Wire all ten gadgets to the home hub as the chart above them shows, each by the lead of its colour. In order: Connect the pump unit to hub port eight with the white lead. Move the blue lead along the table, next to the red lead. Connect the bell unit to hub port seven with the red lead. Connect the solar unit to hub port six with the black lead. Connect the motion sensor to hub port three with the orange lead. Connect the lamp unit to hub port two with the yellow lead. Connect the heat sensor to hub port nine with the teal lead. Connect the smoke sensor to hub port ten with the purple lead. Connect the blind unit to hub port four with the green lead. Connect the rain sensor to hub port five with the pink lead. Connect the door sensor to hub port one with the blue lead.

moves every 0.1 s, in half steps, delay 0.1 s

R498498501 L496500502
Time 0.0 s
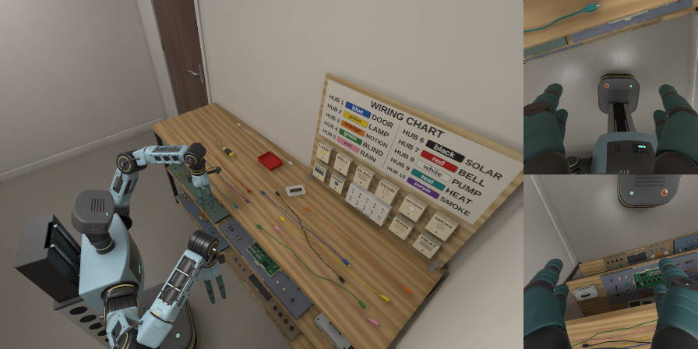C543 R456725359500600500460500592112t519434631i519566631m481566631r481434631e418699299 L435716449500600500540500408112t519566631i519434631m481434631r481566631e363683464

R496496502 L496496502
R496488502e501488502 L498488501e502490499
R496476502e501476502 L498476501e502478499
R498462501e500462500 L497462499e503462501
R497448499e501450502 L496450500e503452501
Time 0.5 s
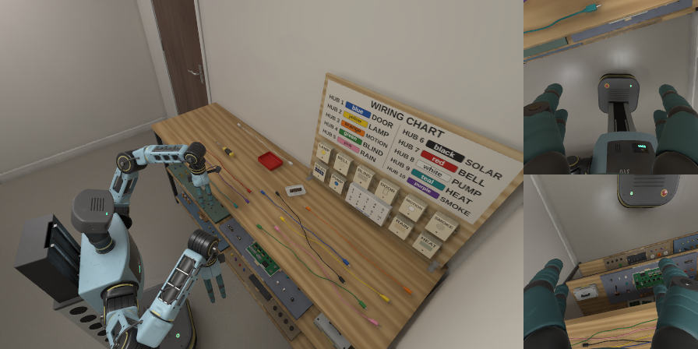C543 R456724359500600500460500592112t519434631i519566631m481566631r481434631e418697299 L435714449500600500540500408112t519566631i519434631m481434631r481566631e363681464

R497436499e502442504 L496438502e504446498
R496428502e501438506 L496430502e505444496
R496432502e500440504 L498432501e505444496
R498438501e502442504 L498438501e504444498
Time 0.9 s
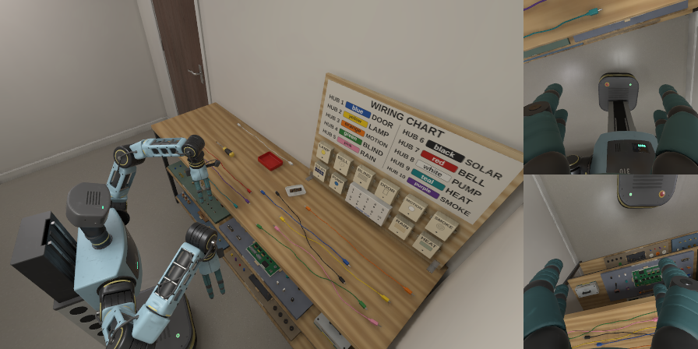C543 R456715359500600500460500592112t519434631i519566631m481566631r481434631e418689299 L435705449500600500540500408112t519566631i519434631m481434631r481566631e363673464

R498442501e501444502 L498442501e503444501
R498442501e501442502 L496442502e503444501
R496442502e501442502 L496442502e502444499
R496444502e500444500 L496444500e500444500
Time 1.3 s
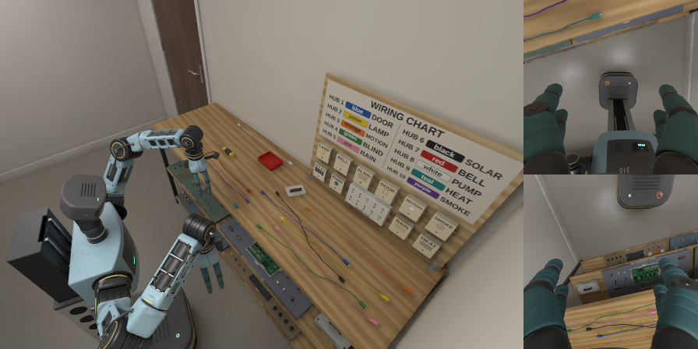C543 R456705359500600500460500592112t519434631i519566631m481566631r481434631e418679300 L435695449500600500540500408112t519566631i519434631m481434631r481566631e364664464

R496444500e501444502 L496444500e502444499
R497442499e501444502 L497444499e503446501
R497442499e501444502 L498442501e503446501
R498442501e501444502 L498444501e503446501
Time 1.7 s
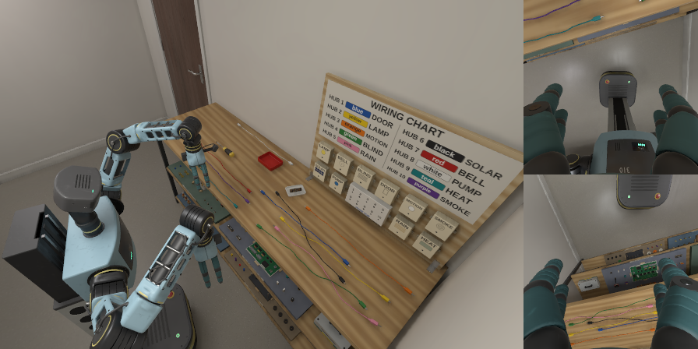C543 R456696359500600500460500592112t519434631i519566631m481566631r481434631e418670300 L435686449500600500540500408112t519566631i519434631m481434631r481566631e363655464

R496446502e503444501 L496446502e501444502
R496442502e501444502 L496442502e502444499
R496444502e501444502 L496444502e502444499
R496442502e501444502 L496442502e502446499
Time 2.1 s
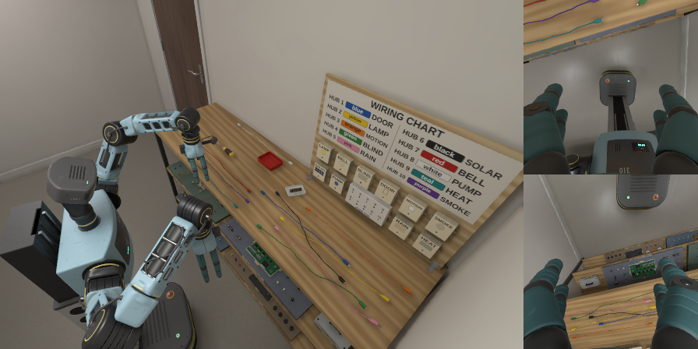C543 R456687359500600500460500592112t519434631i519566631m481566631r481434631e418661299 L435677449500600500540500408112t519566631i519434631m481434631r481566631e363646464

R498444501e501444502 L496446502e503446501
R498450501e502446499 L496450502e501446502
R498460501e501452497 L496462502e500448504
R496474502e501468497 L497474499e499464503
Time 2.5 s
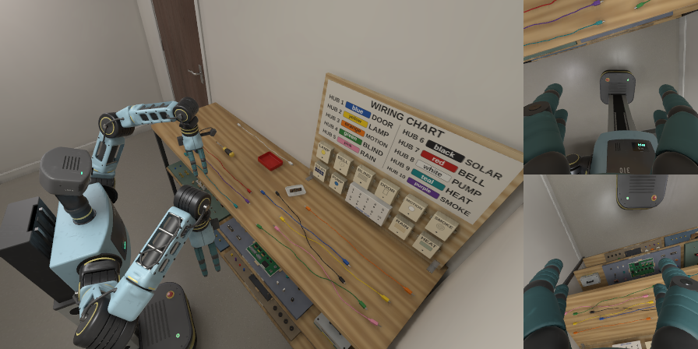C543 R456678359500600500460500592112t519434631i519566631m481566631r481434631e418652300 L435668449500600500540500408112t519566631i519434631m481434631r481566631e363637464

hold
hold
L496496502
hold
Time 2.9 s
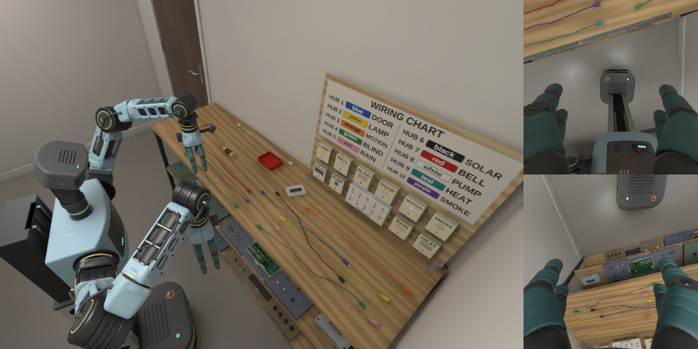C543 R456675359500600500460500592112t519434631i519566631m481566631r481434631e418648299 L435665449500600500540500408112t519566631i519434631m481434631r481566631e363632464

hold
L498500501
L503504497497504497500
L513510490491510491500
L525518482484520483500e499504516
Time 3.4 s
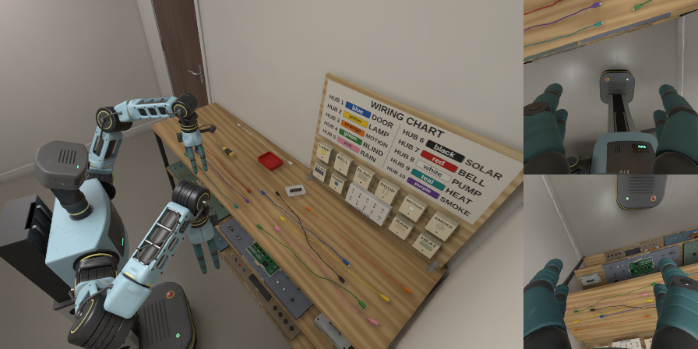C543 R456675359500600500460500592112t519434631i519566631m481566631r481434631e418648299 L436666449500600499539499408112t519566631i519434631m481434631r481566631e363632464

L538526473476528476500e497506521
L551530463467534467500e496508528
L561532452460540457500e493512536
L571528443455542446500e490514544
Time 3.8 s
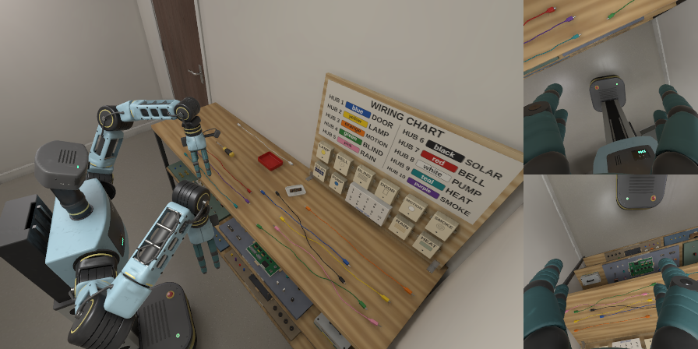C543 R456675359500600500460500592112t519434631i519566631m481566631r481434631e418648299 L443670444512598485523482404112t519566631i519434631m481434631r481566631e363633467

L575518439452540434500e488518550
L580506439451536423500e484520556
L579492448452526414500e482524561
L578480464455514408500e481528564
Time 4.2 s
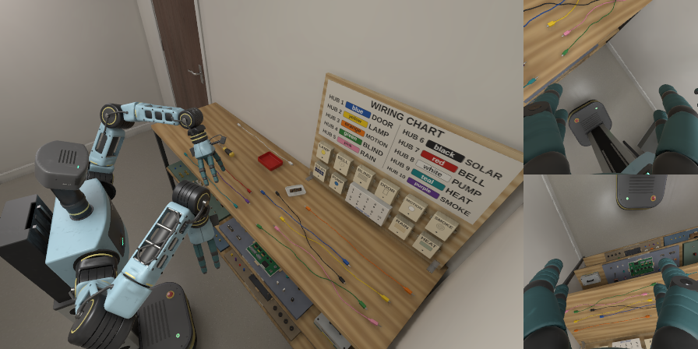C543 R456675359500600500460500592112t519434631i519566631m481566631r481434631e418648299 L456673433537581456490456411112t519566631i519434631m481434631r481566631e361635474

L574468488461498406500e477532566
L567466517470482406500e477536566
L557468551479464411500e476540566
L542480582489448419500e472542564
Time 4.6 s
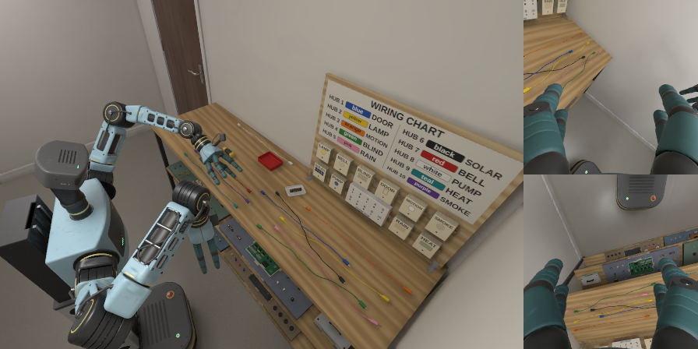C543 R456675359500600500460500592112t519434631i519566631m481566631r481434631e418648299 L469668430570543442465450421112t519566631i519434631m481434631r481566631e358640484

L523496611499434432500e473544561
L503514631509424447500e471546557
L481536645517418466500e473544550
L460558651526414484500e473544546
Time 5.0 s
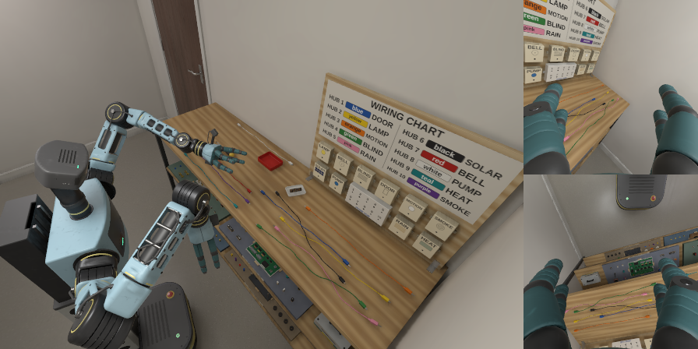C543 R456675359500600500460500592112t519434631i519566631m481566631r481434631e418648299 L474666448595511471478460411112t519566631i519434631m481434631r481566631e353646494

L439572645530416499500e474540539
L423578635534420511500e476536533
L414578619533428520500e478532528
L410574601531438525500e480530524
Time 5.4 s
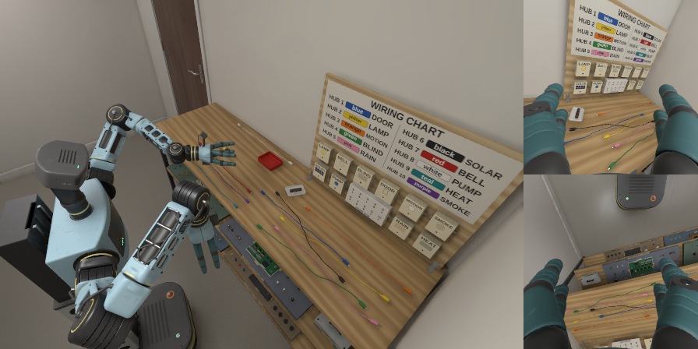C543 R456675359500600500460500592112t519434631i519566631m481566631r481434631e418648299 L466677472598510517519476405112t519566631i519434631m481434631r481566631e348653501

L414566582526448528500e484524518
L424554564522458528500e489518514
L440542546517468523500e495514509
L456526529512478516500e498508505
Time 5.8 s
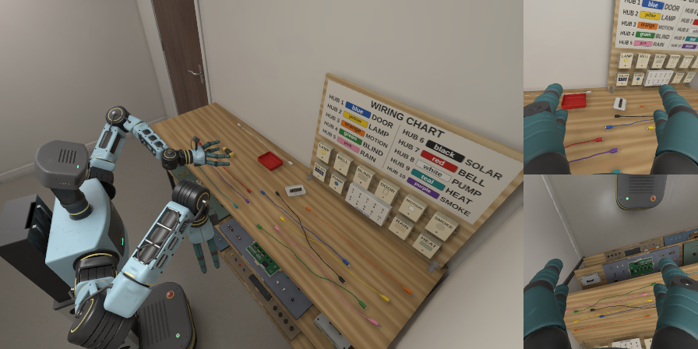C543 R456675359500600500460500592112t519434631i519566631m481566631r481434631e418648299 L453687485588518544546494411112t519566631i519434631m481434631r481566631e345658504

L474514516
hold
L495502503501496502500
hold
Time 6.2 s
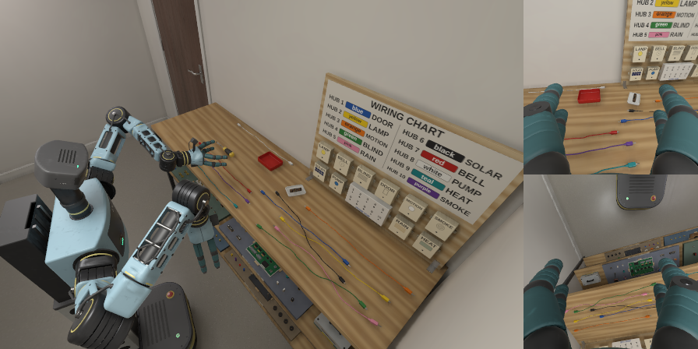C543 R456675359500600500460500592112t519434631i519566631m481566631r481434631e418648299 L449690488583521551552500415112t519566631i519434631m481434631r481566631e344659505

hold
hold
R499500498499498498500
R508508498497492493500
R526522499491478485500
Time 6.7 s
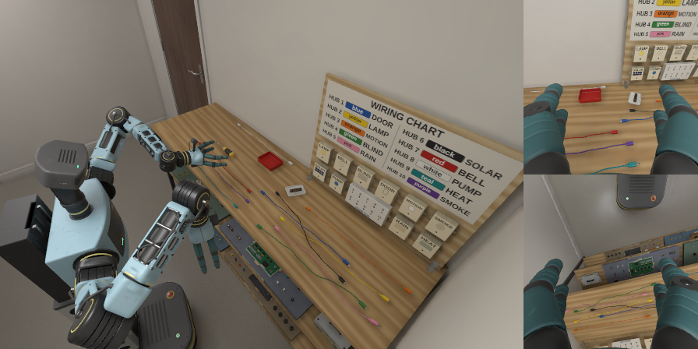C543 R456675359500600500460500592112t519434631i519566631m481566631r481434631e418648299 L449690488583521552553500415112t519566631i519434631m481434631r481566631e344658505

R550538499479460474500
R576552498467438462500
R597558499453414451500
R611558506436390443500
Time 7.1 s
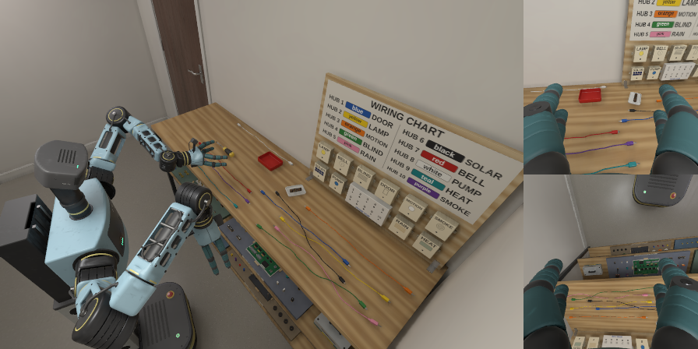C543 R463680359512599492444514582112t519434631i519566631m481566631r481434631e420649300 L449690488583521552553500415112t519566631i519434631m481434631r481566631e345658505

R619550520418368441500
R615538539400354441500
R603524565385344441500e531518523
R578512592376344441500e532522521
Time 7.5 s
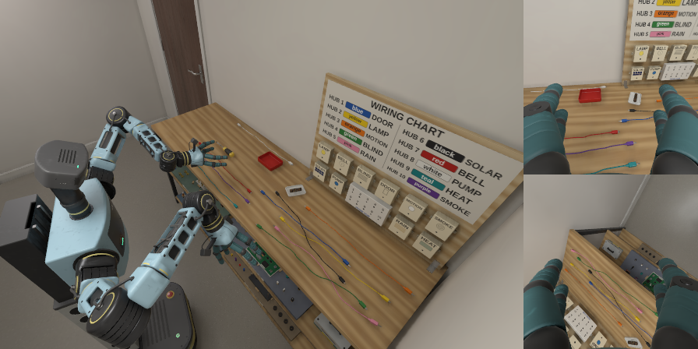C543 R483689360552582477419556518112t519434631i519566631m481566631r481434631e424651303 L449690488583521552553500415112t519566631i519434631m481434631r481566631e344658505

R548506614370348439500e531526519
R515502628372360438500e530526517
R487502629382378440500e526524514
R467502619397398444500e523522511
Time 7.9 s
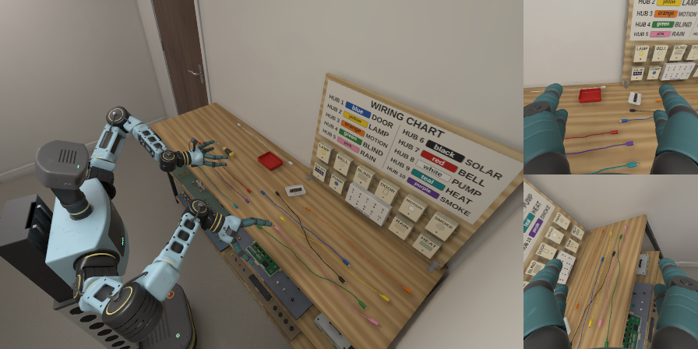C543 R495690377589546493466552422112t519434631i519566631m481566631r481434631e429654307 L449690488583521552553500415112t519566631i519434631m481434631r481566631e344659505

R461504597418420452500e518520509
R465502571444442464500e513516505
R475502542468466478500
R487500519486482489500
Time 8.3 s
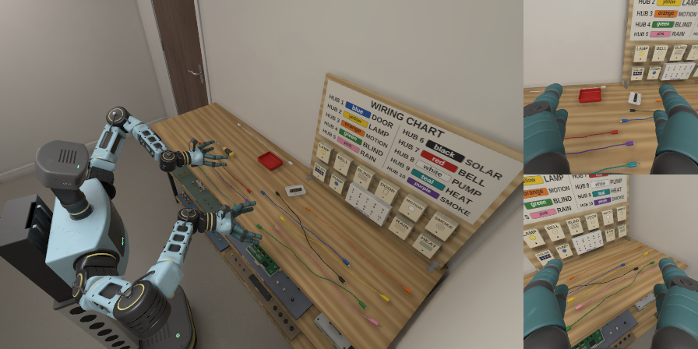C543 R491690394595524521520507402112t519434631i519566631m481566631r481434631e432657309 L449690488583521552553500415112t519566631i519434631m481434631r481566631e344659505

hold
hold
hold
hold
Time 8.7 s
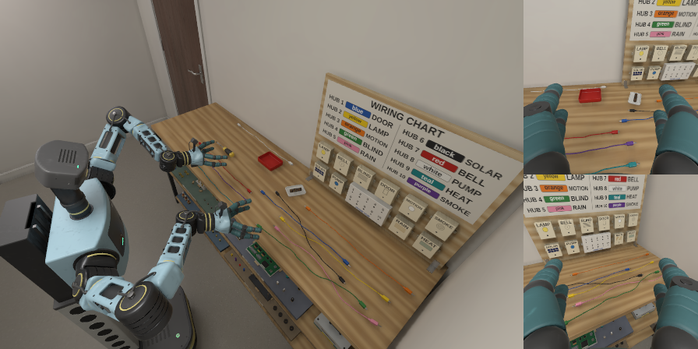C543 R489690397594521527528500404112t519434631i519566631m481566631r481434631e433657309 L449690488583521552553500415112t519566631i519434631m481434631r481566631e344659505

hold
R497498497
hold
R495498498
hold
R497498499
hold
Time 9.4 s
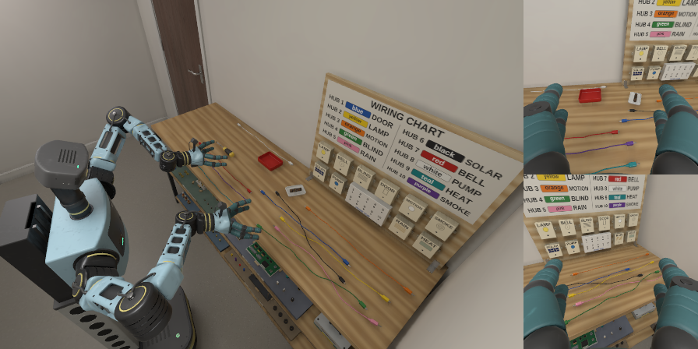C543 R489690397594521527528500404112t519434631i519566631m481566631r481434631e433658308 L449690488583521552553500415112t519566631i519434631m481434631r481566631e344659505

hold
R491508495499506503500t500507500i500493500m500493500r500507500 L491508495497496503500t500493500i500507500m500507500r500493500
R481518493497512508500t500512500i500488500m500488500r500512500 L482518491494490507500t500488500i500512500m500512500r500488500
R471530489496518515500t500511500i500488500m500488500r500511500 L472530487491480513500t500489500i500512500m500512500r500488500
R462540485495526522500t500511500i500489500m500489500r500511500 L463540482488474517500t500489500i500511500m500511500r500489500
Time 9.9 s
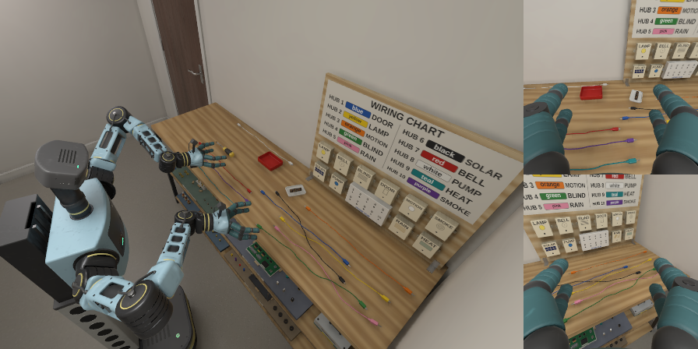C543 R487691396594524523524500403099t519443631i519558632m481558632r481442632e433657309 L447692488581524554556500417099t519557631i519442632m481442632r481558631e345658505

R456550481495530527500t500511500i500489500m500489500r500511500 L455550479483468521500t500489500i500511500m500511500r500489500
R452556478496534528500t500511500i500489500m500489500r500511500 L452556476482466524500t500489500i500511500m500511500r500489500
R450558477496536530500t500511500i500489500m500489500r500511500 L450558477480464523500t500489500i500511500m500511500r500489500
R450560477498536529500t500511500i500489500m500489500r500511500 L448560478478464523500t500489500i500511500m500511500r500489500
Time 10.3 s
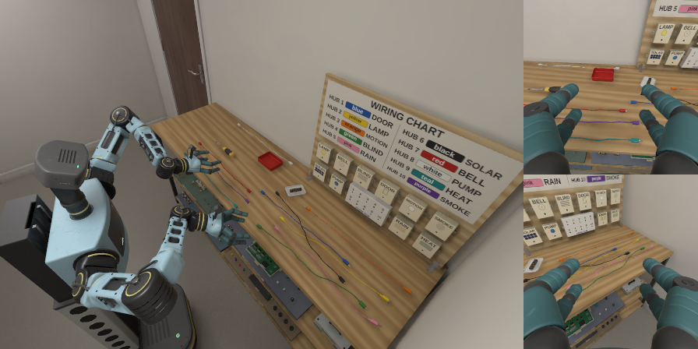C543 R481700393593537507508500400073t519456631i519545631m481545631r481455632e434655315 L440700485567537564569500427073t519544631i519455631m481455631r481545631e351656502

R451558479500536529500t500511500i500489500m500489500r500511500 L449558480477464522500t500489500i500511500m500511500r500489500
R453556480502534528500t500512500i500489500m500489500r500511500 L453554480478466519500t500488500i500511500m500511500r500489500
R460546481502528523500t500512500i500488500m500488500r500512500 L459546484483472515500t500488500i500512500m500512500r500488500
R471534485502522519500t500508500i500488500m500488500r500512500 L469536486485478511500t500492500i500512500m500512500r500488500
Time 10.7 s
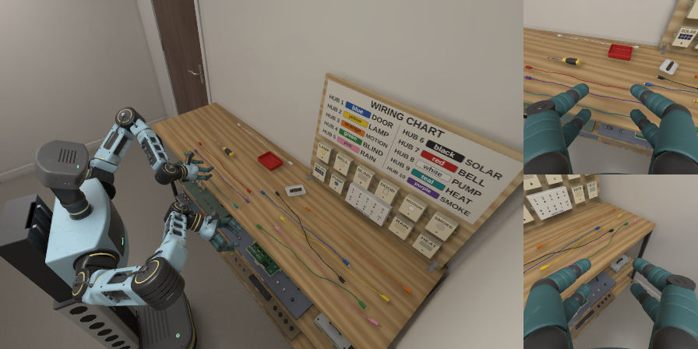C543 R473710389585551490489500401046t519471632i519533632m481533632r481467632e437655323 L432710482550552570581500442046t519529632i519468632m481468632r481533632e358656499

R482520489501514513500t500506499i500494499m500494499r500506499 L478522490t500494499i500506499m500506499r500494499
Ri500494499m500494499r500507499 Li500506499m500506499r500494499
Rt500507498i500491497m500491497r500510497 Lt500493498i500509497m500509497r500491497
Rt500501500i500497500m500497500r500503500 Lt500499500i500503500m500503500r500497500
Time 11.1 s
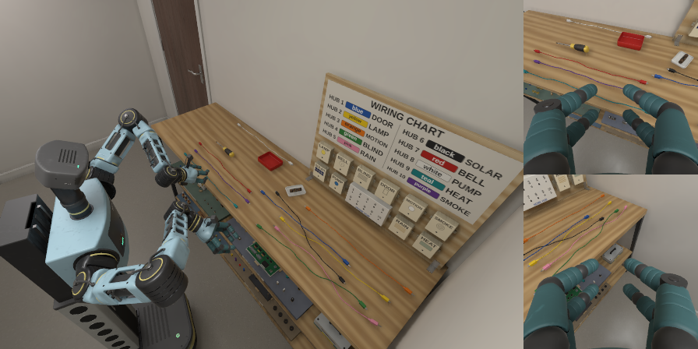C543 R470713387581557484481500402029t519478631i519523631m481523631r481477631e438657325 L429713480543557570585500448029t519522631i519477631m481477631r481523631e361657498

R497500499t500506498i500490497m500490497r500510497 Lt500494498i500510497m500510497r500490497
Rt500498501i500501501m500501501r500498501 Lt500502501i500499501m500499501r500501501
B501502499
B503508497
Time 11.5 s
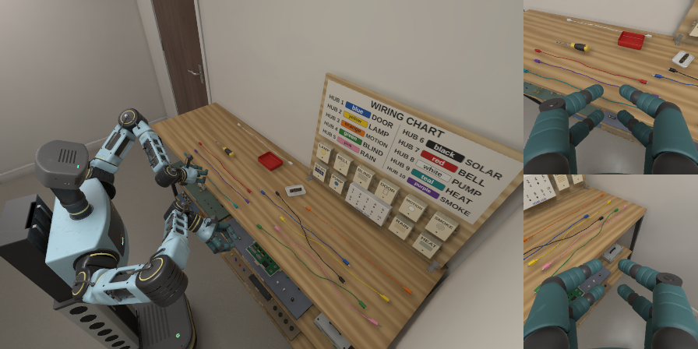C543 R470713387581557484481500402020t519481630i519517630m481517630r481483630e438657325 L429714480542557570586500448020t519519630i519483630m481483630r481517630e361657498

B507517493
B511526489
L498502510 B515534486
Rm500501500 Li500499500m500499500 B518541484
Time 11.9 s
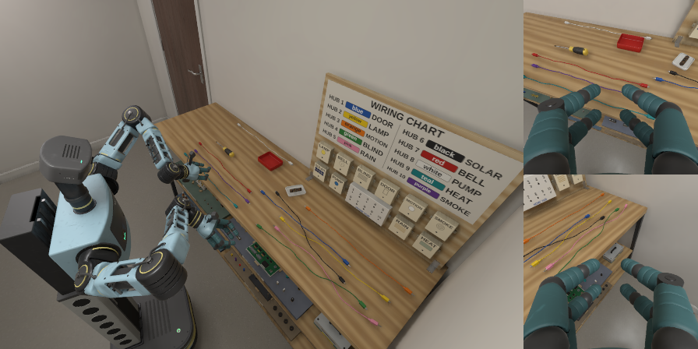C543 R470714393580557482478500402025t519479631i519520631m481520631r481480631e437657331 L431713487544557569584501446025t519521631i519480631m481480631r481520631e363657505

B520547481
B523552478
B525557476
B526560475
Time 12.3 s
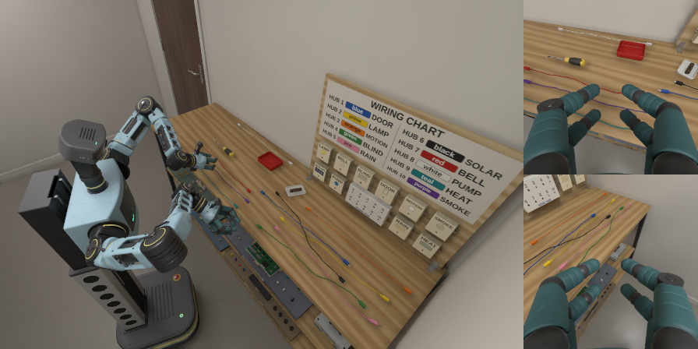C543 R471713408579557477472500404025t519479631i519520631m481521631r481480631e434657347 L437713505548557567581501441025t519521631i519479631m481479631r481520631e370657526

B527562475
B528563475
B527562475
B526560475
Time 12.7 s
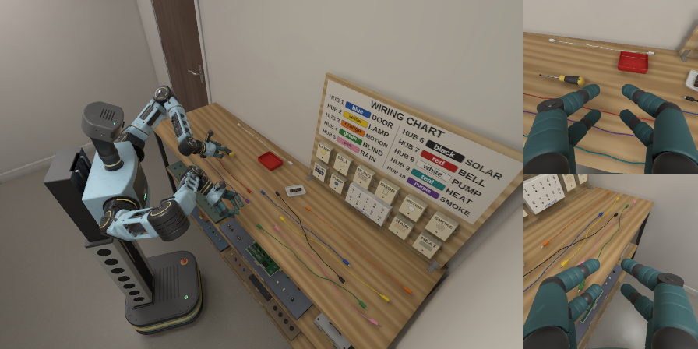C543 R473713429577557471465500406025t519479631i519520631m481521631r481480631e431657369 L447714527553557562576500435025t519521631i519479631m481479631r481520631e381657552

B525556476
B523552479
B520547481
B517540483
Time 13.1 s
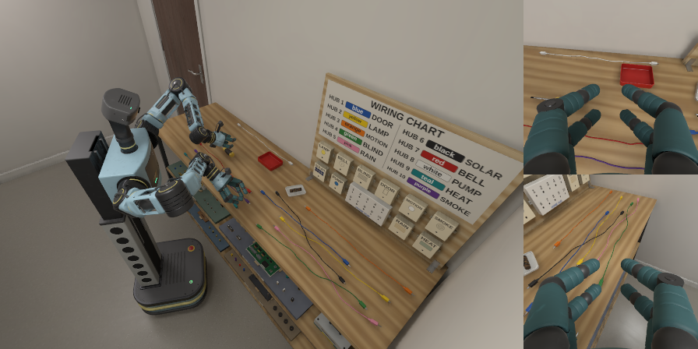C543 R476714446575557466459500409025t519479631i519520631m481521631r481480631e430657390 L457714546557557559571500430025t519521631i519479631m481479631r481520631e393657576

B514532486
B510525490
B507516494
B503507497
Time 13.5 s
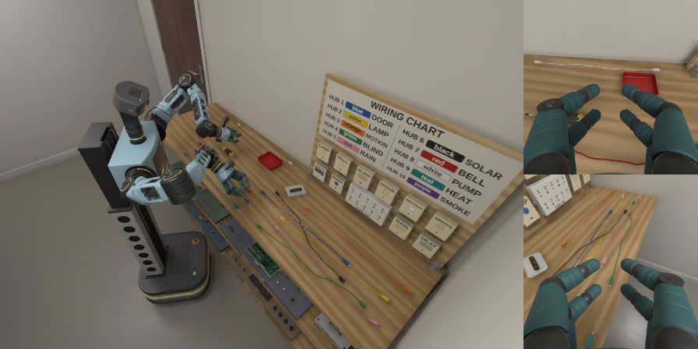C543 R478714455573557463455500411025t519479631i519520631m481521631r481480631e430657402 L463714556560557556569500427025t519521631i519479631m481479631r481520631e401657590

hold
hold
hold
hold
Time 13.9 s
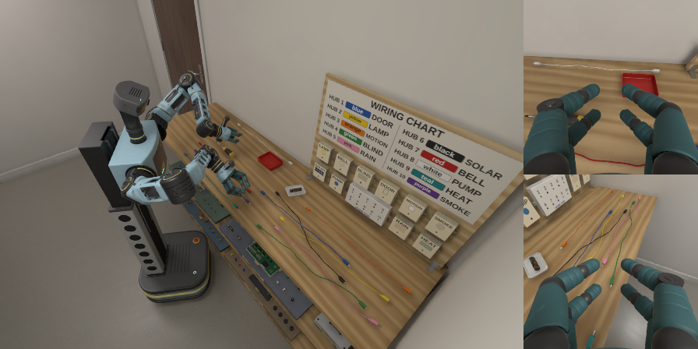C543 R478713455573557463455500411025t519479631i519520631m481521631r481480631e430657403 L463713555560557556568500427025t519521631i519479631m481479631r481520631e402657591

hold
hold
hold
L497502512500494500500
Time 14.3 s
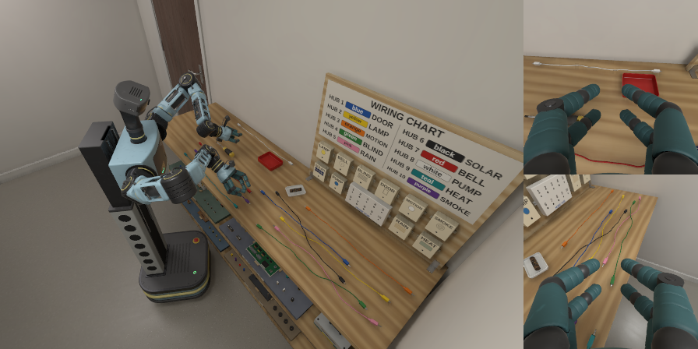C543 R478714455573557463455500411025t519479631i519520631m481521631r481480631e430657404 L463714556560557556568500427025t519521631i519479631m481479631r481520631e402657591

L496506535498486501500
L496512572498476501500
L493516604496468502500
L492520629498464501500
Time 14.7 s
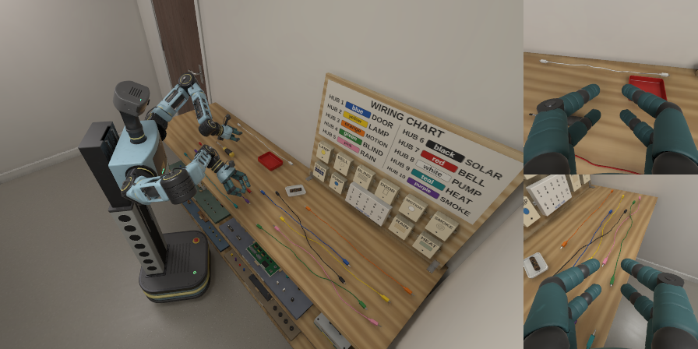C543 R478714455573557463455500411025t519479631i519520631m481521631r481480631e430657404 L463715563555558561574500433025t519521631i519479631m481479631r481520631e401658594

L490522641498462501500
L490522646498460501500
L490522646498460501500e453532542
L490522646498458501500
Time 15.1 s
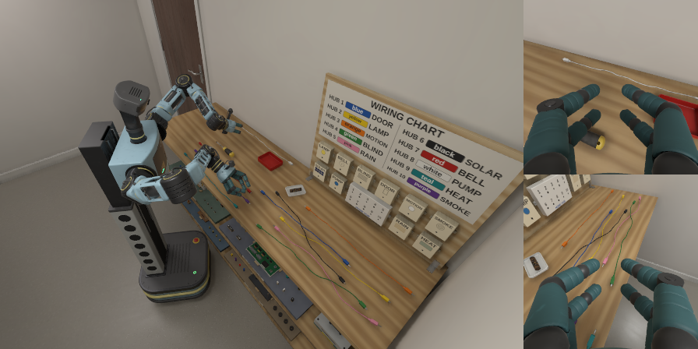C543 R478713455573557463455500411025t519479631i519520631m481521631r481480631e430657404 L462718586540559570587500450025t519521631i519479631m481479631r481520631e393664603

L490520646498458501500
L489522648498458501500
L489522648498460501500e474542525
L489522648498460501500e481540520
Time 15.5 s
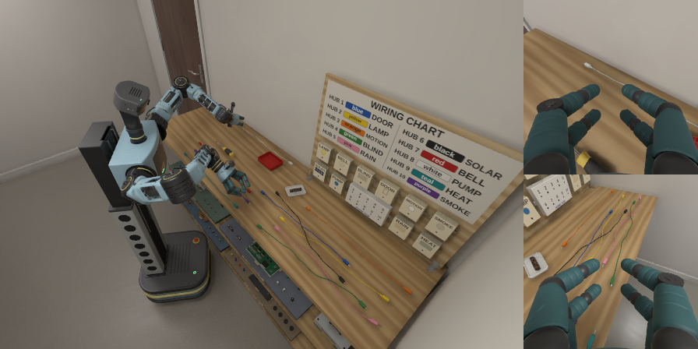C543 R478713455573557463455500411025t519479631i519520631m481521631r481480631e430657404 L461722610523561576596500471025t519521631i519479631m481479631r481520631e387669608

L489520648498460501500e490544516
L489520648498458501500
L489520648498458501500
L489520648499460498500
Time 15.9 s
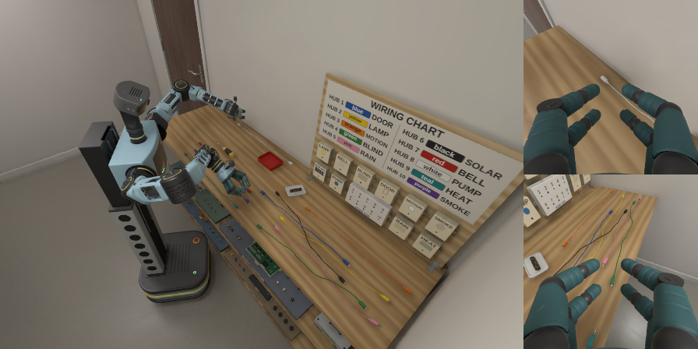C543 R478713455573557463455500411025t519479631i519520631m481521631r481480631e430657404 L459726634504563578600501494025t519521631i519479631m481479631r481520631e384676611

L490520646499460498500
L489528644499460498500
L490536637499464498500
L492560607501472497500
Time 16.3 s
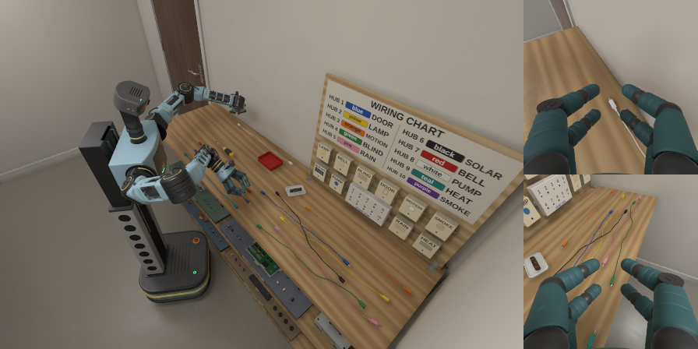C543 R478713455573557463455500411025t519479631i519520631m481521631r481480631e430657403 L457731658486564575599501517025t519521631i519479631m481479631r481520631e389679610

L495578571501482497500
L497580537
L498566514
L498542501
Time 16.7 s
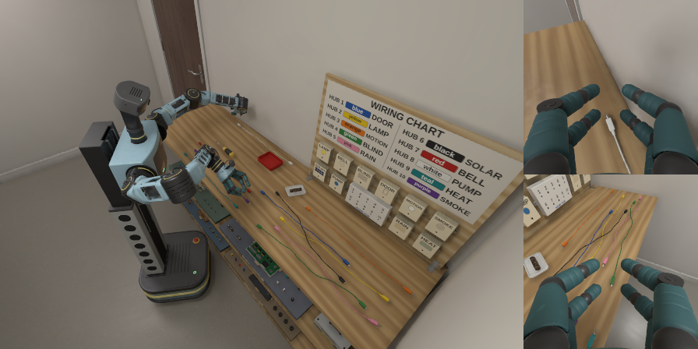C543 R478713455573557463455500411025t519479631i519520631m481521631r481480631e430657403 L456742670478564573596501528025t519521631i519479631m481479631r481520631e397685606

hold
hold
L499502498500500500500
hold
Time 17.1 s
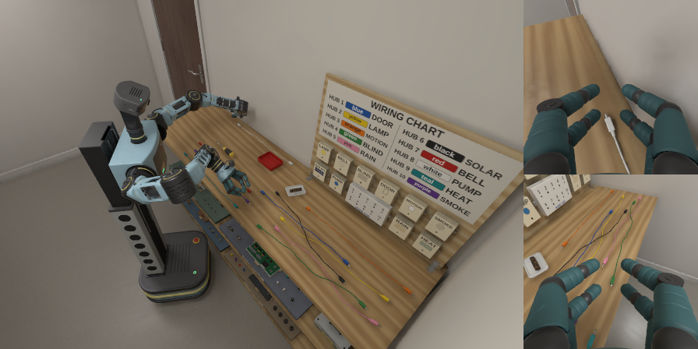C543 R478713455573557463455500411025t519479631i519520631m481521631r481480631e430657403 L457746670479564574596500528025t519521631i519479631m481479631r481520631e399688606

hold
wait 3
L497496497
L496494495
hold
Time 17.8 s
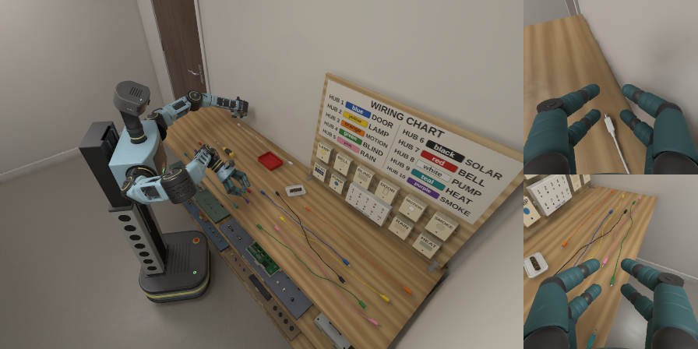C543 R478713455573557463455500411025t519479631i519520631m481521631r481480631e430657404 L457747670479564573596500528025t519521631i519479631m481479631r481520631e399688606

L496494495
hold
hold
hold
L499500494500494500500
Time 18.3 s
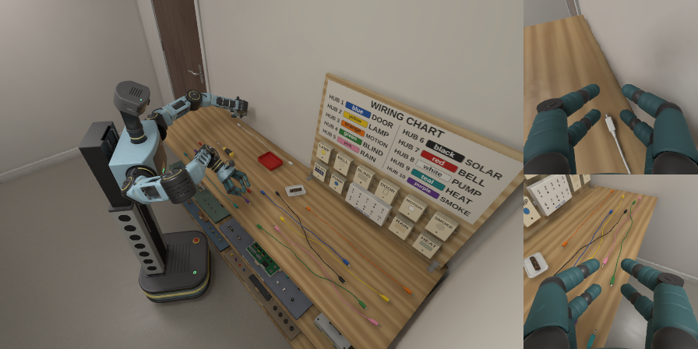C543 R478713455573557463455500411025t519479631i519520631m481521631r481480631e430657404 L456746670479564574596500528025t519521631i519479631m481479631r481520631e398688606

L501502488502490499500
L502502486502484499500
L503502483502482499500
L504502485500482500500
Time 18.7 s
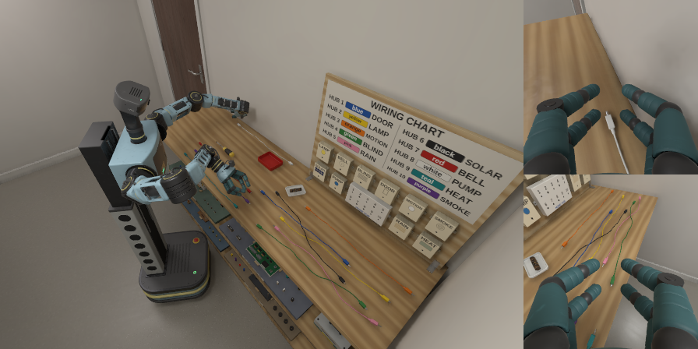C543 R478713455573557463455500411025t519479631i519520631m481521631r481480631e430657404 L457747669475564572594500533025t519521631i519479631m481479631r481520631e401689604

L502502486500486500500
hold
hold
hold
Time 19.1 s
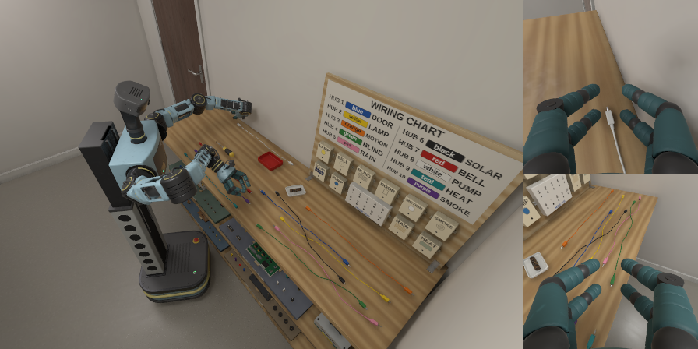C543 R478714455573557463455500411025t519479631i519520631m481521631r481480631e430657404 L457747667469564570592500540025t519521631i519479631m481479631r481520631e405691601

L498498496
hold
hold
L497518499
L497540499
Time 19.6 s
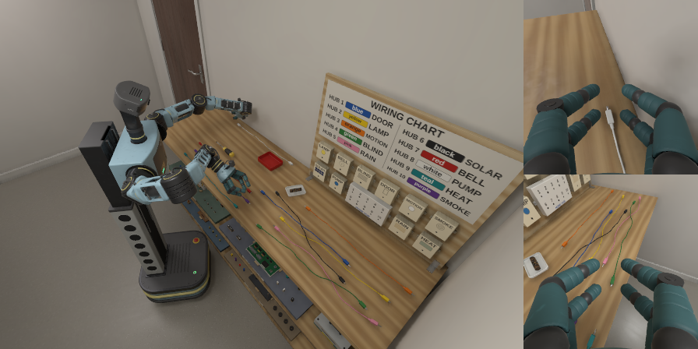C543 R478713455573557463455500411025t519479631i519520631m481521631r481480631e430657404 L457748667469564570592500540025t519521631i519479631m481479631r481520631e406691601

L497558499
L499564498
L498560496
L498550496
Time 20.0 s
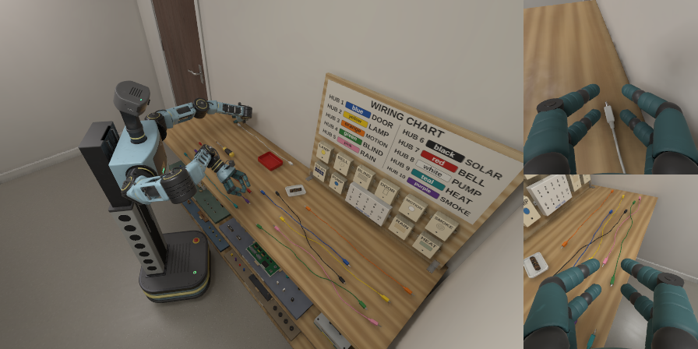C543 R478713455573557463455500411025t519479631i519520631m481521631r481480631e430657404 L458757667469564570591500541025t519521631i519479631m481479631r481520631e408696598

L498532496
hold
hold
hold
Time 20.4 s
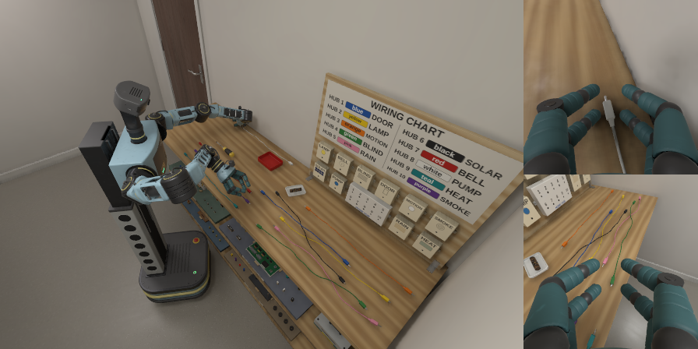C543 R478713455573557463455500411025t519479631i519520631m481521631r481480631e430657404 L458762667469564570591500540025t519521631i519479631m481479631r481520631e410701595

Lr500501500
hold
Lt500495500i500504500m500504500r500496500
hold
Lt500495500i500504500
Lt500495500i500504500m500505500r500495500
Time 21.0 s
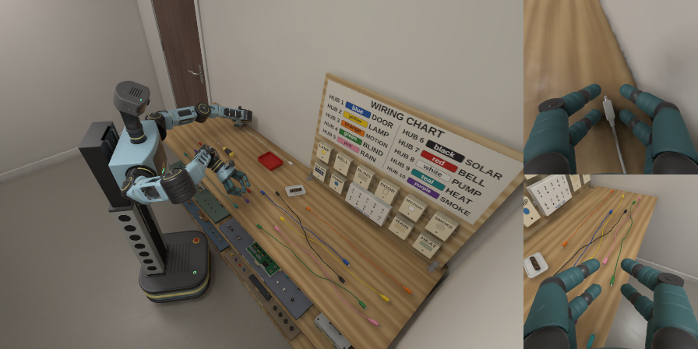C543 R478713455573557463455500411025t519479631i519520631m481521631r481480631e430657404 L458762667469564570592500540020t519517631i519482631m481481631r481519631e410701595

Lt500495500i500504500
Lt500495500i500504500m500505500r500495500
Lt500495500i500504500m500505500r500495500
Lt500495500i500504500m500505500r500495500
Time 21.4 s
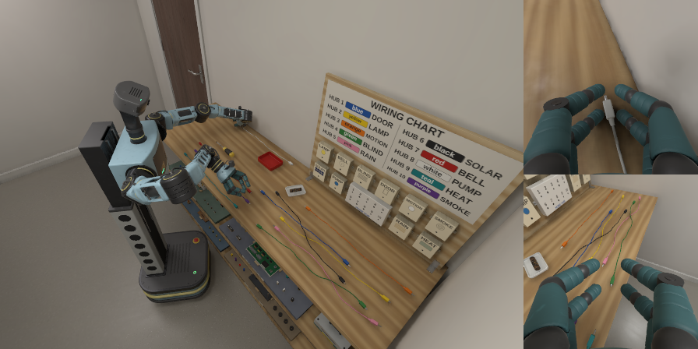C543 R478713455573557463455500411025t519479631i519520631m481521631r481480631e430657404 L458762667469564570592500540009t519511631i519486631m481484631r481515631e410701595

Lt500495500i500504500m500506500r500495500
Lt500496500i500504500m500501500r500499500
Li500504500m500501499
Li500504500r500500499
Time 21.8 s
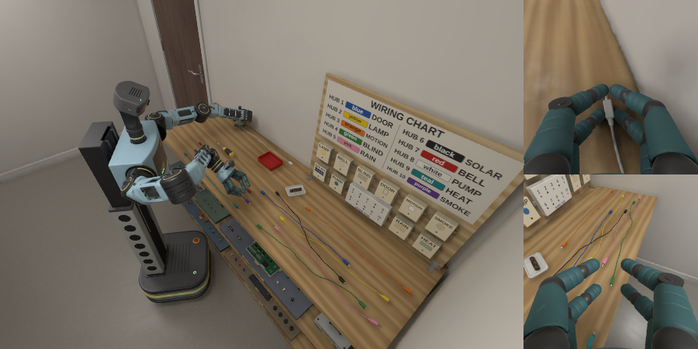C543 R478713455573557463455500411025t519479631i519520631m481521631r481480631e430657404 L458762667469564570592500540000t519506631i519490631m481485632r481512632e410701595

L496500500t500504500i500499500m500506499r500497499
Li500499500m500507499
Lm500508499r500496500
Lm500508499
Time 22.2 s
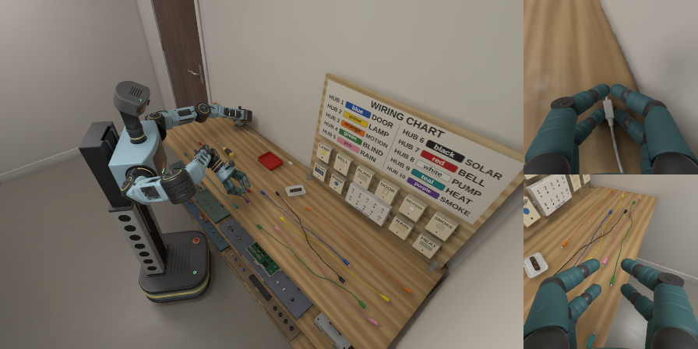C543 R478713455573557463455500411025t519479631i519520631m481521631r481480631e430657404 L458762667469564570592500540001t519508631i519491631m481486632r481512631e410701595

Lt500501500m500509498r500495499
hold
Lm500510497r500494498
hold
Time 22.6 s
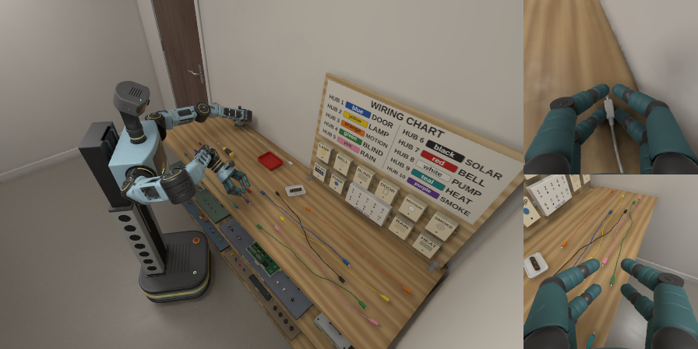C543 R478713455573557463455500411025t519479631i519520631m481521631r481480631e430657404 L458762667469564570592500540003t519510631i519491631m481487632r481512632e410701595

L497498499r500493498
L499478494m500511496r500493497
L501452488r500492497
L501420484
L494398483502498499500m500511495
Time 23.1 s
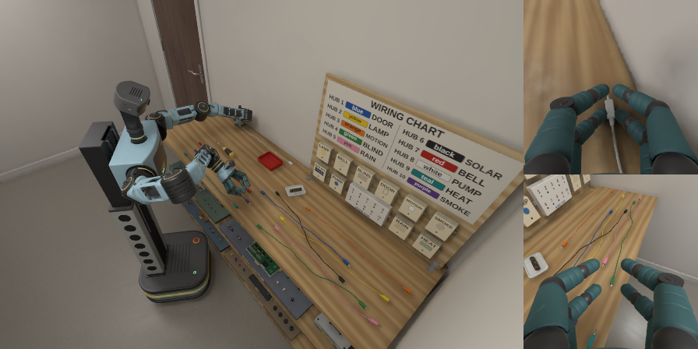C543 R478714455573557463455500411025t519479631i519520631m481521631r481480631e430657404 L458760666469564570592500540003t519510631i519491631m481488632r481513632e409699597

L473394495505496502500m500512495r500490496
L450402510511492506500e456446534
L426422530515490509500m500512495
L407440543518488509500m500512494r500489495
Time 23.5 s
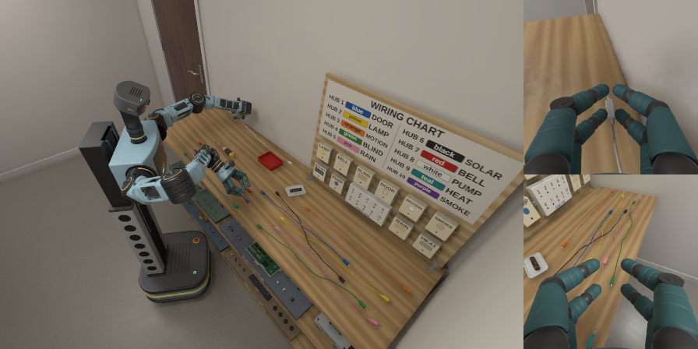C543 R478713455573557463455500411025t519479631i519520631m481521631r481480631e430657404 L455744665468562572591499541003t519510631i519490631m481489632r481513632e402689603

L400452551520488510500r500488495
L396458552520486510500m500513494
L397458554521486512500m500513494r500487495
L398460551521488512500
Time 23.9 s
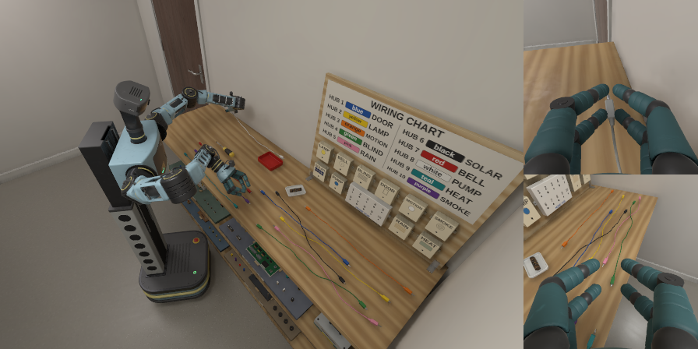C543 R478713455573557463455500411025t519479631i519520631m481521631r481480631e430657404 L440735674461553575588499547003t519510631i519490631m481489632r481512632e391685610

L405458537521494512500m500513493r500487494e429512528
L420458517518500511500m500514493r500486494e421516525
L464460470515516509500
L509462423509532505500r500486494
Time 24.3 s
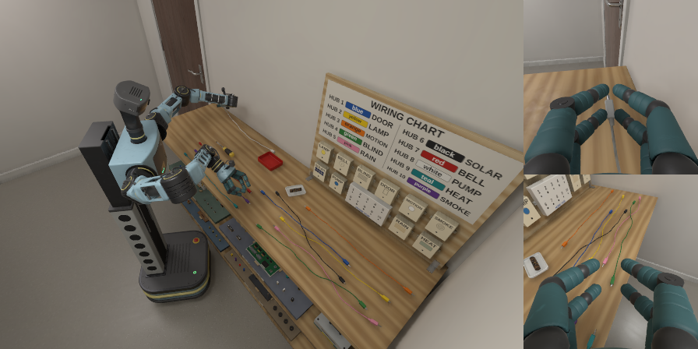C543 R478713455573557463455500411025t519479631i519520631m481521631r481480631e430657403 L425728681455542579586500550003t519510631i519490631m481489631r481512632e379686614

L545466389505544502500m500515493r500485494
L562468372503548501500
L567470368501550502500r500484493
L568472367500552500500m500516493
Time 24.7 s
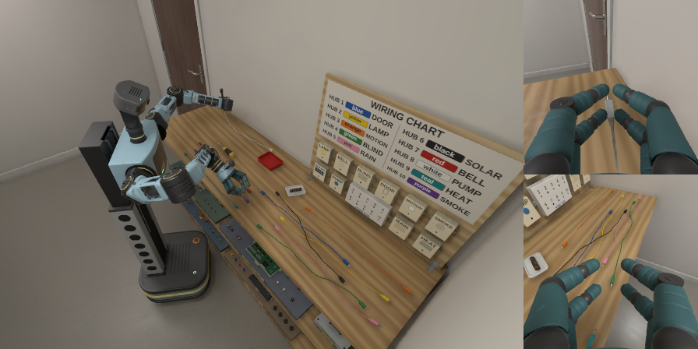C543 R478713455573557463455500411025t519479631i519520631m481521631r481480631e430657403 L430723667471538588595499531003t519510631i519490631m481489631r481512632e370687616

L568472367500552500500
L568472367500552500500r500483493e518484496
L568472367500552500500m500517493e526478495
L568472367500552500500
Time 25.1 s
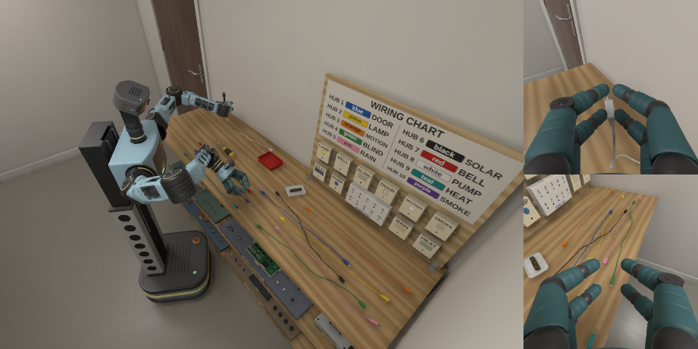C543 R478713455573557463455500411025t519479631i519520631m481521631r481480631e430657404 L441719646497537593600499503003t519510631i519490631m481489631r481512632e370686616

L568472367498552501500m500518492r500483492
L568470367498552501500r500482492
L566468366498552501500e544468486
L561466366498550501500m500519491e547464483
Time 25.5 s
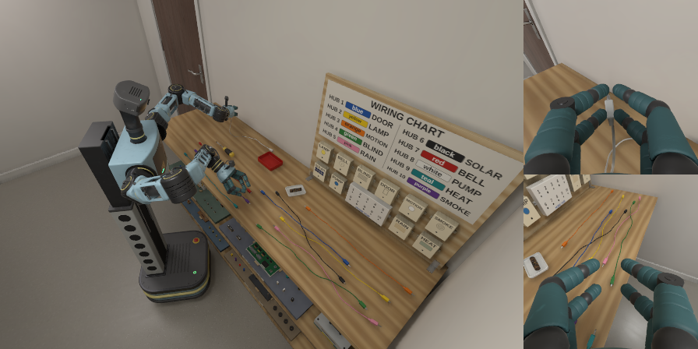C543 R478713455573557463455500411025t519479631i519520631m481521631r481480631e430656404 L453714625524537590597500475003t519510631i519490631m481488632r481511632e375683615

L556460364498548501500e553458476
L553456363496546502500m500520491
L547450364495542503500r500481492
L544446363495540504500m500520490r500481491
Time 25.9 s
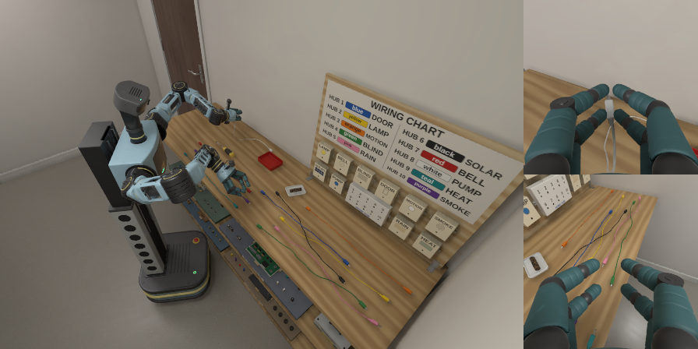C543 R478713455573557463455500411025t519479631i519520631m481521631r481480631e430657404 L463708604546538580587500450003t519510631i519490631m481488632r481511632e383677612

L538442363494538505500m500521490e552436456
L534438363494534505500r500480491e548424447
L527432364492532506500e539412438
L524428366493530508500m500521489r500480490e535414433
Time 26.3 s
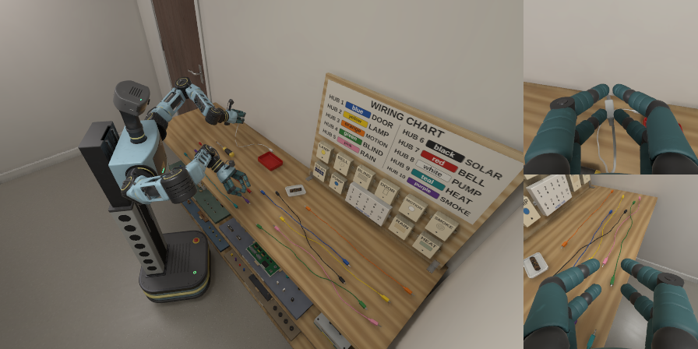C543 R478713455573557463455500411025t519479631i519520631m481521631r481480631e430657404 L470699582560541568575500434003t519510631i519490631m481489632r481511632e391668606

L520426367493528508500m500522489e534424431
L519428370493526508500r500479490e535440433
L517434380494524507500e532454437
L515442394494522505500m500523489
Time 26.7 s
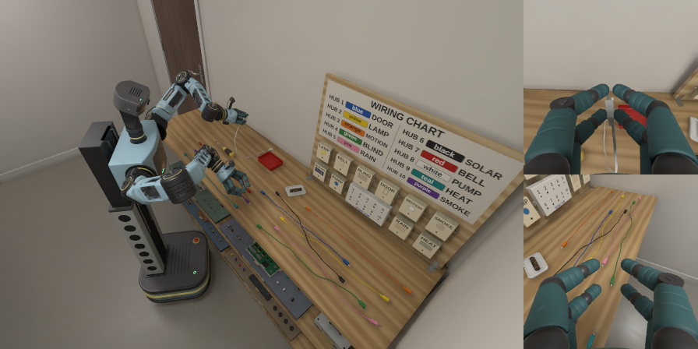C543 R478713455573557463455500411025t519479631i519520631m481521631r481480631e430656404 L474688561568546557564500423003t519510631i519490631m481489632r481511632e397655595

L511454418495518504500m500523488r500479489
L507468444496514502500
L503482468498508501500r500478489
Lm500524488
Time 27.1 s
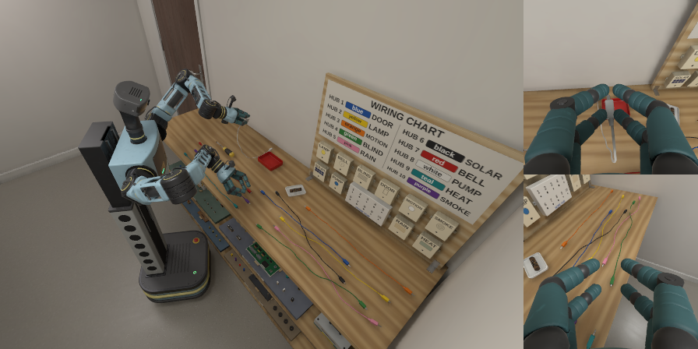C543 R478714455573557463455500411025t519479631i519520631m481521631r481480631e430657404 L477680546572550548556500417003t519510631i519490631m481489632r481511632e401650587

hold
Lm500524487r500478488
L497498499r500477488
Lm500525487
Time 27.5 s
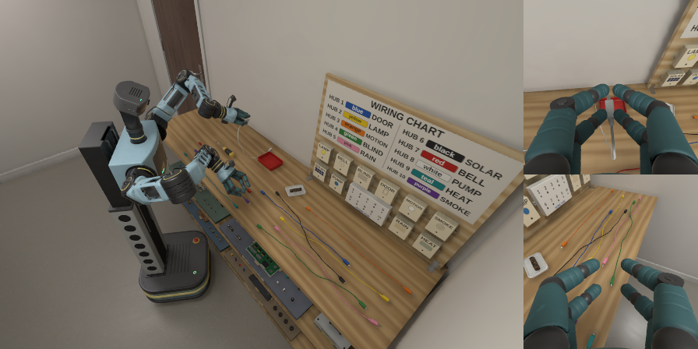C543 R478714455573557463455500411025t519479631i519520631m481521631r481480631e430657404 L477679544573550547555500416003t519510631i519490631m481489632r481511632e401650586

hold
hold
L497500503m500526486
Lr500476487
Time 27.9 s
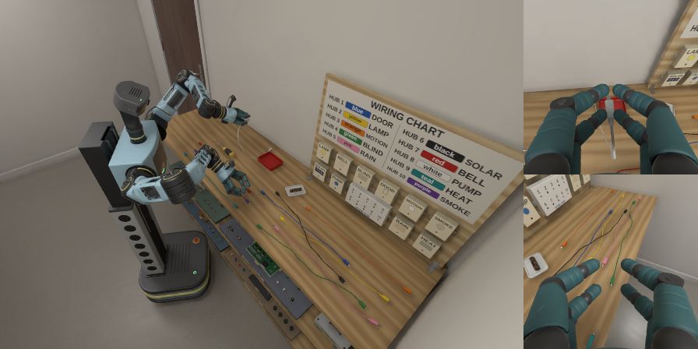C543 R478714455573557463455500411025t519479631i519520631m481521631r481480631e430657404 L477679544573550547554500416003t519510631i519490631m481489632r481511632e401650586

hold
hold
Lm500527485
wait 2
Lr500475487 B500500502
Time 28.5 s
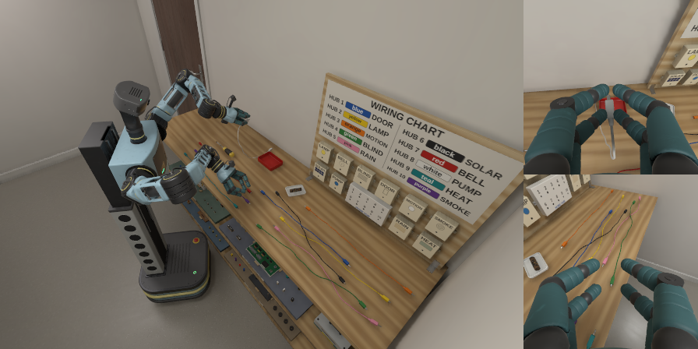C543 R478714455573557463455500411025t519479631i519520631m481521631r481480631e430657404 L477679545573550547554500416003t519510631i519490631m481489632r481511632e401650586

Lm500528484r500475486 B500501510
B500503520
B499504531
B499506540
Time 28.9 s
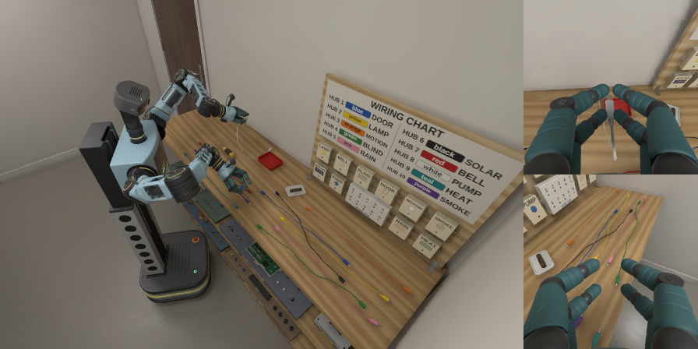C543 R479714460575557466459500409025t519479631i519520631m481521631r481480631e433657406 L475679550571550550558500419003t519510631i519490631m481489632r481511632e398650588

Lr500474486 B499507549
Lm500529483r500474485 B499508558
B499509565
B499509570
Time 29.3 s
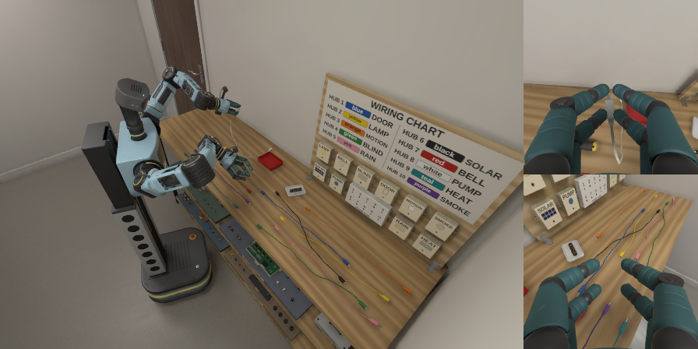C543 R481714484579557478474500403025t519479631i519520631m481521631r481480631e443657422 L462679572562550561570500429003t519510631i519490631m481489632r481511632e382650597

B499510574
Lr500473485 B498511577
Lm500530482 B498511579
B498510579
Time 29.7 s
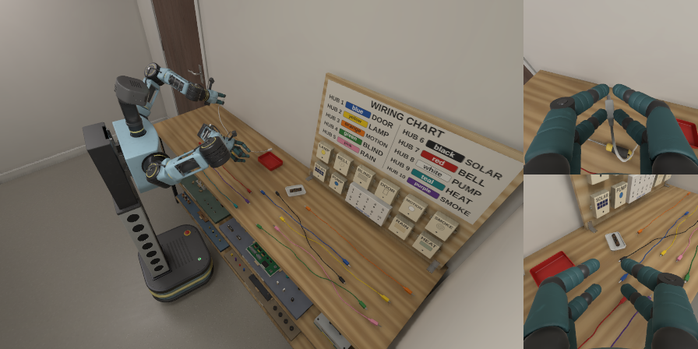C543 R477714518582557497496500400025t519479631i519520631m481521631r481480631e453657448 L438679600546550573584500446003t519510631i519490631m481489632r481511631e355650605

Lr500473484 B499510577
B499510574
Lm500531481 B499510570
Lr500472484 B498509564
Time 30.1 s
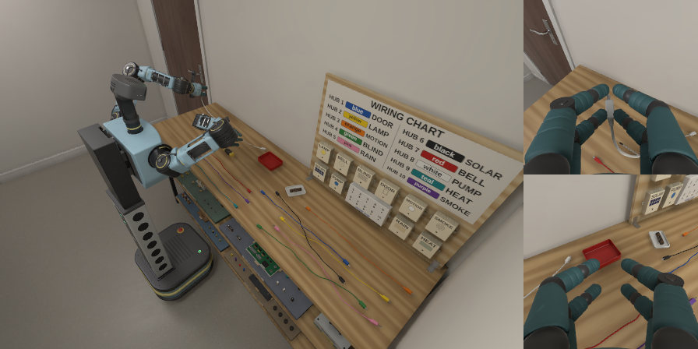C543 R465714550581557516519500402025t519479631i519520631m481521631r481480631e458657477 L409679621528550582595500467003t519510631i519490631m481489632r481511631e326650607

B499508556
B499506548
B499505540
Lm500532480r500472483 B500504530
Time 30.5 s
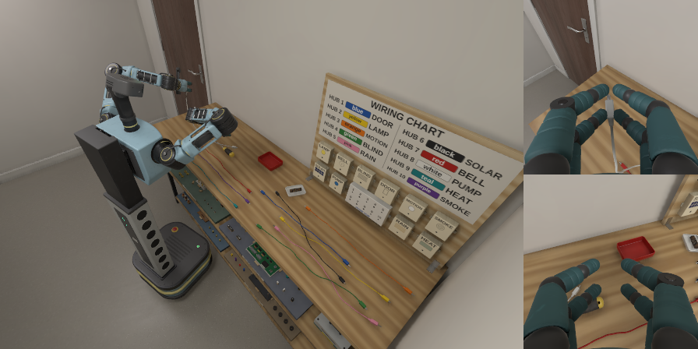C543 R451713571577557529535500406025t519479631i519520631m481521631r481480631e458657499 L385679631515550585599499483003t519510631i519490631m481489632r481511631e305650604

B500503519
Lr500471483 B500501509
hold
hold
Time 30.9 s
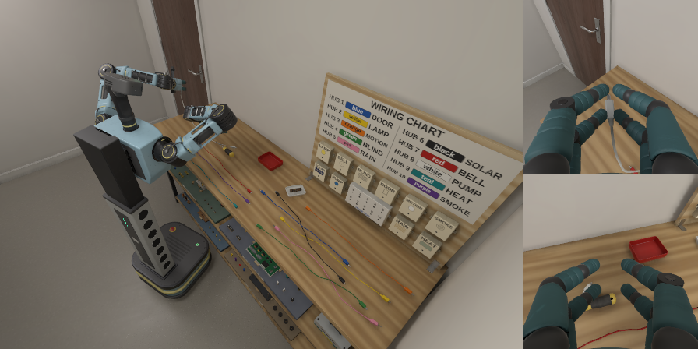C543 R447713577575557533540500408025t519479631i519520631m481521631r481480631e456657507 L377679634510550586599499488003t519510631i519490631m481489632r481511631e297650602

Lm500533479r500471482
hold
hold
R497504508500506500500 L501500517506496499500r500470482
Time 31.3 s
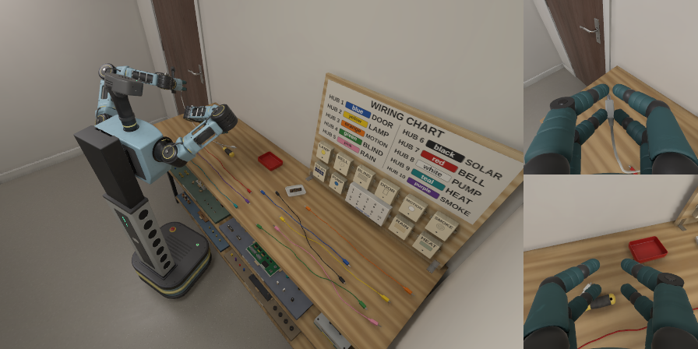C543 R447714577575557533540500408025t519479631i519520631m481521631r481480631e456657507 L378679634510550586599500488003t519510631i519490631m481489632r481511631e297650602

R498512519501514502500 L505500540513490499500m500533478
R497522532499522503500 L511500572522482499500
R497530546499530503500 L515502594529478500500m500534478
R496536557498538505500 L517500603531476501500r500470481
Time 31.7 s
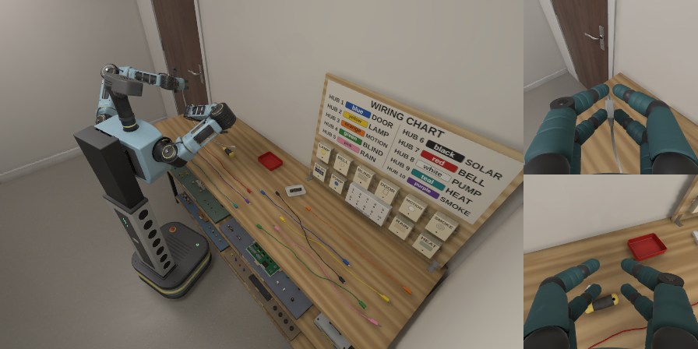C543 R447716580577558526532500405025t519479631i519520631m481521631r481480631e455657512 L379679641505544590600500495003t519510631i519490631m481489631r481511631e300651602

R492540563500542504500 L516500596531478501500r500469481
R491542566501544506500 L513498576527482501500
R491542566501546506500 L509498553520488500500m500534478
R493542565501546506500 L504498529m500534477
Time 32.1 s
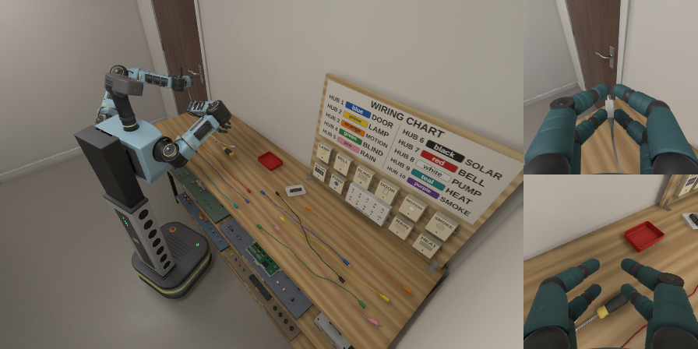C543 R447722590579560507509499400025t519479631i519520631m481521631r481480631e447662527 L381679657493530595600500507003t519510631i519490631m481489631r481511631e308653603

R493544565503546505500
R493554567503546505500 L499498503m500535477r500469480
R494564564502542504500 L497498499503500501500r500468480
R494578549503532503500 L499498498
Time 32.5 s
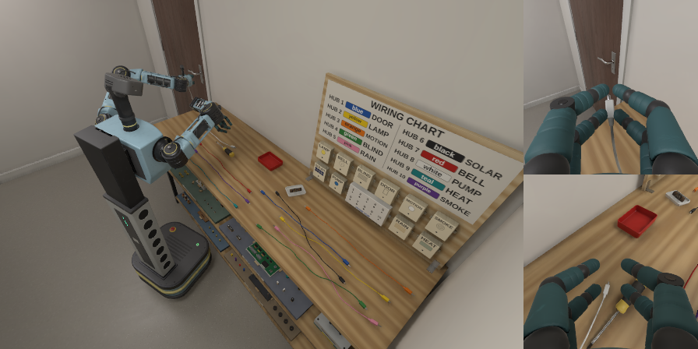C543 R446730601576563485482499402025t519479631i519520631m481521631r481479631e437672540 L382679659492526596600500509003t519510631i519490631m481489631r481511631e311654604

R496586530503522501500
R497578512 Lm500535476
R500562504
R500540500 Lm500536476r500468479
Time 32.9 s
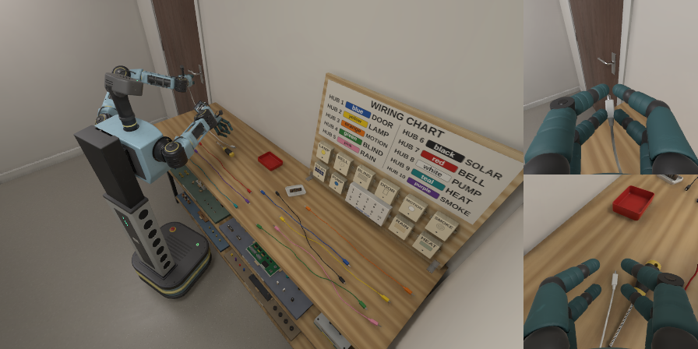C543 R445743606573564476469499405025t519479631i519520631m481521631r481479631e426685548 L382679660491526596600500509003t519510631i519490631m481489631r481511631e311654604

R501520497 Lr500467479
hold
hold
hold
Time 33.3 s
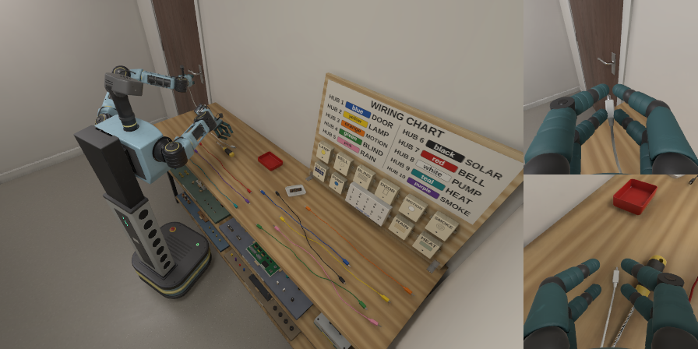C543 R445747606573564476469500405025t519479631i519520631m481521631r481479631e425689549 L382679659491526596600500509003t519510631i519490631m481489631r481511631e311654604

hold
R509508491501506502500t500503499i500496499m500496499r500504499 Lm500536475r500467478
R517520485502514504500t500512496i500482494m500482494r500518494
R528532476504522505500t500504499i500494499m500494499r500506499 Lr500466478
R535542471504526505500t500512495i500481492m500481492r500519492
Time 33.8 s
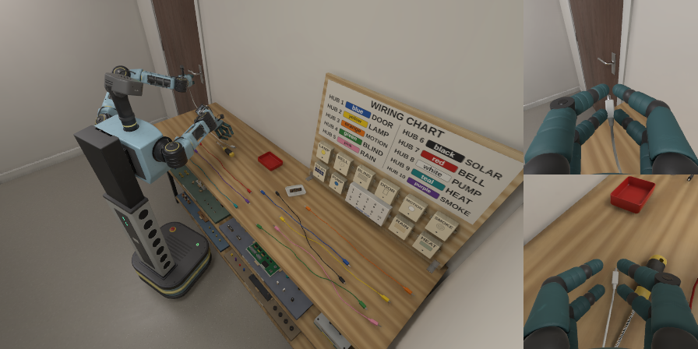C543 R447749605571565473465500406009t519486629i519511628m481512628r481488629e425690549 L382679659491526596600500509003t519510631i519490631m481489631r481511631e311654604

R532550474504524505500t500496502i500507503m500506503r500494503
R524556480502518504500
R514552487r500490504 Lr500466477
R505544491
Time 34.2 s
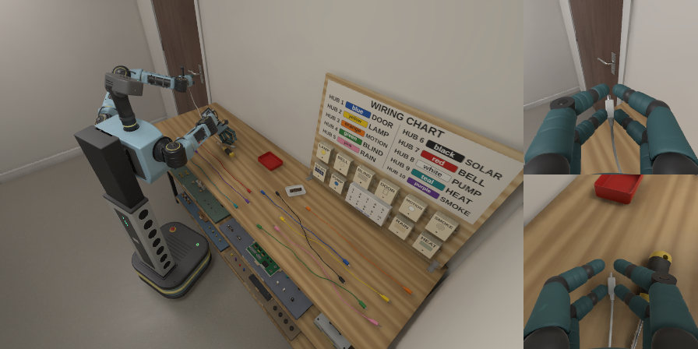C543 R452757602566567466454500411013t519484630i519513630m481513630r481487630e426695548 L382679659491526596600500509003t519510631i519490631m481489631r481511631e311654604

R500528496
Lr500465477
hold
Rt500504500i500495500m500495500r500505500
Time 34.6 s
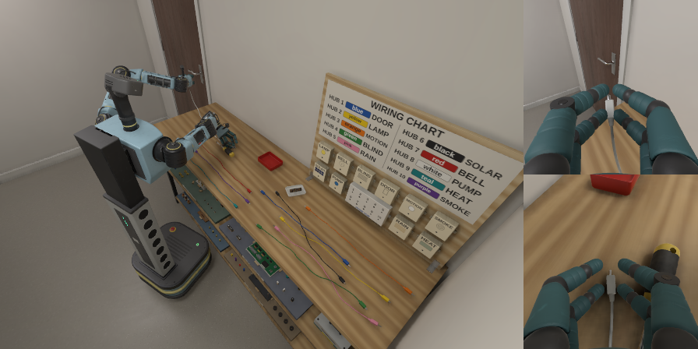C543 R452762601566567465453500412017t519483631i519516631m481516631r481484631e425699549 L382679659491526596600500509003t519510631i519490631m481489631r481511631e311654604

Lr500465476
Rt500504500r500505500
Rt500504500i500495500m500495500r500505500
Rt500504500i500495500m500500499r500500499
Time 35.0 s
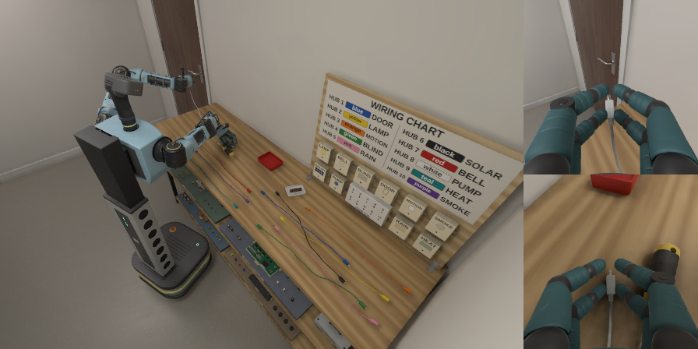C543 R452762601566567465453500412009t519487631i519512631m481513631r481487631e424699549 L382679659491526596600500509003t519510631i519490631m481489631r481511631e311654604

Rt500504500i500495500m500500499r500500499 Lr500464476
Rt500504500i500495500
Rt500504500i500496500
Rt500504500m500501500
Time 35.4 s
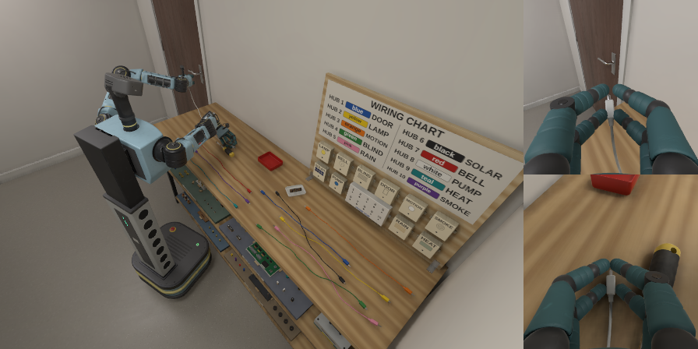C543 R452762601566567465453500412000t519492631i519506631m481513631r481487631e425699549 L382679659491526596600500509003t519510631i519490631m481489631r481511631e311654604

Rt500505497i500490495m500490496r500510496
Rt500503498i500493496m500493498r500507498 Lr500464475
Rt500501499i500496498m500494499r500505499
Rt500499500i500501499m500496500r500503500
Rt500498500i500504500m500497500r500503500
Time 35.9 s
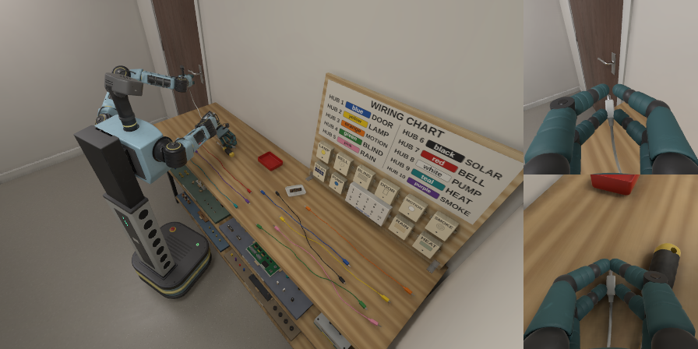C543 R452762601566567465453500412000t519493630i519505631m481512631r481488631e425699549 L382679659491526596600500509003t519510631i519490631m481489631r481511631e311654604

Rm500497500r500503500
Rr500504500
Rm500496499
Rr500505499
Rt500499501m500495499
R498488496m500494498r500506498e496490502 L496504491497500499500
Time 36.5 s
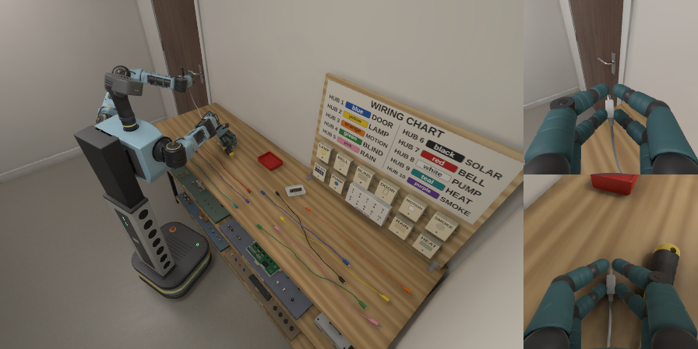C543 R452762602566567465453500412002t519491631i519509631m481513632r481488632e425699549 L382679659491526596600500509003t519510631i519490631m481489631r481511631e311654604

R493468499e495474504 L488512479490500498500
R487438501m500493498r500507498e500460504 L476526463481500498500
R479412503r500507497 L461540445472502497500
R480396496501492502500m500492498r500508497 L450554430463502497500
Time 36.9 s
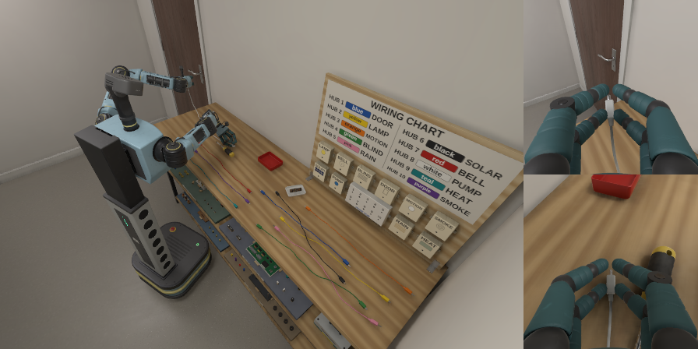C543 R451758602566567466453500412003t519490631i519509631m481512632r481488632e425695549 L380681657492530595600500509003t519510631i519490631m481489631r481511631e309654604

R483388486501482502500 L443564420456502496500e444510508
R488392470501470502500m500491497r500508497 L443570414454502497500
R497402455501462502500r500509496 L441572411453502498500
R501412445500456504500m500491496 L444568416455502499500
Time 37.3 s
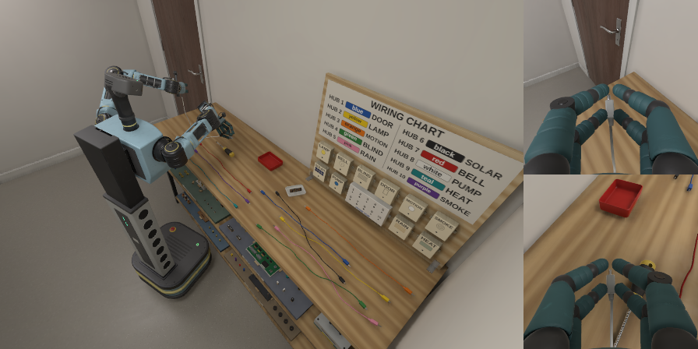C543 R448741601568568472461501408004t519490631i519509631m481512632r481488632e432683546 L372691645495549587600499507003t519510631i519490631m481489631r481511631e300655605

R503420439500452504500m500490496 L451560428460500499500
R503424439500450504500r500510496 L462548442469500499500
R503426439500450504500m500490496e560434411 L474534457476500500500
R504426441498452505500m500489495 L483522473485500500500
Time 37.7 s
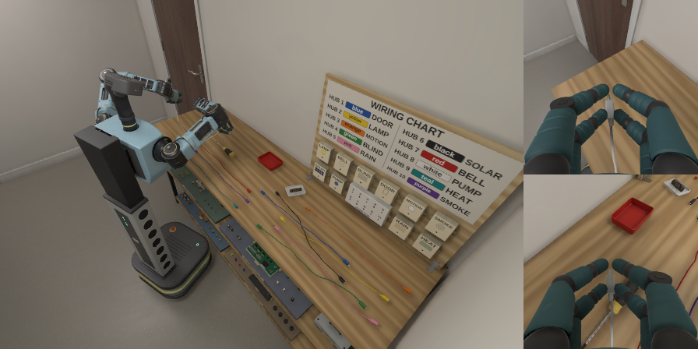C543 R449728593572569491486501401004t519490631i519509631m481512632r481488632e445670533 L364702633496567574600499506003t519510631i519490631m481489631r481511631e291659607

R504426441497452503500r500511496
R504428441497452503500r500512495
R503430444497452503500m500488494
R502436448497458503500
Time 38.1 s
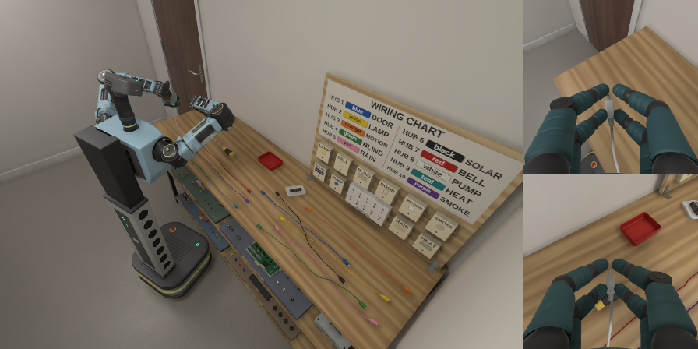C543 R449716584570571510514501401004t519490631i519509631m481512632r481488632e454661517 L362705630496572570600500505003t519510631i519490631m481489631r481511631e289660607

R502446457497464503500r500513494
R503458468499472503500
R501472478498482501500m500487494r500514494
R500482487500490500500
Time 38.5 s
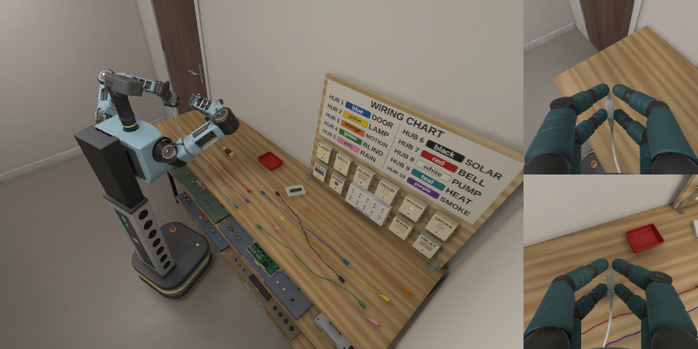C543 R449707577565572525535501406004t519490631i519509631m481512631r481489631e459659503 L362705630496572570600500506003t519510631i519490631m481489631r481511631e289660607

Rm500486494
R498496496500498500500r500514494
Rm500485494
Rr500515494
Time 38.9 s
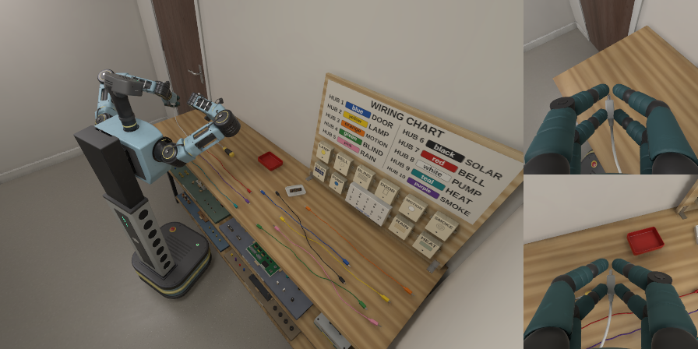C543 R450705576564572528539501408004t519490631i519509631m481512631r481489631e460659500 L362705630496572570600500506003t519510631i519490631m481489631r481511631e289660607

hold
Rm500484494
Rr500516493 B499495499
Rm500484493 B496486496
L502498495500500500500 B493475493
Rm500483493r500517493 B491465491
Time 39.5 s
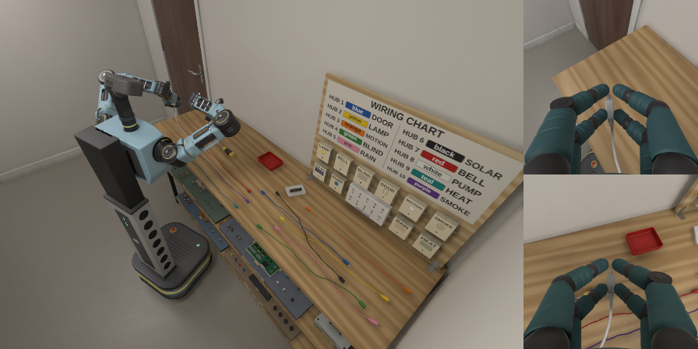C543 R451705574564572527539500408004t519490631i519509631m481511632r481488632e462659497 L363705629497572569600500505003t519510631i519490631m481489631r481511631e292660605

Rr500517492 B488456489
Rm500483492r500518492 B486449487
B485444485
Rm500482492 B483440484
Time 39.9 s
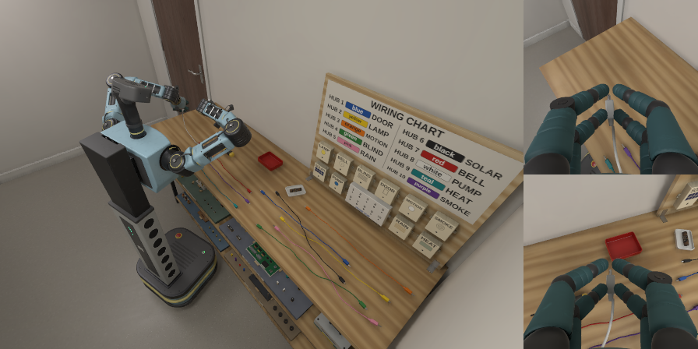C543 R467705556565572525536500407004t519490631i519509631m481511632r481488632e475659479 L382705613499572570600500502003t519510631i519490631m481489631r481511631e308660593

B482437483
Rm500482491r500519491 B482436482
B483436483
Rm500481491r500520491 B483438484
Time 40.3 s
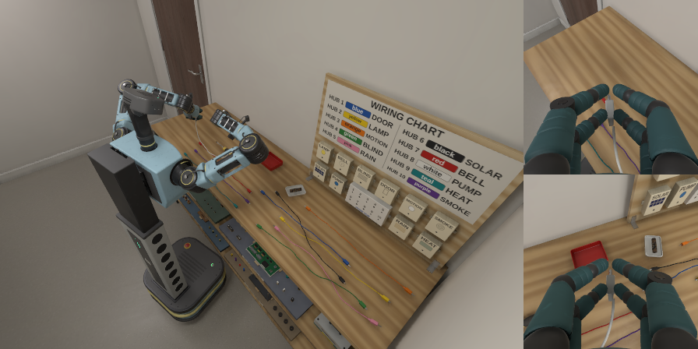C543 R488705528566572522531500405004t519490631i519509631m481511632r481488632e492659451 L406705590502572569600500497003t519510631i519490631m481489631r481511631e332660574

B484443485
Rr500520490 B486449486
Rm500481490r500521490 B488456488
B490464490
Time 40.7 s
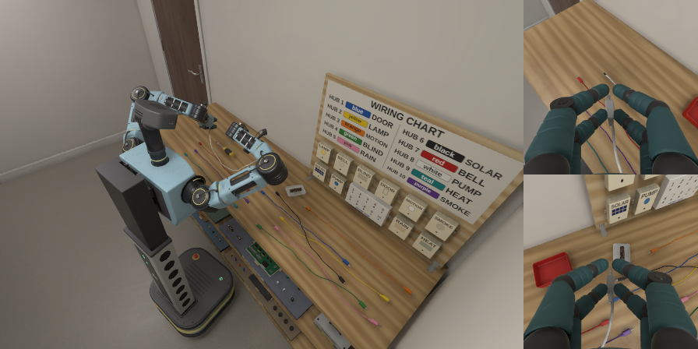C543 R508705502567572519526501404004t519490631i519509631m481511632r481488632e507659425 L428705567505572570600500492003t519510631i519490631m481489631r481511631e353660555

L495500503 B493473493
Rm500480490 B496483496
Rr500522489 B498492498
B499494498
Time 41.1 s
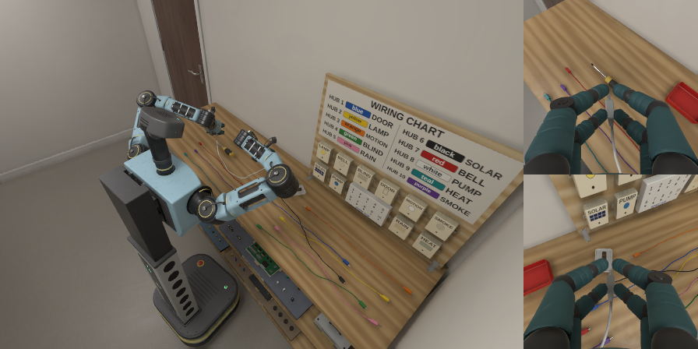C543 R517705488567572517524501403004t519490631i519509631m481511631r481488632e514659412 L439705556507572569599500490003t519510631i519490631m481489631r481511631e362660545

B499487496
Rr500523488 B498476494
Rm500479489 B497466491
B496458489
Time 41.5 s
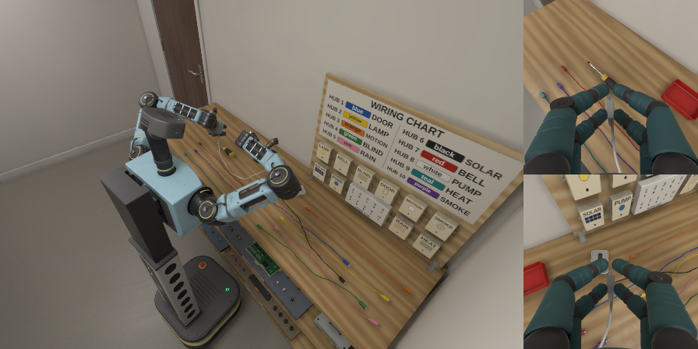C543 R519704485568572516523500403004t519490631i519509631m481511631r481489632e518659406 L442705553508572569599499489003t519510631i519490631m481489631r481511631e368660541

B495451487
Rr500524488 B494445486
Rm500478489 B494440484
Rr500524487 B493437483
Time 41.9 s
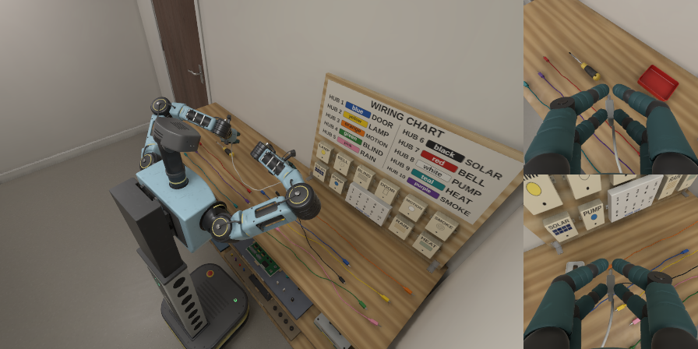C543 R537705463568572514519500402004t519490631i519509631m481511631r481489632e532659386 L462705534511572569599500485003t519510631i519490631m481489631r481511631e387660527

B493435483
Rr500525487 B493435483
Rm500477488 B494437484
B494441484
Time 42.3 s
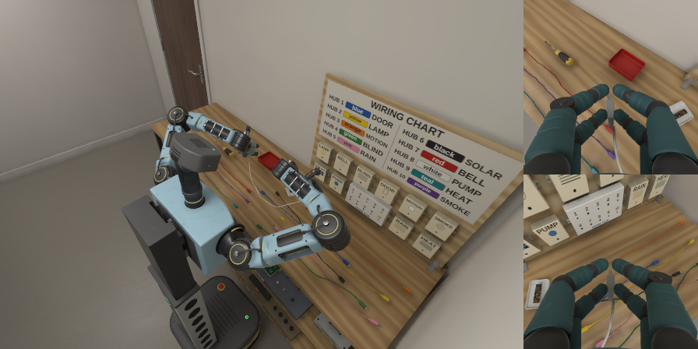C543 R558705435568572510514501401004t519490631i519509631m481511632r481489632e548659359 L487705510514572568598500480003t519510631i519490631m481489631r481511631e411660506

B494446485
Rr500526486 B495452487
B496460490
B497469492
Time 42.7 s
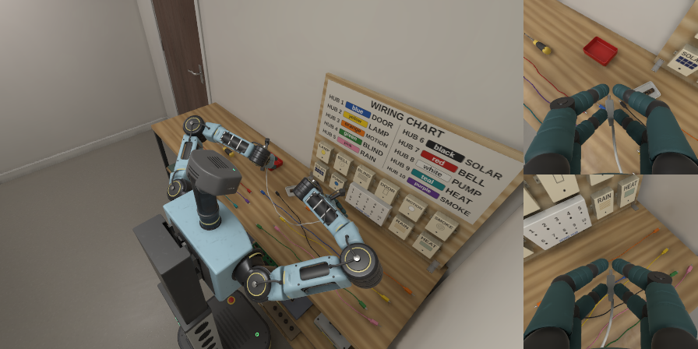C543 R574705410569572507510501400004t519490631i519509631m481511631r481489632e561659334 L507705488517572568597500475003t519510631i519490631m481489631r481511631e430660488

Rm500476487 B498478494
Rr500526485 B499487497
Rr500527485
hold
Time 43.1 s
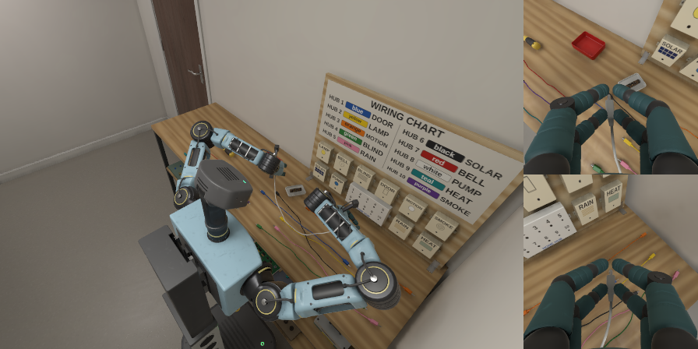C543 R581705399569572506508501400004t519490631i519509631m481511631r481489632e566659324 L515705478518572567596500474003t519510631i519490631m481489631r481511631e438660480

Rm500475487
hold
Rm500475486
Rr500528484
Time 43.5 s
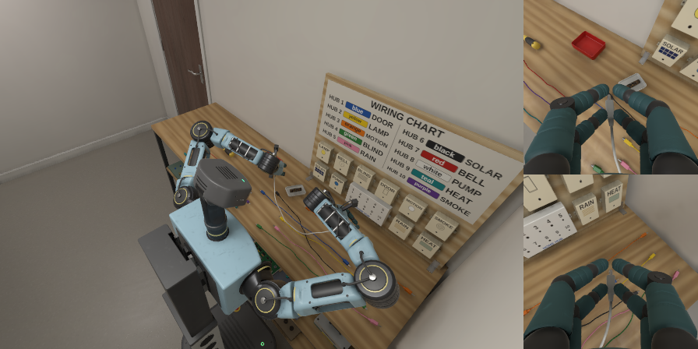C543 R580705400569572506508500400004t519490631i519509631m481511632r481489632e566659324 L515705479518572567596500474003t519510631i519490631m481489631r481511631e438660480

Rm500474486
hold
hold
hold
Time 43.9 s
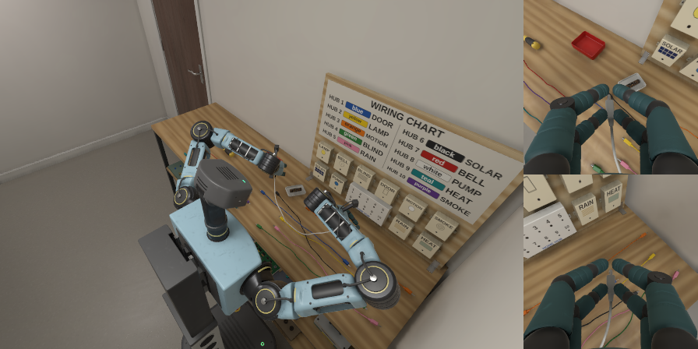C543 R581705399569572506508501400004t519490631i519509631m481511632r481489632e566659324 L515705478518572567596500474003t519510631i519490631m481489631r481511631e438660480

Rm500474485r500529483
Rm500473485
hold
L499498498
R499500507500496496500 L508494494504506498500
R500502515500492491500m500473484 L521490488510512498500
R502504528501484484500m500472484r500530482 L540484482517520494500
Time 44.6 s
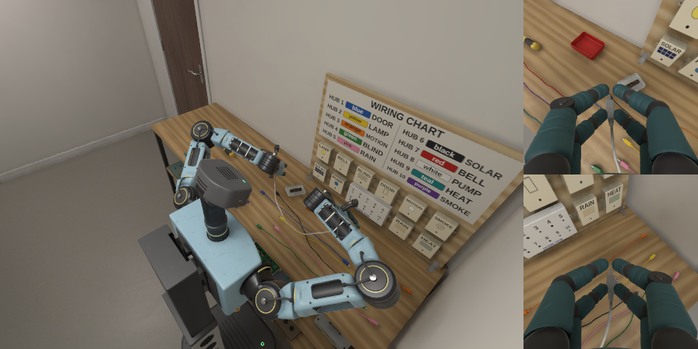C543 R581705400570571507509500400004t519490631i519509631m481511632r481489631e566659324 L516704478520571567596500472003t519510631i519490631m481489631r481511631e439660480

R504504538503478479500 L554478475523528492500
R507506548505472473500 L566474472525534488500
R507508554508468470500 L572472471527538487500
R507508558509466467500 L580472474528540485500
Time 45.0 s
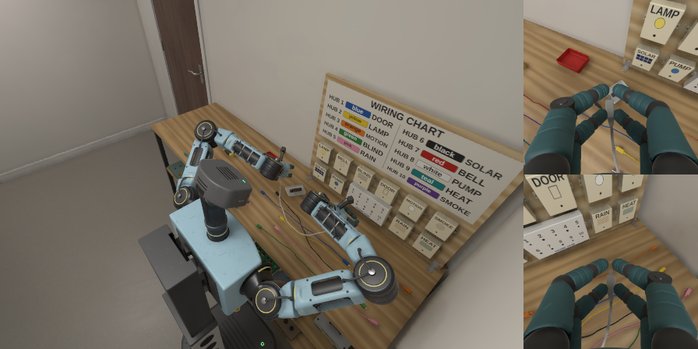C543 R582706407576563516521500402004t519490631i519509631m481511632r481489631e567659327 L525701475533562572591500458003t519510631i519490631m481489631r481511631e443658478

R508508560512466468500m500471483r500531481 L587472479529540482500
R508510560514464467500 L598470488528540480500
R508512560514464467500 L606470495528540478500
R508510560516464468500 L614470503525542477500e528498489
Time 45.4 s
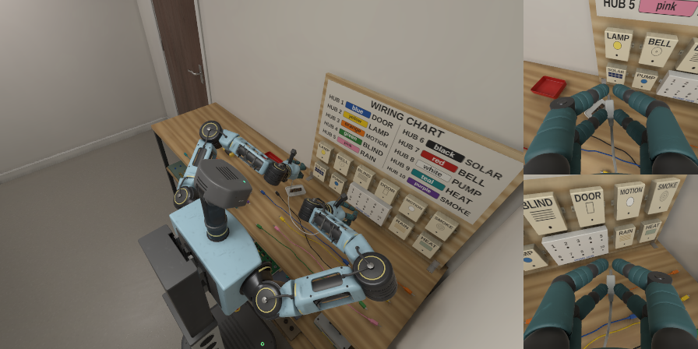C543 R584707417581547534539500408004t519490631i519509631m481511632r481489631e567660330 L540696472553547571580500440003t519510631i519490631m481489631r481511631e448657476

R511512561517464470500 L616472508524542476500e526492486
R523514569518466472500 L611474512522540477500e528494485
R541520578517468475500m500470482r500532480 L603476512519536478500e527492483
R563528583513474481500 L582480511516528482500e525496486
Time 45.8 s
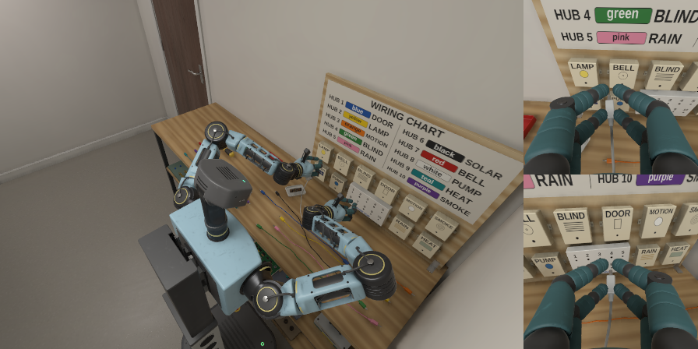C543 R587709428580530553555500417004t519490631i519509631m481511632r481489631e569664332 L559692473572531562565500424003t519510631i519490631m481489631r481511631e453657474

R578538583509484487500 L560484510510522484500
R575556571 L536490506
R563574555
R544588537m500469481
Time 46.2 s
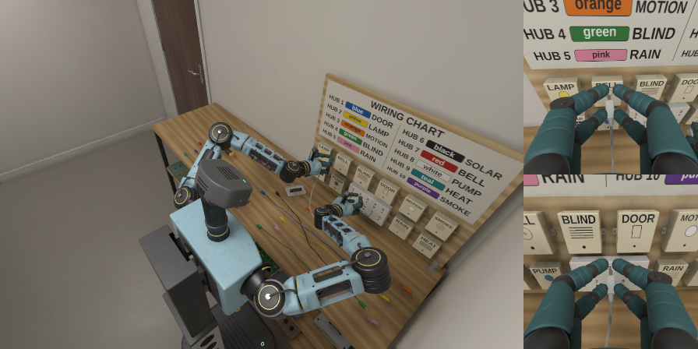C543 R599715442577521560562500421004t519490631i519509631m481511632r481489631e570670339 L570689474581522555557500417003t519510631i519490631m481489631r481511631e457656472

R531598523
R517604514r500533479
R512606508500498500500
R507604506
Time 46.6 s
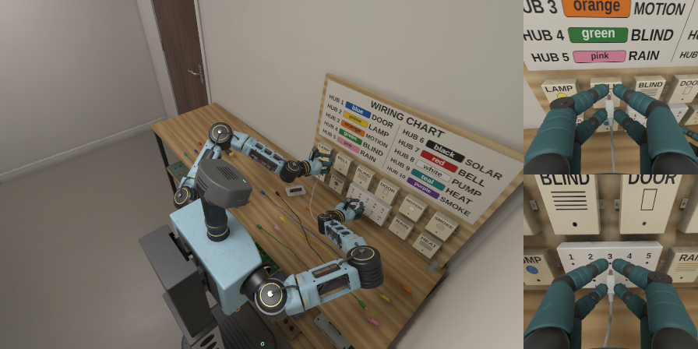C543 R604731446577521561562500422004t519490631i519509631m481511632r481489631e571679346 L570689474581521555556500417003t519510631i519490631m481489631r481511631e457657472

R506600504 L497498499
R503582503m500468480
R503562501
R500538500
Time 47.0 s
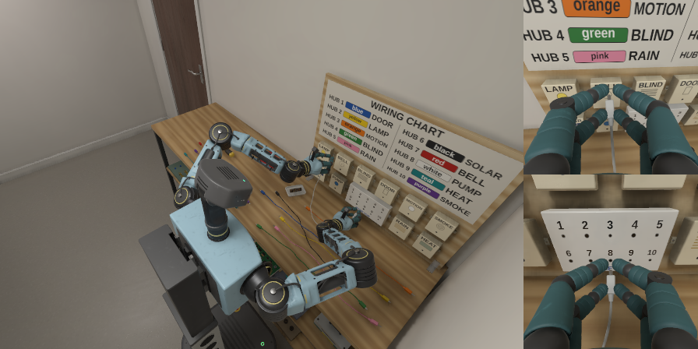C543 R606747447576521561563500422004t519490631i519509631m481511631r481489631e570689351 L570689474581521555556500417003t519510631i519490631m481489631r481511631e457657472

Rr500534478
hold
R499500498m500467479
hold
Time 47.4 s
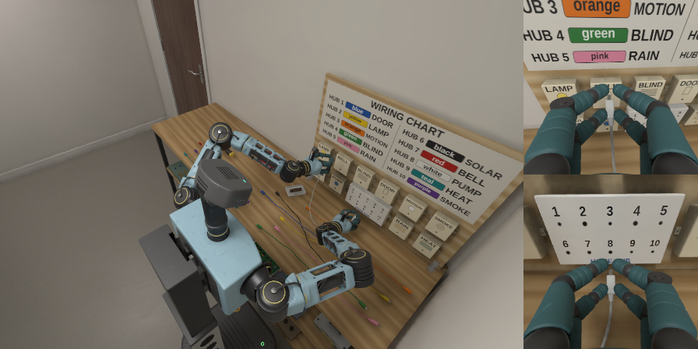C543 R606750447576521561563500422004t519490631i519509631m481511632r481489631e570692352 L570689474581521555556500417003t519510631i519490631m481489631r481511631e457657472

hold
R510496508
R522494519r500534477
R530494526
R532496527m500466478
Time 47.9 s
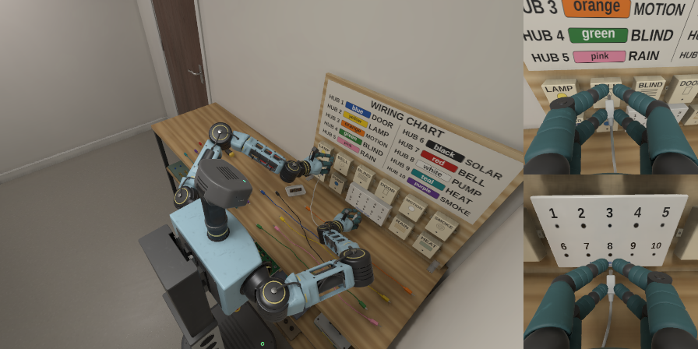C543 R608750449576521561563500422004t519490631i519509631m481511632r481489631e570692353 L570689474581521555556500417003t519510631i519490631m481489631r481511631e457657472

R531498525
R528498522r500535477
R522496519
R517496512502498499500
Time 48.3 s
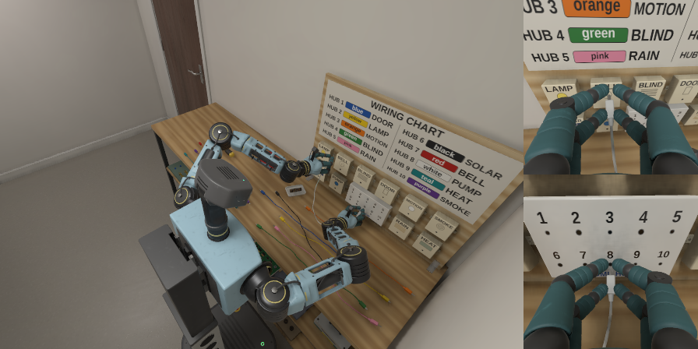C543 R613750453576521561563500422004t519490631i519509631m481511632r481489631e568694356 L570689474581521555556500417003t519510631i519490631m481489631r481511631e457657472

R510498508m500466477r500535476
R506498504m500465477 L497502497
R501494502503500497500 L490518492
R497490499506500493500 L479542483
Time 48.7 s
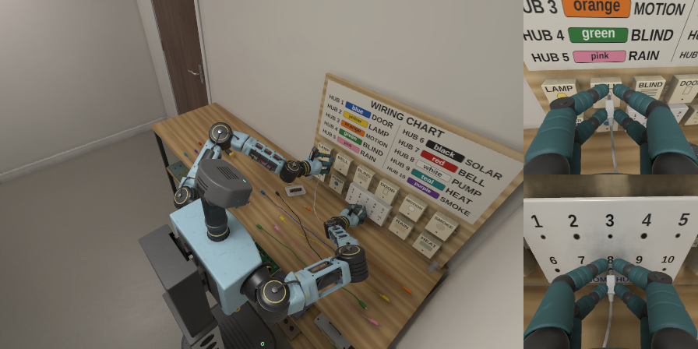C543 R615750455576520562563500423004t519490631i519509631m481511631r481489631e568695357 L570689474581521555556500417003t519510631i519490631m481489631r481511631e457657472

R497486499507500490500e496500506 L472574478
R499484498508500490500 L469600477
R499482498508500490500m500465476 L483620486
R500482500508500490500e499512498 L497634499
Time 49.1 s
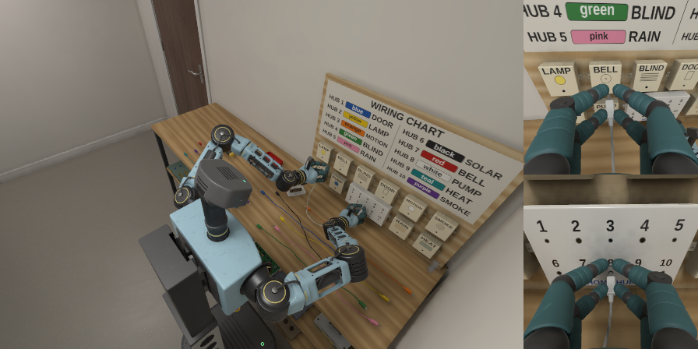C543 R615748455576515563563500423004t519490631i519509631m481511631r481489631e567695358 L566701471581521555556500417003t519510631i519490631m481489631r481511631e458660474

R500486500507500492500m500464476e501522497 L517638512
R502490499506500493500e501522497 L528638522
R503492501e499516498 L536636530
R505492502 L540632534
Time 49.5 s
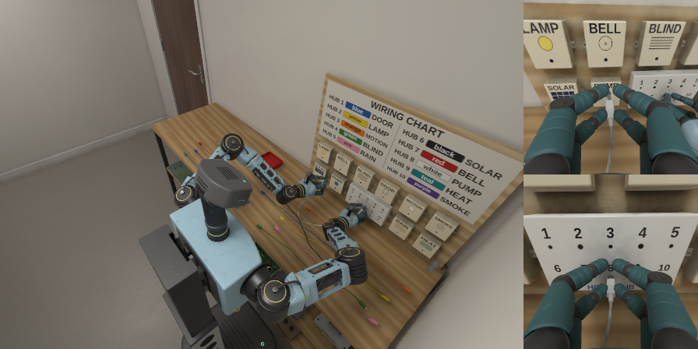C543 R615746454577510563563500423004t519490631i519509631m481511631r481489631e568697357 L569724473581521555556500417003t519510631i519490631m481489631r481511631e465671475

L539622533
R508494503 L536608530
R509494505 L526584523
R511494506 L519560518
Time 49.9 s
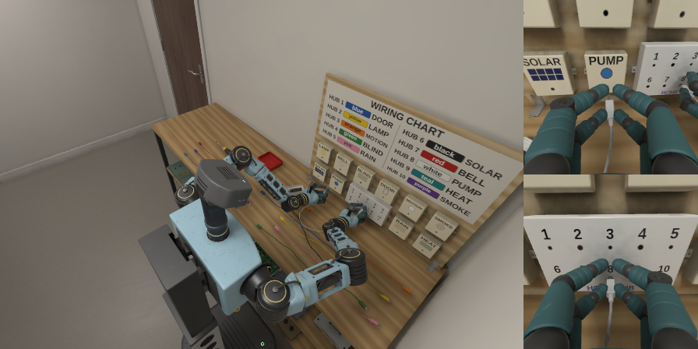C543 R615746455577510563564500423004t519490631i519509631m481511631r481489631e568698356 L576743479581521555556500417003t519510631i519490631m481489631r481511631e473685472

R512492508 L510534511
R512492508
R513494509m500464475
R515494509
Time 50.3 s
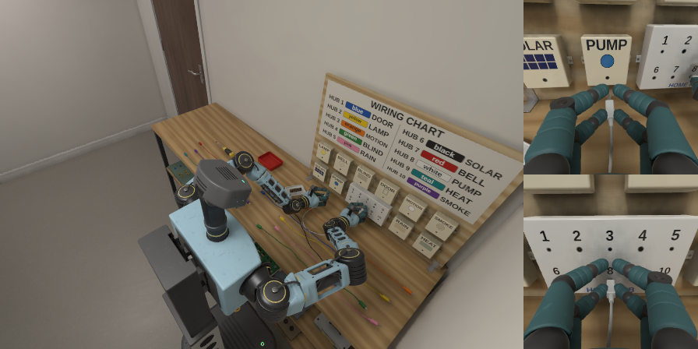C543 R616746455577510563564500423004t519490631i519509631m481511631r481490631e568698357 L577749480581521555556500417003t519510631i519490631m481489631r481511631e475691471

Rr500535476
R511496506
hold
R508496503503502497500
hold
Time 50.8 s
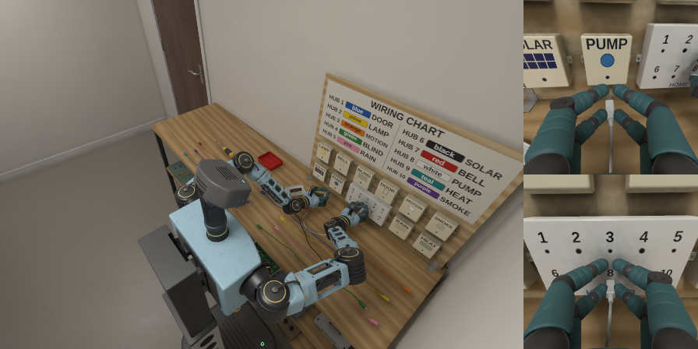C543 R617746456577510563564500423004t519490631i519509631m481510631r481489631e567698357 L577749481581521555556500417003t519510631i519490631m481489631r481511631e475691471

Rm500465476
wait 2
L502500499
L503502501
hold
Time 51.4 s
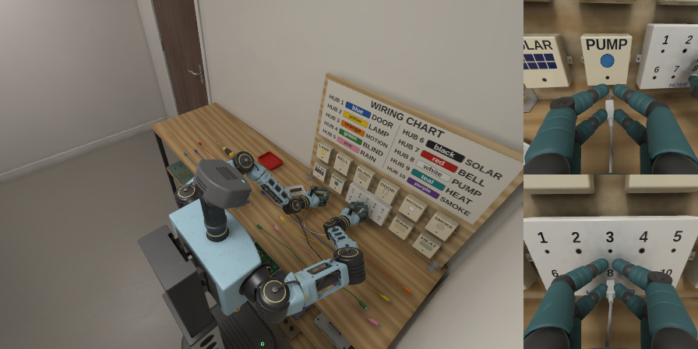C543 R616746456577510563563500423004t519490631i519509631m481510631r481489631e567698358 L577749481581521555556500417003t519510631i519490631m481489631r481511631e475691471

hold
hold
R507496501t500494500i500506501m500470479r500530479 L513498509
R505496502t500482499i500518500m500482484r500518484 L524496518502498499500
Rt500481499i500520500m500488487r500513487 L534496526
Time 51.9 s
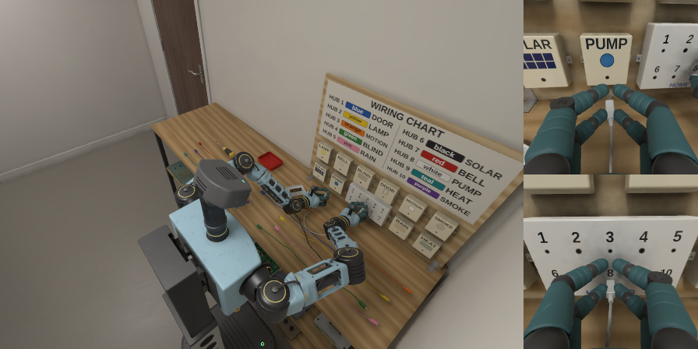C543 R616746456577510563563500423006t519489632i519510631m481510631r481489631e567698358 L578749481581521555556500417003t519510631i519490631m481489631r481511631e476691470

R500498500t500487500m500492490r500510490 L535496528
Rm500495494r500507494 L531496525500500500500
R493496494i500503500m500498497r500504496 L525496521
Rm500500499r500501499 L521496517
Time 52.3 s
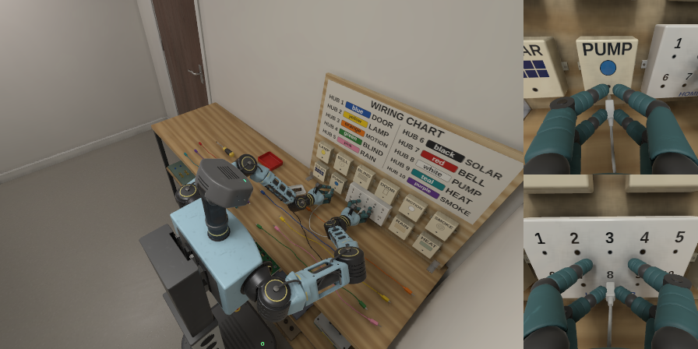C543 R617746456577509563563500422043t519471631i519529631m481512625r481488626e567698358 L584749486581520555557500418003t519510631i519490631m481489631r481511631e478693468

R491498495m500503501r500498501 L515496513
Rm500506503r500495502 L509496509
Rm500509504r500492503
Rm500513505r500488504 L501494502503500497500
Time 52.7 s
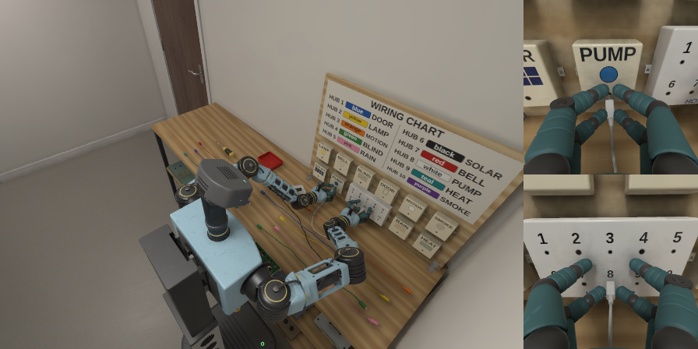C543 R617746456577508563563500422044t519470631i519530631m481515626r481486626e567698358 L587749488581521555557500418003t519510631i519490631m481489631r481511631e479694467

R494500496t500506500i500495500m500503504r500497504 L500492500504500494500
R479500483r500500503 L500488500507500490500
R461498467t500506500i500495500m500497501 L500484500507500490500
R442496452t500505500i500495500 L500482500508500490500e496518502
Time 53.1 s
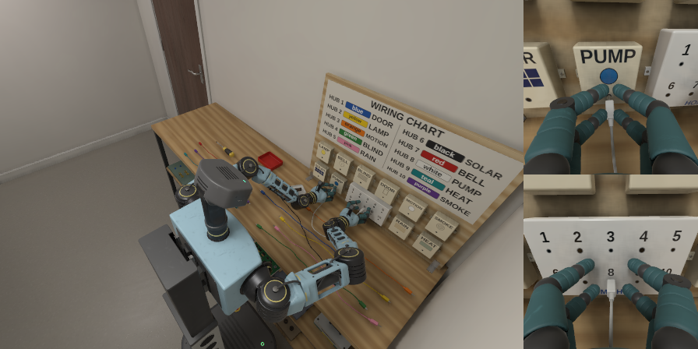C543 R615746455577508563563500422037t519474631i519527631m481522631r481478631e567698357 L587748488581518555556500417003t519510631i519490631m481489631r481510631e479695467

R429494442499500503500t500502500i500498500m500498500r500502500 L501482502508500490500e496520502
R419486434496500506500t500505498i500492498m500493498r500507498 L501484502508500490500e500522500
R414476428493500510500t500501500i500497500m500501500r500499500 L502486504507500490500
R410462420487504515500m500502500r500498500
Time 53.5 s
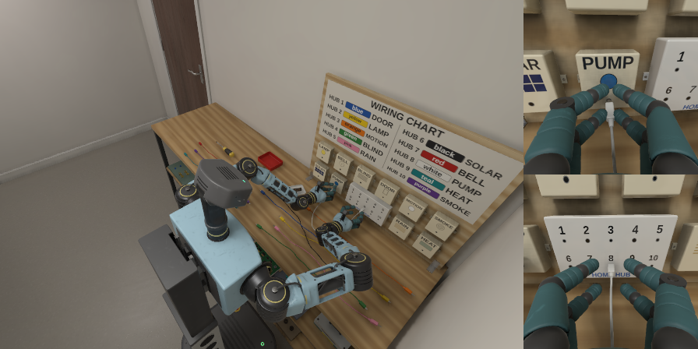C543 R605745447577510563563500422027t519479631i519522631m481519631r481481631e571695350 L587746488582512556556500417003t519510631i519490631m481489631r481510631e479697467

R410448414483508521500e513440443 L503494505
R420436409482518524500e509436447 L504496505
R434430409482528524500e503444459 L505496506
R450432411483536525500 L506496508
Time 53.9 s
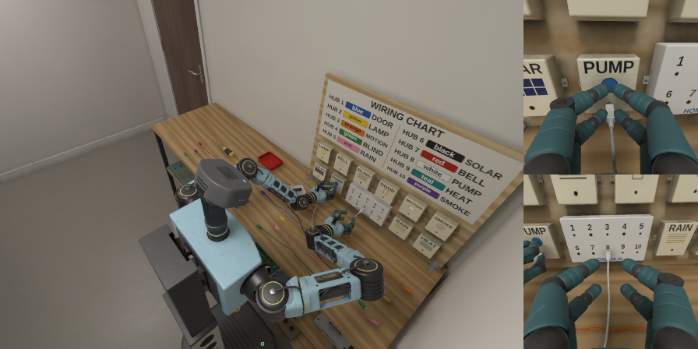C543 R591738433578522559560501420025t519479631i519521631m481521631r481480631e573686340 L587745489582510556556500417003t519510631i519490631m481489631r481511631e479698467

R463436416483540525500 L507496510
R471436419485544525500 L507494510
R474438420487544524500e493454490 L510494511
R476438421489544525500e487440491 L507496510
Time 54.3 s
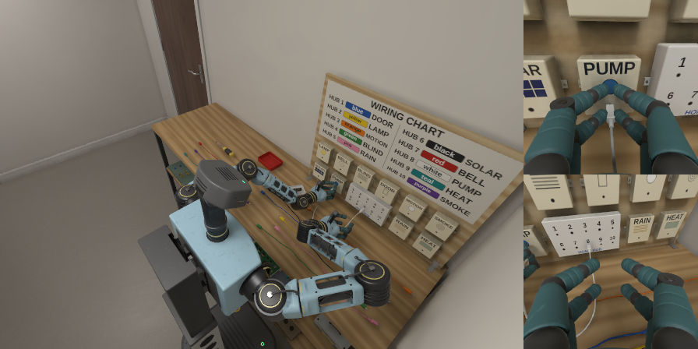C543 R584728419583538540543501410025t519479631i519521631m481521631r481479631e573680335 L588745489582510556556500417003t519510631i519490631m481490631r481511631e479698467

R477440422491544524500e482428491 L507496510
R481446430493540523500e479428488 L507496510
R486454441494534520500e477436489 Lm500535476
R491464456496526515500e482450489
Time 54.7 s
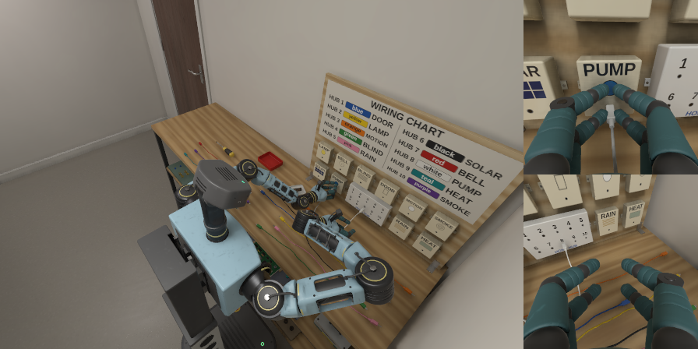C543 R581719406584551519521501402025t519479631i519521631m481521631r481479631e571670332 L588745490582510556556500417003t519510631i519490631m481490631r481511631e479698466

R493476470496520511500e486464493
R496486482
Lm500535477
hold
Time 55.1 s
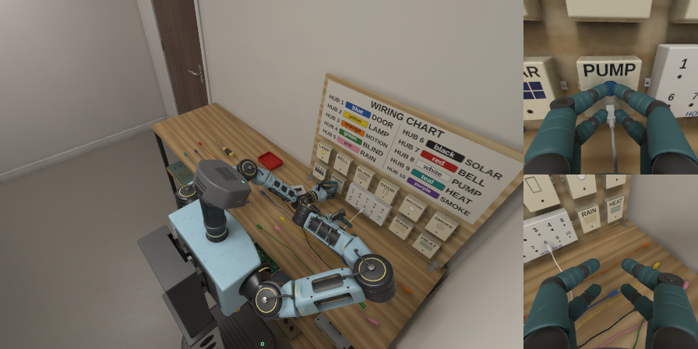C543 R579714400582557508509500400025t519479631i519521631m481521631r481479631e568663330 L588745490582510556556500417003t519510631i519490631m481490631r481511631e479698466

hold
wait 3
R500500504
Lm500534478
R502502504
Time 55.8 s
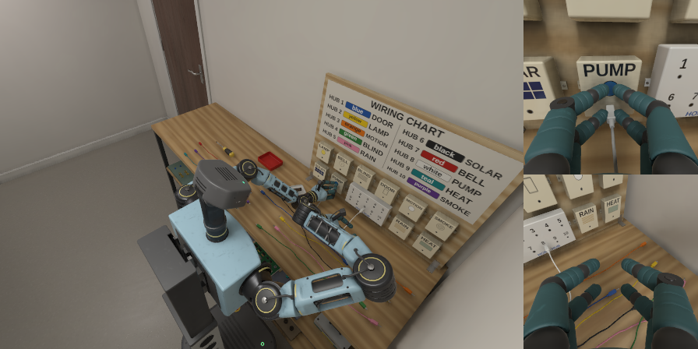C543 R579714399582557506508500400025t519479631i519521631m481521631r481479631e568662331 L588745490582510556556500417003t519510631i519490631m481490631r481511631e479698466

hold
hold
hold
R501504502500506500500 L506498508t500506500i500494500m500529481r500469478
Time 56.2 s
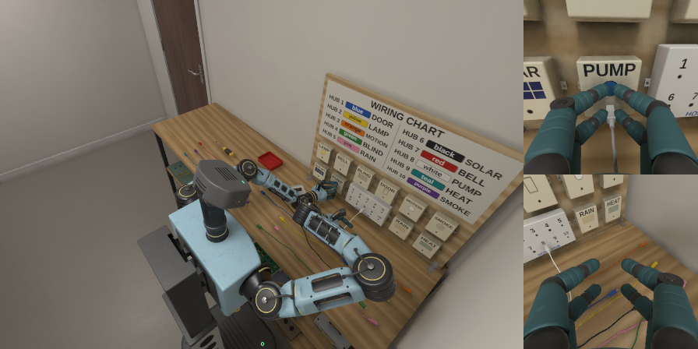C543 R580714399582557506508500400025t519479631i519521631m481521631r481479631e568663331 L589745490582510556556500417003t519510631i519490631m481490631r481511631e479698466

R503510503501514502500e495490522 L505498506t500518500i500482500m500517486r500481484
R508518503501524502500e489484538 L503500505t500519500i500481500m500511489r500487487
R512524501501534502500e490490549 L501500502m500508491r500490490
R513530500500540504500e489500558 Li500492499m500505494r500493493
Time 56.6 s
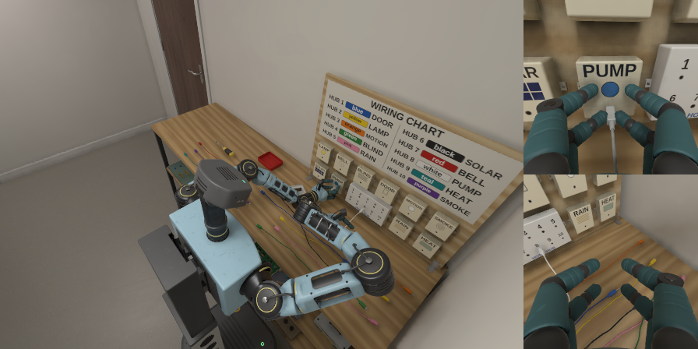C543 R581716400582558500499500400025t519479631i519521631m481521631r481479631e568661334 L589745490582510556556500417034t519527632i519476631m481489627r481512627e479698466

R513534500500546504500e487498563 L495500498i500493500m500502497r500496496
R515538500502548504500e487506563 L494500496i500493500m500499499r500499498
R515538500502550504500e491516561 Li500494501m500496501r500502500
R515538500502550504500 Lm500493503r500505502
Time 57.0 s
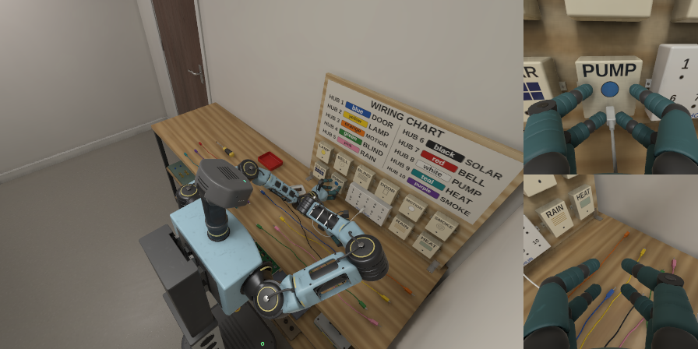C543 R584722399577560479474500403025t519479631i519521631m481521631r481479631e566661343 L589745490582509556557500418044t519530631i519470631m481487625r481513625e480699466

R515538500502550504500 Li500500501m500489504r500507503
R515540500502550504500e489524553 L497498497i500502500m500487505r500511504
R518540501503550503500e487522552 L493498494t500494500i500506500m500498503r500503504
R518540501503550503500e490530549 L478498481i500511500r500501503
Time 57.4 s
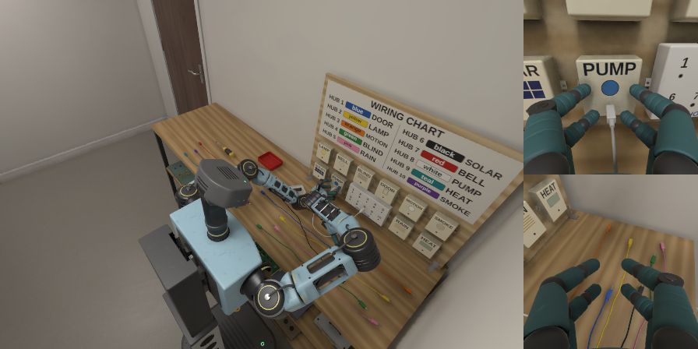C543 R586729399567562458448499415025t519479631i519521631m481521631r481479631e565665352 L589745490582509556556500417045t519530631i519469631m481476630r481522629e479698466

R515542500503550503500e495542542 L459498468t500494500i500506500m500503501
R513556499503544503500e496548539 L440496451t500495500i500506500
R510570498503536501500 L426492440501500502500t500496499i500505499m500504499r500496499
R506572499503522501500 L415484431496500506500t500491497i500513496m500513496r500487496
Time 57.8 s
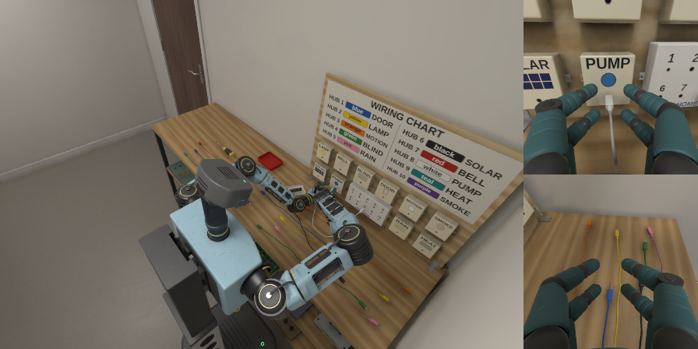C543 R589737399552563443427499432025t519479631i519521631m481521631r481479631e564671359 L582745484582509556556500417029t519522631i519477631m481479631r481521631e477696469

R504564498 L409474427492498510500t500499500i500501500m500500501r500500501
R499542498502504499500 L400458427488492517500m500497501r500504501
L395446434485486520500
L396440456485474520500
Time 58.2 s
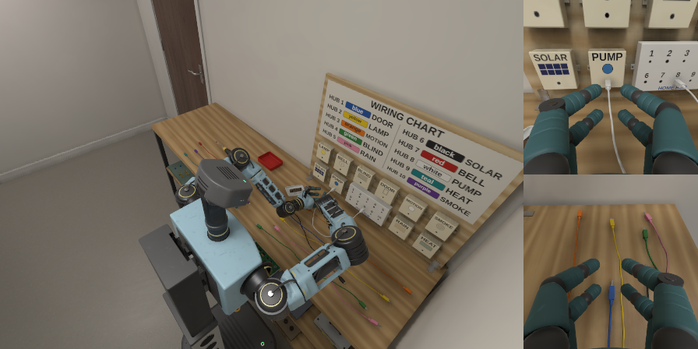C543 R590747399548564439422499438025t519479631i519521631m481521631r481479631e564678363 L567741473580517557558500418023t519520631i519481631m481481631r481519631e470690475

L402440479484464518500t500501500
L414446500487454515500m500499500
L423450514488450512500
L429452522490448511500
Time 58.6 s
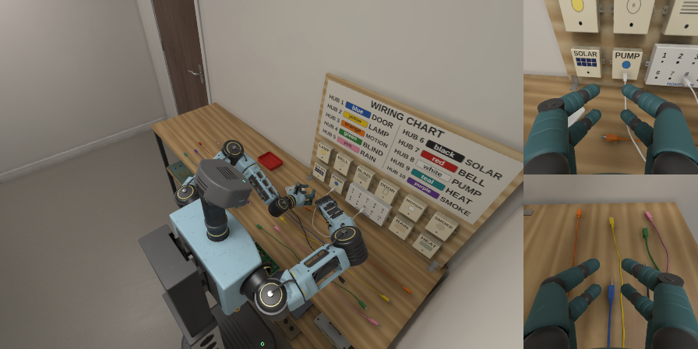C543 R589747399548564440422500438025t519479631i519521631m481521631r481479631e564679363 L552732470566529569572500431026t519521631i519479631m481480631r481521631e465682478

L430454526489448510500
L431458527488448508500e499466494
L431462527488448508500e504450485
R499498498 L432468529487446506500e506438480
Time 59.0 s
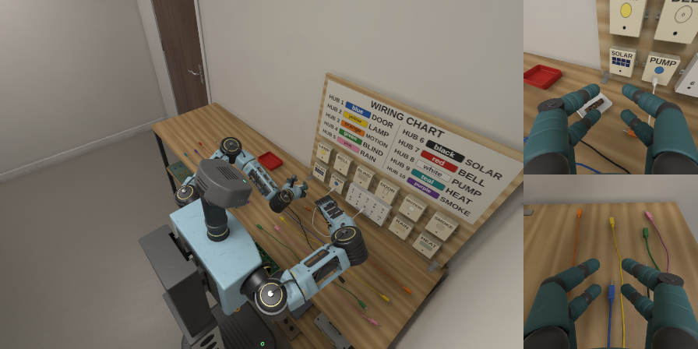C543 R589747399548564440422500438025t519479631i519521631m481521631r481479631e564678363 L540726475544537582588500453026t519521631i519479631m481479631r481521631e463679478

L435472530487446506500e505440478
L436478534486446504500e502446479
L437486536486448504500e498450481
L438492537486448502500e495460485
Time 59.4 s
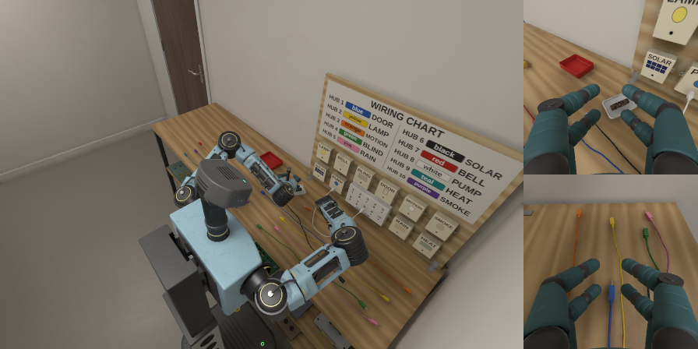C543 R590747399548564440422500438025t519479631i519521631m481521631r481479631e564678363 L530722480518544588598500480026t519521631i519479631m481479631r481521631e463669475

L438498537487448500500e495480494
L441506538487446500500e494492501
L442514540487446500500e494494501
L442520542486448498500e494502505
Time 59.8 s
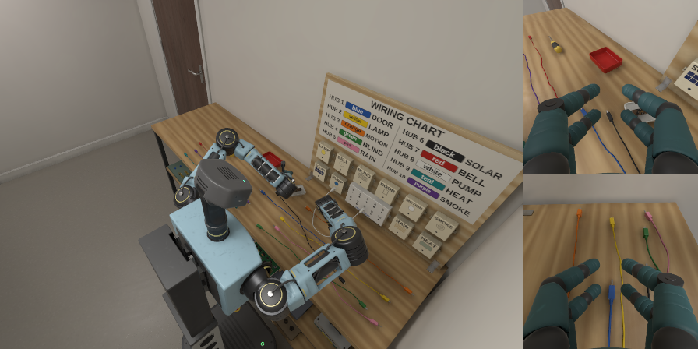C543 R590747399548564440422500438025t519479631i519521631m481521631r481479631e564678363 L519722487493551586600500508026t519521631i519479631m481479631r481521631e462664474

L444524541488448497500e489508510
L445528543487450495500
L445532543487450495500
L443538544489450494500
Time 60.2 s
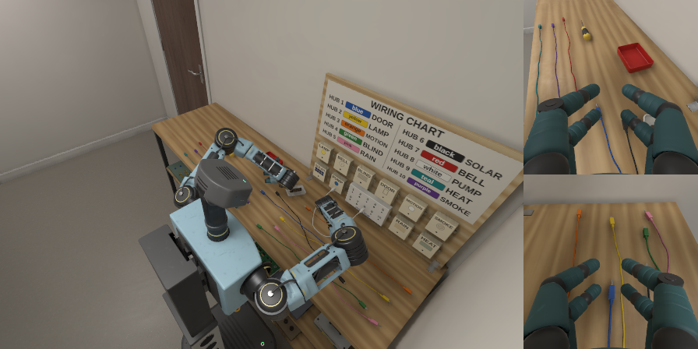C543 R590747399548564440422500438025t519479631i519521631m481521631r481479631e564678363 L510727494471558576593500536026t519521631i519479631m481479631r481521631e460665475

L444546541489452494500
L455570532491460495500
L468588521494472496500
L483586510
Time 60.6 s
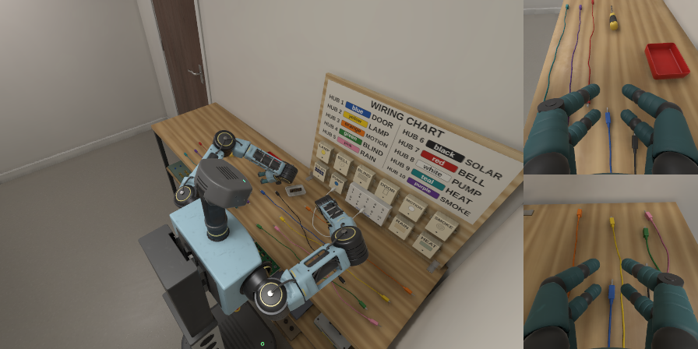C543 R589747399548564440422500438025t519479631i519521631m481521631r481479631e564678363 L502736500454563563581500559026t519521631i519479631m481479631r481521631e457671479

L491570504499494498500
L497544499
hold
hold
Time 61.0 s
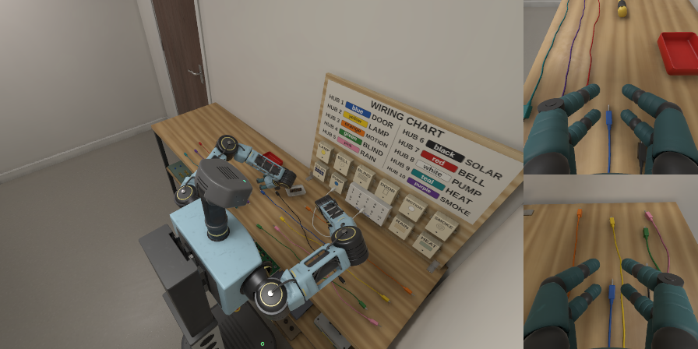C543 R590747399548564440422500438025t519479631i519521631m481521631r481479631e564678363 L500747501452564560578501562026t519521631i519479631m481479631r481521631e459677480

hold
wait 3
R498498496 L497498497
R497498495 L497496497
hold
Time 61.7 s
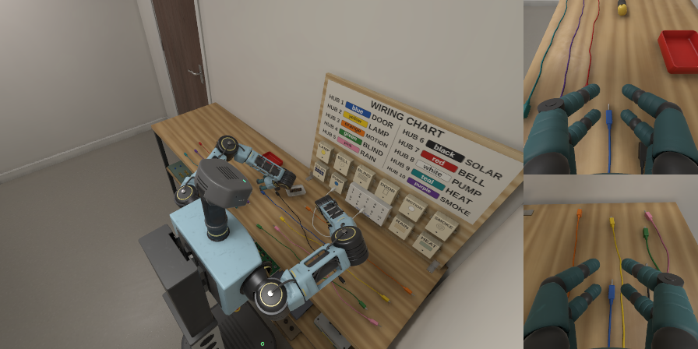C543 R590747399548564440422500438025t519479631i519521631m481521631r481479631e564678363 L500748501452564560578500562026t519521631i519479631m481479631r481521631e459678480

hold
hold
R497520499500504500500t500503500i500497500m500496500r500503500 L498520496500496500500
R497544499501508502500t500507498i500490497m500491498r500509498 L497544495500494500500
R498562501501510502500t500503500i500497500m500497500r500503500 L497562495500492500500e525530493
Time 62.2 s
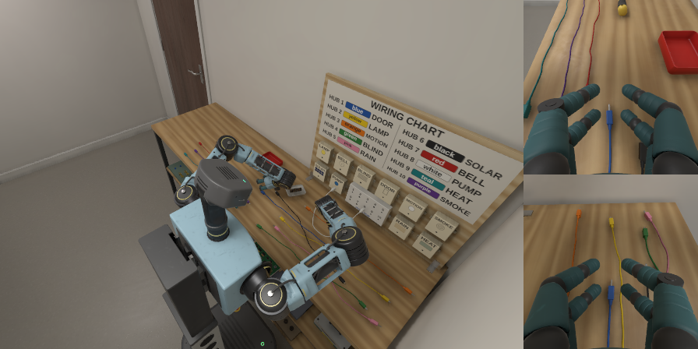C543 R589748398548564440421500438024t519480631i519520631m481520631r481480631e564679363 L500748501452564560578500562026t519521631i519479631m481479631r481521631e459678480

R500568500502510499500t500507498i500490497m500491497r500510497 L498568496
R499562498502506499500t500498501i500503501m500502501r500498501 L498560496502496499500
R498550496i500503501 L497550497
R498532496 L497532497
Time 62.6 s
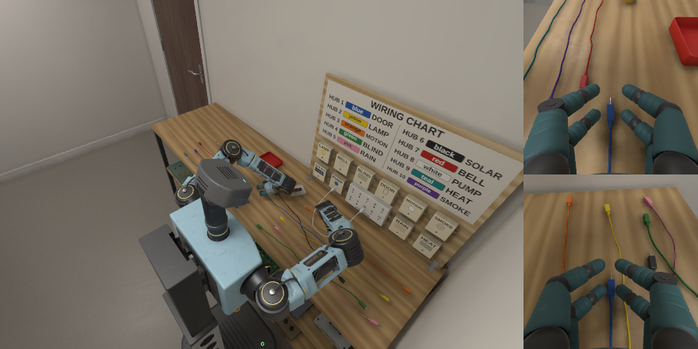C543 R589758399544564437418500443010t519486630i519512629m481513629r481487629e563686366 L500758501450564558576500565026t519521631i519479631m481479631r481521631e463683479

Rt500499500 L497516497499500498500
R497506499
Rt500506500i500496500m500496500r500505500 Lt500495500i500505500m500505500r500496500
Rt500505500r500505500
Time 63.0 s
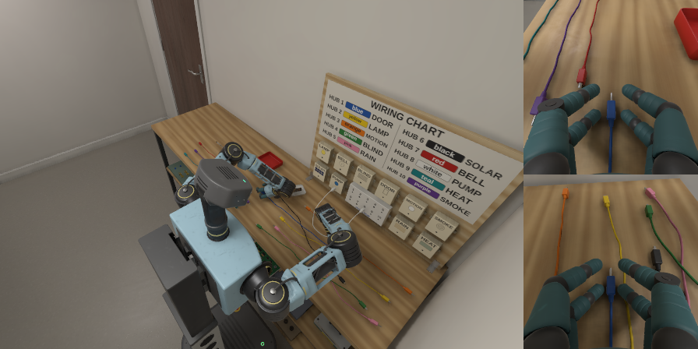C543 R589762398544564437418500443018t519483631i519517631m481517631r481483631e563688366 L500762500450564558575500566026t519521631i519479631m481479631r481521631e463685479

Rt500505500i500496500m500496500r500505500 Lt500495500i500505500r500495500
Rt500505500i500496500m500495500r500505500 Lt500495500i500505500m500505500r500496500
Rt500505500i500496500m500495500r500505500 Lt500495500i500505500m500506500r500496500
Rt500505500i500496500m500494500r500501500 Lt500495500i500505500r500496500
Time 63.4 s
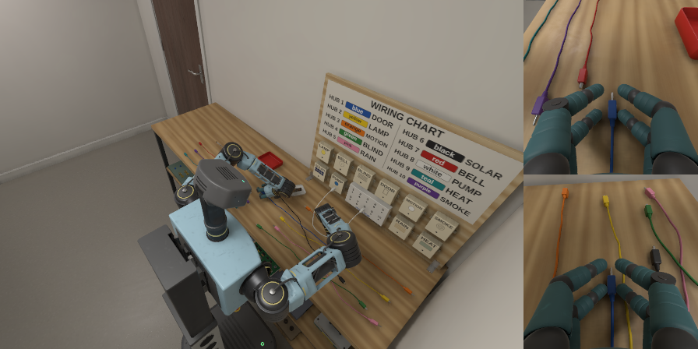C543 R589762398544564437418500443007t519489631i519512631m481515631r481488631e563688366 L499762500450564558576500566014t519515631i519485631m481481631r481517631e463686479

Rt500505500i500496500m500499499 Lt500495500i500505500m500507499r500496500
Rt500505500i500496500r500500499 L501502502t500495500i500505500m500507499r500495500
Rt500505500i500495500 Lt500495500i500505500m500507499r500495500
Rt500505500i500495500 Lt500496500i500505500m500507499r500495500
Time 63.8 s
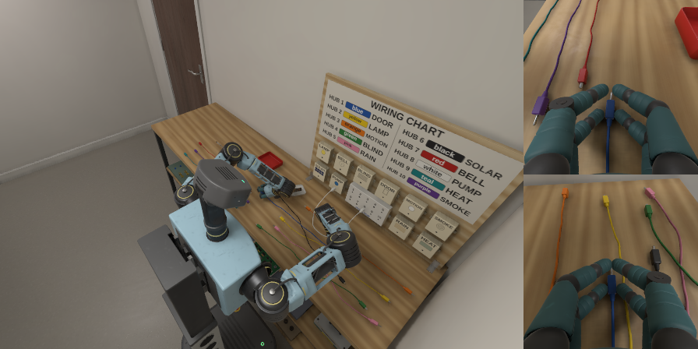C543 R589762398544564437418500443000t519495632i519509631m481515632r481488631e563689366 L499762500450564558576500566002t519508631i519491631m481484632r481512631e463686479

Rt500495499i500501499m500494500r500502500 Lt500497500m500502499r500498500
Ri500501499m500492500r500503500 Lt500499500i500502500m500503499
Rm500491500 Lt500502499i500500499m500505499
Rm500491499 Lt500503499i500498499m500506499
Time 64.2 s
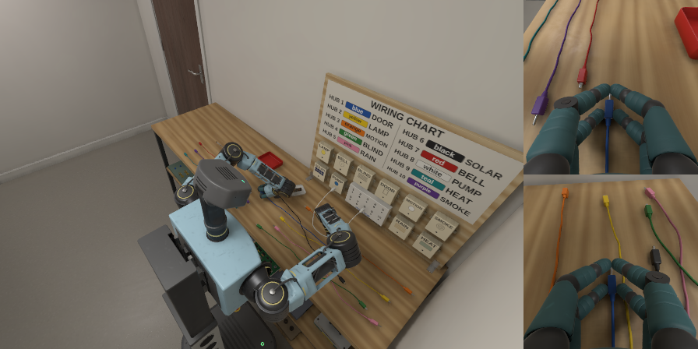C543 R589762398544564437418500443000t519492631i519509631m481515632r481489631e563689366 L500762500450564558576500566000t519506632i519493632m481484632r481510632e463686479

Rm500490498r500503499
Rm500490497r500504499 Lm500507499
Rm500489496 Lt500501500m500508498
Rr500505499 Lm500509498
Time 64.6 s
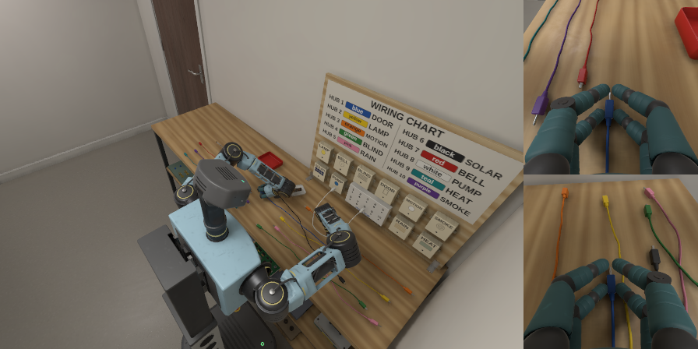C543 R589762398544565437418500443003t519490631i519509631m481514633r481488632e563689366 L500762500450564558576500566002t519509631i519491631m481485632r481511632e463686479

Rm500488495r500505498 Lm500510498r500498499
Rm500488495r500506498 Lm500510497
Rm500487495 Lm500511497
Rm500487494r500507497 Lr500496498
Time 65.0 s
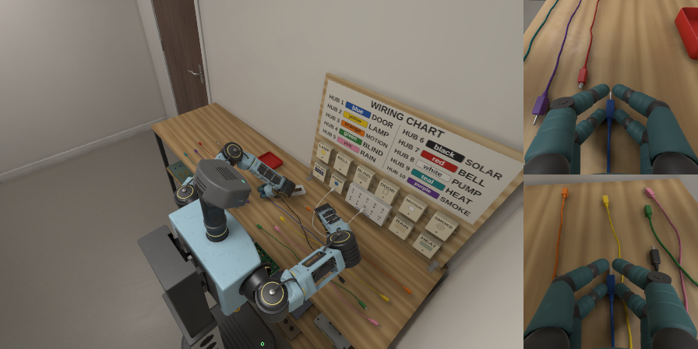C543 R589762398544565437418500443003t519490631i519509631m481513632r481488632e563689366 L499762500450564558576500566003t519510631i519491631m481487632r481512632e463686479

Lm500511496r500495498
Rm500487494 Lm500511496
Rm500486494r500508497 Lr500494498
Lm500511496r500493498
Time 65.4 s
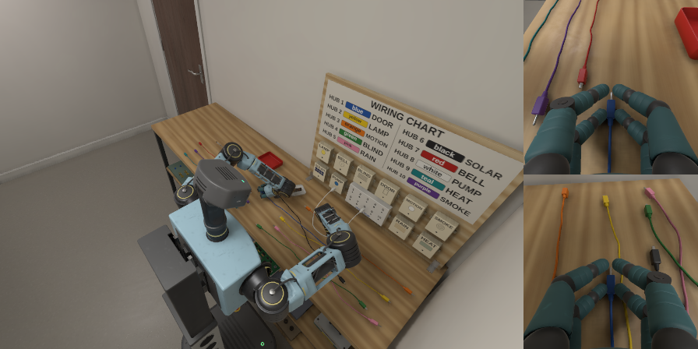C543 R589762398544564437418500443003t519490631i519509631m481512632r481488632e563689366 L500762500450564558576500566003t519510631i519491631m481488632r481512632e463686479

Rm500486494r500509496 Lm500512495
R499488503m500485494 L502488499r500492497
R496466506r500510496 L506468493
R492436510e497462499 L509438487m500512495r500491497
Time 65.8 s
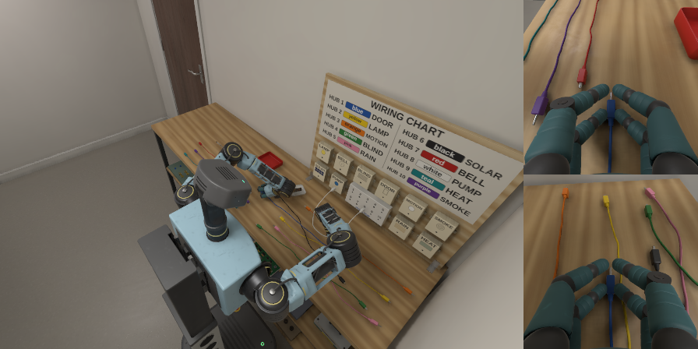C543 R589761399544565437418500443003t519490631i519509631m481511631r481487632e563688366 L500761500450564558576500565003t519510631i519491631m481489632r481513632e463685479

R484408514500498500500m500486493r500512495e495448498 L510414480m500512495
R482394513500490500500e496438491 L514396474500508500500r500490496
R480388509501478502500r500513495e498430481 L517392470500518500500m500512494r500489496
R484398503503468501500r500514494 L521398468497528499500r500488495
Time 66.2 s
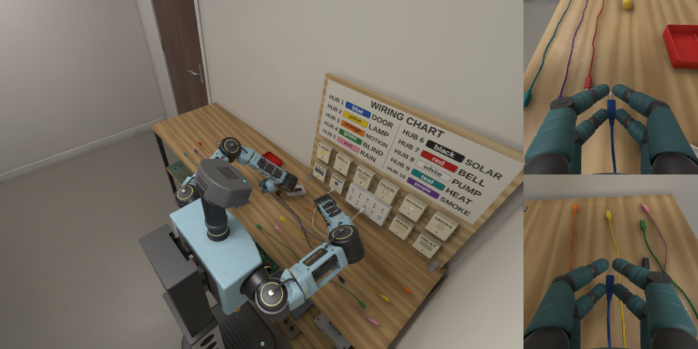C543 R587747401546565439420500440003t519490631i519510631m481510631r481487632e563681365 L502748497452565559577500564003t519510631i519491631m481490632r481513632e462679479

R486410498503460503500r500515494 L520410467497538499500m500512494r500487495
R486424493502454504500r500516494 L517420466497544499500
R487430491502452504500 L517428466497546499500r500486495
R487434491502450504500m500486494r500517493 L515432466495548498500r500486494
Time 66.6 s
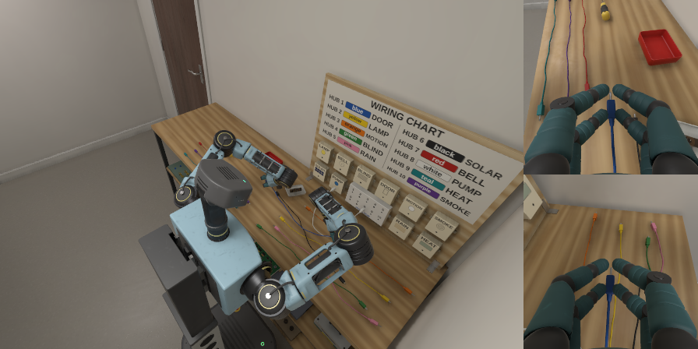C543 R585733402557567452436500423003t519490631i519510631m481510631r481487632e563669358 L506734492466566567589500546003t519510631i519491631m481490631r481513632e457670478

R489436490502450504500r500517493 L517434466495548498500m500513495r500485494e465458496
R489436490502450504500r500518493 L515434466495548498500r500485494e463458495
R487436491503450505500r500518492 L517434466496548500500r500484493
R487436491503450505500r500518492 L517434466496548500500m500514494
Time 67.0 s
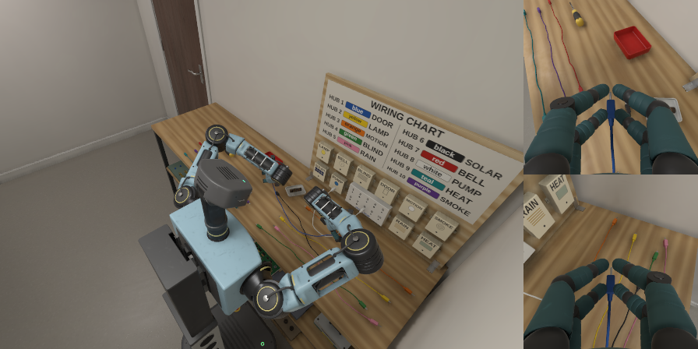C543 R584722401567568471460500408003t519490631i519510631m481511631r481488632e564661348 L509723487486568571598499520003t519510631i519491631m481489632r481512632e451663478

R487436491500450504500 L517434466496548500500r500484493
R489438490500452504500r500519491e497474427 L516436468496546500500r500483493
R490440492500454504500m500484493 L514440469496544500500
R490448493500460504500r500520491 L514448474496538500500m500515493r500483492
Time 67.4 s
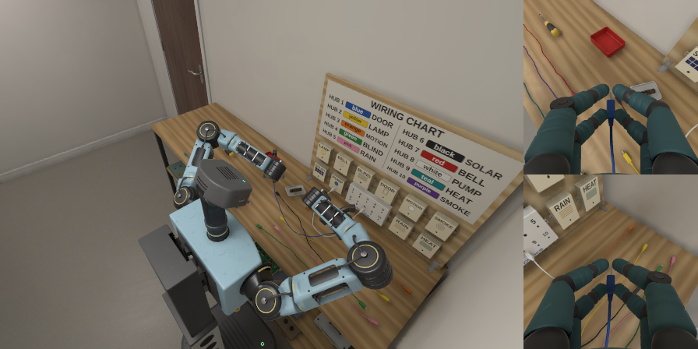C543 R582712400570571491487500401003t519490631i519510631m481511631r481488632e565656335 L513712482505570571600500494003t519510631i519491631m481489632r481512632e444659478

R491458495499468503500 L511458477496532502500r500482492
R493468494501476502500r500520490 L509468485498524501500
R497478497501484502500r500520490 L506478489498516501500m500516493
R497486497500490500500m500483492 L501486493r500481491
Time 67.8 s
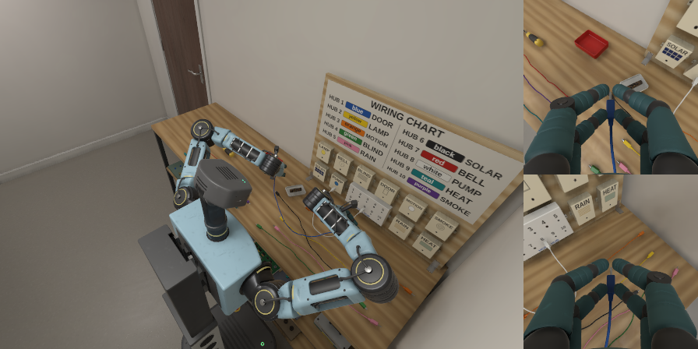C543 R581706400569572504505500400003t519490631i519510631m481511632r481489632e564655326 L515706479516572568597500476003t519510631i519491631m481489632r481512632e440657478

Rr500521490 L500494496500504500500
hold
Rm500482491r500521489 Lm500517492
Lr500480490
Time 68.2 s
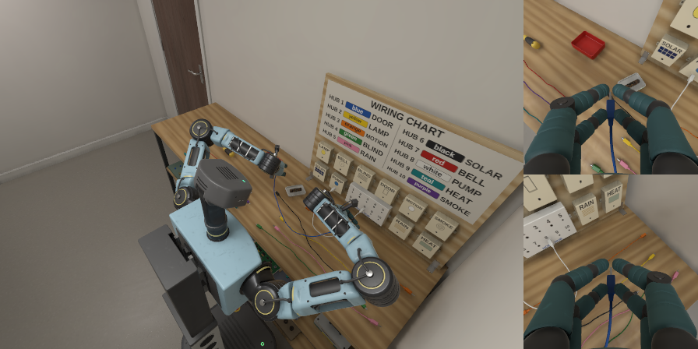C543 R580705400569572506508500400003t519490631i519510631m481512632r481489632e564655324 L515705478518572567597500474003t519510631i519491631m481489632r481512632e439657478

Rm500481491r500521489
Rr500521489
Rm500480490 Lm500518492r500479490 B500502500
L497498499m500518491 B499507500
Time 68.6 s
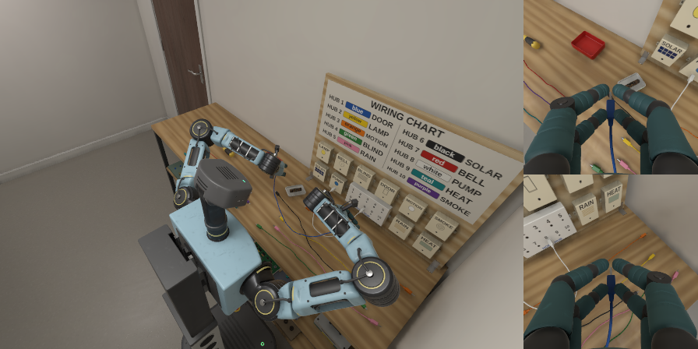C543 R580705400569572506508500400003t519490631i519510631m481512632r481489631e564655324 L515705478518572567597500474003t519510631i519491631m481489632r481511632e439657478

Rr500522489 B499513500
R495498503500500500500m500479490 Lm500519491r500479489 B498520500
Rm500479489 Lr500478489 B497527500
B497534500
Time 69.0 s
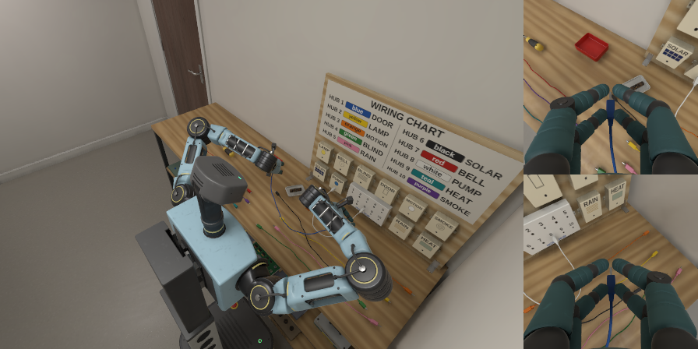C543 R576705404569572506508500400003t519490631i519510631m481512632r481489631e560655328 L511705483518572567597500474003t519510631i519491631m481489632r481511632e435657482

Rm500478489 B496540500
R496498502 Lm500520490 B496545500
Rr500523488 Lr500477488 B495549499
Rm500477488 B495554499
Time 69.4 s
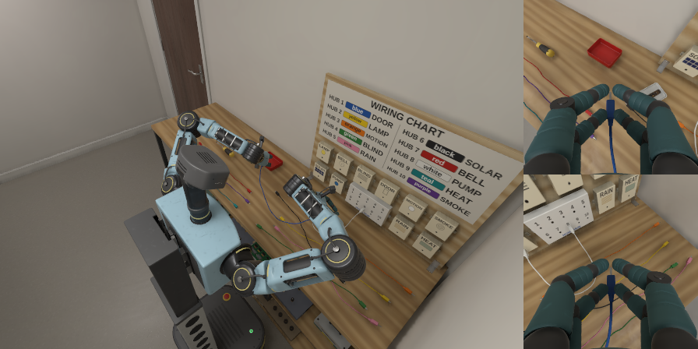C543 R563705417569572506508500400003t519490631i519510631m481512632r481489631e548655339 L498705496518572567597500474003t519510631i519491631m481489632r481511632e423657494

Lm500521490 B494559500
B494562500
Lm500521489 B494565500
Rm500476488r500524488 Lr500476488 B494567500
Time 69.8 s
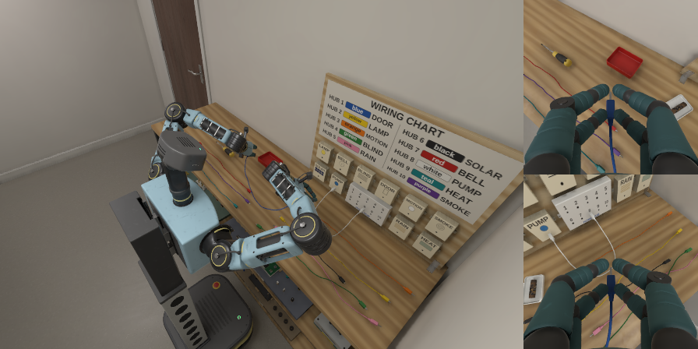C543 R544705435569572506508500400003t519490631i519510631m481512632r481489631e530655357 L479705514518572567596500474003t519510631i519491631m481489632r481511632e405657512

Rm500476487 Lm500522489r500476487 B493568499
B493569499
Rm500475487r500524487 B493570500
Lr500475487 B493570500
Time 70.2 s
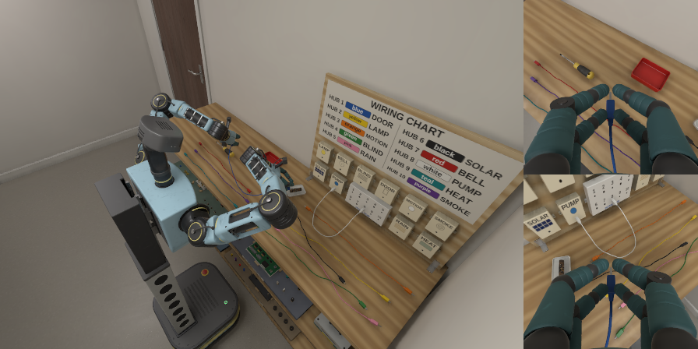C543 R523705456569572506508500400003t519490631i519510631m481511632r481489632e509655378 L458705535518572567596500473003t519510631i519491631m481489632r481511632e384657533

Rm500475486 Lm500523488 B493568500
Rr500525487 B494566499
Rm500474486 Lr500475486 B494564499
B494561500
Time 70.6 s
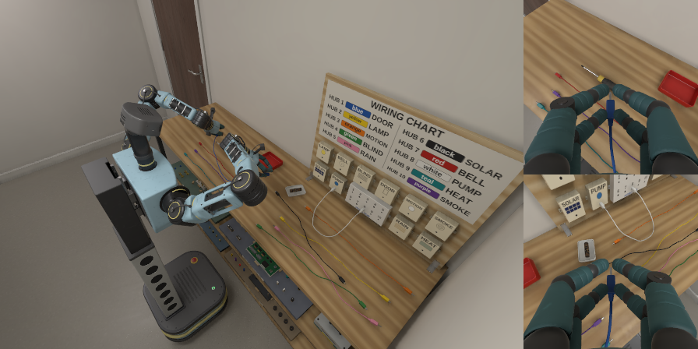C543 R502705478569572505508500400003t519490631i519510631m481511632r481489632e488655399 L437705557519572567596500473003t519510631i519491631m481489632r481511632e363657554

Rr500525486 Lr500474486 B494557500
Lm500524487 B495553500
Rm500473485 B496549500
Rr500526486 B496543500
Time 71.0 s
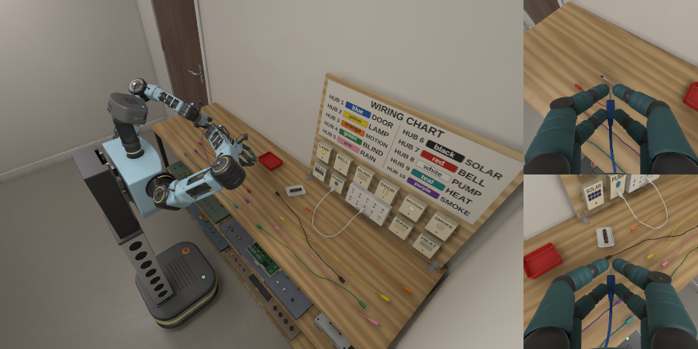C543 R484705495569572505508500400003t519490631i519510631m481511632r481489631e469655417 L419705574519572567596500473003t519510631i519491631m481489632r481511632e345657572

Lr500474485 B496537499
Lm500525487r500473485 B497531499
Rr500526485 B498525500
Rm500472484 Lm500525486 B498519500
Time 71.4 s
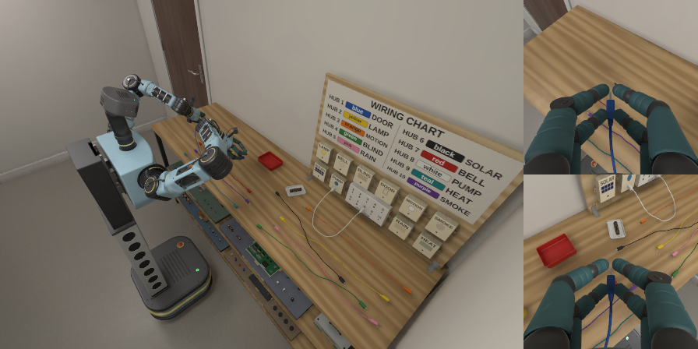C543 R473705506569572505508500400003t519490631i519510631m481511632r481489632e458655429 L408705585519572567596500473003t519510631i519491631m481489632r481511631e333657584

Rr500527485 B498512500
Lm500526486
Rm500471484 Lr500472484
hold
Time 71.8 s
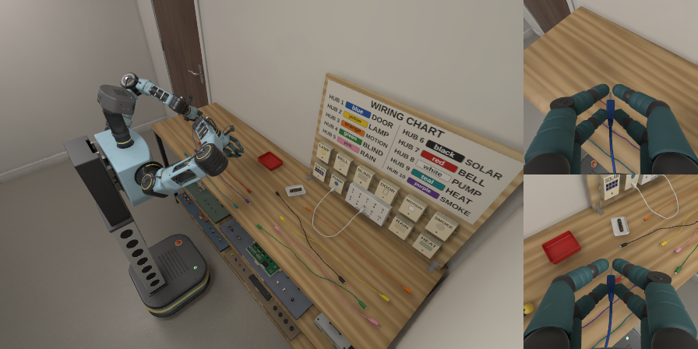C543 R470705509569572505508500400003t519490631i519510631m481511632r481489631e453655433 L405705588519572567596500473003t519510631i519491631m481489632r481511632e329657588

Rm500471483
Rr500527484 Lm500527485
Rr500528484
Rm500470483
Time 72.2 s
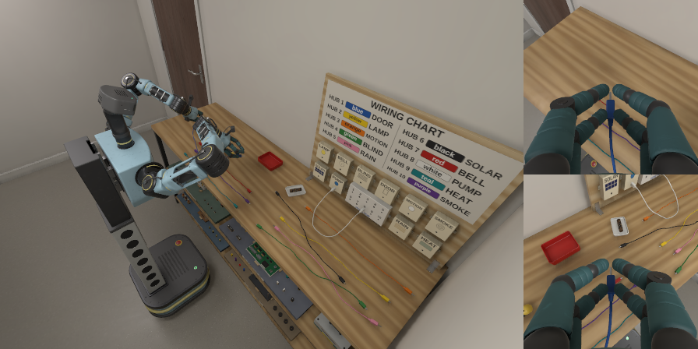C543 R470705509569572505508500400003t519490631i519510631m481511631r481489631e454655433 L405705588519572567596500473003t519510631i519491631m481489632r481511631e329657588

Lr500471483
hold
Rm500470482 Lm500528484
Rr500528483
Rm500469482r500529483
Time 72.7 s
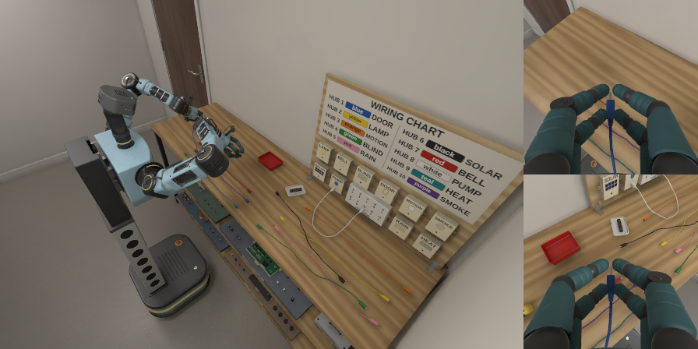C543 R470705509569572505508500400003t519490631i519510631m481511631r481489631e454655433 L405705588519572567596500473003t519510631i519491631m481489632r481511631e329657588

Lr500470482
hold
R501502497500502500500m500469481 L498502501500498500500m500529484
R505508497499508498500 L500508504502492499500m500529483
R514516496501516497500r500529482 L502516510502484499500
R522526496501526497500m500468481r500530482 L508526516504474498500
R531536495500534496500 L511536524504466498500r500469481
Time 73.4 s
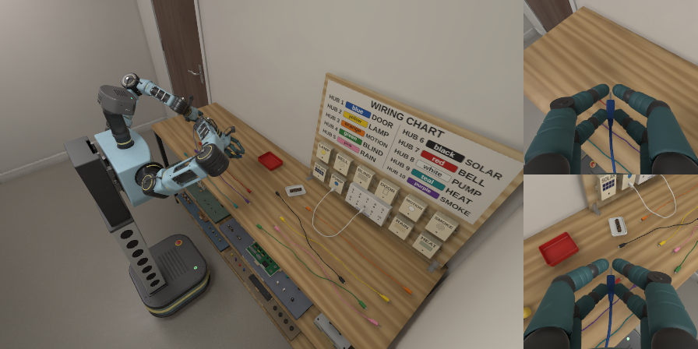C543 R471706508570572503504500400003t519490631i519510631m481511631r481489631e454655434 L406706588516571568597500477003t519510631i519491631m481489631r481511631e330657588

R539544493500542496500 L511544528504458500500m500530483
R543548493499546494500m500468480 L512548530504454500500
R543550493499548494500 L512552532506452499500m500530482
R543552493499548494500r500530481 L512552532506452499500
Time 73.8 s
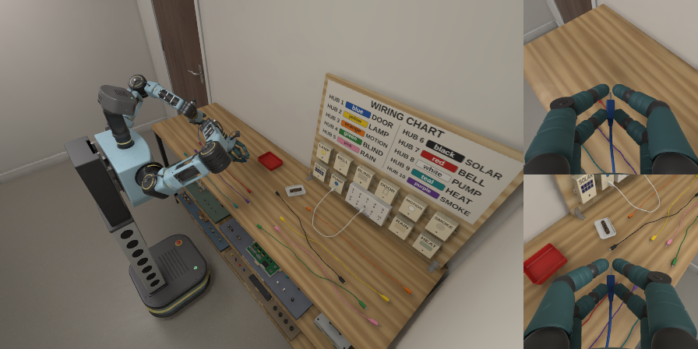C543 R477712507570570488483500402003t519490631i519510631m481511631r481489631e455657441 L407712593501570571600500498003t519510631i519491631m481489632r481511631e339659587

R543552493497548495500m500467480 L512552532507452501500
R545552492497548495500r500531481 L512552532507452501500m500531482
R544550495497548495500e500534562 L512550532507452501500r500468480
R543552493497548495500m500467479e498538563 L513552534504452500500m500531481e563540480
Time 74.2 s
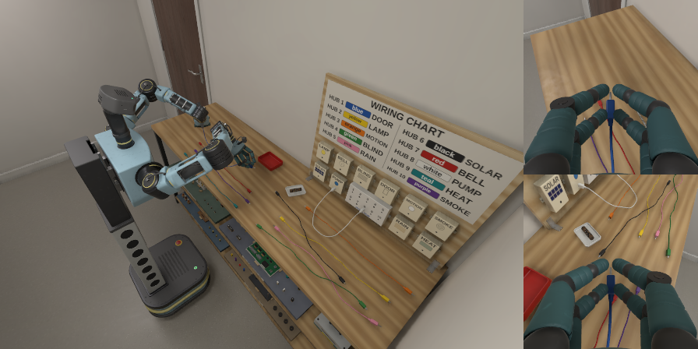C543 R485721506566568468456500410003t519490631i519510631m481511631r481489631e456662451 L409721599481568571597501526003t519510631i519491631m481489632r481511631e350664585

R544552495497548495500 L513552534504452500500
R541556494497546495500r500531480 L512556532504456500500
R539564493497540495500 L509566529505460502500
R530574493498532496500m500466479r500532480 L506574523504470500500m500532481
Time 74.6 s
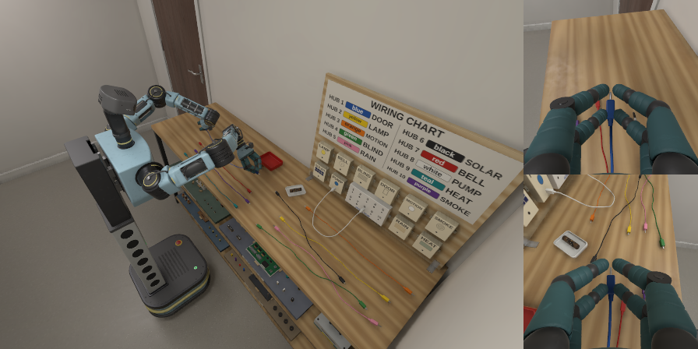C543 R492730505556566449433499425003t519490631i519510631m481511631r481489631e456668460 L411730604461566565586501551003t519510631i519491631m481489631r481511631e360671581

R521582493498520496500m500466478 L501582517503480501500r500467479
R513584494501512497500 L498584510m500532480
R506586493 L494586505502496499500
R504584494r500532479e498546519 L493584503
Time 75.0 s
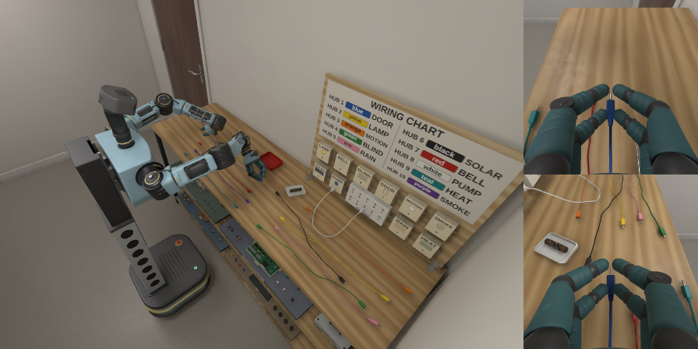C543 R497743504549564441423499436003t519490631i519510631m481511631r481489631e456678467 L412743607451564559578501563003t519510631i519491631m481489631r481511631e366681579

R501584493 L495584503
R500576496 L495576503m500533480
R500562496m500465477r500533479 L495560503m500533479
R500542496 L496540502r500466478
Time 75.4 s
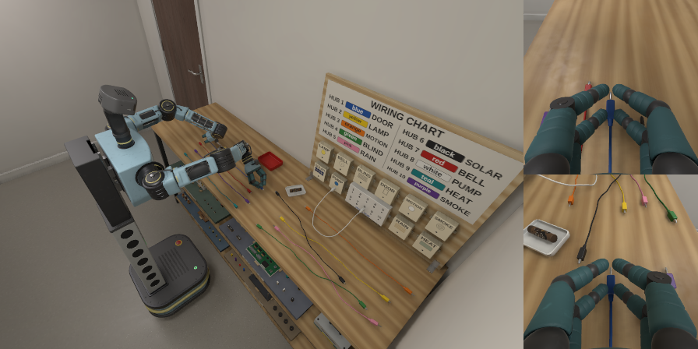C543 R497756503548564440422500437003t519490631i519510631m481511631r481489631e456685469 L412756608451564559577500563003t519510631i519491631m481489631r481511631e368689578

R498522496 L496522500
Rr500533478
hold
Lm500534479
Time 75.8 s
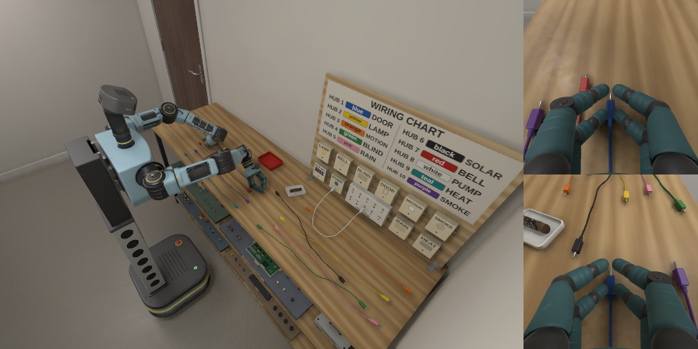C543 R498762503548564441422500437003t519490631i519510631m481511631r481489631e456689470 L411762608451564559577500563003t519510631i519491631m481489631r481511631e369692577

Rm500465476 Lm500534478r500466477
Rr500534478
Lr500465477
hold
Rr500534477
Lm500535477
hold
Lr500465476
Rm500464476
Rr500535477
Rt500495500i500505500m500469478r500531478 Lt500505500i500495500m500531479r500469478
Rt500485500i500515500m500479483r500520483 Lt500515500i500485500m500521483r500479483
Rm500481484r500518485 Lm500519484r500482484
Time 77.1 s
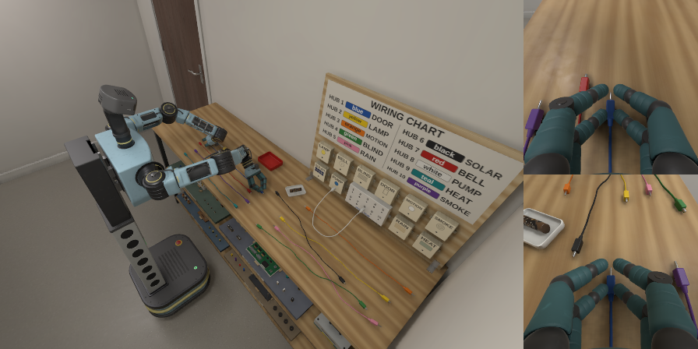C543 R498762503548564441422500437008t519488631i519512631m481511631r481489631e456689470 L411762609452564559578500563008t519512631i519488631m481489631r481511631e369692577

Rm500484487r500515487 Lt500509500m500516487r500484487
Rm500486490r500513490 L497498499m500514489r500486490
Rm500489492r500511492 Lm500512492r500488492
Rm500491494r500510495 Lm500510494r500491494
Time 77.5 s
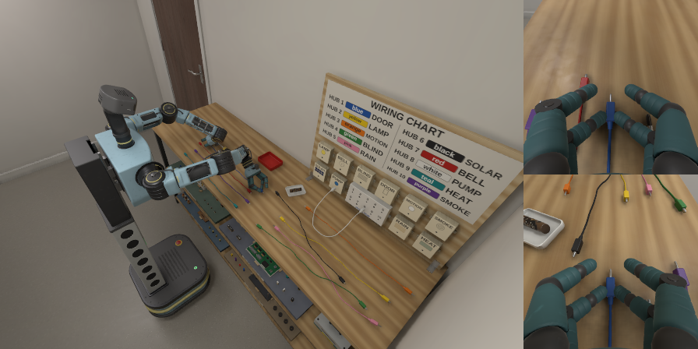C543 R498762503548564441422500437032t519476631i519524631m481511626r481488626e456689470 L411762609452564559578500563032t519524631i519476631m481488627r481511626e369692577

Rm500493496r500508497 Lm500508496r500493496
Rm500495498r500505498 Lm500506498r500495498
Rm500497500r500503500 Lm500503499r500497500
Rm500500501r500501501 L497498499m500501500r500499501
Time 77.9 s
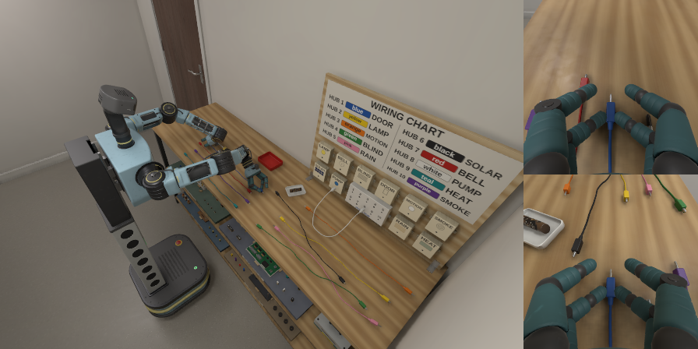C543 R498762503548564441422500437033t519476631i519524631m481512626r481488626e456689470 L411762609452564559578500563032t519524631i519476631m481488626r481512626e369692578

Rm500501502r500499502 Lm500499501r500501502
R497494499t500504500i500496500m500503503r500497503 L497496499t500497500i500503500m500497503r500503503
R497476499t500504499i500492498m500500501r500500501 L497478499t500495499i500508498m500500502r500500501e502484499
R497454497t500510497i500483495m500491498r500509498 L497456499t500489497i500517495m500509498r500491498
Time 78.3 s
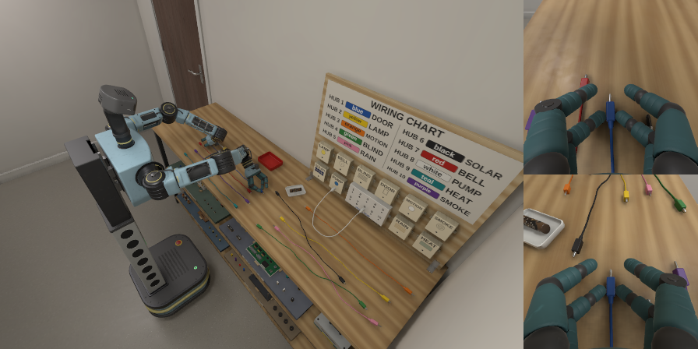C543 R498761503549564441422500437029t519477631i519523631m481514629r481485629e456689470 L411761609452564559578500563030t519523631i519477631m481486628r481515629e369692578

R488436497t500501500i500499500m500506502r500494502 L488438499t500499500i500501500m500494502r500506502
R472428497i500504501 L476430500
R446438497 L450438501m500490503
R421454497498502501500i500504501m500505501 L429454504
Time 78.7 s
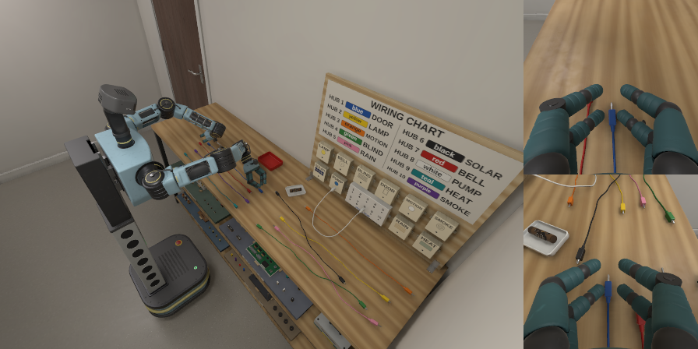C543 R495752503549565441423501437022t519480631i519518630m481517630r481482630e457683467 L409752609452564560578499563022t519520631i519482630m481483630r481518630e366686580

R419472496e496478500 L425470504
R430484497e494484505 L433482502498500501500e451472527
R454492497 L456490500
hold
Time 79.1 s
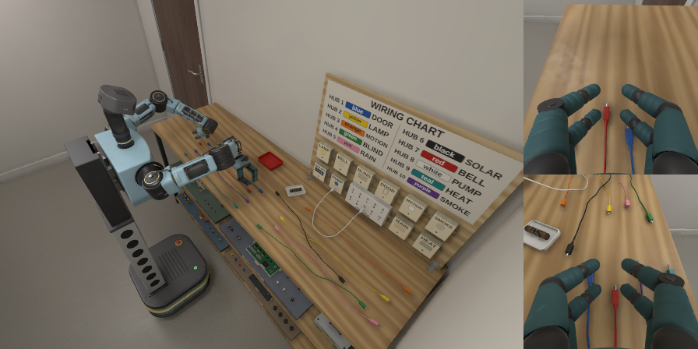C543 R483747502549564441422500437025t519479631i519521631m481520631r481480631e456678466 L398747610453565560578499562025t519521631i519480631m481480631r481520631e357680586

L491498500501500502500
hold
hold
hold
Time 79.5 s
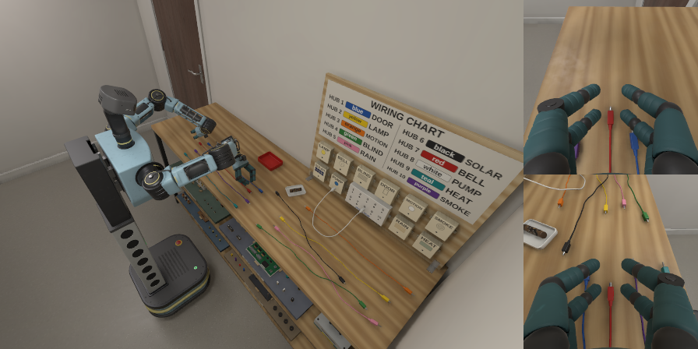C543 R482747502548564440422500437025t519479631i519521631m481520631r481480631e456678466 L397747610452564560578500562025t519521631i519480631m481480631r481520631e355678587

R496520502 L497520497
R496542502500502500500 L497542499
R497560503 L499562498
R497566503502502499500 L499566498
R496562502 L499562498
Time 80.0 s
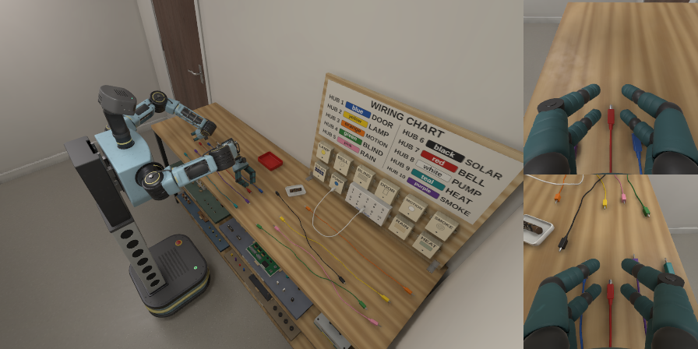C543 R481752503547564440421500438025t519479631i519521631m481521631r481480631e456681468 L397752610452564560578500562025t519521631i519480631m481480631r481520631e356681587

R497550499 L498550496
R497532497 L497532499
hold
hold
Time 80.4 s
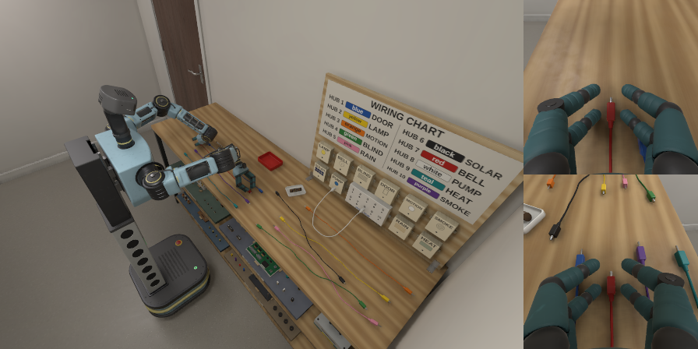C543 R481761503547564440421500439025t519479631i519521631m481521631r481480631e455687470 L397761610452564560578500563025t519521631i519480631m481480631r481520631e358686586

Rt500504500i500495500m500496500r500505500 Lt500496500i500505500m500505500r500495500
L499500498
Rt500504500m500496500r500505500 Lt500496500m500505500
Rt500504500i500495500m500496500r500505500 Lt500496500i500505500m500505500r500495500
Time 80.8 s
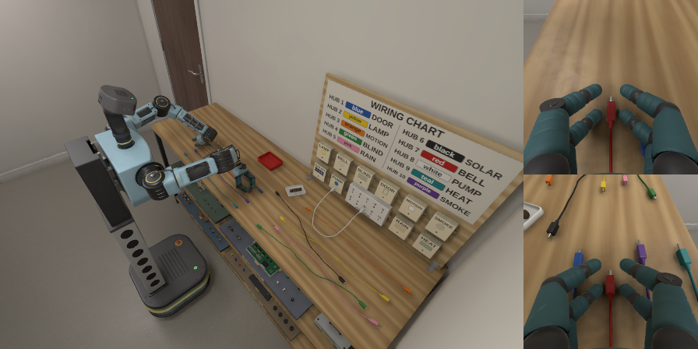C543 R481762503547564440421500438019t519482631i519518631m481518631r481483631e455687470 L397762610452564560578500562019t519518631i519483631m481482631r481518631e358687586

Rt500504500i500495500m500496500r500505500 Lt500496500i500505500m500505500r500495500
Rt500504500i500495500m500496500r500505500 Lt500496500m500506500r500495500
Rt500504500i500495500m500496500r500505500 Lt500496500i500505500m500506500r500495500
Rt500504500i500495500m500501500r500501500 Lt500496500i500505500m500506499r500495500
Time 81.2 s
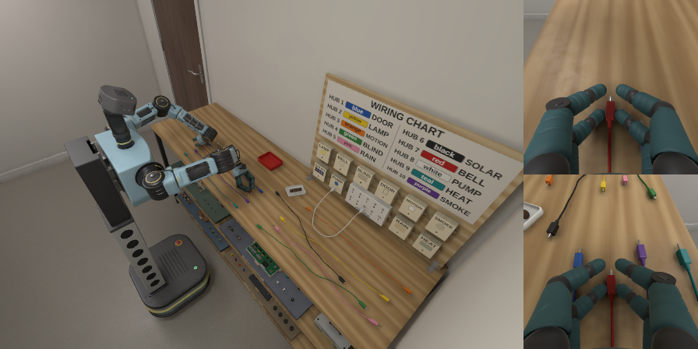C543 R481762503547565440421500438009t519487631i519512631m481514631r481488631e455687470 L397762610452564560578500562009t519513631i519488631m481485632r481513631e358687586

Rt500504500i500495500m500501500r500500499 Lt500496500i500505500m500502499r500500499
Rt500504500i500495500r500500499 Lt500496500i500505500r500500499
Rt500504500i500496500 Lt500496500i500504500
Rt500501500i500499500m500498500r500501500 Lt500499500i500501500m500504499r500498500
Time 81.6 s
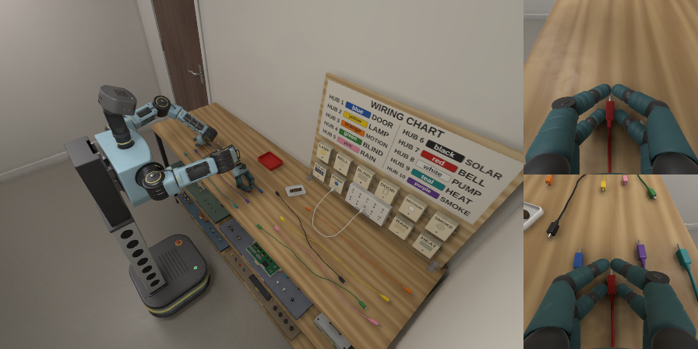C543 R481762503547565440421500438000t519492631i519507631m481515631r481488631e455687470 L397762610452564560578500562000t519508631i519493631m481486632r481512631e358687586

Rt500502499i500495498m500494498r500506498 Lt500498499i500505498m500508498r500493498
Rt500501499i500497498r500505499 Lt500499499i500503498m500507498r500494499
Rt500499499i500501499m500495499r500503499 Lt500501499i500499499m500505499r500496499
Rt500498500i500504500m500496500r500502500 Lt500502500i500496500m500504500r500498500
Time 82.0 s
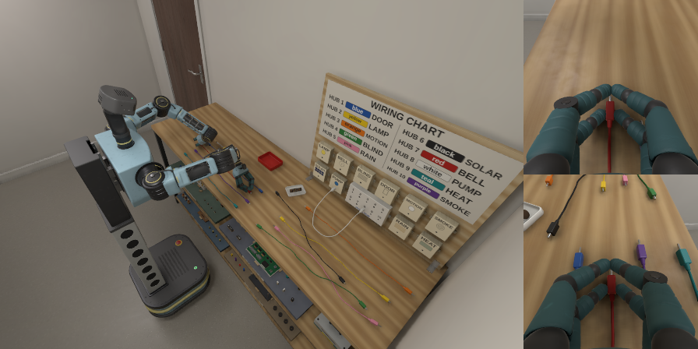C543 R481762503547564440421500438000t519492631i519506631m481514631r481489631e455687470 L397762610452564560578500562000t519508631i519494631m481487632r481511631e358687586

Rm500496500
Rm500495500 Lm500505499
Rm500495499 Lr500497499
R500500500m500494499r500504499 Lm500506498r500496499
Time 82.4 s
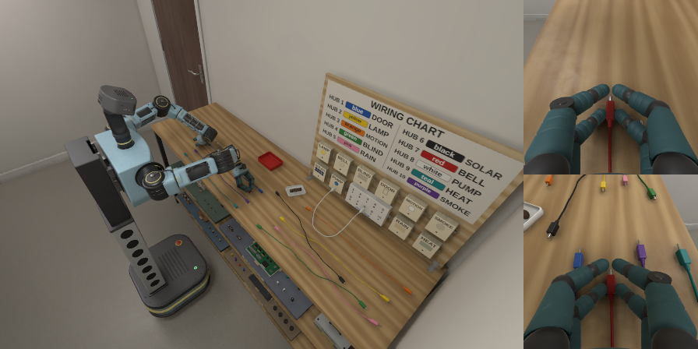C543 R481762503547565440421500438003t519491631i519509631m481513632r481488632e455687470 L397762609452564560578500562003t519509631i519491631m481487632r481512632e358687586

Rm500494498r500505499
R498488501m500494498 L499490498m500507498r500495498
R494468505m500493497r500506498 L502472495m500508497
R489442510 L506444489r500494498
R484418514500498500500m500492497r500507497e494452501 L509420482500502500500m500508497
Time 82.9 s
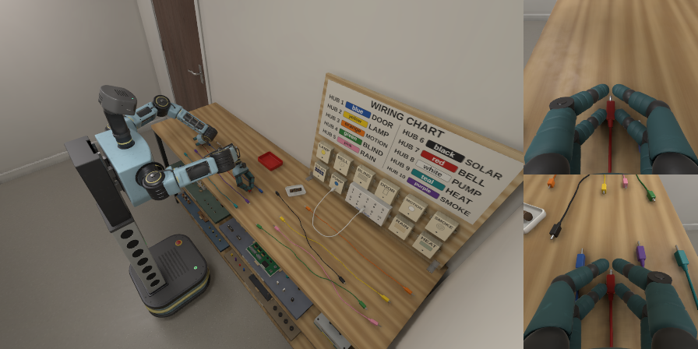C543 R481759504547564440421500438003t519491631i519510631m481512632r481488632e455686470 L397760609452564560578500562003t519509631i519490631m481488632r481512632e358686586

R483400515500492500500r500508497 L511402475500506500500m500508497r500493497
R480392514500484500500m500492497 L513394472499514498500m500509497r500492497e487436495
R481396511501474502500r500509497 L512396468497524499500
R481406507502464504500m500491497 L511406466497534499500m500509496r500491497
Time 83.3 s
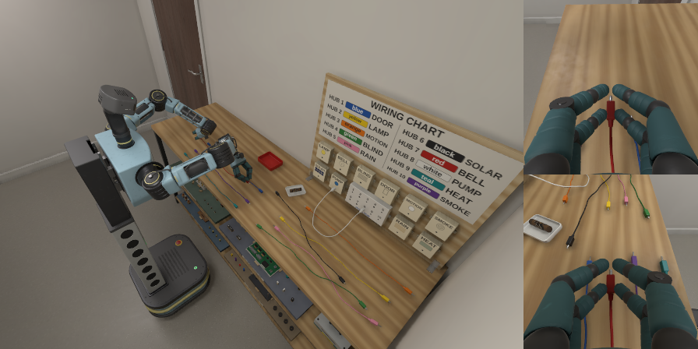C543 R478744506551565443425500434003t519491631i519510631m481512632r481488632e455677469 L399745606456565562581500558003t519509631i519490631m481488632r481512632e356678586

R483418501502458504500m500491496 L506418466497540499500m500510496
R482428499502454504500m500490496r500510496 L505426467497544497500r500490496
R484432499502452504500 L505430469495546498500
R485434500502452504500m500490496r500511496 L505432469496546500500m500510496r500489496
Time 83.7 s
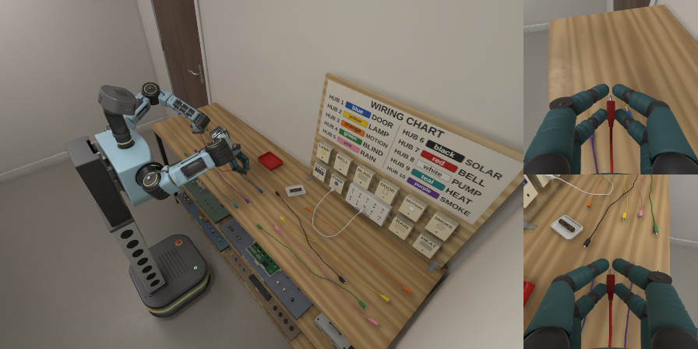C543 R476731507561567457443500418003t519491631i519510631m481512632r481488632e455668461 L401731601472567569592499538003t519509631i519490631m481489632r481512632e350669587

R485434500502452504500m500489496r500511495 L505434469496546500500
R485436500502452504500e496460440 L507434468496546500500m500511495r500488495
R485436500503452505500m500489495r500512495e496464438 L507434468496546500500
R485436500503452505500m500488495r500512495 L505434469496546500500m500512495
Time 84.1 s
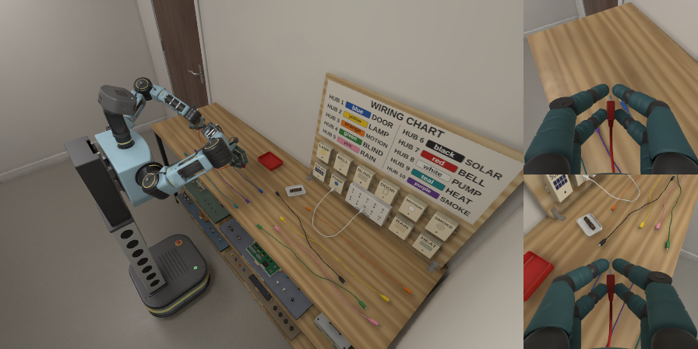C543 R474720508569569476467500406003t519491631i519510631m481512632r481488632e455661452 L403721596491569572599500513003t519509631i519490631m481489632r481512632e342662587

R487436500500454504500 L505436469496546500500r500487495
R486438498500456504500r500513495 L506438471496544500500
R487446500500462504500m500487494 L505446473496538500500r500486495
R488456499499468503500r500514494 L503456479496530502500m500513494r500486494
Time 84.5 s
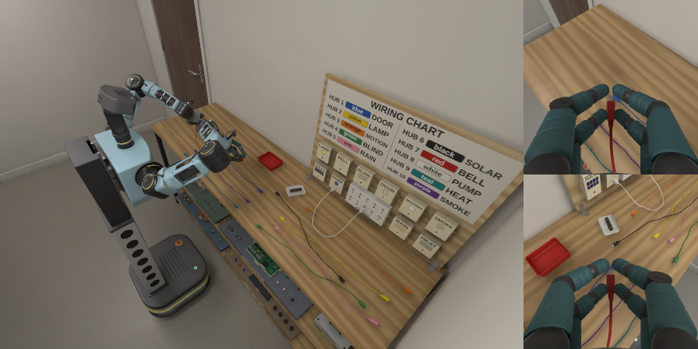C543 R472710509570571495493500400003t519491631i519510631m481512632r481488632e455656441 L404711591509570570599500487003t519509631i519490631m481489632r481512632e334658588

R491468500499476503500 L501466484496522502500
R496478500501484502500m500486494 L501476488498516501500r500485494
R496486500501490502500r500515494 Lm500514494
R497492499r500515493 L500492496500506500500r500485493
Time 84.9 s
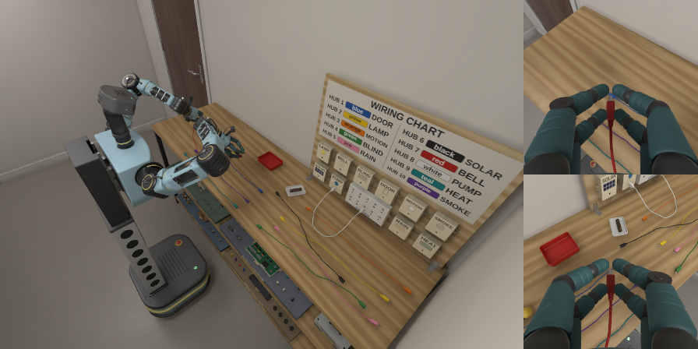C543 R471705509569572504506500400003t519491631i519510631m481511632r481488632e454656434 L405705588517572567597500475003t519509631i519490631m481488632r481512632e329657588

Rm500485494 Lm500515494
Rr500516493 Lr500484493
Rm500485493 Lm500515493
Rm500484493r500516493 Lm500516493r500484493
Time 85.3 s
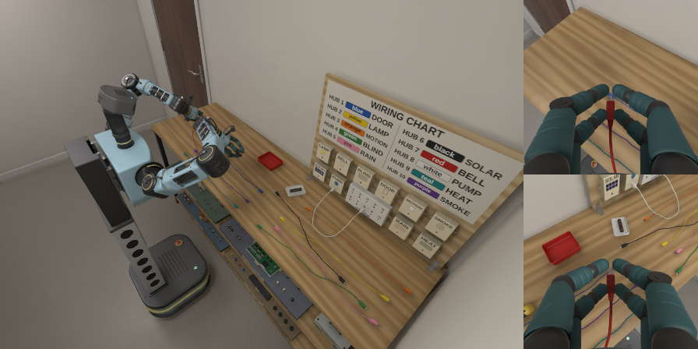C543 R471705509569572506508500400003t519491631i519510631m481512632r481489632e454656433 L405705588519572567596500473003t519509631i519490631m481488632r481511632e329657588

hold
Rr500517492 Lr500483492 B500499500
Rm500483492 Lm500517492 B501494500
B501487500
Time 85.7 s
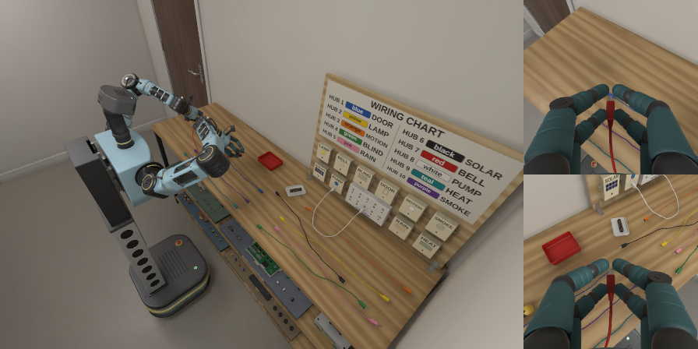C543 R471705509569572505507500400003t519491631i519510631m481511632r481489632e454656433 L406705588519572567596500473003t519509631i519490631m481488632r481511632e329657588

Rr500518492 Lm500518492 B502480500
Lr500482492 B503474500
Rm500482492 B504467500
Rr500519491 Lr500482491 B504461500
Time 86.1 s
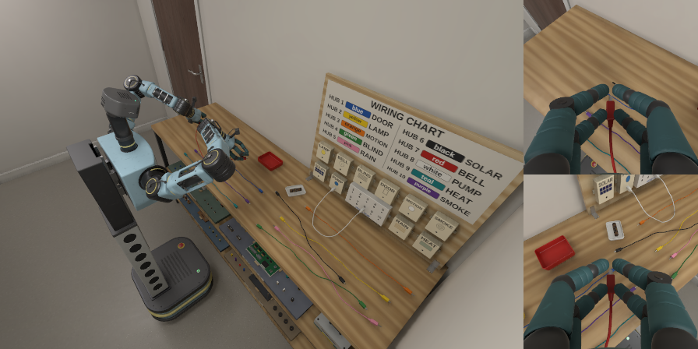C543 R478705502569572505507500400003t519491631i519510631m481511632r481489632e460656427 L412705581519572567596500473003t519509631i519490631m481488632r481511632e335657582

Lm500519491 B505455500
Rm500481491 Lr500481491 B505450500
B506446500
Rr500520491 Lm500520491 B506442499
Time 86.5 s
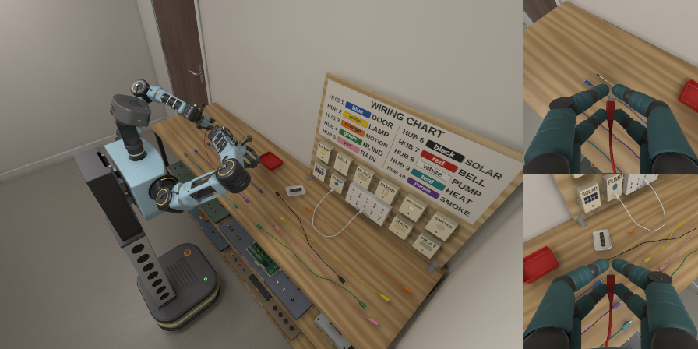C543 R492705488569572505507500400003t519491631i519510631m481511632r481489632e474656414 L427705567519572567596500473003t519509631i519490631m481488632r481511632e348657569

B506438499
Rm500480490 Lm500520490 B507434500
Rr500520490 Lm500521490r500480490 B508432500
Rr500521490 B507431500
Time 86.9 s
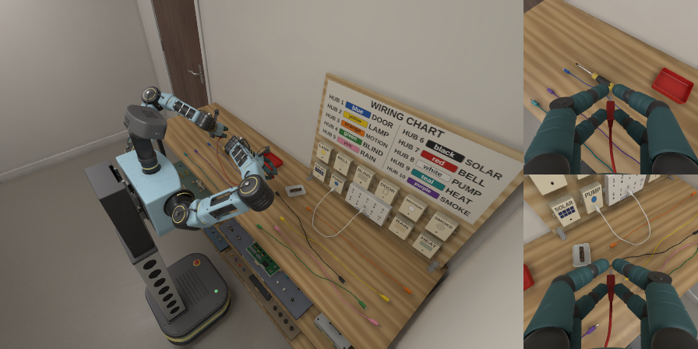C543 R512704468569572505507500400003t519491631i519510631m481511632r481489632e493656395 L447705547519572567596500473003t519509631i519490631m481489632r481511632e368657550

Rm500479490 B507431500
B507431500
Rr500521489 Lm500522489r500479490 B507432499
Rr500522489 B507433499
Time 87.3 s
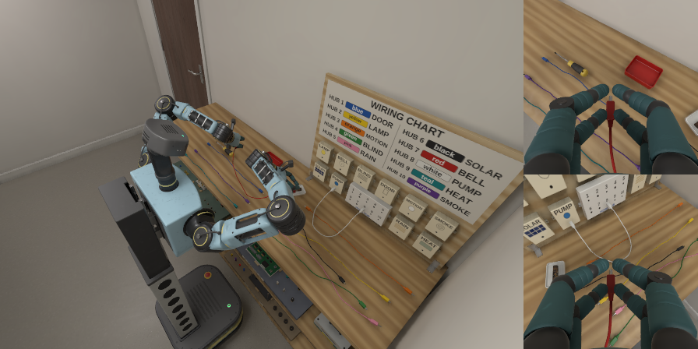C543 R534705446569572505507500400003t519491631i519510631m481511632r481489632e515656373 L469705525519572567596500473003t519509631i519490631m481489632r481511631e389657528

Rm500478489 B507435500
Lm500523489r500479489 B507437500
Lr500478489 B507441500
Rm500477489r500523489 Lm500523488 B506446500
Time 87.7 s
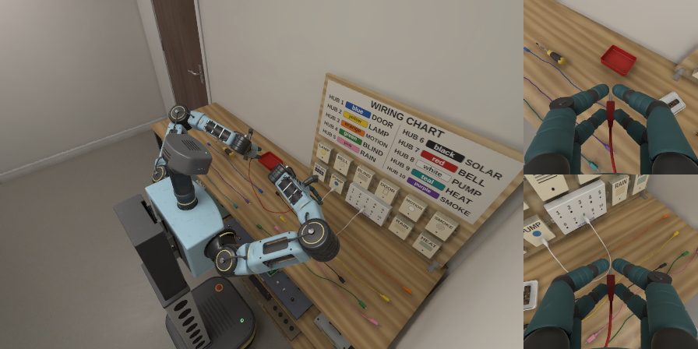C543 R554705426569572505507501400003t519491631i519510631m481511632r481489632e535656353 L489705505519572567596500473003t519509631i519490631m481489632r481511632e410657508

Rr500523488 B505450500
Rm500477488 Lm500524488 B505455500
Lr500477488 B504461500
Rm500476488 B503468500
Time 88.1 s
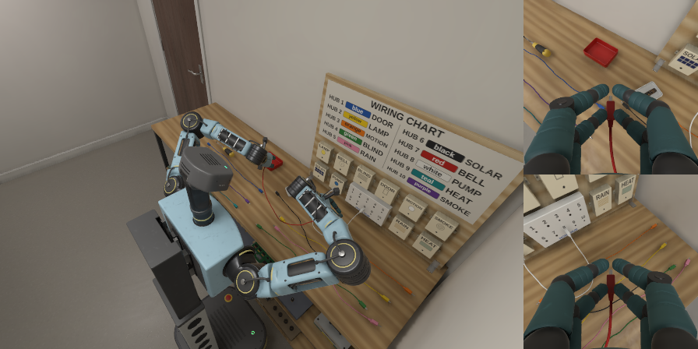C543 R569705411569572505507501400003t519491631i519510631m481511632r481489632e551656337 L505705490519572567596500473003t519509631i519490631m481489632r481511632e426657492

Rr500524488 Lm500524487 B503474500
Rr500524487 B502480500
Rm500476487 Lm500525487r500476488 B501487500
B501494500
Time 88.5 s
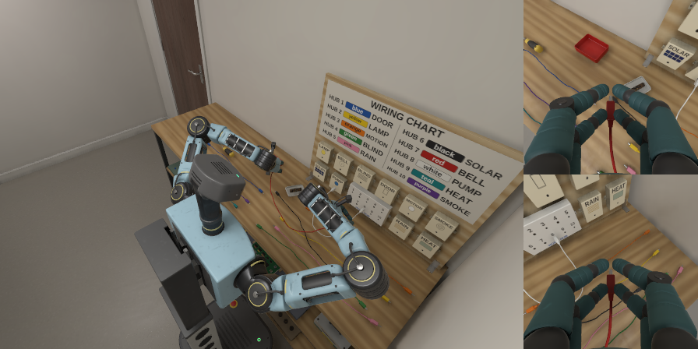C543 R577705404569572505507501400003t519491631i519510631m481511632r481489632e560656329 L512705483519572567596500473003t519509631i519490631m481489632r481511632e434657484

Rm500475487r500525487
Lm500525486r500476487
Rr500525486 Lr500475487
Rm500475486 Lm500526486
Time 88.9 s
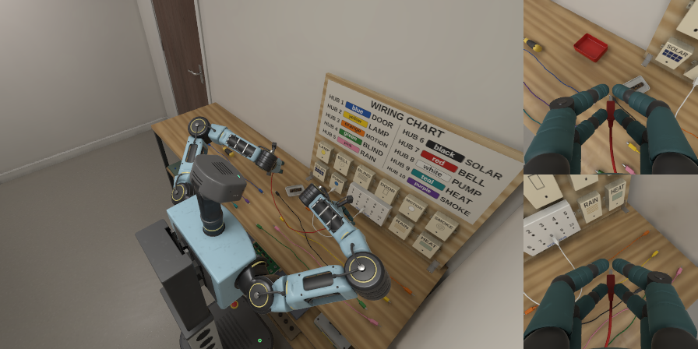C543 R577705404569572505507500400003t519491631i519510631m481511632r481489632e561656328 L512705483519572567596500473003t519509631i519490631m481489632r481511632e436657483

hold
Rm500474486r500526486 Lr500475486
Lr500474486
Lm500526485
Rm500474485r500526485
Rm500473485 Lm500527485
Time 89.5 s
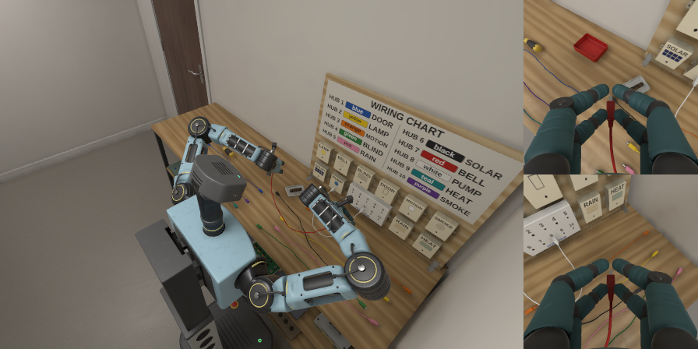C543 R577705404569572505507500400003t519491631i519510631m481511632r481489632e561656328 L512705483519572567596500473003t519509631i519490631m481489631r481511632e436657483

Rr500527485 Lr500473485
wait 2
R499500507500496496500m500473484r500527484 L510494493505506497500
R499502518498490490500m500472484 L524490485510512498500m500528484
R500504533496484482500r500528484 L544482475517518494500r500472484
R499506547495478476500 L557478467523524492500
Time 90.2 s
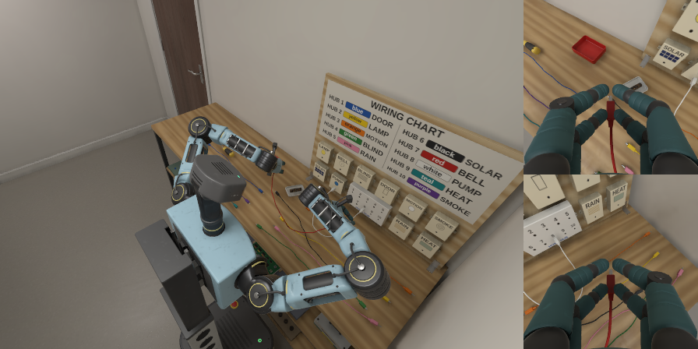C543 R577705405570571506509500400003t519491631i519510631m481511632r481489631e561656329 L514704482521570568596500470003t519509631i519490631m481489631r481511632e437657482

R500506557496472471500 L571474463527530487500
R501508564496468467500 L580472463529532487500
R501508564497464466500m500471483 L590470465530534484500
R500508566499462465500r500529483 L597468473529536482500m500529483r500471483
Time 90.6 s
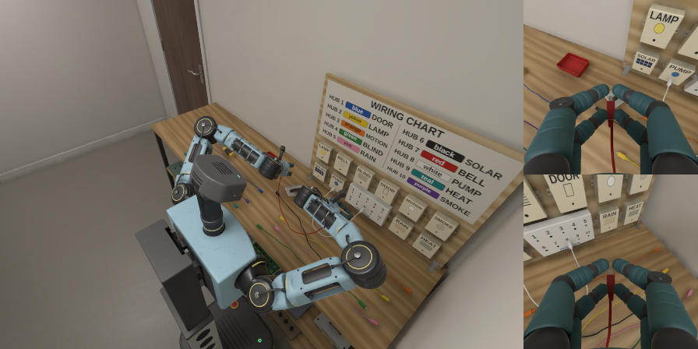C543 R578706413579560514522494403003t519491631i519510631m481511632r481489631e560655335 L525700477534559573590500457003t519509631i519490631m481489631r481511632e444654479

R499510564501462464500 L607468479528536480500
R499510564503462463500 L616470488528536478500e547500478
R501510564504462465500 L624472496528536478500
R503512563506462466500 L624472502525534477500r500470483
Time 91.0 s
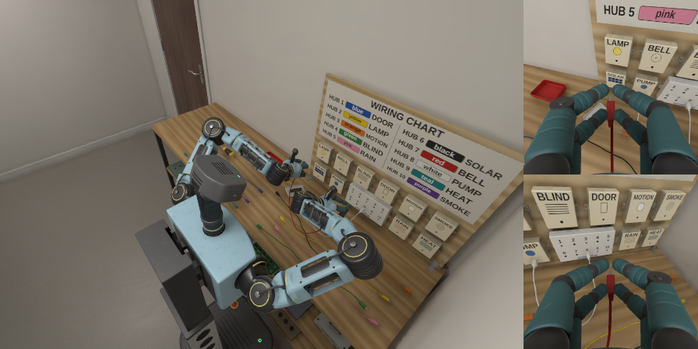C543 R579707424584544531539488409003t519491631i519510631m481511632r481489631e560655342 L543695473553544573581500441003t519509631i519490631m481489631r481511632e452653476

R514514568506462466500m500470482 L617474505523532478500r500470482
R527518578507462468500r500530482 L603478508519528480500
R551522587506470475500 L580482507515524484500m500530482
R570530589505478482500 L557486504510518489500
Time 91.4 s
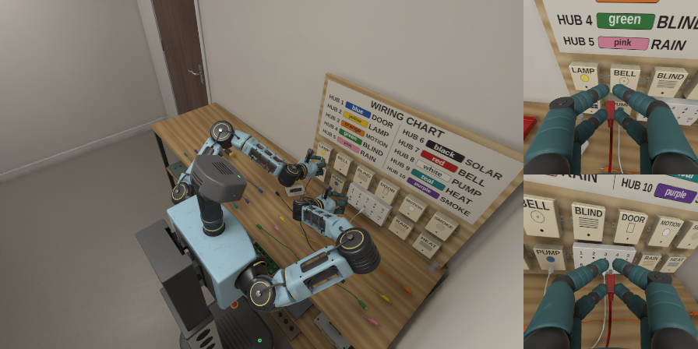C543 R581709436583527548554482418003t519491631i519510631m481511632r481489631e560658347 L562691474569528567570500428003t519509631i519490631m481489631r481511632e460655473

R575550577 L532490503507512492500
R568572561m500469481 Lr500469481
R551590543
R535600528r500531481
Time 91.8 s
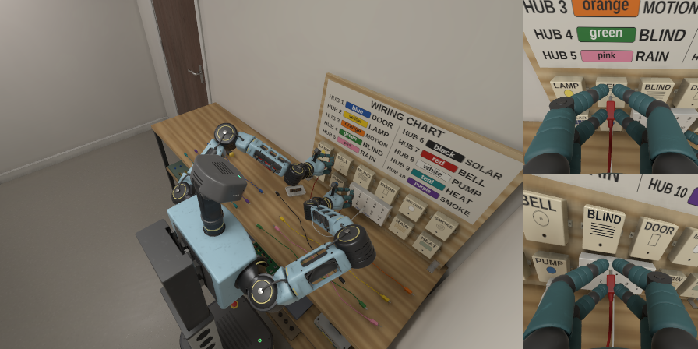C543 R593716450580520556559479422003t519491631i519510631m481511631r481489631e562665354 L570689474575521563564500423003t519509631i519490631m481489631r481511632e462657472

R521606517 Lm500531481
R513608509
R509608505
R506602504m500468480 Lr500468480
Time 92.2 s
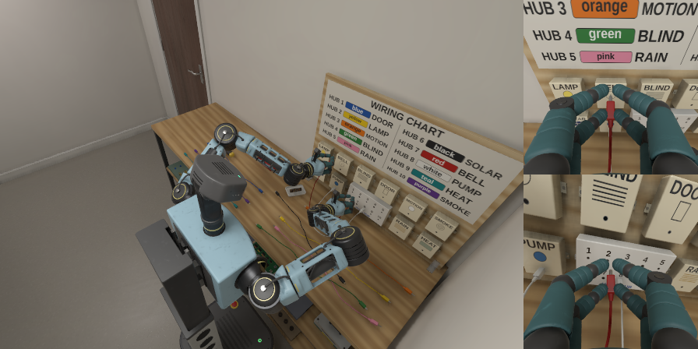C543 R598733454580520557560479423003t519491631i519510631m481511631r481489631e562676361 L570689474575521562564500423003t519509631i519490631m481489631r481511632e462657472

R505586502
R503564501r500532480
R500538500 Lm500532480
hold
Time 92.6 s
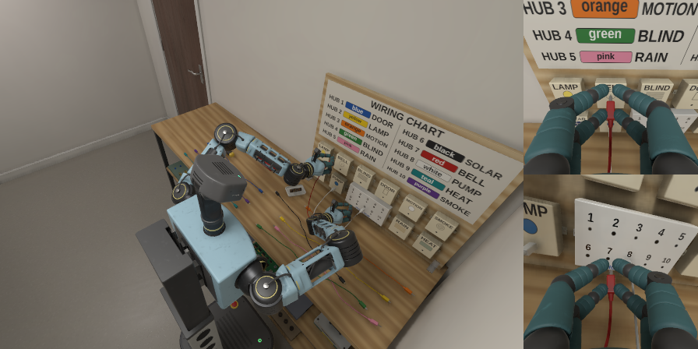C543 R599748455580520557560479423003t519491631i519510631m481511631r481489631e562687366 L570689474575521562564500423003t519509631i519490631m481489631r481511632e462657472

Lr500467479
Rm500467479
hold
Rr500533479
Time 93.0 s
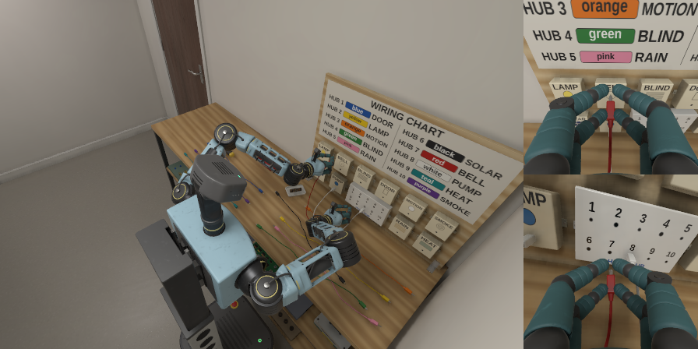C543 R599750455580520557560479423003t519491631i519510631m481511631r481489631e561688366 L570689474575521562564500423003t519509631i519490631m481489631r481511632e462657472

R506496504 Lm500533479
R517496514500498500500 Lr500467478
R526494523500496500500
R532496527m500466478
R532496527 Lr500466478
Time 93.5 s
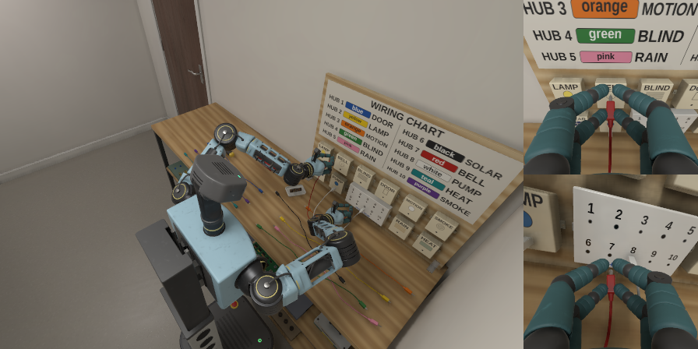C543 R601750457579520557561479423003t519491631i519510631m481511631r481489631e561689367 L570689474575521562564500423003t519509631i519490631m481489631r481511631e462657472

R529498524r500533478
R525498521r500534478
R518498516 Lm500534478
R511498510m500466477 Lr500466477
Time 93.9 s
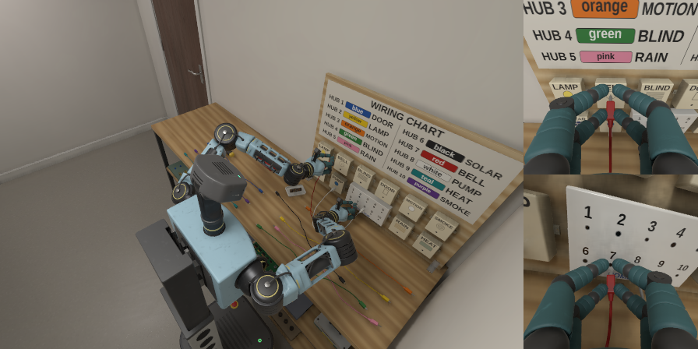C543 R607750461579520558561479424003t519491631i519510631m481511631r481489631e560691369 L570689474575521562564500423003t519509631i519490631m481489631r481511631e462657472

R507498506e500518500
R503496503502500499500 L501508502
R500492500505498496500m500465477r500534477 L504522505
R498488501506498493500 L510542508m500534477r500465477
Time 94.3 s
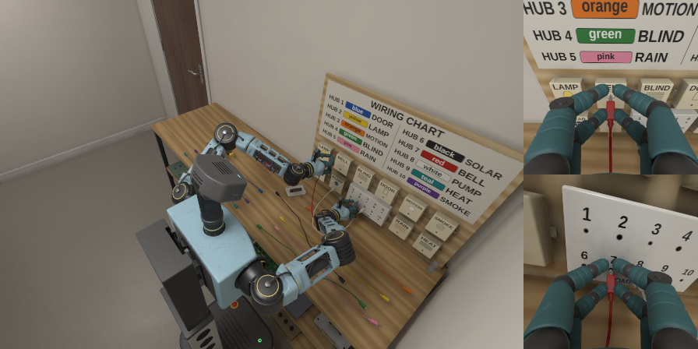C543 R608750463579520558561479424003t519491631i519510631m481511631r481489631e559693369 L570689475575521562564500423003t519509631i519490631m481489631r481511631e462657472

R498486501507498492500r500535477 L517562514
R498484501508498490500 L522580519m500535477
R498484501508498490500m500465476 L523592520r500465476
R499484503508498490500 L523592520
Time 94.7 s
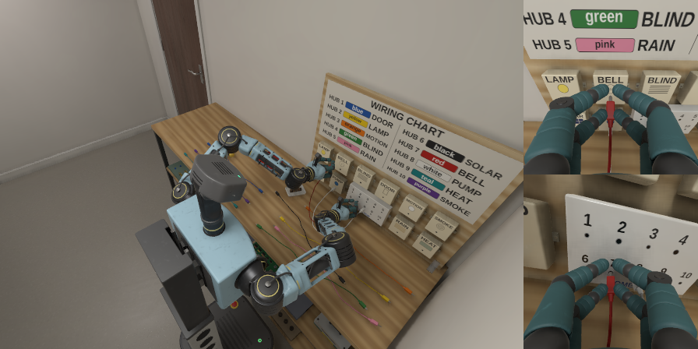C543 R608748463579515559561479424003t519491631i519510631m481511631r481489631e560693369 L573698477575521562564500423003t519509631i519490631m481489631r481511631e466662473

R501486502507498490500r500535476 L521584517
R501488502506498493500 L516568515m500535476
R503490503 L511550510
R506492504 L505532506
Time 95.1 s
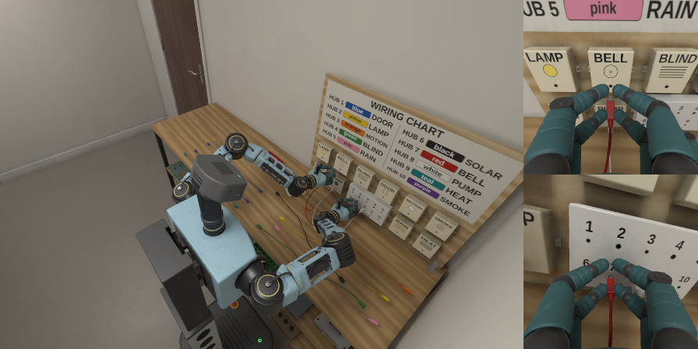C543 R608747463579510561561479424003t519491631i519510631m481511631r481489631e560694369 L577712480575521563564500423003t519509631i519490631m481489631r481511631e471670473

Rr500536476
R509494505
R511494506 Lm500536476r500464476
R512494508
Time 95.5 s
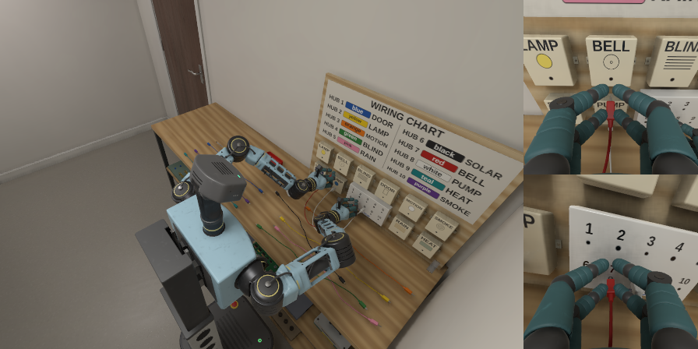C543 R608746463579510561562479424003t519491631i519510631m481511631r481489631e560694369 L578716481575521562564500423003t519509631i519490631m481489631r481511631e472672472

R512494508
R515494509
R515494509m500465476
R515494509 Lr500464475
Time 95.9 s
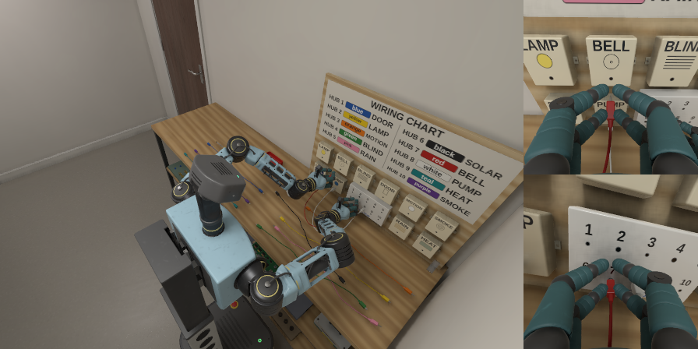C543 R609746464578510561562479424003t519491631i519510631m481510631r481489631e559695369 L578716481575520562564500423003t519509631i519490631m481489631r481511631e472672472

Lm500536475
hold
hold
hold
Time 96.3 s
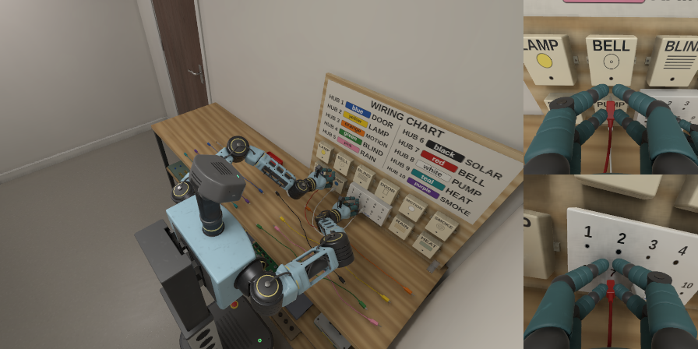C543 R609746464578510561562479424003t519491631i519510631m481510631r481489631e559695370 L578716481575521562564500423003t519509631i519490631m481489631r481511631e472673472

hold
Rm500465477
L503502501
hold
hold
L502500499
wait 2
R507498501t500488500i500512500m500476482r500524481 L511498510
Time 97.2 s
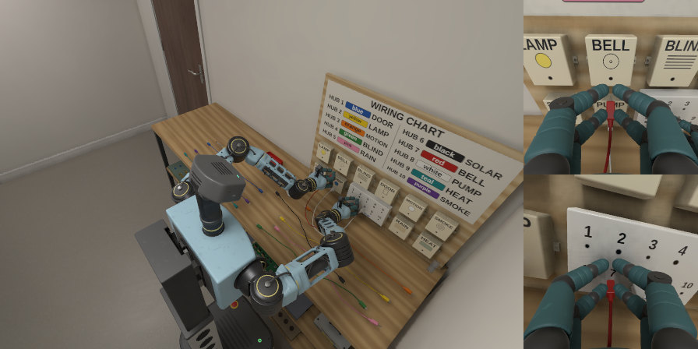C543 R609746464578510561562479424003t519491631i519510631m481510631r481489631e559695370 L578716481575521562564500423003t519509631i519490631m481489631r481511631e472673472

Rt500479500i500520500m500486487r500514486 L523496520
R504498500t500482500m500490488r500511488 L532498527500502500500
R499498498m500494492r500508492 L535496528
Rm500497495r500506495 L531496525
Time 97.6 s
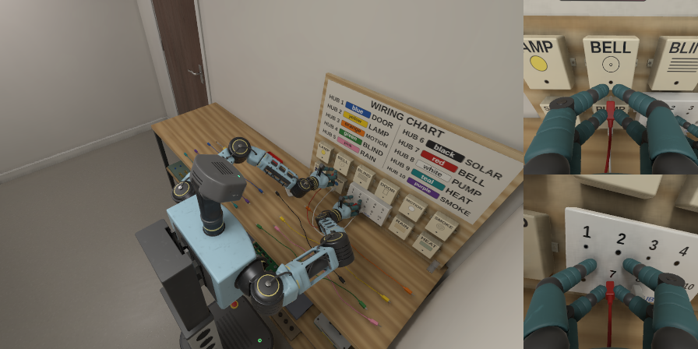C543 R610746465579510561562479424036t519473631i519525631m481510627r481488627e559695370 L582716483575521562564500423003t519509631i519490631m481489631r481511631e473674472

R491498495m500500498r500503498 L525496521
Ri500501500m500503500r500500499 L518496516
Rm500506502r500497501 L515496513
Rm500508503r500494502
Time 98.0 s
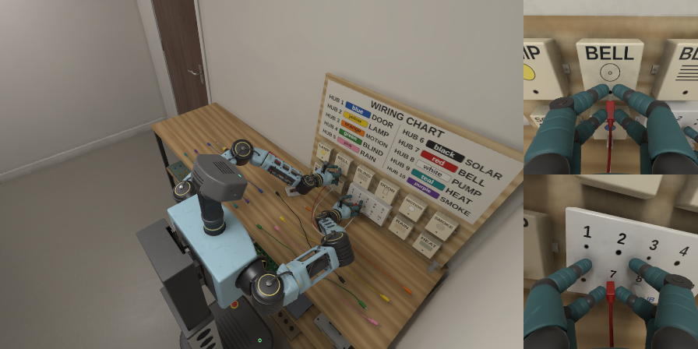C543 R610746465579509561561479424044t519470631i519530631m481513625r481487625e559695370 L587716488576521562563500422003t519509631i519490631m481489631r481511631e475676470

R497498497m500513505r500490504 L507498506
Rm500512505r500487505 L503496501501500497500
R494498496t500505500i500495500m500501504r500498504 L500492500504500494500
R479498483m500498502r500501502 L500488500507500490500
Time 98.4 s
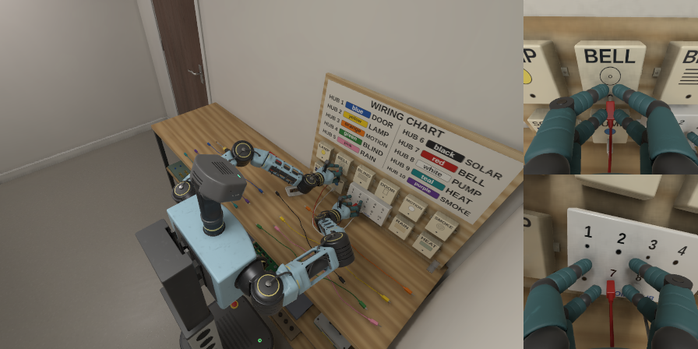C543 R609746464579509561561479424044t519470631i519530631m481525629r481478629e559695370 L588716489576521562563500422003t519509631i519490631m481489631r481511631e476676470

R461498467t500505500i500495500m500496501 L500486500508500490500
R442498452t500505500i500495500m500497500 L500484500508500490500
R428494441501500502500t500503500i500495499m500495499r500504499 L501484502508500490500
R418488432502502508500t500511497i500483495m500482494r500517495 L501486502508500490500
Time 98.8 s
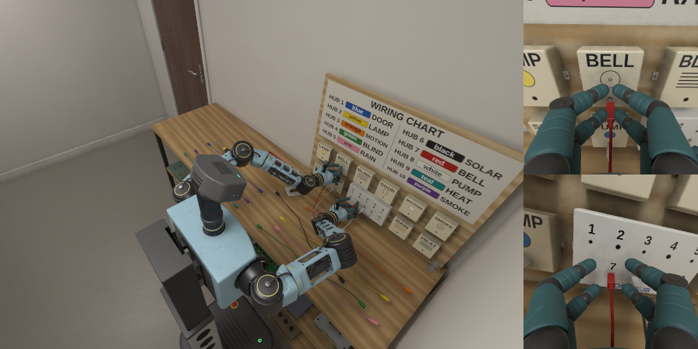C543 R604746460579509561562479424032t519476631i519524631m481522631r481479631e561693367 L587714488577515562563500422003t519509631i519490631m481489631r481511631e476677470

R413474426500504515500t500504499i500494498m500494498r500506498 L502488504
R410460416498508525500t500499501i500502501m500504501r500496501 L503490503506500493500
R413446408497514532500 L504492505
R426438402496522535500 L505494506
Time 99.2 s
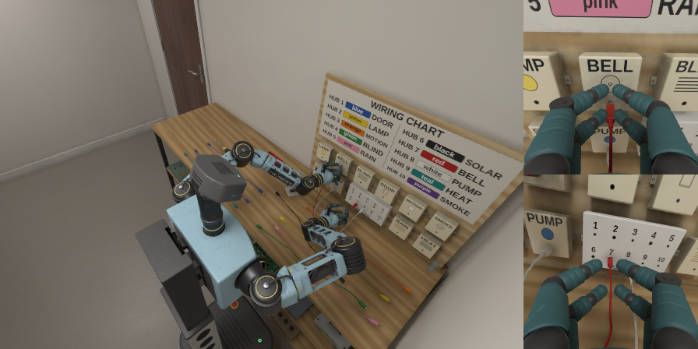C543 R591743449579515560562484423018t519482630i519516629m481514629r481486629e565686359 L587713488577511563563500422003t519509631i519490631m481489631r481511631e476677470

R441434402496532535500 L506494508
R456434406495538531500 L507494510
R469436409494542529500e498454463 L510494511
R479438411493544528500e497460466 L510494513
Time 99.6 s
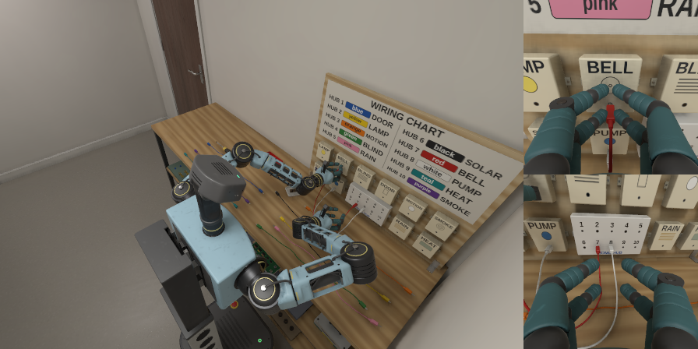C543 R580733433582531548552494415026t519479631i519521631m481520631r481480631e567678349 L588713489577510563563500422003t519509631i519490631m481489631r481511631e476678470

R483440411493546528500e497464466 L511494515
R485440410495546527500e491454467 L511496515
R486442412497544526500e483440468 L511496515
R485446421498540523500e480436467 L508496512
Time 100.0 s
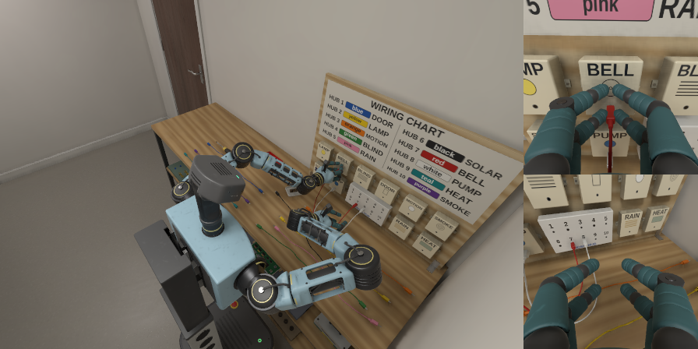C543 R577723418585545527531498405026t519479631i519521631m481520631r481479631e567671342 L589713489577510563563500422003t519509631i519490631m481489631r481511631e477678469

R486454432498536521500e479442470
R490466450499528516500e483454477
R495476465499520512500e484466485 Lr500465476
hold
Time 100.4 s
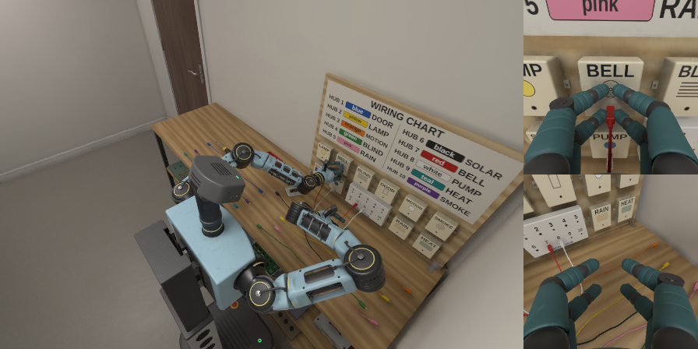C543 R575716406583555511513500401026t519479631i519521631m481520631r481479631e564662337 L589712490577510563563500422003t519509631i519490631m481489631r481510631e477678469

R500494491 Lm500536476
hold
R500498500500502500500
hold
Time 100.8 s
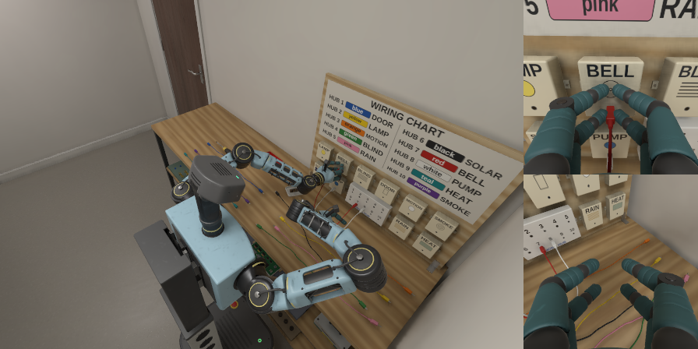C543 R574714403582557506508500400026t519479631i519521631m481520631r481479631e563659335 L589712490577510563563500422003t519509631i519490631m481489631r481510631e477678469

hold
R501504497500506500500 L506498508t500512500i500488500m500524481r500476482
R503510492501514502500 L505500506t500521500i500480500m500514486r500486486
R505516487499524503500 L504500505t500518500m500511489r500490489
R505520478499532503500e495496527 L498500501m500508492r500493492
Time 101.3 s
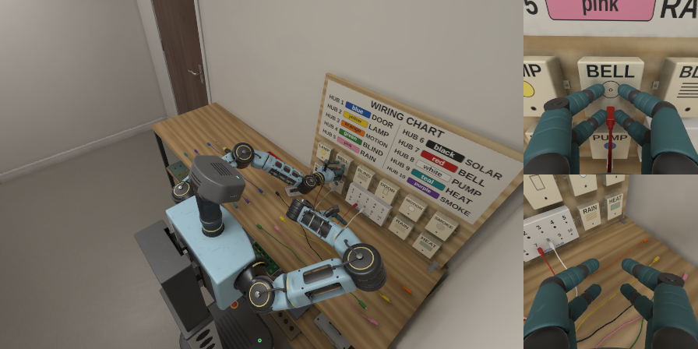C543 R575715403582557504505500400026t519479631i519521631m481520631r481479631e563660336 L589712490577510563563500422023t519520631i519481631m481489628r481511629e477678469

R504524472499540503500e491490533 L497498497i500493500m500505495r500496495
R507528468502546504500e492492535 L494498496i500495500m500502498r500499498
R506530466502550504500e490490535 Lt500501500i500496500m500499500r500502500
R507532464502550504500e492496535 L495498494m500496501r500505502
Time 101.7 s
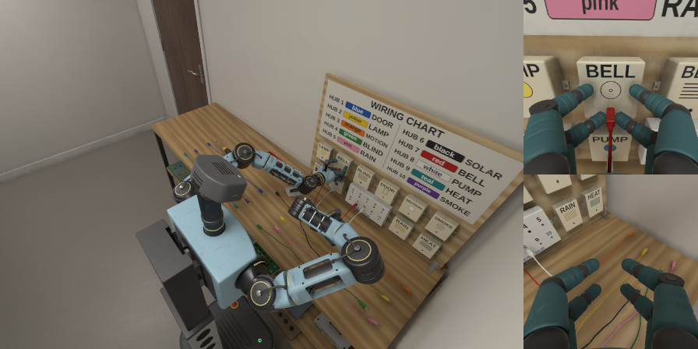C543 R576719398580559487484500401026t519479631i519521631m481520631r481479631e562659341 L590713490577509563563500422043t519530631i519471631m481488625r481512625e477678469

R507530464502550504500e495504531 Li500500501m500493502r500507503
R507530464502550504500 L496498495i500501500m500490504r500512505
R507532464502552504500 Lm500487505r500513505
R508532465502552504500 L494500496t500495500i500505500m500498504r500501503
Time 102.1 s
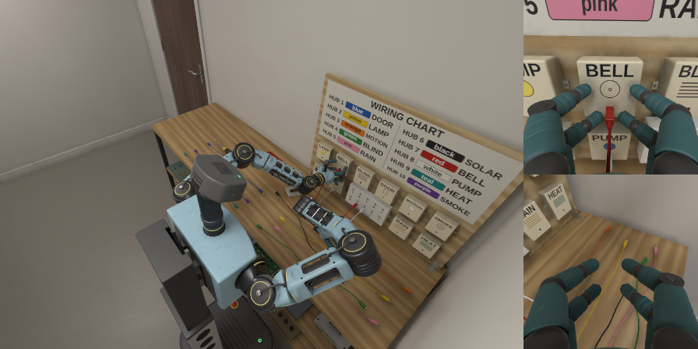C543 R578724392572561466457500409026t519479631i519521631m481520631r481479631e561659345 L589713490577509563563500422045t519530631i519469631m481481627r481519628e477678469

R507532464502552504500 L479498483i500505500r500498502
R507532464502550504500 L459498468t500495500i500505500
R507534464503550501500 L438498452t500495500i500505500r500498500
R507540464503550501500 L426498440t500495500i500505500e473470517
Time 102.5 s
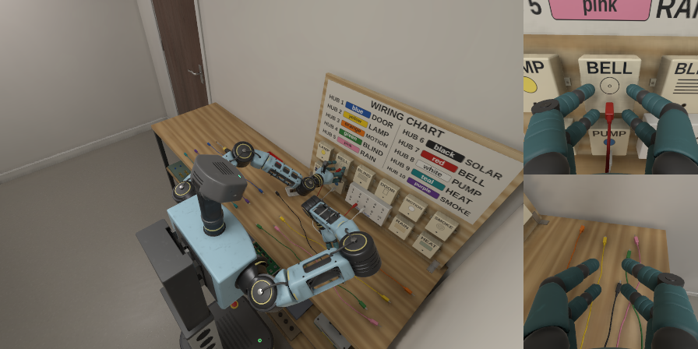C543 R579730386558563448433500426026t519479631i519521631m481520631r481479631e563663347 L587713488577509563563500422036t519526631i519474631m481478631r481522631e476677470

R507558468503542501500 L415498431499500503500t500497499i500505498m500506498r500494498
R504576476501534502500 L406498426497498503500t500491497i500514495m500515495r500485495
R501576484 L396502427494492507500t500499500i500501500m500499500r500500501
R498566492 L389506437493482508500
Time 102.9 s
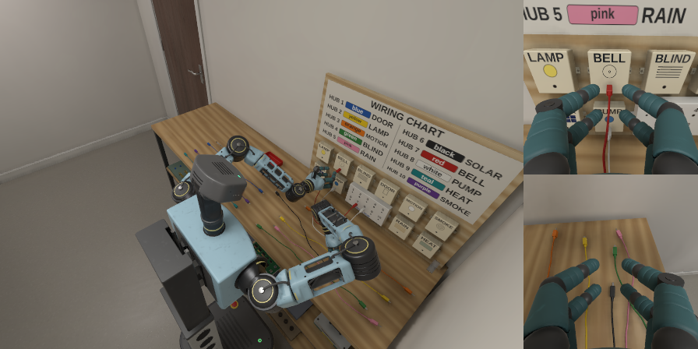C543 R580738381543564436417500445026t519479631i519521631m481520631r481479631e565670348 L574713477578510562563500422022t519519630i519481629m481484630r481516629e471672473

R498542496 L399512463490470511500
R497520499502502499500 L416516490487462515500t500502501r500504501
L433520513485456516500r500502500
L445522528483452515500
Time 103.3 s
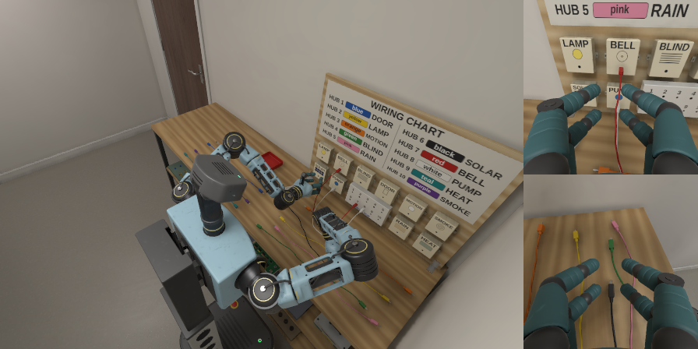C543 R580747380540564434414500448026t519479631i519521631m481520631r481479631e566675349 L558714470569517571572499430025t519520631i519480631m481480631r481520631e468669474

L448522535484450512500
L451522538482450513500
L450522539481450511500e511512495
Re497494503 L450524541480452509500e511498490
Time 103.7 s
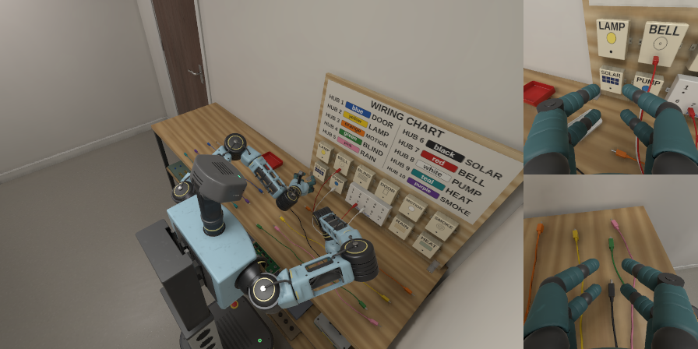C543 R580747380539564434414500449026t519479631i519521631m481520631r481479631e566675349 L549718476547529584587499451026t519521631i519479631m481479631r481521631e469671474

L450522541481452507500e507498492
L450522541480452505500e507496492
L450522541480450505500e504494494
L450522541479450503500
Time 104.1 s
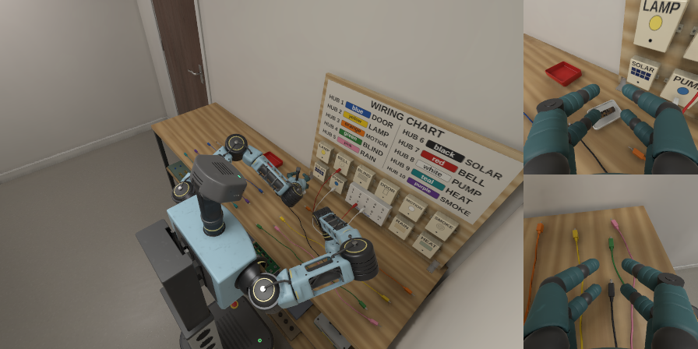C543 R580747380539564434414500449026t519479631i519521631m481520631r481479631e566674350 L541722483522540589597499476026t519521631i519479631m481479631r481521631e470671473

R499500498 L450522541479452503500e499506503
L448522540478452501500e495502504
L449522541479452498500e491504509
L449522541479452497500e492508510
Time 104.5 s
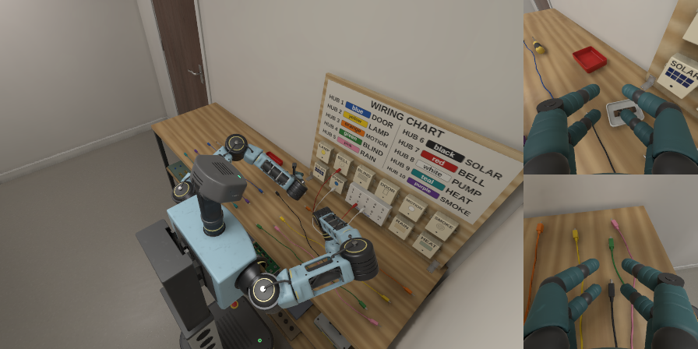C543 R580747380539564434414500449026t519479631i519521631m481520631r481479631e566674350 L533727489497550586600500503026t519521631i519479631m481479631r481521631e470671473

R497498499 L446530540478452495500
L448540540480454494500
L457564531485464496500
L471584522490474498500
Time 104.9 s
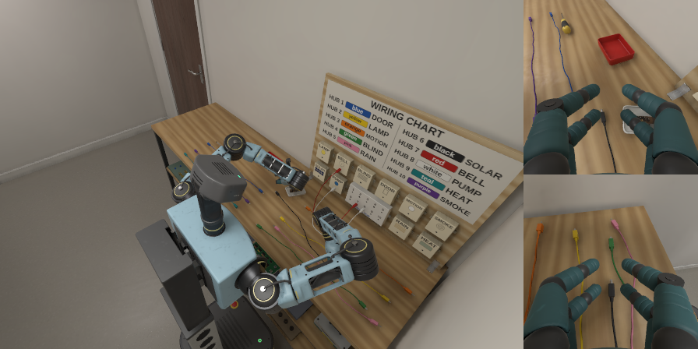C543 R580747380540564434414500449026t519479631i519521631m481520631r481479631e566674350 L524732496477561576596500529026t519521631i519479631m481479631r481521631e468673476

L484584512495486498500
L491570504
L496544500
hold
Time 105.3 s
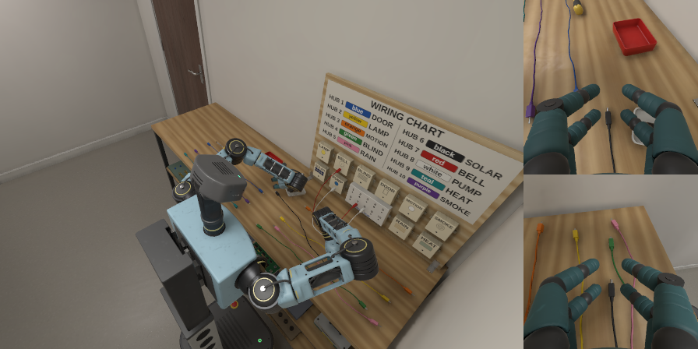C543 R580747380540564434414500449026t519479631i519521631m481520631r481479631e566674350 L521744499469564570592500540026t519521631i519479631m481479631r481521631e468680477

hold
L497502499
hold
hold
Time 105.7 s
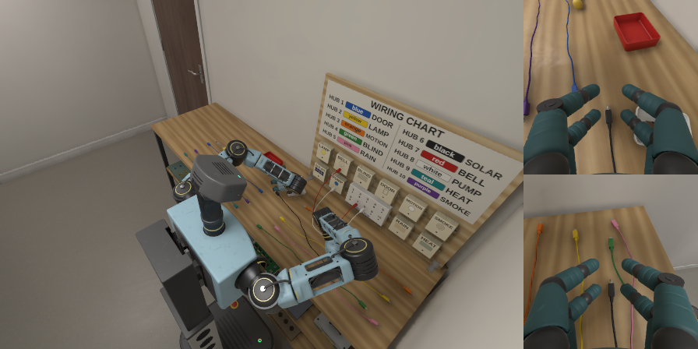C543 R580747380540564434414500449026t519479631i519521631m481520631r481479631e566674350 L520747499469564570592500540026t519521631i519479631m481479631r481521631e469682478

hold
hold
L497496497
hold
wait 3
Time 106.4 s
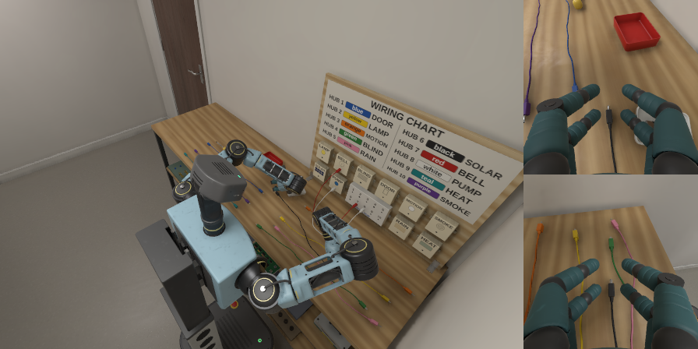C543 R580747380540564434414500449026t519479631i519521631m481520631r481479631e566674350 L520747499469564570592500540026t519521631i519479631m481479631r481521631e468682478

R498520496500498500500 L496520500500492500500
R499542494500496500500 L494542501500486500500
R501562493 L496562500500484500500
R500568496501496502500 L496568500500486500500
R499562498 L497562497500490500500
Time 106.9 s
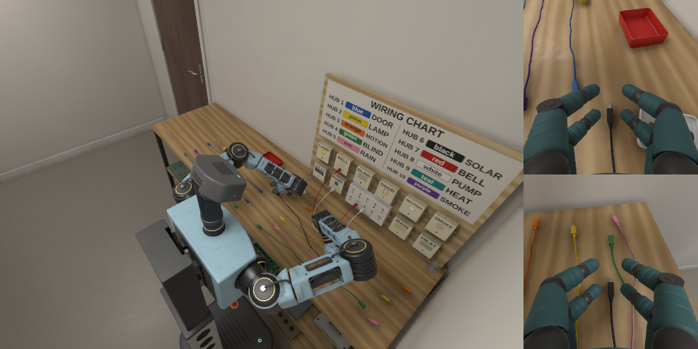C543 R580752379540564435415500447026t519479631i519521631m481520631r481479631e566677350 L520752499465564568589500545026t519521631i519479631m481479631r481521631e470686477

R499550498 L497550497
R497532497 L497532497
hold
L497506499
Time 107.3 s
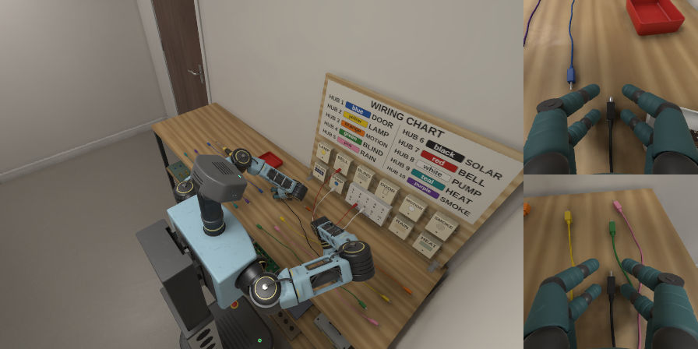C543 R581761379541564435415499447026t519479631i519521631m481520631r481479631e567682352 L519761499462564567587500549026t519521631i519479631m481479631r481521631e473691475

Rt500506499i500495500m500495500r500504500 Lt500495500i500504500m500504500r500494500
hold
Rt500506500i500495500m500495500r500504500 Lt500494500i500504500m500504500
Rt500504500i500495500m500495500r500504500 Lt500494499i500504500m500504500r500494499
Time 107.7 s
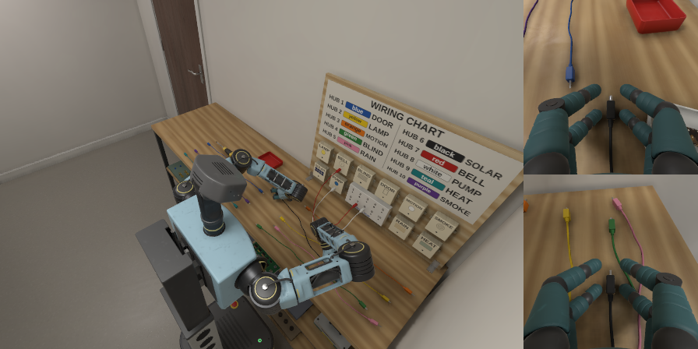C543 R580762379541565435416500446019t519483631i519518631m481518631r481481631e567682352 L519762499462564567587500549020t519517631i519482631m481482631r481519632e473692475

Rt500504500i500495500m500495500r500505500 Lt500494499i500504500m500504500r500494499
Rt500505500i500495500m500495500 Lt500495500i500504500m500504500r500494499
Rt500505500i500495500m500495500r500505500 Lt500496500i500504500m500504500r500495500
Rt500505500i500495500m500495500r500505500 Lt500496500i500504500m500504500r500495500
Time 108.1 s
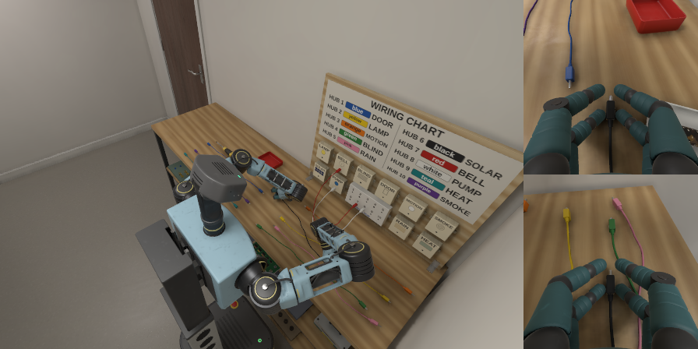C543 R580762379541565435416500446008t519488631i519512631m481513631r481486631e567682352 L520762499462564567587500549009t519511631i519486631m481486631r481514631e473692475

Rt500505500i500495500m500500499r500500499 Lt500496500i500504500m500499500r500500499
Rt500504500i500495500m500500499r500500499 Lt500496501i500504501m500499500r500500499
Rt500502499i500495498m500492497r500507498 Lt500497500i500504500
Rt500510494i500483490m500479490r500521491 Lt500498500i500505500
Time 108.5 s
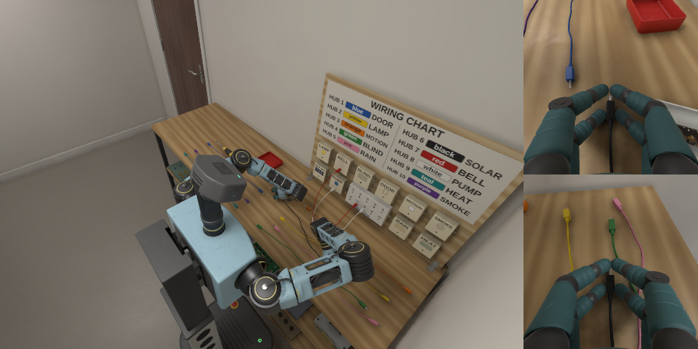C543 R580762379541565435416500446000t519494631i519508631m481512631r481486631e567682352 L519762499462564567587500549000t519506631i519490631m481487631r481513631e473692475

Rt500508495i500486492m500482492r500518493 Lt500499499i500503499m500501500
Rt500505497i500491495m500487495r500514495 Lt500501499i500502499r500499500
Rt500499500i500499499m500494498r500508498 Lt500503499i500500499m500502500r500497500
Rt500495501i500504501m500499500r500503500 Lt500503500i500498500m500503500r500496500
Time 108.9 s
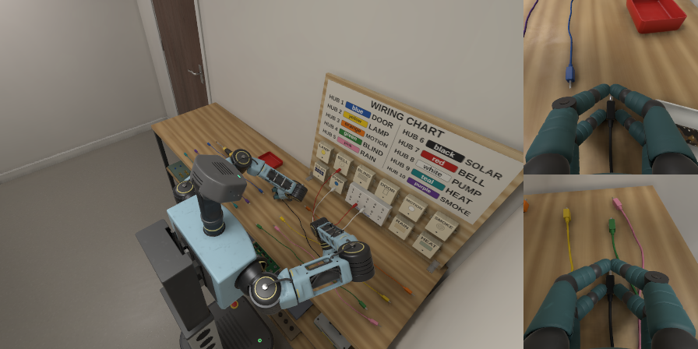C543 R580762379541565435416500446000t519494630i519506630m481511631r481488631e567682352 L519762499462564567587500549000t519506631i519492631m481487631r481513631e473692475

Ri500505501 Lt500503500m500504500
Lr500495500
Rm500496499r500504499 Lt500501500m500505499
Rr500505499 Lr500494499
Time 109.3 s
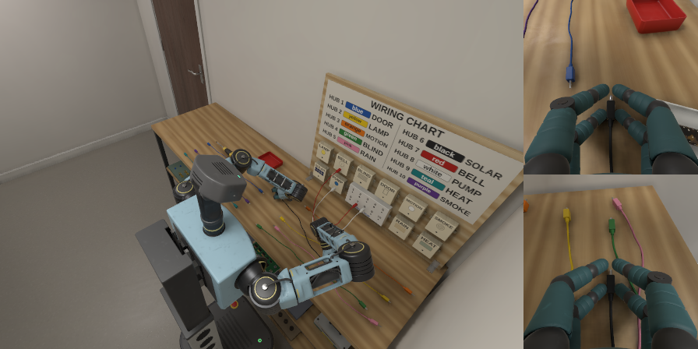C543 R580762379541565435416500446004t519490631i519510631m481512632r481487632e567682352 L519762499462564567587500549003t519510631i519491631m481487632r481513632e473692475

Ri500499500m500495499r500506499 Lm500506499
Rt500501500 L498490496r500494498
Rm500494498r500506498e499500503 L501470493m500507498r500493498e503480497
Rr500507498 L505440487
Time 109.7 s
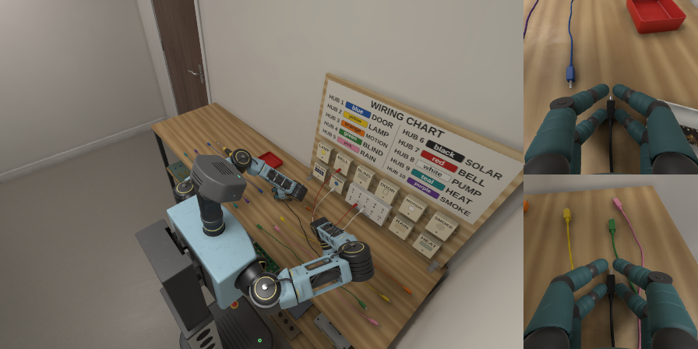C543 R580762379541565435416500446004t519490631i519510631m481513632r481488632e567682352 L519761498462564567587500549003t519510631i519490631m481488633r481512632e473692475

Rm500493497r500507497 L509414481502502499500m500507497r500492497
Rm500492497 L509398476503506501500m500508497
Rr500508497 L510388473505516502500r500491496
Rm500492497 L508388470509526505500m500508496e490426493
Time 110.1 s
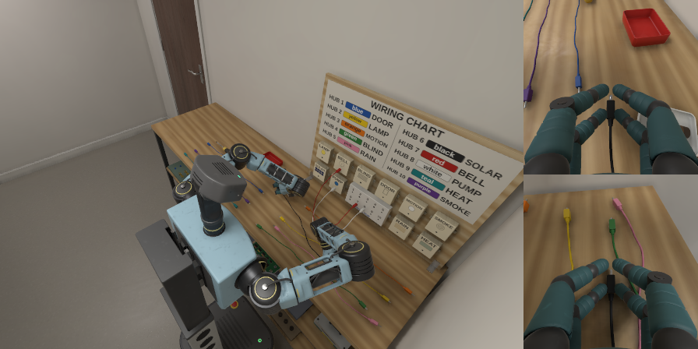C543 R580762379541565435416500446003t519490631i519510631m481512632r481488632e567682353 L521748495464564568588499547003t519510631i519490631m481488632r481512632e472685475

Rm500491497r500509497 L504396472511534506500m500509496r500491496e488414488
R498488501 L502404471514540507500r500490496
R494468505m500490496r500510496 L499412474516542506500m500510496
R491440513 L499416474516544506500
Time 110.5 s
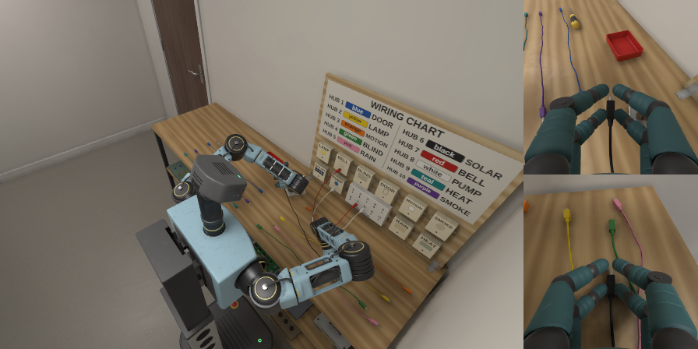C543 R580761379541565435416500446003t519490631i519510631m481512632r481488632e567682353 L523731491477559578596499529003t519510631i519490631m481488632r481512632e469672474

R487414519499498498500m500489496 L501420478517546503500m500511495r500489495
R486398526497492499500r500511496e486446504 L504422480517546503500
R485392538495484498500m500489495r500511495 L509426482516546501500m500511495
R487396548492474497500m500488495 L515430489516546501500m500512495r500488495
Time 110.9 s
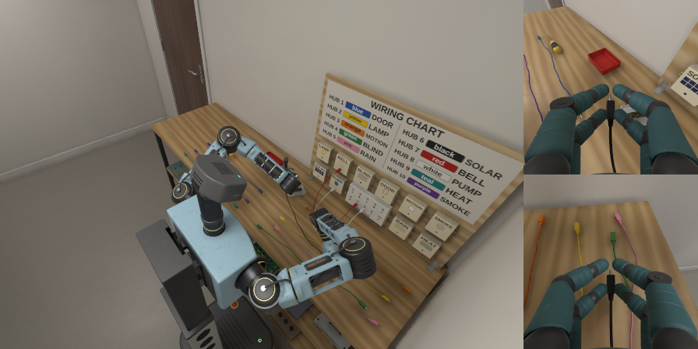C543 R579748383542564436417500444003t519490631i519510631m481512632r481488632e566676352 L524718488497551586600500503003t519510631i519490631m481488632r481512632e464662474

R488406556488464497500r500512495e466440536 L522434494517546499500
R493418561487458495500m500488495e460438543 L527438501516546497500
R494424562486454493500m500487495 L533440505516546497500m500513495r500487495
R493430561486452493500m500487494r500513494 L537444509515546495500r500487494
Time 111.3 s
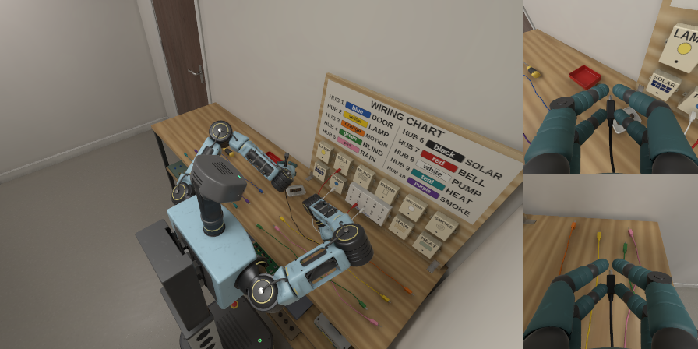C543 R578733392556560442429497429003t519490631i519510631m481512632r481488632e561666356 L528707487520543588597500478003t519510631i519490631m481488632r481512632e457656475

R493432561487452491500 L543448513517546494500m500513494
R492434559487452491500m500486494 L550452519516546492500m500514494r500486494
R495438560489452490500r500514494 L556454525515548491500
R492444559489452490500 L557458529514548491500
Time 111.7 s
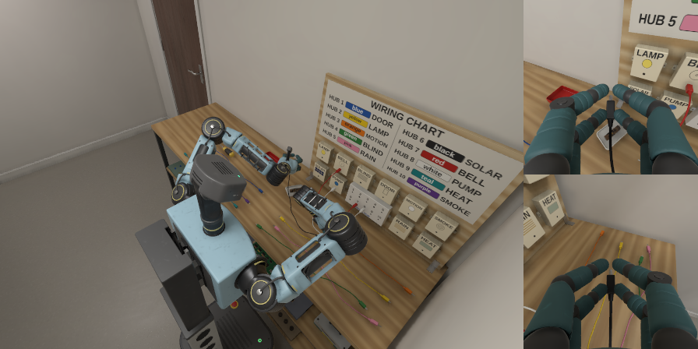C543 R577722402572553455450494413003t519490631i519510631m481511632r481488632e556659360 L536699490543534583589500454003t519510631i519490631m481488632r481511631e450653476

R492448559489452490500m500485494 L559460528513548490500m500515494r500485494
R491454557490452489500r500515494 L555462528513544490500
R493460556492452488500m500485493e476472505 L549466526511540490500r500485493
R493466556492452488500 L541472521509532491500m500516493r500484493
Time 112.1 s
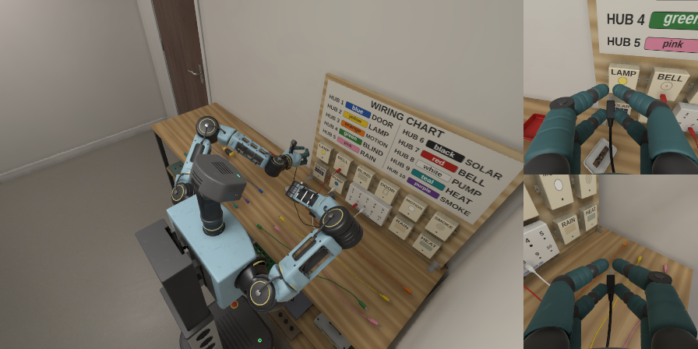C543 R577714412584547473475490404003t519490631i519510631m481511632r481488632e552654362 L546693494565526572574500433004t519510631i519490631m481488632r481511632e443654480

R493472556493452485500m500484493r500516493 L529478515506526493500
R492476554493452485500 L518486509504516494500
R492482554496452486500r500517493 L509492505503510497500m500517493r500483493
R494488554496452486500m500484492 Lm500517492r500483492
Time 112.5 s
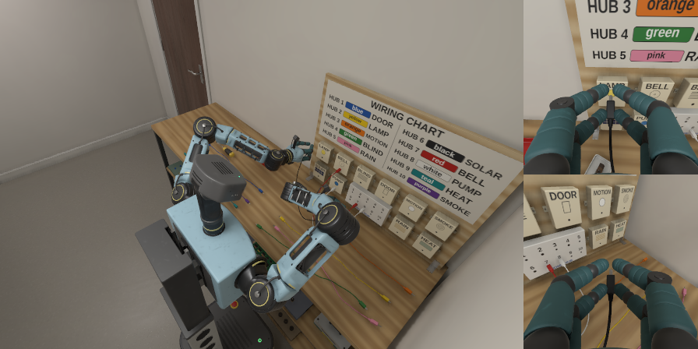C543 R576709423592539495500487401003t519490631i519510631m481511632r481488632e549651362 L551689497574521563565500424003t519510631i519490631m481489632r481511632e440656482

R493494552496452486500m500483492r500517492e505500491
R493498552498450486500r500518492 Lm500518492e503496497
R493502552499450487500 Lr500482492
R493504552500450487500
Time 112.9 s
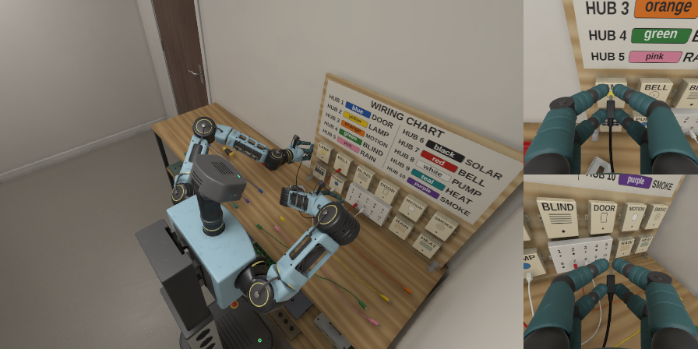C543 R575708432593532519525484405003t519490631i519510631m481511631r481488632e548650361 L552689497575521562564500423003t519510631i519490631m481489632r481511632e439656482

R494506549500452487500m500482492r500519491
R501508555500452487500 Lm500519491r500481491
R512510563502452486500
R534516573503456488500
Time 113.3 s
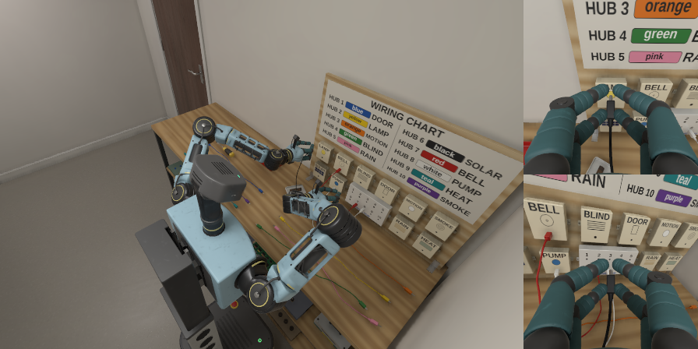C543 R574709442587525543548481414003t519490631i519510631m481511632r481489632e549650360 L552689497575521562564500423003t519510631i519490631m481489632r481511632e439656482

R560524582503468492500m500481491r500520490 Lm500520491
R576540579502480495500 Lr500480491
R576562569 Lm500520490r500480490
R561582551500494500500m500480491r500521490
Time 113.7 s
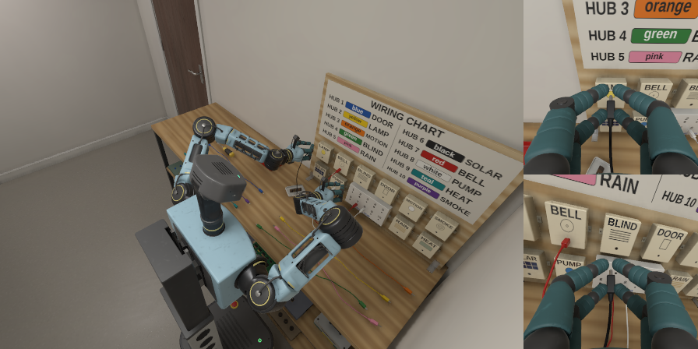C543 R584713455580521557561479423003t519490631i519510631m481511632r481489632e552655363 L552689497575521562564500423003t519510631i519490631m481489632r481511632e439656482

R544598533 Lm500521490r500479490
R528604518
R518610509m500480490r500521489e516592530
R511610506m500479490e522606519
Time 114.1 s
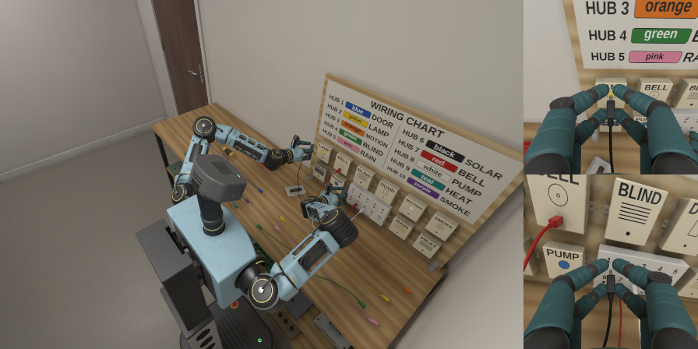C543 R591728462579521558562479424003t519490631i519510631m481511632r481489632e554666370 L552689497575521562564500423003t519510631i519490631m481489632r481511632e439656482

R510608502r500522489e516604517 Lm500522489r500478489
R509596500e510594513
R506576499m500478489e507578506
R504552498e508564498 Lr500477489
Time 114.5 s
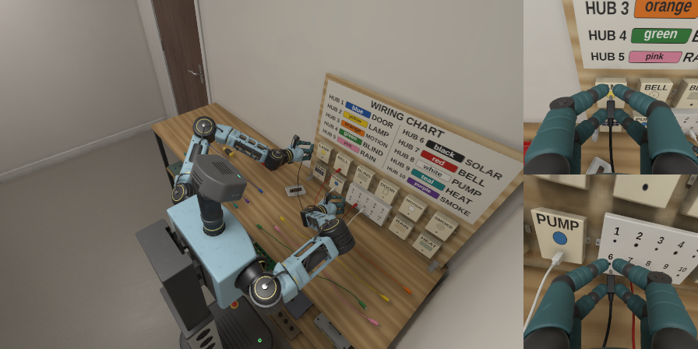C543 R592745463578521558562479424003t519490631i519510631m481511632r481489632e556681373 L552689497575521562564500423003t519510631i519490631m481489632r481511632e439656482

R503528497r500523488e505540497
Lm500523488r500477488
R500504496
Rm500477488
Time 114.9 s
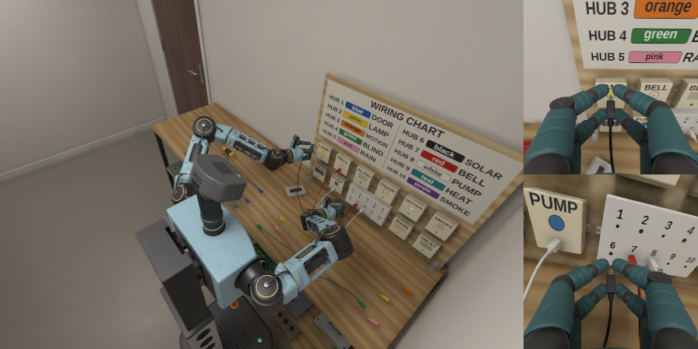C543 R593750463578521558562479424003t519490631i519510631m481511632r481489631e557689372 L552689497575521562564500423003t519510631i519490631m481489632r481511632e439656482

Lr500476488
Rr500524488 Lm500524488
Rm500476488 Lr500476487
Rr500524487 L500498496m500524487
Rm500476487 Lr500475487
Rr500525487 Lm500525487
hold
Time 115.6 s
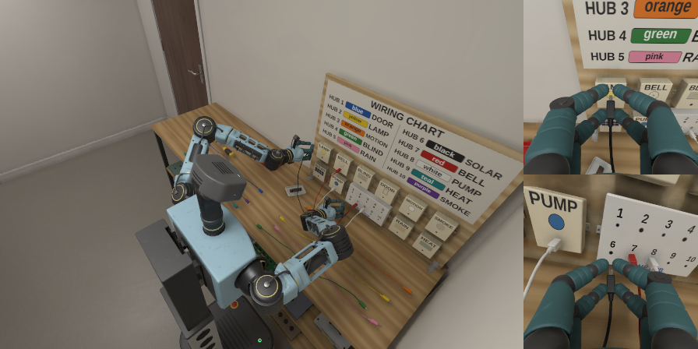C543 R593750463578521558562479424003t519490631i519510631m481511632r481489632e557689372 L552689497575521562564500423003t519510631i519490631m481489632r481511632e440656481

Rm500475487 Lr500475486
Lm500525486
Rm500475486r500525486 Lr500474486
R500498500r500526486 Lm500526486
R510496507502500499500m500474486
R520496515 Lr500474485
R528496522 Lm500526485
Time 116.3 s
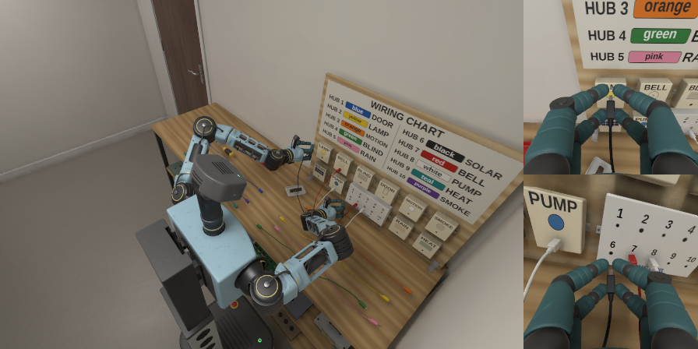C543 R593750463578521558562479424003t519490631i519510631m481511632r481489632e557689372 L552689497575521562564500423003t519510631i519490631m481489632r481511632e440656481

R532496527r500527485 Lm500527485
R531498525m500474485 Lr500473485
R530498521m500473485
R523498516
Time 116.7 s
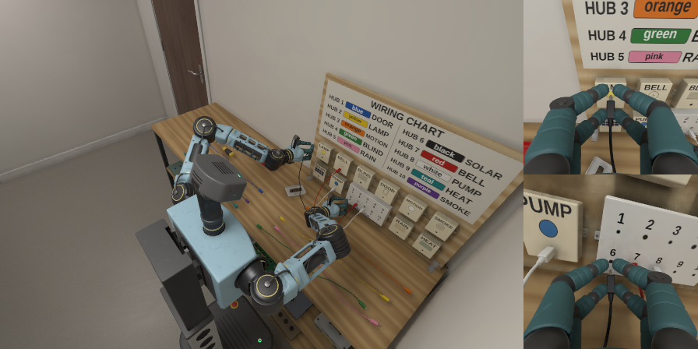C543 R598750468579520558562479424003t519490631i519510631m481511632r481489632e556691374 L552689497575521562564500423003t519510631i519490631m481489632r481511632e440656481

R517498512 Lr500473484
R510498507 Lm500528484
R506498504m500473484r500528484 L498502496r500472484
R503494501503498497500m500472484 L490518489
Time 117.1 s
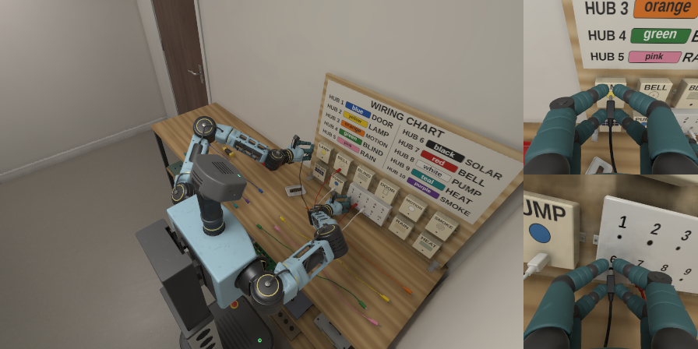C543 R602750470579520559562479424003t519490631i519510631m481511632r481489632e555693376 L552689497575521562564500423003t519510631i519490631m481489632r481511631e440656481

R500490500506496493500 L481542482
R497488499507496492500 L471572476
R497486499507498490500 L470598474m500529483
R498484501508498490500r500529483e501514497 L482620484r500472483
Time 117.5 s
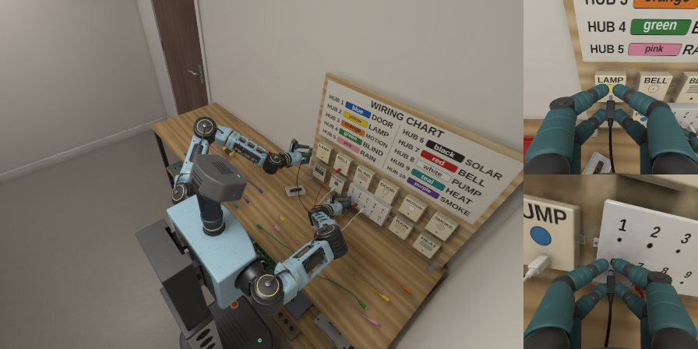C543 R602749471578517560562479425003t519490631i519510631m481511631r481489632e555694376 L550695495575520562564500423003t519510631i519490631m481489632r481511631e439658483

R498484501508498490500e503516492 L499634498r500471483
R501486502509498491500m500471483e502518495 L517638514
R502490499507498492500e501516497 L531638523
R503492501 L538636529m500530482
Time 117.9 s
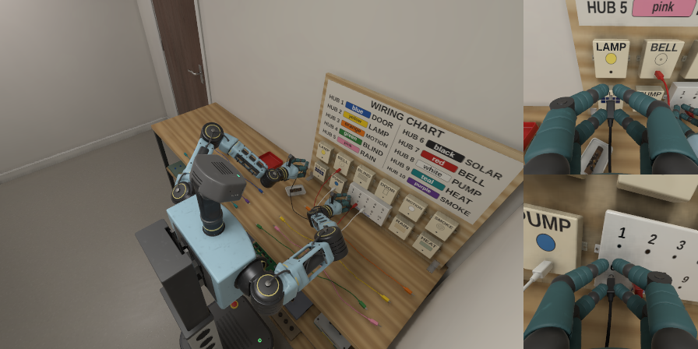C543 R601747471578511561562479424003t519490631i519510631m481511631r481489631e555695375 L549715494575520562564500423003t519510631i519490631m481489632r481511631e446667485

R503492503r500530483 L541632532e561590498
R506492504 L539622533r500471482e549596497
R508494503m500470483r500530482 L536608530r500470482e543590493
R511494504 L528584522e531570490
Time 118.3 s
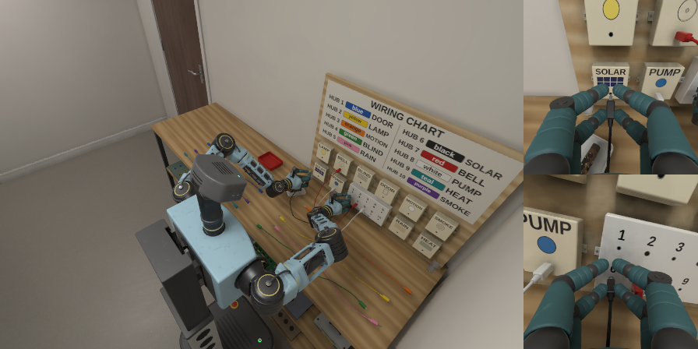C543 R601746471578509562562479425003t519490631i519510631m481511631r481489631e555696375 L556736499575520563564500423003t519510631i519490631m481489632r481511631e455680485

R511494506m500470482 L518560516m500531481e519552493
R511496506 L510534508e510534498
R514494507r500531482 L506514504e504516500
R514494507 Le501508497
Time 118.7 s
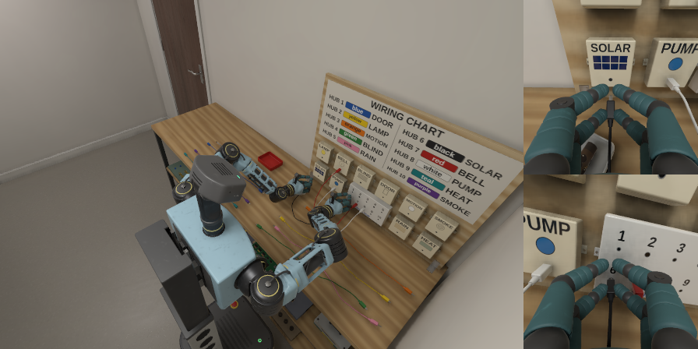C543 R602746471578509562562479425003t519490631i519510631m481511631r481489631e555697375 L559748502575520562564500423003t519510631i519490631m481489632r481511631e459690484

R516496506 L503502501r500469481
R516496506m500469482r500531481
Lm500532480
Rr500532481
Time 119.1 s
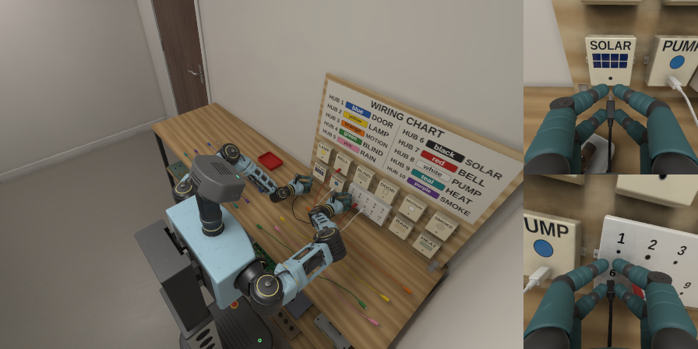C543 R603746472578509562562479425003t519490631i519510631m481511631r481489631e555697375 L560749503575521562564500423003t519510631i519490631m481489632r481511631e459691484

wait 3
Lm500533479r500468480
Rm500468481r500532480 L500500500
Rr500533480
L503502501
hold
L502500499m500533478
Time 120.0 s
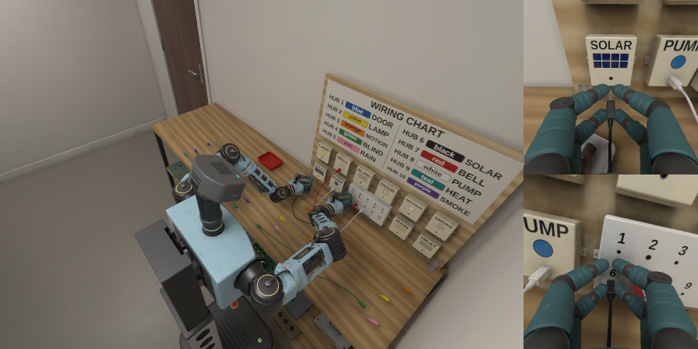C543 R603746472578509562562480425003t519490631i519510631m481511631r481489631e555697375 L560749503575521562564500423003t519510631i519490631m481489632r481511631e459691484

Lm500534478r500467479
hold
Rt500494500i500506500m500473483r500528482 L503500501
R507496501t500482500i500518500m500486488r500516487 L510498508
R504498500t500481500i500520500m500491490r500510489 L524498518
Ri500515500m500495492r500508491 L531496523
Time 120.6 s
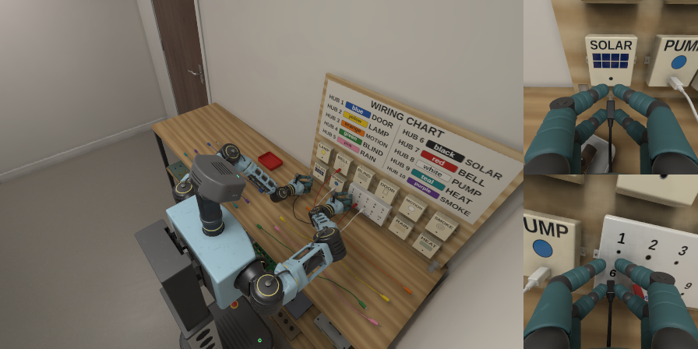C543 R603746472578509562562480425016t519483631i519515631m481511630r481489630e555697375 L560749503575521562564500423003t519510631i519490631m481489631r481511631e460691484

R498498496m500497495r500505494 L534496526m500534477
Rm500500498r500502497 L531494523r500466478
R493498494m500503500r500498499 L527494521m500535477
R493498494m500506502r500496501 L521496517
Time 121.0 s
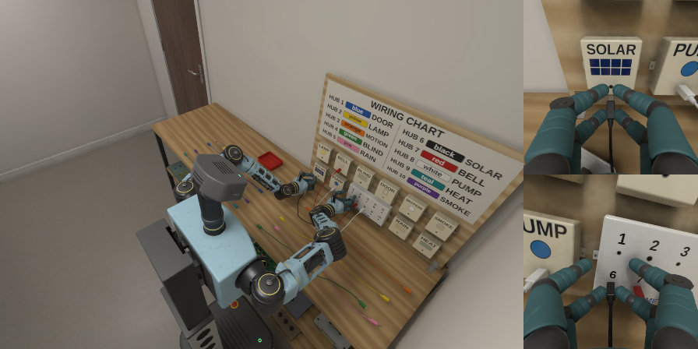C543 R604746473578508562562479424044t519470631i519530631m481512626r481487626e555697376 L566749508575521562564500423003t519510631i519490631m481489631r481511631e463692482

R493498494m500509503r500493502 L517498512
Rm500513504r500488504 L510500508
Rm500512504r500487505 L506498504r500466477
R497498497m500509503r500490504 L503494501501500497500m500535476
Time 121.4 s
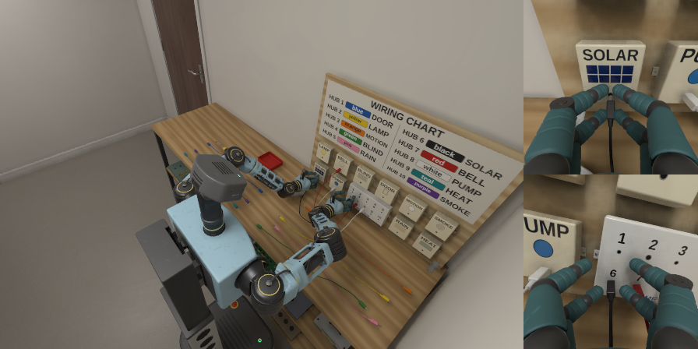C543 R603746472578508562562479424044t519470631i519530631m481521628r481481627e555697375 L569749511575521562564500423003t519510631i519490631m481489631r481511631e465693481

R494500496t500505500i500495500m500498501r500501502 L499490498504500494500r500465477
R479500483 L499486498507500492500
R463498467t500505500i500495500 L499484498508500490500
R442496450t500505500i500494500m500496500r500504500 L500484500508500490500
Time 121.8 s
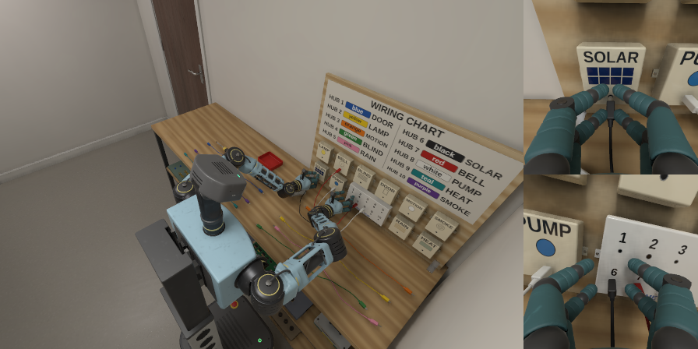C543 R602746472578508562562479424038t519474631i519527631m481525631r481475631e555697375 L569748511576518563564500423003t519510631i519490631m481489631r481511631e465694481

R428492439499500503500t500503499i500495499r500504499 L500482500508500490500
R418486428500502509500t500511496i500482494m500483494r500518494 L503486501508500490500r500465476
R413474421499504518500t500504499i500493498m500494498r500507498 L503488501e499514498
R413458412499508527500t500511497i500484494m500484494r500516494 L503490503e502520499
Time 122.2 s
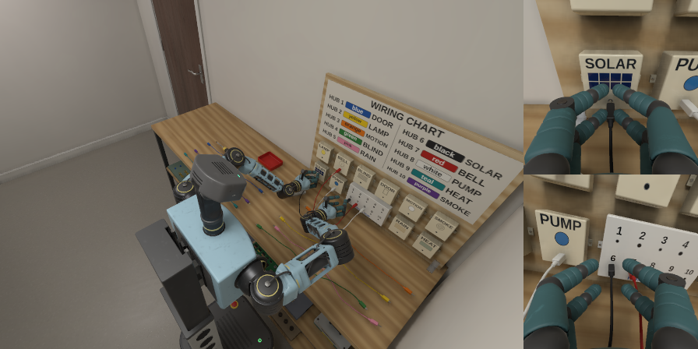C543 R591745463578510562563480425023t519480630i519519630m481519630r481482630e559692370 L569746510577512563564500423003t519510631i519490631m481489631r481511631e464695481

R416444404499514531500t500496502i500507503m500507503r500491503 Le498520501
R432436395498524534500 L505492506
R451434390495532533500 L508494507503500497500
R473434389492540530500t500497501 L509494509
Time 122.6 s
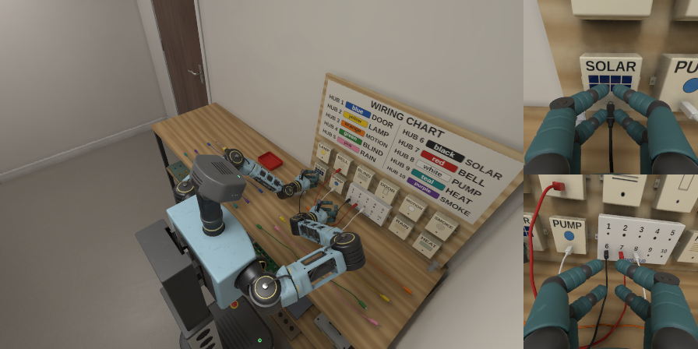C543 R578738448579523557560490421018t519482630i519516630m481516629r481485630e564683360 L569746511577511563564500423003t519510631i519490631m481489631r481511631e464697481

R486436390493544528500 L509494509
R494438392493546528500 L510494511
R497440393495546527500e502450448 L512494512
R499438393495546527500e492428449 L513494514
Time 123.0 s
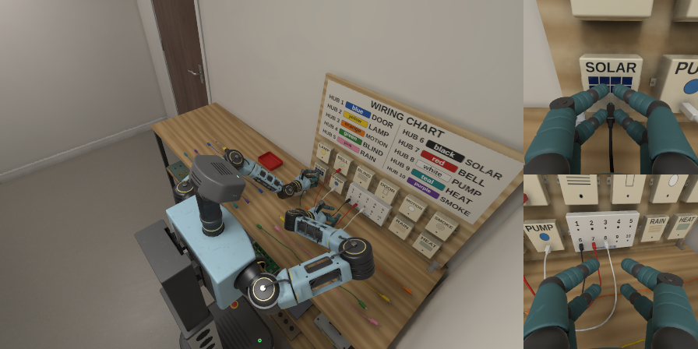C543 R574728430584538538543496410025t519479631i519520631m481520631r481479631e566676350 L570745511577510563564500423003t519510631i519490631m481489631r481511631e464698481

R500440394497544526500e485422448 L513494514
R499446403498542523500e480424447
R499454417498536521500e484442450 Lr500465477
R499464436500528515500 Lm500535477
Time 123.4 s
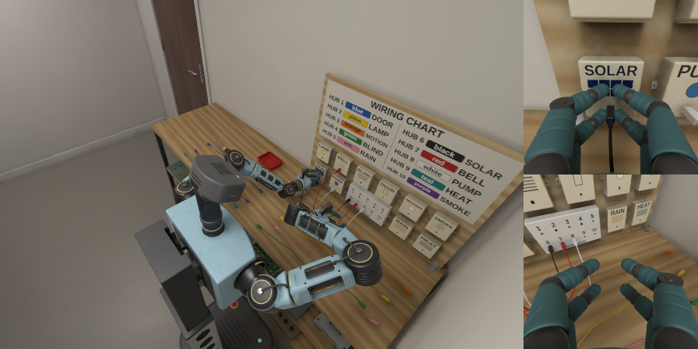C543 R574719412584551518521499402025t519479631i519520631m481520631r481479631e565665341 L571745512577510563564500423003t519510631i519490631m481489631r481510631e464698481

R500476456501520511500
R502486475
hold
hold
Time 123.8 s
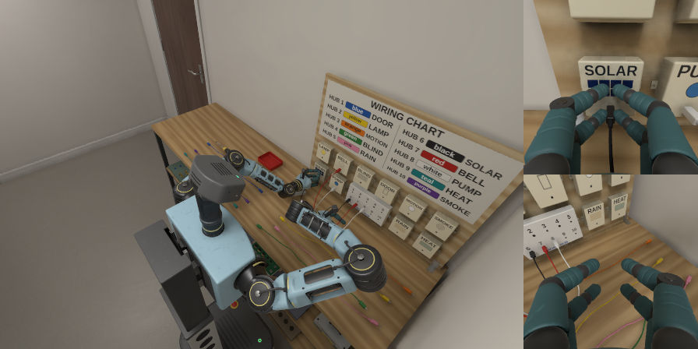C543 R574715404582556508509501400025t519479631i519520631m481520631r481479631e564661336 L571745512577510563564500423003t519510631i519490631m481489631r481510631e464698481

R500500500498502501500
R500500500
hold
hold
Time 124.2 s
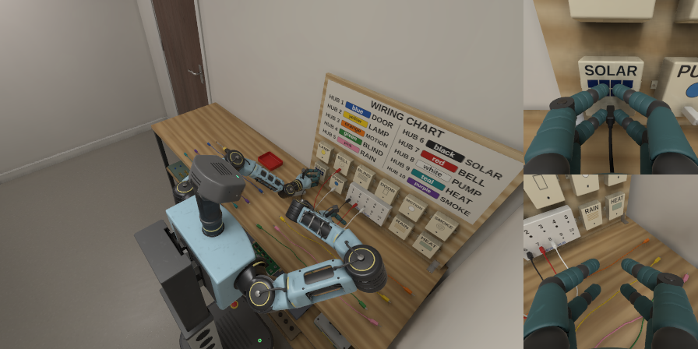C543 R574714403582557506507500400025t519479631i519520631m481520631r481479631e563661336 L571745512577510563564500423003t519510631i519490631m481489631r481510631e464698481

R524506489501510502500 L505498506t500512500i500488500m500524483r500477483
R549512477501520502500 L504498505t500520500i500480500m500514487r500486487
R582520462501532502500 L503500503m500511488r500490488
R602524449499540503500 Lt500510500m500507491r500492491
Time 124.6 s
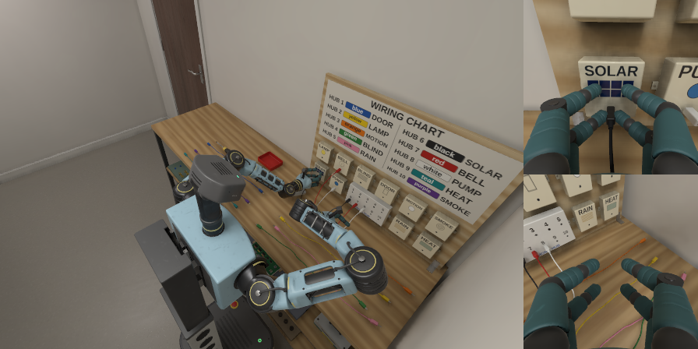C543 R579715401582558501501500400025t519479631i519520631m481520631r481479631e564661334 L571745512577510563564500423030t519524631i519478632m481489628r481511628e465698481

R614528441500546504500 L496500495m500504495r500495495
R620530436502548504500 Li500497500m500501498r500499498
R624530434502550504500 Lm500499500r500502500
R626530433502550504500e508524494 L495498494m500496502r500505502
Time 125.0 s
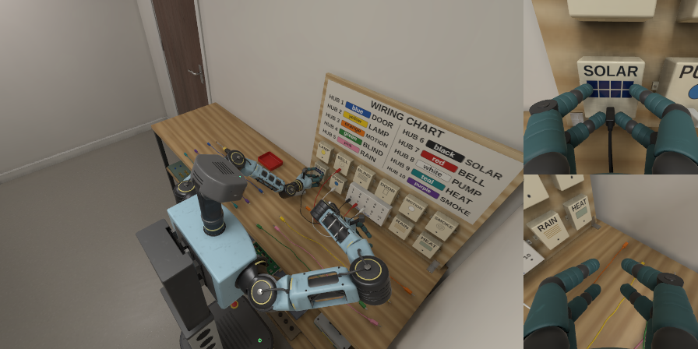C543 R598720392578560481476500403025t519479631i519520631m481520631r481479631e566666330 L571745512577509563564500423043t519530631i519470631m481487625r481512625e465698481

R627530432502552504500 L496498495m500493503r500508503
R627532432501552502500 Lm500490504r500513505
R628532434503552501500 L497500497m500488504r500513505
R628532434503550501500 L494500496t500495500i500505500m500499503r500501503
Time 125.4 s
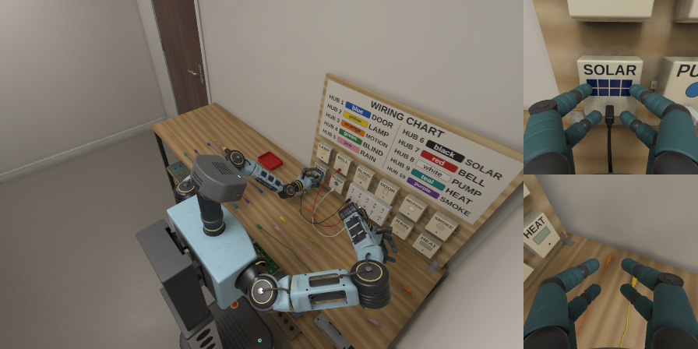C543 R618726381567562460449499414025t519479631i519520631m481520631r481479631e567670330 L571745512577509563564500423044t519530631i519470631m481479629r481522629e464698481

R625538436503548501500 L479498483m500502502r500498502
R616548437503546501500 L460498470t500495500i500506500m500503501
R588568453503536501500 L441496453t500495500i500506500m500502500r500497500
R557584467504522498500 L427494443499500503500t500497499i500505499m500504499r500495499
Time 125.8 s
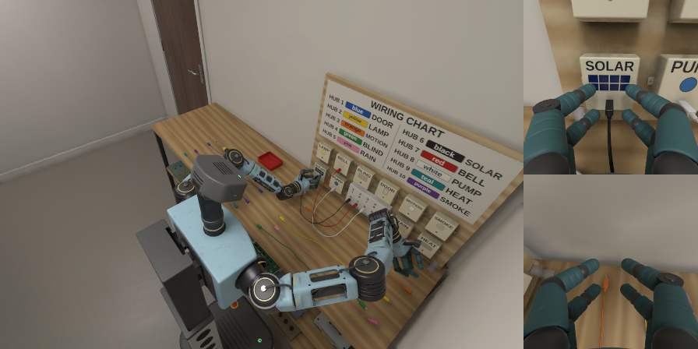C543 R638733370552564443427499431025t519479631i519520631m481520631r481479631e569677337 L567745509577509563564500423034t519525631i519475631m481478631r481523631e463697482

R527582483503510497500 L419486434496500506500t500489497i500516495m500517495r500483495
R510568493 L412476428493498508500t500496499i500507498m500506498r500493498
R501544497 L404460425489496514500t500491498i500514496m500512496r500488496
Re500518509 L398448426482492519500t500504502i500494503m500491503r500509503e441444521
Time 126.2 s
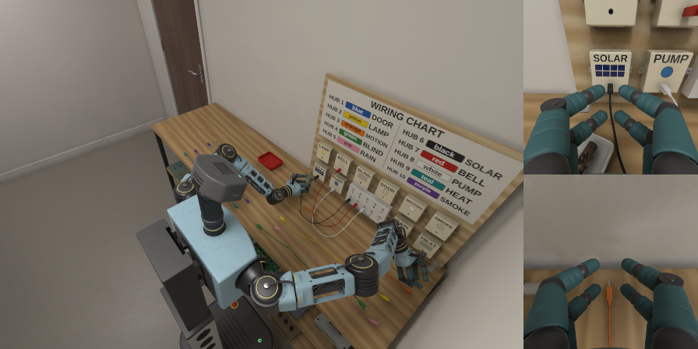C543 R644745367548564440422500437025t519479631i519520631m481520631r481479631e569686344 L554743498576513563564500423015t519517629i519486629m481488628r481512629e454694486

Re498502510 L397438435480482523500i500492503r500510503
R497500499500500500500 L400434445478472523500
L408434459477464522500m500495501
L413438470479460521500i500498500
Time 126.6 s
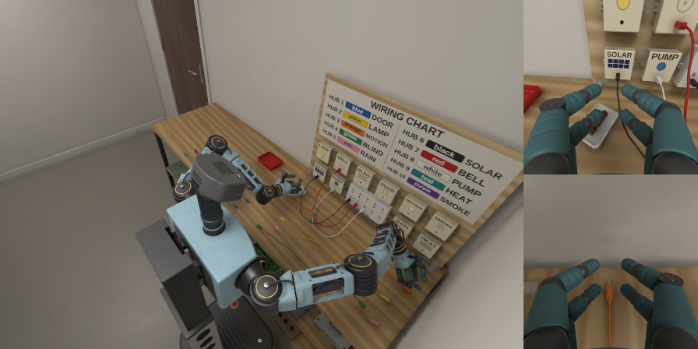C543 R644747367549564440422500437025t519479631i519520631m481520631r481479631e569687345 L538734488567529568571499430024t519520631i519480631m481481631r481520631e445684490

L418440476478456519500
L419440478479456516500
L420438480478456515500e499454489
L422440483478456515500e498440486
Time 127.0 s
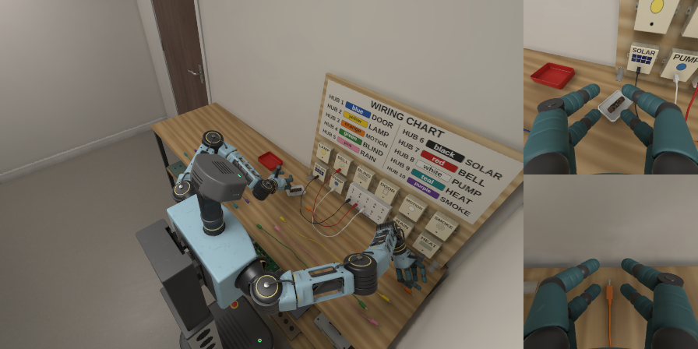C543 R644747367548564440422500437025t519479631i519520631m481520631r481479631e569687345 L525725485547544577585499448025t519521631i519479631m481479631r481521631e443678489

L429446484479460512500e496434482
L439454486482466508500e495438480
L453466489485474507500e494452483
L468476493491480504500e495464489
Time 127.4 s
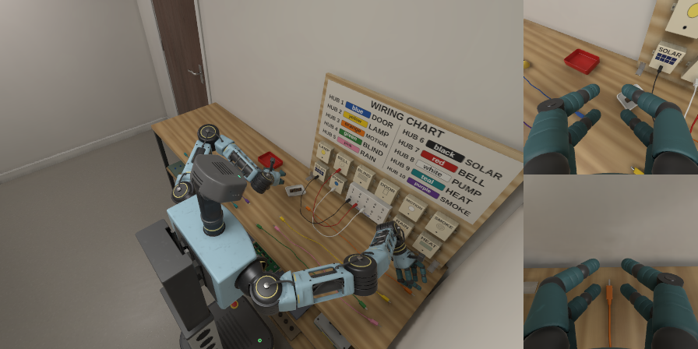C543 R644747367548564440422500437025t519479631i519520631m481520631r481479631e569687345 L514717483529554579594499466025t519521631i519479631m481479631r481521631e441669487

L480486496e500478491
L490492498
hold
hold
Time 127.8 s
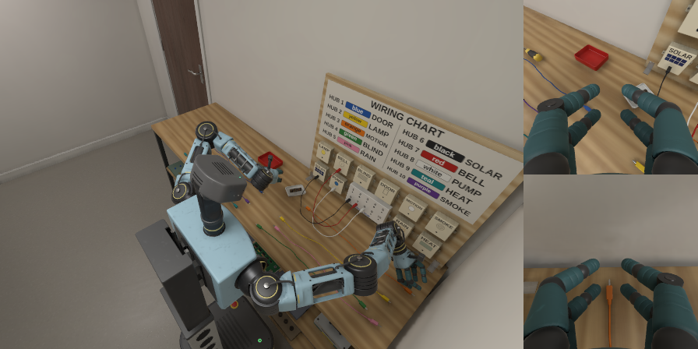C543 R644747367548564440422500437025t519479631i519520631m481520631r481479631e569687345 L511715482523557579596500473025t519521631i519479631m481479631r481521631e440664486

hold
hold
hold
L496498500
R496498500
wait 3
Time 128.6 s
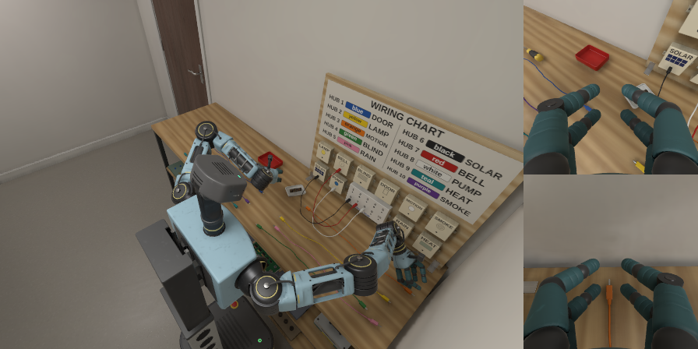C543 R644747367548564440422500437025t519479631i519520631m481520631r481479631e569687345 L510714482522557579596500473025t519521631i519479631m481479631r481521631e440664486

R498520501 L497500499
R501542502500498500500
R502560504
R501566502
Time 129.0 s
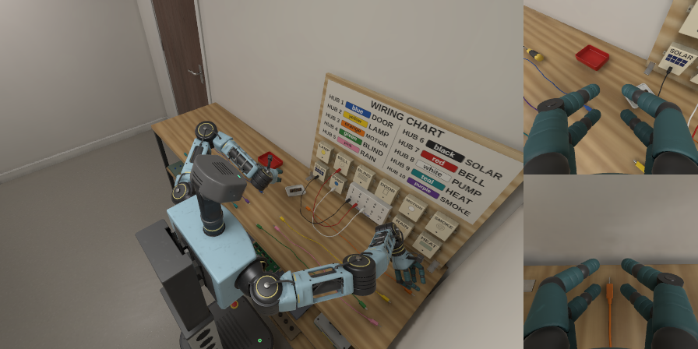C543 R644751367548564440423500437025t519479631i519520631m481520631r481479631e569689346 L510714482522557579596500473025t519521631i519479631m481479631r481521631e440664486

R499560503
R497550499
R496532500
hold
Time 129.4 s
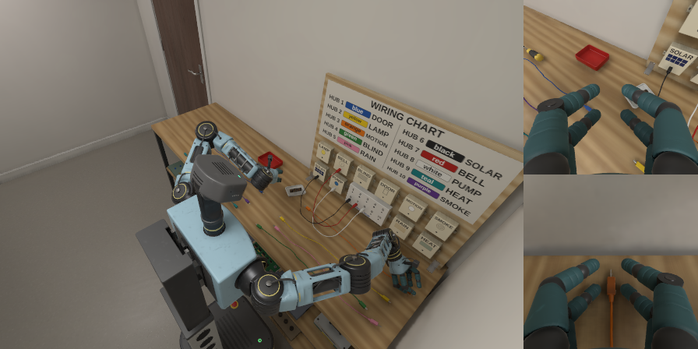C543 R644761368549564440423500437025t519479631i519520631m481520631r481479631e568695349 L510715482522557579596500473025t519521631i519479631m481479631r481521631e440664486

hold
Rt500505500i500495500m500495500r500505500
hold
Rt500505500i500495500r500505500
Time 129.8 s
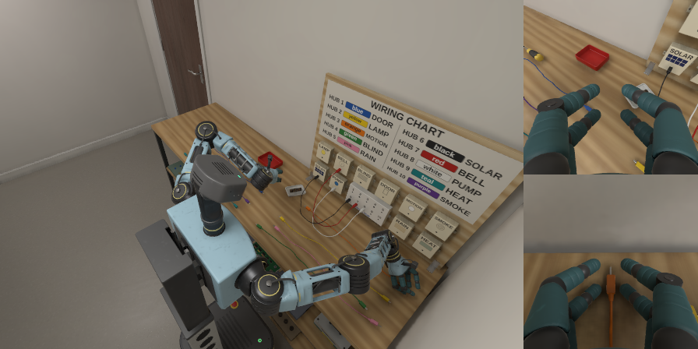C543 R644762368549564441423500436021t519482631i519519631m481518631r481481631e568697350 L510714482522557579596500473025t519521631i519479631m481479631r481521631e440664486

Rt500505500i500495500m500495500r500505500
Rt500505500i500495500m500495500r500505500
Rt500505500i500495500m500495500r500505500
Rt500505500i500495500m500495500r500505500
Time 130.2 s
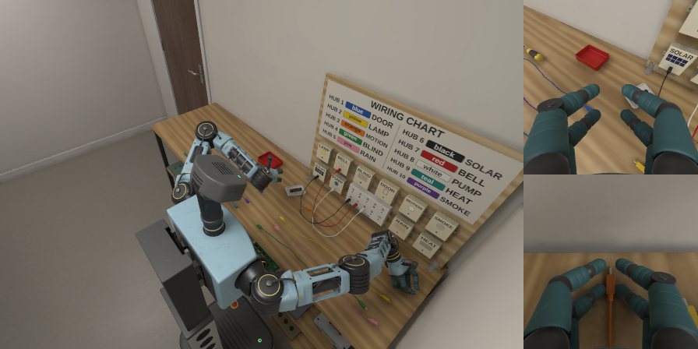C543 R644762368549564441423500436009t519488631i519513631m481513631r481486631e568697350 L510715482522557579596500473025t519521631i519479631m481479631r481521631e440664486

Rt500505500i500495500m500501500r500501500
Rt500505500i500495500m500501500
Rt500501500i500499499m500497499r500503499
Rt500502499i500496498m500492498r500507498
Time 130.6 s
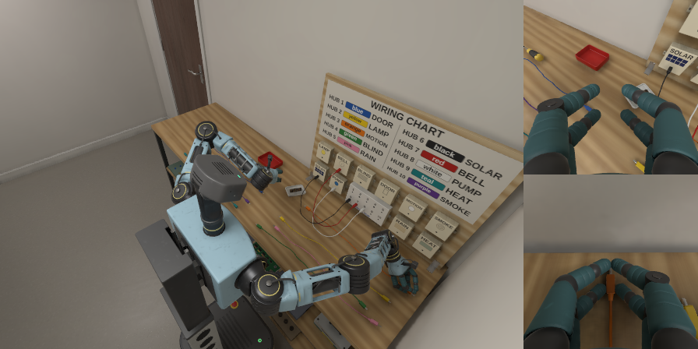C543 R644762368549564441423500436000t519493631i519508631m481513632r481486632e568697350 L510715482522557579596500473025t519521631i519479631m481479631r481521631e440664486

Rt500500499i500497498m500493498
Rt500499500i500500499m500496499r500505499
Rt500497500i500502500m500498499r500504499
Rm500498500
Ri500502501
Rm500496499r500505499
Rr500506499
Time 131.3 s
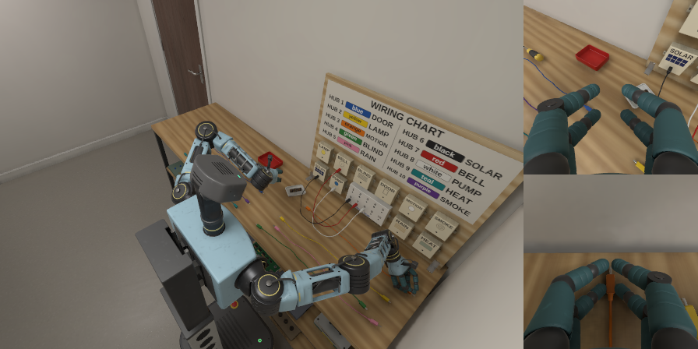C543 R644762368549564441423500436003t519490631i519509631m481512632r481487632e568697350 L510715482522557579596500473025t519521631i519479631m481479631r481521631e440664486

hold
R497486499m500495498r500507498
R496464502r500507498
R493436503m500494498r500508497e506460489
R489410505m500493498e504442485
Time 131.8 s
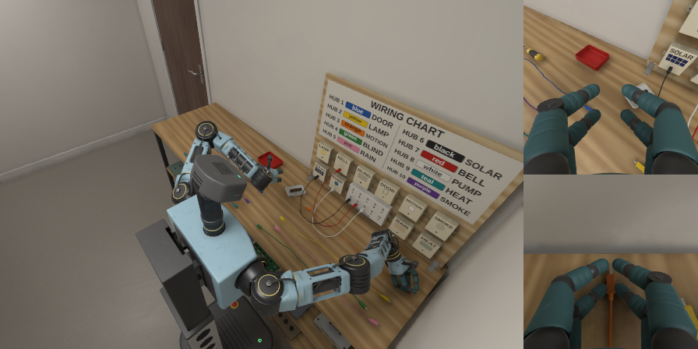C543 R644760368549564441423500436003t519490631i519510631m481512632r481488632e568696349 L510715482522557579596500473025t519521631i519479631m481479631r481521631e440664486

R486394504499500498500r500508497
R486384498497500497500m500492497
R483384492493500494500r500509497
R483386486490498492500m500491497
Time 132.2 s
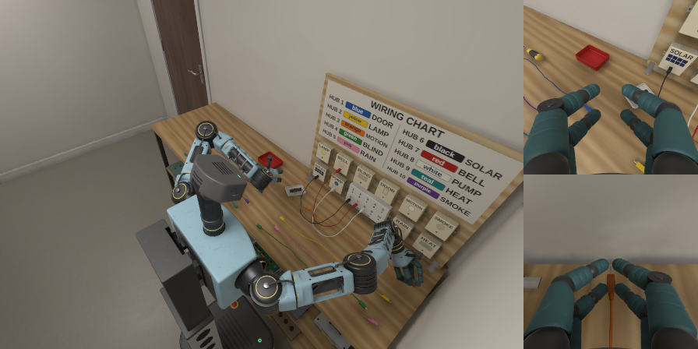C543 R643745369550563441423500436003t519490631i519510631m481512632r481488632e569686345 L510714482522557579596500473025t519521631i519479631m481479631r481521631e440664486

R480386481489498490500m500491496r500509496
R478388477487498491500m500490496r500510496
R477388475486500489500
R477390475486500489500m500490496r500510496e488450475
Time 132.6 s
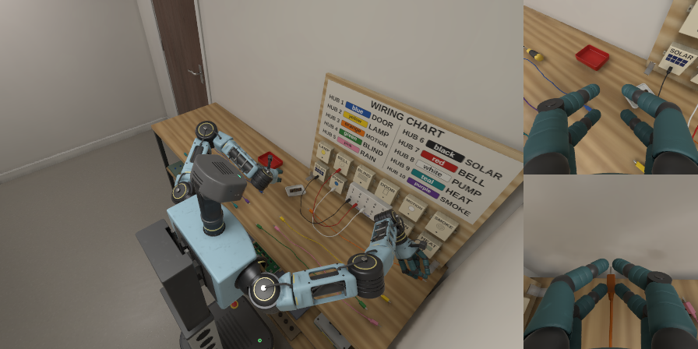C543 R640727367554558438424501435003t519490631i519510631m481512632r481488632e569676338 L510715482522557579596500473025t519521631i519479631m481479631r481521631e440664486

R477390475486500489500m500489496r500511495
R477390475486498489500m500489495
R477388475485498487500m500488495
R477390475485498487500r500512495
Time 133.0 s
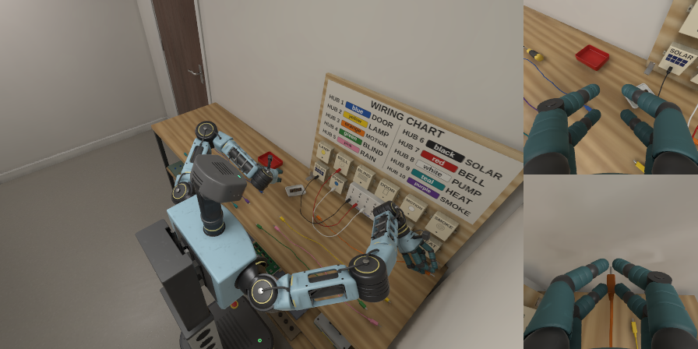C543 R637709363558550435425500434003t519490631i519510631m481512632r481489632e567668333 L510715482522557579596500473025t519521631i519479631m481479631r481521631e440664486

R477390475485498487500m500488495
R477390475486498489500m500487495
R477390475486500489500r500513494e478458481
R477392475486500489500m500486494
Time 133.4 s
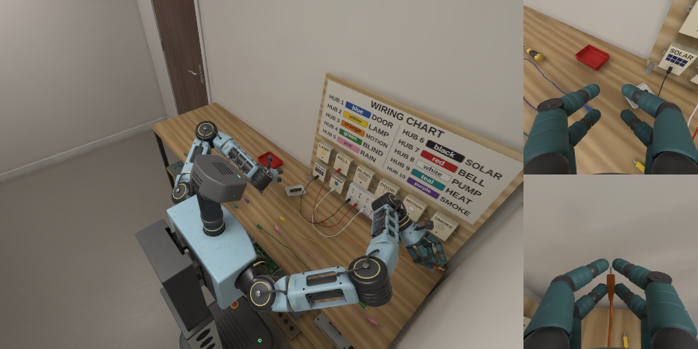C543 R634691359562541433426501432003t519490631i519510631m481512632r481488632e564662328 L510714482522557579596500473025t519521631i519479631m481479631r481521631e440664486

R478398477486498489500
R480410481488498488500r500514494
R484428483491498491500m500485494
R488448488492500493500
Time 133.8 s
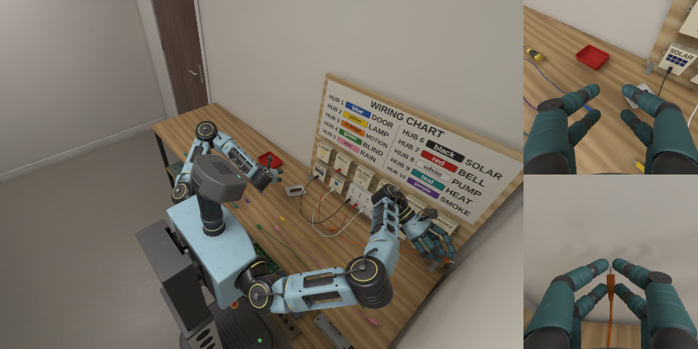C543 R631675355565532431427500431003t519490631i519510631m481512632r481489632e561656324 L510714482522557579596500473025t519521631i519479631m481479631r481521631e440664486

R491466491m500485493r500514493
Rm500484493r500515493
hold
hold
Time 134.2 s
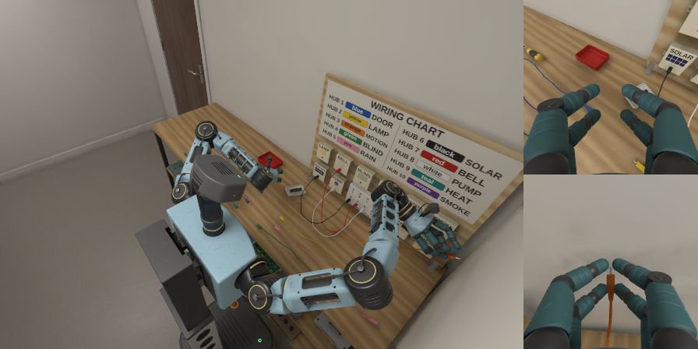C543 R629668354566528430427500431003t519490631i519510631m481511632r481489631e559654323 L510715482522557579596500473025t519521631i519479631m481479631r481521631e440664486

Rm500483493r500516493
hold
L497498499
R497490499m500483492r500517492e500488504 L497490499e500492500
R497472499m500482492e500472504 L497474499e500476500
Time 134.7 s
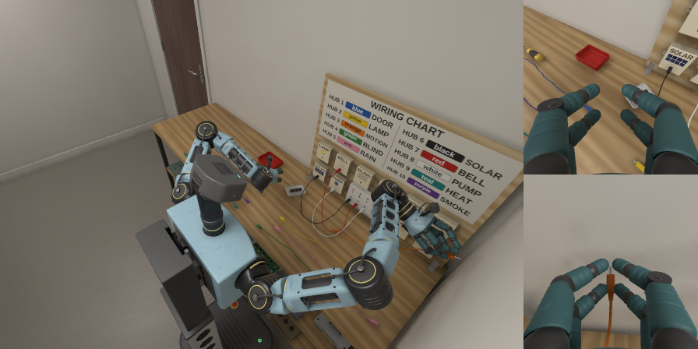C543 R629668354566528430427500431003t519490631i519510631m481511632r481489631e559654323 L510714482522557579596500473025t519521631i519479631m481479631r481521631e440664486

R497452499e498456505 L497454499e500458500
R496438500m500482491r500518492e498446505 L497438499e497448499
R496434500e498444505 L497434499e497444499
R497440499m500481491e500446504 L497440499e498446501
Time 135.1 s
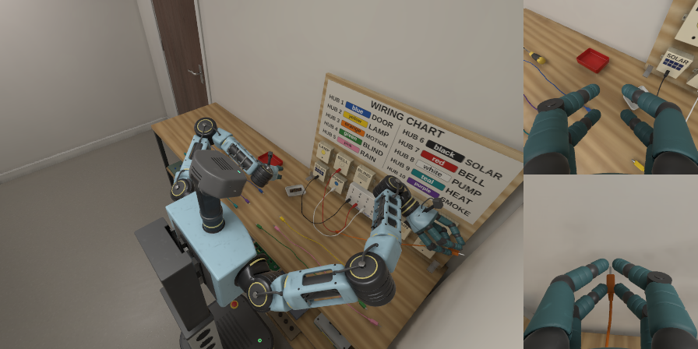C543 R629662354566528430427500431003t519490631i519510631m481511632r481489631e559648323 L510708482522557579596500473025t519521631i519479631m481479631r481521631e440659485

R497444499r500519492e502448504 L497446499e500448500
R497452499m500481491r500519491e503450503 L498452501e503450501
R497466499r500520491e503458503 L497466499e505458502
hold
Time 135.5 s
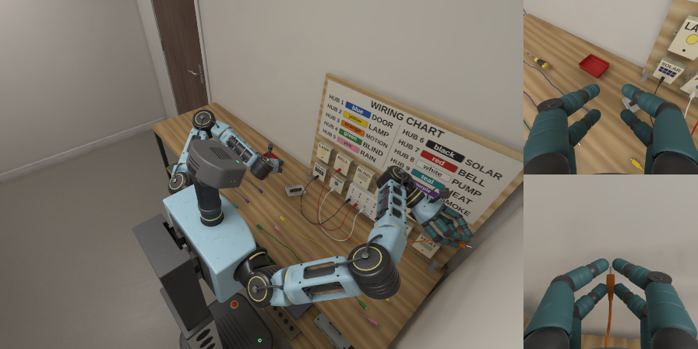C543 R629652354566528430427500431003t519490631i519510631m481511632r481488632e559639323 L510699482522557579596500473025t519521631i519479631m481479631r481521631e440650485

Rm500480490
Rr500521490
hold
hold
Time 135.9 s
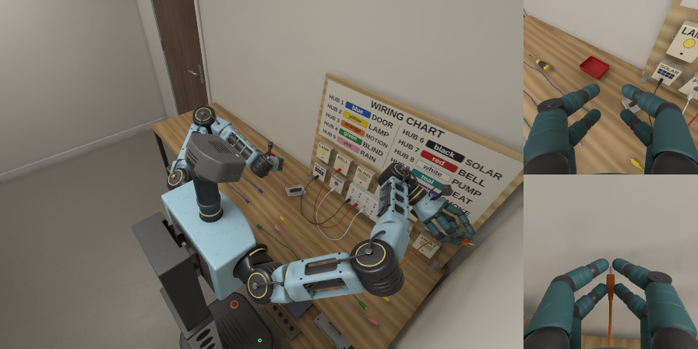C543 R629650354566528430427500431003t519490631i519510631m481511632r481489632e559636323 L510697482522557579596500473025t519521631i519479631m481479631r481521631e440647486

hold
Rm500479490r500522490
Rm500479489r500522489
hold
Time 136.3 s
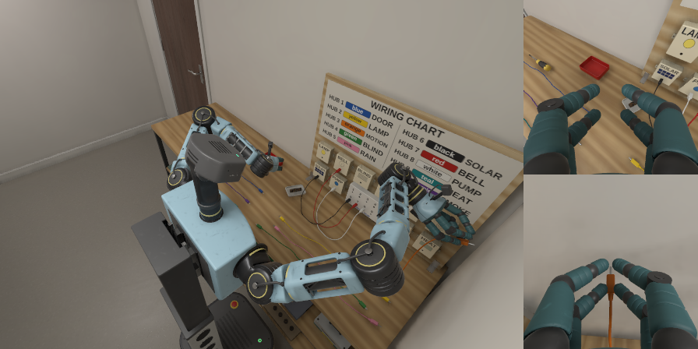C543 R629650354566528430427500431003t519490631i519510631m481511632r481489632e559636323 L510697482522557579596500473025t519521631i519479631m481479631r481521631e440647486

hold
Rm500478489r500523489
hold
Rr500523488
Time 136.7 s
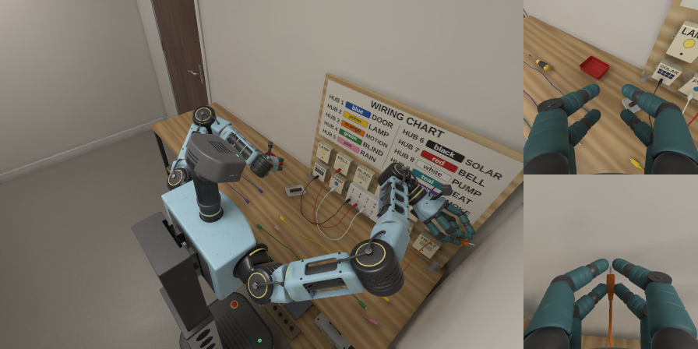C543 R629650354566528430427500431003t519490631i519510631m481511632r481489632e559636323 L510697482522557579596500473025t519521631i519479631m481479631r481521631e440647486

Rm500478488
Rr500524487
Rm500477488
R488500508503496501500
R475504518503490501500
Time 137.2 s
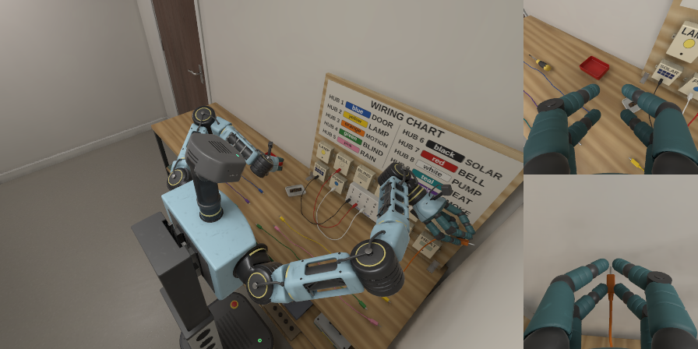C543 R629650354566528430427500431003t519490631i519510631m481511632r481489632e559636323 L510697482522557579596500473025t519521631i519479631m481479631r481521631e440647486

R456510534504482505500r500525487
R438514546505474506500
R423520562509466509500m500476487r500525486
R408522573510460511500e485482491
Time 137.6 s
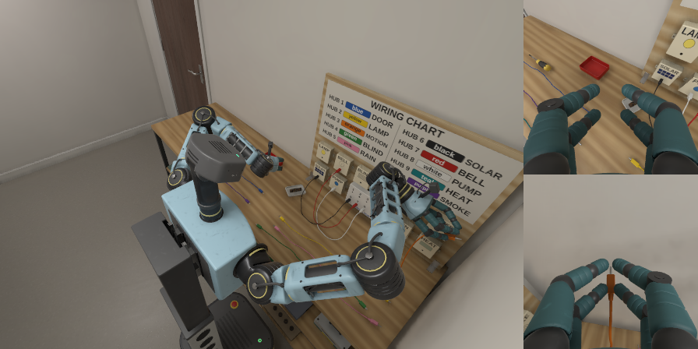C543 R623652360573531438435500424003t519490631i519510631m481511632r481489632e558636321 L510697482522557579596500473025t519521631i519479631m481479631r481521631e440647486

R401526581509456514500e483476497
R396528585507456515500r500526486e484476503
R395530588508454516500m500475487e489482510
R395530588508454516500m500475486e484474514
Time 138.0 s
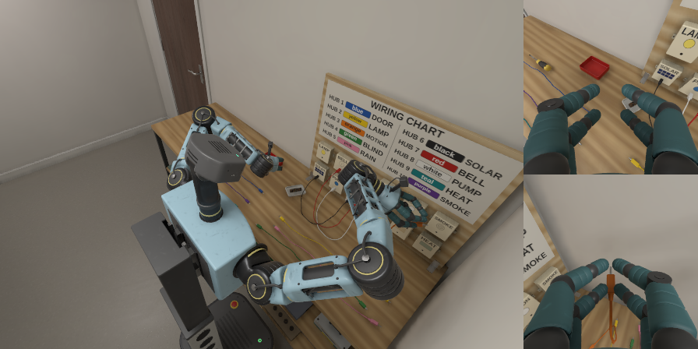C543 R608657373583538459456500410003t519490631i519510631m481511632r481489632e556633320 L510697482522557579596500473025t519521631i519479631m481479631r481521631e440647486

R397530587506454517500r500526485e482472519
R397530587506454517500e484476523
R395530588504454518500m500474486e489484529
R396530590502452519500r500527485e493488532
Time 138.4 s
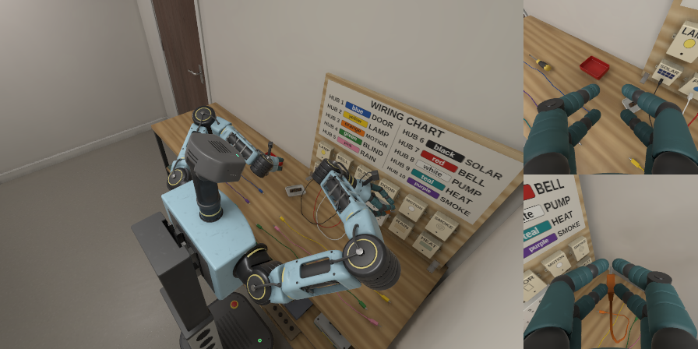C543 R592662388587546482480500402003t519490631i519510631m481511632r481489632e554629322 L510697482522557579596500473025t519521631i519479631m481479631r481521631e440647486

R403530585501454517500e496490535
R411528579501458517500m500474485e496492535
R426522563500466513500r500527484
R443516548501474511500m500473485
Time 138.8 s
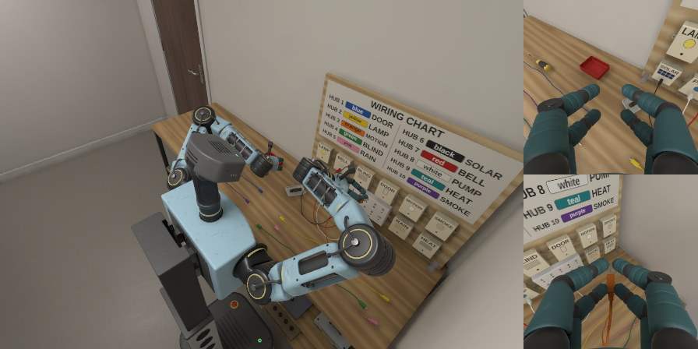C543 R577667403584554503504500400003t519490631i519510631m481511632r481489632e552627328 L510697482522557579596500473025t519521631i519479631m481479631r481521631e440647486

R460510534501480506500r500528484
R472508522501486506500
R482504513
Rm500473484
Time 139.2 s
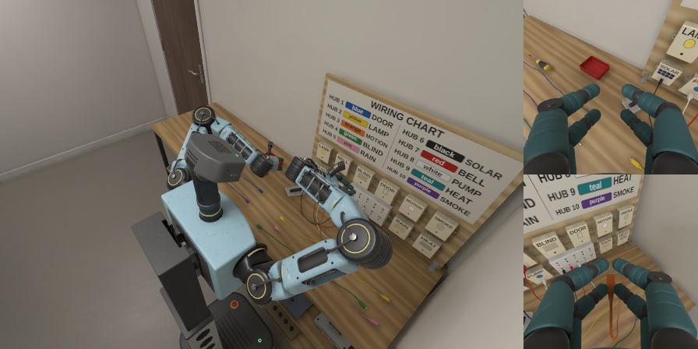C543 R570669409581557512515500401003t519490631i519510631m481511632r481489631e552627331 L510697482522557579596500473025t519521631i519479631m481479631r481521631e440647486

Rm500472484r500528483
hold
Rr500529483
hold
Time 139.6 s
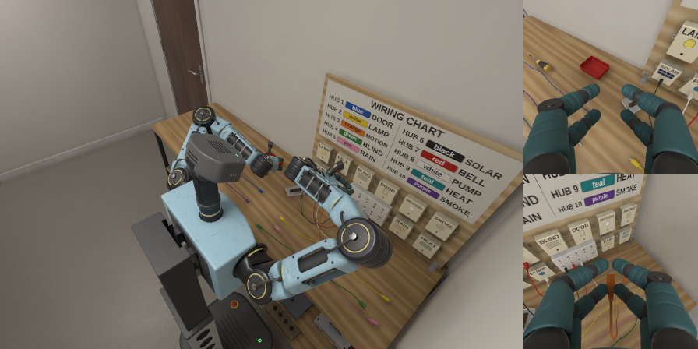C543 R569669409581558513516500401003t519490631i519510631m481511632r481489631e552627332 L510697482522557579596500473025t519521631i519479631m481479631r481521631e440647486

Rm500472483
Rm500471483
R499500498r500529482
hold
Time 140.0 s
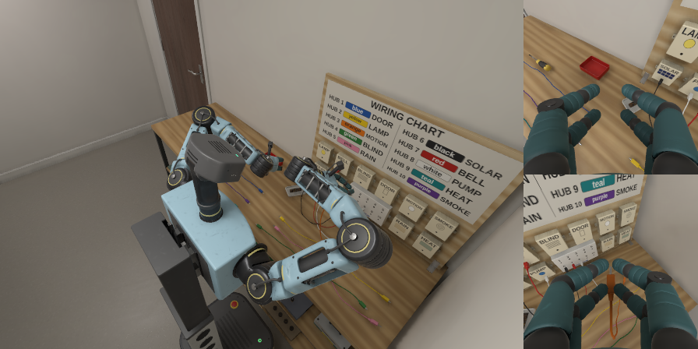C543 R570669409581558513516500401003t519490631i519510631m481511632r481489631e552627331 L510697482522557579596500473025t519521631i519479631m481479631r481521631e440647486

Rr500530482
Rm500471482
Rm500470482
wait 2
B500500498
Rm500470481r500531481 B500501491
B500501481
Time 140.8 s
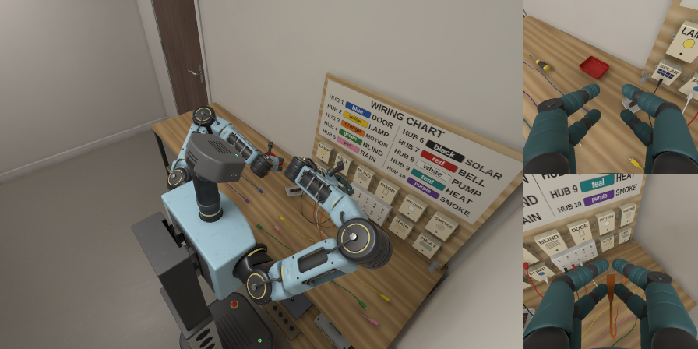C543 R570669409581558512515500401003t519490631i519510631m481511632r481489631e552627331 L510697482523557579596500472025t519521631i519479631m481479631r481521631e441647486

Rm500469481 B499502469
B499503458
B499503448
B499504440
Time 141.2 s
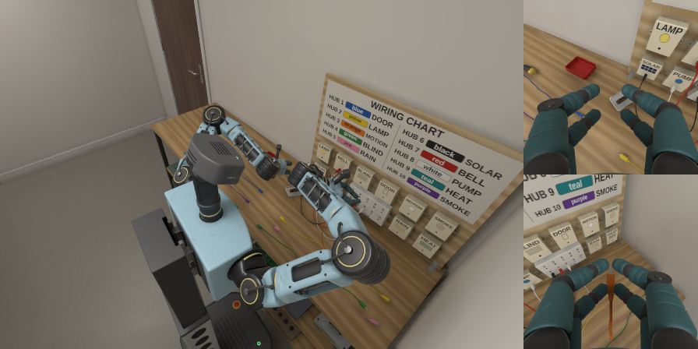C543 R573669397582558504505500400003t519490631i519510631m481511631r481489631e548627323 L521697476531557576593500462025t519521631i519479631m481479631r481521631e450647487

Rr500532480 B499504433
Rm500468480 B499505427
B499505424
B499505423
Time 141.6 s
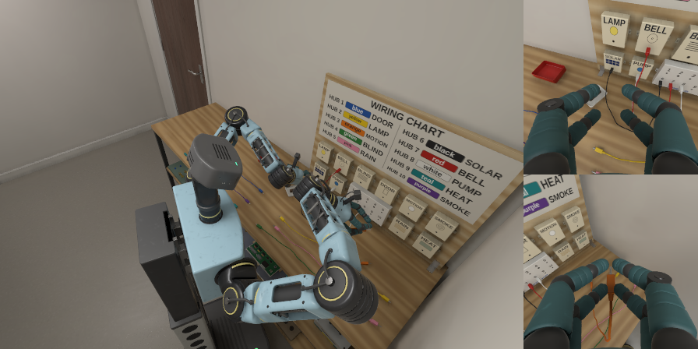C543 R575669372581558487484500401003t519490631i519510631m481511631r481489631e536627306 L541697460546557568583500444025t519521631i519479631m481479631r481521631e473647485

B499505424
B499505426
B499504429
Rm500468479r500533479 B499504435
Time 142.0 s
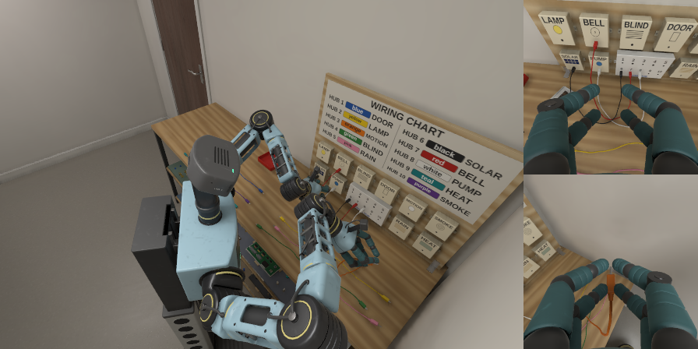C543 R571669345576558469462500408003t519490631i519510631m481511631r481489631e518627289 L558697438560557556568500427025t519521631i519479631m481479631r481521631e498647479

Rm500467479 B499504443
B499503452
B499502462
B499502473
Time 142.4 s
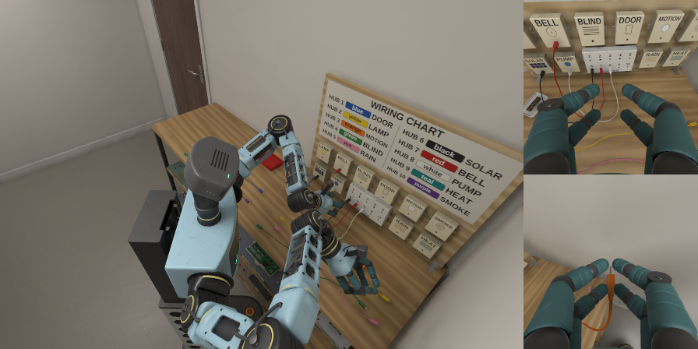C543 R565669326569558457447500415003t519490631i519510631m481511631r481489631e502627280 L567697420569557545555500416025t519521631i519479631m481479631r481521631e516647470

B500501484
Rm500467478r500534478
Rm500466478
hold
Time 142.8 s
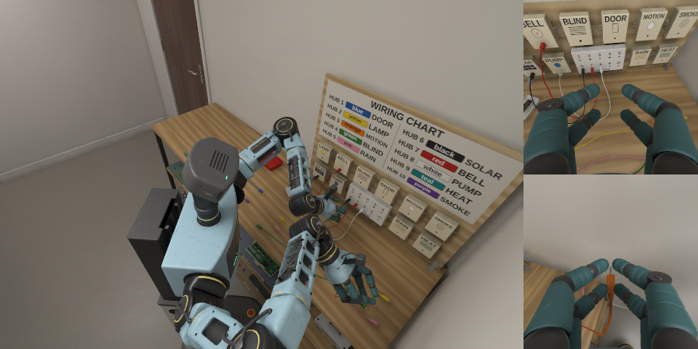C543 R563669322568558454444500417003t519490631i519510631m481511631r481489631e496627277 L569697416570557542551500414025t519521631i519479631m481479631r481521631e521647466

hold
hold
hold
Rm500466477r500534477
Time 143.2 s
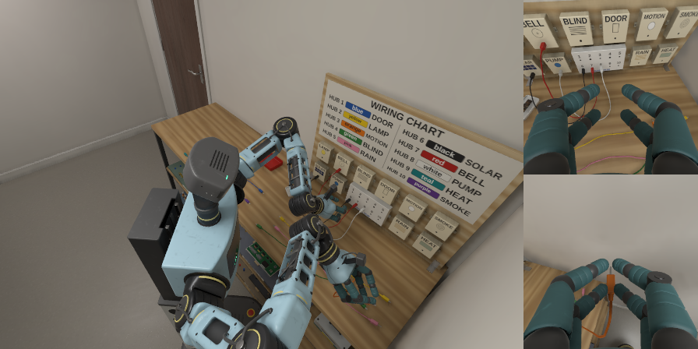C543 R563669322568558454444500417003t519490631i519510631m481511631r481489631e497627277 L569697416570557542551500414025t519521631i519479631m481479631r481521631e521647466

Rr500535477
Rm500465477
hold
hold
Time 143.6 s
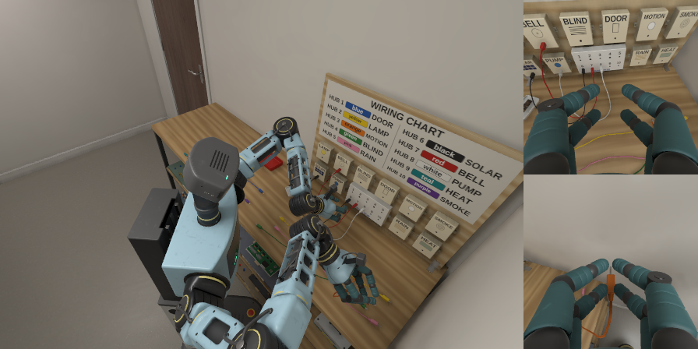C543 R563669322568558454444500417003t519490631i519510631m481511631r481489631e497627277 L569697416570557542551500414025t519521631i519479631m481479631r481521631e521647466

hold
R497502499 L497502499
R497514499m500465476r500535476e503516501 L498514501e500516500
R497532499e503534501 L498532501e500534500
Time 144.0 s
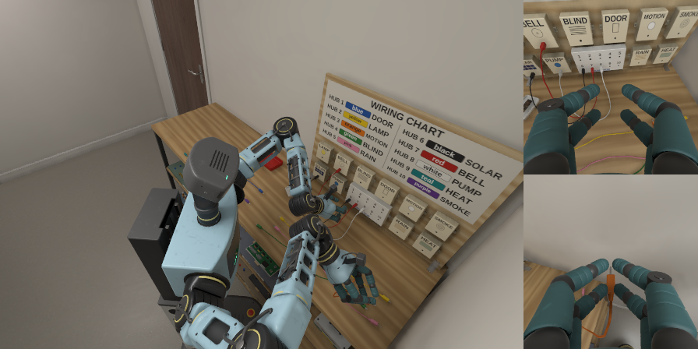C543 R563669322568558454444500417003t519490631i519510631m481511631r481489631e497627277 L569697416570557542551500414025t519521631i519479631m481479631r481521631e521647466

R498550501m500464476e503550501 L498550501e502550499
R498564501e504558500 L497562499e504558498
R498564501e503558501 L497562499e504560498
R497560499e503558501 L497560499e502558499
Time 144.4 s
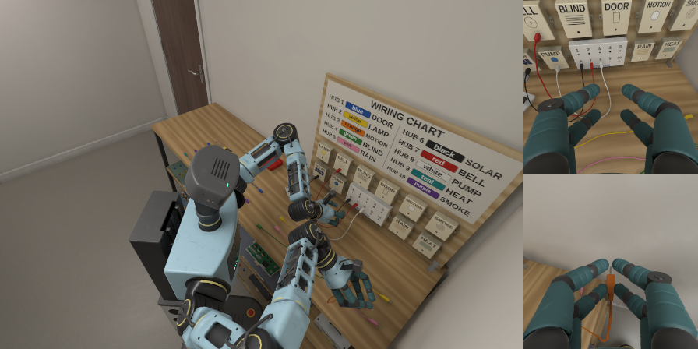C543 R563678322568558454444500417003t519490631i519510631m481511631r481489631e497633277 L569706416570557542551500414025t519521631i519479631m481479631r481521631e521653466

R497556499e500556500 L497556499e502556499
R496550500e500556500 L497550499e500554500
R497538499e498550501 L498536501e496548502
L498520501
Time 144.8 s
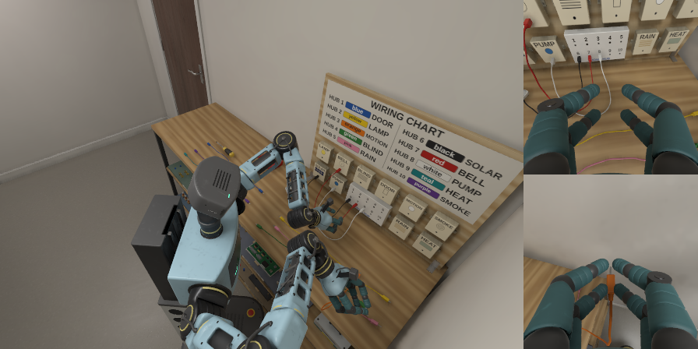C543 R563687322568558454444500417003t519490631i519510631m481511631r481489631e497642277 L569715416570557542551500414025t519521631i519479631m481479631r481521631e521663466

hold
Rm500464475
Rr500536476
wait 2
L509506487500498500500e509490481
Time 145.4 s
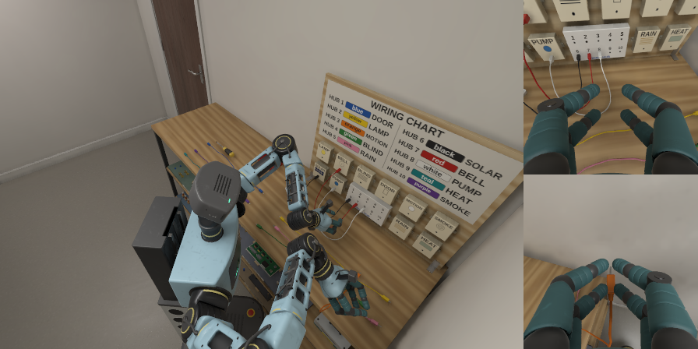C543 R563689322568558454444500417003t519490631i519510631m481511631r481489631e497646277 L569716416570557542551500414025t519521631i519479631m481479631r481521631e521666466

L523514469499496503500e518482458
L542522448497494503500e532486432
L557530432497494503500
Rr500536475 L570536417495492504500
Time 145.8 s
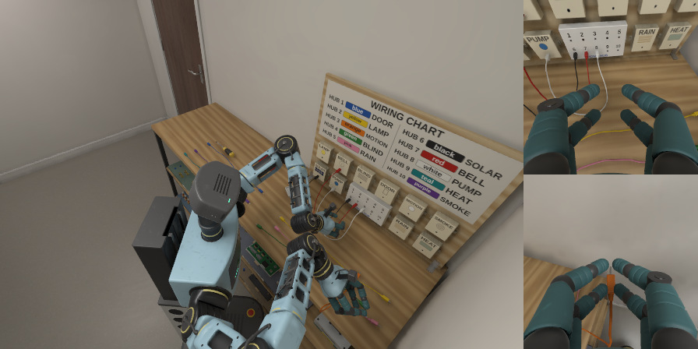C543 R563689322568557454444500417003t519490631i519510631m481511631r481489631e497646277 L572718412569558543553500415025t519521631i519479631m481479631r481521631e523664461

L577540409495492504500
R496498502 L581544403495490504500
L580546401495490504500
L577556405495492504500
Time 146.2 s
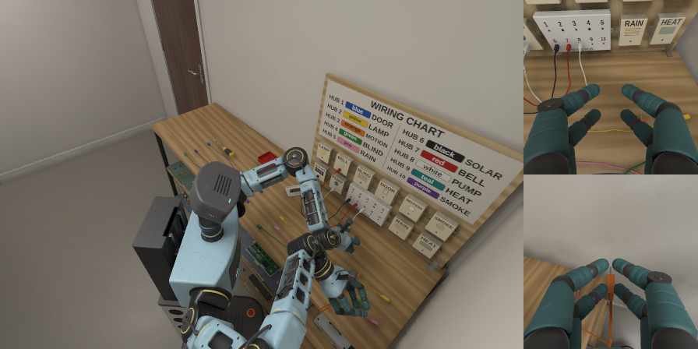C543 R563689322568558454444500417003t519490631i519510631m481511631r481489631e497646277 L585725399564561546558501419025t519521631i519479631m481479631r481521631e531668444

L570566413495494504500
L552580436495496503500
L531588462
L514580483
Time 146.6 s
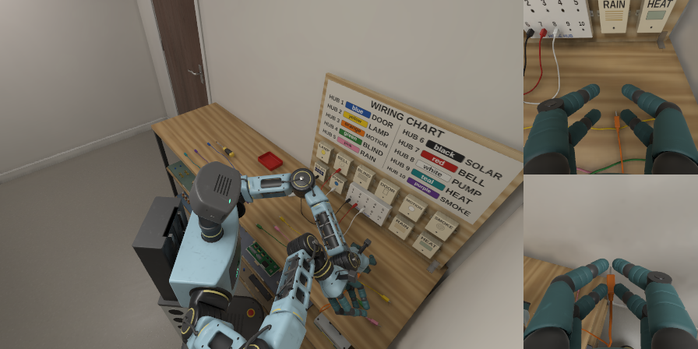C543 R563689322568558454444500417003t519490631i519510631m481511631r481489631e497646277 L596735384559564549562501422025t519521631i519479631m481479631r481521631e535678426

L504564494
L500540500
hold
hold
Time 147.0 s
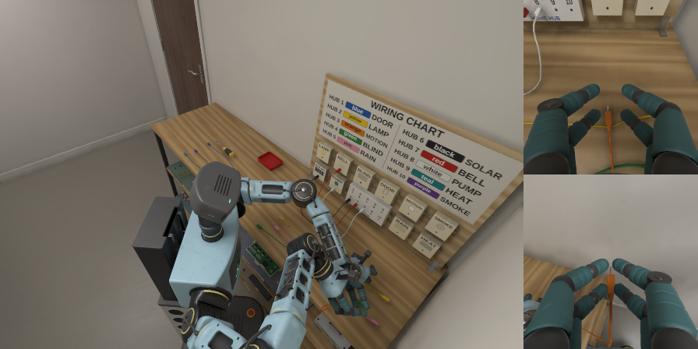C543 R562689322568558454444500417003t519490631i519510631m481511631r481489631e496646277 L598746382560564548563500422025t519521631i519479631m481479631r481521631e536684422

hold
hold
L495520503500494500500t500499500i500501500m500501500r500498500
L493542503500488500500t500495499i500508498m500507498r500492498
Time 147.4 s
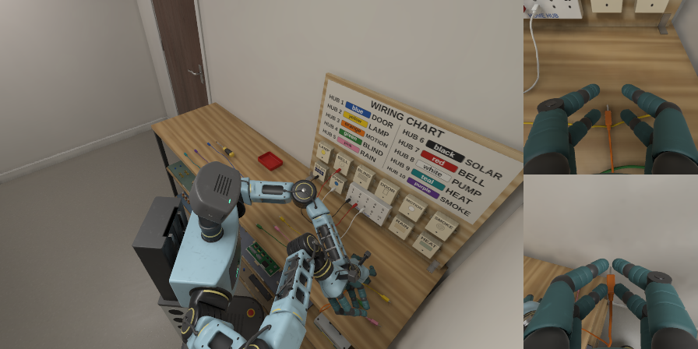C543 R562689322568558454444500417003t519490631i519510631m481511631r481489631e496646277 L598747382560564548562500422025t519521631i519479631m481479631r481521631e536685422

L493560503499486498500t500499500i500501500m500501500r500499500
L493566503499488498500t500494498i500509497m500509497r500491497e498540468
L495562503t500501501i500498501m500499501r500502501
L496550502t500501501i500498501
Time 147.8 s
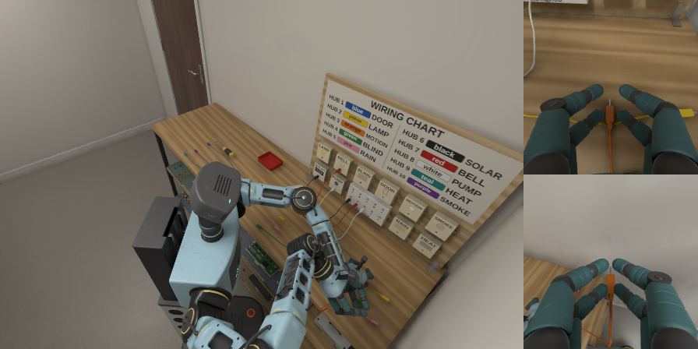C543 R563689322568558454444500417003t519490631i519510631m481511631r481489631e497646277 L598757383556564552568500426015t519516630i519485630m481485630r481515630e536690418

L496532502500500500500
L496516502t500501500
Lr500501500
Lt500494500i500505500m500505500r500494500
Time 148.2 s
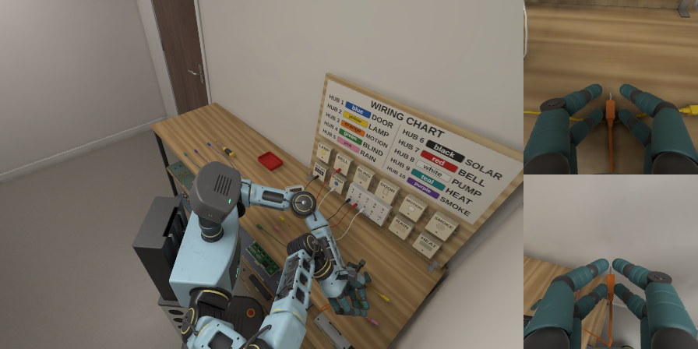C543 R562689322568558454444500417003t519490631i519510631m481511631r481489631e497646277 L597762383556564552568500427020t519518631i519482631m481482631r481518631e536694416

Lt500494500r500495500
Lt500494500i500505500m500505500r500494500
Lt500494500i500505500m500505500r500493499
Lt500494500i500505500m500505500r500493499
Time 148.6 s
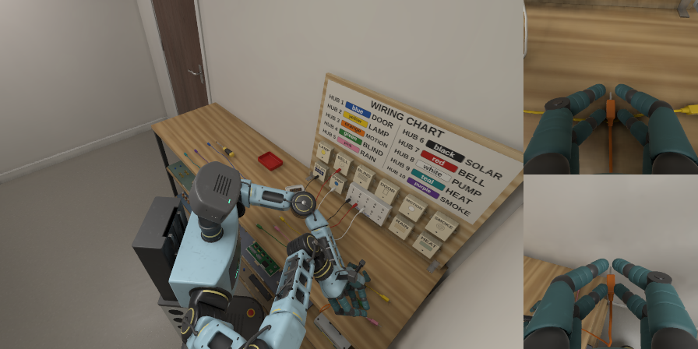C543 R562689322568558454444500417003t519490631i519510631m481511631r481489631e497646277 L597762382556564552568499427009t519512631i519487631m481487631r481516632e536694416

Lt500494500i500505500m500506500r500493499
Lt500494500i500505500m500501500r500498499
Lt500494500i500505500m500500499r500498499
Lt500504500i500499500m500501499r500494499
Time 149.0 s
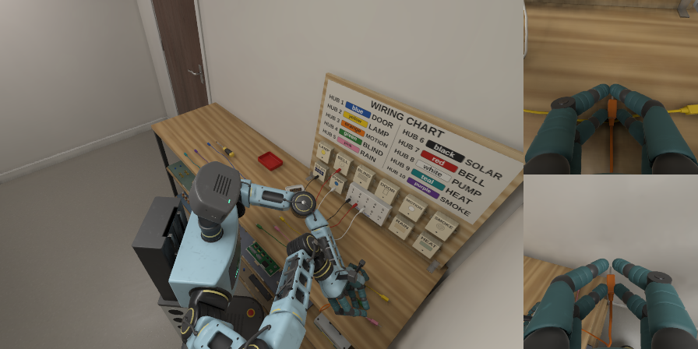C543 R562689322568558454444500417003t519490631i519510631m481511631r481489631e497646277 L597762382556564552568499427000t519505632i519491632m481489632r481515632e536694416

Lt500505499m500502499r500493499
Lr500492499
Lr500491498
Lm500503499
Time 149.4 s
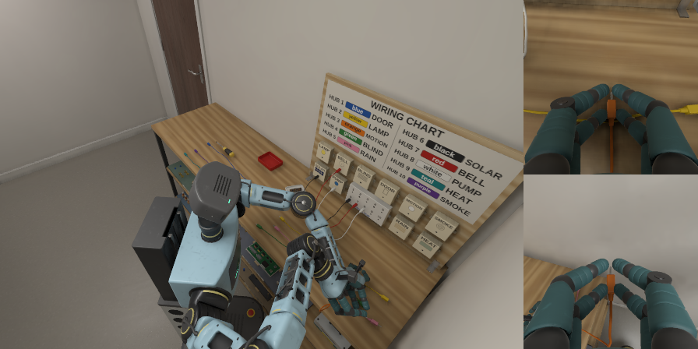C543 R562689322568558454444500417003t519490631i519510631m481511631r481489631e497646277 L597762382557564552568499427003t519509631i519491631m481488631r481514633e536694416

Lm500504499r500490497
hold
Lm500505499r500490496
Lr500490496
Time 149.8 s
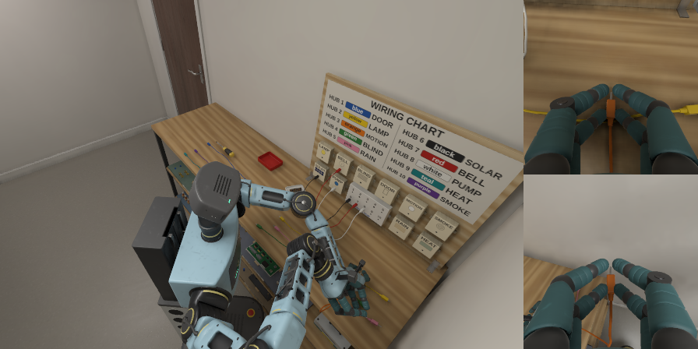C543 R562689322568558454444500417003t519490631i519510631m481511631r481489631e497646277 L597762382557564552568499427003t519510631i519490631m481488632r481513632e536694416

Lm500506498r500489496
Lm500506498r500489496
R500510496502502504500 L496490502m500507498
R500528485506504508500 L493470499r500488495
R500550471509508515500 L489444494m500508497r500488495
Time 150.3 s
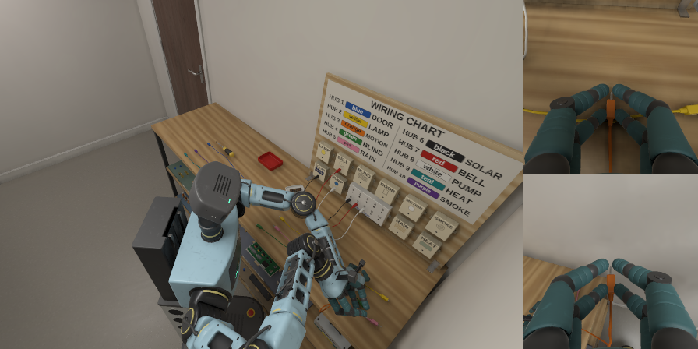C543 R562689322567558454443500418003t519490631i519510631m481511631r481489631e497646277 L597762382556564552568500427003t519510631i519490631m481488632r481512632e536694416

R501570460514510520500 L483418488m500509496
R500574458516512519500 L479402492m500510496
R501564464515510517500 L476392500500502500500m500511496
R500544476 L470386516499502503500m500511495r500488495
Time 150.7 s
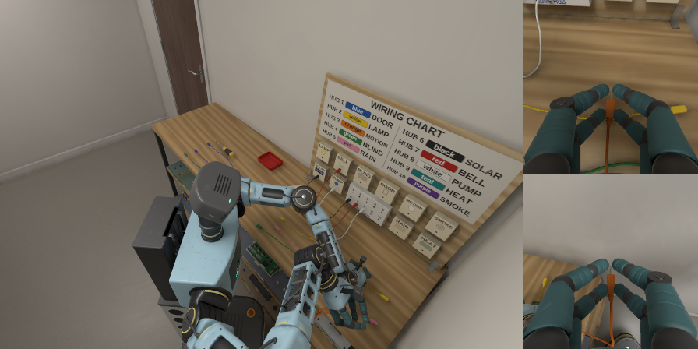C543 R563699316559567455439500420003t519490631i519510631m481511631r481489631e498651273 L595751381557564552568500426003t519510631i519490631m481487632r481511632e536687418

R499524487505504506500 L467382533499504503500m500512495
R497510497502502504500 L462378546497506503500m500513495e486422575
L458378557497508503500m500513495e479422583
L455382565497510503500m500514494r500488494e467416590
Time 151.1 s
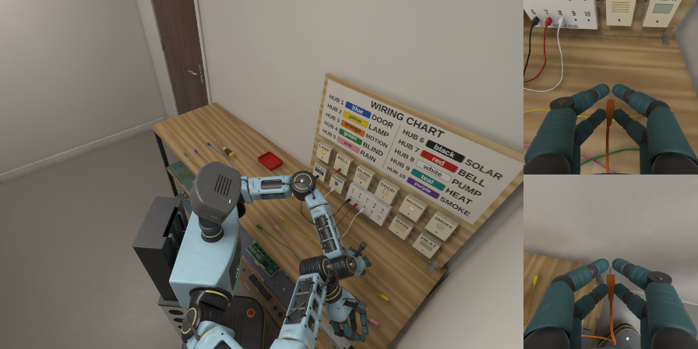C543 R563705313554572456437500422003t519490631i519510631m481511631r481489631e498654270 L590733384557565550566500425003t519510631i519490631m481487632r481511632e535676427

L452386573498510505500e457418593
L447396582496512506500m500515494r500487494e448428601
L440412589497512508500
L436432596497514508500m500515493
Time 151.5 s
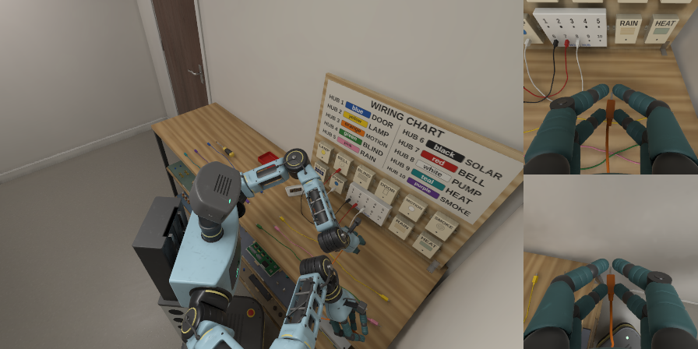C543 R563705313554572456437500422003t519490631i519510631m481511631r481489631e498654270 L583714395559567544561499420003t519510631i519490631m481488632r481511631e529663443

L435456594497514508500m500516493
L444474583496512506500
L456486567496508506500m500517493r500486494
L470492545498506505500
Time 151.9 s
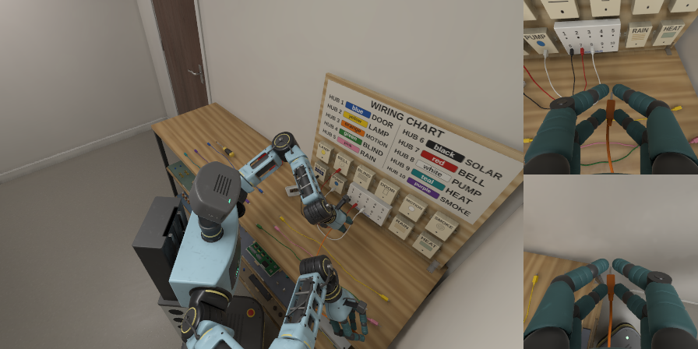C543 R563705313554572456437500422003t519490631i519510631m481511631r481489631e498655270 L574706410560570538554499416003t519510631i519490631m481488632r481511631e520660462

L482496524m500518492
hold
Lm500518492r500485494
hold
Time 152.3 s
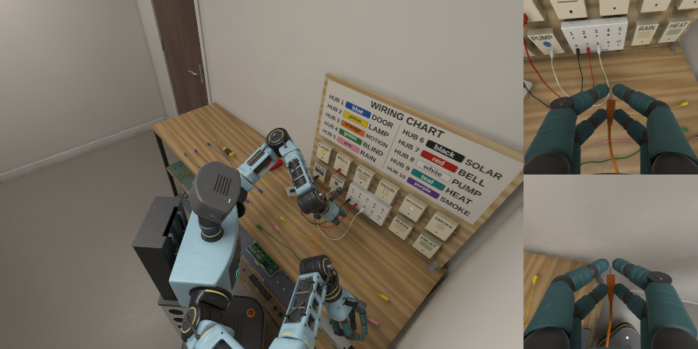C543 R563705313554572456437500422003t519490631i519510631m481511631r481489631e498655270 L570705415560572535551499414003t519510631i519490631m481488632r481511631e515661469

Lm500519492r500484493
Lm500519491
B500500503
Lr500483492 B500499514
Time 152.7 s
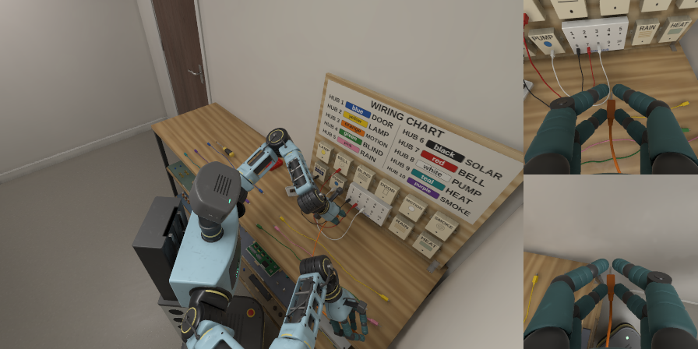C543 R563705313554572456437500422003t519490631i519510631m481511631r481489631e498654270 L570705415560572536551500414003t519510631i519490631m481489632r481512632e515661469

R498498501 Lm500519491 B501498529
Lr500482492 B501498545
B501498557
Lm500520490r500482491 B501497564
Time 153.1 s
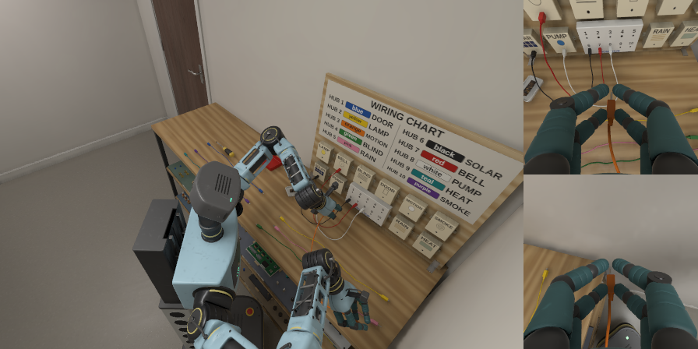C543 R568705322557572461443500418003t519490631i519510631m481511631r481489631e507654274 L566705424556572541558500419003t519510631i519490631m481489632r481512632e508661473

Lr500481491 B502497568
B502497567
B501497562
Lm500521490 B501497552
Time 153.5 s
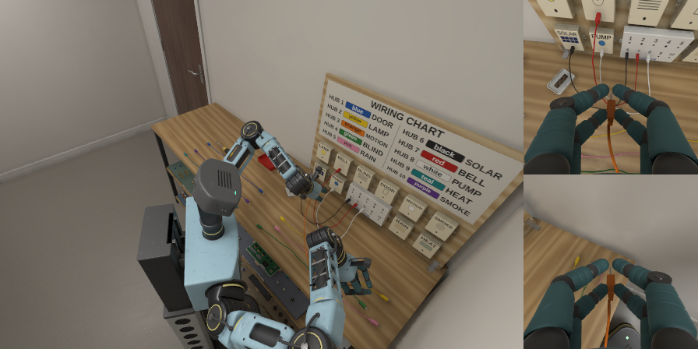C543 R576705346564572473461500408003t519490631i519510631m481511631r481489631e526654287 L554705446547572551573500432003t519510631i519490631m481489632r481512632e487661482

Lm500521489r500480490 B501498540
B500499524
hold
Lr500479490
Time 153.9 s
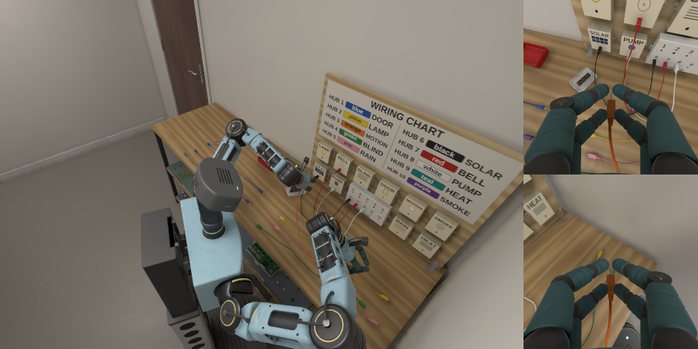C543 R579705361567572481473500404003t519490631i519510631m481511631r481489631e536654296 L544705458541572556581500442003t519510631i519490631m481489632r481512632e473661485

Lm500522489r500479489
hold
Lr500478489
Lm500522488
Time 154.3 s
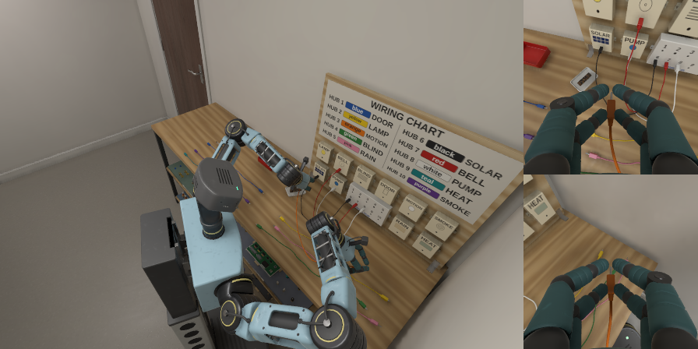C543 R579705361567572481473500404003t519490631i519510631m481511631r481489631e536654296 L544705458540572556581500442003t519510631i519490631m481489632r481511632e473661485

hold
Lm500523488r500477488
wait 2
R504504509499494494500
R510508522497490488500
R519514537496482482500 Lm500524487r500476487
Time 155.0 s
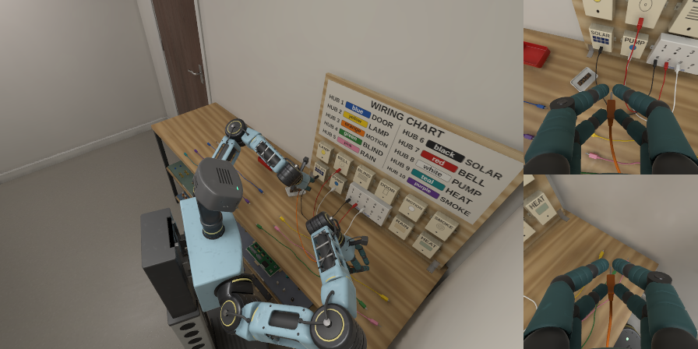C543 R579705362568571482474500403003t519490631i519510631m481511631r481489631e536654296 L544705458541572556581500442003t519510631i519490631m481489632r481511632e473661485

R527520549495476476500 L501500497
R533524557496470471500 L513500490504502494500
R536524563496466467500 L529502478508504488500r500475487
R539522566497464466500 L551504463513508481500
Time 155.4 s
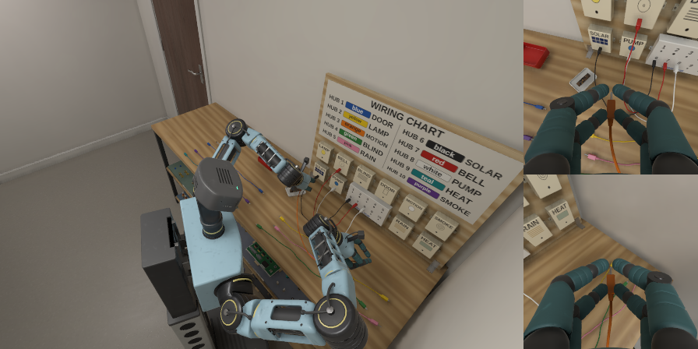C543 R584708370579561489486500401003t519490631i519510631m481511631r481489631e538655301 L546705457542571557581499441003t519510631i519490631m481489631r481511632e474661485

R544516566500462467500 L571508449518512472500r500475486
R550506565503460468500 L588510437522514466500m500525486
R558494564504458470500 L598512431522514461500r500474486
R565482565504456472500 L604512425523514459500
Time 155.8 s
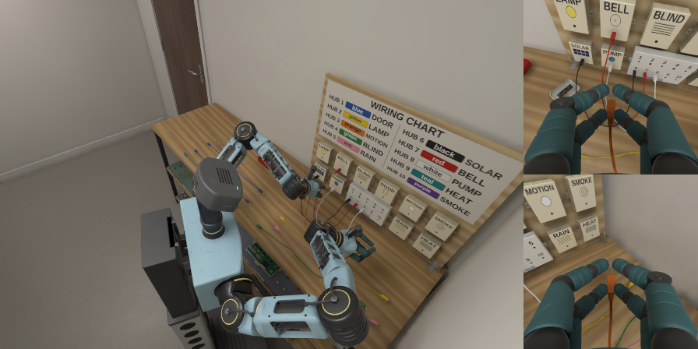C543 R592710381589546506507500400004t519490631i519510631m481511631r481489631e541657306 L558706450554558561577494437003t519510631i519490631m481489631r481511632e482660479

R571470564505456473500 L607514426522514457500
R578456563505454478500 L612516433521514455500r500474485
R583444561507452481500e503510488 L618518445520512458500m500526486
R589434558508452483500 L623518476516510464500r500473485
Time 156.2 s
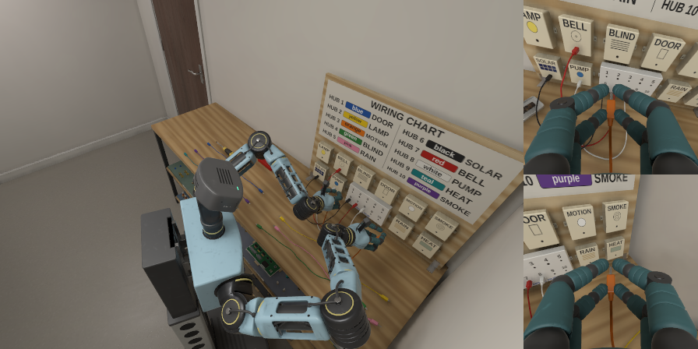C543 R604705392590533528530500405004t519490631i519510631m481511631r481489631e543660306 L576708439569537562571485431003t519510631i519490631m481489631r481511632e496662466

R590430557508452483500 L622522507513508472500m500526485
R583432552507456486500e503502512 L610534537
R572440546508460488500e501494522 L591552555r500473484
R554450535507468490500e499490527 L566572551502504495500m500527485r500472484
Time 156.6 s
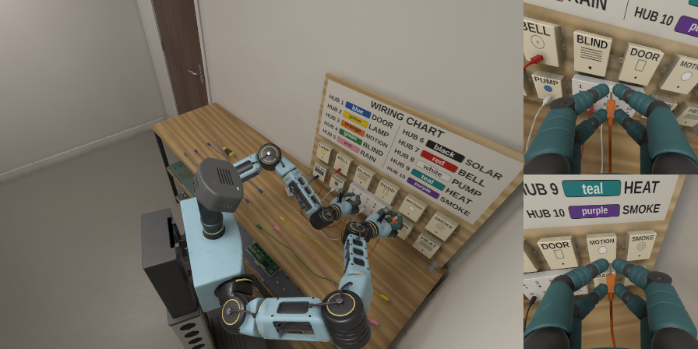C543 R619695402582525551552500415004t519490631i519510631m481511631r481489631e543661306 L596712439575522563566480428003t519510631i519490631m481489631r481511631e505669456

R536462525506478493500 L543586542
R520476515503486497500 L525596526e520560486
L515598517m500527484e518558483
R503494501 L510584511
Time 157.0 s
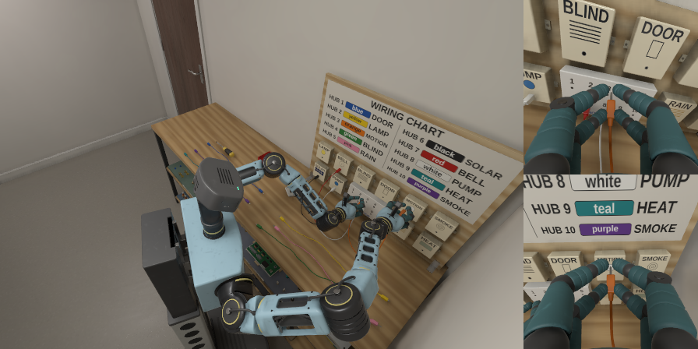C543 R625689406576521561562500422004t519490631i519510631m481511631r481489631e543659309 L604726446576521562565479427003t519510631i519490631m481489631r481511631e508679455

L505564506r500471483
L501538506m500528484
L499520503
hold
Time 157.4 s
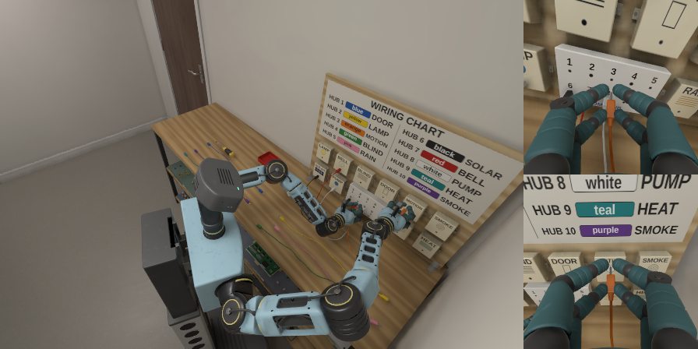C543 R626689406576521562563500422004t519490631i519510631m481511631r481489631e543659309 L605736447576521562565479427003t519510631i519490631m481489631r481511631e510685453

Lm500528483
hold
Lr500470482
L496498502m500529483
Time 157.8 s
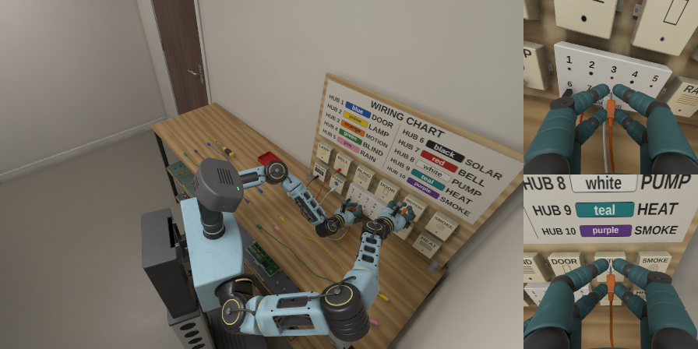C543 R626689406576521562563500422004t519490631i519510631m481511631r481489631e543659309 L605737447576521561565479427003t519510631i519490631m481489631r481511631e510686452

L497498503
L504498509
L515500517498502501500r500469482
L524500524m500529482r500469481e502520504
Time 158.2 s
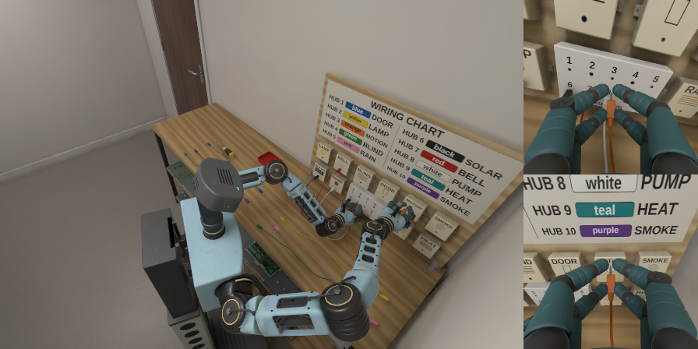C543 R626689406576521562563500422004t519490631i519510631m481511631r481489631e543659309 L606737448576521561565479427003t519510631i519490631m481489631r481511631e510686453

L530500528e501530506
L529498529m500530482
L526498528
L521498521r500468481
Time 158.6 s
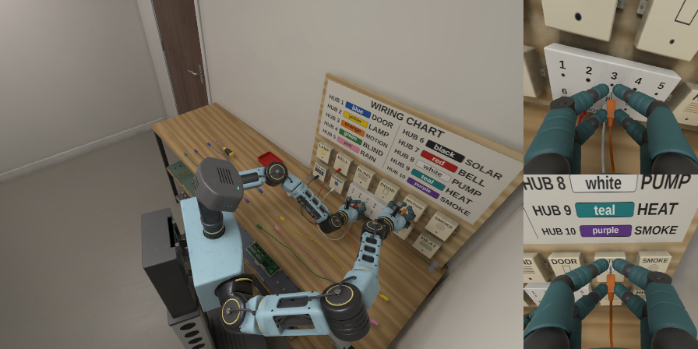C543 R626689406576521562563500422004t519490631i519510631m481511631r481489631e543659309 L611737452576522561565479427003t519510631i519490631m481489631r481511631e510689453

L516498515
L509498509m500530481r500468480
R498500501 L505496506502500499500
R502514504 L499494503503500497500m500531481
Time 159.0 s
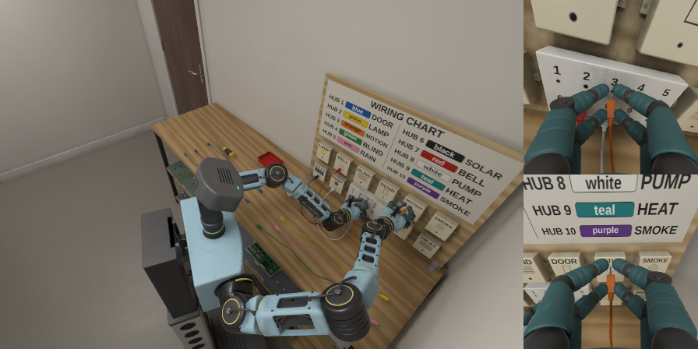C543 R626689406576521562563500422004t519490631i519510631m481511631r481489631e543659309 L614737454576522561564479426003t519510631i519490631m481489631r481511631e511691453

R506530508 L496490502506498493500
R513554514 L494486501507498490500r500467480
R517572518 L495484503507496490500
R521588521 L495484503508496490500m500531480r500467479
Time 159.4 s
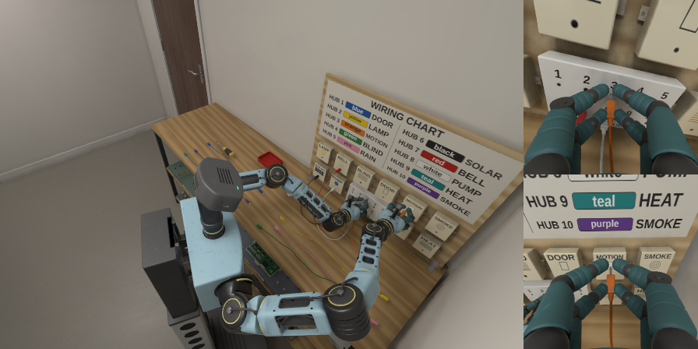C543 R627695408576521562563500422004t519490631i519510631m481511631r481489631e545662310 L614736454577517562564479426003t519510631i519490631m481489631r481511631e511691452

R523594522 L495482504509496491500
R521590521 L496484506507498492500m500532480
R517578518 L496488506506498493500
R512558512 L499492507r500466479
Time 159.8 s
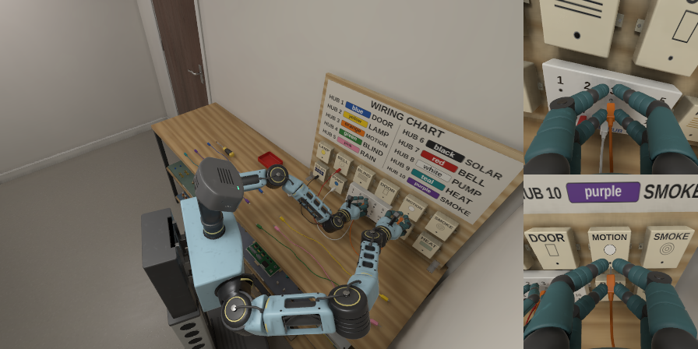C543 R632709411576521562563500422004t519490631i519510631m481511631r481489631e550673315 L613734454576512563564479426003t519510631i519490631m481489631r481511631e511691452

R507540510
R503522505 L502494508r500466478
L502496510
L505496511m500532479
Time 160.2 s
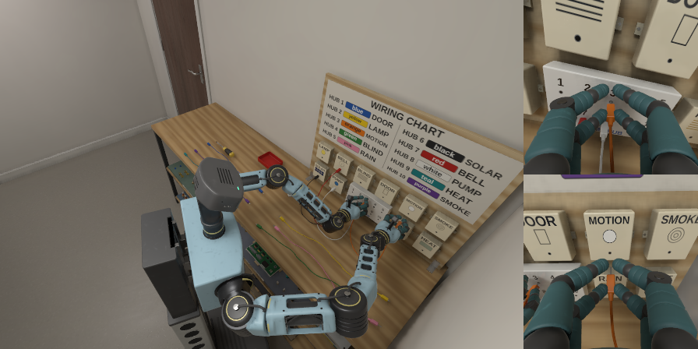C543 R633716413576521562563500422004t519490631i519510631m481511631r481489631e552680317 L614733455576511564564479426003t519510631i519490631m481489631r481511631e511692451

L506496513m500533479
L506496513r500465478
L503496512
L504498514r500465477
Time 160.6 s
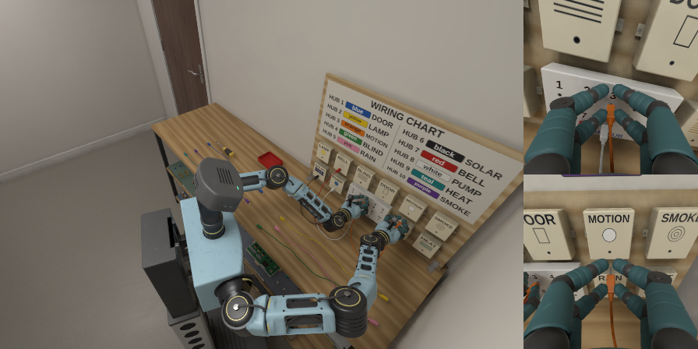C543 R633716412576521562563500422004t519490631i519510631m481511631r481489631e552680317 L614733455576510564564479426003t519510631i519490631m481489631r481511631e511692451

L507498515
L507498515
R499500503 L508498516m500534478
hold
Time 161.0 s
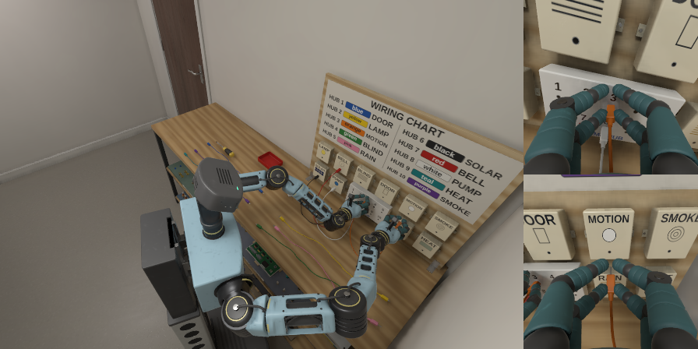C543 R633716412576521562563500422004t519490631i519510631m481511631r481489631e552680317 L615733456576511564564479426003t519510631i519490631m481489631r481511631e511693451

hold
hold
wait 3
R499500507 Lm500535477
hold
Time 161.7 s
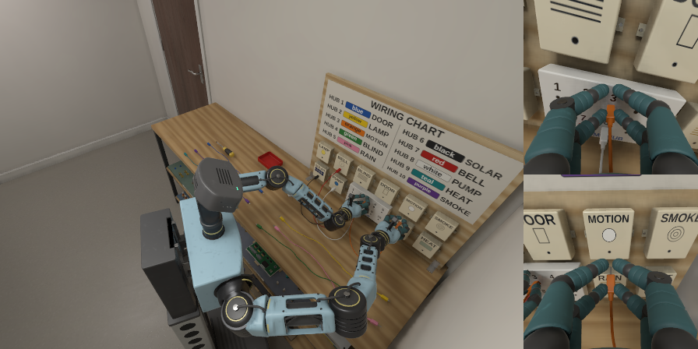C543 R633716412576521562563500422004t519490631i519510631m481511631r481489631e552680318 L615733456576511564564479426003t519510631i519490631m481489631r481511631e511693451

hold
hold
hold
R505498511499500498500 L502498510t500510500i500490500m500526481r500474482
R514498520 L500498509t500520500i500480500m500515486r500485487
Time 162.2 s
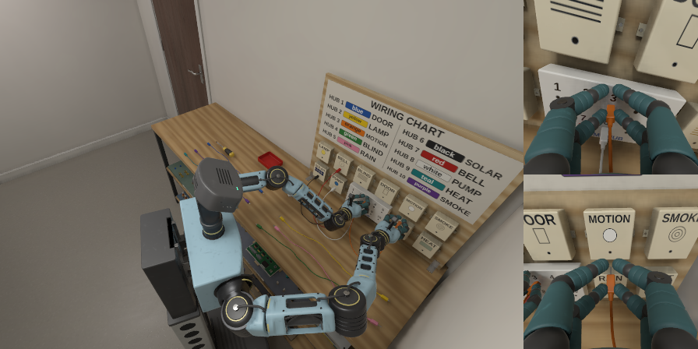C543 R633716413576521562563500422004t519490631i519510631m481511631r481489631e552681318 L615733456576511564564479426004t519510631i519490631m481489631r481511631e511693451

R523498527 L499498507t500518500m500511488r500489488
R528498531e498506552 L497498503m500508491r500492491
R527498529 L493498499m500504494r500494494
R524496524 Lm500501497r500497497
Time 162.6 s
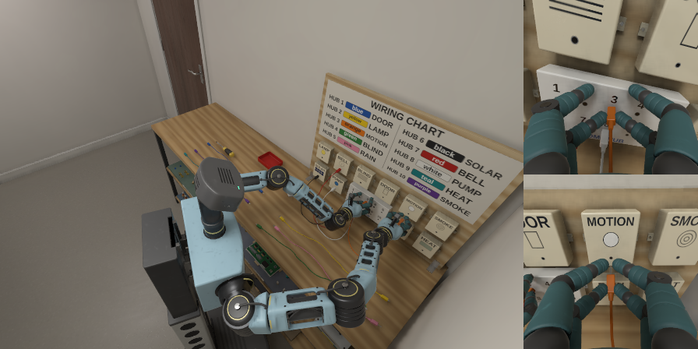C543 R638717417576521562563500423004t519490631i519510631m481511631r481489631e552682323 L616733457576510564565479427042t519529631i519472631m481489626r481512626e511693451

R517496518 L491498495502500499500m500498500r500500499
R513496514 Lm500495502r500502501
R509496509 L494498496m500492503r500505502
Lm500487505r500508503
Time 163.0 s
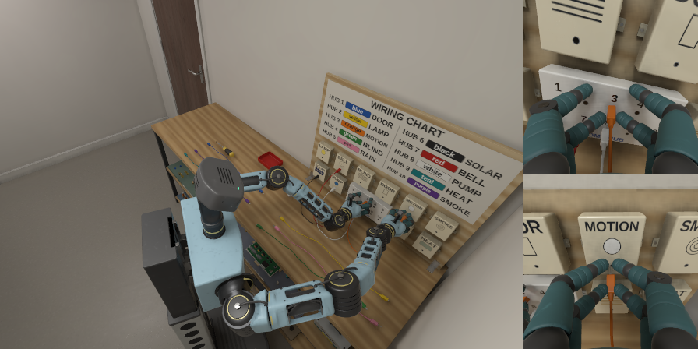C543 R641716420576521562563500423004t519490631i519510631m481511631r481489631e552683330 L615733457576510564564479426043t519530631i519470631m481486626r481515626e511693451

R501494502503500497500 L497500497m500487505r500512504
R496490502506500493500 L493500494t500495500i500506500m500498504r500502504
R496486500507500490500 L477498484m500502502r500500503
R496482500508500490500 L460498470t500495500i500506500
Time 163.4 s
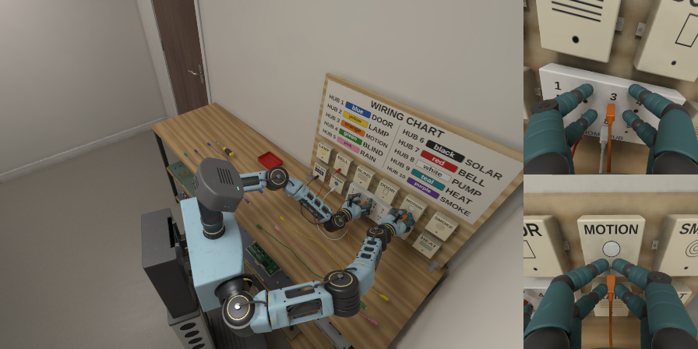C543 R642716420576519562563500422004t519490631i519510631m481511631r481489631e552684330 L615733456576510564564479426039t519527631i519473631m481476631r481523630e511693451

R496480502508500490500 L440496455t500495500i500505500m500503500
R498480501508500490500 L426494444499500503500t500493498i500511497m500510497r500490497
R499482503508500490500 L417486435500500509500t500497500i500502500m500501500r500499500
R499486503 L408476430499500516500r500501500e492452510
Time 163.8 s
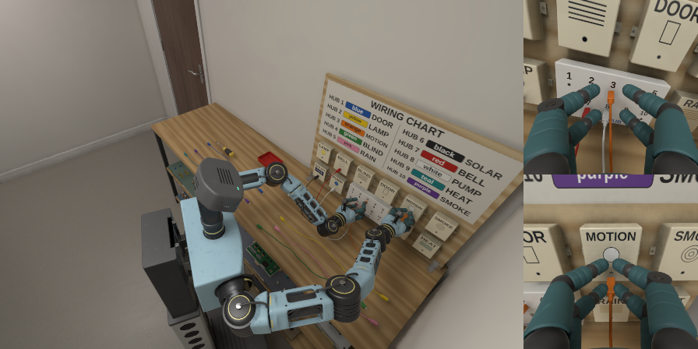C543 R642713420577513562563500422004t519490631i519510631m481511631r481489631e552687328 L606733448577510563564480426023t519520630i519481630m481482630r481517630e510690453

R499490503504500494500 L396462433498500525500
R502492504 L386452445495498533500
R503492505 L376448474493494536500
R504494509 L368450506488490536500
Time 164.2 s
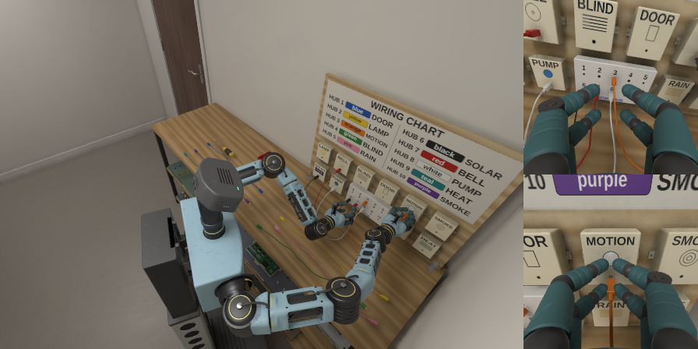C543 R642713420577510563563500422004t519490631i519510631m481511631r481489631e552689327 L589727438575522563566487426025t519521631i519479631m481480631r481520631e508680457

R504494509 L367454537485484535500
R506496508 L368458559484482532500e431450576
R506496508 L370460567483480530500e421442572
R506496508 L373462570482480528500e413448569
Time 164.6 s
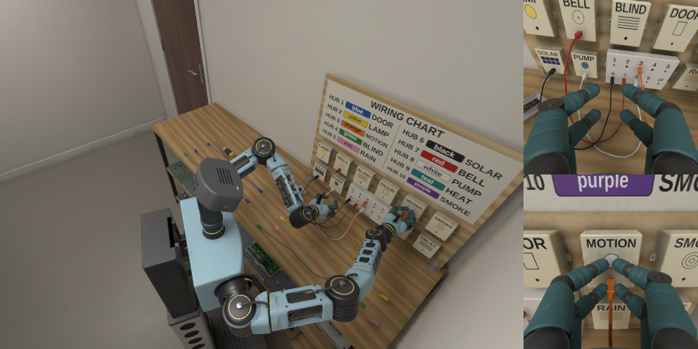C543 R643712421577509563563499422004t519490631i519510631m481511631r481489631e552689329 L568720443565540565572494431026t519521631i519479631m481479631r481520631e499671468

R508496507 L384468564483480525500e414456562
R509496509 L401474557484482523500e419460549
R510496511 L424482546488486517500e436470534
R512498512 L447488533491488513500
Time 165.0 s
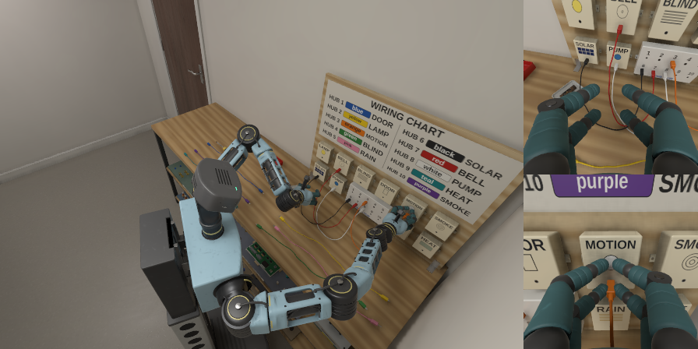C543 R643712421577510563563499422004t519490631i519510631m481511631r481490631e552690330 L550715453553553566579498438026t519521631i519479631m481479631r481520631e485663478

L470494521
Rr500535476
hold
hold
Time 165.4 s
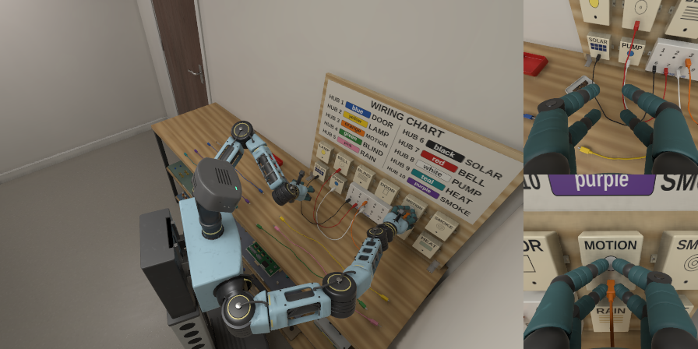C543 R644712422577510563563500422004t519490631i519510631m481511631r481490631e552690332 L545714456548557566581500441026t519521631i519479631m481479631r481520631e479661482

hold
hold
hold
Rm500464476 L500502504
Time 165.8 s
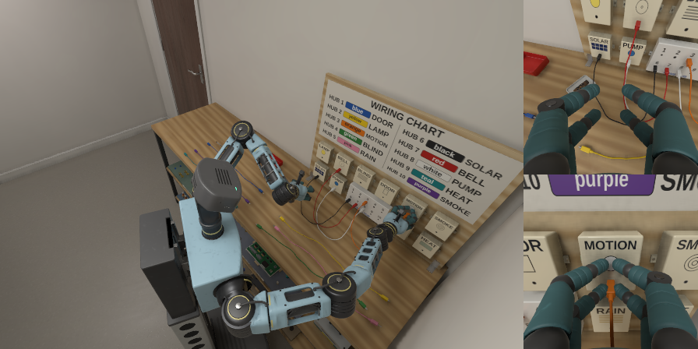C543 R644712422577510563563500422004t519490631i519510631m481511631r481490631e552691332 L545714456548557567581500442026t519521631i519479631m481479631r481520631e479661482

Rr500535477 L503502505
hold
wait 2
R503496507t500495500i500505500m500469478r500530479 L495506503498492501500
Rt500483500i500517500m500481484r500518485 L490512502498482501500
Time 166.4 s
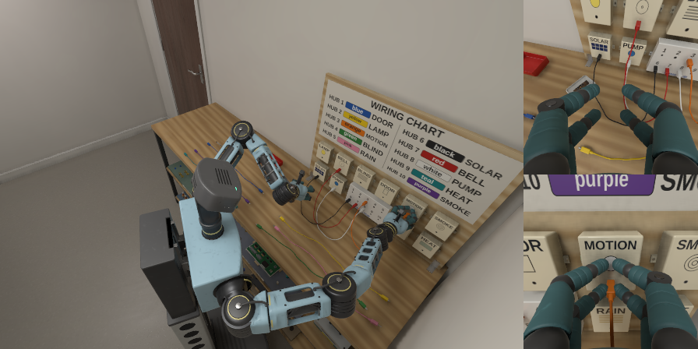C543 R644712422577510563563500422004t519490631i519510631m481511631r481490631e552690332 L545714456548557567581500442026t519521631i519479631m481479631r481520631e479661482

R501498506t500481500i500520500m500487487r500513487 L485518500498468501500e532492470
R497498503t500486500m500491490r500509490 L480522500498460501500e536482459
Rm500493493r500506493 L473524499498454501500e537472447
Rm500496496r500502497 L471524498496450502500e536476448
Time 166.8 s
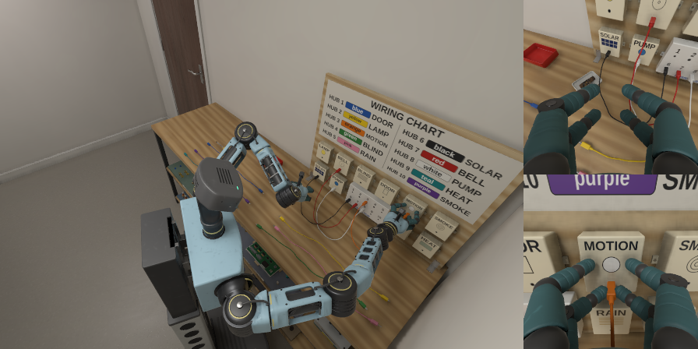C543 R645712423577509563563499422039t519472631i519527632m481512626r481489626e552691332 L543717457538558572589500454026t519521631i519479631m481479631r481520631e483660478

R490498498m500499498r500499499 L470526496496448502500e535478446
Rm500501501r500496502 L470526496496448502500e534488454
Rm500504502r500493503 L471526498497448499500e533502463
Rm500506503r500487505 L471526498497450499500e530504469
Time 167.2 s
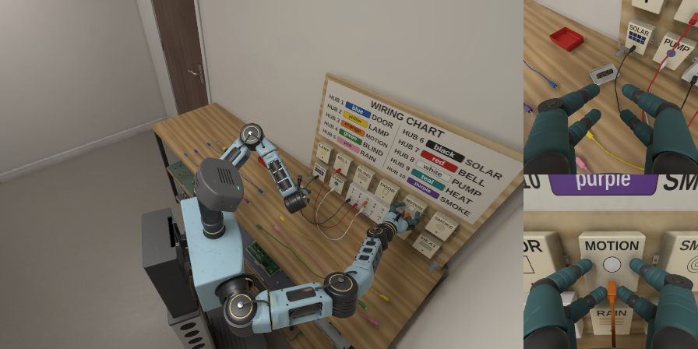C543 R644712423577509563563499422044t519470631i519530631m481515626r481488625e552691332 L538722457516560578598500480026t519521631i519479631m481479631r481520631e489656470

R495498498m500508503r500486505 L471528500497450499500e527502468
R493498494t500505500i500494499m500502503r500498503 L473528499496450500500e526508475
R479498483i500494500m500501503r500501502 L472528497496448500500e524516485
R461498467t500505500 L471528498496448500500e521524493
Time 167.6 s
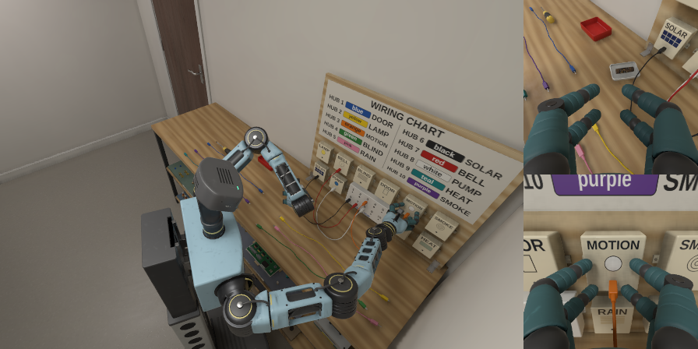C543 R644712423577509563563499422042t519471631i519530631m481521629r481475630e552691331 L533726457494561579600499508026t519521631i519479631m481479631r481520631e493656465

R441498453t500505500i500495500r500502501 L471528498497448499500
R427496441t500501500i500498500r500501500 L471528498497450499500
R417496435500504500500t500507498i500489497m500489497r500511497 L471528498497450499500
R410498429500510500500t500502500i500497500m500500501r500501500 L471534500497450499500
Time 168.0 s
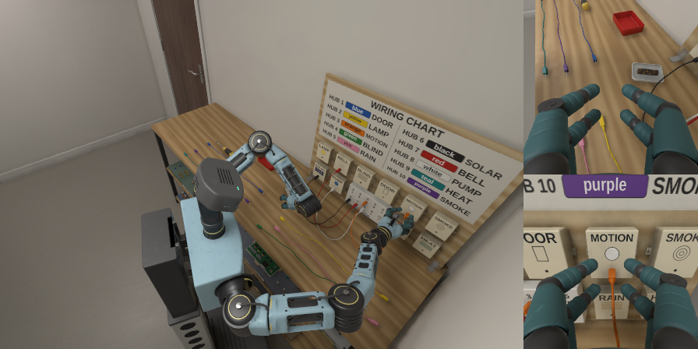C543 R636712416578509562563499422030t519477631i519523631m481521631r481479631e553687320 L529731457472563572593500537026t519521631i519479631m481479631r481520631e496660464

R405500423499520503500t500506499i500491498m500492498r500509498 L474552501497456499500
R407504418498530505500t500499501i500502501m500505501r500496501 L478570501497466499500e520544506
R424508421495538509500t500498501i500503501 L485574500497478499500e522540499
R447516428492542512500r500494501 L491564500
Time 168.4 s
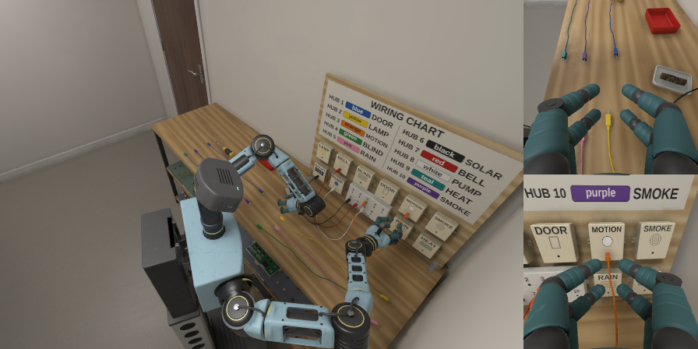C543 R622712404583509555555500417019t519482630i519517630m481515630r481485630e551682306 L524739456455564562581500559026t519521631i519479631m481479631r481520631e498666466

R470520439491544518500 L496542500
R486522447490546520500
R496522453490546522500
R501522453493548523500
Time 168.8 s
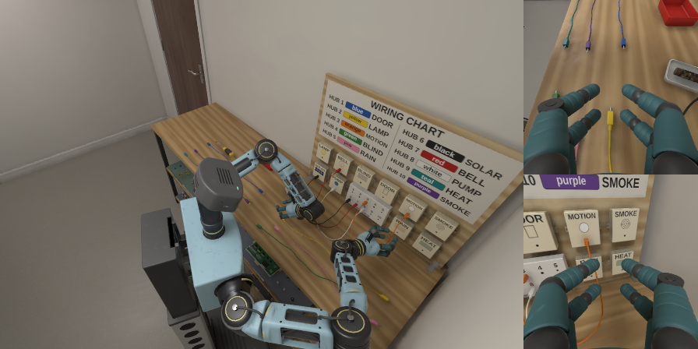C543 R616716393592518534535500406026t519479631i519521631m481520631r481479631e550679304 L523747456452564559578500563026t519521631i519479631m481479631r481520631e501670465

R502522453495548522500
R503522454496546524500
R503522454498546523500
R505524454500546524500
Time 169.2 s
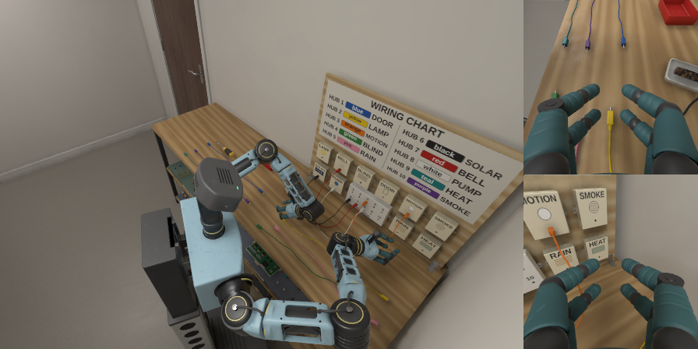C543 R616720385595531510510500401026t519479631i519521631m481521631r481479631e550678308 L523747456452565559578500563026t519521631i519479631m481479631r481520631e501670466

R504522452502546523500
R504524452502546523500
R503524450504546522500
R503524450504546522500
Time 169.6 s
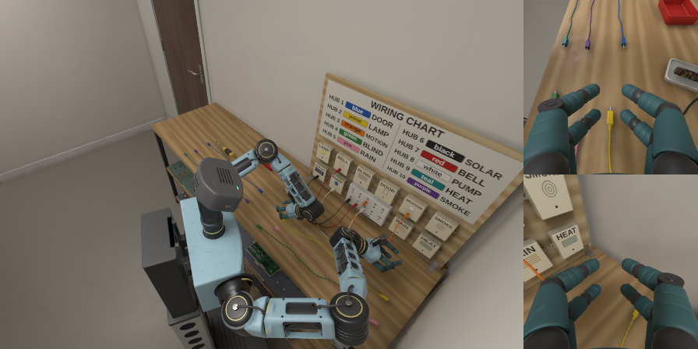C543 R617724377589543487485500401026t519479631i519521631m481521631r481479631e551679312 L523747456452565559578500563026t519521631i519479631m481479631r481520631e500670466

R505522449506546522500
R505524449508546523500
R503532450510544522500
R503544450511542519500
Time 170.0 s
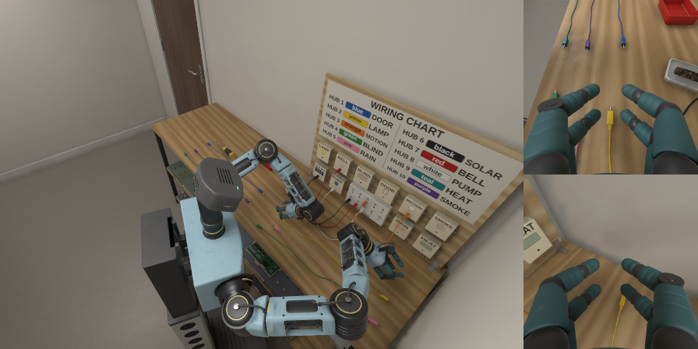C543 R618728368577555467460500408026t519479631i519521631m481521631r481479631e552681316 L523747456452565559578500563026t519521631i519479631m481479631r481520631e500670466

R501566460509534515500
R501582473505524511500
R500582485
R497568495
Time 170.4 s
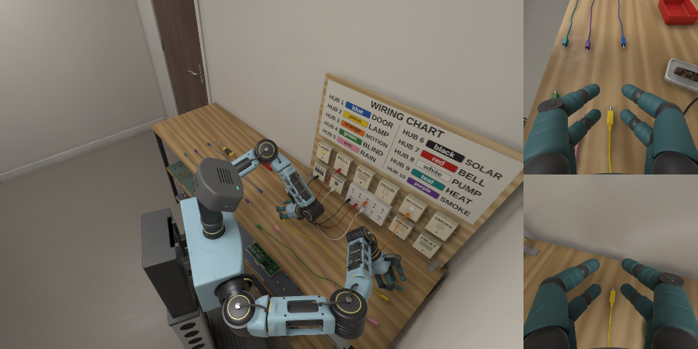C543 R619738361563563455443500418026t519479631i519521631m481521631r481479631e553686318 L523747456452565559578500563026t519521631i519479631m481479631r481520631e500670466

R497542497
hold
hold
hold
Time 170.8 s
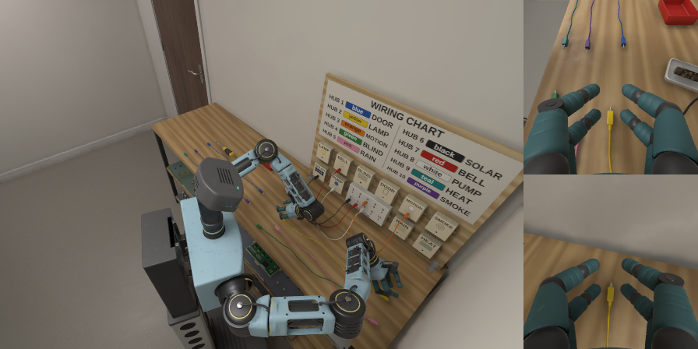C543 R619747360561564454441499419026t519479631i519521631m481521631r481479631e553690319 L523747456452565559578500563026t519521631i519479631m481479631r481520631e500670466

hold
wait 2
R498498496 L497498497
L496498495
R498498496
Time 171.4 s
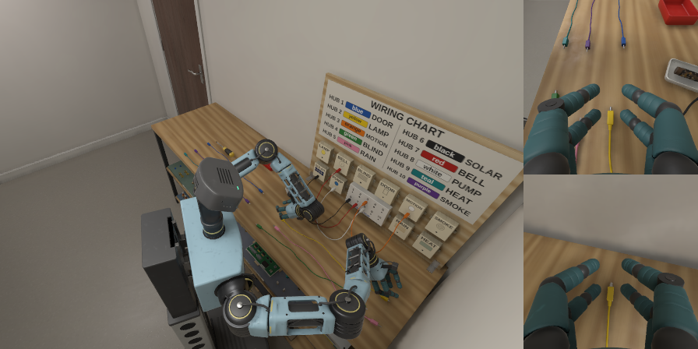C543 R619747360562564454441499419026t519479631i519521631m481521631r481479631e553690319 L523747456452565559578500563026t519521631i519479631m481479631r481520631e500670466

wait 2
R497498499
hold
R497500499 L498500501
R496518502502506499500 L498518501502502499500
R494540505502512499500 L500540500502504499500
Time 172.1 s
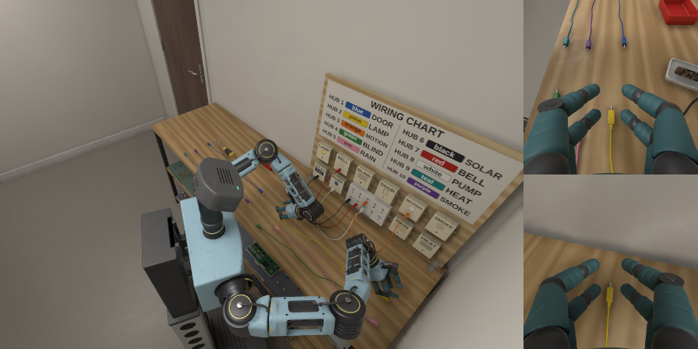C543 R619747360562564454441499419026t519479631i519521631m481521631r481479631e553690318 L523747456452565559578500563026t519521631i519479631m481479631r481520631e501670465

R494558507502516499500 L500558500
R494564507502514499500 L501566502500504500500
R495560504 L498560501
R496550500 L497552499
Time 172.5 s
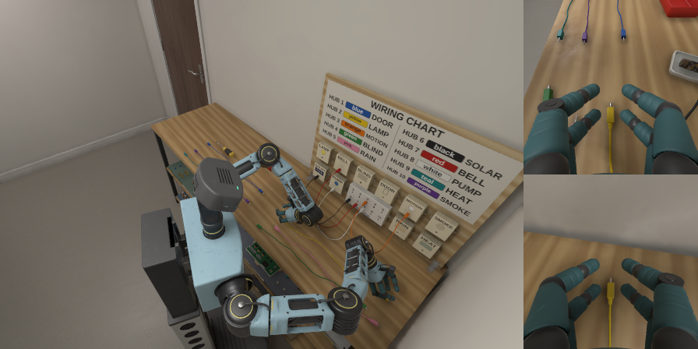C543 R618755361558564450435500424026t519479631i519521631m481521631r481479631e553695323 L523755456453564561579500561026t519521631i519479631m481479631r481520631e503675464

R496534500 L497534499
hold
hold
Rt500505500i500495500m500496500r500504500 Lt500495500i500505500m500505500r500496500
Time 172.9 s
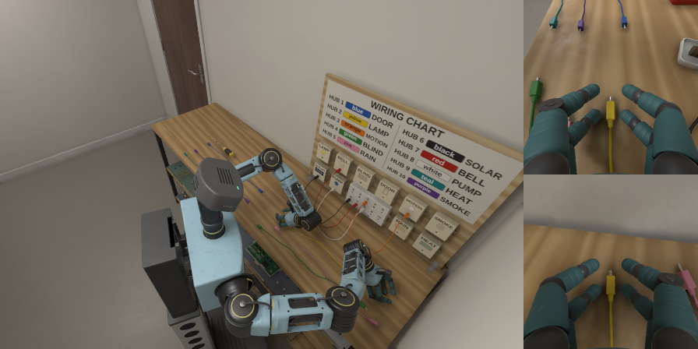C543 R618762361558564450434500425026t519479631i519521631m481521631r481479631e553699325 L524762456453564561579500561026t519521631i519479631m481479631r481520631e505680464

Rm500495500 Li500506500
Rt500505500i500495500r500504500 Lt500495500i500506500m500506500r500495500
Rt500505500i500495500m500495500r500504500 Lt500495500i500506500m500506500r500496500
Rt500505500i500495500m500495500r500504500 Lt500495500i500506500m500506500r500496500
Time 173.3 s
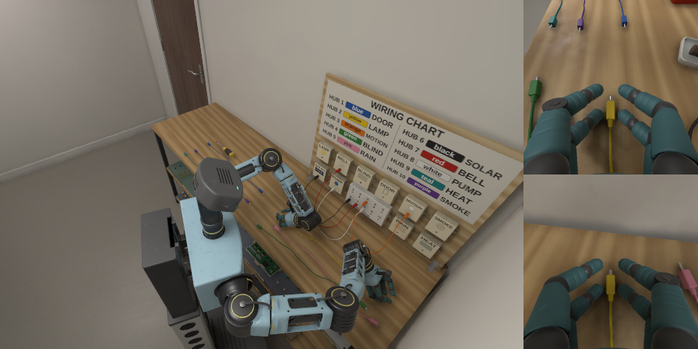C543 R618762361558564450434500425017t519484631i519516631m481517631r481483631e552699325 L524762456454564561579500561016t519516631i519484631m481483631r481517631e504680464

Rt500505500i500495500m500495500r500504500 Lt500495500i500506500m500506500r500496501
Rt500505500i500495500m500495500r500504500 Lt500495500i500506500m500507499r500496500
Rt500505500i500495500m500498500r500504500 Lt500495500i500506500m500507499r500495500
Rt500505500i500495500m500501500r500499500 Lt500495500i500505500m500502499r500499500
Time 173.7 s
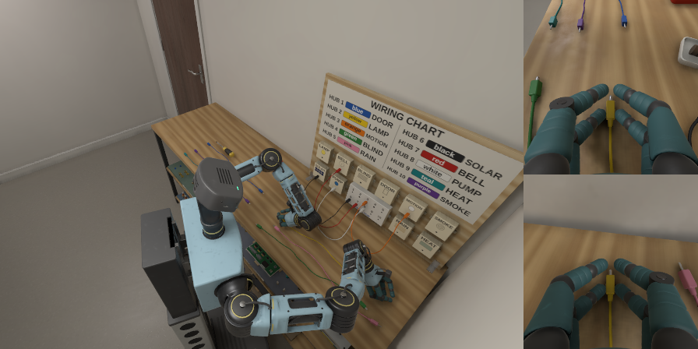C543 R618762361558565450434500425005t519490631i519511631m481512631r481486631e552699325 L524762456454564561579500561003t519510631i519491631m481487632r481513632e504680464

Rt500504500i500495500 Lt500495497i500508496m500511495r500490496
Rt500502499i500497498m500494498r500505498 Lt500491494i500516491m500519491r500482491
Rt500500499i500498499m500494499r500505499 Lt500494496i500512493m500516493r500485493
Rt500498499i500501499m500496499 Lt500499499i500503498m500508497r500492497
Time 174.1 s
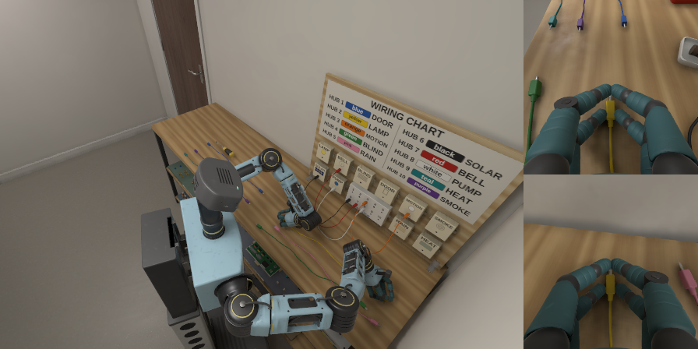C543 R618762361558565450434500425000t519494632i519507631m481513631r481486631e552699325 L524762456454564561579500561000t519506630i519495631m481488631r481512631e504680464

Rt500497500i500502500m500498500r500504500 Lt500503501i500495501m500503500r500497500
Lt500504501i500494501m500502500r500498500
Rr500505499 Lt500503501i500496501
Rm500497499r500505499 Li500498500m500503499r500496499
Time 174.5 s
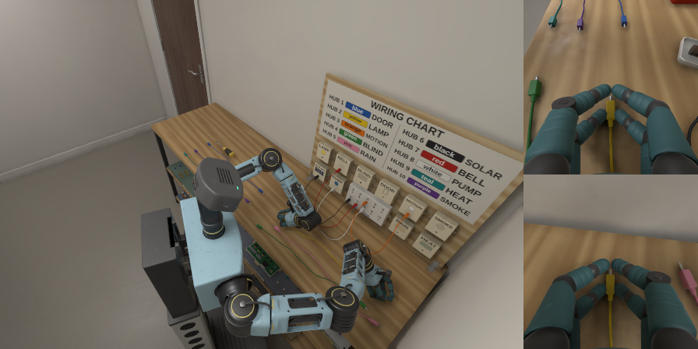C543 R618762361558565450434500425002t519491631i519509631m481512632r481487632e552699325 L524762456454564561579500561001t519509631i519492631m481488632r481513632e504680464

Rm500496499r500506499 Lm500504499r500495499
Lt500499500
R496488500m500495498r500507498 L499492498m500505498r500494498
R493468503m500494498 L502470495e497480495
R486440509 L506442489m500506498r500493498e496466491
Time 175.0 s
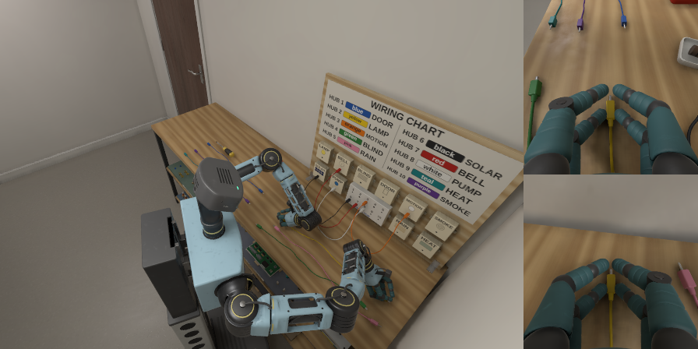C543 R618761361558565450434500425003t519491631i519509631m481513632r481488632e553699325 L524761456454564561579500561004t519510631i519490631m481488632r481512632e504679464

R479414512m500493497r500507497 L509414482500502500500m500507498
R470398512500496500500r500508497e502444486 L514400483500508500500r500492497e492468497
R458390509501492502500m500492497 L519394484500518500500m500508497e483442492
R443388505501486502500m500491497r500508497 L523402492499530498500
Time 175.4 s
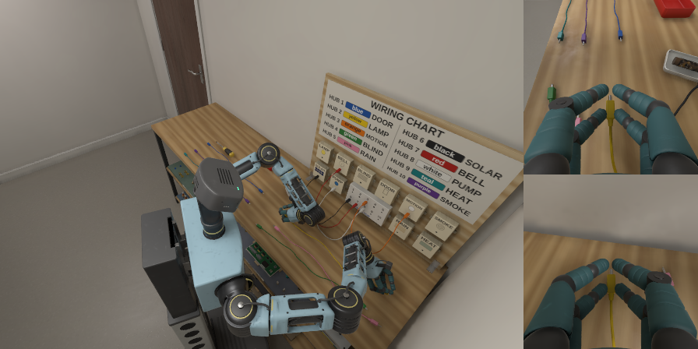C543 R615748363558565451435501424003t519491631i519509631m481512632r481488632e553693323 L526748454455565562581500559004t519509631i519490631m481488632r481512632e503673463

R426386497502478504500r500509496 L522416496497540499500m500509496r500492496
R412388490503472505500m500490496e482420427 L521432502497546499500r500491496
R404388487503466507500e470406426 L520440504497548499500m500509496
R398390485504466509500r500510496e464412426 L520444506497550499500i500501500m500510496r500490496
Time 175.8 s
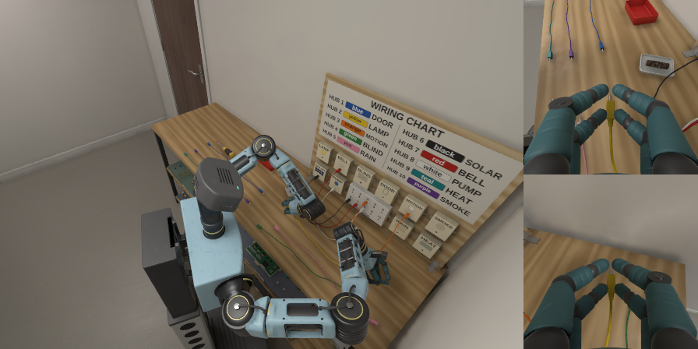C543 R603730363563566460446501416003t519491631i519509631m481512632r481489632e552681313 L530735453470566569592500540004t519509631i519490631m481488632r481512632e499664463

R398392485502466510500m500489496e460426428 L520446506497550499500
R404400487502468510500e457434436 L520448506497550499500m500511496
R415412488502472508500m500488495r500511495e460444446 L520448506497550499500r500489496
R430428491501476506500e465458457 L521448508497550499500
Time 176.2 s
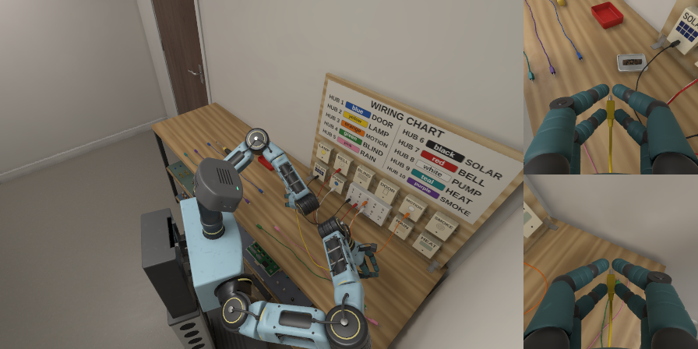C543 R588713361567570474463501407003t519491631i519509631m481512632r481488632e545668301 L534727454491568573599500513003t519509631i519491631m481488632r481512632e494658465

R448448493500482504500 L521448508496550500500m500512495
R465466496500488504500m500487495r500512495 L521448508496550500500r500488495
R481482498 L521448508496550500500
Rm500486494 L521448508497550499500m500513495r500487495
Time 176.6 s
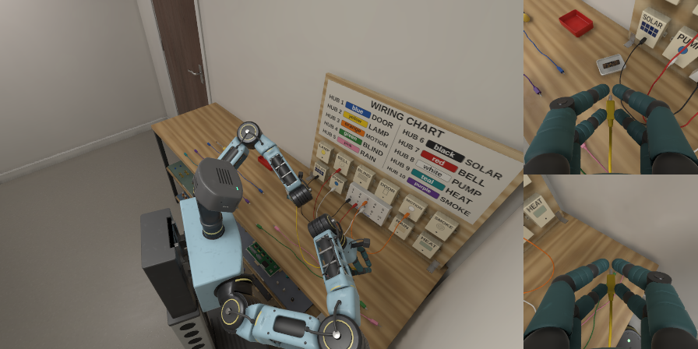C543 R580705360567571481473501404003t519491631i519509631m481512632r481489632e540663294 L539718455511569571599500485003t519509631i519491631m481488632r481512632e486653469

R496496500r500513495 L520448506498550501500e446486531
L520450506498548501500m500514494e448490531
Rm500485494r500513494 L518454505498544501500r500486494e452494529
Rr500514494 L515460504498538501500
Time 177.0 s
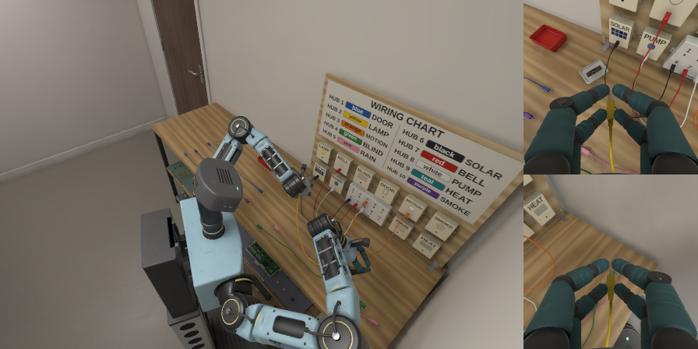C543 R579705360567572482473501404003t519491631i519509631m481512632r481488632e540662294 L543710456530571564591500458003t519509631i519491631m481488632r481512632e478651475

Rm500485493 L512470503498530501500m500515494
L510478502498520501500r500485494
Rm500484493r500515494 L505484502498514501500m500515493
Rr500515493 L503490501m500516493
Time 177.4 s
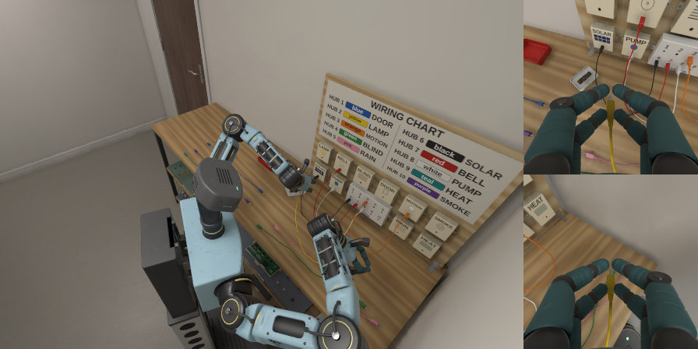C543 R579705360567572482473501404003t519491631i519509631m481511632r481488632e540662294 L545706457539572558583500444003t519509631i519491631m481489632r481511632e472651479

Rm500484493 L500494500500506500500r500484493
R497498499r500516493
Rm500483492
Lm500517492r500483492
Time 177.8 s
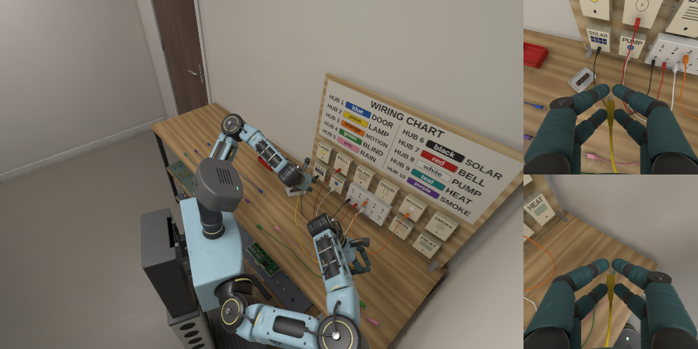C543 R579705360567572482473501404003t519491631i519509631m481511632r481489632e540662294 L546705457541572556581500441003t519509631i519491631m481489632r481512632e471651480

Rr500517492
Rm500482492
Lm500518492 B500501503
Rr500518492 Lr500482492 B498507516
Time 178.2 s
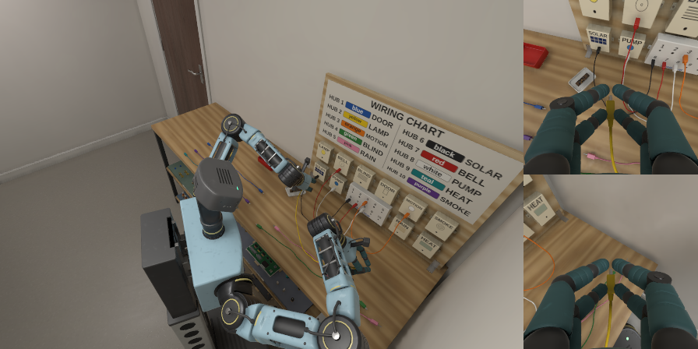C543 R579705360567572482473501404003t519491631i519509631m481511632r481489632e540662294 L546705457541572556581500441003t519509631i519491631m481489632r481511632e471651480

B495515534
Rm500481491 Lm500519491 B493520547
Rr500519491 Lr500481491 B493522550
L495498503499500498500 B495519543
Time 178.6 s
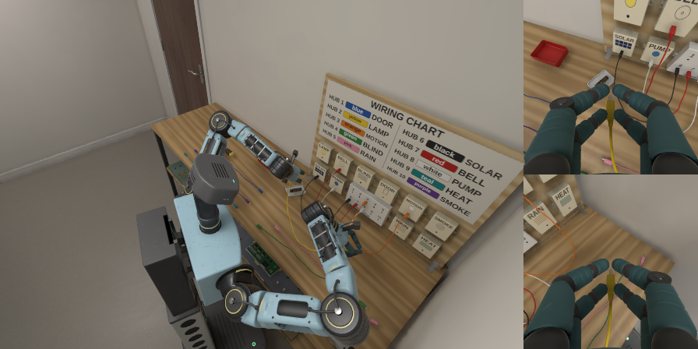C543 R575705380569572489484501401003t519491631i519509631m481511632r481489632e543662307 L531705473534572560587500450003t519509631i519491631m481489632r481511632e457651486

Rm500480491 B497512527
Lm500520490
Rr500520491 Lr500480490
Rm500480490 L503498492
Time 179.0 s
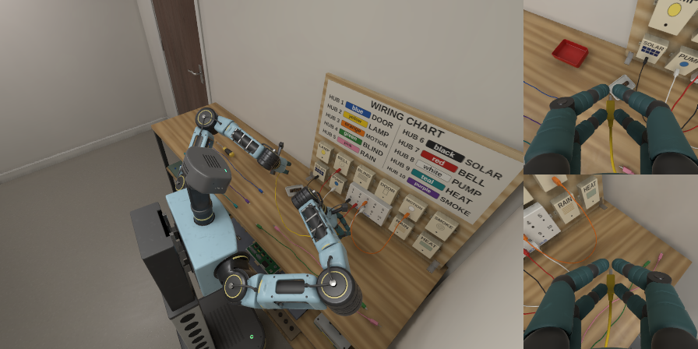C543 R571704393569572493490500400003t519491631i519509631m481511632r481489632e545662320 L521705482531572562590499456003t519509631i519491631m481489632r481511632e444651491

Rr500521490
Rm500479490 Lm500521490
Lr500479490
Rm500479489
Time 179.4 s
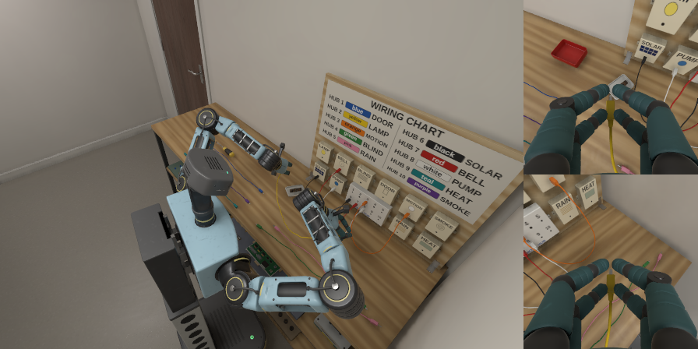C543 R572705392569572494490501400003t519491631i519509631m481511632r481489632e545662320 L522705481531572562590499456003t519509631i519491631m481489632r481511632e444651491

Rr500522489 Lm500522489r500479489
Rm500478489
Lr500478489
hold
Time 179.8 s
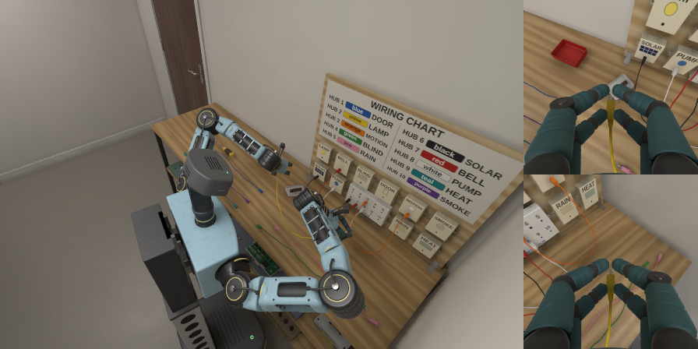C543 R572705392569572494490501400003t519491631i519509631m481511632r481489632e545662320 L522705481531572563590500456003t519509631i519491631m481489632r481511631e444651491

Rr500523489 Lm500523489
Rm500478488 Lm500523488
Rm500477488r500523488 Lr500477488
R498500501 L497502499502500499500
R500500509498494496500r500524488 L496514500507500497500m500524488
R501500522497490493500 L496528502516500492500
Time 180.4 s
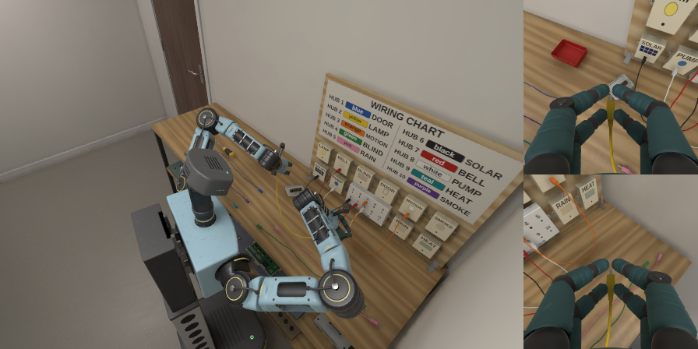C543 R572705392569572494490501400003t519491631i519509631m481511632r481489632e545662320 L522705481531572563590499456003t519509631i519491631m481489632r481511631e444651491

R504502538494482487500r500524487 L505532506525504488500r500476488
R506504552493474481500m500476487 L517526512532510483500m500524487
R507506563493468475500r500525487 L537504523535520481500
R509508571494464472500 L555478528535528480500m500525487r500476487
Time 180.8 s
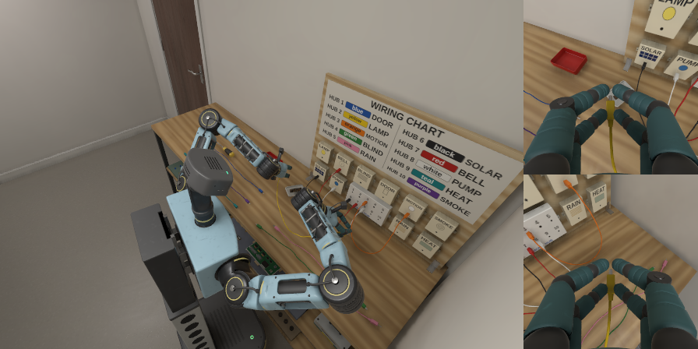C543 R573705397574568497498498400003t519491631i519509631m481511632r481489632e545662323 L523709483536562570589500455003t519509631i519491631m481489632r481511632e447652490

R508506574493460470500 L569454534532532479500r500475487
R507508576496460471500r500525486 L578440539530536479500
R507508576497458470500m500475486r500526486 L581432542528536478500m500525486
R508508574499458470500 L581430542527538477500e480504509
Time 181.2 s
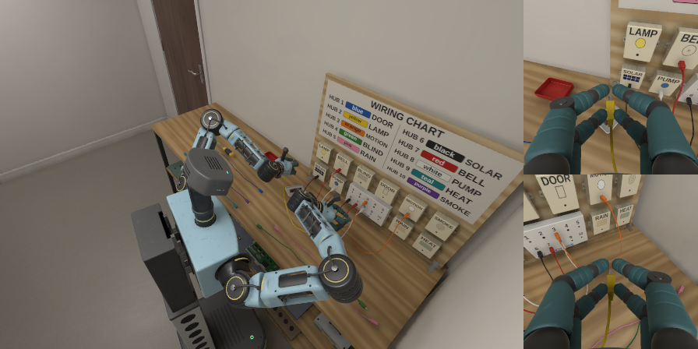C543 R575706409582556511518493402003t519491631i519509631m481511632r481489632e546662330 L534704488553544572581500441003t519509631i519491631m481489632r481511632e447652490

R509508573499458470500e504504522 L576434540525536477500m500526486e481506511
R509508571502458471500e499496522 L565440536521532479500r500474486
R510508568502458471500m500474486e495492522 L549454526515524484500
R510508570504458472500r500527485e498498521 L533466520510518489500
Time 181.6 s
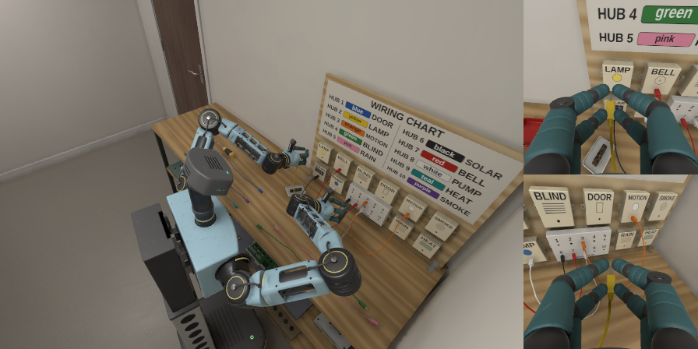C543 R577707422586542529537487408003t519491631i519509631m481511632r481489632e547662334 L547693494570528565568500427003t519509631i519491631m481489632r481511632e444653492

R517510574504458472500m500474485 L518478511m500527485
R528512580505458473500
R551516587507464477500 Lr500473485
R570522589505472482500
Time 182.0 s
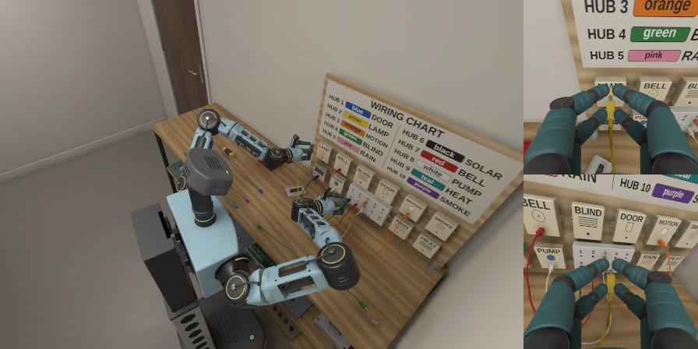C543 R580709435583528549554482418003t519491631i519509631m481511632r481489632e547663338 L552689497576522561562500422003t519509631i519491631m481489632r481511632e443654493

R581536584m500473485r500528484
R577554572
R560574554 Lm500528484r500472485
R542588533m500473484
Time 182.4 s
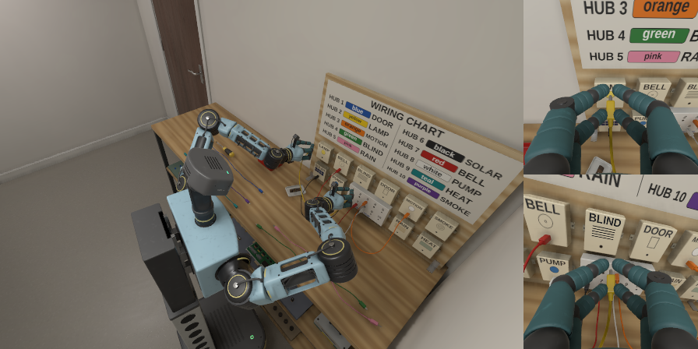C543 R592714449578521558562479424003t519491631i519509631m481511631r481489632e549670347 L552689497577521561562500422003t519509631i519491631m481489632r481511631e443654493

R526598519 Lr500472484
R516596510r500529483
R510582507m500472484 Lm500529484
R506562504
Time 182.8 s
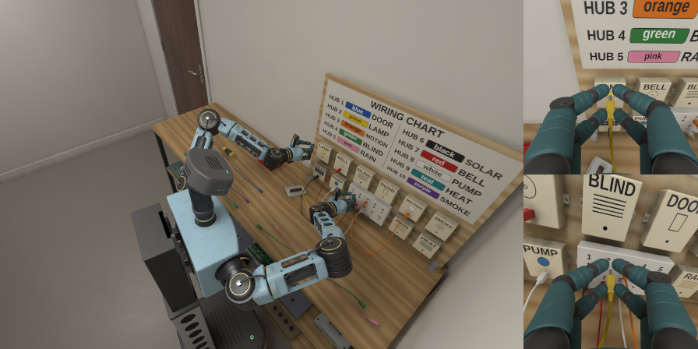C543 R598728454578521559562479425003t519491631i519509631m481511631r481489632e550680354 L552689497577521561562500422003t519509631i519491631m481489632r481511632e443654493

R503538501 Lm500529483
Rm500472483r500530482 Lr500471483
hold
hold
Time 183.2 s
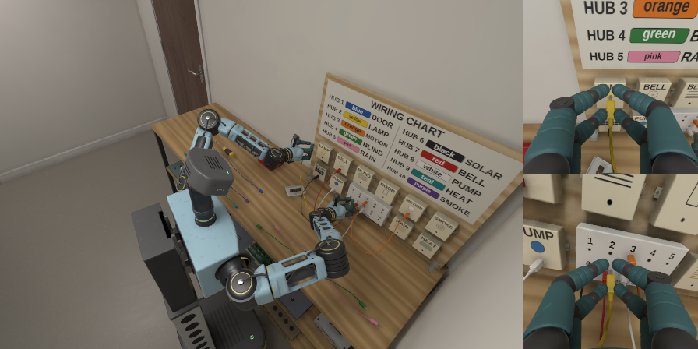C543 R599737455578521559562479425003t519491631i519509631m481511631r481489632e550686356 L552689497577521561562500422003t519509631i519491631m481489632r481511632e443654493

Rm500471483 Lm500530483
Lm500530482
Lr500470482
Rr500531481
Rm500471482 L500498496
hold
Rm500470482 Lm500531481
hold
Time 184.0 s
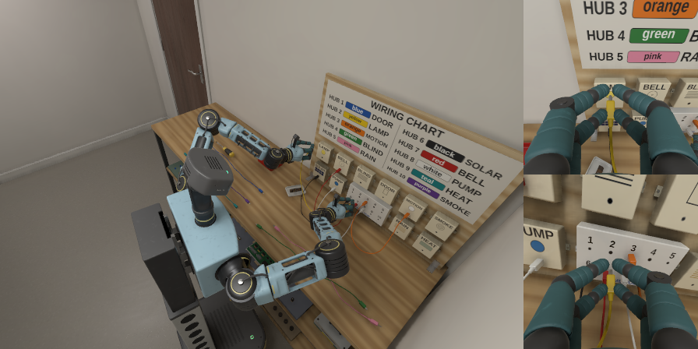C543 R599737455578521559562479425003t519491631i519509631m481511631r481489632e550686357 L552689497577521561562500422003t519509631i519491631m481489632r481511632e443654493

Rr500532480 Lr500469481
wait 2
R506498504
R516498515m500469481 Lm500532480
R526498523502498499500r500533479 Lr500468480
R532498527
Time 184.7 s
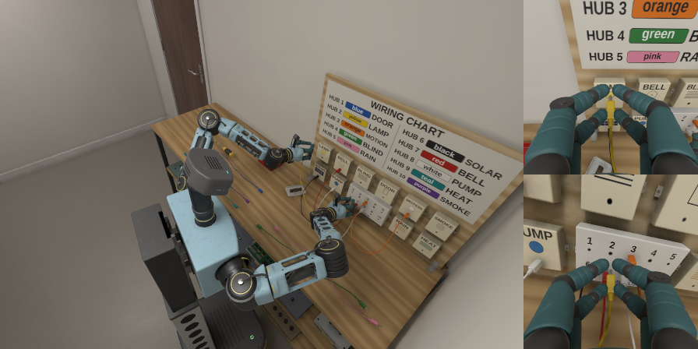C543 R600737456578521559562479425003t519491631i519509631m481511631r481489632e550686357 L552689497577521561562500422003t519509631i519491631m481489632r481511632e443654493

R532498527
R531496523
R524498520
R517498514r500533478 Lm500533479
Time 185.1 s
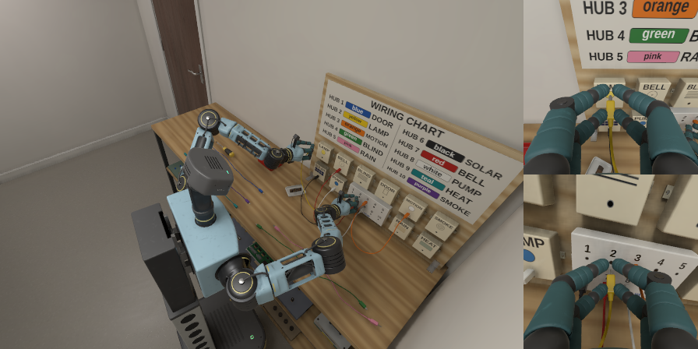C543 R605737460578520560563479425003t519491631i519509631m481511631r481489632e549688361 L552689497577521561562500422003t519509631i519491631m481489632r481511632e443654493

R512498508m500468480r500534478
R507498506 Lr500467479
R503496501502500499500 L500508500
R500492500505500496500 L506524504
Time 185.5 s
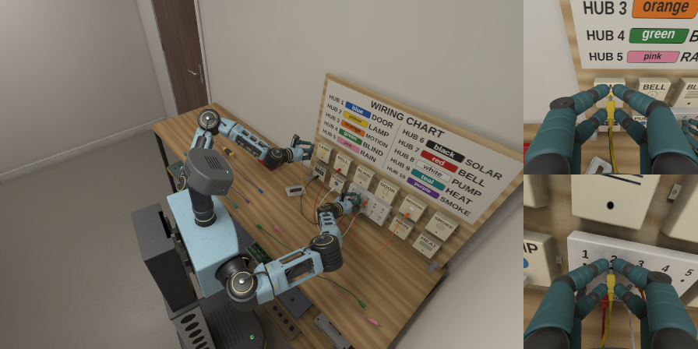C543 R608737463578520560563479425003t519491631i519509631m481511631r481489631e548690364 L552689497577521561562500422003t519509631i519491631m481489631r481511632e443654493

R497488499506498493500 L510546508
R497486499507498492500r500534477 L517566514m500534478
R497484499509498491500m500467479 L521582517r500467478
R498484501508498490500 L524592520r500466478
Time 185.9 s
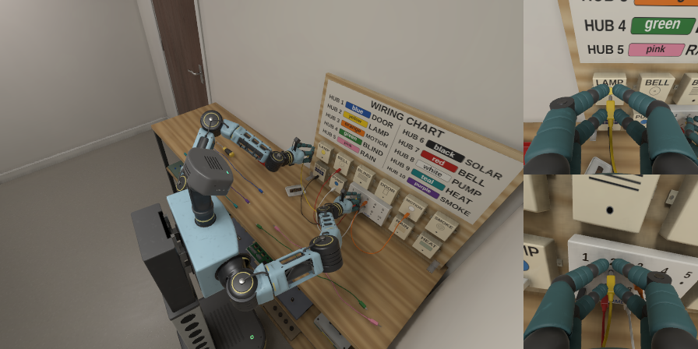C543 R608736463578517561563479425003t519491631i519509631m481511631r481489631e548690363 L554695498577521561562500422003t519509631i519491631m481489631r481511632e446656494

R498484501508498490500r500535477 L524590520
R499486503507498490500 L521582517
R501490502 L515566513m500534477
L510548508r500466477
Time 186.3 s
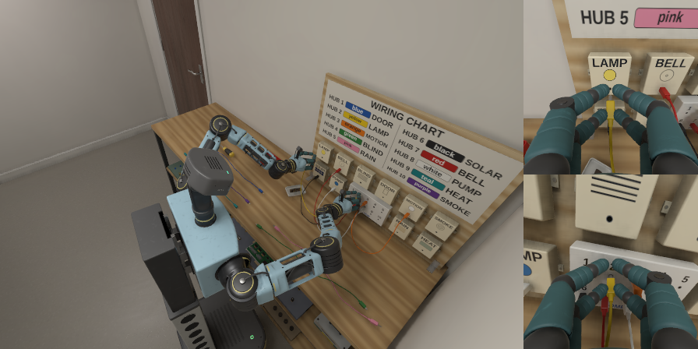C543 R608734463578511562563480425003t519491631i519509631m481511631r481489631e548691363 L558709502576521561562500422003t519509631i519491631m481489631r481511631e453663495

R503492503 L507530506
R506494504m500466478 Lm500535477
R509494505r500535476
R510494507 Lr500465477
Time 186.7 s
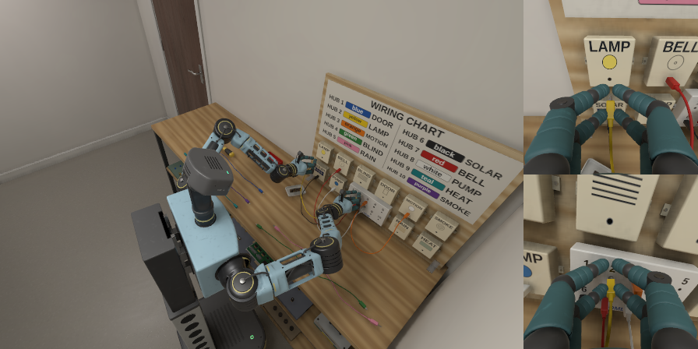C543 R608733463578510562563479425003t519491631i519509631m481511631r481489631e548692363 L560716503577521561562500422003t519509631i519491631m481489631r481511631e456666495

R510494507
R511494506 Lm500535476
R514496507r500535477 Lr500465476
R514496507m500465477
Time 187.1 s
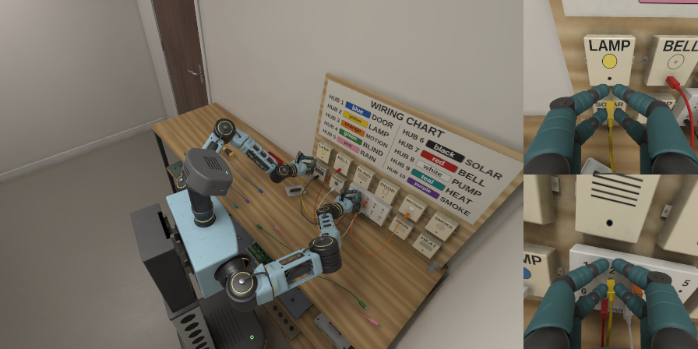C543 R608733463578510562563479425003t519491631i519509631m481511631r481490631e548692364 L560716503577521561562500422003t519509631i519491631m481489631r481511631e456666495

R514496507
Lm500536476
Lr500464476
hold
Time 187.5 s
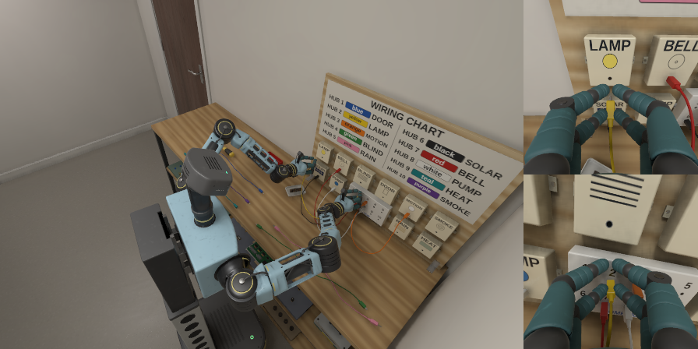C543 R609733464577510562563479425003t519491631i519509631m481511631r481490631e548692364 L560716503577521561562500422003t519509631i519491631m481489631r481511631e456666495

L499500498m500536475
Lr500464475
Rt500493500i500508500m500471479r500528480 L503500501
R505498502t500481500i500519500m500483485r500516486 L514500511502500499500
Rt500481500i500519500m500488488r500512488 L525500521
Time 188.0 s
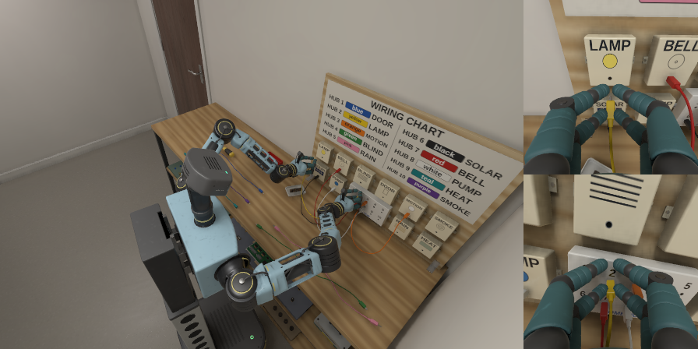C543 R609733464578510562563479425010t519487631i519513631m481510630r481489630e548692364 L560716503577521561562500422003t519509631i519491631m481489631r481511631e456666495

R500498500i500514500m500492490r500509490 L532500527
R496498495m500495494r500506494 L532498527
R493498494m500498497r500503497 L531496525
Rm500501499r500500499 L527496521
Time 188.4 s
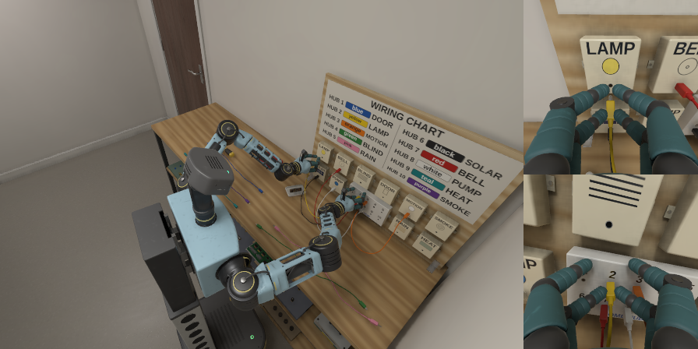C543 R610733465578509562563479425043t519470631i519529631m481512625r481488625e548692365 L565717508577521561562500422003t519509631i519491631m481489631r481511631e459667494

R492498493m500504501r500497501 L520496515
R493498494m500506502r500494502 L514498511
Rm500510504r500492503 L510498507
R497500497m500513505r500487505 L506498504501500497500
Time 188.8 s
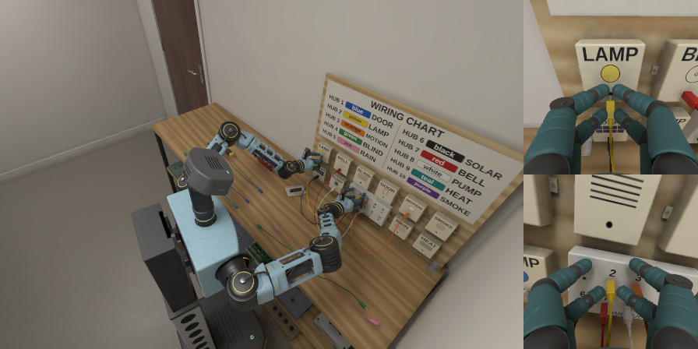C543 R609733464578509562563479425044t519470631i519530631m481517626r481484626e548692364 L569716511577521561562500422003t519509631i519491631m481489631r481511631e461668494

Rm500511504r500488504 L503494501503500497500
R493500494t500505500i500495500m500499502r500500503 L500490500506500493500
R478500481m500497501r500503501 L499486498507500490500
R459498464t500505500i500495500 L500484500508500490500e501516506
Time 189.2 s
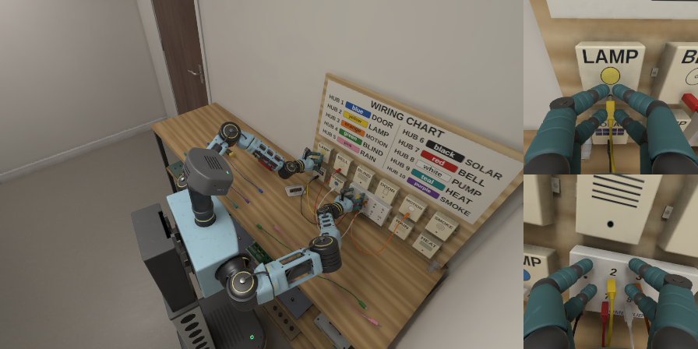C543 R608733464578509562563479425040t519472631i519528631m481525631r481475631e548692364 L569716511577518561562500422003t519509631i519491631m481489631r481511631e461669493

R439496449t500505500i500495500m500497500r500503500 L500484500508500490500e499516507
R427492437503502501500t500504499i500494499m500495499r500505499 L500484500508500490500e500520509
R417486430506506504500t500512496i500481494m500481494r500519494 L501484502508500490500e503518505
R411476422510512507500t500505499i500492498m500493498r500507498
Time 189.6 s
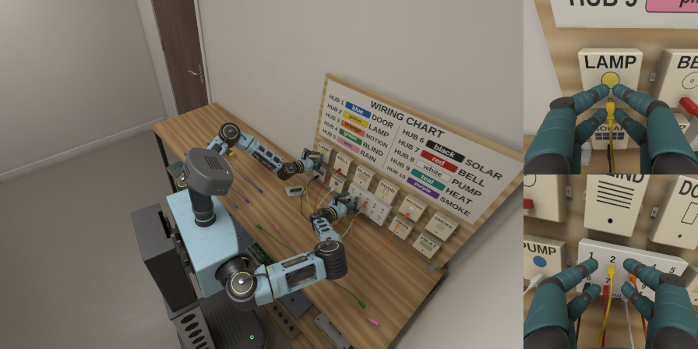C543 R599732456578509562562480425027t519479631i519521631m481520630r481480630e550689357 L569714511578512562562500422003t519509631i519491631m481489631r481511631e461671495

R408464415512522512500t500510497i500485495m500485495r500514495 L503492503
R408456406512530516500t500495502i500508503m500509503r500490503 L504494505
R422454402507538521500 L505494506
R438460399502542523500 L506496508
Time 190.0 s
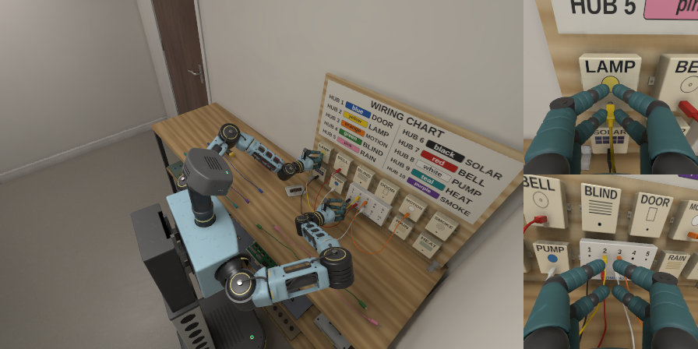C543 R584727442584511553554489417013t519484629i519513629m481512629r481488629e552684348 L569713511578510562562500422003t519509631i519491631m481489631r481511631e461672495

R456464399497544526500 L509496509
R466470403494544529500e499472470 L510494511
R474472406495542531500e493454475 L510494513
R479474406495542531500m500501500e485438478 L510496513
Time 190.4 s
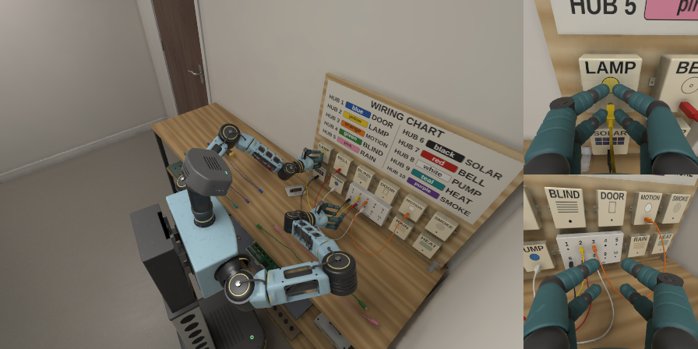C543 R577722425591525533535495407025t519479631i519520631m481520631r481479631e552680342 L570713511578510562562500421003t519509631i519491631m481489631r481511631e461672495

R481474405496544530500e484438474 L511496515
R480476404497544532500e481442469 L511498515
R480476404500544533500e478442462 L510498511
R479476406500542533500e476442458
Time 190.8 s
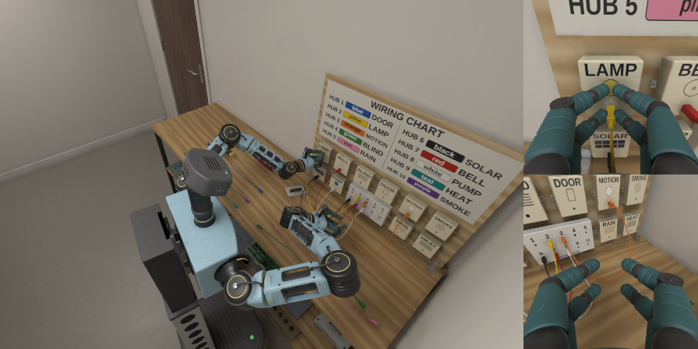C543 R574718410591541512514498401025t519479631i519521631m481521631r481479631e550671337 L570712512578510561562500421003t519509631i519491631m481490631r481511631e461672495

R482478418502536528500e480458456
R487482433502530523500e486476460
R491488451501522517500 Lm500535476
R494492468501516513500
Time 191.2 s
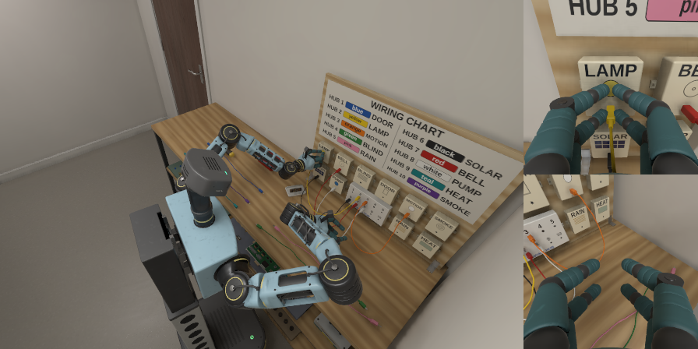C543 R571715396584554497496500400025t519479631i519521631m481521631r481479631e547663330 L570712512578510562562500421003t519509631i519491631m481490631r481511631e461673495

hold
hold
R499500498
hold
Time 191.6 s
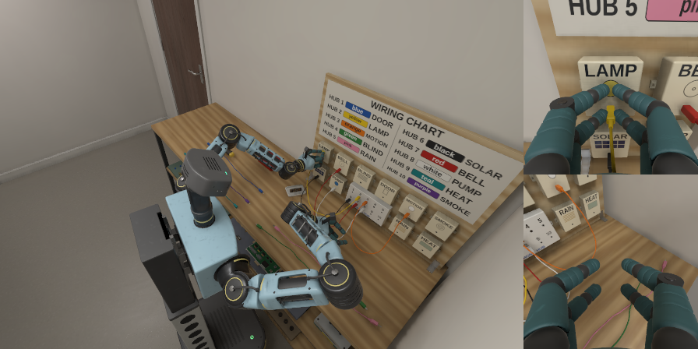C543 R570714393582557493490501400025t519479631i519521631m481521631r481479631e546663327 L571712512578510562562500421003t519509631i519491631m481490631r481511631e461673495

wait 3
R501500502
R502502504
hold
R502502504
hold
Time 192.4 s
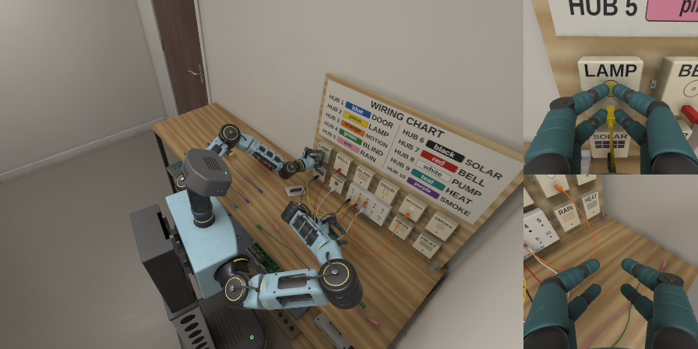C543 R570715393582557492490501400025t519479631i519521631m481521631r481479631e546663327 L571712512578510562562500421003t519509631i519491631m481490631r481511631e461673495

R501500502
hold
Lt500502500i500498500m500534477r500466476
Lt500514500i500486500m500523482r500477482
L505500506t500520500i500479500m500514487r500486487
L502500504m500510489r500489489
Lm500506492r500492492
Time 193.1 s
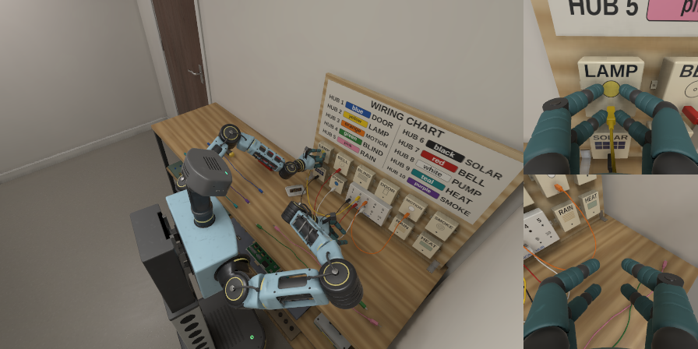C543 R571715393582557492490501400025t519479631i519521631m481521631r481479631e547663327 L571712512578510562562500421025t519521631i519480631m481490628r481512628e462673495

L497500497t500503500i500496500m500503495r500495495
L494500496i500497500m500500498r500498498
L493500494m500497501r500501500
Lm500495503r500504502
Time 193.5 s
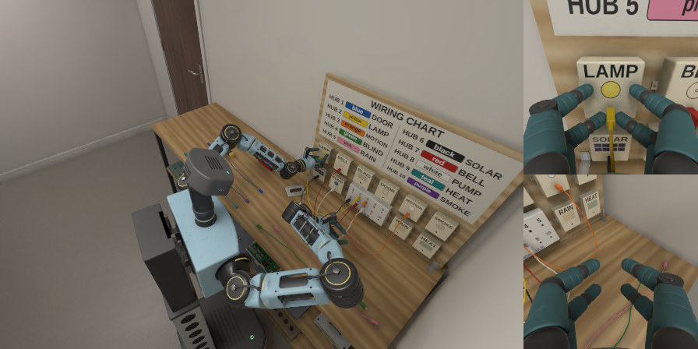C543 R571715393582557492490500400025t519479631i519521631m481521631r481479631e546663327 L571713513578509562562500422043t519530631i519471631m481488624r481513625e462673495

L496498495i500499500m500492504r500507503
L497498497i500501500m500487505r500510504
Lm500487504r500513504
L497498497t500499500m500494503r500507503
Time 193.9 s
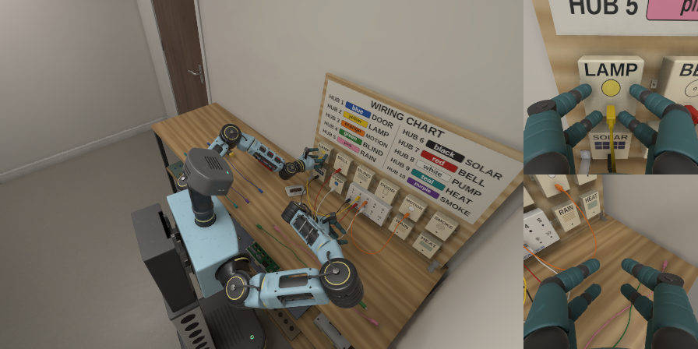C543 R571715393582557492490500400025t519479631i519521631m481521631r481479631e546663327 L571713512578509562562500422044t519530631i519469631m481480628r481519628e461673495

L485498487t500495500i500505500m500503501r500498502
L468498473m500504500r500497501
L447498456t500495500i500505500m500505500r500496500
L433498445502498499500t500495500i500505500
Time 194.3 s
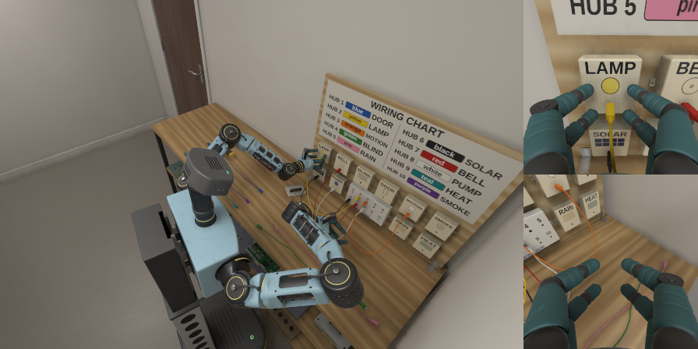C543 R571715393582557492490500400025t519479631i519521631m481521631r481479631e546663327 L569713510578509562562500422037t519526631i519473631m481476631r481523631e460672495

L421498435502494499500i500505500
L414498428500490500500t500496499i500506499m500506499r500493499
L404500421498482501500t500490497i500515495m500515495r500484495
L395500416494474505500t500499500i500501500m500499500r500501500
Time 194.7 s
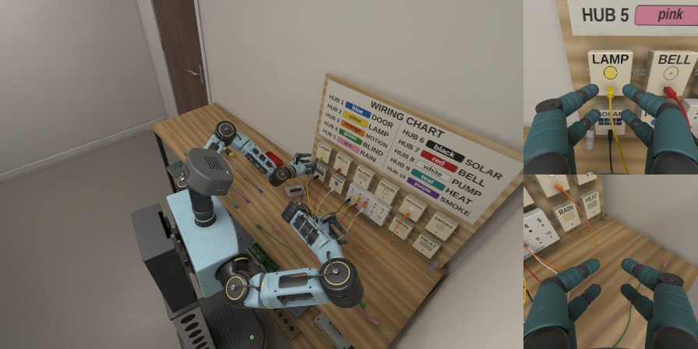C543 R571715393582557492490500400025t519479631i519521631m481521631r481479631e546663327 L557713501577508563564500423026t519521631i519479631m481480631r481520631e456670497

L396500423488470512500t500503501m500495501
L403498437481468520500
L415498454473468523500r500504501
L425500466468470526500
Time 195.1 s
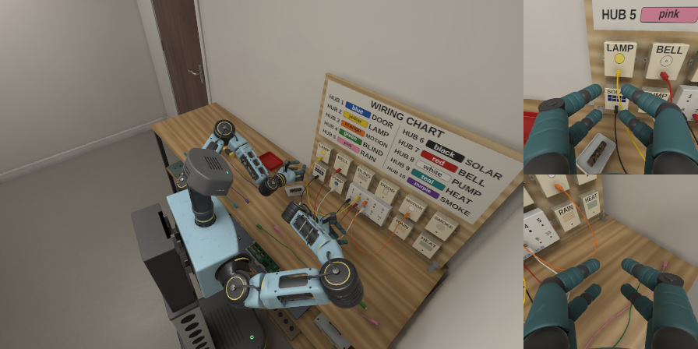C543 R571715393582557492490500400025t519479631i519521631m481521631r481479631e546663327 L541713489567516573574499432023t519520631i519481630m481480630r481520630e456668496

L434502476466472527500
L437502478463472526500e489482496
L442502480464474523500e488472492
L449500484467476520500e489472490
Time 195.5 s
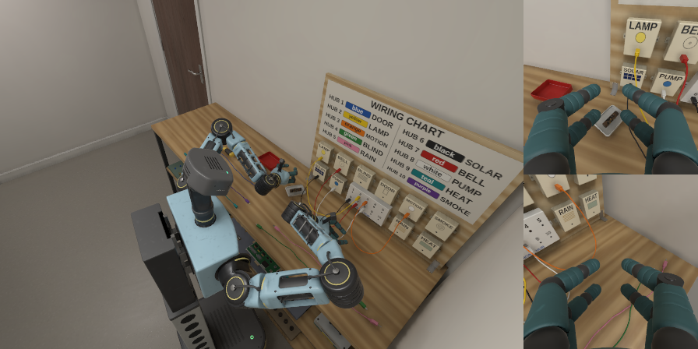C543 R571715393582557492490500400025t519479631i519521631m481521631r481479631e546663327 L529714484551538577583500445025t519521631i519480631m481479631r481521631e454667496

L458500486474480516500
L469500490481486511500
L480500494485490507500
hold
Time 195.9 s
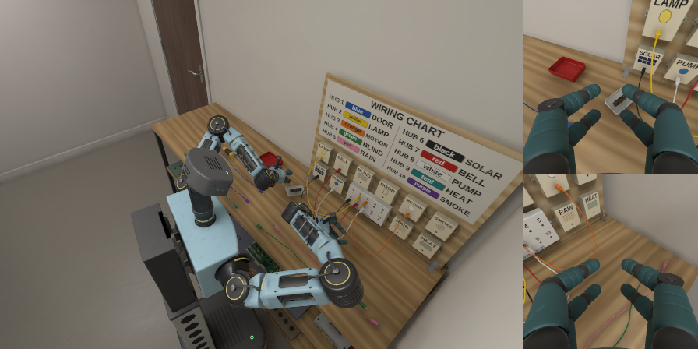C543 R571715393582557492490500400025t519479631i519521631m481521631r481479631e546663327 L522714482538554575589500454025t519521631i519480631m481479631r481521631e452663495

L495500498496498502500
hold
hold
hold
B498504500
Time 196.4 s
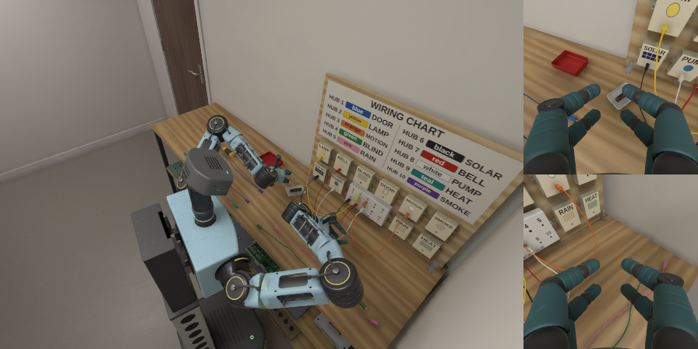C543 R571715393582557492490500400025t519479631i519521631m481521631r481479631e546663327 L521715482536557574590500456025t519521631i519480631m481479631r481521631e451663496

B494510500
B491517500
B487523500
B483529500
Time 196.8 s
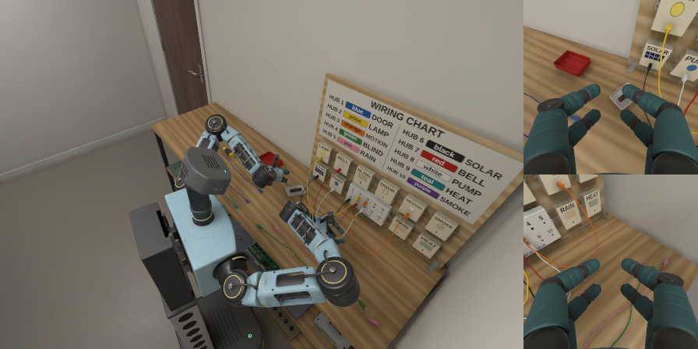C543 R567715395582557492490501400025t519479631i519521631m481521631r481479631e543663329 L518715484536557574590500456025t519521631i519480631m481479631r481521631e447663498

B480535500
B478540500
B475545500
B472549500
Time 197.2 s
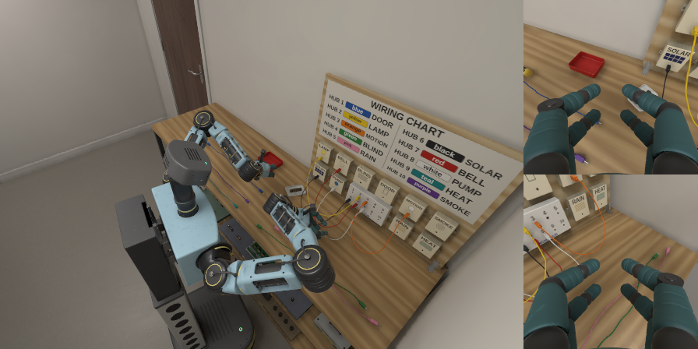C543 R552715404582557492490501400025t519479631i519521631m481521631r481479631e528663338 L503714493536557574590500456025t519521631i519480631m481479631r481521631e433663507

B470553500
B468557500
B467559500
B466560500
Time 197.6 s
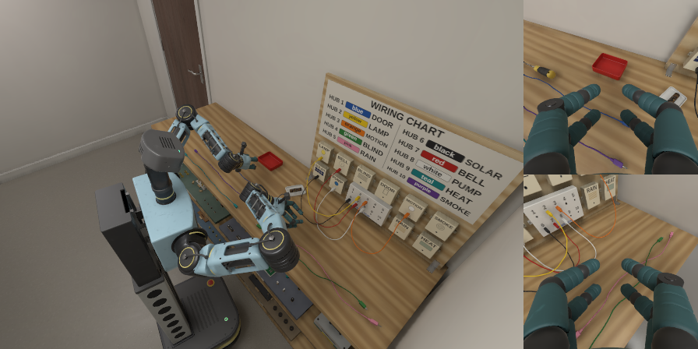C543 R530715418582557492490501400025t519479631i519521631m481521631r481479631e505663352 L480715507536557574590500456025t519521631i519480631m481479631r481521631e410663521

B465562500
B465562500
B465562500
B466561500
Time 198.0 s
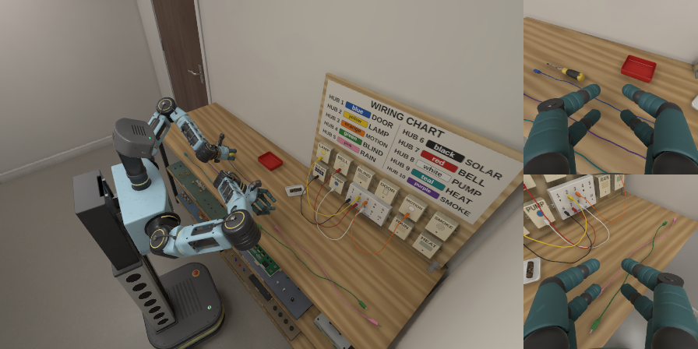C543 R503715434582557492490500400025t519479631i519521631m481521631r481479631e479663368 L454715523536557574590500456025t519521631i519480631m481479631r481521631e384663537

B467559500
B468556500
B470553500
L498498496 B472550500
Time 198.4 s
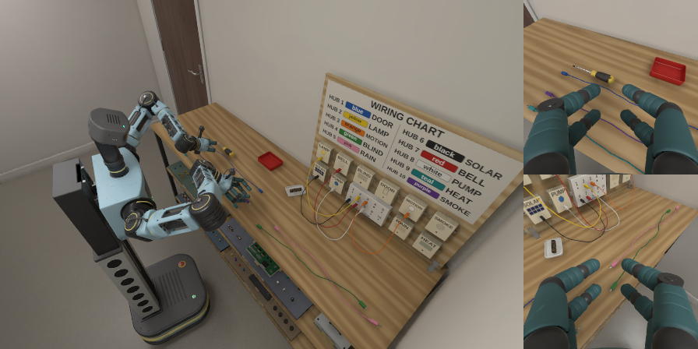C543 R478715450582557492490500400025t519479631i519521631m481521631r481479631e454663383 L428715539536557574590500456025t519521631i519480631m481479631r481521631e359663552

B475546500
B477541500
B480535500
B483529500
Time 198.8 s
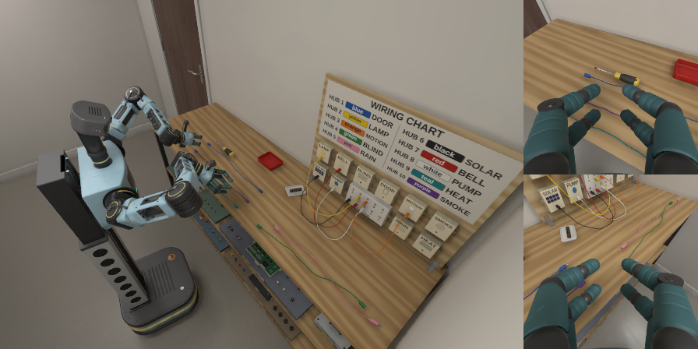C543 R458715463582557492490500400025t519479631i519521631m481521631r481479631e434663396 L408715551536557574590500456025t519521631i519480631m481479631r481521631e339663564

B487523500
B490517500
B494511500
hold
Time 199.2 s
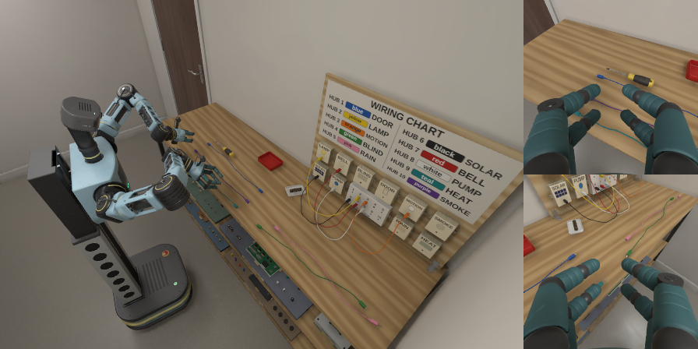C543 R447715469582557492490500400025t519479631i519521631m481521631r481479631e423663402 L397715557536557574590500456025t519521631i519480631m481479631r481521631e328663571

hold
hold
hold
hold
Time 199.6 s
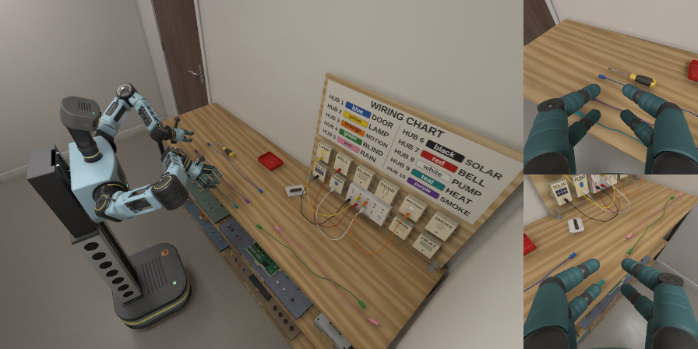C543 R447715469582557492490500400025t519479631i519521631m481521631r481479631e422663403 L397715558536557574590500456025t519521631i519480631m481479631r481521631e327663571

hold
hold
hold
hold
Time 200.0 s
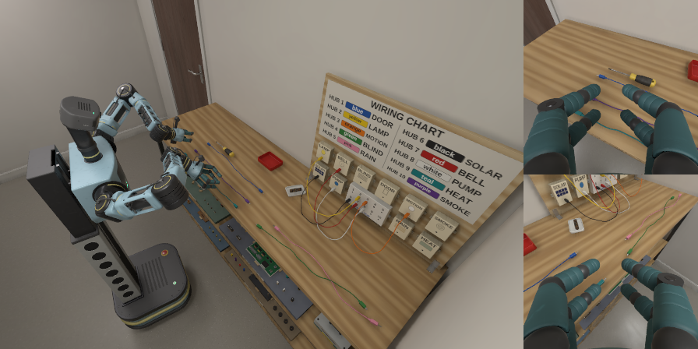C543 R446715469582557492490500400025t519479631i519521631m481521631r481479631e422663403 L397715558536557574590500456025t519521631i519480631m481479631r481521631e327663571

hold
hold
R505506502500506500500 L493502503500492500500e506490493
R513514505501514502500 L486506509498482501500e509482487
R525528511500526504500e505502548 L481514520498470501500e517486485
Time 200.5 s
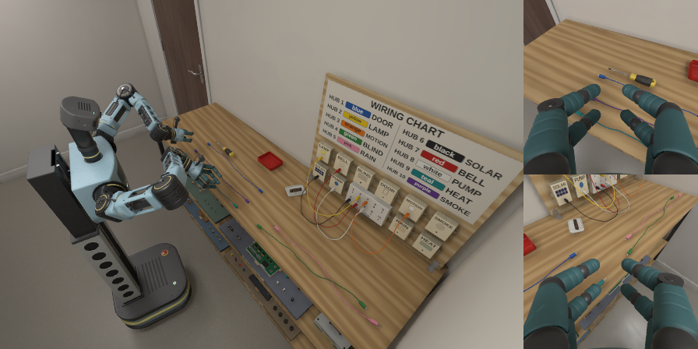C543 R447715469582557492490501401025t519479631i519521631m481521631r481479631e422663403 L396715558535557574590500457025t519521631i519480631m481479631r481521631e327663571

R534536515500534504500e502498565 L478522528496460502500
R539544517500542504500e504506575 L476526533496454502500e525502488
R544548519503546505500 L475528536496450502500e526496484
R547550520504548505500 L473528537496450500500e525500486
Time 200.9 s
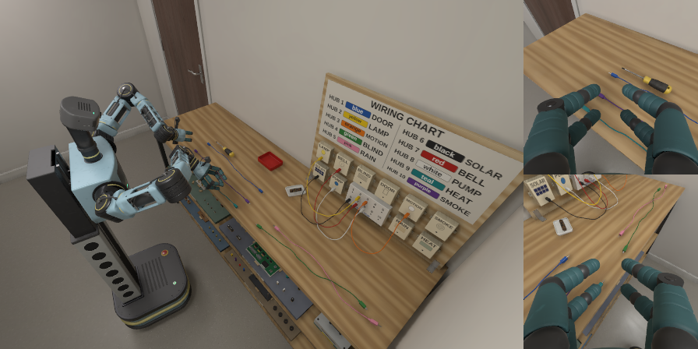C543 R452720471577559478473500404025t519479631i519521631m481521631r481479631e423663412 L393718562520559578597500475025t519521631i519480631m481479631r481521631e330661569

R549552519504548505500 L473528537497450499500e523506492
R547554520504548505500 L473528537497450499500
R546560518504548505500 L473530537497448499500
R538574515503540503500 L474530539496448500500
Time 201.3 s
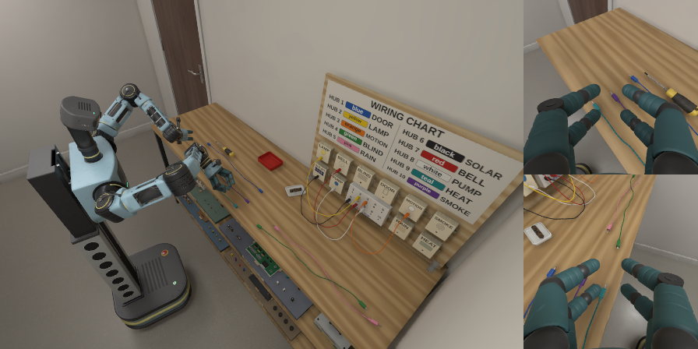C543 R460729474567562459447500415025t519479631i519521631m481521631r481479631e424669424 L389723568498560580600500503025t519521631i519480631m481479631r481521631e333662568

R529586511503532503500 L474530539496448500500
R519582507 L473528537496450500500
R507566501 L473530537497450499500
R502542499 L473532537497450499500
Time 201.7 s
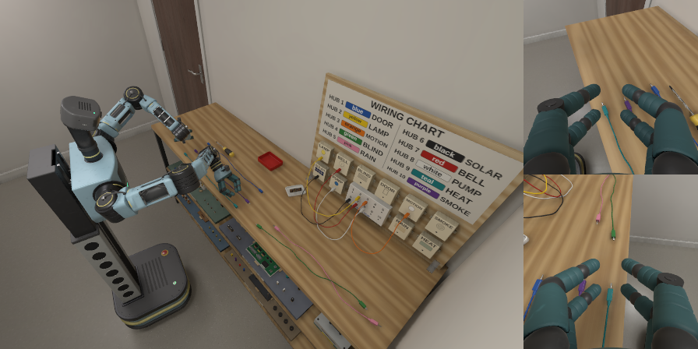C543 R465742476556564447431499427025t519479631i519521631m481521631r481479631e425679434 L384728575475562574595500532025t519521631i519480631m481479631r481521631e335666569

L472540535497452499500
L476560529499460498500
L481578522499470498500e519540502
L488580512499482498500
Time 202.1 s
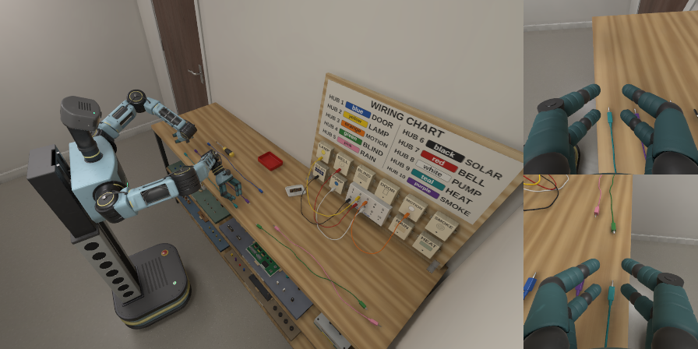C543 R465747476555564447431500428025t519479631i519521631m481521631r481479631e425683435 L380735580457564564583500556025t519521631i519480631m481479631r481521631e337672571

L494566505
L497542499
hold
hold
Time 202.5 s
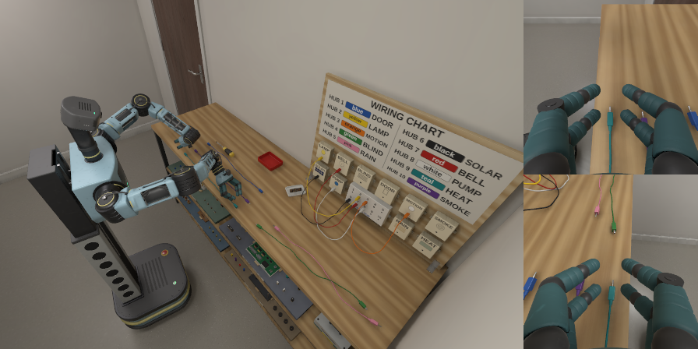C543 R466747476555564447431500428025t519479631i519521631m481521631r481479631e425683435 L378746582452564560578500563025t519521631i519480631m481479631r481521631e339677571

hold
hold
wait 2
R496500495
R496498495
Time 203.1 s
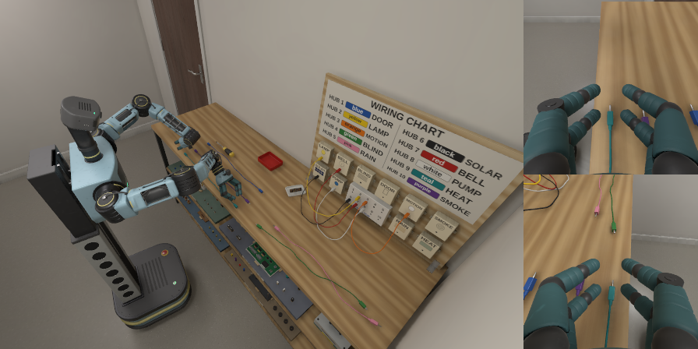C543 R465747476555564447431500428025t519479631i519521631m481521631r481479631e425683435 L378747582452564560578500562025t519521631i519480631m481479631r481521631e339677571

R497498495
hold
hold
hold
R497518499500510500500 L499522498500498500500
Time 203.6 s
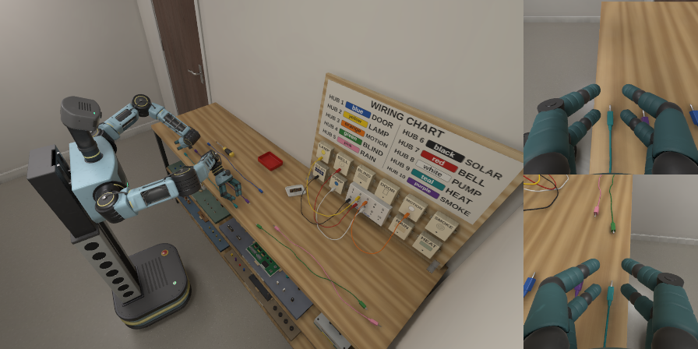C543 R465747476555564447431500428025t519479631i519521631m481521631r481479631e425683434 L378747582452564560578500562025t519521631i519480631m481479631r481521631e339677571

R496538502500516500500 L499544498
R497558503500520500500 L500562496502498499500
R497568503500518500500e487550539 L501566497502498499500
R498564501500514500500e486542533 L498562496
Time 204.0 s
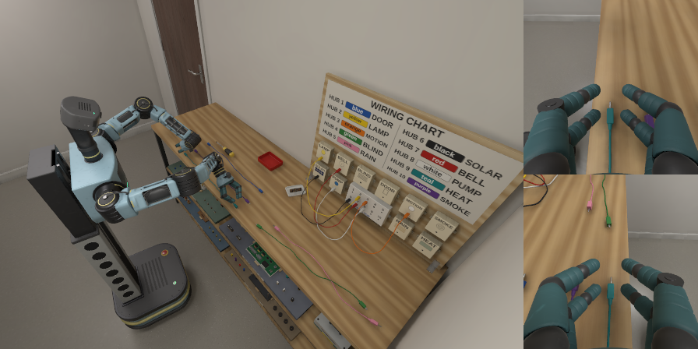C543 R465753476551564442425500434025t519479631i519521631m481521631r481479631e424687438 L379754582451564559577500563025t519521631i519480631m481479631r481521631e341681570

R497554499 L498550496
R497536499 L497532497
R497518499502500499500
hold
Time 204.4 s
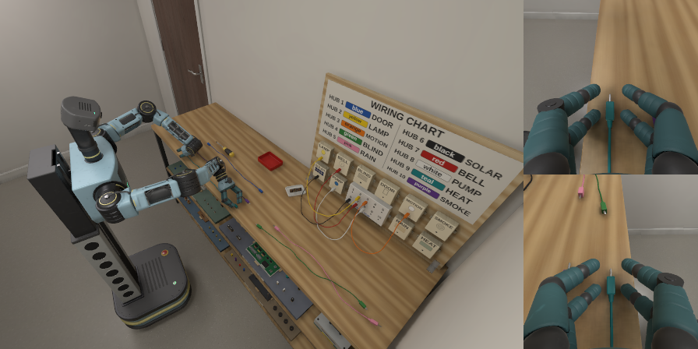C543 R465762477548564440422499437025t519479631i519521631m481521631r481479631e423693442 L379762582451564559577500564025t519521631i519480631m481479631r481521631e344685569

Rt500504500i500495500m500495500r500505500 Lt500495500i500504500m500504500r500496500
L499500498
Rt500504500i500495500 Lt500495500i500504500m500504500r500496500
Rt500504500i500495500m500495500r500505500 Lt500495500i500504500m500505500r500496500
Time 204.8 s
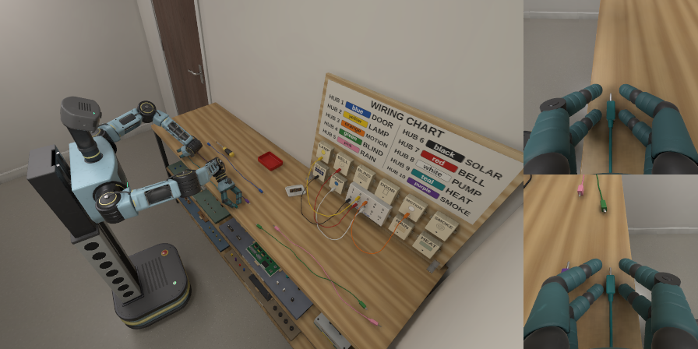C543 R465762476548564440422500437018t519483631i519517631m481517631r481483631e423693442 L378762581451564559577500564018t519517631i519483631m481481631r481518631e344686569

Rt500504500i500495500m500495500r500505500 Lt500495500i500504500r500496500
Rt500504500i500495500r500505500 Lt500495500i500504500m500505500r500496500
Rt500504500i500495500m500495500r500505500 Lt500495500i500504500m500505500r500496500
Rt500504500i500495500m500501500r500499500 Lt500495500i500504500m500506500r500496500
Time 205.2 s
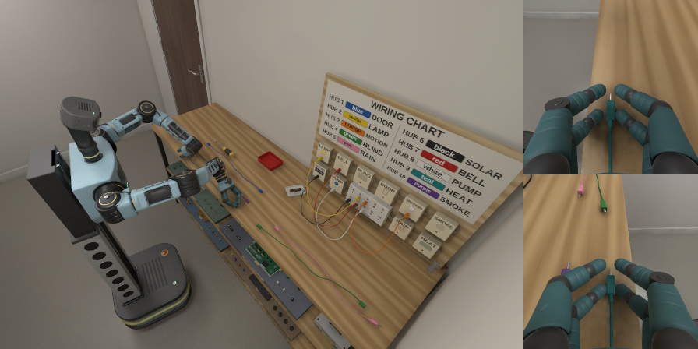C543 R465762476548564440422500437008t519487631i519511631m481513631r481487631e422693442 L378762581451564559577500564008t519511631i519487631m481483631r481514631e344686569

Rt500504500i500495500m500501500r500499500 Lt500495500i500504500r500496500
Rt500504501i500495500 Lt500495500i500504500m500506499r500496500
Rt500504501 Lt500497500i500504500m500502499r500501500
Rt500501499i500498499m500498499r500503499 Li500504500
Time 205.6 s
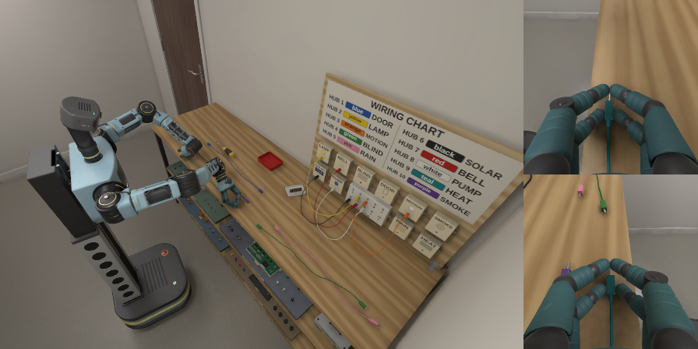C543 R465762476548564440422500437000t519492632i519506632m481514631r481486631e422693442 L379762581451564559577500564000t519505631i519491631m481485632r481511631e344686569

Rt500504498i500493497m500492498r500508498 Li500505500r500501500
Rt500502498i500495497m500493498r500507498 Lt500500499i500503500m500503500
Rt500500499i500500499m500495499r500504499 Lt500502499i500500499m500505499r500498500
Rt500498500i500504500m500497500r500503500 Lt500503499i500498499m500506499
Lt500503500m500506499
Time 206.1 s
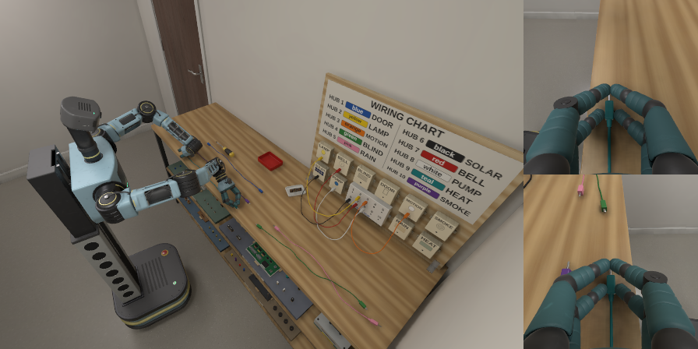C543 R465762476548564440422500437000t519492631i519506631m481513631r481488631e423693442 L379762581451564559577500564000t519507631i519493632m481485632r481512631e344686569

Rm500496499 Lm500507499r500498500
Rr500504499 Lm500507499r500497499
Rm500495498 Lm500508498
Rm500494498r500505498 Lm500508498r500496499
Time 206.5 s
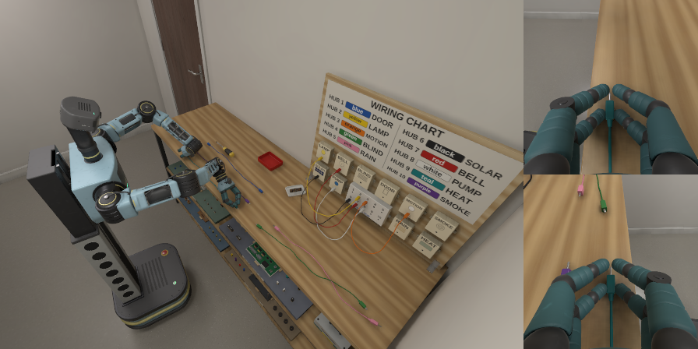C543 R465762476548564440422500437002t519491631i519509631m481513632r481488632e422693442 L378762581451564559577500564003t519510631i519491631m481486632r481512632e344686569

R498488501r500506498 L501490497m500509498
R494468505m500493498 L504470494m500509497r500495499
R489438510r500507498 L510440489m500509497
R484414512500498500500m500493498r500507497 L513414481500502500500m500509497r500493498e496458495
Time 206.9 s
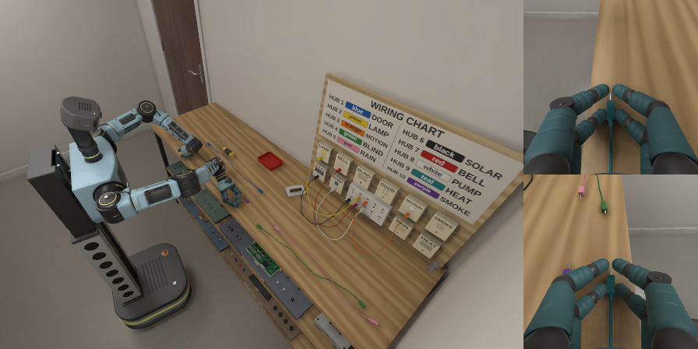C543 R465760477548564440422500437002t519491631i519509631m481512632r481488632e423692442 L379761581451564559577500564003t519510631i519491631m481488632r481513632e344685569

R477396508500492500500m500492498 L521398479500508500500m500509497e498446490
R470392503497482499500m500492497r500508497 L531392477499518498500r500492497
R466398494497470497500m500491497r500508497 L542400481499528498500m500509496r500491496
R465412481496460495500r500509497 L547414483497538499500r500490496
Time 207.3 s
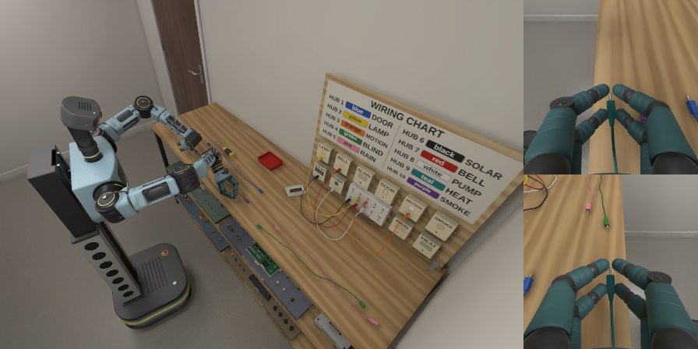C543 R462746479551564443425500434003t519491631i519509631m481512632r481488632e423683439 L382746578454565561580500560003t519510631i519491631m481489632r481513633e342677569

R464424475496454495500m500491496r500509496 L551426485497544499500r500490496
R462432471496452495500m500490496r500510496 L553434486497548499500r500489496
R462436471496452495500 L554440488497550499500m500510495r500489495
R462440471497452497500m500490496r500511496e494446426 L555442490497550497500r500488495
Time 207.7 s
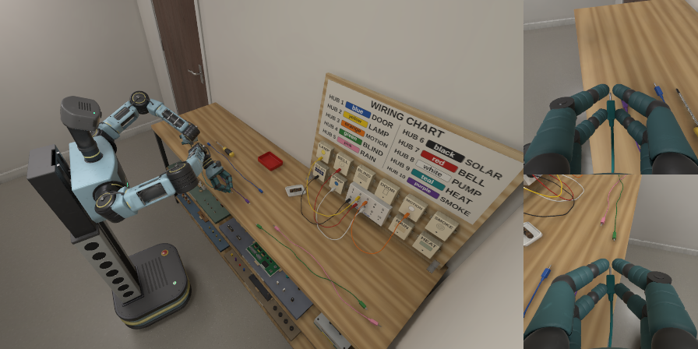C543 R457732476565562456443501418003t519491631i519509631m481512632r481488632e424672429 L391733576470566568591500541003t519510631i519491631m481489632r481513632e341670567

R466440474496452495500 L555442490497550497500
R469442481497452495500m500489495 L554442488495550498500m500511495r500488495e486468493
R476442491497452493500r500512495 L554442488496550500500
R485444505498452490500 L554442488496550500500r500487495
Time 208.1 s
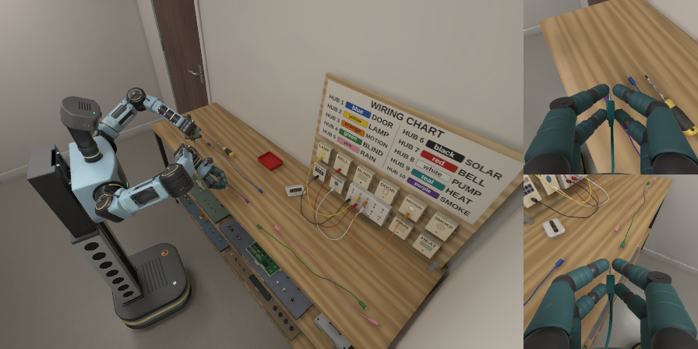C543 R451722473576559474468501405003t519491631i519509631m481511632r481488632e423664416 L401724575490568572599500514003t519510631i519491631m481489632r481512632e339666566

R495446522496452486500m500488495r500513495 L554440488497550499500m500512495r500487494
R507450539497454484500 L555442490497550499500r500486494
R519454560498454481500r500514494 L553444491496550500500
R532458578502456479500m500487494 L549446491496546500500m500513494r500486494
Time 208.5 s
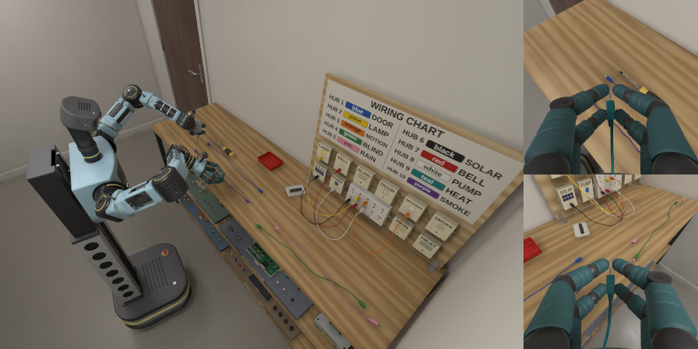C543 R450714476584554495494500400003t519491631i519509631m481511632r481488632e421660408 L410715573510570571599500486003t519510631i519491631m481489632r481512632e337661566

R539460585503458479500 L542452491497540499500r500485494
R539466585503460479500r500515494 L532462494497532499500m500514494
R536472574504466480500m500486494 L523474494497522499500e493484494
R527478558504474485500r500515493 L515482495497516499500r500485493e492470484
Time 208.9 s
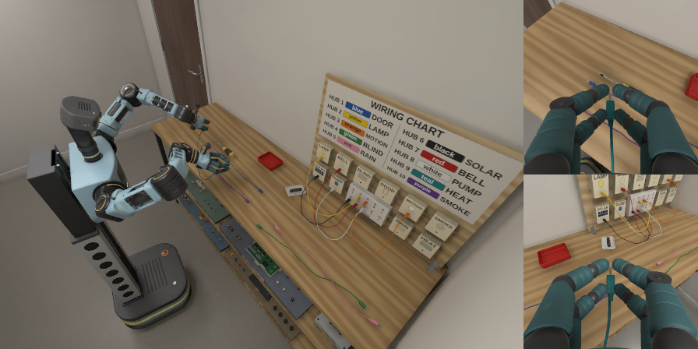C543 R456707489588544515517500402003t519491631i519509631m481511632r481488632e421659409 L418707572525571565593500464003t519510631i519491631m481488631r481511632e334660566

R517484536504482489500 L509488496500510500500m500515494r500484493e494466478
R508492518m500485494r500516493 L503492497e497476484
hold
Rm500485493r500516493 Lm500516493r500483493
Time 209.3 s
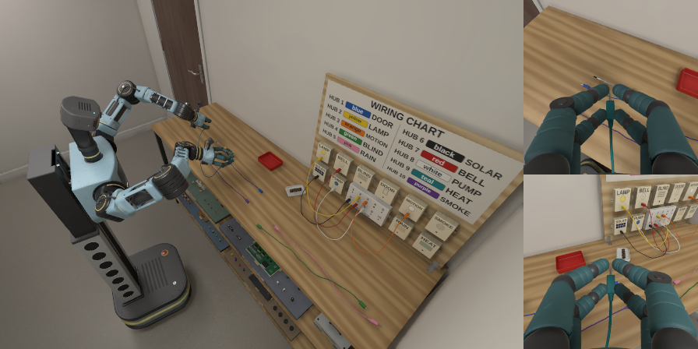C543 R460704497589538526529500404003t519491631i519509631m481511632r481489632e421659410 L421705571530572563590500457003t519510631i519491631m481488632r481511632e333655564

Rm500484493r500517493
Rr500517492 Lm500517493r500483492
hold
Rm500483492 Lm500518492
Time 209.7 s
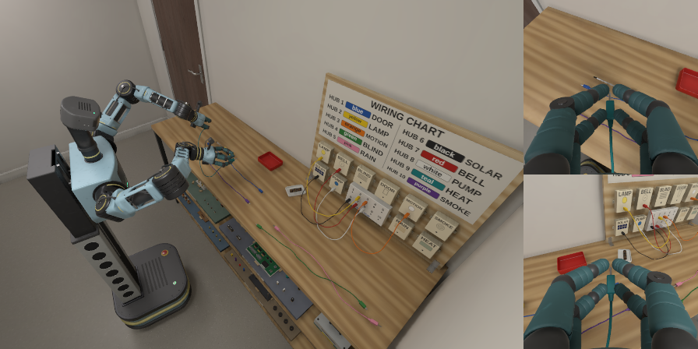C543 R460704498589537527529500404003t519491631i519509631m481512632r481489632e421660410 L421705571530572563590500457003t519510631i519491631m481488632r481511632e333655563

Rr500518492 Lr500482492
B502498499
Rm500482492 Lm500519491r500482491 B506493497
Rr500518491 B510487495
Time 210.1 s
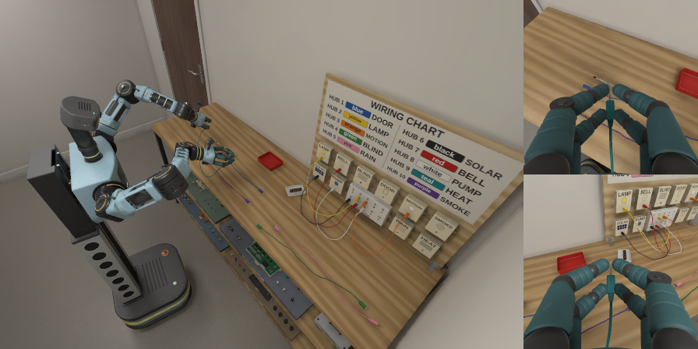C543 R461704497589537527529500404003t519491631i519509631m481511632r481489632e422660410 L421705571530572563590500457003t519510631i519491631m481488632r481511632e333655563

Rr500519491 L505500496500500500500 B514481493
Rm500481491 Lm500520491r500481491 B519476491
B523471489
Lm500520490 B526467487
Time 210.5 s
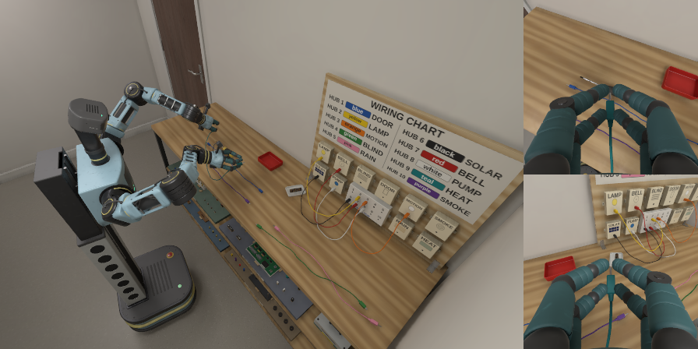C543 R473704489589537525527500404003t519491631i519509631m481511632r481489632e430660404 L435705564532572562589500455003t519510631i519491631m481488632r481511632e345655559

Rm500480491r500520490 Lm500521490 B529462485
Lr500481490 B533458483
Lr500480490 B535454482
Rm500480490 Lm500522489 B537451481
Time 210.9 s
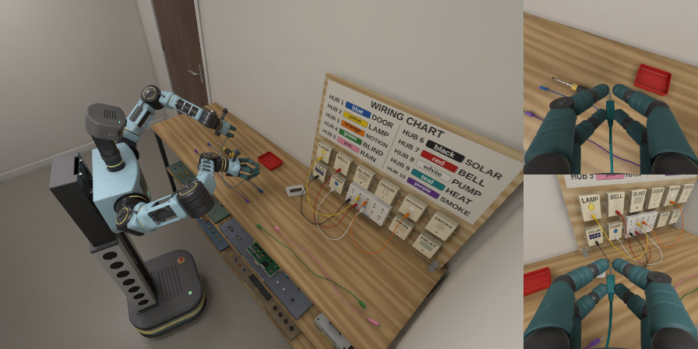C543 R494704473591537521522500403003t519491631i519509631m481511632r481489632e446660391 L460705550535572560587499450003t519510631i519491631m481488632r481511632e368655550

Rm500479490r500521490 B540449480
B542447478
B543444478
Rr500521489 Lm500523488r500479489 B543443478
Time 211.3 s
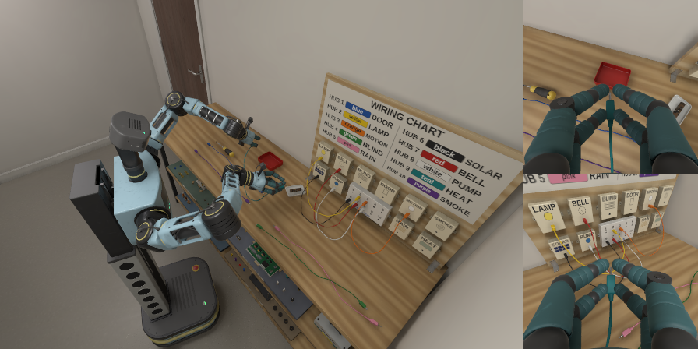C543 R521704450592537515516500401003t519491631i519509631m481511632r481489632e468660372 L492705529538572558584500445003t519510631i519491631m481488632r481511632e400655535

Rm500478489r500522489 B543443478
B543443477
Lm500524488 B543444478
B543445478
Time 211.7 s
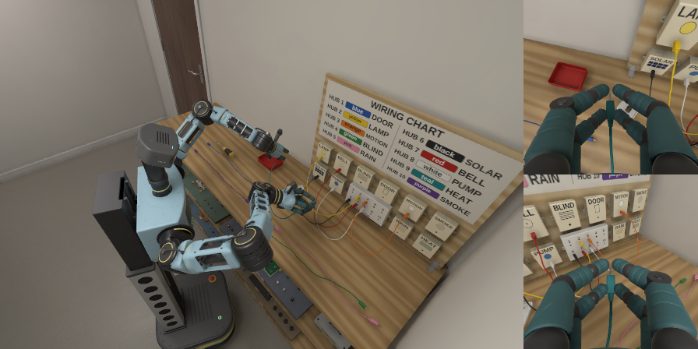C543 R549704423592537509509500400003t519491631i519509631m481511632r481489632e490659349 L525705503542572555580500439003t519510631i519491631m481489632r481511632e434655516

Rm500477488r500523488 Lm500524487r500478489 B542447479
B539449480
Lm500525487r500478488 B537452481
R494496501500500500500 B535455482
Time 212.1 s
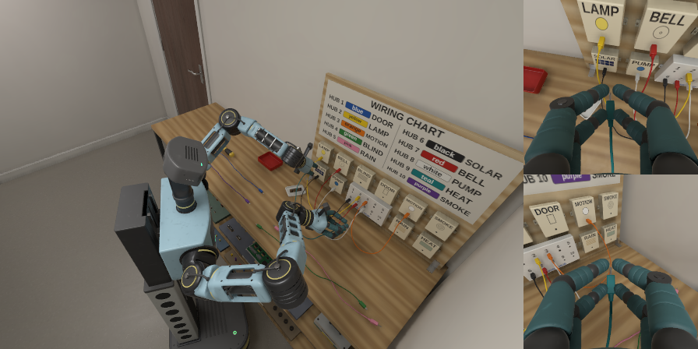C543 R574704397593537503503500400003t519491631i519509631m481511632r481489632e510659326 L555705478545572552576500435003t519510631i519491631m481489632r481511632e465655497

Rm500476488r500524488 Lr500477488 B532459484
B529463486
Rm500476487r500524487 Lm500525486 B525467487
B521472489
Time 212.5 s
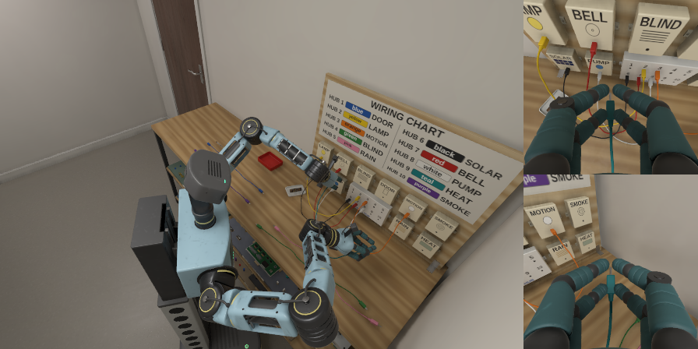C543 R591704376593538499498500400003t519491631i519509631m481511632r481489632e525659307 L576705458548572550572500431003t519510631i519491631m481489632r481511632e488655480

Rm500475487 Lm500526486r500476487 B518477491
Rr500525487 B514483493
B509489495
Rr500525486 B505494498
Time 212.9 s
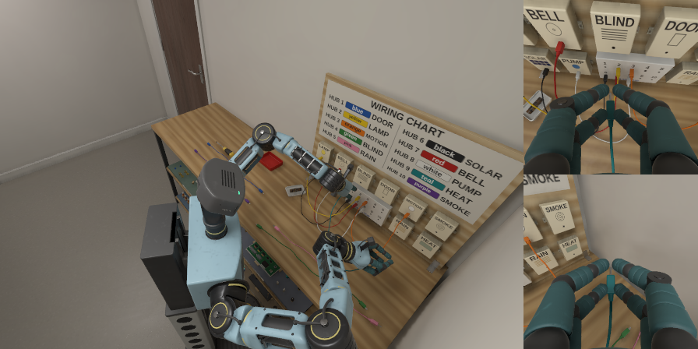C543 R600704364593538496496500400003t519491631i519509631m481511632r481489632e533659296 L587705446549572549571500429003t519510631i519491631m481489631r481511632e500655470

Rm500474486 Lm500527485r500475487
Rr500526486
Lr500475486
hold
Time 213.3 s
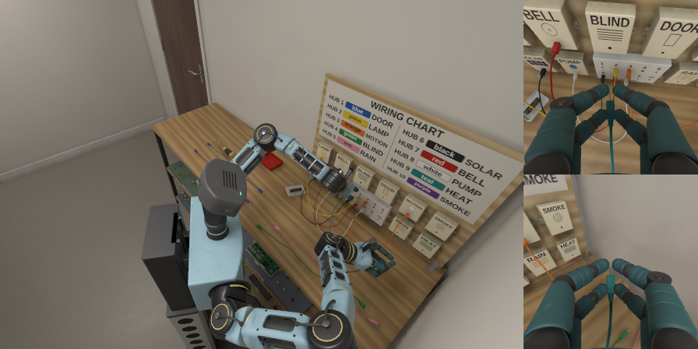C543 R600704363593537496496500400003t519491631i519509631m481511632r481489632e534659294 L587705446549572549571500429003t519510631i519491631m481489631r481511632e502655468

hold
Rm500473485r500526485 Lr500474486
Rr500527485 Lm500528484
Lr500474485
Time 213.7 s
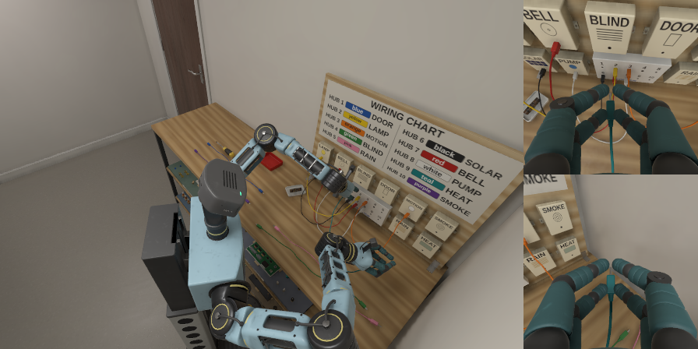C543 R601704363593537496496500400003t519491631i519509631m481511632r481489631e534660294 L588705446549572549571500429003t519510631i519491631m481489631r481511632e502655468

hold
Lr500473485
hold
Rm500472484r500528484 Lm500529484
Lm500529483
Lr500473484
L497502499r500472484
Rm500471484 L498512492501502493500
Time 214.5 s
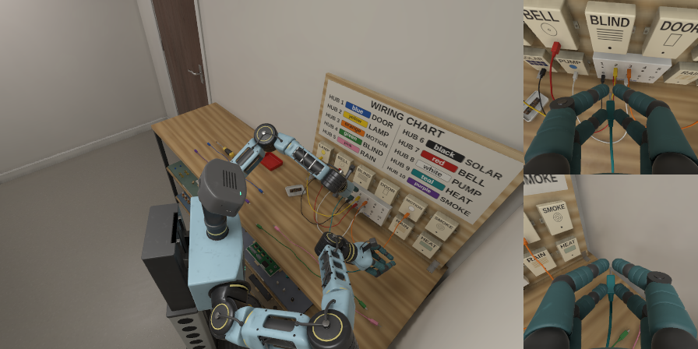C543 R600704363593537496496500400003t519491631i519509631m481511632r481489631e534659294 L588705446549572549571500429003t519510631i519491631m481489631r481511632e502655468

Rr500529483 L501526484502502486500m500530483
Rm500471483 L503544472504502476500
L503562463505504467500m500530482
L504576456506504460500r500471483
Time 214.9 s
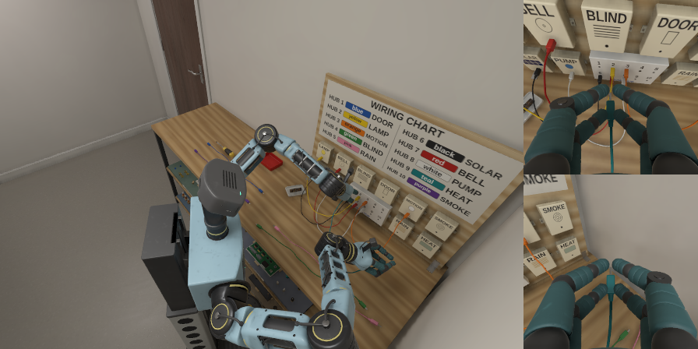C543 R600704363593537496496500400003t519491631i519509631m481511632r481489632e534659294 L588708444554568549570496429003t519510631i519491631m481489631r481511632e503656468

L504586452506504455500
Rr500530483 L504592447507502453500
Rm500470482r500530482 L506594446506502451500e565562450
L506596446504500452500m500531482e568584447
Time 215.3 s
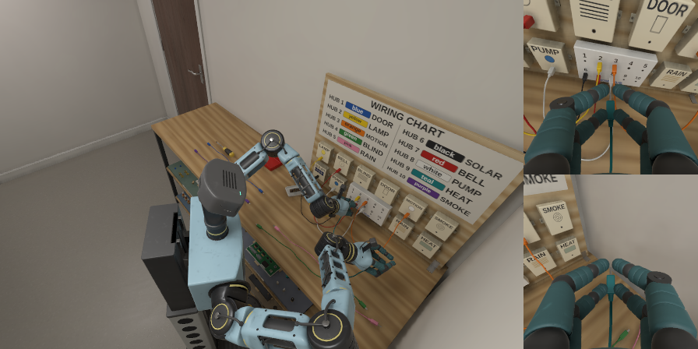C543 R600704363593537496496500400003t519491631i519509631m481511632r481489632e534659294 L590721437569552551567483427003t519510631i519491631m481489631r481511632e510660464

L510596449502498453500m500531481r500470482e566600443
L522596461502498453500e558616449
Rr500531482 L536592479502498457500e546622457
L554576508501498469500e527612481
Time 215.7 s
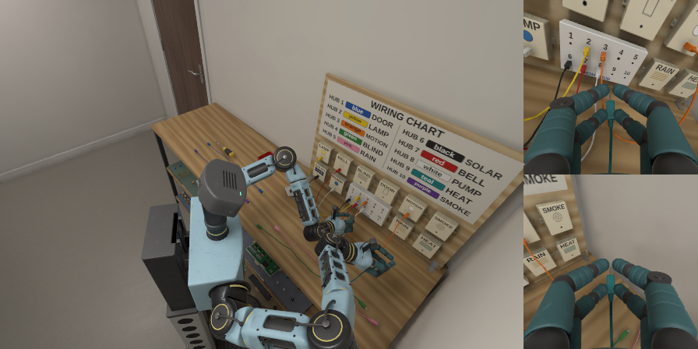C543 R600704363593537496496500400003t519491631i519509631m481511631r481489631e534660294 L592736429579531553561468428003t519510631i519491631m481489631r481511631e520675455

Rm500469481r500531481 L565558532502498479500e510596502
Re502502504 L572540551e499576516
L570526560m500532480r500469481e494560520
L558516555e489548525
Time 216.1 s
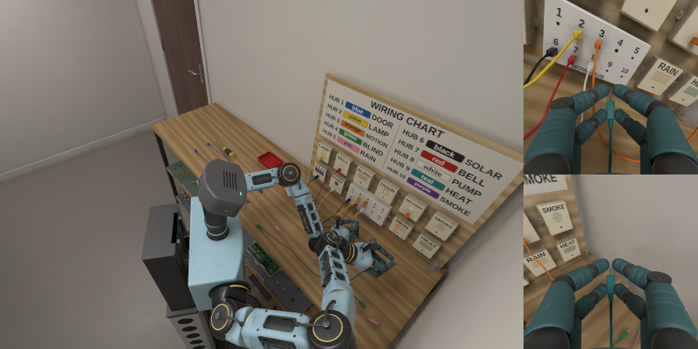C543 R600704363593537496496500400003t519491631i519509631m481511631r481489631e534660294 L603747432582519554557460428003t519510631i519491631m481489631r481511631e523691453

Rr500532481 L544510543
Rr500532480 L526504528
Rm500468480 L512500516
hold
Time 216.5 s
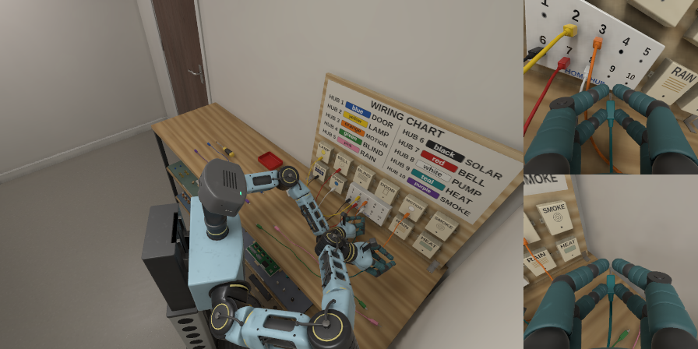C543 R600704363593537496496500400003t519491631i519509631m481511632r481489631e534659294 L611750438582518554557459428003t519510631i519491631m481489631r481511631e522697456

Lr500468480
L499498503m500533479
Rr500533480
Rr500533479 L500498504
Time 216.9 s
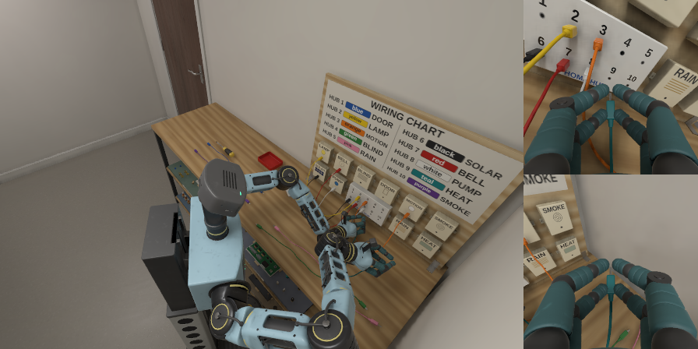C543 R600704363593537496496500400003t519491631i519509631m481511631r481489631e534659294 L612750439582518554557460428003t519510631i519491631m481489631r481511631e522698456

Rm500467479 L507500510
L516500519r500467479
L525500526m500533478
L531500530
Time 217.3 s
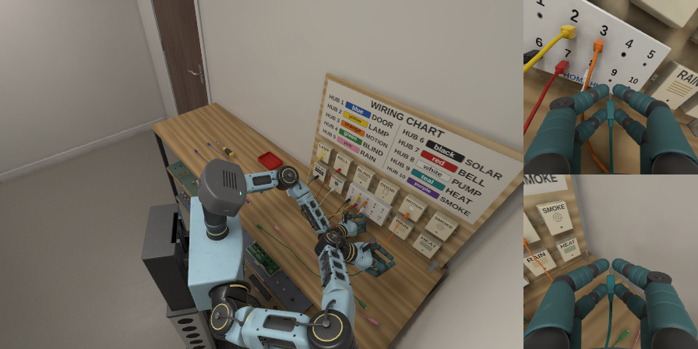C543 R600704363593537496496500400003t519491631i519509631m481511631r481489631e534659294 L613750441582518554557460428003t519510631i519491631m481489631r481511631e522698456

L530500528m500534478
Rr500534478 L527498525
Rm500467478 L520498519r500466478
Rm500466478 L516498515
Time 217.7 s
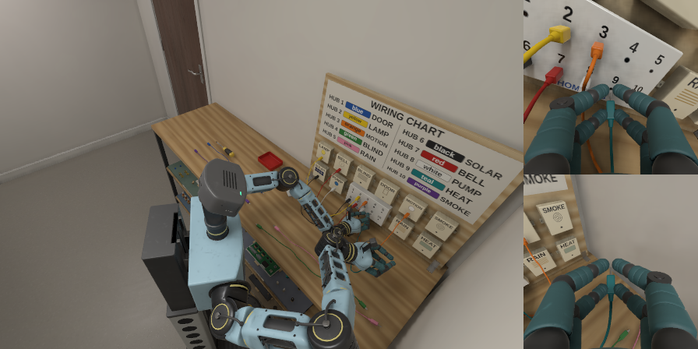C543 R600704363593537496496500400003t519491631i519509631m481511631r481489631e534659294 L619750446582518554557460428003t519510631i519491631m481489631r481511631e522699456

L510498511
L505496506m500534477
L500494504501500497500
Rr500535477 L495490504504498494500i500499500
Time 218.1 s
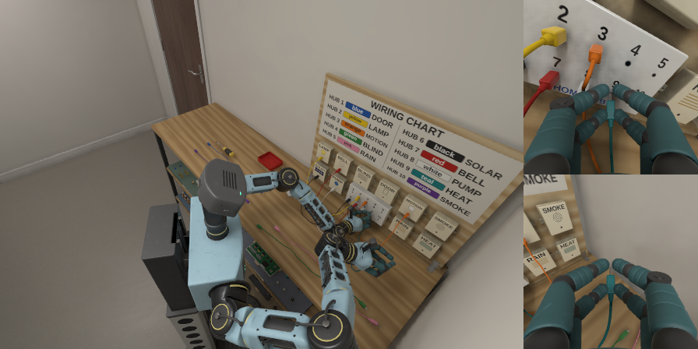C543 R600704363593537496496500400003t519491631i519509631m481511631r481489631e534659294 L620750447582518554557460428003t519510631i519491631m481489631r481511631e522699455

Rm500466477 L494486505505496491500r500465477
L494484505507494490500m500535477
Rm500465477 L494484507507494490500
L495484509508494490500
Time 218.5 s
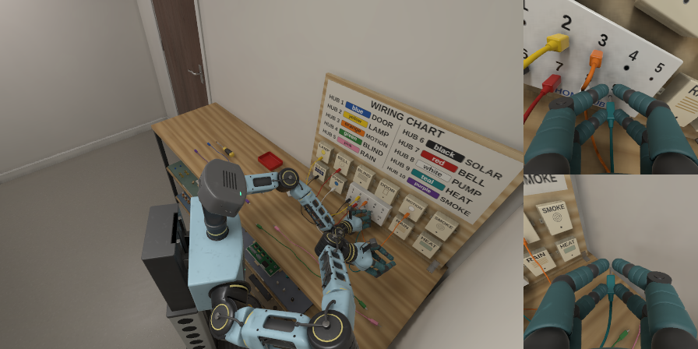C543 R600704363593537496496500400003t519491631i519509631m481511631r481489631e534659294 L620748447582514556556459428004t519510631i519490631m481489631r481511631e523700455

L495486509507496490500
Rr500535476 L497488508506496493500m500535476r500465476
Rm500465476 L499492507i500501500r500464476
L502494508503498497500
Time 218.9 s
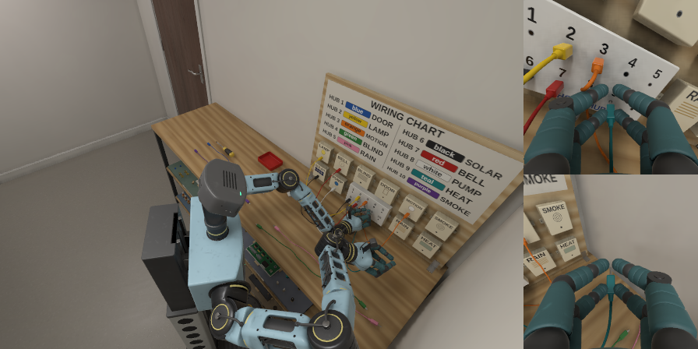C543 R600704363593537496496500400003t519491631i519509631m481511631r481489631e534659294 L619747448581509558556459428004t519510631i519490631m481489631r481511631e523700454

L504494509
L505496511
Rr500536476 L507496510
Rm500464476 L505496511
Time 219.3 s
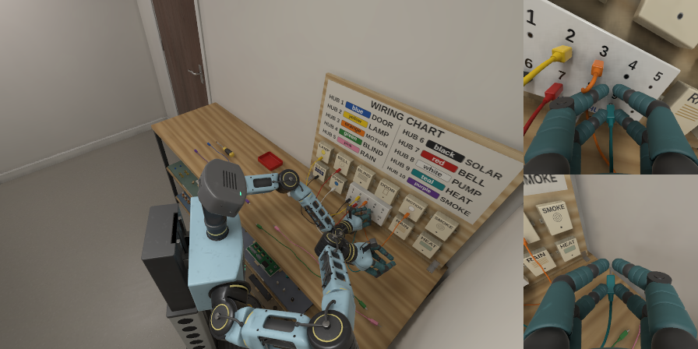C543 R600704363593537496496500400003t519491631i519509631m481511631r481489631e534659294 L620747448581508558556459428003t519510631i519490631m481490631r481511631e523700454

L506496513
L507496515
L509496514
Rm500464475 L509496515
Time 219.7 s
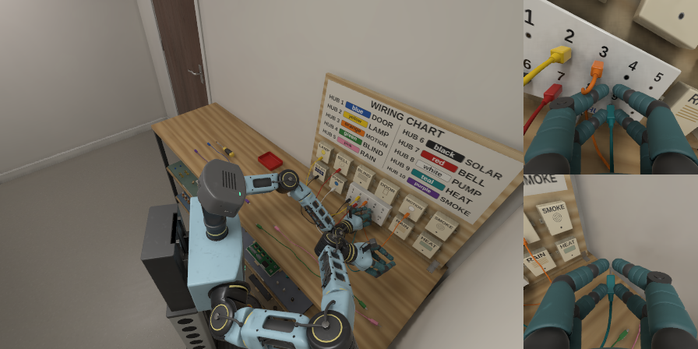C543 R600704363593537496496500400003t519491631i519509631m481511631r481489631e534659294 L620746449581508558556459428003t519510631i519490631m481490631r481511631e523700454

L510496517e498516501
Rr500536475 L511496519
hold
hold
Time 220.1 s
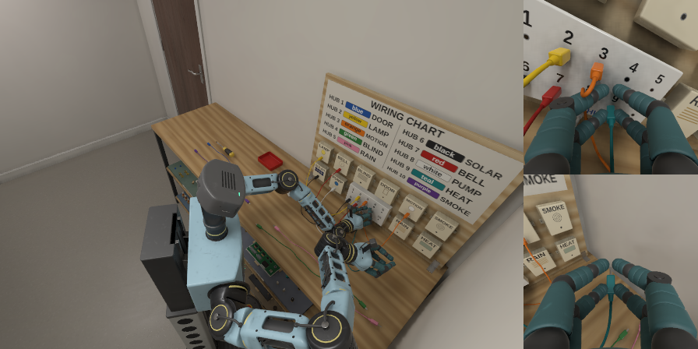C543 R600704363593537496496500400003t519491631i519509631m481511631r481489631e534659295 L621746450581508558556459428003t519510631i519490631m481490631r481511631e522702455

hold
Lm500535477r500464475
hold
Lt500507500i500492500m500528480r500470478
L504498509t500519500i500478500m500516486r500483485
Lt500519500i500473499m500512488r500488488
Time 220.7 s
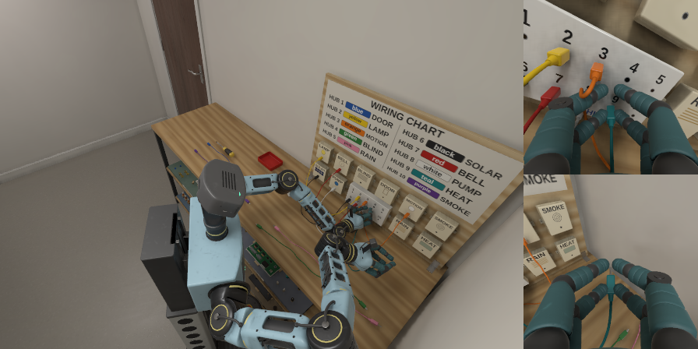C543 R600704363593537496496500400003t519491631i519509631m481511631r481489631e534659295 L621746450581508558556459428010t519514631i519487631m481490630r481511630e522702455

L500498504i500476498m500508490r500491490
L496498502i500482498m500505494r500494494
L493498499m500502497r500497497
Lm500499500r500500499
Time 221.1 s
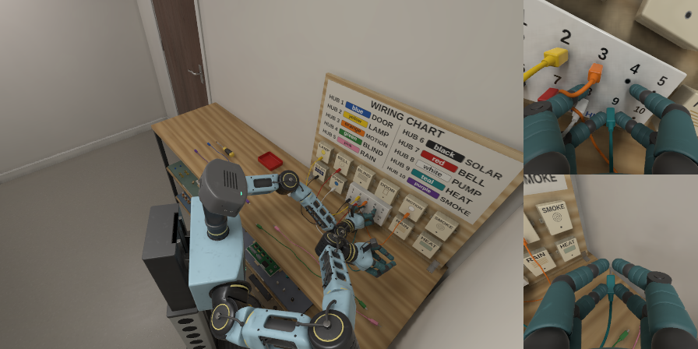C543 R601704363593538496496500400003t519491631i519509631m481511631r481489631e534659295 L622746450580508559556459428049t519530631i519465630m481488625r481512625e523702454

L492500497i500495500m500496501r500503501
Li500498501m500493503r500506502
L495502498i500500501m500491503r500508503
Li500502502m500489504r500513505
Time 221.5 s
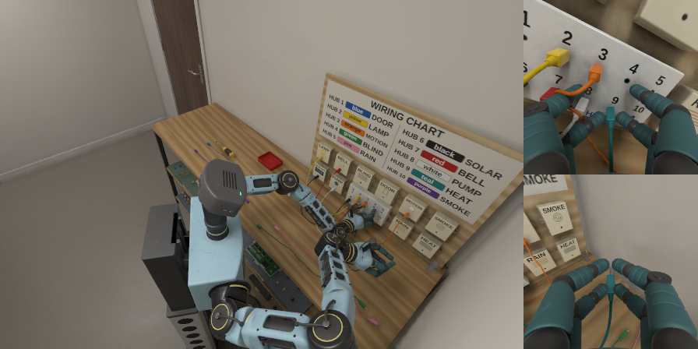C543 R600704363593537496496500400003t519491631i519509631m481511631r481489631e534659294 L621746450580507559556459428053t519530631i519461630m481485626r481516626e523702454

L496502500i500503501m500488504r500512504
L492500497t500495500i500505501m500498504r500500503
L475500485i500511500m500500502r500497501
L458498471t500495500i500512500m500502501
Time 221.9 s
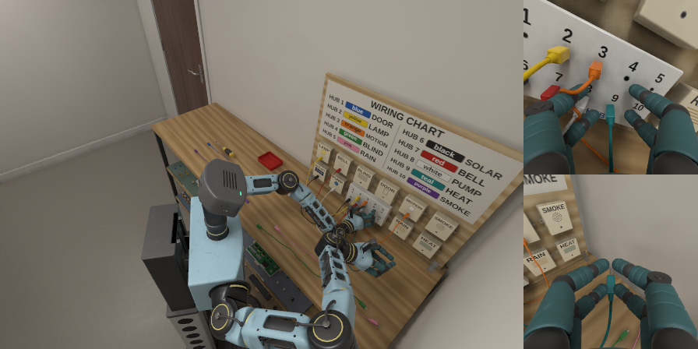C543 R600704363593537496496500400003t519491631i519509631m481511631r481489631e534659294 L621747449580507559556459428045t519528631i519467631m481478630r481525631e523702454

L441498454t500494500i500511500r500497500
L429494442502500504500t500495499i500505499m500507499r500493499
L421486435505502511500t500486496i500516495m500521493r500479493
L417476430507504519500t500495498i500507498m500506498r500493498
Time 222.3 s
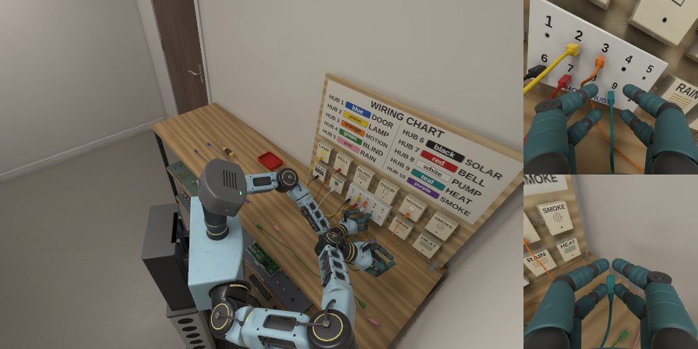C543 R600704363593537496496500400003t519491631i519509631m481511631r481489631e534659294 L612746442581508558556460428027t519521631i519478631m481483630r481519631e522701456

L414464429509504529500t500502501i500499501m500493501r500506501
L412452437511504539500
L404438454509504544500m500491503
L396428475506502546500
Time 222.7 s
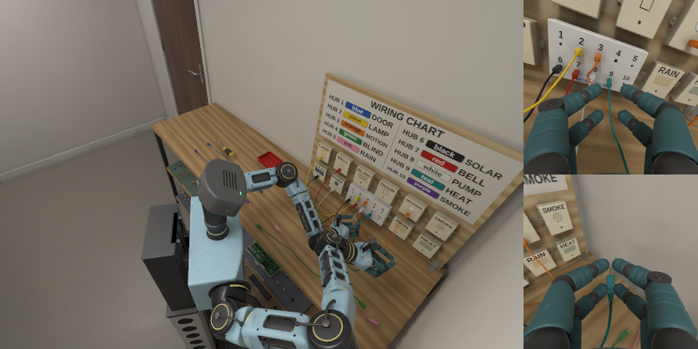C543 R600704363593537496496500400003t519491631i519509631m481511631r481489631e534659294 L598741431580519557560473424023t519520631i519481630m481482630r481519630e521695458

L391420502501498546500
L389416523496496544500e456418558
L391414535492494541500e444398555
L393416541491492537500e434386548
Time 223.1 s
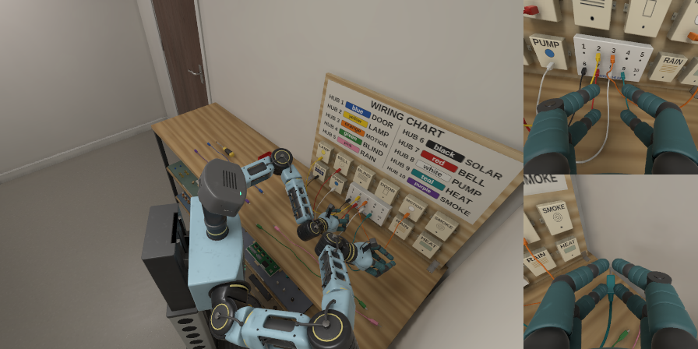C543 R600704363593537496496500400003t519491631i519509631m481511631r481489631e534659294 L581729432574538556564489424025t519520631i519479631m481479631r481521631e517684467

L399424540492492535500e429392537
L412434534492490530500e432406529
L433450527493492523500e445436523
L452464520495492518500
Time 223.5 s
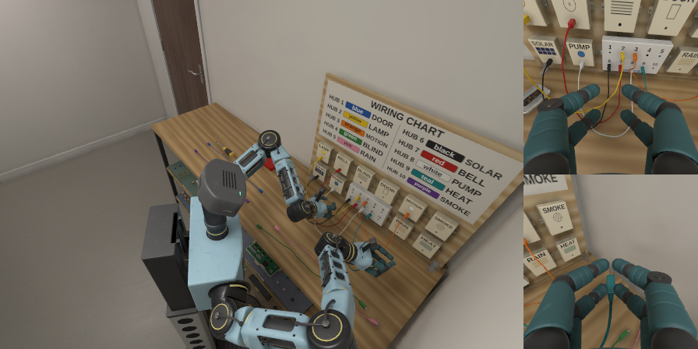C543 R600704363593537496496500400003t519491631i519509631m481511631r481489631e534659294 L566718438564552557568497427025t519520631i519479631m481479631r481521631e506667474

L472478511496496511500
hold
L494494501499498503500
hold
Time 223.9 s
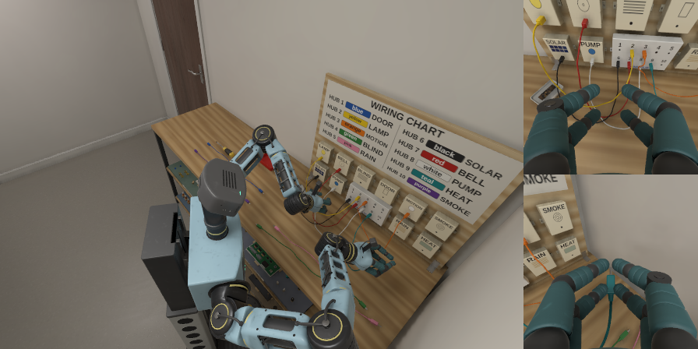C543 R600704363593537496496500400003t519491631i519509631m481511631r481489631e534659295 L561715440559557557569499428025t519520631i519479631m481479631r481521631e501662477

hold
hold
B500500504
B499500515
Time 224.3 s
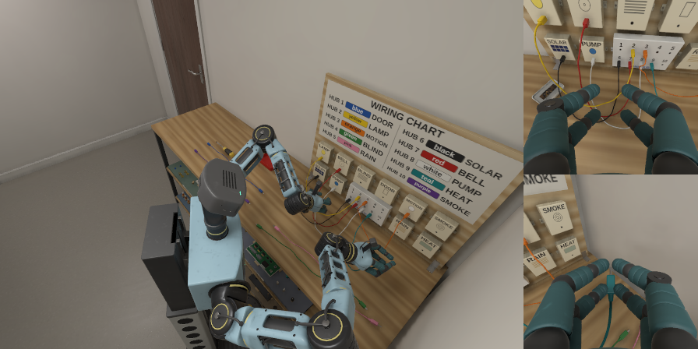C543 R600704364593537496496500400003t519491631i519509631m481511631r481489631e534659295 L561714440559557557570500429025t519520631i519479631m481479631r481521631e501662477

B499500529
B498501543
B498501554
B497501563
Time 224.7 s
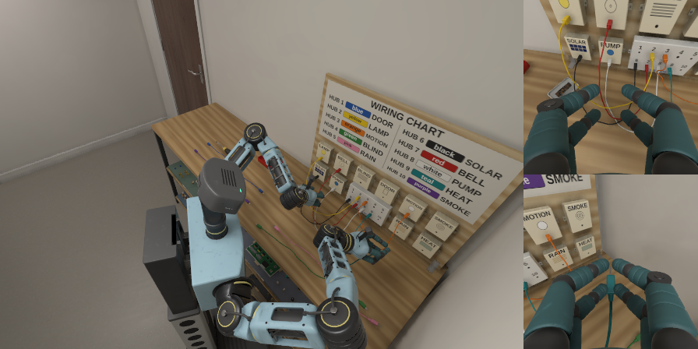C543 R600704379593537506506500400003t519491631i519509631m481511631r481489631e540659302 L553714451552557563577500436025t519520631i519479631m481479631r481521631e491662480

B497501569
B497501572
B497500572
B497500568
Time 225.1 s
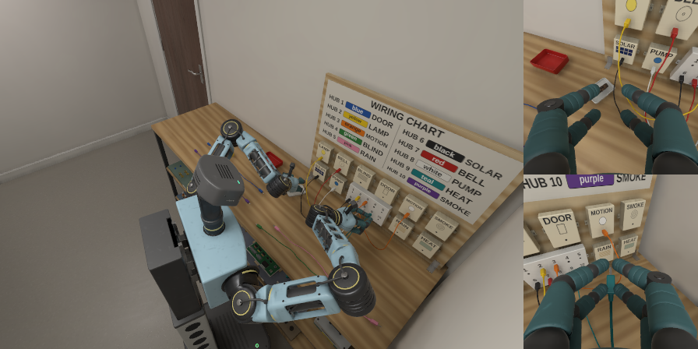C543 R593704410589537525527500404003t519491631i519509631m481511631r481489631e550659321 L532714471538557572589500454025t519520631i519479631m481479631r481521631e467662486

B498501561
B498501551
B498501539
B499500526
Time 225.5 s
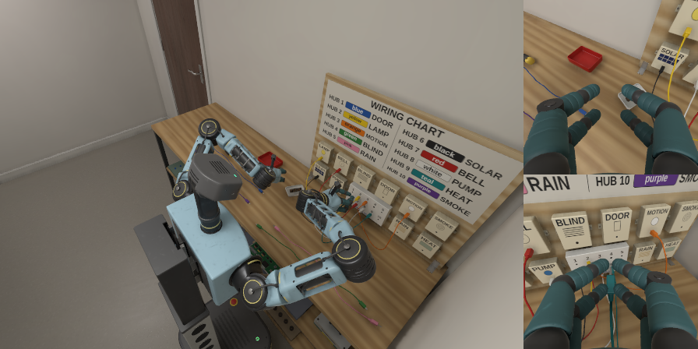C543 R583704435584537540543500410003t519491631i519509631m481511631r481489631e557659341 L513714484525558578595500470025t519520631i519479631m481479631r481521631e444662488

B500500512
hold
hold
hold
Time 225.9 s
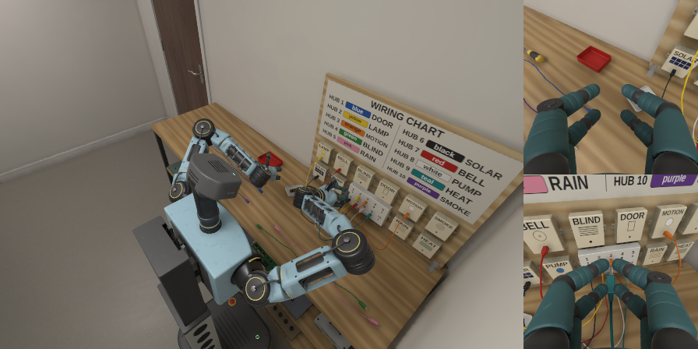C543 R581704439582537543546500411003t519491631i519509631m481511631r481489631e558659346 L509714485522557579596500473025t519520631i519479631m481479631r481521631e438662487

hold
R490522498502498495500
R486548493506498489500
R484578485509494482500
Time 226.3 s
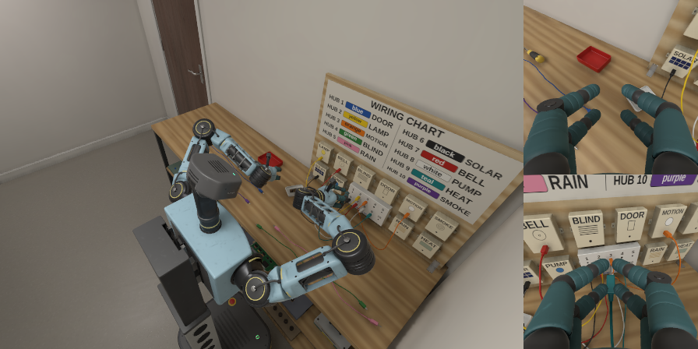C543 R581706439583536543546500411003t519491631i519509631m481511631r481489631e558660346 L509714485522557579596500473025t519520631i519479631m481479631r481521631e438662487

R495594474512492479500
R528582452513490481500
R566556432510490484500
R595526419505490491500e521532384
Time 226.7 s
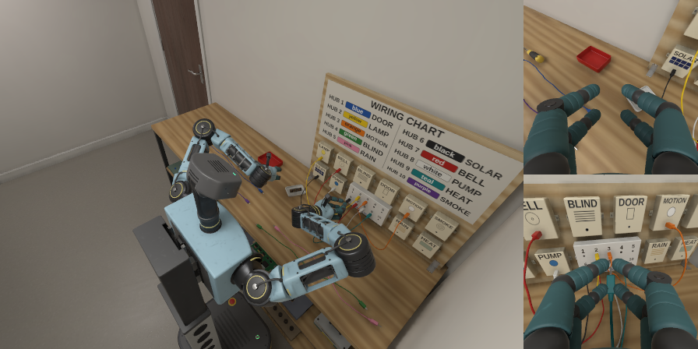C543 R582719434584524548550500413003t519491631i519509631m481511631r481489631e561666348 L509714486522558579596500473025t519520631i519479631m481479631r481521631e438662487

R610506414502492495500e515540361
R618492412501492497500e504552351
R621486413500492500500e491556352
R621482413500492500500e480560366
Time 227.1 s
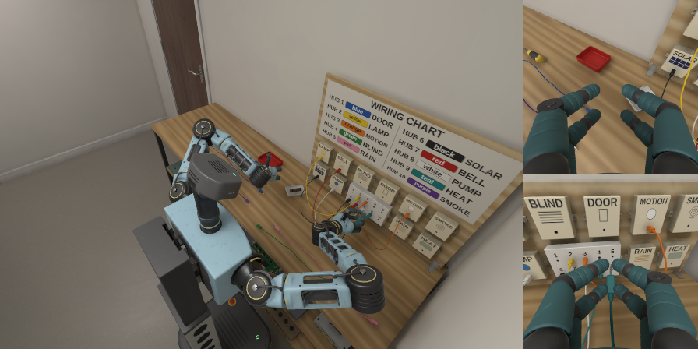C543 R600720421582521553554500416003t519491631i519509631m481511631r481489631e564672328 L509714485523557579596500473025t519520631i519479631m481479631r481521631e438662487

R619480414500492500500e472554383
R619478414501492497500
R620478416501492497500
R620480416502492499500
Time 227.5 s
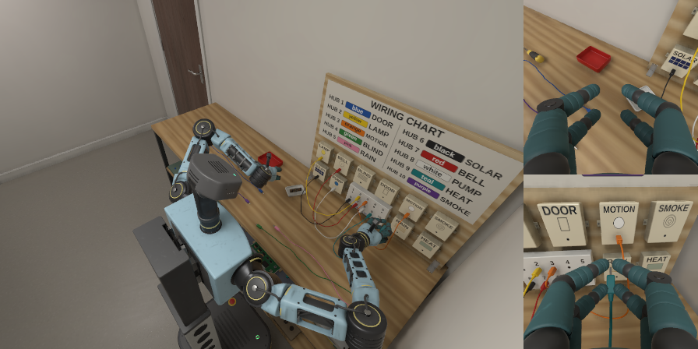C543 R620717408580521557558500418003t519491631i519509631m481511631r481489631e560681307 L509714485522557579596500473025t519520631i519479631m481479631r481521631e438662487

R618486417500492500500
R613504421500494500500
R605524432500494500500
R584554448
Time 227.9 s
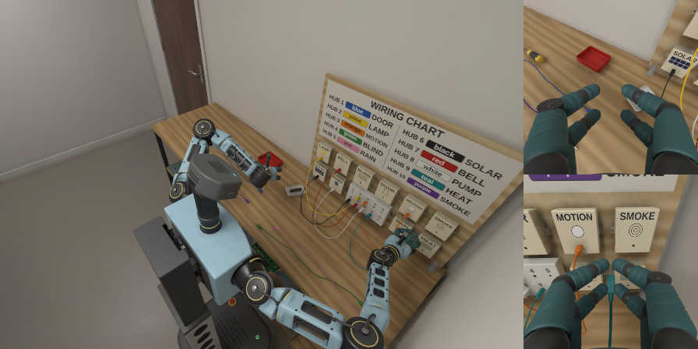C543 R639716395577521560561500421003t519491631i519509631m481511631r481489631e556685300 L509714485522557579596500473025t519520631i519479631m481479631r481521631e438662487

R562580467500496500500
R537600485
R519608498
R509610505
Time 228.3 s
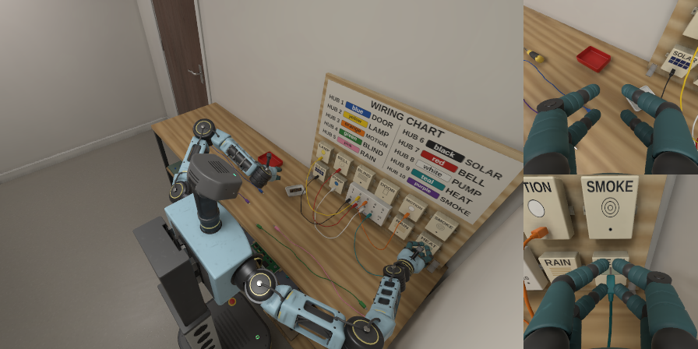C543 R650729389576521562563500422003t519491631i519509631m481511631r481489631e558690302 L509714485522557579596500473025t519520631i519479631m481479631r481521631e438662487

R502604510
R502588508
R501566506
R497540503
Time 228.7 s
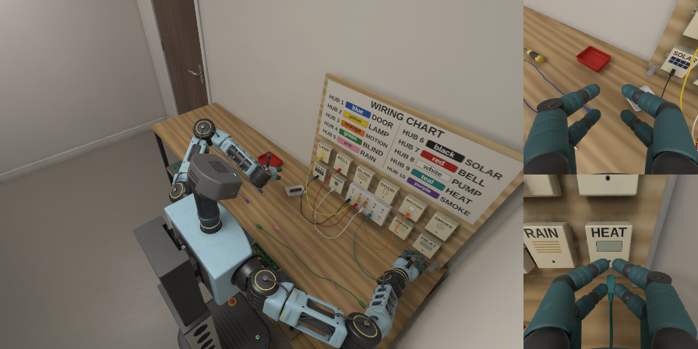C543 R652745390576521562563500422003t519491631i519509631m481511631r481489631e561698307 L509714485522557579596500473025t519520631i519479631m481479631r481521631e438662487

hold
hold
hold
hold
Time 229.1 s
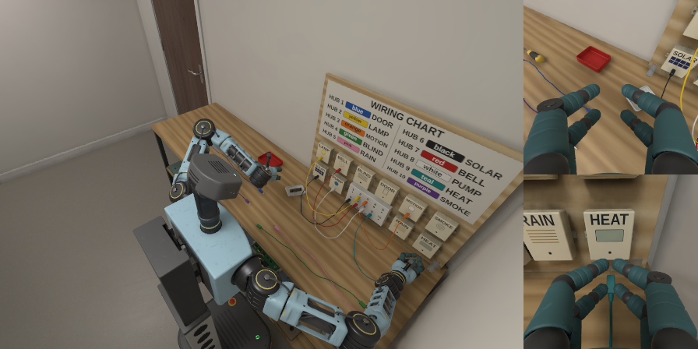C543 R651749390576521562563500422003t519491631i519509631m481511631r481489631e561701309 L509714485522557579596500473025t519520631i519479631m481479631r481521631e438662487

hold
hold
R496496502
hold
R496496502
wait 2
R506498508
R515498517
R525498526
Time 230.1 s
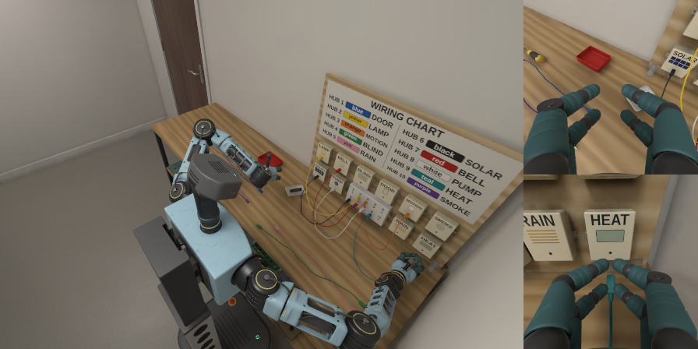C543 R652749391576521562563500422003t519491631i519509631m481511631r481489631e561701309 L509714485522557579596500473025t519520631i519479631m481479631r481521631e438662487

R529496530e515504546
R530496528
R529496524
R522498519
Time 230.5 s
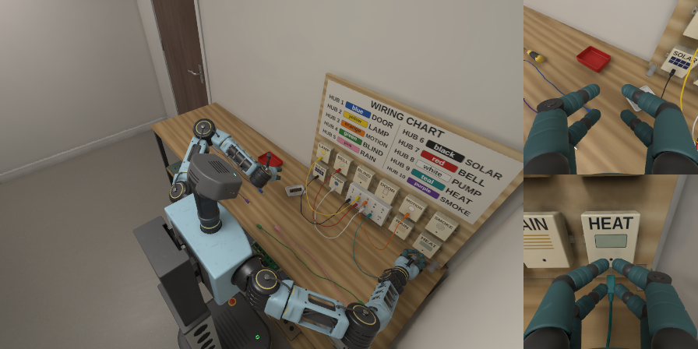C543 R656749395576521562563500423003t519491631i519509631m481511631r481489631e564702316 L509714485522557579596500473025t519520631i519479631m481479631r481521631e438662487

R516498515
hold
R504496505499502498500
R499492503500502496500
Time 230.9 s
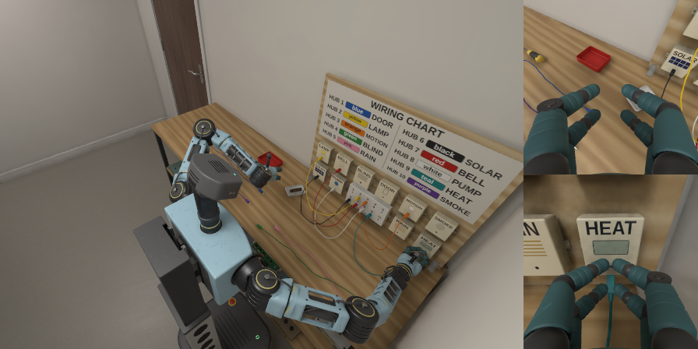C543 R660749398576521562563500422003t519491631i519509631m481511631r481489631e565703320 L509714485522557579596500473025t519520631i519479631m481479631r481521631e438662487

R496488502504500494500
R496484500507500492500
R496482500508500490500
R496482500508500490500
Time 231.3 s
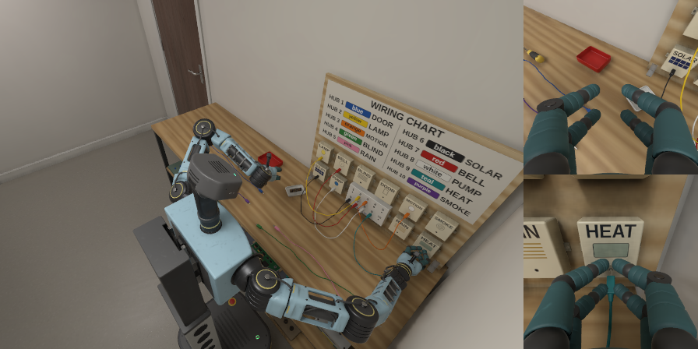C543 R660748398577518562563500422003t519491631i519509631m481511631r481489631e565704320 L509714485522557579596500473025t519520631i519479631m481479631r481521631e438662487

R496480502508500490500
R499482503507500490500
R499486503506500493500
R499492503504500494500
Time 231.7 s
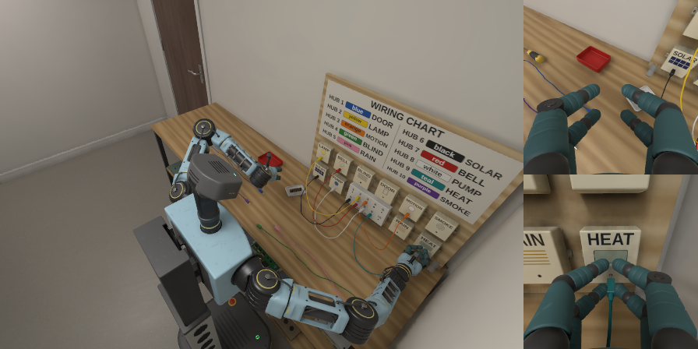C543 R660745398577512562563500422003t519491631i519509631m481511631r481489631e564704320 L509714485522557579596500473025t519520631i519479631m481479631r481521631e438662487

hold
R503494505
R503494507
R506494508
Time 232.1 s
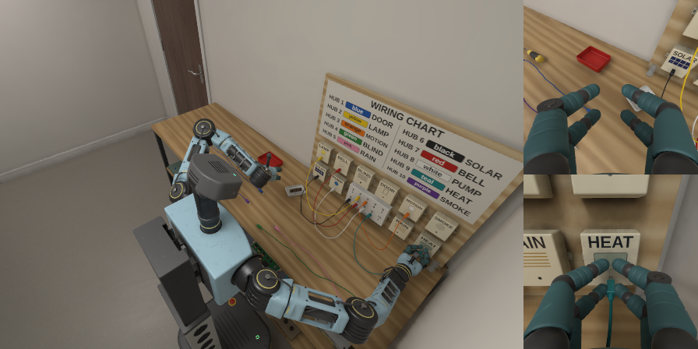C543 R660745398577509563563500422003t519491631i519509631m481511631r481489631e564705320 L509714485522557579596500473025t519520631i519479631m481479631r481521631e438662487

R506496508
R506496508
R506494508
R507494510
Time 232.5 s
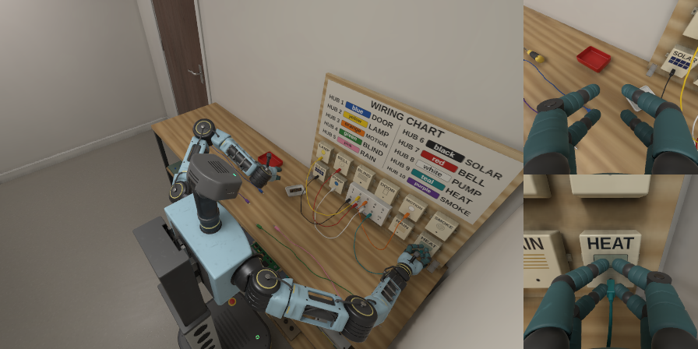C543 R661745399577510563563500422003t519491631i519509631m481511631r481489631e565705322 L509714485522557579596500473025t519520631i519479631m481479631r481521631e438662487

R508494512
R510494513
R510496513
hold
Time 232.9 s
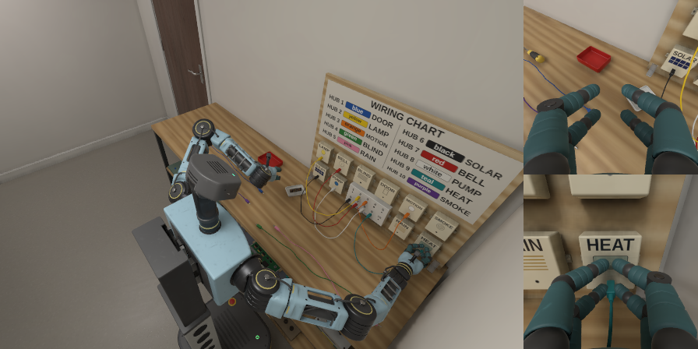C543 R662745399577510563563500422003t519491631i519509631m481511631r481490631e565705323 L509714485522557579596500473025t519520631i519479631m481479631r481521631e438662487

hold
R503494507
hold
Rr500535476
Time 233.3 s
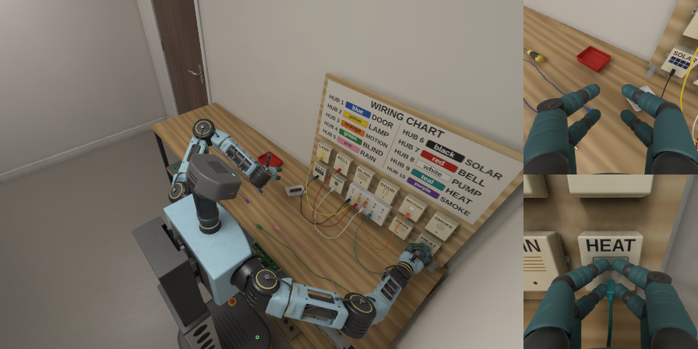C543 R662745400577510563563499422003t519491631i519509631m481511631r481489631e565706324 L509714485522557579596500473025t519520631i519479631m481479631r481521631e438662487

hold
R503494507t500487500i500512500m500476481r500524481
Rt500479500i500521500m500486486r500514486
R500496504m500490489r500511489
Rm500493492r500508492
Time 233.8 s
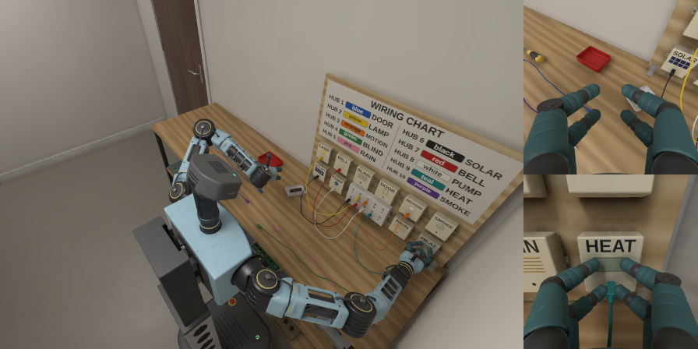C543 R663745400577510563563499422031t519476631i519522632m481511627r481489627e565706324 L509714485522557579596500473025t519520631i519479631m481479631r481521631e438662487

R493496499m500495496r500504496
Rm500498498r500501498
R492496497m500501500r500498500
R492496497m500504501r500495502
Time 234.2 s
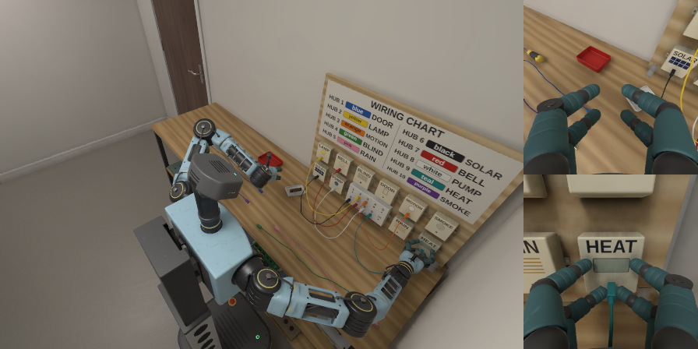C543 R663745400578509563563499422044t519470631i519530631m481513626r481488625e565706324 L509714485522557579596500473025t519520631i519479631m481479631r481521631e438662487

R492498497m500506502r500492503
Rm500510504r500487505
Rm500512504r500487504
R496498500m500511503r500490503
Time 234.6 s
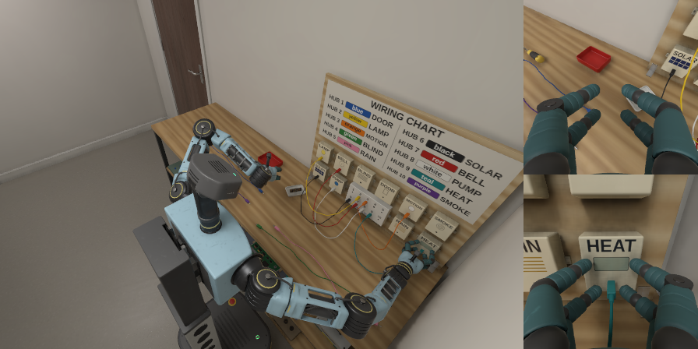C543 R662745400578509562563500422044t519470631i519530631m481521628r481478629e565706323 L509714485522557579596500473025t519520631i519479631m481479631r481521631e438662487

R485498491t500505500i500495500m500499502r500502502
R468496478m500497501r500504501
R449496462t500505500i500495500
R431494450t500505500i500495500m500496500r500504500
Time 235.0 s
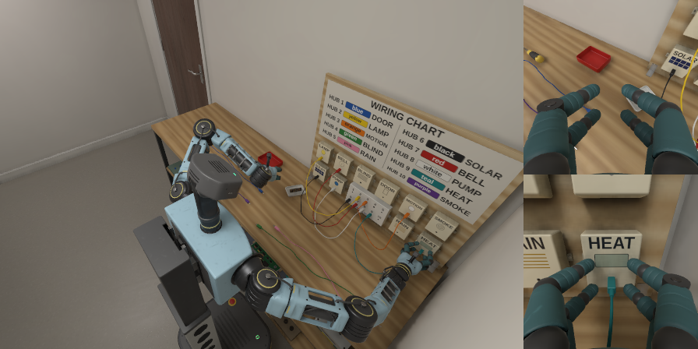C543 R660745398578509562563499422037t519474631i519527631m481524631r481476631e564705321 L509714485522557579596500473025t519520631i519479631m481479631r481521631e438662487

R415492454499500503500t500502500i500497500m500499500r500501500
R398484466496500506500t500507498i500488497m500489497r500512497
R384476488493500510500t500502500i500497500m500499500r500501500
R370470509490498511500t500507498i500489497m500490497r500511497
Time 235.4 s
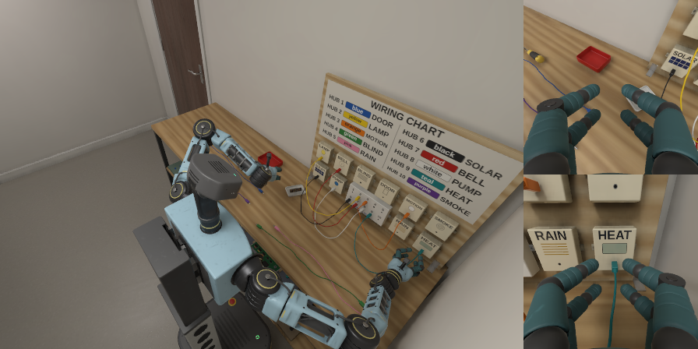C543 R646744391578511562562500422024t519480630i519519630m481518630r481482630e560702307 L509714485522557579596500473025t519520631i519479631m481479631r481521631e438662487

R364462525489500514500t500499501i500503501m500503501r500496501
R359458534488506517500i500503501
R360454536487512519500
R365454536485518520500m500503501e504470505 Le500500500
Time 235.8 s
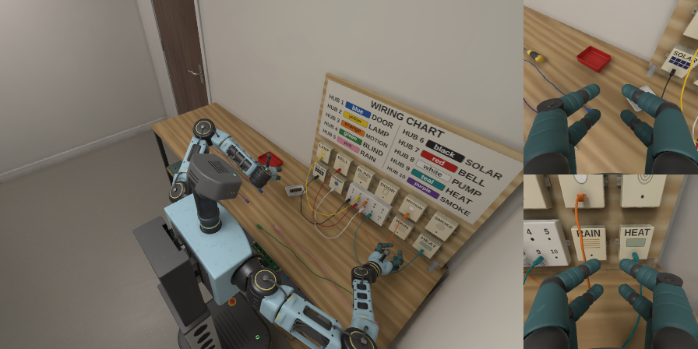C543 R625738394578520559560500420023t519480631i519519631m481519630r481481631e555697297 L509714485522557579596500473025t519520631i519479631m481479631r481521631e438662487

R369452536484524523500e521454532 Le500500500
R373448535484532523500e537442560
R376444533485538525500
R377442530485542525500
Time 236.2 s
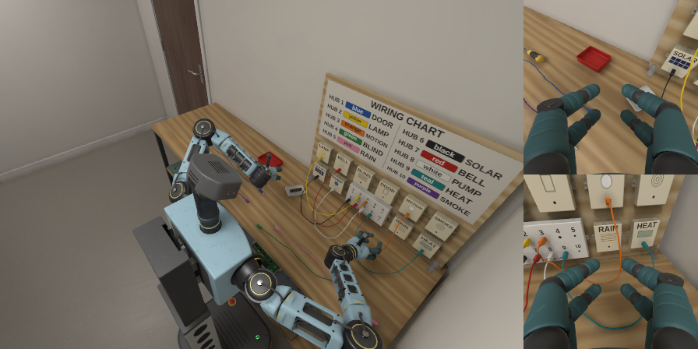C543 R605730400582534546548502412025t519479631i519520631m481521631r481479631e557692300 L509714485522557579596500473025t519520631i519479631m481479631r481521631e438662487

R380442531485544525500
R382440530488544526500
R385444529489542525500e517424642
R397448526492536521500e498416629
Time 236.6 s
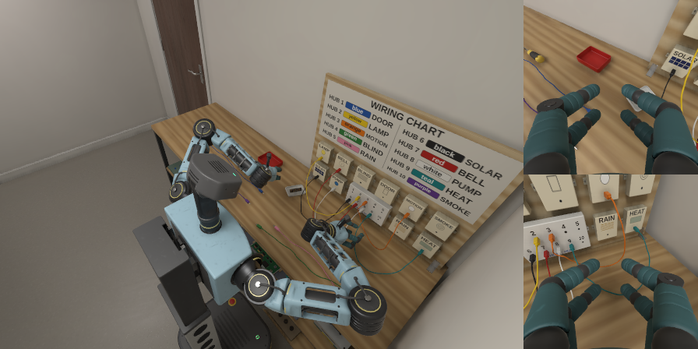C543 R587721405585548524526501404025t519479631i519520631m481521631r481479631e564682318 L509714485522557579596500473025t519520631i519479631m481479631r481521631e438662487

R414456520494530516500e485416606
R438466513497524512500e481434577
R458476509498516510500e483454550
R478488504498510505500
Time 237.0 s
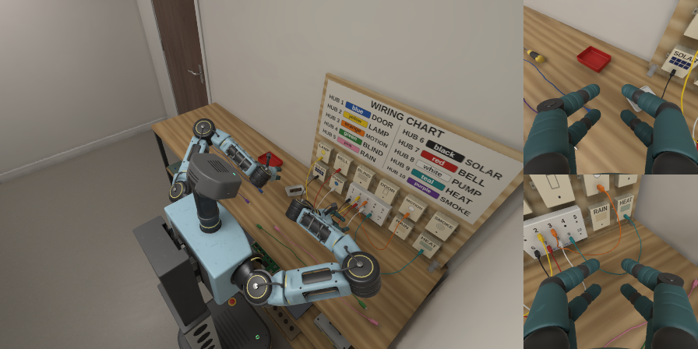C543 R574715408582556509511500401025t519479631i519520631m481521631r481479631e563669335 L509714486522557579596500473025t519520631i519479631m481479631r481521631e438662487

hold
R496498500
hold
hold
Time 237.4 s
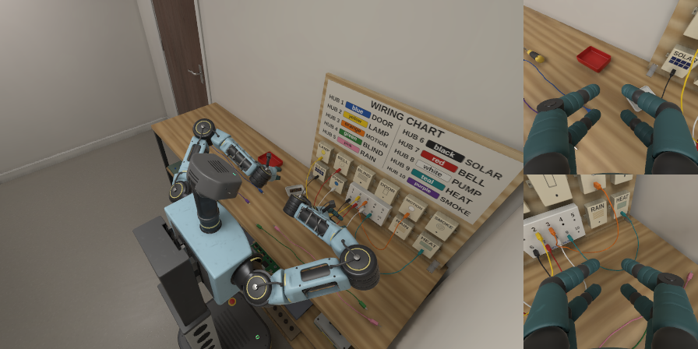C543 R572714408582557506508499400025t519479631i519520631m481521631r481479631e562666339 L509714485522557579596500473025t519520631i519479631m481479631r481521631e438662487

hold
hold
hold
R501500497
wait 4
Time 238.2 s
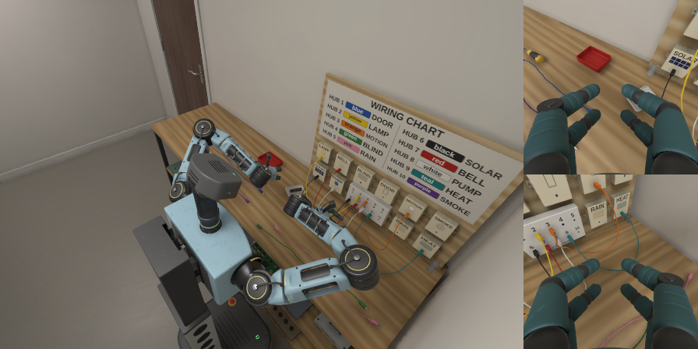C543 R572714408582557506508499400025t519479631i519520631m481521631r481479631e562666339 L509714485522557579596500473025t519520631i519479631m481479631r481521631e438662487

B499503500
B498509500
B496517500
B494525500
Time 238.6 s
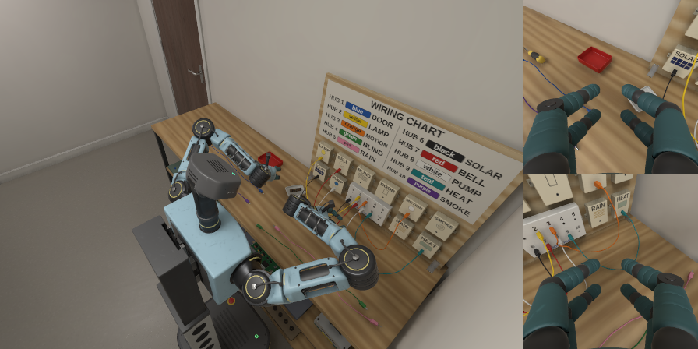C543 R571715409582558506508500400025t519479631i519520631m481521631r481479631e561666340 L507714486522557579596500473025t519520631i519479631m481479631r481521631e437662488

B492533500
B491540500
B489546500
B487551500
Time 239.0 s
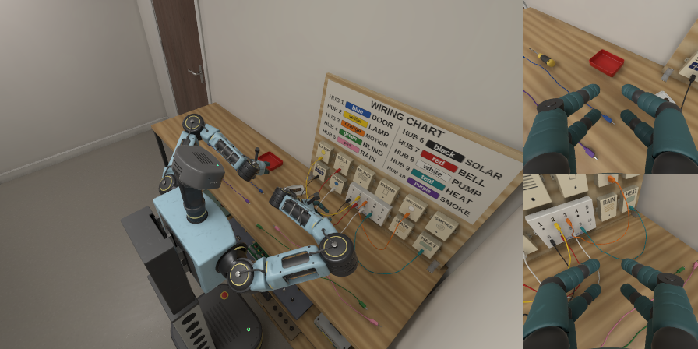C543 R558714419582557506508499400025t519479631i519520631m481521631r481479631e549666349 L494714496522557579596500473025t519520631i519479631m481479631r481521631e426662497

B486556500
B486560500
B485564501
B484566501
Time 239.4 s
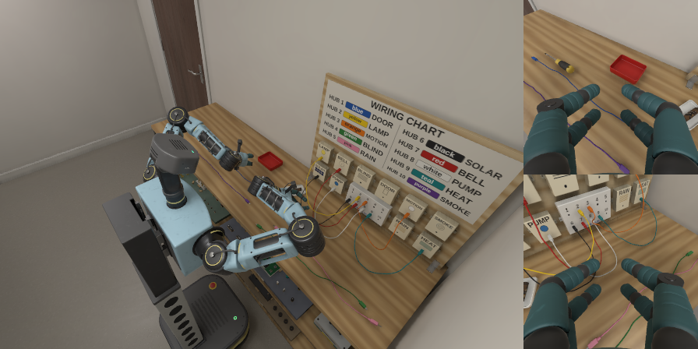C543 R537714434582557506508499400025t519479631i519520631m481521631r481479631e530666363 L474714512522557579596500473025t519520631i519479631m481479631r481521631e406662512

B484568500
B484569500
B483569500
B484567500
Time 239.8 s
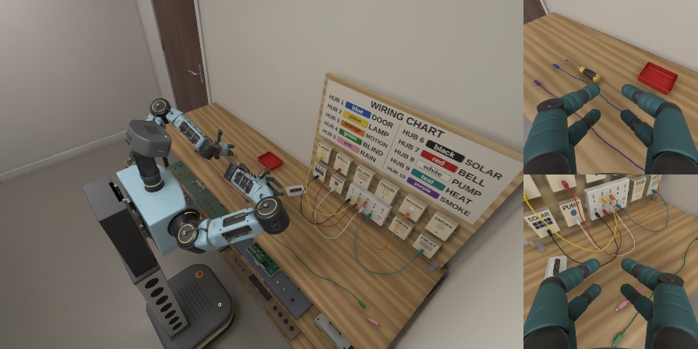C543 R512714454582557506508499400025t519479631i519520631m481521631r481479631e505666382 L449714531522557579596500473025t519520631i519479631m481479631r481521631e382662530

B485565500
B485562500
B485559500
B487554500
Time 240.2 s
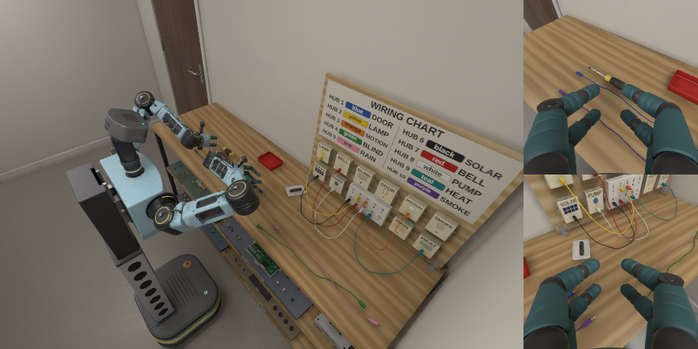C543 R489714471582557506508499400025t519479631i519520631m481521631r481479631e482666400 L426715548522558579596500473025t519520631i519479631m481479631r481521631e358662548

B489549500
B490543500
B491537500
B493529500
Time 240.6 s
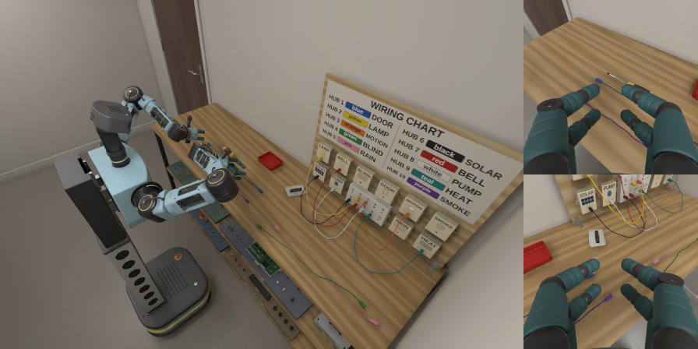C543 R472714484582557506508499400025t519479631i519520631m481521631r481479631e464666413 L409715561522558579596499473025t519520631i519479631m481479631r481521631e340662561

B495522500
B496514500
B498507500
hold
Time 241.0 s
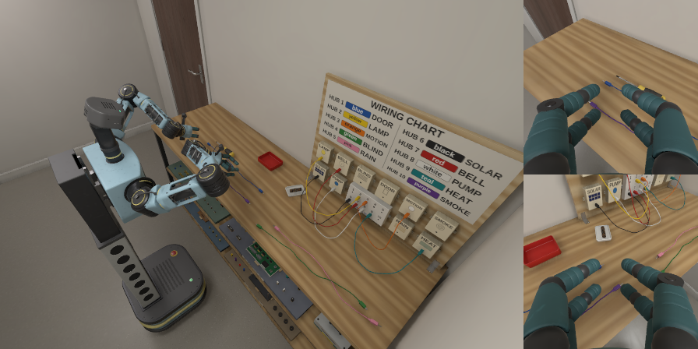C543 R465714489582557506508499400025t519479631i519520631m481521631r481479631e455666419 L401714567522558579596499473025t519520631i519479631m481479631r481521631e332662568

hold
hold
hold
hold
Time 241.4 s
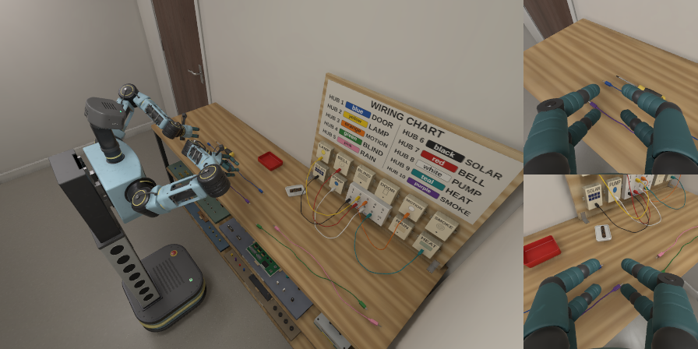C543 R465714489582557506508499400025t519479631i519520631m481521631r481479631e455666420 L402714566522557579596500473025t519520631i519479631m481479631r481521631e331662568

R501504497500506500500 L495504504500494500500
R505510497500514500500e496492520 L496510511500486500500
R512518497501524502500e491486533 L494518520498476501500e521498493
R516524497501534502500e486480542 L489522529496468502500e525492488
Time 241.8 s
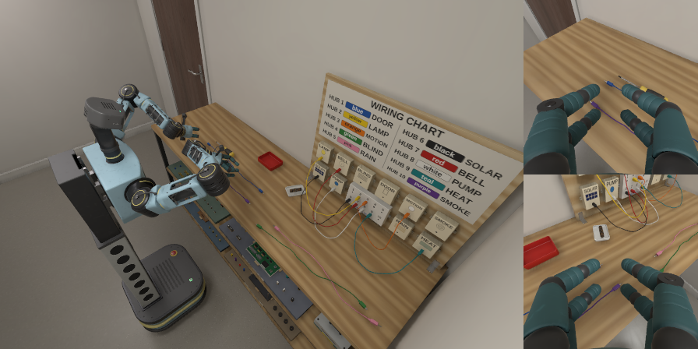C543 R466715489582557503504499400025t519479631i519520631m481521631r481479631e455666421 L401715567519558580597500477025t519520631i519479631m481479631r481521631e332662568

R520530495500540504500e481476550 L486528537496460500500e528496489
R522534494500546504500e480476556 L485532540496454500500
R525536493502550504500e484490556 L484534542496450500500
R526536495502550504500 L485536544496450500500
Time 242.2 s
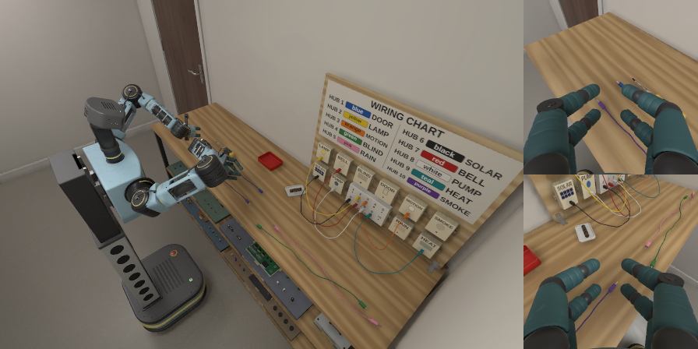C543 R469721488579559484481499402025t519479631i519520631m481521631r481479631e452663428 L399720573501560580600500499025t519520631i519479631m481479631r481521631e336662566

R526538495502550504500 L483536545497450499500
R525538493503550503500 L485536544497450499500
R525538493503550503500 L483534543497450499500
R524538491503550503500 L484536542497450497500
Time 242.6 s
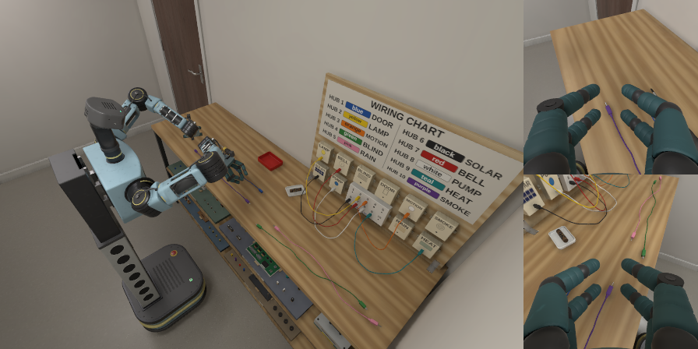C543 R474727487570561463454499411025t519479631i519520631m481521631r481479631e452665436 L397726581478562576596500528025t519520631i519479631m481479631r481521631e341666567

R525540493503550503500 L483538543497450497500
R523544494503550503500 L484546542497452497500
R521560493503544503500 L485564535497460497500
R517574494503536503500 L488578527499468498500
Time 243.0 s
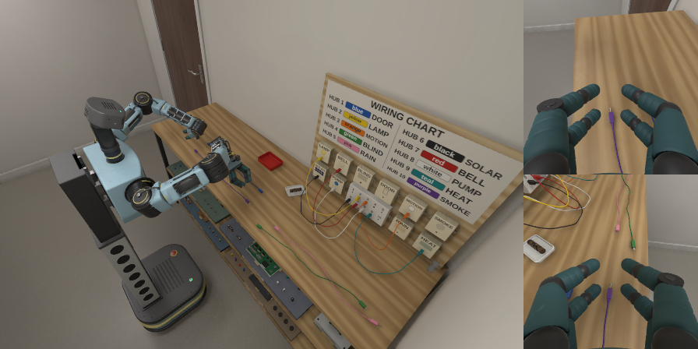C543 R478734485556563446431500428025t519479631i519520631m481521631r481479631e452672442 L394733588459564565585500553025t519520631i519479631m481479631r481521631e345672567

R511574495503522501500 L491578515
R505564496e498536521 L496566506
R500540496 L498542501499498498500
R498520496 L497520499
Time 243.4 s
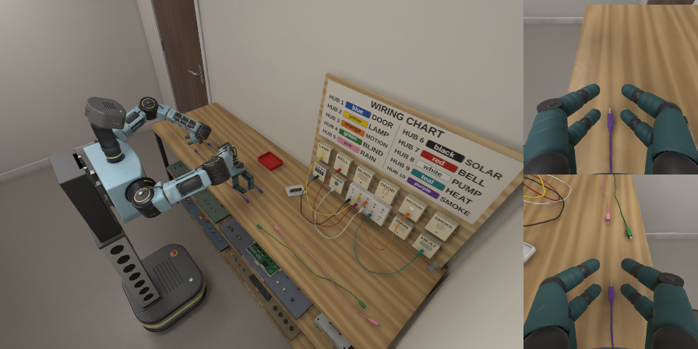C543 R480745485548564440422500438025t519479631i519520631m481521631r481479631e452680447 L393745591452564560578500562025t519520631i519479631m481479631r481521631e349680567

hold
hold
L499500498500500500500
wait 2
R497520499 L500520496e513506494
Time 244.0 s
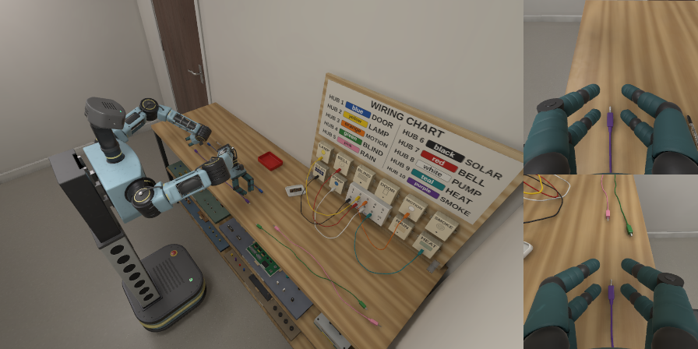C543 R480747485548564440422500437025t519479631i519520631m481521631r481479631e452681447 L393747591452564560578500562025t519520631i519479631m481479631r481521631e349681567

R497542499 L501542493
R497562499 L503560492500498500500
R497568499500498500500 L504566494
R497562499 L502562495
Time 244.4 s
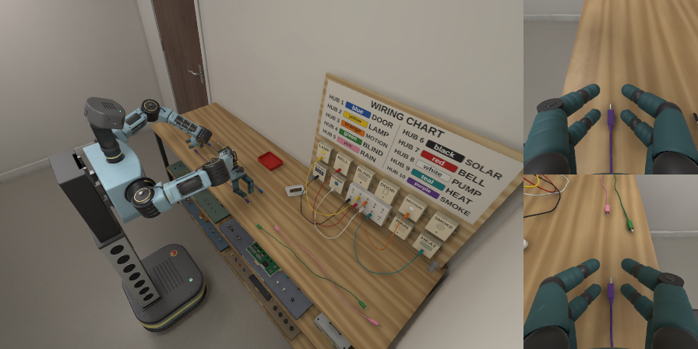C543 R479752485548564440422500437025t519479631i519520631m481521631r481479631e452684449 L393752590452564560578500563025t519520631i519479631m481479631r481521631e351683567

R497550499 L498552496502500499500
R499532498 L498534496
hold
hold
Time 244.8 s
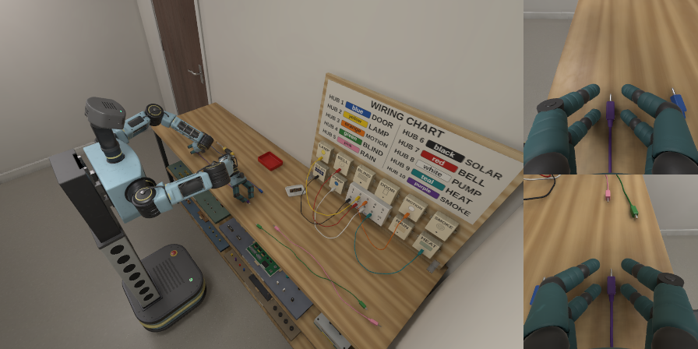C543 R479761485548564440422500437025t519479631i519520631m481521631r481479631e452689450 L393761590451564560577500563025t519520631i519479631m481479631r481521631e354689566

Rt500505500i500495500m500495500r500505500 Lt500495500i500504500m500506500r500496501
R497500499
Rt500505500i500495500r500505500 Lt500495500i500504500r500496500
Rt500505500i500495500m500495500r500505500 Lt500495500i500504500m500507499r500494500
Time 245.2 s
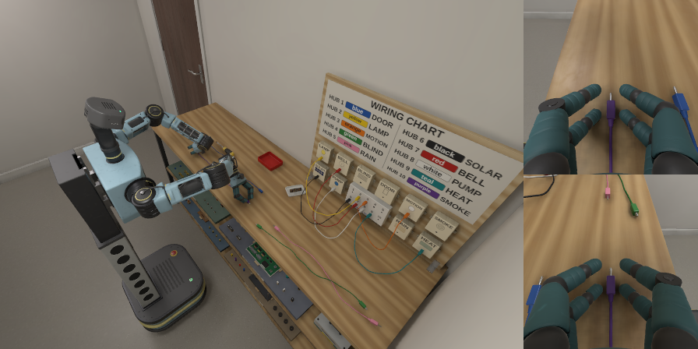C543 R479762485549564440423500437019t519483631i519517631m481518631r481482631e452689450 L393762590451564560578500563019t519517631i519482631m481480632r481519631e354689566

Rt500505500i500495500m500495500r500505500 Lt500495500i500504500m500507499r500494500
Rt500505500i500495500r500505500 Lt500495500i500504500m500507499r500495500
Rt500505500i500495500m500495500r500505500 Lt500495500i500504500m500507499r500494500
Rt500505500i500495500m500501500r500500499 Lt500495500i500504500r500494500
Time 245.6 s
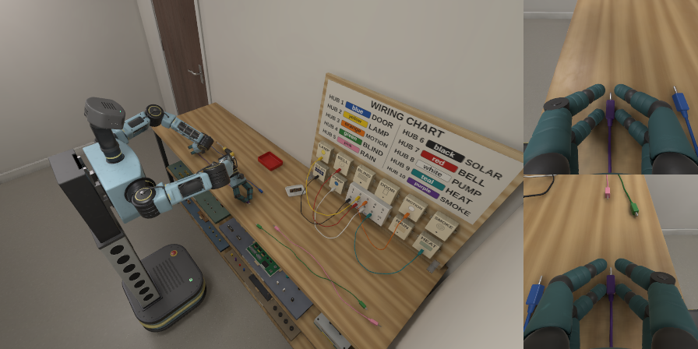C543 R479762485549564440423500437007t519489631i519512631m481513631r481487631e452690450 L393762590451564560578500563009t519511631i519486631m481484632r481513631e354689566

Rt500505500i500495500m500501500r500499500 Lt500495500i500504500m500501499r500499499
Rt500504500i500495500 Lt500496500i500504500r500500499
Rt500502499i500497498m500494498r500506498 Lt500503500i500501500m500505499r500498499
Rt500500499i500498499r500506499 Lm500506500
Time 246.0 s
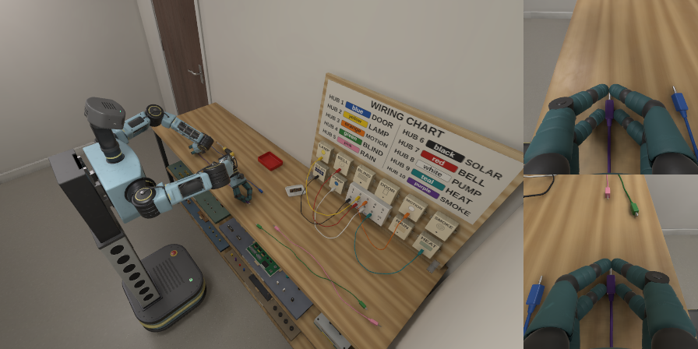C543 R479762485549564440423500437000t519494631i519508632m481514631r481487631e452690450 L394762590452564560578500563000t519505631i519490631m481486631r481511631e354689566

Rt500498499i500501499m500495499r500504499 Lm500507500r500497500
Rt500497500i500502500m500497500r500503500 Lm500507499
Lm500508498r500496499
Rm500496499 Lm500508498
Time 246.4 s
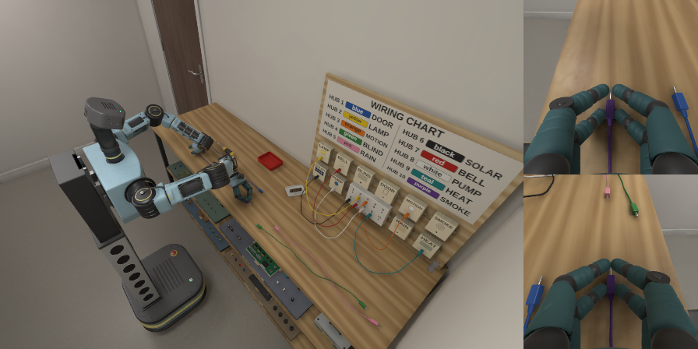C543 R479762485549564440423500437001t519491631i519508631m481513632r481488632e452690450 L394762589452564560578500563003t519509631i519491631m481487632r481512632e354689566

Rr500504499 Lm500509498r500495498
Rm500495499r500505499 Lr500494498
Rm500494499 Lm500509497
Rr500506498 Lm500510496
R500496500m500493498 L498498501r500493497
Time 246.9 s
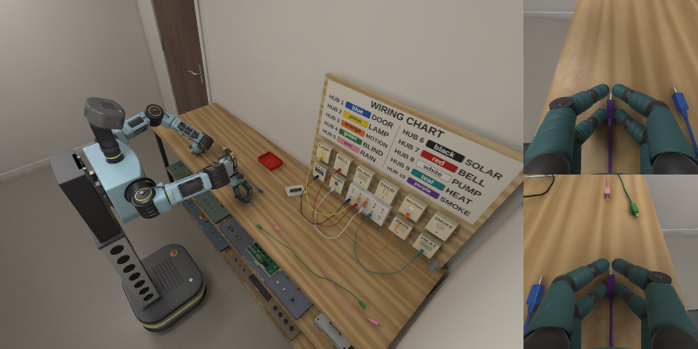C543 R479762485549564441423500437002t519491631i519509631m481512632r481488632e452690450 L393762589451564560578500563003t519509631i519491631m481488633r481512632e354689566

R497476503 L501480497m500510496r500492497
R493450508m500492497r500507497 L506456493m500510496
R486420513e496454495 L509426485m500511496r500491497
R480400514500494500500r500508497e494442496 L512406479500504500500m500511495r500491496
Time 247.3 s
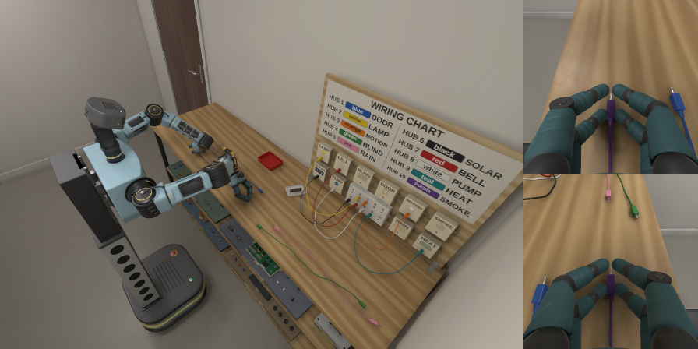C543 R479759486549564440423500437003t519491631i519509631m481512632r481488632e452688450 L394760589452564560578500563003t519509631i519491631m481488632r481512632e353688566

R475392514499484498500m500491496 L518394476500512500500r500490496
R474398510499472498500r500509496 L522394477497520499500m500511495
R474414505497462497500m500491496 L526402479497530499500m500511495r500489496e484440494
R476430500497456497500m500490496r500510496 L525414482497538497500r500488495
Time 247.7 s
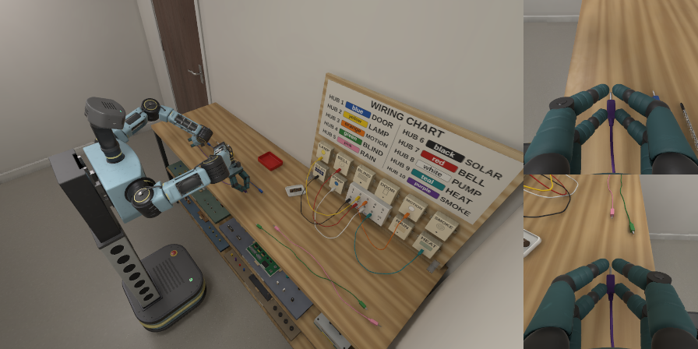C543 R476743488553564445428500431003t519491631i519509631m481512632r481488632e451678448 L397744586456565562581500559003t519509631i519491631m481489632r481513632e352679566

R476442496497452497500r500510496 L525424482497544497500m500512495
R478446495497450497500 L523430483496546500500r500487495
R476448496497450497500m500489495r500511495 L526432484496548500500
R478448495497450495500 L526434484496546500500m500512494r500486494
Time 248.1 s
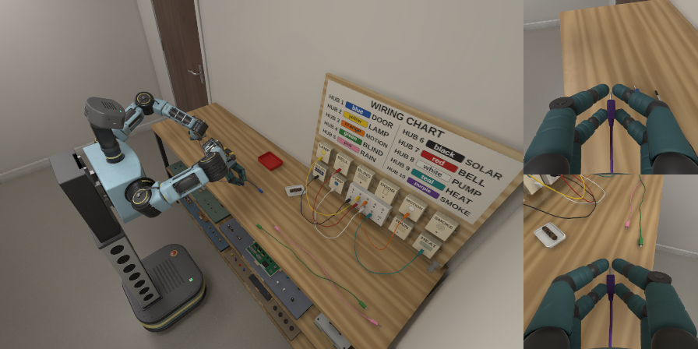C543 R473732489567562460448500414003t519491631i519509631m481512632r481488632e452669441 L402731584472567569592500539003t519509631i519491631m481489632r481512632e347671566

R478448495497450495500r500512495 L526434484495548498500
R476450496497450495500m500488495 L526434484495546498500m500513494r500485494
R478450499497452495500e494462448 L526434484496548500500
R481450507499452494500r500513495 L526434484496546500500r500485494
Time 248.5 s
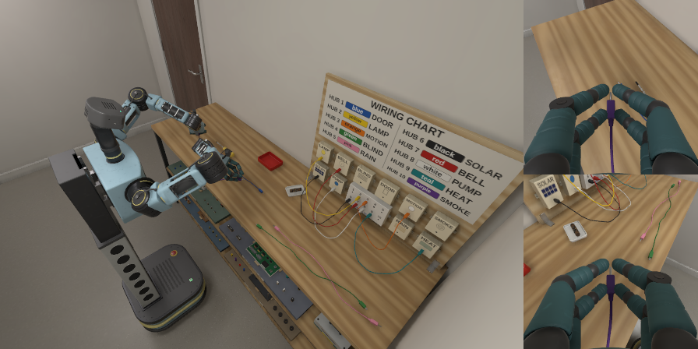C543 R469724488578560480475500403003t519491631i519509631m481512632r481488631e452663433 L406721581491569572599500513003t519509631i519491631m481489631r481512632e341665566

R486450517498452492500m500487495 L525436486496546500500r500484493
R489452529499452489500m500487494r500514495 L523442487496542500500m500514494e467478500
R493454543500452487500 L517452490497534499500
R498456558503452483500m500486494r500514494 L514462491497526499500r500483493
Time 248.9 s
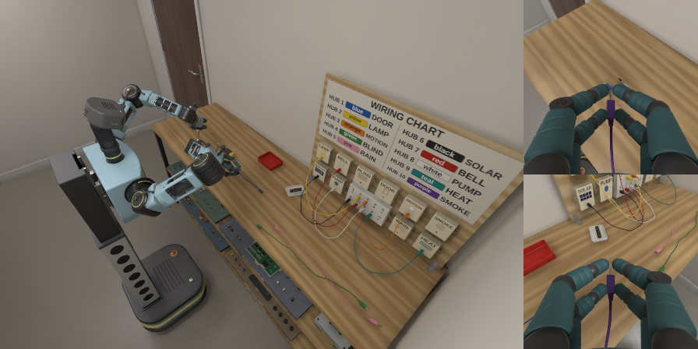C543 R467716491583556501502500400003t519491631i519509631m481512632r481488632e450658425 L411710579509571570599500487003t519509631i519491631m481489631r481512632e335662567

R505458573504452480500r500515494 L508472494497518499500m500515494
R510460584505454478500 L506482495498514501500r500483492
R513464586508458479500m500485494r500515493 L503490497m500516493r500483492
R513468580509462481500r500516493 Lr500482492
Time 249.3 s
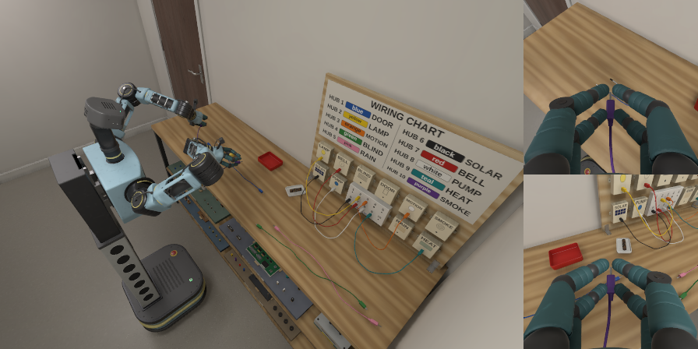C543 R468709503584548524527500404003t519491631i519509631m481511632r481488632e449656424 L413705578517572567597500475003t519509631i519491631m481488632r481511632e332660567

R511474561507470486500m500485493
R507482543506478489500m500484493 Lm500517492
R505490524
Rr500517492 Lm500518492r500482491
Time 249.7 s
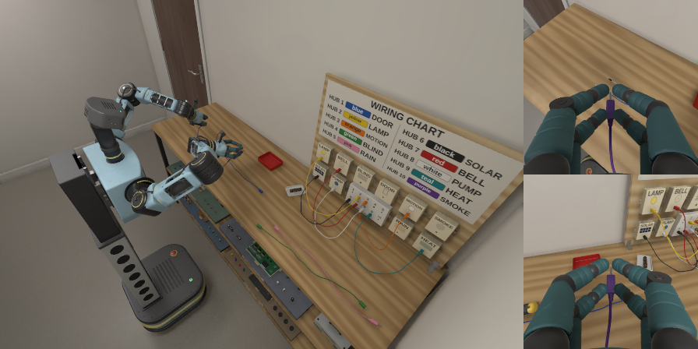C543 R470704515583539540544500410003t519491631i519509631m481512632r481489632e449656425 L414705578518572567596500473003t519509631i519491631m481488632r481511632e332660567

Rm500483492 Lr500481491
hold
Lm500519491
Rm500482492r500518492
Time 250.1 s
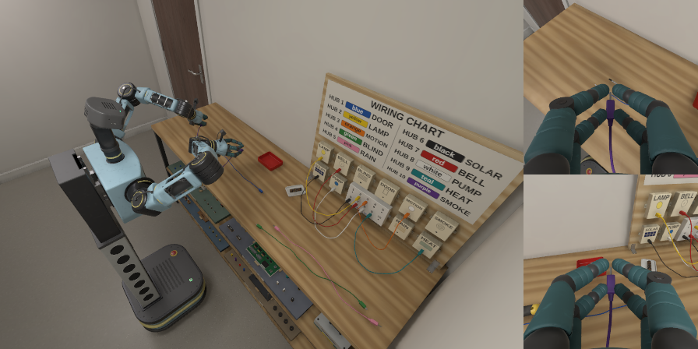C543 R470704516582538543546500411003t519491631i519509631m481511632r481489632e449656425 L414705578518572567596500473003t519509631i519491631m481488632r481511632e332660567

Lr500480491
Rr500518491 Lr500480490 B502497498
Rm500481492 Lm500520490 B505490494
Rm500481491r500519491 B509483489
B513476484
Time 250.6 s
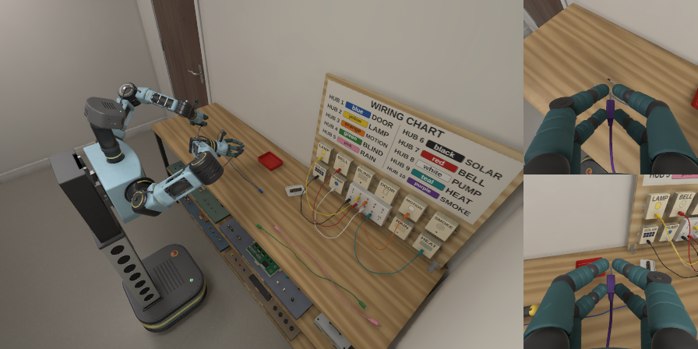C543 R472704515583537542546500411003t519491631i519509631m481511632r481489632e451656424 L416705577519572567596500473003t519509631i519491631m481488632r481511632e334660566

R506500493 L506498493m500521490r500479490 B516469480
Rm500480491 B519463477
Rr500520490 Lr500479489 B522458473
Rm500480490 Lm500522489 B524452470
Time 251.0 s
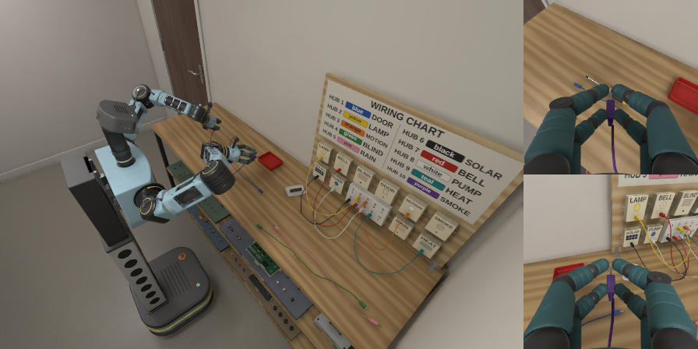C543 R489704501585538537540500409003t519491631i519509631m481511632r481489632e463656411 L437705566523572566594500467003t519509631i519491631m481489632r481511632e355660560

Rm500479490 Lr500478489 B526448467
B528444464
Rr500521490 B530441462
Rr500521489 Lm500523489 B531439461
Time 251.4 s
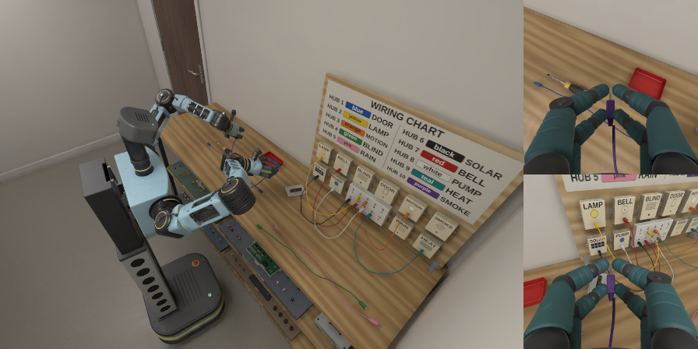C543 R516704475588538529531500405003t519491631i519509631m481511632r481489632e481656389 L471705546529572563591500458003t519509631i519491631m481489632r481511632e388660548

Rm500478489 Lm500523488 B531438460
Lr500477488 B531437460
R497498497r500522489 B532437460
Lm500524488 B531438461
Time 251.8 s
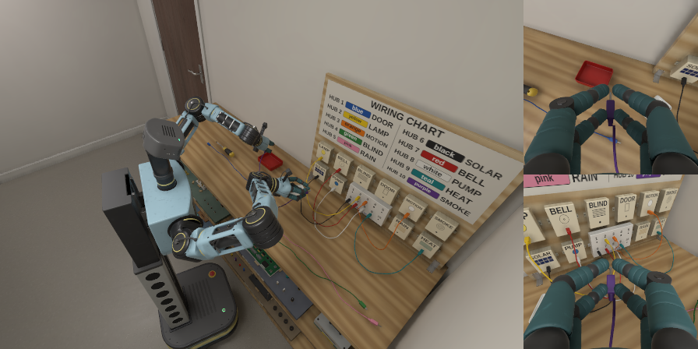C543 R545704441591538518519500402003t519491631i519509631m481511632r481489632e500656359 L509705516536572559585500447003t519509631i519491631m481489632r481511632e427660528

Rm500477488 B530440462
B529443464
Rr500522488 Lm500524487r500476487 B527446466
Rm500476488r500523488 Lm500525487 B525450468
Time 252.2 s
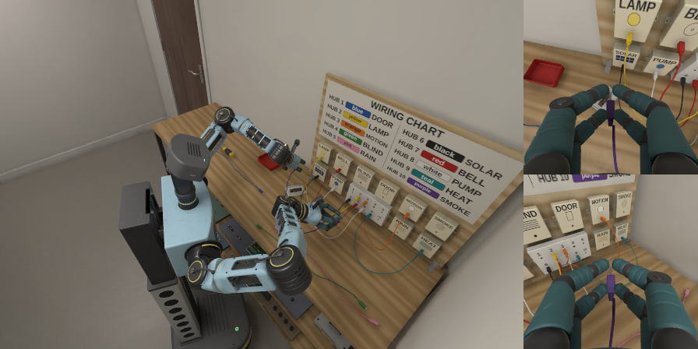C543 R570704404592538507508500400003t519491631i519509631m481511632r481489632e515656329 L542705483543572555578500438003t519509631i519491631m481489632r481511632e462660505

B523456471
Rm500476487 B520461475
Lr500475487 B517467479
Rr500524487 L495500504499500498500m500526486 B514474483
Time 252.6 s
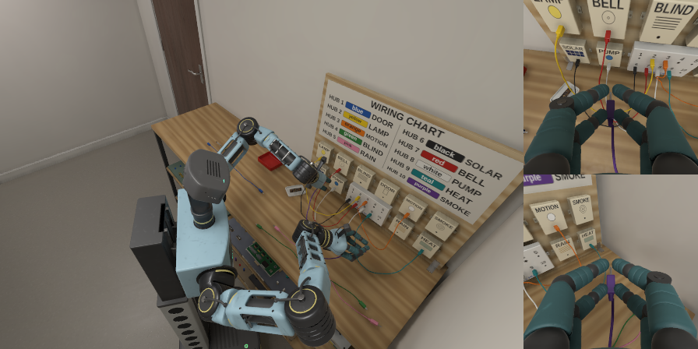C543 R585704375593538499499500400003t519491631i519509631m481511632r481489632e523656304 L565705456548572551572500431003t519509631i519491631m481489632r481511632e486660485

Rm500475487 Lr500475486 B510480487
B507487492
L495498503 B503494497
Rm500475486 Lr500474486
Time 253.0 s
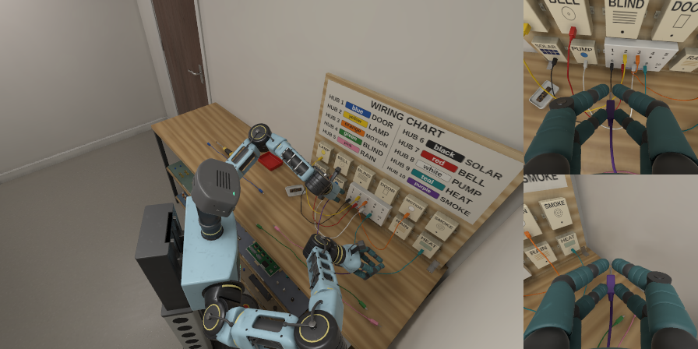C543 R591704360592538495495500400003t519491631i519509631m481511632r481489632e527656293 L574705442550572549570500428003t519509631i519491631m481489632r481511632e497660475

Rr500525487 Lm500527485
Rm500474486
Rr500525486 Lr500474485
hold
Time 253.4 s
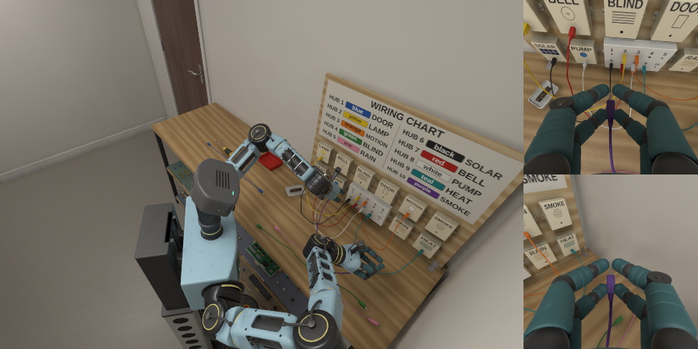C543 R591704361593538495495500400003t519491631i519509631m481511632r481489632e527656293 L574705443550572548570500428003t519509631i519491631m481489632r481511632e497660475

Rr500526486 Lm500528485r500473485
Rm500473485
Lm500528484
Rr500526485
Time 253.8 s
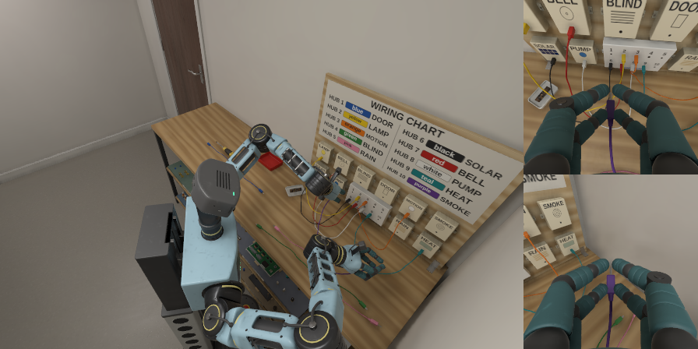C543 R591704361592538495495500400003t519491631i519509631m481511632r481489632e527656293 L574705442550572548570500428003t519509631i519491631m481489632r481511632e497660475

Lr500473484
Rr500527485 Lr500472484
Lm500529483
Rm500472484
L502500499501500497500
Rr500527484 L515502493500500491500
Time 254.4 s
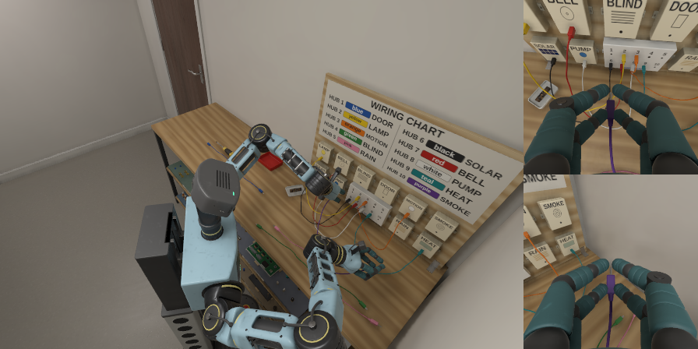C543 R591704361592538495495500400003t519491631i519509631m481511631r481489632e527656293 L574705442550572548570500428003t519509631i519491631m481489632r481511632e497660475

Rr500528484 L532506488503502483500r500471483
L551510481504502472500m500530482
Rm500471483 L566514476506502464500
L580518472505500458500
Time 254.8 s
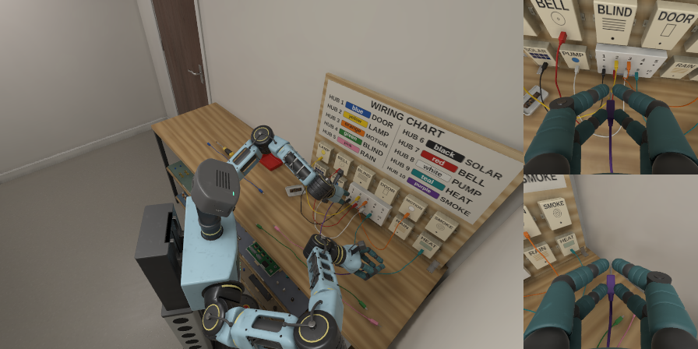C543 R591704361592538495495500400003t519491631i519509631m481511631r481489631e527656293 L580706441557566549569494428003t519509631i519490631m481489632r481511631e500661473

L589520468505500454500
Rr500529483 L593522468506500451500
L595524467507498448500r500470482
Rm500470483 L596530469507496448500m500531481
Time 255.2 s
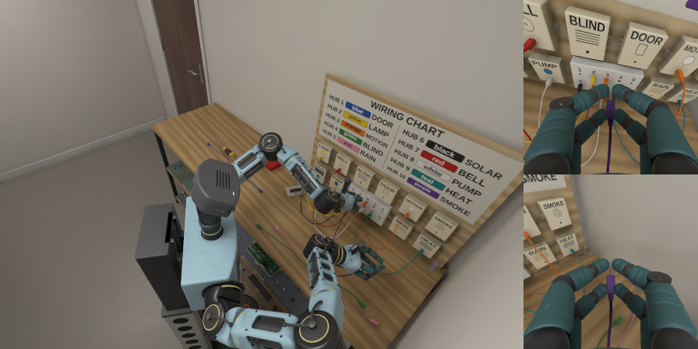C543 R591704361592538495495500400003t519491631i519509631m481511631r481489631e527656293 L595709436571548552567480428003t519509631i519490631m481489632r481511631e507664466

Rm500470482 L591542469505496449500
L584560472503496454500
L570580479503496463500
Rr500530482 L551594487501498473500e538578439
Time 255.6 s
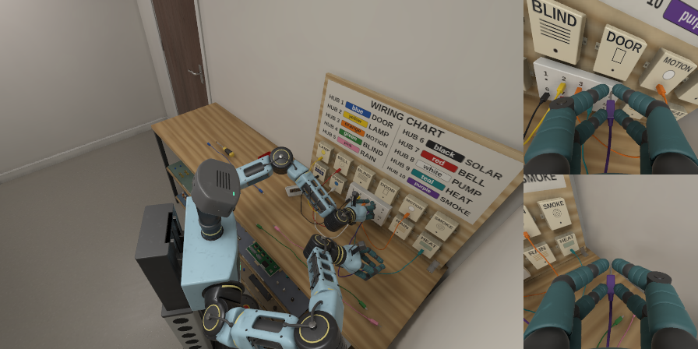C543 R591704361592538495495500400003t519491631i519509631m481511631r481489631e527656293 L610716432578528555562465430003t519509631i519490631m481489632r481511631e516673455

L533602496501500484500r500469481
Rm500469482 L520606500m500532480
Rm500469481 L511606504500500496500e511582477
L507604506e505586482
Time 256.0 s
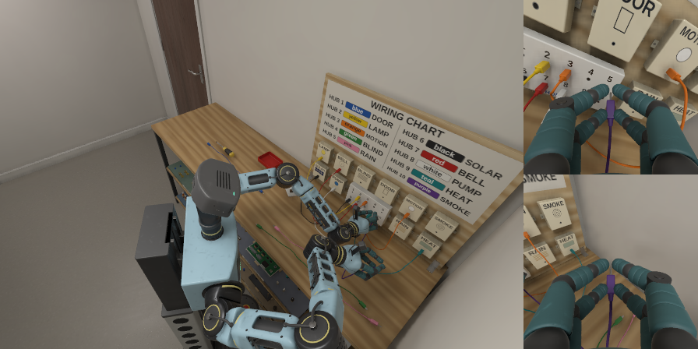C543 R591704360592538495495500400003t519491631i519509631m481511631r481489631e527656293 L616732431580520556559460430003t519509631i519490631m481489632r481511631e521685446

Rr500531481 L503596507
L503578505
L500556504m500533479r500468480
Rm500468481
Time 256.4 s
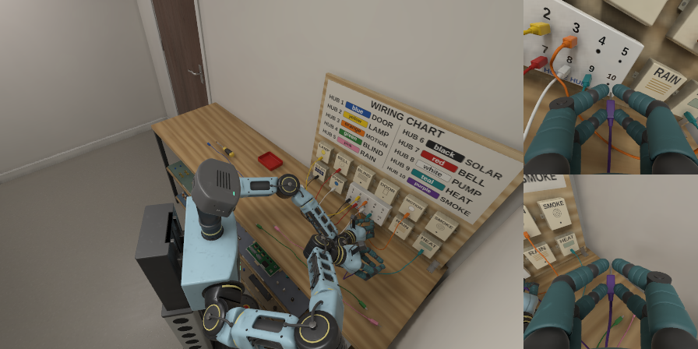C543 R591704361592538495495500400003t519491631i519509631m481511631r481489631e527656293 L618747432580520557559459431003t519509631i519490631m481489632r481511631e522697443

L496514502
Rm500468480
Rr500532480
Lm500533478
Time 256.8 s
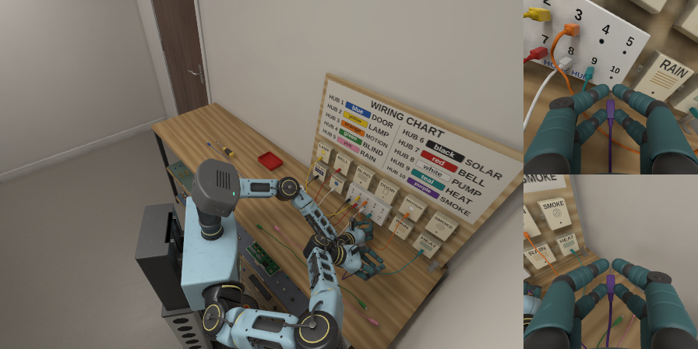C543 R591704361593538495495500400003t519491631i519509631m481511631r481489631e527656293 L618750432580520556559459430003t519509631i519490631m481489632r481511631e522700442

L498498501r500467479
hold
Lm500534478
Rm500467479r500533479 L505498506502502499500
L514498516501504497500
L524498524r500467478e497520503
L529498529m500534477e498524501
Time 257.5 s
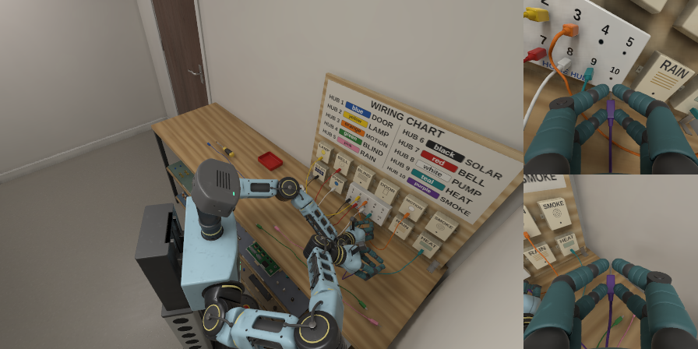C543 R591704360593538495495500400003t519491631i519509631m481511631r481489631e527656293 L619750432581519556558459430003t519509631i519490631m481489631r481511631e522700442

L529500530r500466478
L528498527
Rr500534478 L523498520
Rm500466478 L516498517m500535477
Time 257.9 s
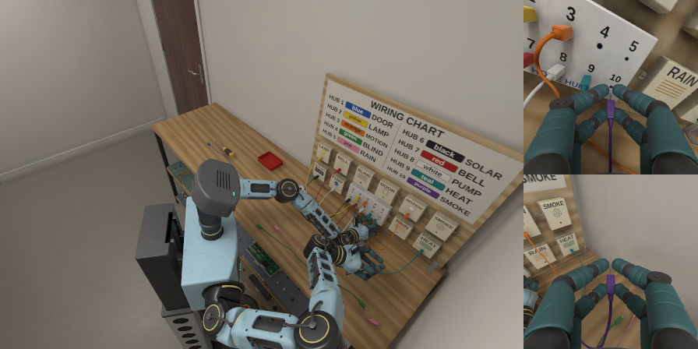C543 R591704361592538495495500400003t519491631i519509631m481511631r481489631e527656293 L624750437581519555558459429003t519509631i519490631m481489631r481511631e522703442

L510498513r500466477
L506498508
L500494504502500499500m500535476
L495490503505498496500r500465477
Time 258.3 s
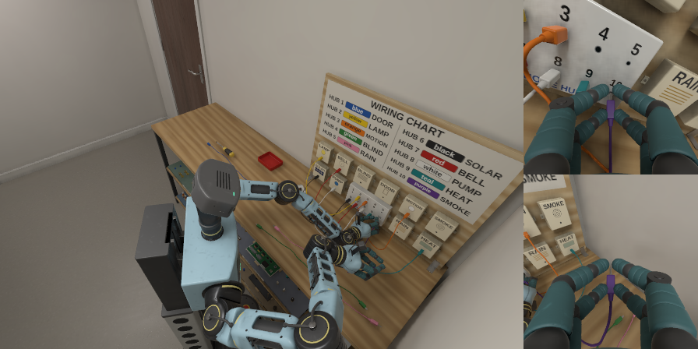C543 R591704361593538495495500400003t519491631i519509631m481511631r481489631e527656293 L627750439581519555558459429003t519509631i519490631m481489631r481511631e522704441

Rr500535477 L493486503506496493500
Rm500466477 L494484505507494490500
L494484507508494490500
L494484507508494490500r500465476
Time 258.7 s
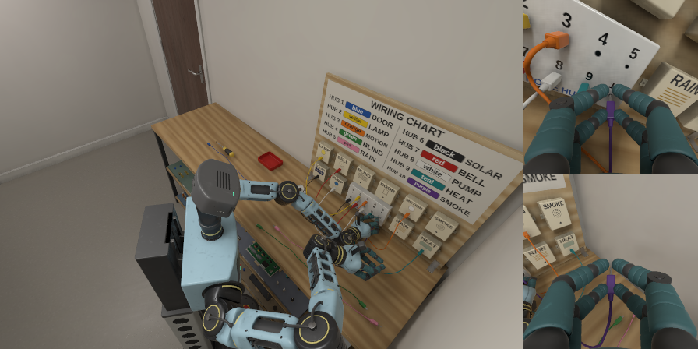C543 R591704360592538495495500400003t519491631i519509631m481511631r481489631e527656293 L626749439581515557558459429003t519509631i519490631m481489631r481511631e522704441

Rm500465477 L495484509507496490500
Rr500535476 L494488507506496493500
L497492508m500536476
Rr500536476 L499494507
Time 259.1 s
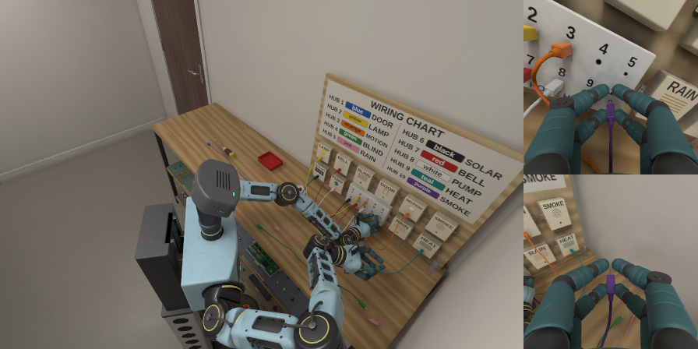C543 R591704360593538495495500400003t519491631i519509631m481511631r481489631e527656293 L625747440580510559558459429003t519509631i519490631m481489631r481511631e522705440

Rm500465476 L502496508
L503496507
L505496511
L506496513
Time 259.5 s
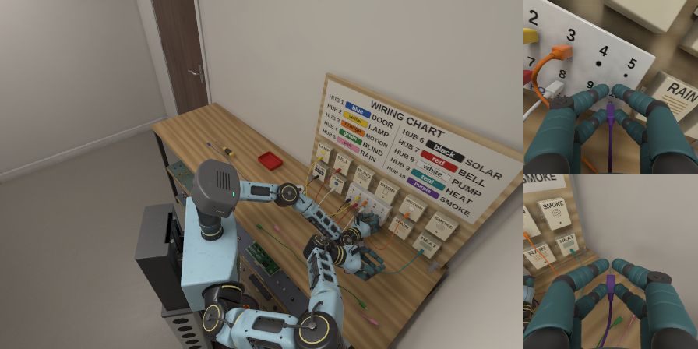C543 R591704360593538495495500400003t519491631i519509631m481511631r481489631e527656293 L626747440580509560558459429003t519509631i519490631m481489631r481511631e522705439

L506496513
L506494513m500536475
L507494515r500465476
L508496516
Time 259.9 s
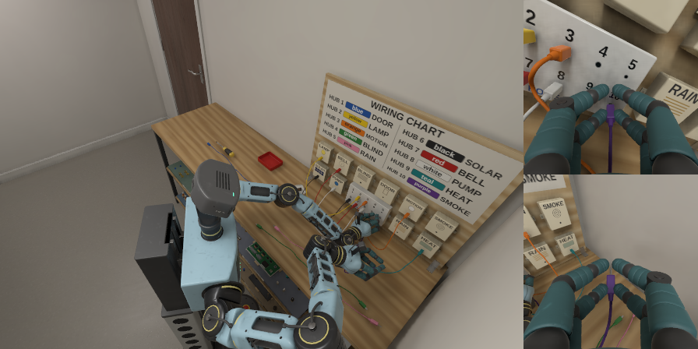C543 R591704360593538495495500400003t519491631i519509631m481511631r481489631e527656293 L626746441580509560558460429003t519509631i519490631m481489631r481511631e522706439

L508496518
L508496518
L508496518
Rr500536475
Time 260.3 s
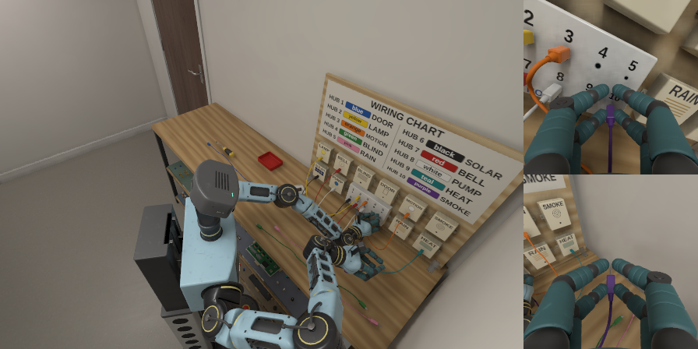C543 R591704360593538495495500400003t519491631i519509631m481511631r481489631e527656293 L627746441580509560558460429003t519509631i519490631m481489631r481510631e522706439

Rm500464475
hold
hold
L502496510t500504500i500496500m500533477r500468478
L502496508t500516500i500484500m500521483r500479484
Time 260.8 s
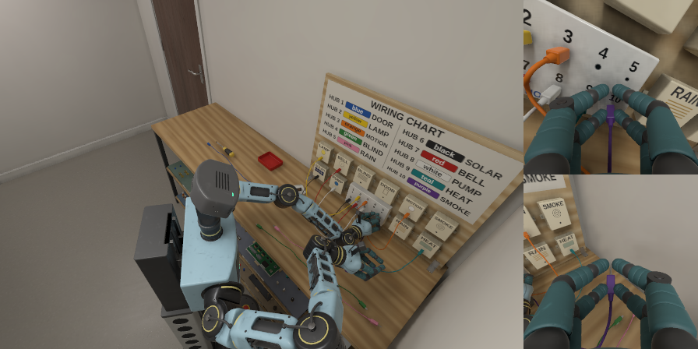C543 R591704360593538495495500400003t519491631i519509631m481511631r481489631e527656293 L627746442580509560558460429003t519509631i519490631m481489631r481510631e522706438

L501498506t500520500i500480500m500513487r500487487
Lm500510489r500490489
L496498502m500507493r500493493
L493498499m500503496r500496496
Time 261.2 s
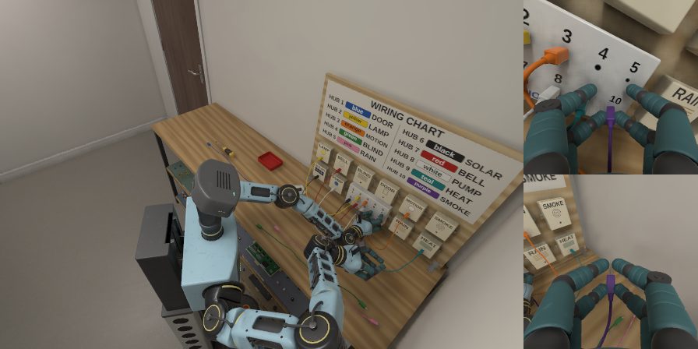C543 R591704361592538495495500400003t519491631i519509631m481511631r481489631e527656293 L628746442580509560558459429038t519528631i519473631m481489627r481512627e522707438

L492498497m500500498r500499498
L491498495m500497500r500502500
Lm500494502r500505502
L494500496m500492503r500508503
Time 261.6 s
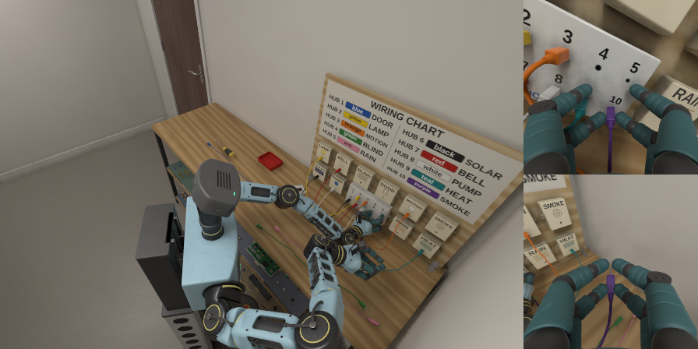C543 R591704361593538495495500400003t519491631i519509631m481511631r481489631e527656293 L628746442579508560558459429044t519530631i519470631m481487625r481513625e522707438

Lm500490504r500513505
L494500496t500495500i500505500m500498503r500503504
L478500486m500499503r500500503
L461498472t500495500i500505500r500498501
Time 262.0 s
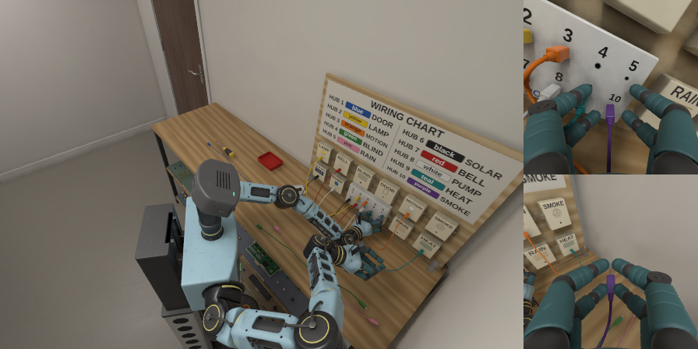C543 R591704360592538495495500400003t519491631i519509631m481511631r481489631e527656293 L628747441579508560558459429043t519529631i519471631m481479629r481523630e522707438

L442496456t500495500i500505500
L430492444501500502500t500495500i500505500
L420486438504502509500t500497499i500505499m500505499r500495499
L416476433508502516500t500491497i500513496m500514496r500485496
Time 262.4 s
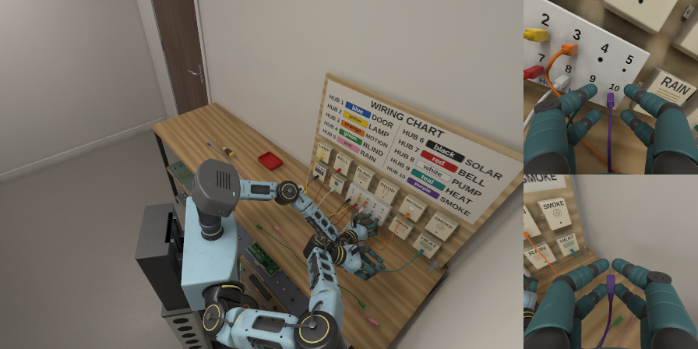C543 R591704361593538495495500400003t519491631i519509631m481511631r481489631e527656293 L620747435580508560558460429029t519522631i519477631m481480631r481521631e522704441

L413464430511504528500t500499500i500501500m500499500r500501500e500444520
L409450432512504536500e501434517
L401436447512504541500m500492502e495424527
L393424464508504541500
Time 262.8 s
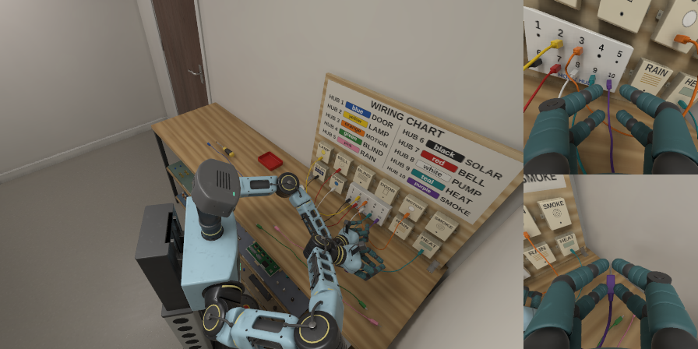C543 R591704361592538495495500400003t519491631i519509631m481511631r481489631e527656293 L606742424580516558560470426021t519519631i519482630m481483630r481517630e522695445

L389416488503502536500r500501501
L386410506499498531500t500501500
L387412522497496528500e462420561
L386414535495496527500e451402556
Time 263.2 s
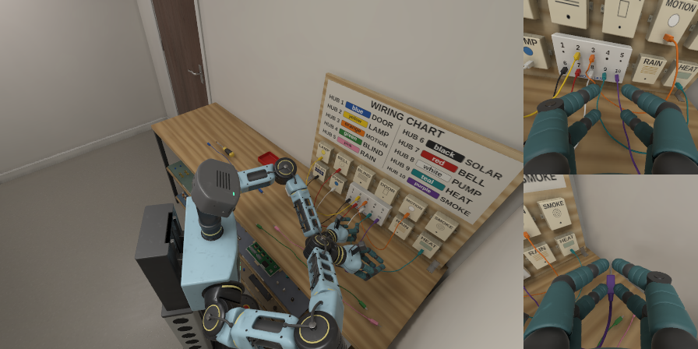C543 R591704360592538495495500400003t519491631i519509631m481511631r481489631e527656293 L589730420576531557563485424025t519520631i519480631m481479631r481521631e519683454

L387424550493496528500e436390556
L388438563492494530500e424400564
L396456570490492531500e421432572
L408472573492492530500
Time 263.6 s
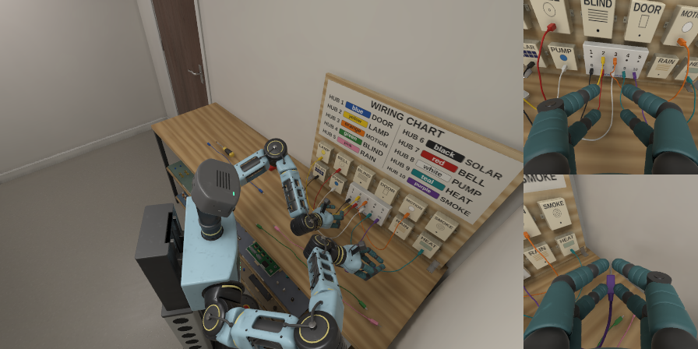C543 R591704360592538495495500400003t519491631i519509631m481511631r481489631e527656293 L571718427571543556565492425025t519521631i519480631m481479631r481521631e510667464

L427482562492494526500
L448490549494494520500
L469494528
L484496514
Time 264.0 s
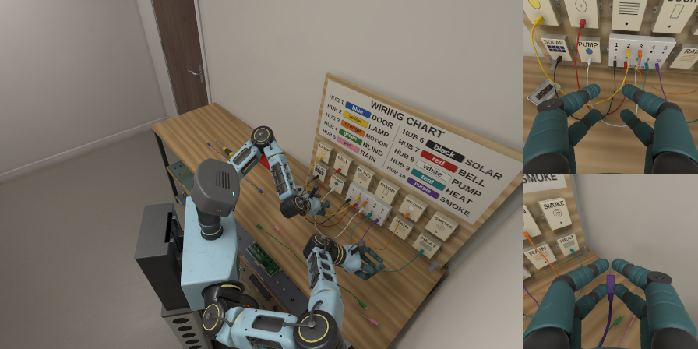C543 R591704361593538495495500400003t519491631i519509631m481511631r481489631e527656293 L559715438562555556568498427025t519521631i519480631m481479631r481521631e498662475

hold
hold
hold
L497498499
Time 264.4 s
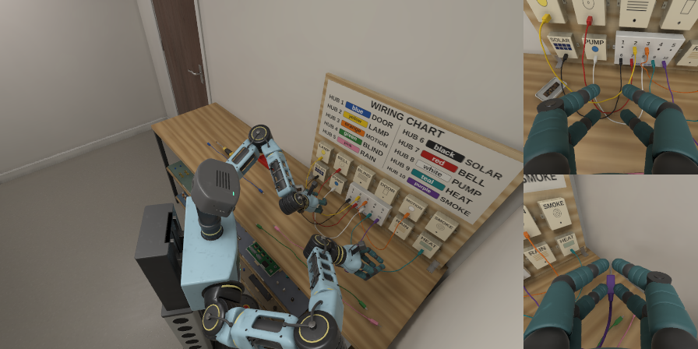C543 R591704361592538495495500400003t519491631i519509631m481511631r481489631e527656293 L557714440559557556569500428025t519521631i519480631m481479631r481521631e497662477

hold
B500500503
B499499513
B497498528
B496498542
B495497553
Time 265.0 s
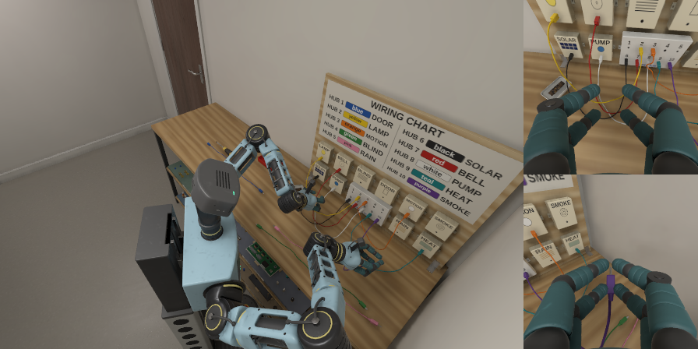C543 R591704366593538499499500400003t519491631i519509631m481511631r481489631e530656296 L554714444557557559572500431025t519521631i519480631m481479631r481521631e492662478

B494496562
B493496569
B493496572
B493496572
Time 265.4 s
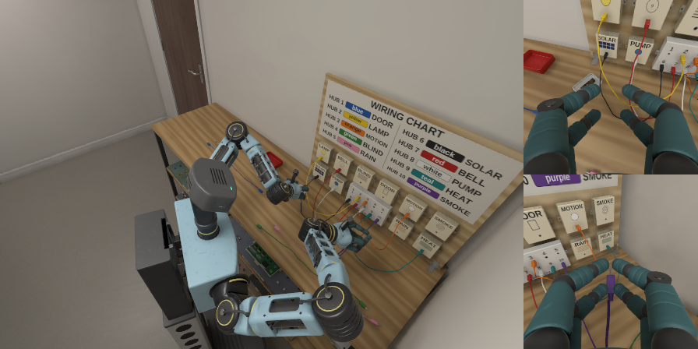C543 R587704391591538516517500401003t519491631i519509631m481511631r481489631e540656310 L536714460545557568583500445025t519521631i519480631m481479631r481521631e469662483

B494496569
B494496563
B495497555
B496498543
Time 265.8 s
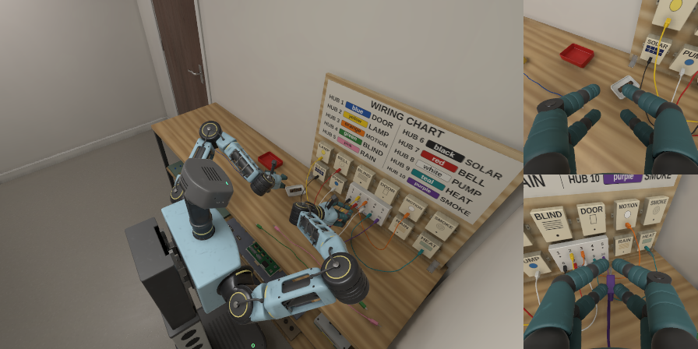C543 R577704417586538535537500407003t519491631i519509631m481511631r481489631e548656329 L513714475530557576593499463025t519521631i519480631m481479631r481521631e443662483

B497498530
B498499515
hold
hold
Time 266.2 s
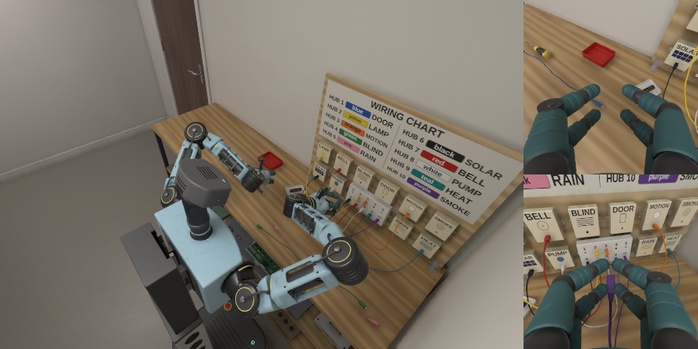C543 R571704429582538543546500411003t519491631i519509631m481511631r481489631e550656338 L501714479523557579596499473025t519521631i519480631m481479631r481521631e431662481

hold
hold
hold
R506512484504496494500
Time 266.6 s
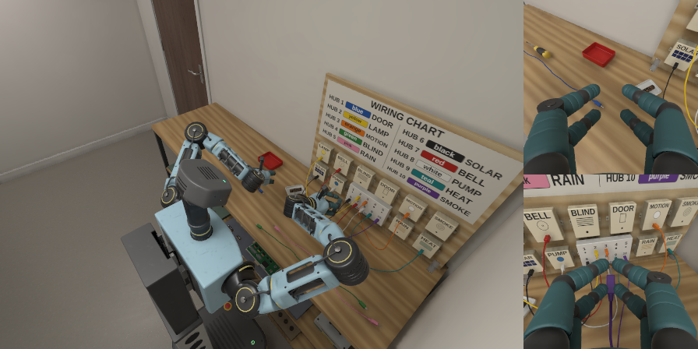C543 R571704429582538543546500411003t519491631i519509631m481511631r481489631e550656338 L502714479523557579596500473025t519521631i519480631m481479631r481521631e431662481

R515530466506494489500
R529550445511488482500
R542562428513486476500
R561556417514484478500
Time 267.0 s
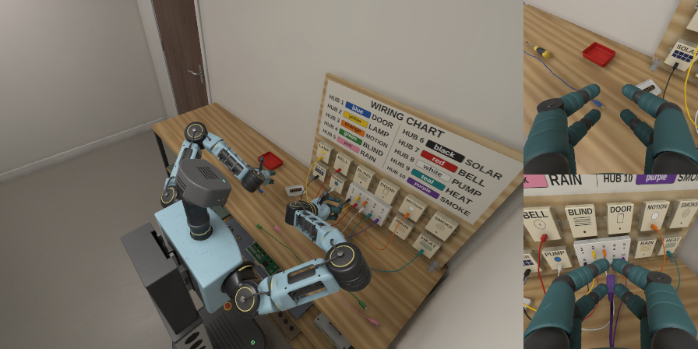C543 R574708425583532546549500413003t519491631i519509631m481511631r481489631e552659333 L502714479523557579596500473025t519521631i519480631m481479631r481521631e431662481

R576544412511484482500e519580370
R592524413508486488500e506598345
R602506415506488493500e486608337
R610490418503490497500e469600356
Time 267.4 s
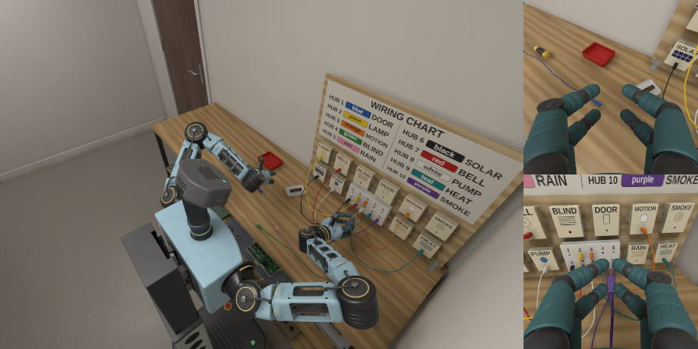C543 R585715412581520555556500417003t519491631i519509631m481511631r481489631e556670314 L502714479523557579596500472025t519521631i519480631m481479631r481521631e431662481

R614478423499490498500
R619474428497492499500e460540413
R619474434498492501500e468506449
R617480444e481490473
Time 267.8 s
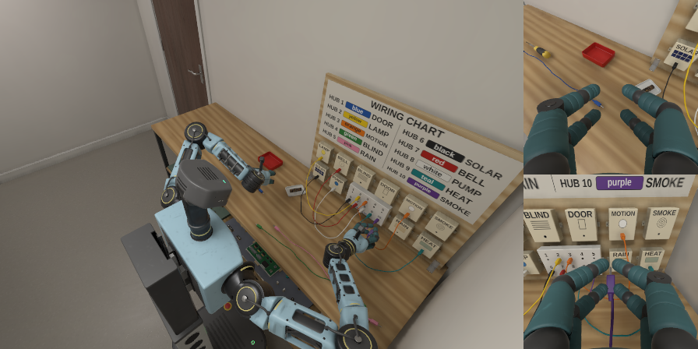C543 R604713399578519560561500421003t519491631i519509631m481511631r481489631e550683293 L502714479523557579596500472025t519521631i519480631m481479631r481521631e431662481

R614486456499496503500
R610494467
R606502477
R604510487
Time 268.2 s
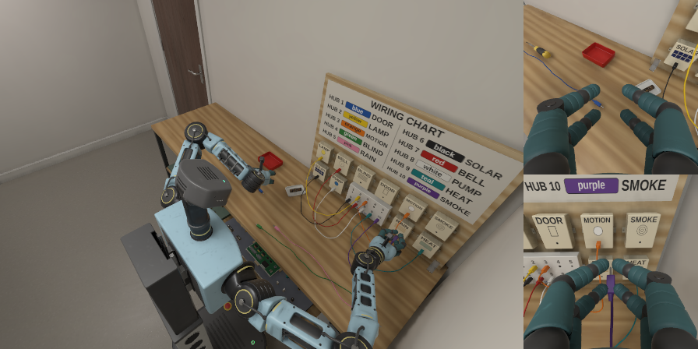C543 R623711392576521562563500422003t519491631i519509631m481511631r481489631e548682291 L502714479523557579596500473025t519521631i519480631m481479631r481521631e431662481

R601516495500500500500
R598518501
R589518503
R572516504
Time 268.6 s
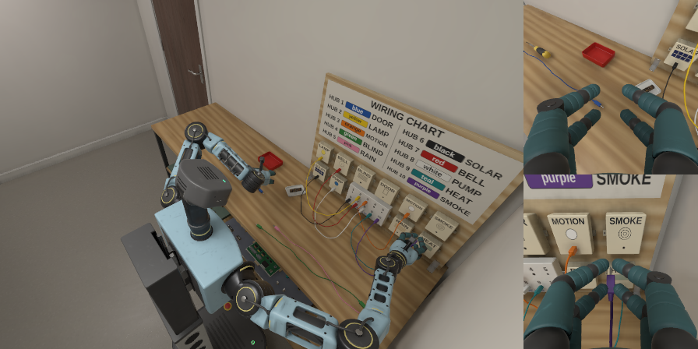C543 R640714390576521562563500423003t519491631i519509631m481511631r481489631e552681298 L502714479523557579596500473025t519521631i519480631m481479631r481521631e431662481

R553512504
R530508504
R512502503
hold
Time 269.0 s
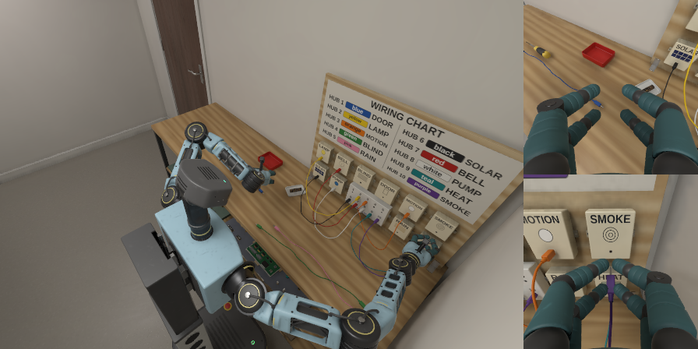C543 R651716390575521562563500423003t519491631i519509631m481511631r481489631e556684304 L502714479523557579596500473025t519521631i519480631m481479631r481521631e431662481

hold
hold
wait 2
R496496502
R495494503
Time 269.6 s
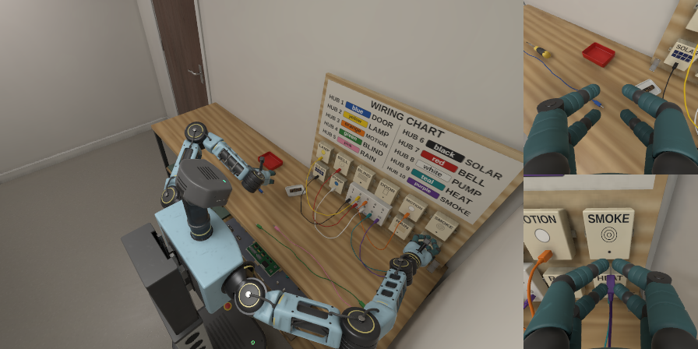C543 R652717390576521562563500423003t519491631i519509631m481511631r481489631e556684305 L502714479523557579596500473025t519521631i519480631m481479631r481521631e431662481

hold
hold
hold
hold
R506498508
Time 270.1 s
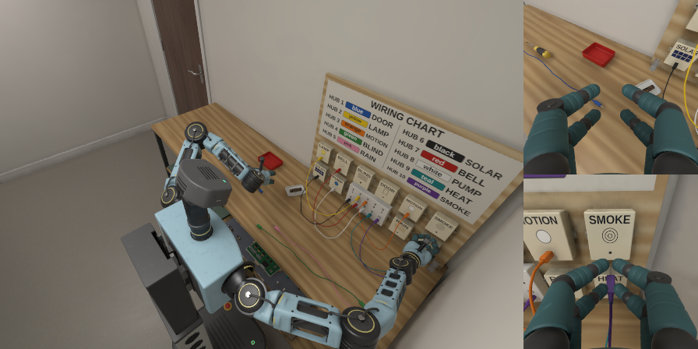C543 R651716391576521562563500423003t519491631i519509631m481511631r481489631e556684305 L502714479523557579596500473025t519521631i519480631m481479631r481521631e431662481

R515498517
R523498525
R529498529
R529498529
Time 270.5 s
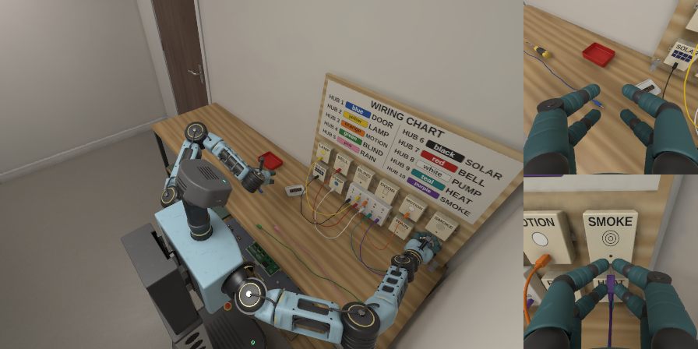C543 R654716393576521562563500423003t519491631i519509631m481511631r481489631e557684308 L502714479523557579596500473025t519521631i519480631m481479631r481521631e431662481

R527496525499500498500
R520496519
R513498514
R509498509
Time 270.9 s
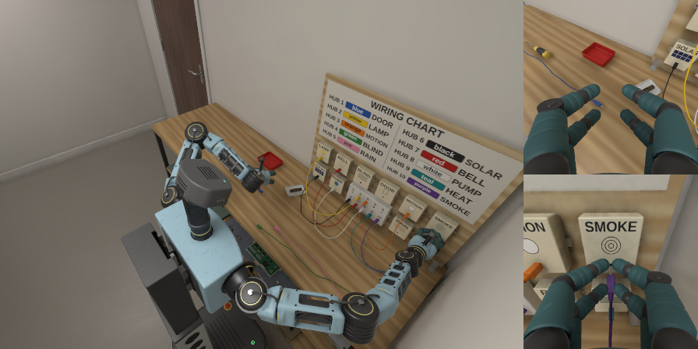C543 R659716397576521562564500423003t519491631i519509631m481511631r481489631e559686315 L502714479523557579596500473025t519521631i519480631m481479631r481521631e431662481

hold
R499492503503500497500
R496490500506500493500
R495486498507500492500
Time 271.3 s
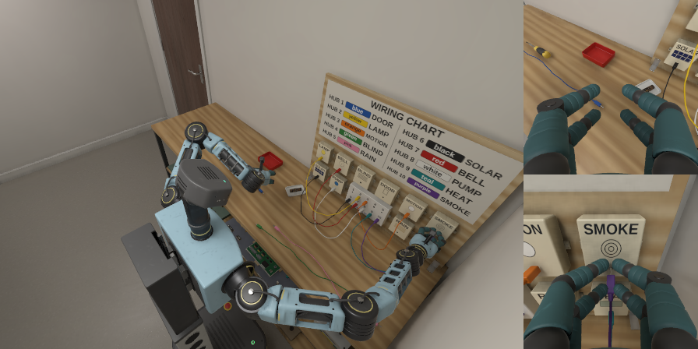C543 R660716398576520562563500423003t519491631i519509631m481511631r481489631e560687317 L502714479523557579596500473025t519521631i519480631m481479631r481521631e431662481

R496482500508500490500
R496480500508500490500
R496478500508500490500
R496480502507500490500
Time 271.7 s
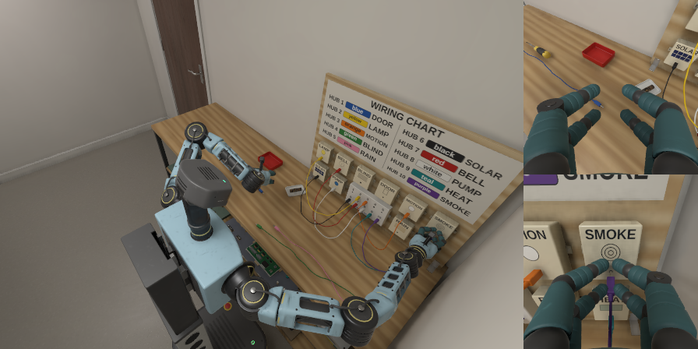C543 R660714398577514563563500423003t519491631i519509631m481511631r481489631e560691315 L502714479523557579596500473025t519521631i519480631m481479631r481521631e431662481

R496484502506500493500
R499488503
R500492504503500497500
R500496504
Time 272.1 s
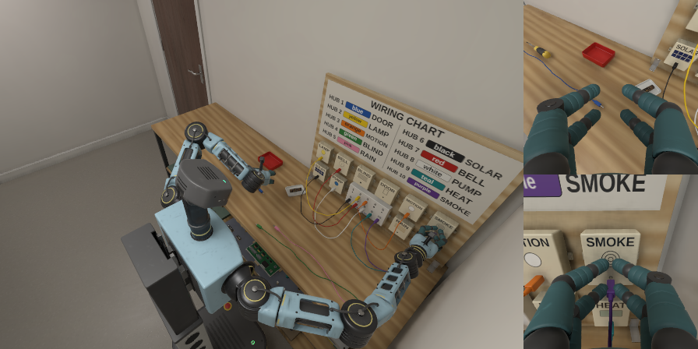C543 R660712398577510563563500423003t519491631i519509631m481511631r481489631e559694314 L502714479523557579596500473025t519521631i519480631m481479631r481521631e431662481

R503496505
R503496507
R503496507
R504496509r500535476
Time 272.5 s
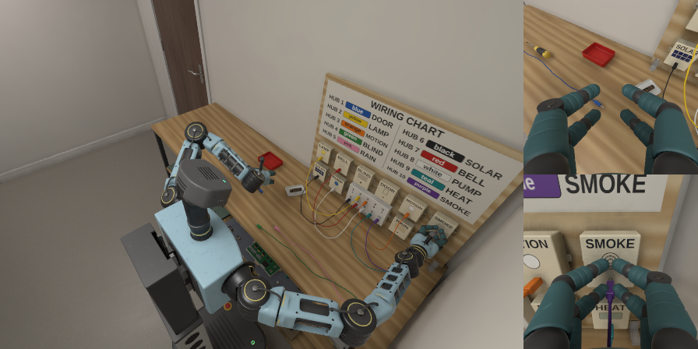C543 R661712398577509563563500423003t519491631i519509631m481510631r481490631e560695315 L502714479523557579596500473025t519521631i519480631m481479631r481521631e431662481

R505496511
R505498511m500465476
R504496509
R507496510
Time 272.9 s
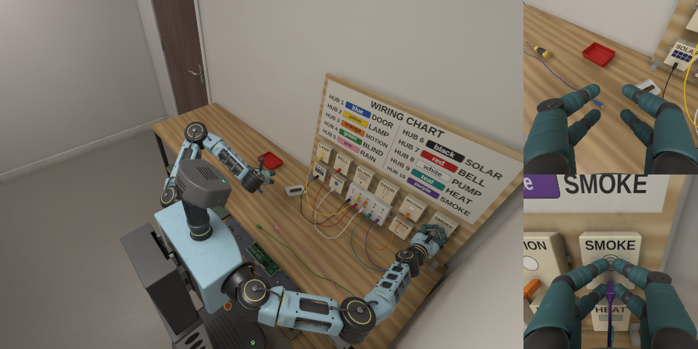C543 R661712399577509563563500423003t519491631i519509631m481510631r481490631e560696317 L502714479523557579596500473025t519521631i519480631m481479631r481521631e431662481

R508496512
hold
hold
hold
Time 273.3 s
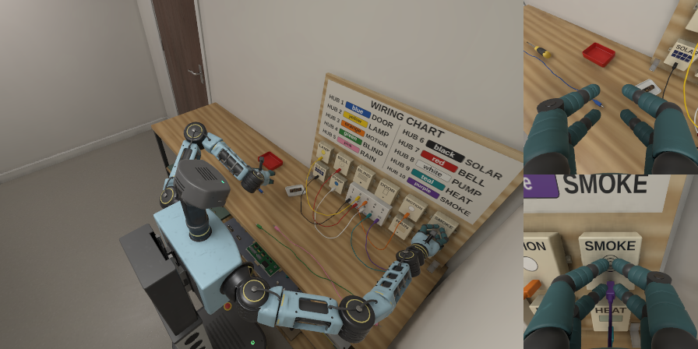C543 R662712399577510563564500423003t519491631i519509631m481510631r481489631e560696318 L501714479523557579596500473025t519521631i519480631m481479631r481521631e431662481

Rm500465477r500536476
hold
hold
R508498512
R511498515
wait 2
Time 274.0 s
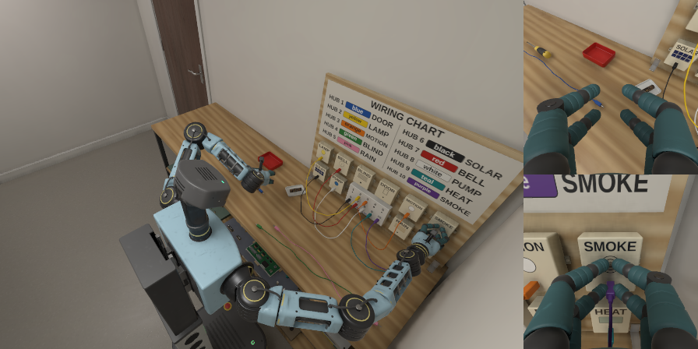C543 R663712400577510563564500423003t519491631i519509631m481510631r481489631e560696319 L501714479523557579596500473025t519521631i519480631m481479631r481521631e431662481

R505496511r500536477
hold
hold
R504496509t500488500i500512500m500477483r500525482
R502496508t500479500i500521500m500487487r500515486
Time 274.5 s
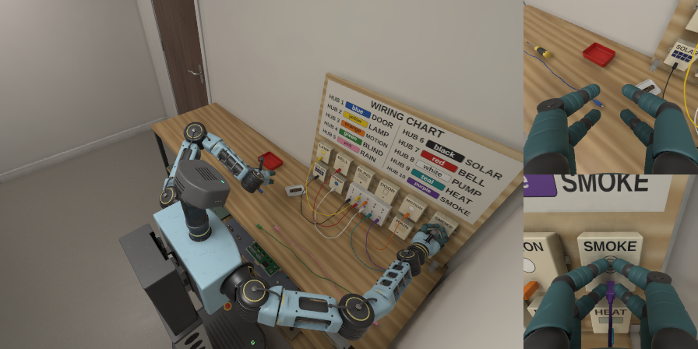C543 R663712400577510563563500423004t519490631i519510631m481510631r481489631e560697320 L501714479523557579596500473025t519521631i519480631m481479631r481521631e431662481

R501496506m500490489r500511488
R497496503m500493492r500508492
R493496499i500507500m500495495r500504495
Rt500498500i500505500m500498497r500501497
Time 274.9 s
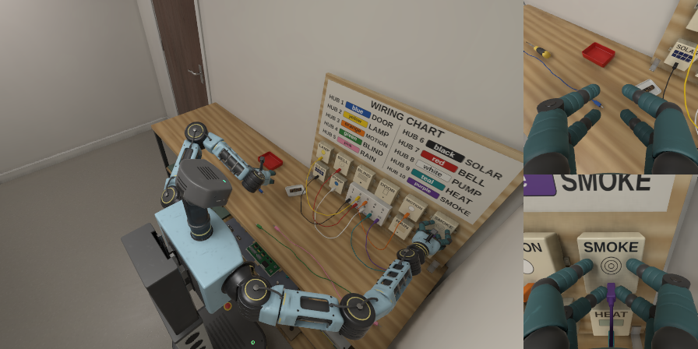C543 R663712401577509563563500423040t519471631i519527631m481512626r481489626e560697320 L502714479523557579596500473025t519521631i519480631m481479631r481521631e431662481

R492496497t500498500i500505500m500501499r500498499
R491496495m500504501r500495502
Ri500501500m500507503r500492504
R494498496t500501500i500499500m500510504r500487505
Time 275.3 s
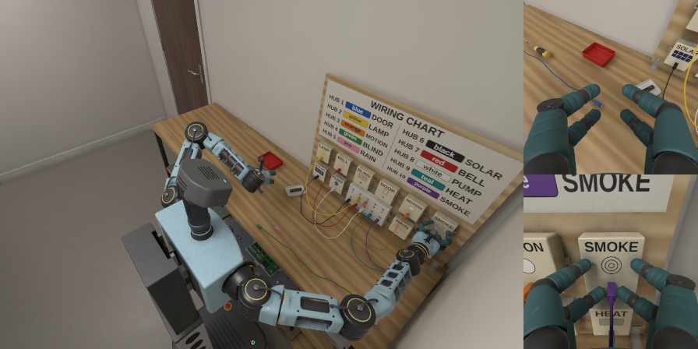C543 R663712400577509563563500423047t519469631i519532631m481515625r481485625e560697319 L502714479523557579596500473025t519521631i519480631m481479631r481521631e431662481

R495498498t500501500m500512504r500487504
R492498497t500506500i500494500m500501503r500499503
R477496484t500505500i500490500m500499502r500501502
R457496469t500505500i500495500
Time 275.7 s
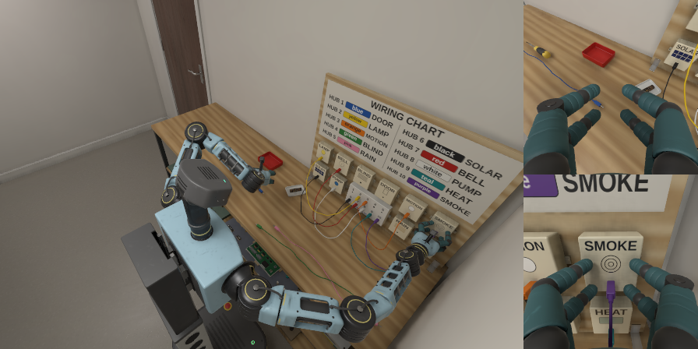C543 R662712400577509563563500423040t519472631i519529631m481524630r481476630e560697318 L502714479523557579596500473025t519521631i519480631m481479631r481521631e431662481

R437496454t500505500i500495500m500498501r500503500
R419496449500500500500t500502500i500499500m500501500r500501500
R400498465500504500500t500507498i500488497m500489497r500512497
R383498486500508500500t500502500i500498500m500499500r500501500
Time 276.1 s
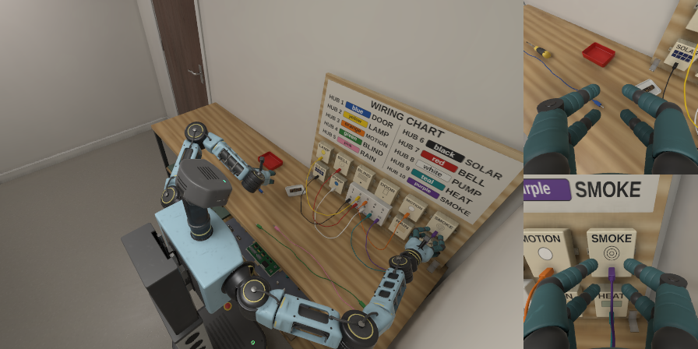C543 R653712393578508563563499422030t519477631i519523631m481522631r481478631e557693307 L502714479523557579596500473025t519521631i519480631m481479631r481521631e431662481

R369500512500510500500t500507498i500490497m500489497r500511497
R360502532501514502500t500499501i500503501m500504501r500496501
R354502541497516503500
R350500543496520506500m500506502
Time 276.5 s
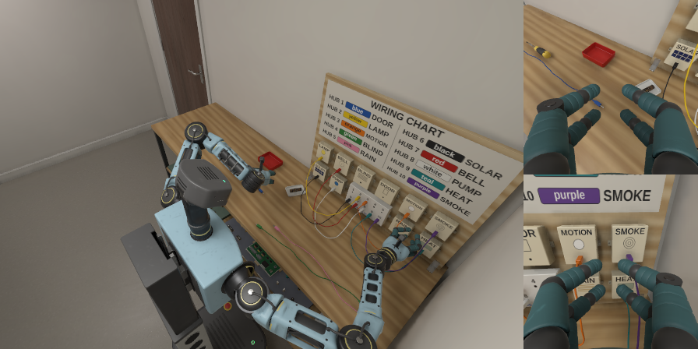C543 R632712395581508558558500418020t519482630i519517630m481516630r481484630e553690297 L502714479523557579596500473025t519521631i519480631m481479631r481521631e431662481

R348498537492524512500
R347500531489526518500
R352502522486530526500e524466562
R357502515484532532500
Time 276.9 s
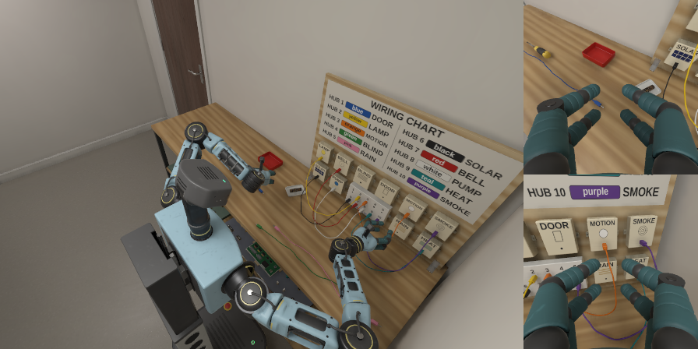C543 R609712400587516546547501412025t519480631i519521631m481521631r481480631e554688299 L502714479523557579596500473025t519521631i519480631m481479631r481521631e431662481

R365502508483534534500
R370502505484536536500
R372502504486536537500e514440610
R376502502488534536500e501424612
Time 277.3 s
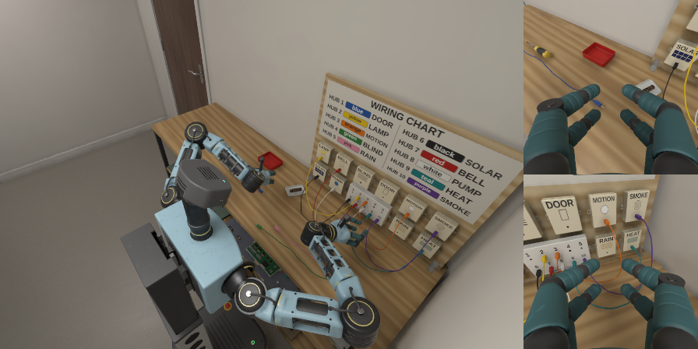C543 R588713401589536528529501404025t519479631i519521631m481521631r481479631e558682311 L502714479523557579596500473025t519521631i519480631m481479631r481521631e431662481

R388500501489532534500e490416602
R405498500491528528500e482422585
R428498498495522522500e481442564
R448498498497516517500e483458543
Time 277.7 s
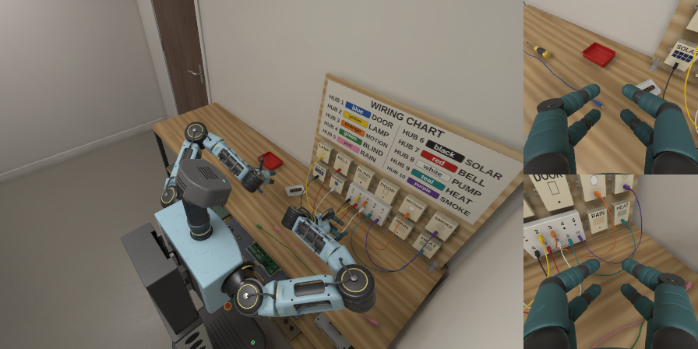C543 R570714402584552512513500401025t519480631i519521631m481521631r481479631e557670327 L502714479523557579596500473025t519521631i519480631m481479631r481521631e431662481

Re489476525
hold
R493500499
hold
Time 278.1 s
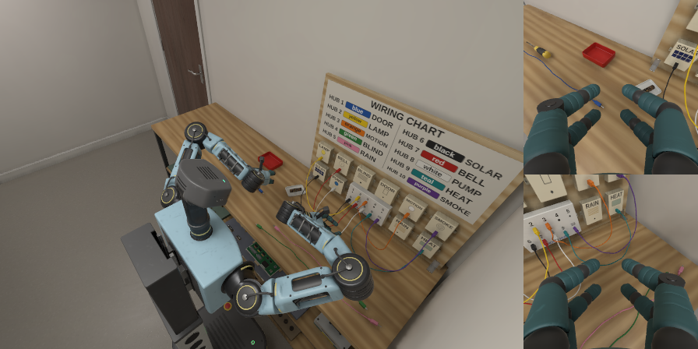C543 R566714401582557507508500400025t519480631i519521631m481521631r481479631e555665332 L502714479523557579596500473025t519521631i519480631m481479631r481521631e431662481

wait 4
R501500497
hold
R500502496
hold
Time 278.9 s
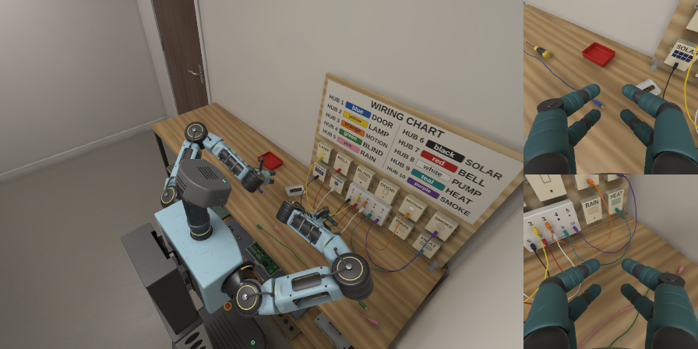C543 R566714401582557507508500400025t519480631i519521631m481521631r481479631e555665332 L502714479523557579596500473025t519521631i519480631m481479631r481521631e431662481

R499500498
hold
hold
B501500496
B506500483
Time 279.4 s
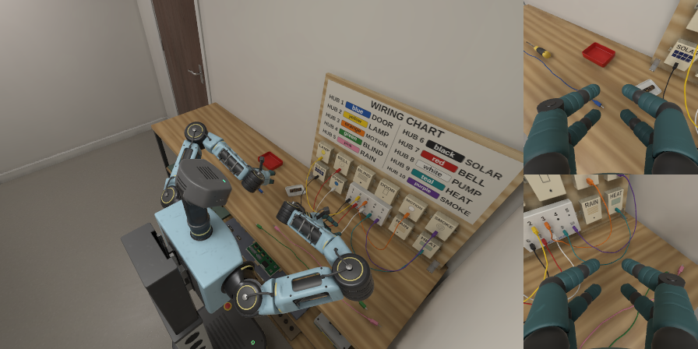C543 R566714401582557507508500400025t519480631i519521631m481521631r481479631e555665332 L502714479523557579596500473025t519521631i519480631m481479631r481521631e431662481

B512500465
B517500453
B517500451
B514500458
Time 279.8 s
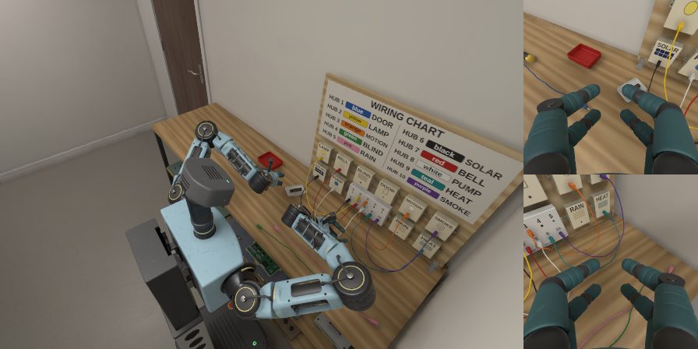C543 R572714393582557499499500400025t519480631i519521631m481521631r481479631e556665324 L515714476530557576593499464025t519521631i519480631m481479631r481521631e445662484

B509500475
hold
hold
hold
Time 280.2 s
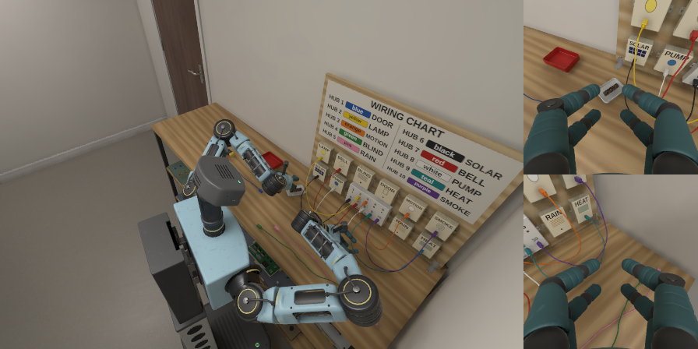C543 R578715384582557493491500400025t519480631i519521631m481521631r481479631e555665317 L528714472536557574590500456025t519521631i519480631m481479631r481521631e459662486

hold
hold
hold
hold
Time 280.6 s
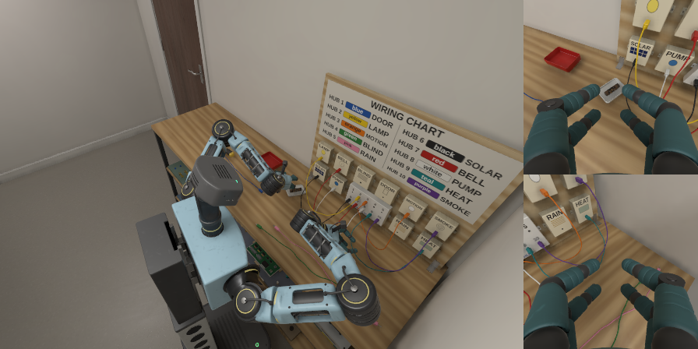C543 R577714384582557492491500400025t519480631i519521631m481521631r481479631e555665318 L528714472536557574590500456025t519521631i519480631m481479631r481521631e458662486

hold
R502504490500506500500 L492502493500492500500e514488487
R511510482501514502500e499494503 L487506486498482501500e525476473
R520520467501526502500e495490504 L478512477498470501500e541468461
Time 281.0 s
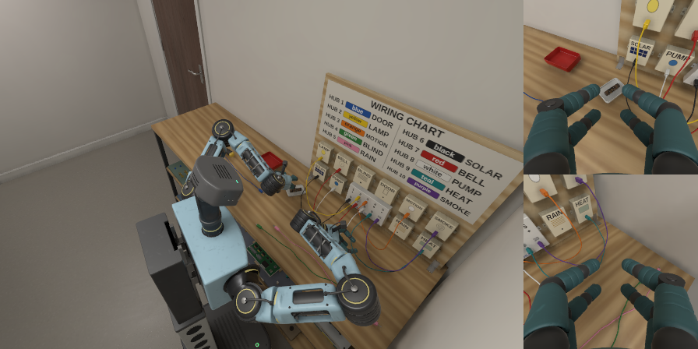C543 R577714384582557492490500400025t519480631i519521631m481521631r481479631e555665318 L527714472535557574590500457025t519521631i519480631m481479631r481521631e459662486

R527526454502534504500e494484505 L468516469498460501500e550466451
R532532445502542504500e494486507 L461520463498454501500e555462442
R536536439503548505500e500498504 L458522462496450502500e553460434
R539536436503550505500 L456522461496448502500e549460429
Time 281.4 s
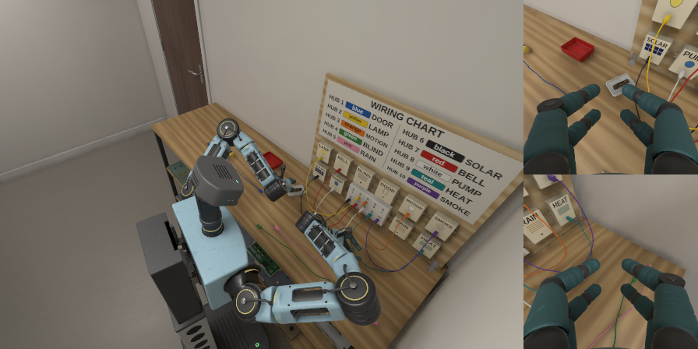C543 R581719378578559479474500403025t519480631i519521631m481521631r481479631e554663318 L523717468520558579597499475025t519521631i519480631m481479631r481521631e466656479

R540538435503552505500 L456524461496448502500e542464430
R540538433503552505500 L455522459496448500500e539474436
R540540435502552504500 L455522459496448500500e534478440
R538544434502550504500 L453524460496448500500e534490454
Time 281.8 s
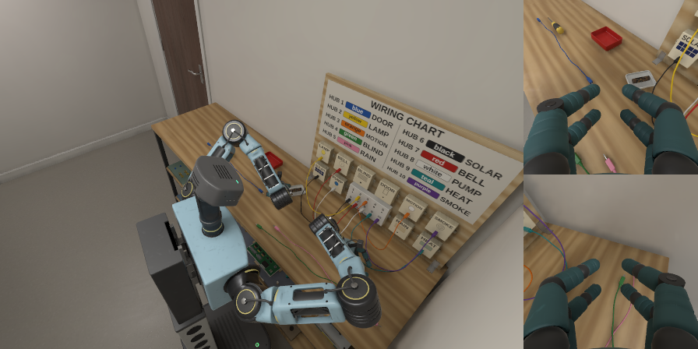C543 R588725367567562459448500415025t519480631i519521631m481521631r481479631e555666317 L515721462498560580600500503025t519521631i519479631m481479631r481521631e473650468

R537554437502548504500 L454524462496448500500e531504468
R529572449503540503500 L454524462496448500500e528514480
R521588464503528501500 L456524461496448500500
R509584481500516500500 L456524461496448500500
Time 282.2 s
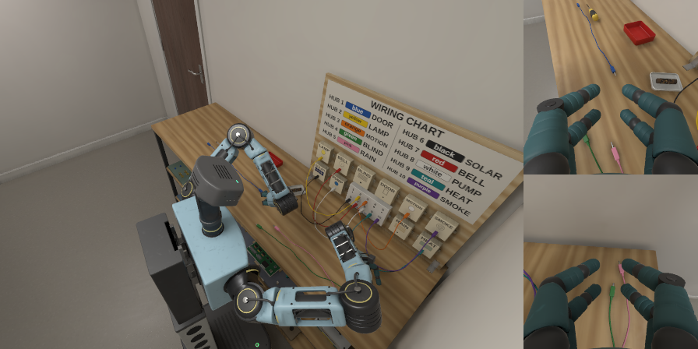C543 R594734356552564443426500432025t519480631i519521631m481521631r481479631e557671317 L508725456475561575595500532025t519521631i519479631m481479631r481521631e478650461

R502570490 L454526462495448498500
R498544496 L454532462497448497500
L455544464497450497500e521526502
L463566468497460499500e529536500
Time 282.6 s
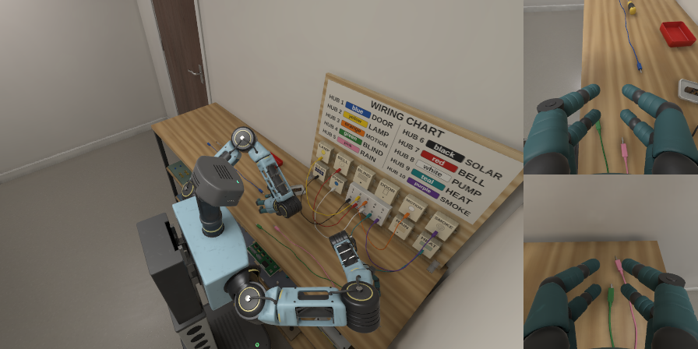C543 R596746354548564440422499438025t519480631i519521631m481521631r481479631e559677319 L500729449456563564582499557025t519521631i519479631m481479631r481521631e481653461

L473586479497472499500e536554506
L483584488e535558508
L491570495e527548505
L495544498
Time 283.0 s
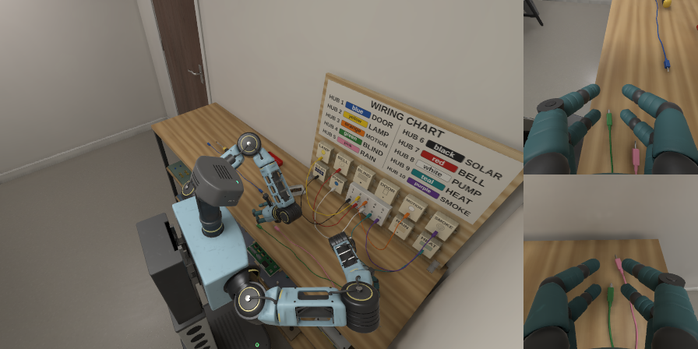C543 R596747354548564440422500438025t519480631i519521631m481521631r481479631e559677319 L496741445445564554570500571025t519521631i519480631m481479631r481521631e486660461

hold
hold
hold
hold
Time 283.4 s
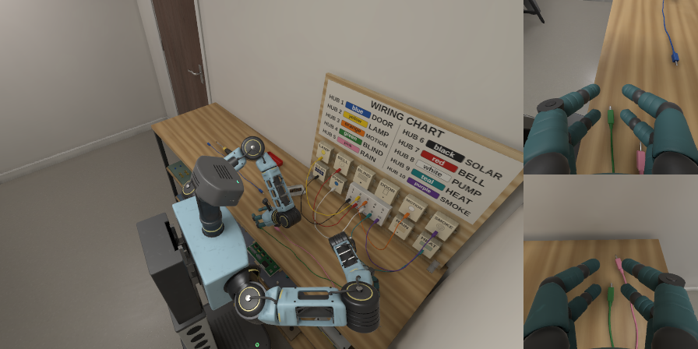C543 R595747354548564440422500437025t519480631i519521631m481521631r481479631e559678319 L495747444445564554570500572025t519521631i519480631m481479631r481521631e488663461

hold
L498500501500498500500
R496510502502504499500 L496512502500496500500
R495532504502508499500 L496532502500494500500
R494552507502512499500 L497554503500492500500
R494564507500512500500 L499566503500492500500
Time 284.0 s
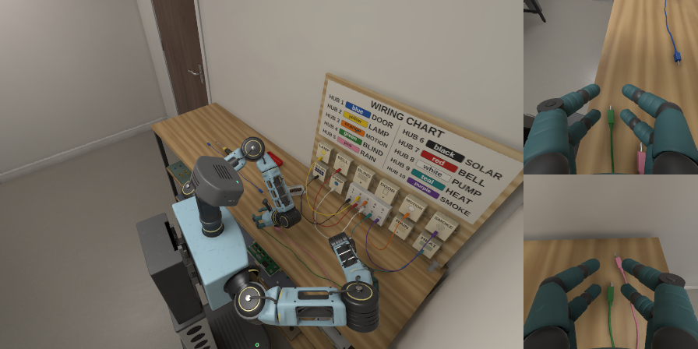C543 R595749354547564439421500439025t519480631i519521631m481521631r481479631e560679320 L495749445444564553568500573025t519521631i519480631m481479631r481521631e489665462

R495562504 L499566503
R496556502 L496558502e518536492
R496540502502502499500 L497542499
R496524500 L496524500499500498500
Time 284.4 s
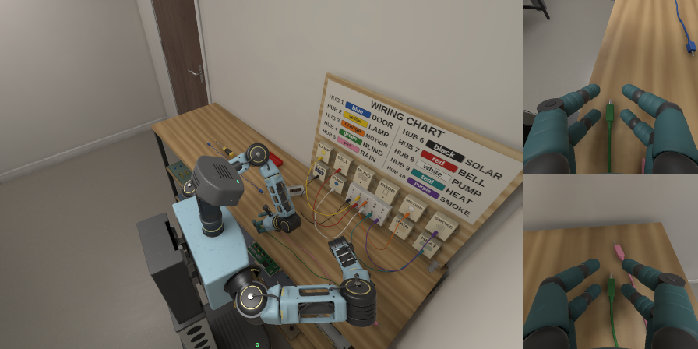C543 R595759355543564437418500443025t519480631i519521631m481521631r481479631e561684324 L495759445442564551566500576025t519521631i519480631m481479631r481521631e492672461

L497510499
hold
Rt500505500i500496500m500495500r500504500 Lt500495500i500504500m500505500r500494500
hold
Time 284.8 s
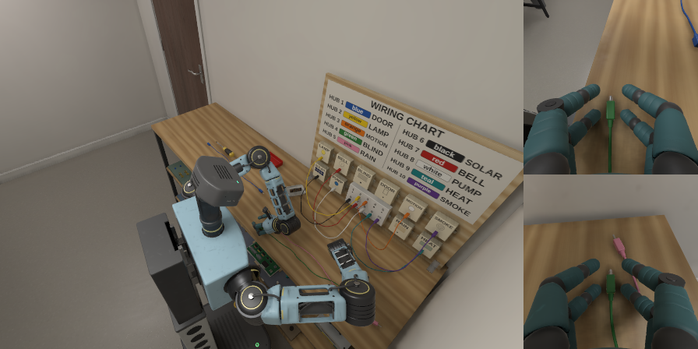C543 R595762355543564437417501444025t519480631i519521631m481521631r481479631e561686325 L495762445442564550566500576025t519521631i519480631m481479631r481521631e493674460

Rt500505500m500495500r500504500 Lt500495500i500504500
Rt500505500i500496500m500495500r500504500 Lt500495500i500504500m500505500r500493499
Rt500505500i500496500m500495500r500504500 Lt500495500i500504500m500504500r500493499
R500498500500500500500t500505500m500494499r500504500 Lt500495500i500504500m500505500r500493499
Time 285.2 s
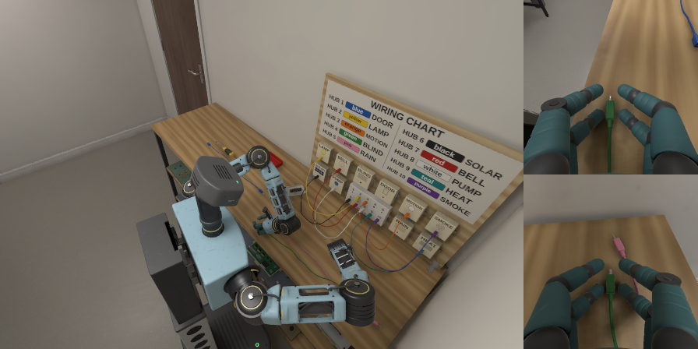C543 R595762355543564437417500444015t519486631i519517631m481517631r481484631e561686325 L495762445442564551566499576015t519515631i519484631m481484631r481517632e493673460

Rt500505500i500496500m500494499r500504500 Lt500495500i500504500m500505500r500494499
Rt500505500i500496500m500495500r500504500 Lt500495500i500504500m500505500r500494500
Rt500505500m500501500r500499500 Lt500495500i500504500m500499500r500499500
Rt500504500i500496501m500501500r500499500 Lt500496500i500504500m500499499
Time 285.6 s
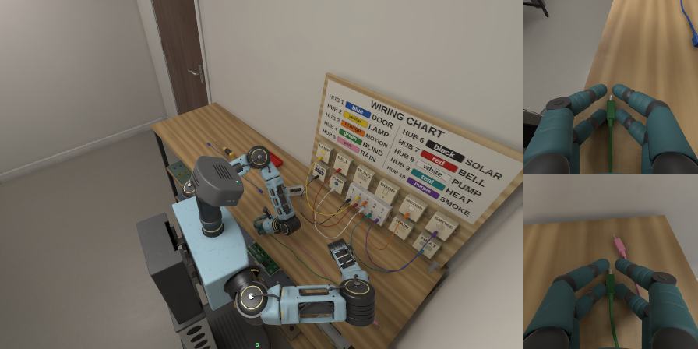C543 R595762355543565437417500444004t519492631i519512631m481512631r481487631e561686325 L495762445442564550566500576004t519509631i519488631m481488632r481513632e493673460

Ri500496501 Lt500497500i500504500
Ri500496500 Li500504500
Rt500495500i500500499m500496500r500505500 Lt500504500i500499500m500505500r500496499
Rm500495500 Lr500495499
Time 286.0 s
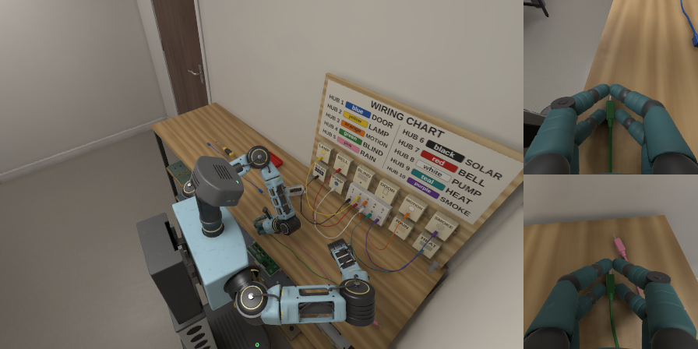C543 R595762355543565437417500444000t519495631i519509632m481513631r481486631e561686325 L495762445442564550566500576000t519505631i519492631m481486631r481513632e493673460

Ri500501500m500494500 Lm500506500r500494499
Rm500494499r500504499
R498500501m500494498r500505498 Lm500506499r500493499
Rr500506498 Lr500492498
Rm500494497 Lm500506498
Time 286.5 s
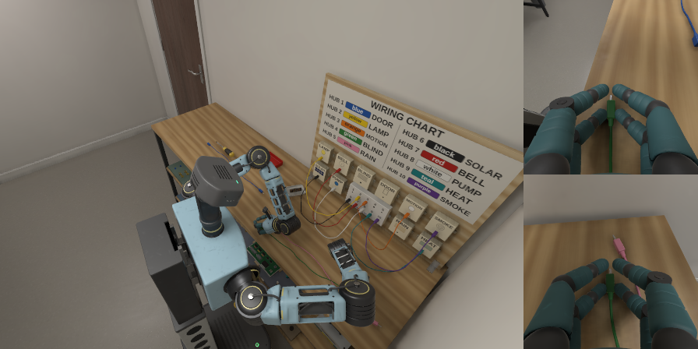C543 R595762355543565437417500444004t519490631i519510631m481512632r481487632e561686325 L495762445442564550566500576003t519509631i519490631m481488632r481513633e493673460

Rm500493497r500507498 Lm500507498r500491497
L496500502
Rm500493497r500508497 L501480497m500508497r500490496
Rm500492497 L506456495
Rr500509497 L513426490r500490496
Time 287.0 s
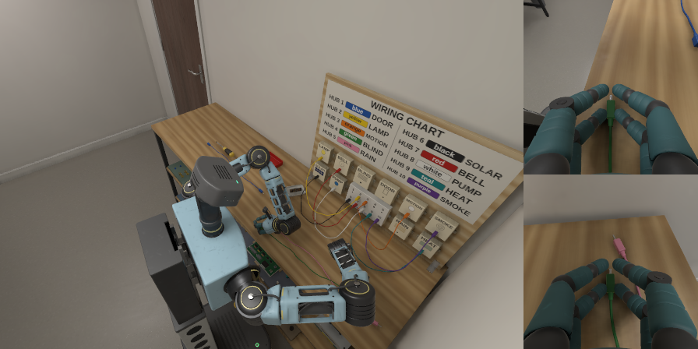C543 R595762355543565437417500444004t519490631i519510631m481512632r481488632e561686325 L495761445442564550566500576003t519509631i519490631m481488633r481512632e493673460

R497496499m500491496r500509497 L517406490500504500500m500509496r500490496e480448496
R494476505 L525400497501514502500r500489496e479442492
R491450509r500510496 L530404508501526502500m500510495r500489495e478444490
R486422517m500490496 L534420522503536503500
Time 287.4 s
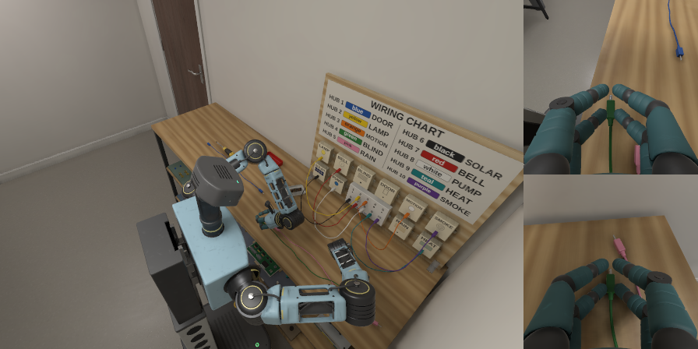C543 R595761355543565437417500444004t519490631i519510631m481512632r481488632e561685325 L498748443444565552567500574003t519509631i519490631m481488632r481512632e490666460

R483402525499496498500r500511496e492450502 L534438531503544503500m500511495r500488495
R485390538498486496500 L535450537503548503500r500488495
R485388549495476494500r500512496 L534458540503550503500m500512495
R490396560493466490500m500489495r500512495 L533460542505550502500
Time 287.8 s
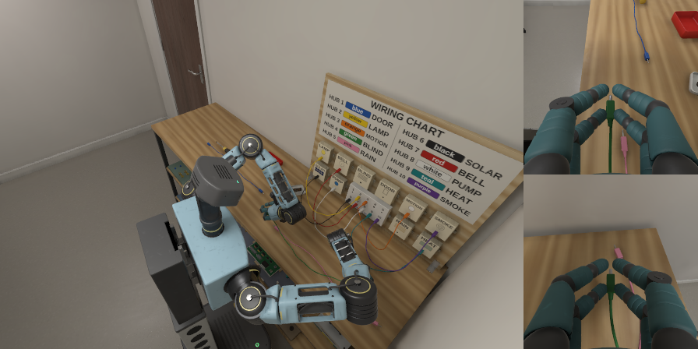C543 R593747358545564438419501441004t519490631i519510631m481512632r481488632e560678324 L505737448455563563582500557003t519509631i519490631m481488632r481511632e486659460

R492408563493458485500 L535462541504550500500m500513495r500487494
R493418567493454485500m500488495r500513495 L534462540504550500500e470468507
R493422567495452485500r500513494 L534462540504550500500m500513494
R495424566497452484500m500487495 L534462540504550500500m500514494r500487494
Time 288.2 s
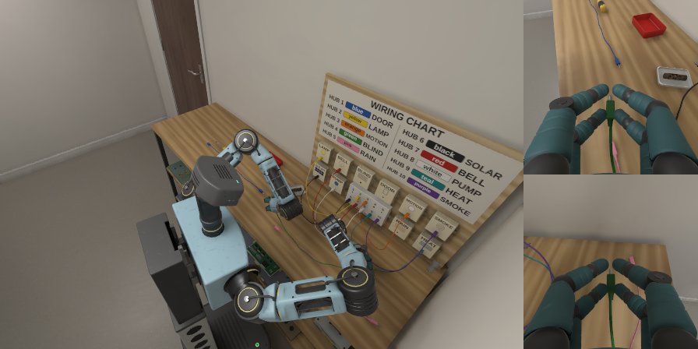C543 R592732369562559448433504425004t519490631i519510631m481512632r481488632e558670326 L511731455474562574595500533003t519509631i519490631m481488632r481511632e482654461

R495428566497450484500 L534462540504552500500
R496434568499450483500r500514494 L534462540504552500500m500515494r500486494
R495440566499450483500m500486494 L533462538504550500500
R495446566501452482500 L535462537504550500500r500486493
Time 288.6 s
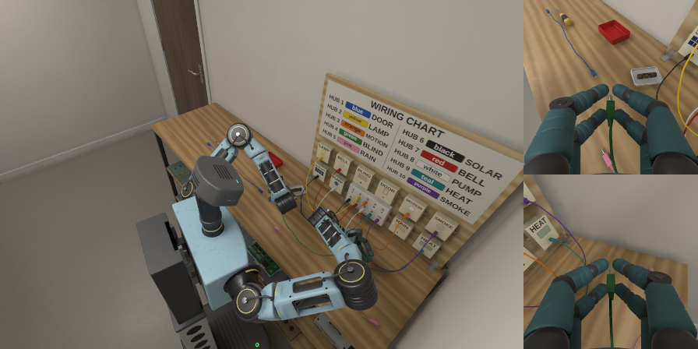C543 R592720380578552466457507410004t519490631i519510631m481512632r481489632e555664327 L517725461496560580600500505003t519509631i519490631m481488632r481511632e476650464

R495452566503452483500m500485494e486474493 L538462535505550497500m500516493r500485493e447478524
R495460566503450483500m500485493r500515493 L548458528507550497500
R497466565506450484500m500484493 L560454521509550496500
R496474563506450484500 L577450509513548494500m500517493
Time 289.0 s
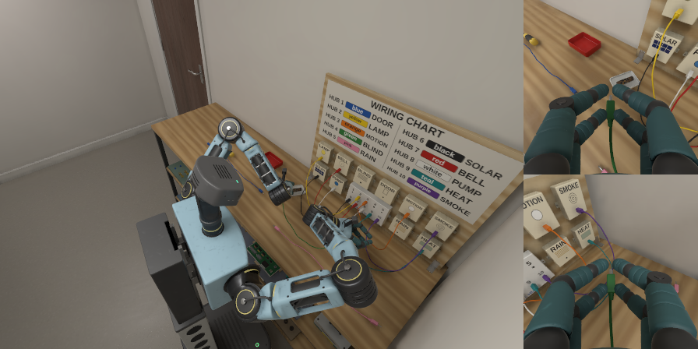C543 R592712391589545489483510402004t519490631i519510631m481512632r481489632e553660326 L525719467519558579597500477003t519509631i519490631m481488632r481511631e467646468

R498480563509450485500m500484493 L593446497516546492500r500484493
R498490563509450485500m500483493r500516493 L609444483518542492500m500518492
R498496563509450487500 L617442472519538489500
R498502563509448487500m500483492r500516492 L622444463520534486500r500483492
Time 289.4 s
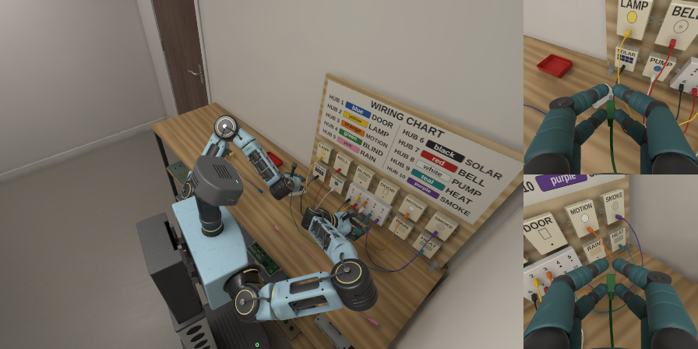C543 R592708403592537516511514402004t519490631i519510631m481512632r481489632e553659324 L539710468540551576588500453003t519509631i519490631m481488632r481511631e465645468

R501504564512448488500m500482492 L624446458519532484500m500518492
R503508565512448488500r500517492 L622446455518530483500m500519491
R510510568513450490500 L622446455518528483500e552510450
R531512581514456491500 L622448455518528481500r500482492
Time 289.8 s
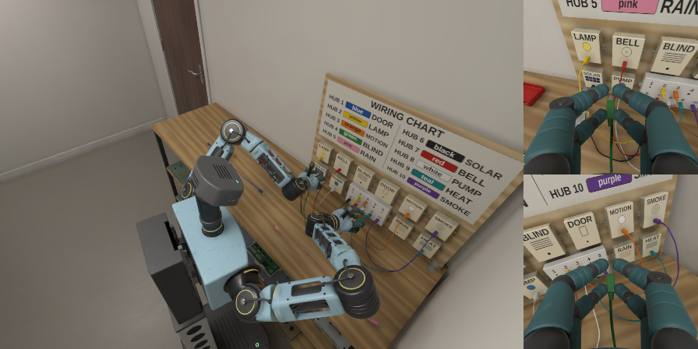C543 R593708414586528543539518410004t519490631i519510631m481511632r481489631e554662321 L560701462556540572579500439003t519509631i519490631m481489632r481511631e473645462

R555518591510464493500m500481491r500518492 L619450456518528481500m500520491
R576532593507474497500 L605456460516526482500
R582550583 L589464468513522485500m500520490r500481491
R569572563m500480491 L564472477508516490500
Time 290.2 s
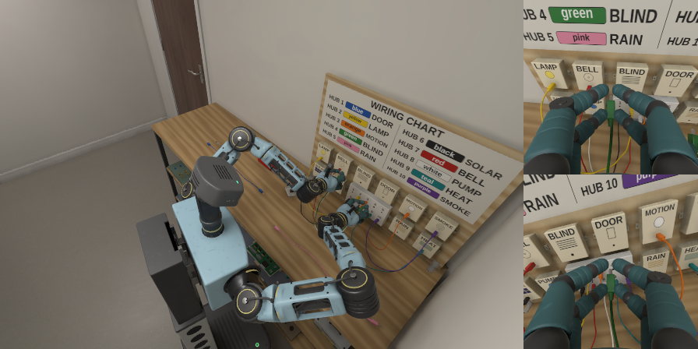C543 R600711428576522561558520421004t519490631i519510631m481511632r481489631e557668325 L579693455569528567569500428003t519509631i519490631m481489632r481511632e480648454

R551588543m500480490r500519491 L543480483505512491500m500520490
R530600528 L521488488r500480491
R518604516m500480490 Lm500521490
R511592510m500479490 L501498497r500480490
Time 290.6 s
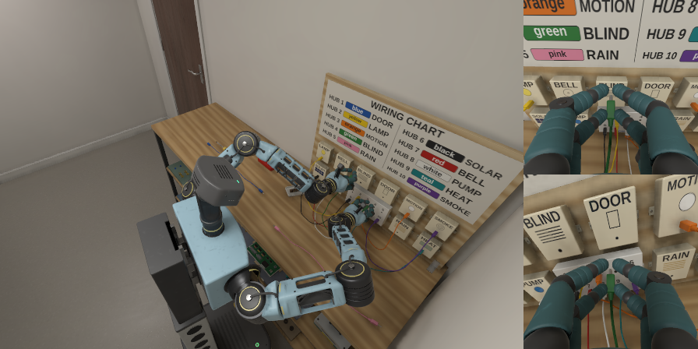C543 R610723437574522564560521423004t519490631i519510631m481511632r481489632e559677334 L589689452575522563564500423003t519509631i519490631m481489632r481511632e484650451

R507572506r500520491 Lm500521489r500479490
R503544501
R500522500m500479489r500521490
Lm500522489r500478489
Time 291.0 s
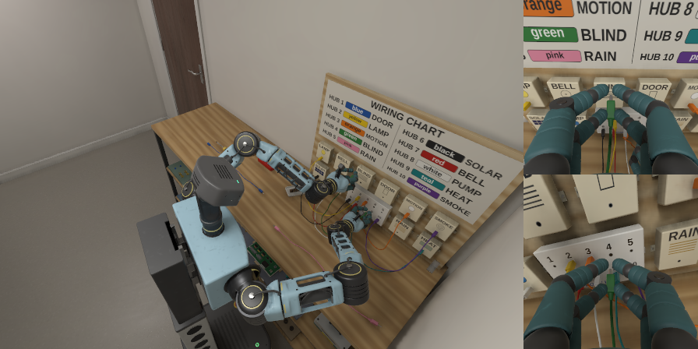C543 R612736439574521564560521423004t519490631i519510631m481511632r481489632e560686338 L589689451576521562563500423003t519509631i519490631m481489632r481511632e484650451

Rm500478489
hold
Rr500522489 Lr500477489
Lm500522488
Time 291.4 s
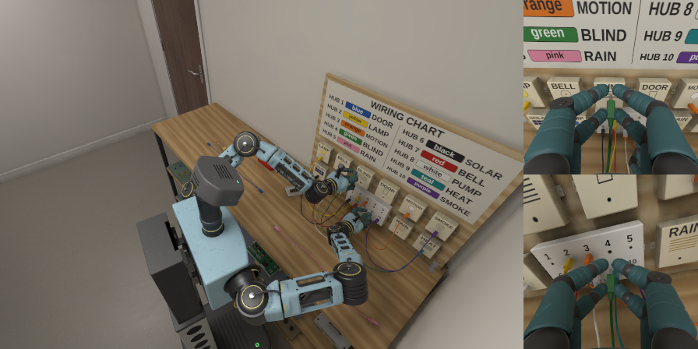C543 R612737439574522564560521423004t519490631i519510631m481511632r481489632e560687338 L589689451576521562563500423003t519509631i519490631m481489632r481511632e484650451

R497498499 Lm500523488r500477488
Rm500477489r500523489 L496498502
Rm500477488 Lr500476488
Rr500523488
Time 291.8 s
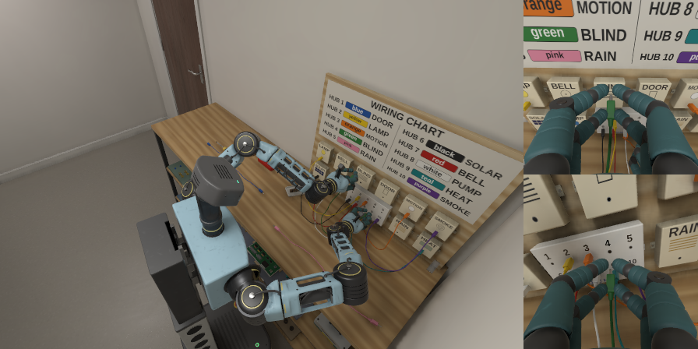C543 R612737439574522564560521423004t519490631i519510631m481511632r481489632e560687338 L589689451576521562563500423003t519509631i519490631m481489632r481511632e484650451

hold
Lm500524487r500476487
Rm500476488r500524488 Lr500475487
Rm500476487
R504498505r500524487
R513494514499502498500m500475487
R523494522501504497500r500525487 Lr500474486
R529494529 Lm500525486
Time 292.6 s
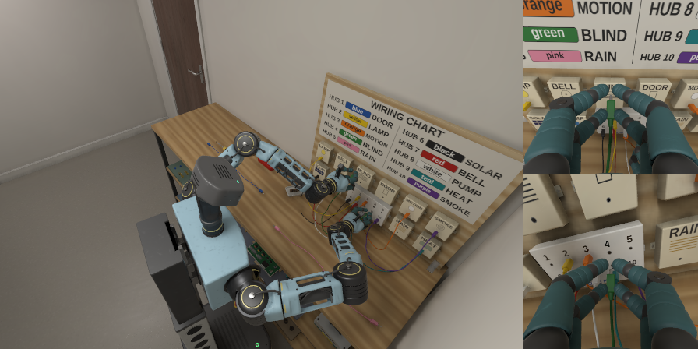C543 R613737440574521563560521423004t519490631i519510631m481511632r481489632e560687339 L589689451576521562563500423003t519509631i519490631m481489632r481511632e484650451

R530496528m500475486 L496500502
R530498526r500525486
R524498520m500474486 Lr500473485
R518498516r500526486
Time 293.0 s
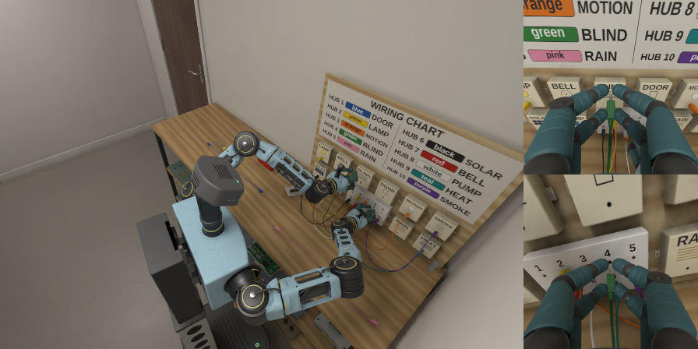C543 R618737444575521562559521422004t519490631i519510631m481511632r481489632e559689344 L589689452576521562563500423003t519509631i519490631m481489632r481511632e484650451

R511498510 Lm500526486
R506498508m500474485 Lm500526485
R502496504 L498506501499500498500
R500492500502500495500m500473485r500526485 L503522505497500497500r500472484
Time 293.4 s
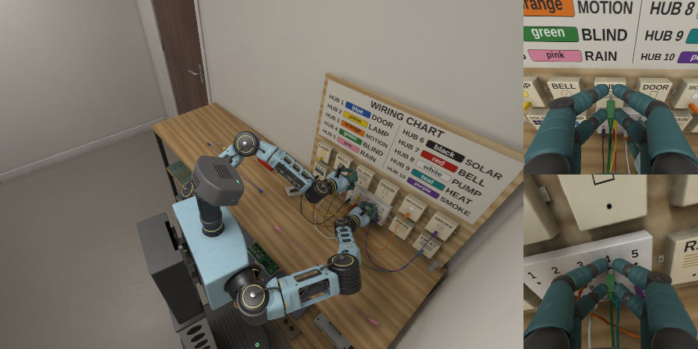C543 R621736446575520562559521422004t519490631i519510631m481511632r481489632e558690347 L589689452576521562563500423003t519509631i519490631m481489632r481511632e484650452

R499488498505502491500r500527485 L510542511493500494500
R498486496507502490500 L515562517490500492500m500527485
R501484497508504490500 L519580522486500489500
R501484497508504490500m500473484 L521594526484500485500
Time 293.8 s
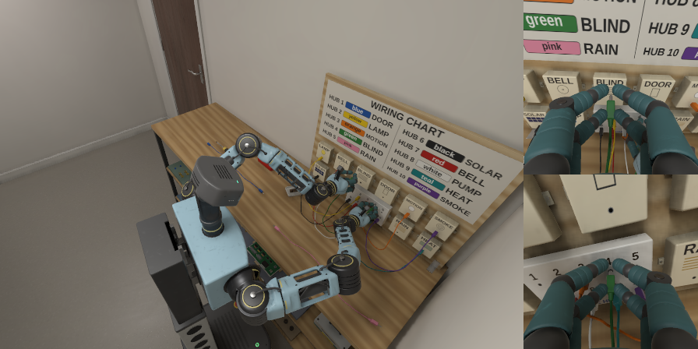C543 R621735446576517562559520422004t519490631i519510631m481511632r481489632e558691347 L590695453576521561563496423003t519509631i519490631m481489631r481511632e486653452

R502484499508502490500m500472484 L520594524484500485500m500527484r500471483
R502488499507502492500r500528484 L518586520485502487500e527566521
R502490499506502493500 L514568516489502490500e520562524
R503492501 L510550511492502493500m500528484e514554525
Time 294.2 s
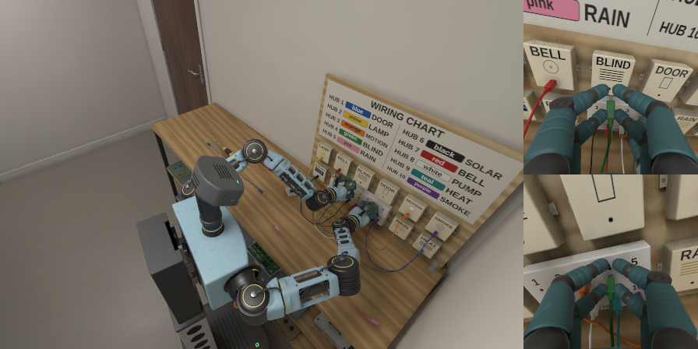C543 R621734446578511562559521422004t519490631i519510631m481511631r481489632e558692346 L594710457578521560563484424003t519509631i519490631m481489631r481511632e491663455

R503494503 L504532509494500496500e508540518
R506494504 Lr500470482
R509496505m500471484 Lm500528483
R509496505m500471483r500529483
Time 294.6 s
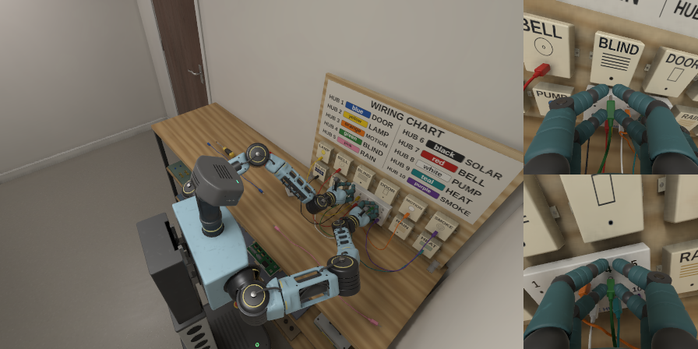C543 R621733446578510562559521422004t519490631i519510631m481511631r481489631e558692347 L596716458578521559562479424003t519509631i519490631m481489631r481511632e492669458

R511496506
R511496506 Lm500529483
R512496508r500529483 Lr500469481
R513496509
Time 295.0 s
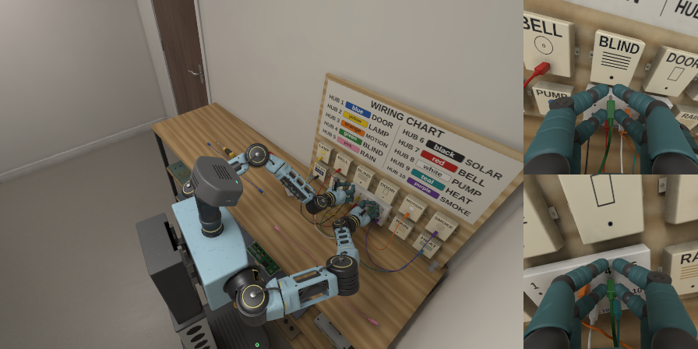C543 R622733446578510562559521422004t519490631i519510631m481511631r481489631e558693347 L596716458578521558562479424003t519509631i519490631m481489631r481511632e493670458

Lm500529482
R512498508m500470482r500530483
hold
Lm500530482r500468480
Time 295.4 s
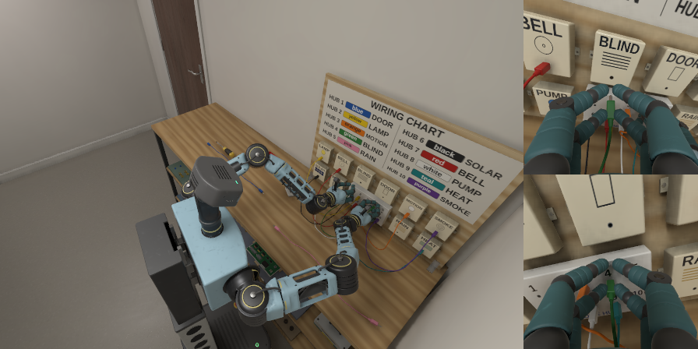C543 R623733447578510562559521422004t519490631i519510631m481511631r481489631e558693348 L596717458578521559562479424003t519509631i519490631m481489631r481511632e493670458

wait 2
Rm500469482r500531482
Rm500469481
L501500502m500530481
Lr500467479
L503502501m500531481
hold
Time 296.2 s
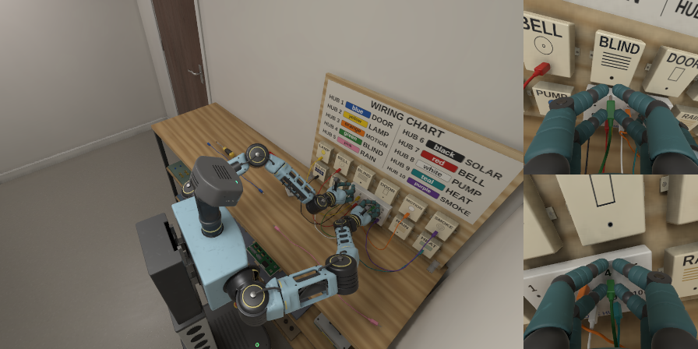C543 R623733447578510562559521422004t519490631i519510631m481511631r481489631e558693348 L596716459578521559562479424003t519509631i519490631m481489631r481511632e493670458

Rm500468481
L498500501
Rr500532482 Lm500531480r500467478
Rt500494500i500506500m500473483r500526484 L502498504r500466478
R505496502t500482500i500518500m500486488r500514489 L511498510m500532480
R503496503t500481500i500519500m500491489r500508490 L522496519501500497500
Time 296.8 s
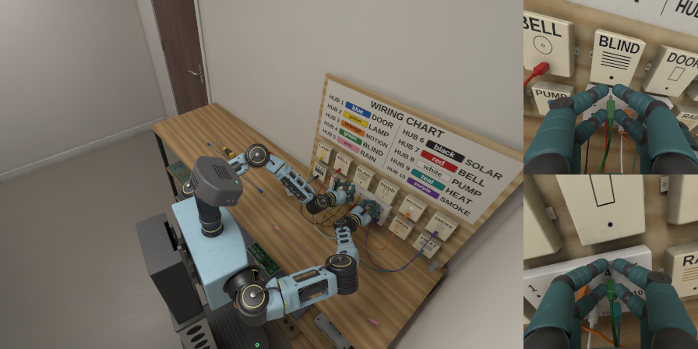C543 R623733447578510562559521422006t519489631i519511631m481511631r481489631e558693348 L596717459578521558562479424003t519509631i519490631m481489631r481511631e493670458

R501498502m500495491r500506492 L530496526
Rm500498494r500503494 L533496529
R494496496m500500497r500499497 L530496526m500532479r500466477
R491496495m500503500r500496500 L526496523
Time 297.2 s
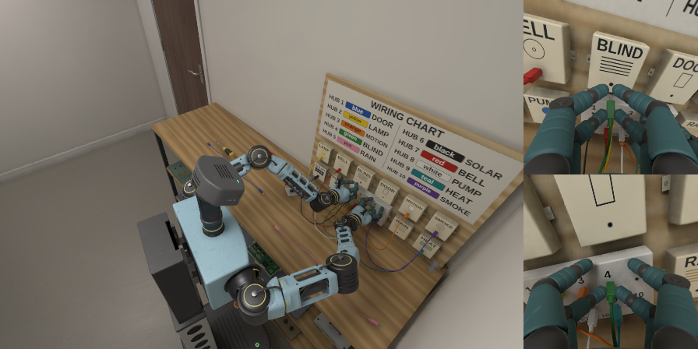C543 R624733448578509562559521422042t519470631i519529632m481512625r481488626e558693349 L601717462578520559562479424003t519509631i519490631m481489631r481511631e494672458

R491498495m500506502r500494502 L519498518
Rm500510504r500490504 L513498514m500533479r500465477
R496500500m500513505r500487505 L509498509
R496500500m500512505r500489505 L505498506
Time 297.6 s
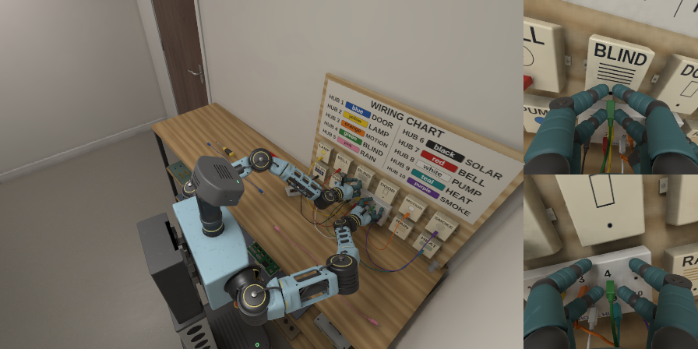C543 R623733447578509561559521422044t519470631i519530631m481518626r481482627e558693348 L605716466578520559562479424003t519509631i519490631m481489631r481511631e495675457

Rr500492503 L500496504503500497500
R492498497t500505499i500494499m500497501r500503501 L497492503504498494500m500533478r500465476
R478498486t500505500i500494500m500496501 L497488503507498492500
R460498470t500505500m500495500r500505500e509480472 L497486503507498490500m500534478e503512501
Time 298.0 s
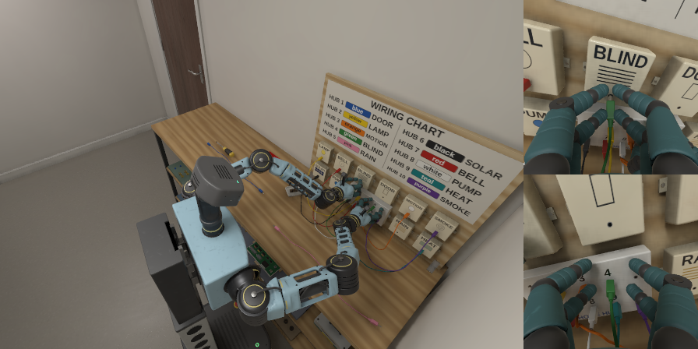C543 R623733447578509562559521422042t519471631i519529631m481528631r481473631e558693348 L606716466579518559562479424003t519509631i519490631m481489631r481511631e495675457

R443498454t500504500i500495500m500496500r500504500 L495484504508498490500e503514503
R429496442498500501500t500501500i500498500m500498500r500501500 L496482506508496490500e503518505
R420488436492498502500t500508498i500488497m500487497r500511497 L498484505508496490500e502518504
R413478430486498504500t500503500i500498500m500498500r500501500 Lm500534477e503520503
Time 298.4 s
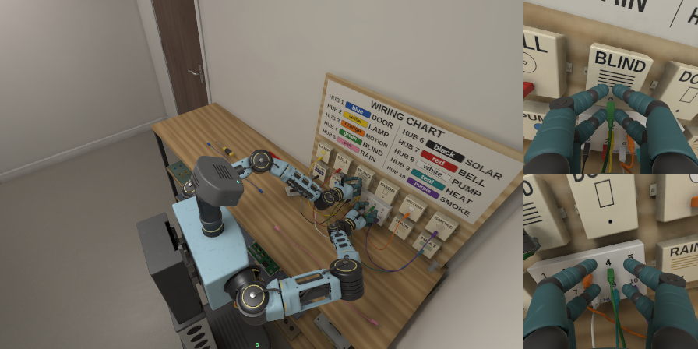C543 R615733441578509562559521422030t519476631i519523631m481523631r481478631e560689342 L605714466579513560562479424003t519509631i519490631m481489631r481511631e495676457

R407464424477500506500t500507498i500489497m500490497r500510497 L501492506
R404456417471506509500t500499501i500503501m500504501r500496501 L502494508
R410452410468516512500t500498501i500504501 L502492510503500497500m500535477
R420456409470526516500 L504494514
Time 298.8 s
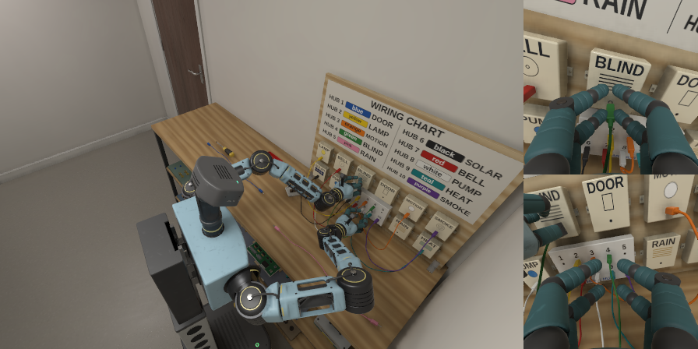C543 R601728429578517560558514420017t519482630i519515630m481515630r481485629e560680330 L605713466578510561562479424003t519509631i519490631m481489631r481511631e496678458

R437464410473536519500r500497501 L507494515
R449470413478542519500 L507494515m500535476
R457472416482544519500 L508494516
R462474418485546520500 L509496515
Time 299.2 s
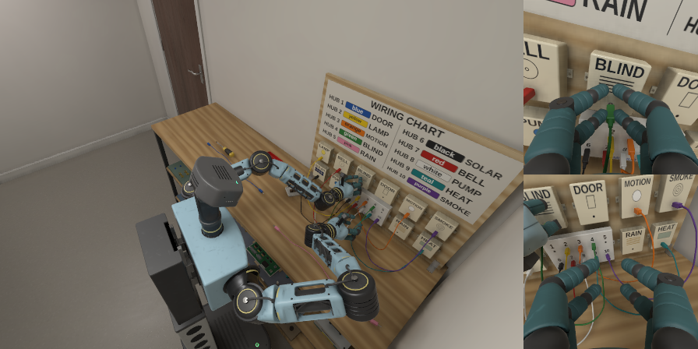C543 R590722414584532544544507410025t519479631i519521631m481520631r481479631e557670323 L605713467579509561562479424003t519509631i519490631m481489631r481510631e496679458

R465474419485546520500 L510498517
R465476419488546521500 L510498517
R466476421488546521500
R467478423490546522500 Lr500465477
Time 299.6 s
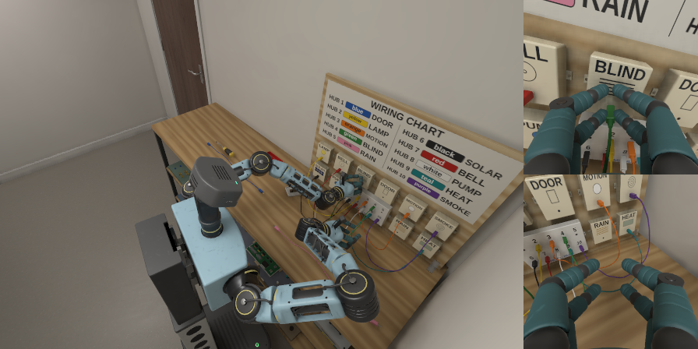C543 R584718400587544520520504402026t519479631i519521631m481520631r481479631e555665321 L606713468579509561561479424003t519509631i519490631m481489631r481510631e496679457

R472480434493540519500
R477482445494534516500
R482486460497526512500
R488490475497518508500
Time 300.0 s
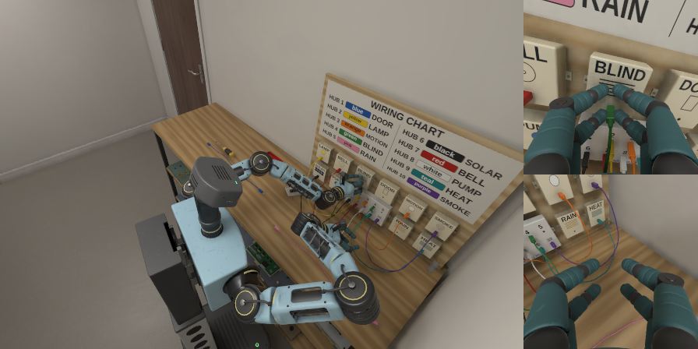C543 R579715387584554499498501400026t519479631i519521631m481520631r481479631e554663319 L606713468579509561561479424003t519509631i519490631m481489631r481510631e496679458

R494496487
R497498495
hold
hold
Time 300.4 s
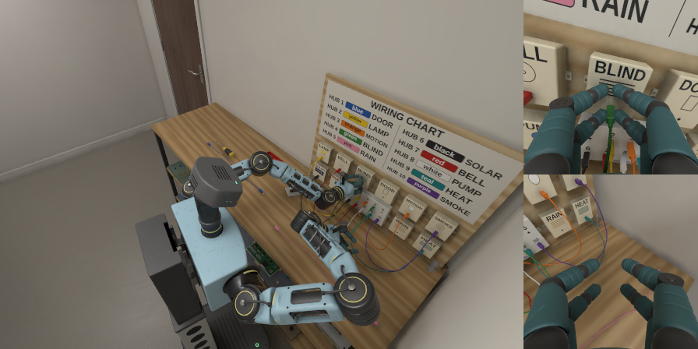C543 R578714384582557492491500400026t519479631i519521631m481520631r481479631e554663318 L606713468579509561561479424003t519509631i519490631m481489631r481510631e496679458

Lm500535477r500465478
hold
hold
hold
R501500506
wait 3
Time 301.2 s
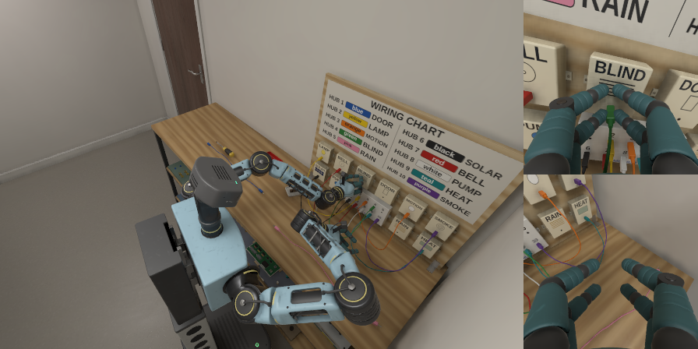C543 R578714384582557492490500400026t519479631i519521631m481520631r481479631e554663318 L606713468579509561561479424003t519509631i519490631m481489631r481511631e496679458

hold
R511508482499508503500 Lt500512500i500488500m500524482r500476483
R525518458499516503500e500508471 L502500510t500521500i500480500m500514487r500486488
R542530428500526504500e500518452 L501500506m500511489r500490489
R551536406502532504500e497526437 L499500503m500507491r500492491
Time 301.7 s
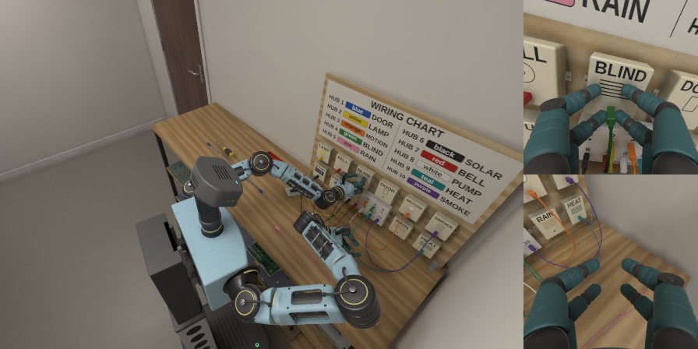C543 R580716380581558488485500401026t519479631i519521631m481520631r481479631e554663316 L607713468579509561561479424030t519524632i519478631m481489628r481512628e496679458

R557540390503538505500 L496498500m500504495r500495495
R560542382503540505500 L494498496m500501498r500498497
R561544379501542506500 Lm500498500r500501499
R562546377501542506500 L493498494m500494502r500503501
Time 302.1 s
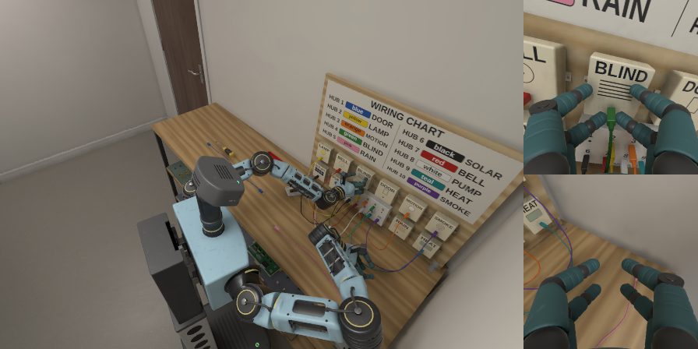C543 R590723362575561473466500406026t519479631i519521631m481520631r481479631e553668305 L607713469578508561562479424044t519530631i519470631m481488625r481513625e496679457

R561554379503540505500 Lm500492503r500506503
R558564387502538504500 Lm500488505r500511505
R544580414502530504500e496536473 L496500500m500487505r500513505
R529592443501520502500e506534493 L493500499t500494500i500505500m500499503r500502503
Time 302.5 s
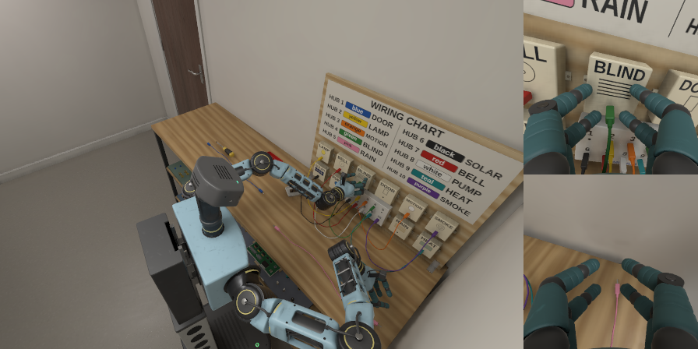C543 R600732343565564458446500416026t519479631i519521631m481520631r481479631e551676294 L607713468578508561562479424044t519530631i519470631m481478629r481521629e496679457

R513586470e510532508 L476500487m500502502
R503568488e511532510 L458498471t500494500i500505500
R498542496e508524507 L439498453t500495500i500505500m500502500
L427496443t500497499i500504499m500505499r500497500
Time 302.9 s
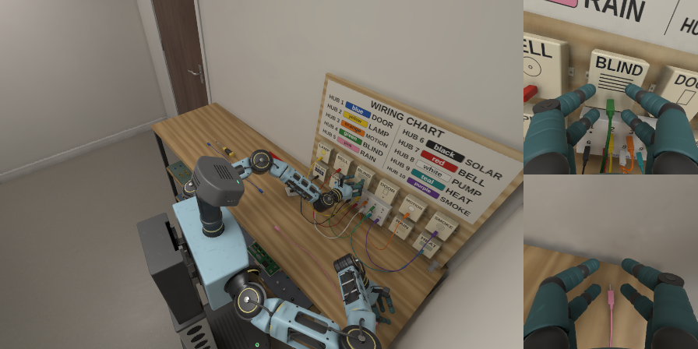C543 R603745338562564454441500419026t519479631i519521631m481520631r481479631e552681294 L603713465579508561561479424033t519524631i519475631m481478631r481521631e495678458

L417498435504498505500t500490497i500514496m500515495r500486496
L410496429506498508500t500497499i500504499m500505499r500497499
L396496431508496516500t500501501i500499501m500496501r500503501
L382496440506494522500
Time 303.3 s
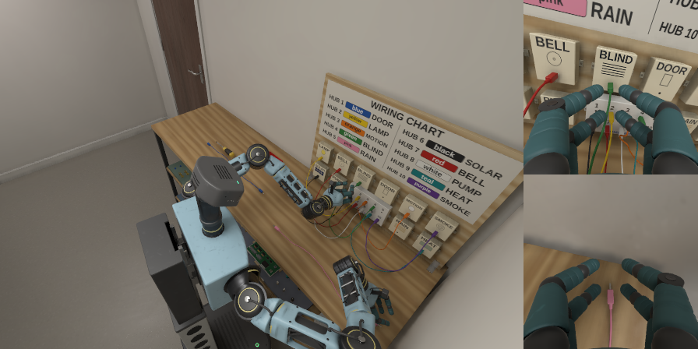C543 R603747337562564454441500419026t519479631i519521631m481520631r481479631e552683294 L590713454578509561562482424018t519517630i519483629m481486629r481514629e492672460

L370498472502488528500
L366498505495480531500
L365498536486474533500
L368498557481470531500r500501500
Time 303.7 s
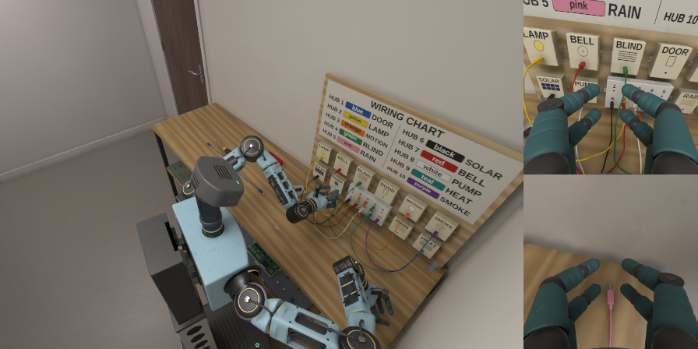C543 R603747337562564455441500419026t519479631i519521631m481520631r481479631e552683294 L570713450572520566568492428025t519521631i519479631m481479631r481520631e487665464

L370500567479468530500
L372502570476466529500
L375504564475462527500
L383506556475460523500e440490541
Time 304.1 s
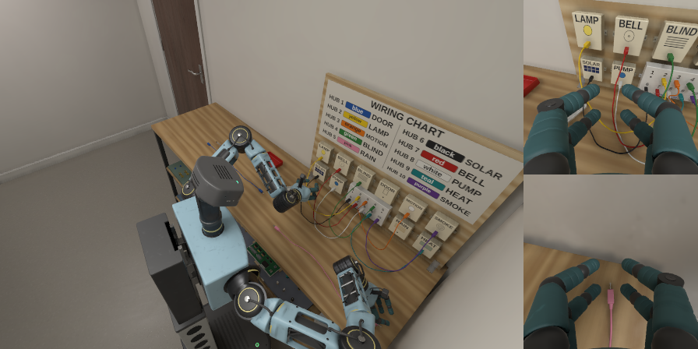C543 R603747338562564455441500419026t519479631i519521631m481520631r481479631e552683294 L549714460556539573580496440026t519521631i519479631m481479631r481521631e476661474

L398510541478456519500e460480518
L411512526479454516500e478476499
L426516508482452513500e502472479
L441520492485450509500e520468462
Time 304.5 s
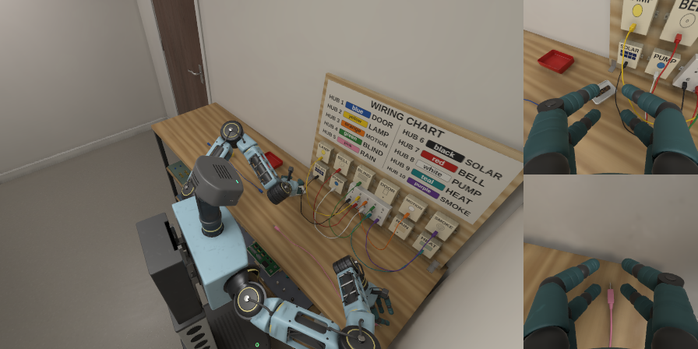C543 R603747338562564455441500419026t519479631i519521631m481520631r481479631e552683294 L533716467534553577592498460026t519521631i519479631m481479631r481521631e468659479

L455522479489448505500e539470447
L467524467493446503500e550476437
L474524459495446503500e556484430
L481526454494448501500e555488428
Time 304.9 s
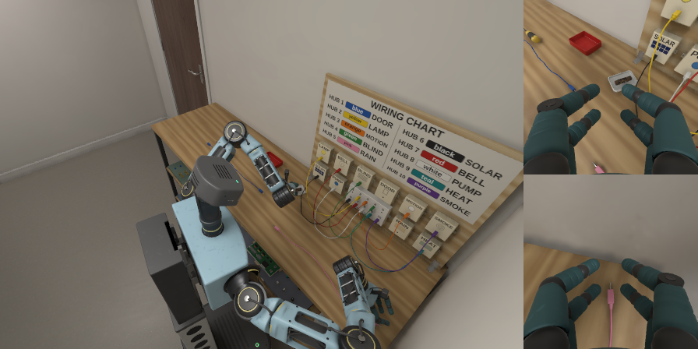C543 R603747338562564455441500419026t519479631i519521631m481520631r481479631e552682294 L525720464510559580599499488026t519521631i519479631m481479631r481521631e472654472

L483526453496448500500e552494432
L483526453496450500500e548506442
L483526453496450500500e545514449
L483526453495450498500e538512449
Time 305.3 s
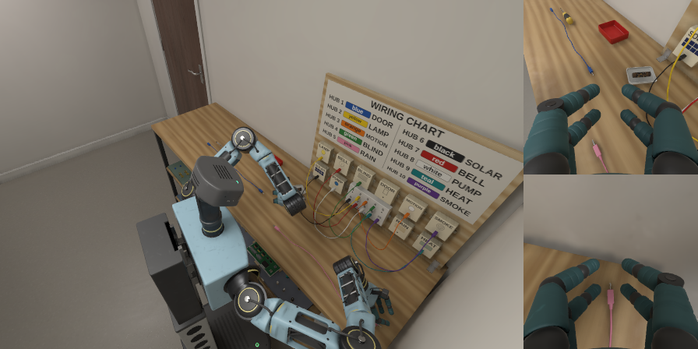C543 R603747337562564455441500419026t519479631i519521631m481520631r481479631e552683294 L522724456487561579599500517026t519521631i519479631m481479631r481521631e481653461

L483526453495450498500e536514455
L483526453497450497500e534522464
L481534454497450497500e535534475
L482546456497452497500e535542481
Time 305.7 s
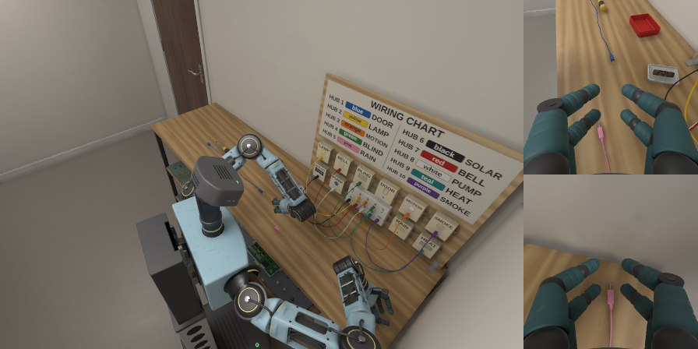C543 R603747337562564455441500419026t519479631i519521631m481520631r481479631e552682294 L519729448466562571590499543026t519521631i519479631m481479631r481521631e487655454

L486568465497462499500e535552486
L489586476497472499500e536558488
L492586488e531556490
L495570494e521542493
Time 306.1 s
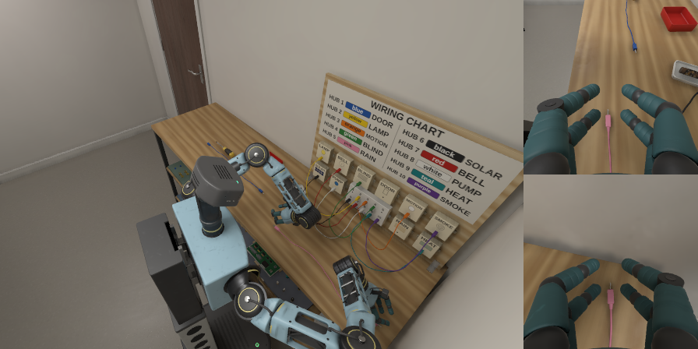C543 R603747337562564455441500419026t519479631i519521631m481520631r481479631e552683294 L517740442453563561579500561026t519521631i519479631m481479631r481521631e493663451

L495544498
hold
hold
hold
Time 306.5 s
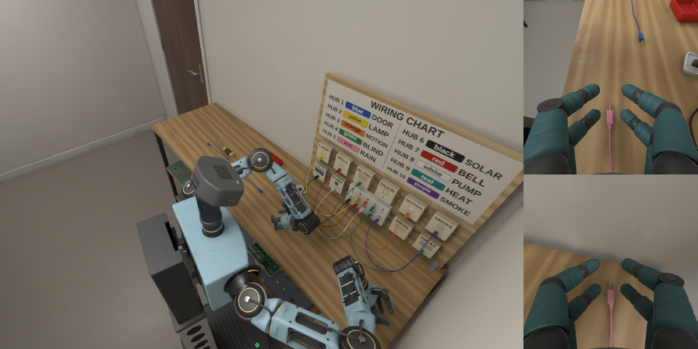C543 R603747337562564455441500419026t519479631i519521631m481520631r481479631e552683294 L517747442452564560578500563026t519521631i519479631m481479631r481521631e495668450

hold
hold
hold
R497498499
R495498498 L496498502
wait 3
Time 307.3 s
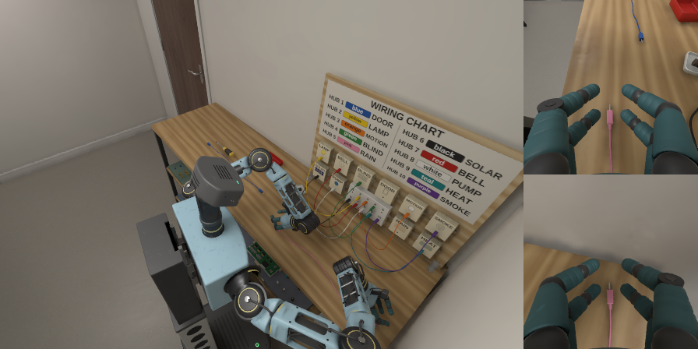C543 R603747337562564455441500419026t519479631i519521631m481520631r481479631e552683293 L517747442452564560578500562026t519521631i519479631m481479631r481521631e495668450

hold
R495518504500498500500 L496522500500498500500
R491540509 L496544500499496498500
R490560511500496500500e513532518 L496562500
R492566510 L496568502
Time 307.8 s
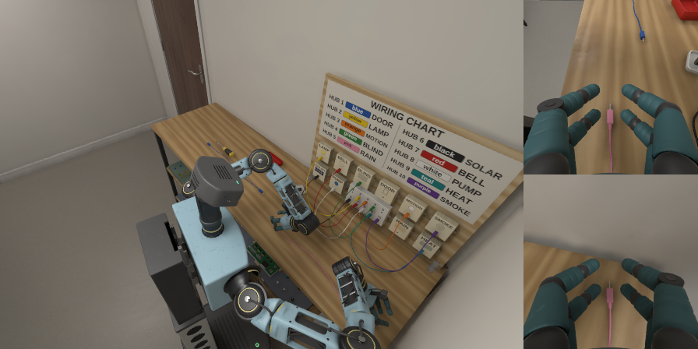C543 R602750338562564455441500419026t519479631i519521631m481520631r481479631e553683294 L516750442452564560577500563026t519521631i519479631m481479631r481521631e496670450

R493560508 L498562501e515540491
R495548503e508528512 L496550502e515534489
R495532503e504522505 L496532500e509520491
hold
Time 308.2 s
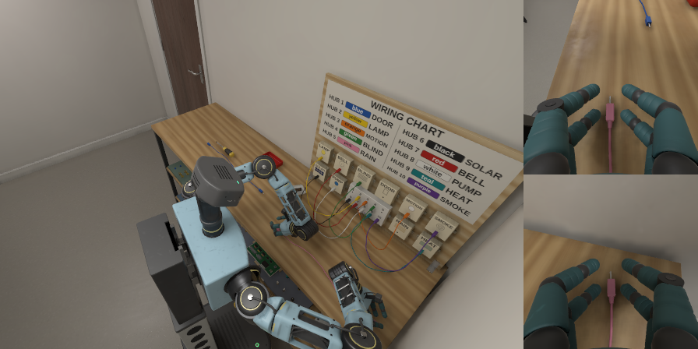C543 R602760339563564455442500418026t519479631i519521631m481520631r481479631e555688297 L517760442451564559577500564026t519521631i519479631m481479631r481521631e499676449

hold
Rt500505500i500495500m500495500r500505500 L498502501t500495500i500505500m500505500r500495500
hold
Rt500505500i500495500m500495500r500505500 Lt500495500i500505500m500505500r500495500
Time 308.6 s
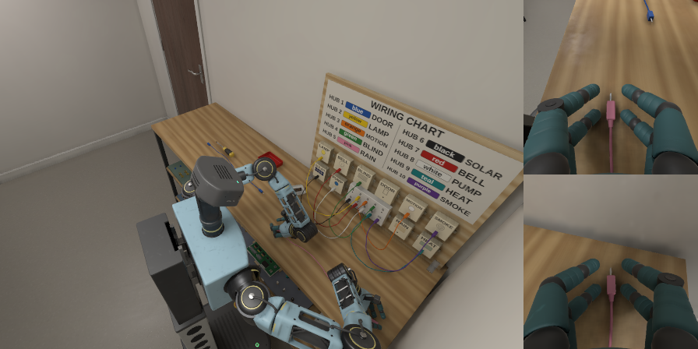C543 R601762339563564456442500418024t519480631i519520631m481520631r481480631e555690297 L516762442451564559577499564024t519520631i519480631m481479631r481520631e499677448

Rt500505500i500495500m500495500r500505500 Lt500495500i500505500m500506500r500495500
Rt500505500i500495500m500495500r500505500 L498502501500498500500t500495500i500505500m500506500r500495500
R498498501t500505500i500495500m500495500r500505500 Lt500495500i500505500m500506500r500495500
Rt500505500i500495500m500495500r500505500 Lt500494500i500505500m500507499r500495500
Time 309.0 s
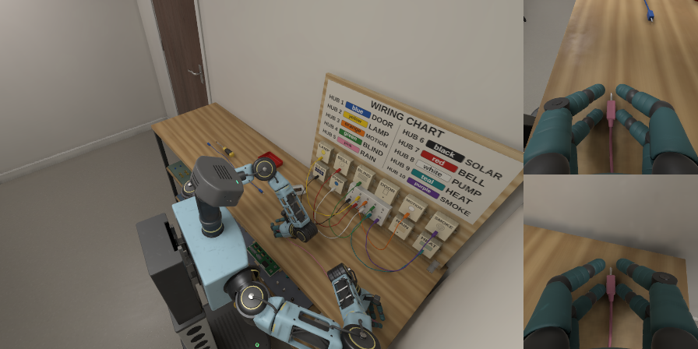C543 R601762339563564456442500418011t519487631i519514631m481513631r481486631e555690297 L516762442451564559577500564011t519513631i519486631m481482632r481514631e499678448

Rt500505500i500495500m500500499r500500499 L499502503t500495500i500505500m500508499r500495500
Rt500505500i500495500m500500499r500500499 Lt500494500i500505500m500508499r500495500
Rt500504500i500495500 Li500505500m500503499r500500499
Rt500500499i500499499m500497499r500503499 Lt500500499i500501499m500504498r500498499
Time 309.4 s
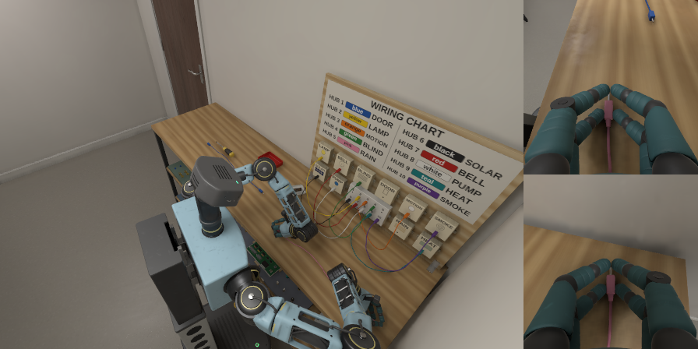C543 R601762339563564456442500418000t519493631i519508631m481513631r481486631e555690297 L516762441450564559576500564000t519506631i519492631m481484633r481510632e499678448

R498498501t500499499i500500499 L497502503t500501499i500500499m500505498
Rt500498499i500501499m500497500r500504500 Lt500503499i500499499r500499499
Rt500498500i500502500m500497500 Lt500503500i500499500m500506499r500499500
Li500499500m500507499
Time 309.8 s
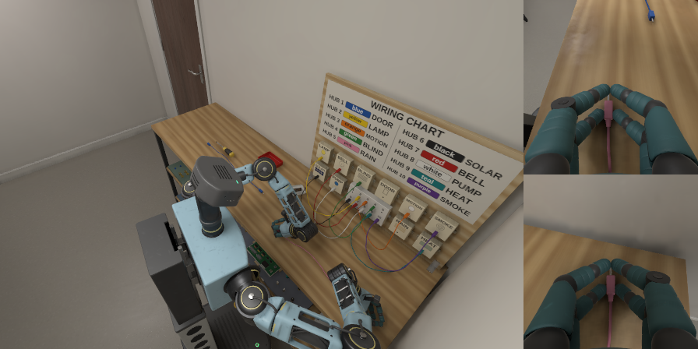C543 R601762339563564456442500418000t519492631i519508631m481513631r481487631e555690297 L516762442450564559576500564000t519507631i519492631m481484632r481510631e499678448

Rm500496499r500504499 Lm500508499r500499500
Rt500499500m500495499 Lm500508498
Rr500505499 Lm500509498r500498499
Rm500494499r500506499 Lr500497499
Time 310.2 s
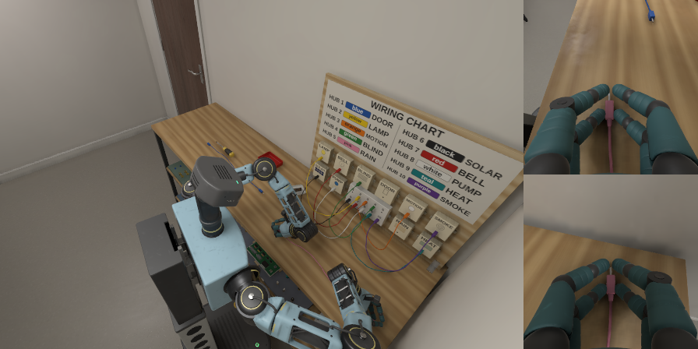C543 R601762339563564456442500418003t519491631i519509631m481512632r481487632e555690297 L516762442451564559576500564003t519509631i519491631m481486632r481511632e499678448

Lm500509497
Rm500494498r500507498 Lm500509497r500496498
R498496501m500493497 L499498503m500510497r500495498
R493476503r500507497 L501478497m500510496
R488452508m500492497r500508497 L506454493m500510496r500494498
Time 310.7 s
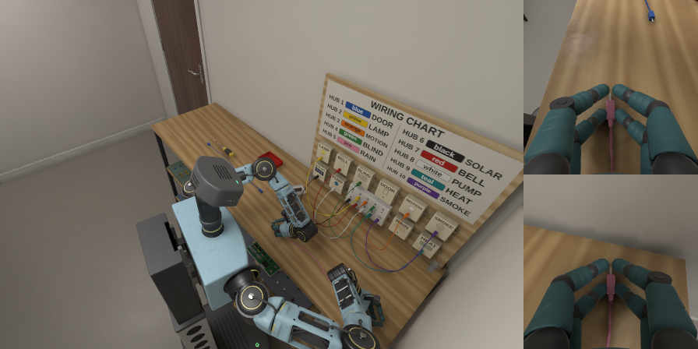C543 R601762339563564456442500418003t519490631i519510631m481512632r481488632e555690297 L516762442451564559576500564003t519509631i519491631m481489632r481513632e499678448

R484422512500498500500 L509422487500502500500m500510496r500493498e489458496
R480400518499496498500r500509496 L512402488500506500500r500492497e484444494
R484388532497488495500m500491496 L515394500501518502500r500491497e479438497
R490386544495480494500 L516400517503528501500m500510496r500490497e474436501
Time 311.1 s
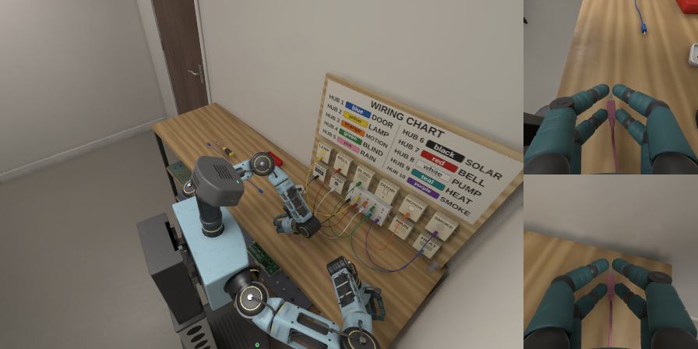C543 R599749341564564457444500417003t519490631i519510631m481512632r481488632e553687295 L518750440452565560578500563003t519509631i519491631m481489632r481513632e497672448

R498390558493470490500m500490496r500510496 L513418534503540503500r500490496
R505396568491462486500 L510436546503546503500r500489496
R510402575492456484500m500489496r500510495 L508448551503550503500m500510495
R511406576493452481500r500511495 L508452551505550502500r500488495
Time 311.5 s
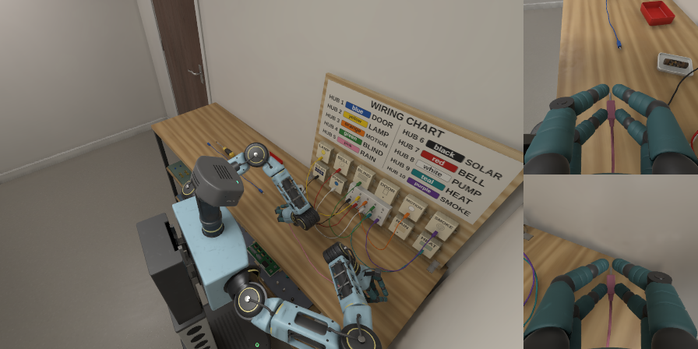C543 R600732351573559467459500409003t519490631i519510631m481512632r481488632e553682295 L521737445466563569590500545003t519509631i519491631m481489632r481513632e493662450

R511418576495452480500 L508454551504552500500m500511495
R512430574495452480500m500488495 L508456551504552500500r500487495e453452526
R512446574498452481500r500512495 L506456552504552500500r500487495
R512464574498452481500 L506456552504552500500r500486495
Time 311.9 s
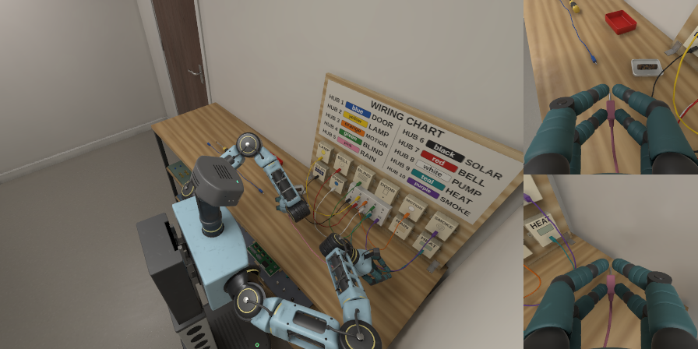C543 R602719363585550486484500401003t519490631i519510631m481512632r481488631e552678296 L524730454487562578599500517003t519509631i519491631m481489631r481512632e486654455

R512484574501450482500m500487495r500513495 L506456552504552500500m500512495
R512504574501450482500e500506496 L508456551504550500500r500486494
R514524573502450481500m500486494e503514501 L512456550506550499500r500485494
R514544573504450480500r500514494e506520504 L517456547508550498500m500513494
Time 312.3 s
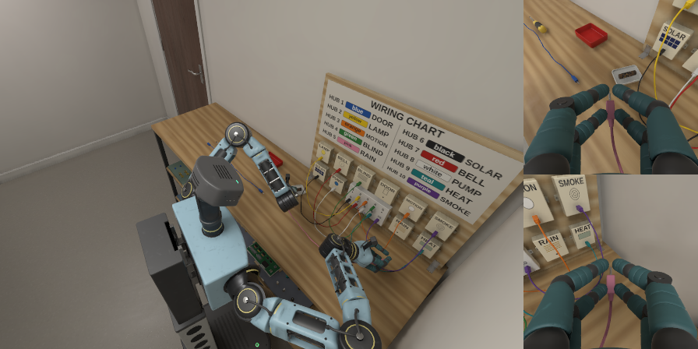C543 R605716376590542510511500401003t519490631i519510631m481512632r481488632e552677296 L526722463510560579599500488003t519509631i519491631m481489632r481512632e475647461

R513564571507450481500 L525456539510552498500
R513578571508450483500m500486494 L535456532510550498500r500484493
R515590570508450483500m500485494r500515494 L546456523513550494500m500514494
R518598571508450483500m500485493 L560456514514548491500r500484493
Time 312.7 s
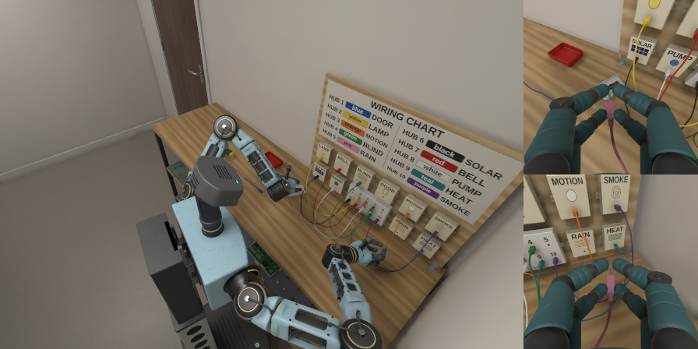C543 R608726388588531535536500407003t519490631i519510631m481511632r481488632e554681297 L531716469532556576592500461003t519509631i519491631m481488632r481511632e464644467

R529598572507454486500 L574458503517548490500m500515494e484494503
R543592573506458489500m500484493r500516493 L585460494518546487500r500483492e500496496
R560576567506468493500 L586464487517544485500m500516493
R572560561505478496500r500517493 L581468485516538486500r500483492
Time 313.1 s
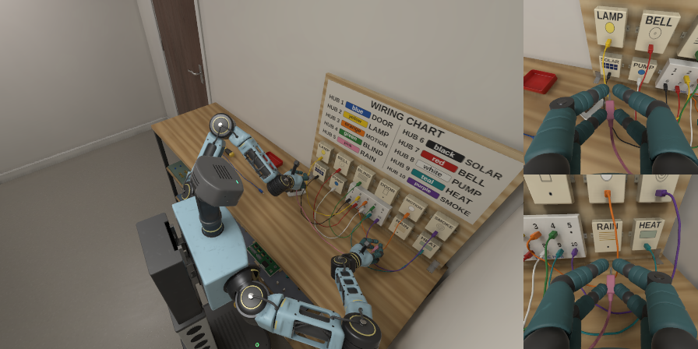C543 R614740401580522556558500418003t519490631i519510631m481511632r481488632e557689303 L544709469554547569579500438003t519509631i519491631m481488632r481511632e460643469

R581542555 L565474488512530488500r500483492
R583532550r500517492 L547480492508522490500m500517493
R571522540m500483492r500518492 L526488495506514493500m500517492r500482491
R555516529 L512494497m500518492
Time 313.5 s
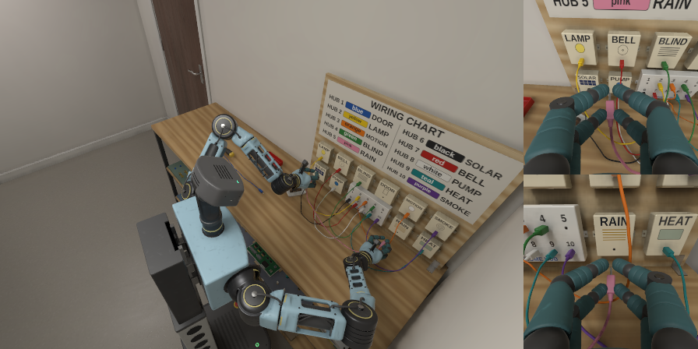C543 R627747410576520562563500423003t519490631i519510631m481511632r481488632e560695314 L555705467568539562568500426003t519509631i519491631m481488632r481511632e462643468

R534508517 L503496497501504497500
Rm500482492r500519491 L499498498r500482491
Lm500519491
Lr500481491
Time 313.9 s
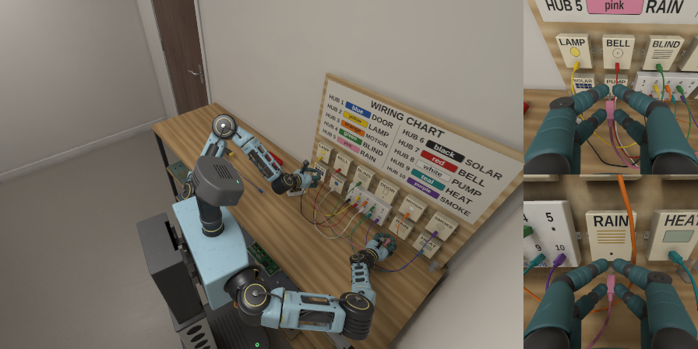C543 R633748413576520562563500423003t519490631i519510631m481511632r481488632e561698320 L556704467570538561566500425003t519509631i519491631m481488632r481511631e462643468

hold
Rm500481491r500520490 Lm500520491
hold
R498498501 Lm500521490
R507500506500496500500r500521490 Lr500480490
R517502512500494500500
R524502520498494501500m500480490
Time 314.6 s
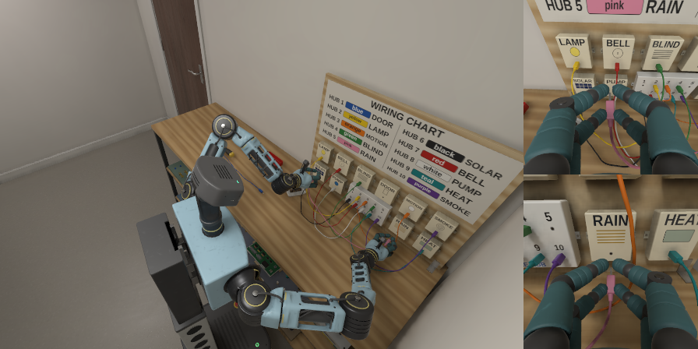C543 R634749414576521562564500423003t519490631i519510631m481511632r481489632e561698321 L556704467570538561566500425003t519509631i519491631m481488632r481511631e462643469

R531500523r500521489 Lm500522489
R530498526 Lr500479490
R526498523m500479490r500522489
R520496519 Lm500523489
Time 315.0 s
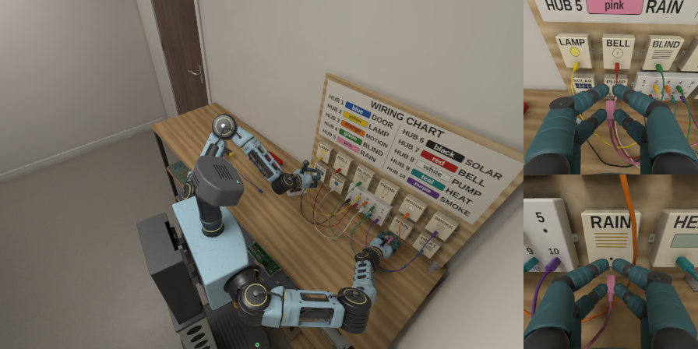C543 R638749417574521564566500425003t519490631i519510631m481511632r481489632e561700326 L556704467570538561566500425003t519509631i519491631m481488632r481511631e462643469

R516496515 Lr500479489
R509498509r500522488 Lm500523488
R505498506502500499500m500478489r500523488 Lm500523488r500478489
R501494502503500497500
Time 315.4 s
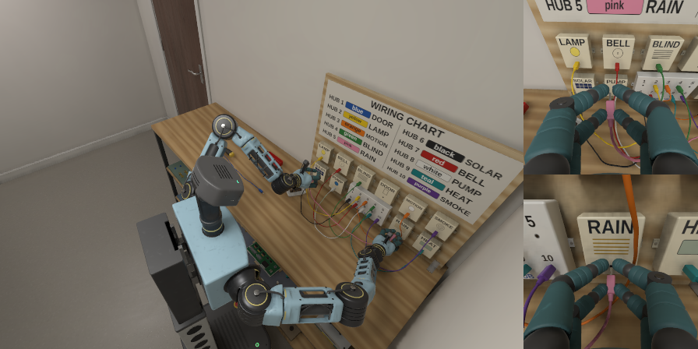C543 R642749420574521564566500425003t519490631i519510631m481511632r481489632e561701330 L556704467570538561566500425003t519509631i519491631m481489632r481511632e462643469

R497490499506500493500 Lm500524488
R497484497507500492500
R497482497508500490500m500477488 Lm500524487r500477488
R497482499508500490500r500524487
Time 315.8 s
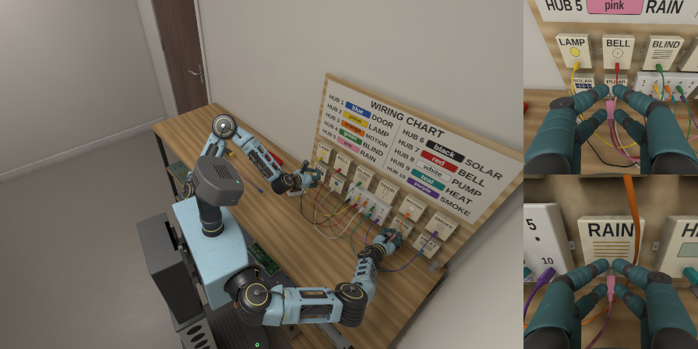C543 R642748420574518565566500425003t519490631i519510631m481511632r481489631e561703329 L556704467570538561566500425003t519509631i519491631m481489632r481511632e462643469

R498482501508500490500 Lm500525487
R499484503507500492500
R498488501506500493500m500477488r500524487 Lr500476488
R499492503 Lm500525486r500476487
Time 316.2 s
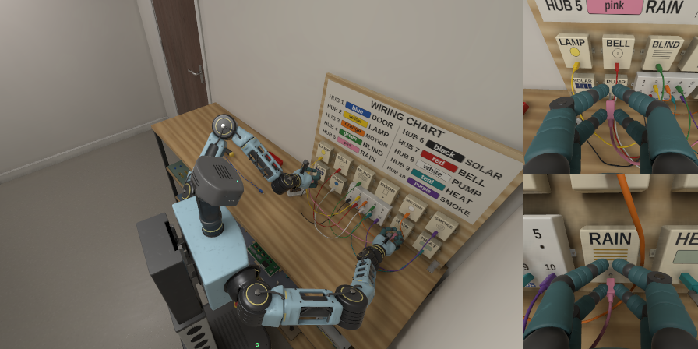C543 R642746420575512565566500425003t519490631i519510631m481511631r481490631e560704329 L556704467570538561566500425003t519509631i519491631m481489632r481511632e462643469

R499494503503500497500m500476488
R503496505 Lm500526486
R503498505
R505498506 Lr500475487
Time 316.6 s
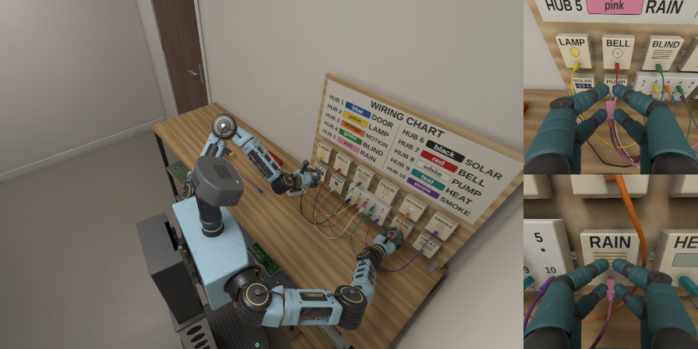C543 R642745420575509565566500424003t519490631i519510631m481511631r481490631e560705329 L556704467570538561566500425003t519509631i519491631m481489632r481511632e462643469

R506496508m500475487r500525487 Lm500526485
R505496506 Lr500475486
R506496508 Lm500527485
R508498507 Lr500474486
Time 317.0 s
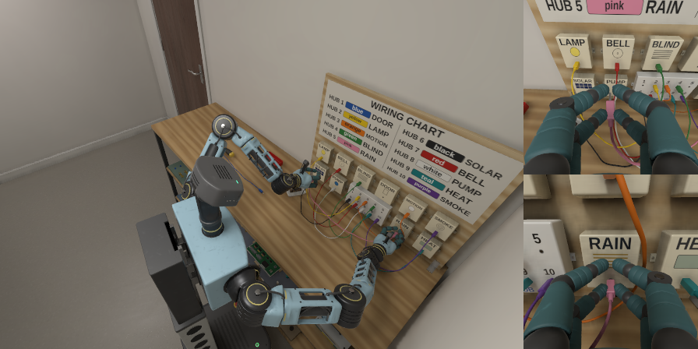C543 R643745421575509565566500425003t519490631i519510631m481511631r481489631e560705330 L556704467570538561566500425003t519509631i519491631m481489631r481511632e462643469

R509498509
R511496510r500526486
R511496510m500475486 Lr500474485
R511496510 Lm500528484
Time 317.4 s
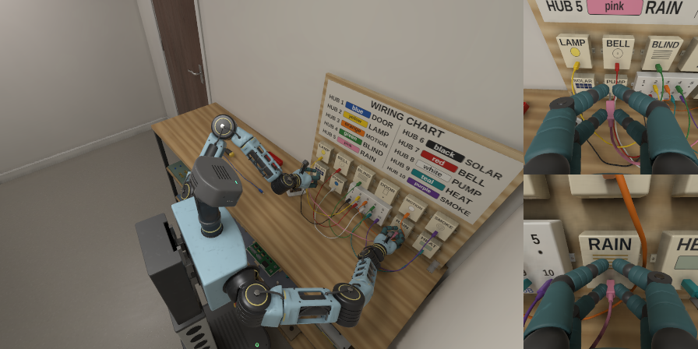C543 R644745421575510565566500425003t519490631i519510631m481511631r481489631e560706331 L556704467570538561566500425003t519509631i519491631m481489631r481511632e463644469

Rm500475486r500527486 Lr500473485
hold
Rm500474487
L498500501
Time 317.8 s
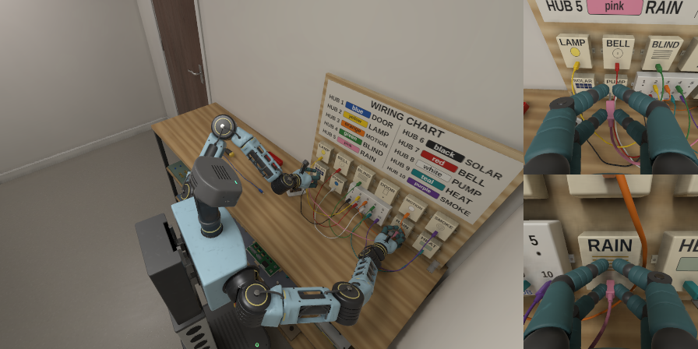C543 R644745422575510566566500425003t519490631i519510631m481510631r481489631e560706332 L556704467570538561566500425003t519509631i519491631m481489631r481511632e463644469

R504496505r500528485 Lm500529483r500472484
hold
Rr500529485
R504496505t500491500i500509500m500483489r500520488
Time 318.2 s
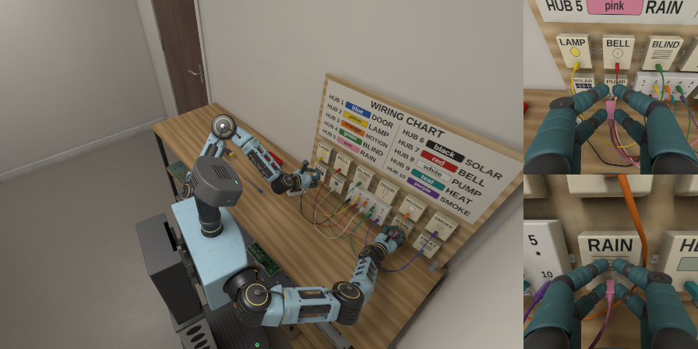C543 R644745422575510565566500425003t519490631i519510631m481510631r481489631e560706332 L556704467570538561566500425003t519509631i519491631m481489631r481511632e463644469

Rt500480500i500520500m500496493r500507492
R502498504i500519500m500499494r500504492
Rm500502496r500500495 Lm500530482r500471483
R495498498t500496500m500505498r500498497
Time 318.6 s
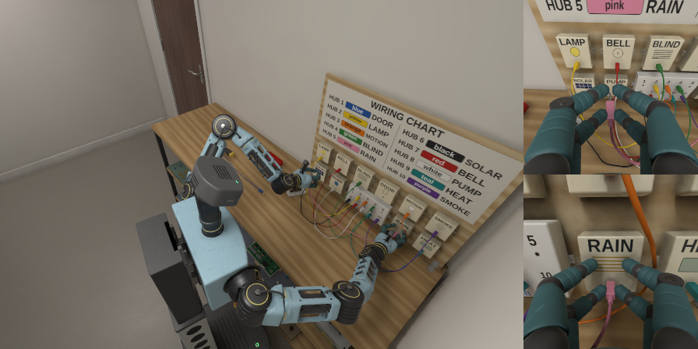C543 R645745422575510565566500425034t519474631i519524631m481512628r481488628e560706333 L556704467570538561566500425003t519509631i519491631m481489631r481511632e463644469

Rm500508500r500495500
R494498496m500511503r500492502
R494498496m500512504r500487504
Rm500510504r500487504 Lr500470482
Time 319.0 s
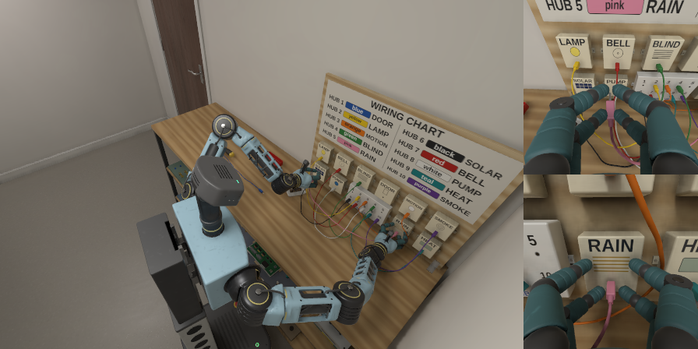C543 R645745422575509565566500425043t519470631i519530631m481519627r481483626e560706332 L556704467570538561566500425003t519509631i519491631m481489631r481511632e462643469

Rm500507503r500490503 Lm500531481
hold
R495498498
R489498494t500505500i500495500m500495500r500504501
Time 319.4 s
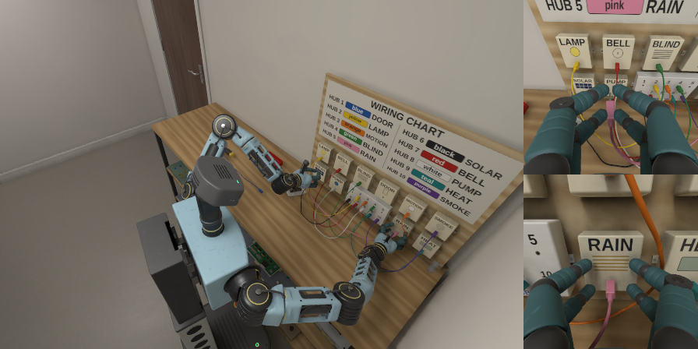C543 R644745422575509565566500425044t519470631i519530631m481529631r481471630e560706332 L556704467570538561566500425003t519509631i519491631m481489631r481511632e462643469

R474498481
R455498466t500505500i500495500m500495500 Lm500532481r500469481
R437496450t500505500i500495500m500495500r500505500
R421492439500502500500t500501500i500497500m500497500r500503500e501470420 Lm500532480
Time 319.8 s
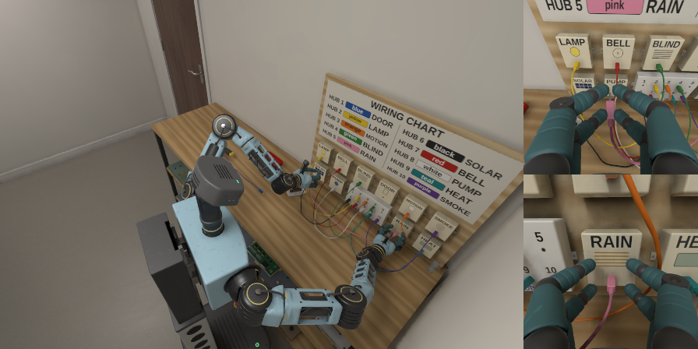C543 R641745420575509565565500424035t519475631i519526631m481525631r481474631e560705328 L556704467570538561566500425003t519509631i519491631m481489631r481511632e462643469

R407484437500506500500t500509497i500485495m500485495r500516495
R397472440500512500500t500502499i500497499m500497499r500503499
R385462443499522503500t500509498i500486496m500486496r500514496 Lr500468480
R379450444496528506500t500498502i500505502m500505502r500495502
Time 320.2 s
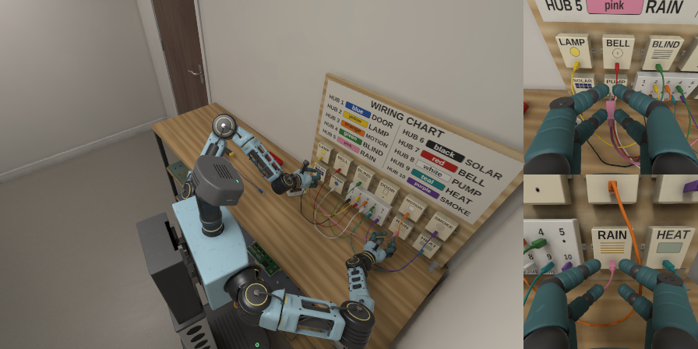C543 R628743410577509563563500423019t519482629i519516629m481516629r481484629e560700314 L556704467570538561566500425003t519509631i519491631m481489631r481511632e463643469

R381444447492536512500t500497502 Lm500533480
R391442451489540518500 Lm500533479
R403444457487542524500
R414446461486542526500 Lr500467479
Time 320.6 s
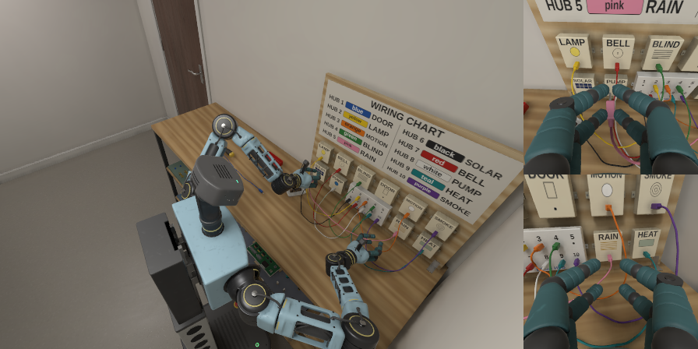C543 R610735401586515548548501413024t519480631i519519631m481519631r481481631e558694305 L556704467570538561566500425003t519509631i519491631m481489631r481511632e463643469

R419448463487542528500
R423448463487542530500e508460536
R424448465490542531500e508452545
R424448465491542533500e505440548 Lm500534478
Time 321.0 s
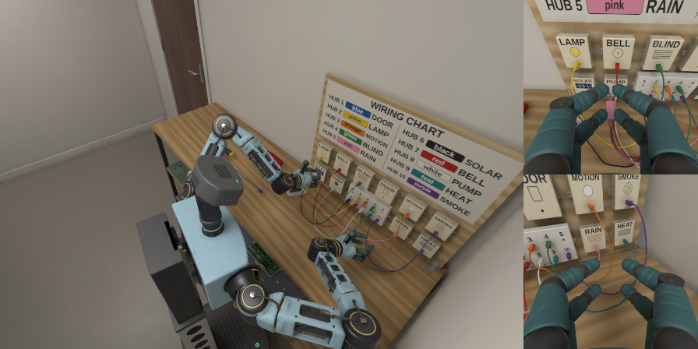C543 R597727394591531526527501404026t519479631i519521631m481521631r481479631e559689307 L556704467570538561566500425003t519509631i519491631m481489631r481511632e463643469

R426448464493542532500e499426547 Lr500467478
R429450465495540531500e493422543
R439456469497536526500e490428535 Lr500466478
R450464473499530522500e487438528
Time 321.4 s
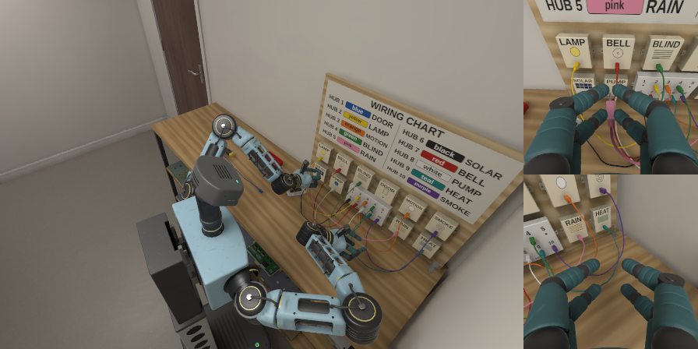C543 R585719388588548505506501400026t519479631i519521631m481521631r481479631e559679313 L556704467570538561566500425003t519509631i519491631m481489631r481511631e463643469

R464474479499522516500e489452518
R476482487499516512500e492468512
R486490493e497484508 Lm500535477r500466477
R492494497e498492505
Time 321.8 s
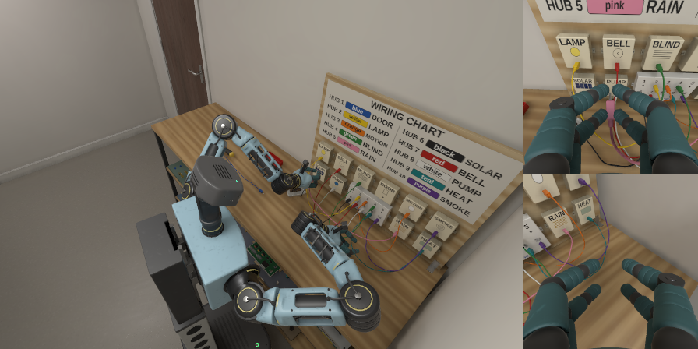C543 R579715384582556494492500400026t519479631i519521631m481521631r481479631e557670316 L556704467570538561566500425003t519509631i519491631m481489631r481511631e463643469

Re499496503
Lr500465477
hold
hold
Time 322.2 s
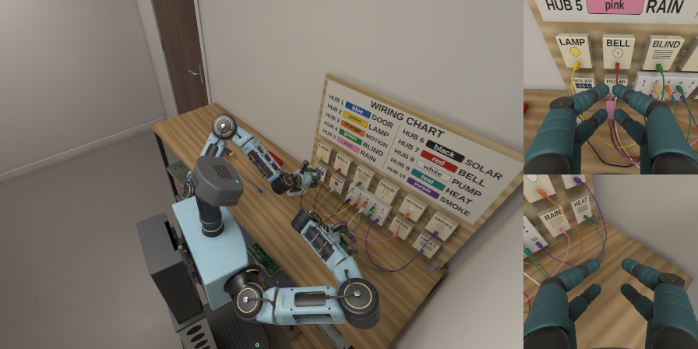C543 R578714384581558492490500400026t519479631i519521631m481521631r481479631e557669317 L556704467570538561566500425003t519509631i519491631m481489631r481511631e462643469

Lm500535476 B500501496
Lr500465476 B498503486
B497505473
B496507461
Lr500464476 B495509451
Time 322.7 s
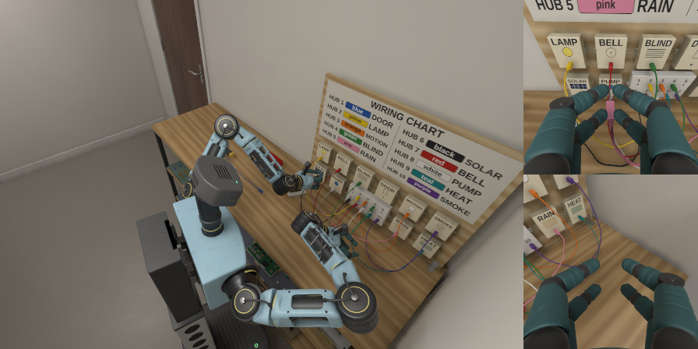C543 R577714379581558488486499401026t519479631i519521631m481521631r481479631e553669313 L559704463572538558563500422003t519509631i519491631m481489631r481511631e465643469

B494511442
B493513434
B493514428
B493514425
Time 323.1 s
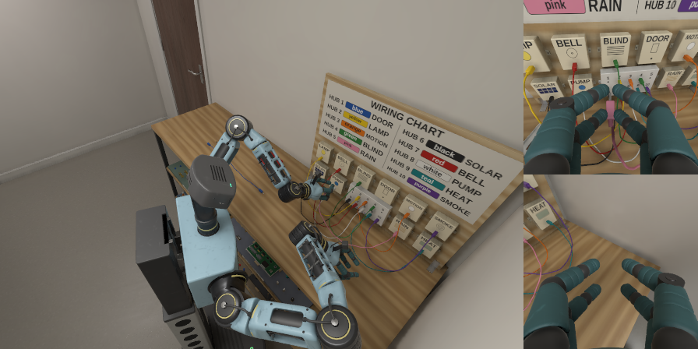C543 R573714360578558475469500405026t519479631i519521631m481521631r481479631e538669299 L569704446581538545548500413003t519509631i519491631m481489631r481511631e478643467

Lm500536476 B493514424
B492514425
B493514429
Lr500464475 B493513434
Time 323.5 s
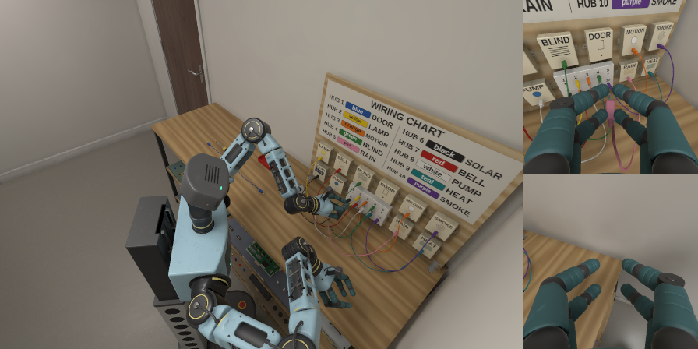C543 R562714336570558458448500414026t519479631i519521631m481521631r481479631e513669285 L578704420589538525527500404003t519509631i519491631m481489631r481511631e494643462

B494511441
Lm500536475 B495509450
B496508461
B497505473
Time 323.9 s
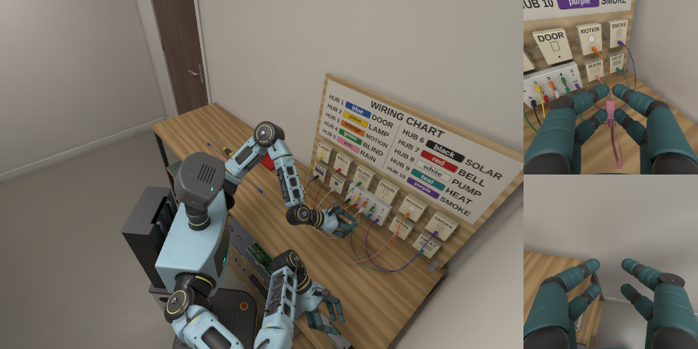C543 R549714319561558446434500425026t519479631i519521631m481521631r481479631e493669277 L580704399592538509509500400003t519509631i519491631m481489631r481511631e505644455

B499503486
hold
hold
hold
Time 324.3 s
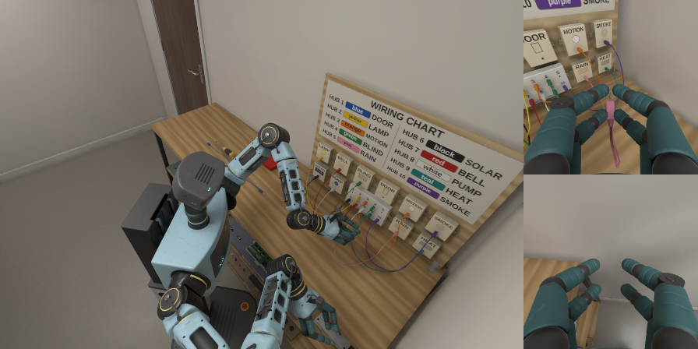C543 R545714315558558442430500429026t519479631i519521631m481521631r481479631e486669276 L580704393593538504504500400003t519509631i519491631m481489631r481511631e508644453

hold
hold
L503500507497494497500
L510502517493490494500
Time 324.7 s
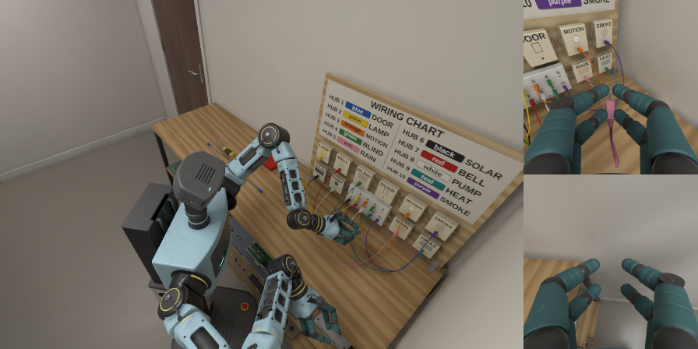C543 R545714315558558442430500429026t519479631i519521631m481521631r481479631e486669276 L580704393593538504504500400003t519509631i519491631m481489631r481511631e508643453

L519506527488482492500
L525508535483474488500e525526502
L531508543480468485500e536540506
L535510548479464483500e544552508
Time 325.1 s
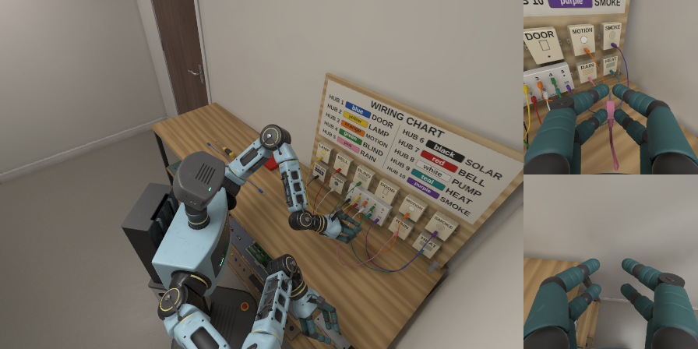C543 R545714315558558442430500429026t519479631i519521631m481521631r481479631e487669276 L583705397593535510512494401003t519509631i519491631m481489631r481511631e510645453

L536510549478462481500e545558508
L536512549477460480500e544562504
L536512549479460479500e541562499
L538512549481460478500e535554490
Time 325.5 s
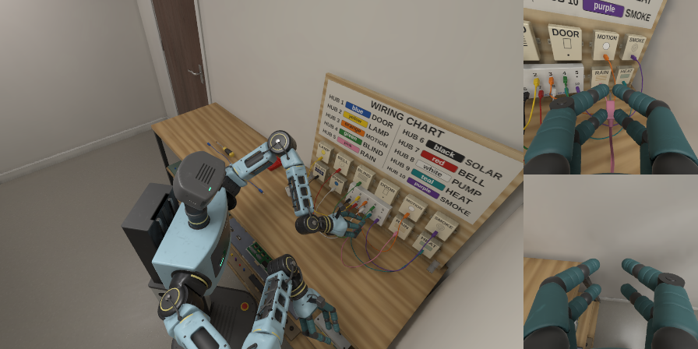C543 R545714315558558443430500429026t519479631i519521631m481521631r481479631e487669276 L589706405593528525531480407003t519509631i519491631m481489631r481511631e517654455

L545512554483460477500
L552514560485462476500
L570518571488468479500e528560503
L583522579491476485500e526576523
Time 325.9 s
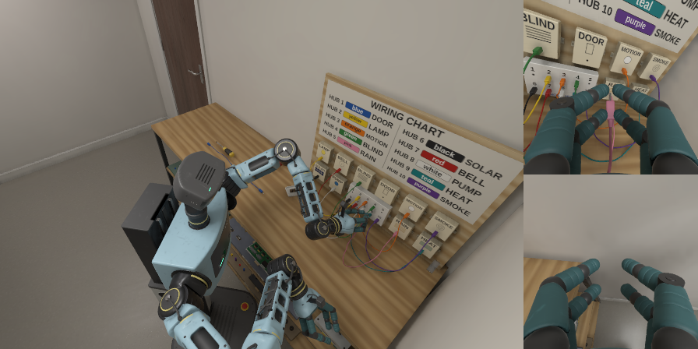C543 R545714315558558442430500429026t519479631i519521631m481521631r481479631e486669276 L597708414588521543548466419003t519509631i519491631m481489631r481511631e522662453

L586536581e523580531
L582552577e519580531
L563572559e516574519
L543588540
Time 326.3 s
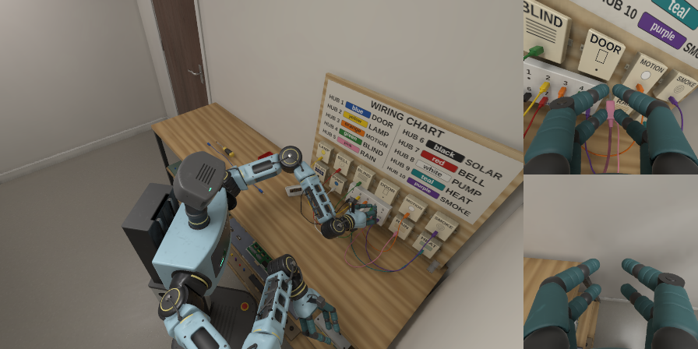C543 R545714315558558443430500429026t519479631i519521631m481521631r481479631e486669276 L610714426584517552554459426003t519509631i519491631m481489631r481511631e526674457

L525596526e514576498
L516596515e511572495
L509582509
L505564506
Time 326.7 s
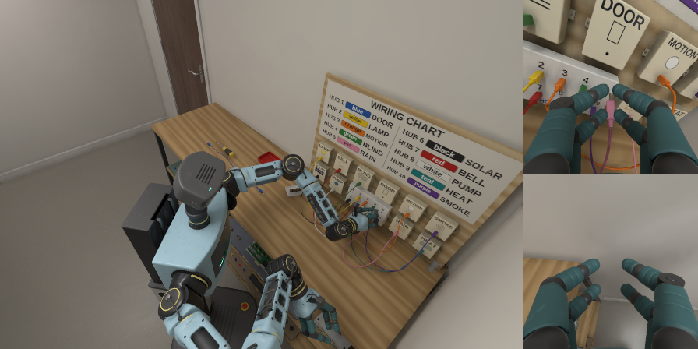C543 R545714315558558443430500429026t519479631i519521631m481521631r481479631e486669276 L617728431584517552554459426003t519509631i519491631m481489631r481511631e528685457

L502538504
hold
hold
hold
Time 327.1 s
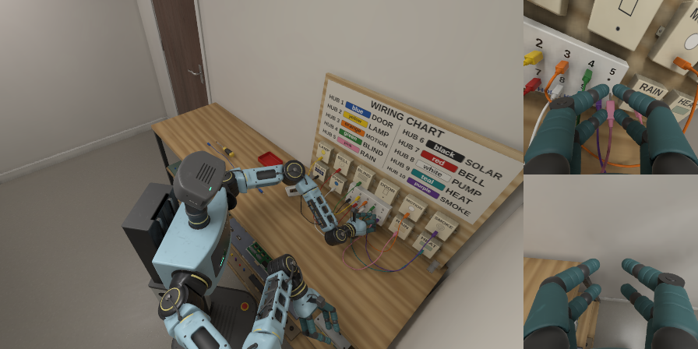C543 R545714315558558442430499429026t519479631i519521631m481521631r481479631e487669276 L618737432584517551553459426003t519509631i519491631m481489631r481511631e529690456

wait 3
L497498499
hold
L497498497
hold
L497498499
hold
hold
L508498507500496500500
L518500516500494500500
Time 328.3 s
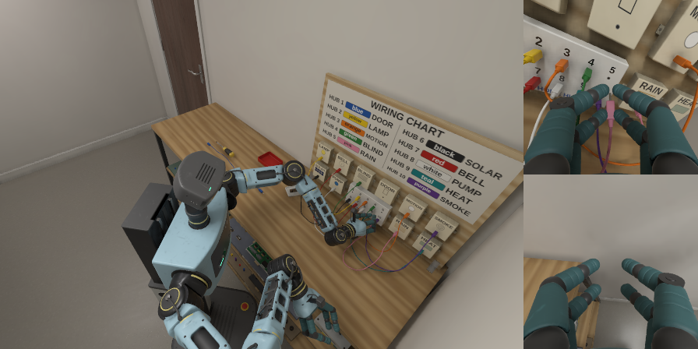C543 R545714315558558442430500429026t519479631i519521631m481521631r481479631e487669276 L618737432584517551553459426003t519509631i519491631m481489631r481511631e529690456

L529500524
L532500527
L532498527
L528498527
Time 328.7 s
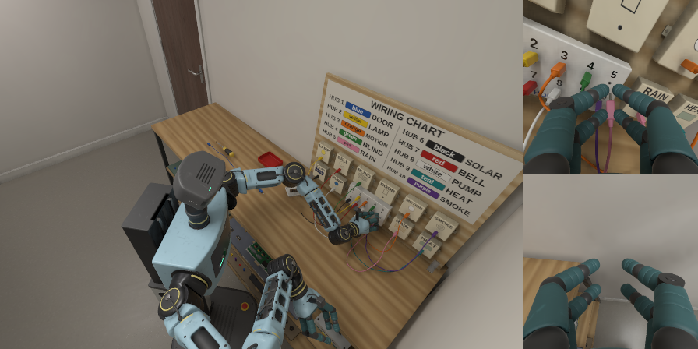C543 R545714315558558442430500429026t519479631i519521631m481521631r481479631e487669276 L622737435583517553555459427003t519509631i519491631m481489631r481511631e529692455

L521498521
L516498515
L509498509
L505498506
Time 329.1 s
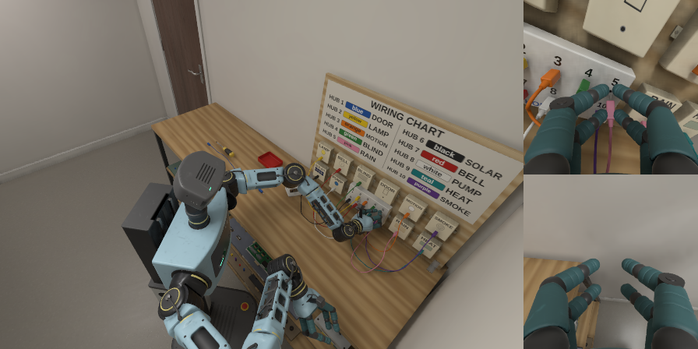C543 R545714315558558442430500429026t519479631i519521631m481521631r481479631e487669276 L626737439583517553555460427003t519509631i519491631m481489631r481511631e529693455

L500494504501498497500
L495490504504496494500
L493486503506496493500
L494484505507496490500
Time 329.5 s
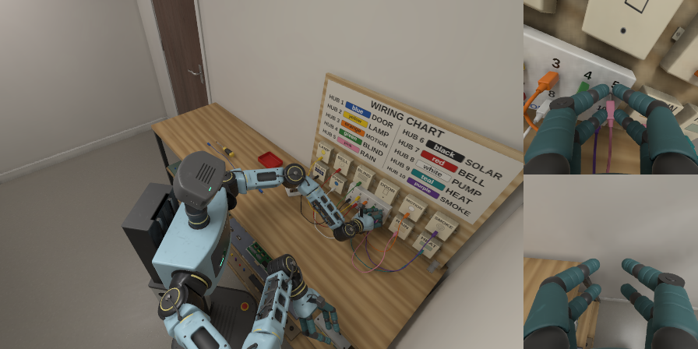C543 R545714315558558442430500429026t519479631i519521631m481521631r481479631e487669276 L627737439583516554555459427003t519509631i519491631m481489631r481511631e529693454

L494484507507496490500
L494484507507494490500
L497486508507494490500
L496490506506496493500
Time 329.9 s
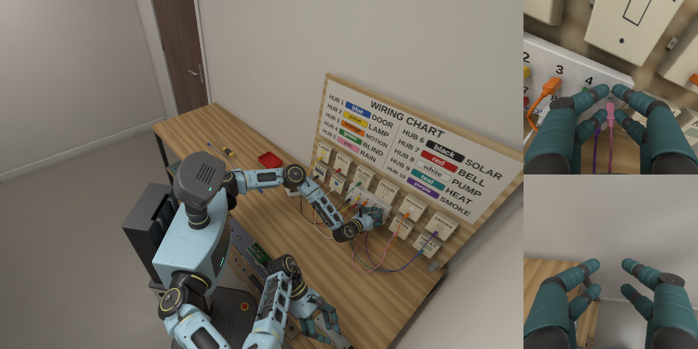C543 R545714315558558442430500429026t519479631i519521631m481521631r481479631e487669276 L626735440582511556555459427003t519509631i519491631m481489631r481511631e529693454

L498492505e501512497
L501494506503498497500e498514501
L503496507e498518501
L504496509e499512498
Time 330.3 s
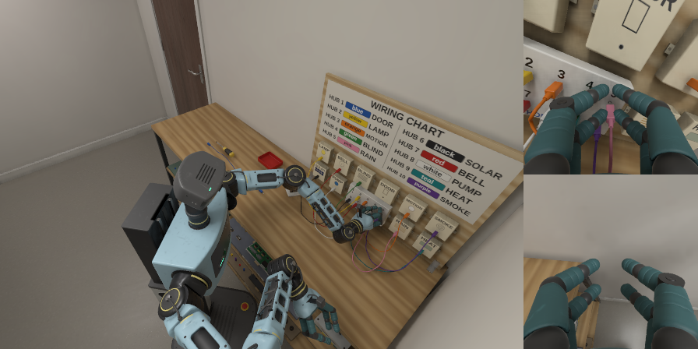C543 R545714315558558442430500429026t519479631i519521631m481521631r481479631e487669276 L626734440581507558555459427003t519509631i519491631m481489631r481511631e529694453

L505496511
L508496512
L508496512
L506496513
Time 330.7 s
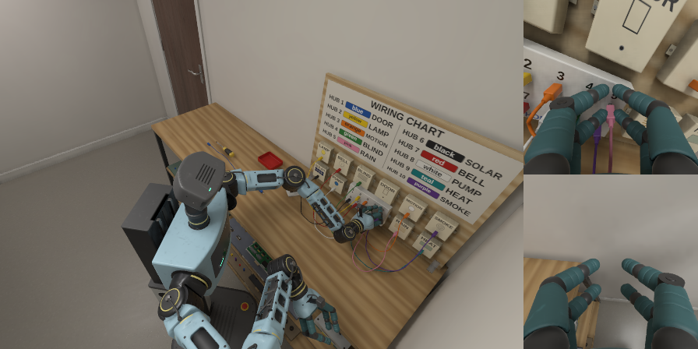C543 R545714315558558442430500429026t519479631i519521631m481521631r481479631e486669276 L626734441581507558556459427003t519509631i519491631m481489631r481511631e529695454

L507496515
L509496515
L510496517
L511496519
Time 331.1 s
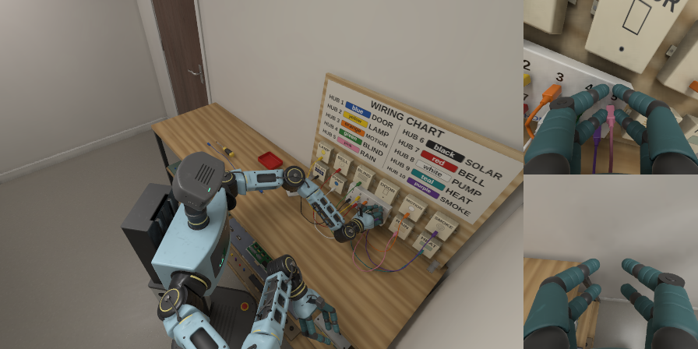C543 R545714315558558443430500429026t519479631i519521631m481521631r481479631e486669276 L627733441581507558555459427003t519509631i519491631m481490631r481511631e529695454

L510498517
hold
hold
hold
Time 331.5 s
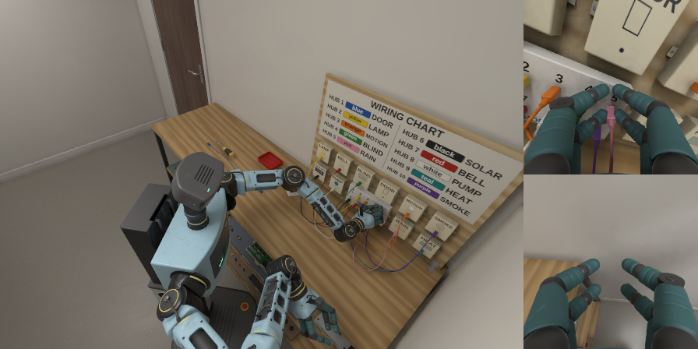C543 R544714314558558443430500429026t519479631i519521631m481521631r481479631e486669276 L627733441581507558555459427003t519509631i519491631m481490631r481511631e529695454

L509498515
L508498516m500535476
L510498517
hold
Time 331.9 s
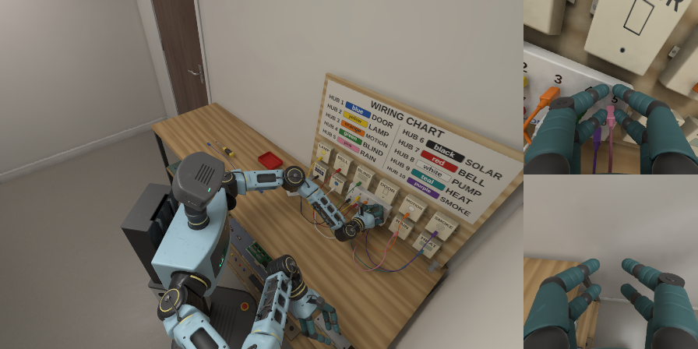C543 R545714315558558443430500429026t519479631i519521631m481521631r481479631e487669276 L628733442581507558555459427003t519509631i519491631m481489631r481511631e529696454

hold
Lr500465476
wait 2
L507498515t500512500i500488500m500524482r500476481
L505500511t500521500i500479500m500515486r500486486
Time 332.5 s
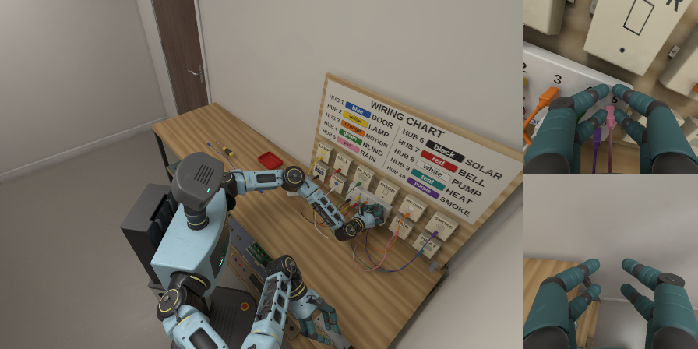C543 R545714315558558443430500429026t519479631i519521631m481521631r481479631e487669277 L628733442581507558555459427003t519509631i519491631m481489631r481510631e529696454

L504500509t500518500m500511489r500490489
L500498504m500508492r500492492
L496498500m500504496r500495496
L493498499i500495500m500501498r500498498
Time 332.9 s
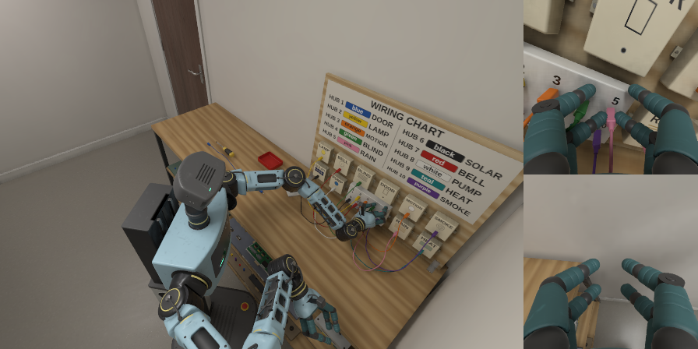C543 R545714315558558443430500429026t519479631i519521631m481521631r481479631e487669276 L629733443581507558556459428040t519529631i519474631m481489626r481512626e529696453

L492498497i500495501m500498500r500501500
Li500498501m500495502r500504502
L494498496m500492503r500506503
Li500501500m500489504r500510504
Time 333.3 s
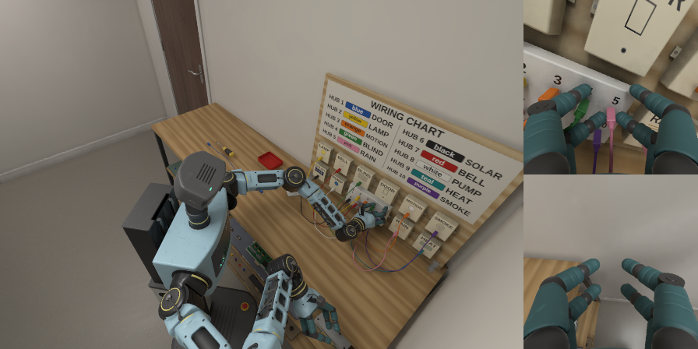C543 R545714315558558442430500429026t519479631i519521631m481521631r481479631e487669276 L628733443581506559556459428045t519530631i519469631m481487626r481514626e529696453

L497500497m500488504r500512504
L493500494t500495500i500506500m500498503r500502503
L477498484m500501502
L461498472t500495500i500506500
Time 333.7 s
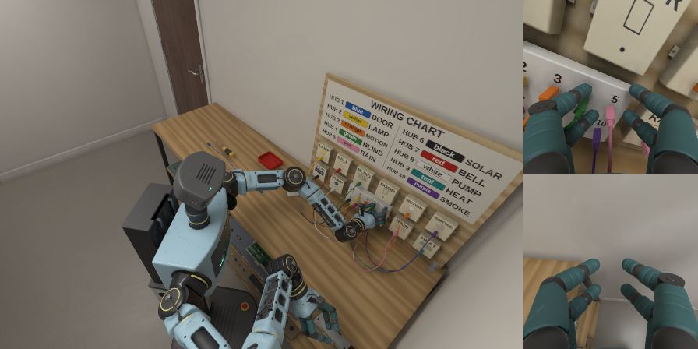C543 R545714315558558442430500429026t519479631i519521631m481521631r481479631e486669276 L628733442581506558556459428043t519529631i519470631m481476630r481524630e529696453

L442496456t500495499i500506499
L431494446501502502500i500506499m500505499r500495499
L425488438504502509500t500489497i500517495m500516495r500484495
L419480434507504519500t500497500i500505499m500505499r500495499
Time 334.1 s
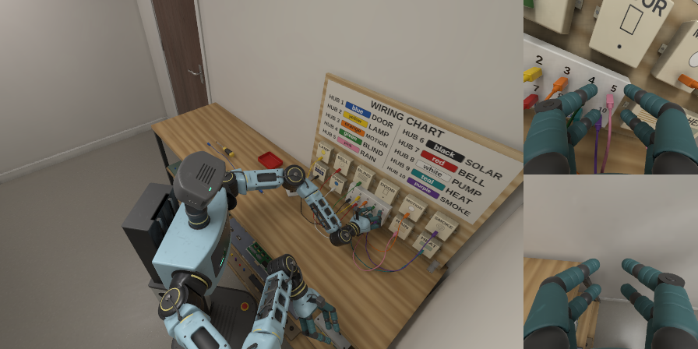C543 R545714315558558442430499429026t519479631i519521631m481521631r481479631e486669276 L620733436581506558555459427029t519523631i519477631m481480631r481520631e529694454

L417470430511506528500t500501501i500498501m500495501r500505501
L413460432512508536500e497448499
L404454441510510541500e493444510
L393452450508514545500
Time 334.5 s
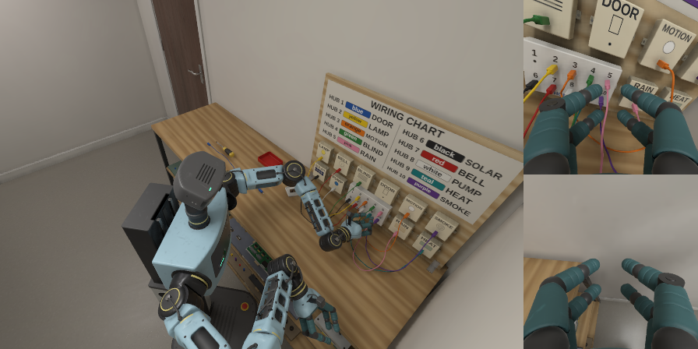C543 R545714315558558442430499429026t519479631i519521631m481521631r481479631e486669276 L607730425582515555557470424023t519520631i519481631m481482630r481518630e529689455

L382450464505516544500
L376450474500520544500e474440545
L369452483498522543500e466424545
L369456488498522543500e459410539
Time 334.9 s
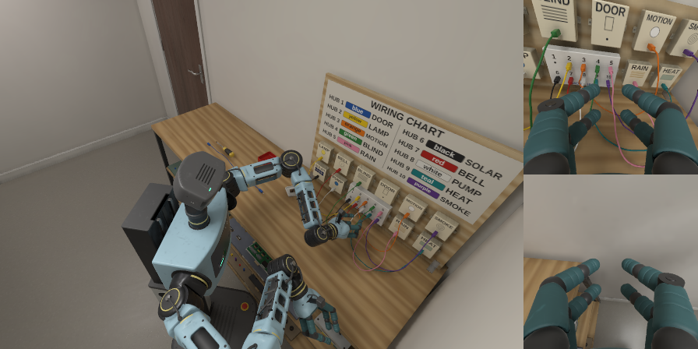C543 R545714315558558442430500429026t519479631i519521631m481521631r481479631e486669276 L589723418581532548555486417025t519521631i519480631m481479631r481521631e526680461

L377462491498520538500e457414531
L391468493499516536500e462434527
L414476496500512529500e468450517
L437482498500508520500e474460510
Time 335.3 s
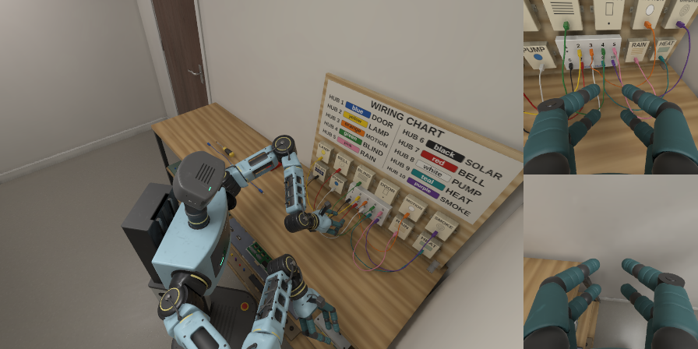C543 R545714315558558442430500429026t519479631i519521631m481521631r481479631e487669276 L570717415578550538546496411025t519521631i519480631m481479631r481521631e520666467

L462488500500504513500e482472504
hold
hold
hold
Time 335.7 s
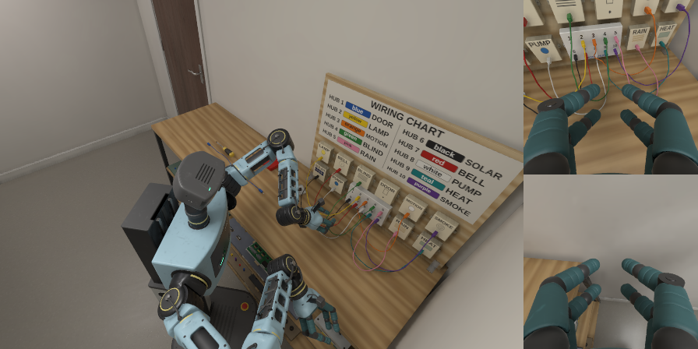C543 R545714315558558442430500429026t519479631i519521631m481521631r481479631e487669276 L562714415575557535543499410025t519521631i519480631m481479631r481521631e516661469

hold
B500501500
B496505505
B488513513
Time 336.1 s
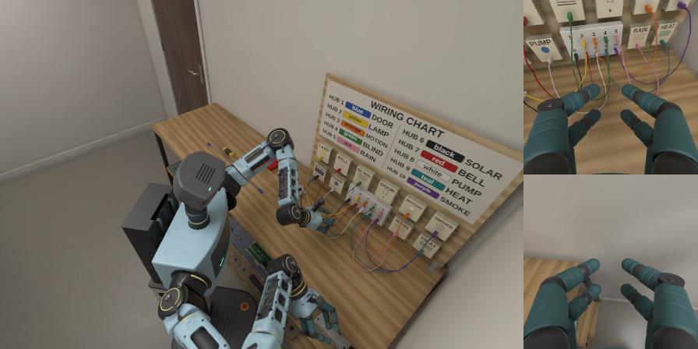C543 R545714315558558442430500429026t519479631i519521631m481521631r481479631e487669277 L562714415574557535543500410025t519521631i519480631m481479631r481521631e516661469

B480523522
B473532531
B466539538
B461544542
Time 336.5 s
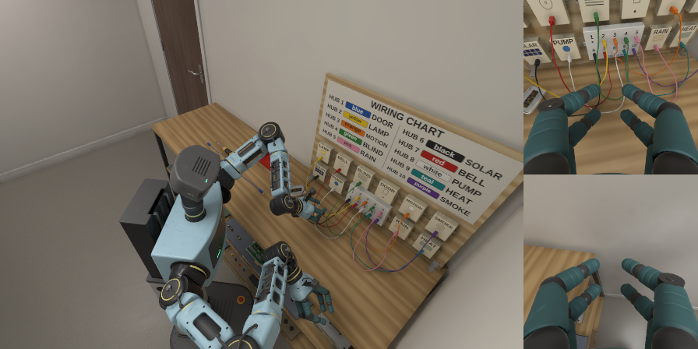C543 R543714332562558447435500424026t519479631i519521631m481521631r481479631e487669290 L553714433572557540548500413025t519521631i519480631m481479631r481521631e504661485

B459546545
B458547547
B459546546
B461543542
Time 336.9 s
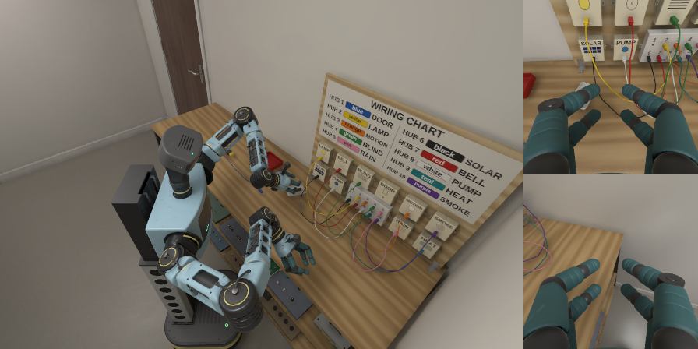C543 R534714370568558455445500416026t519479631i519521631m481521631r481479631e484669320 L531714471566557549560500420025t519521631i519480631m481479631r481521631e475661515

B466538537
B472531531
B480523523
B488514514
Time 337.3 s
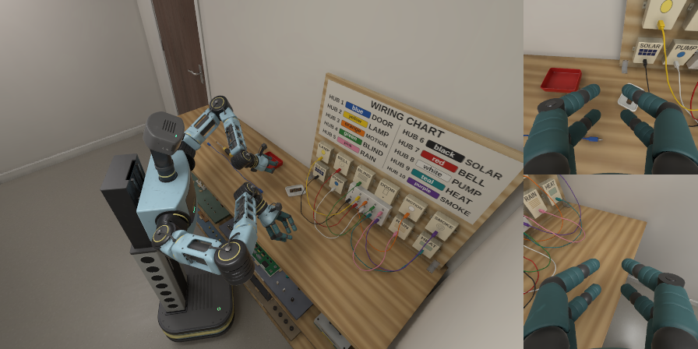C543 R522714401573557463455499411026t519479631i519521631m481521631r481479631e479669345 L507714501560557556569499427025t519521631i519480631m481479631r481521631e448661537

B495507506
B497508507
B494518514
B489530524
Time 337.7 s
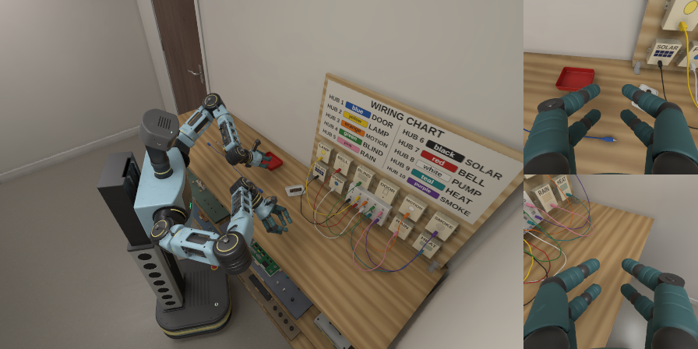C543 R520715408574558466458500409026t519479631i519521631m481521631r481479631e478669352 L502714507558557558571500429025t519521631i519480631m481479631r481521631e440661543

L486498513499500498500 B485541532
B481550539
L495500504 B479556543
B477558546
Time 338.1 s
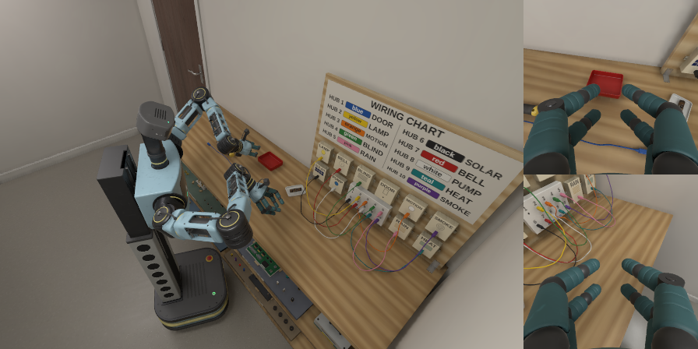C543 R512714436577558473467500406026t519479631i519521631m481521631r481479631e476669376 L485714533552557563577500436025t519521631i519480631m481479631r481521631e420661563

B477558547
B477557546
B479553542
B482547537
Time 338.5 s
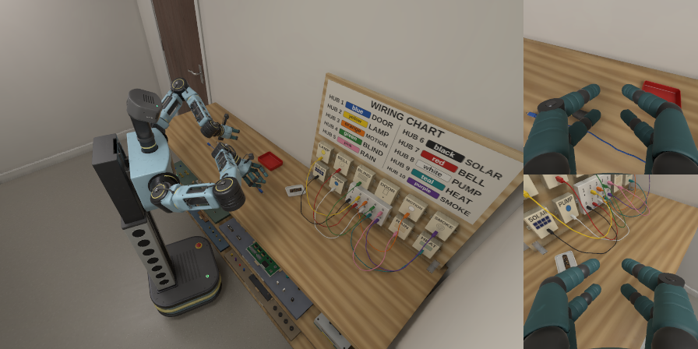C543 R496714475580558484480499402026t519479631i519521631m481521631r481479631e468669411 L455714568543557570585500448025t519521631i519480631m481479631r481521631e388661588

B486538530
B490528522
B494516513
hold
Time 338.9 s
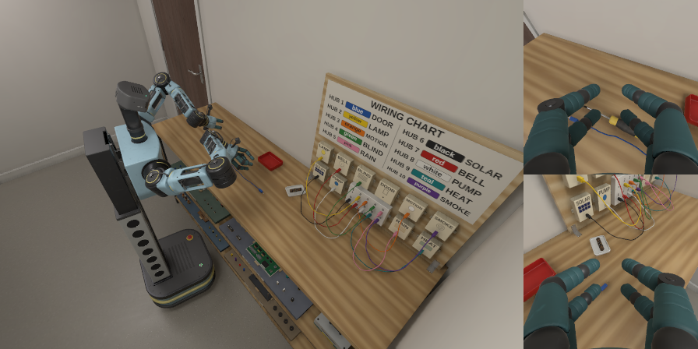C543 R481714501581557491490499401026t519479631i519521631m481521631r481479631e461669433 L432715590536557574590499456025t519521631i519480631m481479631r481521631e364661602

hold
hold
hold
hold
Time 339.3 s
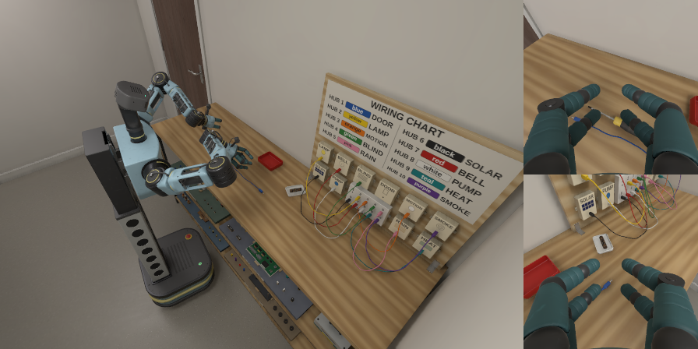C543 R481715501581558492490500400026t519479631i519521631m481521631r481479631e460669435 L432714590535557574590500457025t519521631i519480631m481479631r481521631e362661603

hold
hold
hold
hold
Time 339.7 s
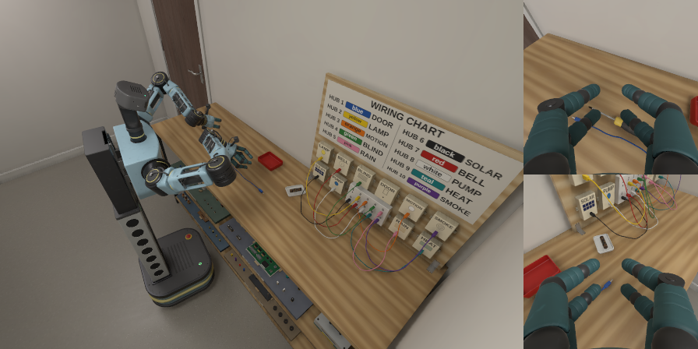C543 R481714502581557492490499400026t519479631i519521631m481521631r481479631e460669435 L431714590536557574590500457025t519521631i519480631m481479631r481521631e362661603

hold
hold
R503504501500506500500 L490502507500492500500
R507512501501514502500e501496522 L484508514498482501500
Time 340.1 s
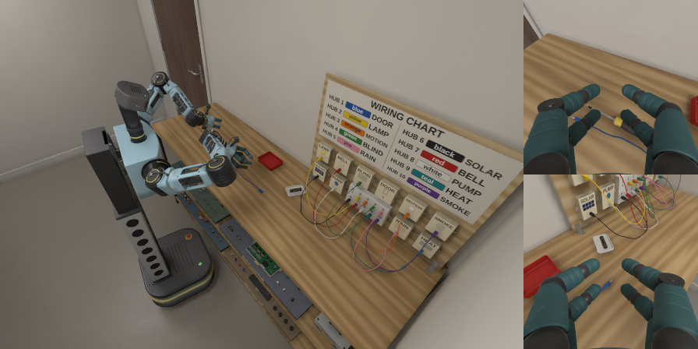C543 R481714502581558492490500400026t519479631i519521631m481521631r481479631e460669435 L431714590535557574590500457025t519521631i519480631m481479631r481521631e362661603

R516522501501524502500e500488538 L479516521496470502500e514496491
R523530502502532504500e497482550 L476522524496462502500e521490484
R528536504502540504500e494478562 L472526526496454500500e526494484
R531540505502546504500e493480570 L472528526497452499500
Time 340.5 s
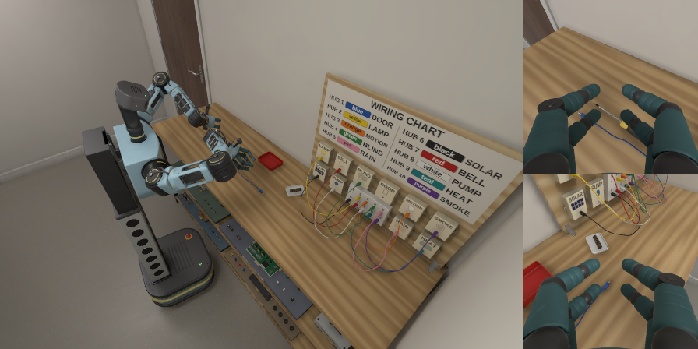C543 R484718502579559481477499403026t519479631i519521631m481521631r481479631e460668440 L428717594523559578596500472025t519521631i519480631m481479631r481521631e363661602

R533542505502548504500e495494571 L471530527496450502500
R533542505502548504500 L472530526496450502500e528500485
R535544504504548505500e502524561 L471530527496450502500e525502486
R535546504504548505500e498522563 L472530526497450499500e522508490
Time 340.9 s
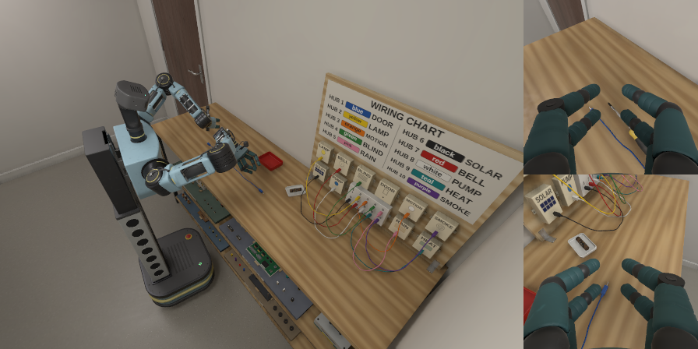C543 R489725503569561461452499412026t519479631i519521631m481521631r481479631e459666451 L423722599500560580600500500025t519521631i519480631m481479631r481521631e367661600

R535546504503548503500e496526563 L472530526497448499500e519518498
R533552505503548503500e497536561 L471530527497448499500
R527564505505540502500 L471530527497450499500
R521578503504532500500 L471532527497450497500
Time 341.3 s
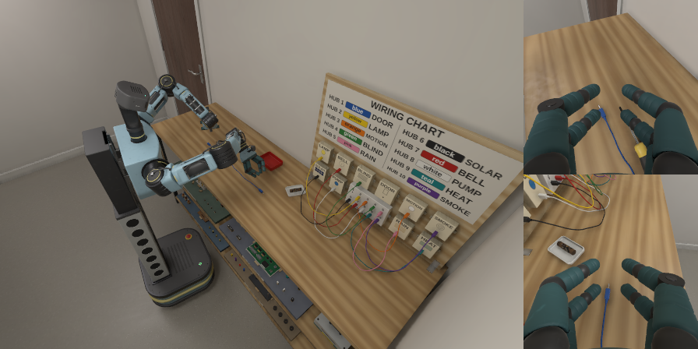C543 R495734503555563445430499429026t519479631i519521631m481521631r481479631e459671461 L418728603478562575596500528025t519521631i519480631m481479631r481521631e371663599

R512576501 L472534526497450497500
R504564498502510499500 L472540526497452497500
R499540498 L474558521497458499500
R499520498 L481576516497468499500
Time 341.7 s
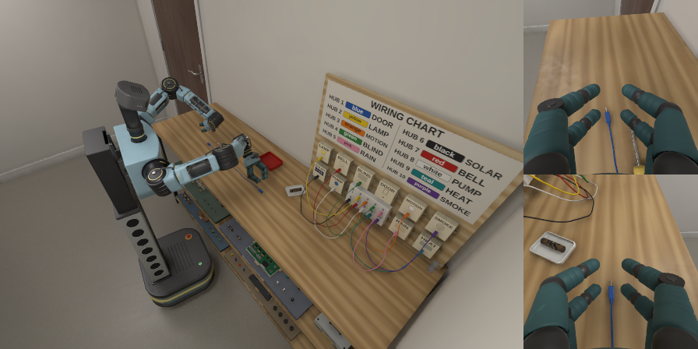C543 R497745504548564440422500438026t519479631i519521631m481521631r481479631e459679467 L413734607459564565585500553025t519521631i519480631m481479631r481521631e372668601

L488576508
L493564503
L496542500
hold
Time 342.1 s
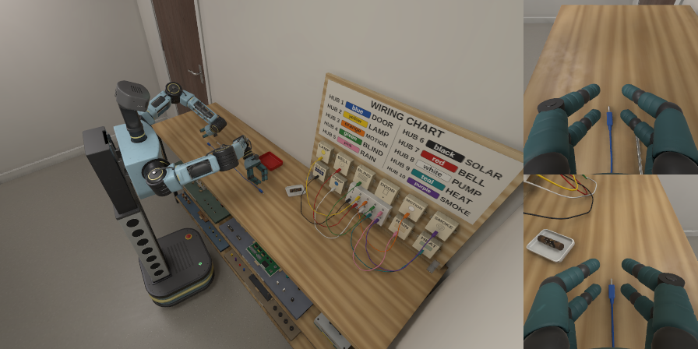C543 R497747504548564440422500438026t519479631i519521631m481521631r481479631e460680467 L411745609452564560578500562025t519521631i519480631m481479631r481521631e374675602

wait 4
L499498498
R498500496
hold
hold
hold
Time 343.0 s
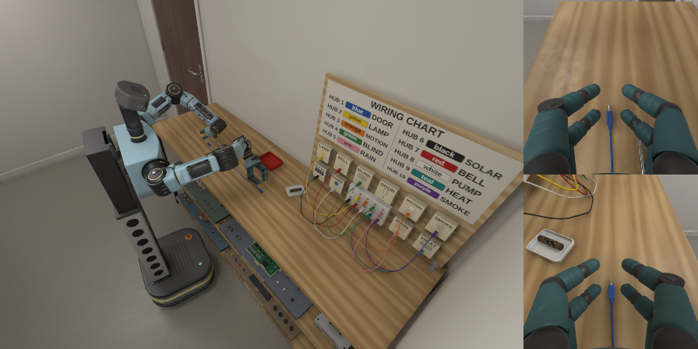C543 R497747503548564440422500438026t519479631i519521631m481521631r481479631e460680467 L411747609452564560578500562025t519521631i519480631m481479631r481521631e375676602

R498522496500498500500 L498520496500494500500e516512492
R498544496 L498542496500490500500e524520489
R498562496501496502500 L500562496500488500500e528536489
R499566498 L500568496502490499500e526540490
R499560498 L498562496
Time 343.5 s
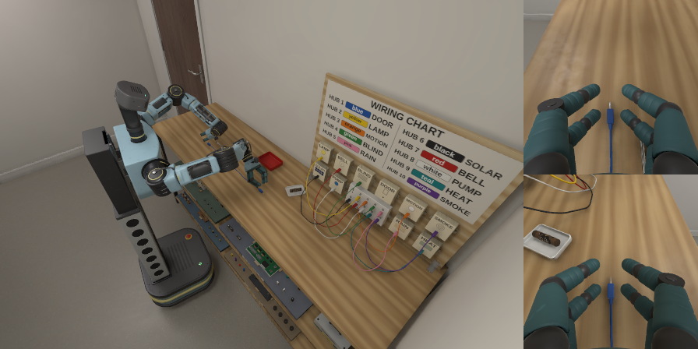C543 R497752503548564440422500437026t519479631i519521631m481521631r481479631e460683468 L411752609450564558576500566025t519521631i519480631m481479631r481521631e377679601

R499550498 L497550497
R497532497 L497532499
R497516499
hold
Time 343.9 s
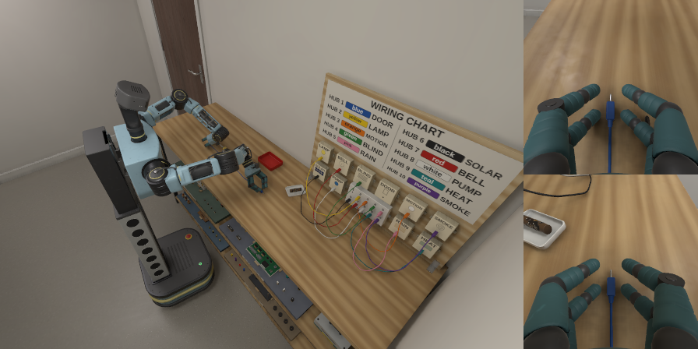C543 R497761503548564441423500436026t519479631i519521631m481521631r481479631e460688469 L411761608448564557574500568025t519521631i519480631m481479631r481521631e380684600

Rt500506500i500496500m500495500r500505500 Lt500495500i500505500m500504500r500495500
hold
Rt500506500i500496500r500505500 Lt500495500i500505500m500504500
Rt500506500i500496500m500495500r500505500 Lt500495500i500505500m500505500r500495500
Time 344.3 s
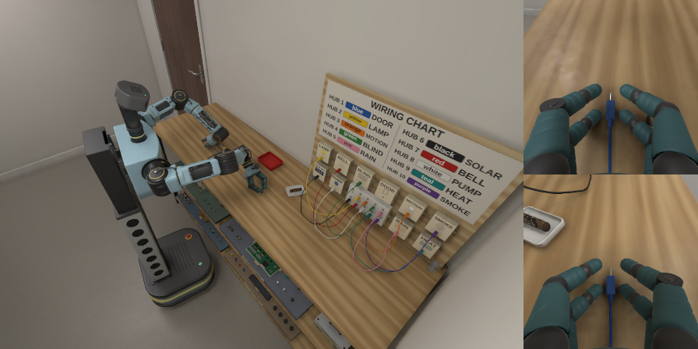C543 R497762503549565441423500436019t519484631i519519631m481518631r481482631e460689470 L411762608448564557574499567019t519517631i519483631m481481631r481518631e380684600

Rt500506500i500496500m500495500r500505500 Lt500495500i500505500r500496500
Rt500506500i500496500r500505500 L499500498500500500500t500495500i500505500m500505500r500495500
Rt500506500i500496500m500495500r500505500 Lt500495500i500505500m500505500r500495500
Rt500505500i500496500m500501500r500500499 Lt500495500i500505500m500505500r500495500
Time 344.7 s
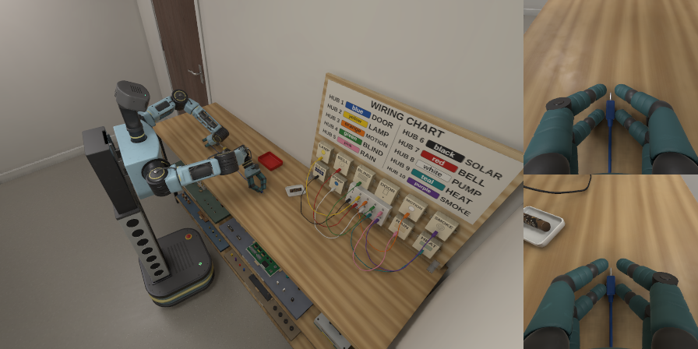C543 R497762503549565441423500436008t519491631i519514631m481513631r481487631e460689470 L411762608448564557574500567007t519511631i519488631m481485631r481513631e380684600

Ri500496501m500501500r500500499 Lt500495500i500505500m500503500r500500501
R499500498i500496500 Lt500496500i500505500m500501499r500501500
Rt500495500i500499500m500495500r500504500 Lt500499499i500503498m500506498r500495498
Lt500500499i500501498r500496498
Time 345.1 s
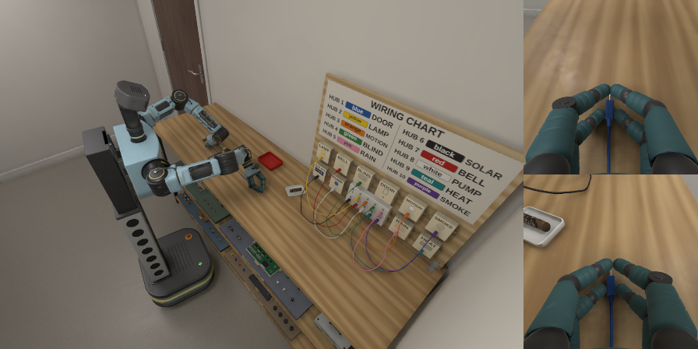C543 R497762503549565441423500436000t519495632i519510631m481514631r481487631e460689470 L411762608448564557574500567000t519506631i519492632m481485632r481512632e380684600

Rm500494499 Lt500502499i500499499m500505499r500497499
Rm500494499r500504500 Lt500503500i500498500m500504500r500498500
Rm500493498r500505499 Lm500505500
hold
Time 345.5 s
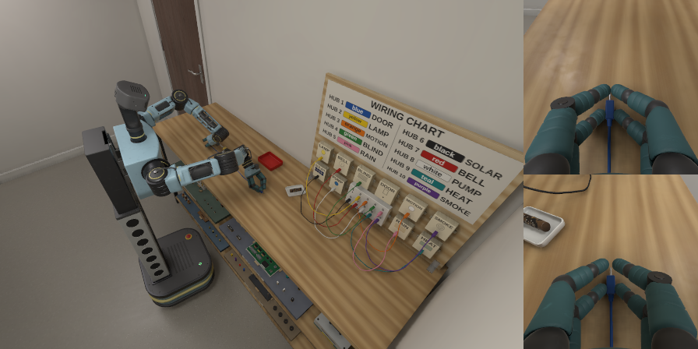C543 R497762503549565441423500436004t519490631i519510631m481512632r481487632e460689470 L411762608448564557574500567000t519508631i519492631m481486632r481512631e380684600

Rm500493497r500506498 Lm500506499r500497499
Rm500492497 Lm500506498
Rr500507498 Lm500507497r500496498
Rm500492497 Lm500508497r500495498
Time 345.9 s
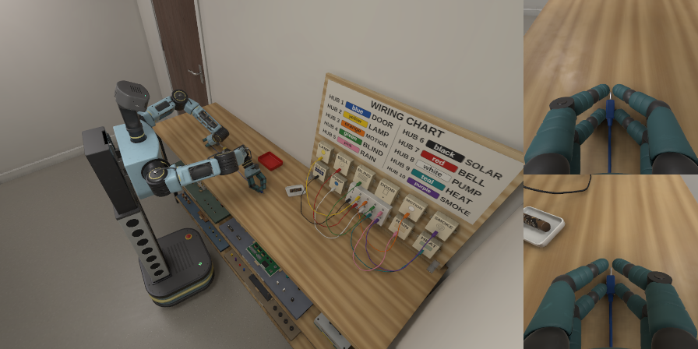C543 R497762503549565441423500436004t519490631i519510631m481512632r481488632e460689470 L411762608448564557574500567003t519510631i519491631m481487632r481512632e380684600

R497496499r500508497 L498496501
R495476503m500491496 L502476495m500508497r500494498
R491448509 L507450490m500509497
R486418513m500490496r500509496 L512420483500502500500r500493498
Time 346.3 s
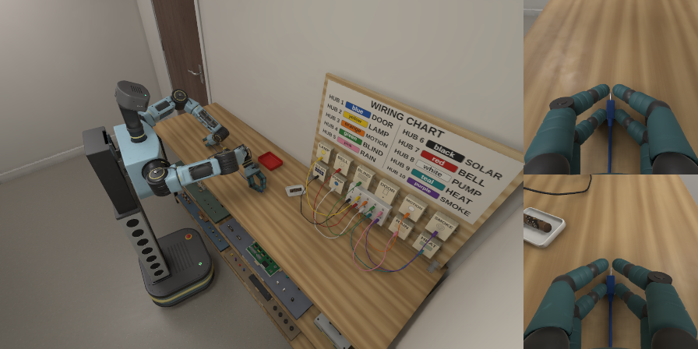C543 R497760504549565441423500436004t519490631i519510631m481512632r481488632e460688469 L412760608448564557574500567003t519510631i519491631m481488632r481512632e380684600

R480398514500496500500m500490496e494442492 L514400478500506500500m500509497
R476386509501486502500r500510496e494430478 L520392476500516500500m500509497r500492497
R471384504501474502500r500511496e496422462 L521394475497526499500m500509497r500491497e488440488
R470390496502462504500m500489495r500511495e496424444 L521408475497536499500m500510496
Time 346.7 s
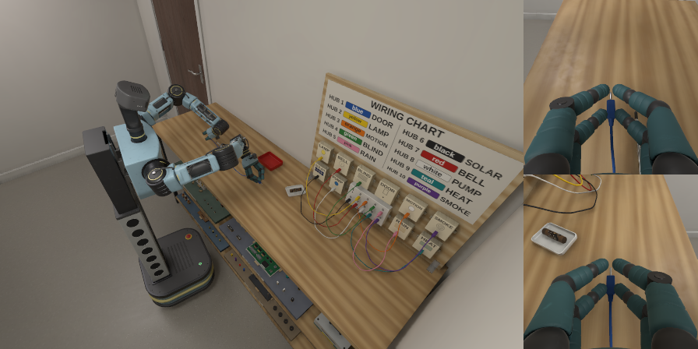C543 R494744506551565444426500433004t519490631i519510631m481511632r481488632e459680467 L415745605452565559577500563003t519510631i519491631m481489632r481513632e378677600

R469400490502456504500e495428432 L520422476497544499500r500490496
R470408487503452505500r500512495 L520434477497548499500
R469414486503450505500m500488495 L519440478497550499500r500489496
R470416487503450505500r500513495 L519442480497550499500r500489495
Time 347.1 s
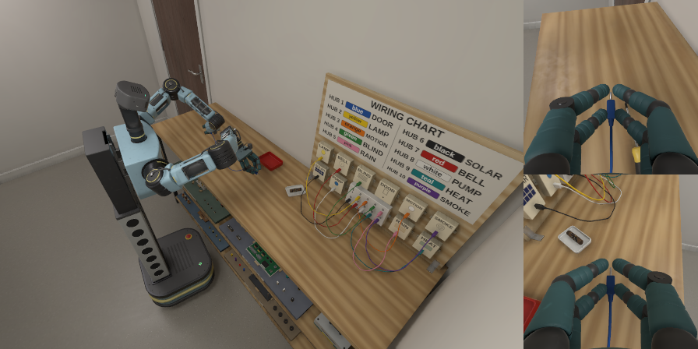C543 R490728505562567459445500417004t519490631i519510631m481511632r481488632e459667457 L419733601468566568590500543003t519510631i519491631m481489632r481512632e375668599

R469416486503450505500 L519444478497550499500m500511495r500488495
R472416487503450505500 L519444480496550500500
R472420487501452506500m500487494r500514494 L519444480496550500500r500488495
R475430489501458506500 L519442480496550500500m500512495r500487495
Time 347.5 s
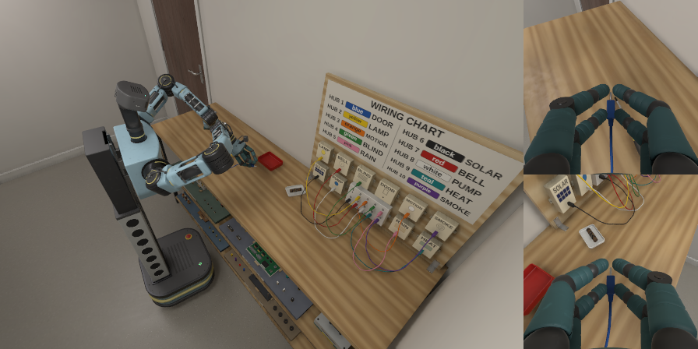C543 R485715504568570479471500404004t519490631i519510631m481511632r481488632e457660443 L423723598488568572599500516003t519510631i519491631m481489632r481512632e370663600

R479442492500466504500r500515494 L521442479496552500500
R486458493500476504500m500486494 L519442478496552500500r500486494
R489472496499484503500 L519444480496550500500m500513495e457478507
Rr500516493 L518446481496548500500
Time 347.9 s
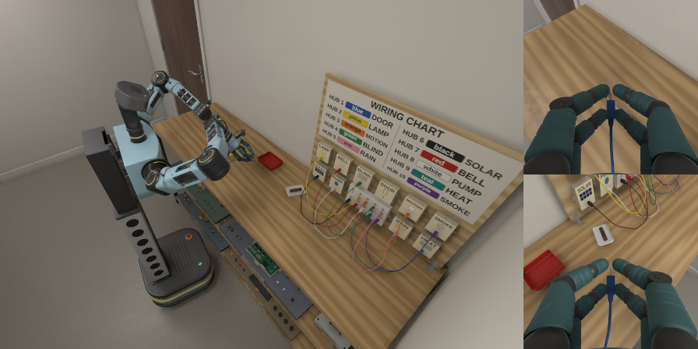C543 R482706503569572492489500401004t519490631i519510631m481511631r481488632e454658432 L427714595509570571599500487003t519510631i519491631m481489632r481512632e363659601

L518450481496542500500m500513494r500485493
R497496499m500485494 L513460485498534501500m500514494
Rr500517493 L510470489498526501500r500484493
Rm500485493 L506480493500518500500
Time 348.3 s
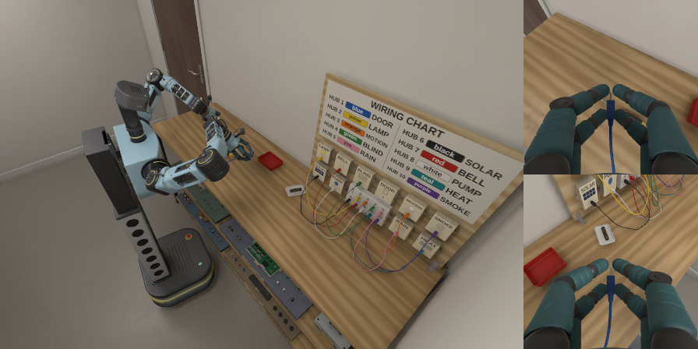C543 R482705503569572494492499400004t519490631i519510631m481511632r481488632e454658431 L430707592525571566594500465003t519510631i519491631m481489632r481512632e357656602

Rm500484493r500517492 L504486494500512500500
Rr500517492 Lm500515493r500484493
Rm500483493 Lr500483493
Rr500518492 Lm500516493
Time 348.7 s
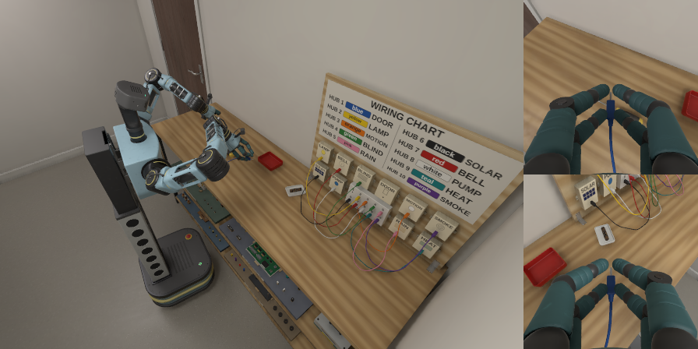C543 R482705503569572494491499400004t519490631i519510631m481512632r481489632e454658431 L431705591529572564591500459003t519510631i519491631m481489632r481512632e355656603

Rm500483492 L497498499
Rm500482492 Lr500482492
Rr500518491 Lm500516492
Rm500482491r500519491 Lm500517492 B500498500
Rm500481491 Lr500481491 B501493500
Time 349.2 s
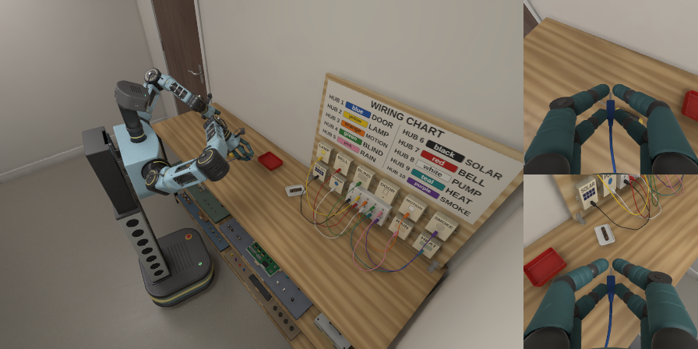C543 R482705503569572494491499400004t519490631i519510631m481512632r481489632e454658431 L431705591529572564591500458003t519510631i519491631m481489632r481511632e355656603

B503486500
L502498495500500500500 B504479500
Rm500480490r500520490 Lm500518492 B505472500
Lr500480490 B506466499
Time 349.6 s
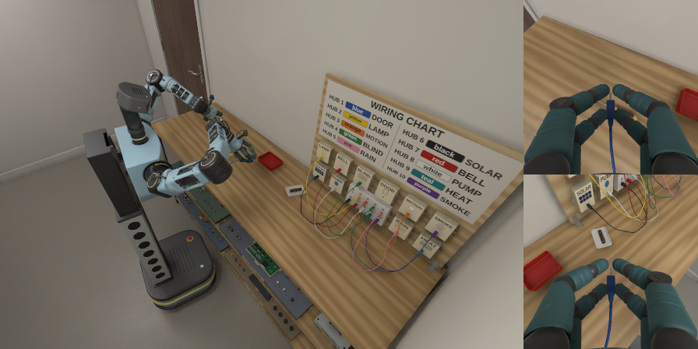C543 R486705498569572494491499400004t519490631i519510631m481511632r481489632e458658426 L435705586529572563591500458003t519510631i519491631m481489632r481511632e358656598

Lm500518491 B507460499
Lm500519491 B507454499
Rm500479490r500521490 Lr500479490 B508449500
B510445500
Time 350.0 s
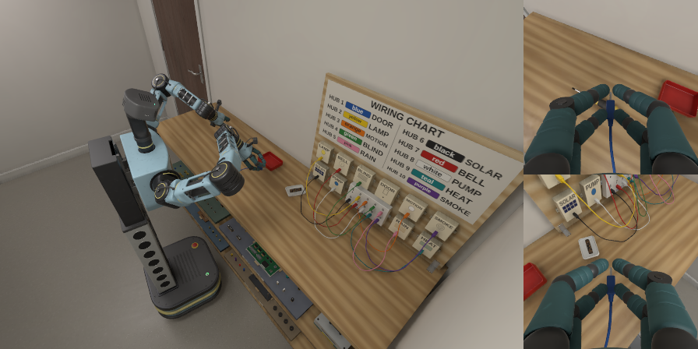C543 R498705483569572493491499400004t519490631i519510631m481511632r481489632e468658413 L447705572529572563591500458003t519510631i519491631m481489632r481511632e369656585

Rr500521489 B511440499
Rm500478489 Lm500520490 B511437499
Rr500522489 B511435499
Lr500478489 B511433499
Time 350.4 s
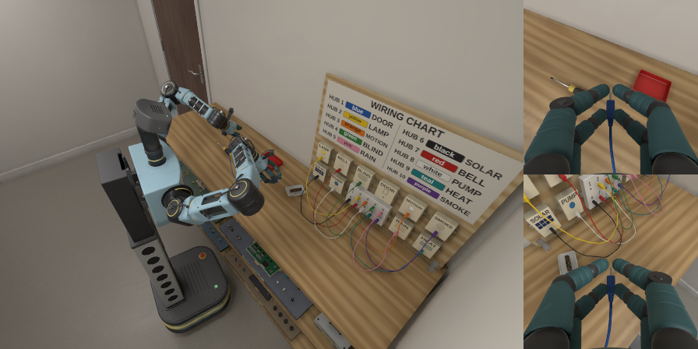C543 R516705462569572493491499400004t519490631i519510631m481511632r481489632e485658392 L465705550529572563591500458003t519510631i519491631m481489632r481511632e386656565

Lm500521490 B512431499
Rm500477488r500522488 B512430499
Lm500521489 B512430499
Rr500523488 B512431499
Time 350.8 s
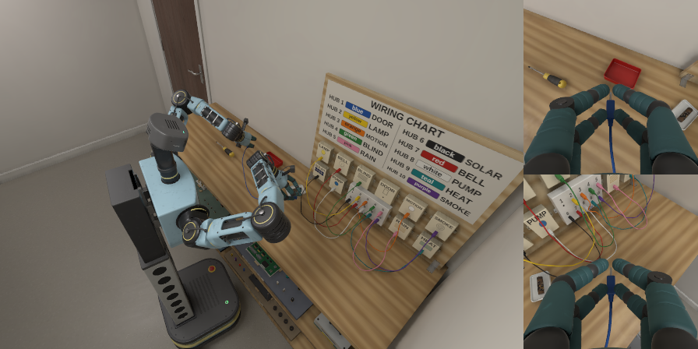C543 R535705437569572493491499400004t519490631i519510631m481511632r481489632e504658368 L484705526529572563591500458003t519510631i519491631m481489632r481511632e406656541

Lm500522489r500477488 B512433499
Rm500476488 B511436500
B510439500
Rm500476487 Lr500476488 B510442499
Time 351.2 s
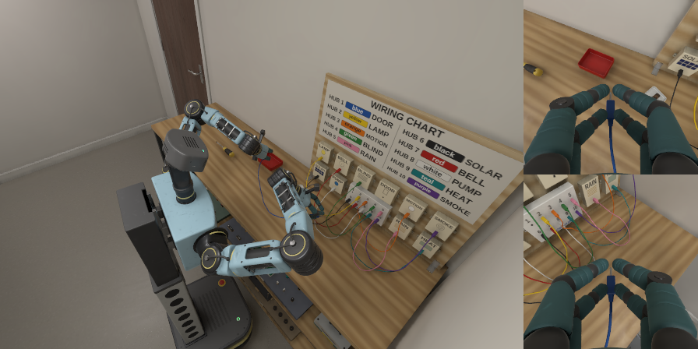C543 R554705414569572493491500400004t519490631i519510631m481511632r481489631e523658345 L503705503529572563591500458003t519510631i519491631m481489632r481511632e425656518

Rr500524487 Lm500523488 B509446499
Rm500475487 B508451499
Lr500476487 B507457500
B507463500
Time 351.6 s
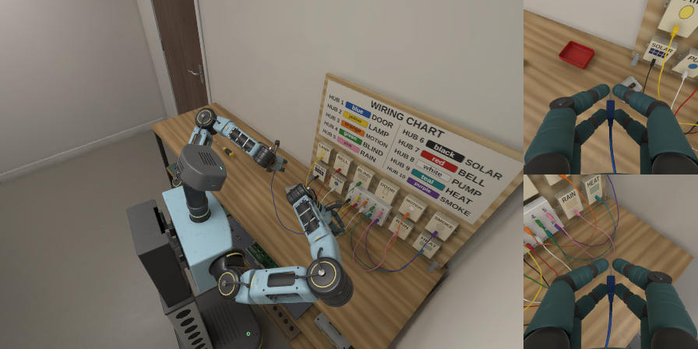C543 R568705395569572493490500400004t519490631i519510631m481511632r481489631e538658326 L518705484530572563590500457003t519510631i519491631m481489632r481511632e440656499

Rm500475486 Lr500475487 B506468500
Rm500474486r500525487 Lm500524487 B504475499
B503482499
Rr500525486 B502489500
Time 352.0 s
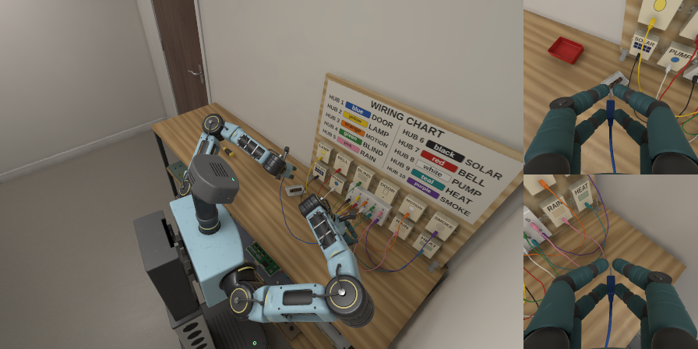C543 R577705385569572493490500400004t519490631i519510631m481511632r481489631e547658314 L527705474530572563590500457003t519510631i519491631m481489632r481511632e449656488

Lm500525487r500474486 B501495500
hold
Rm500473485r500526486
Lm500525486
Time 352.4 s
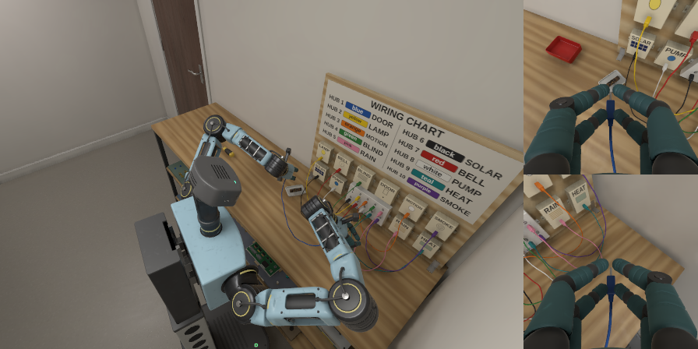C543 R577705384569572493490499400004t519490631i519510631m481511632r481489631e548658312 L527705473530572563590500457003t519510631i519491631m481489632r481511632e451656485

hold
Rr500526485 Lm500526486
Rm500472484 Lr500473485
hold
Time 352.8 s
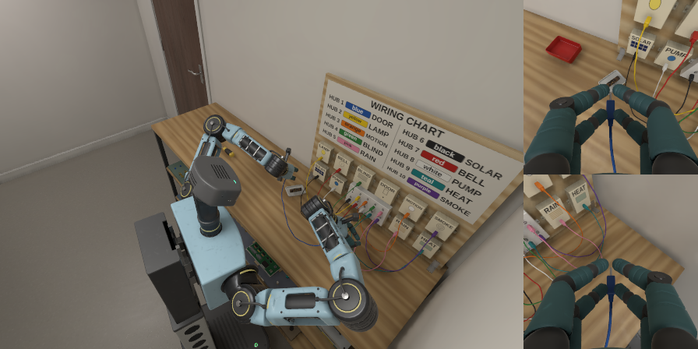C543 R577705384569572493490499400004t519490631i519510631m481511632r481489631e548658312 L527705473530572563590500457003t519510631i519491631m481489632r481511632e451656485

Rr500527485
Lm500527485
hold
Rm500471483r500527484 Lr500472484
hold
Rr500528484
R500496504501496497500 L506500493503502497500m500528484
R507494515499492494500 L516502482506506493500
R514488526499484487500m500470483 L533504467512512488500r500471483
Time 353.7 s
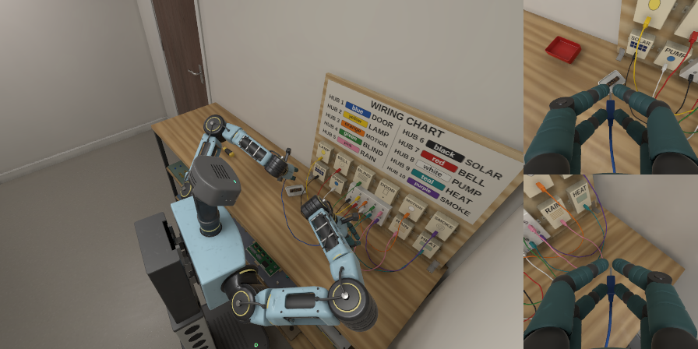C543 R578704384569572494491500400004t519490631i519510631m481511632r481489631e548658312 L528705473531571563590500457003t519510631i519491631m481489631r481511632e451656485

R521484541501476482500m500470482r500528483 L550504451516516482500
R528478551501470478500r500529483 L564510439520520476500
R532476560503466474500 L575516432522524472500m500529483
R535474565504464472500 L583530433523526469500
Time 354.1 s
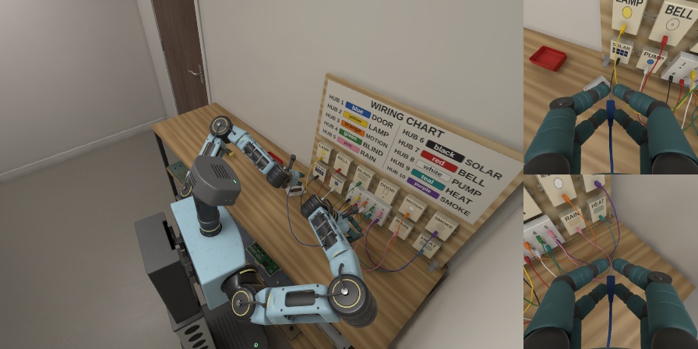C543 R582702391576565502504499400004t519490631i519510631m481511631r481489631e549657314 L537706465543562566586495449003t519510631i519491631m481489631r481511632e458655482

R538474568506462471500m500469482e502500508 L591544436524526467500
R541474569506460471500e494488507 L596562440522526466500r500470482
R543474570508460470500m500469481r500530482e488480508 L596574447519524465500
R545474574509460472500e490480511 L595584454515522466500
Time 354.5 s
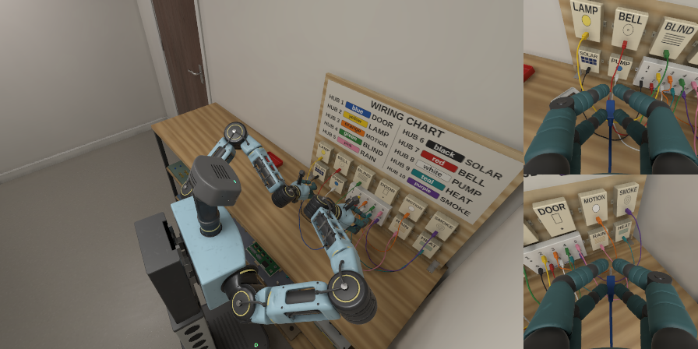C543 R589698403583552520524500403004t519490631i519510631m481511631r481489631e549657316 L552713455561544566577488437003t519510631i519491631m481489631r481511631e472657474

R549472577511460471500e495490513 L595588463514522469500m500530482
R551472578513460472500e504504514 L596586478513520472500
R554474579514460474500e513518514 L595578496511516477500
R554476574515462475500m500468481e517526514 L593564514507512481500r500469481
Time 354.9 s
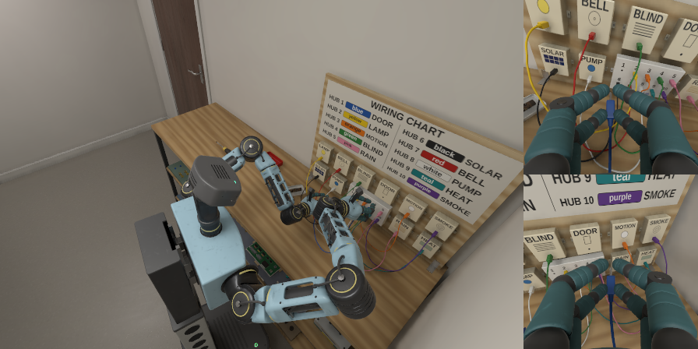C543 R597693415583537540544500410004t519490631i519510631m481511631r481489631e548655318 L569726450573527562568482429003t519510631i519491631m481489631r481511631e487667465

R549478568514464478500m500468480r500531481 L588548532m500531482e526572495
R539482555511470482500 L582536548503506492500
R528488542509476485500 L575526558m500531481
R517490527507484490500 L564520558e504552509
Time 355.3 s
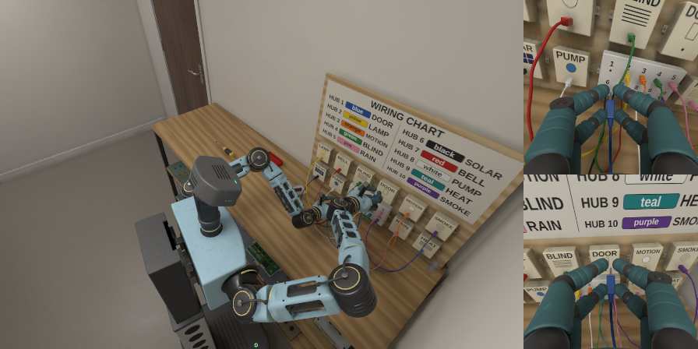C543 R605690426578525557559500419004t519490631i519510631m481511631r481489631e550658321 L584734454577521560564479426003t519510631i519491631m481489632r481511631e492678462

R509494514 L551514549e502550510
L534508535m500532481r500468480
Rm500467479r500532480 L516504521
hold
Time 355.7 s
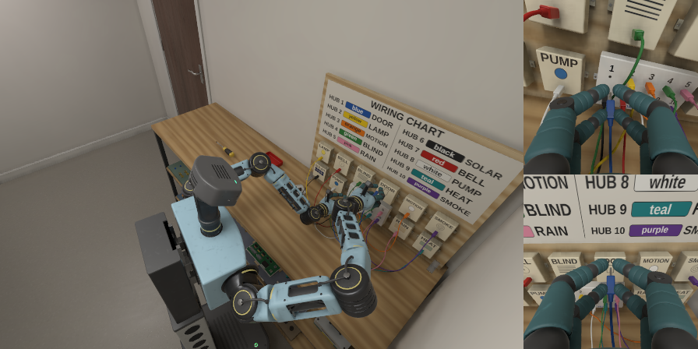C543 R607689429576521562563500423004t519490631i519510631m481511631r481489631e551660321 L592737461578520560563479425003t519510631i519491631m481489632r481511631e493685463

Lm500532480
L499498503
hold
hold
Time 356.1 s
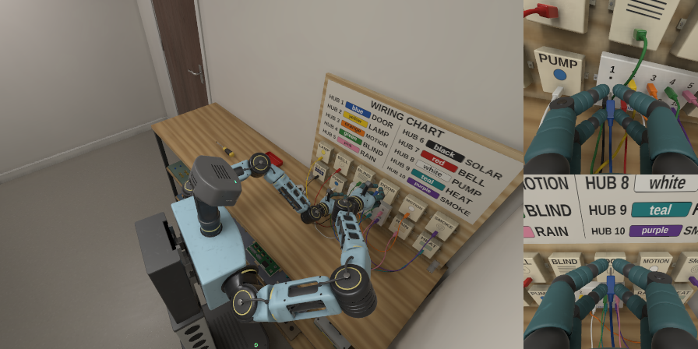C543 R607689429576521562563500423004t519490631i519510631m481511631r481489631e551661321 L593737462578520560563479425003t519510631i519491631m481489631r481511631e493686463

Rm500467478r500533479 Lr500467479
R496498502m500466478 Lm500533479
L496498502
hold
R496498502
Lr500467478
Rm500466477r500534478
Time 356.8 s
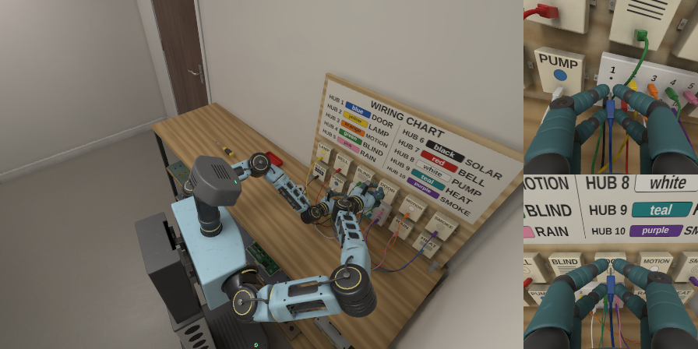C543 R607689429576521562563500423004t519490631i519510631m481511631r481489631e551661322 L593737462578520559563479425003t519510631i519491631m481489631r481511631e493686464

Lm500534478r500466478
L498500501
Rm500465477 L506500508500502500500
L516500515500504500500
L523500522
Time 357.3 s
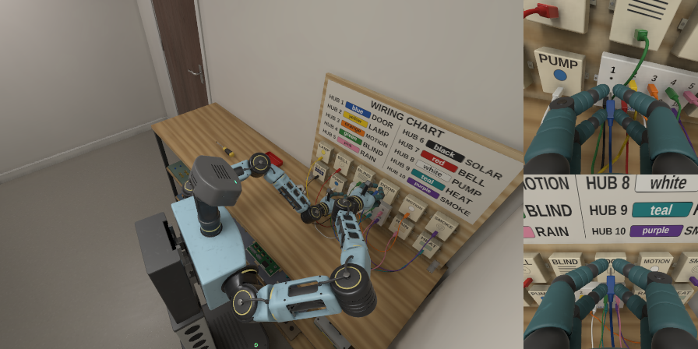C543 R607689429576521562563500423004t519490631i519510631m481511631r481489631e551660322 L593737463578520559563479425003t519510631i519491631m481489631r481511631e493686464

Rr500535477 L530500526m500535477r500466477
Rm500465476 L530500528
L527498525
L521498521r500465477
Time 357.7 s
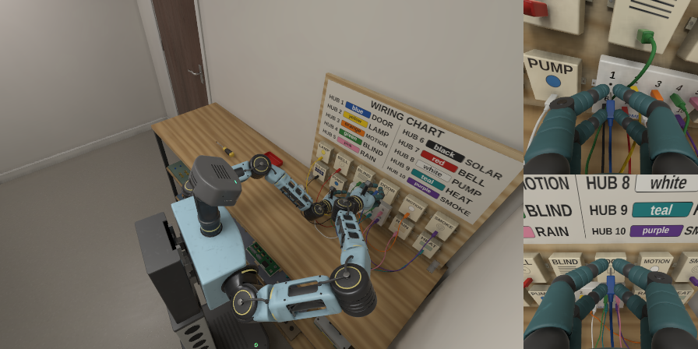C543 R607689430576521562563500423004t519490631i519510631m481511631r481489631e551660322 L598737467579520558562479424003t519510631i519491631m481489631r481511631e494688463

L514498516
L509498509
R498500501r500535476 L504498505
R502512504 L501494502501500497500
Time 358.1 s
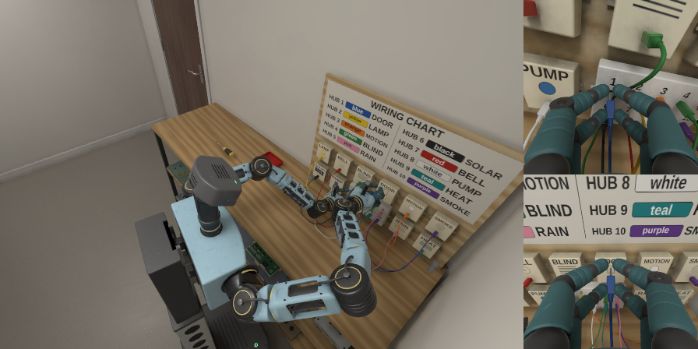C543 R607689429576521562563500423004t519490631i519510631m481511631r481489631e551660322 L601737470579520558562479424003t519510631i519491631m481489631r481511631e494690462

R505530506 L496490502504498494500r500465476
R512554512m500464476r500536476 L494488501507498490500
R518572516 L494484501508498490500m500536476
R523586520 L495484503508498490500e499514503
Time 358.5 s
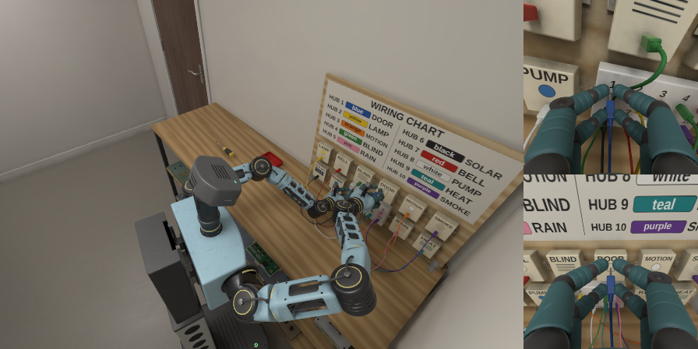C543 R608693430576521562563500423004t519490631i519510631m481511631r481489631e553663323 L601736470579518559562479424003t519510631i519491631m481489631r481511631e495690461

R523594522e514538526 L495482504508498490500e499518503
R521590521e519558537 L496484506507496490500
R517578518m500464475 L498486505
R512558512 L501490506504498494500
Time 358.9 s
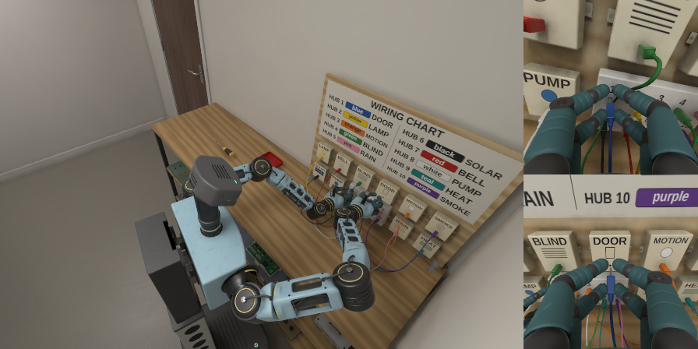C543 R613707434576521562563500423004t519490631i519510631m481511631r481489631e556670329 L601734470579512560561479424003t519510631i519491631m481489631r481511631e494691462

R508540507
R503522505r500536475 L503494507
L504494509
L505494511
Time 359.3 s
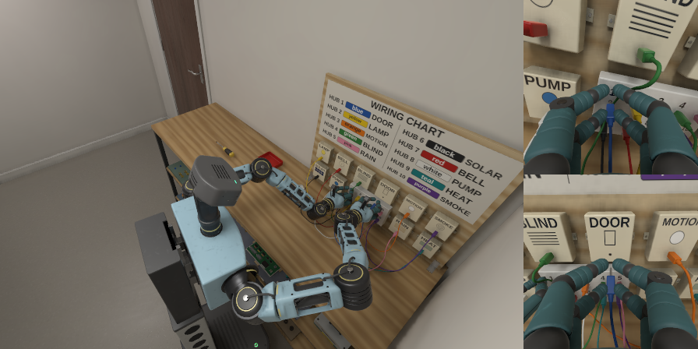C543 R615715435576521562563500423004t519490631i519510631m481511631r481489631e557676331 L601734470579510561561479424003t519510631i519491631m481489631r481511631e494692462

L508494512t500500501
L508494512
L506494513r500465476
L509496514
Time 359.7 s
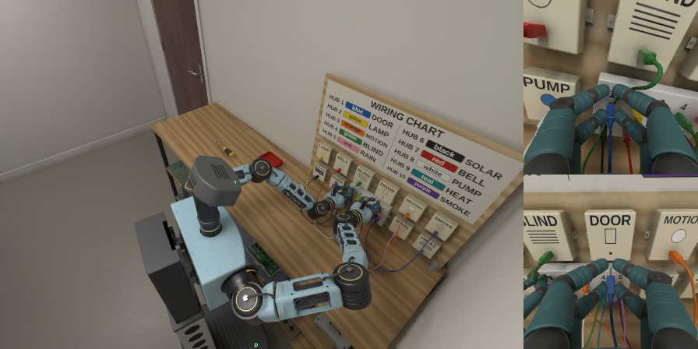C543 R615716436576521562563500423004t519490631i519510631m481511631r481489631e557677332 L601733471579510561561479424003t519510632i519491631m481489631r481510631e495692462

L509496515
L509496515t500500499m500536475
L510496517
R501502502
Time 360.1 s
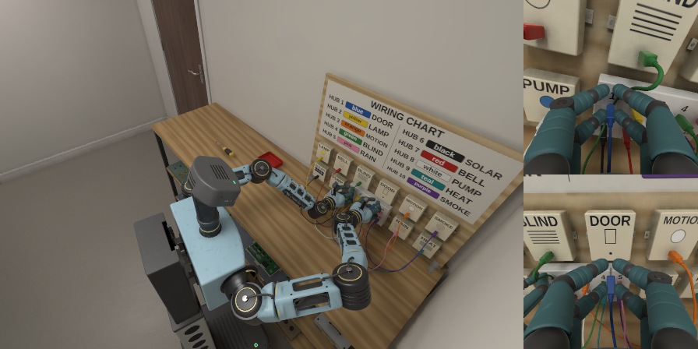C543 R614716435576521562563500423004t519490631i519510631m481511631r481489631e557677332 L602733471579510561561479424003t519510632i519491631m481489631r481510631e495693461

hold
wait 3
Lr500465477
R502502504
Lm500536476
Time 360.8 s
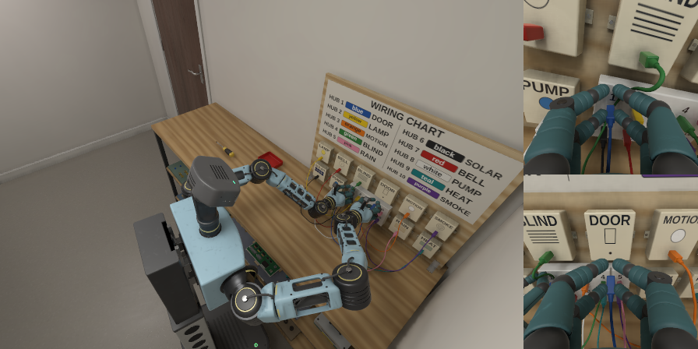C543 R615716435576521562563500423004t519490631i519510631m481511631r481489631e557677332 L602733472579510561561479424003t519510631i519491631m481489631r481510631e495693461

hold
hold
L509498515
L513498518
hold
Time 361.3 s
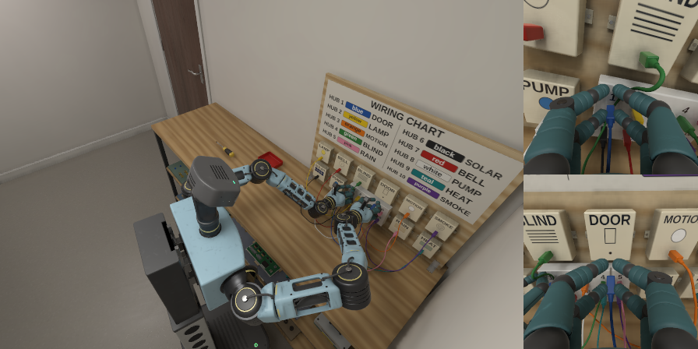C543 R615716436576521562563500423004t519490631i519510631m481511631r481489631e557677332 L602733472579510561561479424003t519510631i519491631m481489631r481510631e495693461

hold
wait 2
L511498519
L512498521r500465478
hold
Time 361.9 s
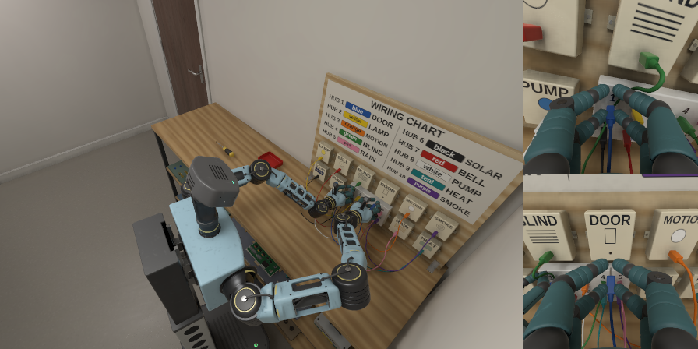C543 R615716436576521562563500423004t519490631i519510631m481511631r481489631e557677332 L603733472579510560561479424003t519510631i519491631m481489631r481510631e495693461

hold
hold
L512500521
Lm500535476
hold
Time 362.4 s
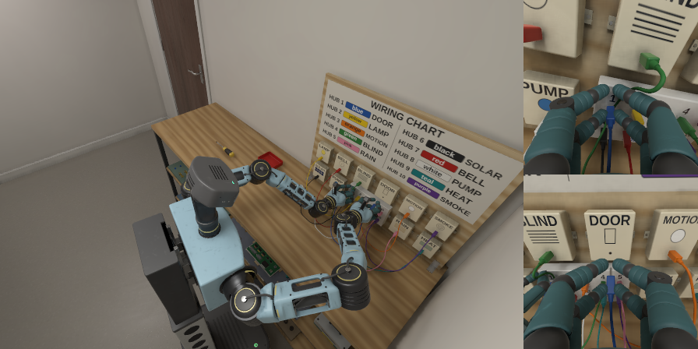C543 R615716435576521562563500423004t519490631i519510631m481511631r481489631e557677332 L603733472579510560561479424003t519510631i519491631m481489631r481510631e495693461

R503502505500500500500 L512498521
Lm500535477
hold
R502502504 Lr500466478
Lm500535478
L512500521
hold
Lm500535479r500466479
L512500521
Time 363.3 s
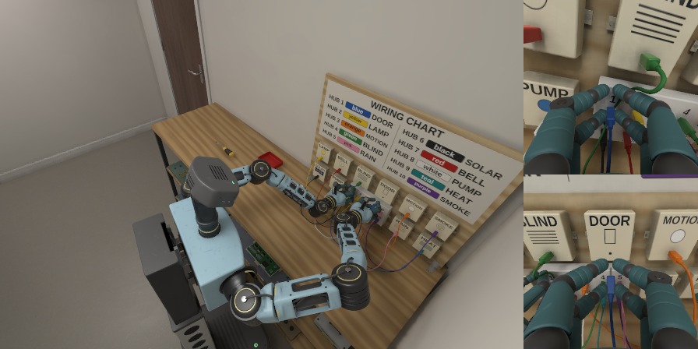C543 R615716435576521562563500423004t519490631i519510631m481511631r481489631e557677332 L603733472579510560561479424003t519510631i519491631m481489631r481510631e495693461

hold
Lm500534479
hold
Lm500534480
L511500519
L507500515
L504500509
L499502503
L497502497m500534480
L494500496m500534481r500466480
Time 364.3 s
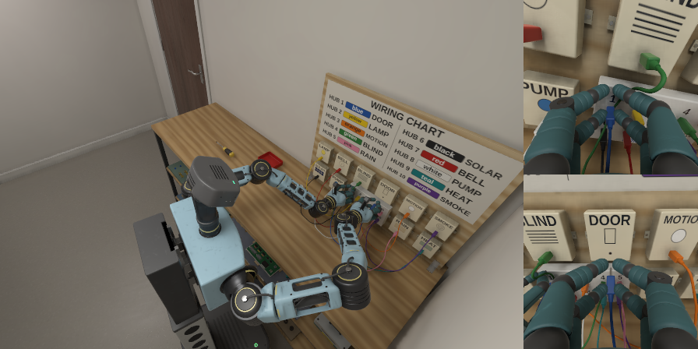C543 R615716436576521562563500423004t519490631i519510631m481511631r481489631e557677332 L603733472579510561561479424003t519510631i519491631m481489631r481510631e495693461

L491500495
L488498492
L487498491r500466479
L483498488m500534479
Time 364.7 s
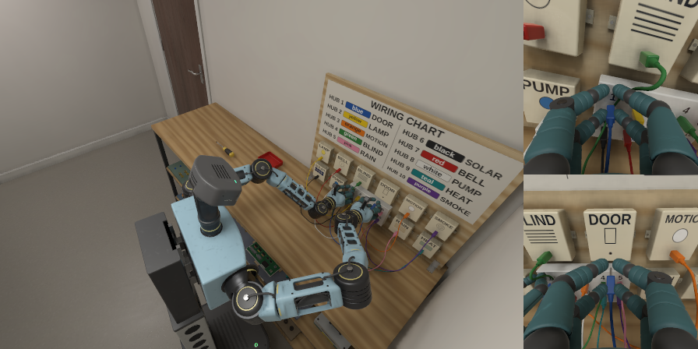C543 R615716436576521562563500423004t519490631i519510631m481511631r481489631e558677332 L602733472579509561561479424003t519510631i519491631m481489632r481511632e495693461

L479498483
L469498475m500534478r500465477
L458496467
L456496467m500534477
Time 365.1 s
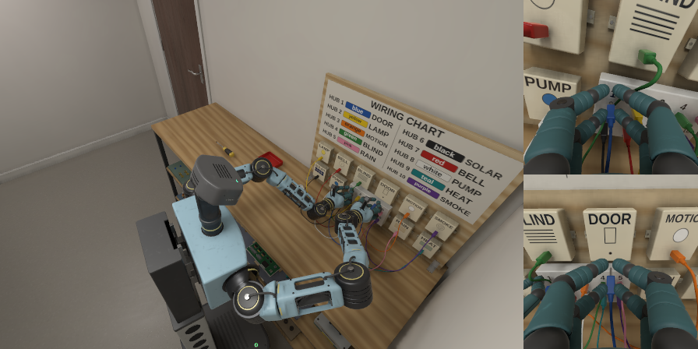C543 R616717436576521562563500423004t519490631i519510631m481511631r481489631e557677332 L600733470579509561561479424003t519510631i519491631m481490632r481511632e494692463

L458500467r500465476
L458500467
L455498466r500465475
L457496469m500534476
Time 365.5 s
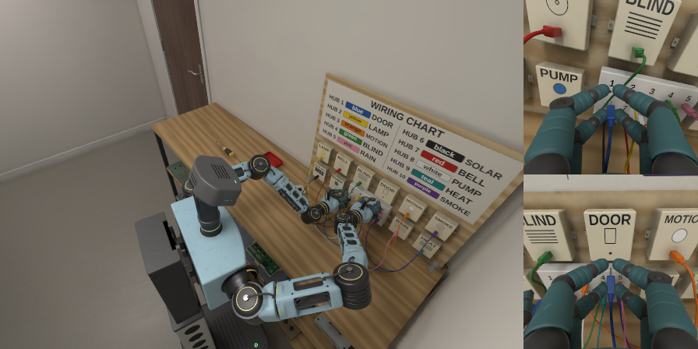C543 R615716436576521562563500423004t519490631i519510631m481511631r481489631e557677332 L593733464579509561561479424003t519510631i519491631m481490632r481511632e493690465

L463498473
L475498483m500533476
L487498491
L494498496
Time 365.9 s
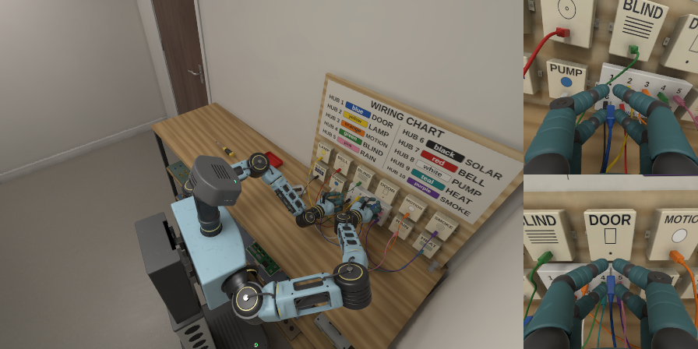C543 R615716436576521562563500423004t519490631i519510631m481511631r481489631e557677332 L588733459579509561561479424003t519510631i519491631m481489632r481511632e492689466

Lm500534477
hold
hold
L511498506
L528498513
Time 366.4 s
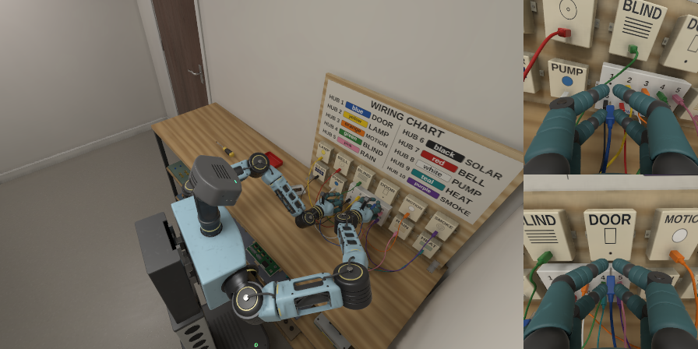C543 R615716436576521562563500423004t519490631i519510631m481511631r481489631e557677332 L587733459579509561561479424003t519510631i519491631m481489631r481510631e492689466

L542498518m500535476
L544500519
L540498519
L533498518
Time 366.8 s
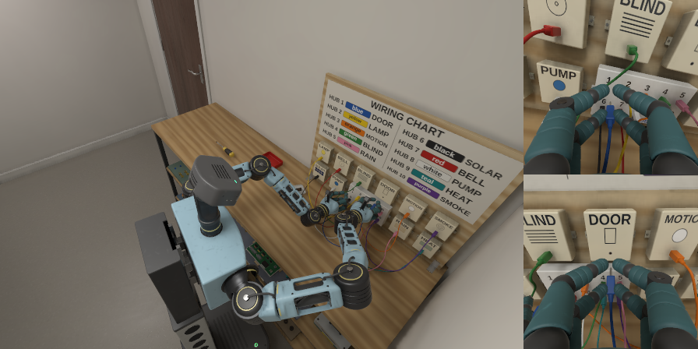C543 R615716436576521562563500423004t519490631i519510631m481511631r481489631e557677332 L594733462578509561562479424003t519510631i519491631m481489631r481510631e493690464

L526498519m500536476
L521498521
L514498520m500536475
L505498520
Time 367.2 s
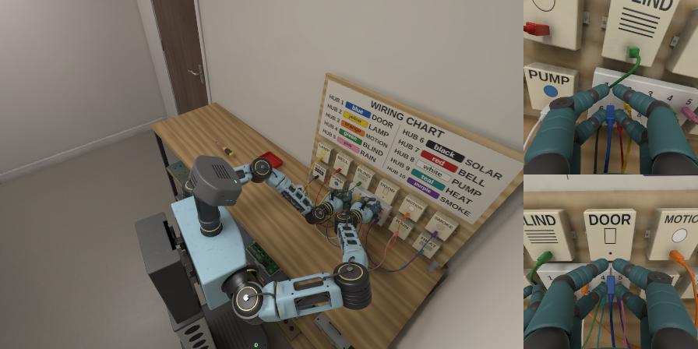C543 R615716436576521562563500423004t519490631i519510631m481511631r481489631e557677332 L599733465579509561562479424003t519510631i519491631m481489631r481510631e494692462

L498498519
L495498518
L495498513
hold
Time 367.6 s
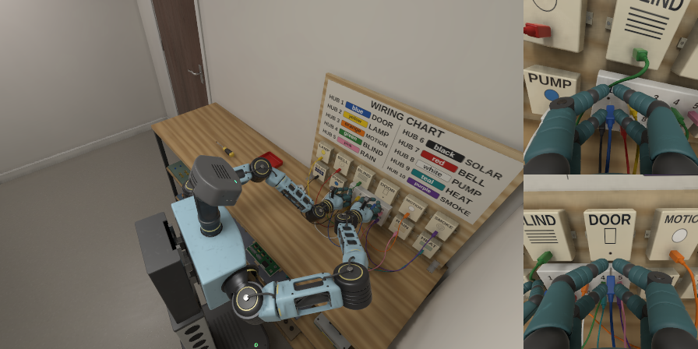C543 R615716436576521562563500423004t519490631i519510631m481511631r481489631e557677332 L599733468579509561561479424003t519510631i519491631m481489631r481510631e494692463

hold
hold
L502498504
L505498506
L506498508
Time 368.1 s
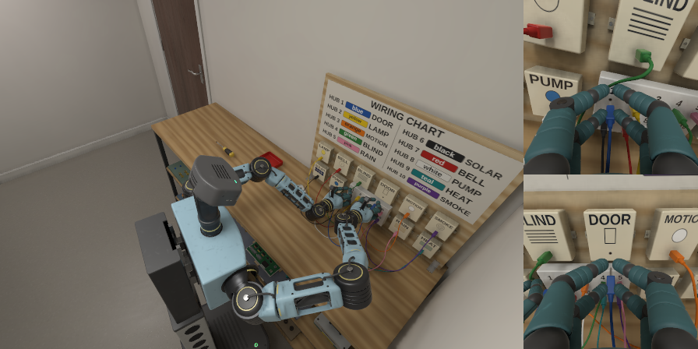C543 R615716436576521562563500423004t519490631i519510631m481511631r481489631e557677332 L599733469579509561561479424003t519510631i519491631m481489631r481510631e494692463

L506498508
L505498506
L505498506
L505498506
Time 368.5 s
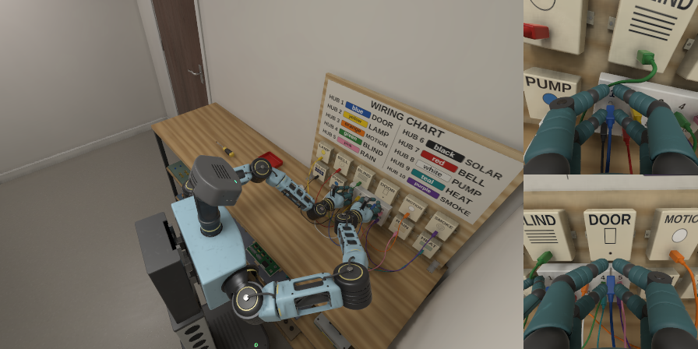C543 R615716436576521562563500423004t519490631i519510631m481511631r481489631e557677332 L601733470579509561561479424003t519510631i519491631m481489631r481510631e494693462

L505498506
L506498508
L507498510
L507498510
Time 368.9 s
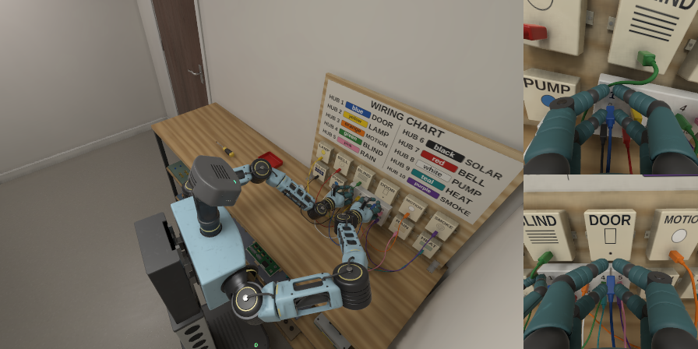C543 R615716436576521562563500423004t519490631i519510631m481511631r481489631e557677332 L601733471579509561561479424003t519510631i519491631m481489631r481510631e494693462

L507500510
L507498510
L508498512r500465476
L509498514
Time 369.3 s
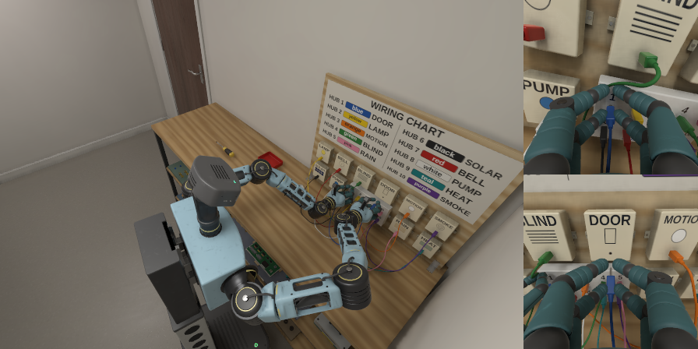C543 R615716436576521562563500423004t519490631i519510631m481511631r481489631e557677332 L602733471579509561561479424003t519510631i519491631m481489631r481510631e494694462

L509500514m500536476
L509500515
L512500516
hold
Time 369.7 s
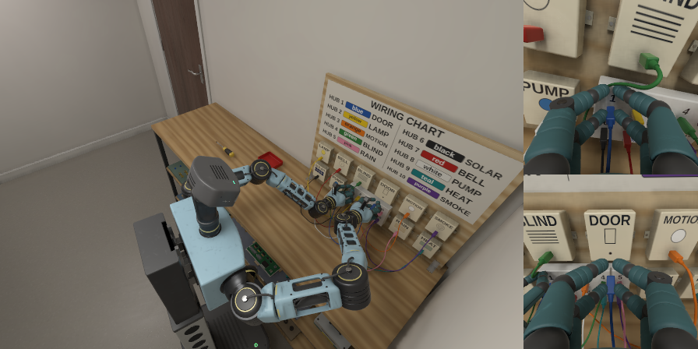C543 R615716436576521562563500423004t519490631i519510631m481511631r481489631e557677332 L603733472579509561561479424003t519510631i519491631m481489631r481511631e495694461

hold
hold
L505498511
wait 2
R507502510 L504498509t500512500i500487500m500524482r500476481
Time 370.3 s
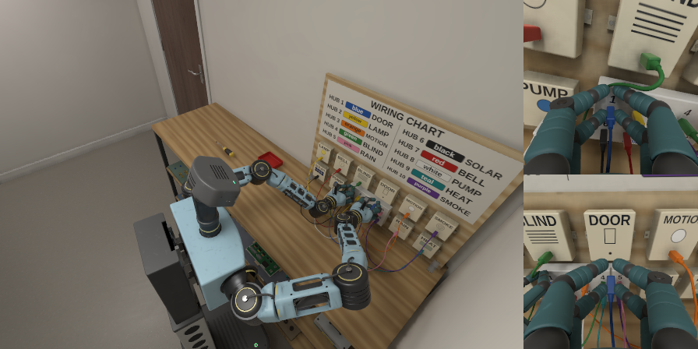C543 R615716436576521562563500423004t519490631i519510631m481511631r481489631e557677332 L603733472579510561561479424003t519510631i519491631m481489631r481511631e495694461

R516502519 L503498507t500520500i500479500m500514486r500486486
R525502526 L503500505m500510488r500489488
R529500529 L498500501m500507492r500492492
R528498527 L494498496i500495500m500504496r500495495
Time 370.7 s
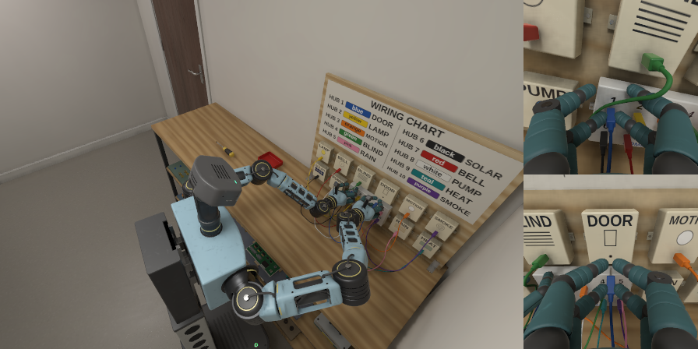C543 R618717439576521562563500423004t519490631i519510631m481511631r481489631e557678335 L604733473579509561561479424039t519528631i519473631m481489626r481512626e495694461

R524496524 L491498495m500501499r500498498
R520496519 Lm500498500r500501500
R513496514 L492498493m500494502r500504502
R508496507 L493498494m500492503r500507503
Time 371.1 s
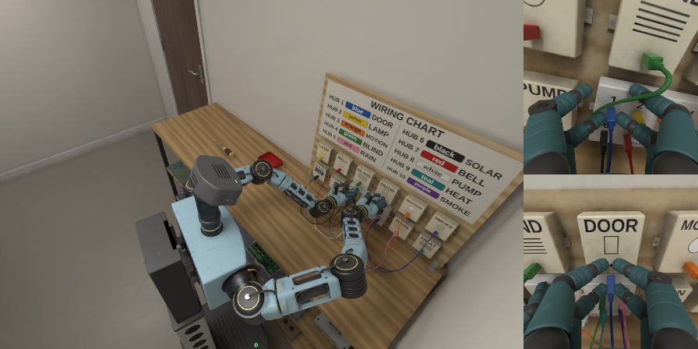C543 R623717443576521562563500423004t519490631i519510631m481511631r481489631e557679340 L604733473579509561561479424043t519530631i519470631m481487625r481514625e495694461

R504498505 Lm500487505r500510504
R501494502503500497500 L497500497m500487504r500512504
R500490500506500493500 L494500496t500495500i500505500m500499503r500501503
R497486499507500490500 L479500483m500502502r500498502e499490503
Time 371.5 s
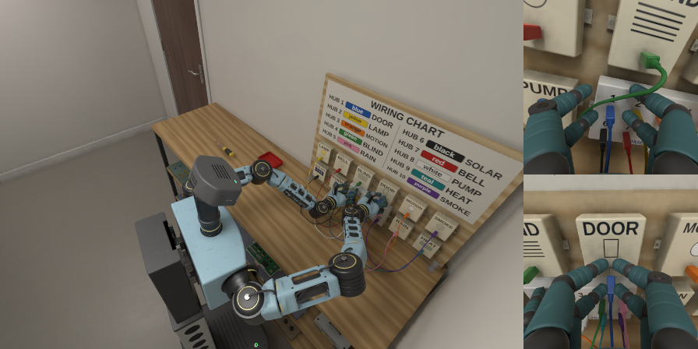C543 R624716443576520562563500423004t519490631i519510631m481511631r481489631e557680341 L603733472579509561561479424043t519530631i519470631m481474630r481524630e495694461

R497484499508500490500 L462498471t500495500i500505500e495480509
R498482501508500490500 L444498455t500495500i500505500m500503500
R498482501508500490500 L431496446501500502500t500496500i500505500m500502500
R501484502508500490500 L421490439501500506500t500494499i500509498m500511497r500490497
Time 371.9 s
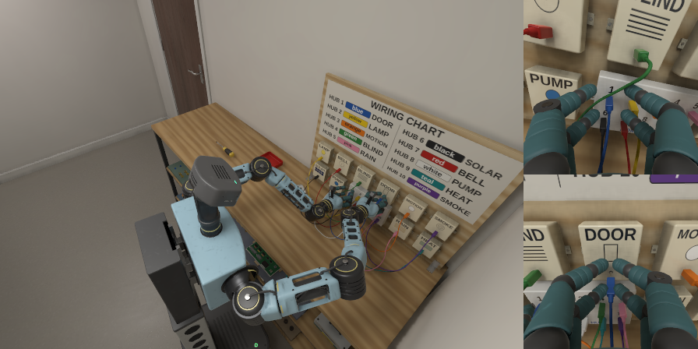C543 R623714443577514563563500423004t519490631i519510631m481511631r481489631e557681340 L597733467579509561561479424030t519523631i519476631m481478631r481521631e494691463

R501488502 L415480436500500513500t500499500i500502500m500501500r500499500
R503490503 L407466433499500522500r500502500
L398456437499498531500
R504494505 L386450458494492536500
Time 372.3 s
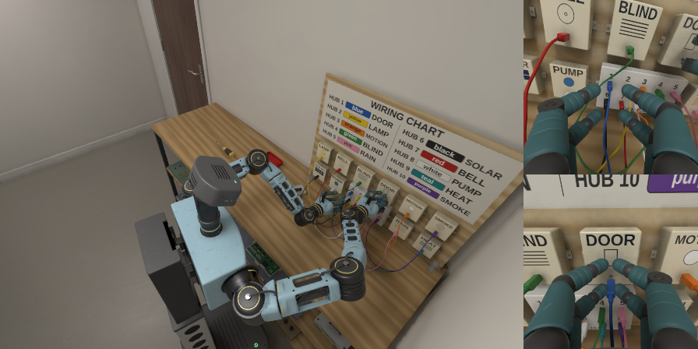C543 R624713443577510563563500423004t519490631i519510631m481511631r481489631e557683340 L584730456578515560562483423024t519521631i519480631m481481631r481519631e491685467

R505494506 L377452486492484535500
R508496507 L372458518488478532500m500499500
R508496507 L372462537487472528500
R508496507 L373464550484468527500
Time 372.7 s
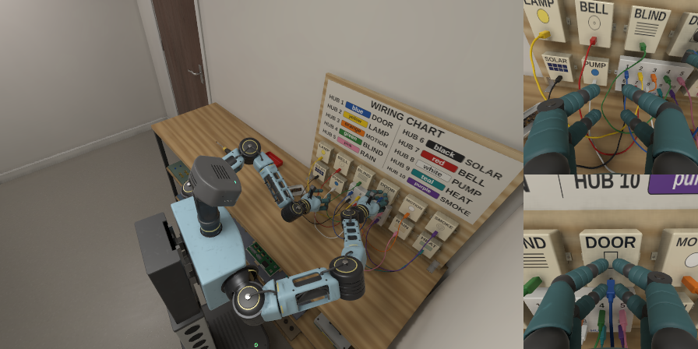C543 R624713444577510563564500423004t519490631i519510631m481511631r481489631e557683340 L564723454569532565570492429025t519521631i519479631m481480631r481521631e484675473

R510496508 L375468558483466525500e430456543
R510498508 L377470559482466524500e425452539
R513498509 L382470559481468522500e419446531
R513498509 L393474554482470519500e423452525
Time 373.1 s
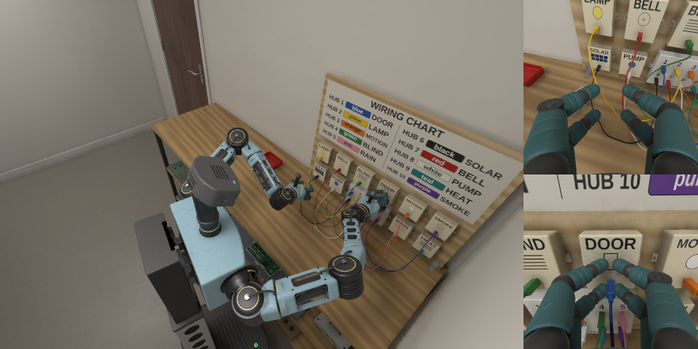C543 R625712444577510563564500423004t519490631i519510631m481511631r481489631e557683341 L544718463553546571581496442026t519521631i519479631m481479631r481521631e473668481

R516498510 L409478546485474516500e430466521
L432486534488480512500
L451490523492486510500
L474494514494490507500
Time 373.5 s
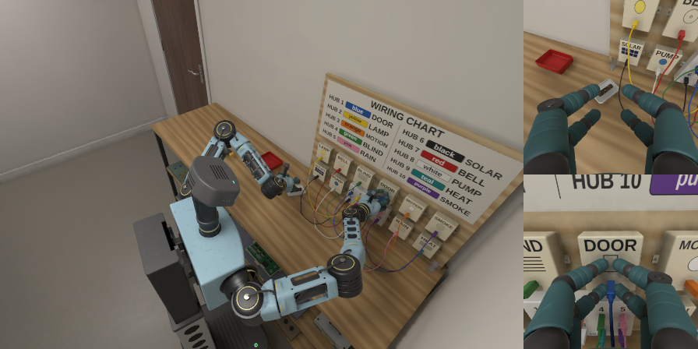C543 R626712445577510563564500423004t519490631i519510631m481511631r481489631e557683342 L529715470540556573588498453026t519521631i519479631m481479631r481521631e461662485

hold
hold
L499500503
Rr500535476
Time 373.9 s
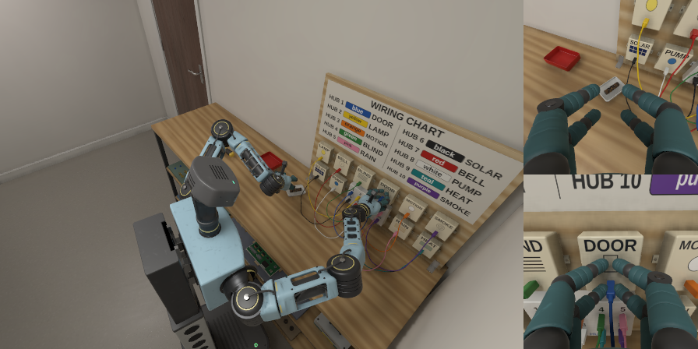C543 R626712445577510563564500423004t519490631i519510631m481510631r481489631e557683342 L527714471536558573590500456026t519521631i519479631m481479631r481521631e458662486

R510498507503502497500
hold
Rm500465476
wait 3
Rr500535477 L503502503
hold
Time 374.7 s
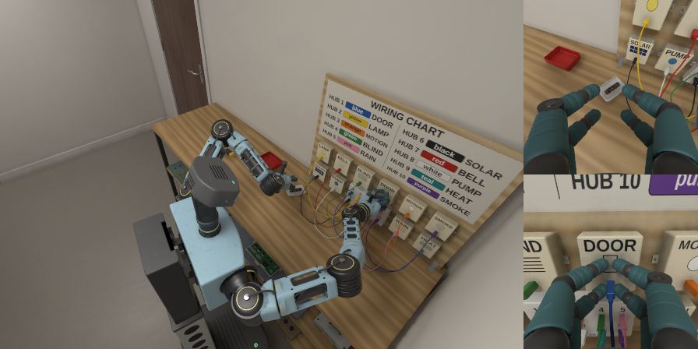C543 R626712445577510563563500422004t519490631i519510631m481510631r481489631e557684343 L527714471536558573590500456026t519521631i519479631m481479631r481521631e458662486

hold
L503502501
Rm500465477
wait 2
R507498506t500490500i500511500m500475482r500525482
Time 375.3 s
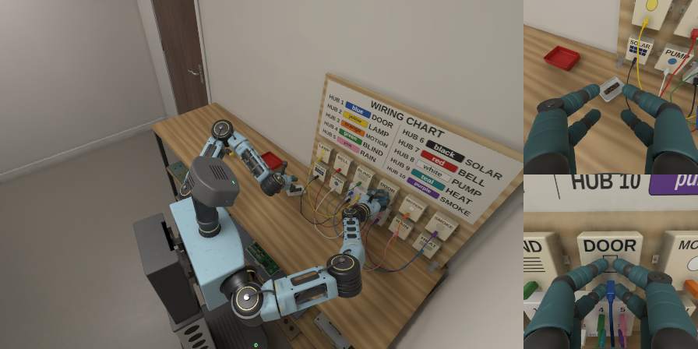C543 R626712445577510563563500422004t519490631i519510631m481510631r481489631e557684343 L527715472536558573590500456026t519521631i519479631m481479631r481521631e459662486

R504498505t500480500i500520500m500486487r500515487
R504500505m500489488r500511488
R499500503m500493491r500509491
Rm500496495r500505495
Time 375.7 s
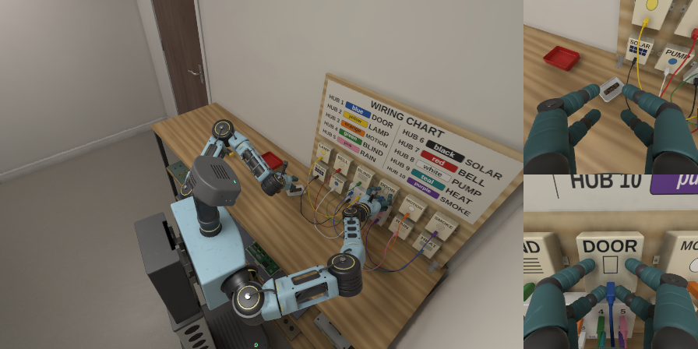C543 R627712445577509563563500422038t519473631i519527631m481511626r481488626e557684343 L528715472536558573590500456026t519521631i519479631m481479631r481521631e458662486

Rt500496500m500499498r500502498
R493498499t500496500m500501500r500499500
Rm500504502r500496502
Rt500499500m500507503r500493503
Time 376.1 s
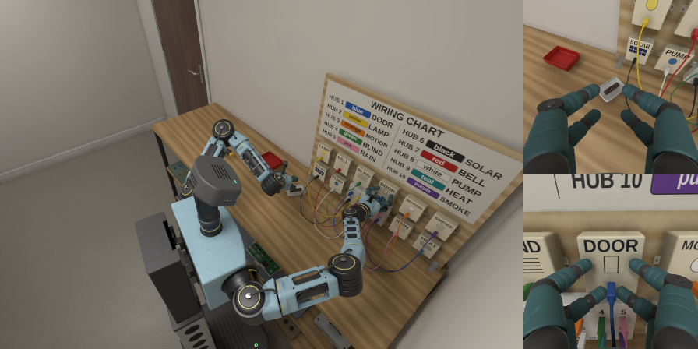C543 R626713446577508563563500422044t519469631i519530631m481514625r481487625e557684343 L528715472536558573590500456026t519521631i519479631m481479631r481521631e458662486

R495498498t500501500m500509503r500487505
R497500497m500511504r500486504
R493500494t500506500i500495500m500501503r500498503
R479500483t500505500m500499502
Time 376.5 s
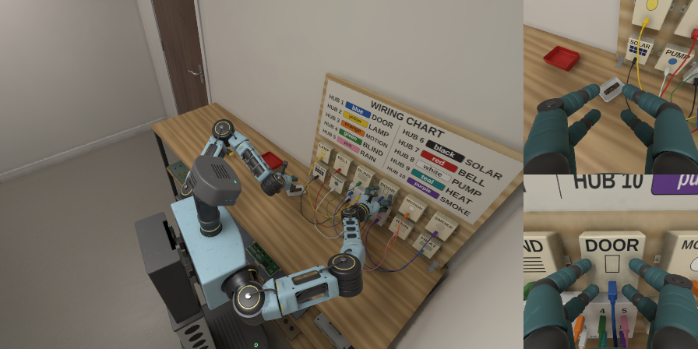C543 R626713445577508563563500422044t519470631i519530631m481524630r481475630e557684343 L527715472536558573590500456026t519521631i519479631m481479631r481521631e458662486

R461498467t500505500i500495500m500497501r500504501
R442498452t500505500i500495500r500502500
R428498441t500503499i500496499m500497499r500504499
R418498432500506500500t500511497i500483495m500483495r500517495
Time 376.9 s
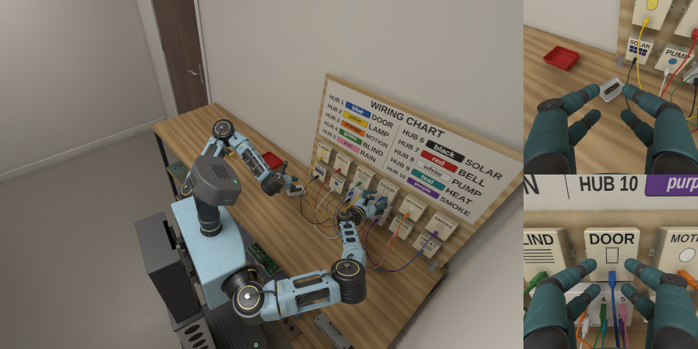C543 R619713440577508563563500422031t519477631i519523631m481521631r481479631e558682337 L527715472536558573590500456026t519521631i519479631m481479631r481521631e458662486

R410498425500512500500t500504499i500494499m500494499r500506499
R402498417499520503500t500510497i500486495m500487495r500513495
R397500411496528506500t500496502i500506503m500509503r500491503
R404500408492534512500i500507503r500490503
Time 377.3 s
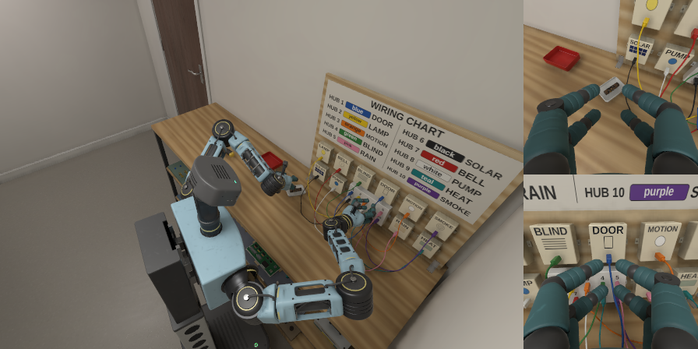C543 R605713428581509557558500418010t519485629i519512628m481510628r481490628e558679327 L528715472536558573590500456026t519521631i519479631m481479631r481521631e458662486

R416500409489540518500i500509503
R433500412487542524500m500505501r500495501e493472494
R444502416486542526500
R451502419487542530500
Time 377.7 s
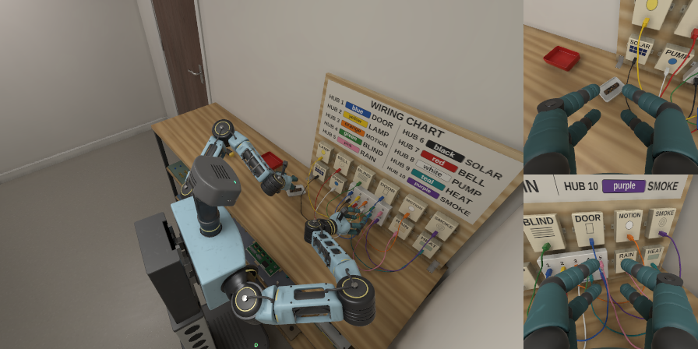C543 R592713414590520539540501408025t519479631i519520631m481520631r481480631e557676322 L527715472536558573590500456026t519521631i519479631m481479631r481521631e458662486

R454502420489542529500
R454500420490542531500e491470500
R454500420493542532500e485454500
R456500419495542531500e482450495
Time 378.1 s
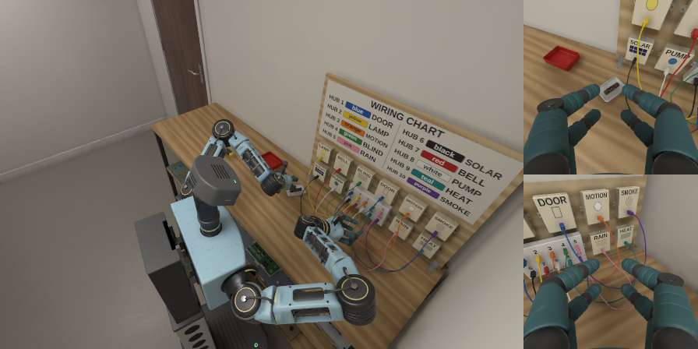C543 R585714400591537518519501402026t519479631i519521631m481521631r481479631e556672321 L528715472536558573590500456026t519521631i519479631m481479631r481521631e458662486

R459500422496540530500e481452491
R464502431497536528500e482460489
R470502441498530525500e486472489
R475502456498522519500
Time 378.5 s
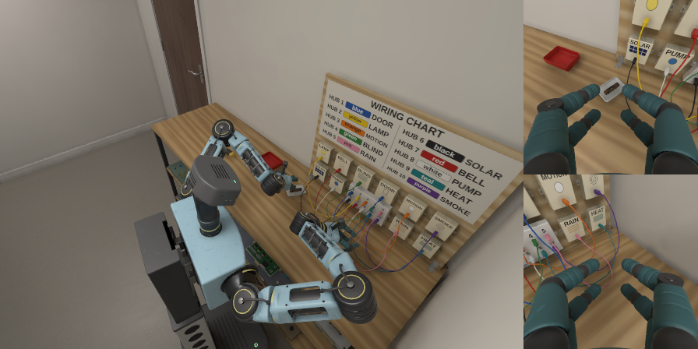C543 R579714388586551499498501400026t519479631i519521631m481521631r481479631e553665319 L527715472536558573590500456026t519521631i519479631m481479631r481521631e458662486

R484500470500516513500
R490500483
hold
hold
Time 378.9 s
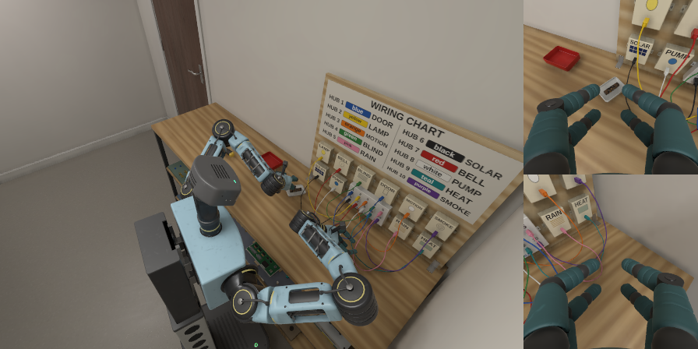C543 R577715383582557492490500400026t519479631i519521631m481521631r481479631e552663317 L528715472536558573590500456026t519521631i519479631m481479631r481521631e458662486

hold
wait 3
R496498495
hold
hold
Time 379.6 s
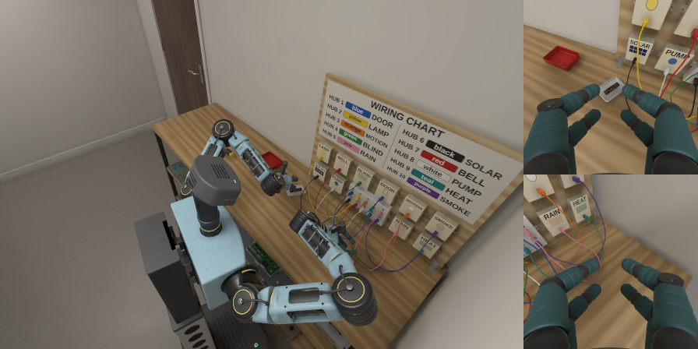C543 R576715383581557492490500401026t519479631i519521631m481521631r481479631e552663317 L528715472536558573590500456026t519521631i519479631m481479631r481521631e458662486

hold
R499498498
hold
hold
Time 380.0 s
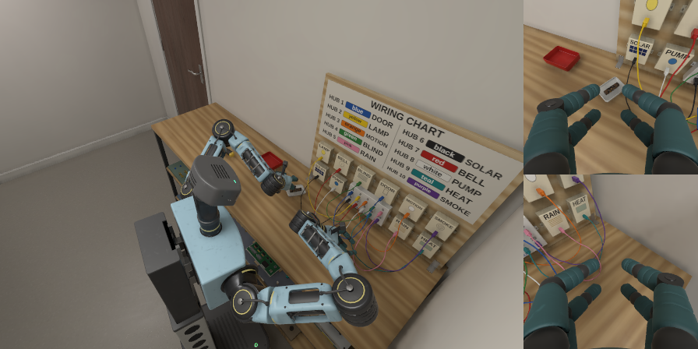C543 R576714383581557492490500401026t519479631i519521631m481521631r481479631e552663317 L528715472536558573590500456026t519521631i519479631m481479631r481521631e458662486

hold
hold
hold
hold
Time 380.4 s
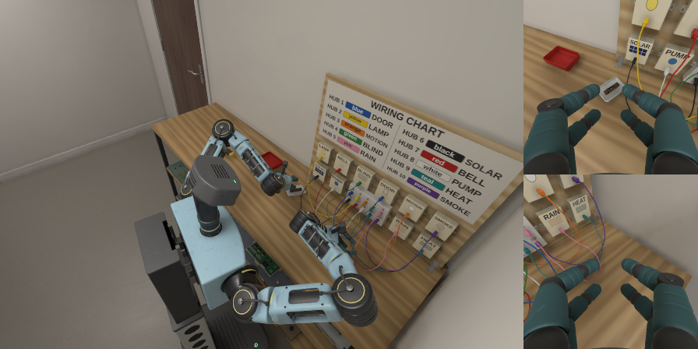C543 R576714383581557492490500401026t519479631i519521631m481521631r481479631e552663317 L528715472536558573590500456026t519521631i519479631m481479631r481521631e458662486

done
